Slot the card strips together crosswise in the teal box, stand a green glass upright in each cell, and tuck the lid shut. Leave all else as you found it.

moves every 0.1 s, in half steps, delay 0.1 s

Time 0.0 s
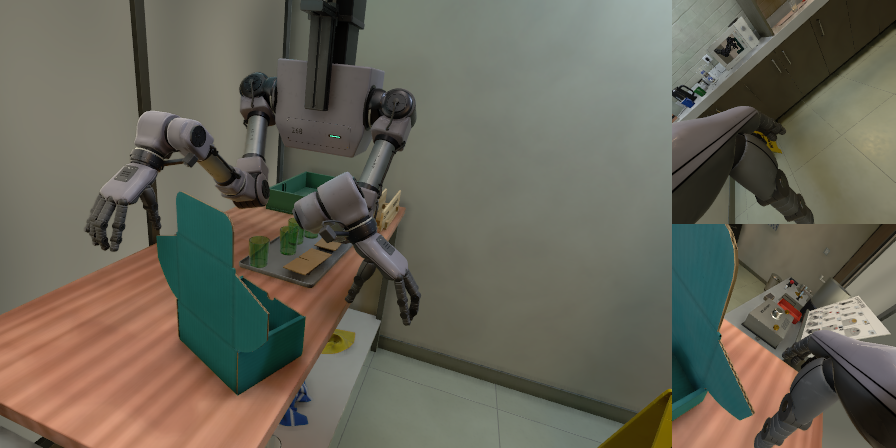C521 R408585425500600500466500406096t515488623i526605624m505606625r484606622l460602603e449581504 L532600402500600500409500541096t515512623i526395624m505394625r484394622l460398603e522589484

hold
R500494500 L500494500
R500480500e500482500 L500480500e500482500
R500462500e500464500 L500464500e500464500
R499450498e499452498 L500452500e500454500
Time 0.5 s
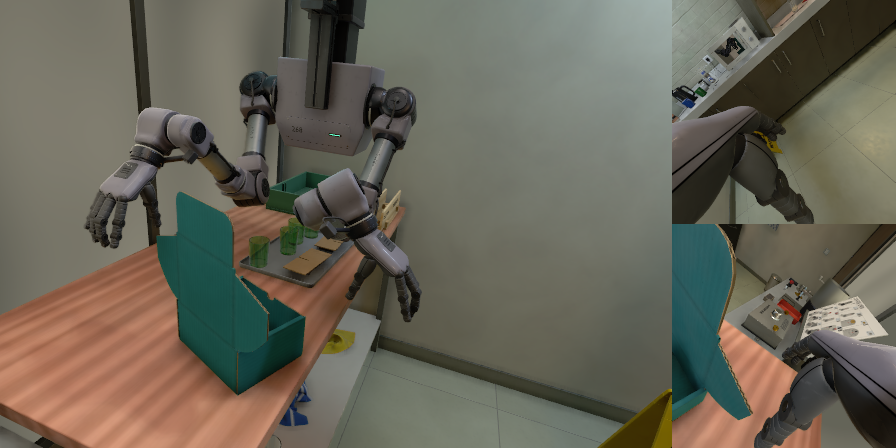C521 R408582425500600500466500406096t515488623i526605624m505606625r484606622l460602603e449579504 L532597402500600500409500541096t515512623i526395624m505394625r484394622l460398603e522588483

R500448500e499452496 L500448500e499454498
R500454500e499456498 L500452500e499456498
R500462500e501460502 L500462500e501458502
R500478500e502470506 L500478500e502468506
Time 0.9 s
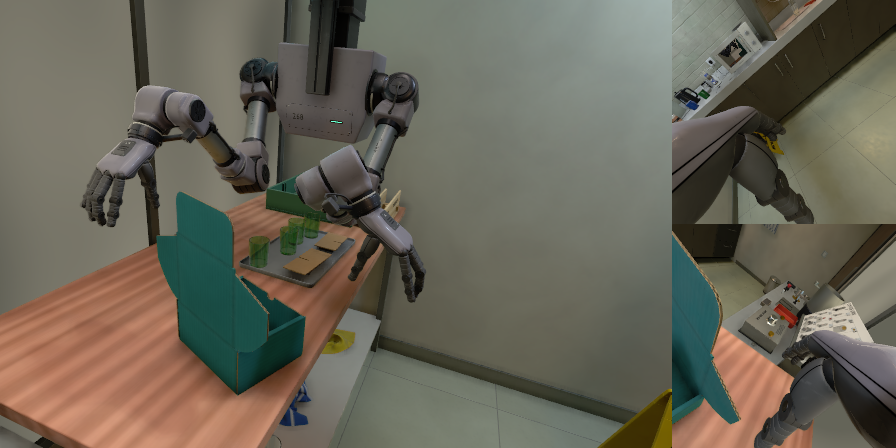C521 R408571424500600500466500406096t515488623i526605624m505606625r484606622l460602603e449570503 L532587402500600500409500541096t515512623i526395624m505394625r484394622l460398603e522578483

hold
hold
hold
R500498500
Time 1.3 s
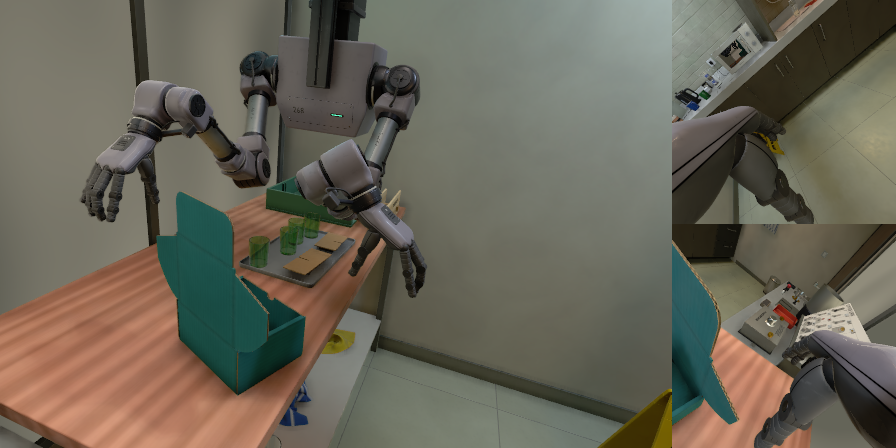C521 R408570425500600500466500406096t515488623i526605624m505606625r484606622l460602603e449566504 L532586402500600500409500541096t515512623i526395624m505394625r484394622l460398603e522574484

hold
R492504507 L496494499499504502500
R475510516500502500500 L489486499497514505500
R457518529500504500500 L477472500494528508500
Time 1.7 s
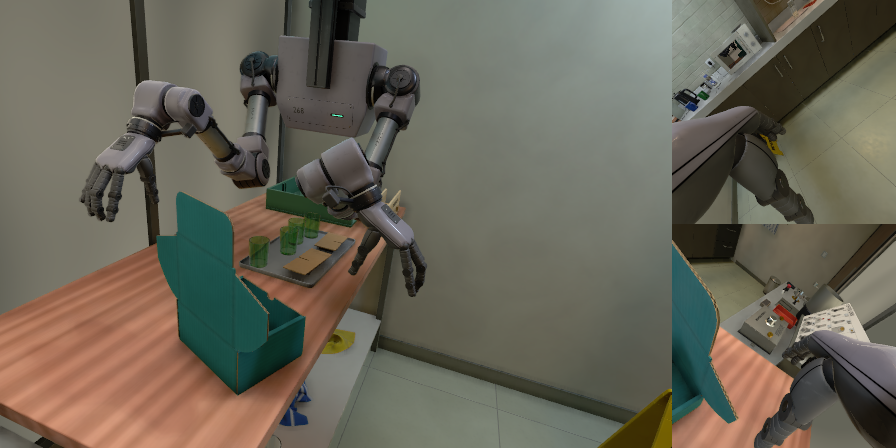C521 R406571426500600500466500406096t515488623i526605624m505606625r484606622l460602603e447567505 L531584402498600499411499545096t515512623i526395624m505394625r484394622l460398603e522574484

R445524539500506500500 L465456502491542513500
R447524539500506500500 L457444502489554518500
R462516526500504500500 L451436502485560519500
R483506511 L449436505484562517500
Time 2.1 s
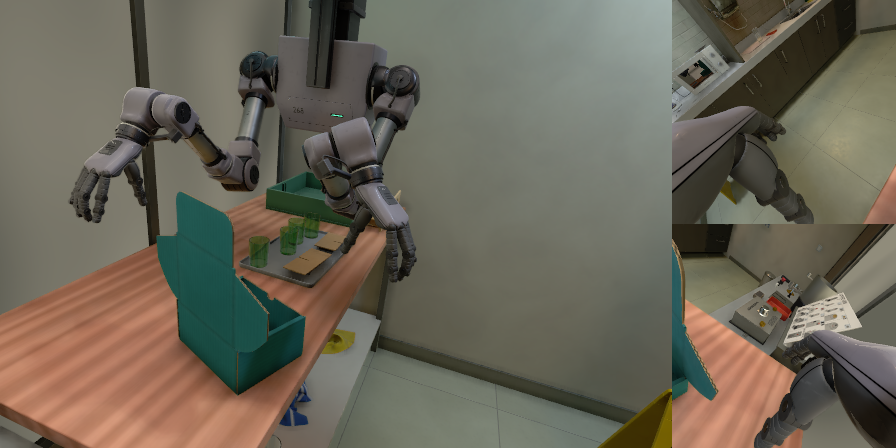C521 R396575433500600500463500407096t515488623i526605624m505606625r484606622l460602603e440571510 L523575402487599494429495570096t515512623i526395624m505394625r484394622l460398603e520575486

R495502504 L446436508482562516500
L445436510479562514500
L445438512479562513500
L442436515476562511500
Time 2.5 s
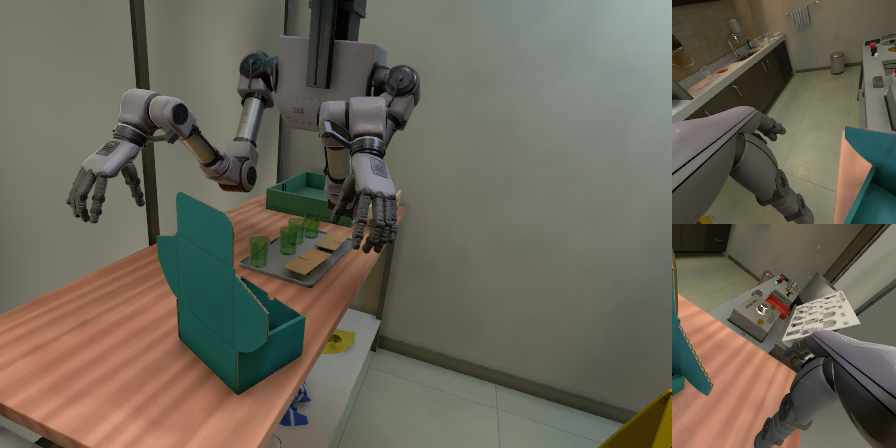C521 R395575434500600500462500407096t515488623i526605624m505606625r484606622l460602603e438572512 L511561404473596490467501594096t515512623i526395624m505394625r484394622l460398603e517574487

L442438517476560511500
L439438520476562511500
L439440520474560510500
L438438522471560508500
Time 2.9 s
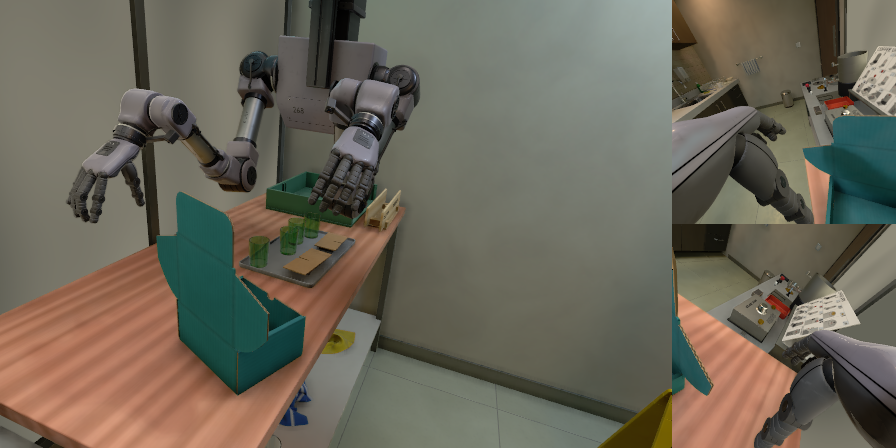C521 R395575433500600500462500407096t515488623i526605624m505606625r484606622l460602603e438572512 L498548407462592488510517598096t515512623i526395624m505394625r484394622l460398603e516573486

L436438525471560508500
L439440526473560506500
L441444528473556506500
L450454523477546507500
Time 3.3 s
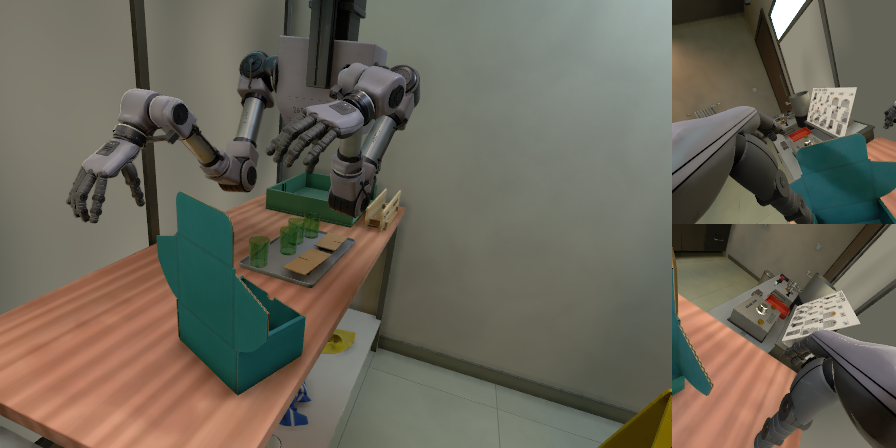C521 R395575433500600500462500407096t515488623i526605624m505606625r484606622l460602603e438572512 L484534413452587487552540575096t515512623i526395624m505394625r484394622l460398603e517570480

L463468517485534506500
L480480510493520504500
hold
L498500501
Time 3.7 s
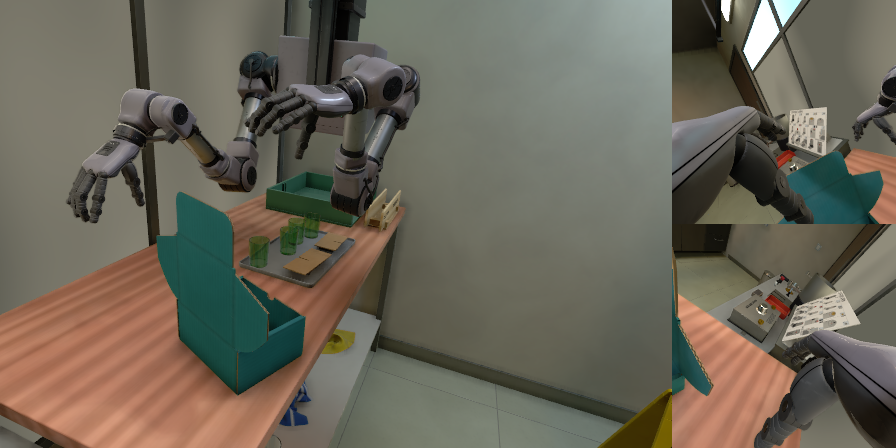C521 R395575433500600500462500407096t515488623i526605624m505606625r484606622l460602603e438572512 L478529416447584489562547562096t515512623i526395624m505394625r484394622l460398603e519569477

L499502498500500500500
hold
L500500500
B500501499
B498505495
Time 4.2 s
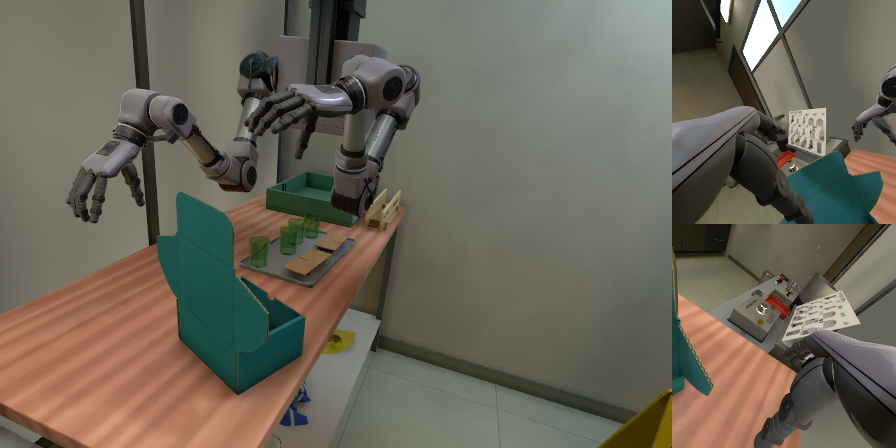C521 R395575433500600500462500407096t515488623i526605624m505606625r484606622l460602603e438572512 L478529416447584489563547562096t515512623i526395624m505394625r484394622l460398603e519569477

B496510488
B494516481
B493521476
B491526470
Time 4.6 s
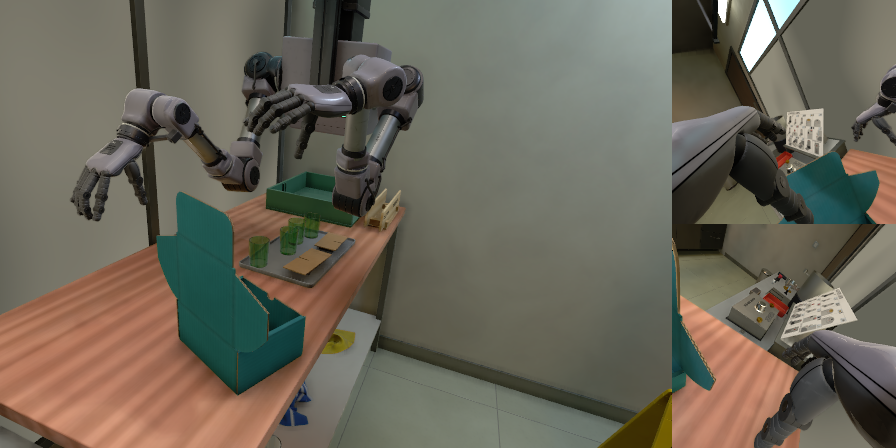C521 R395575437500600500459500409096t515488623i526605624m505606625r484606622l460602603e441572514 L478529417447584491564547560096t515512623i526395624m505394625r484394622l460398603e520569477

B489531464
B487536458
B486541453
B485546448
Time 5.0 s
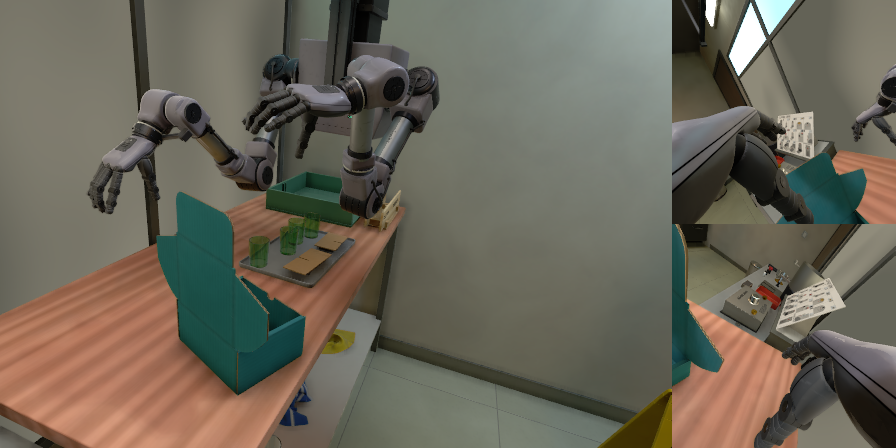C521 R398575450500600500449500414096t515488623i526605624m505606625r484606622l460602603e454572521 L477529420446584497571547552096t515512623i526395624m505394625r484394622l460398603e527569474

B484551443
B483555438
B482558433
B481560431
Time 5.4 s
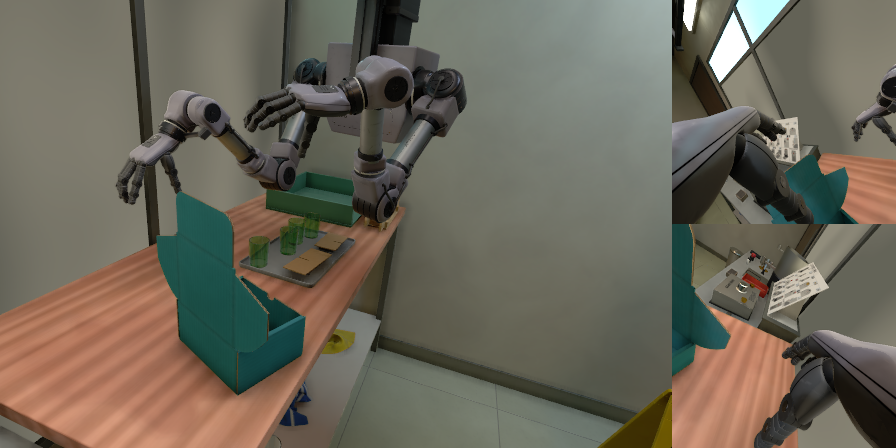C521 R404575467500600500435500424096t515488623i526605624m505606625r484606622l460602603e472572528 L478529424447584506579547539096t515512623i526395624m505394625r484394622l460398603e536569468

B480565426
B479567424
B479569422
B479571420
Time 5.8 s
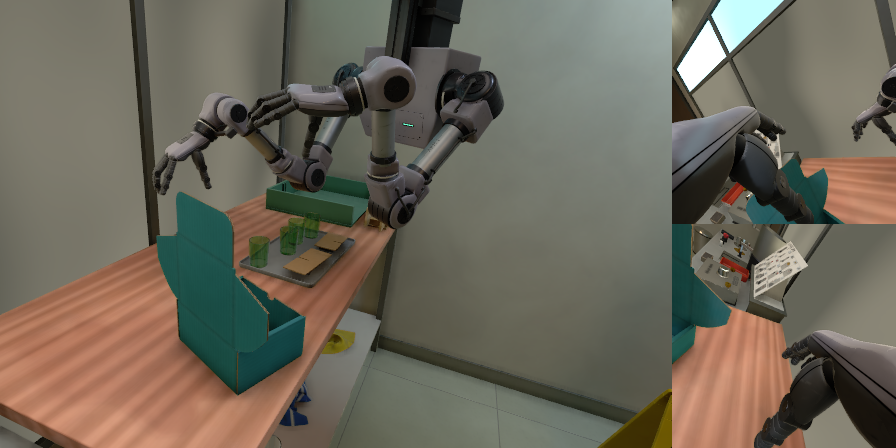C521 R416575487500600500420500440096t515488623i526605624m505606625r484606622l460602603e496572532 L478529429449584517586547521096t515512623i526395624m505394625r484394622l460398603e545569460

B479572418
B478573417
B478573417
B478573417
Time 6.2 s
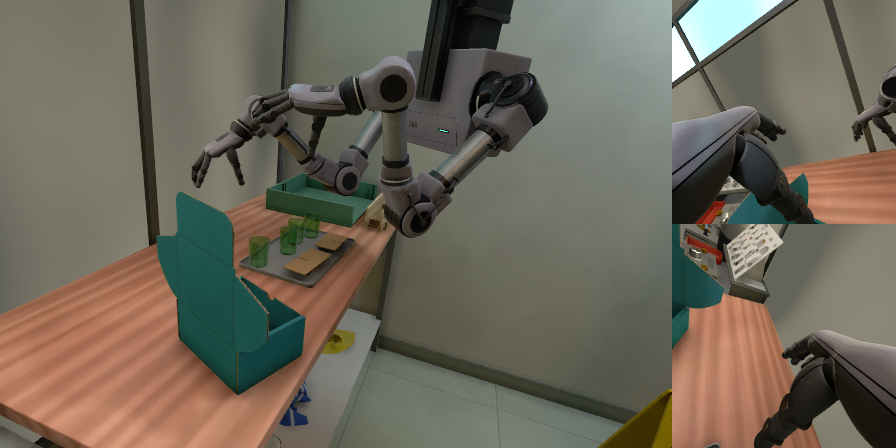C521 R434575505500600500408500461096t515488623i526605624m505606625r484606622l460602603e523572530 L481529434455584529588547500096t515512623i526395624m505394625r484394622l460398603e553569448

B478573417
B479572418
B479572419
B479569421
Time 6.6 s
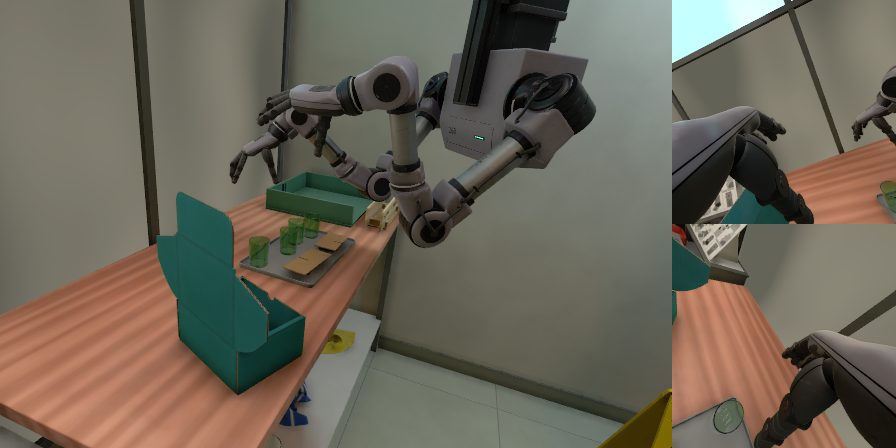C521 R453575518500600500402500481096t515488623i526605624m505606625r484606622l460602603e542572525 L484529439462584538586547481096t515512623i526395624m505394625r484394622l460398603e557569438

B480566425
B480565425
B481563428
B481559433
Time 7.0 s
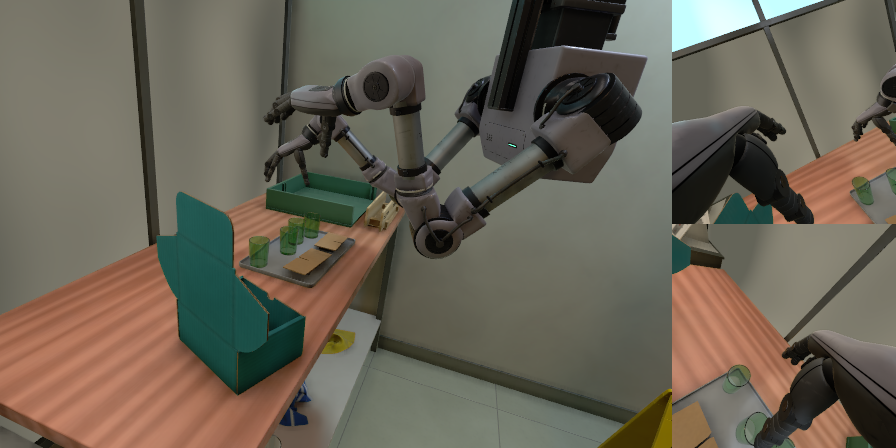C521 R475575526500600500400500504096t515488623i526605624m505606625r484606622l460602603e564572513 L488529442472584545580547463096t515512623i526395624m505394625r484394622l460398603e559569425

B482555438
B483551442
B485546447
B486543450
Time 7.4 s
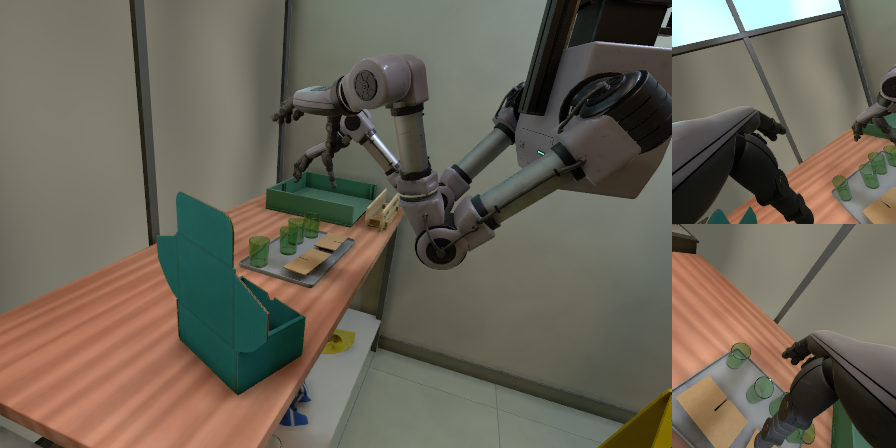C521 R497575529500600500403500524096t515488623i526605624m505606625r484606622l460602603e583572496 L492529444482584550571547447096t515512623i526395624m505394625r484394622l460398603e558569412

B487539455
B489533462
B491527468
B492522475
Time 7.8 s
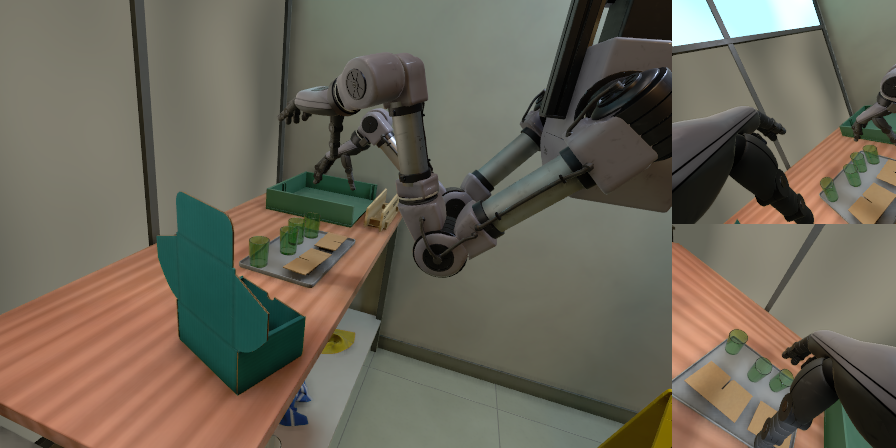C521 R511575529500600500407500536096t515488623i526605624m505606625r484606622l460602603e591572486 L495529445488584552563547438096t515512623i526395624m505394625r484394622l460398603e556569406

B494517481
B495512486
B498506492
hold
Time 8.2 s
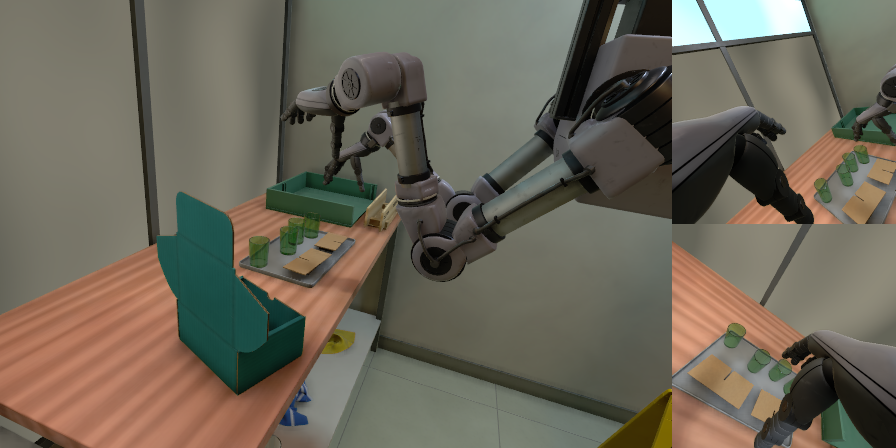C521 R516575528500600500409500541096t515488623i526605624m505606625r484606622l460602603e593572483 L496529445491584553560547435096t515512623i526395624m505394625r484394622l460398603e556569403

hold
hold
hold
hold
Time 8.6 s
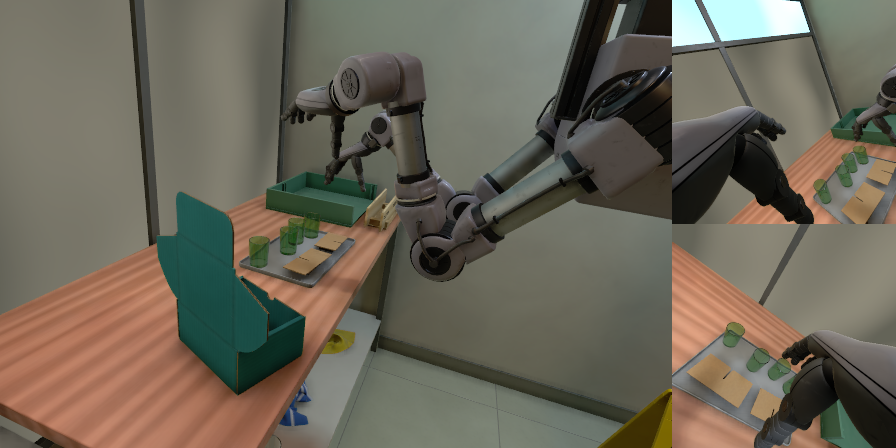C521 R516575528500600500409500541096t515488623i526605624m505606625r484606622l460602603e593572483 L496529446491584553560547435096t515512623i526395624m505394625r484394622l460398603e556569403

Lr500502500
Lr502520501l502508504
Lr504552487l508536505
Lr505562457l512560485
Lr503541447l510553457
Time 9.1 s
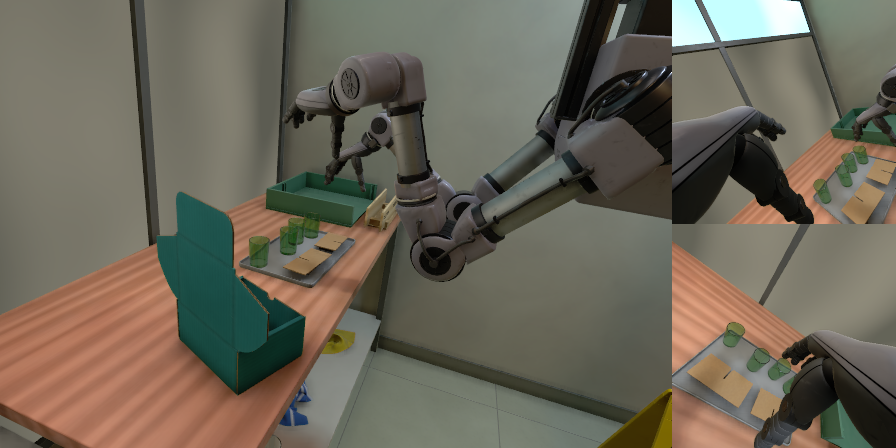C521 R516575528500600500409500541096t515488623i526605624m505606625r484606622l460602603e593572482 L496529446491584553560547435096t515512623i526395624m505394625r486419621l463411609e556569403

Lr500514461l505526455
Lr500501484l500505474
Lr500500495l500499491
Ll500499496
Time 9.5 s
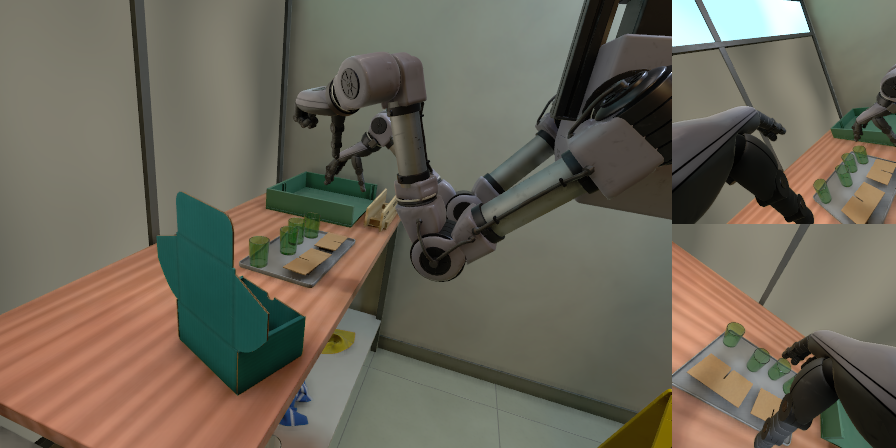C521 R516575528500600500409500541096t515488623i526605624m505606625r484606622l460602603e593572482 L496529446491584553560547435096t515512623i526395624m505394625r489461568l473463563e556569403

Rr500499500
Rr502480500l502492504
Rr504448487l508464505
Rr505438457l512440485
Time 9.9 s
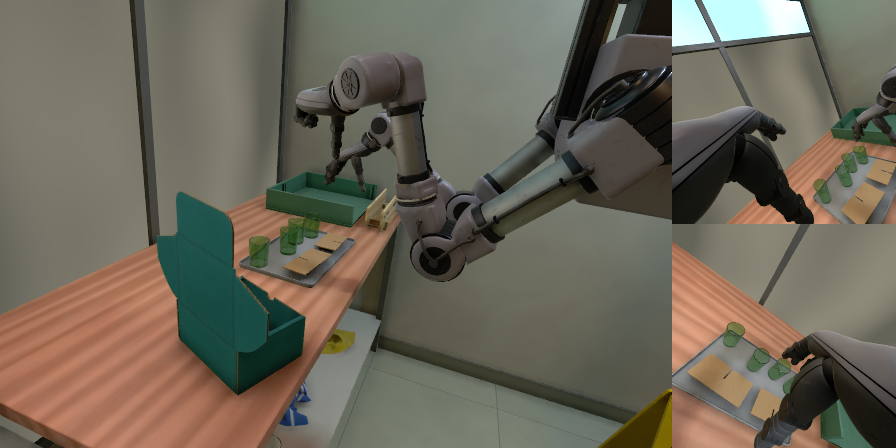C521 R516575528500600500409500541096t515488623i526605624m505606625r485593622l461597606e593572482 L496529446491584553560547435096t515512623i526395624m505394625r489460566l473462560e556569403

Rr503459448l510447457
Rr501486463l505474455
Rr500499484l500495474
Rr500500494l500501491
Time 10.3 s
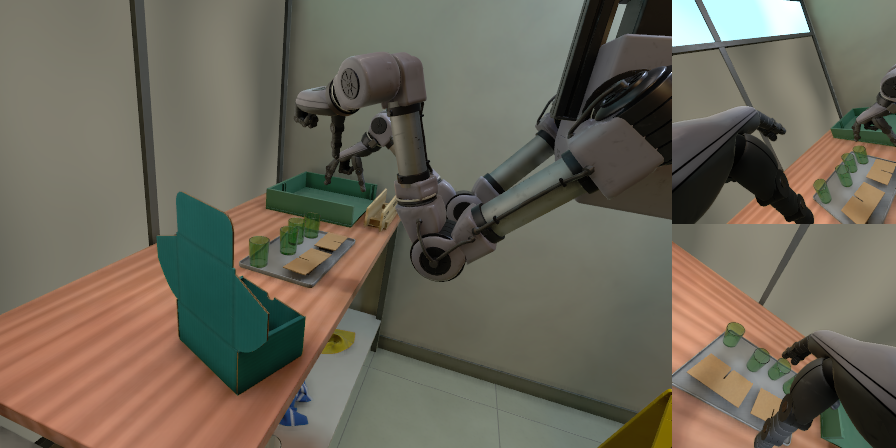C521 R516575528500600500409500541096t515488623i526605624m505606625r489540569l473537564e593572482 L496529446491584553560547435096t515512623i526395624m505394625r489460566l473462560e556569403

R498502501t500501501i500499501m500498500l500501496
R494514500t500505501i500495501m500495500
R487530498500502500500m500495500
R477556494499502498500t500504501i500498500m500499500
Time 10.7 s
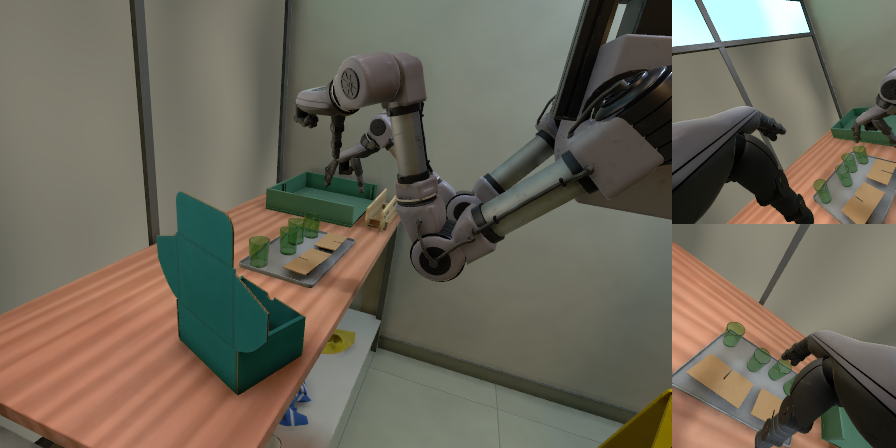C521 R515577528500600500409500541095t515491624i525600626m505603625r489540566l473538560e593573482 L496529446491584553560547435096t515512623i526395624m505394625r489460566l473462560e556569403

R469578493499504498500t500508501m500499500r500500499l500500499
R462594492t500502500i501506498m500499500r500501500
R462598490500504500500i500503498m500497500r500501500
R465602487t500497500i500503498m500498500r500500501
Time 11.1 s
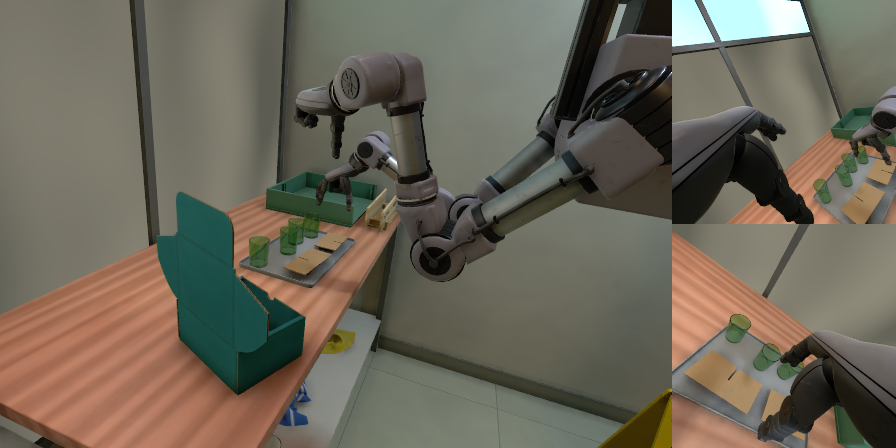C521 R508596527502600499410502544088t515496624i525597627m505601625r489541566l473538559e595574479 L496529446491584553560547435096t515512623i526395624m505394625r489460566l473462560e556569403

R467602487501502502500
R471600486
R475590486501502504500
R482568489
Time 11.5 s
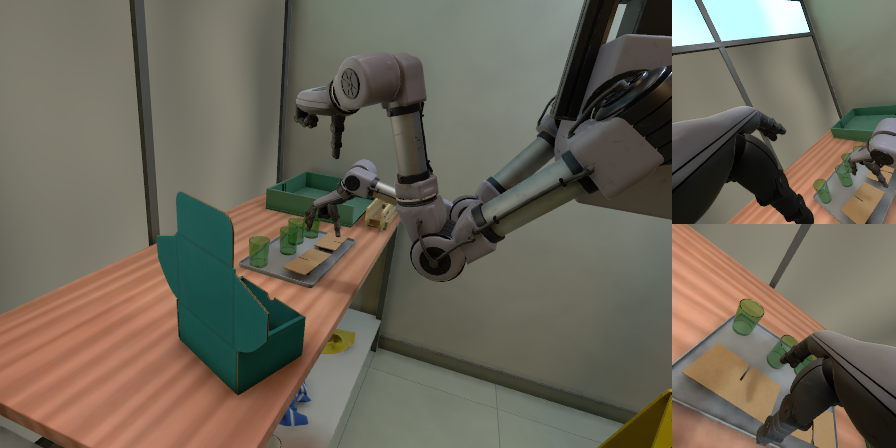C521 R502617524501600499411501545088t515494625i525595627m505600625r489540567l473538559e595574478 L496529446491584553560547435096t515512623i526395624m505394625r489460566l473462560e556569403

R488546493
R493522496
R498506499
hold
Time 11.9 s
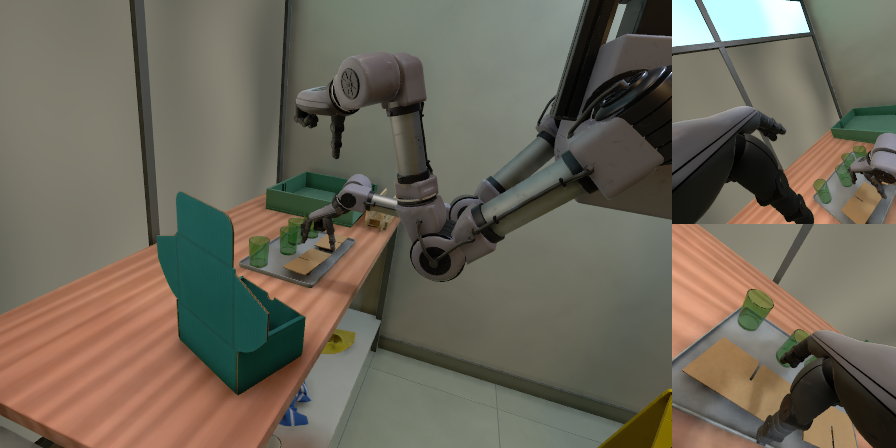C521 R500623523500600500411500545088t515494625i525595627m505600625r489540567l473538559e595574478 L496529446491584553560547435096t515512623i526395624m505394625r489460566l473462560e556569403

hold
R499508502
R495520504
R493534504
R491542505502502501500
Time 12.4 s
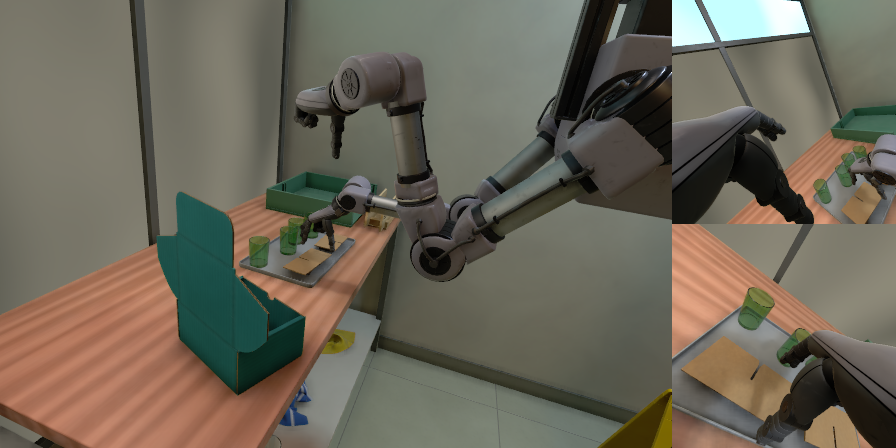C521 R500625523500600500411500545088t515494625i525595627m505600625r489540567l473538559e594573479 L496529446491584553560547435096t515512623i526395624m505394625r489460566l473462560e556569403

R495540504
R497536503
R499526502
R501516502
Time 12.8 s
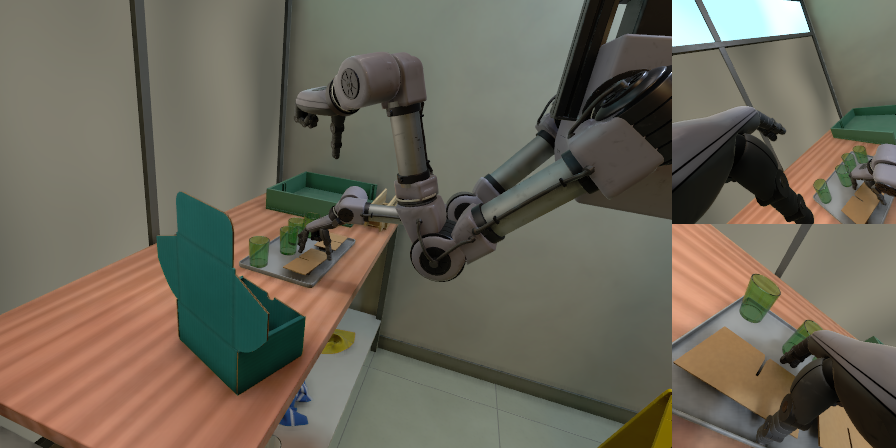C521 R498633524500600501411500546088t515494625i525595627m505600625r489540567l473538559e593572480 L496529446491584553560547435096t515512623i526395624m505394625r489460566l473462560e556569403

R500508500
hold
hold
Rt500501500i501507498m500498500
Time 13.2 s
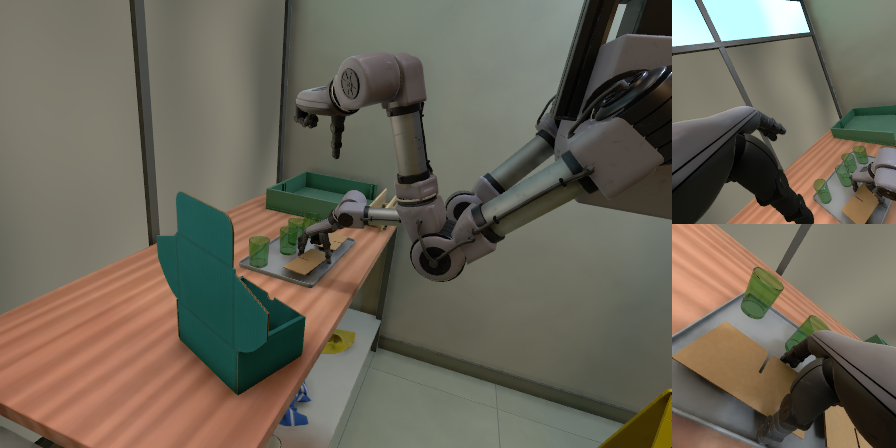C521 R498636524500600501411499546088t515494625i525595627m505600625r489540567l473538559e592572481 L496529446491584553560547435096t515512623i526395624m505394625r489460566l473462560e556569403

Rt500504500i500504498m500495500
Ri500503498m500495500
Rt500504500i500502499m500495500
Rt500504500i500503498m500495500
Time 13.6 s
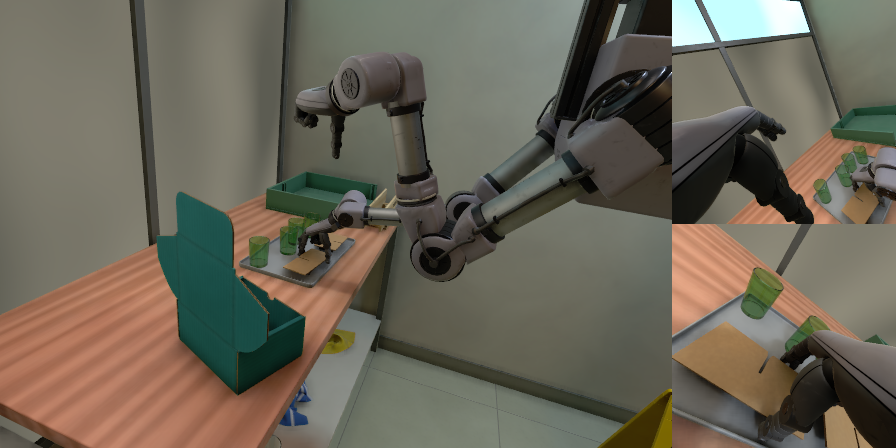C521 R498636524500600501411499546082t515498625i525596627m505595625r489540567l473538559e592572481 L496529446491584553560547435096t515512623i526395624m505394625r489460566l473462560e556569403

Ri500504498m500495500
Rt500503500i501508498m500495500
Rt500501500m500499500r500500499
Rt500506501i501504499m500498500r500500498l500500499
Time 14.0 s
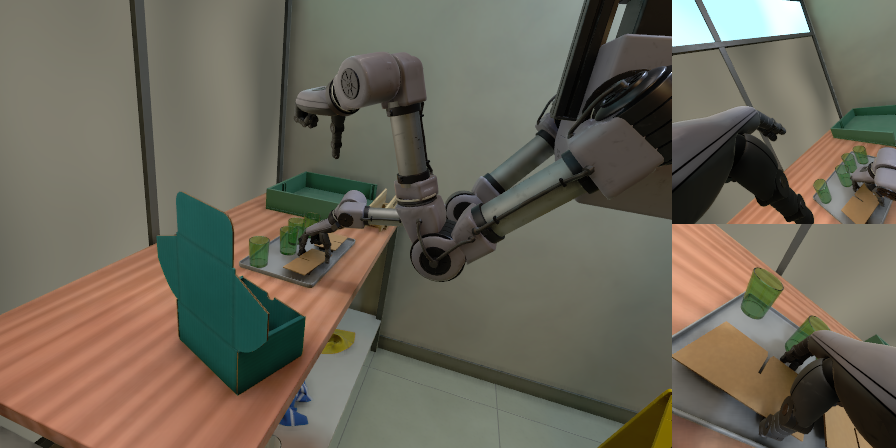C521 R498636524500600501411499546081t515500625i525601626m505591625r489540566l473538559e592572481 L496529446491584553560547435096t515512623i526395624m505394625r489460566l473462560e556569403

Rt500511501i500497501m500496500r500500497l500500497
Rt500511501m500494500r500500497
Rr500500497
Rt500508500m500492499r500500497l500500498
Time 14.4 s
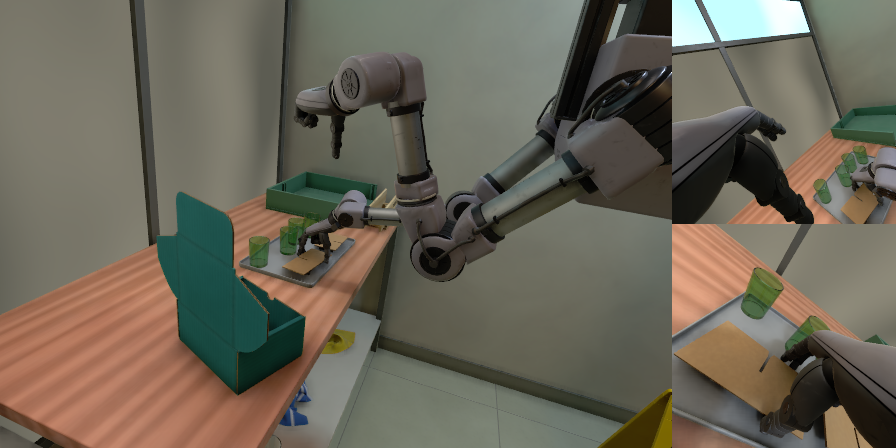C521 R498636524500600501411499546077t516503625i525598627m505592625r489540563l473538556e592572481 L496529446491584553560547435096t515512623i526395624m505394625r489460566l473462560e556569403

Rr500500497l500500498
Rr500500497l500500498
R500498500i500499500r500501497l500501498 L498502501499500498500t500498501i500501501m500502500
R500488500 L493508506500500492500t500495501i500505501m500505500
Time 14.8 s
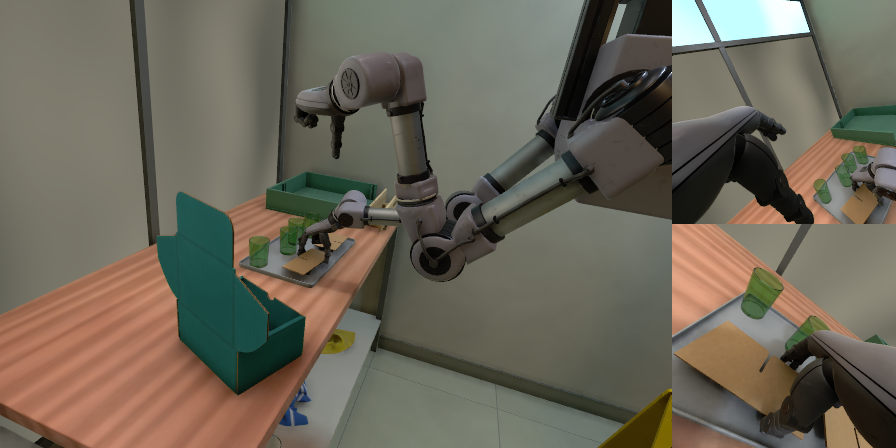C521 R498635524500600501411499546077t516503625i525597627m505592625r489540559l473538554e592572481 L496529446491584553560547435096t515512623i526395625m505394625r489460566l473462560e556569403

R500474500500498500500 L489516514499498482500t500492501i499508501m500508500
R499454498500494500500t500510500i500499500m500492500r500501498l500501498 L481530527499496469500t500491501i499509500m500510500
R499434496502486499500 L473544537499496454500t500490500i500505499m500511500
R498422494506472498500 L469554543499494446500t500489500i500503498m500511500
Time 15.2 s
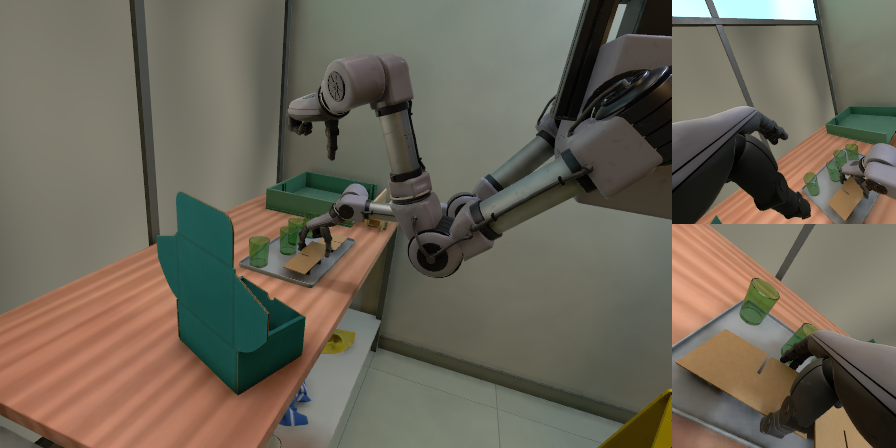C521 R498627524500600501409499542075t516504625i525596627m505593625r488542557l472539552e594573480 L493535451509585552570532436079t515501625i525408627m505406625r489460566l473462560e554566404

R500420492510458499500m500490499r500501499l500501499 L468556541498492444500t500489500i500504499m500511500
R503424491512450499500 L475556541498490444500t500489500i499507499m500511500
R507424490514444498500 L476556540496488443500t500489500i499510500m500511500
R507424490514444498500 L481556541494488443500t500489500i499510500m500511500
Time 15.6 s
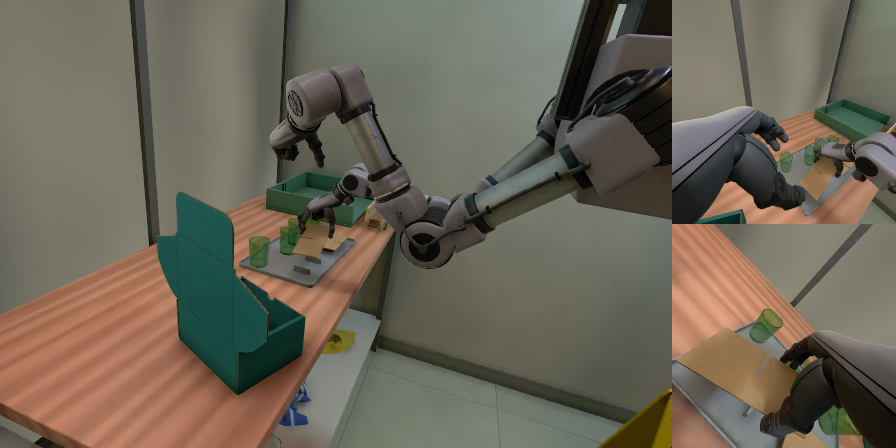C521 R499612522499600509401498513075t516503625i525596627m505592625r488543556l472540551e594573479 L489545459536577552580503440059t515489624i524413625m505418625r489460566l473462560e550564405

R507426488513444500500 L483554541494488445500t500490500i499511500m500511500
R503424480513444502500 L488556537492488446500t500491500i499511500m500511500
R495420476514444504500 L489554534492486446500t500491500i499511500m500505500
R486416467512444507500 L493554533490484447500t500497500i499510500m500505500
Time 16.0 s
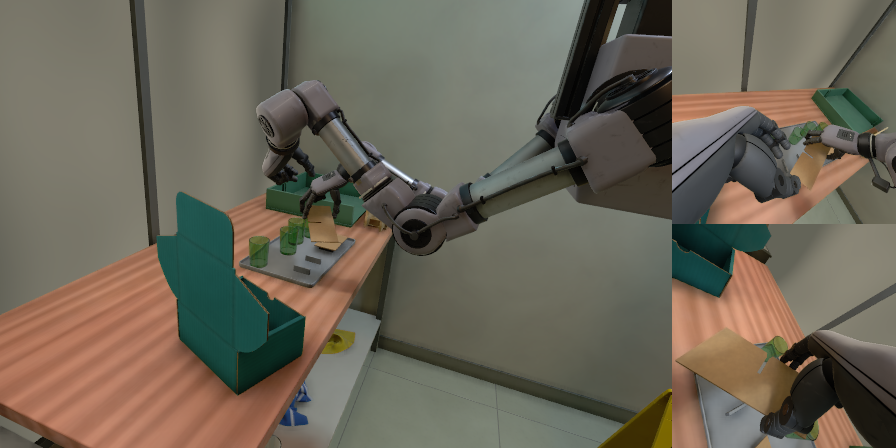C521 R499594518491598519405497468075t516503625i525596627m505592625r488543556l472540551e591571482 L486558468563557553577463448030t515476625i523429626m505432625r489460566l473462560e545557407

R478412461511444509500 L497554532488484445500t500497500i500505500m500503500
R474416455509448510500 L501552531488484445500t500498499m500502499
R473424458507458510500 L503552530488484445500t500489497i500504498m500505498r500499498l500500498
R480448468504472507500 L506552527486482446500t500498500i500502500m500501500r500500499l500500499
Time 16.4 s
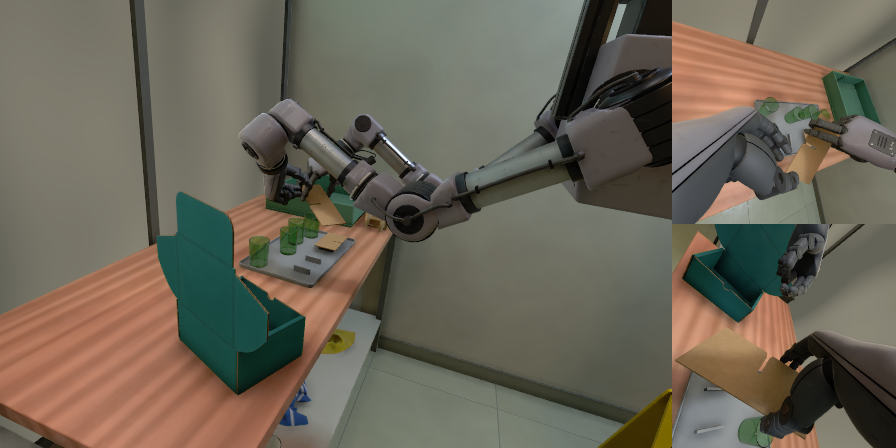C521 R494577510476595520423495436075t516503625i525596627m505592625r488543556l472540551e584565482 L487568475575533557560430461020t515471624i522435625m505436624r489460566l473462559e542552409

R489474483501486504500 L509548524485482450500t500497500i500502500m500501500
R496490493 L514548521483482451500t501493498i500505499m500504499r500500498l500500498
R499496496498498501500 L514544519485484455500t500502500i500499500m500499500r500500501l500500501
R500500500 L510532514488486466500t499504501i500498501m500498501
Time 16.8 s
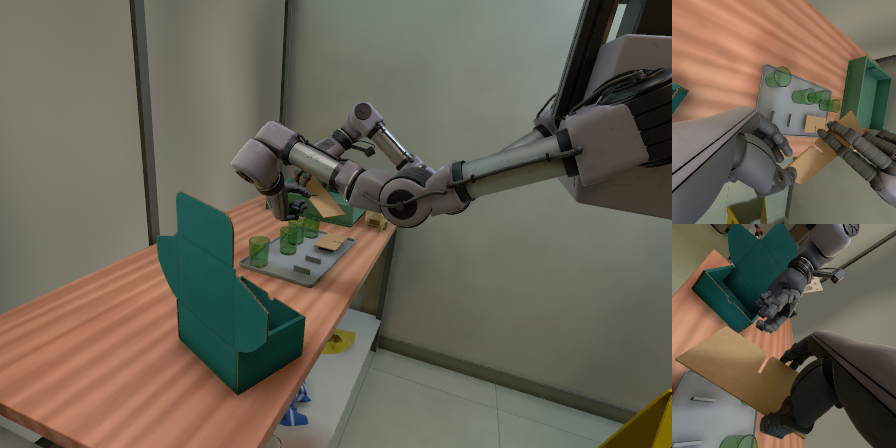C521 R492573507473594519428494431075t516503625i525596627m505592625r488543556l472540551e582563482 L489577480576512564535409476011t516465622i522439624m505439624r489460564l473462558e538546411

L507520508491490478500t499506502
L505510503497496488500
hold
hold
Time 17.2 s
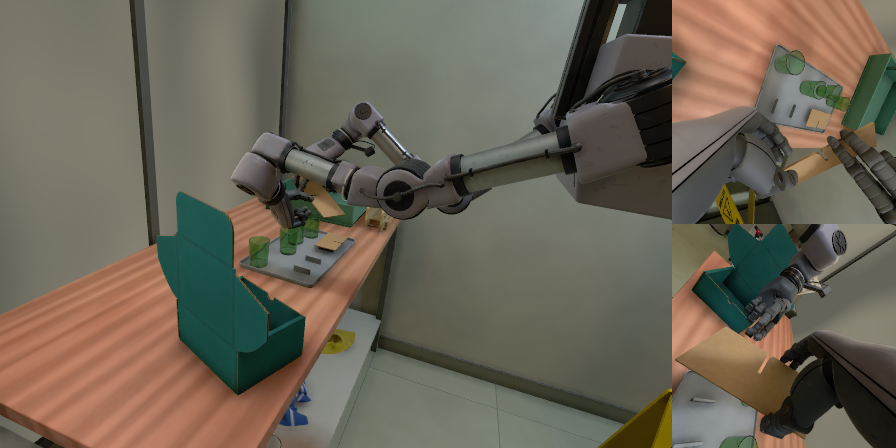C521 R492573507473594519428493431075t516503625i525596627m505592625r488543556l472540551e582563482 L490580481574506567525405480020t515471624i522435626m505436625r489460566l473462560e538544411

hold
L504504505503500503500t500498500i500502500m500502500
L510508512506502507500t501495499i500503499r500500499l500500499
L516512520511502509500t500498500i500502500m500501500r500500499l500501500
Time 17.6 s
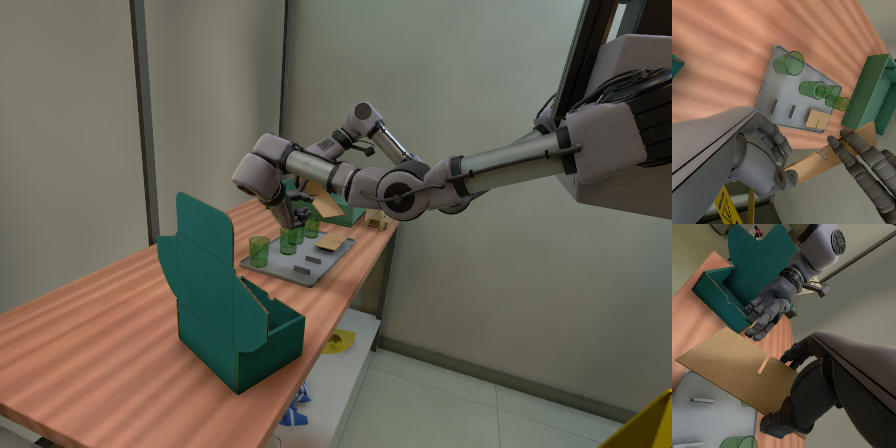C521 R492573507473595519428493431075t516503625i525596627m505592625r488543556l472540551e582563482 L491580482574506567527406478017t515469624i522437626m505437625r489460566l473462560e539546412

L522510527512502511500r500499500l500501500
L527510528509500508500r500500501l500500501
L524506524505500503500l500499500
L518502518
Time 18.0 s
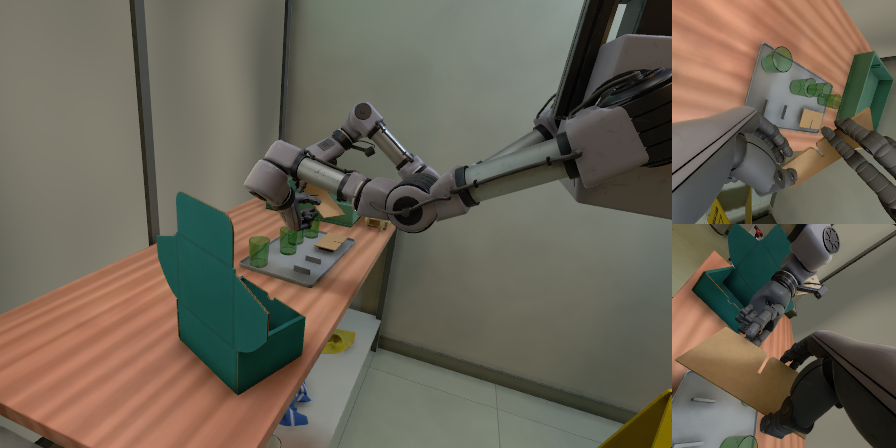C521 R492573507473595519428494431075t516503625i525596627m505592625r488543556l472540551e582563482 L496582487574506567532410472016t515469624i522438626m505437625r489460566l473463560e544551413

L512500511
hold
L502500501
Lt500498500i500503500m500502500
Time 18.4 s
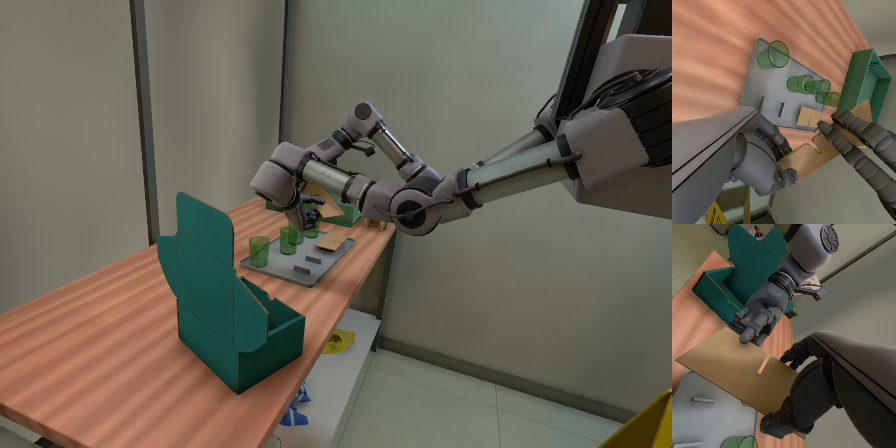C521 R492573507473595519428493431075t516503625i525596627m505592625r488543556l472540551e582563482 L498582488574506566532410472016t515469624i522438626m505437625r489460567l473462560e545552414

L500500500t500495500i499506500m500505500
Rt499509500 Lt500495500i499507500m500505500
Lt500495500i499507499m500505500
Lt500495500i499507499m500505500
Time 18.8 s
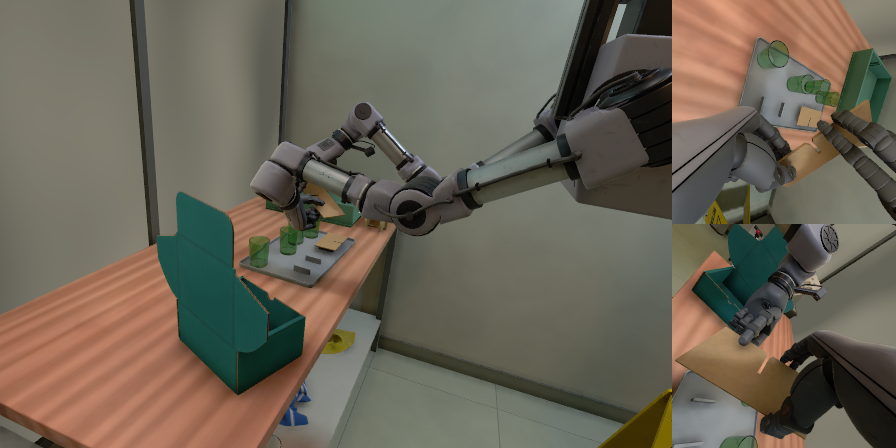C521 R492573507473595519428493431076t515503625i525596627m505592625r488543556l472540551e582563482 L498582488575506566532410472006t515464624i521444626m505442625r489460567l473462560e545552414

Lt500495500m500505500
Lt500500499i500501500m500505500
Lt501492497i500504498m500502498r500500499
Lt502480491i499511495m500507495r500500497l500500498
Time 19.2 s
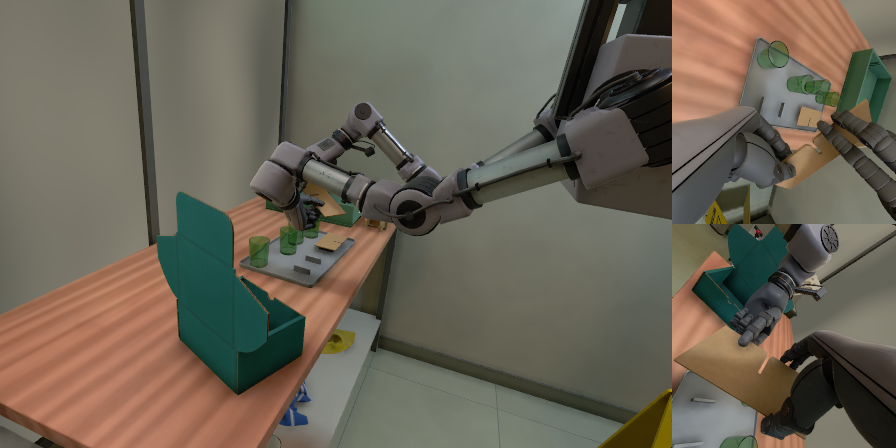C521 R492573507473595519428493431076t515503624i525596627m505592625r488543556l472540551e582563482 L498582488575506566532410472001t515463625i521447626m505447626r489460566l473462560e545552414

Lt504468485i499516492m500512492
Lt505468484i499517492m500513492r500500497l500500497
Lm500513493r500500497
Lr500500497l500500498
Li499518492r500500497l500500498
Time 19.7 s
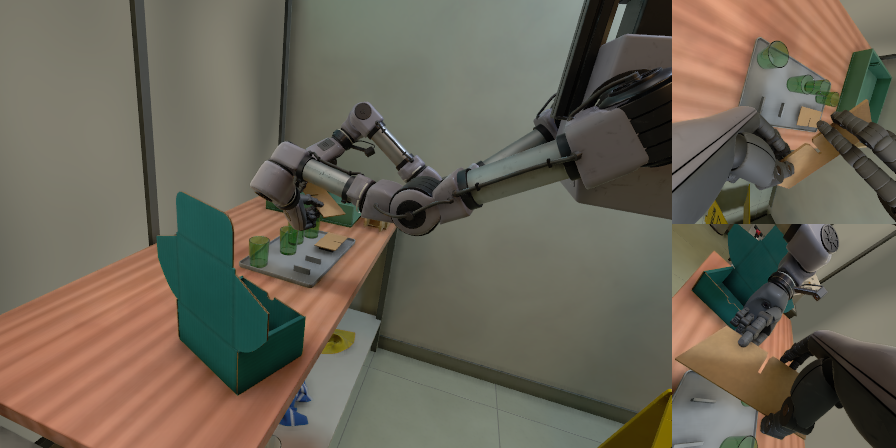C521 R492573507473595519428493431075t515503624i525596627m505592625r488543556l472540551e582563482 L498582489574506566532410472000t515460624i521447625m505447624r489460562l473462556e545552414

Lr500500497l500500498
Rt500507501m500493500
Rt500502500m500498500 Lr500499497l500499498
Rt500499500m500501500
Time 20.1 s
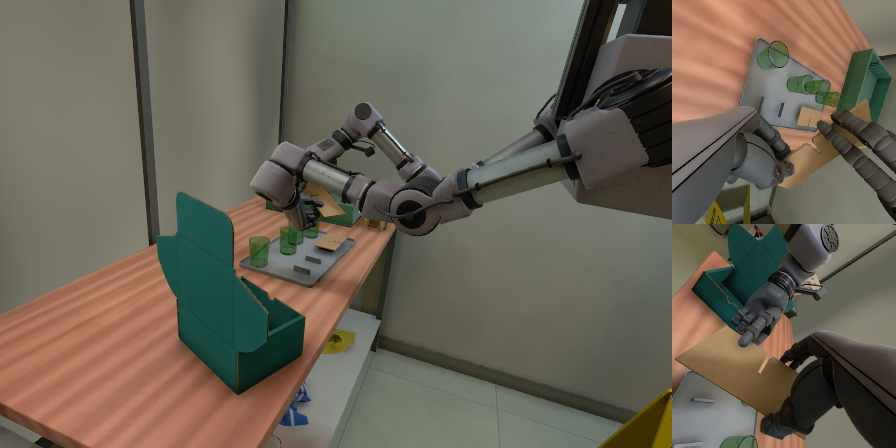C521 R492573507473595519428494431076t515503625i525596627m505592625r488543556l472540551e582563482 L498582489574506567532410472000t515460624i521447625m505447624r489460559l473462554e545552414

Ri500501500
Rt500499500i500502500m500501500 Lr500499499l500499498
Ri500502500m500501500
Rt500497500i500503499m500503500
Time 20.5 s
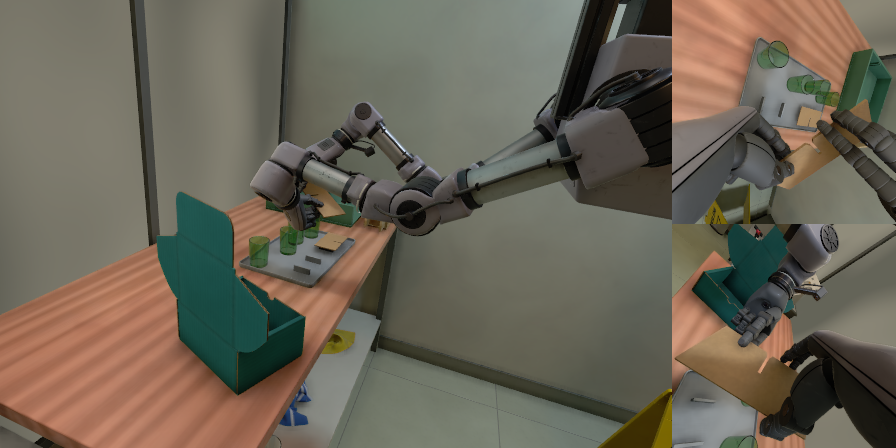C521 R492573507473595519428494431079t515501624i525598627m505594625r488543556l472540551e582563482 L498582488574506567532410472000t515460624i521447625m505447624r488458556l472461552e545552414

Rt500496500m500504500
hold
Rt500495500i500505499m500503500r500498504l500499503
R500498500i501507498m500503500r500497506l501498505
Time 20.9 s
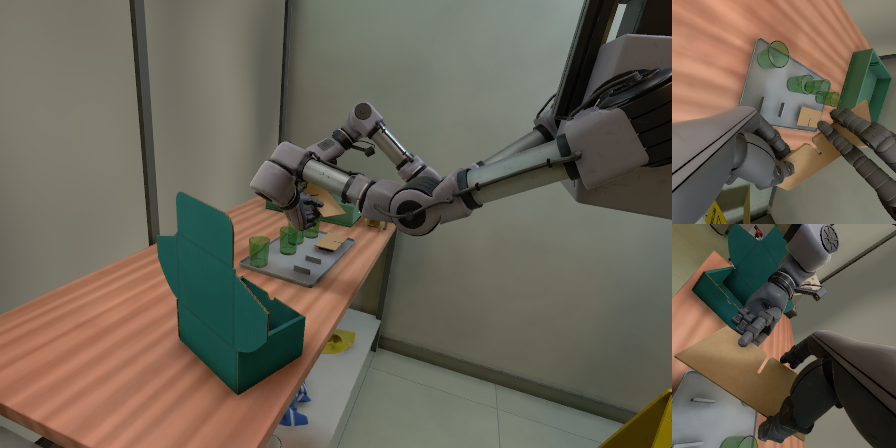C521 R492573507473595519428493431086t515496624i525597627m505598625r488542557l472540551e582563482 L498582488575506566532410472000t515460624i521447625m505447624r488458556l472460551e545552414

R501490498m500502500r500497507l501498506
R502478499i500503499r500499506l500499505
R496458507l500499504
R490444522499504498500i500501499
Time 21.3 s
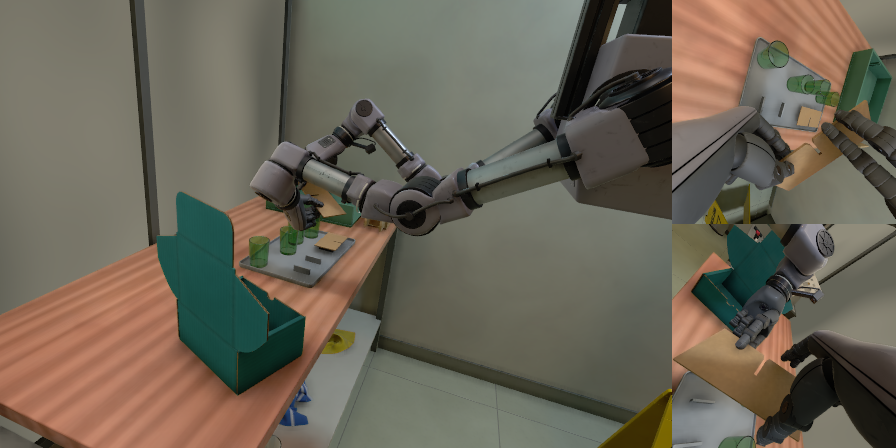C521 R492570507473595519428493431091t515494624i525600626m505600625r489539564l473538558e582563482 L498582488575506566532410472000t515460624i521447625m505447624r488458556l472460551e545552414

R480452545497514497500i500501499r500500501l500500501
R476476566493524496500i500501499 L500500500501500502500
R486518581488536493500 L498496499500504508500
R503552589485544492500 L494492495501510516500
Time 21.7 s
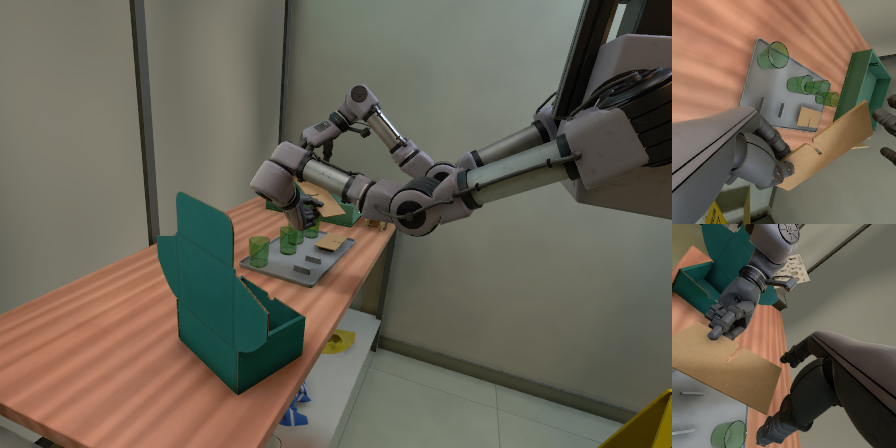C521 R488562518478596518420493441089t515493624i525596627m505600625r489540565l473538559e577556490 L498582488575507566533410472000t515460624i521447625m505447624r488458556l472460551e546552414

R523580585486546494500 L491484490502518527500i498519491m500512493r500499500l500499500
R538596580488544493500 L486478487503526539500
R548600571490540495500 L483474486505530546500
R553600568490538495500 L483472486506532548500
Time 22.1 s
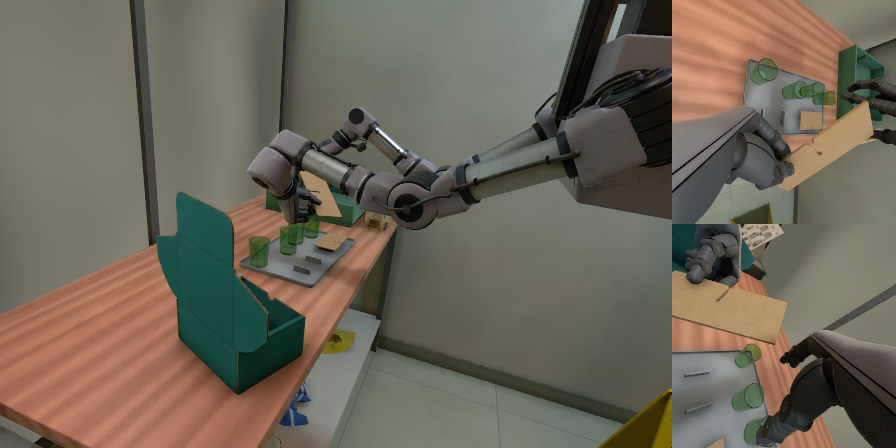C521 R496582537490599513404494473089t515493624i525596627m505600625r489540565l473538559e587563500 L495579485581526553550422462000t515460624i521448625m505447624r488457556l472460551e544549416

R557602567490538495500 L483470486504534549500
R557598565492538494500 L484472488503534547500
R558600568492540494500 L481470487504536549500
R556598571491540497500 L481472487504536549500
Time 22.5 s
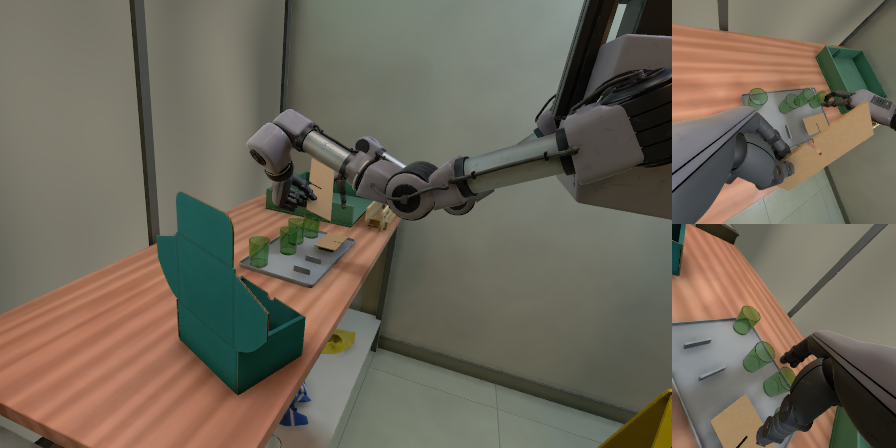C521 R508603551498600507400497502089t515493624i525596627m505600625r489540565l473538559e599571505 L491574482577554534563444446000t515460624i521448625m505447624r488457556l472460551e543545418

R549590575491540498500 L481474487502534549500
R545586574492540500500 L481472487502534549500
R535566561494534502500 L482472489501536548500
R525546543496524501500 L482474489501536546500
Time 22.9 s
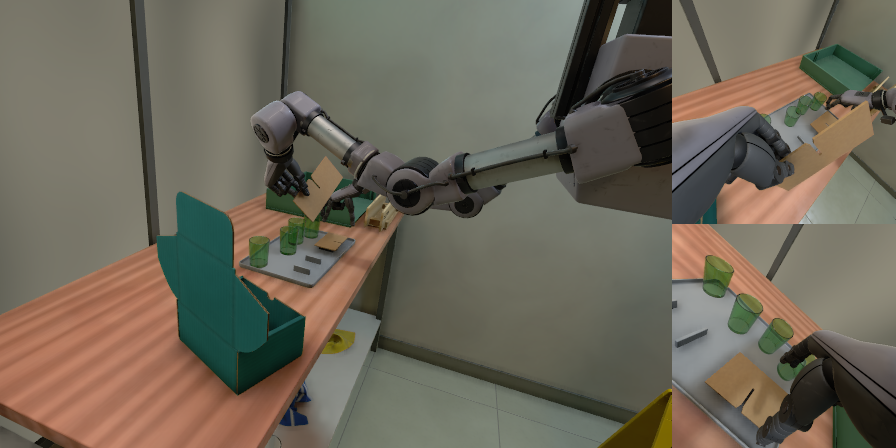C521 R517619564499600502404499527089t515493624i525596627m505600625r489540565l473538559e605572510 L487570479563575520563465431000t515460624i521448625m505447624r488457556l472460551e544544420

R511524524500514500500 L480472487501536548500
R502508508 L481474487501536548500
R498502499500500500500 L481474487500538548500
L482476489499536546500
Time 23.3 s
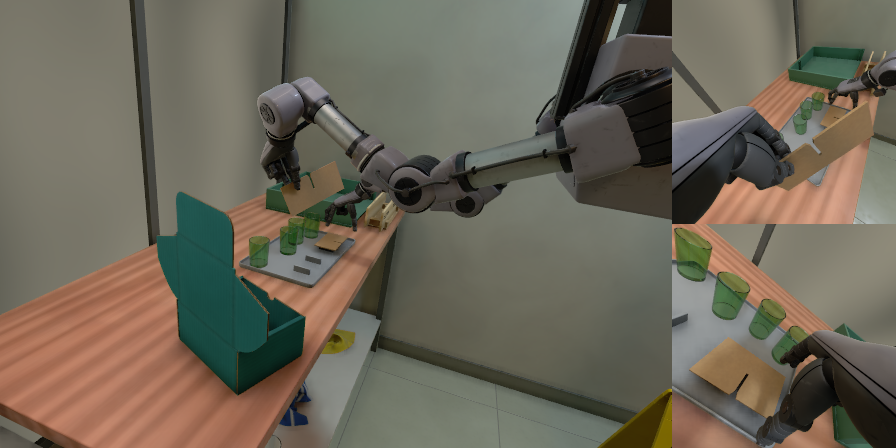C521 R519624568499600501406499535089t515493624i525596627m505600625r489540565l473538559e606572512 L481564475533594506549488414000t515460624i521448625m505447624r488457556l472459551e545544422

L481474491498536544500
L483478491498532542500
L487482491499524532500
L494490493500518521500
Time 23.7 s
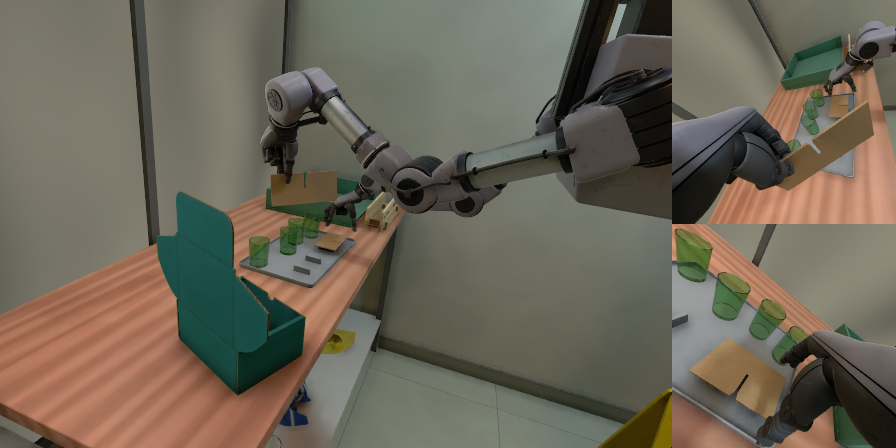C521 R519624569499600500406499535089t515493624i525596627m505600625r489540565l473538559e606572512 L477559473505600501530499405000t515460624i521448625m505447624r488457556l472459551e547545423

R500500500 L497496497499510511500
Lt506470485i498520490m500511494
hold
hold
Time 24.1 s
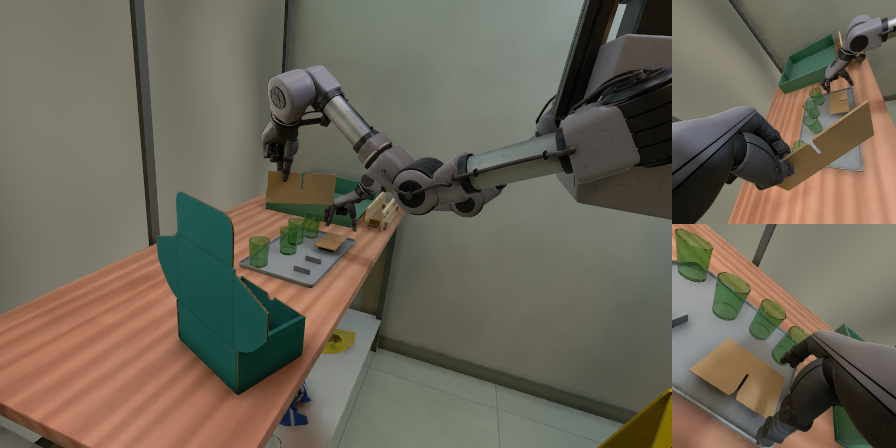C521 R519624569499600500406499535089t515493624i525596627m505600625r489540565l473538559e606572512 L476559473500600500526500403000t515460624i521448625m505447624r488457556l472460551e547545423

R498508501
R495518504
R491532505
R489540505
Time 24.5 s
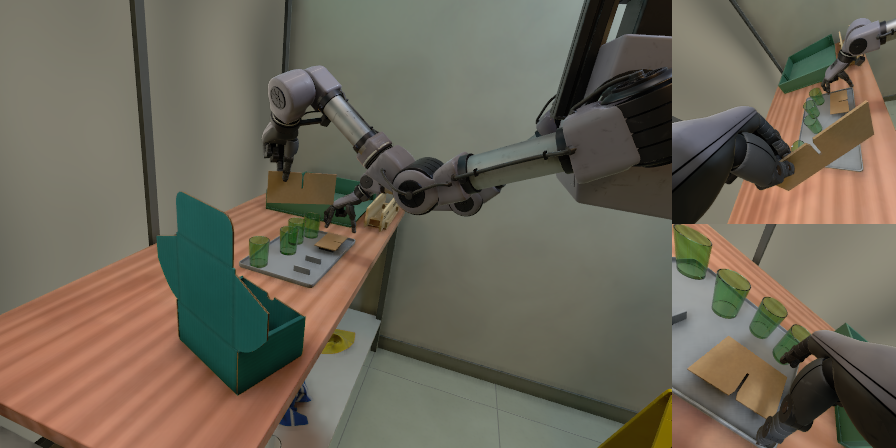C521 R518628569499600500406499535089t515493624i525596627m505600625r489540565l473538559e604571512 L476559473500600500526500403000t515460624i521448625m505447624r488457556l472460551e547545423

R492540502
R496534501
R498524501
R500514500
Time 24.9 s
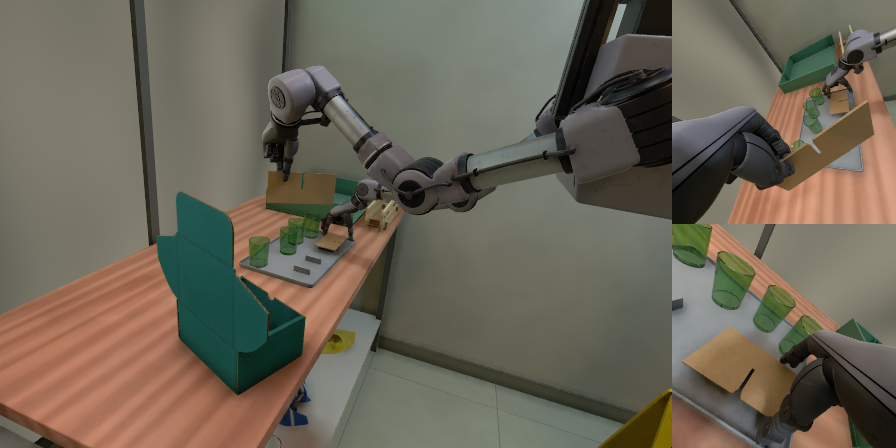C521 R517635569499600500406499535089t515493624i525596627m505600625r489540565l473538559e601568512 L476559473500600500526500403000t515460624i521448625m505447624r488457556l472460551e547545423

R501506502
hold
hold
R500500500t500502500i501507498m500498500
Rt500505500i500504498m500495500
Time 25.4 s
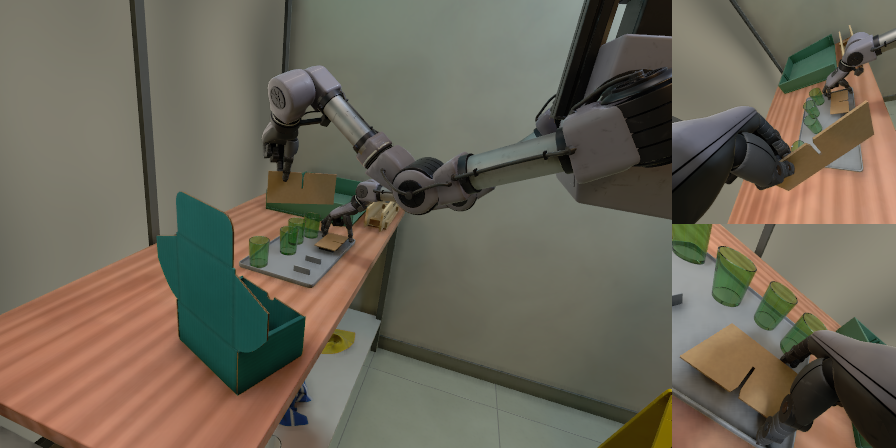C521 R517636570499600500406499535089t515494624i525596627m505600625r489540565l473538559e600568512 L476559473500600500526500403000t515460624i521448625m505447624r488457556l472460551e547545423

Rt500505500i500503498m500495500
Rt500504500i500501499m500495500
Rt500504500i500503498m500495500
Rt500505500i500504498m500495500
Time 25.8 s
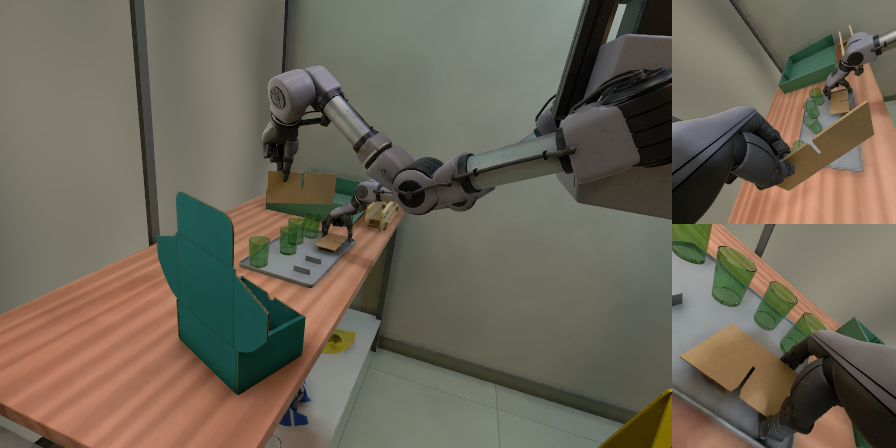C521 R517636570499600500406499535080t515499625i525595627m505594625r489540565l473538559e600568512 L476559473500600500526500403000t515460624i521448625m505447624r488457556l472459551e547545423

Ri501508498m500495500
Rt500502500m500499500
Rt500506501i501504499m500497500r500501499l500500499
Rt500511501i500498501m500495500r500500497l500500497
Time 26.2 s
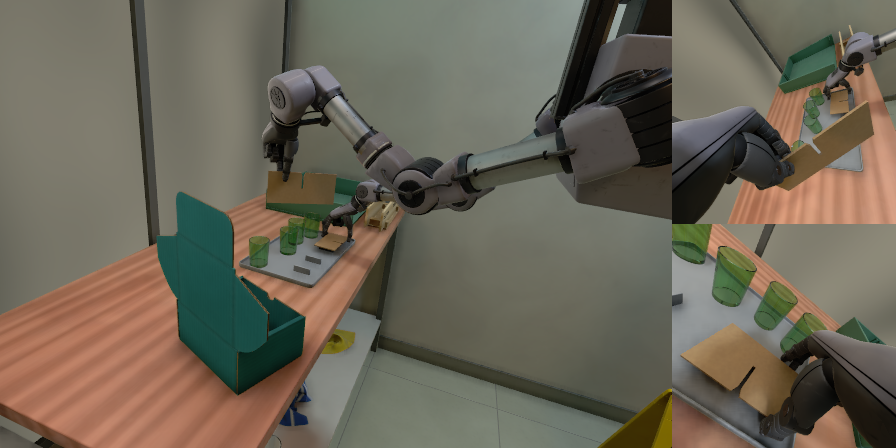C521 R517636570499600500406499535080t515501624i525601626m505592625r489540565l473538559e600568512 L476559473500600500526500403000t515460624i521448625m505447624r488457556l472459551e547545423

Rt500511501i500496501m500494500
Ri500497501m500493500r500500497
Rm500492499r500500497l500500498
Ri500499500l500500498
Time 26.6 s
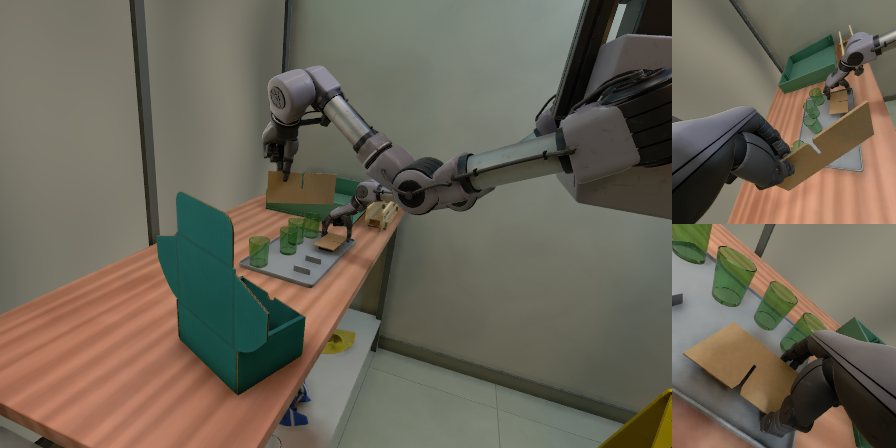C521 R517636570499600500406499535076t515504625i525598627m505593625r489540562l473538556e600568512 L476559473500600500526500403000t515460624i521448625m505447624r488457556l472460551e547545423

Rr500500497l500500498
R500498500l500501498
R500488500m500491500r500501497l500501498
R499474498501500502500
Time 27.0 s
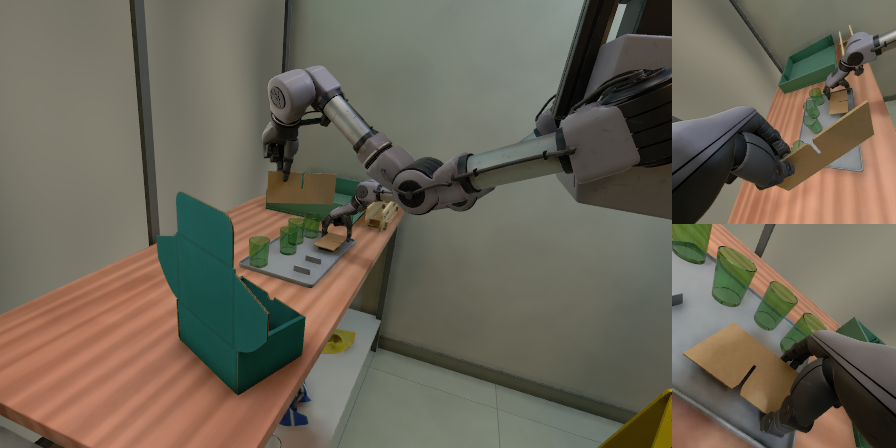C521 R517635570499600500406499535076t515504625i525597627m505593625r489540559l473538554e601568512 L476559473500600500526500403000t515460624i521448625m505447624r488457556l472459551e547545423

R498454492500498506500l500501498 L498500499502500499500i498521489m500510495
R494438485498496513500r500501499
R488428468497488524500 L499498498502500499500
R487424450496480535500 L500498500
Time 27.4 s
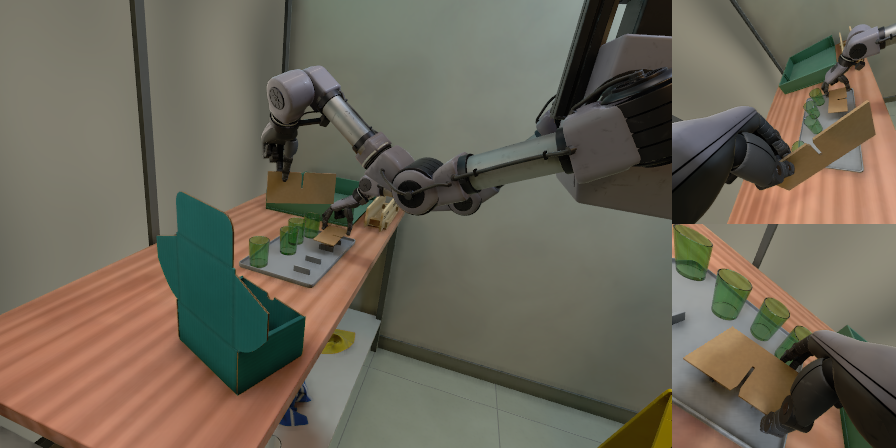C521 R516625567492600500406492533076t515504625i525597627m505593625r488541557l472539551e608573511 L476559472500600501526501403000t515460624i521448625m505447625r488457556l472459551e547545423

R490424436496476543500r500502499l500501499 L500500500502500501500
R494422429496474549500
R497420426496472551500 L499500498504502499500
R498418423496472551500
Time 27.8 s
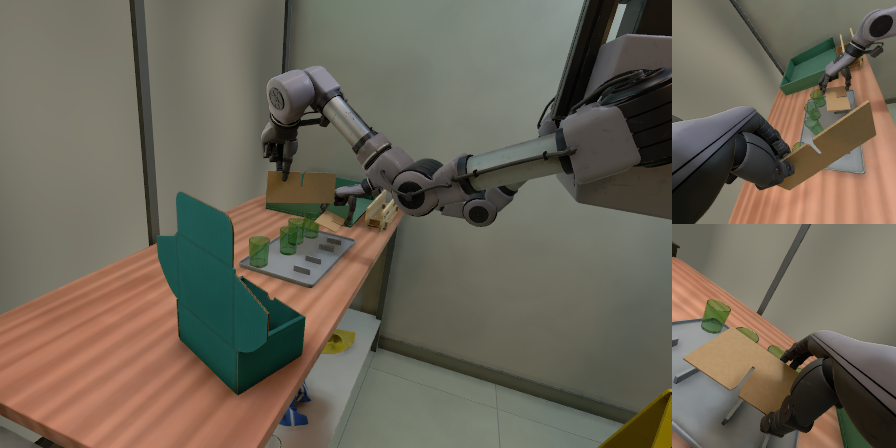C521 R513608554462592494408463517076t515504625i525597627m505593625r488543556l472540551e622580510 L476559473500600502526502403000t515460624i521448625m505447625r488457556l472460551e547546422

R500414421496474551500 L498498499502500501500
R500412421494478550500 L498500501502500501500
R499410419493480548500
R498410421493482546500 L498500499502500499500
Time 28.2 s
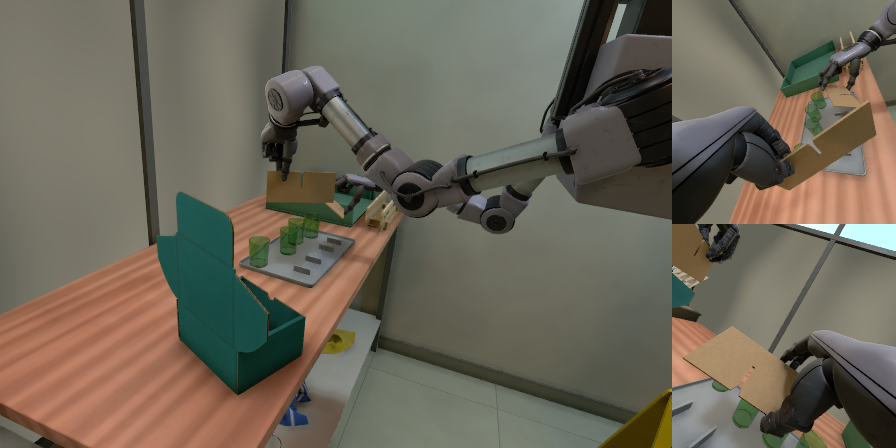C521 R512589537434573484425434503076t515504625i525597627m505593625r488543555l472540550e633582508 L476559472500600504525504403000t515460624i521448625m505447625r488457556l472459551e546546422

R496408424492484544500
R494404424490484545500
R493404425490486543500
R491406428492488542500
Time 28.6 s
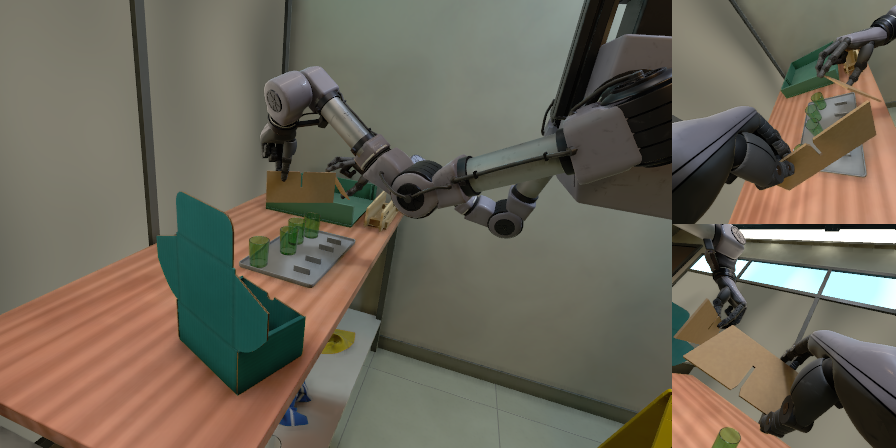C521 R510571522419552474446416500076t515504625i525597627m505593625r488543555l472540550e635584506 L475559472500600505525505403000t515460624i521448625m505447625r488457556l472459551e546546421

R484406425492490544500
R478410425494492543500
R466424427498496542500
R451438427502502541500
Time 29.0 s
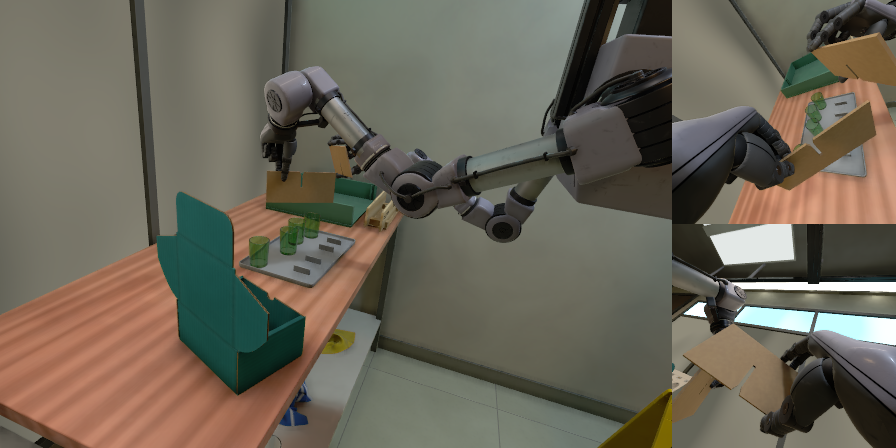C521 R507551506409524466474404501076t515504625i525597627m505593625r488543555l472540550e630585500 L475559472500600505525505403000t515460624i521448625m505447625r488457556l472460551e546546421

R437466433506508534500
R428490438508510527500
R431510451507510517500
R440518468507508510500
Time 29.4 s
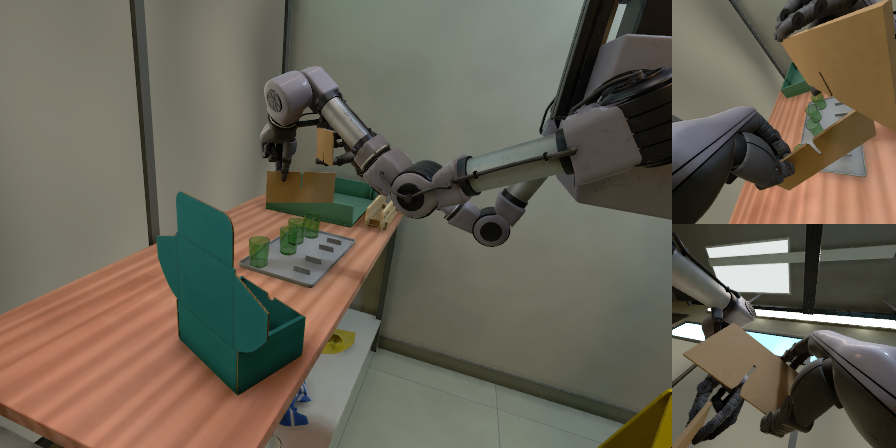C521 R494542492404501470499400499076t515504625i525597627m505593625r488543555l472540550e615584487 L475559472500600505525505403000t515460624i521448625m505447625r488457556l472460551e546546421

R457516481
R474510491
R489506497
hold
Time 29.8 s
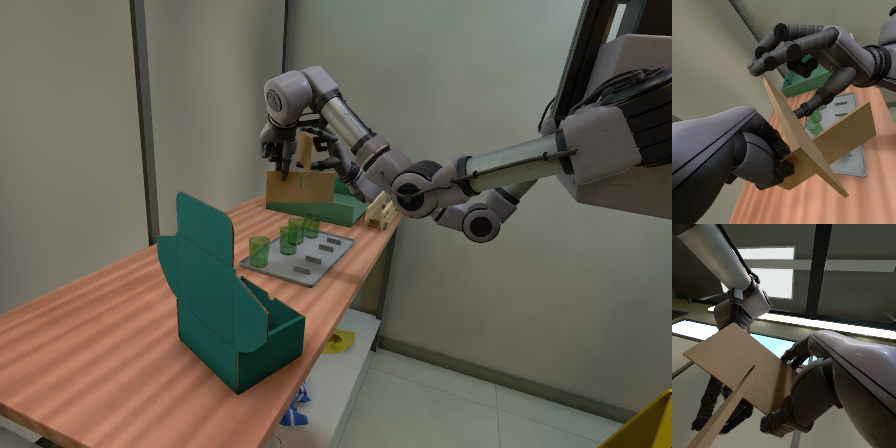C521 R484544487404497474504400496076t515504625i525597627m505593625r488543555l472540550e607580484 L475559472500600505525505403000t515460624i521448625m505447625r488457556l472459551e546546421

hold
R500500500
R500500500500502500500
hold
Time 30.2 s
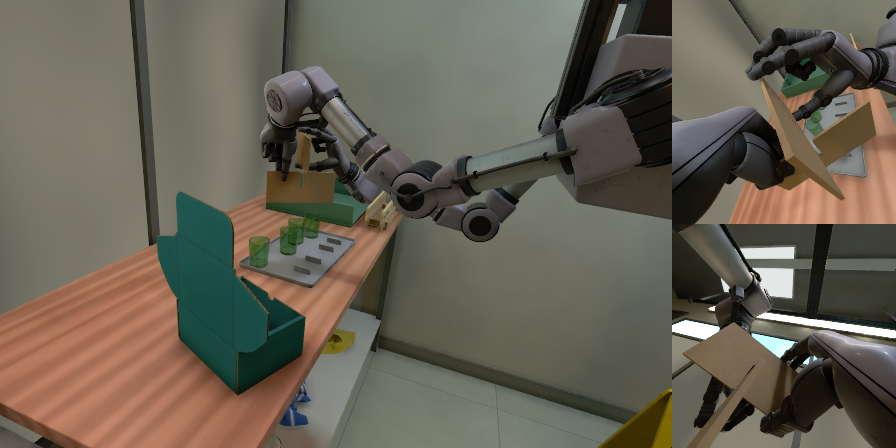C521 R484544487404498474504400495076t515504625i525597627m505593625r488543555l472540550e607580484 L475559472500600505525505403000t515460624i521448625m505447625r488457556l472460551e546546421

R502502499499502498500
R502504499501502496500t499509500
R502508499501504496500
R502510499
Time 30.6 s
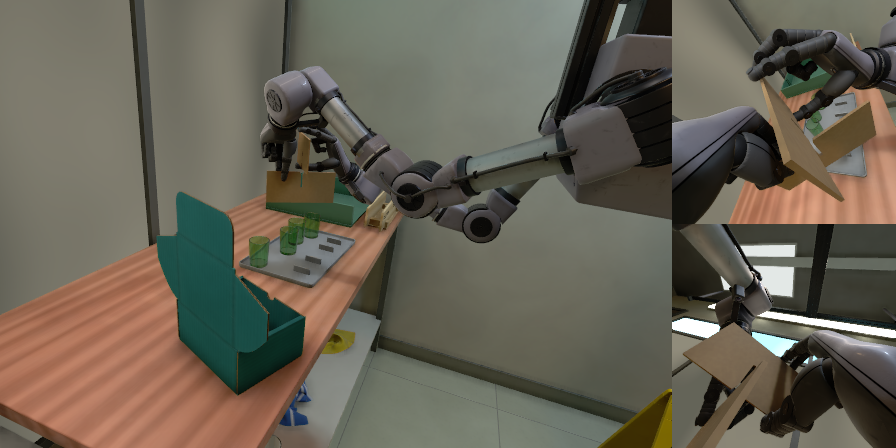C521 R485545487403499475502400495076t515504625i525597627m505593625r488543555l472540550e607581483 L475559472500600505525505403000t515460624i521448625m505447625r488457556l472459551e546546421

R501512498499504498500
R501514498
R500518500
R501518502501500502500
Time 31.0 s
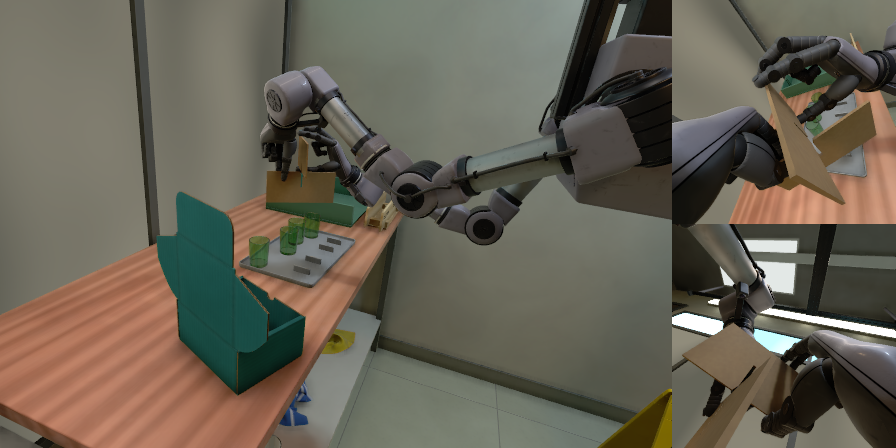C521 R485547487402501478500400495076t515504625i525597627m505593625r488543555l472540550e608582482 L475559472500600505525505403000t515460624i521448625m505447625r488457556l472459551e546546421

R500518500
R500522500501500502500
R500528500502498501500
R501532502503500503500
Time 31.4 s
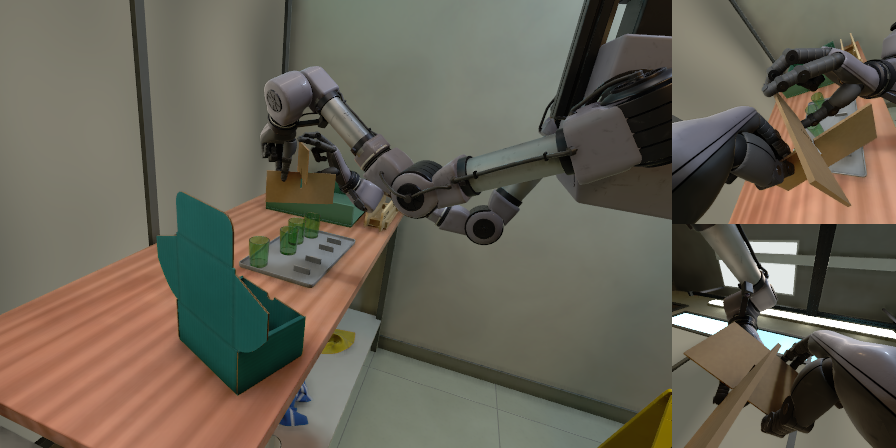C521 R485552487403499478502400495076t515505625i525597627m505593625r488543555l472540550e609582484 L475559472500600505525505403000t515460624i521448625m505447625r488457556l472460551e546546421

R500534500504500505500
R499538498t499507500i500498501
R500540500503500503500
R500536500504500505500
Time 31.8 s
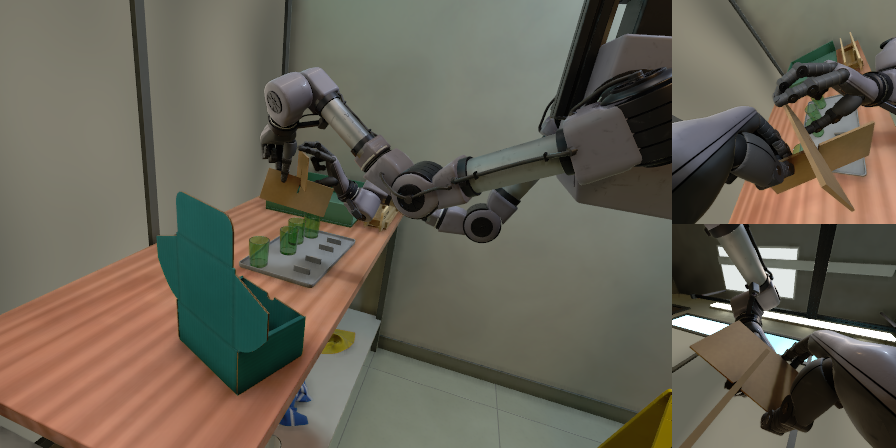C521 R485558487403497477505400494075t517506625i525599626m505595625r488543555l472540550e608581486 L475559472500600505525505403000t515460624i521448625m505447624r488457556l472460551e547546421

R499534498 Lt506470485i498522488m500509496
R498528499503500503500
R498526501505500503500t497506500
R498522501
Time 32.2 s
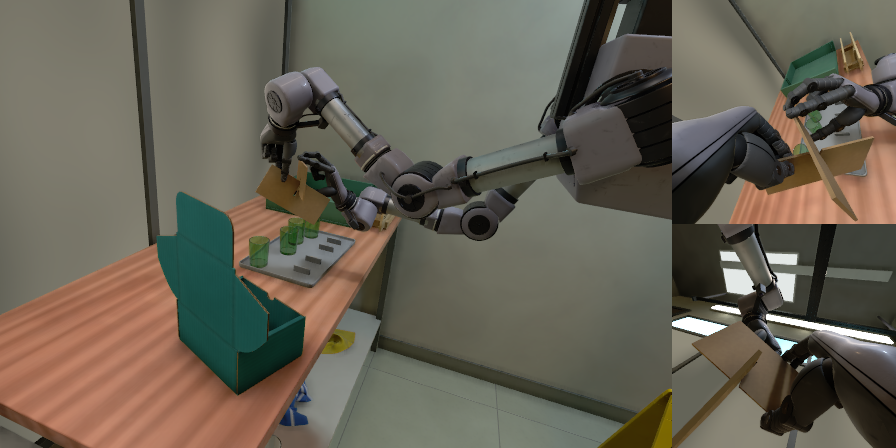C521 R485564487403493478509401493076t517506625i525599626m505594625r488543555l472540550e606580487 L475559472500600505525505403000t514460624i521448625m505447624r488457556l472460551e547546421

R499520498504500501500
R499518498
R498514499
R498510501502500499500t496506500i500496501m500490500
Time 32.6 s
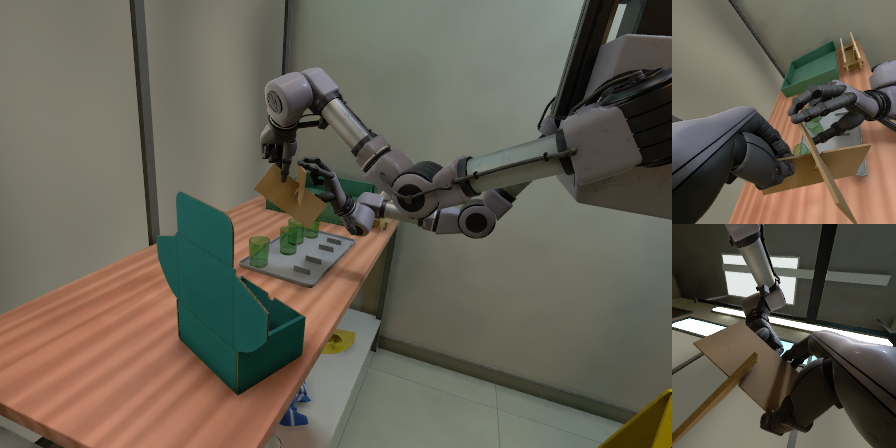C521 R485566487403492477510401492076t517506625i525600626m505595625r488543555l472540550e605579488 L475559472500600505525505403000t514460624i521448625m505447624r488457556l472460551e547547422

hold
hold
hold
R499508498
hold
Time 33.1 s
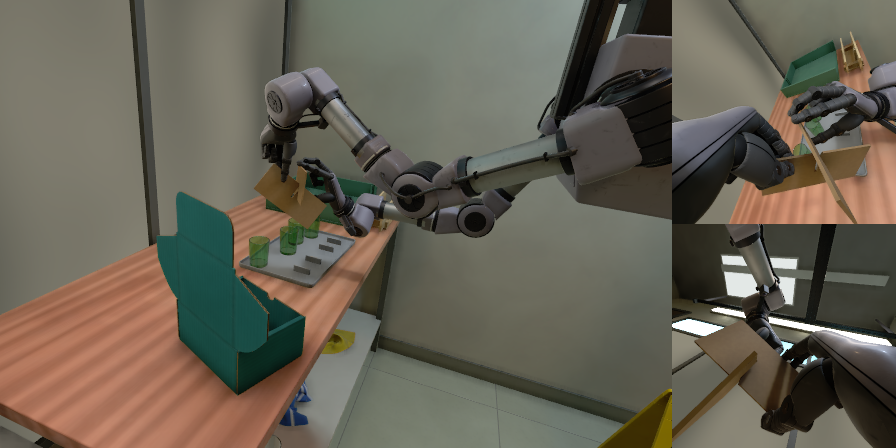C521 R484566487403491477511401492076t516506625i525601626m505595626r488543555l472540550e605579488 L475559472500600505525505403000t514460624i521448625m505447624r488457556l472460551e547546422

R499510498505502496500
hold
R499510498t495506499i500494501m501490499
R499510496503500497500
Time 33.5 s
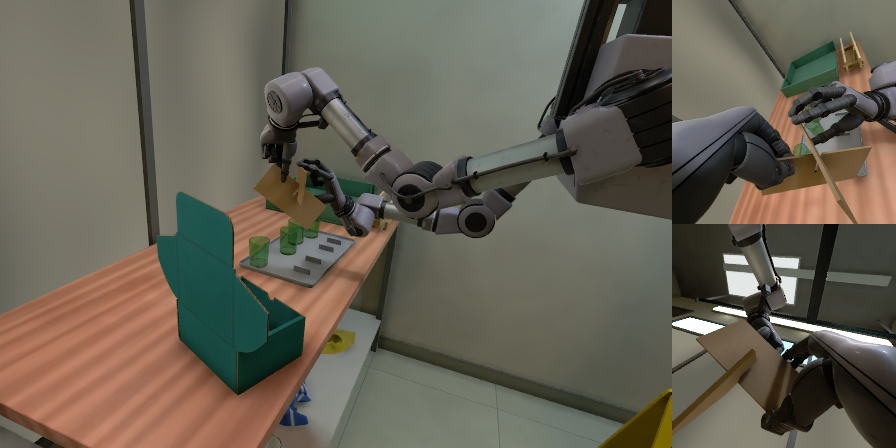C521 R484567487403492478510401491077t516507625i525601626m505596625r488543555l472540550e605579488 L475559472500600505525505403000t514460624i521448625m505447624r488457556l472460551e547546421

R499510496505500494500
hold
Rt498505500i500494502m501487500
Rt504508500i499493501m500491500 Lt508471486m500513494
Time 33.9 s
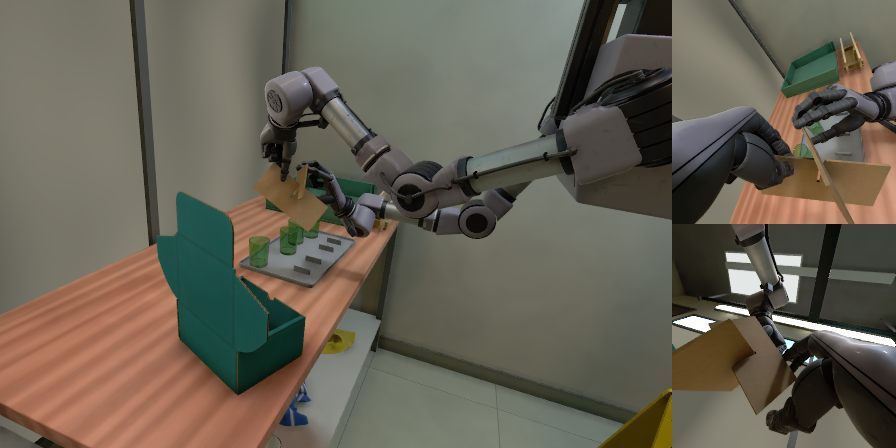C521 R484568487403495478508401490067t511511624i525598626m505588625r488543555l472540550e606579488 L475559472500600505525505403000t513460624i521449625m505445626r488457556l472460551e546546422

Rt504508500i500493500
Ri500494499m500494499
Rt501506499i500493499m500493499
Rt501506499i499492500m500492499
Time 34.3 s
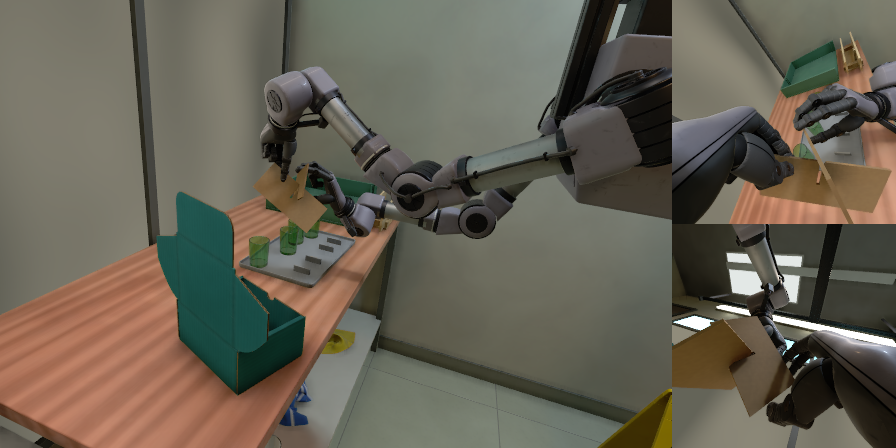C521 R484568487403495478508401490052t515520624i525593626m505581625r488543555l472540550e606579488 L475559472500600505525505403000t514460624i521448625m505446626r488457556l472460551e546546422

R500500500500500500500t500506499i499492500m500492499 L500500500500500500500
Rt500506499i499492500m500493499
Rm500493500
Rt501506499i500493500
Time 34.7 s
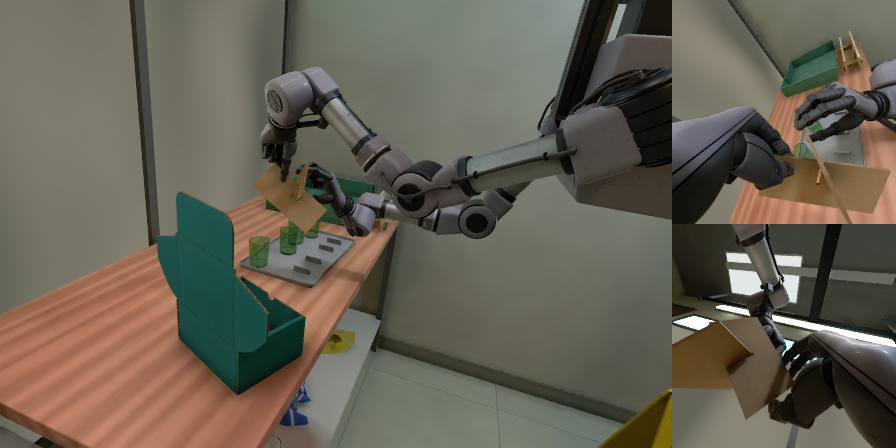C521 R484568487403494478508401490044t515523623i524588626m505576625r488543555l472540550e606579488 L475559472499600504525504403000t514460624i521448625m505446626r488457556l472460551e547546422

Rt501507499m500494499
Rt501504499i500496500m500497499
Rt500501500i500499500m500500499
Rt500499500i500501500m500501500
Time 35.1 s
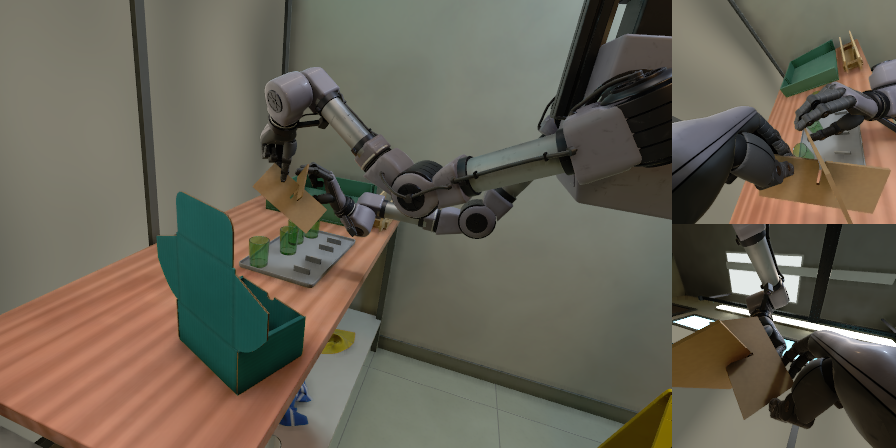C521 R484568487403495478508401490043t514523623i524588625m505576625r488543555l472540550e606580488 L475559472499600504525504403000t514460624i521448625m505446626r488457556l472460551e547546422

Rt500499500i500501500m500501500
Rt500498500i500501500m500501500
Ri500501500m500501500
Rt501495500i500503500m500504500 Lt509470486m500513493
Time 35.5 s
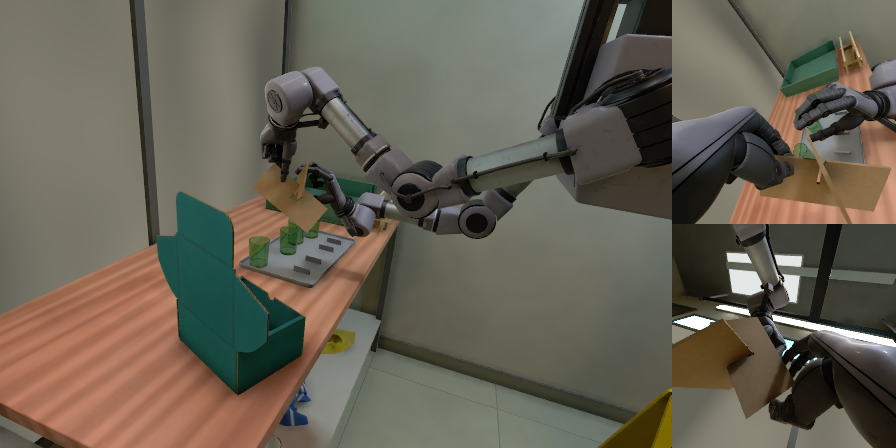C521 R484568487403495478508401490048t514522623i524591625m505578625r488543555l472540550e606580488 L475559472499600504525504403000t514460624i521448625m505446626r488457556l472460551e547546422

Rt501486501i501507500m500510500r500498504l500499503
Rt501479501i501511500m500515500r500499505l501498505
Rt500481500i501512498m500517499r500499505l501498506
Rt500486500i501509497m500517499r500499505l500499505
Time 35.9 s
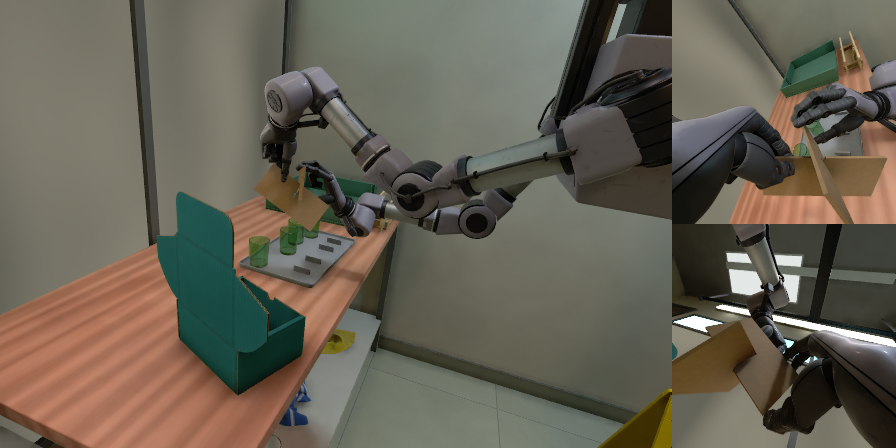C521 R484568487403495478508401490083t515502624i526605624m505595625r488542560l473538555e606580488 L475559472500600505525504403000t515461624i521449625m505446626r488457556l472460551e546546422

Rt500490500i501505498m500516498r500499505l500499504
Rm500506500r500499504
Rm500498501
Ri500501499m500494501r500499501
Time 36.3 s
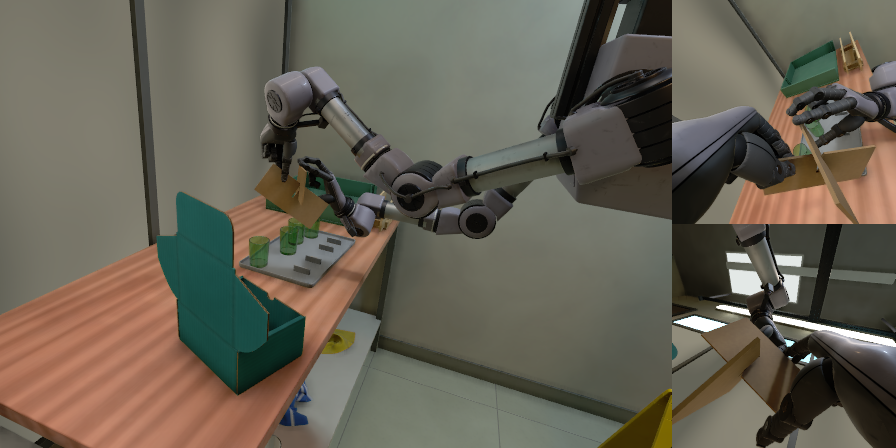C521 R484568487403495478508401490096t515492624i526609623m505608624r489541565l473537559e606579488 L475559472500600505525505403000t516461624i521449625m505448625r488457556l472460551e546546422

Ri500499500
Ri500499500
Ri500500499
hold
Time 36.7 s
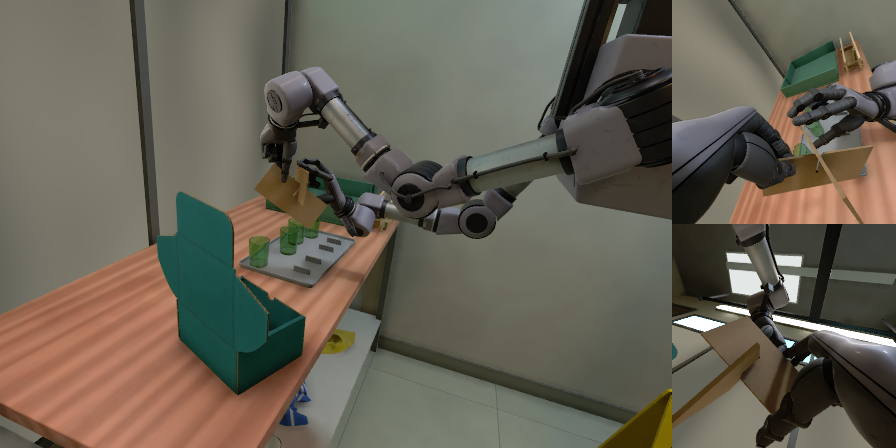C521 R484568487403495478508401490096t515492624i526606624m505603625r489540566l473537559e606579488 L475559472500600505525505403000t516461624i521449625m505448625r488457556l472460551e546546422

Ri500501499
hold
hold
hold
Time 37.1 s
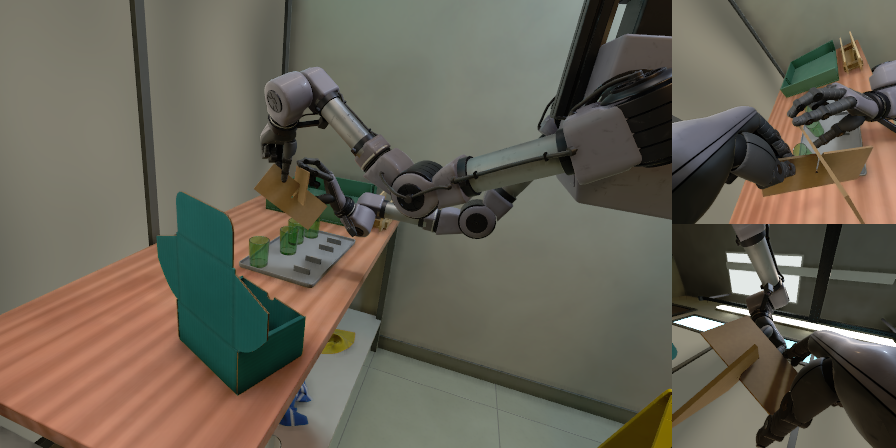C521 R484568487403495478508401490096t515492624i526605625m505603625r489540566l473537559e606579488 L475559472500600505525504403000t516461624i521449625m505448625r488457556l472460551e546546422

Ri500503499 Lt506469484i498520489m500510494
hold
R499500498498498501500
R499498498497496503500
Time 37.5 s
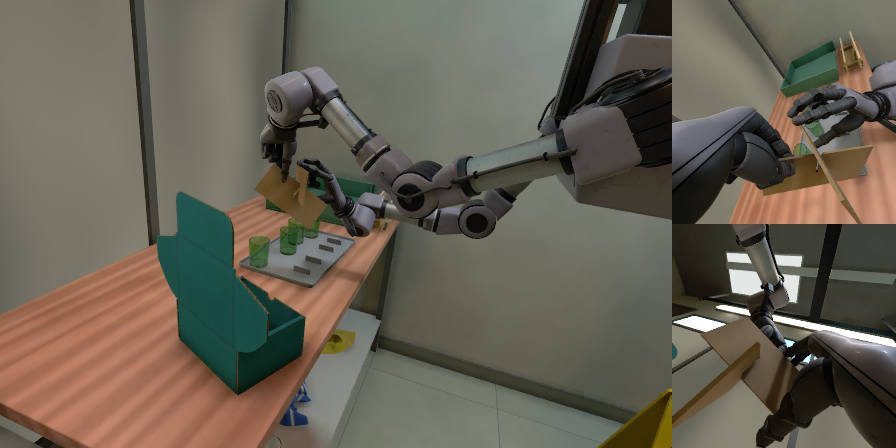C521 R484568486403494478508401490096t515492624i526608624m505603625r489540566l473537559e606579488 L475559472500600505525505403000t515461624i521449625m505448625r488457556l472460551e546546422

R497494497495494504500i500499500
R497494497493494504500
R496494495491492505500i500499501
R496494495493492504500
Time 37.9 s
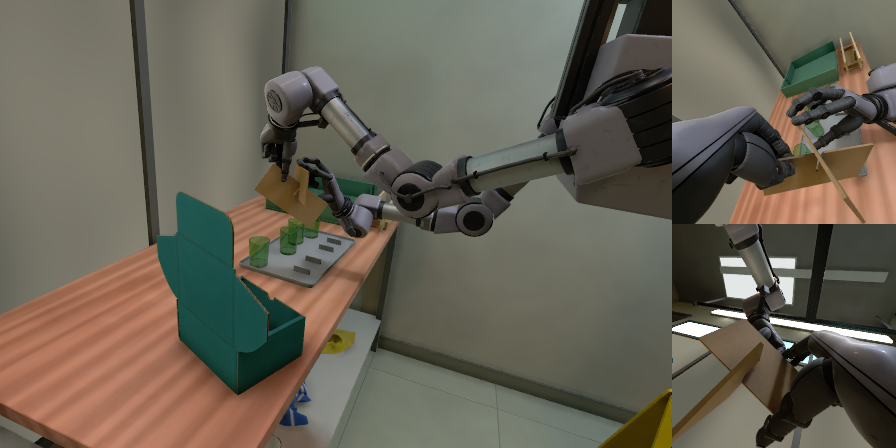C521 R484567485404490473511401496096t515492624i526604625m505603625r489540566l473537559e603578489 L475559472500600505525505403000t515461624i521449625m505448625r488457556l472460551e546546422

R497494497495494504500
hold
hold
R501498498498500499500i500497501m500498500
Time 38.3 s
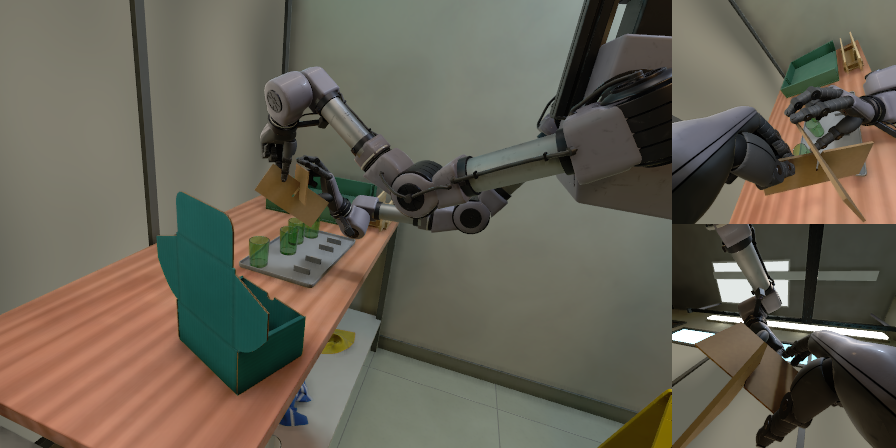C521 R484566485405488471513401498096t515492624i526606624m505603625r489540566l473537559e601577489 L475559472500600505525505403000t515461624i521449625m505448625r488457556l472460551e546546422

R501498498495500497500t500501500i499495501
R503496495492498494500t500505501i499494502m500496501r500500499
R503494495491498490500t500501500i500497501m500498501r500500501
R502494493489500491500t500501500
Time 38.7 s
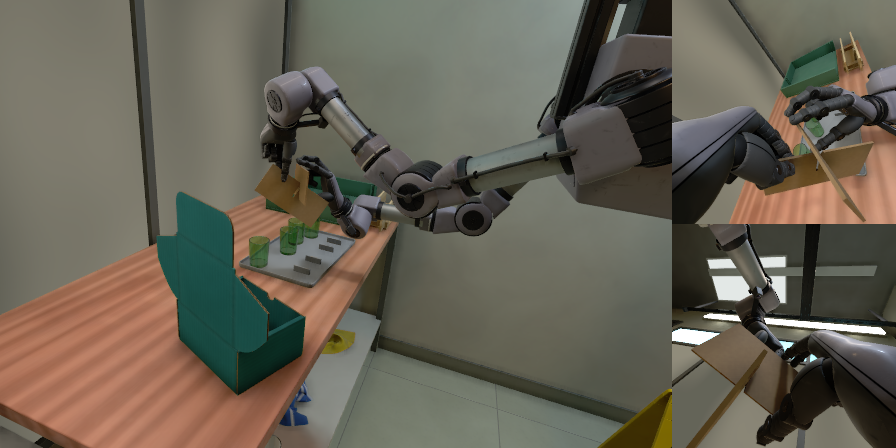C521 R484565484405490471510401503090t515495625i525601626m505599625r489540565l473537559e603578488 L475559472500600505525505403000t515461624i521449625m505448625r488457556l472460551e546546422

R503494495489500491500t500504501i500497500m500497500r500500499l500500499
R503494495490500493500t500500499i500499500m500500499r500500499l500500501
R503496497493500496500t500502500m500499500l500501500
R502498499t500498499m500501500r500500501l500500501
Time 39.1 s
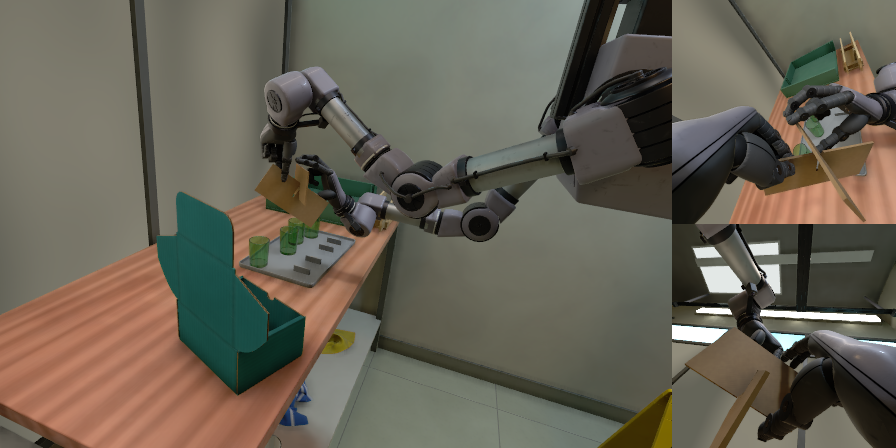C521 R484564483404494471503401511087t515496625i525599626m505598625r489540565l473537559e607581484 L475559472500600505525505403000t515461624i521449625m505448625r488457556l472460551e546546422

Rm500501500
hold
Rt500502500m500498500
Rt500505500i500497499m500495500
Rt500505500m500495500
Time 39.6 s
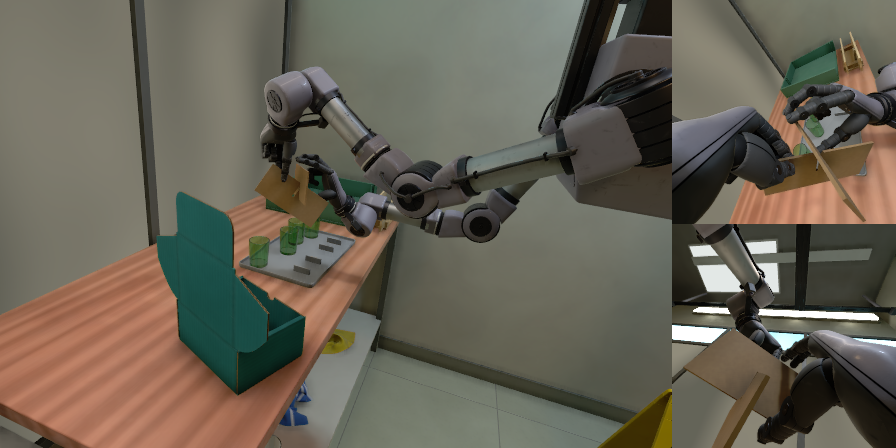C521 R485564483404493471504401511088t515496624i525599626m505598625r489540566l473537560e607581484 L475559472500600505525505403000t515461624i521449625m505448625r488457556l472460551e546546422

Rt500505500i500497500m500495500
Rt500505500i500495500m500495500
Rt500502500i499494500m500495500
Rt500499500m500500501
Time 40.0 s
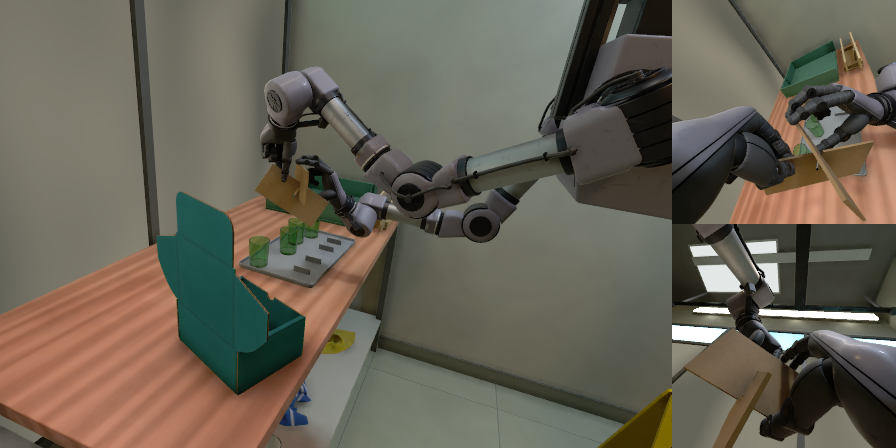C521 R485564483404493471504401511077t515501624i525594626m505593625r489540566l473537560e607581484 L475559472500600505525505403000t515461624i521449625m505448625r488457556l472460551e546546422

Rt500503500i500500501m500499500
Rt500509501i500499501m500498500r500500499l500500499
Rt501514500i500496500m500495499r500500497l500500497
Rt501514500i500494500m500493499
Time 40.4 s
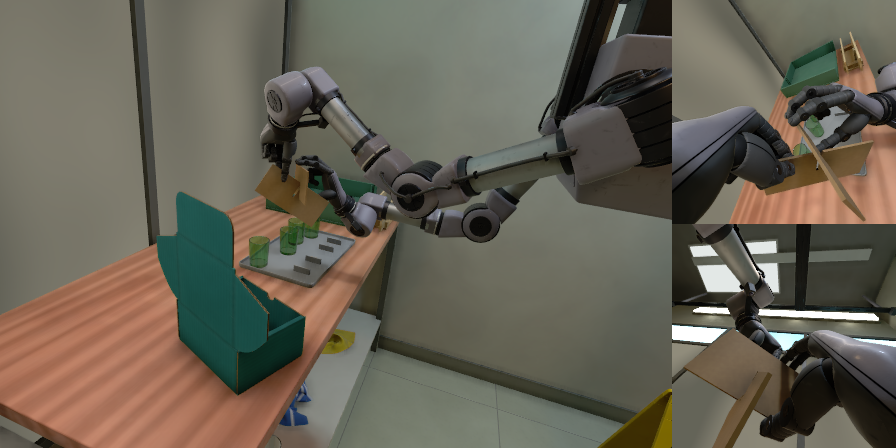C521 R484564483404493471504401511076t515501624i525592626m505592626r489540566l473537560e607581484 L475559472500600505525505403000t515461624i521449625m505448625r488457556l472460551e546546422

Rt501512500r500500497l500500497
Rm500493500r500500497l500500498
Rl500500498
Rr500500497l500500498
hold
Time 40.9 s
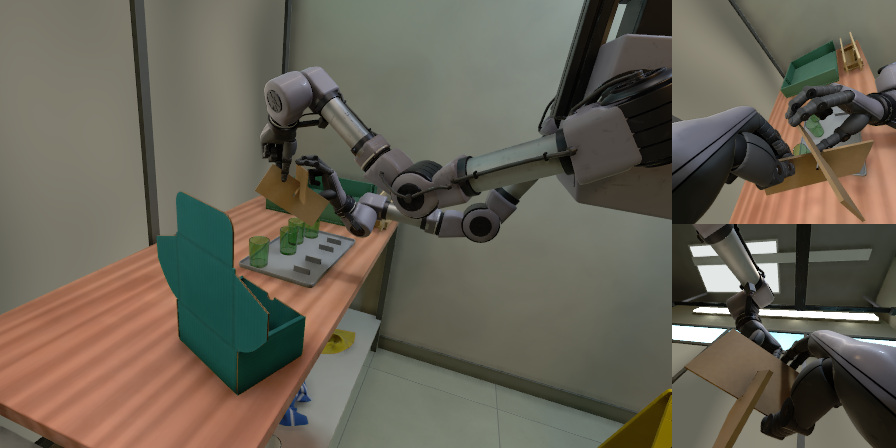C521 R484564483404493471504401511074t515503624i525592625m505592625r489540560l473537554e607581484 L475559472500600505525505403000t515461624i521449625m505448625r488457556l472460551e546546422

R499498498r500501497l500501498 L499498498501500498500
R499496498 L498496499503498495500
R498490499503500503500 L494494495504498493500
R498486499504500505500r500501498l500501498 L494494495507496490500
R498484499502498506500 L492492494509496487500
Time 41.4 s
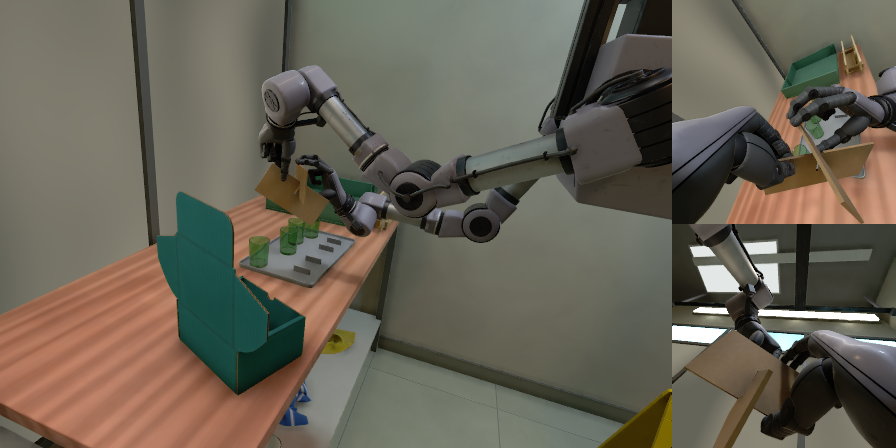C521 R484563483404493471505401509074t515503624i525592626m505592625r488541557l473538553e606580484 L475558472504600507526506404000t515461624i521449625m505448625r488457556l472460551e544545420

R497484497502498506500 L494494493508496485500
R495484497502500508500 L494494493508496485500
R497482497502500508500r500501500l500501500 L492494494508496485500
R498482499502498508500 L492492494508496485500
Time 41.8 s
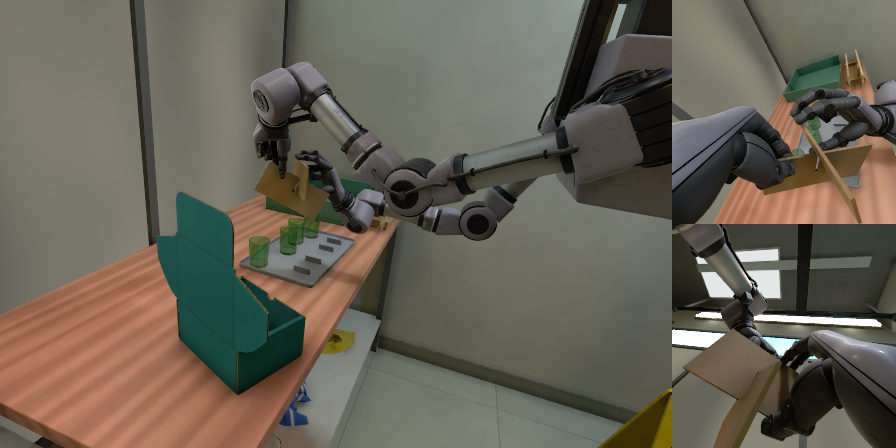C521 R484560483405490471508401508074t514502624i525591626m505591625r488542556l472539551e604579484 L474557471513598512529508405000t515461624i521449625m505448624r488457556l472460551e541544417

R496482499502498508500 L493494492508496485500
R495484497502498508500 L494494493508494485500
R494486495500498506500 L494494493508494485500
R495486497500498506500 L494494493509496487500
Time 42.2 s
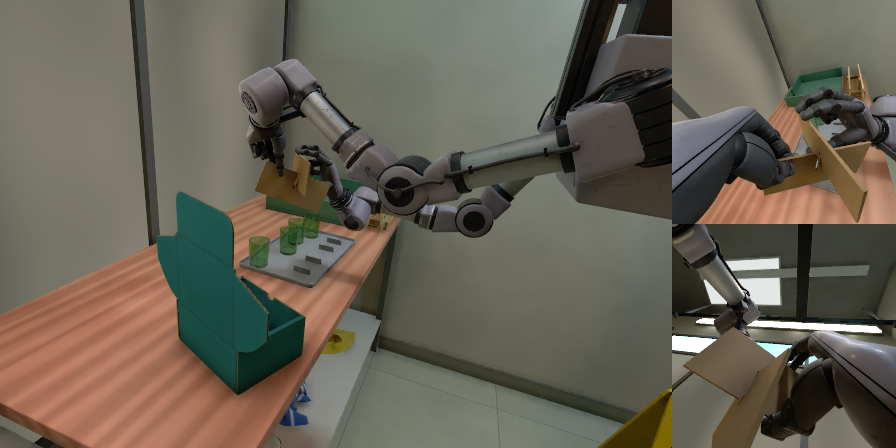C521 R483556482406485469513401506074t514502624i525591626m505591625r488543556l472540551e602578485 L473555470523596519534510406000t515461624i521449625m505448624r488457556l472460551e538543413

R495488497502498506500 L494496495509496487500
R498490499502500506500 L496498495507498490500t505469485m500510495
R498492499 L499498498504498493500
hold
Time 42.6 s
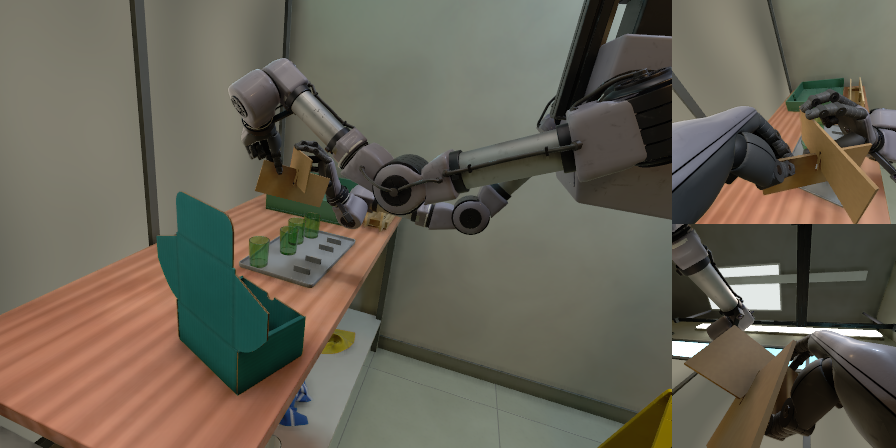C521 R482554481407482468517402506074t514502624i525591626m505591625r488543556l472540551e600576486 L472554469530592525537512408000t515461624i521449625m505448625r488457556l472460551e535542410

hold
hold
hold
R500500500499502502500
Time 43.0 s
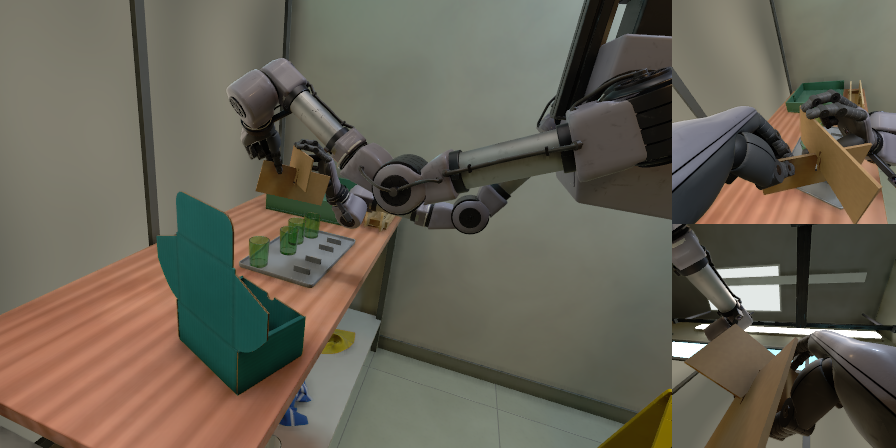C521 R482553481407481468518402506074t515502624i525591626m505591626r488543556l472540551e599576486 L472553469532591525538512408000t515461624i521449625m505448625r488457556l472460551e535542410

R499502498497504505500
R499502498496506507500
R499502498497508509500
R499502498497510509500
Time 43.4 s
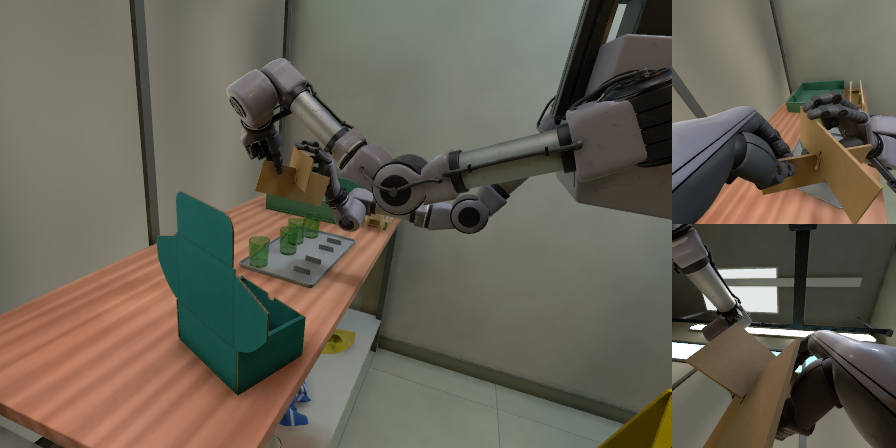C521 R482553481407477472522403507074t515503624i525591626m505591626r488543556l472540551e599576485 L472553469532591525538512408000t514461624i521449625m505448625r488457556l472460551e535542410

R499504498497508509500
R499506498496506507500
R498508501
R498510499 L500500500
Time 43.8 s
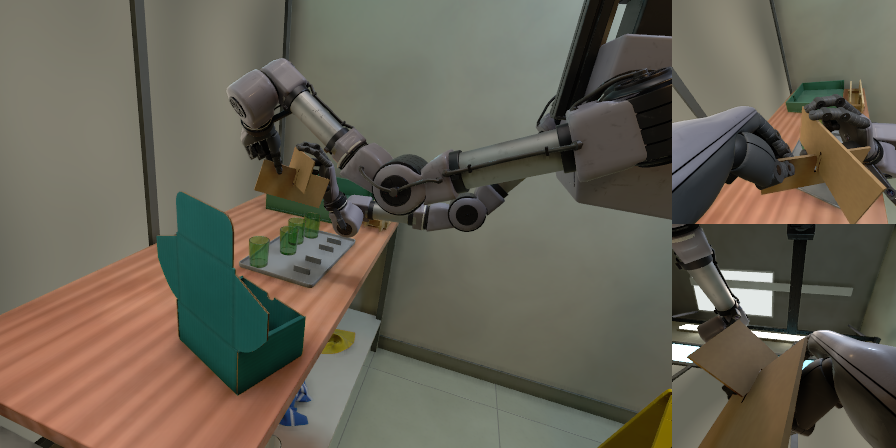C521 R482554481407471477527404508074t515503624i525592626m505592626r488543556l472540551e596574485 L472554469531592525538512408000t514461624i521449625m505448625r488457556l472460551e535542410

R496512499
R500498500 L500500500
hold
hold
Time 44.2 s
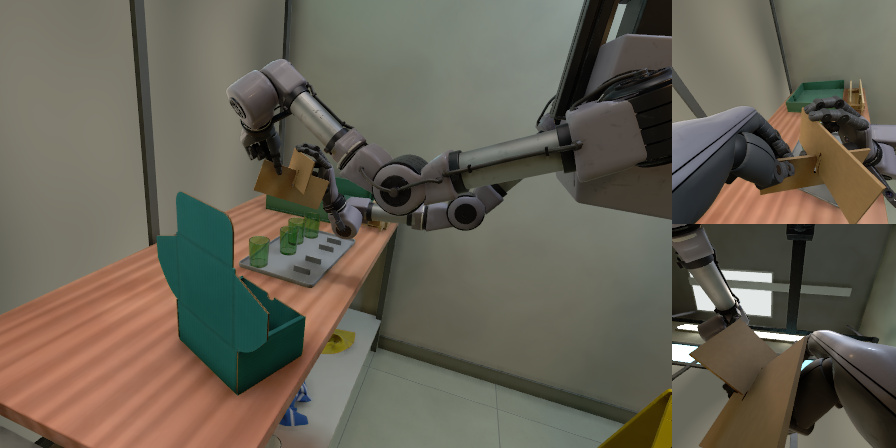C521 R482555481407472477527404508073t515504624i525592625m505592626r488543556l472540551e596574485 L472554469531592525538512408000t514461624i521449625m505448625r488457556l472460551e535542410

hold
hold
hold
L500500500499500502500
R498500501502500499500 L500498500497500505500t506475489i499517492m500507497
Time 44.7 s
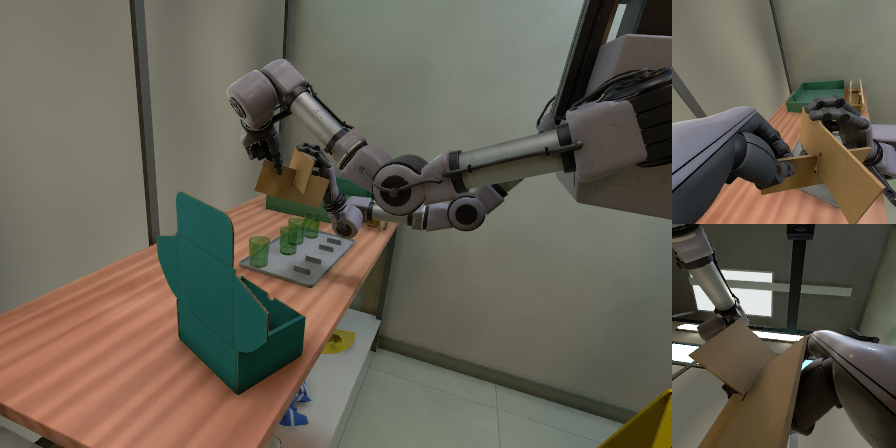C521 R482555481407472477527404508073t515504624i525592625m505592626r488543556l472540551e596574485 L472554469531592525538512408000t514461624i521449625m505448625r488457556l472460551e535542410

R498498501501500498500 L502498501497500509500t506479491i499515493m500505498
R498498499503500497500 L502500501496500514500t505482493i499513494m500503498
R499498498503500497500 L504500499495502518500t504484494i499512495m500503499
R499498498503500495500 L502498499493502519500t504486495i499510496m500502499
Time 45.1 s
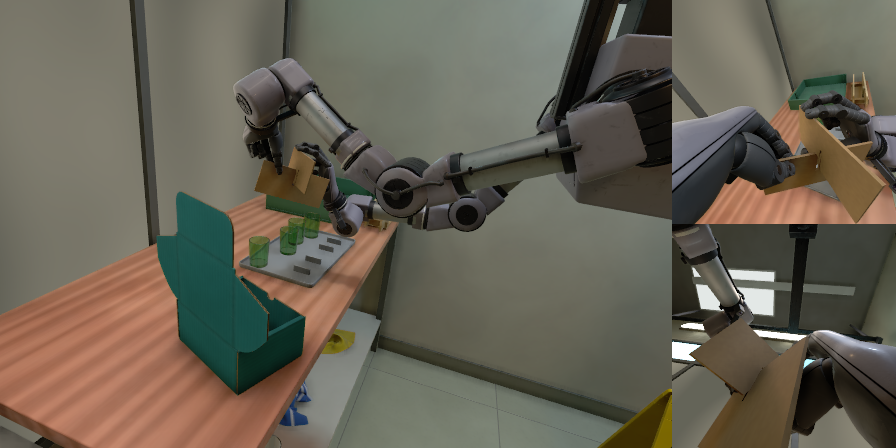C521 R481554481406474477526403506073t515504624i525592625m505592626r488543556l472540551e597575485 L472554468522595522536513408000t515461624i521448625m505447625r488457556l472460551e538544412

R498496499503500495500 L502498499493500519500t503487495
R498496499503500497500 L502500501493500519500t503488496i499509496
R498496499503500497500 L502500499493500519500
R498496499503500495500 L502500499493500519500t503489497i499508497m500502499
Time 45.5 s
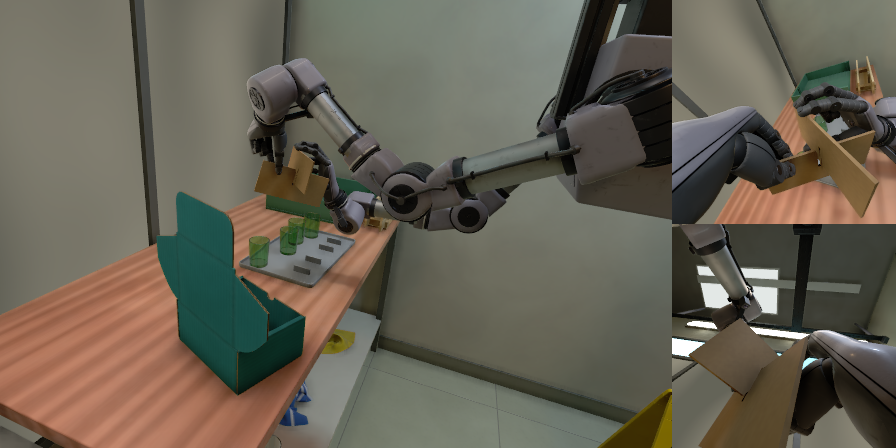C521 R481554481406477476523403504073t515504624i525592625m505592626r488543556l472540551e598575484 L472554468510598518534513407000t516462624i521448625m505447625r488457556l472460551e540546414

R499496498503500495500 L504502499493502519500
R499498498503500495500 L504502499494502521500
R498496499503500495500 L502500501493500519500t502489496
R498496499503500495500 L502502501493500519500i499507497
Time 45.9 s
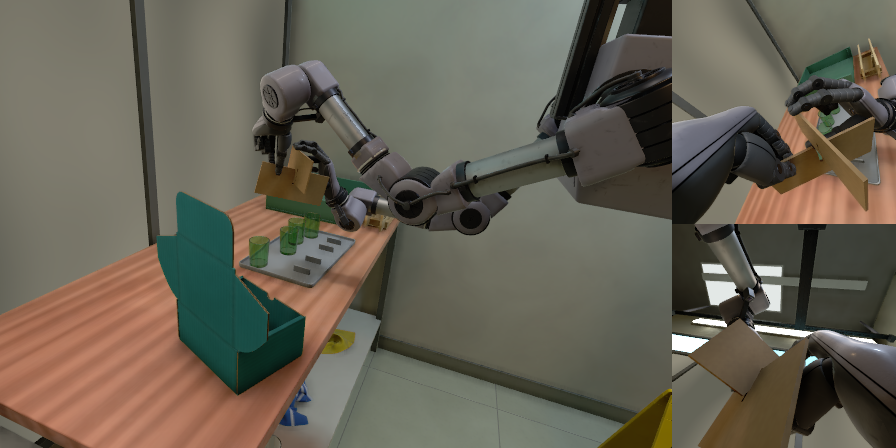C521 R481553480405481475519402502073t515503624i525592625m505592626r488543556l472540551e599576484 L472554468495599513532514406000t516462625i521448625m505447625r488457556l472460551e546549418

R498496499503500497500 L502500501493500519500t501489496
R499498498503500497500 L502502499492500517500
L502502499496500514500
R498498499501500498500 L502502499497500509500
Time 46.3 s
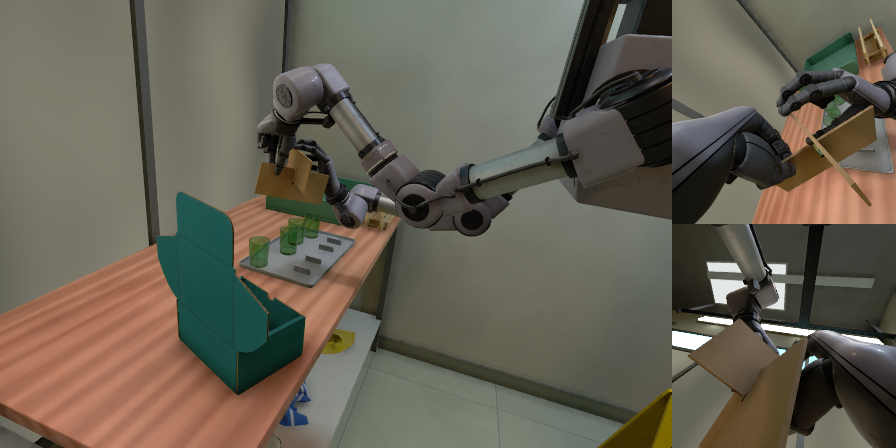C521 R481553480405483475517401500073t515503624i525592625m505592626r488543556l472540551e600577483 L472554468484598509530513406000t516462624i521448625m505447625r488457556l472460551e549550421

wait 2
L500500500
hold
Lt501486495i499509496m500503498
Lt502476490i499514494m500508496r500500501l500501501
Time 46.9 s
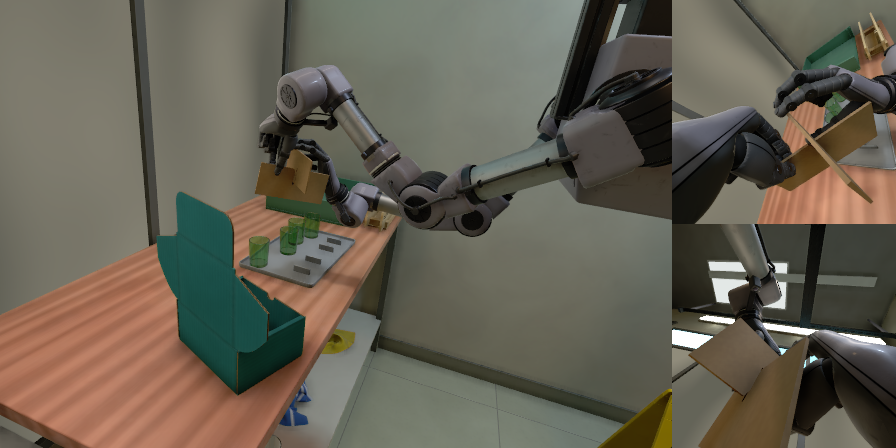C521 R480553480405484475516401499073t515503624i525592625m505592626r488543556l472540551e600577483 L472554468481598508530513406000t516461624i521448625m505447625r488457556l472459551e551551422

Lt504469484i499518491m500512493l500501500
R500500500 L500502500
Rt499511500 L500504500t505469485i498519491r500500499l500500499
L498508501
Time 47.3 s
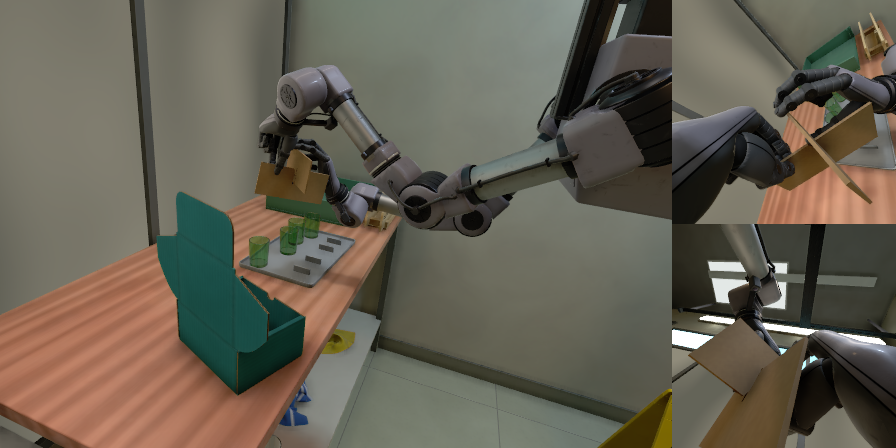C521 R480553480405484475516401499073t515503624i525592625m505592626r488543556l472540551e600577483 L472554468481598508530513406000t515460624i521448625m505447625r488457557l472460551e551551422

L498510501l500499500
L498512501
Rt502513501i500497500 L499512498
L499510498
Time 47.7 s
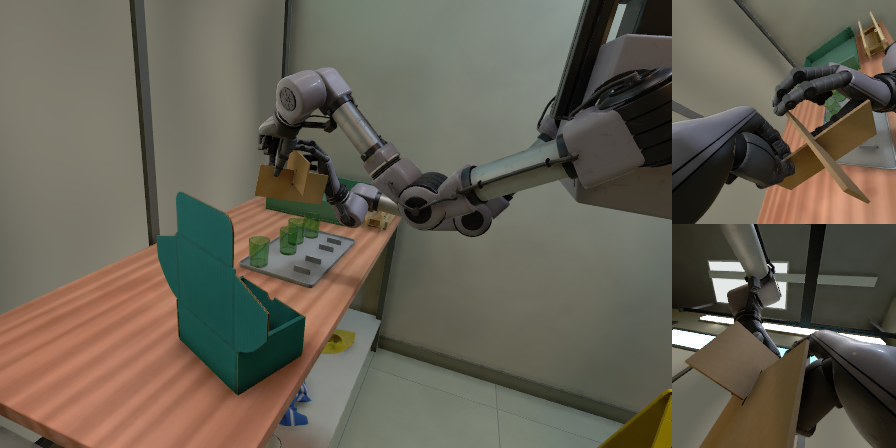C521 R480553480405485475516401499073t513502624i524590626m505591626r488543556l472540551e600577483 L472555468481598508530513406000t515460624i521448625m505447625r488457556l472460551e551552421

L500508500
hold
Rt503514501m500495500
hold
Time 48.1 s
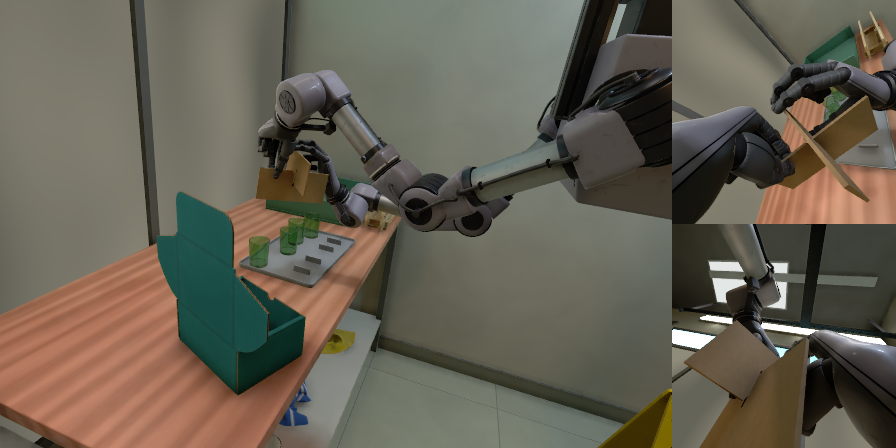C521 R480553480405485475516401499074t513501624i524590625m505591626r488543556l472540551e600577483 L471556468481598508530513406000t515460624i521448625m505447625r488457556l472460551e551552421

hold
R500496500
R500496500499500498500
R500494500
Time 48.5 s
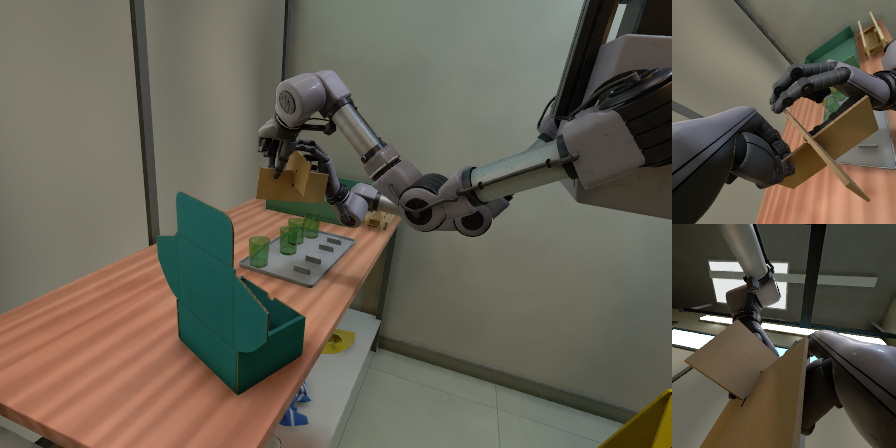C521 R480553480404485475516401499074t514501624i524590625m505591626r488543556l472540551e600577483 L471556468481598508530513406000t515460624i521448625m505447625r488457556l472460551e551552421

R500492500501500496500
R499490498501500496500
R499490498501502496500
R499490498501502496500
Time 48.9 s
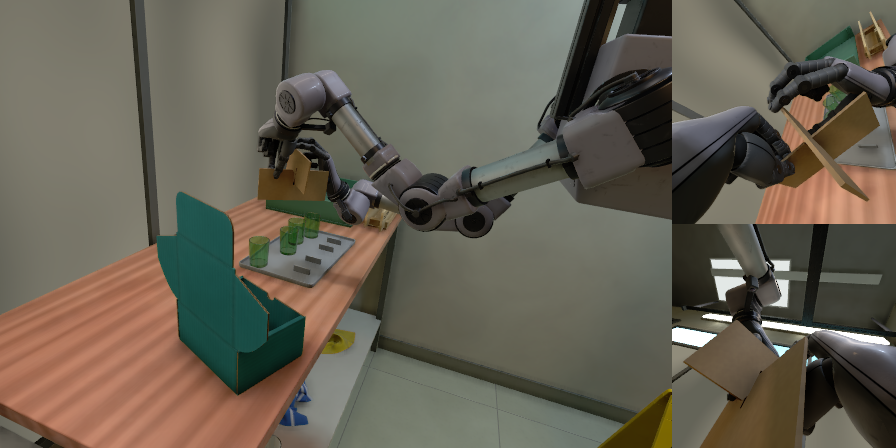C521 R480552480404488475513401498074t514501624i524590625m505591626r488543556l472540551e601578482 L472556468482598508530513406000t515460624i521448625m505447625r488457556l472460551e551552421

R500490500501500496500
R500492500501500496500t504514500m499496499
hold
hold
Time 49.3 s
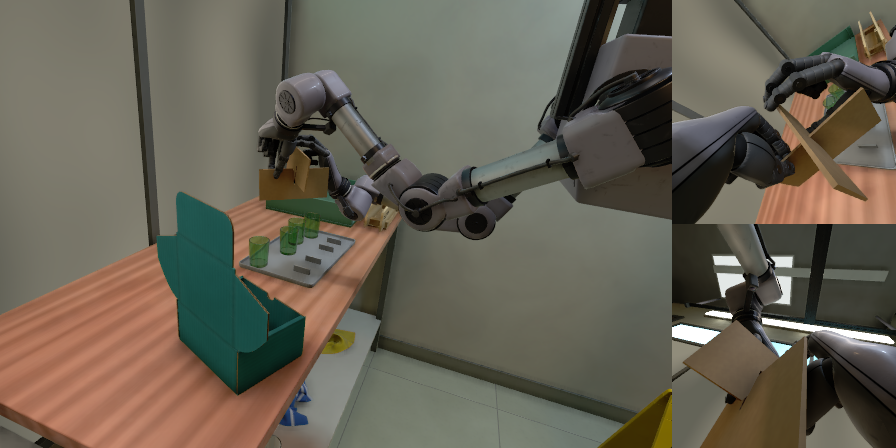C521 R480550480404491475511401496074t514501624i524590625m505590626r488543556l472540551e602578481 L472556468482598508530513406000t515460624i521448625m505447625r488457556l472460551e551552421

hold
hold
R500498500499500498500t501514501m499496500 L498504499499500498500t503475489i499516493m500510495
R498498501501498496500 L498504499502500493500t502480492i499514494m500507496
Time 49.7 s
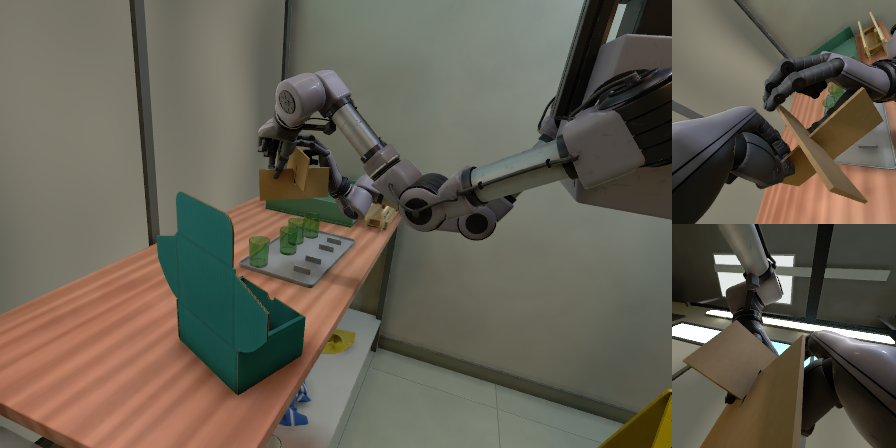C521 R480551480404491475510401496074t516501624i524590625m505590625r488543556l472540551e602579481 L471556468482598508530513406000t515460624i521448625m505447625r488457556l472460551e551552421

R498498499505498494500 L498504499505500488500t502483493i499512495m500506497
R498500501507498494500 L497504497506500484500t502484494i499511495m500505497
R498500501508498491500 L497504497506500479500t501486495i499510496m500504498
R498500501508498491500 L495502497506498477500t501487495m500503498
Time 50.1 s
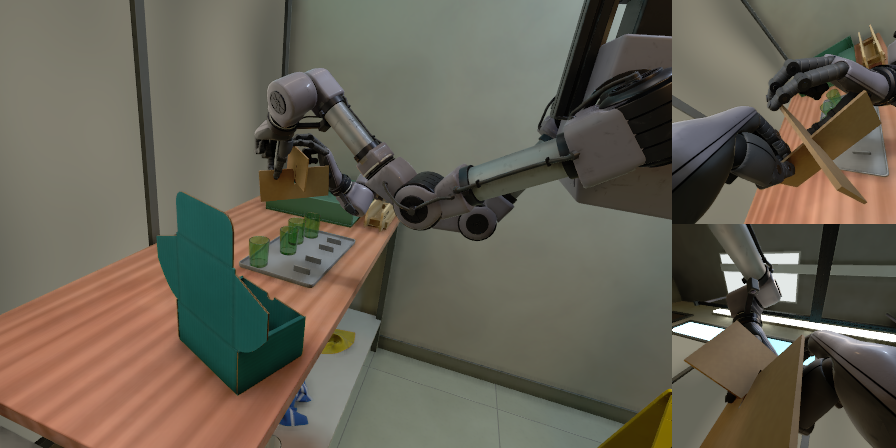C521 R480551480404497473505400492074t516502624i524591625m505591625r488543556l472540551e603579481 L471557468494599512532513406000t515461624i521448625m505447625r488457556l472460551e546550418

R498500501506498492500 L497502497508498477500t501488496
R499502502503498491500 L497502497508498479500i499509496
R498502501503498489500 L498500499508500479500m500503499
R498502501503498489500 L496500499510500478500t501489496m500502499
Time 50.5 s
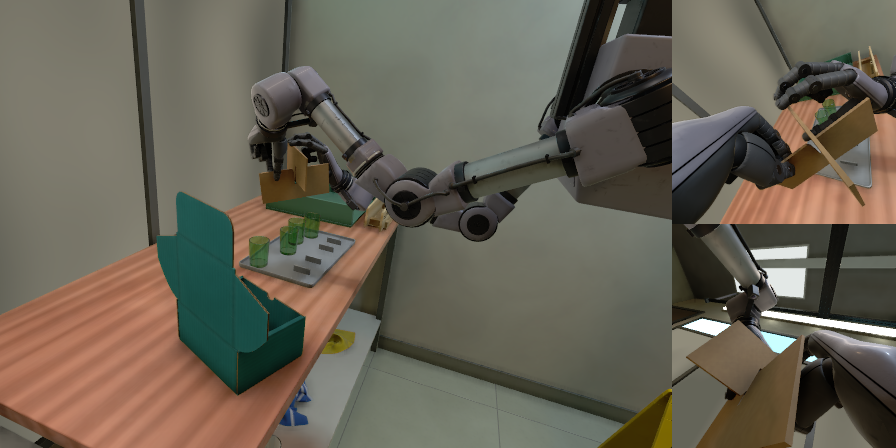C521 R480551480404503472500401489074t516503625i525592625m505592625r488543556l472540551e603579480 L471557467508598517535513407000t515461624i521448625m505447625r488457556l472460551e543548415

R496502501503498491500t499511500i500495501m499493500 L495498497510500478500i499508497
R499502502503498491500 L497500497509498481500
R499502502502498493500 L498498499506498486500
R501502502501500496500 L498498501503500491500t501489497
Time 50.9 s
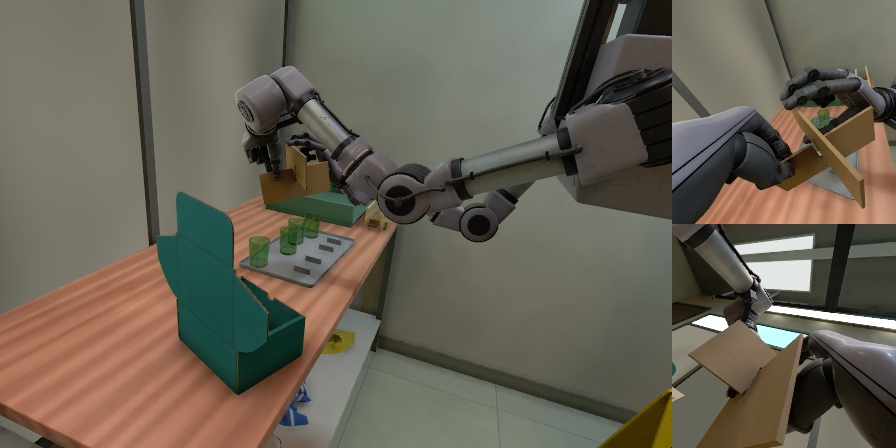C521 R479551480405510470493401487073t517504625i525593626m505593625r488543556l472540551e603579479 L471557467522595523537513408000t515461624i521448625m505447625r488457556l472460551e538546411

R498500501501500498500 L498498501503500495500
Rt498510500i500493501
R500502500
hold
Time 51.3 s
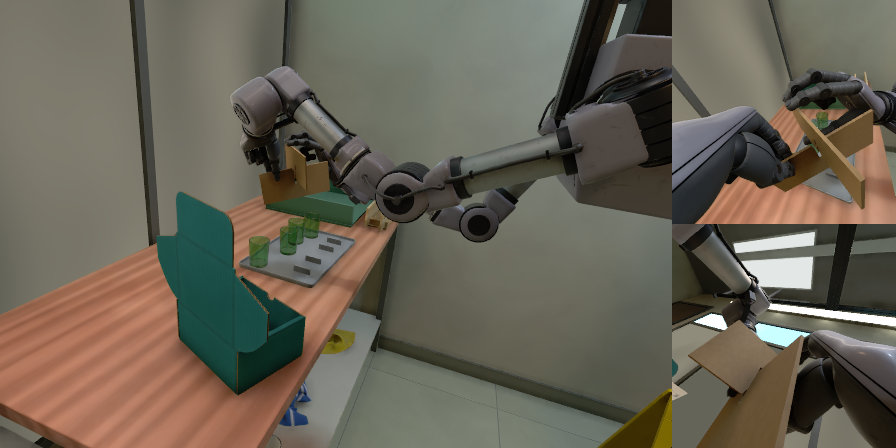C521 R479551480405512470492401486073t516504625i525593626m505593625r488543556l472540551e603579478 L471557467525594524538514409000t515461625i521447625m505447625r488457556l472460551e537545409

Lt501486495i499510496m500503499
L502500499t503476489i499515493m500508496r500500501l500501501
L502502501499500502500t504469484i498519491m500512494
L502504501498500507500l500501500
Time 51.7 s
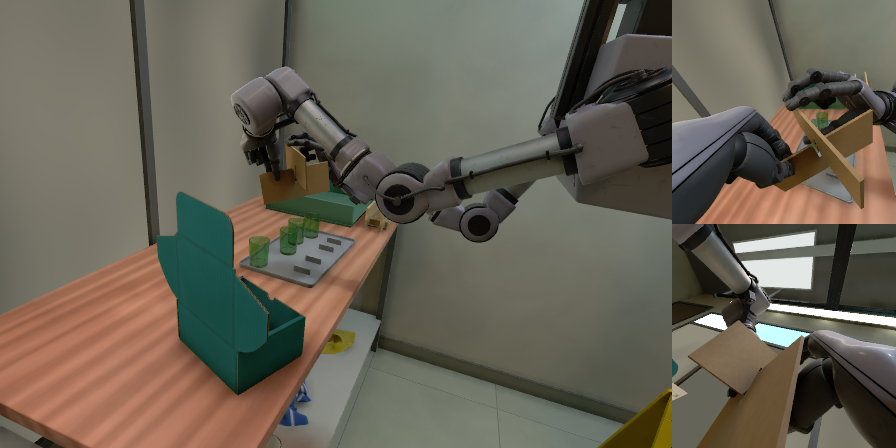C521 R479551480405512470492401486073t515504625i525593626m505593626r488543556l472540551e603579478 L471558467525594524538514409000t515460624i521448625m505447625r488457557l472460552e538546410

L502506501497500509500t504470485i498520490m500512494r500500499l500500499
L505508503495500510500l500499499
Rt499510500i500495500 L505510503495498512500
L505512503495498512500
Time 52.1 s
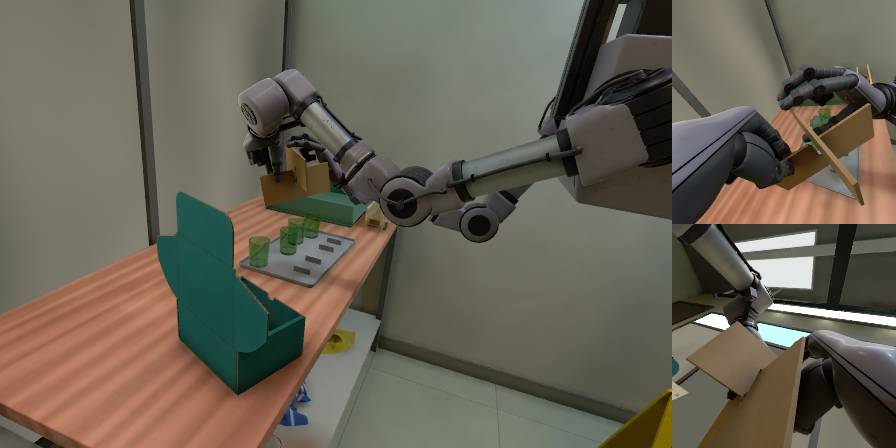C521 R479552480405512470492401486073t514503624i525591626m505592626r488543556l472540551e603579479 L472559468517596522538514408000t514460624i521448625m505447625r488457556l472460551e540548412

L507512502495500512500
Rt501513501i501497500m500495500 L507514502495500510500
L507514502495500510500
L505514503495500510500
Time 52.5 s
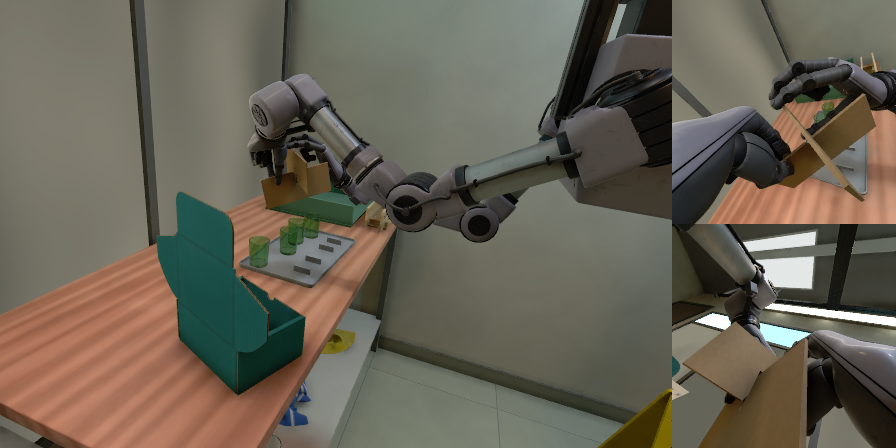C521 R479552480405512470492401486074t513501624i524590626m505590626r488543556l472540551e603579479 L472561468509598519537514408000t514460624i521448625m505447625r488457556l472460551e544551414

L505516503495500510500
Rt503514500i501499500 L504514501494500508500
Ri501499500 L504512501495500506500
Ri501499500
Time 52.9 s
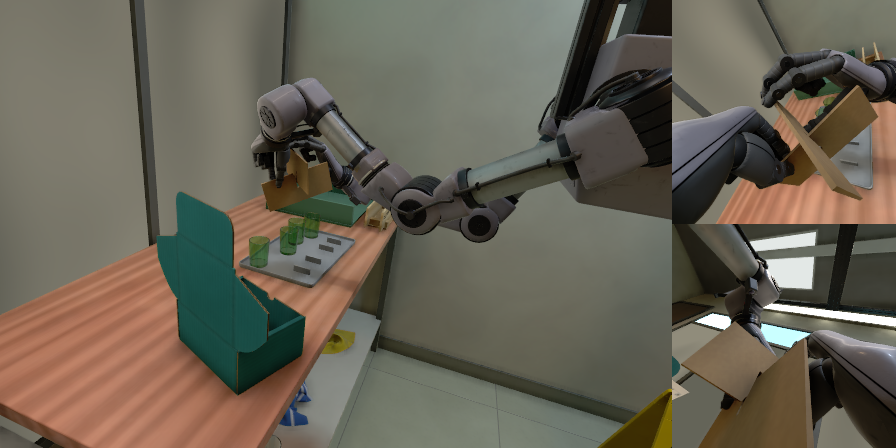C521 R479552480405512470492401486074t514501624i524590626m505590626r488543556l472540551e603579479 L473562469504599517537514408000t514460624i521448625m505447625r488457556l472460551e546552416

Ri501499500 L502508499499500502500
Ri501499500
Ri501498500
Ri501498500m499496500 Lt505473487i499518492m500511494
Rm499496500 L500508500501500496500t504477490i499516493m500508495
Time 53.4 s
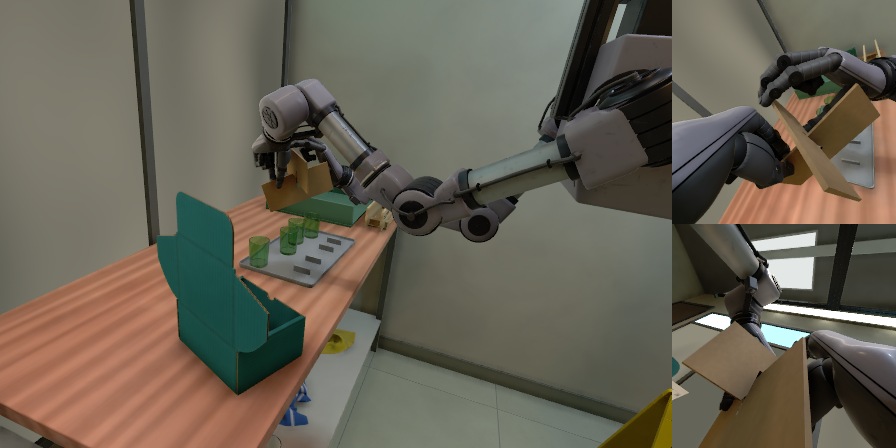C521 R479552480405512470492401486074t514501624i524590625m505590626r488543556l472540551e603579479 L473562469503599517537514408000t514460624i521448625m505447625r488457556l472460551e547553416

R500500500501498502500m499496500 L499508498503500491500t503481492i499514494m500507496
R500504500501498504500m499496500 L499508496506500486500t503484494i499513495m500505497
R498506501500498506500m499496500 L497510497509500481500t503485495i499512495m500504498
R500506500500496506500 L497510497510500476500t502486495i499511495
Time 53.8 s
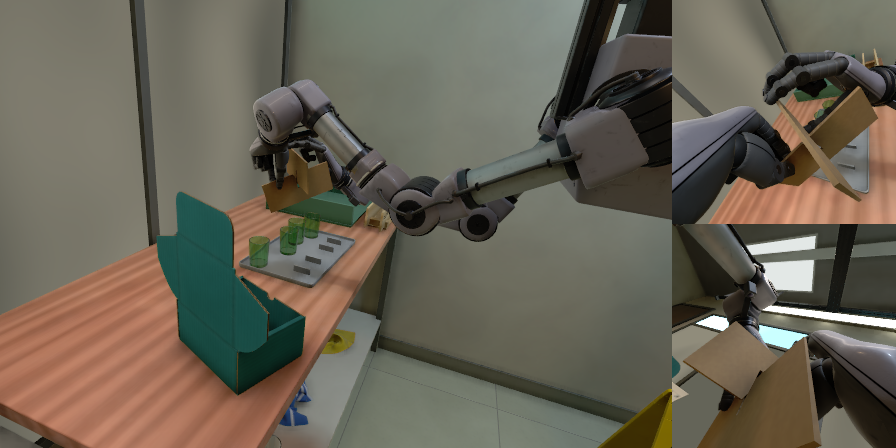C521 R479552480405510469494401485074t515502624i524590625m505591626r488543556l472540551e603579480 L473563469511597520538515409000t515461624i521448626m505447625r488457556l472460551e545552414

R498506501500496506500 L496510495511500474500t502487496i499510496m500503499
R498506501499496504500 L496510495513500473500m500502499
R500504500497496505500 L496510495514500471500t502488496
R500502500497496505500 L496508495514500471500i499510496
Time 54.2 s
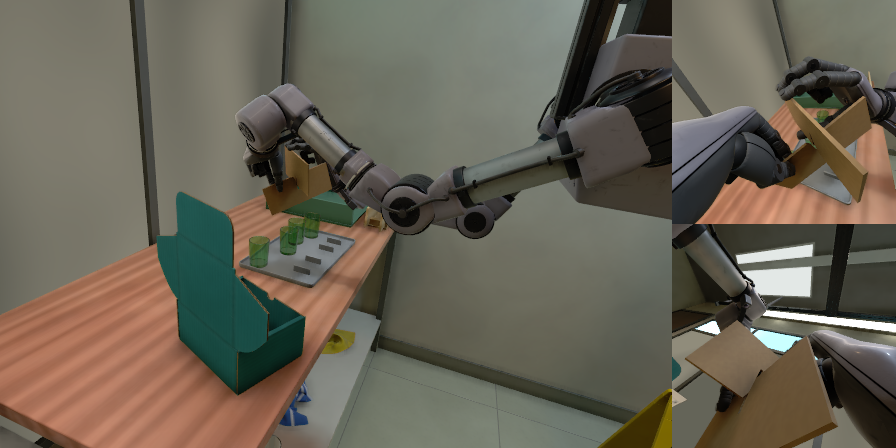C521 R479553480406506467499401485073t515502624i524591625m505591626r488543556l472540551e602578483 L473564468528592528541515410000t515461625i521447626m505447625r488457556l472460551e540550409

R498502501497498505500 L494508495513498473500
R498502501497498505500 L497508497514498475500t501489496
R499502498495496506500 L497508497514500475500
R499502498495496506500 L497508497514500475500
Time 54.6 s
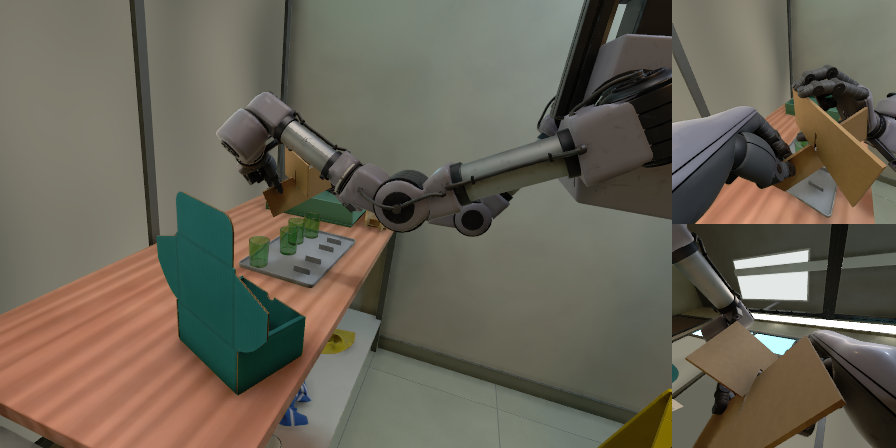C521 R479553480407502464503401487073t515503624i525591625m505591626r488543556l472540551e600577485 L473565468547580538545515412000t515461625i521447626m505448625r488457556l472460551e535547403

R498502501495496506500 L497508497512498476500i499509496
R500500500497498505500 L499504498509498481500
L499504498507500488500
hold
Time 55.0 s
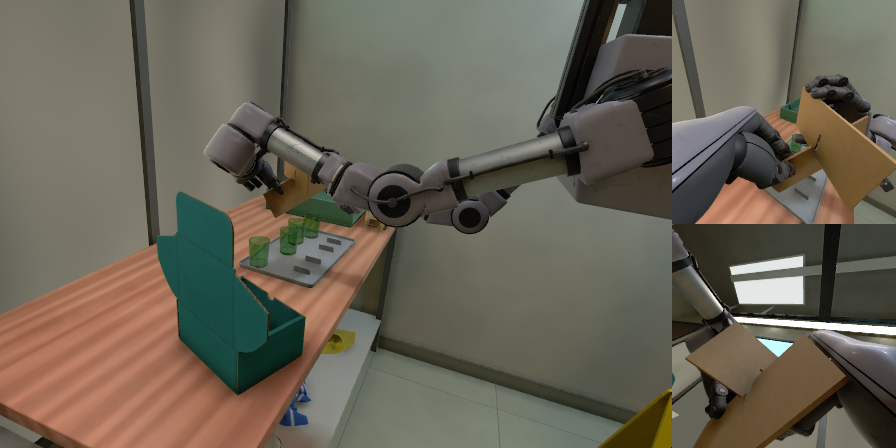C521 R479553480407498463506401489073t515503624i525591625m505591626r488543556l472540551e599576486 L473566467557570543548515413000t515461624i521447625m505447625r488457556l472460551e532544400

hold
hold
hold
Ri500496501m499494499 L501502502500502500500t501482493i499514495m500505498r500500501l500501501
L499502504500504500500t503471487i498519492m500510495
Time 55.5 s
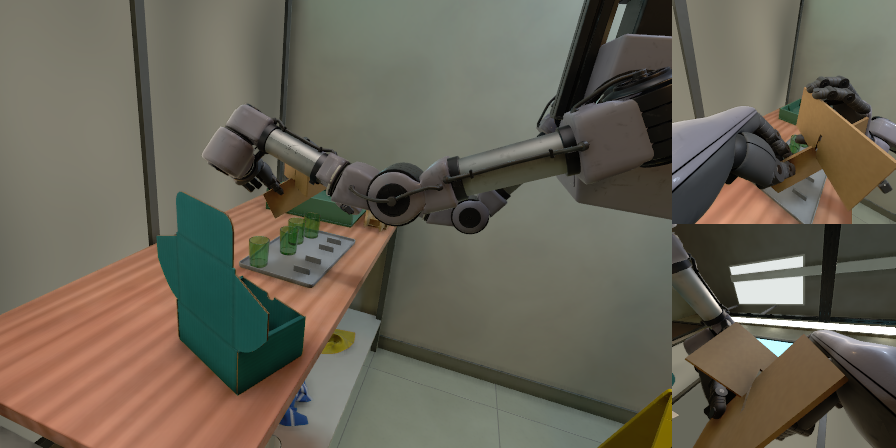C521 R479554480407498463506401489073t515503624i525591625m505591626r488543556l472540551e599576486 L473566467557570543548515413000t515461624i521447626m505447625r488457556l472460551e532544400

L500504506500508500500t504469485i498520490m500511494
L500506506500510500500t504468485i498521490m500512494l500500499
L500506506501510502500r500500499l500499499
L502506506501510502500
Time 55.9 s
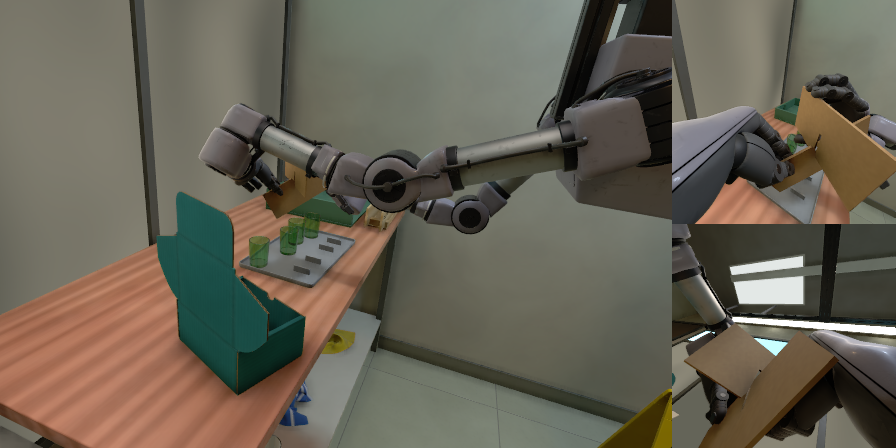C521 R479554480407499463506401489073t515503624i524591626m505591626r488543556l472540551e599576486 L473567468560570540542515410000t515460624i521448626m505447625r488457556l472460551e529536402

L502510506
L502514506498504501500
L501516504
L501516502
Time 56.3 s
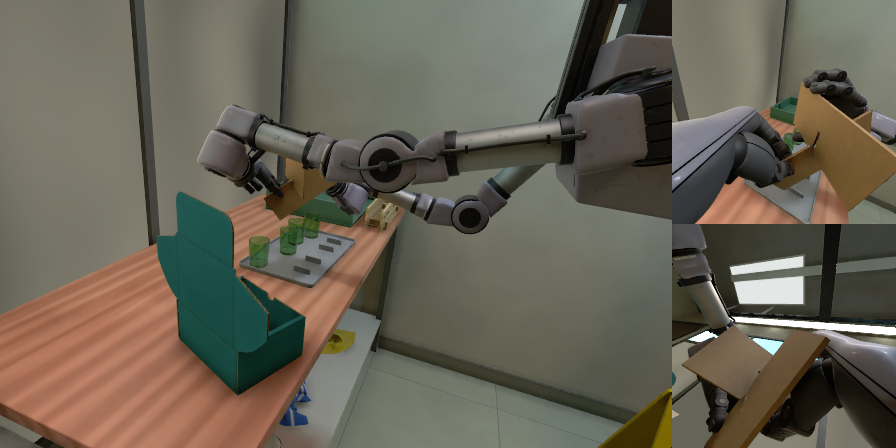C521 R479554480407499463506401489073t515502624i524590626m505591625r488543556l472540551e599576486 L473569470561570537538515409000t514460624i521448626m505447626r488457556l472460551e527529404

Ri501498500m499496500 L501518502
L501516502
L501514502
hold
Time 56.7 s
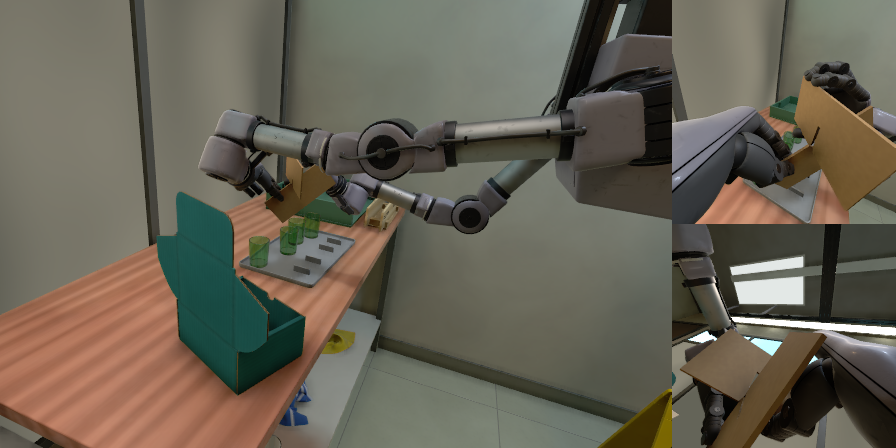C521 R479554480407498463506401489074t514502624i524590626m505591625r488543556l472540551e599576486 L473571470561570537538515409000t514460624i521448626m505447626r488457556l472460551e526526404

L500508500
hold
R498498501
Lt505470485i498521489m500514492
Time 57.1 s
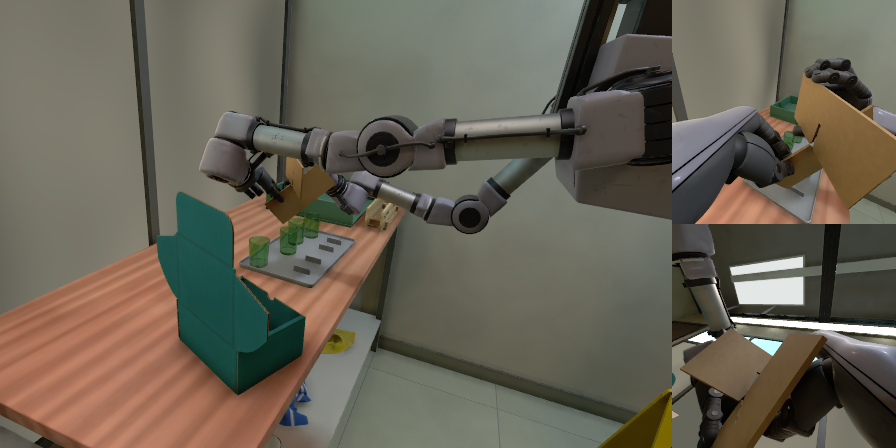C521 R479554480407498463506401489074t514502624i524590626m505591625r488543556l472540551e599576486 L473572470561570538539515409000t514460624i521448626m505447626r488457556l472460551e526525405

hold
R500498500498500501500
R500496500
R499494498
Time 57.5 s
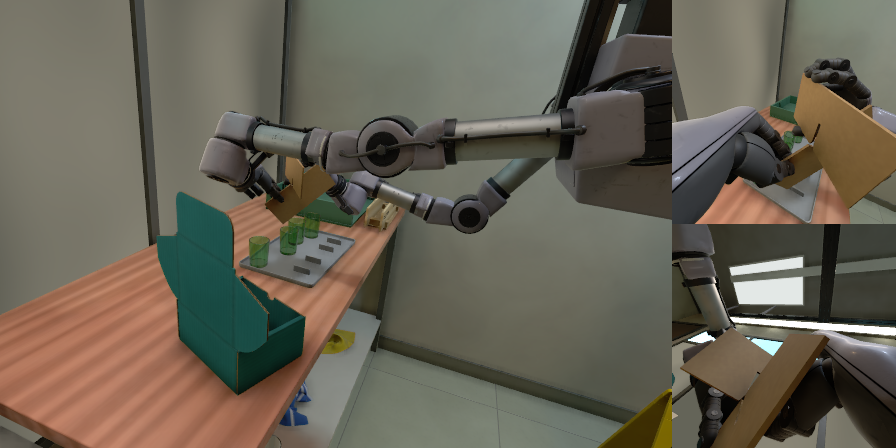C521 R479554480407498463507401490074t515502624i524590626m505591625r488543556l472540551e599576486 L473572470561570537539515409000t515460624i521448626m505447626r488457556l472460551e526525405

R499490498
R501488498
R501488498
R499490498
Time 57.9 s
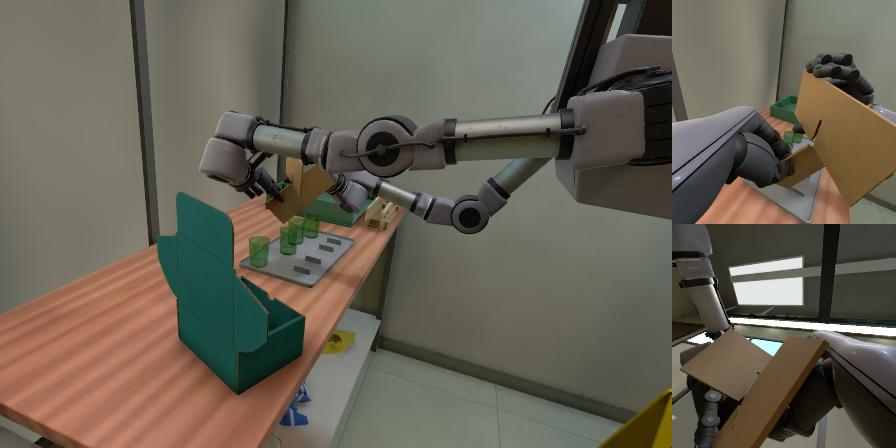C521 R479551479407497463507401490073t515503624i525591626m505592626r488543556l472540551e599576485 L473572470561570537538515409000t515460624i521448625m505447625r488457556l472460551e526525405

R500494500i501496500m499494500
R500496500
hold
hold
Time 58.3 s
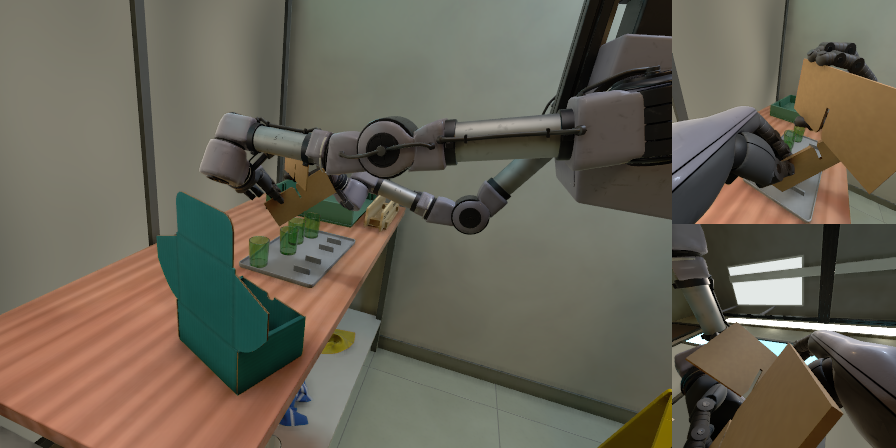C521 R479550479407498463507401490073t515504624i525592625m505592626r488543556l472540551e599576485 L473573470561570537539515409000t515460624i521448625m505447625r488457556l472460551e526525405

hold
R500500500 L498496499499500504500e512538497
R500498500501500502500 L498492499497500511500
R502498499499502504500 L501488498493498519500
R502498499497504505500 L500480500490496524500
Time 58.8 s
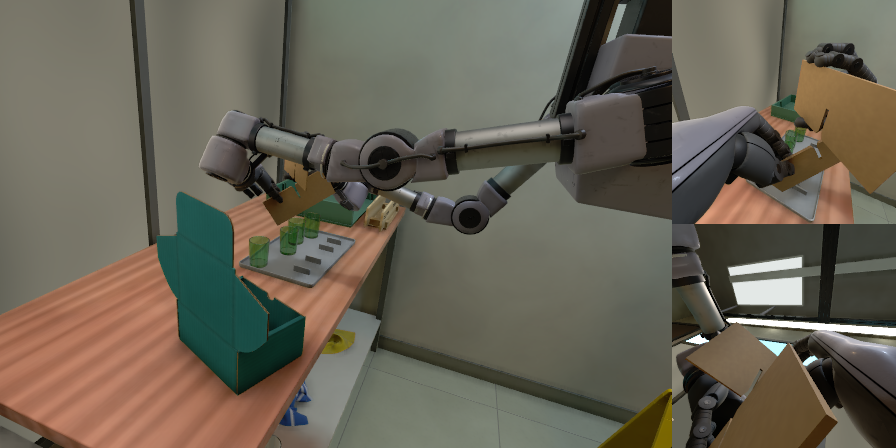C521 R479550479407497463508401490073t515504624i525592625m505592626r488543556l472540551e599576485 L473572470556574536538516409000t515460624i521448625m505447625r488457556l472460551e530537404

R502498499497504505500 L502478499489496526500
R502496501497504505500 L501476498490496528500
R504496501497504505500 L501476498490496530500
R507500502497504505500 L502478499488498531500
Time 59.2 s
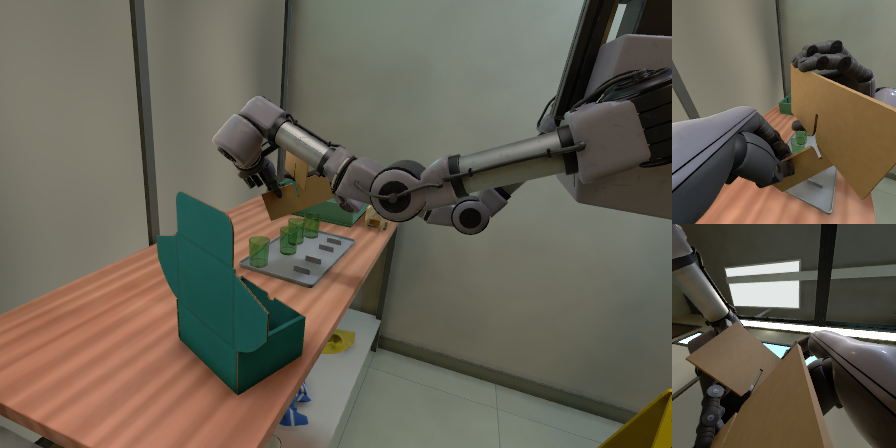C521 R479549479406493465511401491073t515504624i525592625m505592626r488543556l472540551e599576485 L472568469542585532538516409000t515460624i521448625m505447625r488457556l472460551e535545406

R507500502498504507500 L504478501488498531500
R507502504498504507500 L504478501488496531500
R507506504495504506500 L504480499488496529500
R506508505495502504500 L506484500489498526500
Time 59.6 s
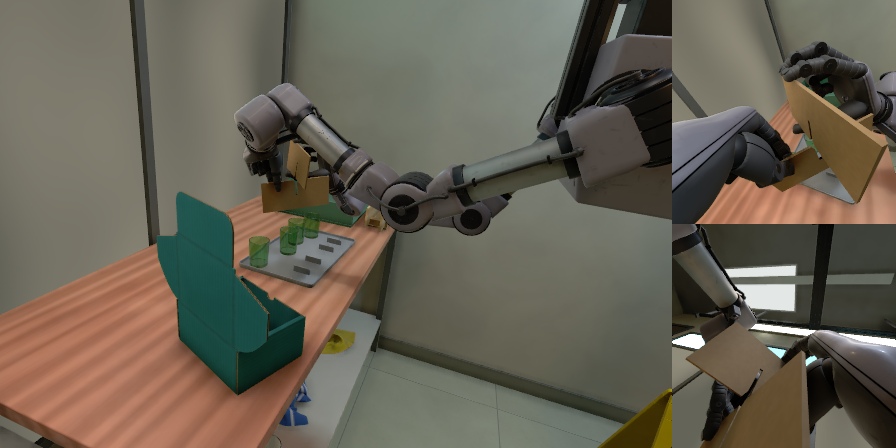C521 R481549480406488469515401493073t515504624i525592625m505592626r488543556l472540551e600577485 L472563469518595524537517408000t515460624i521448625m505447625r488457556l472460551e542551411

R503506503497502503500 L504486501492498521500
R502504501499502502500 L502492501495498512500
L500494500498500507500
L500498500499500502500
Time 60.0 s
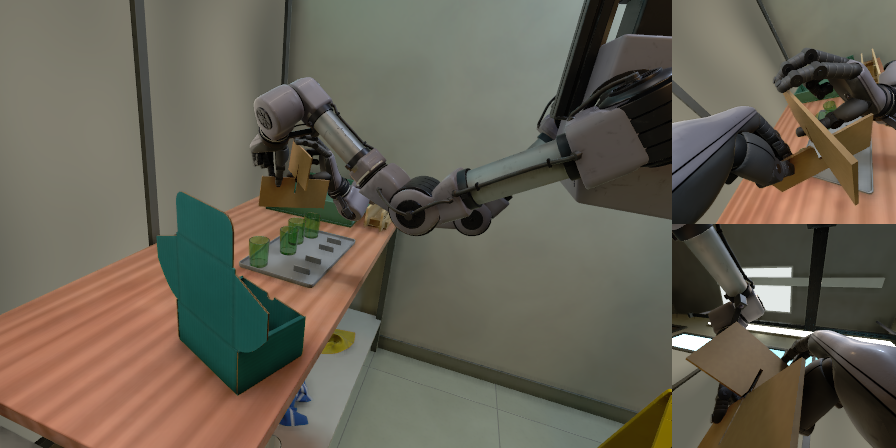C521 R481550481406485471517402495073t515504624i525592625m505592626r488543556l472540551e601577485 L472561469505598520536517408000t515460624i521448625m505447625r488457556l472460551e545552414

hold
hold
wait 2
R500502500
R500504500501500502500t500511501i501496501m499493500
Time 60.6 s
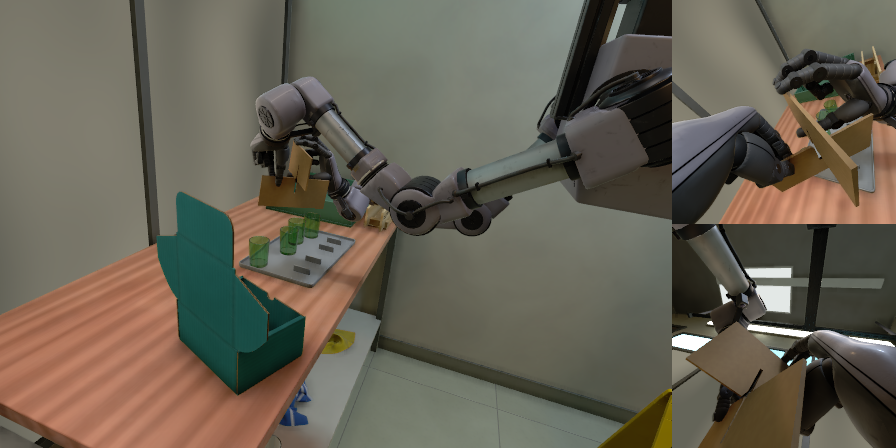C521 R482550480406485471517402495073t515504624i525592625m505592626r488543556l472540551e601577485 L472561469504598519536517408000t515460624i521448625m505447625r488457556l472460551e545552414

R498506499501502502500i501496501m499493500
R498506501i501495500m499493499
R498508501
R498510501i501495500m499493499
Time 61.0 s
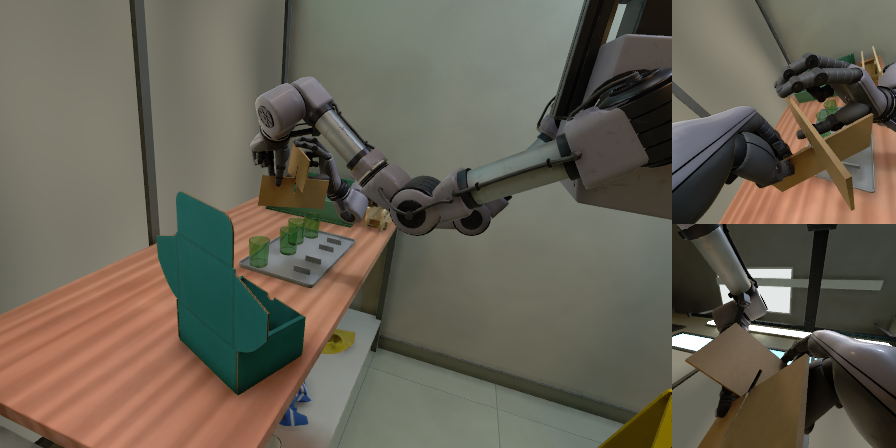C521 R481552480405485471518402495073t515503625i525591625m505592625r488543556l472540551e600577485 L472561469504598519536516408000t515460624i521448625m505447625r488457556l472460551e545552414

R498512501t500512500i501496500m499494500
R498512501i501496500m499493500
R499514502i501496501m499493500
R498514501t500510500i501494501m499492500
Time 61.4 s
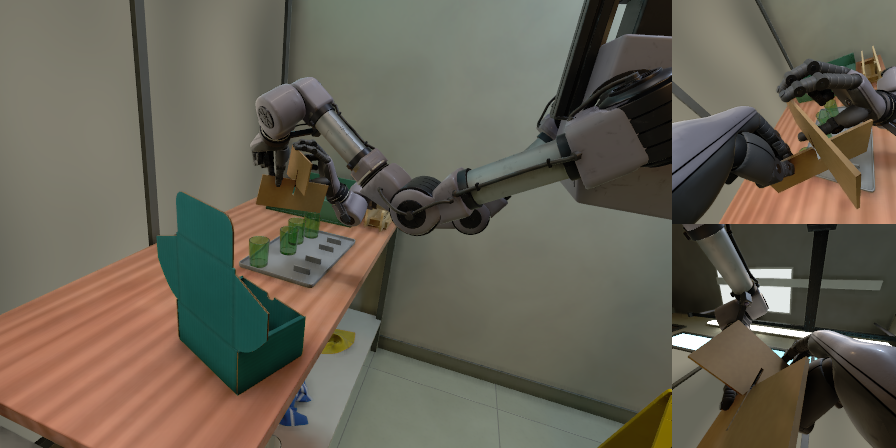C521 R481554481405484471518402495073t515505625i525593625m505593626r488543556l472540551e599576486 L472561468504598519536516408000t514460624i521448625m505448625r488457556l472460551e546552414

R498514501
R500498500500500500500i501493500m499491499 L500500500
Ri501493500m499491499
Rt499509500i501494500m499491499
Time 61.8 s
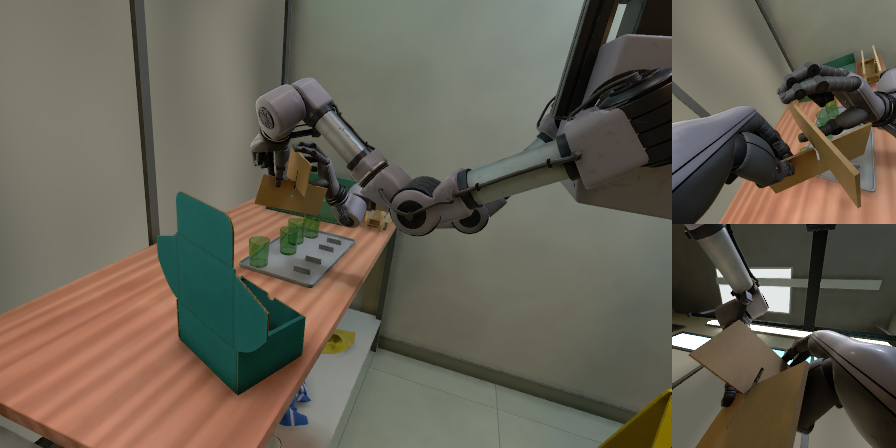C521 R481554481405484471518402495073t515504624i525592625m505593626r488543556l472540551e599576486 L472561469504598519536517408000t514460624i521448625m505448625r488457556l472460551e546552414

Ri501495501m499492500
Ri501494501m499492500
Ri501494501m499492500
R502502499502500499500i501494501m499492500 L500500500
R504506499503500497500i501494500m499492499 L504506499501500496500t506469485m500512494
R506512500503498495500i501494500m499492499 L508514500502498493500
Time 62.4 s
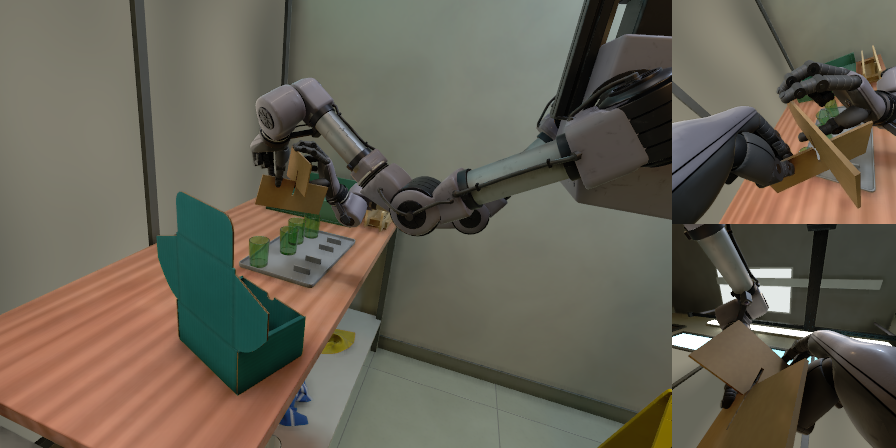C521 R481555481405485471517402494073t515504624i525593625m505593626r488543556l472540551e600577486 L473562468505598519536516408000t514460624i521448625m505448625r488457556l472460551e546553414

R509522503503496491500i501494500m499492499 L513524500505496488500
R512530505507496488500i501494501m499492500 L516536504506496484500
R518538505508494483500i501494501m499492500 L522548504506494479500
R520544505508494479500i501494501m499492500 L526556505510492476500
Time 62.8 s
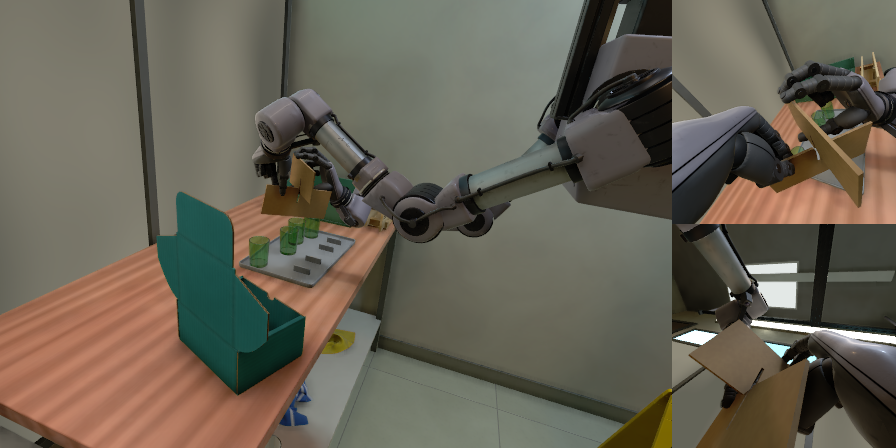C521 R483560481405493468510401492073t515504624i525593625m505593626r488543556l472540551e602578486 L476568469513597522539516409000t515460624i521448625m505448625r488457556l472460551e547555413

R523548506508492477500i501494501m499492500 L530562504511492474500
R523550506508492477500i501494500m499492499 L530564504510492472500
R523552506508492477500t501510500i501494500m499492499 L530564504509492472500
R523552506510492476500i501495500m499492499 L533564505509492472500
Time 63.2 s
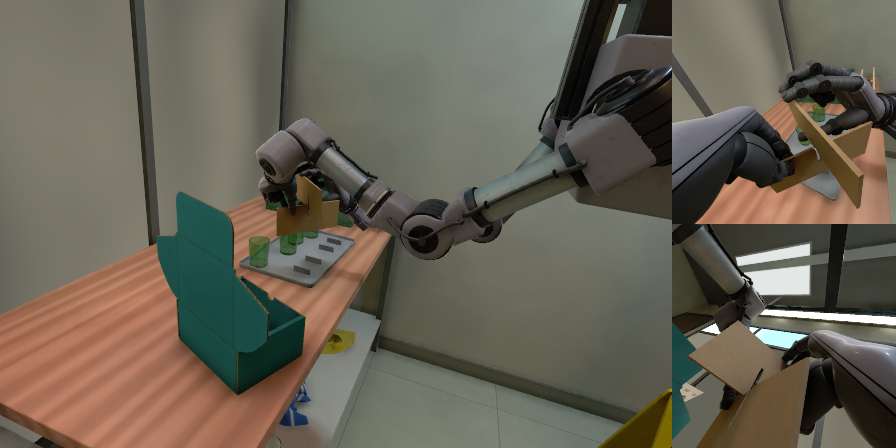C521 R488570482408511463494401486073t514504624i525592625m505593626r488543556l472540551e609581486 L482581470529591530548514413000t515460624i521448625m505448625r488457556l472460551e551561410

R522554504510492476500i501495501m499492500 L535566504510492472500
R522552504508492477500i501495501m499492500 L533564505510492472500
R522554504508492477500i501494501m499492500 L533566505510492472500
R524556505510492476500i501494501m499492500 L535566506510492472500
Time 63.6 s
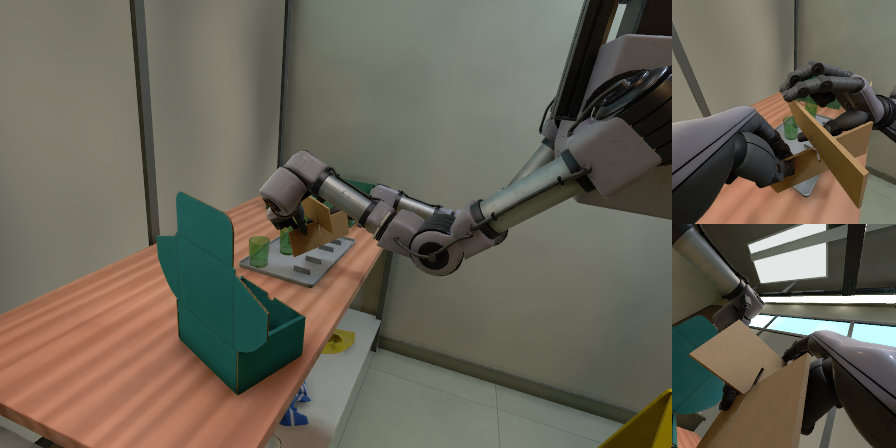C521 R493584483414531459476405479073t515505624i525593626m505593626r488543556l472540551e615584487 L491596472546580539555508417000t515460624i521448625m505448625r488457556l472460551e557568405

R524556505510492476500i501494500m499492499 L537566506511492474500
R522556504509492474500i501494500m499492499 L537564504509492474500
R520552503510492476500i501494500m499492499 L533560505509492474500
R520550503508494477500t499510501i501495501m499492500 L531558506509494474500
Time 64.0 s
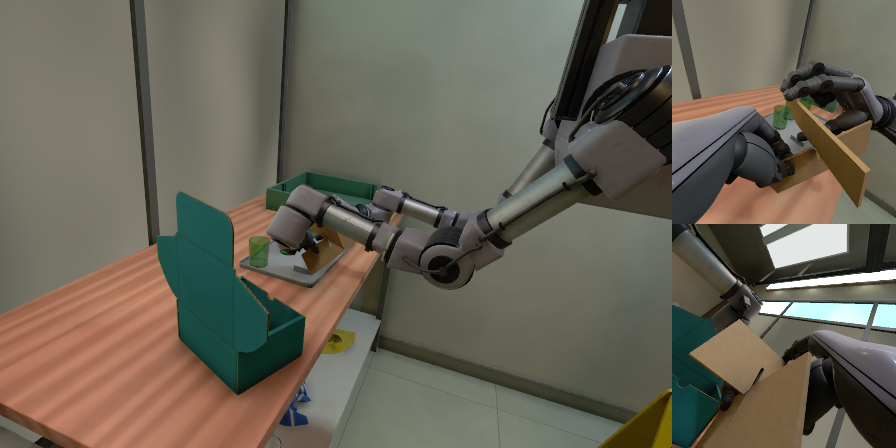C521 R498595484423546457463412472073t515504624i525592625m505593626r488543556l472540551e618585487 L498608473556568546561504420000t515460624i521448625m505448625r488457556l472460551e560572403

R520546503508494479500i501495501m499492500 L528552504508494479500
R517540501507494481500i501494501m499492500 L526544505507494481500
R513532502506496486500t500510500i501494500m499492499 L522536504506494486500
R509528503505496488500i501494500m499492499 L518528503505496488500
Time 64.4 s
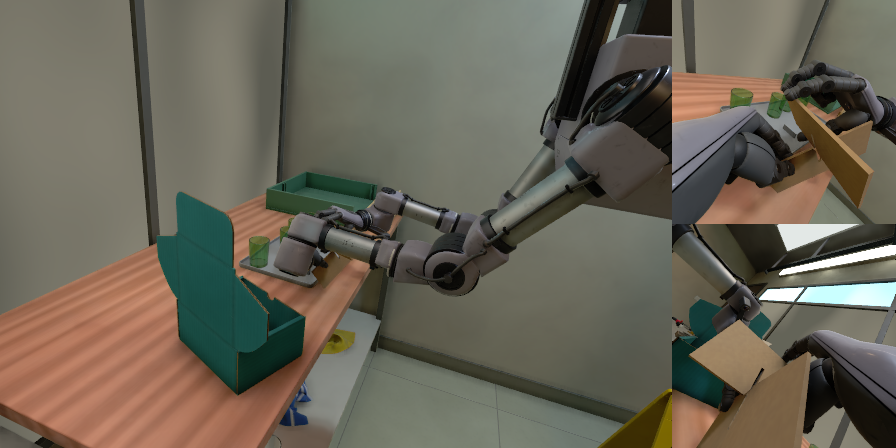C521 R502605484433560456451420465073t514504625i525592626m505593626r488543556l472540551e619585487 L505618475564556553564498423000t515460624i521448625m505448625r488457556l472460551e562574400

R509522502503496491500i501494500m499492499 L515524502503498489500
R506516500504498493500i501495501m499492500 L511516501502498491500
R504512501i501495501m499492500 L506510500503498495500
R504508501501500498500i501494501m499492500 L504508501
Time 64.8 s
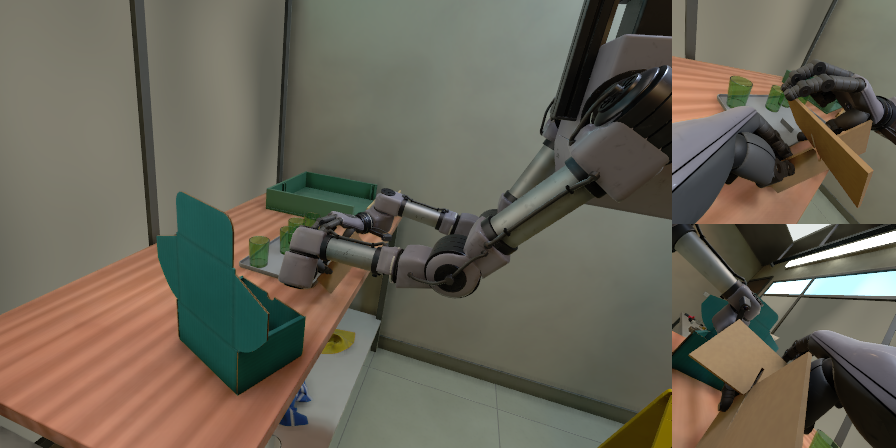C521 R504609484437565457447424463073t515505625i525593625m505593626r488543556l472540551e619585486 L508622475566551555565496424000t515460624i521448626m505448625r488457556l472460551e563575400

Ri501494500m499492499
R500500500i501494500m499492499 L498500501499500498500
hold
hold
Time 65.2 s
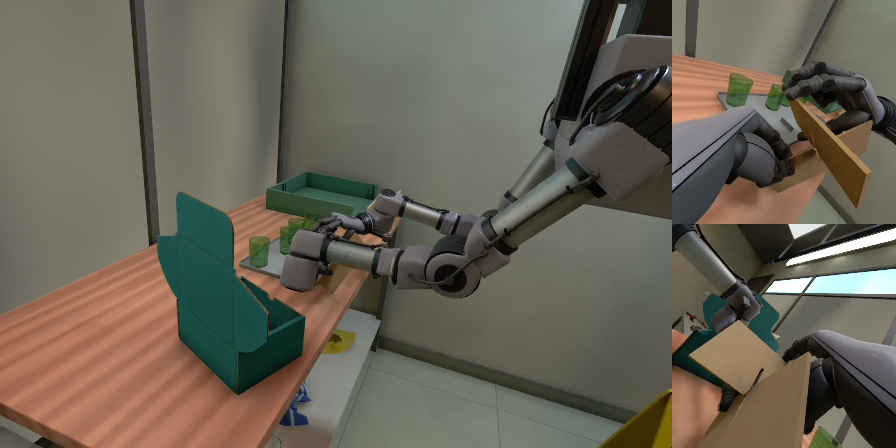C521 R504610484438565457447424463073t515504624i525592625m505593625r488543556l472540551e619585486 L508623475567550555565495425000t515460624i521448625m505448625r488457556l472460551e562574400

R500502500 L500500500
R500504500 L500502500
R500506500 L500504500
R500506500 L500506500
R500506500
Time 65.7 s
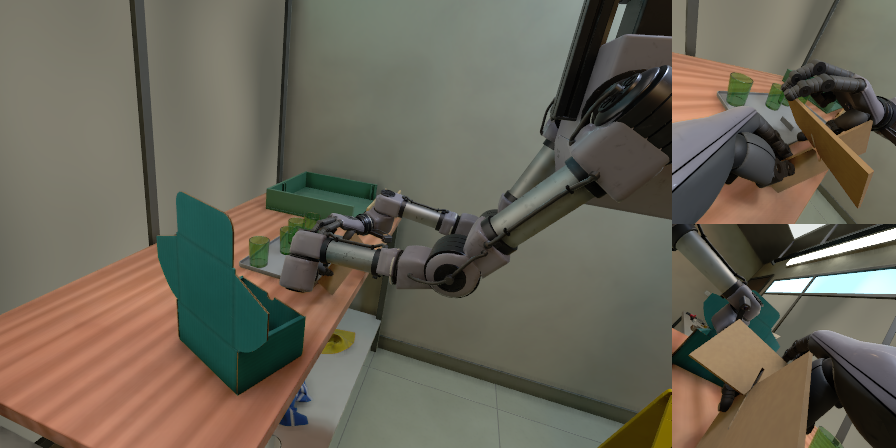C521 R504610484438565457447424463073t515504624i525592625m505593625r488543556l472540551e619585486 L508624475567550555565495425000t515460624i521448625m505448625r488457556l472460551e562574400

L499502498
L499502498
hold
hold
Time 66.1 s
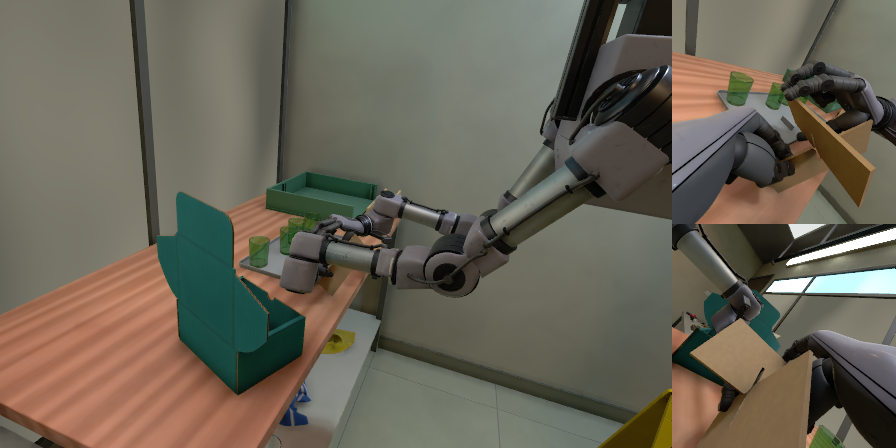C521 R504611484438565457447424463073t515505624i525592625m505593625r488543556l472540551e619585487 L508624475567550555565496425000t515460624i521448625m505448625r488457556l472460551e562574400

R502502501
R505504503501498502500
R507508504
R508510506
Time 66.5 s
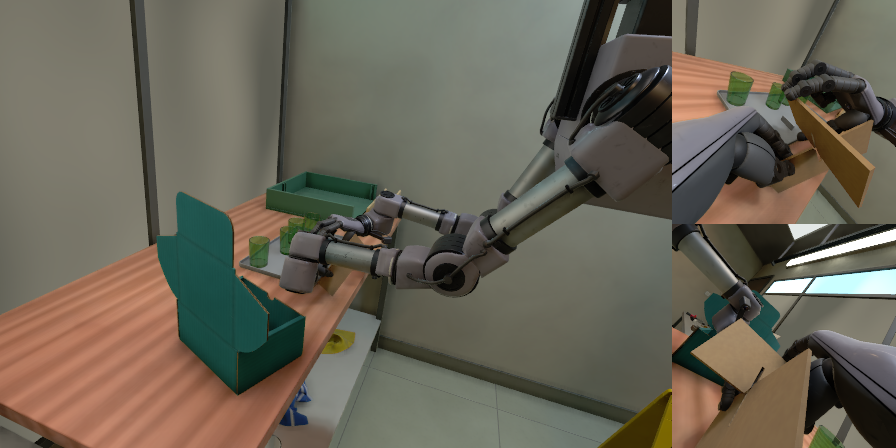C521 R504611485437565457447424462073t515505625i525593625m505593625r488543556l472540551e619585487 L508624475567550555565496424000t515460624i521448625m505448625r488457556l472460551e562574400

R510512505502500501500t500508500i500493501m499491500
R510512505
R512512505501498502500
R512514505t498507500i500491501m499490500
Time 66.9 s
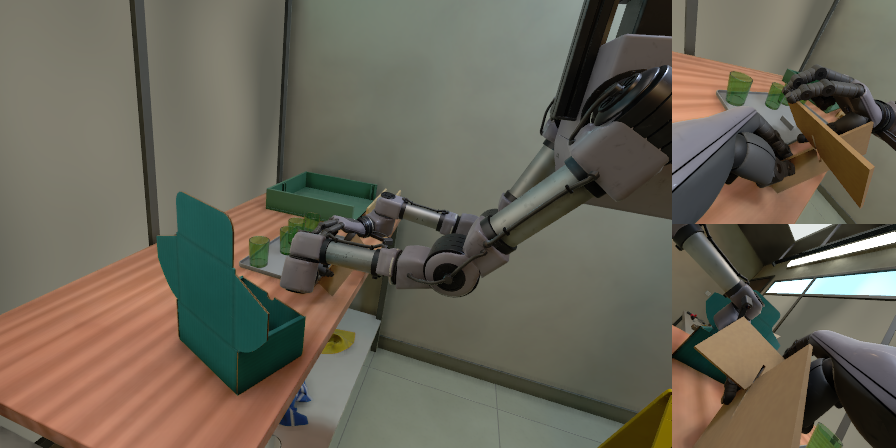C521 R505612486437564457448423462073t516507625i525595625m505594626r488543556l472540551e620585488 L508624475567550555565496424000t515460624i521448625m505448625r488457556l472460551e562574400

R510514505i500491501m499490500
R509512503i500491501m499490500
R507510504i500491501m499490499
R507508502i500491501m499490499
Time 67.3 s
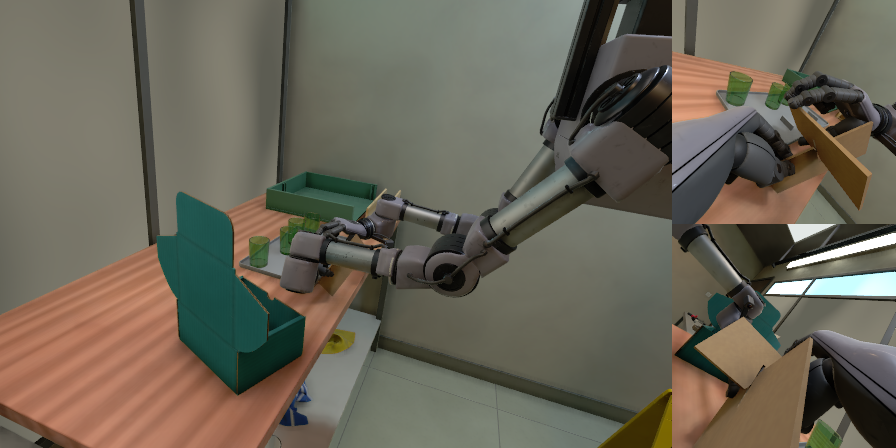C521 R506614487437564456448423462073t516507625i525595625m505594626r488543556l472540551e621585489 L508624475567550555565496424000t515460624i521448625m505448625r488457556l472460551e562574400

Ri501491501m499490499
Ri501491501m499490500
Rt497507500i501491501m499490500
R506506500t497512500i500488501m499487499
R507508502501500502500t498514500i500487501m499486499
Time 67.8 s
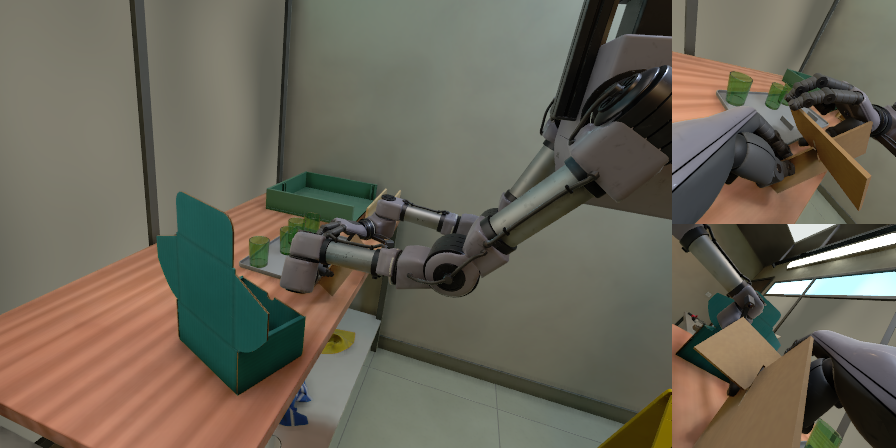C521 R507614487437564456448423462072t515507625i525594625m505594626r488543556l472540551e621585489 L508624475567550555565496424000t515460624i521448625m505448625r488457556l472460551e562574400

R510510505501500504500i500487501
R512512507502500506500i500487501
R512514505501498504500i500487501
R512516505501498502500i500487501
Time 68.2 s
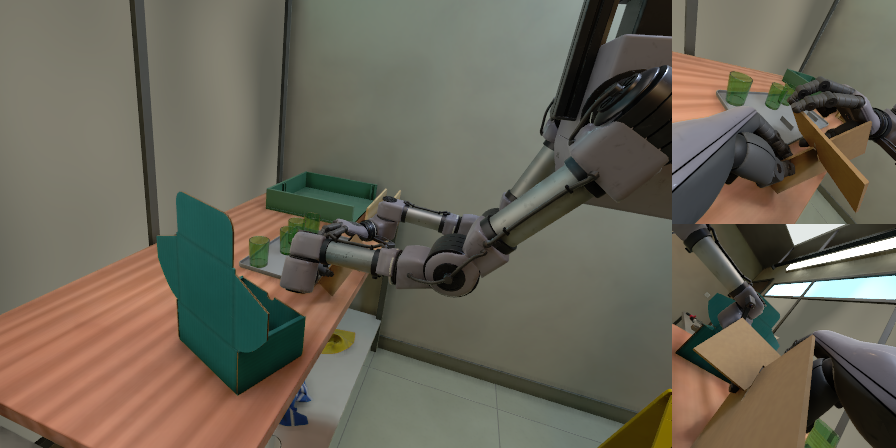C521 R508615488435562457450422462072t515507625i525594625m505594626r488543556l472540551e622585490 L508624476567550555565496424000t515460624i521448626m505448625r488457556l472460551e562574400

R510514505i500487501
R512514505i500487501
R512514505501498502500i500487501
R512514505i500487501
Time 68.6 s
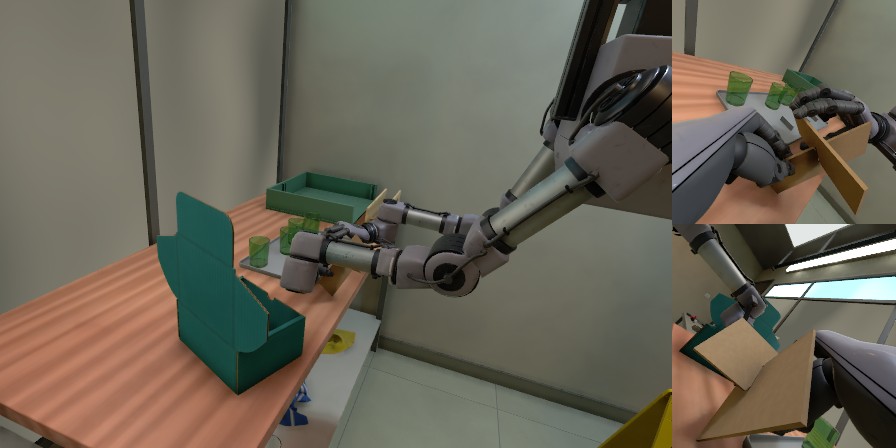C521 R509617488434562456451421463072t515507625i525594625m505594626r488543556l472540551e623585492 L508624475567550555565496424000t515460624i521448625m505448625r488457556l472460551e562574400

R510514505i500487501
R510514505502498501500i500487501
R512514505i500487501
R510512505501498502500i500488501
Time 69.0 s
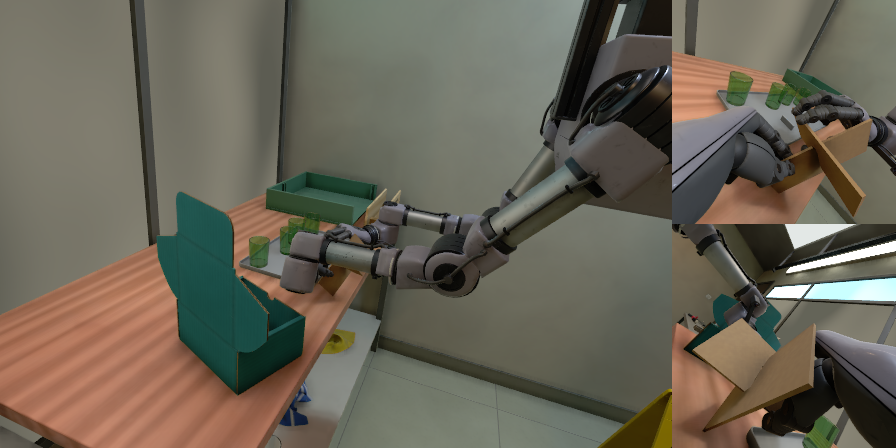C521 R511619490434561456452421462072t515506625i525593625m505593626r488543556l472540551e624585493 L508624475567550555565495425000t515460624i521448626m505448625r488457556l472460551e562574400

R509514503t499515499i500489500
R499498498500500500500i500488500 L499500498
R499496496i500488501
Ri500489501
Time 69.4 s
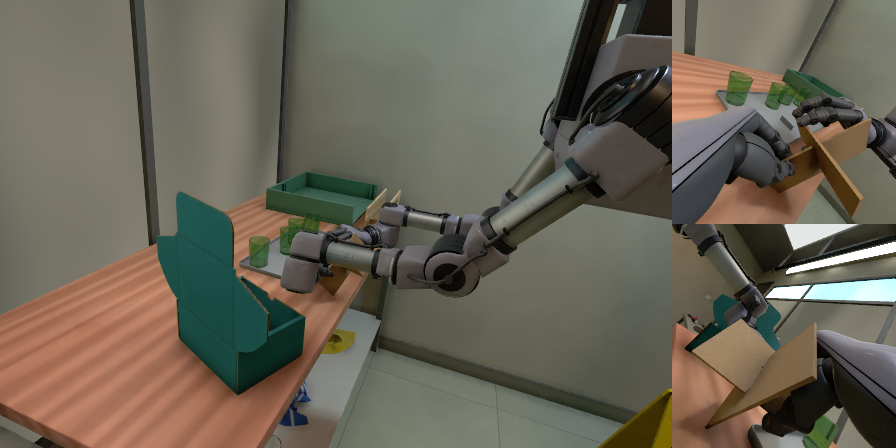C521 R511619489434561456452421463072t514506624i525592625m505593626r488543556l472540551e624585493 L509624475567550555565495425000t515460624i521448625m505448625r488457556l472460551e562574400

Rt500516500i500490501
Ri500490501 L500500500
Ri500490501
R502502499502498501500i500490500
R502504501i500490500m499488499
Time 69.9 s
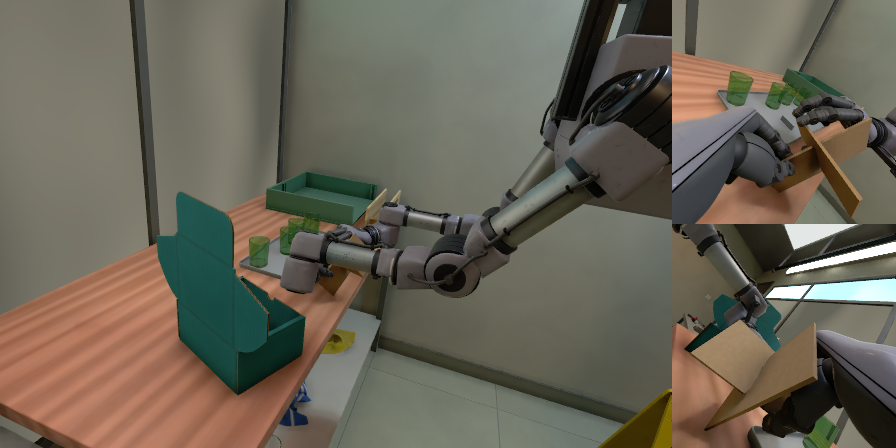C521 R511619489434561456452421462072t514505625i525592626m505593626r488543556l472540551e624585493 L509624475567550555565495425000t515460624i521448625m505448625r488457556l472460551e562574400

R505506503501498502500t501516499i500490500m499488499
R506508505501496504500i500489501m499488499
R508512506
R510512505501498502500
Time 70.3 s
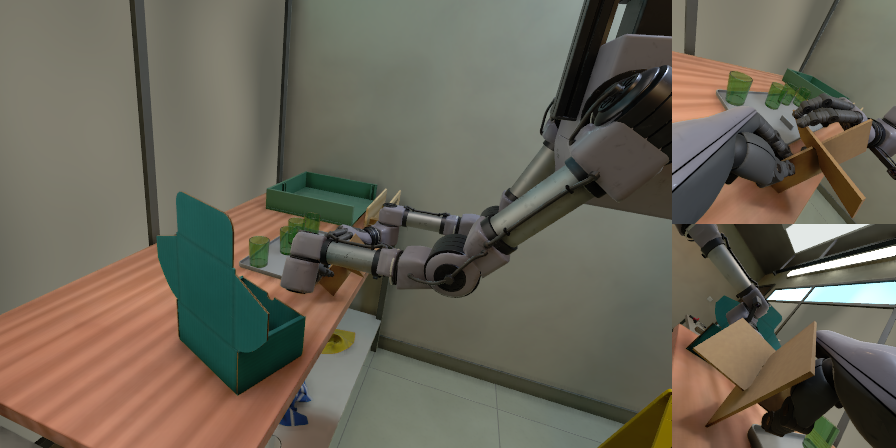C521 R511620490434560455454420461072t516507624i525594625m505593626r488543556l472540551e623585494 L509624476567550555565495424000t515460624i521448625m505448625r488457556l472460551e562574400

R512514505t498514500i500487501m499486499
R512514505i500486501
R507512504501498502500i500488501
R507512504i500488501
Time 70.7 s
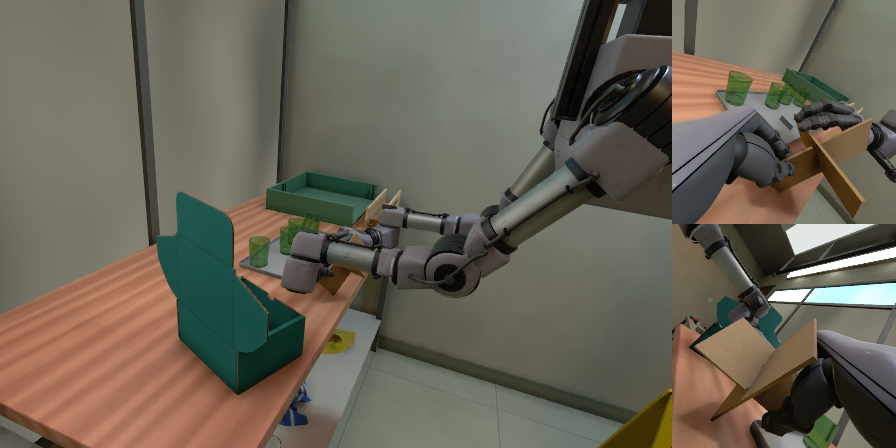C521 R513622491433559455455419462071t516507625i525594625m505593626r488543556l472540551e624585495 L509624476567550555565495424000t515460624i521448625m505448625r488457556l472460551e562574400

R509512503i500488501
R511512503i500487501
R510514505i500487501
R509514503t497514500i500487501
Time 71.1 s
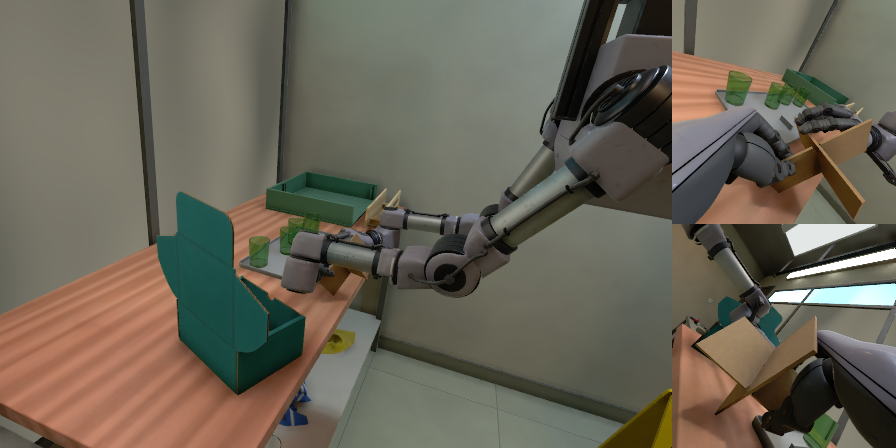C521 R514623492433559454455419462071t516507625i525594625m505593626r488543556l472540551e624585496 L509624476567550555565495424000t515460624i521448625m505448625r488457556l472460551e562574400

R509512503i500487501
Rt497514499i500487500
Ri500487501
Ri500487501
Ri500487501
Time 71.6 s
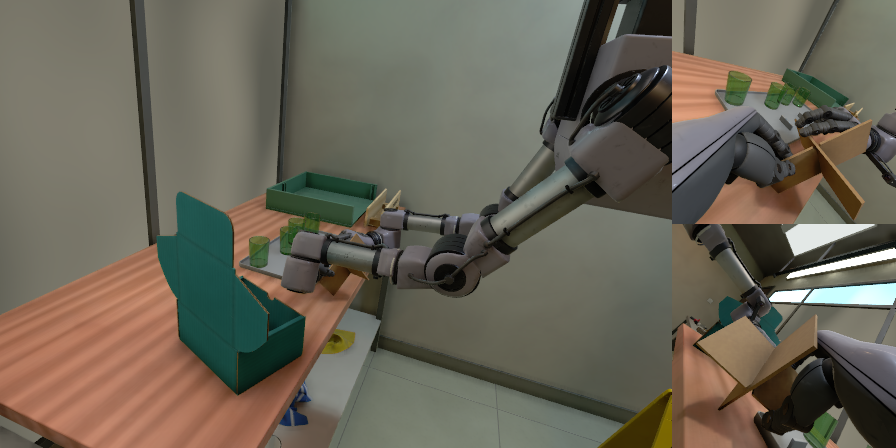C521 R514624492433559454455419462071t516508625i525594625m505594626r488543556l472540551e624585497 L509624476567550555565495424000t515460624i521448625m505448625r488457556l472460551e562574400

Ri500486501 Lt504471486m500511494
R504504501t497513500i500486501 Lt503475489i498519491m500509495
R504504501501500498500i500486501 Lt503477490i499517492m500508496
R504500499499502496500i500486501 L494498495498500501500t502479491m500507496
R501496498499504496500i500487501 L492496494497502503500t502480492i499516493m500506497
R496490495497508497500t498514499i500487501 L488488493494504508500t502481493
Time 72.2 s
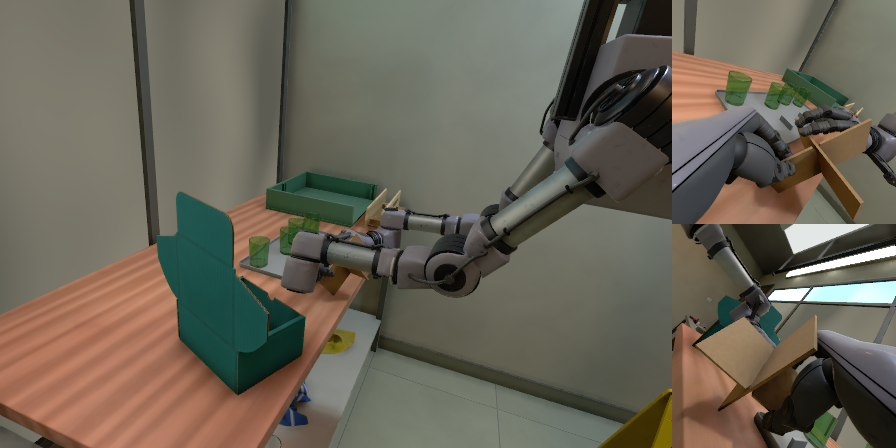C521 R514623492434559455453420463071t515507625i525594625m505593626r488543556l472540551e625585496 L509624476567550555565495424000t515460624i521448626m505447625r488457556l472460551e562574400

R491482492496508499500i500488501 L483478492491506513500t502482493i499515493
R487476491497508503500t500515499i500489500m500487499 L480470495491506517500t503482493m500506497
R486476494497508505500i500490500m500488499 L480468495489508518500
R485476492497508505500i500490500 L479466494487510519500i499514494
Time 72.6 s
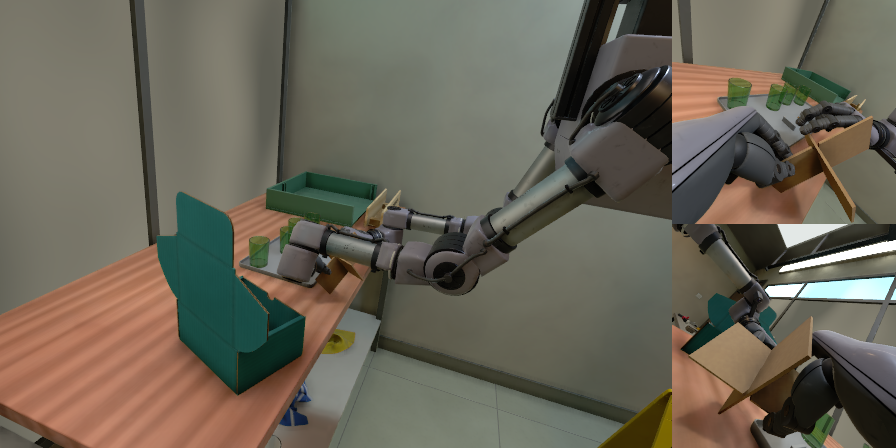C521 R513620491431559457451419468072t513505624i525592626m505592626r488543556l472540551e627586493 L506621474564559549563496422000t515461625i521448625m505447625r488457556l472460551e562574402

R485476492496508507500t501516500i500490501 L479466494487510520500t502483494
R485476490496508507500i500490501 L477466494489508520500
R485476492498508507500i500490501m499491500 L482470495489508518500
R485476490498508507500 L482468495487510520500
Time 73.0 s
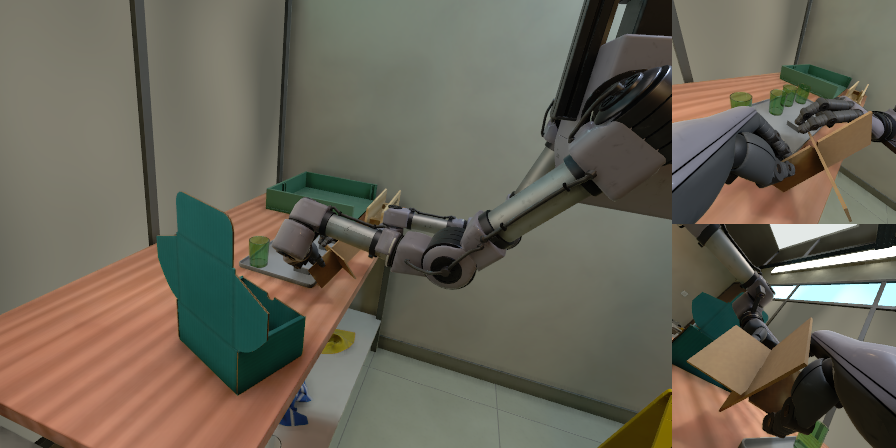C521 R509614489426554460453416474071t514505624i525592626m505590625r488543556l472540551e627587489 L501614473557573539558498418000t514461625i521448626m505447626r488457556l472460551e561572405

R485478490498508507500 L482470495487510520500
R485478490496508507500 L482470497489508520500
R485480492497508505500 L484474496491508517500
R490486495499506504500 L489482497491506513500
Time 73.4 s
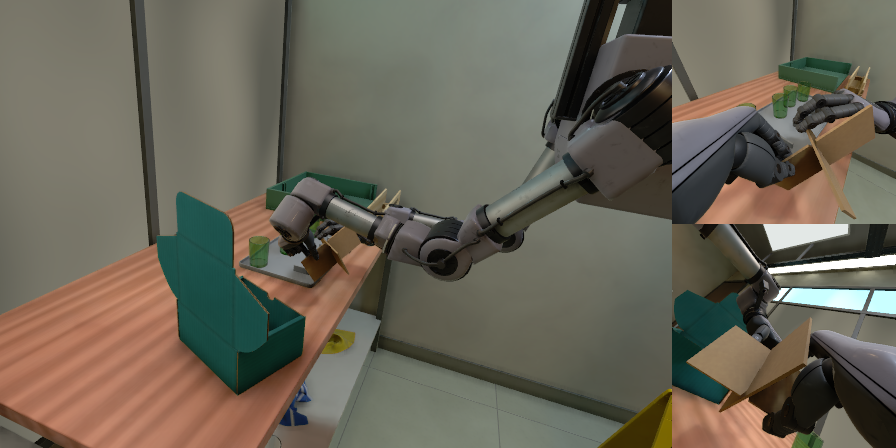C521 R506610487421549463456413478071t514505624i525592626m505590626r488543556l472540551e627587487 L497609472549582530553499416000t514461625i521448626m505447626r488457556l472460551e561570408

R493490496499502502500 L493488498494504508500
Rt502517499i500490500m499491499 L496494499497502505500
R498498501500500500500
hold
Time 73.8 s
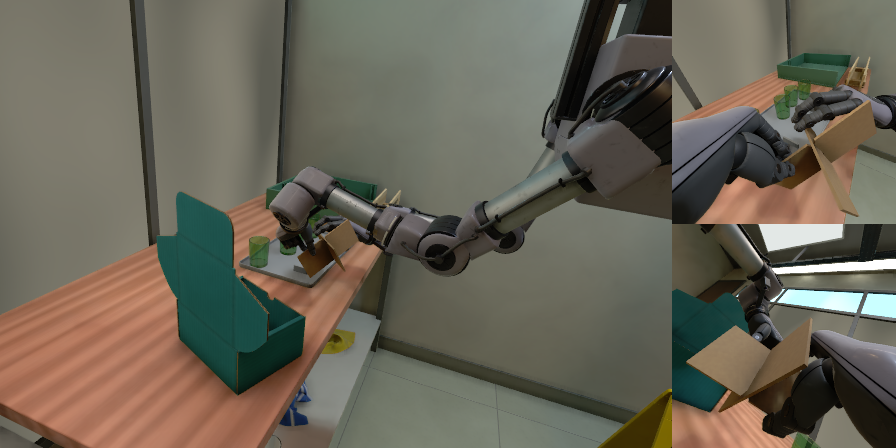C521 R504607486419547464457412480071t514505624i525591625m505590626r488543556l472540551e626587486 L495606471544586525551499414000t514461625i521448625m505447626r488457556l472460551e560569409

hold
R499502498
R498504499
R497506497
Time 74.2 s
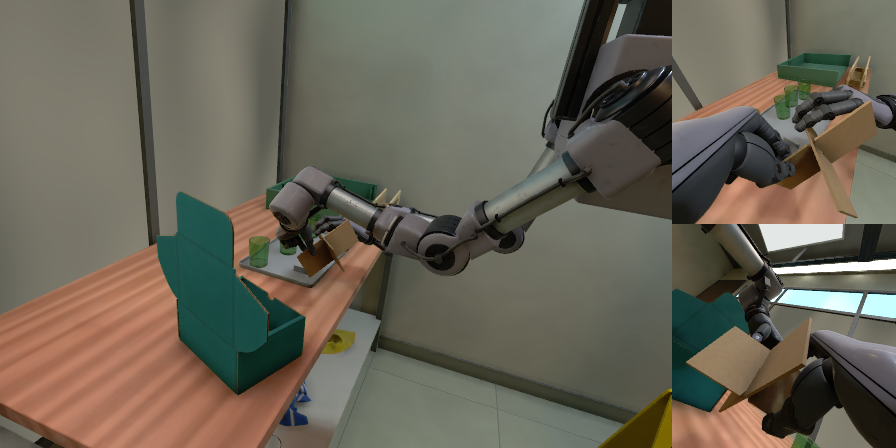C521 R504608486419547464457412480070t514505624i525591625m505590625r488543556l472540551e626587486 L495606471544586525551499414000t514461625i521448625m505447626r488457556l472460551e560569409

R496506499t501513500i500493501m499494500
Rt500504500i500498500m500498500
Rt500499500i500501500m500501500
hold
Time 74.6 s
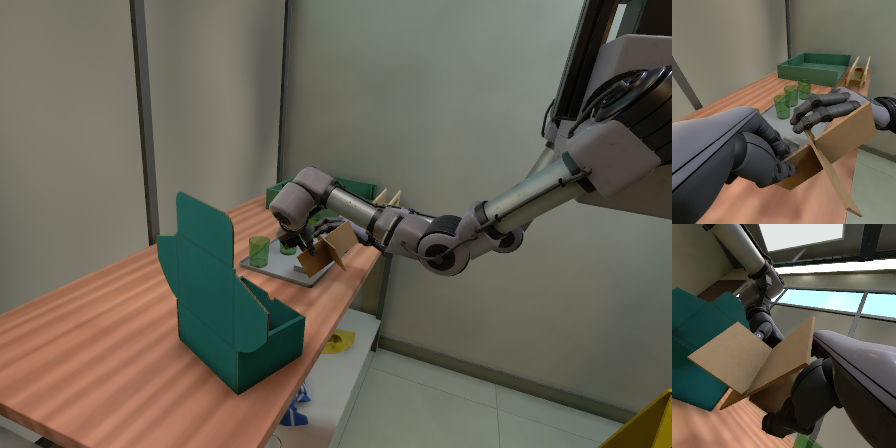C521 R503609486419547464458412480071t515505624i525592625m505590626r488543556l472540551e625587486 L495606471544586525551499414000t514461625i521448625m505447625r488457556l472460551e560569409

Rt500499500i500501500m500501500 Lt504482493m500505497
Rt500499500i500501500m500502500
Rt500497500i500503500m500504500
Rt500492500i501506500m500507500r500499503l500499502
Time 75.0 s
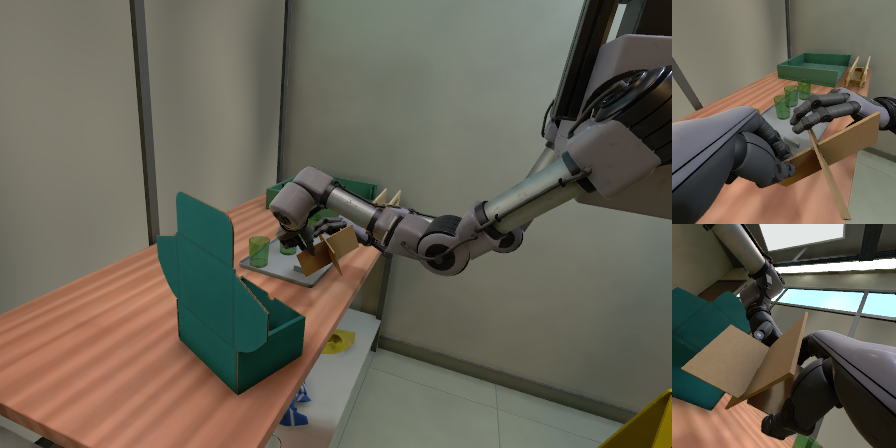C521 R503609486419547464457412480074t514503624i525593625m505591626r488543556l472540551e625587486 L495606471544587525551499414000t515461625i521449625m505447625r488457556l472460551e560569409

Rt501488500i501508500m500509500r500498506l500499504
Ri500504501m500507500r500497507l500499504
Rt501497500i500502501r500499505l500499505
Rr500500504l500499504
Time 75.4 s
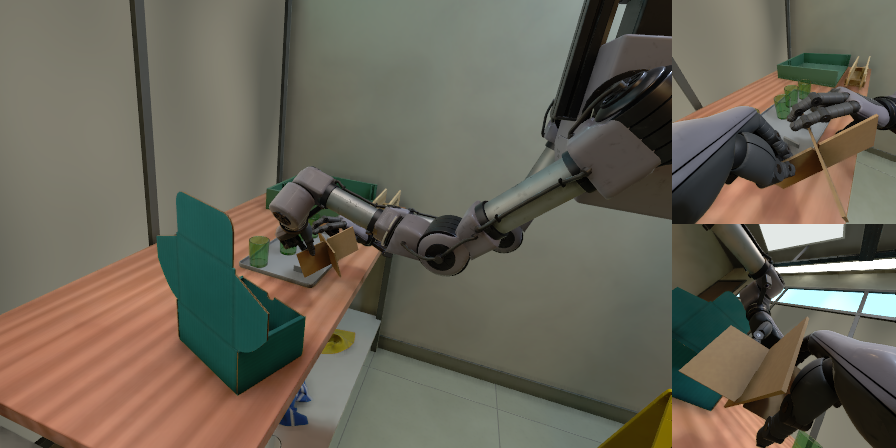C521 R503609486419547464457412480095t515491624i526601625m505600626r489541561l473539555e625587486 L495606471544587525551499414000t515461625i521449625m505447625r488457556l472460551e560569409

Rl500499503
Rr500500502
Rl500500501
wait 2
R507498502 Lt504473488i499517492m500509496
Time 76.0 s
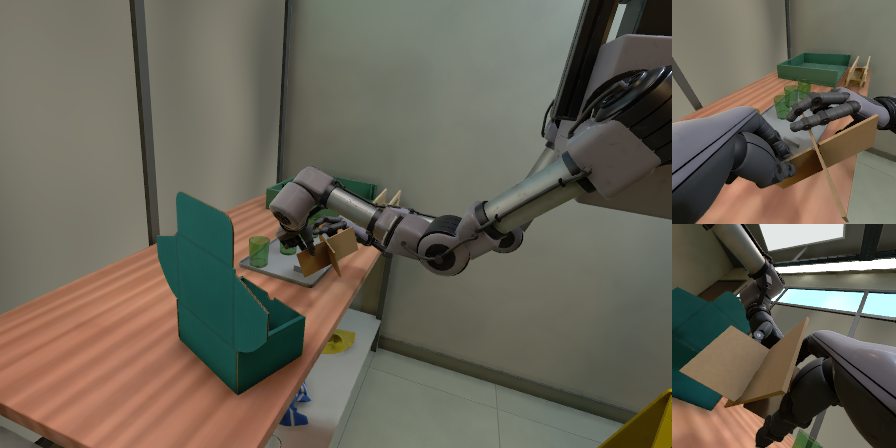C521 R503609486419547464457412480094t515492624i525600626m505601626r489540566l473538559e625587486 L495606471544587525551499414000t515461625i521449625m505447625r488457556l472460551e560569409

R515494508 Lt505468485i498519491m500511495
R531488520 Lt506468484i498520490m500512494
R541476532502502499500 Lt506468484
R543458548503506497500 L499498498500498500500
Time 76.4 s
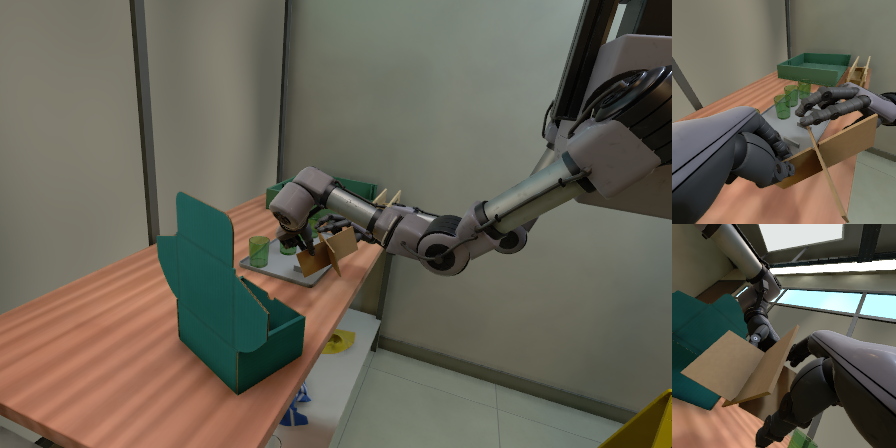C521 R509606490419548465457412480094t515492624i525600626m505601626r489540566l473538559e631588488 L495606471544587525551499414000t514461624i521449625m505448625r488457556l472460551e560569409

R536442558505510494500 L496496495498494499500
R518428570505518490500 L485490486493484498500
R504418578507526490500 L472482475486474496500
R500408584509532489500 L461472459480460495500
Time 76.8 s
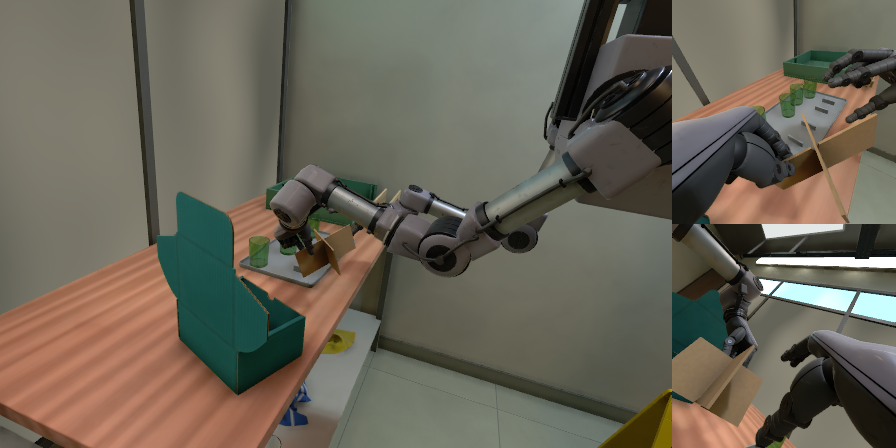C521 R514594502419553474450415481094t515492624i525600626m505601626r489540566l473538559e639588491 L493605469543587525558495418000t514461624i521449625m505448625r488457556l472460551e561569409

R500410584509534489500 L457464452478452496500
R503406582508538491500 L458462448476448497500
R505408582508540493500 L458460448476446497500
R508404585508542491500 L461460445479444498500
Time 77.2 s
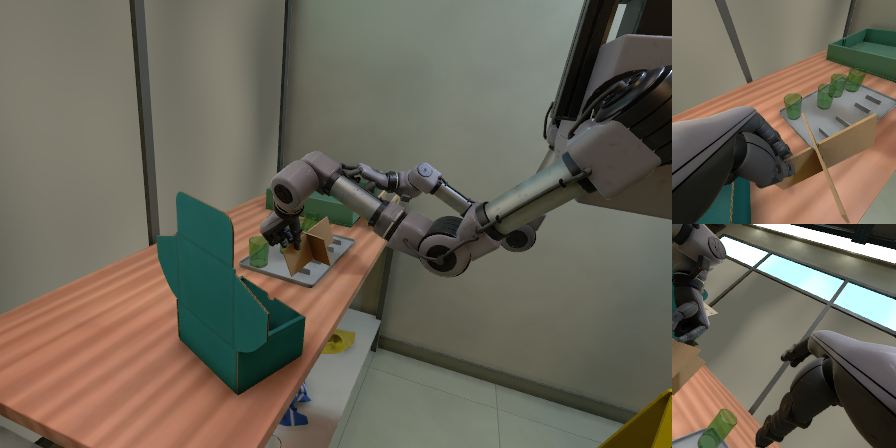C521 R515573523421561501440421491094t515492624i525600626m505601626r489540566l473538559e637588493 L483596457536590525584481449000t514461624i521449625m505448625r488457556l472460551e560569410

R512408584506544492500 L467464443481446499500
R516408583505548494500 L472468440481444499500
R517414580505548494500 L473472437480442502500
R513428567503540495500 L478478438480444504500
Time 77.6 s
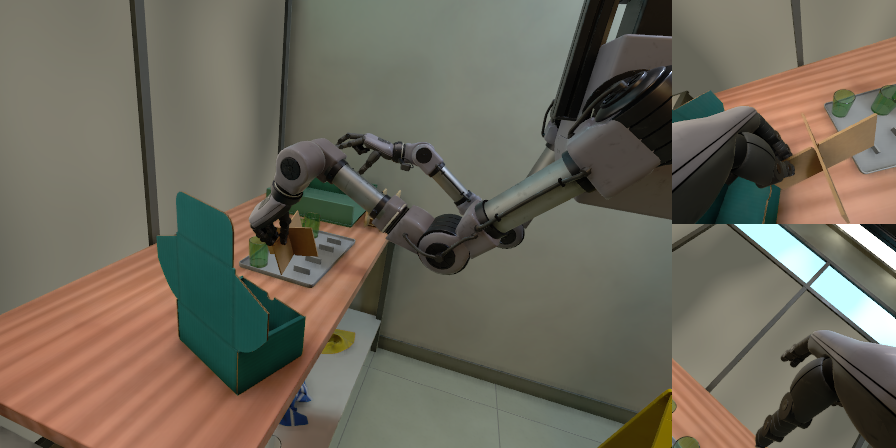C521 R518554541428564526436424509094t515492624i525600626m505601626r489540566l473538559e628586495 L476589445525593525597477489000t514461624i521449625m505448625r488457556l472460551e561568410

R511446551501532496500 L481482435482444503500
R506472527501518498500 L485488434482444503500
R501490510501508498500 L488492431482444503500
L494498429481444506500
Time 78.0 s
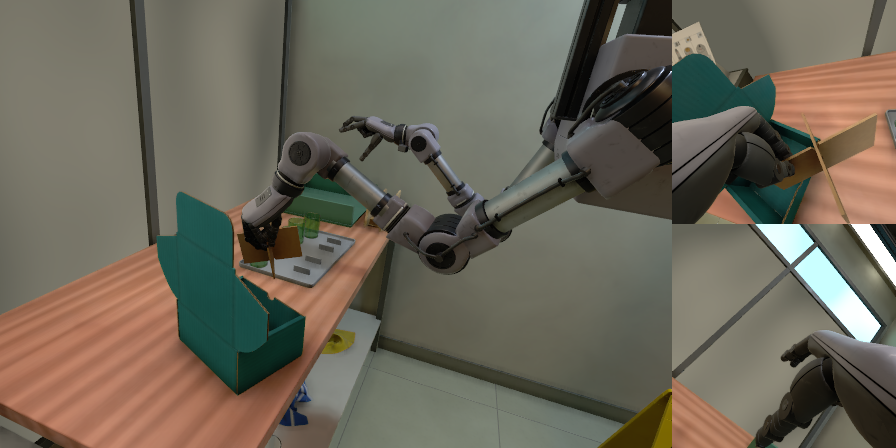C521 R520546548434565537436425518094t515492624i525600626m505601626r489540566l473538559e622584496 L472586431513597522593480532000t514461624i521449625m505448625r488457556l472460551e561568410

R500500500500502500500 L496504430481446508500
R500502500 L502508429480444510500
L505512432482446509500
L506522444484456509500
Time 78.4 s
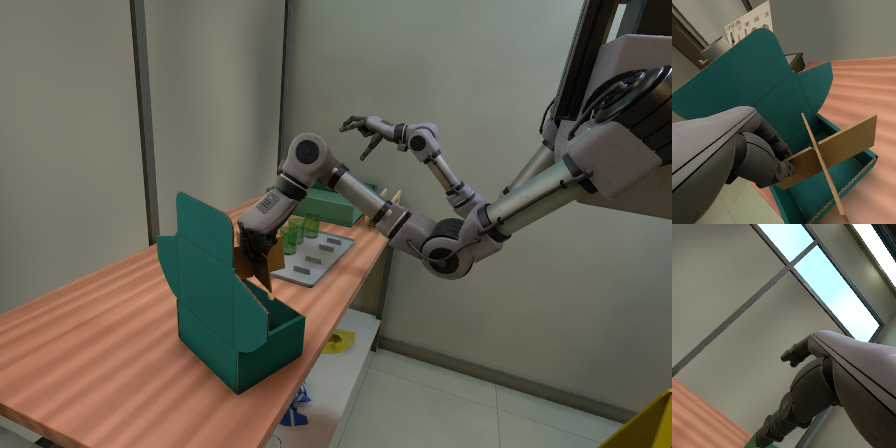C521 R520546548434565537436425518094t515492624i525600626m505601626r489540566l473538559e622584496 L472588416500599512574492567000t514461624i521449625m505448625r488457556l472460551e563571408

L506528457488466508500
L505530476493482504500
L502524491496492501500
L499514498498498501500
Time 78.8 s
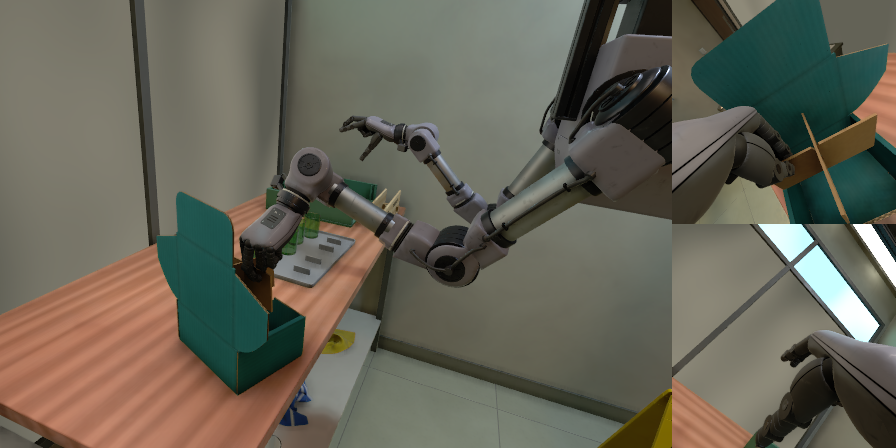C521 R520546548434565537436425518094t515492624i525600626m505601626r489540566l473538559e622584496 L472593410495600506562499578000t514461624i521449625m505448625r488457556l472460551e564572407

hold
hold
hold
L498504501
L498510499498498501500
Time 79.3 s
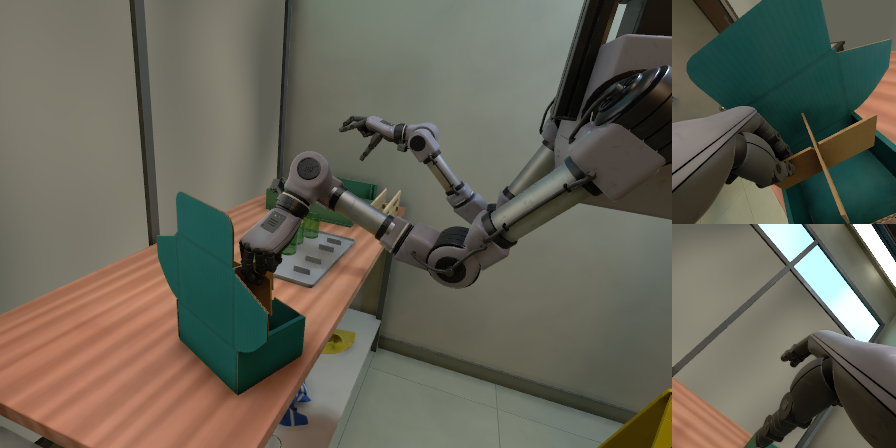C521 R520546548434565537436425518094t515492624i525600626m505601626r489540566l473538559e622584496 L472594410495600505562499579000t514461624i521449625m505448625r488457556l472460551e565573406

L496520499497496503500
L494530502497496503500
L496542501497498503500
L498550501
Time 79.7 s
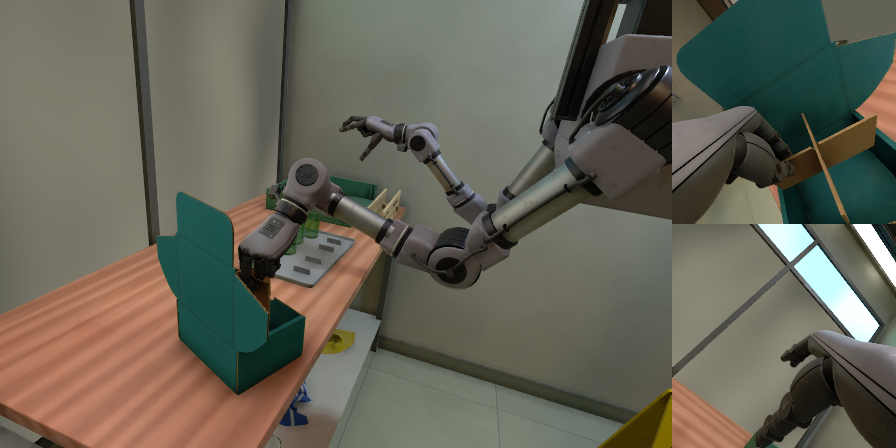C521 R520546548434565537436425518094t515492624i525600626m505601626r489540566l473538559e622584496 L471598410493600503560501580000t514461624i521449625m505448625r488457556l472460551e565573406

L500556500
L500556500
L500556500
L502556499
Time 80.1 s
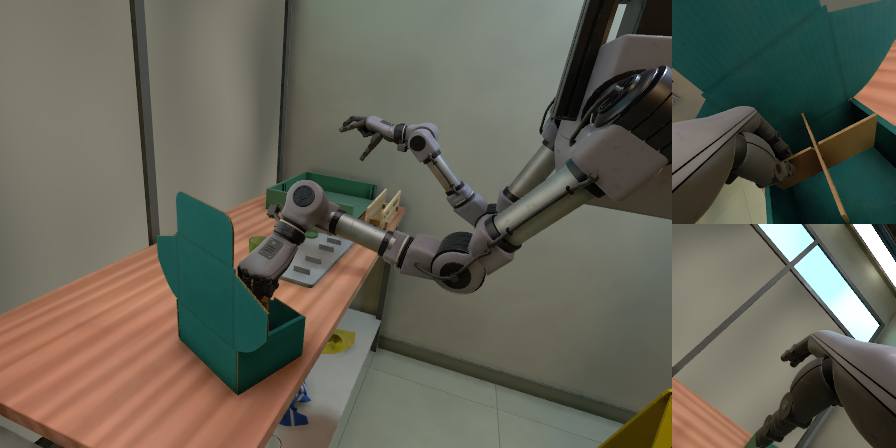C521 R520546548434565537436425518094t515492624i525600626m505601626r489540566l473538559e622584496 L471609409492600502560503580000t514461624i521449625m505448625r488457556l472460551e567575405

L500548500
L500538500t507468484
L500528500
L500522500
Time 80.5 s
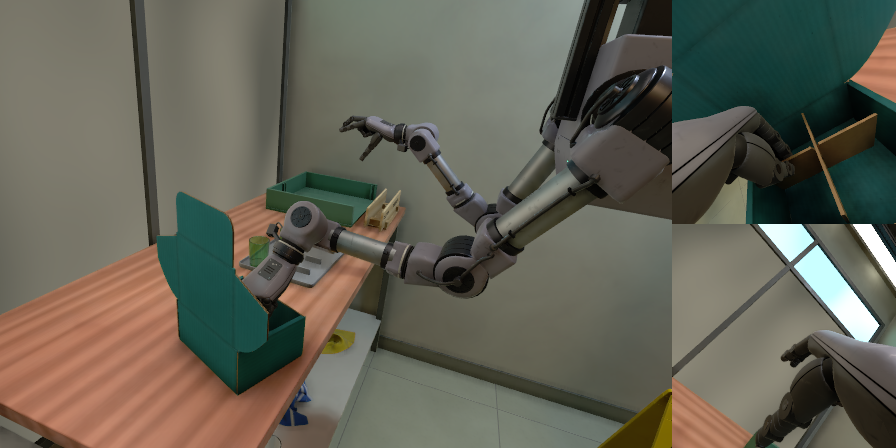C521 R520546548434565537436425518094t515492624i525600626m505601626r489540566l473538559e622584496 L471619409493600502560503580000t515461624i521449625m505448625r488457556l472460551e568576403

L500516500
L499514498
L501510498
L502508499t505475489i499516493m500508496
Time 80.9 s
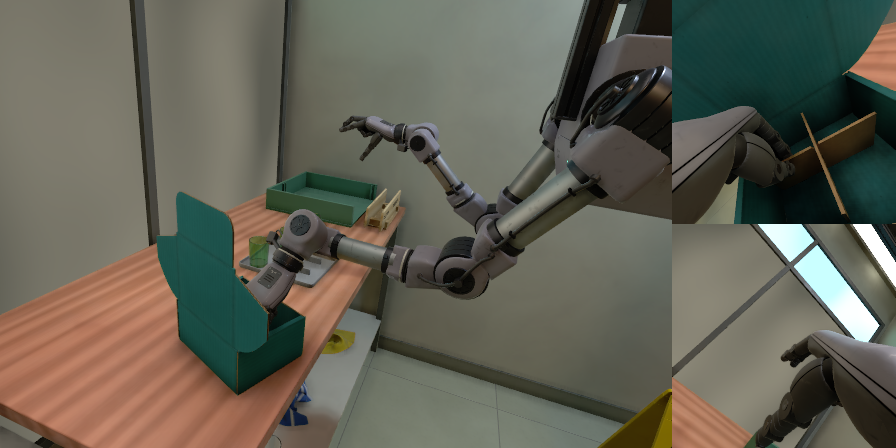C521 R520546548434565537436425518094t515492624i525600626m505601626r489540566l473538559e622584496 L471624409492600503560503580000t515461625i521449625m505448625r488457556l472460551e568576402

Lt502491497i500505498m500503499
Lt500501500i500499500m500499500
hold
Li500499500
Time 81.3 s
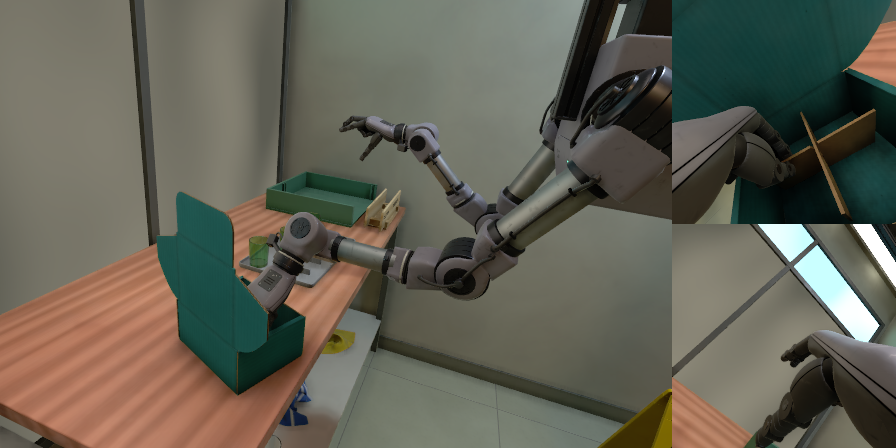C521 R520546548434565537436425518094t515492624i525600626m505601626r489540566l473538559e622584496 L471624409492600503560503580001t515463625i521447626m505446626r488457556l472460551e568576402

Lt500500499m500499500
Lt500502500i500497500m500497500
Lt500506500i501491500m500493500r500501503l500501502
Lt500508500i501488500m500492500r500501505l501502505
Lt500505500i501493500r500501505l501503506
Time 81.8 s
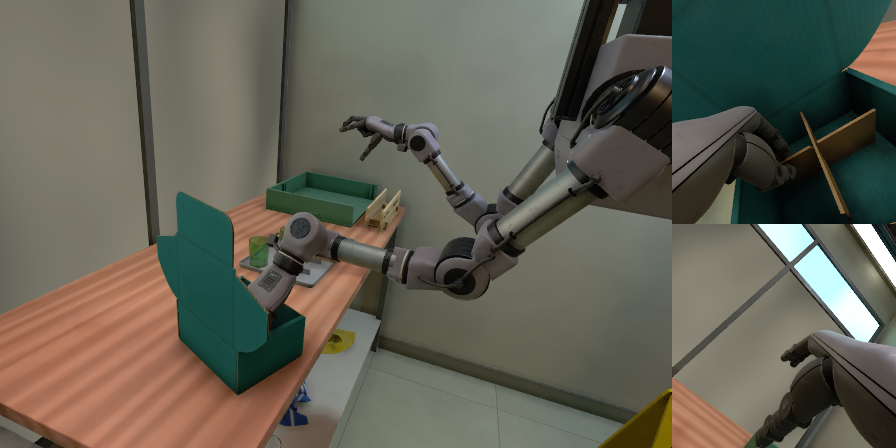C521 R520546548434565537436425518094t515492624i525600626m505601626r489540566l473538559e622584496 L471624409492600503560503580007t515465625i521444626m505443625r488458556l472460551e568576402

Lr500501506l500502505
Lr500501505l500500504
Lr500501504
hold
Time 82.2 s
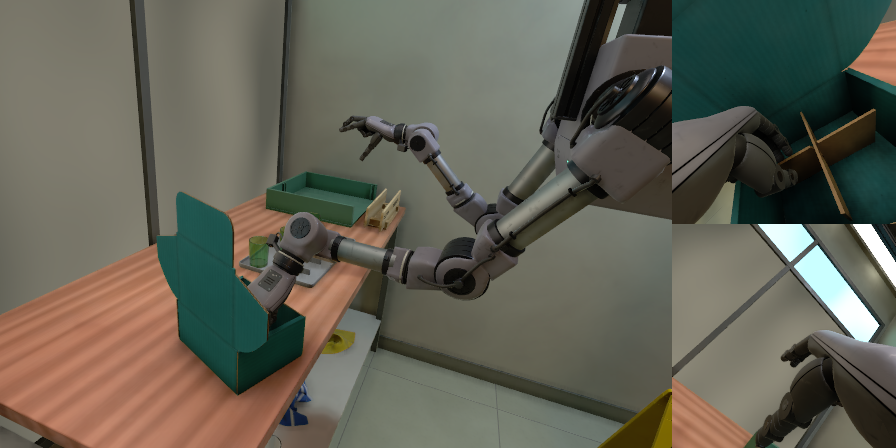C521 R520546548434565537436425518094t515492624i525600626m505601626r489540566l473538559e622584496 L471624409492600503560503580019t514470625i522436626m505437626r489459564l473463558e568576402

Ll500500501
Lr500500501
hold
R500502500 L500498500
R503512503505494494500 L500492500
R505526509509488489500 L500484500
R511544516513482480500 L501470502
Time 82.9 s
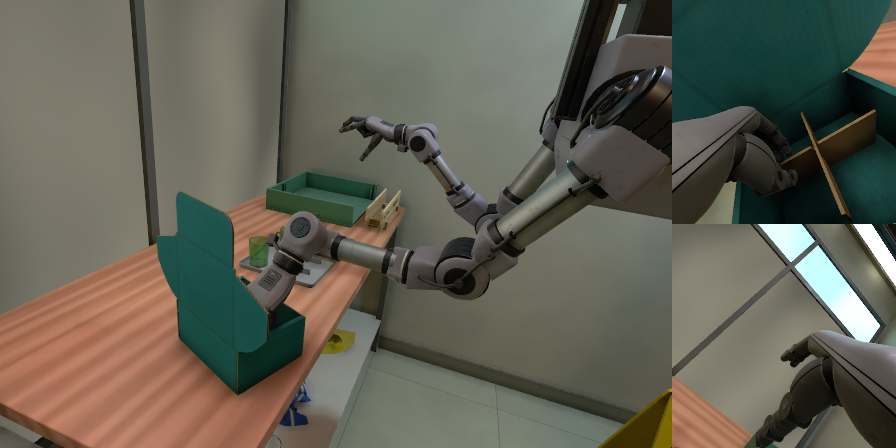C521 R521548549435566537434426515094t515492624i525600626m505601626r489540566l473538559e624584499 L471623409492600502560503580019t514470625i522436626m505437626r489460566l473462560e568576403

R514562521519474472500 L501452504
R518574526521468467500 L501434512501506498500
R521578527523466466500 L500424521503514497500
R525580528523464464500 L492410529506526498500
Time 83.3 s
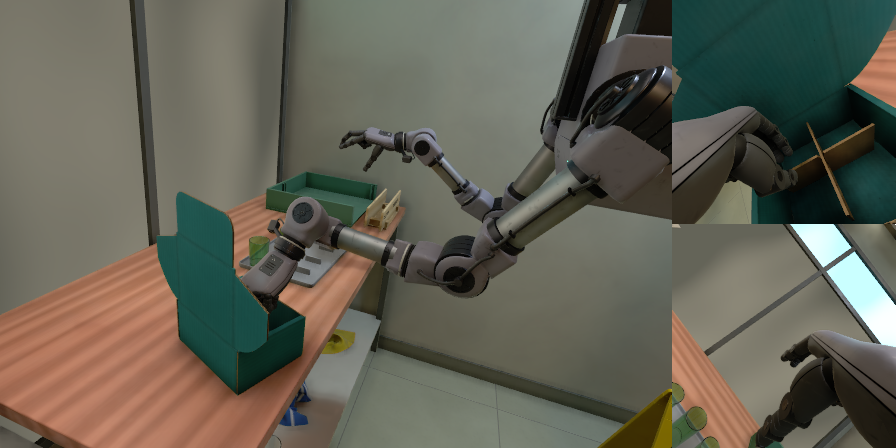C521 R524562553442574535420441492094t515492624i525600626m505601626r489540566l473538559e636580514 L472612411493600504562501578019t514470625i522436626m505437626r489460566l473462560e568575405

R529580529521464465500 L485400534506538500500
R533580534520462467500 L484396530506546507500
R537582535520460467500 L484390523506550513500
R546582535518460470500 L487394512502548520500
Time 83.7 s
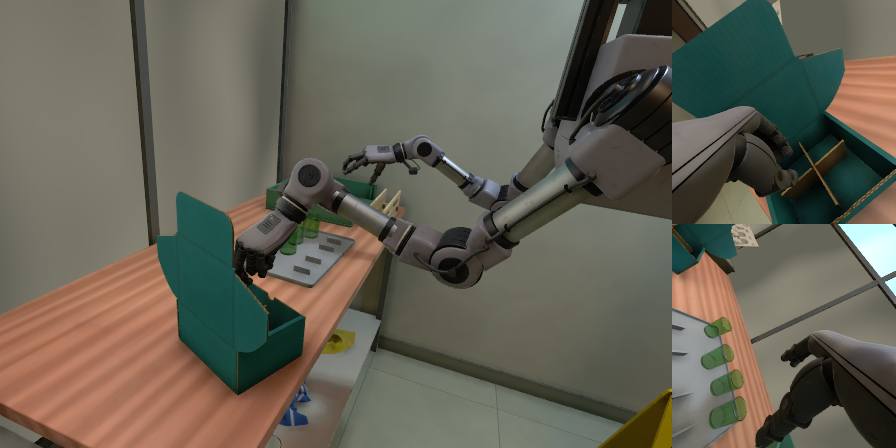C521 R531579560453581533414466461094t515492624i525600626m505601626r489540566l473538559e645573527 L469591417492599510582501557019t514470625i522436626m505437626r489460566l473462560e566573408

R546578535517460472500 L490402503500546527500
R544570531514464475500 L497410497496544530500
R536554525511470482500 L497416490493540533500
R523532514507482490500 L498422486490536538500
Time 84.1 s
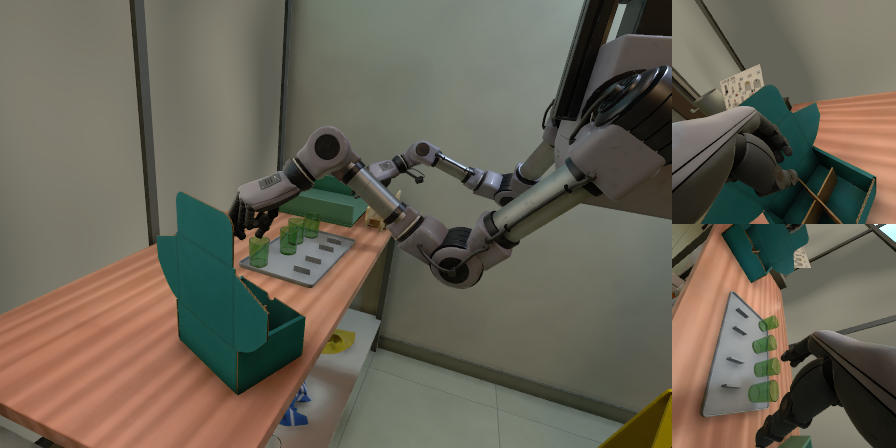C521 R541595567460586531424488436094t515492624i525600626m505601626r489540566l473538559e648567534 L467570418477596514594519527019t514470625i522436626m505437626r489460566l473462560e567574407

R510516507503492495500 L499428484489534541500
L501434481487532541500
R500500500499500498500 L498436478488532543500
L496440474486530544500
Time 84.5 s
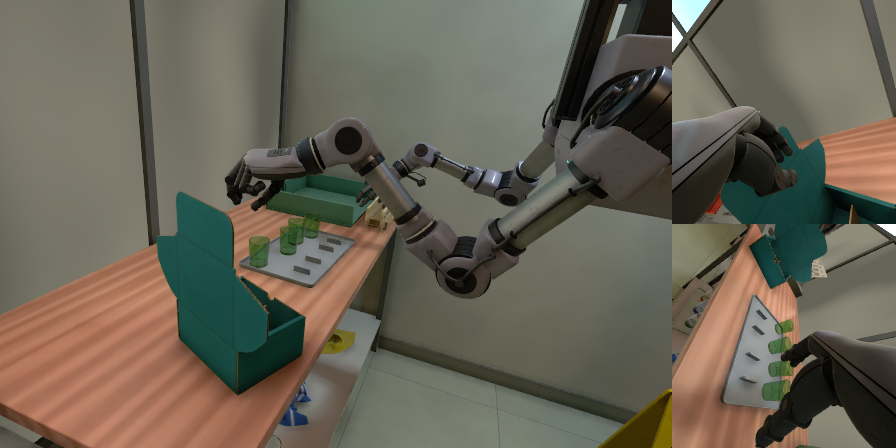C521 R543598568461587531428492431094t515492624i525600626m505601626r489540566l473538559e648567534 L466556415456589514590544505019t514470625i522436626m505437626r489460566l473462560e569577403

L495442470484528544500
R500500500 L495444468485526542500
L497448468487524539500
L496458474490518530500
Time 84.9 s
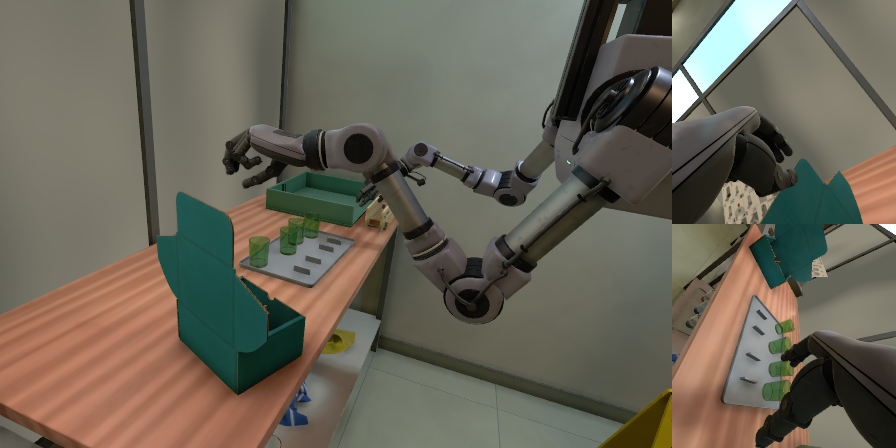C521 R543598568461587530428492431094t515492624i525600626m505601626r489540566l473538559e648567534 L464542409431571517567571479019t514470625i522436626m505437626r489460566l473462560e569582383

L499474482494512521500
L498488492497506511500
L499496498
hold
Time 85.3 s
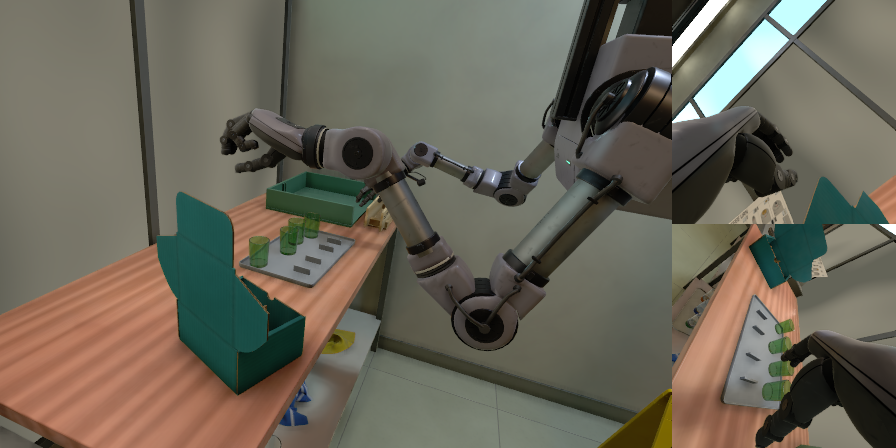C521 R543598568461587530428492431094t515492624i525600626m505601626r489540566l473538559e648567534 L463536406424562519556577470019t514470625i522436626m505437626r489460566l473462560e568582375

L500500500
B500500501
B503500508
B507499521
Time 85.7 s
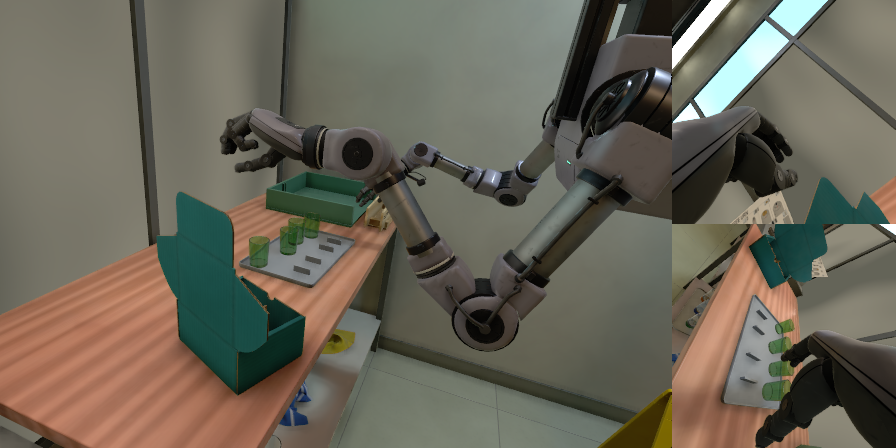C521 R543598568461587530428492431094t515492624i525600626m505601626r489540566l473538559e648567534 L463536405424562519556578471019t514470625i522436626m505437626r489460566l473462560e568582375

B512499536
B516499551
B520499562
B523498570
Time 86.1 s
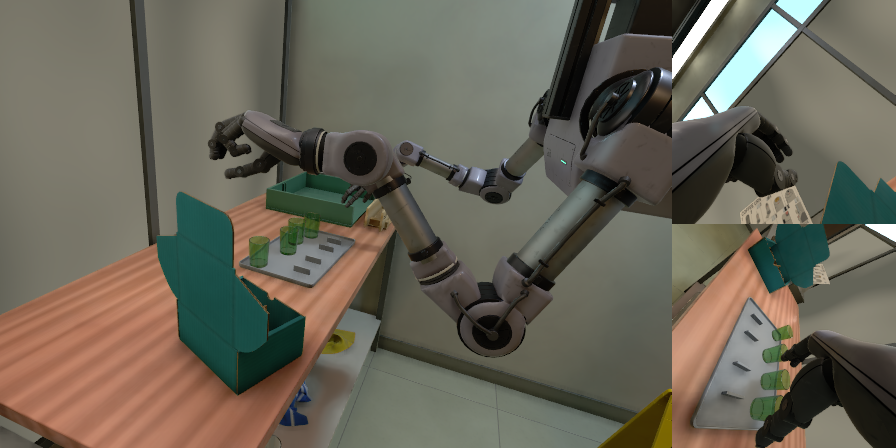C521 R521598559458587526437492423094t515492624i525600626m505601626r489540566l473538559e625567538 L461536388422562510559578478019t514470625i522436626m505437626r489460566l473462560e569582369

B524498574
B525499576
B523499572
B521499566
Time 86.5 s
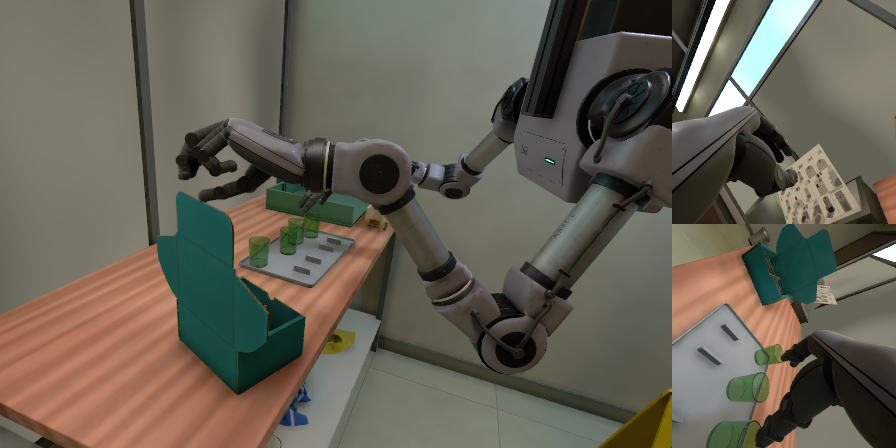C521 R485598535454587516454492411094t515492624i525600626m505601626r489540566l473538559e591567537 L463536356422562494562578491019t514470625i522436626m505437626r489460566l473462560e572582360

B518499557
B515499545
B510499531
B505499516
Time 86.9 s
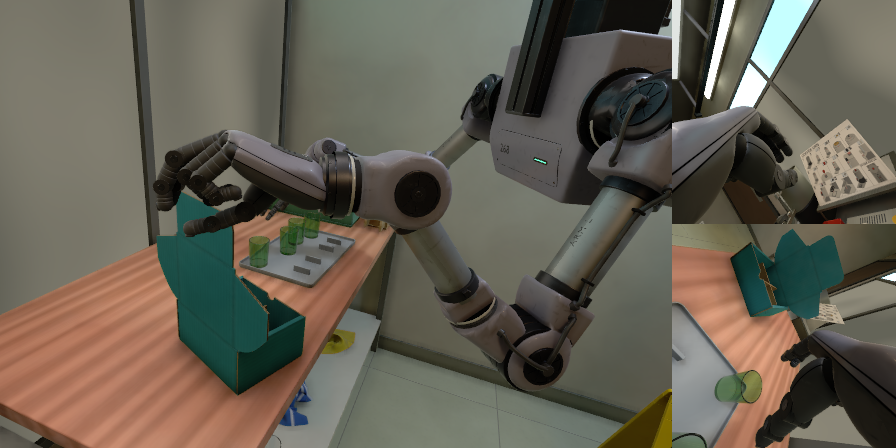C521 R462598514452587509469492405094t515492624i525600626m505601626r489540566l473538559e569567533 L468536333424562481563578500019t514470625i522436626m505437626r489460566l473462560e575582355

hold
hold
hold
hold
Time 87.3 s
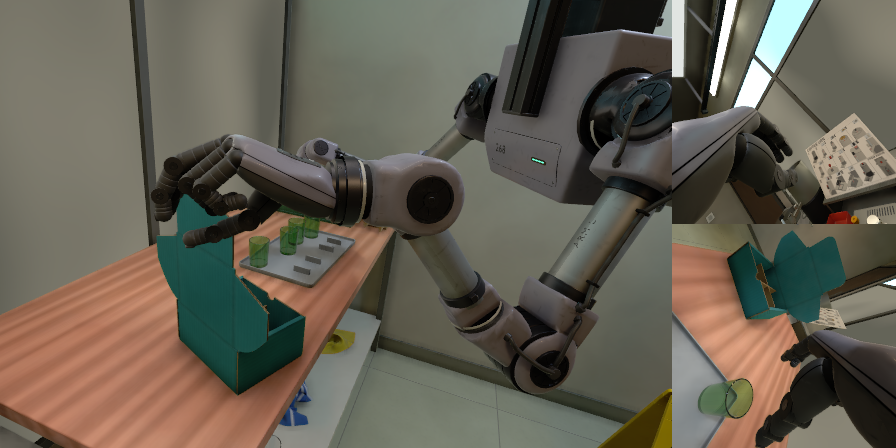C521 R460598512451587508470492405094t515492624i525600626m505601626r489540566l473538559e568567533 L469536331424562480563578501019t514470625i522436626m505437626r489460566l473462560e576582355

R495508506499496496500t500501500i500503499
R493520512498492492500t500504500i500500499m500497500
R487532520497486488500t500507500i500496499m500493500
R485544527496482487500t500509500i499493499m500490500
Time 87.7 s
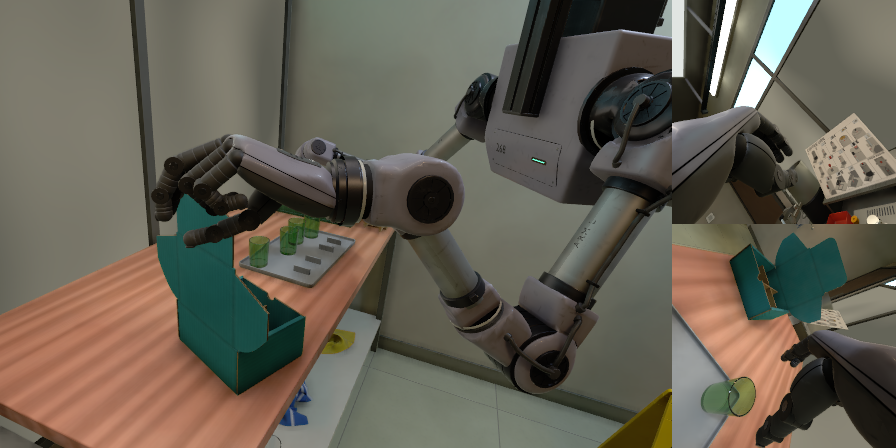C521 R459601513454589505474492404089t515495624i525598627m505600626r489540566l473538559e564566531 L469536331424562480563578501019t514470625i522436626m505437626r489460566l473462560e576582355

R486546529494482485500t500510500i499494499m500489500
R489540526494482487500t500511500i499494499m500489500
R494530521495486491500t500511500i499492500m500489500
R498520513496492493500t500511500i499490500m500489500
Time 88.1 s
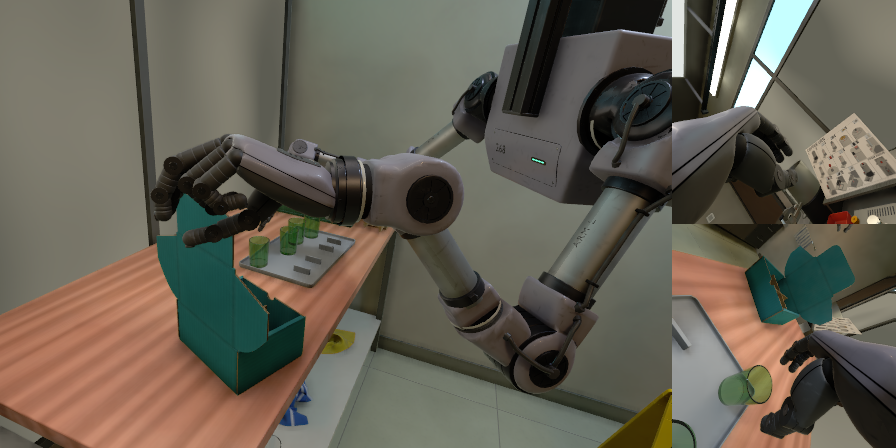C521 R457610519463593496486490401066t515507625i524590625m505586626r489540566l473538559e552563527 L469536331424562480563578501019t514470625i522436626m505437626r489460566l473462560e576582355

R502510506499496496500t500510500i499490500m500489500
R501502502t500510500i499489500m500489500
Rt500509500i499489500m500489500
Rt500509500i499489500m500494500
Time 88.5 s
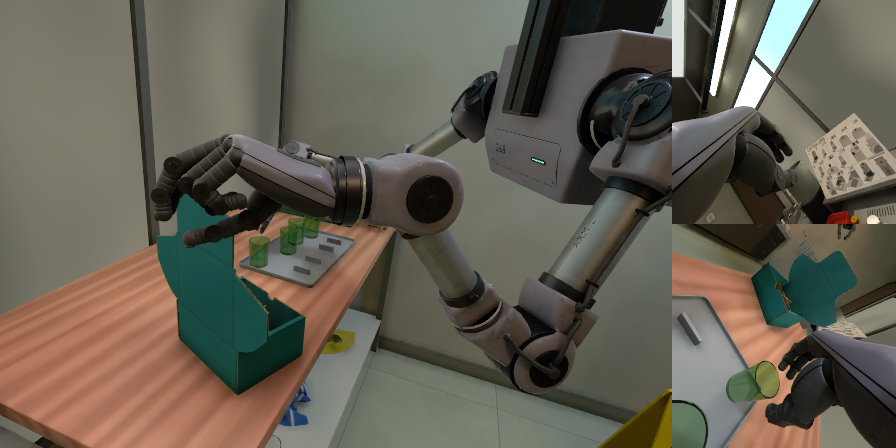C521 R457612520465593493489489401043t515518625i523578626m505574626r489540566l473538559e551562526 L469536331424562480563578501019t514470625i522436626m505437626r489460566l473462560e576582355

Rt500502499i500498499m500497499
Rt500510498i500494499m500493498r500500498l500500498
R500502500t499500500i500497500m500498500r500499500l500499500
R500508500t500502501m500497501r500500501l500500501
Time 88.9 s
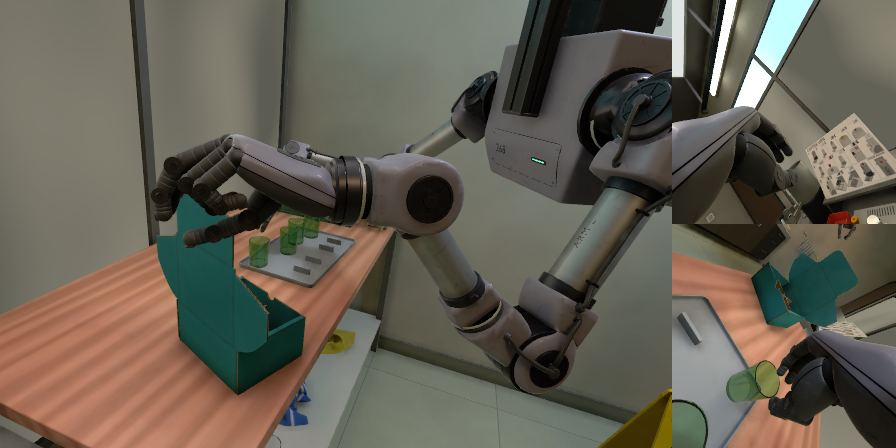C521 R457612520465593494489489401027t515526624i523570625m505566625r489540566l473538559e551562526 L469536331424562480563578501019t514470625i522436626m505437626r489460566l473462560e576582355

R502518499t500501501i500496501m500499501r500500501
R502528499t500501500i500499500m500499500
R502536499t501511497i500494498m500495497r500500498l500500498
R502536499t500502500i500498500m500500499r500499500l500500499
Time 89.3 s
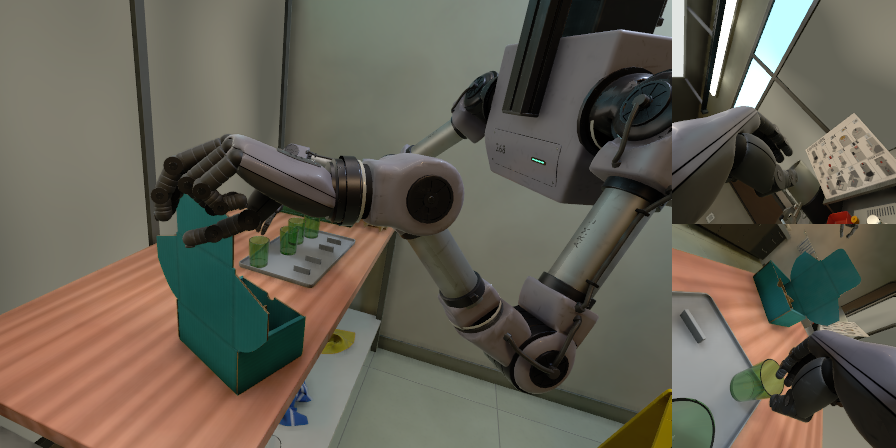C521 R457616520465593494489489401019t515529624i522565625m505563625r489540566l473538560e550563525 L469536331424562480563578501019t514470625i522436626m505437626r489460566l473462560e576582355

R500532500t500504499i500497499m500498499r500500499
R500524500t500506498i500496499m500497499r500501498l500500498
R500516500t500498500i500501500m500501501r500500501l500500501
Rt500496501i500502501
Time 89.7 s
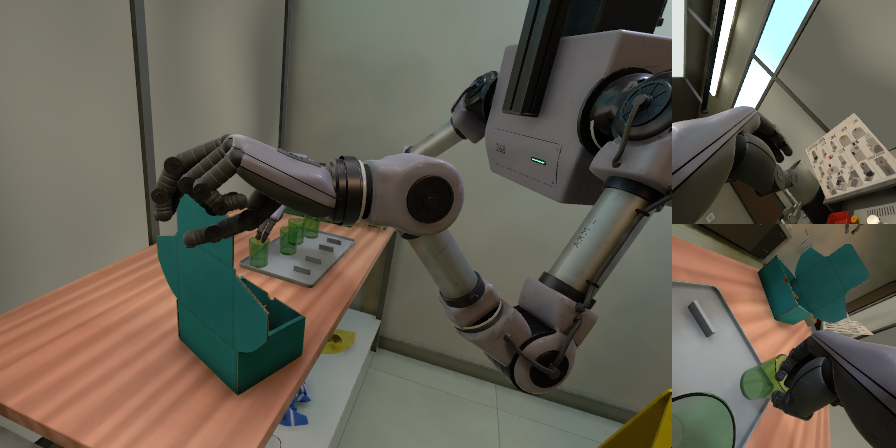C521 R457622520465593493489489401010t515535623i522561624m505560624r489540564l473538558e549563523 L469536331424562480563578501019t514470625i522436626m505437626r489460566l473462560e576582355

hold
Rt500497501i500502500
Rt500502500i500497500m500497500
Rt500504500i500496500m500496500
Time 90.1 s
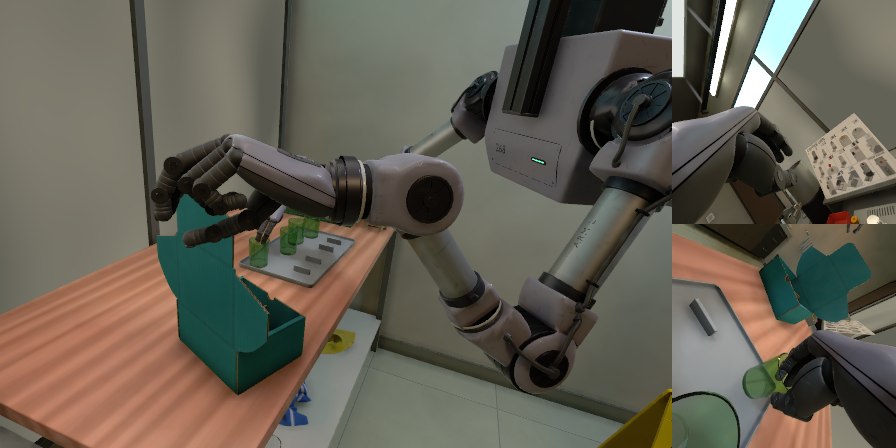C521 R457623520465593494489489401016t515531624i522563625m505562625r489540566l473538560e548564523 L469536331424562480563578501019t514470625i522436626m505437626r489460566l473462560e576582355

Rm500496500
Rt500503500i500496500m500496500
Rt500503500i500496500m500496500
Ri500496500m500495500
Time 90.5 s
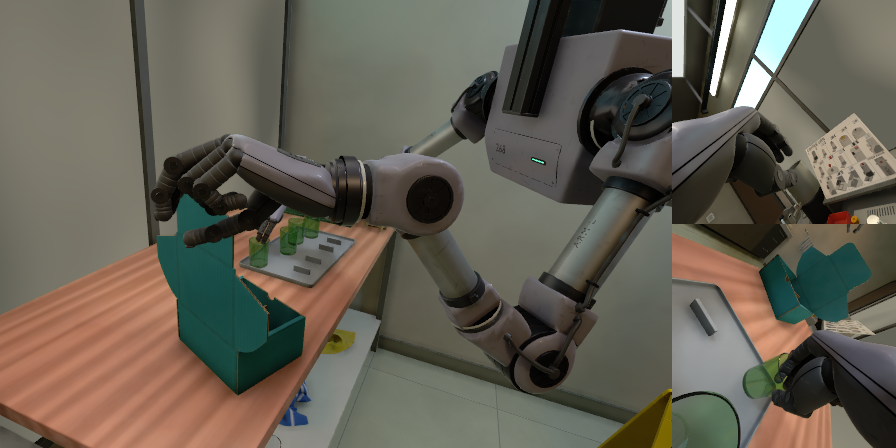C521 R457623520465593494489489401007t515536624i521558625m505557625r489540566l473538560e548564523 L469536331424562480563578501019t514470625i522436626m505437626r489460566l473462560e576582355

Rt500503500i500495500m500495500
Rt500503500i500495500m500498500
Rt499500500i500499500
Rt501513495i500495497m500494496r500501498l500500499
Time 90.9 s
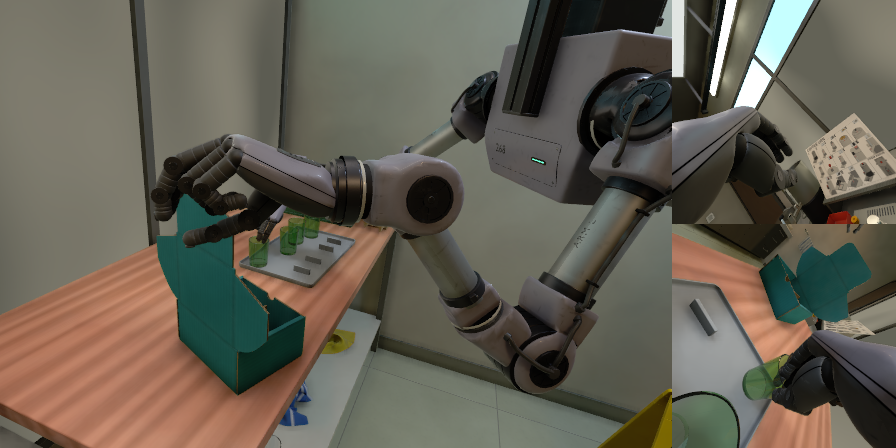C521 R457623520465593494489489401002t515537624i521554626m505554626r489540566l473538560e548564523 L469536331424562480563578501019t514470625i522436626m505437626r489460566l473462560e576582355

Rt503525489i499489494m500488493r500500497l500500497
Rt503523490m500489494r500500497
Rt503521491r500500497
Ri499490496r500500497l500500498
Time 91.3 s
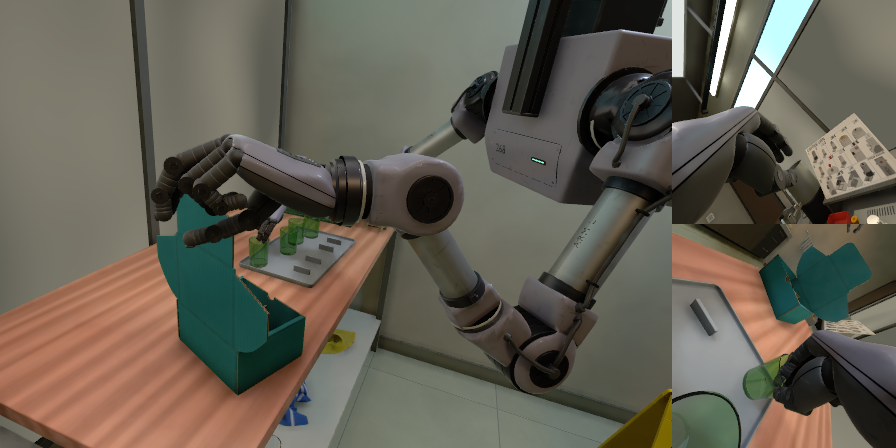C521 R457623520465593494489489401000t515539623i521553625m505553625r489540563l473538557e548564523 L469536331424562480563578501019t514470625i522436626m505437626r489460566l473462560e576582355

Rr500500497l500500498
Rr500500497l500500498
Rr500501497l500500498
R500492500
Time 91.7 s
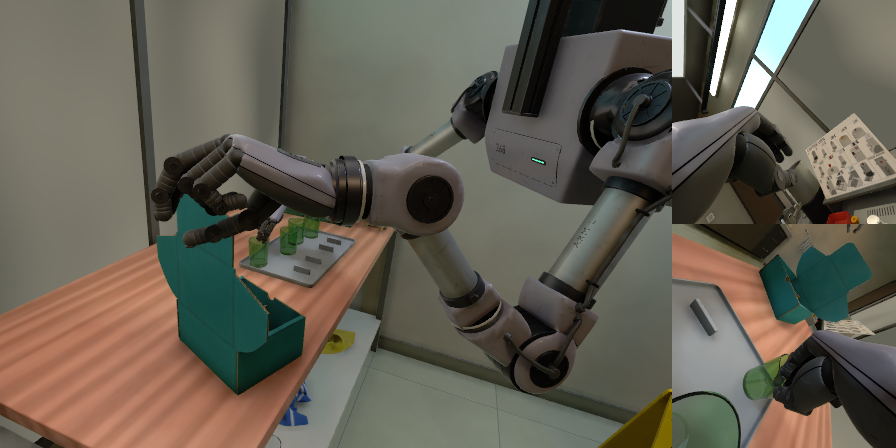C521 R457623520465593494489489401000t515539623i521554625m505553625r489540559l473538554e548564523 L469536331424562480563578501019t514470625i522436626m505437626r489460566l473462560e576582355

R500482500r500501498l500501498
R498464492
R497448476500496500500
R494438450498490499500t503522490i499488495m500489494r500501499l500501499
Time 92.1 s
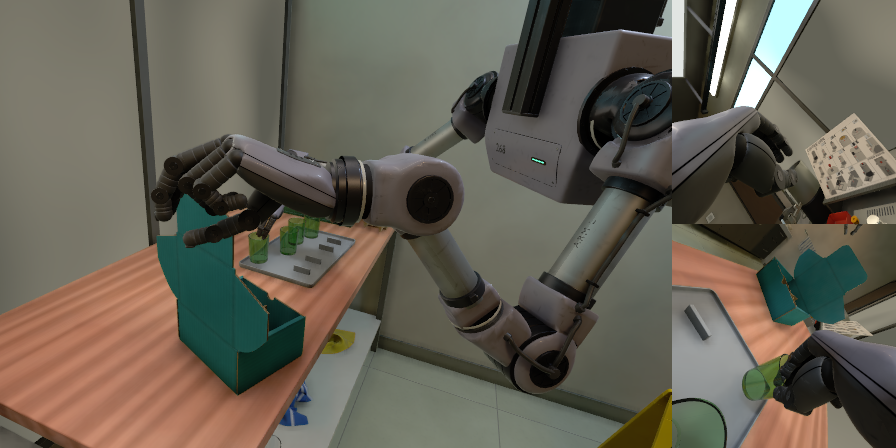C521 R457616517465593494490489401000t515539623i521554625m505553625r488541557l473539552e550564524 L469536331424562480563578501019t514470625i522436626m505437626r489460566l473462560e576582355

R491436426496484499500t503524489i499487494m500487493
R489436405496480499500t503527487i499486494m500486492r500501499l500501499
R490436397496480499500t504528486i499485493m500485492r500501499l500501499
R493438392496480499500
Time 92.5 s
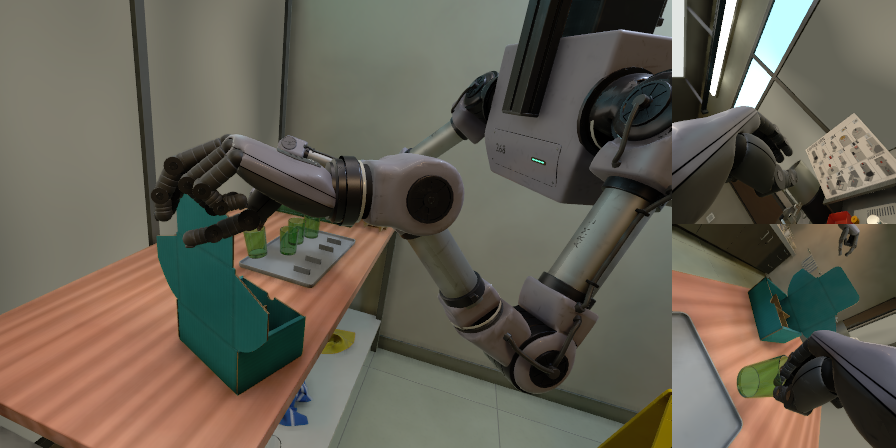C521 R455603499467593487502487401000t516540623i521553625m505552625r488543556l472540551e547565518 L469536331424562480563578501019t514470625i522436626m505437626r489460566l473462560e576582355

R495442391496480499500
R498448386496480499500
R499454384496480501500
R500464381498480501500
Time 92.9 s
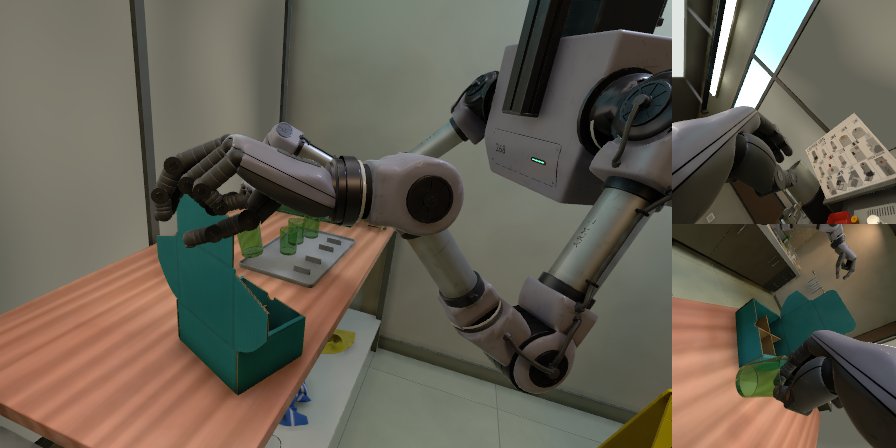C521 R455592475469593480516485403000t516540623i521553625m505552625r488543555l472540551e540567503 L469536331424562480563578501019t514470625i522436626m505437626r489460566l473462560e576582355

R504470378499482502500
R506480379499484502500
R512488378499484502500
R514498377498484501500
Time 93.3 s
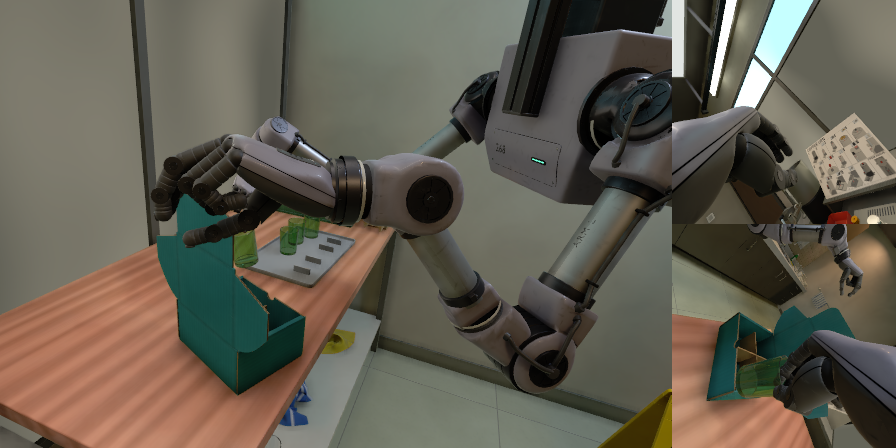C521 R456587450470592476529485405000t516540623i521553625m505552625r488543555l472540551e537568483 L469536331424562480563578501019t514470625i522436626m505437626r489460566l473462560e576582356

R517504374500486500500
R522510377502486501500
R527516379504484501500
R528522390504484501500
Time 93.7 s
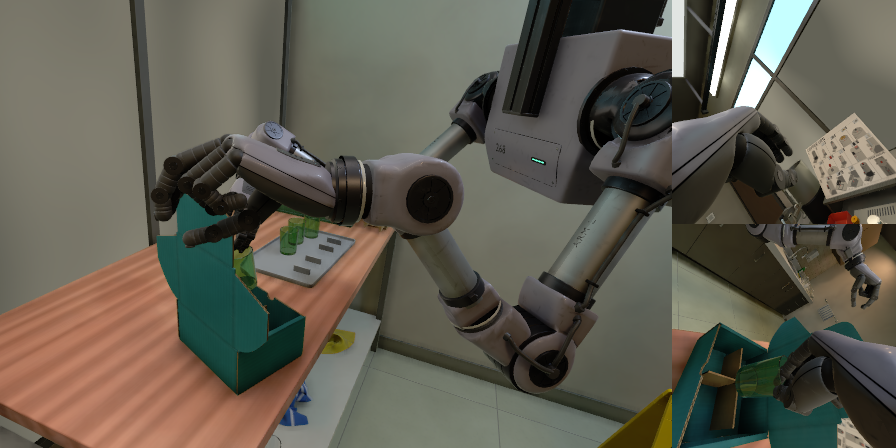C521 R461589424472592474539486409000t516540623i521553625m505552625r488543555l472540551e538567461 L469536331424562480563578501019t514470625i522436626m505437626r489460566l473462560e576582356

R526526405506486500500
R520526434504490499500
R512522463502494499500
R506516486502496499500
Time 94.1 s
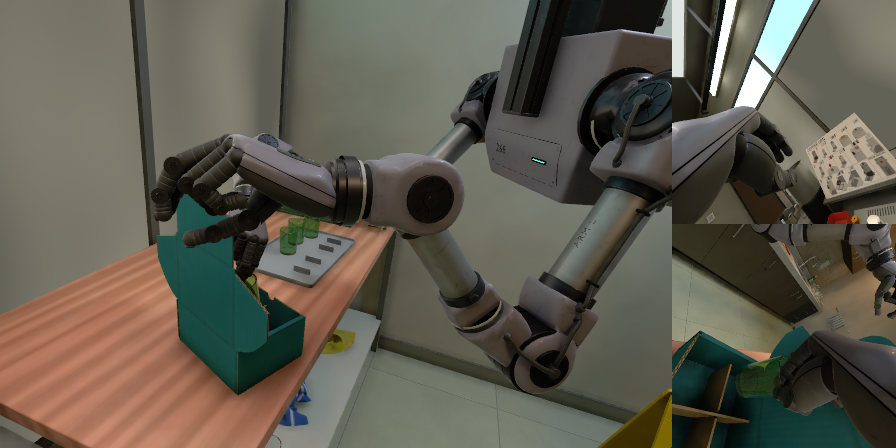C521 R465594409475593474546488412000t516540623i521553625m505552625r488543555l472540551e540564451 L469536331424562480563578501019t514470625i522436626m505437626r489460566l473462560e576582355

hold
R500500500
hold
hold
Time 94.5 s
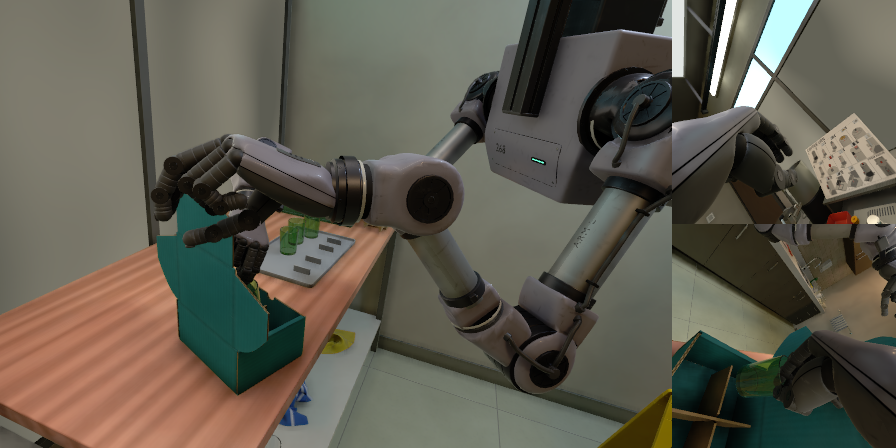C521 R465596408475594475547489412000t516540623i521553625m505552625r488543555l472540551e541564449 L469536331424562480563578501019t514470625i522436626m505437626r489460566l473462560e576582355

R500502500497498503500t503528486i499484493m500485491
R499504498493496506500
R499508496491492511500
R498512494487488519500
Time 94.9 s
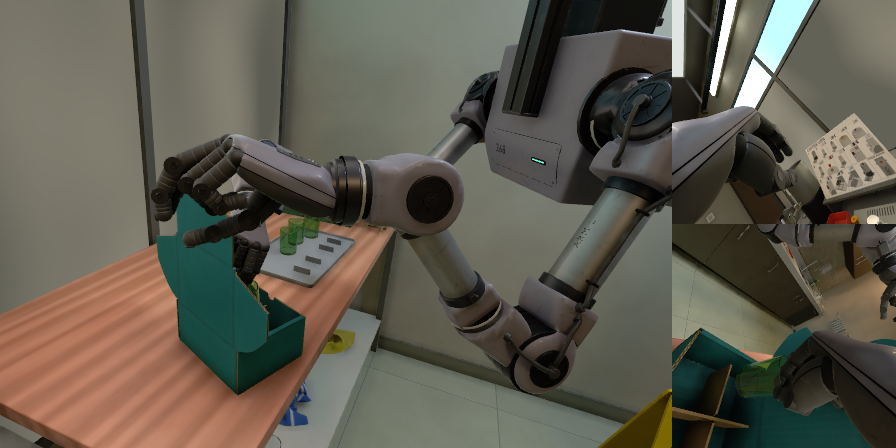C521 R465596408472591470550488414000t516540623i521553625m505552625r488543555l472540551e541565450 L469536331424562480563578501019t514470625i522436626m505437626r489460566l473462560e576582355

R498524494487488519500
R499536496489490514500
R499548496492494509500
R499554498
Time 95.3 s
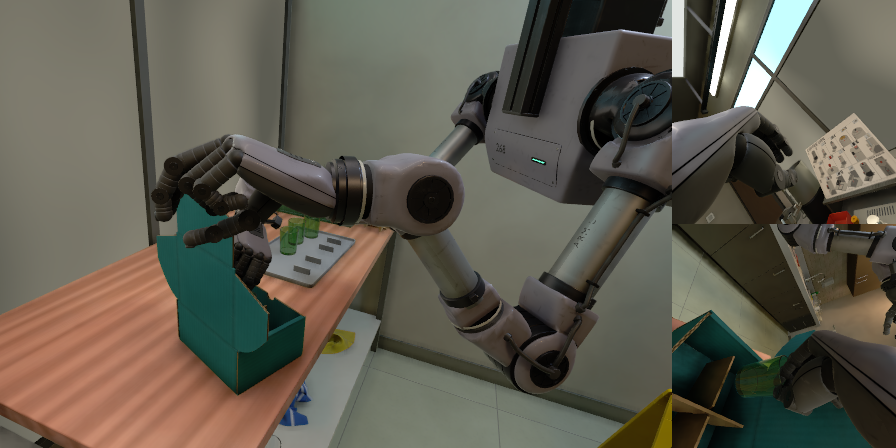C521 R464602406465586462557487419000t516540623i521553625m505552625r488543555l472540551e543567452 L469536331424562480563578501019t514470625i522436626m505437626r489460566l473462560e576582355

R502558499
R501560502
R500552500
R500544500
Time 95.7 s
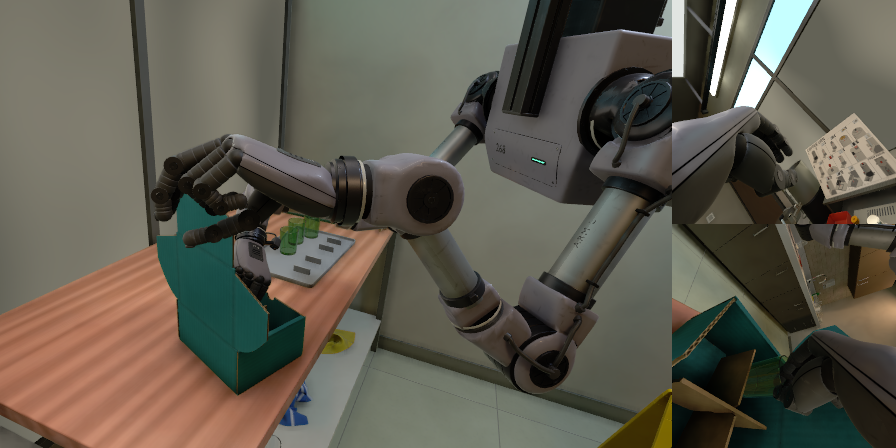C521 R464615406465585461557486419000t516540623i521553625m505552625r488543555l472540551e543568454 L469536331424562480563578501019t514470625i522436626m505437626r489460566l473462560e576582355

R500532500
R501526502
R500518500
R500512500t502526488i499485493m500486492
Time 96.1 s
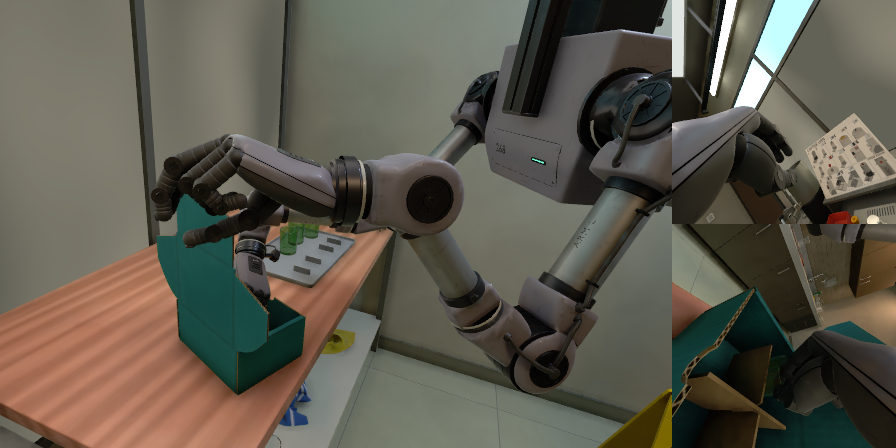C521 R464621406465585461557486419000t516540623i521553625m505552625r488543555l472540551e542568455 L469536331424562480563578501019t514470625i522436626m505437626r489460566l473462560e576582355

R500506500t501513495i499493497m500493496
Rt501500500i500501500m500499500
R500502500t500499500m500501500
hold
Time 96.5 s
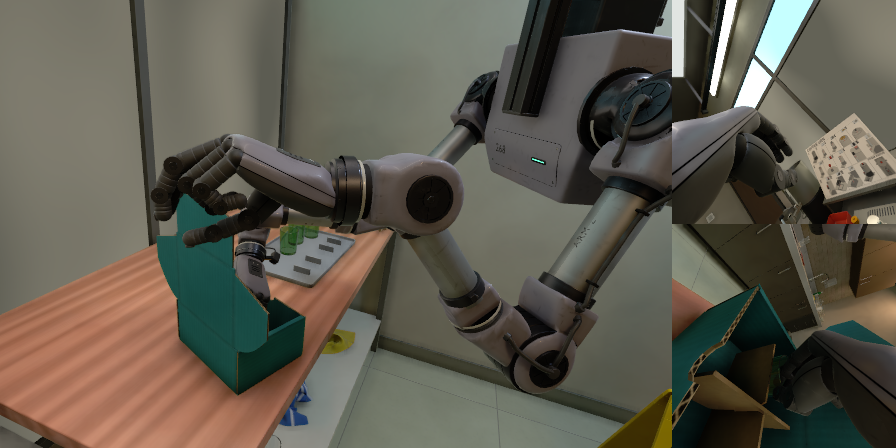C521 R464622406464585461557487419001t516538624i521555625m505553625r488543555l472540551e542568455 L469536331424562480563578501019t514470625i522436626m505437626r489460566l473462560e576582355

Rt500500499i500501500m500501500
Rt500499500i500502500m500501500
Rt500498500i500503500m500502500
Rm500502500
hold
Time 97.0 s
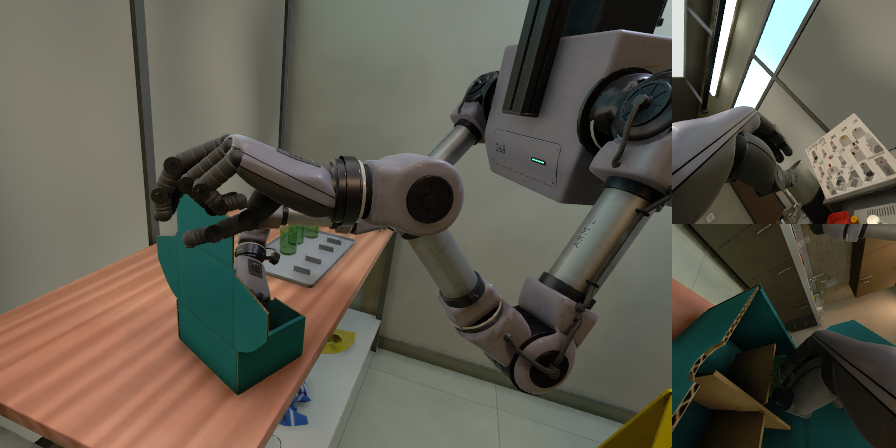C521 R464622406465585461557486419006t516536623i521558625m505556625r488543555l472540551e542568455 L469536331424562480563578501019t514470625i522436626m505437626r489460566l473462560e576582355

Rt500501500
Rt500501500m500501500r500499502l500499501
Rt500500501m500502500r500499505l500499504
Rt500499501i500501500r500499505l501497505
R500496500r500499505l501498506
R500488500t500499500r500499505
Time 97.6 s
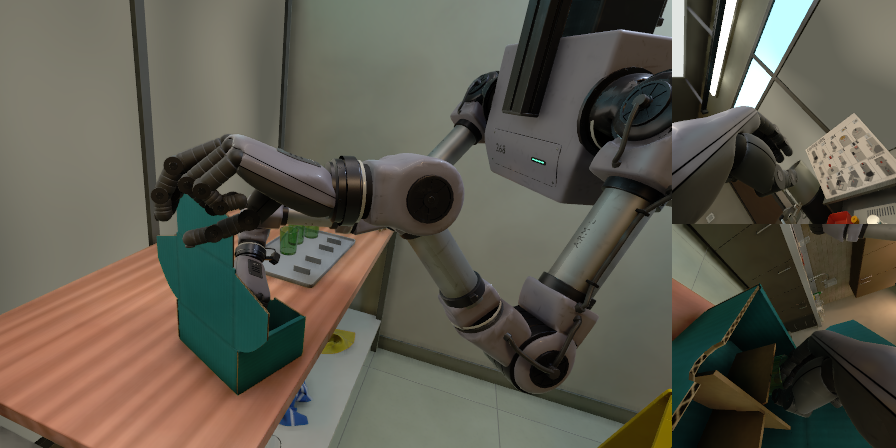C521 R464622406465585461557487419007t515536624i521558625m505558625r488542560l473538555e542568455 L469536331424562480563578501019t514470625i522436626m505437626r489460566l473462560e576582355

R502474501r500499505l500500503
R503458503r500499503
R503448518500504500500t500496500i500504500m500504500
R501442539500508500500t500493500i501507500m500508500
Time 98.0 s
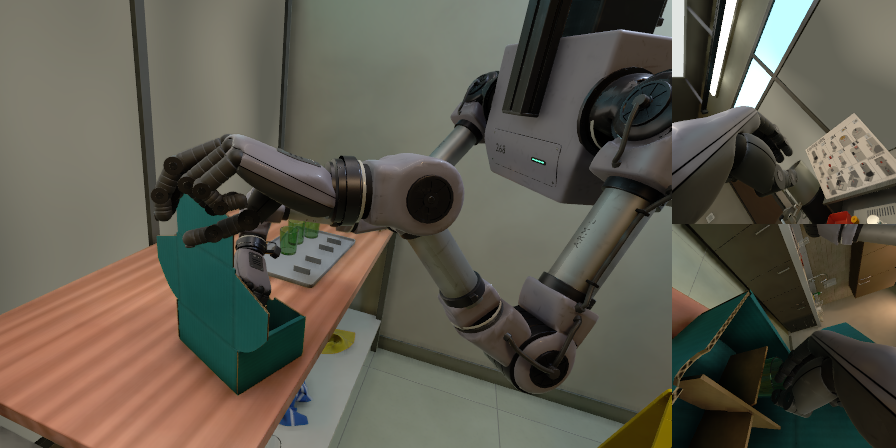C521 R465616407464585461557487419009t515535624i521559625m505559625r489540565l473537559e544570455 L469536331424562480563578501019t514470625i522436626m505437626r489460566l473462560e576582355

R500448571499516498500t500493500i501507500
R497462597497522497500
R498474615497528497500
R500482621499530496500
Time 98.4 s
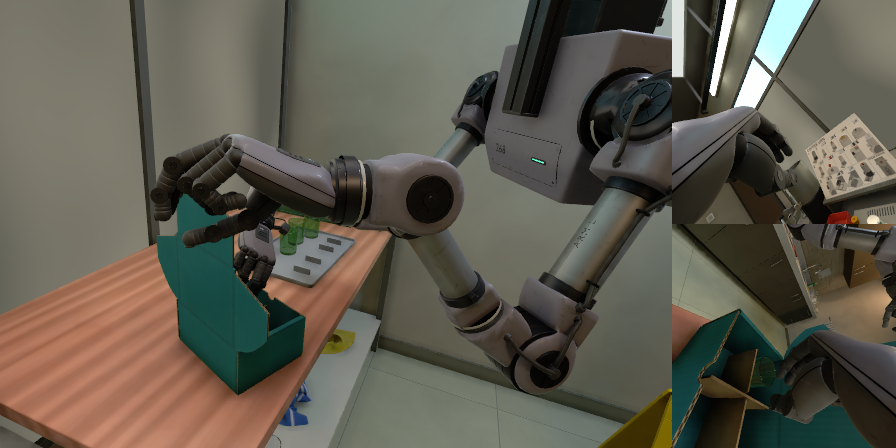C521 R464606423460585465546485412023t515528624i522566625m505566625r489540566l473537559e549576467 L469536331424562480563578501019t514470625i522436626m505437626r489460566l473462560e576582355

R503488622499530496500
R505494622499528496500
R508498625498530494500
R510502624498530494500
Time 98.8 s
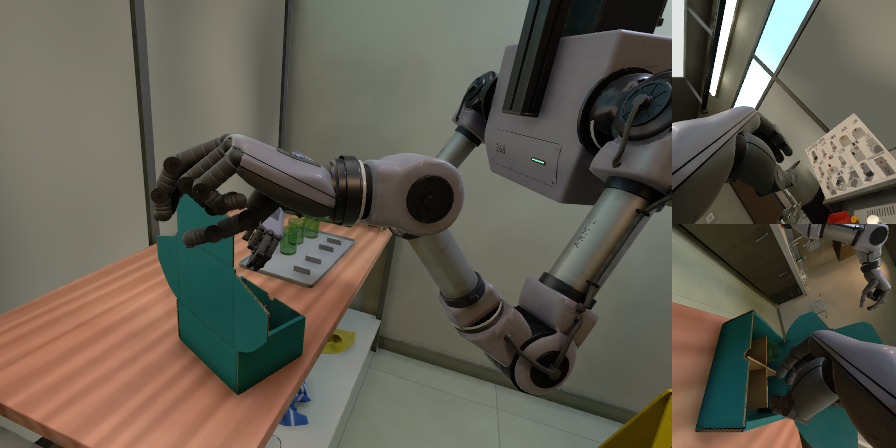C521 R465603449456586473526484405024t515528624i522567625m505566625r489540566l473537559e556581489 L469536331424562480563578501019t514470625i522436626m505437626r489460566l473462560e576582355

R512504626498530494500
R513504621499530496500
R513506623501530496500
R515508621502528493500
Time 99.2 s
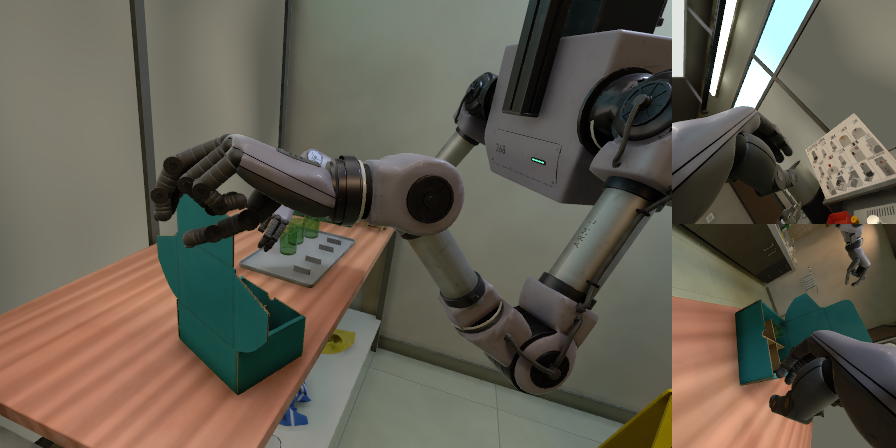C521 R467604472455587482506482402024t515528624i522567625m505566625r489540566l473537559e563579508 L469536331424562480563578501019t514470625i522436626m505437626r489460566l473462560e576582355

R515508623502530493500
R517506622502530493500
R519508620502530493500
R517508622502532493500
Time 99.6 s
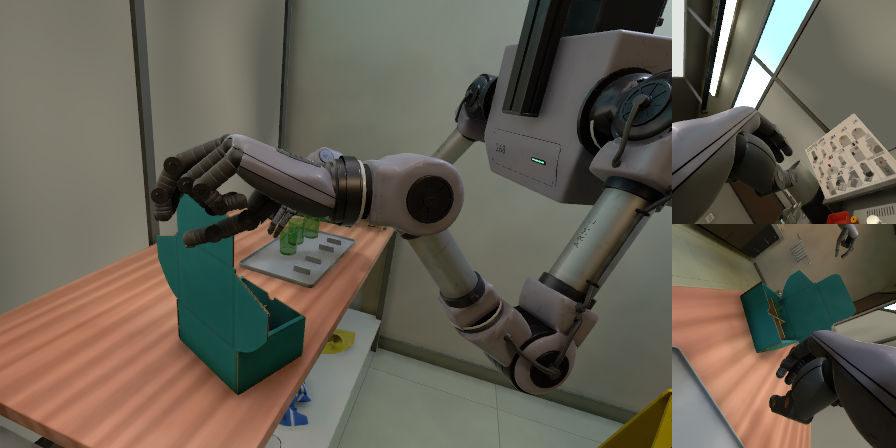C521 R471605498457590492484484403024t515528624i522567625m505566625r489540566l473537559e573570531 L469536331424562480563578501019t514470625i522436626m505437626r489460566l473462560e576582355

R520512623502532493500
R521514621502532493500
R523518612502530493500
R524522610502530493500
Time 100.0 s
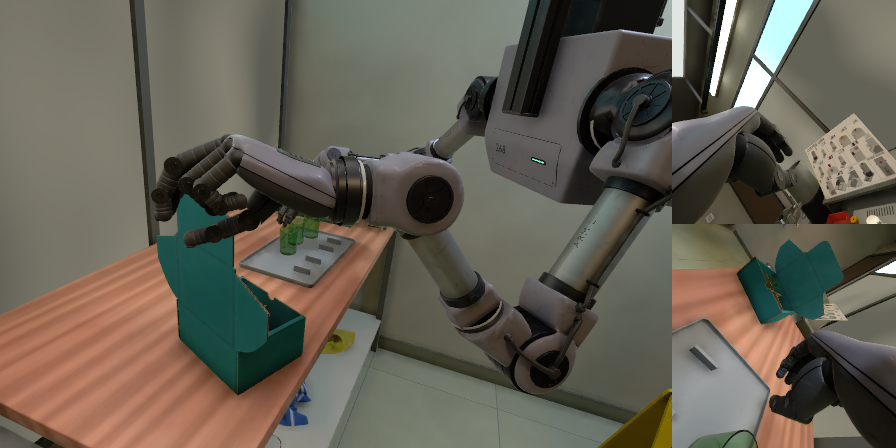C521 R476608527462592504459487410024t515528624i522567625m505566625r489540566l473537559e582552551 L469536331424562480563578501019t514470625i522436626m505437626r489460566l473462560e576582355

R521520592503526495500
R514516563501518498500
R508510533502510499500
R503504512
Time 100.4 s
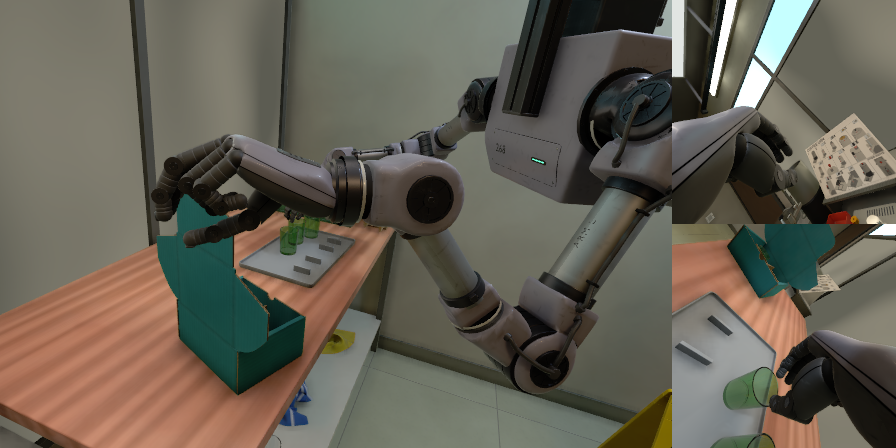C521 R479612543466593510445489417024t515528624i522567625m505566625r489540566l473537559e585545556 L469536331424562480563578501019t514470625i522436626m505437626r489460566l473462560e576582355

hold
R500500500
hold
R500506500t500503500i500497500m500496500
R502512499498500499500i500499500m500498500
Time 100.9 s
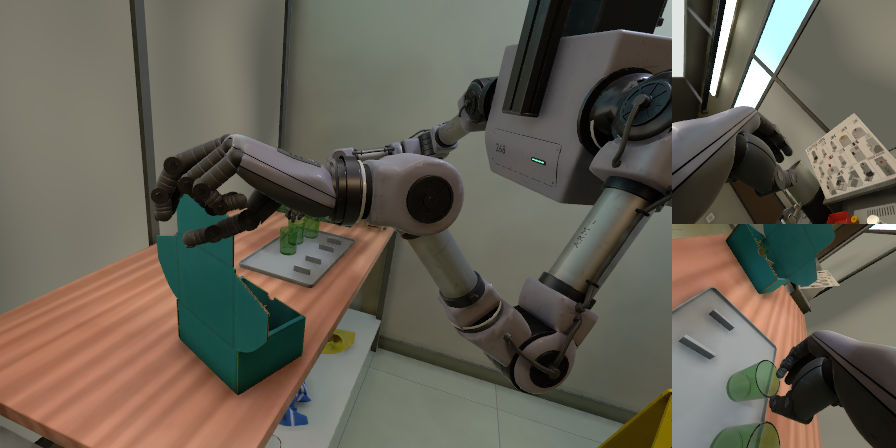C521 R480612545466593512444490418024t515528624i522567625m505566625r489540566l473537559e585544556 L469536331424562480563578501019t514470625i522436626m505437626r489460566l473462560e576582355

R501524498t501512497i500495499m500494498r500500498l500500499
R502534499t500501500i500498500m500499500r500500501l500500501
R502540499t500504499i500497499m500497499r500500501l500501500
R502540499t500509497i500495498m500495498r500501498l500500498
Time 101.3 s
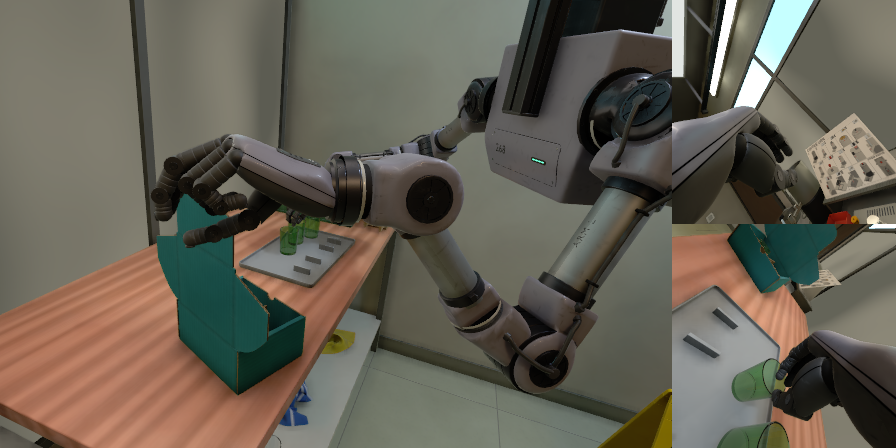C521 R480618545466594511444489418013t516534623i522563625m505562625r489540565l473537559e585550552 L469536331424562480563578501019t514470625i522436626m505437626r489460566l473462560e576582355

R500530500t500498500i500501500m500500501r500500501l500500501
R500522500t500502500i500499500m500499500r500500499l500500499
R500510500t499492503i500503502m500504502r500499502l500500501
R500504500r500500501
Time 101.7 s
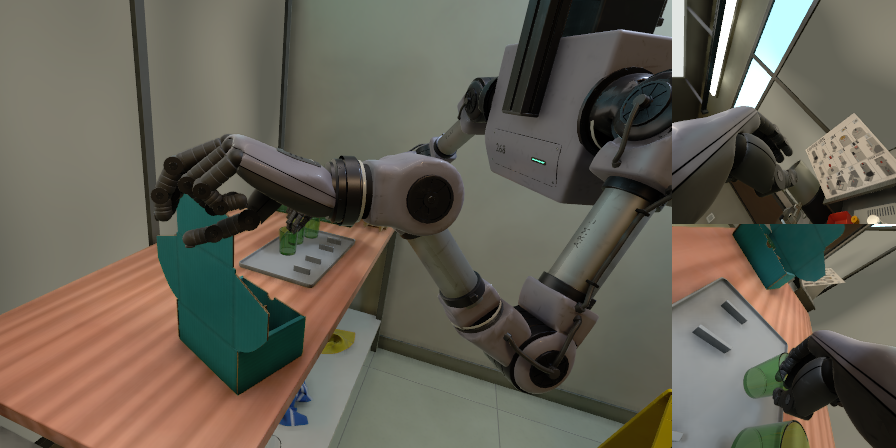C521 R480624544466594511444489418009t516536623i522561624m505560624r489540565l473538559e584554549 L469536331424562480563578501019t514470625i522436626m505437626r489460566l473462560e576582355

Rl500500501
Rt500501500i500499500m500498500
Rt500506500i500495500m500495500
Ri499495500m500495500
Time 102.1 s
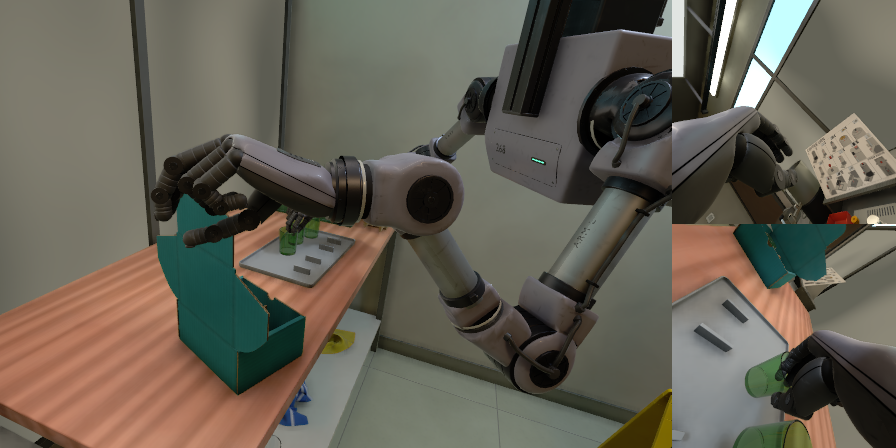C521 R480624544466594511444489418014t515533624i522562625m505561625r489540566l473538559e584555549 L469536331424562480563578501019t514470625i522436626m505437626r489460566l473462560e576582355

Rt500505500i499495500m500495500
Rt500505500i499494500m500494500
Rt500504500i499494500m500494500
Rt500501500m500499500
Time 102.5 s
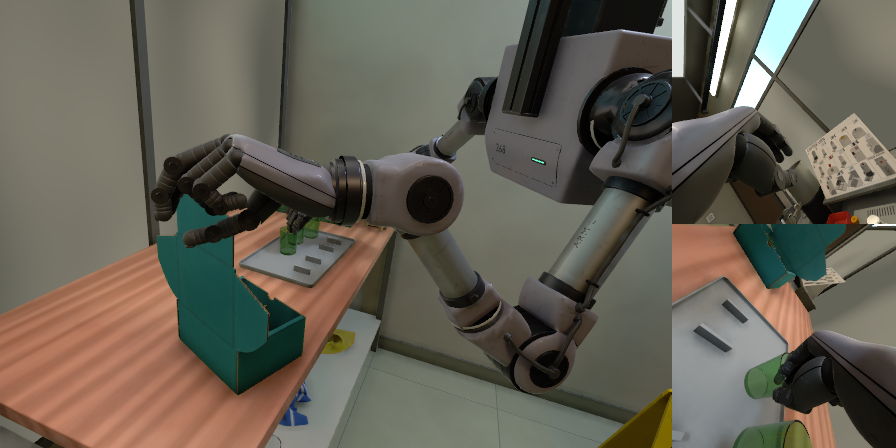C521 R480624544466594511444489418003t515538625i521557626m505556626r489540566l473538559e584555549 L469536331424562480563578501019t514470625i522436626m505437626r489460566l473462560e576582355

Rt502514494i500494497m500494496r500500498l500500499
Rt504527488i499489495m500489493r500500497l500500497
Rt505534482i499486492m500484490r500500497
Rt504531483i499485492m500485491r500500497
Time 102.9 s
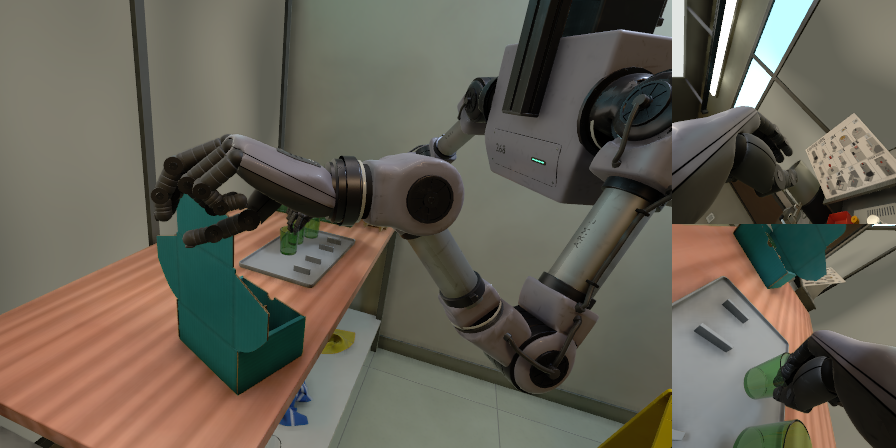C521 R480624544466594511444489418000t515540624i521554625m505554625r489540564l473538557e584555549 L469536331424562480563578501019t514470625i522436626m505437626r489460566l473462560e576582355

R500496500t505531484i499484493m500484491r500500497l500500498
R500486500r500500497l500500498
R499474496r500500497l500500498
R492458486498496501500r500501497l500501498
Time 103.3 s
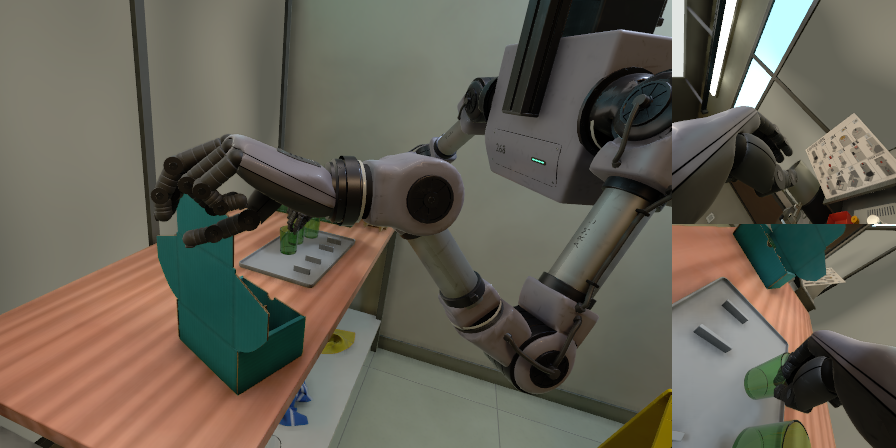C521 R481623544466594511444489418000t515541624i521554625m505554625r489540561l473538555e584554550 L469536331424562480563578501019t514470625i522436626m505437626r489460566l473462560e576582355

R484450467498490501500
R471450438496482501500r500501498l500501498
R462458413496474501500
R456462400496472501500
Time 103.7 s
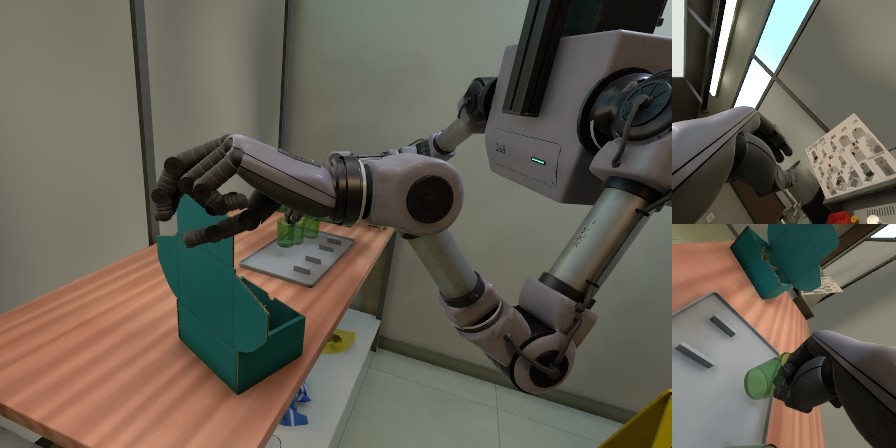C521 R477613537465594507450488414000t515541624i521554625m505554625r488541558l473539553e582552551 L469536331424562480563578502019t514470625i522436626m505437626r489460566l473462560e576582355

R452460393497470503500r500501499l500501499
R454462393497470503500
R454462395496470501500
R454458393496470501500
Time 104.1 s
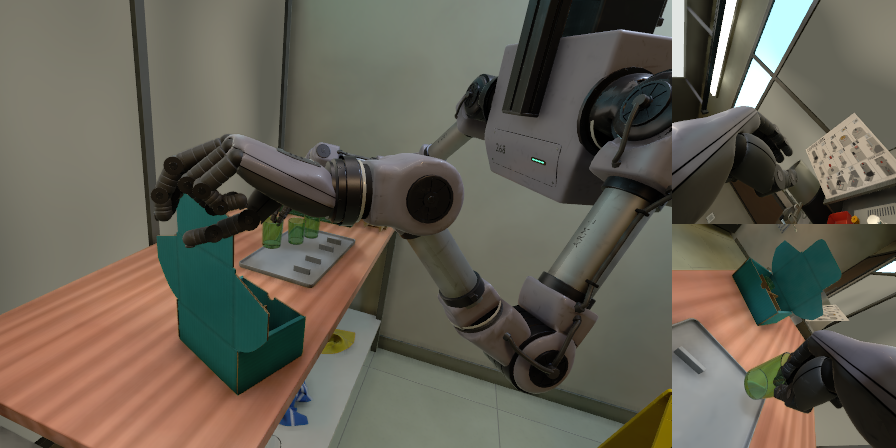C521 R467605512463593496472485405000t515541624i521554625m505554625r488542556l472540552e567565534 L469536331424562480563578501019t514470625i522436626m505437626r489460566l473462560e576582356

R454458393496472501500
R457460390498472501500
R459462389498470501500
R461464389498470501500
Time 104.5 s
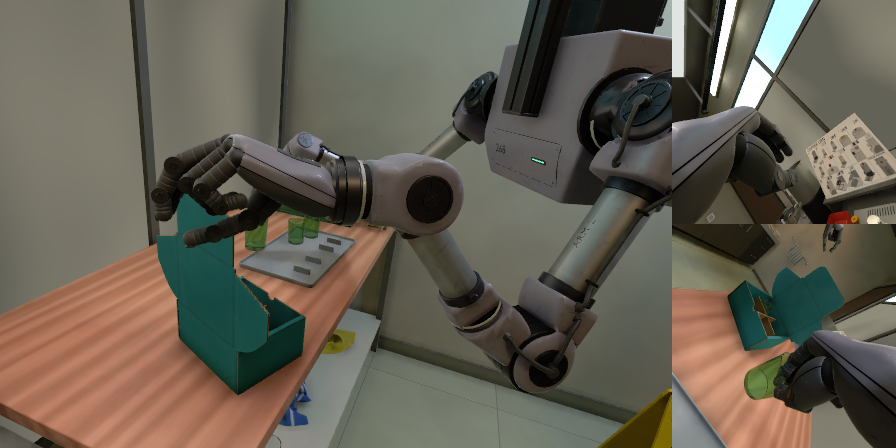C521 R458597492464593488490483402000t515541624i521554625m505554625r488542556l472540551e554569519 L469536331424562480563578501019t514470625i522436626m505437626r489460566l473462560e576582356

R465468389501472502500
R467472382501472502500
R472480383502474499500
R478488381502474499500
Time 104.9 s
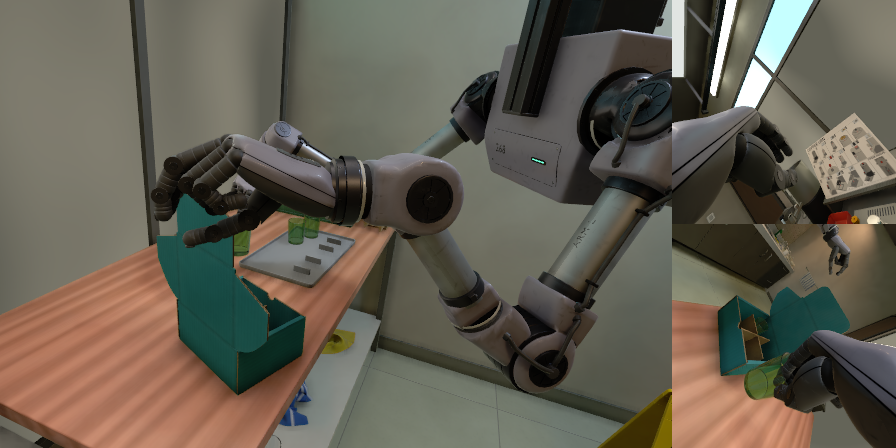C521 R450590465467592479513483402000t515541624i521554625m505554625r488542556l472540551e535566492 L469536331424562480563578501019t514470625i522436626m505437626r489460566l473462560e576582356

R483494380502474499500
R490504380504474501500
R494510381507476502500
R499520392507478502500
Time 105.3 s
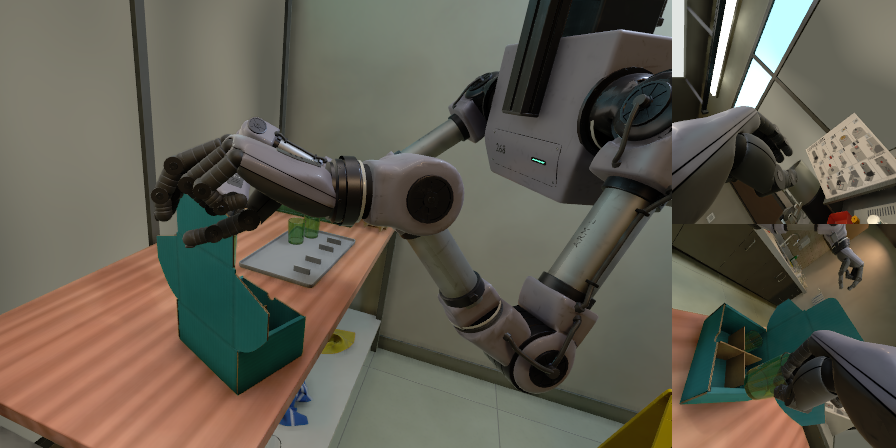C521 R447590440472593476532485406000t515541624i521554625m505554625r488542556l472540551e528558471 L469536331424562480563578502019t514470625i522436626m505437626r489460566l473462560e576582356

R504526415504482501500
R504524449502490501500
R501518475501496502500
R502510491500498500500
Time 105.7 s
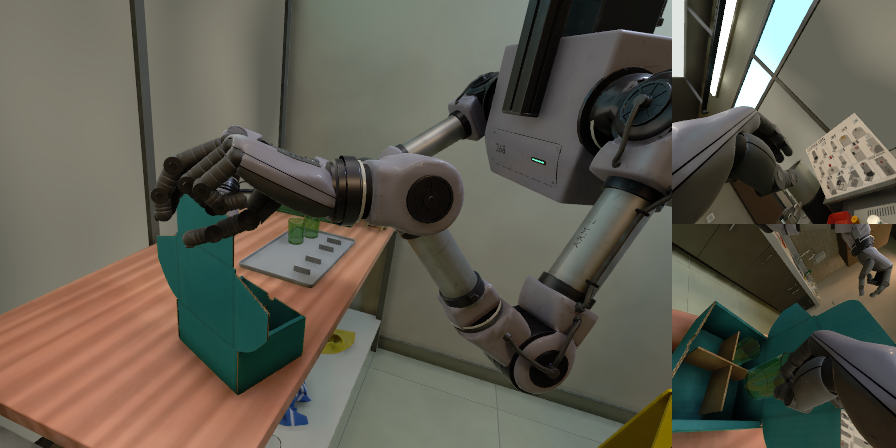C521 R447594424474593476542489410000t515541624i521554625m505554625r488542556l472540551e526554462 L469536331424562480563578501019t514470625i522436626m505437626r489460566l473462560e576582355

hold
hold
hold
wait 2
R498506501 L500506500
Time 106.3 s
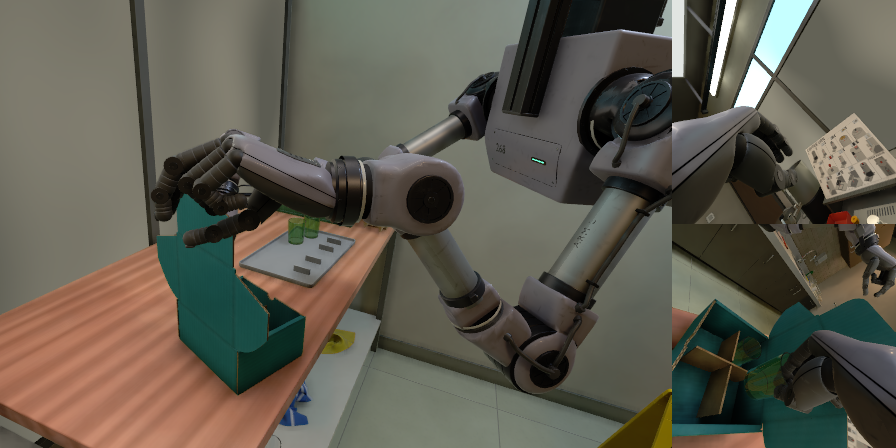C521 R448595423474593476543488410000t515541624i521554625m505554625r488542556l472540551e526554462 L469536331424562480563578501019t514470625i522436626m505437626r489460566l473462560e576582355

R498520501e500518500 L500520500e502518499
R500534500e502538499 L500536500e500536500
R502546501e502550499 L500546500e498546501
R500542500e502546499 L500542500e498544501
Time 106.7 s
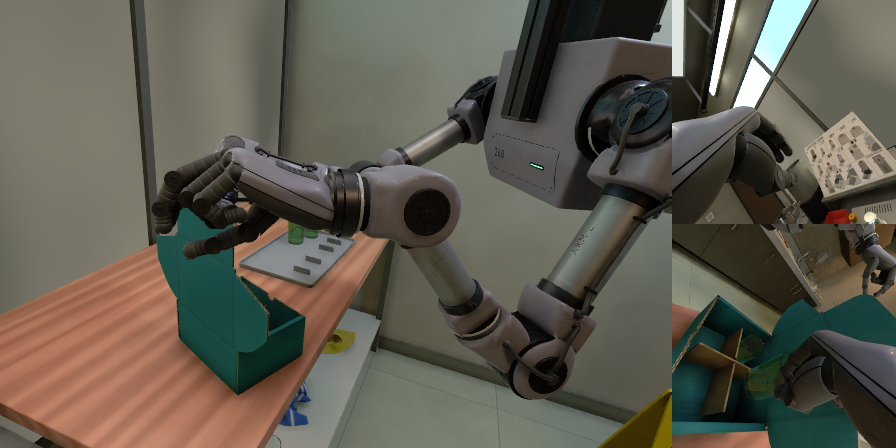C521 R448601423474593476542488410000t515541624i521554625m505554625r488542556l472540551e526560462 L469542331424562480563578501019t514470625i522436626m505437626r489460566l473462560e576588355

R498534501e500540500 L500534500e498538499
R500518500i499483492r500501499l500500499e499524498 L500518500e498522499
hold
hold
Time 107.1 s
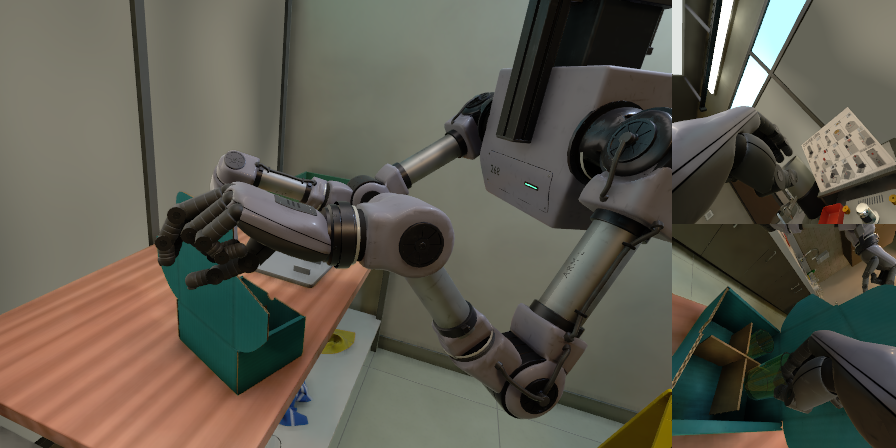C521 R448607423474593476542488410000t515541624i521554625m505554625r488543556l472540551e526565462 L469547331424562480563578501019t514470625i522436626m505437626r489460566l473462560e575594355

hold
hold
R498506499500502500500
R497512497500504500500
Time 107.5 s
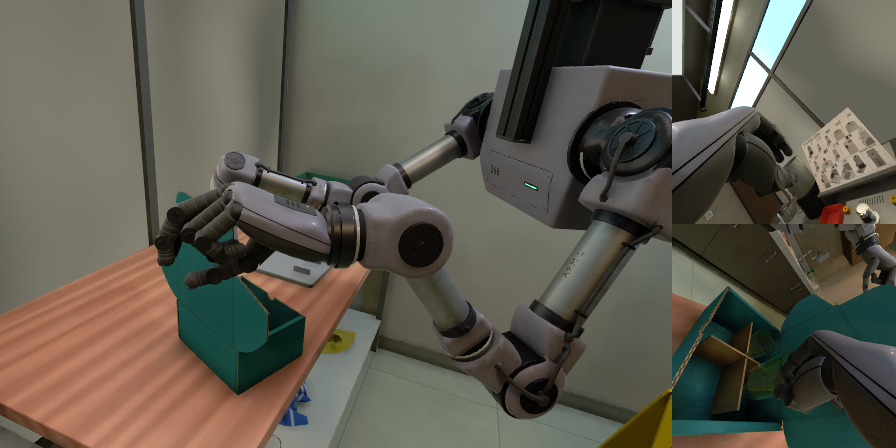C521 R447607423474593476542488410000t515541624i521554625m505554625r488543555l472540551e526565462 L469547331424562480563578501019t514470625i522436626m505437626r489460566l473462560e576593355

R496524495499506498500
R496534493499506498500
R496540495499506498500
R497542497
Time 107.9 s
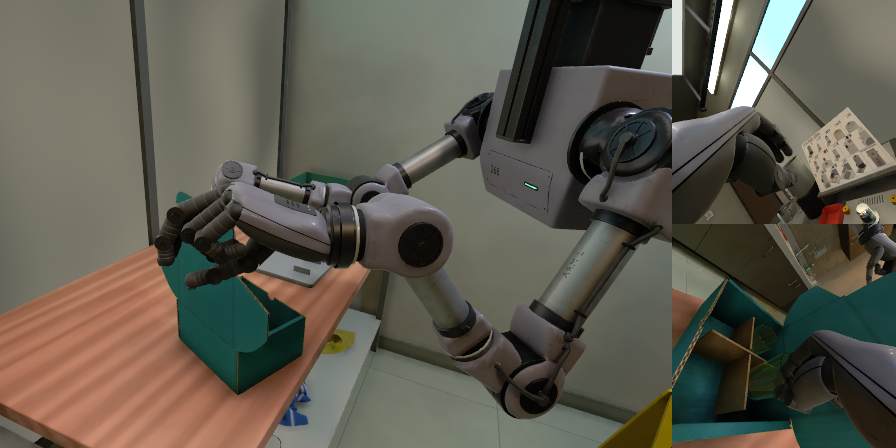C521 R447613422474594477538488408000t515541624i521554625m505554625r488543555l472540551e526565462 L469547331424562480563578501019t514470625i522436626m505437626r489460566l473462560e575593355

R498540501
R498532501
R498526501
R500520500
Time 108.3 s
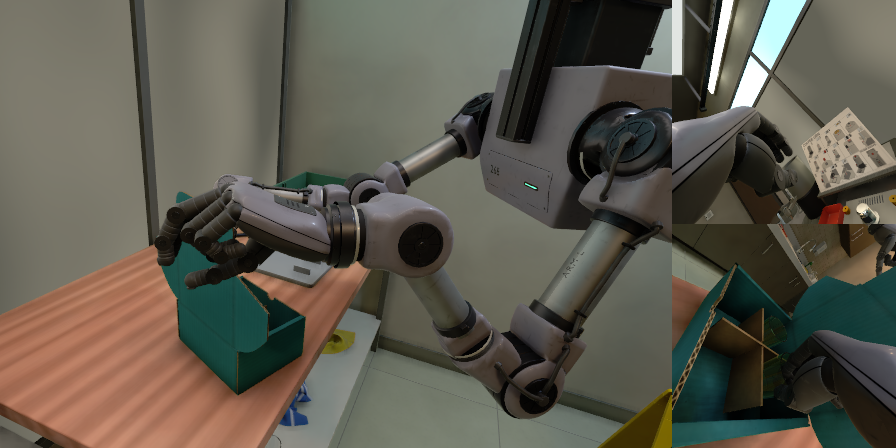C521 R446621422474594477538488408000t515541624i521554625m505554625r488543555l472540551e524563462 L469547331424562480563578501019t514470625i522436626m505437626r489460566l473462560e575593355

R500516500
R500514500
R500512500
R500506500t503523490i499487495m500488494
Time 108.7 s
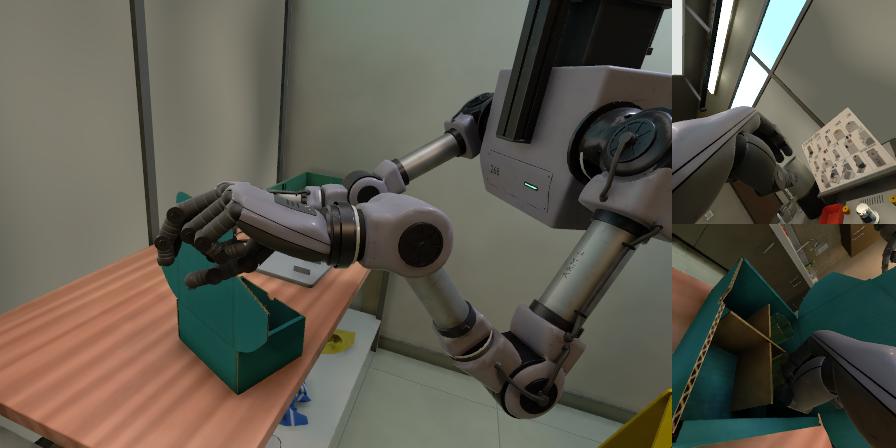C521 R446624422474594477538488408000t515541624i521554625m505554625r488543555l472540551e524562462 L469547331424562480563578501019t514470625i522436626m505437626r489460566l473462560e576593355

R500502500t501508497i500496498m500496498
Rt500499500i500501500m500501500
hold
Ri500501500m500501500
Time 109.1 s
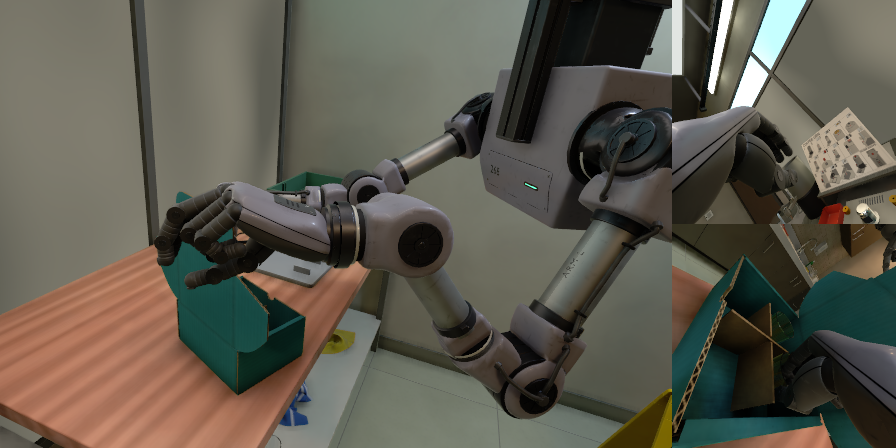C521 R446624422474594477538488408002t515539624i521555625m505556625r488543555l472540551e523562462 L469547331424562480563578501019t514470625i522436626m505437626r489460566l473462560e576593355

Rt500500499
Rt500498500i500503500m500503500
Rt500497500
hold
Rr500498503l500499503
Rr500497506l500499504
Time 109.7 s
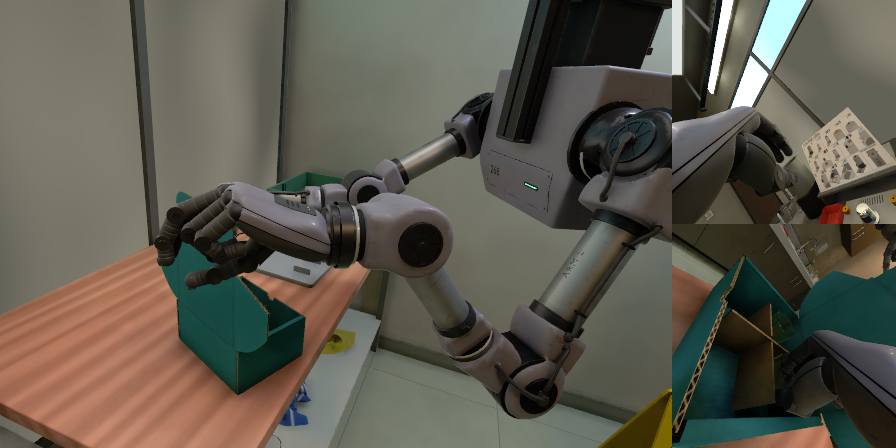C521 R446624422474594477538488408008t515536624i521559625m505559625r488543555l472540551e523562462 L469547331424562480563578501019t514470625i522436626m505437626r489460566l473462560e576594355

Rr500498507l500499505
Rr500499506l500499505
Rt500499501r500500505l500499504
Rl500499503
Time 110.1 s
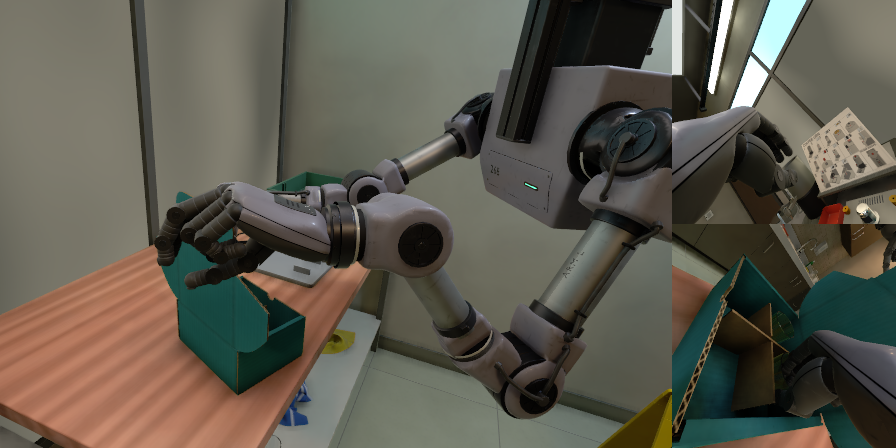C521 R446624422474594477538488408008t515536624i521559626m505559625r489540563l473538557e523562462 L469547331424562480563578501019t514470625i522436626m505437626r489460566l473462560e576593355

Rr500500502
R500490500l500500501e500490500 L500490500e500490500
R500474500e500474500 L500474500e500474500
R500458500e502462499 L500456500e498460501
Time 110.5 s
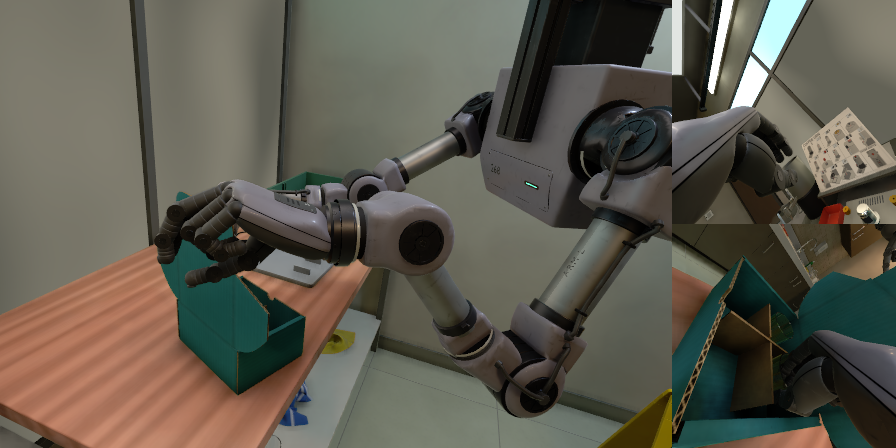C521 R446622422474594477538488408009t514535625i521559626m505559625r489540566l473538559e523559462 L469545331424562480563578501019t514470625i522436626m505437626r489460566l473462560e575591355

R500450500e504462499 L500450500e496454499
R500448500e504462499 L500450500e494454500
R500454500e502460499 L500454500e498456499
R500468500e498454499 L500466500e507460502
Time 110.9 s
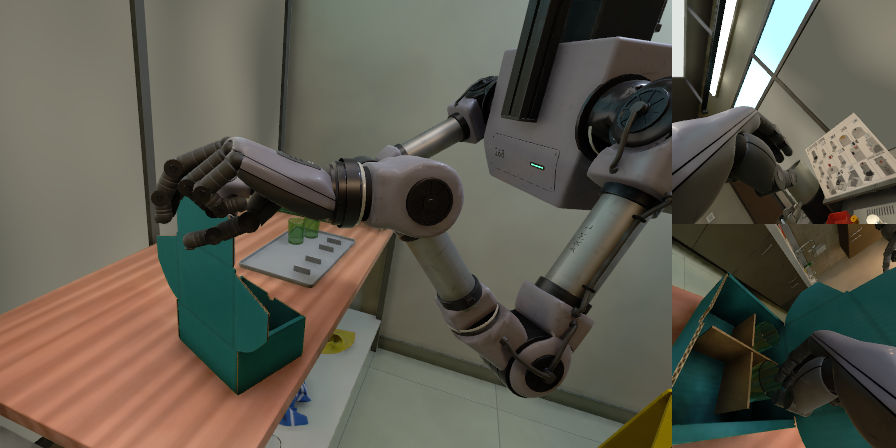C521 R446612422474594477538488408009t514535625i521559626m505559625r489540566l473538559e524553462 L469536331424562480563578501019t514470625i522436626m505437626r489460566l473462560e574584355

R502486499e496464499 Le511476501
hold
hold
hold
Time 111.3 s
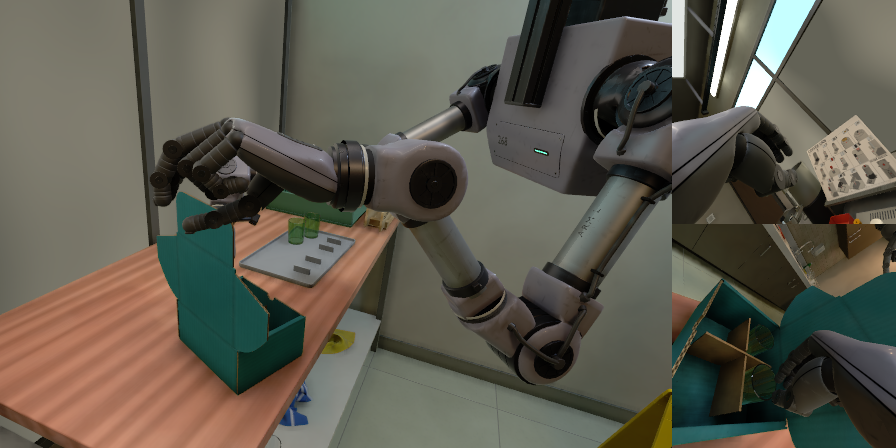C521 R447610422474594477538487408009t514535625i521559626m505559625r489540566l473538559e523547462 L469533331424562480563578501019t514470625i522436626m505437626r489460566l473462560e576579355

hold
R497496520499502498500t501499500i500501500m500501500
R496490543499504496500t501496500i500505500m500504500
R495484576496508493500t500493500i501508500m500507500
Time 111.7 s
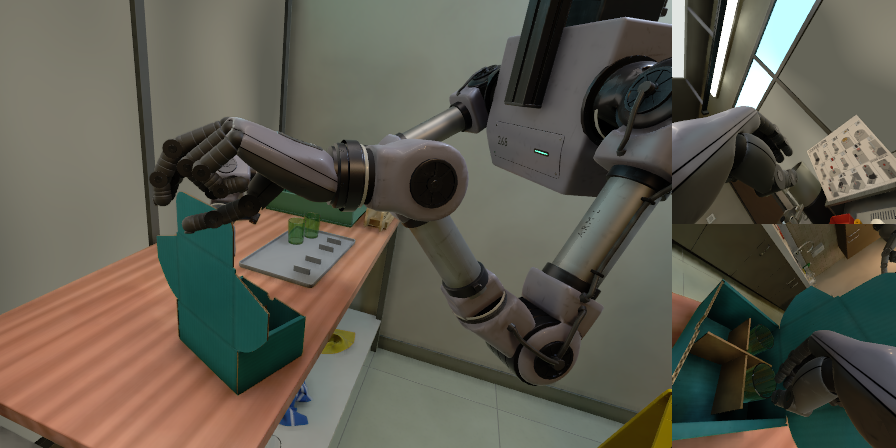C521 R446609426475594477536487408011t515534625i522560625m505560625r489540566l473538559e524548465 L469533331424562480563578501019t514470625i522436626m505437626r489460566l473462560e576579355

R497482603493512490500
R503486624490516488500
R507490631490516488500i500501500
R515498629493516490500
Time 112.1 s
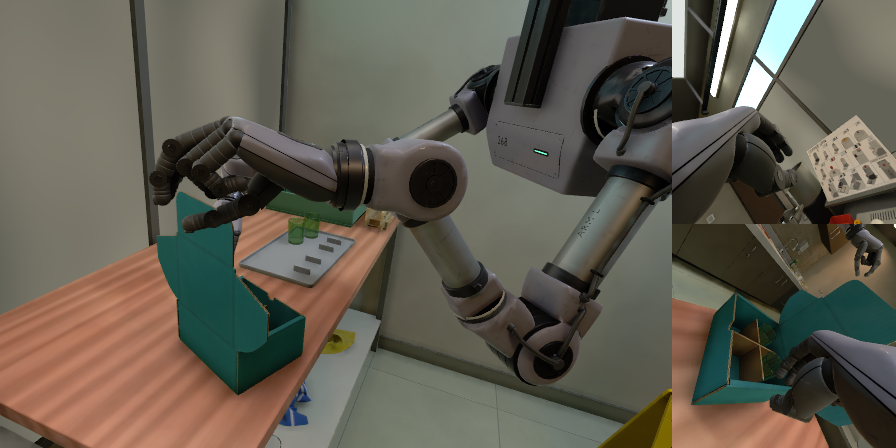C521 R447605450479594473525479406023t515528625i522567626m505566625r489540566l473538559e526553481 L469533331424562480563578501019t514470625i522436626m505437626r489460566l473462560e576579355

R518502632493518492500
R526508632495520491500
R530510629495520491500
R533512628496520493500
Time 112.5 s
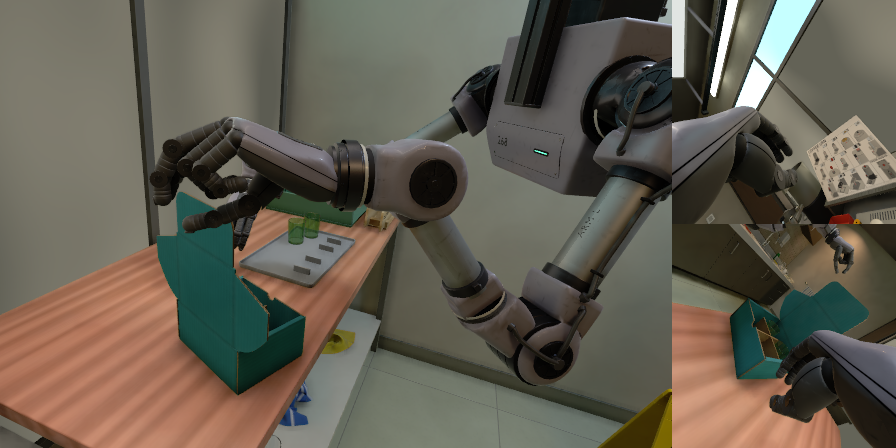C521 R451606474481594473513475404023t515528625i522567626m505566625r489540566l473538559e531557495 L469533331424562480563578501019t514470625i522436626m505437626r489460566l473462560e576579355

R535510625498520492500
R540510628498522492500
R542508627498522494500
R545506624500522494500
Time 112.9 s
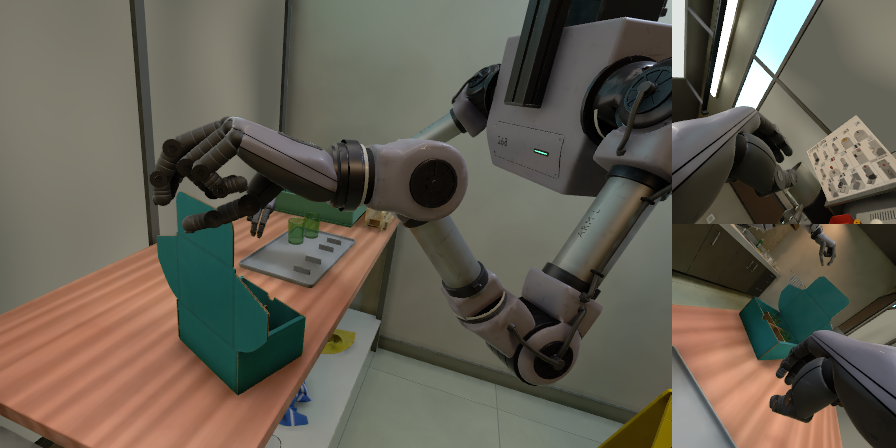C521 R460608504482595474494472404023t515528625i522567626m505566625r489540566l473538559e543558519 L469533331424562480563578501019t514470625i522436626m505437626r489460566l473462560e576579355

R546504620500522494500
R549500623502524493500
R549498623502524493500
R551494623503526495500
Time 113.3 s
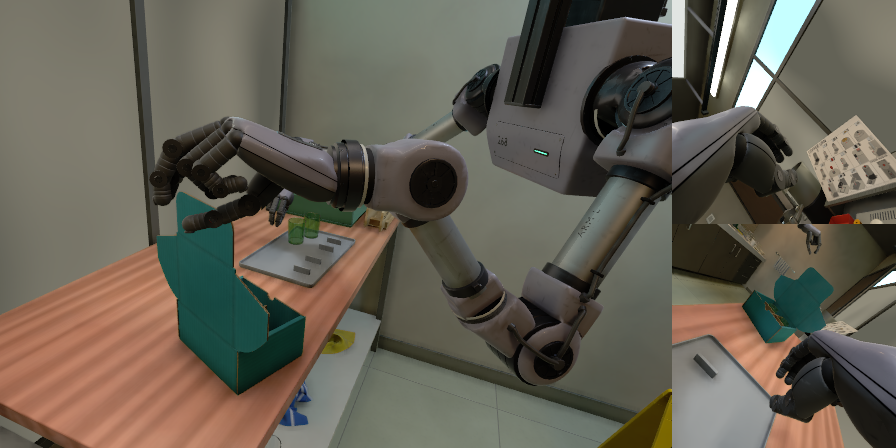C521 R470609529483596478477474406023t515528625i522567626m505566625r489540566l473538559e554553535 L469533331424562480563578501019t514470625i522436626m505437626r489460566l473462560e576579355

R551492623503526495500
R555492622503526495500
R553494616503528497500
R555498615505530496500
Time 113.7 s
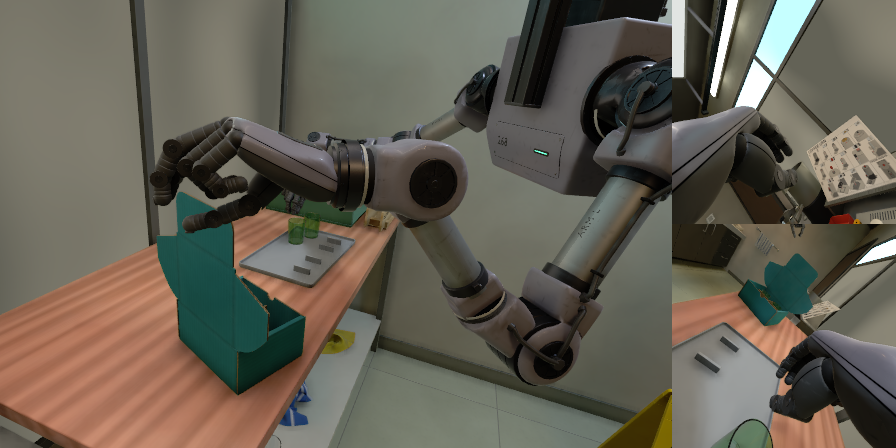C521 R479607552482597482461476411023t515528625i522567626m505566625r489540566l473538559e561547545 L469533331424562480563578501019t514470625i522436626m505437626r489460566l473462560e576579355

R559504614507532496500
R559512608509532495500
R557520594510530497500
R546520570508524498500
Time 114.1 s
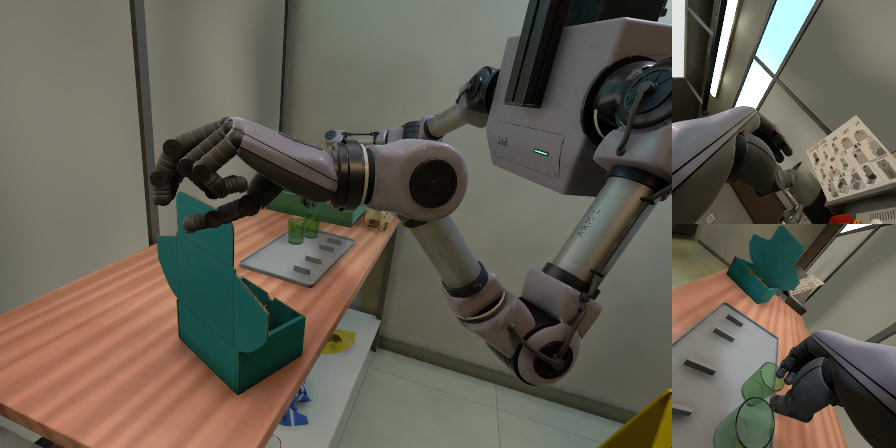C521 R492609576482598492441482422023t515528625i522567626m505566625r489540566l473538559e571538554 L469533331424562480563578501019t514470625i522436626m505437626r489460566l473462560e576579355

R532516545504516499500
R515510523
hold
hold
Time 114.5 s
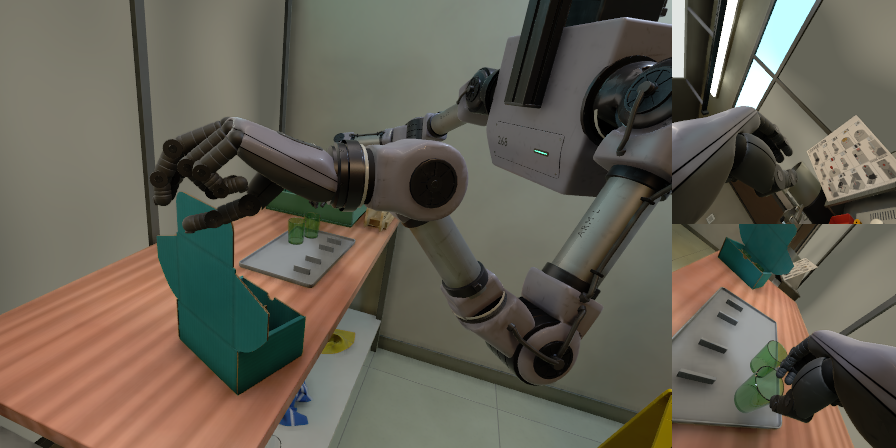C521 R497611584482598496433484427023t515528625i522567626m505566625r489540566l473538559e574535556 L469533331424562480563578501019t514470625i522436626m505437626r489460566l473462560e576579355

hold
R502508499t500503500i500498500m500498500
R501518498t500504499
R501530498t501509498i500496499m500496499r500500499l500500499
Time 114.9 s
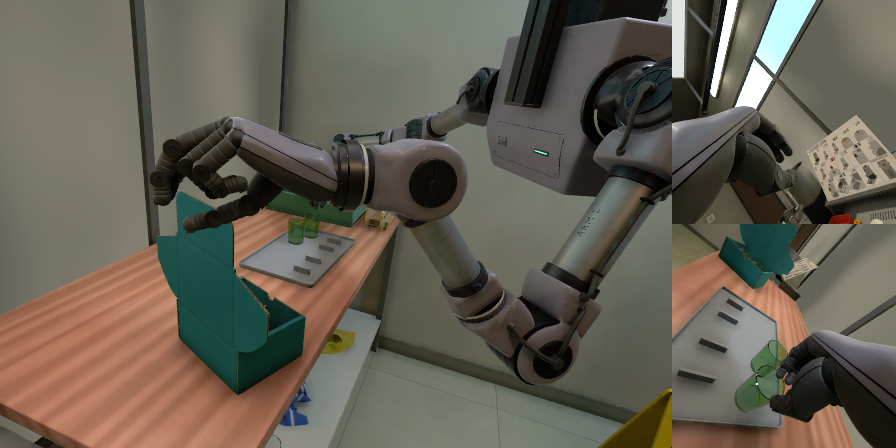C521 R498613584482598496433484427020t515530625i522565626m505565625r489540566l473538559e573537556 L469533331424562480563578501019t514470625i522436626m505437626r489460566l473462560e576579355

R501538498501500498500t500501500i500499500m500499500r500499500l500500501
R501540498t501504499i500498499m500498499r500500499l500500499
R499536498t500497501i500500501m500500501r500500501l500500501
R500528500i500499500
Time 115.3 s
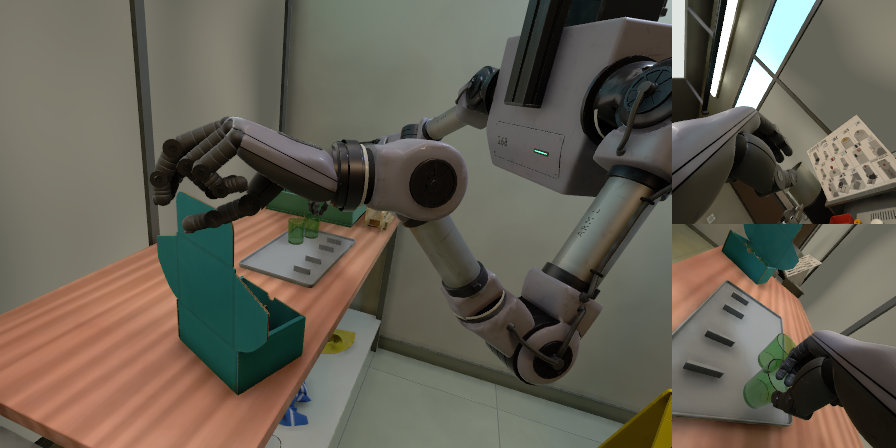C521 R498621584483598496433485427014t515534624i522563625m505563625r489540566l473538559e567541551 L469533331424562480563578501019t514470625i522436626m505437626r489460566l473462560e576579355

R498518501
R500508500500500500500
Rm500500499
hold
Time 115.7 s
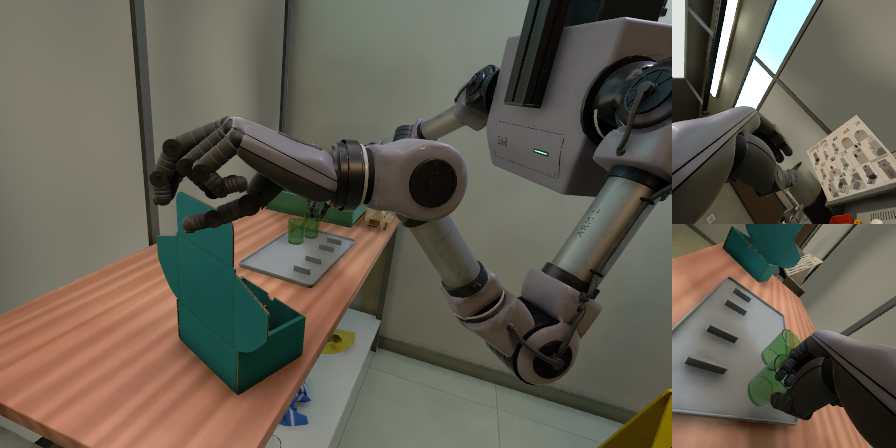C521 R498623583483598496433485427016t515531624i522562625m505563626r489540566l473538560e563542549 L469533331424562480563578501019t514470625i522436626m505437626r489460566l473462560e576579355

Rt500502500i500499500m500497500
Rt500505500i500496500m500495500
Rt500505500
Rt500505500i500496500m500495500
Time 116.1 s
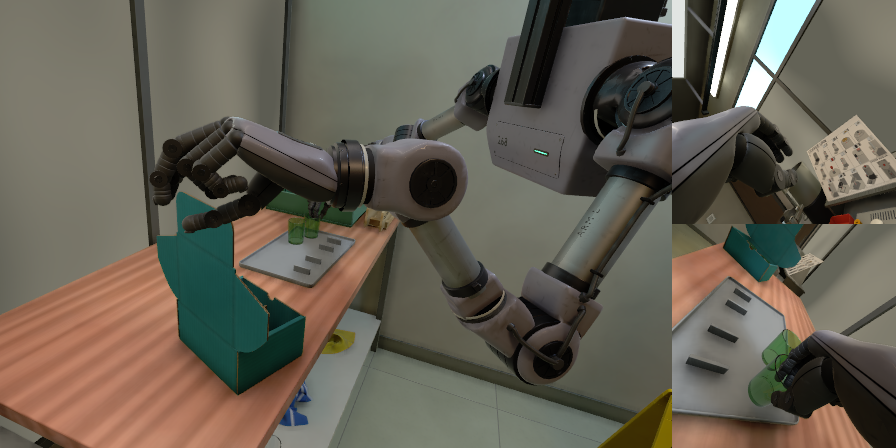C521 R498623584483598496433485427009t515535625i522560625m505559625r489540567l473538560e563542549 L469533331424562480563578501019t514470625i522436626m505437626r489460566l473462560e576579355

Rt500505500i500496500m500495500
Rt500505500i500496500m500495500
Rt500505500i500495500m500497500
Rt500503499i500499500m500499499
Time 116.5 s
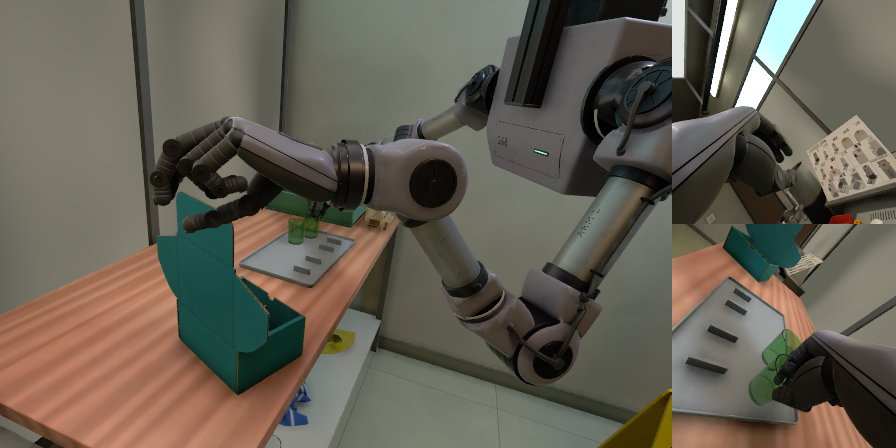C521 R498623584483598496433485427002t515538625i521556626m505555626r489540567l473538560e563542549 L469533331424562480563578501019t514470625i522436626m505437626r489460566l473462560e576579355

Rt501515494i500494497m500493496r500500498l500500498
Rt503527488i499488495m500487493r500500497
Rt505534482i499484492m500483490l500500497
Rr500500497
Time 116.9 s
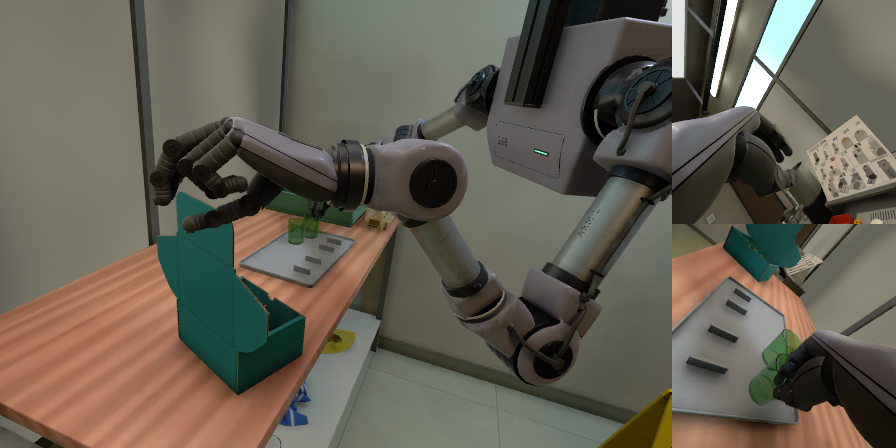C521 R498623584483598496433485427000t515541624i521555625m505554625r489540564l473538558e563542549 L469533331424562480563578501019t514470625i522436626m505437626r489460566l473462560e576579355

Rt504532484i499484493r500500497l500500498
Rt504531484r500500497l500500498
Rr500500497l500500498
R501498502
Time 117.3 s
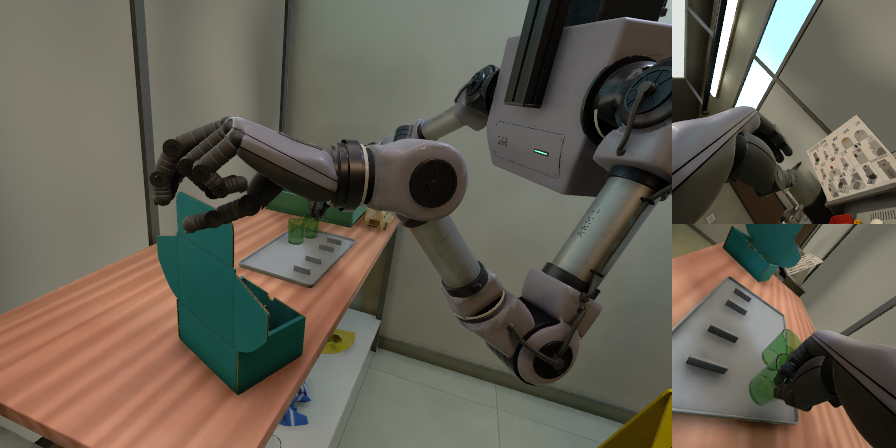C521 R498623584483598496433485427000t515541624i521555625m505554625r489540560l473538555e563542549 L469533331424562480563578501019t514470625i522436626m505437626r489460566l473462560e576579355

R499488502r500501497l500501498
R500474500
R510458491499494496500
R520448477497486490500t505531484r500501498l500501498
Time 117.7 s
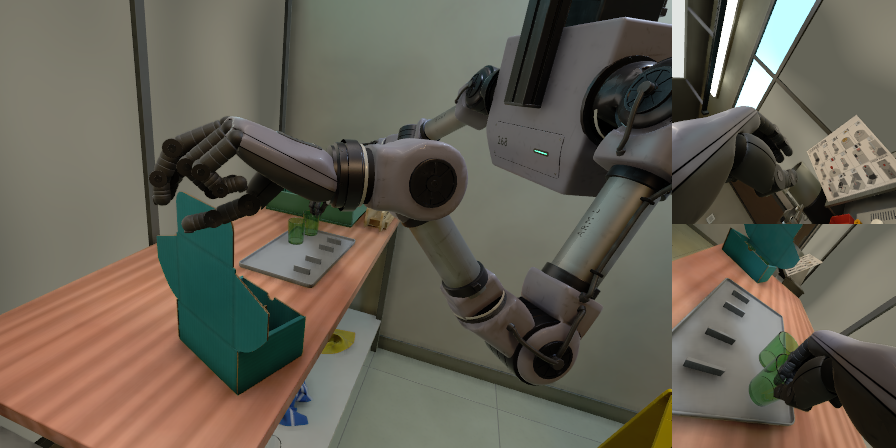C521 R498620583483598496433486427000t515541624i521555625m505554625r488541558l473539553e567541551 L469533331424562480563578501019t514470625i522436626m505437626r489460566l473462560e576579355

R526450453495474483500
R527458429493466477500
R519464403491462476500
R505468390490462480500
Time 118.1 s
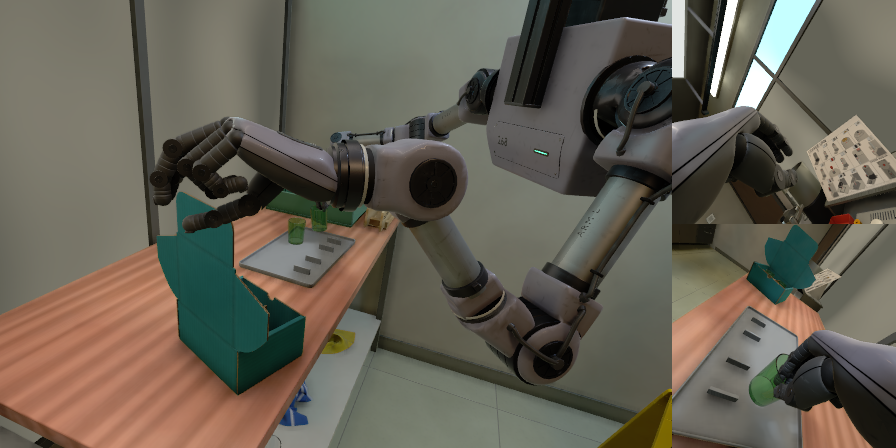C521 R504609569500600491450492414000t515541624i521555625m505554625r488542556l472539552e577534558 L469533331424562480563578501019t514470625i522436626m505437626r489460566l473462560e576579355

R490474380488464487500
R478478377489468491500
R470478377491472497500
R464478379490476501500
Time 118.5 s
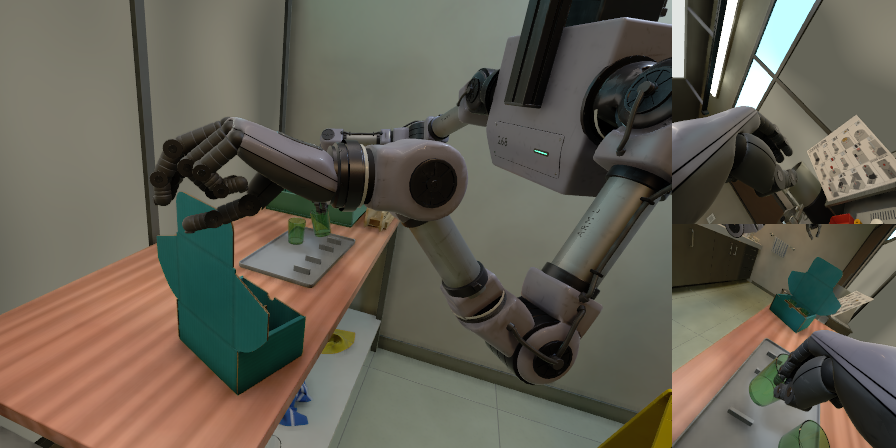C521 R502605547509599486469489406000t515541624i521555625m505554625r488542556l472539552e576538556 L469533331424562480563578501019t514470625i522436626m505437626r489460566l473462560e576579355

R462478380491478505500
R463478382493480506500
R462478380494480508500
R461476382492482509500
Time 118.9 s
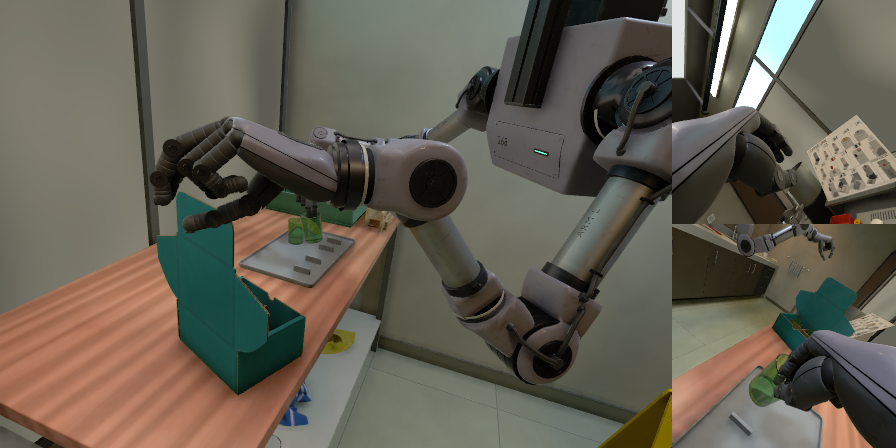C521 R493600519508598482486483402000t515541624i521555625m505554625r488542556l472539552e569552544 L469533331424562480563578501019t514470625i522436626m505437626r489460566l473462560e576579356

R462474380493482510500
R464474379495484510500
R468474378497484511500
R470474377497486511500
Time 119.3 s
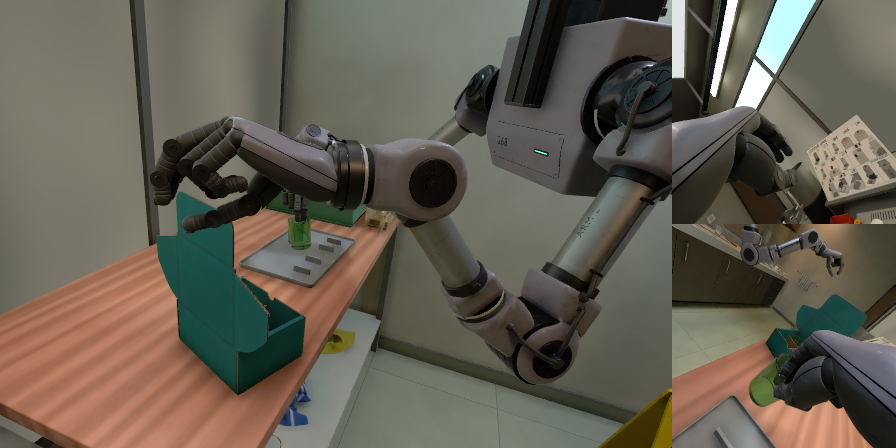C521 R486595497504598479498479402000t515541624i521555625m505554625r488542556l472539552e562560533 L469533331424562480563578501019t514470625i522436626m505437626r489460566l473462560e576579356

R473474379497486511500
R476476378497488511500
R480478377497488509500
R484482373498488509500
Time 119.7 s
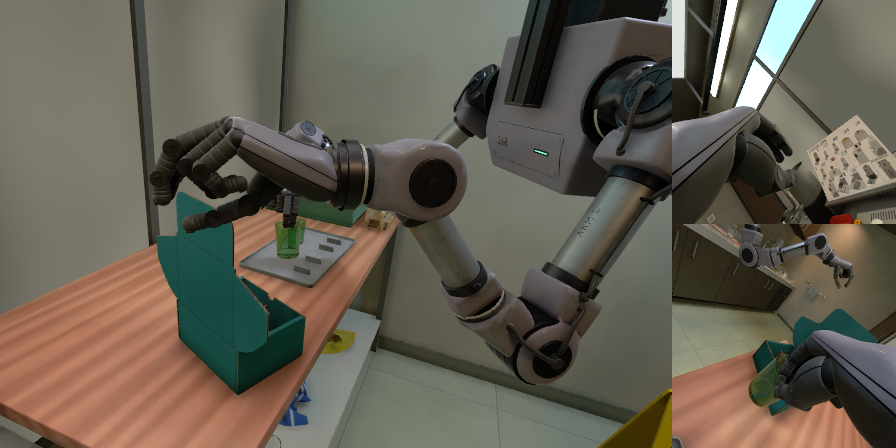C521 R480589468498597477511478403000t515541624i521555625m505554625r488542556l472539552e552571505 L469533331424562480563578502019t514470625i522436626m505437626r489460566l473462560e576579356

R486488375500488508500
R490496376502488506500
R494504373504488505500
R497510378504488505500
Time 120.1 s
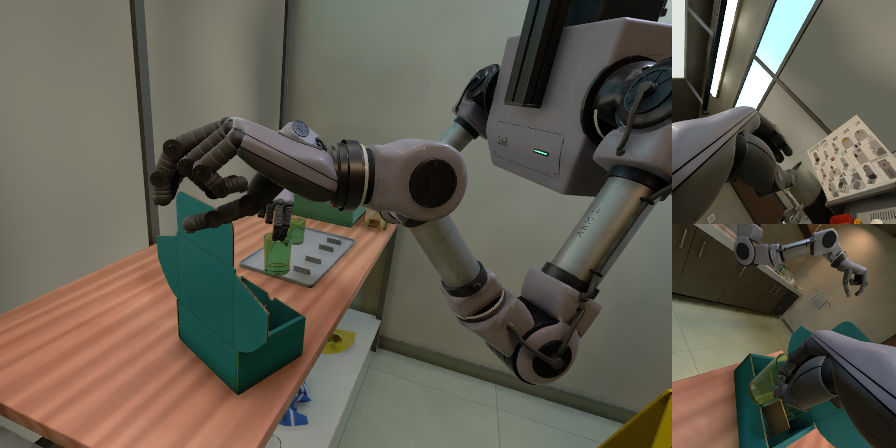C521 R477588441495598478520480404000t515541624i521555625m505554625r488542556l472539552e547572476 L469533331424562480563578501019t514470625i522436626m505437626r489460566l473462560e576579356

R501520389506486505500
R502526408507488504500
R501526439505492503500
R502520470502496501500
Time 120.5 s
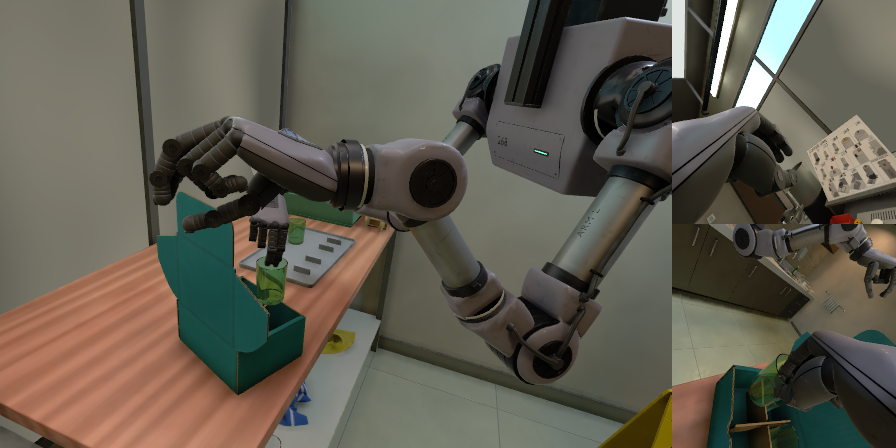C521 R478593422495598482529484406000t515541624i521555625m505554625r488542556l472539552e547568457 L469533331424562480563578501019t514470625i522436626m505437626r489460566l473462560e576579355

R500512494
hold
R500500500i499483492r500501500l500501499
hold
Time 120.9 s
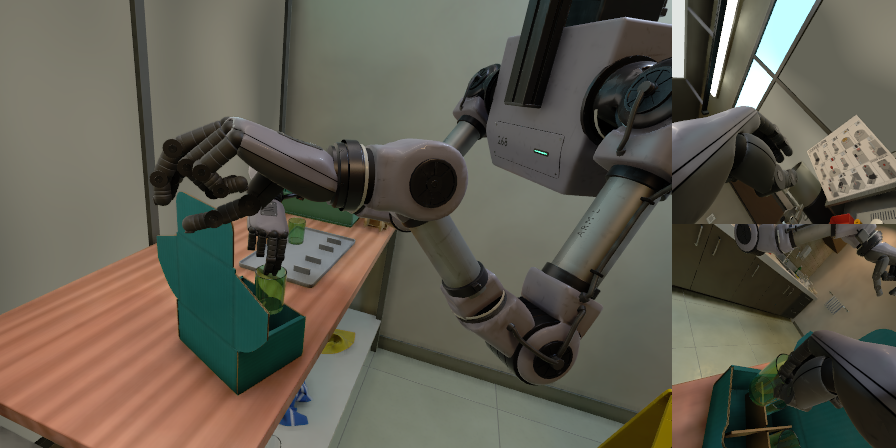C521 R478595421495598482529484406000t515541624i521555625m505554625r488542556l472540552e547568456 L469533331424562480563578501019t514470625i522436626m505437626r489460566l473462560e576579355

R500500500500498500500
R500506500500496500500
R500514500500492500500
R500526500499488498500
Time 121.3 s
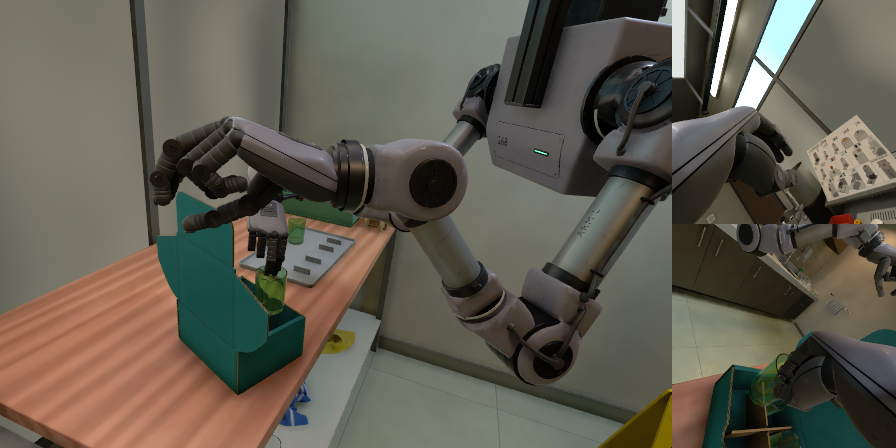C521 R478596421495598482531485406000t515541624i521555625m505554625r488543556l472540551e547568456 L469533331424562480563578501019t514470625i522436626m505437626r489460566l473462560e576579355

R499536498499486498500
R499546498500490500500
R500554500500494500500
R501556502
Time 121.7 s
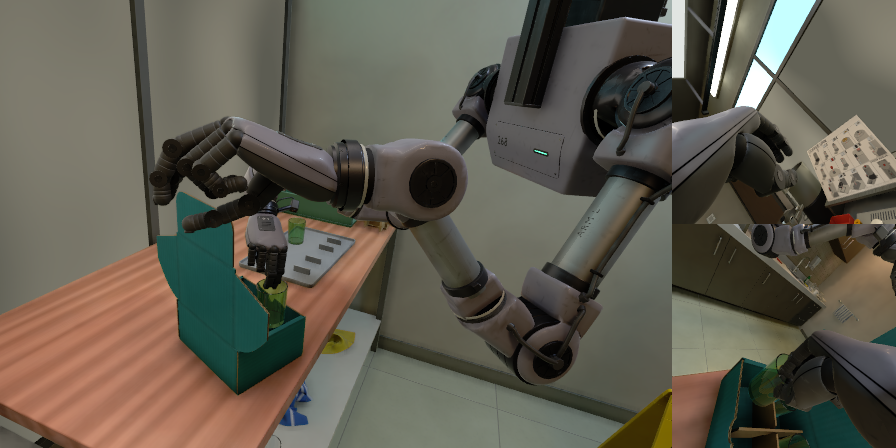C521 R478606420498598482539484409000t515541624i521555625m505554625r488543556l472540551e545567457 L469533331424562480563578501019t514470625i522436626m505437626r489460566l473462560e576579355

R501556502
R500552500
R500550500
R500540500
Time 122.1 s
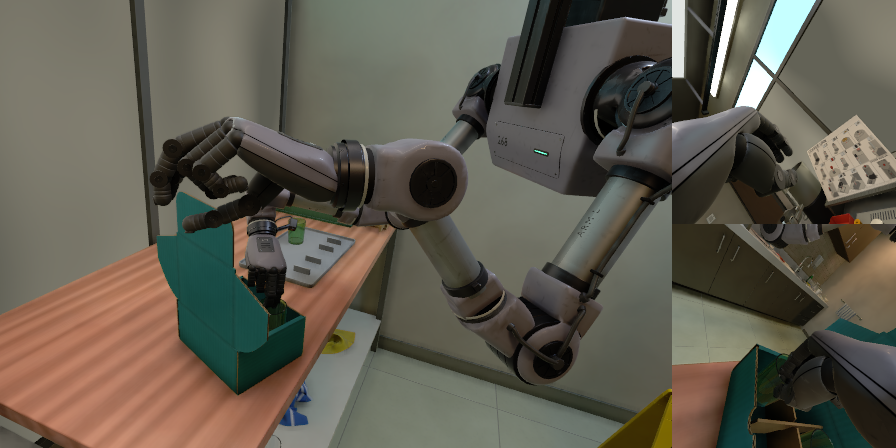C521 R478617421498598482539484409000t515541624i521555625m505554625r488543556l472540551e545567458 L469533331424562480563578501019t514470625i522436626m505437626r489460566l473462560e576579355

R500530500
R500524500
R500520500
R500512500
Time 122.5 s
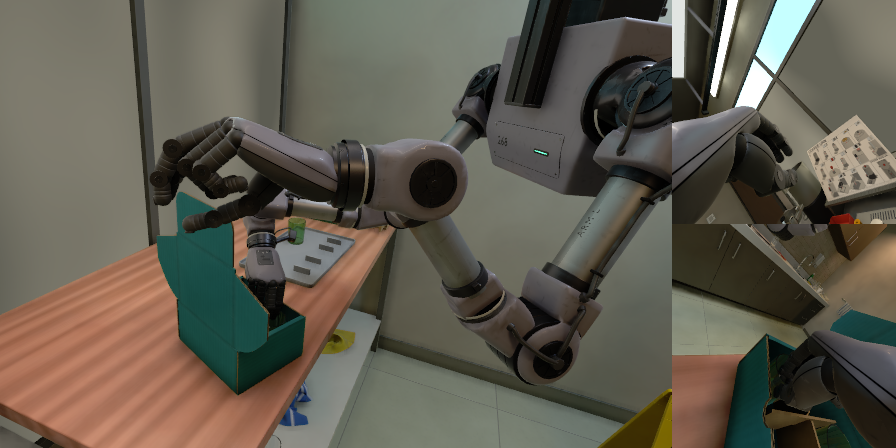C521 R478622421498598482539484409000t515541624i521555625m505554625r488543556l472540551e544567459 L469533331424562480563578501019t514470625i522436626m505437626r489460566l473462560e576579355

R499508498t504524489i499487494m500487493
Rt501508497i500496498m500495498
R500502500t500499500i500501500m500501500
hold
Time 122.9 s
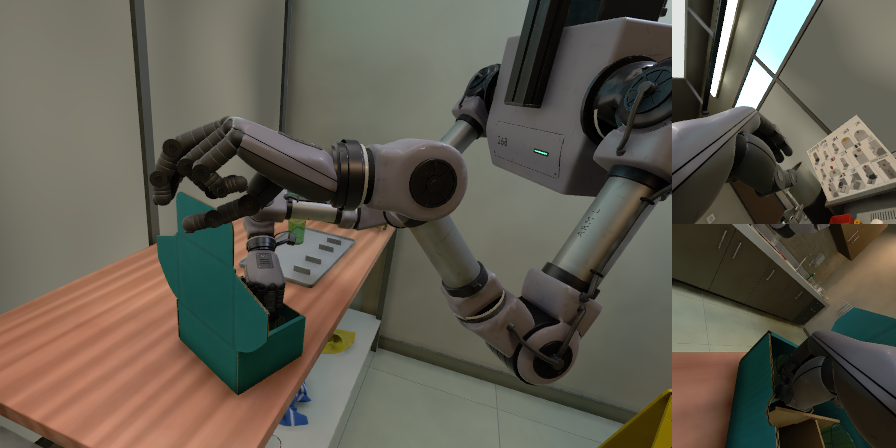C521 R478624420497598481539484409001t515540624i521556625m505555625r488543556l472540551e544567459 L469533331424562480563578501019t514470625i522436626m505437626r489460566l473462560e576579355

Ri500501500m500501500
Rt500500499m500501500
Rt500498500i500502500m500502500
Ri500502500
R500500500t500498500i500502500
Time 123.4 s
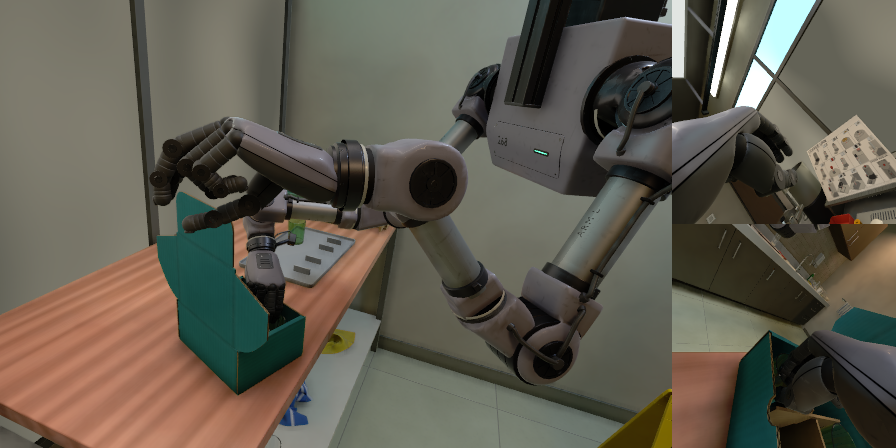C521 R478624421498598482539484409005t515538624i521558625m505558625r488543556l472540551e544567459 L469533331424562480563578501019t514470625i522436626m505437626r489460566l473462560e576579355

hold
Rt500498500i500499500r500498505l500499504
Rr500497506
Rr500497507l500499504
R500498500r500499505l500499504
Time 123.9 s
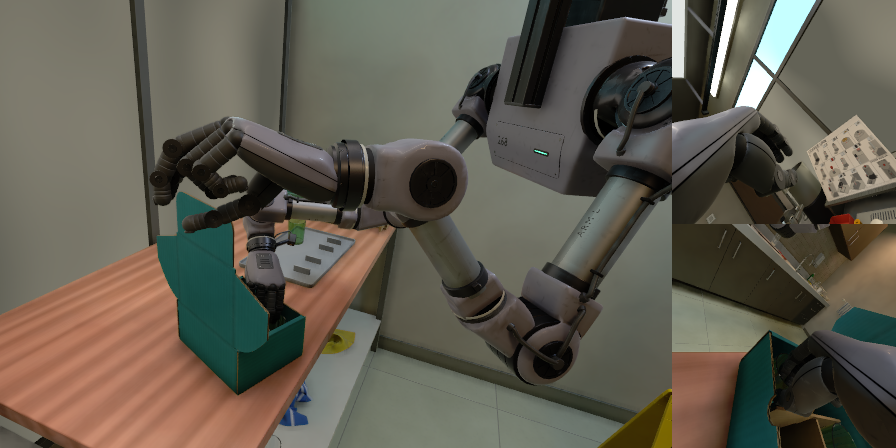C521 R478624421498598482539484409007t515536624i521558625m505558626r489540561l472539554e544567459 L469533331424562480563578501019t514470625i522436626m505437626r489460566l473462560e576579355

R500492500l500499504
R500482500l500499503
R500468500
R499454502t500498500i500502500m500502500r500500501
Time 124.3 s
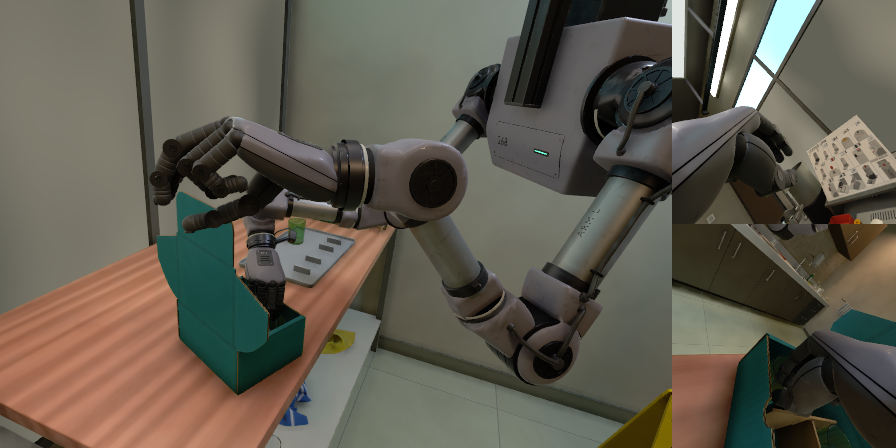C521 R478621421497598482539484409007t515536624i521558625m505558626r489540565l473538558e544567459 L469533331424562480563578501019t514470625i522436626m505437626r489460566l473462560e576579355

R496444516500502500500t500494500i501506500m500506500
R494442535498508501500t500492500i501508500m500508500l500500501
R491454567498514501500
R488470595496518499500
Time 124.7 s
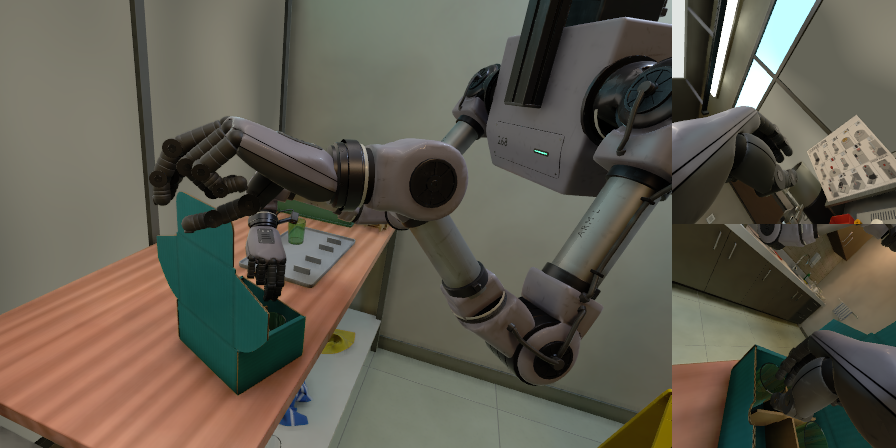C521 R477610426496598481536484408020t515529624i522565625m505565625r489540566l473538559e546569460 L469533331424562480563578501019t514470625i522436626m505437626r489460566l473462560e576579355

R487484612496520499500
R488492620498520501500
R492500621498520501500
R496506622500520500500
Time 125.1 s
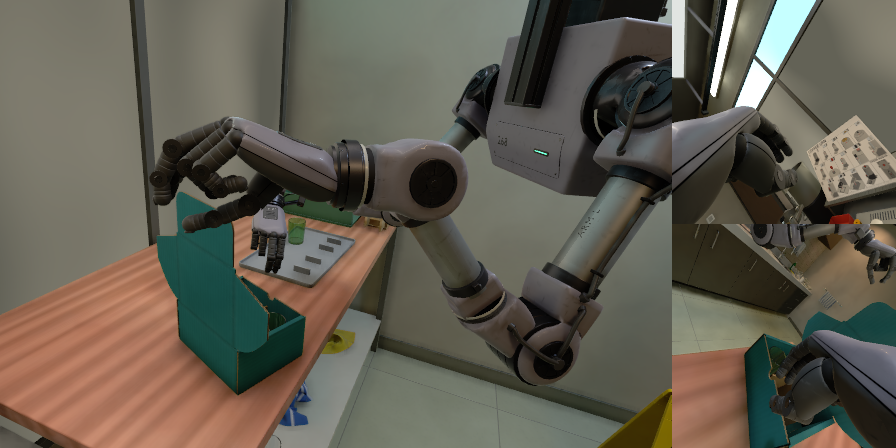C521 R474607452493598480520482404024t515527624i522567625m505566626r489540566l473538559e549573485 L469533331424562480563578501019t514470625i522436626m505437626r489460566l473462560e576579355

R498508621500522500500
R499510625499522498500
R503510622501520498500
R503508622502520499500
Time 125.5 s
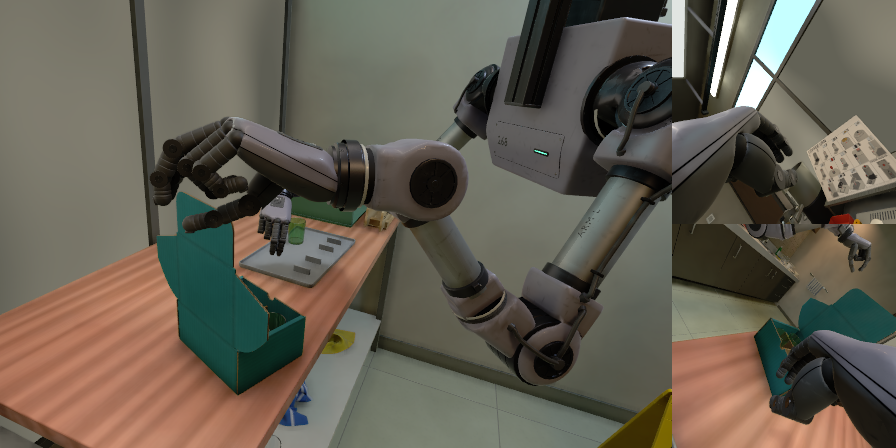C521 R474608475491598481507482402024t515527624i522567625m505567626r489540566l473538559e552572502 L469533331424562480563578501019t514470625i522436626m505437626r489460566l473462560e576579355

R506506621502522499500
R506504621502522499500
R509502622502522499500
R510498624502524501500
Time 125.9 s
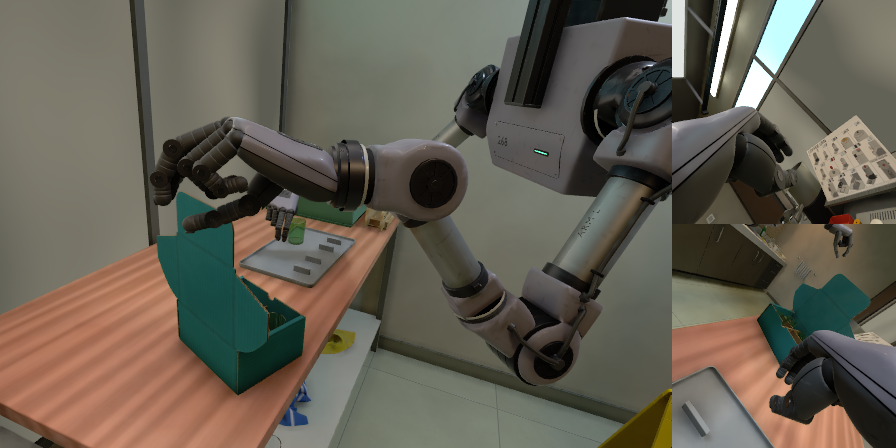C521 R475609504488598484489483402024t515527624i522567625m505567626r489540566l473538559e560564527 L469533331424562480563578501019t514470625i522436626m505437626r489460566l473462560e576579355

R510494624501526502500
R510494620501526502500
R513494623503526503500
R515494623503528503500
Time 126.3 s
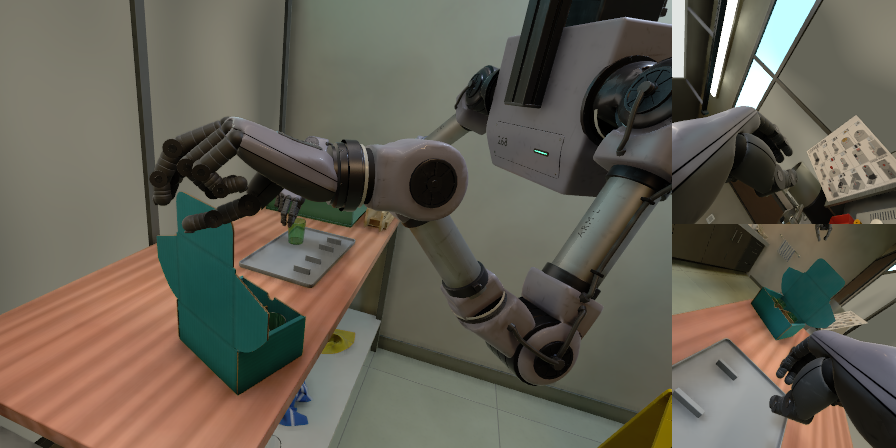C521 R477608530484598488472484405024t515527624i522567625m505567626r489540566l473538559e567553542 L469533331424562480563578501019t514470625i522436626m505437626r489460566l473462560e576579355

R515498623503530503500
R517504616504530505500
R521512613506530505500
R524518601506528505500
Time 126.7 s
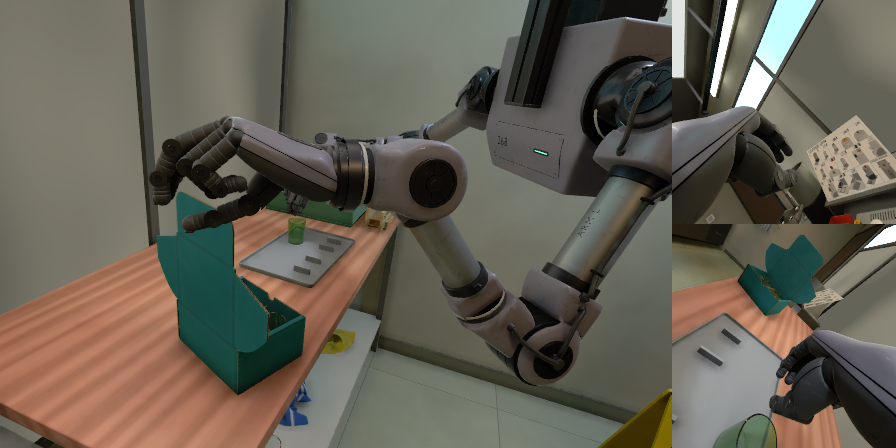C521 R481608552480598493454485412024t515527624i522567625m505567626r489540566l473538559e571545550 L469533331424562480563578501019t514470625i522436626m505437626r489460566l473462560e576579355

R518518576503522503500
R515514550502514501500
R507508523502508501500
hold
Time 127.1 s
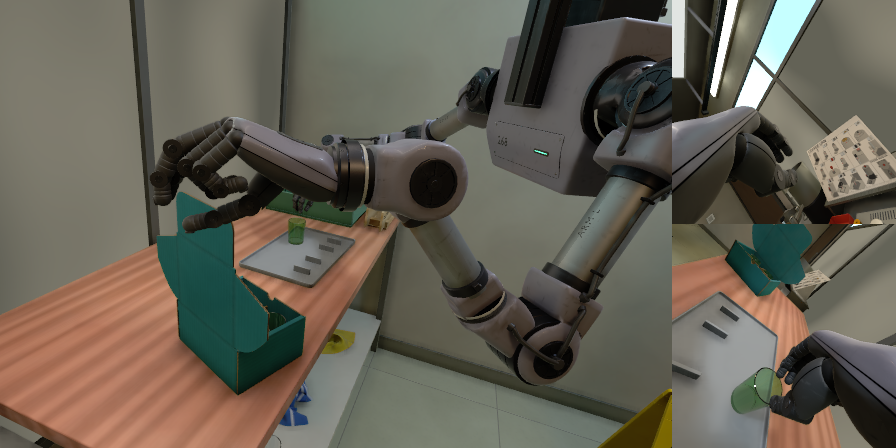C521 R484611567477597499442486420024t515527624i522567625m505567626r489540566l473538559e574541553 L469533331424562480563578501019t514470625i522436626m505437626r489460566l473462560e576579355

hold
hold
R500508500t500501500i500499500m500498500
R502518499m500499500
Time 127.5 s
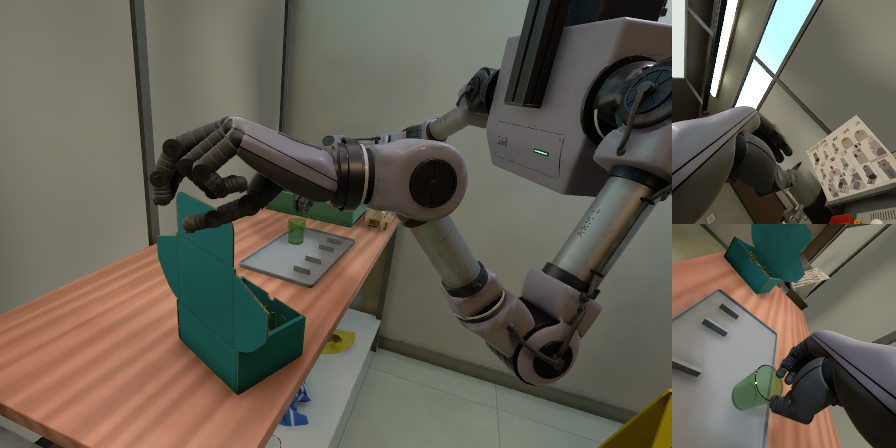C521 R484612567477597499442486420024t515527624i522567625m505566626r489540566l473538559e574541554 L469533331424562480563578501019t514470625i522436626m505437626r489460566l473462560e576579355

R501530498t501507499i500498500m500496499l500500499
R502536499499500498500t500501500i500500501m500498500l500499500
R499538498i500499500m500499500
R499532498t500507499i500496499m500496499r500500499l500500499
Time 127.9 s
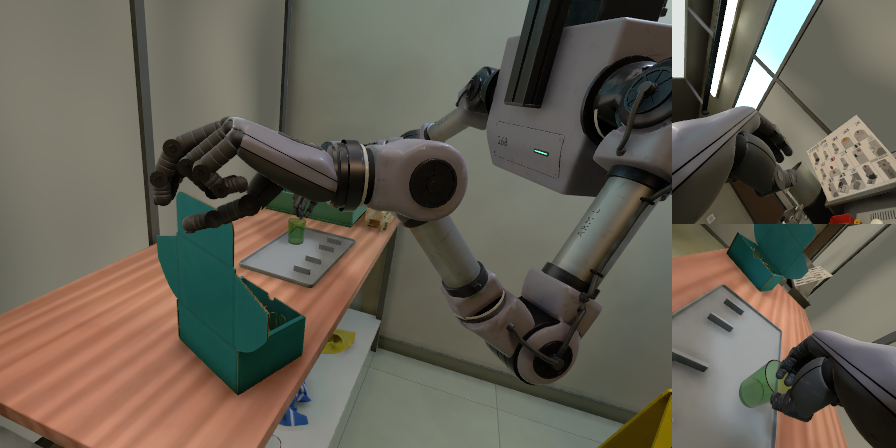C521 R485618567478598498442486420018t515531624i522566626m505563625r489540566l473538559e571545551 L469533331424562480563578501019t514470625i522436626m505437626r489460566l473462560e576579355

R500526500t500500501i500497500m500499500r500500501l500501500
R501518502t500502500i500498500m500498500
Rt500497501i500500501m500502501r500500501l500500501
R500502500
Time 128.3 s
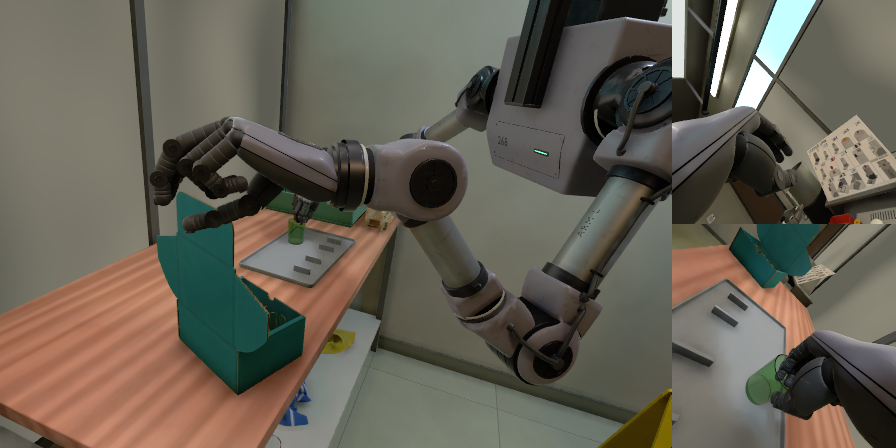C521 R485623567478598499442486420014t515532624i522562625m505561625r489540566l473538559e568548547 L469533331424562480563578501019t514470625i522436626m505437626r489460566l473462560e576579355

hold
Rt500503500i500496500m500496500
Rt500506500i499493500m500494500
Ri499493500
Rt500505500i499493500m500494500
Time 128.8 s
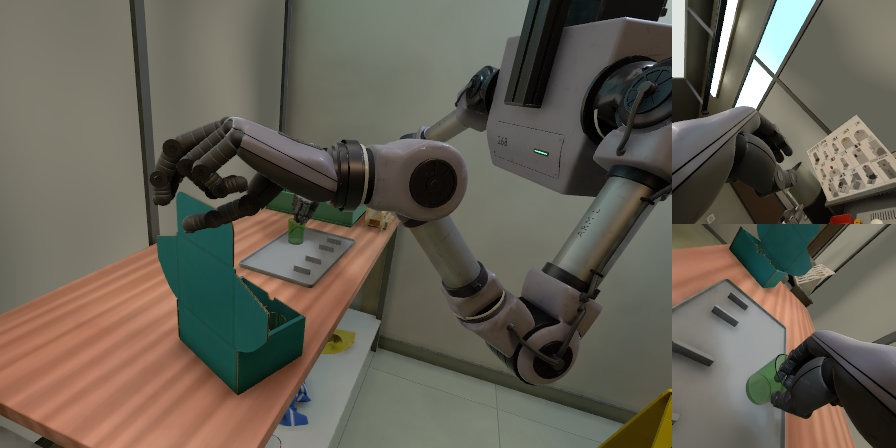C521 R485623567478598499442486420010t515534625i522559626m505560626r489540566l473538560e568548547 L469533331424562480563578501019t514470625i522436626m505437626r489460566l473462560e576579355

Rt500505500i499494499m500494500
Rt500505500i500497499m500494500
Rt501508497i500494498m500497498r500500499
Rt502521491i499488495m500492494r500500497l500500498
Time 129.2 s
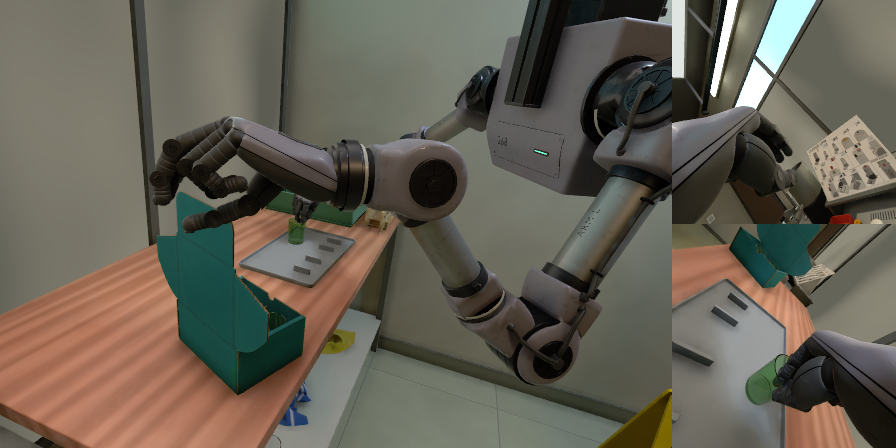C521 R485623567478598499442486420001t515537626i521554626m505554627r489540566l473538560e568548547 L469533331424562480563578501019t514470625i522436626m505437626r489460566l473462560e576579355

Rt504531484i499482492m500487491
Rt504533483i498481491m500486491r500500497l500500497
Ri498480491m500485491r500500497
Rm500485492r500500497l500500498
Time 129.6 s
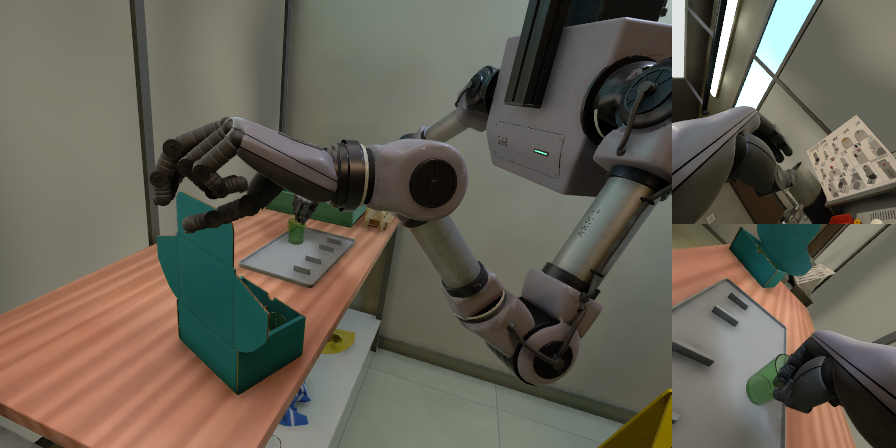C521 R485623567478598499442486420000t515540624i521553626m505553625r489540563l473538557e568548547 L469533331424562480563578501019t514470625i522436626m505437626r489460566l473462560e576579355

Rr500500497l500500498
Rt505532484r500501497l500500498
hold
R500494500r500501498l500501498
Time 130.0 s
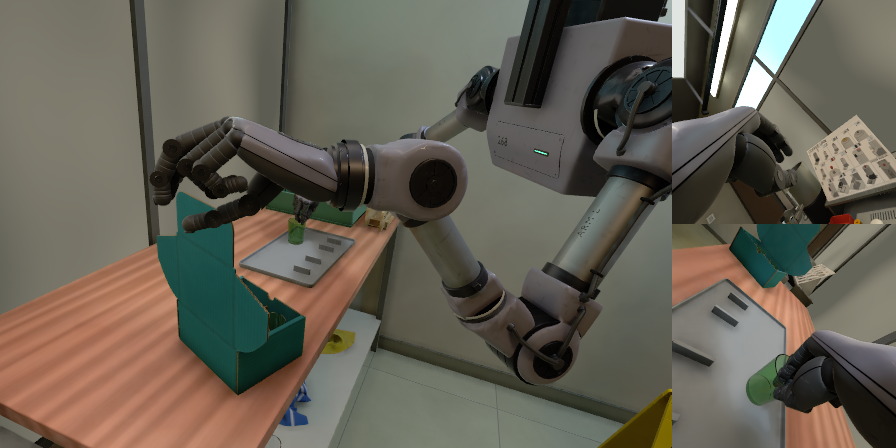C521 R485623567478598499442486420000t515540624i521553626m505553625r489541559l473538555e568548547 L469533331424562480563578501019t514470625i522436626m505437626r489460566l473462560e576579355

R500482500
R497468490500496500500r500501498l500501498
R491452476500492500500
R481450449498484501500
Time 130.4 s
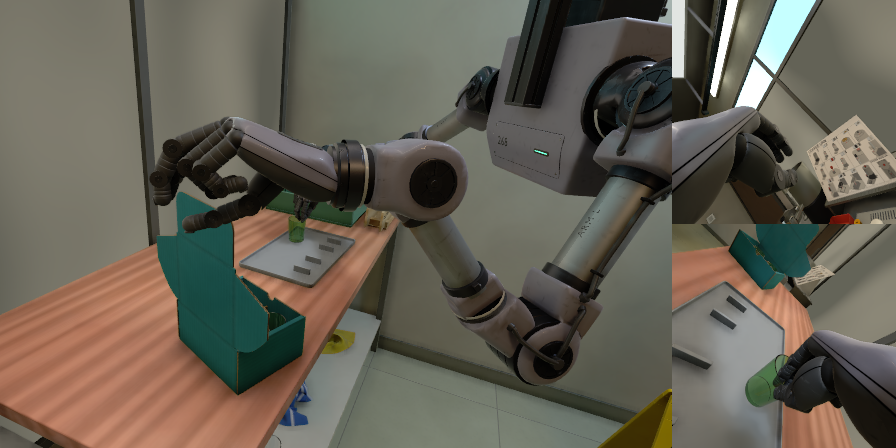C521 R484618566478598499443486419000t515540624i521553626m505553625r488542557l473539552e571545550 L469533331424562480563578501019t514470625i522436626m505437626r489460566l473462560e576579355

R472456419496476499500r500501499l500501499
R465464394494470500500
R461468382494466500500
R462470380496466499500
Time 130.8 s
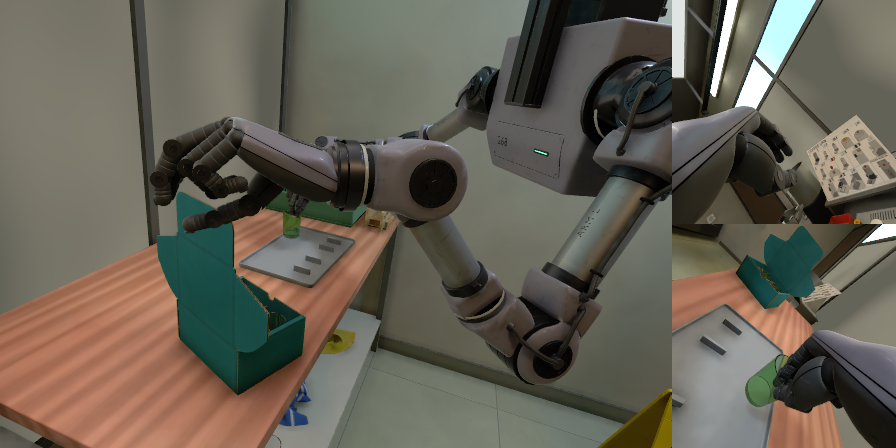C521 R479610551479598493456485412000t515540624i521553626m505553625r488543556l472540551e570547549 L469533331424562480563578501019t514470625i522436626m505437626r489460566l473462560e576579355

R462470380496466499500
R465468381496468499500
R467466382496470499500
R469464382498470501500
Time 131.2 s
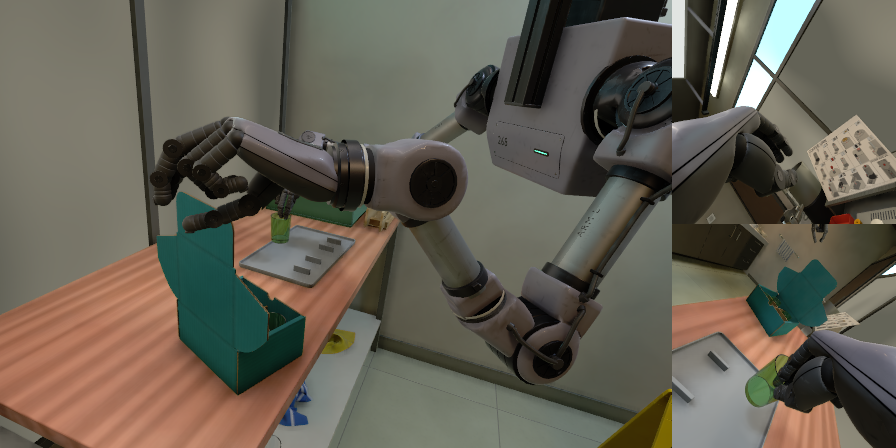C521 R472604525482597486479482404000t515540624i521553626m505553625r488543555l472540551e560555538 L469533331424562480563578501019t514470625i522436626m505437626r489460566l473462560e576579356

R471464381499470502500t506532484
R472462377499472502500
R476464378499474502500
R478466377497474503500
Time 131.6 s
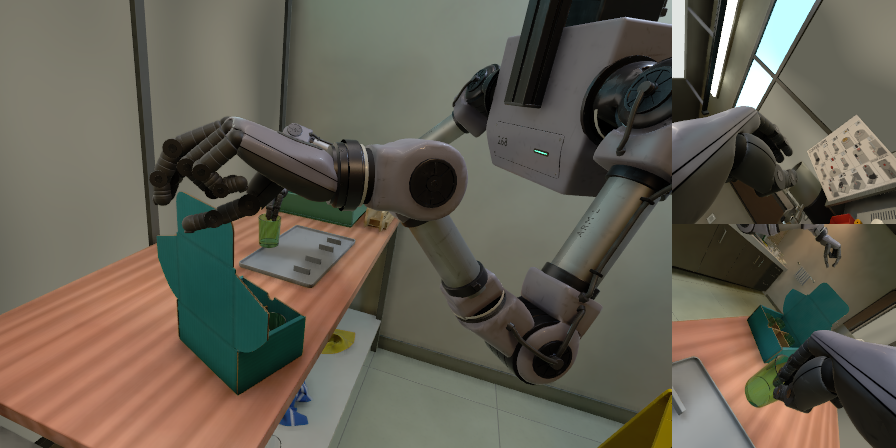C521 R465595497485597481502481402000t515540624i521553626m505553625r488543555l472540551e546561517 L469533331424562480563578501019t514470625i522436626m505437626r489460566l473462560e576579356

R480470377497474503500
R482476376499474502500
R484482373501476504500
R487492370503476503500
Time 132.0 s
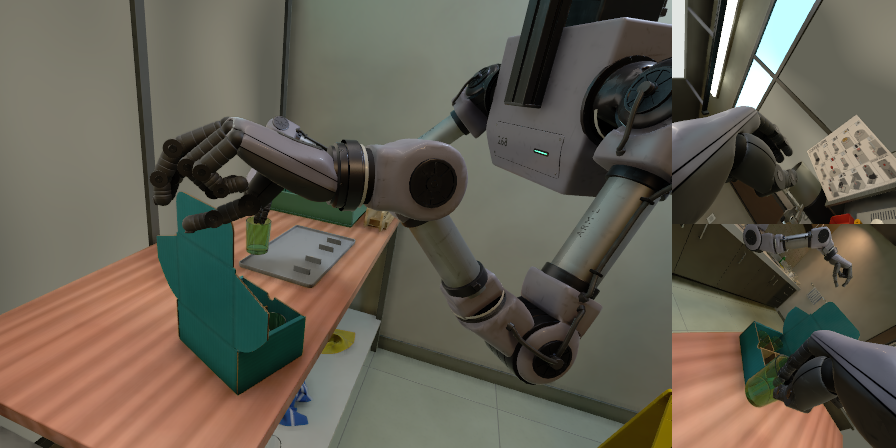C521 R461590474486596477519480404000t515540624i521553626m505553625r488543555l472540551e538562502 L469533331424562480563578501019t514470625i522436626m505437626r489460566l473462560e576579356

R492500373502478501500
R497510382504480501500
R500522394506482500500
R502526422506486500500
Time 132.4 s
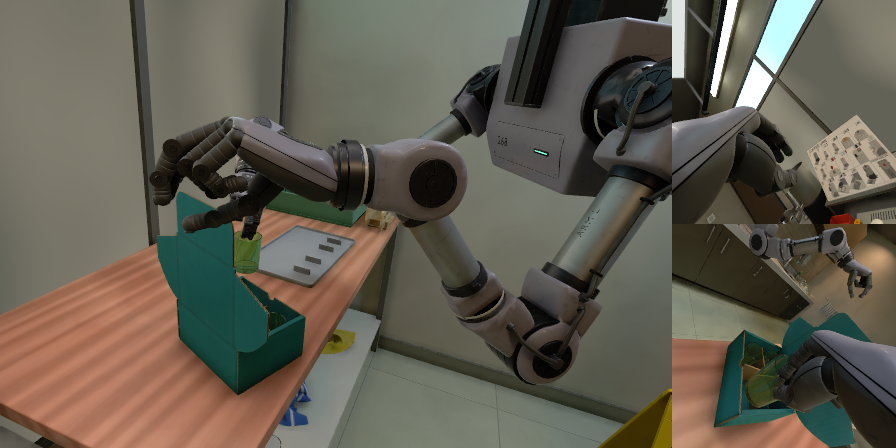C521 R459590447489597477535483408000t515540624i521553626m505553625r488543555l472540551e532560479 L469533331424562480563578501019t514470625i522436626m505437626r489460566l473462560e576579356

R503524453504492501500
R501516483
R501508496
hold
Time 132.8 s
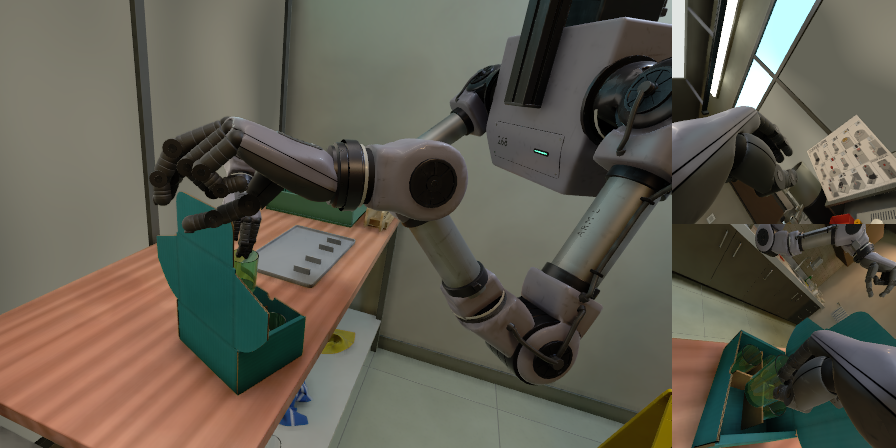C521 R460595436490597480541486410000t515540624i521553626m505553625r488543555l472540551e531558469 L469533331424562480563578501019t514470625i522436626m505437626r489460566l473462560e576579355

hold
R499504498
R499512498498502499500
R501524496496506495500
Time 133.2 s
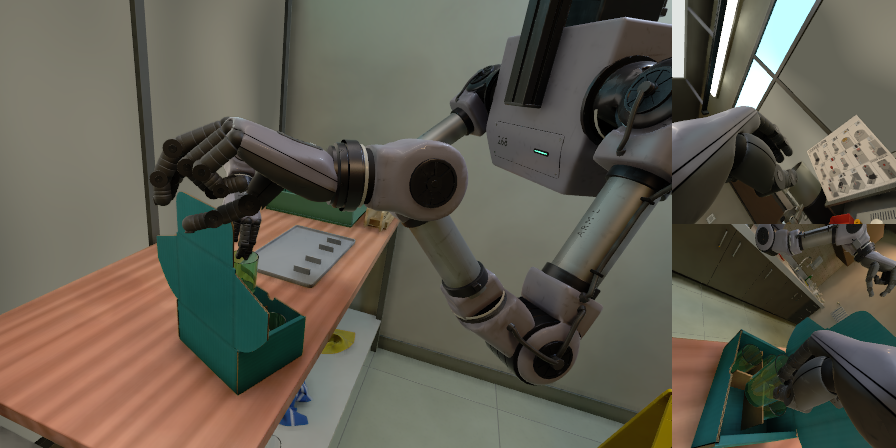C521 R460596436490597480541486410000t515540624i521553626m505553625r488543555l472540551e531558469 L469533331424562480563578501019t514470625i522436626m505437626r489460566l473462560e576579355

R501534498496506495500
R499544498497504497500
R500550500498502499500
R500554500
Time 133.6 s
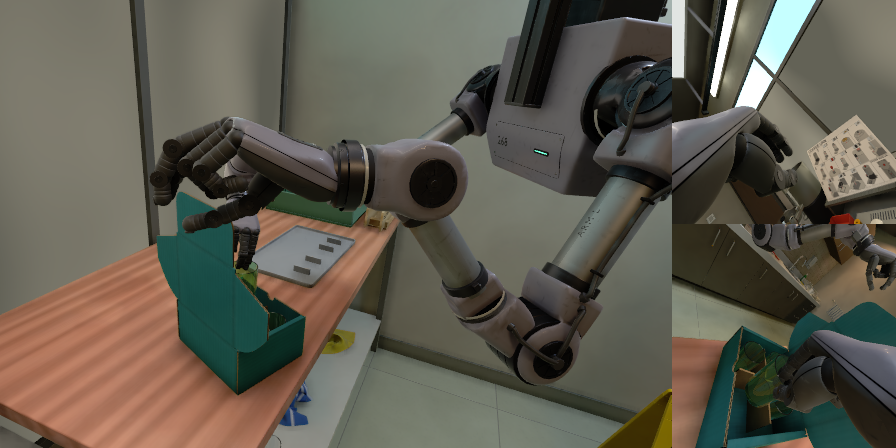C521 R460602435492597478537482409000t515540624i521553626m505553625r488543555l472540551e531558470 L469533331424562480563578501019t514470625i522436626m505437626r489460566l473462560e576579355

R500558500
R500554500
R500548500
R500540500
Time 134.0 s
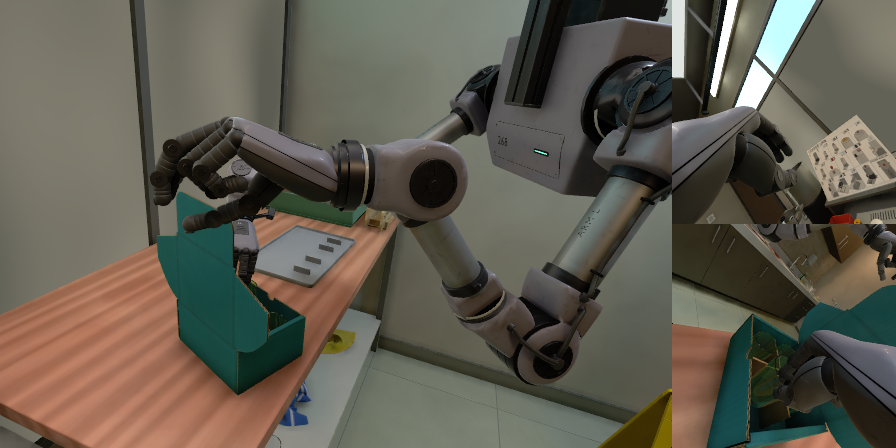C521 R460614435492597477537482409000t515540624i521553626m505553625r488543555l472540551e529557470 L469533331424562480563578501019t514470625i522436626m505437626r489460566l473462560e576579355

R498530501
R498522501
R500518500
R500512500
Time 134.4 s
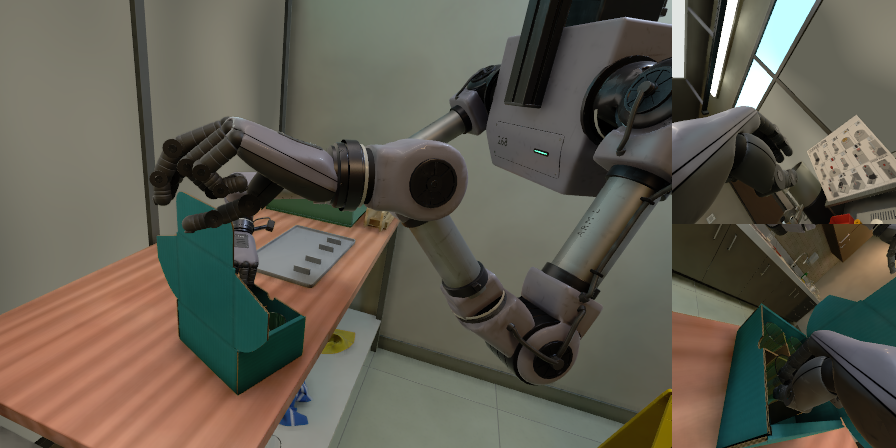C521 R460621435492597477537482409000t515540624i521553626m505553625r488543555l472540551e527553469 L469533331424562480563578501019t514470625i522436626m505437626r489460566l473462560e576579355

R500508500t505525488i499485493m500490494
Rt502509497i500495498m500496498
Rt500499500i500501500m500501500
hold
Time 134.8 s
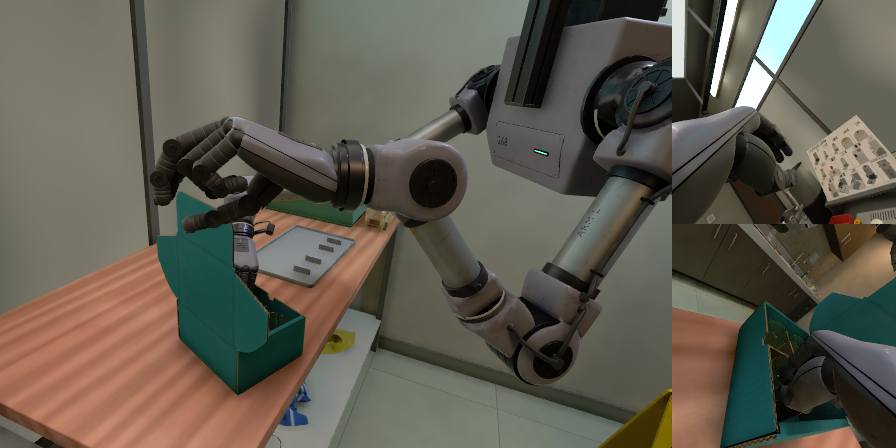C521 R460623435492597477537482409000t515539624i521554626m505553625r488543555l472540551e526552469 L469533331424562480563578501019t514470625i522436626m505437626r489460566l473462560e576579355

Rm500501500
Rt500500499i500501500
Rt500498500i500503500m500503500
Rt500497500i500503500m500504500
Rt500497500i500503499
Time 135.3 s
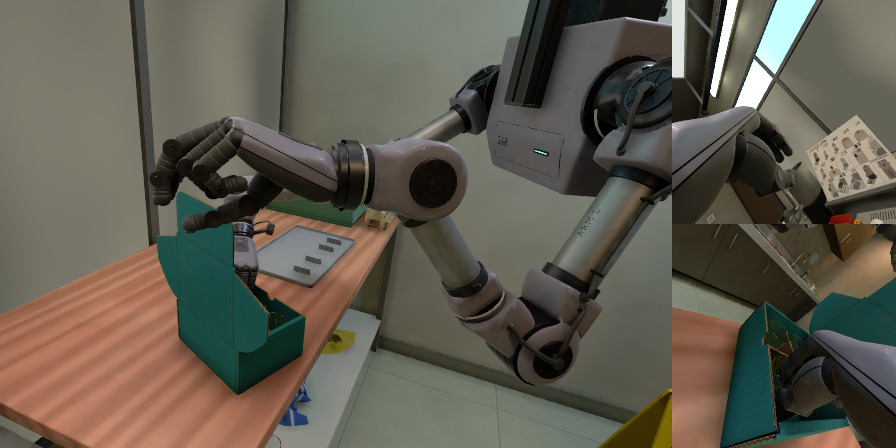C521 R460623435492597477537482409006t515536624i521557626m505557625r488543555l472540551e526552469 L469533331424562480563578501019t514470625i522436626m505437626r489460566l473462560e576579355

Rt500499500i500503499m500501500r500499503l500499503
Ri500501500r500498506l500498505
Rt500501500r500497507l501498505
Ri500499500r500498506l500499504
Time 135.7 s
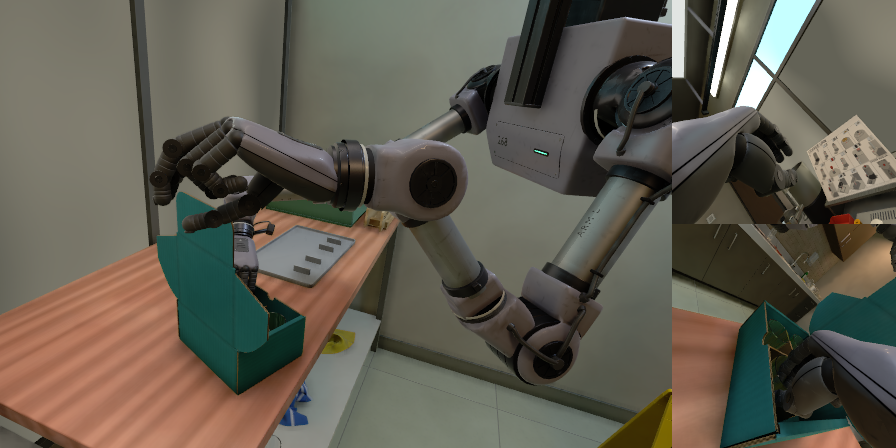C521 R460623435492597477537482409009t515535624i522560626m505559625r488541560l473538555e526552469 L469533331424562480563578501019t514470625i522436626m505437626r489460566l473462560e576579355

Rr500500504l500500503
Rr500500503
Rl500500502
Rr500500501 Lt500504500i501494501m500497500r500501501
Lt500517502i502480503m500486502r500502513l501502505
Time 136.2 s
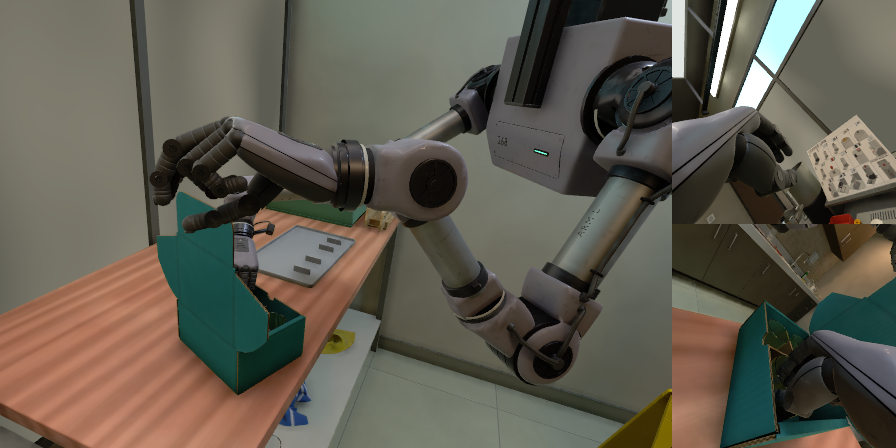C521 R460623435492597477537482409008t515535624i521559625m505558625r489540566l473538559e526552469 L469533331424562480563578501019t514470625i522436626m505437626r489460566l473462560e576579355

Lt500531501i503469501m500474503r500493537l500500526
Lt501535498i503469498m500470501r497456553l496475546
Lt501526496i502478496m500472498r495439541l489443539
Li501488497m500482497r496449517l488441517
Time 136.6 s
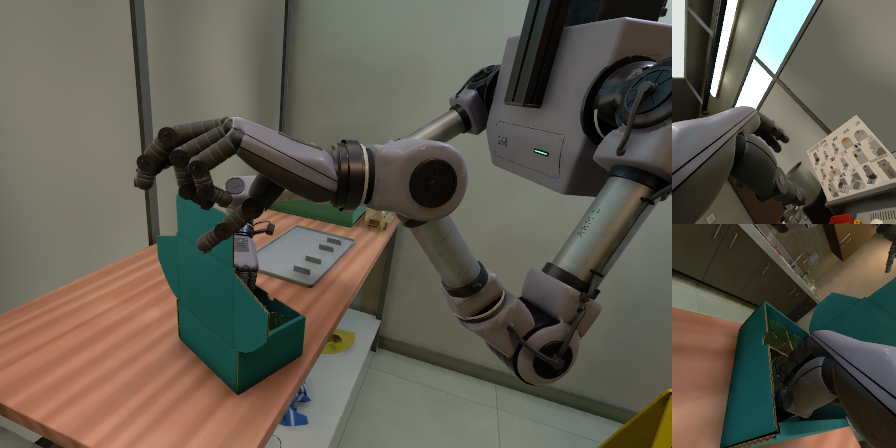C521 R460623435492597477537482409008t515535624i521559625m505558625r489540566l473538560e526552469 L469533331424562480563578501083t515503625i525402627m505408628r488438617l472452600e576579355

Lm500490498r498476500
Lr499487498l497484494
hold
Lt500494502i500501501m500501500r500499499l500501500
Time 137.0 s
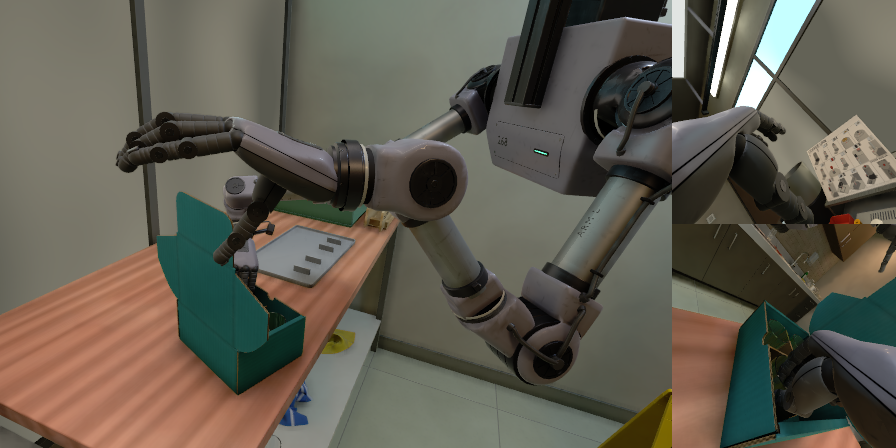C521 R460623435492597477537482409008t515535624i521559625m505558625r489540566l473538560e526552469 L469533331424562480563578501096t515512623i526394624m505394626r484397622l461400604e576579355

R500494500 Lt500490502i500504501m500504500r501507499l501506503
R500486500 Lt500487501i499507501m500508500r501510500l502507503
R500472500 Lt500488500i499509501m500510500r501510500l501505502
R500460500t500499500i500501500m500501500 Lt500490500i499510500m500511500r501510500l501506502
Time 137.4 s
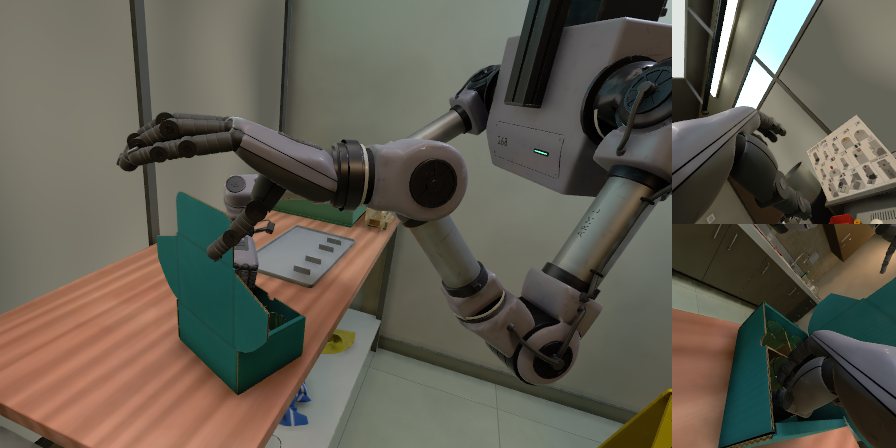C521 R460621435492597477537482409008t515535624i521559625m505558625r489540566l473538560e528554470 L469533331424562480563578501085t515500625i525400626m505400625r485403622l462406607e576579355

R497450503499498504500t500495500i500505500m500505500 Lt500491500i499510500m500510500r501511500l501507502
R496448507495496510500t500492500i501508500m500508500 Lt500490500i499510500m500510500r501511500l502509502
R493458519490492522500t500490500i501510500m500510500 Lt500489500i499510500m500511500r501511500l502510501
R490468528487486533500t500490500i501510500m500510500 Lt499489500i499511500m500511500r501511500l502510500
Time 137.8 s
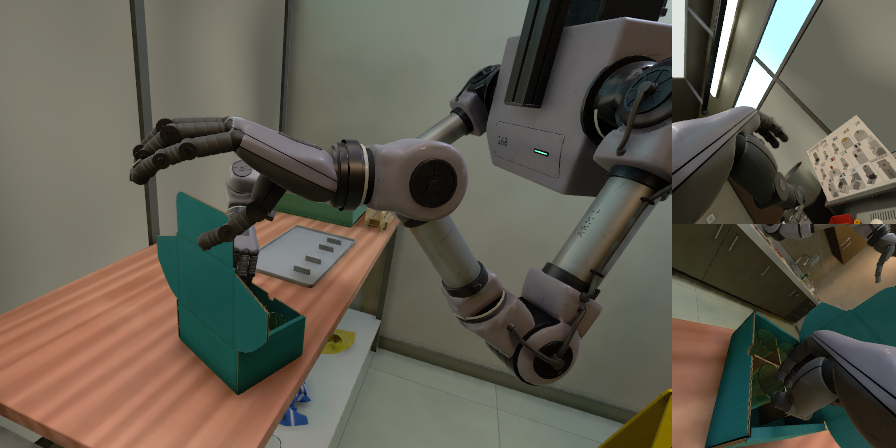C521 R459611436487596475540482410020t515530624i522564625m505564625r489540566l473538560e532559472 L469533331424562480563578501060t515488625i524414626m505413626r486417622l464415609e576579355

R487476533485484540500m500506500 Lt500491500i499511500m500511500r501511500l502510500
R485478534484482544500i500503500 Lt500491500i499511500m500511500r501511500l502510500
R487480535484482546500 Lt500491500i499511500m500511500r501510500l502510500
R491482532486484544500 Lt500490500i499511500m500511500r500505500l502510500
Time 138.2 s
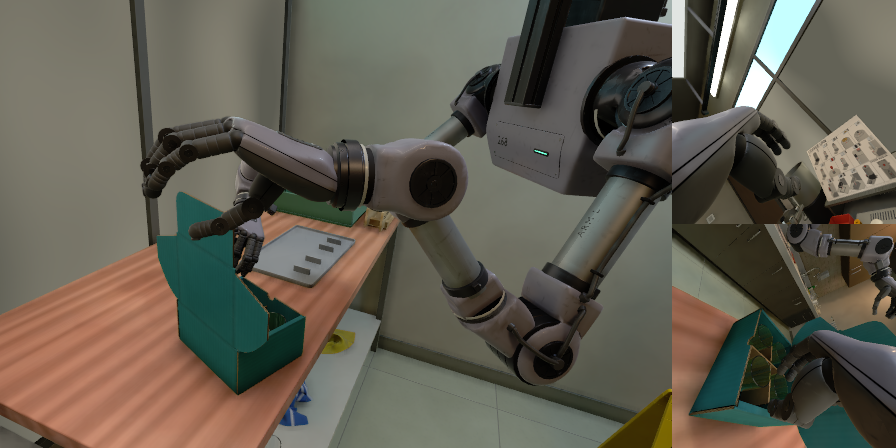C521 R456606441467587464553486416035t515522624i523572625m505572625r489540566l473538560e536564478 L469533331424562480563578501037t515478625i523426626m505426626r487429622l466427609e576579355

R492484523489488534500 Lt500496500i499506500m500506500r500505500l501505500
R496488516492492523500 Lt500496500i499506500m500506500r500504500l501505500
R498494509495496512500 Lt500496499i500504499m500502499
R499498504497498505500 Lt500499500i500502500m500501500r500501500l500501500
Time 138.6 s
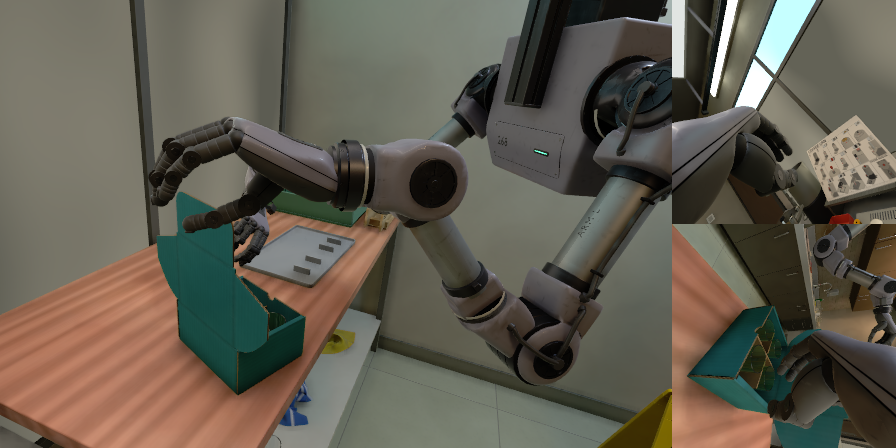C521 R454602446449573453563494423036t515521624i523572625m505572625r489540566l473538560e540567485 L469533331424562480563578501018t515469625i522437626m505437626r488438622l468436609e576579355

Lt500498499i500502499m500501499r500501500l500501500
Lt500493498i500505499m500503499
Lt500499500i500501500m500502500
Lt500497499i500501500m500501500 B500497502
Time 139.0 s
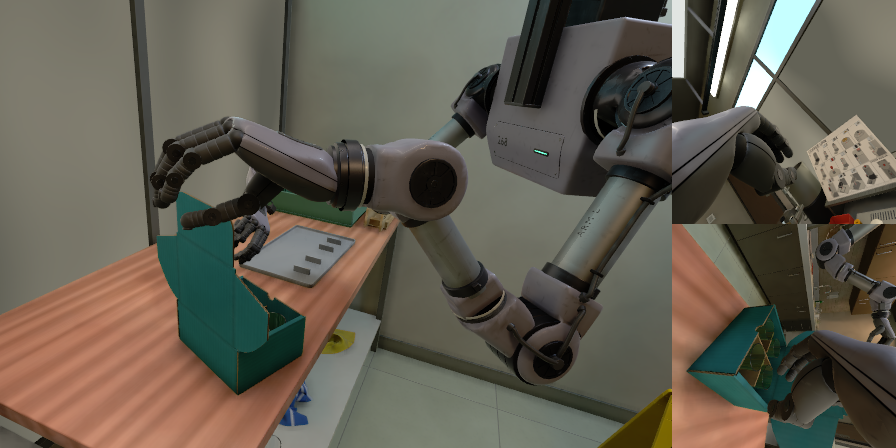C521 R454601447449572452564495423036t515521624i523572625m505572625r489540566l473538560e540567486 L469533331424562480563578501012t515466624i522440625m505438625r488439622l469438609e576579355

Lt500503501i500498501m500500501 B499491508
B498482515
Lt500503501 B498474521
R501500502 B497466528
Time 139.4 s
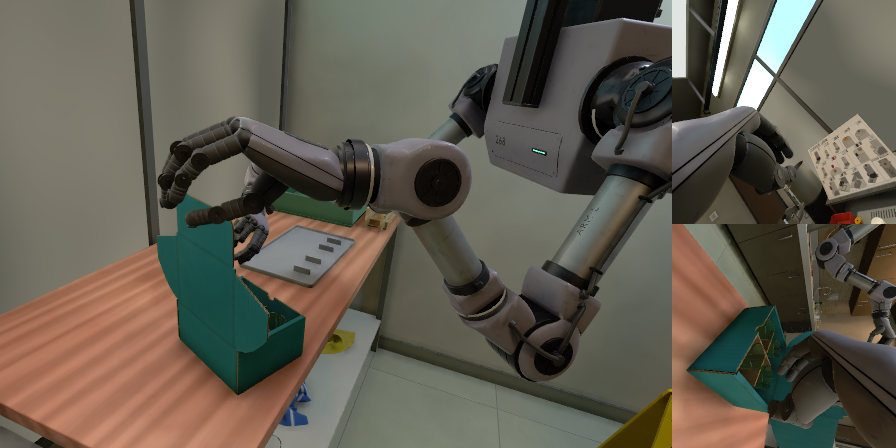C521 R453601447450572451566495425036t515521624i523572625m505572625r489540566l473538560e538567489 L472533331425562478563578503012t515466624i522440626m505439625r488439622l469438609e578579360

B497459534
B497452540
B497446544
B497441549
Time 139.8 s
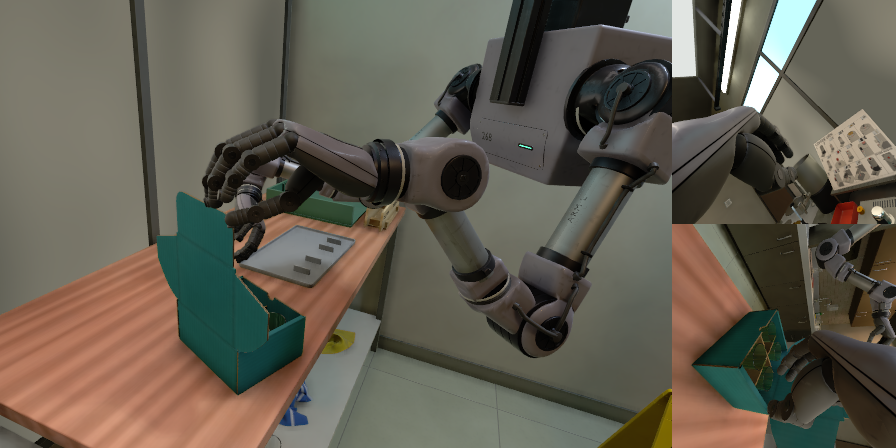C521 R451602448455572447572495431036t515521624i523572625m505572625r489540566l473538560e532567497 L480533335427562472562578509013t515467624i522439626m505439626r488439622l469438609e583579372

B496436553
B496434555
B497430558
B497426561
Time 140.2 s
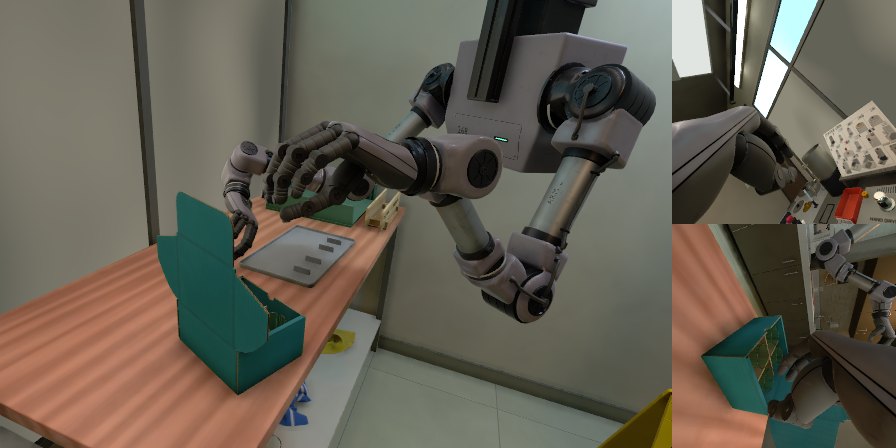C521 R447602450463572441582495443036t515521624i523572625m505572625r489540566l473538560e520567510 L492533342432562461560578518013t515467624i522439626m505439626r488439622l469438609e589579394

B497425562
B497427561
B497427561
B497430558
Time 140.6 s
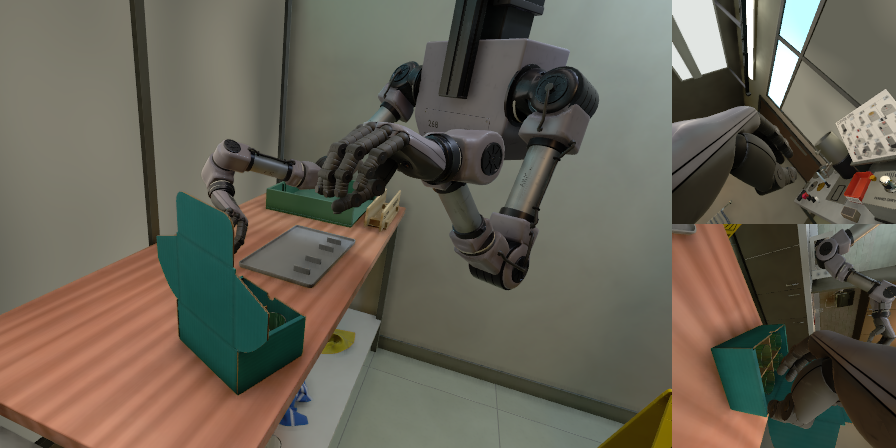C521 R442602451475572435591494458036t515521624i523572625m505572625r489540566l473538560e503567524 L506533353440562449556578528013t515467624i522439626m505439626r488439622l469438609e591579421

B497432556
B497435554
B497440550
B497444547
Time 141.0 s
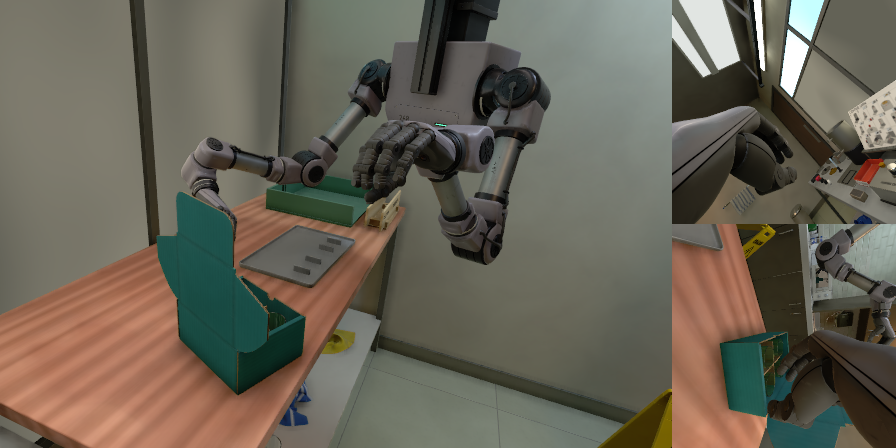C521 R436601452485572432596495474036t515521624i523572625m505572625r489540566l473538560e485567533 L516533366449562440551578537013t515467624i522439626m505439626r488439622l469438609e589579447

B497450542
B497457535
B497464530
B497472524
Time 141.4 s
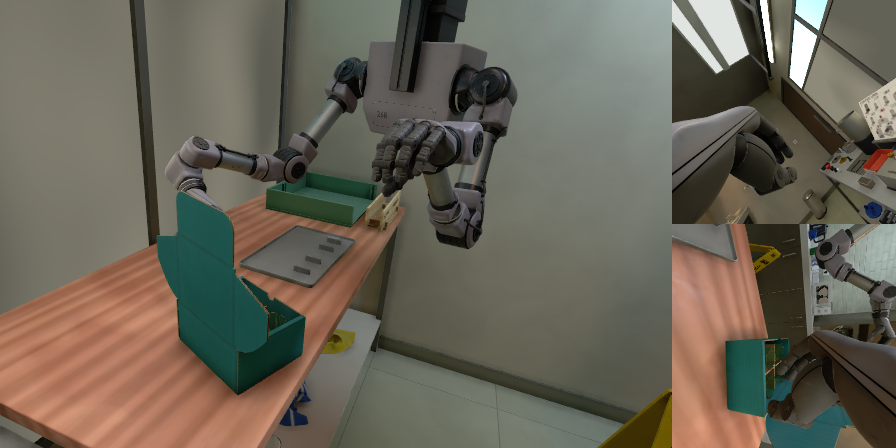C521 R432601451495572431599495487036t515521624i523572625m505572625r489540566l473538560e468567539 L522533377458562434545578544013t515467624i522439626m505439626r488439622l469438609e584579469

B498480517
B499487511
hold
hold
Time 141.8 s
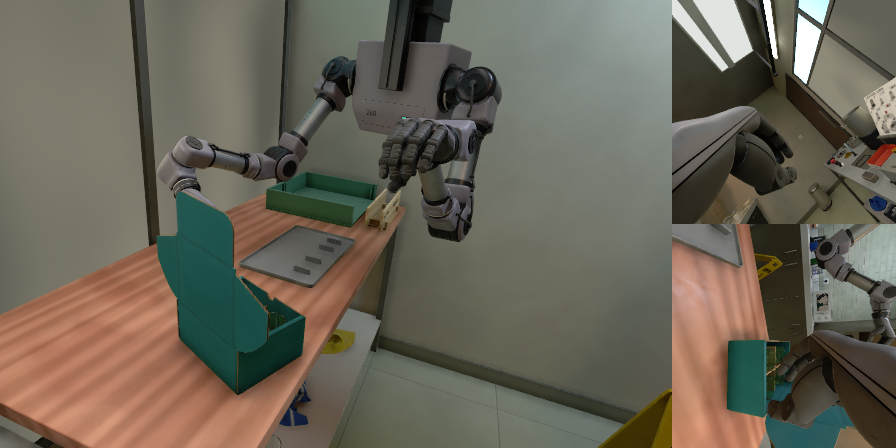C521 R431601451498572430600495492036t515521624i523572625m505572625r489540566l473538560e464567540 L525533381461562432543578546013t515467624i522439626m505439626r488439622l469438609e582579474

hold
hold
hold
hold
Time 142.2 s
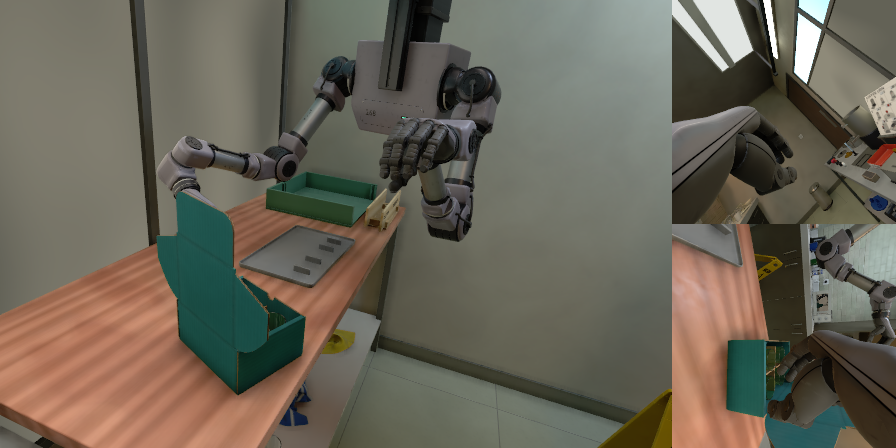C521 R431601451498572430600495492036t515521624i523572625m505572625r489540566l473538560e464567540 L525533381461562432543578546013t515467624i522439626m505439626r488439622l469438609e582579474

R498500499 L498502499
R486496489495498504500 L490514493500506500500
R470492476490496507500 L477530486501514498500
R448486459483494511500 L459556473501526498500
R435482448477494515500 L443578463501536498500
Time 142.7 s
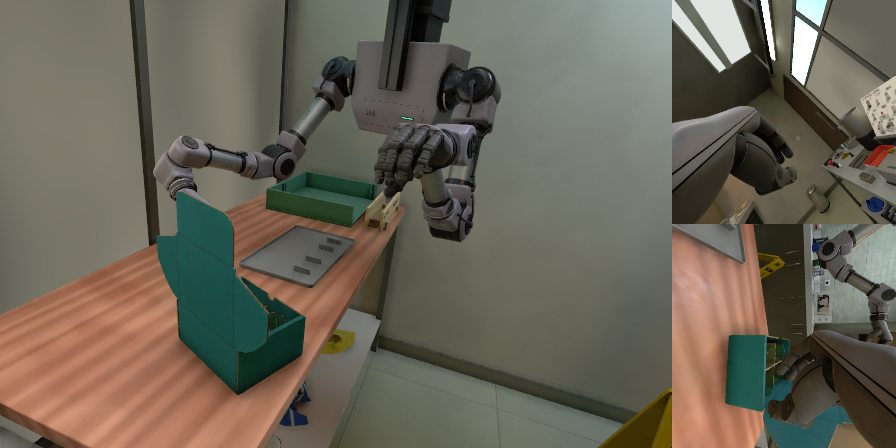C521 R427601447497568427600497494036t515521624i523572625m505572625r489540566l473538560e460562535 L521537379457563435547577543013t515467624i522439626m505439626r488439622l469438609e584578472

R443482456479494514500 L437594456502540499500
R464488471486496510500 L438598458502540501500
R483494486 L441602461505536503500
L443600463506532505500
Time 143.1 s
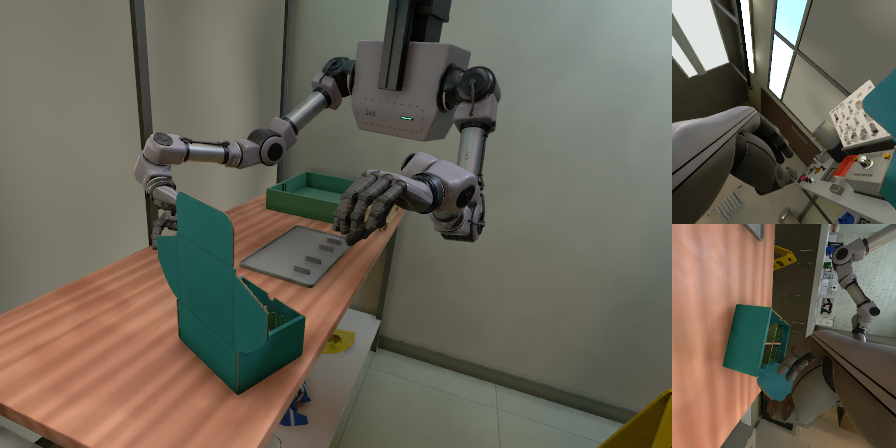C521 R417597439495558419600505497036t515521624i523572625m505572625r489540566l473538560e454552529 L507556371442564450558576530013t515467624i522439626m505439626r488439622l469438609e587575464

R500500500498500501500 L446600466506528507500
L450594473507526508500
R501502502500500500500 L453594481505522509500
R500500500 L459588487505518509500
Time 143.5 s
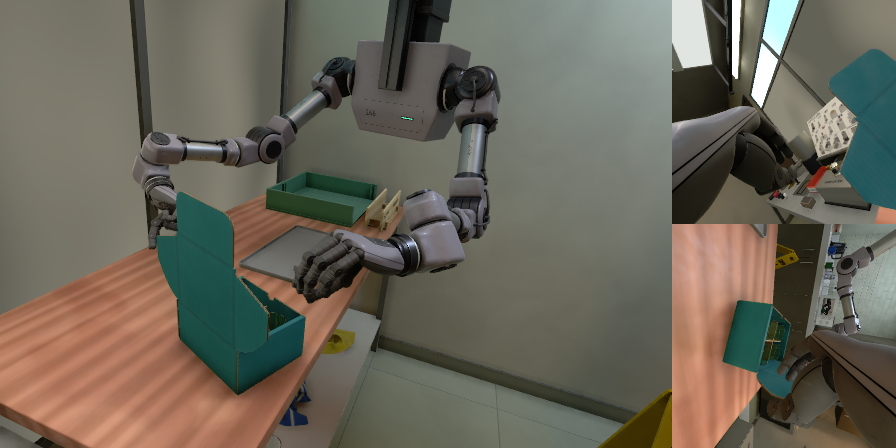C521 R417597439495557418600506497036t515521624i523572625m505572625r489540566l473538560e454552529 L496577365430562465559578522013t515467624i522439626m505439626r488439622l469438609e583567454

L463582496505514509500
L471568500503510510500
L478552504502508506500
L487532504501504504500
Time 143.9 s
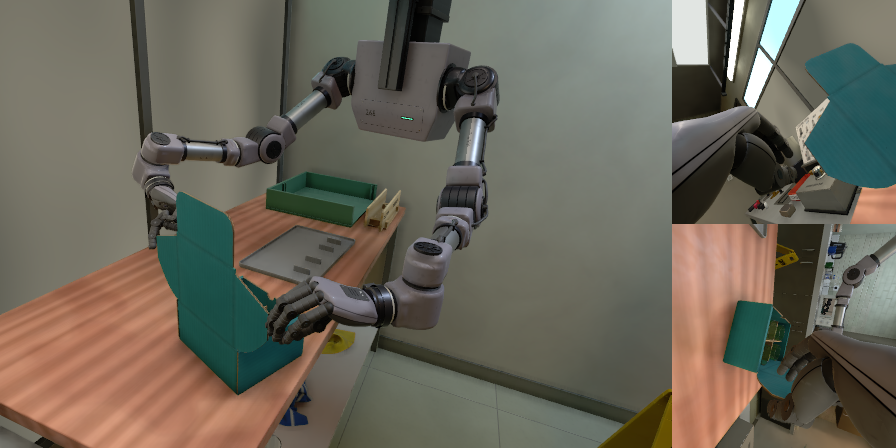C521 R417597439495557418600506497036t515521624i523572625m505572625r489540566l473538560e454552529 L489592364424559473556581519013t515467624i522439626m505439626r488439622l469438609e577560447

L495516504
hold
hold
hold
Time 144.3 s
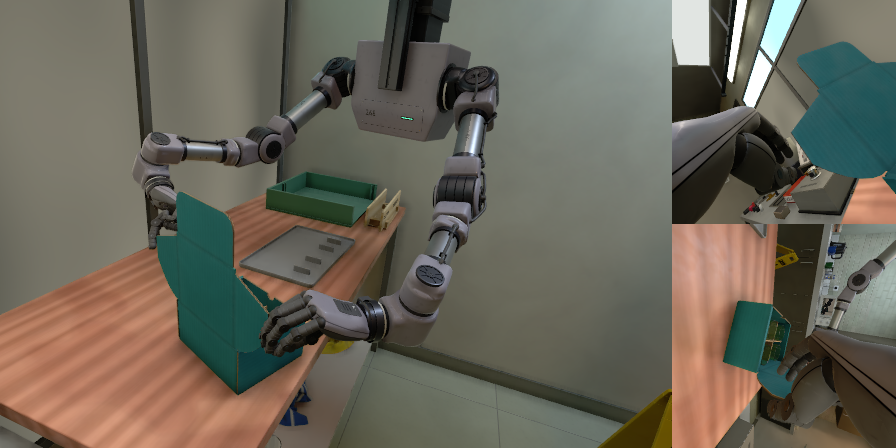C521 R417597439495557418600506497036t515521624i523572625m505572625r489540566l473538560e454552529 L487596365422557474554582518013t515467624i522439626m505439626r488439622l469438609e573555443

R501500496 L498500501
R505500490 L497500503
R509500481 L495500506
R514500475 L495500510
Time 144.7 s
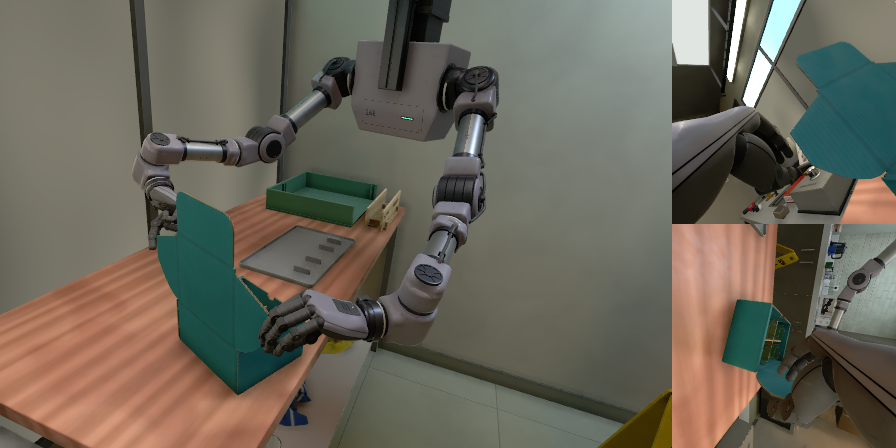C521 R417597437495557418600506497036t515521624i523572625m505572625r489540566l473538560e454551528 L487596365422557474555582518013t515467624i522439626m505439626r488439622l469438609e573555444

R515500473 L495500510
R517500472 L495500512
R517500480499502498500 L500502513
R518500491499504498500 L503500516
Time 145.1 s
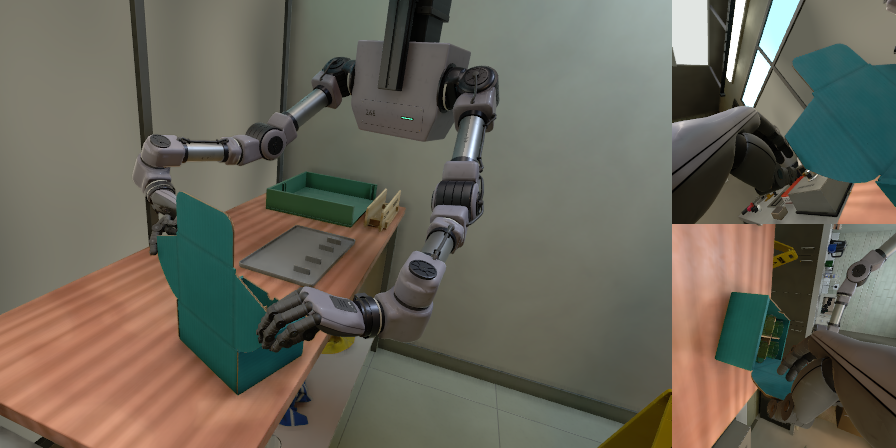C521 R421597432495557418600505497036t515521624i523572625m505572625r489540566l473538560e455548524 L486596368422558475555582518013t515467624i522439626m505439626r488439622l469438609e574558447

R522502504501508496500 L509500522500502500500
R526500511498512494500 L513500530500504500500
R532498518498516492500 L514500533500504500500i500499500
R538498516497516490500t500502500 L513502538500504500500
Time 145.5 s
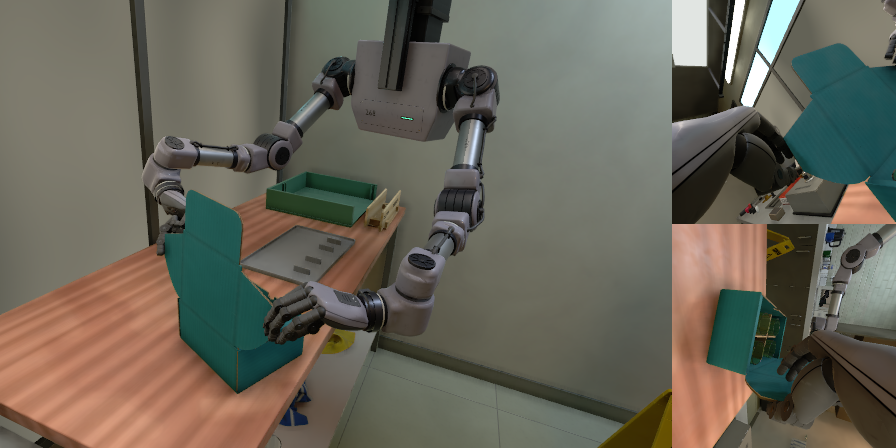C521 R425597433491557419600502490038t515519624i523572625m505572625r489540566l473538560e460556527 L488596372422558476555582517012t515467624i522441626m505439626r488439622l469438609e578564452

R541498513497518488500 L509500543501506502500i500498500
R543498510497520488500t499504500 L507500546498506501500
R544500508497520488500 L501500548500506500500i500499499
R546498499497520488500t500505500 L494502550500506500500
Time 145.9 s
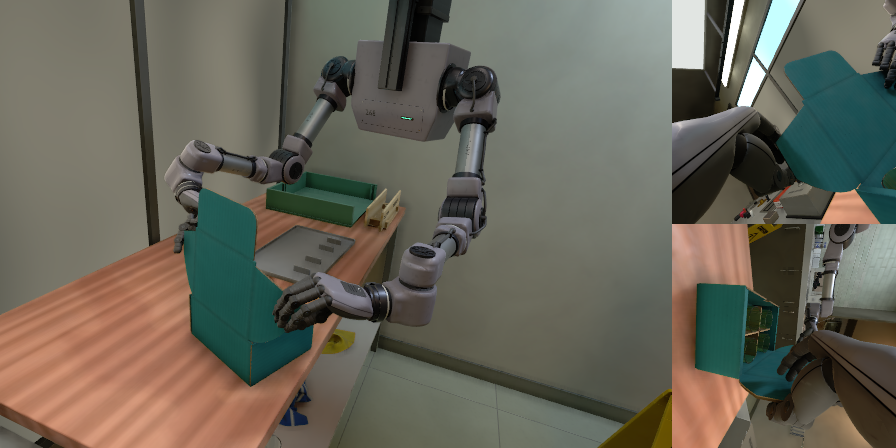C521 R434596436483557419597493475038t515519625i523572625m505572625r489540566l473538560e472570538 L490596382421558479556582515015t513469624i522439625m505439626r488439622l469438609e584572461

R542496494497520488500t500506500 L486500546501506502500t503498500
R537496491497520490500t500502500i500498500m500498500 L485500542501506502500
R532500488497518490500t500499500i500495500m500495500 L485500536500506500500t502498500i500500501
R529500485497518490500i500495500m500495500 L482500532
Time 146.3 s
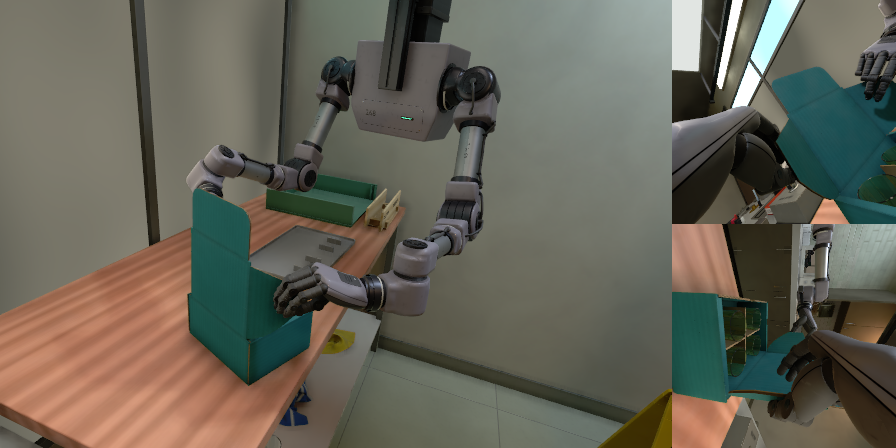C521 R442596435476557421591485462035t515520625i523570625m505570625r489540566l473538560e482575540 L488596391420557483556582513013t516467624i522439625m505439626r488439622l469438609e585575466

R523500487498516492500i499495500m500495500 L484500523500504500500t499500500
R517500487498514494500i499495500m500495500 L483500520500504500500
R513502488498510494500i499495500m500495500 L486502515500504500500
R509502489499508496500i499494500m500495500 L489502512
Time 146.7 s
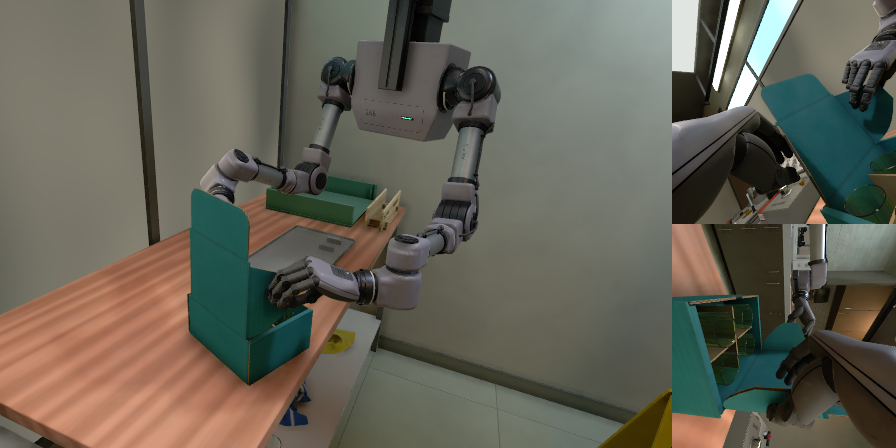C521 R445595433472557423587481454032t514517625i522565626m505564625r489540566l473538560e488577540 L485596395420557484556582511012t515467624i522440625m505439626r488439622l469438609e583576469

Ri499494500m500495500 L492502509500502500500
R503502495499502498500i499494500m500495500
Ri499494500m500495500 L497500503
Ri499494500m500495500
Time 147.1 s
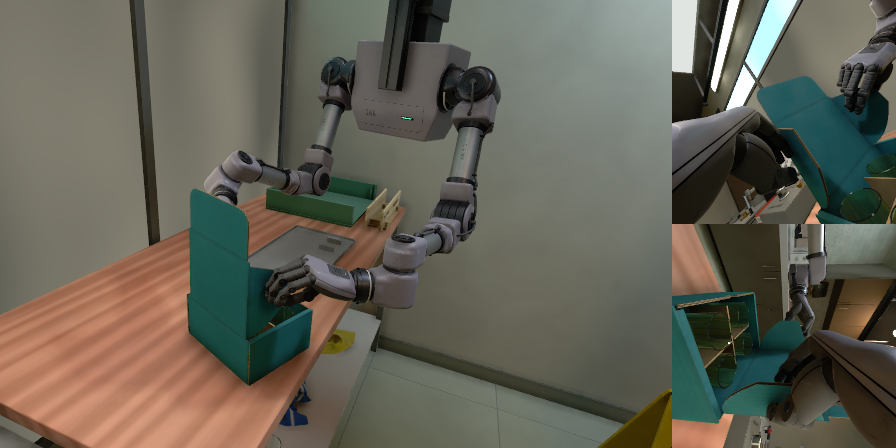C521 R446596432470557424585479451024t514517625i521557626m505557625r489540566l473538560e491577539 L484596397419557485556582511012t515467624i522440625m505439626r488439622l469438609e582577469

Ri499494500m500495500
R501502498m500495500
Rt501512498i500496498m500498498l500500499
Rt502521496i499493496m500495496r500500497l500500497 Li500498501
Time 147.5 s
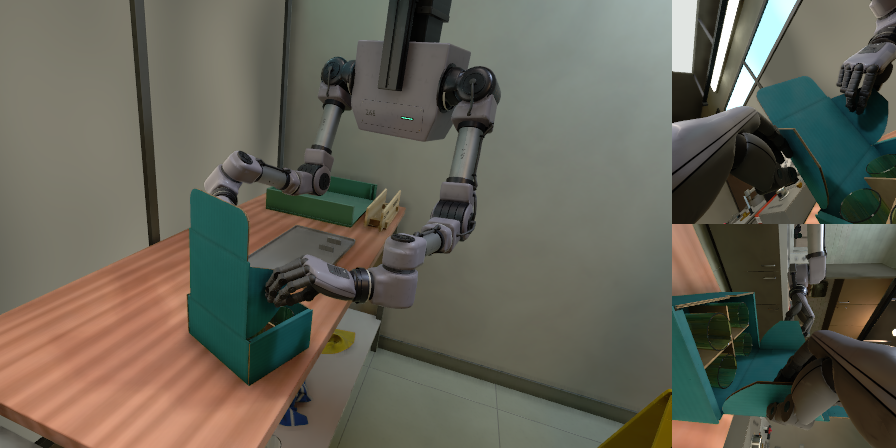C521 R446596432470557424585479451019t514518625i521551626m505552626r489540566l473538560e491577539 L484596397419557485556582511012t515467624i522440625m505439626r488439622l469438609e582577469

Rt503530492i499490494m500491494
Rt503532491i499491495m500491495r500500497l500500497
Rt503532490i499493497m500493497r500500497l500500498
Rt503529490i500495499m500496499r500500497l500500498 L498502501i500497500
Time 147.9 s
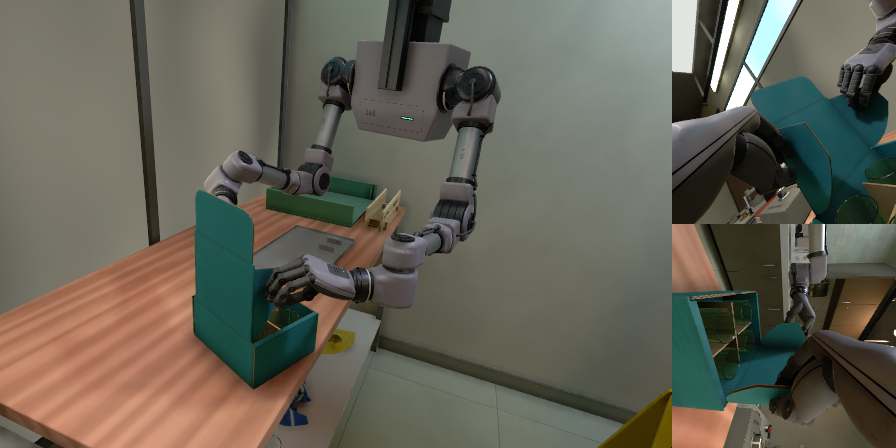C521 R446596432469557424585480451000t514526624i520539619m505544620r488542564l473538556e491577539 L484596397419557485556582511012t515467624i522440626m505439626r488439622l469438609e582577469

Rt503527492i500494499m500495499r500500498l500500498
Rt502513497i500499500m500497499r500500499l500500499 Li500497500
Rt500499500i500501499m500500499r500499501l500500501 L501500498
Ri500502499m500501499 L503500497
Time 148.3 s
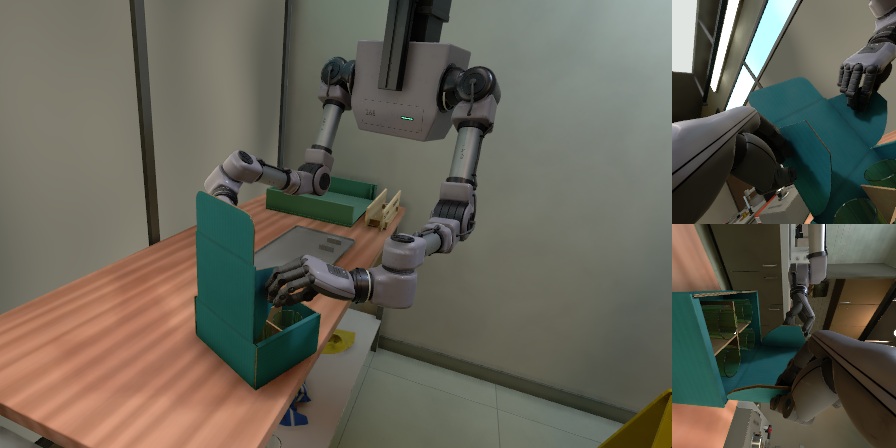C521 R446595432470557424585480451000t514526624i520539621m505544621r488543562l473538554e491577539 L484596397419557485556582511013t515467624i522439625m505439626r488439622l469438609e582577469

Rt500499499i500504500m500502499 L505500494
Ri500502500m500502500r500500501 L505500494
R498502499500498500500t501500500i500502500m500502500 L506500492i500498501
R494502500501494504500t501497500i501506501m500507501r500500501l500500501 L509500489
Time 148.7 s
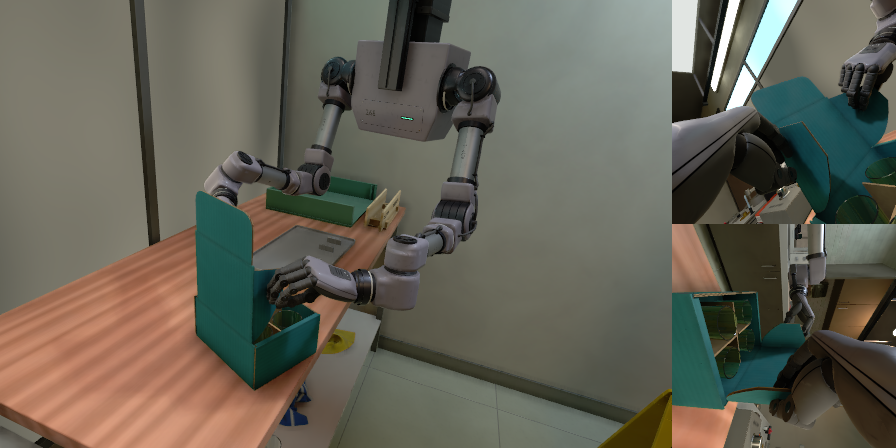C521 R446596432470557423585479452006t513523624i520542620m505546620r488542564l473538556e491577539 L485596395419557485556582511013t515467624i522439625m505439626r488439622l469438609e583576468

R490500501502488506500t502494500i501515503m500517503r500499501l500500502 L510498485
R486498502502484508500t502491500i502525505m500519504r500498502l500500503 L514498483
R483500505503482510500t502492500i502521504m500518504 L516500483
R481502512503480510500t500497500i501515502m500511502l500500502 L521502487500498500500
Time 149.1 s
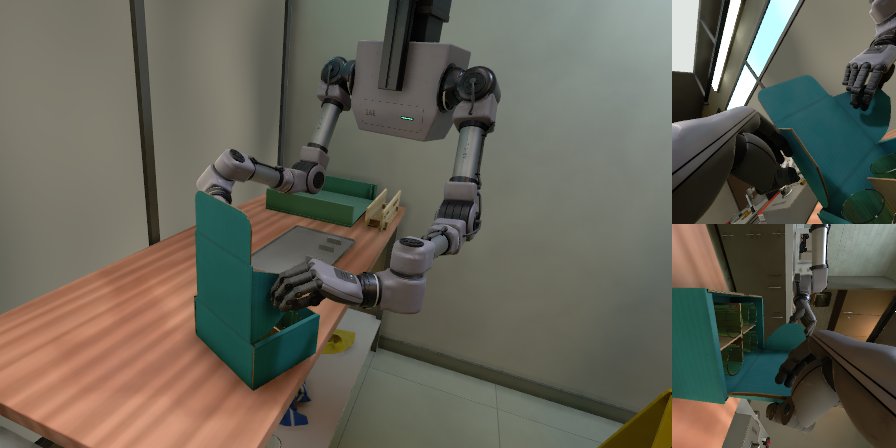C521 R443596432475557421591485460036t516514624i522565625m505566624r489541566l473538558e485575538 L488596392419557485556582511014t515467624i522437626m505439626r488439622l469438609e585575465

R479502521503478510500t500501501 L524500491500496500500
R477502528503478512500i500504500 L528502496500494500500i500501500
R477504530503478512500t500503500m500501500 L526502496500492500500i500502500
R480502525502482508500t500503500 L522502498
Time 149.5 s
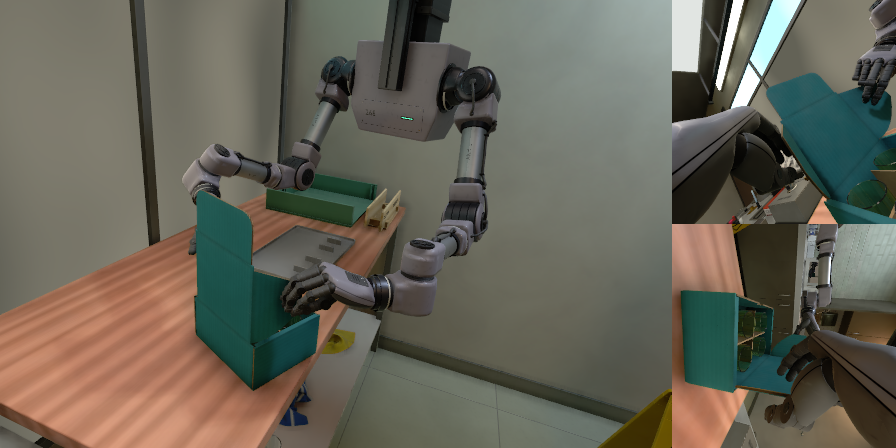C521 R440596436482557420596492473042t515515625i523572625m505572625r489540566l473538559e478573539 L493596391420557483556582512014t515467624i522438626m505439626r488439622l469438609e588575466

R484502517502488506500t499503500 L516500497500496500500
R492502509501494504500t499503500 L510500497
Rt500503500
Rt500503500
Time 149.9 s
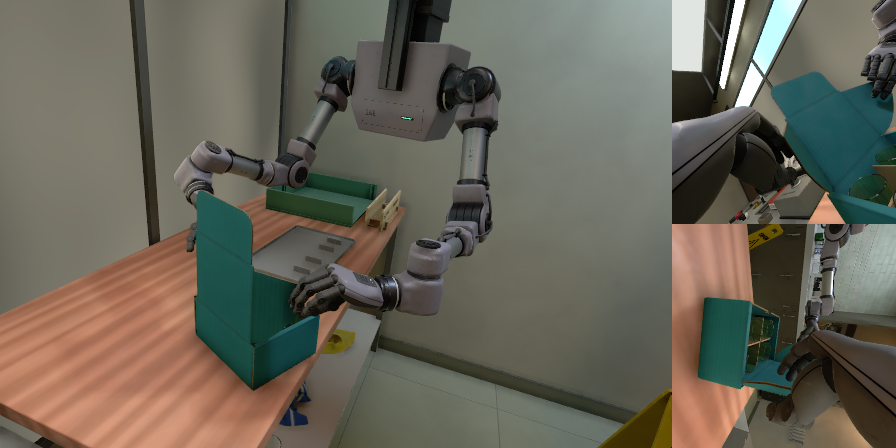C521 R437597440487557419598496481038t515519624i523572625m505572625r489540566l473538559e473572540 L496596390420557481556582514013t515467624i522439626m505439626r488439622l469438609e592576467

R500498500
Rt500502500
hold
R498500499 L496500499 B499501500
R491500497 L491500497 B497501501
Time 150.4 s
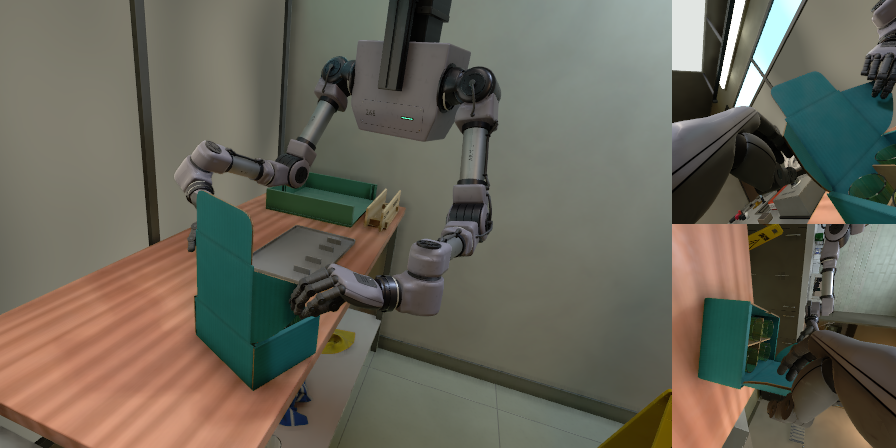C521 R437597440486557419598496481036t515521624i523572625m505572625r489540566l473538559e473572540 L496596390420557481556582514013t515467624i522439626m505439626r488439622l469438609e592576467

R486500494 L484500494 B494502502
R479500494 L477500492500502500500 B490503504
R475502493500502500500 L472500490 B488504504
R473502493 L471500488 B487504505
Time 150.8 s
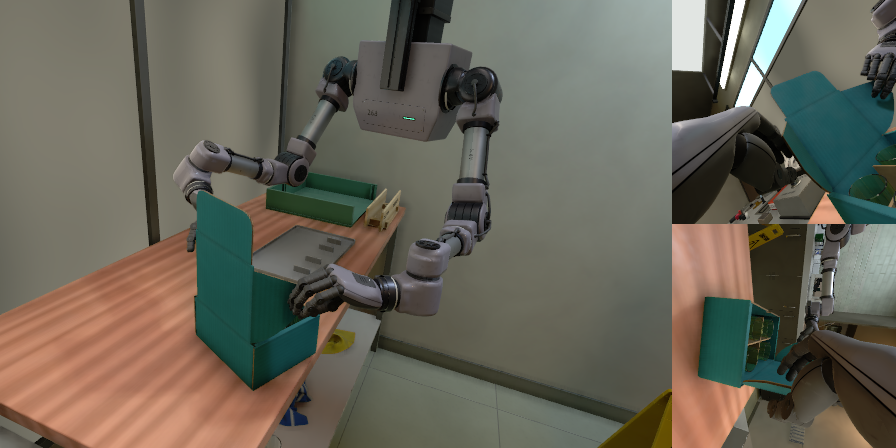C521 R437597439487557419598496481036t515521624i523572625m505572625r489540566l473538559e473570540 L495596390420557481556582514013t515467624i522439626m505439626r488439622l469438609e591575467

R471500492500502500500 L469498486500502500500 B487504505
R472498491 L469500488 B487503505
R477500492500502500500 L474500489 B489503504
R482500495 L479500494 B491503503
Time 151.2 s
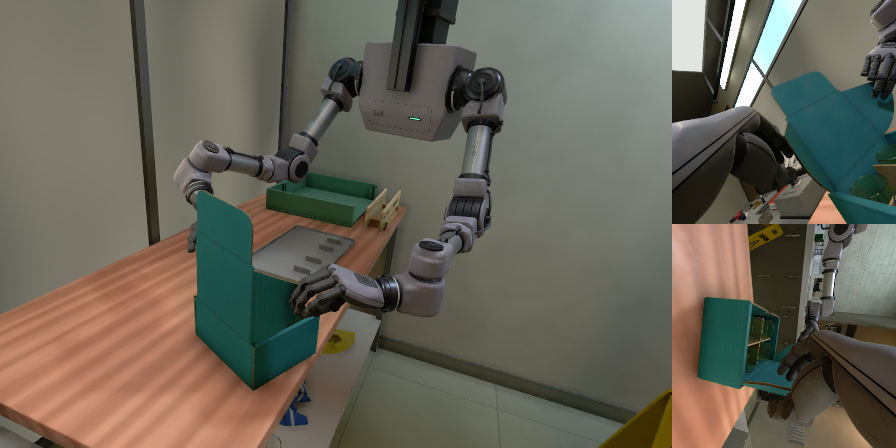C521 R437597439487557419598496482036t515521624i523572625m505572625r489540566l473538559e473567539 L496596390420557480556582514013t515467624i522439626m505439626r488439622l469438609e590572467

R489500497 L486498494 B494502502
R495500497
hold
hold
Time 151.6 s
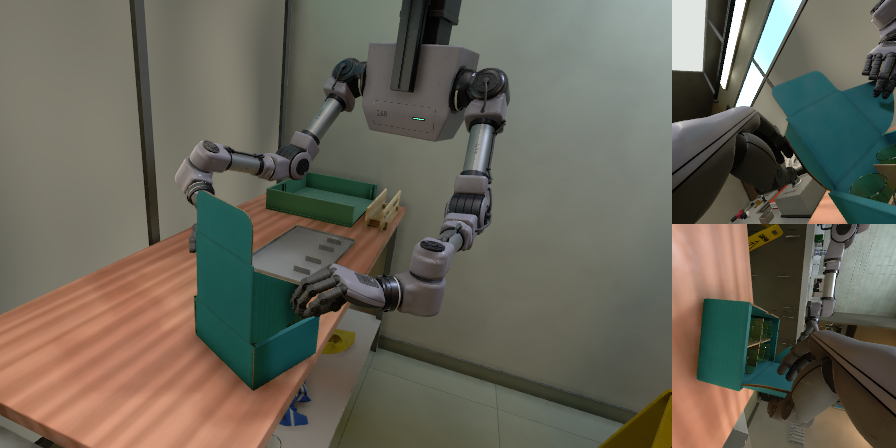C521 R438597439487557419598496482036t515521624i523572625m505572625r489540566l473538559e474565539 L496596390421557480556582514013t515467624i522439626m505439626r488439622l469438609e590571467

hold
hold
R502500501500502500500 L500500500500502500500
R507498502500504500500
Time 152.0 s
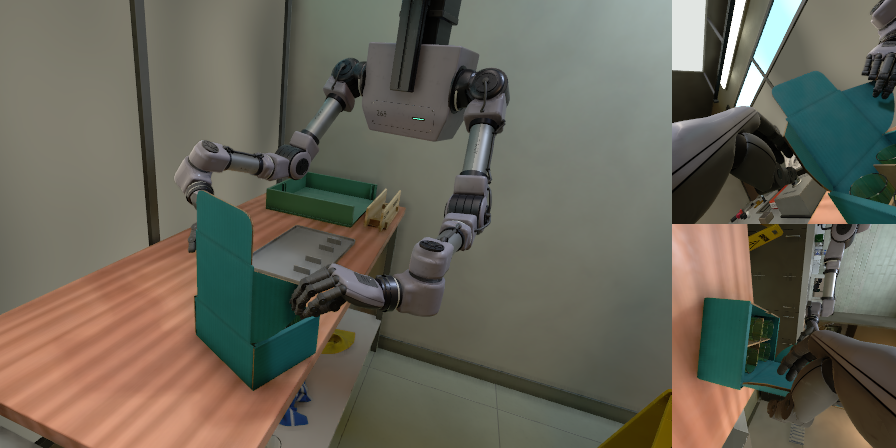C521 R437597439487557419598496481036t515521624i523572625m505572625r489540566l473538559e474565540 L496596390421557480556582514013t515467624i522439626m505439626r488439622l469438609e590571467

R513498502499508498500 L499500502500504500500
R520500505499510496500 L497500505500506500500
R526498505497512497500 L497498509500506500500
R532498503496516495500 L494498516500506500500
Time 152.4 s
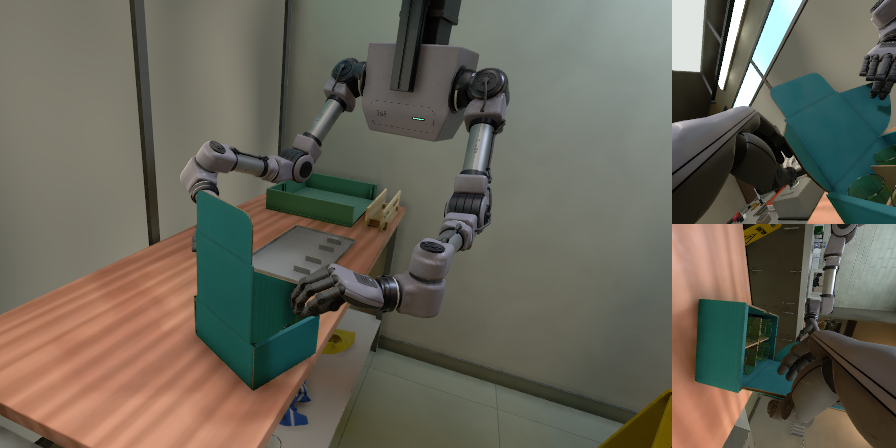C521 R440596440483557419597494476036t515521624i523572625m505572625r489540566l473538559e479570543 L496596391420557483556582512013t515467624i522439626m505439626r488439622l469438609e589570466

R534498501498516492500 L494500521
R533500499497516490500 L491500519500504500500
R529498493498516492500 L491500517
R528498490498516492500i500499500m500499500 L490500515500504500500i500500499
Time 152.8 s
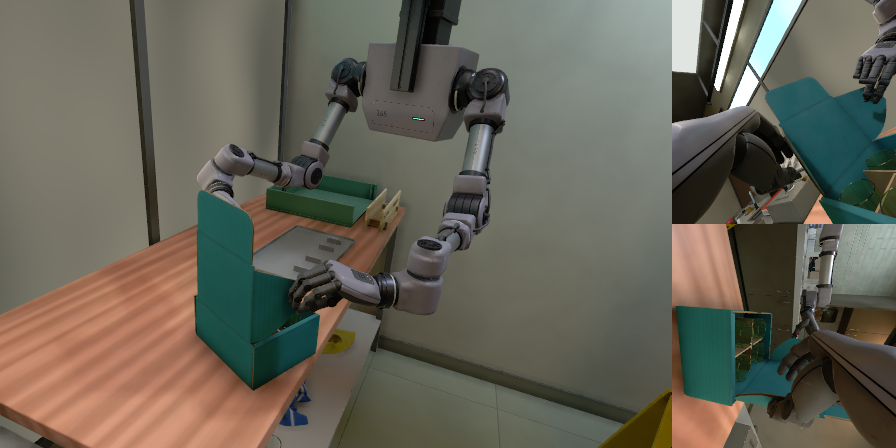C521 R446596440477556421594490466036t515521625i523572625m505572625r489540566l473538559e485574545 L494596394419557485556582511013t515467624i522439626m505439626r488439622l469438609e589571468

R526498488498516492500i500496500m500496500 L492502515
R523500487497516490500 L489500514500502500500
R519500488498514492500i500496500m500496500 L491500513500502500500i500499500
R516500489498512492500i500496500m500496500 L491500511
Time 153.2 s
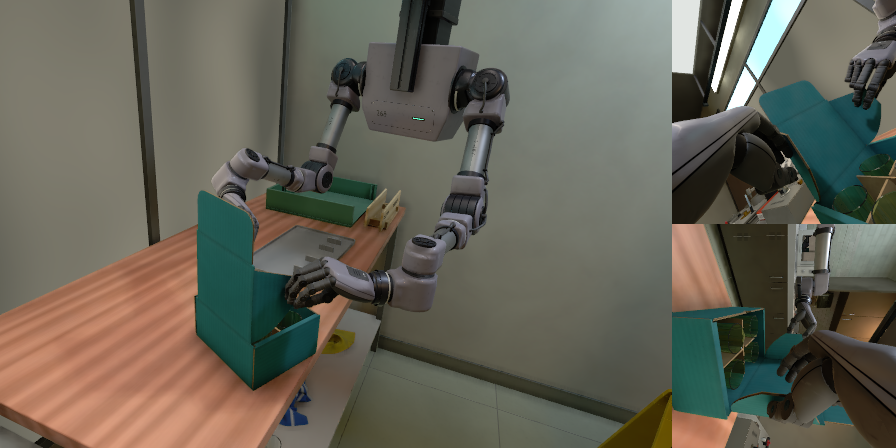C521 R452596438471557423587483454033t515520625i522569625m505569625r489540566l473538559e495577545 L492596398419557487557582510013t515467624i522440625m505439626r488439622l469438609e588572470

R512500490498510494500i500496500m500496500 L492500509500502500500
R508500491499508496500i500496500m500496500 L493500506500502500500
R505502494499504498500i500496500m500495500 Li500499501
R503502497499502498500i500496500m500495500 L498500501
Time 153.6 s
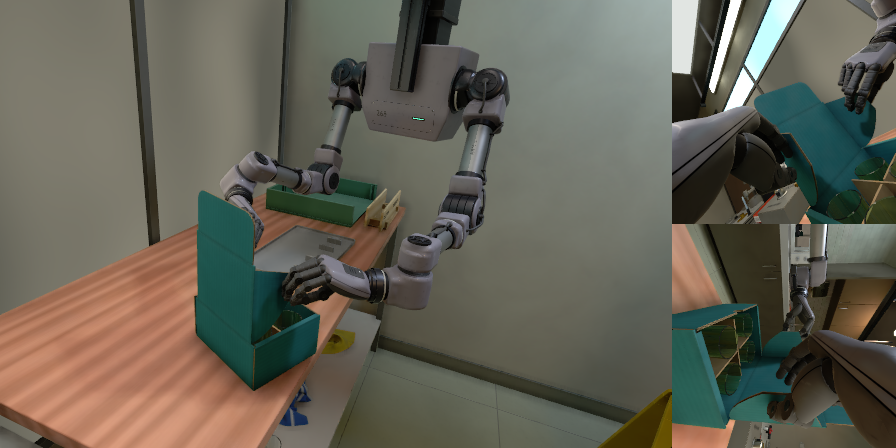C521 R454596436468557424584479449029t515520625i522565625m505564625r489540566l473538559e499577544 L491596399419557488557582509013t515467624i522439625m505439626r488439622l469438609e587572471

Ri500496500m500495500
Ri500496500m500495500
Ri500496500m500495500
Ri500496500m500495500
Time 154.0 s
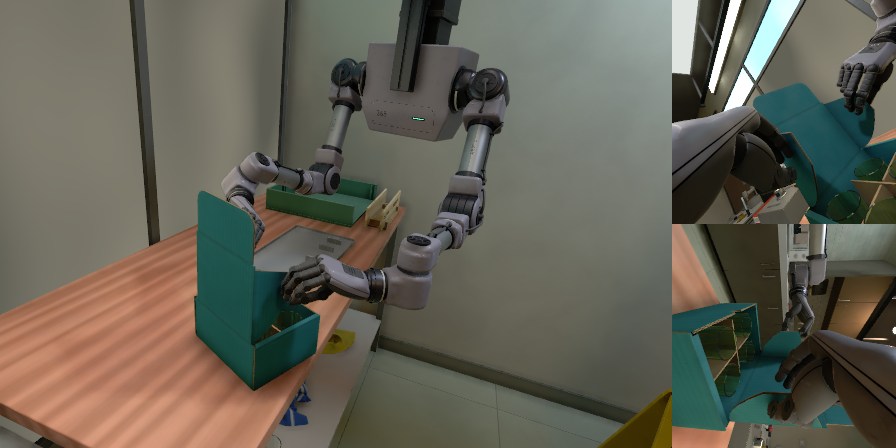C521 R454596436468557425583478448024t514520625i522560625m505558625r489540566l473538559e499577544 L490596399419557488557582509013t515467624i522439625m505439626r488439622l469438609e587572471

Ri500495500m500495500
Ri500495500m500495500
R499500498i500495500m500497500
Rt501508499i500499499m500499499 Li500498500
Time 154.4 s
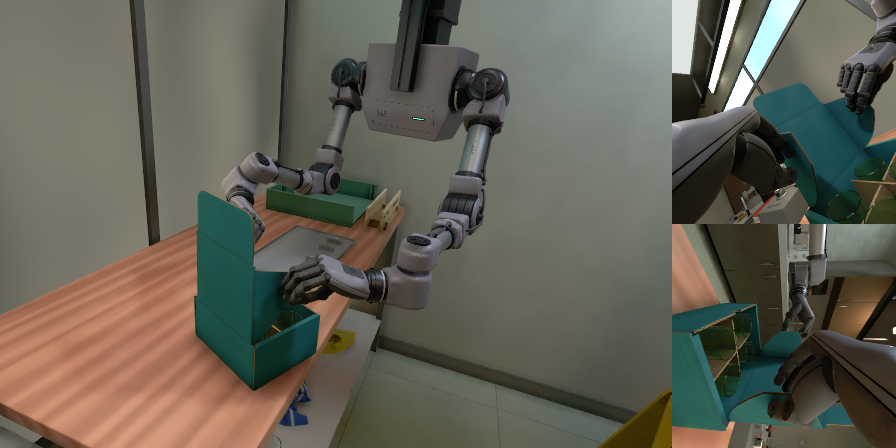C521 R454596436468557425583479448018t514520625i521554625m505552625r489540566l473538559e499577544 L490596399419557488557582509013t515467624i522439625m505439626r488439622l469438609e587572471

Rt502516497i500496498m500496497r500500498l500500498
Rt502525494i499493496m500492495r500500497
Rt503527491i499490495m500490494r500500497l500500497
Rr500500497
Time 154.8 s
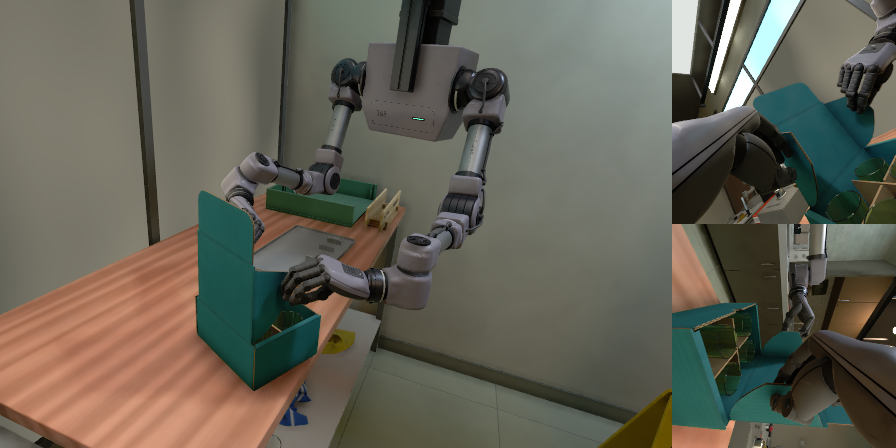C521 R454596436468557425583479448001t516532623i521549623m505548623r489540564l473538558e499577544 L490596399419557488557582509013t515467624i522438625m505439626r488439622l469438609e587572471

Rt502521492i499491497m500488494r500500497l500500498
Rm500487494l500500498 Li500500501
Rt502521492i499489496m500486493r500501497l500500498 Li500501500
Rt503523492i499489496m500485493l500501498 Li500501500
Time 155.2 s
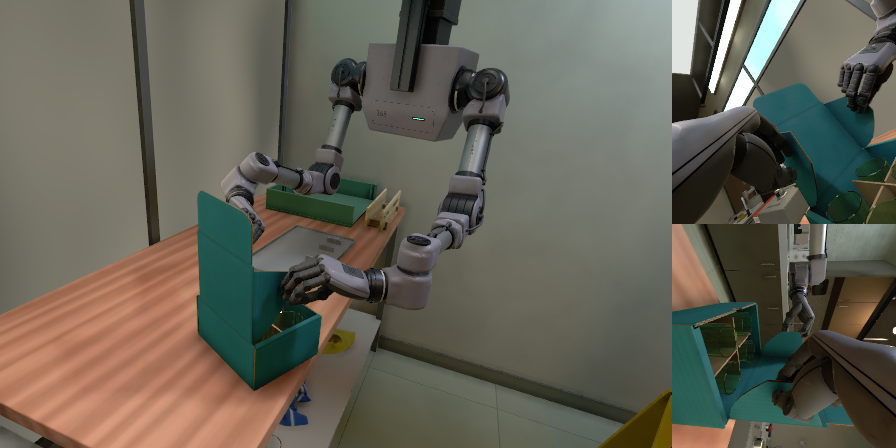C521 R454596436468557425583479448000t515534623i520547623m505548624r489540560l473538555e499577544 L490596399419557488557582509013t515467624i522438626m505439626r488439622l469438609e587572471

hold
Rt503524491m500486492r500501498l500501498
R502502499500502500500 L501500502
R504504499498502501500 L502500501500502500500
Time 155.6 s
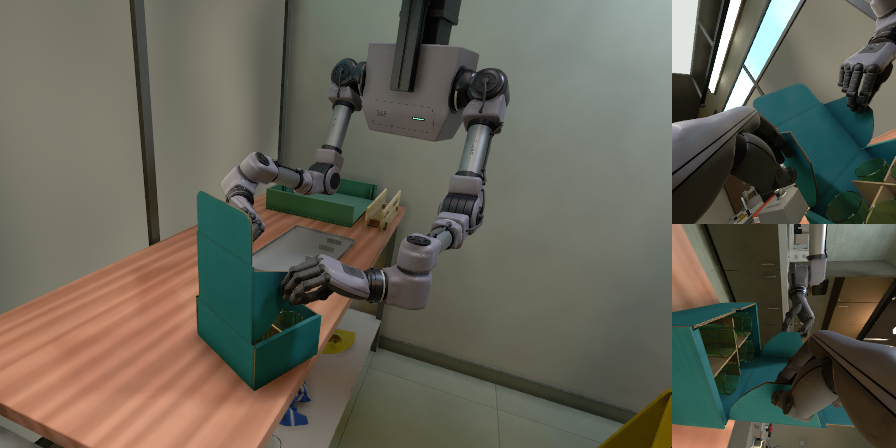C521 R454596436468557425583479448000t515533623i520546624m505546625r488542557l473539553e500577544 L490596399419557488557582509013t515467624i522439625m505439626r488439622l469438609e587572471

R508506500497502503500t503525490r500501499l500501499 L505504503498502501500
R511508501495502506500 L507506502496502501500
R516514506490504509500 L512512507497504503500
R517522509484504515500 L516518512495502506500
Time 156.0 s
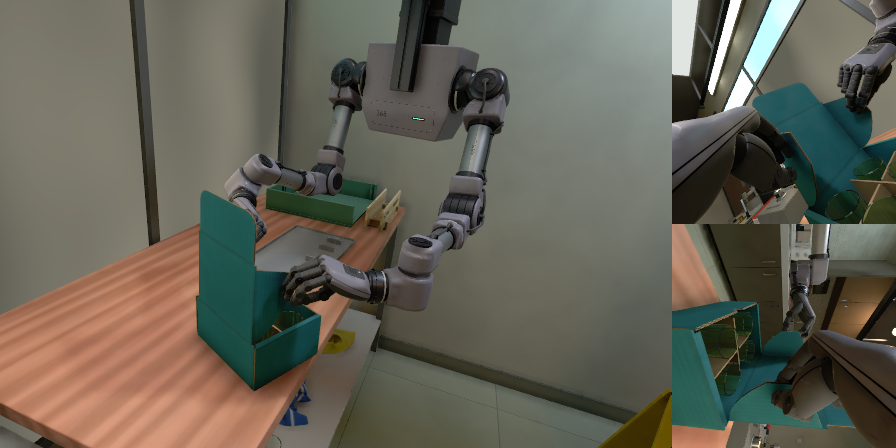C521 R455597436465554424583480447000t515533623i520546624m505546625r488543556l472540552e504579546 L492597400418557488556582507013t515467624i522439625m505439626r488439622l469438609e588572470

R519530513477502521500 L517524516493500506500
R520536517472500527500 L518532520492500509500
R518540520471500527500 L520532517492502509500
R518544518471498527500 L522530512492500509500
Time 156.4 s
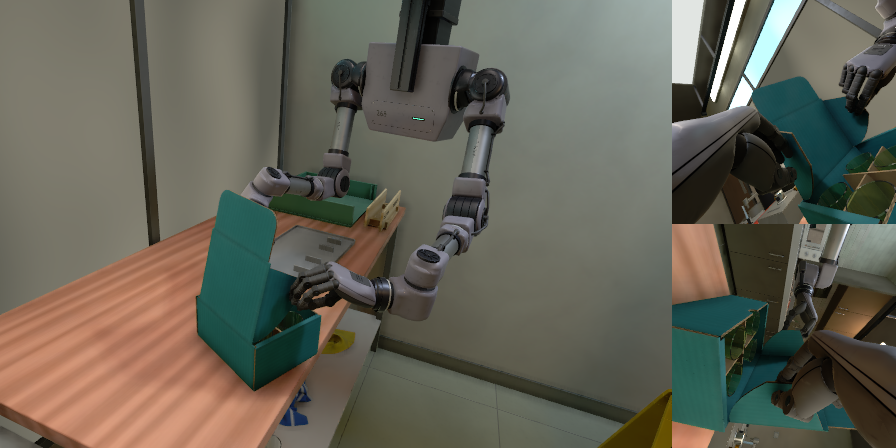C521 R459602438456534417585485449000t515533623i520546624m505546625r488543556l472540551e509582554 L495602403415551486552586502013t515467624i522439625m505439626r488439622l469438609e591574471

R512538513476498524500 L522510504495500506500t500503500i500496500m500497500r500497500l499497500
R507528508482500518500 L525480493t500507500i501492500m500493500r499493500l499494500
R503516503490500509500 L526440482504502501500t500510500i501488500m500490500r499491500l498492500
L525406480508500500500t500511500i501489500m500489500r499490500l498491500
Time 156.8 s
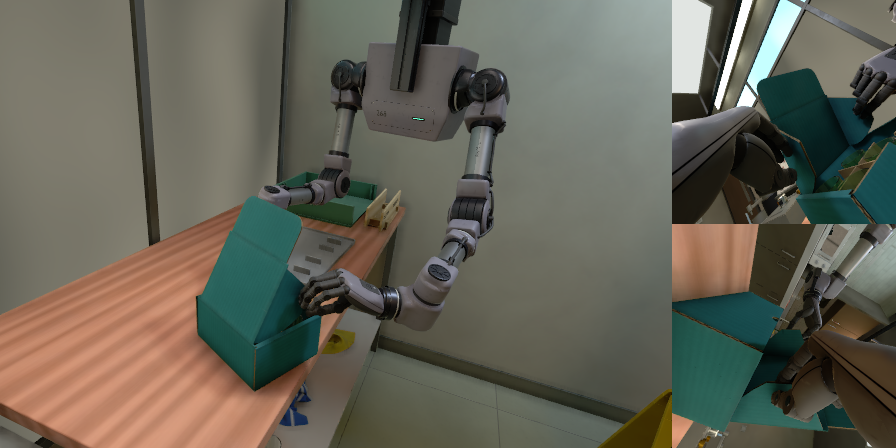C521 R461608441453514413587491451000t515533623i520546624m505546625r488543556l472540551e508583559 L500601403414548485549587500022t515471625i522434625m505435625r488434622l468434609e596574472

L518386482510502499500t500511500i501490500m500489500r499489500l498489500
Rt504525490m500486490 L506384486513502500500t500511500i501491500m500489500r499489500l498490500
L490382486513506500500t500511500i501490500m500489500r499489500l498490500
L469382488515510502500t500511500i501490500m500489500r499489500l498489500
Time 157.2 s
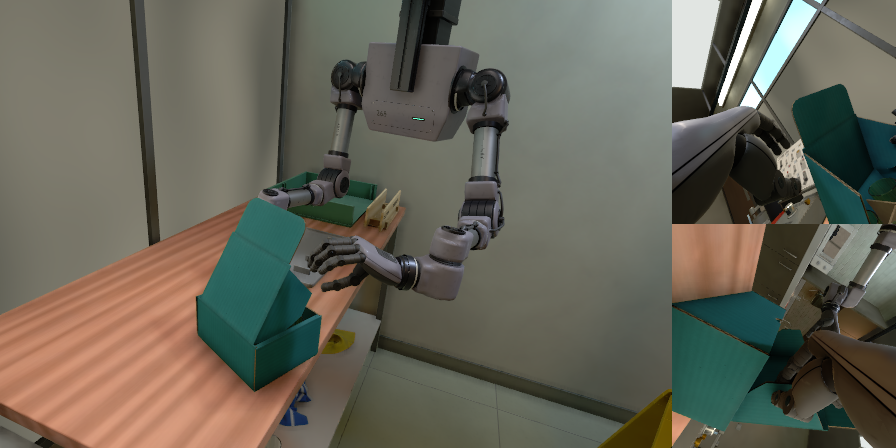C521 R461608441453513413587491452000t515533623i520546624m505546625r488543556l472540551e508583559 L503582400414550489549587505046t515483625i523422625m505422626r487423622l466422610e601574471

L453388491516510504500t500512500i501489500m500489500r499489500l498490499
L447396497516510504500t500512500i501489500m500489500r499489500l498492498
L442412517511510503500t500510500i501491500m500491500r499491500l499493497
L435434542509508502500l499495498
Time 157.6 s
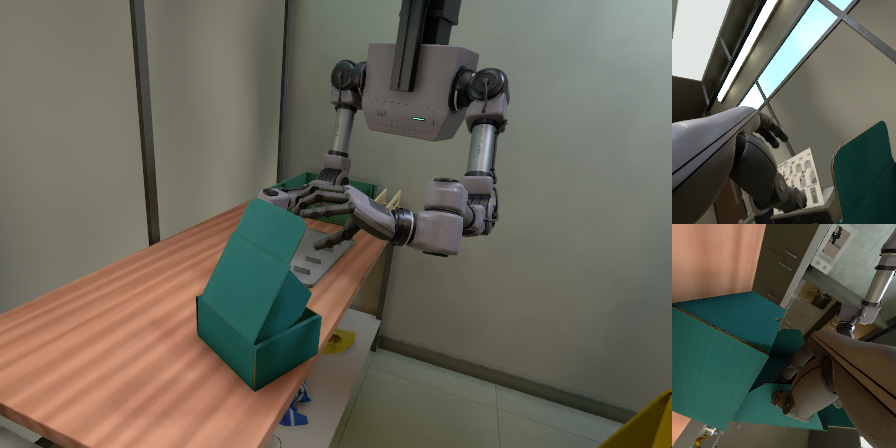C521 R461608441453513413587491451000t515533623i520546624m505546624r488543556l472540551e508583559 L493555399413549502549587512078t515500625i525407626m505407626r485407622l463409608e589569465

L432462566
L434482580502500501500
L441490576501500502500
L458496556
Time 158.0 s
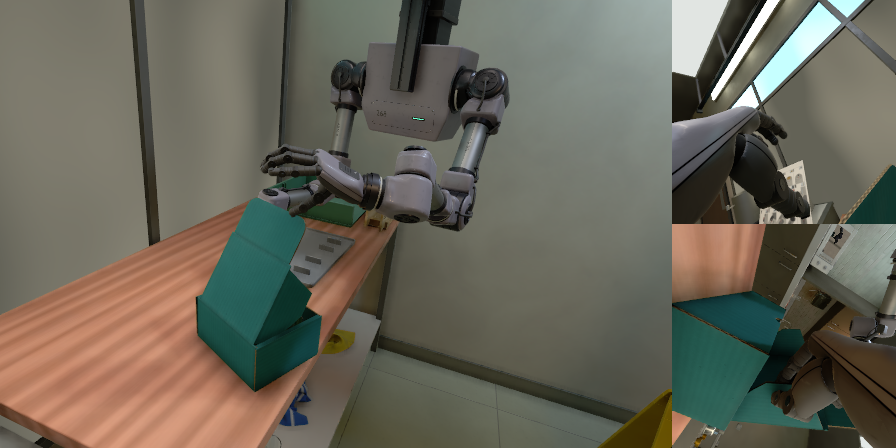C521 R461608441453513413587491451000t515533623i520546624m505546624r488543556l472540551e508583559 L481548411413548506549586513085t514504625i525403626m505403626r485403622l462405607e578571473

L476498532
L491500513
hold
hold
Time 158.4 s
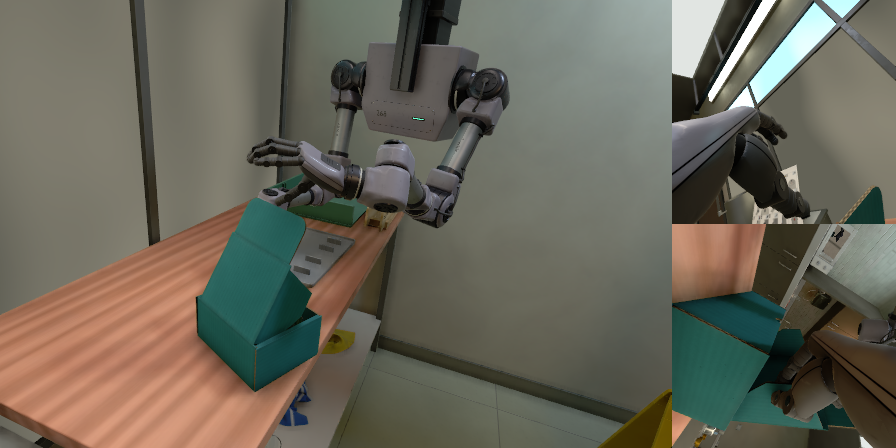C521 R461608441453513413587491452000t515533623i520546624m505546624r488543556l472540551e508583559 L475547419412548506548587513085t514504625i525403626m505403626r485403622l462405607e571572481

L502506501
L505514503500498500500
L510522507
L517530514500498500500
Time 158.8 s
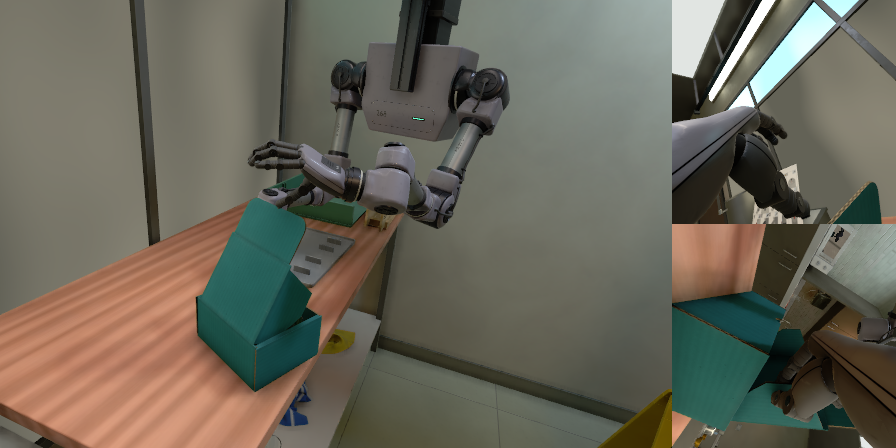C521 R461608441453513413587491452000t515533623i520546624m505546624r488543556l472540551e508583559 L476550420412548505548587514085t514504625i525403626m505403626r485403622l462405607e572573482

L522534519
L523536522
L524542524501500498500
L522548525503500495500t501501499
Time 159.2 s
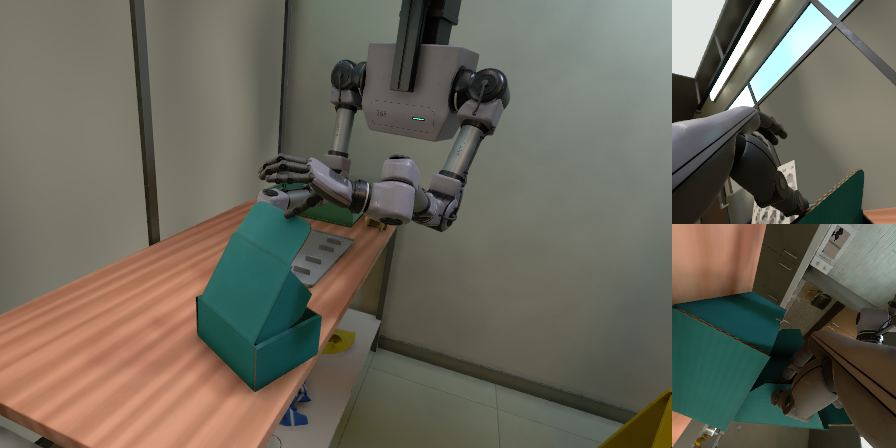C521 R461609441453513413587491452000t516532624i520546624m505546624r488543556l472540551e508583559 L480556423412548505548587514083t514501625i525403626m505403626r485403622l462405607e576576486

R500498500 L514554521503500491500t501503499
L508554514504500486500
L500554508505500482500t500507499
L495552504506500479500
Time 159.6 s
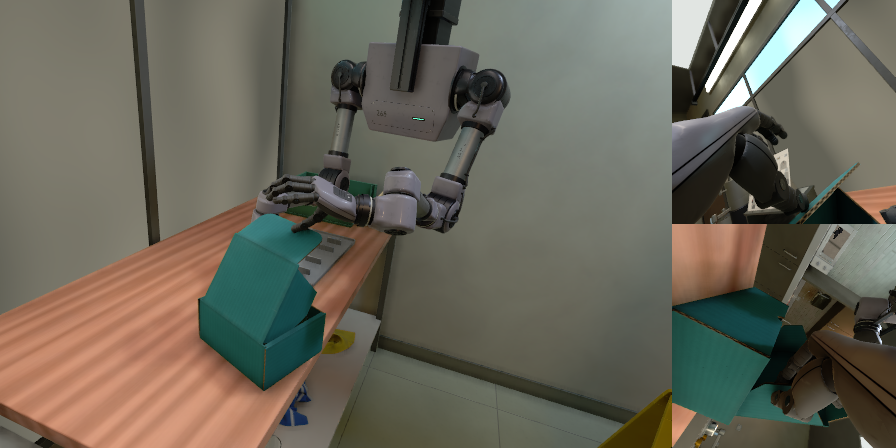C521 R461609441453513413587491452000t516532624i520545624m505546624r488543556l472540551e508583559 L483568427417556506556581517081t516499625i525403626m505403626r485403622l462405607e579579492

L492550500508500477500t499508499
L491546497508500477500
L490536495511500480500t499508498
L491528492513500481500t499507498
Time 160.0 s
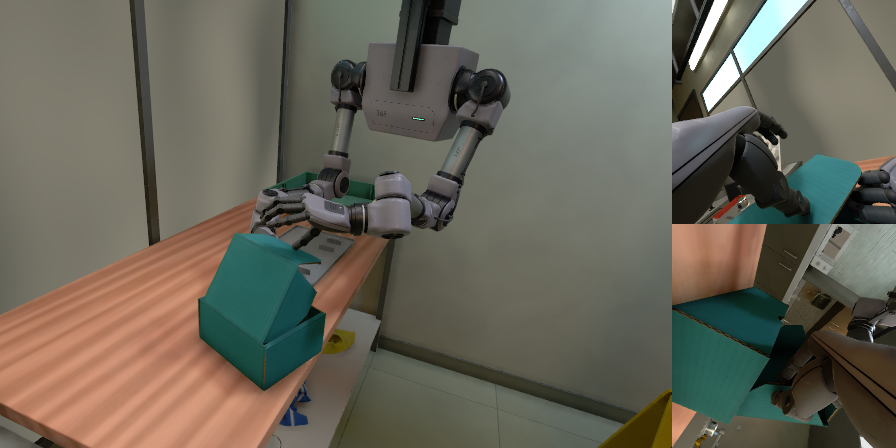C521 R461609441453513413587491452000t516532624i520545624m505546624r488543556l472540551e508583559 L481578427427567510568570521085t516503625i525403626m505403626r485403622l462405607e575578492

Ri499492496m500485490 L491518492514500483500
Rt503519494i500494497m500488492 L491510492514500483500
Rt501507498i500498499m500496498 L492508494516500483500
Rt500499500i500501500m500501500 L494506493516500485500t498502500
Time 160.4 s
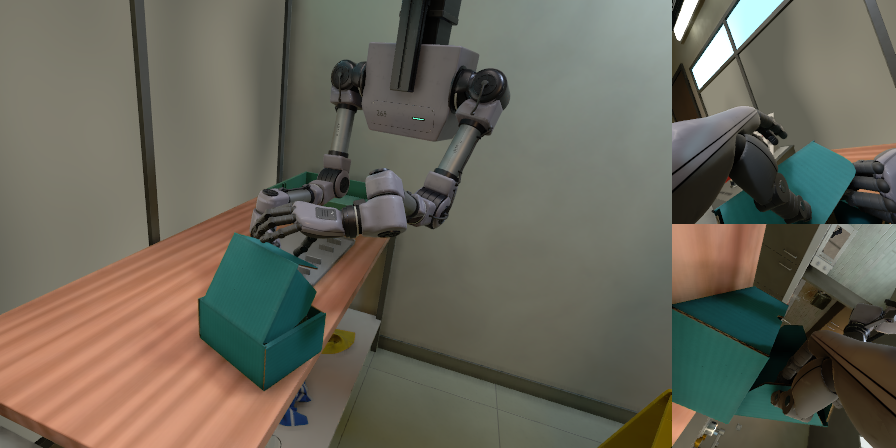C521 R461608441453513413587491452000t515532624i520545624m505546624r488543556l472540551e508583559 L480581426436574518576558529089t516507623i525403626m505403626r485403622l462405607e571576489

R499500502 L494508493516500485500t498500500
R497500505i500501500m500501500 L493510492516500485500
R497500509t500500499i500501500m500501500 L494512493516500485500t499499500
R499502517t500498500i500503500m500502500 L494512493516500485500t499498501
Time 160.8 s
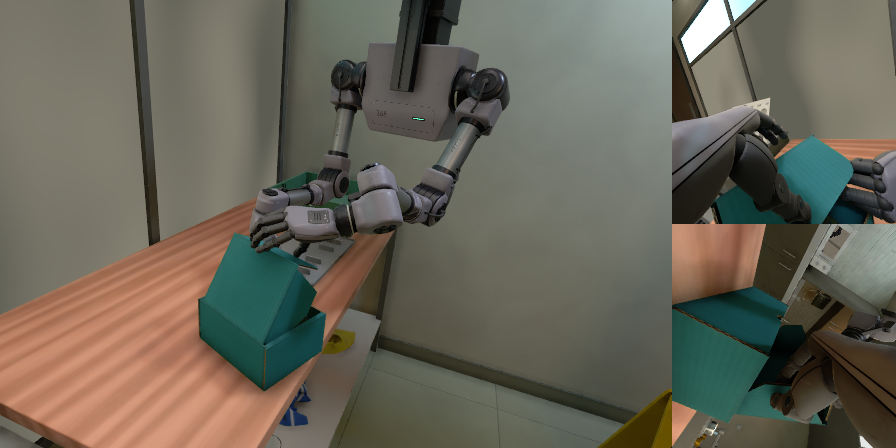C521 R461608442453513413587491452003t515530624i520548624m505549625r488543556l472540551e508583560 L479583425444578528582545535088t515506624i525403626m505403626r485403622l462405607e568573485

R507504525t500494500i501509499m500509499r500499503l500499502 L494512495516500485500
R516506533t500492501i502520501m500518499r500499505l500499504 L494512495514500485500t498499500
R523506543t500491501i502520501m500519500r500499505l500499505 L496514495513500486500t498499500
R520506553500498500500t500495501i501512502m500511501r500499505l500499505 L496516495513500486500t498498500
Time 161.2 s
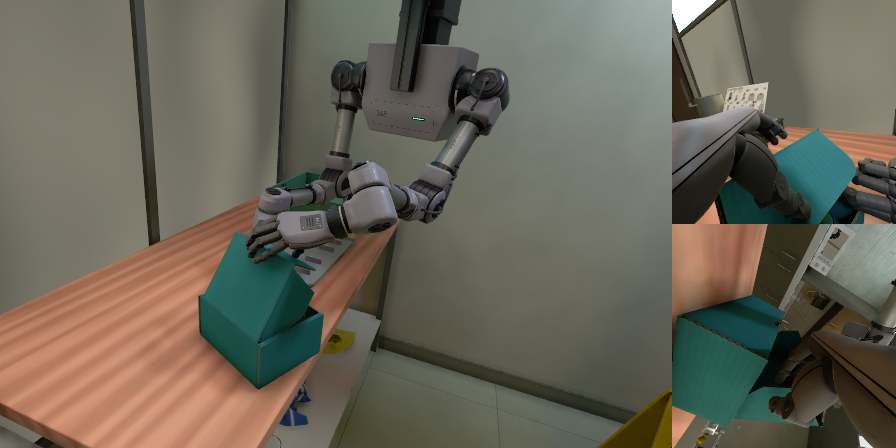C521 R463609447453513413587491452022t515524624i522561624m505562624r488542560l473539554e509584564 L478585424452580536586533539086t515504624i525403626m505403626r485403622l462405607e565570482

R505500561500492500500t500499500r500499504l500499504 L494516495513500488500
R487492569500486500500t500502500r500498504 L495514497512500490500
R468482568498482501500t500503500 L495508497507500494500
R460474562498482501500t500503500 L498506499503500495500
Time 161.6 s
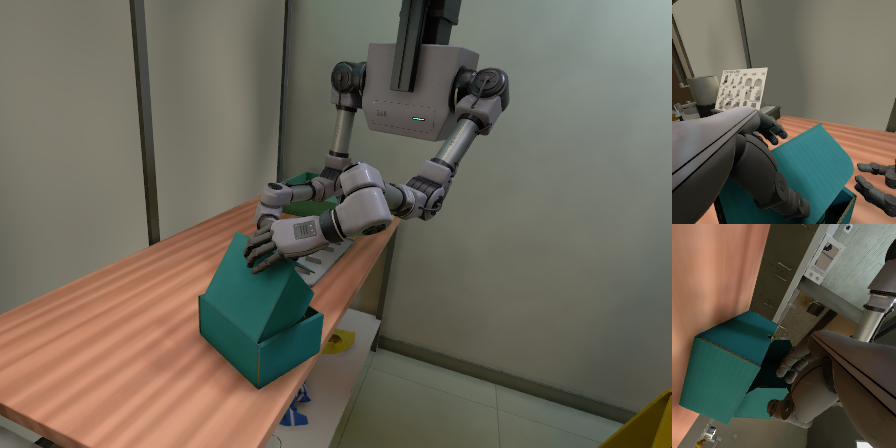C521 R463608460459513410590491457032t515522624i522569626m505569625r489540565l473538559e509586576 L478588424459580544588522542085t515504624i525403626m505403626r485403622l462405607e563567479

R462474549500486500500t500503500 L500502500501500498500
R476480530 L500500500
R489488514 Lt500499500
hold
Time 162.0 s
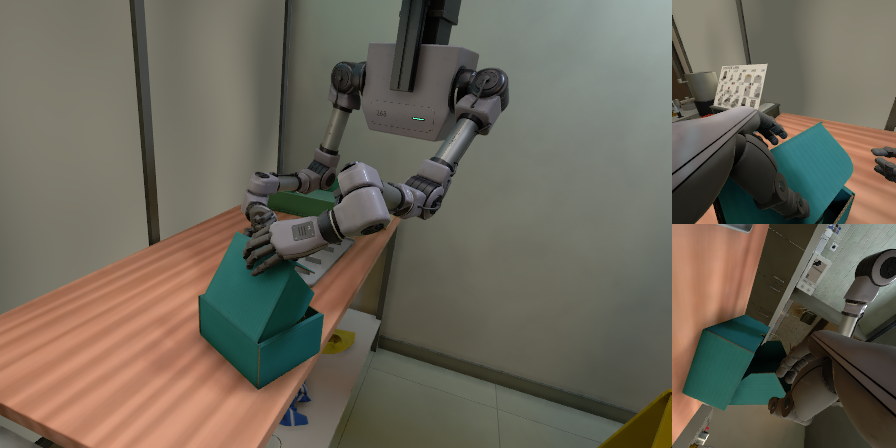C521 R457604469466513407593491465028t516525624i522569626m505569625r489540566l473538559e497584587 L478589424461580544589520542085t514503624i525403626m505403626r485403622l462405607e562566478

hold
hold
R499498504503500495500 L500506500
R499494511509502487500 L500510500499500502500
R499492519516508477500 L498518499495498506500t499498500
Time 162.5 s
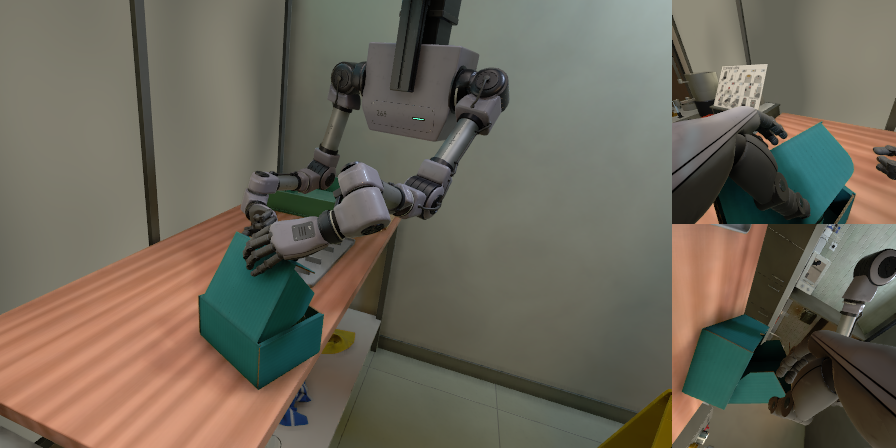C521 R457603470466515407593489465028t516525624i522569626m505569625r489540566l473538559e496584589 L478589423461581544589520542085t515503624i525403626m505403626r485403622l462405607e562566478

R502490527522512469500 L498524499493498506500
R501486531527512463500 L498530499495498506500
R499484532526514461500 L497532497495500506500t499499500
R500484527525514464500 L500534500495500504500
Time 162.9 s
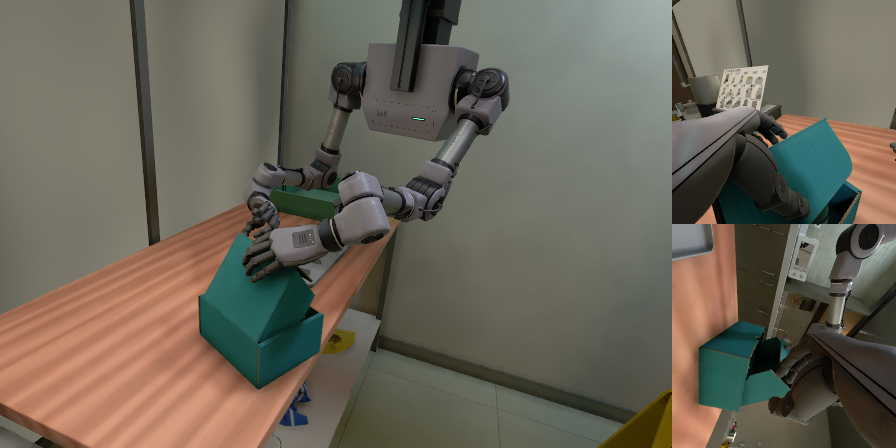C521 R457601476466538414585475455028t516525624i522569626m505569625r489540566l473538559e498583594 L477594423457580541587525542085t515503624i525403626m505403626r485403622l462405607e564567479

R503488524521512471500 L506536505
R501492516513508481500 L509538510499500502500
R500496508507504490500 L509534510499500502500
R501498504503502495500 L507526508
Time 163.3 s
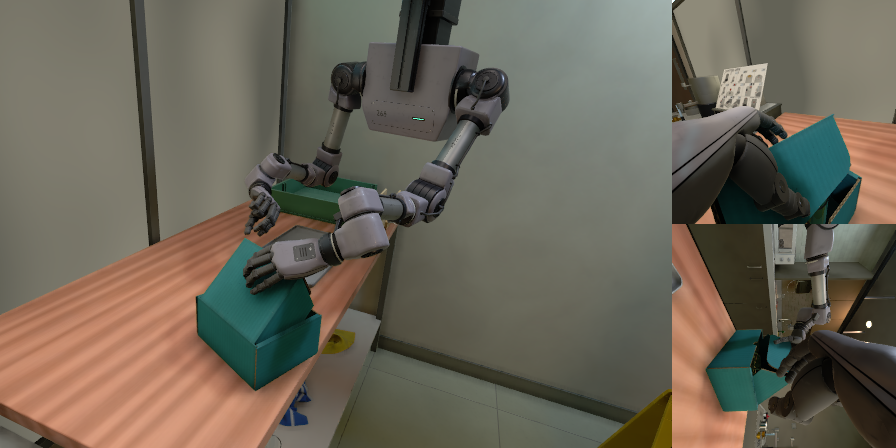C521 R457600481468555423576466444028t516525624i522569626m505569625r489540566l473538559e499583596 L478602424456580540587527541085t515503624i525403626m505403626r485403622l462405607e566570481

R501500502 L504516505
L503508503
R499500498500500500500
Lm500501500
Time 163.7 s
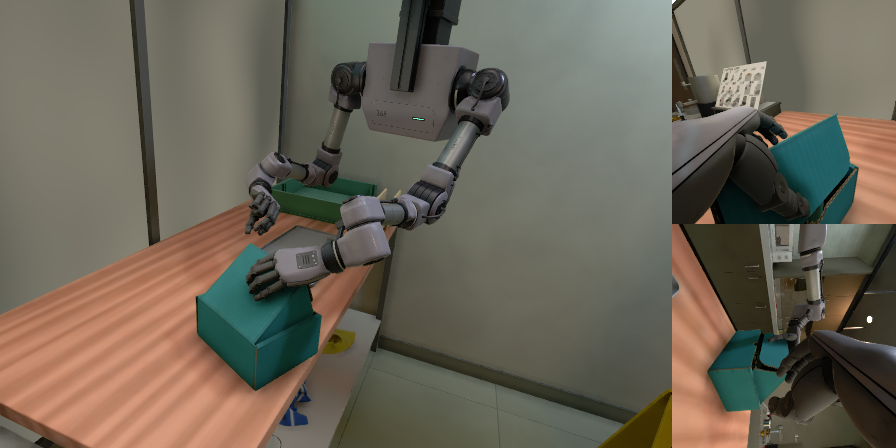C521 R457600481468556423575466444028t516525624i522569626m505569625r489540566l473538559e499583596 L479604425456580539587528541085t515503624i525403626m505402626r485402622l462405607e567570482

R500500500 L500502500
Lt498499501r500501500
hold
L499502498498500501500t499499501i500501500m500500499r500500499l500502501
L499502498497500503500t500501500i500502500l501503501
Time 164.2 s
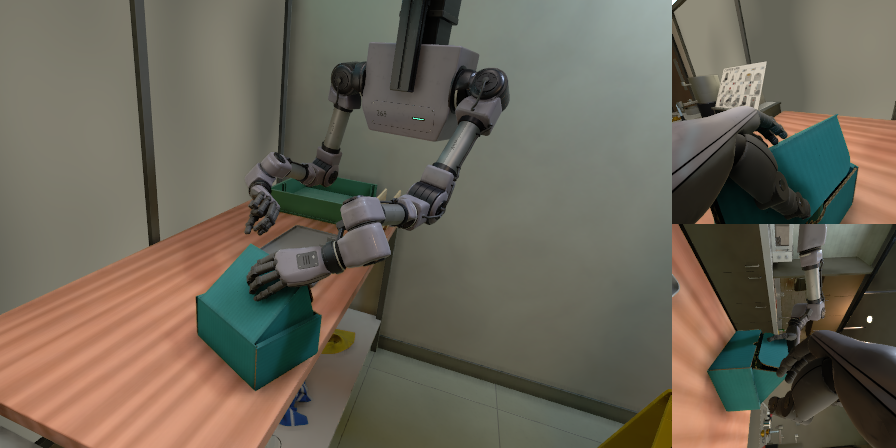C521 R457600481468556423575466444028t516525624i522569626m505569625r489540566l473538559e499583596 L479604425455580539587528541086t515504625i525403626m505403625r485403622l462405607e567570482

L499502498497500503500t500496500m500501500r500501500l501504501
L499502496495500504500t500491501i500503501m500502501r500503501
L497500497495500506500t499487502i500504501m500503501
L498502499497500505500t499492501
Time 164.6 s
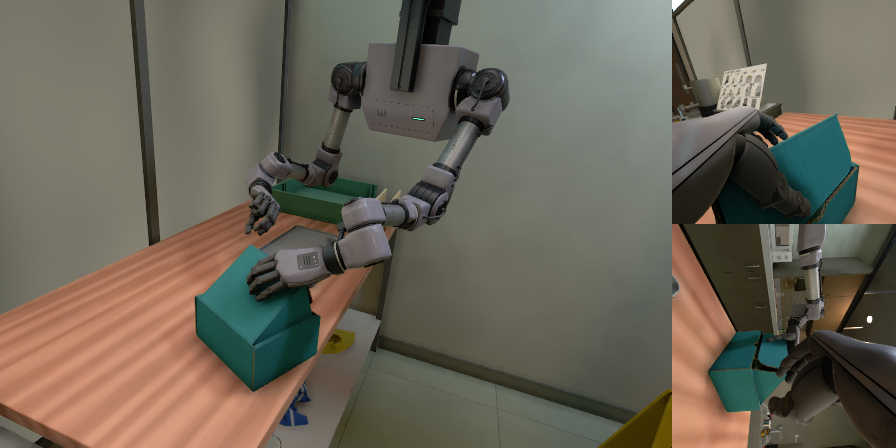C521 R457600481468556423575466444028t516525624i522569626m505569625r489540566l473538559e499583596 L479605424454581537586531540082t516501625i525406626m505403625r485403622l463409608e567571482

Lt500496500i500502500l500500501
L498500501498500501500t501498500
L500500500m500502500
Li500502500m500503500
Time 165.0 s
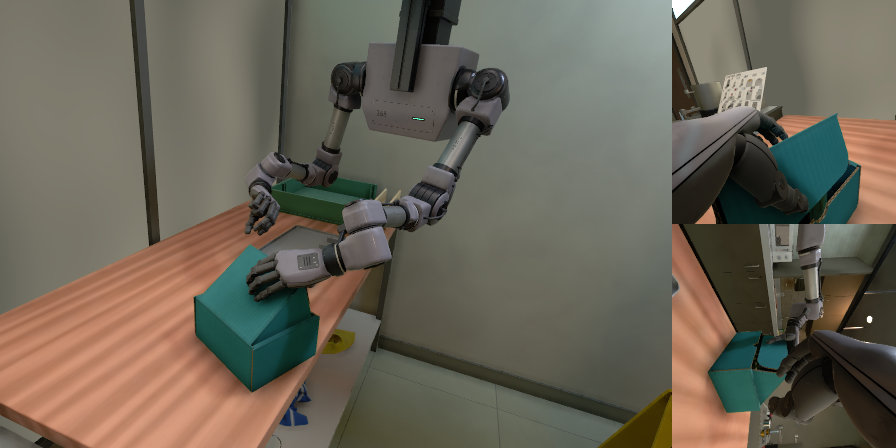C521 R457600481468556423575466444028t516525624i522569626m505569625r489540566l473538559e499583596 L479605424452580536586533540079t515499625i525407626m505404626r485404622l463409608e567571482

Lt501496500l500501500
Lm500502500
L500504500499500502500
L501506502497500503500t500495500i500503500m500503499
L503510503495500506500m500503500l500501501
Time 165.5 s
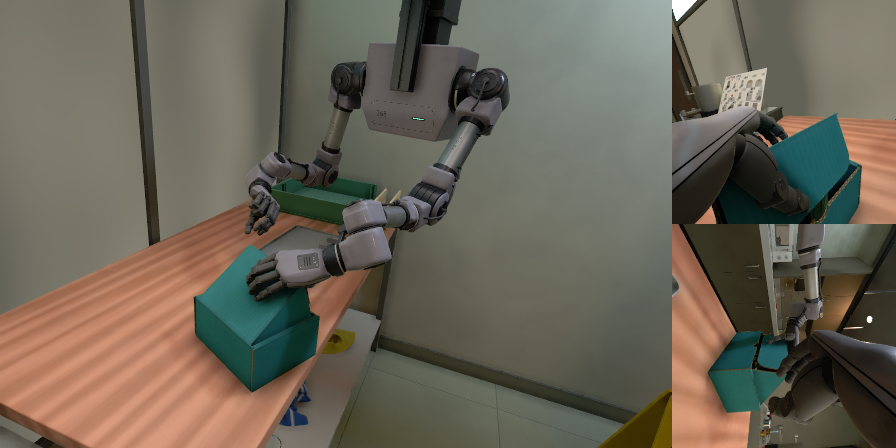C521 R457600481468556423575466444028t516525624i522569626m505569625r489540566l473538559e499583596 L479605424452580535585534540078t516499625i525407626m505405626r485405622l463410608e568571482

L504512505492500507500m500503500
L506514507492500509500t500495500i500504500m500504500l500502501
L507512508492500509500
L509508510492502509500t500495500
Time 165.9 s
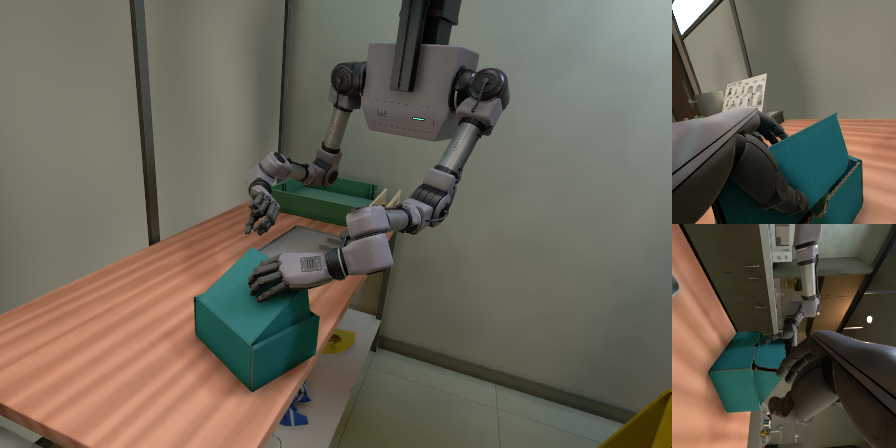C521 R457600481468556423575466444028t516525624i522569626m505569625r489540566l473538559e499583596 L480607425447579530583542537076t516498625i525408626m505406625r485405622l463412609e570573484

L512504513490502509500t500494500i500504500m500504500l500502500
L516498518489502512500t500496500
L518498524487502512500t500498500i500502500m500502500
L518500524485502513500t500500501i500500501m500499500l500499500
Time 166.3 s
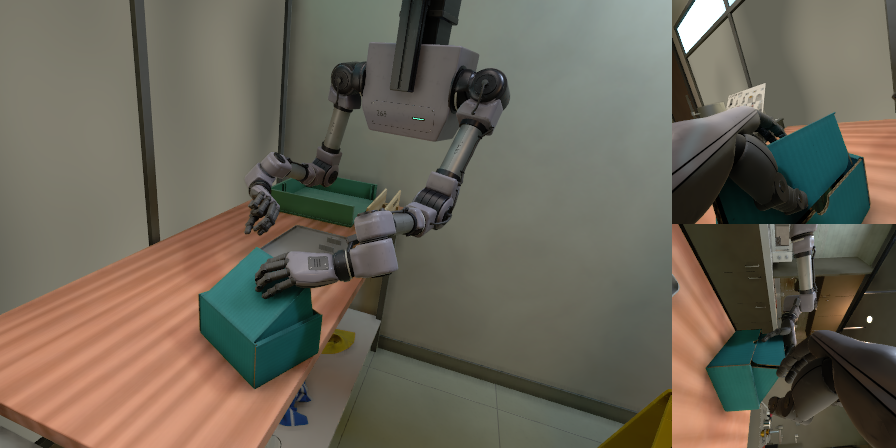C521 R457600481468556423575466444028t516525624i522569626m505569625r489540566l473538559e499583596 L482607427442577525580549533073t516496624i524409625m505408625r485405622l464414610e573576487

L515504523487500512500t500501500i500499500m500498500
L513512517493500510500t500502500i500499500m500498500r500499500l500499500
L510518514495500506500i500499500m500498500r500498500l500498500
L506516507497500503500t500502500m500498500l499497499
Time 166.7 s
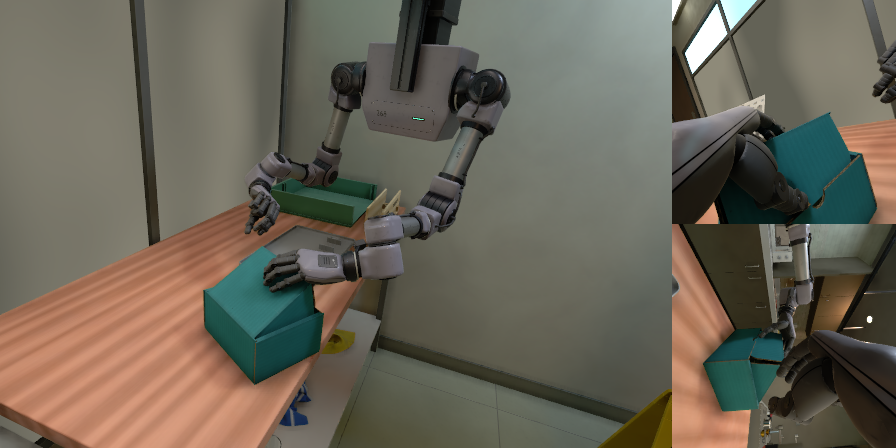C521 R457600481468556423575466444028t516525624i522569626m505569625r489540566l473538559e499583596 L485608431436574519576558529077t516498625i525406625m505405625r485405622l463413609e579579493

L504516505t500505500i500499500m500497500r500496500l499497499
Lt499511499i500496500m500495500r500495500l499493497
Lt498513499m500495500
Lt497516498i500497500m500498500r500499500l499494497
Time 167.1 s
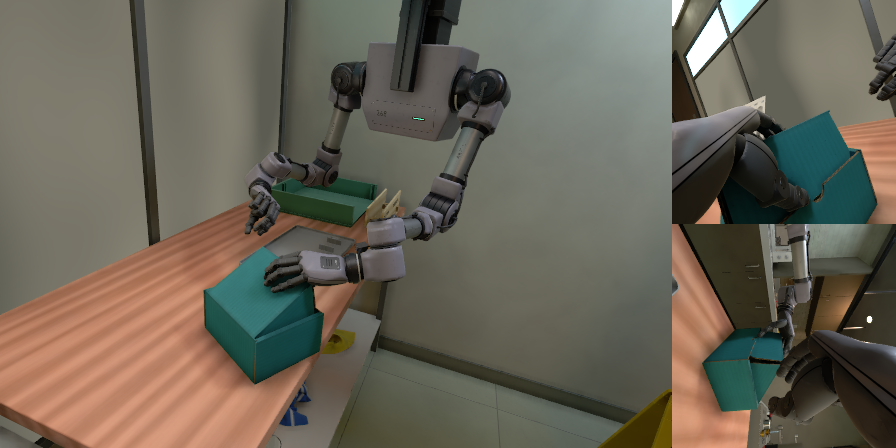C521 R457600481468556423575466444028t516525624i522569626m505569625r489540566l473538559e499583596 L486609431436574518576559528080t518495626i525401625m505400625r484400622l463408608e580580494

Lt496518497i500500501m500501500r500501500
L500516508t495519496i500501500m500502500r500502500
L500516508502500499500t495520495
L502516508503500497500t494521494
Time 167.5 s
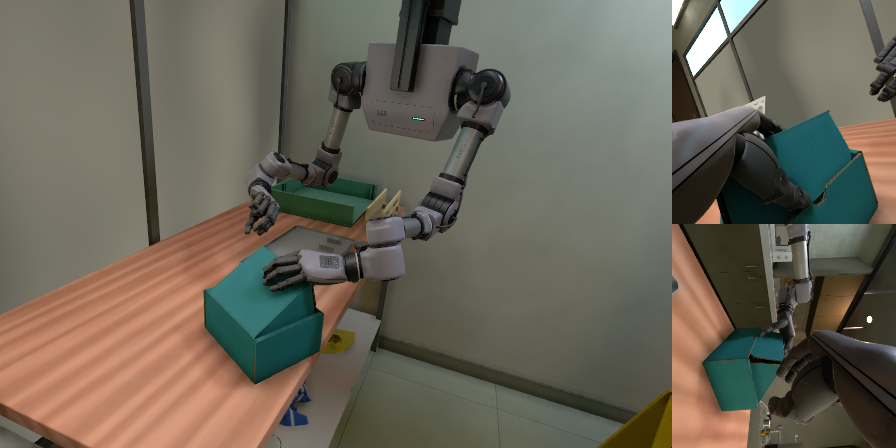C521 R457600481468556423575466444028t516525624i522569626m505569625r489540566l473538559e499583596 L485608431436575519576558528082t518498626i525402626m505401625r485401622l462407608e579580494

L502514508507500494500t493522494
L504514507508500491500t493522494
L506512507510500491500t493521493
L508512506510502491500t493519493
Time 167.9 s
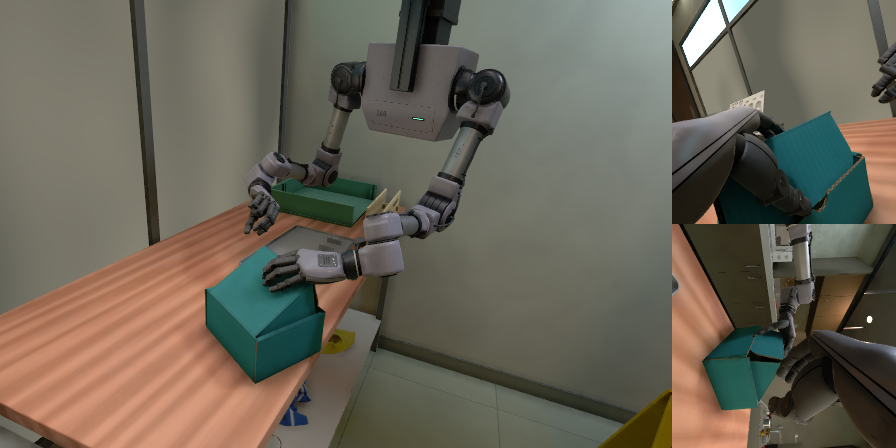C521 R457600481468556423575466444028t516525624i522569626m505569625r489540566l473538559e499583596 L485608432440577522579553531088t516504625i525401625m505401625r485401622l462407608e578580494

L506514507507502494500t494517494
L506516507503500497500
L507518508t495511496
L509522510t495509496
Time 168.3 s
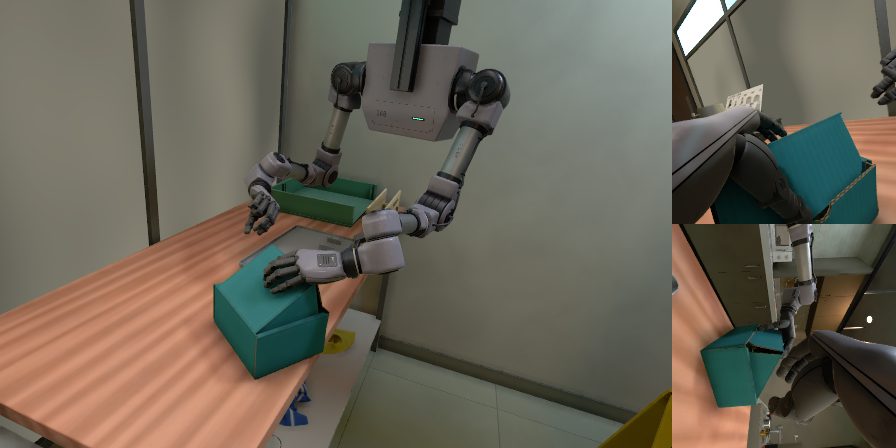C521 R457600481468556423575466444028t516525624i522569626m505569625r489540566l473538559e499583596 L486608432443578525581548533095t515511623i525401625m505401625r485401622l462407607e577579494

L509526510499502502500t495508496
L509530510497502503500t495508497
L507532510497500505500t494507497
L506534513t493507497
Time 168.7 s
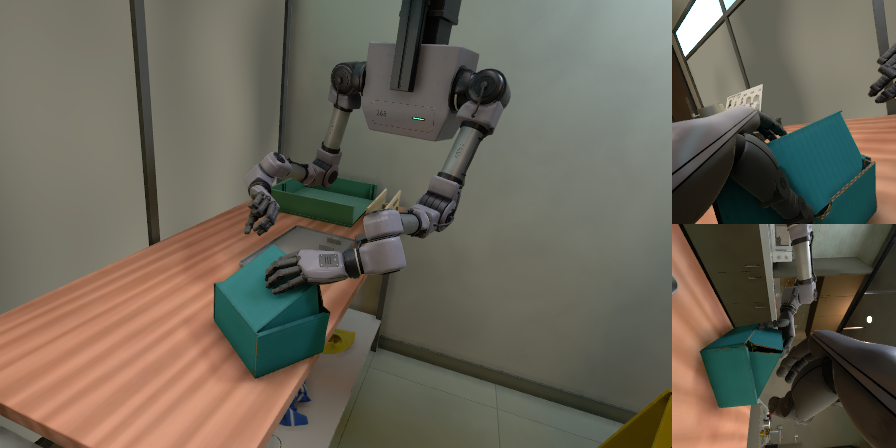C521 R457600480468556423575466444028t516525624i522569626m505569625r489540566l473538559e499583596 L487609432443579525581549532093t517509624i525401625m505401625r485401622l462407607e578579494

Lt492506497
Lt491506497
hold
Lt491506498
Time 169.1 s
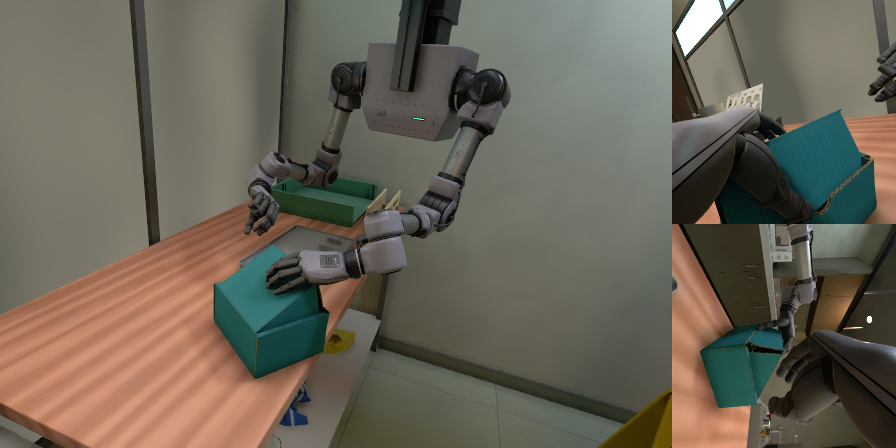C521 R457600480468556423575466444028t516525624i522569626m505569625r489540566l473538559e499583596 L487609432444579525581548532089t517505624i525401625m505401625r485400622l462407607e578580495

Lt491506498m500501500r500501500
Lt491506498
hold
hold
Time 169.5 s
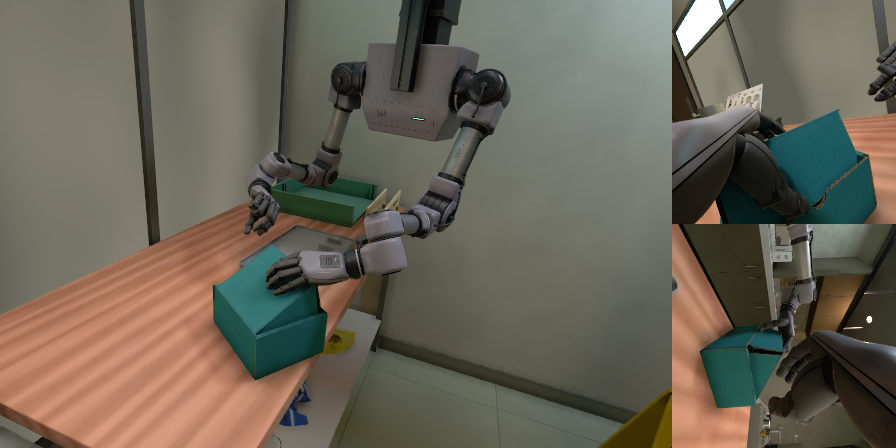C521 R457600480468556423575466444028t516525624i522569626m505569625r489540566l473538559e499583596 L487609432443579524581548532084t515500624i525401625m505400625r484400622l462406607e578580494

Lr500502500
Lm500502500
R506504505499500496500 L501528512t494511497
R515512502498502492500 L501526512
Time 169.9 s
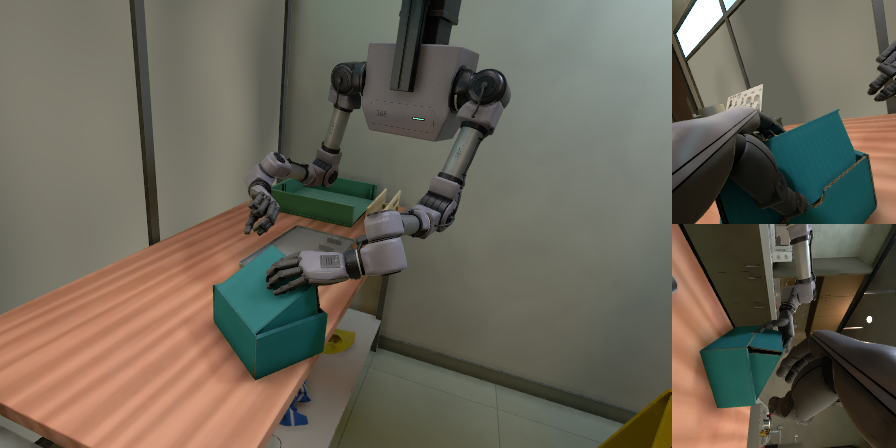C521 R457600480469556423575465444028t516525624i522569626m505569625r489540566l473538559e499583596 L487609432443579524581549532083t514499624i525401625m505401625r485401622l462406607e578580495

R529524500495506485500 L501520510501500502500t495512497r500502500
R545534497493508475500 L500514508502500499500t495512498
R553542497491510469500 L499508504
R558546493490510465500 L501504502502500499500t496511498r500502500
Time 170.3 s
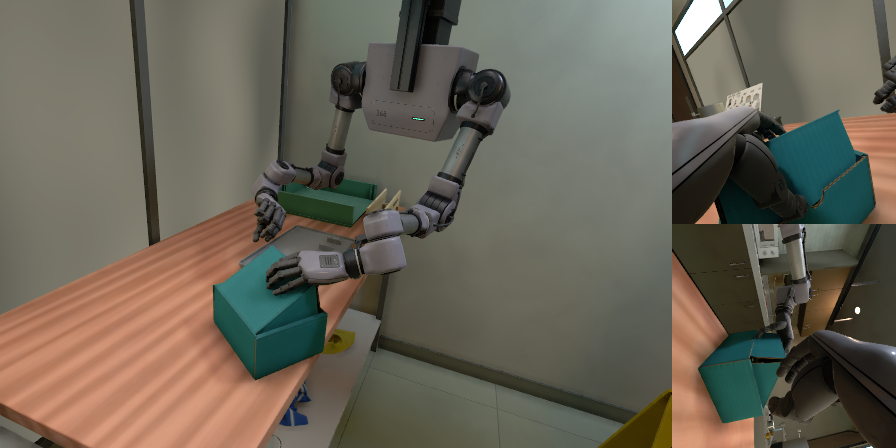C521 R465606479474557422565451442028t516525624i522569626m505569625r489540566l473538559e507584596 L487609433444579525582548533085t513501624i525401625m505401625r485401621l462406607e578580494

R563550488490510465500 L502504501502500499500t497509498
R561552482491510469500 L502502501t498507498
R559554468493508477500 Lt499506499m500499500
R557558452495504485500 Lt500505499r500499500
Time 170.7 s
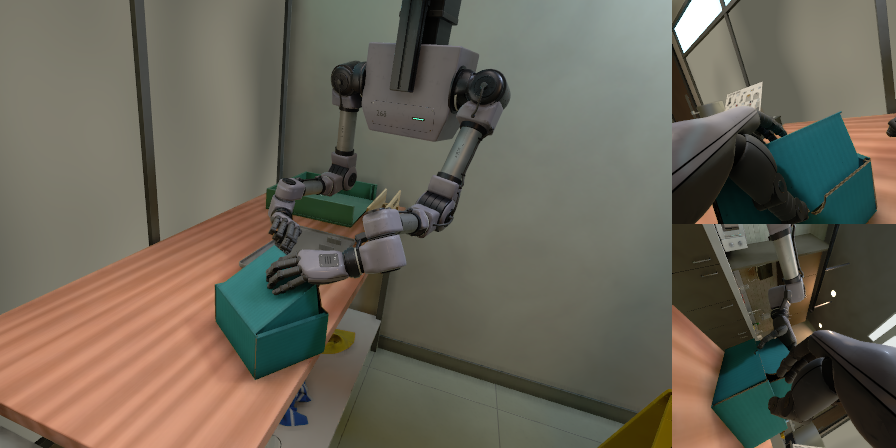C521 R477615476480557420550436442028t516525624i522569626m505569625r489540566l473538559e516585593 L487609433445579525582547533090t512506623i525401625m505402625r485402621l462406607e578579494

R548552438498502492500 L499502498t502499501
R542550431 Lt503496502r500500501
R530540439
R515528452
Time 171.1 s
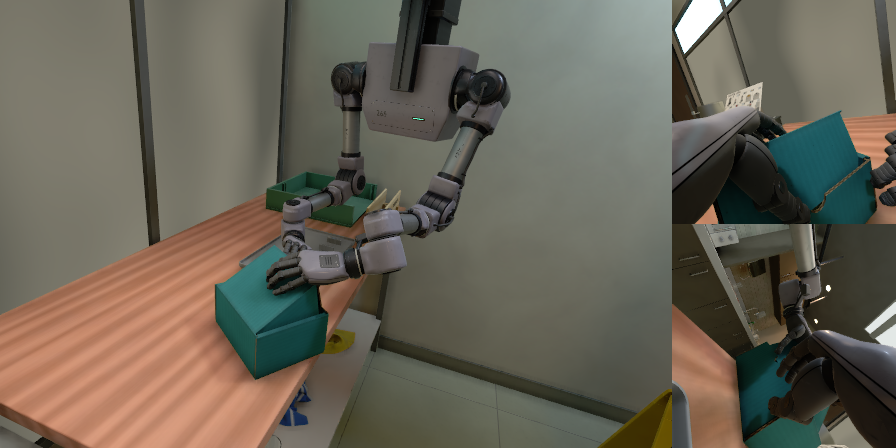C521 R487627462481556419545432442028t516525624i522569626m505569625r489540566l473538559e524585577 L487609433444579525582547533090t514506624i525401625m505401625r485401622l462406607e578579494

R504516465
R501508477
R499504490
R499502496 Lr500501500
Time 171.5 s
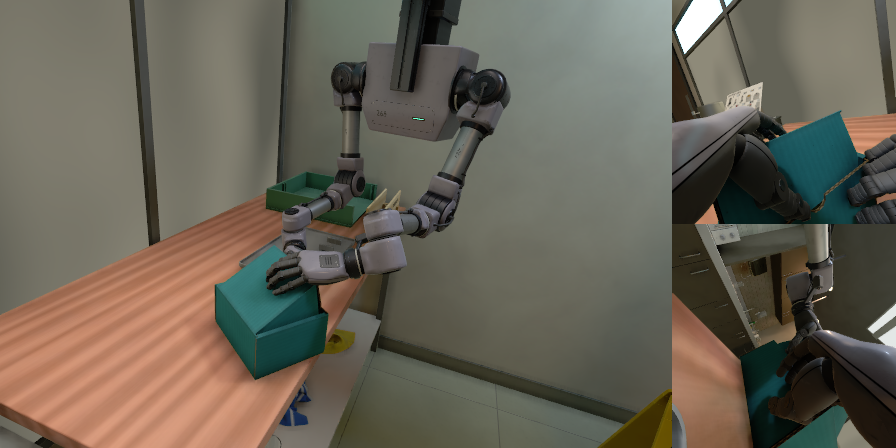C521 R488629456481556419546432442028t516525624i522569626m505568625r489540566l473538559e523585572 L487609433444579525582547533089t514506624i525401625m505401625r485401622l462406607e578579494

hold
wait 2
L501500502
Rm500501501 L503498503
L506496507
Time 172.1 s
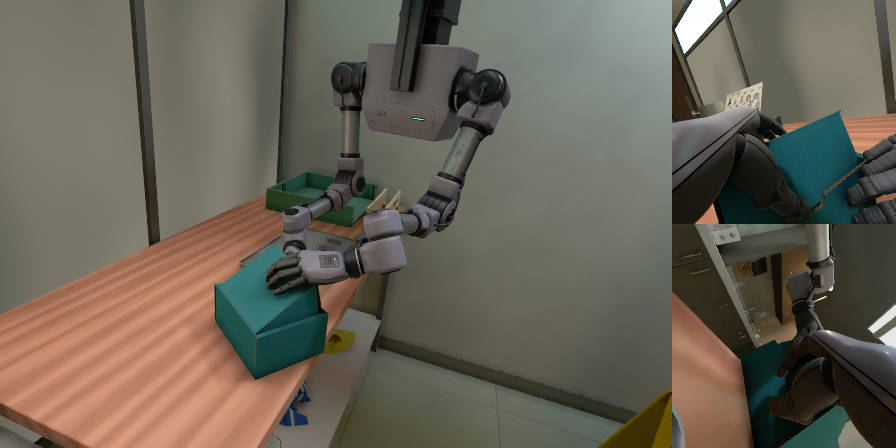C521 R488629456482556419546432442028t516525624i522569626m505568625r489540566l473538559e523585571 L488609433444579525582547533089t514505624i525401625m505401625r485401622l462406607e578580494

L511492509499500502500
L519490513497500505500r500502500
L523488516495500506500
L523490516495500506500r500501500
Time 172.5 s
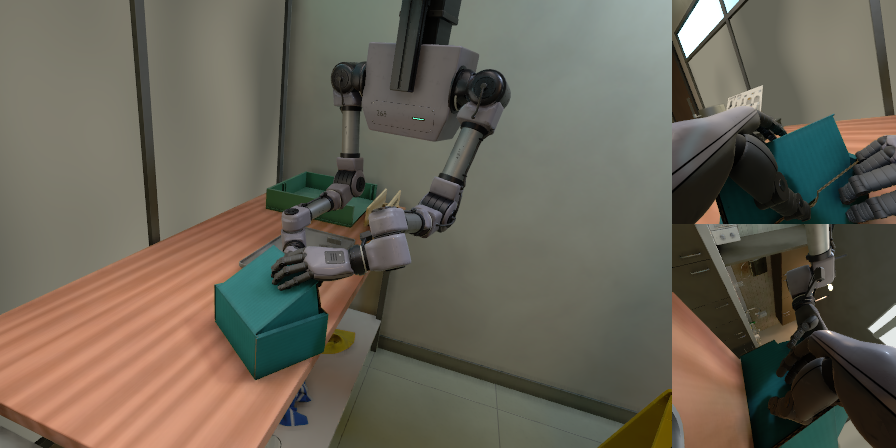C521 R488629456482556419546432442028t516525625i522569626m505568625r489540566l473538559e522585571 L491607435442578524581550532090t514505624i525401625m505401625r485401622l462406607e581581498

L522492517495500506500
Rm500501500 L516500512495502506500
L511508509497502505500r500501500
L510514507497500505500m500502500
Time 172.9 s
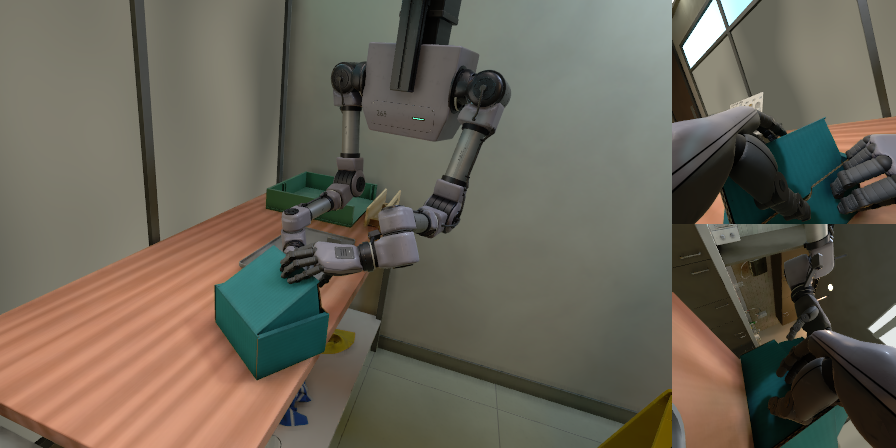C521 R488629456482556419546432442028t516525625i522569626m505568625r489540566l473538559e522585571 L494606438440577521579554530090t514505624i525401625m505400625r485401622l462405607e585583501

Rm500502501 L509518508497500505500
L508516506
L505510503499500502500m500503501
Lr500502500
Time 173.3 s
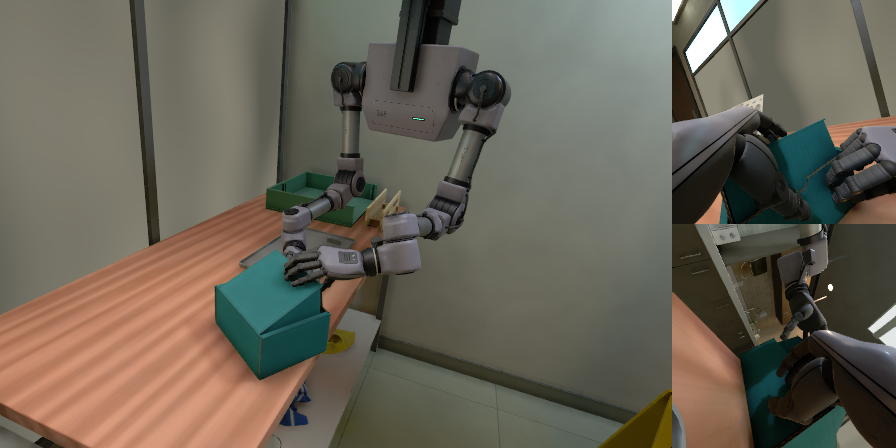C521 R488629456482556419546432442028t516525625i522569626m505568625r489540566l473538559e522585571 L496609439437575520577557529090t514505624i525401625m505400625r484400621l462405607e588584502

L500504500
L500502500r500503501
hold
hold
L501506502m500502500
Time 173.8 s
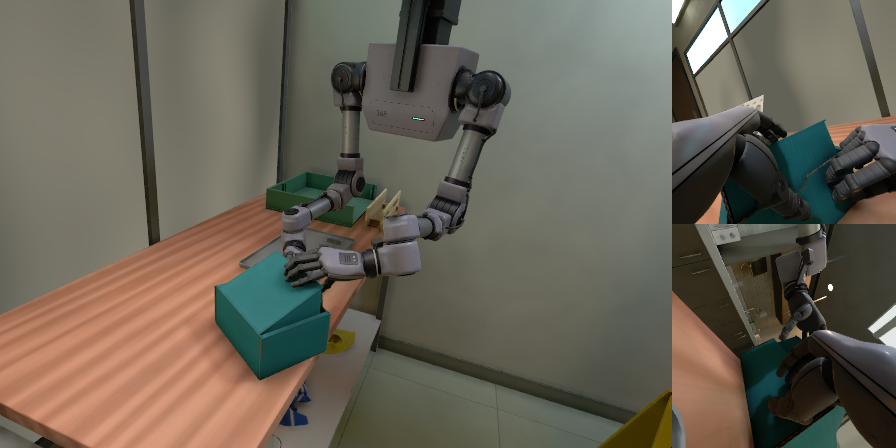C521 R488629456481556419546432442028t516525625i522569626m505568625r489540566l473538559e522585571 L496609439437575520577557529089t514505624i525401625m505401626r485401622l462405607e588584502

L503514503499500502500
L508526506497500505500
L509534508497500505500r500501500
L508538506495500506500
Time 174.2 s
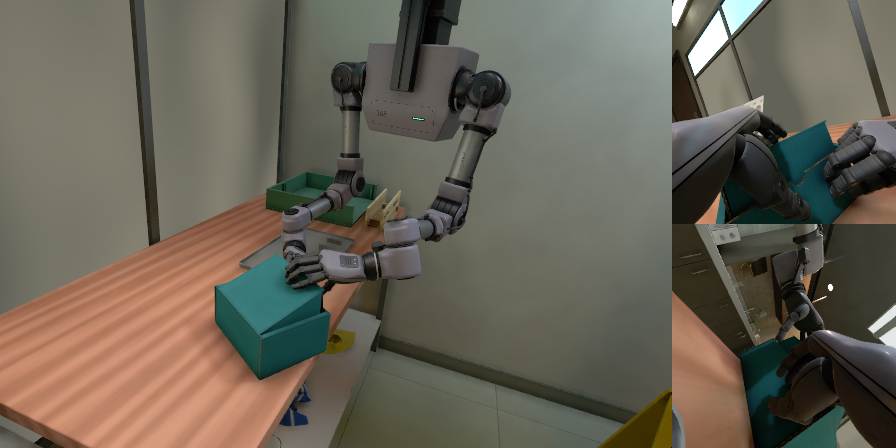C521 R488629456482556419546432442028t516525625i522569626m505568625r489540566l473538559e522585571 L497613440435574519576559528089t514505624i525401625m505402626r485401622l462405607e590584502

Rm500502500 L506538505495500506500
L506534505497500503500
L505530503499500502500m500499499
L502522501499500502500m500499500
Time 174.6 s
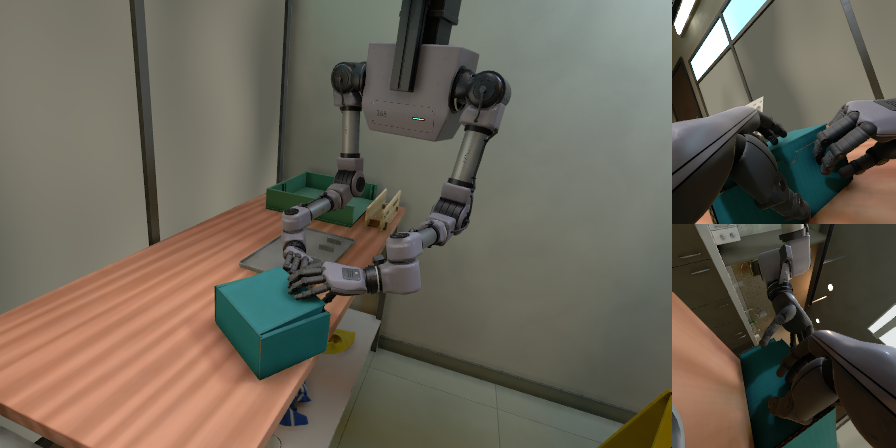C521 R488629456482556419546432442029t516525625i522569626m505569625r489540566l473538559e522585571 L498620440433572517573562527089t514505624i525401625m505402626r484400622l462405607e592584502

L502516501m500499500
Lr500504500
Rm500500501
L500502500r500505501l500498499
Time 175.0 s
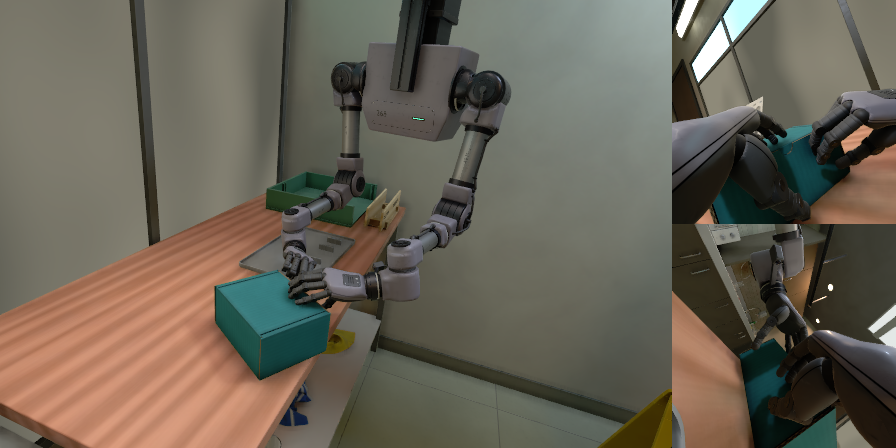C521 R488629456482556419546432442029t516525625i522569626m505569625r489540566l473538559e522585571 L498623441432571516573563526089t514505624i525401625m505401625r484399621l462405607e593584501

L500502500500500500500
Lr501505501
hold
Lr501506501
hold
L500502500
R495500497500498500500m500500499 L498504499
R490500495 L493504498500498500500
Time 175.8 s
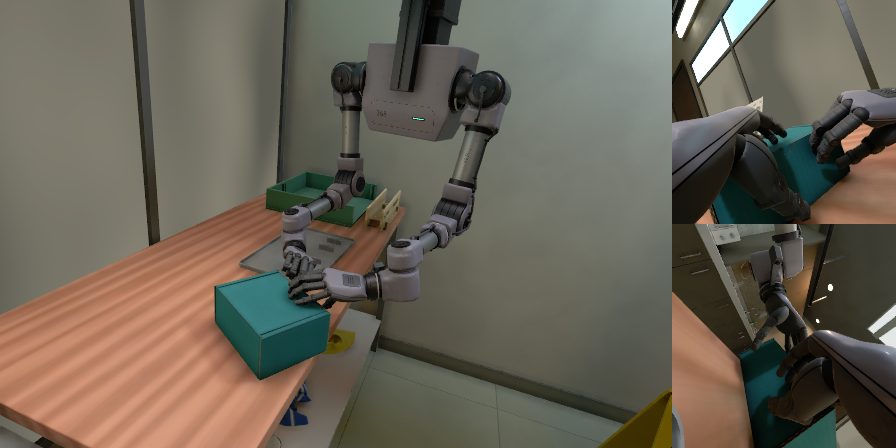C521 R488629456482556419546432442028t516525625i522569626m505569626r489540566l473538559e522585571 L498623440432571516573564526089t514505624i525401625m505401625r485401622l462405607e593584501

R480500489500496500500 L483502492500496500500
R473500485500494500500 L476500488500494500500
R466500483500494500500m500500501 L471500486500492500500
R463500482500492500500 L468502484502492499500
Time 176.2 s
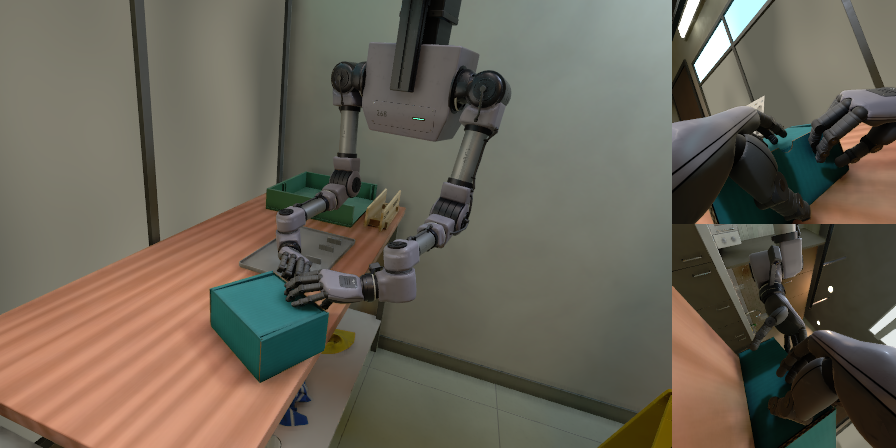C521 R485629454484556419548432444028t516525625i522569626m505568625r489540566l473538559e517585569 L495623439431571514572564528089t514505624i525401625m505401625r485403622l462405607e590584500

R463500482500492500500 L466502485501492498500r500502501
R463500480500492500500 L466502483499492498500r500501501
R465500481502492499500 L468502484500492500500
R468500482502494499500 L473502485500494500500r500501500
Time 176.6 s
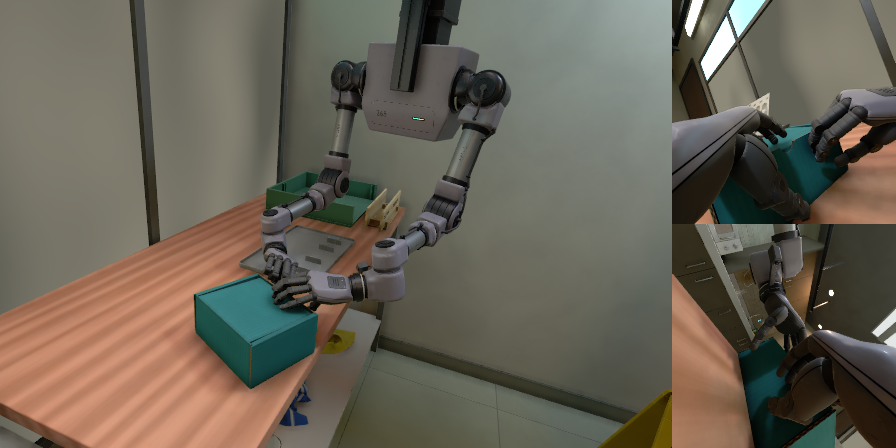C521 R476629450489556418551432447028t516525625i522569626m505568626r489540566l473538559e505584563 L487623435431571510570564532089t514505624i525401625m505401625r485402622l462405607e583582498

R475500486500496500500 L478502490502496499500
R483500492 L486500494502496499500
R493500496500498500500 Lr500501500
hold
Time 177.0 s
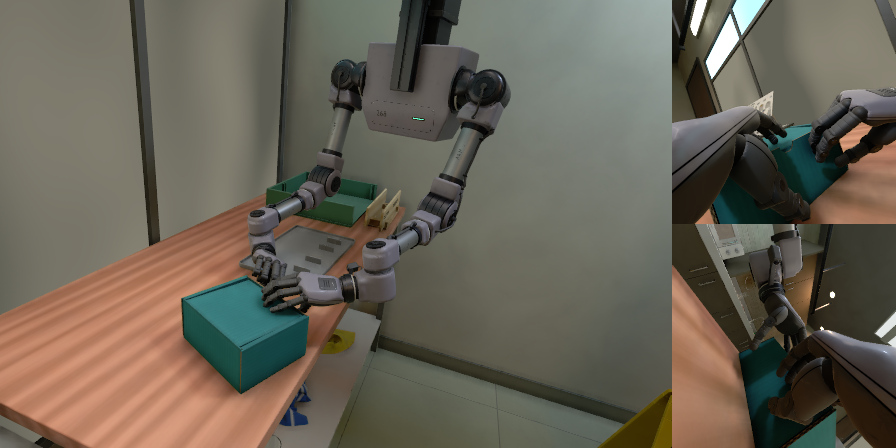C521 R472629447491556418552432448028t516525625i522569626m505568626r489540566l473538559e500583560 L484623433430571508569564535089t514505624i525401625m505401625r485402622l462405607e580581497

Lr500501500
hold
R501502502t499499500i500501500m500502500
R504500507t499495500i500504500m500506500 L500492500
R507494517t500492500i501508500m500509500 L502482501r500501500
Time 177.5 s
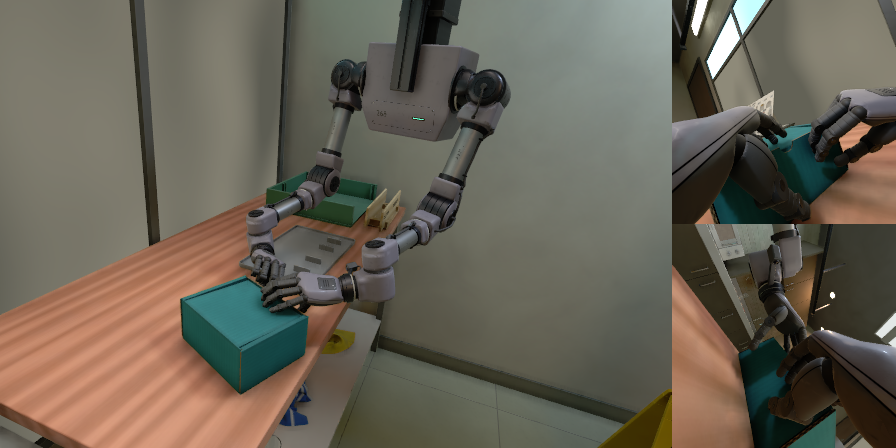C521 R471629447492556418553432449029t515525625i522569626m505569625r489540566l473538559e500583560 L483623433430571508569564535089t514505624i525401625m505401625r485402622l462404607e580581498

R512486532t500490500i501510500m500510500 L507468504
R514476546t500489500i501511500m500510500 L514458506r500499500
R509466560t500491500i501508500m500508500 L528450510
R503456566 L544448516
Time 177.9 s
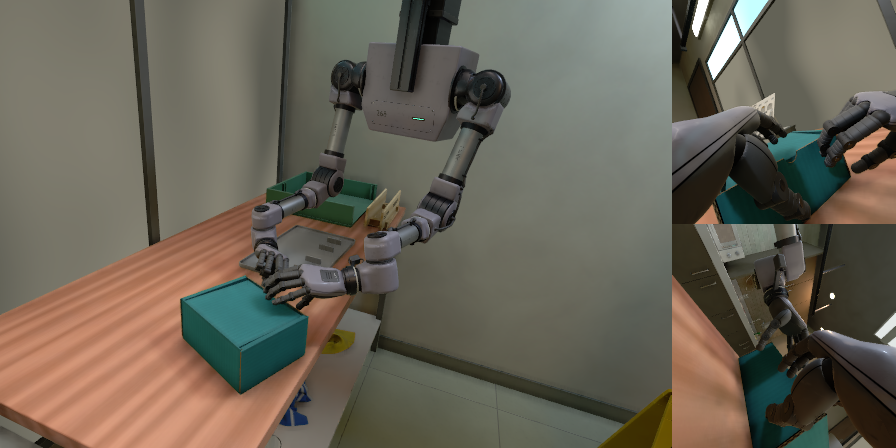C521 R474625455492556418552432448053t515513625i524581626m505581626r489540566l473538559e506585570 L486616434430571508569563535089t514505624i525401625m505401625r485402622l462404606e582582502

R498450570m500502500 L559448518
R497450568 L568450519
R498458557 L570452519
R498466544 L566454518
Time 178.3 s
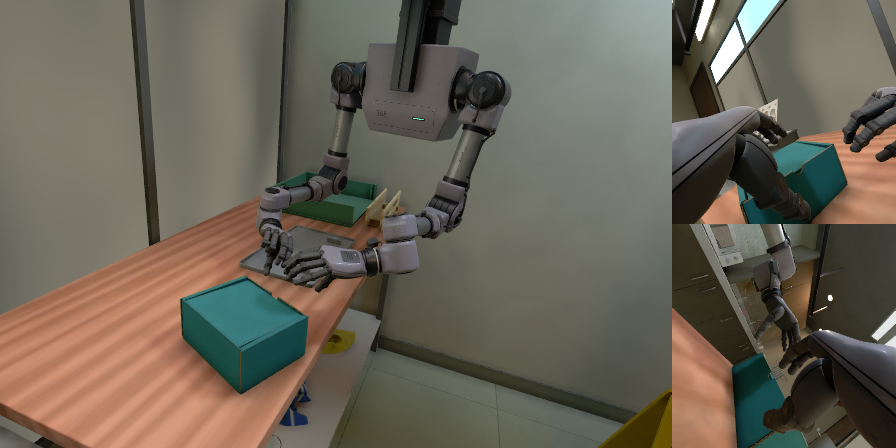C521 R473615469492557418553433448060t515509625i524584626m505584625r489540566l473538559e508585586 L498605437430571507569563535089t514505624i525401625m505401625r485402622l462404606e593585510

R499480523 L550466513
R498492509 L531478507
L516488504
hold
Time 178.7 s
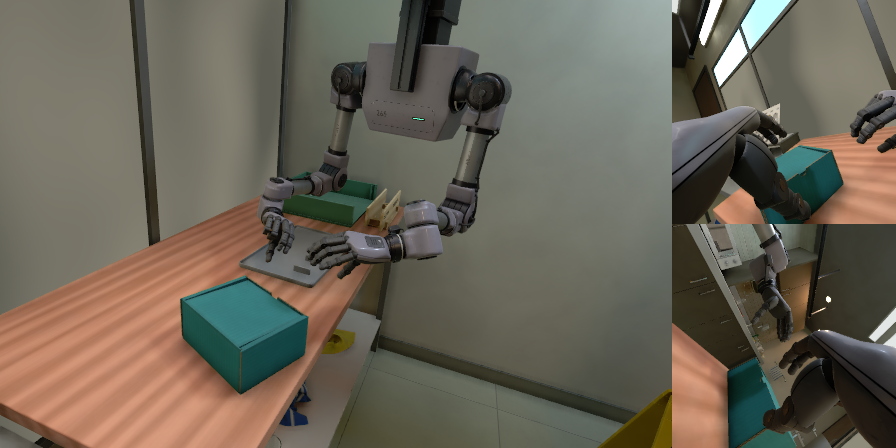C521 R473612474492556418553432448060t515509625i524584626m505584625r489540566l473538559e507585590 L508598440430571508569563535089t514505624i525401625m505401625r485402622l462404606e601586512

hold
hold
hold
hold
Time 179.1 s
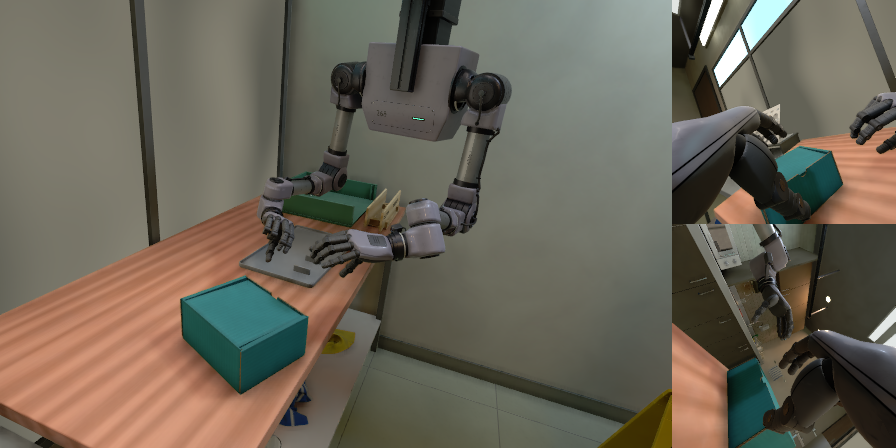C521 R473612474492556418553432448060t515509625i524584626m505584625r489540566l473538559e507585590 L508598440430571508569563535089t514505624i525401625m505401625r485402622l462404606e601586511

hold
hold
hold
hold
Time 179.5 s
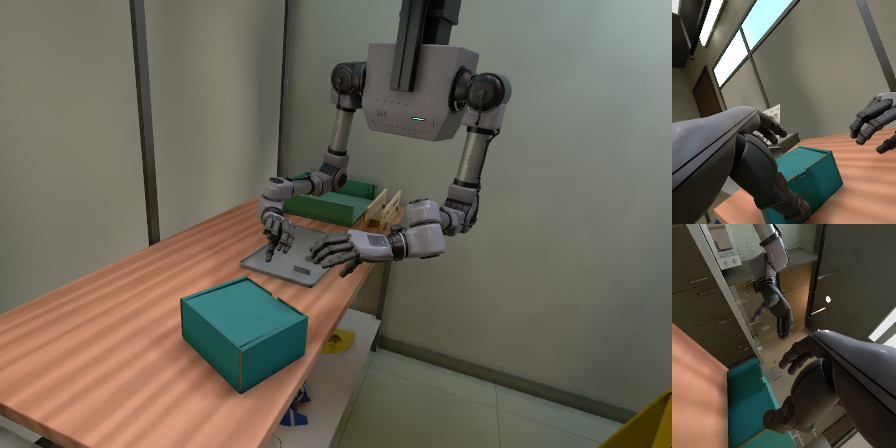C521 R473612474492556418553432448060t515509625i524584626m505584625r489540566l473538559e507585590 L508598440430571508569564535089t514505624i525401625m505401625r485402622l462404606e601586511

done
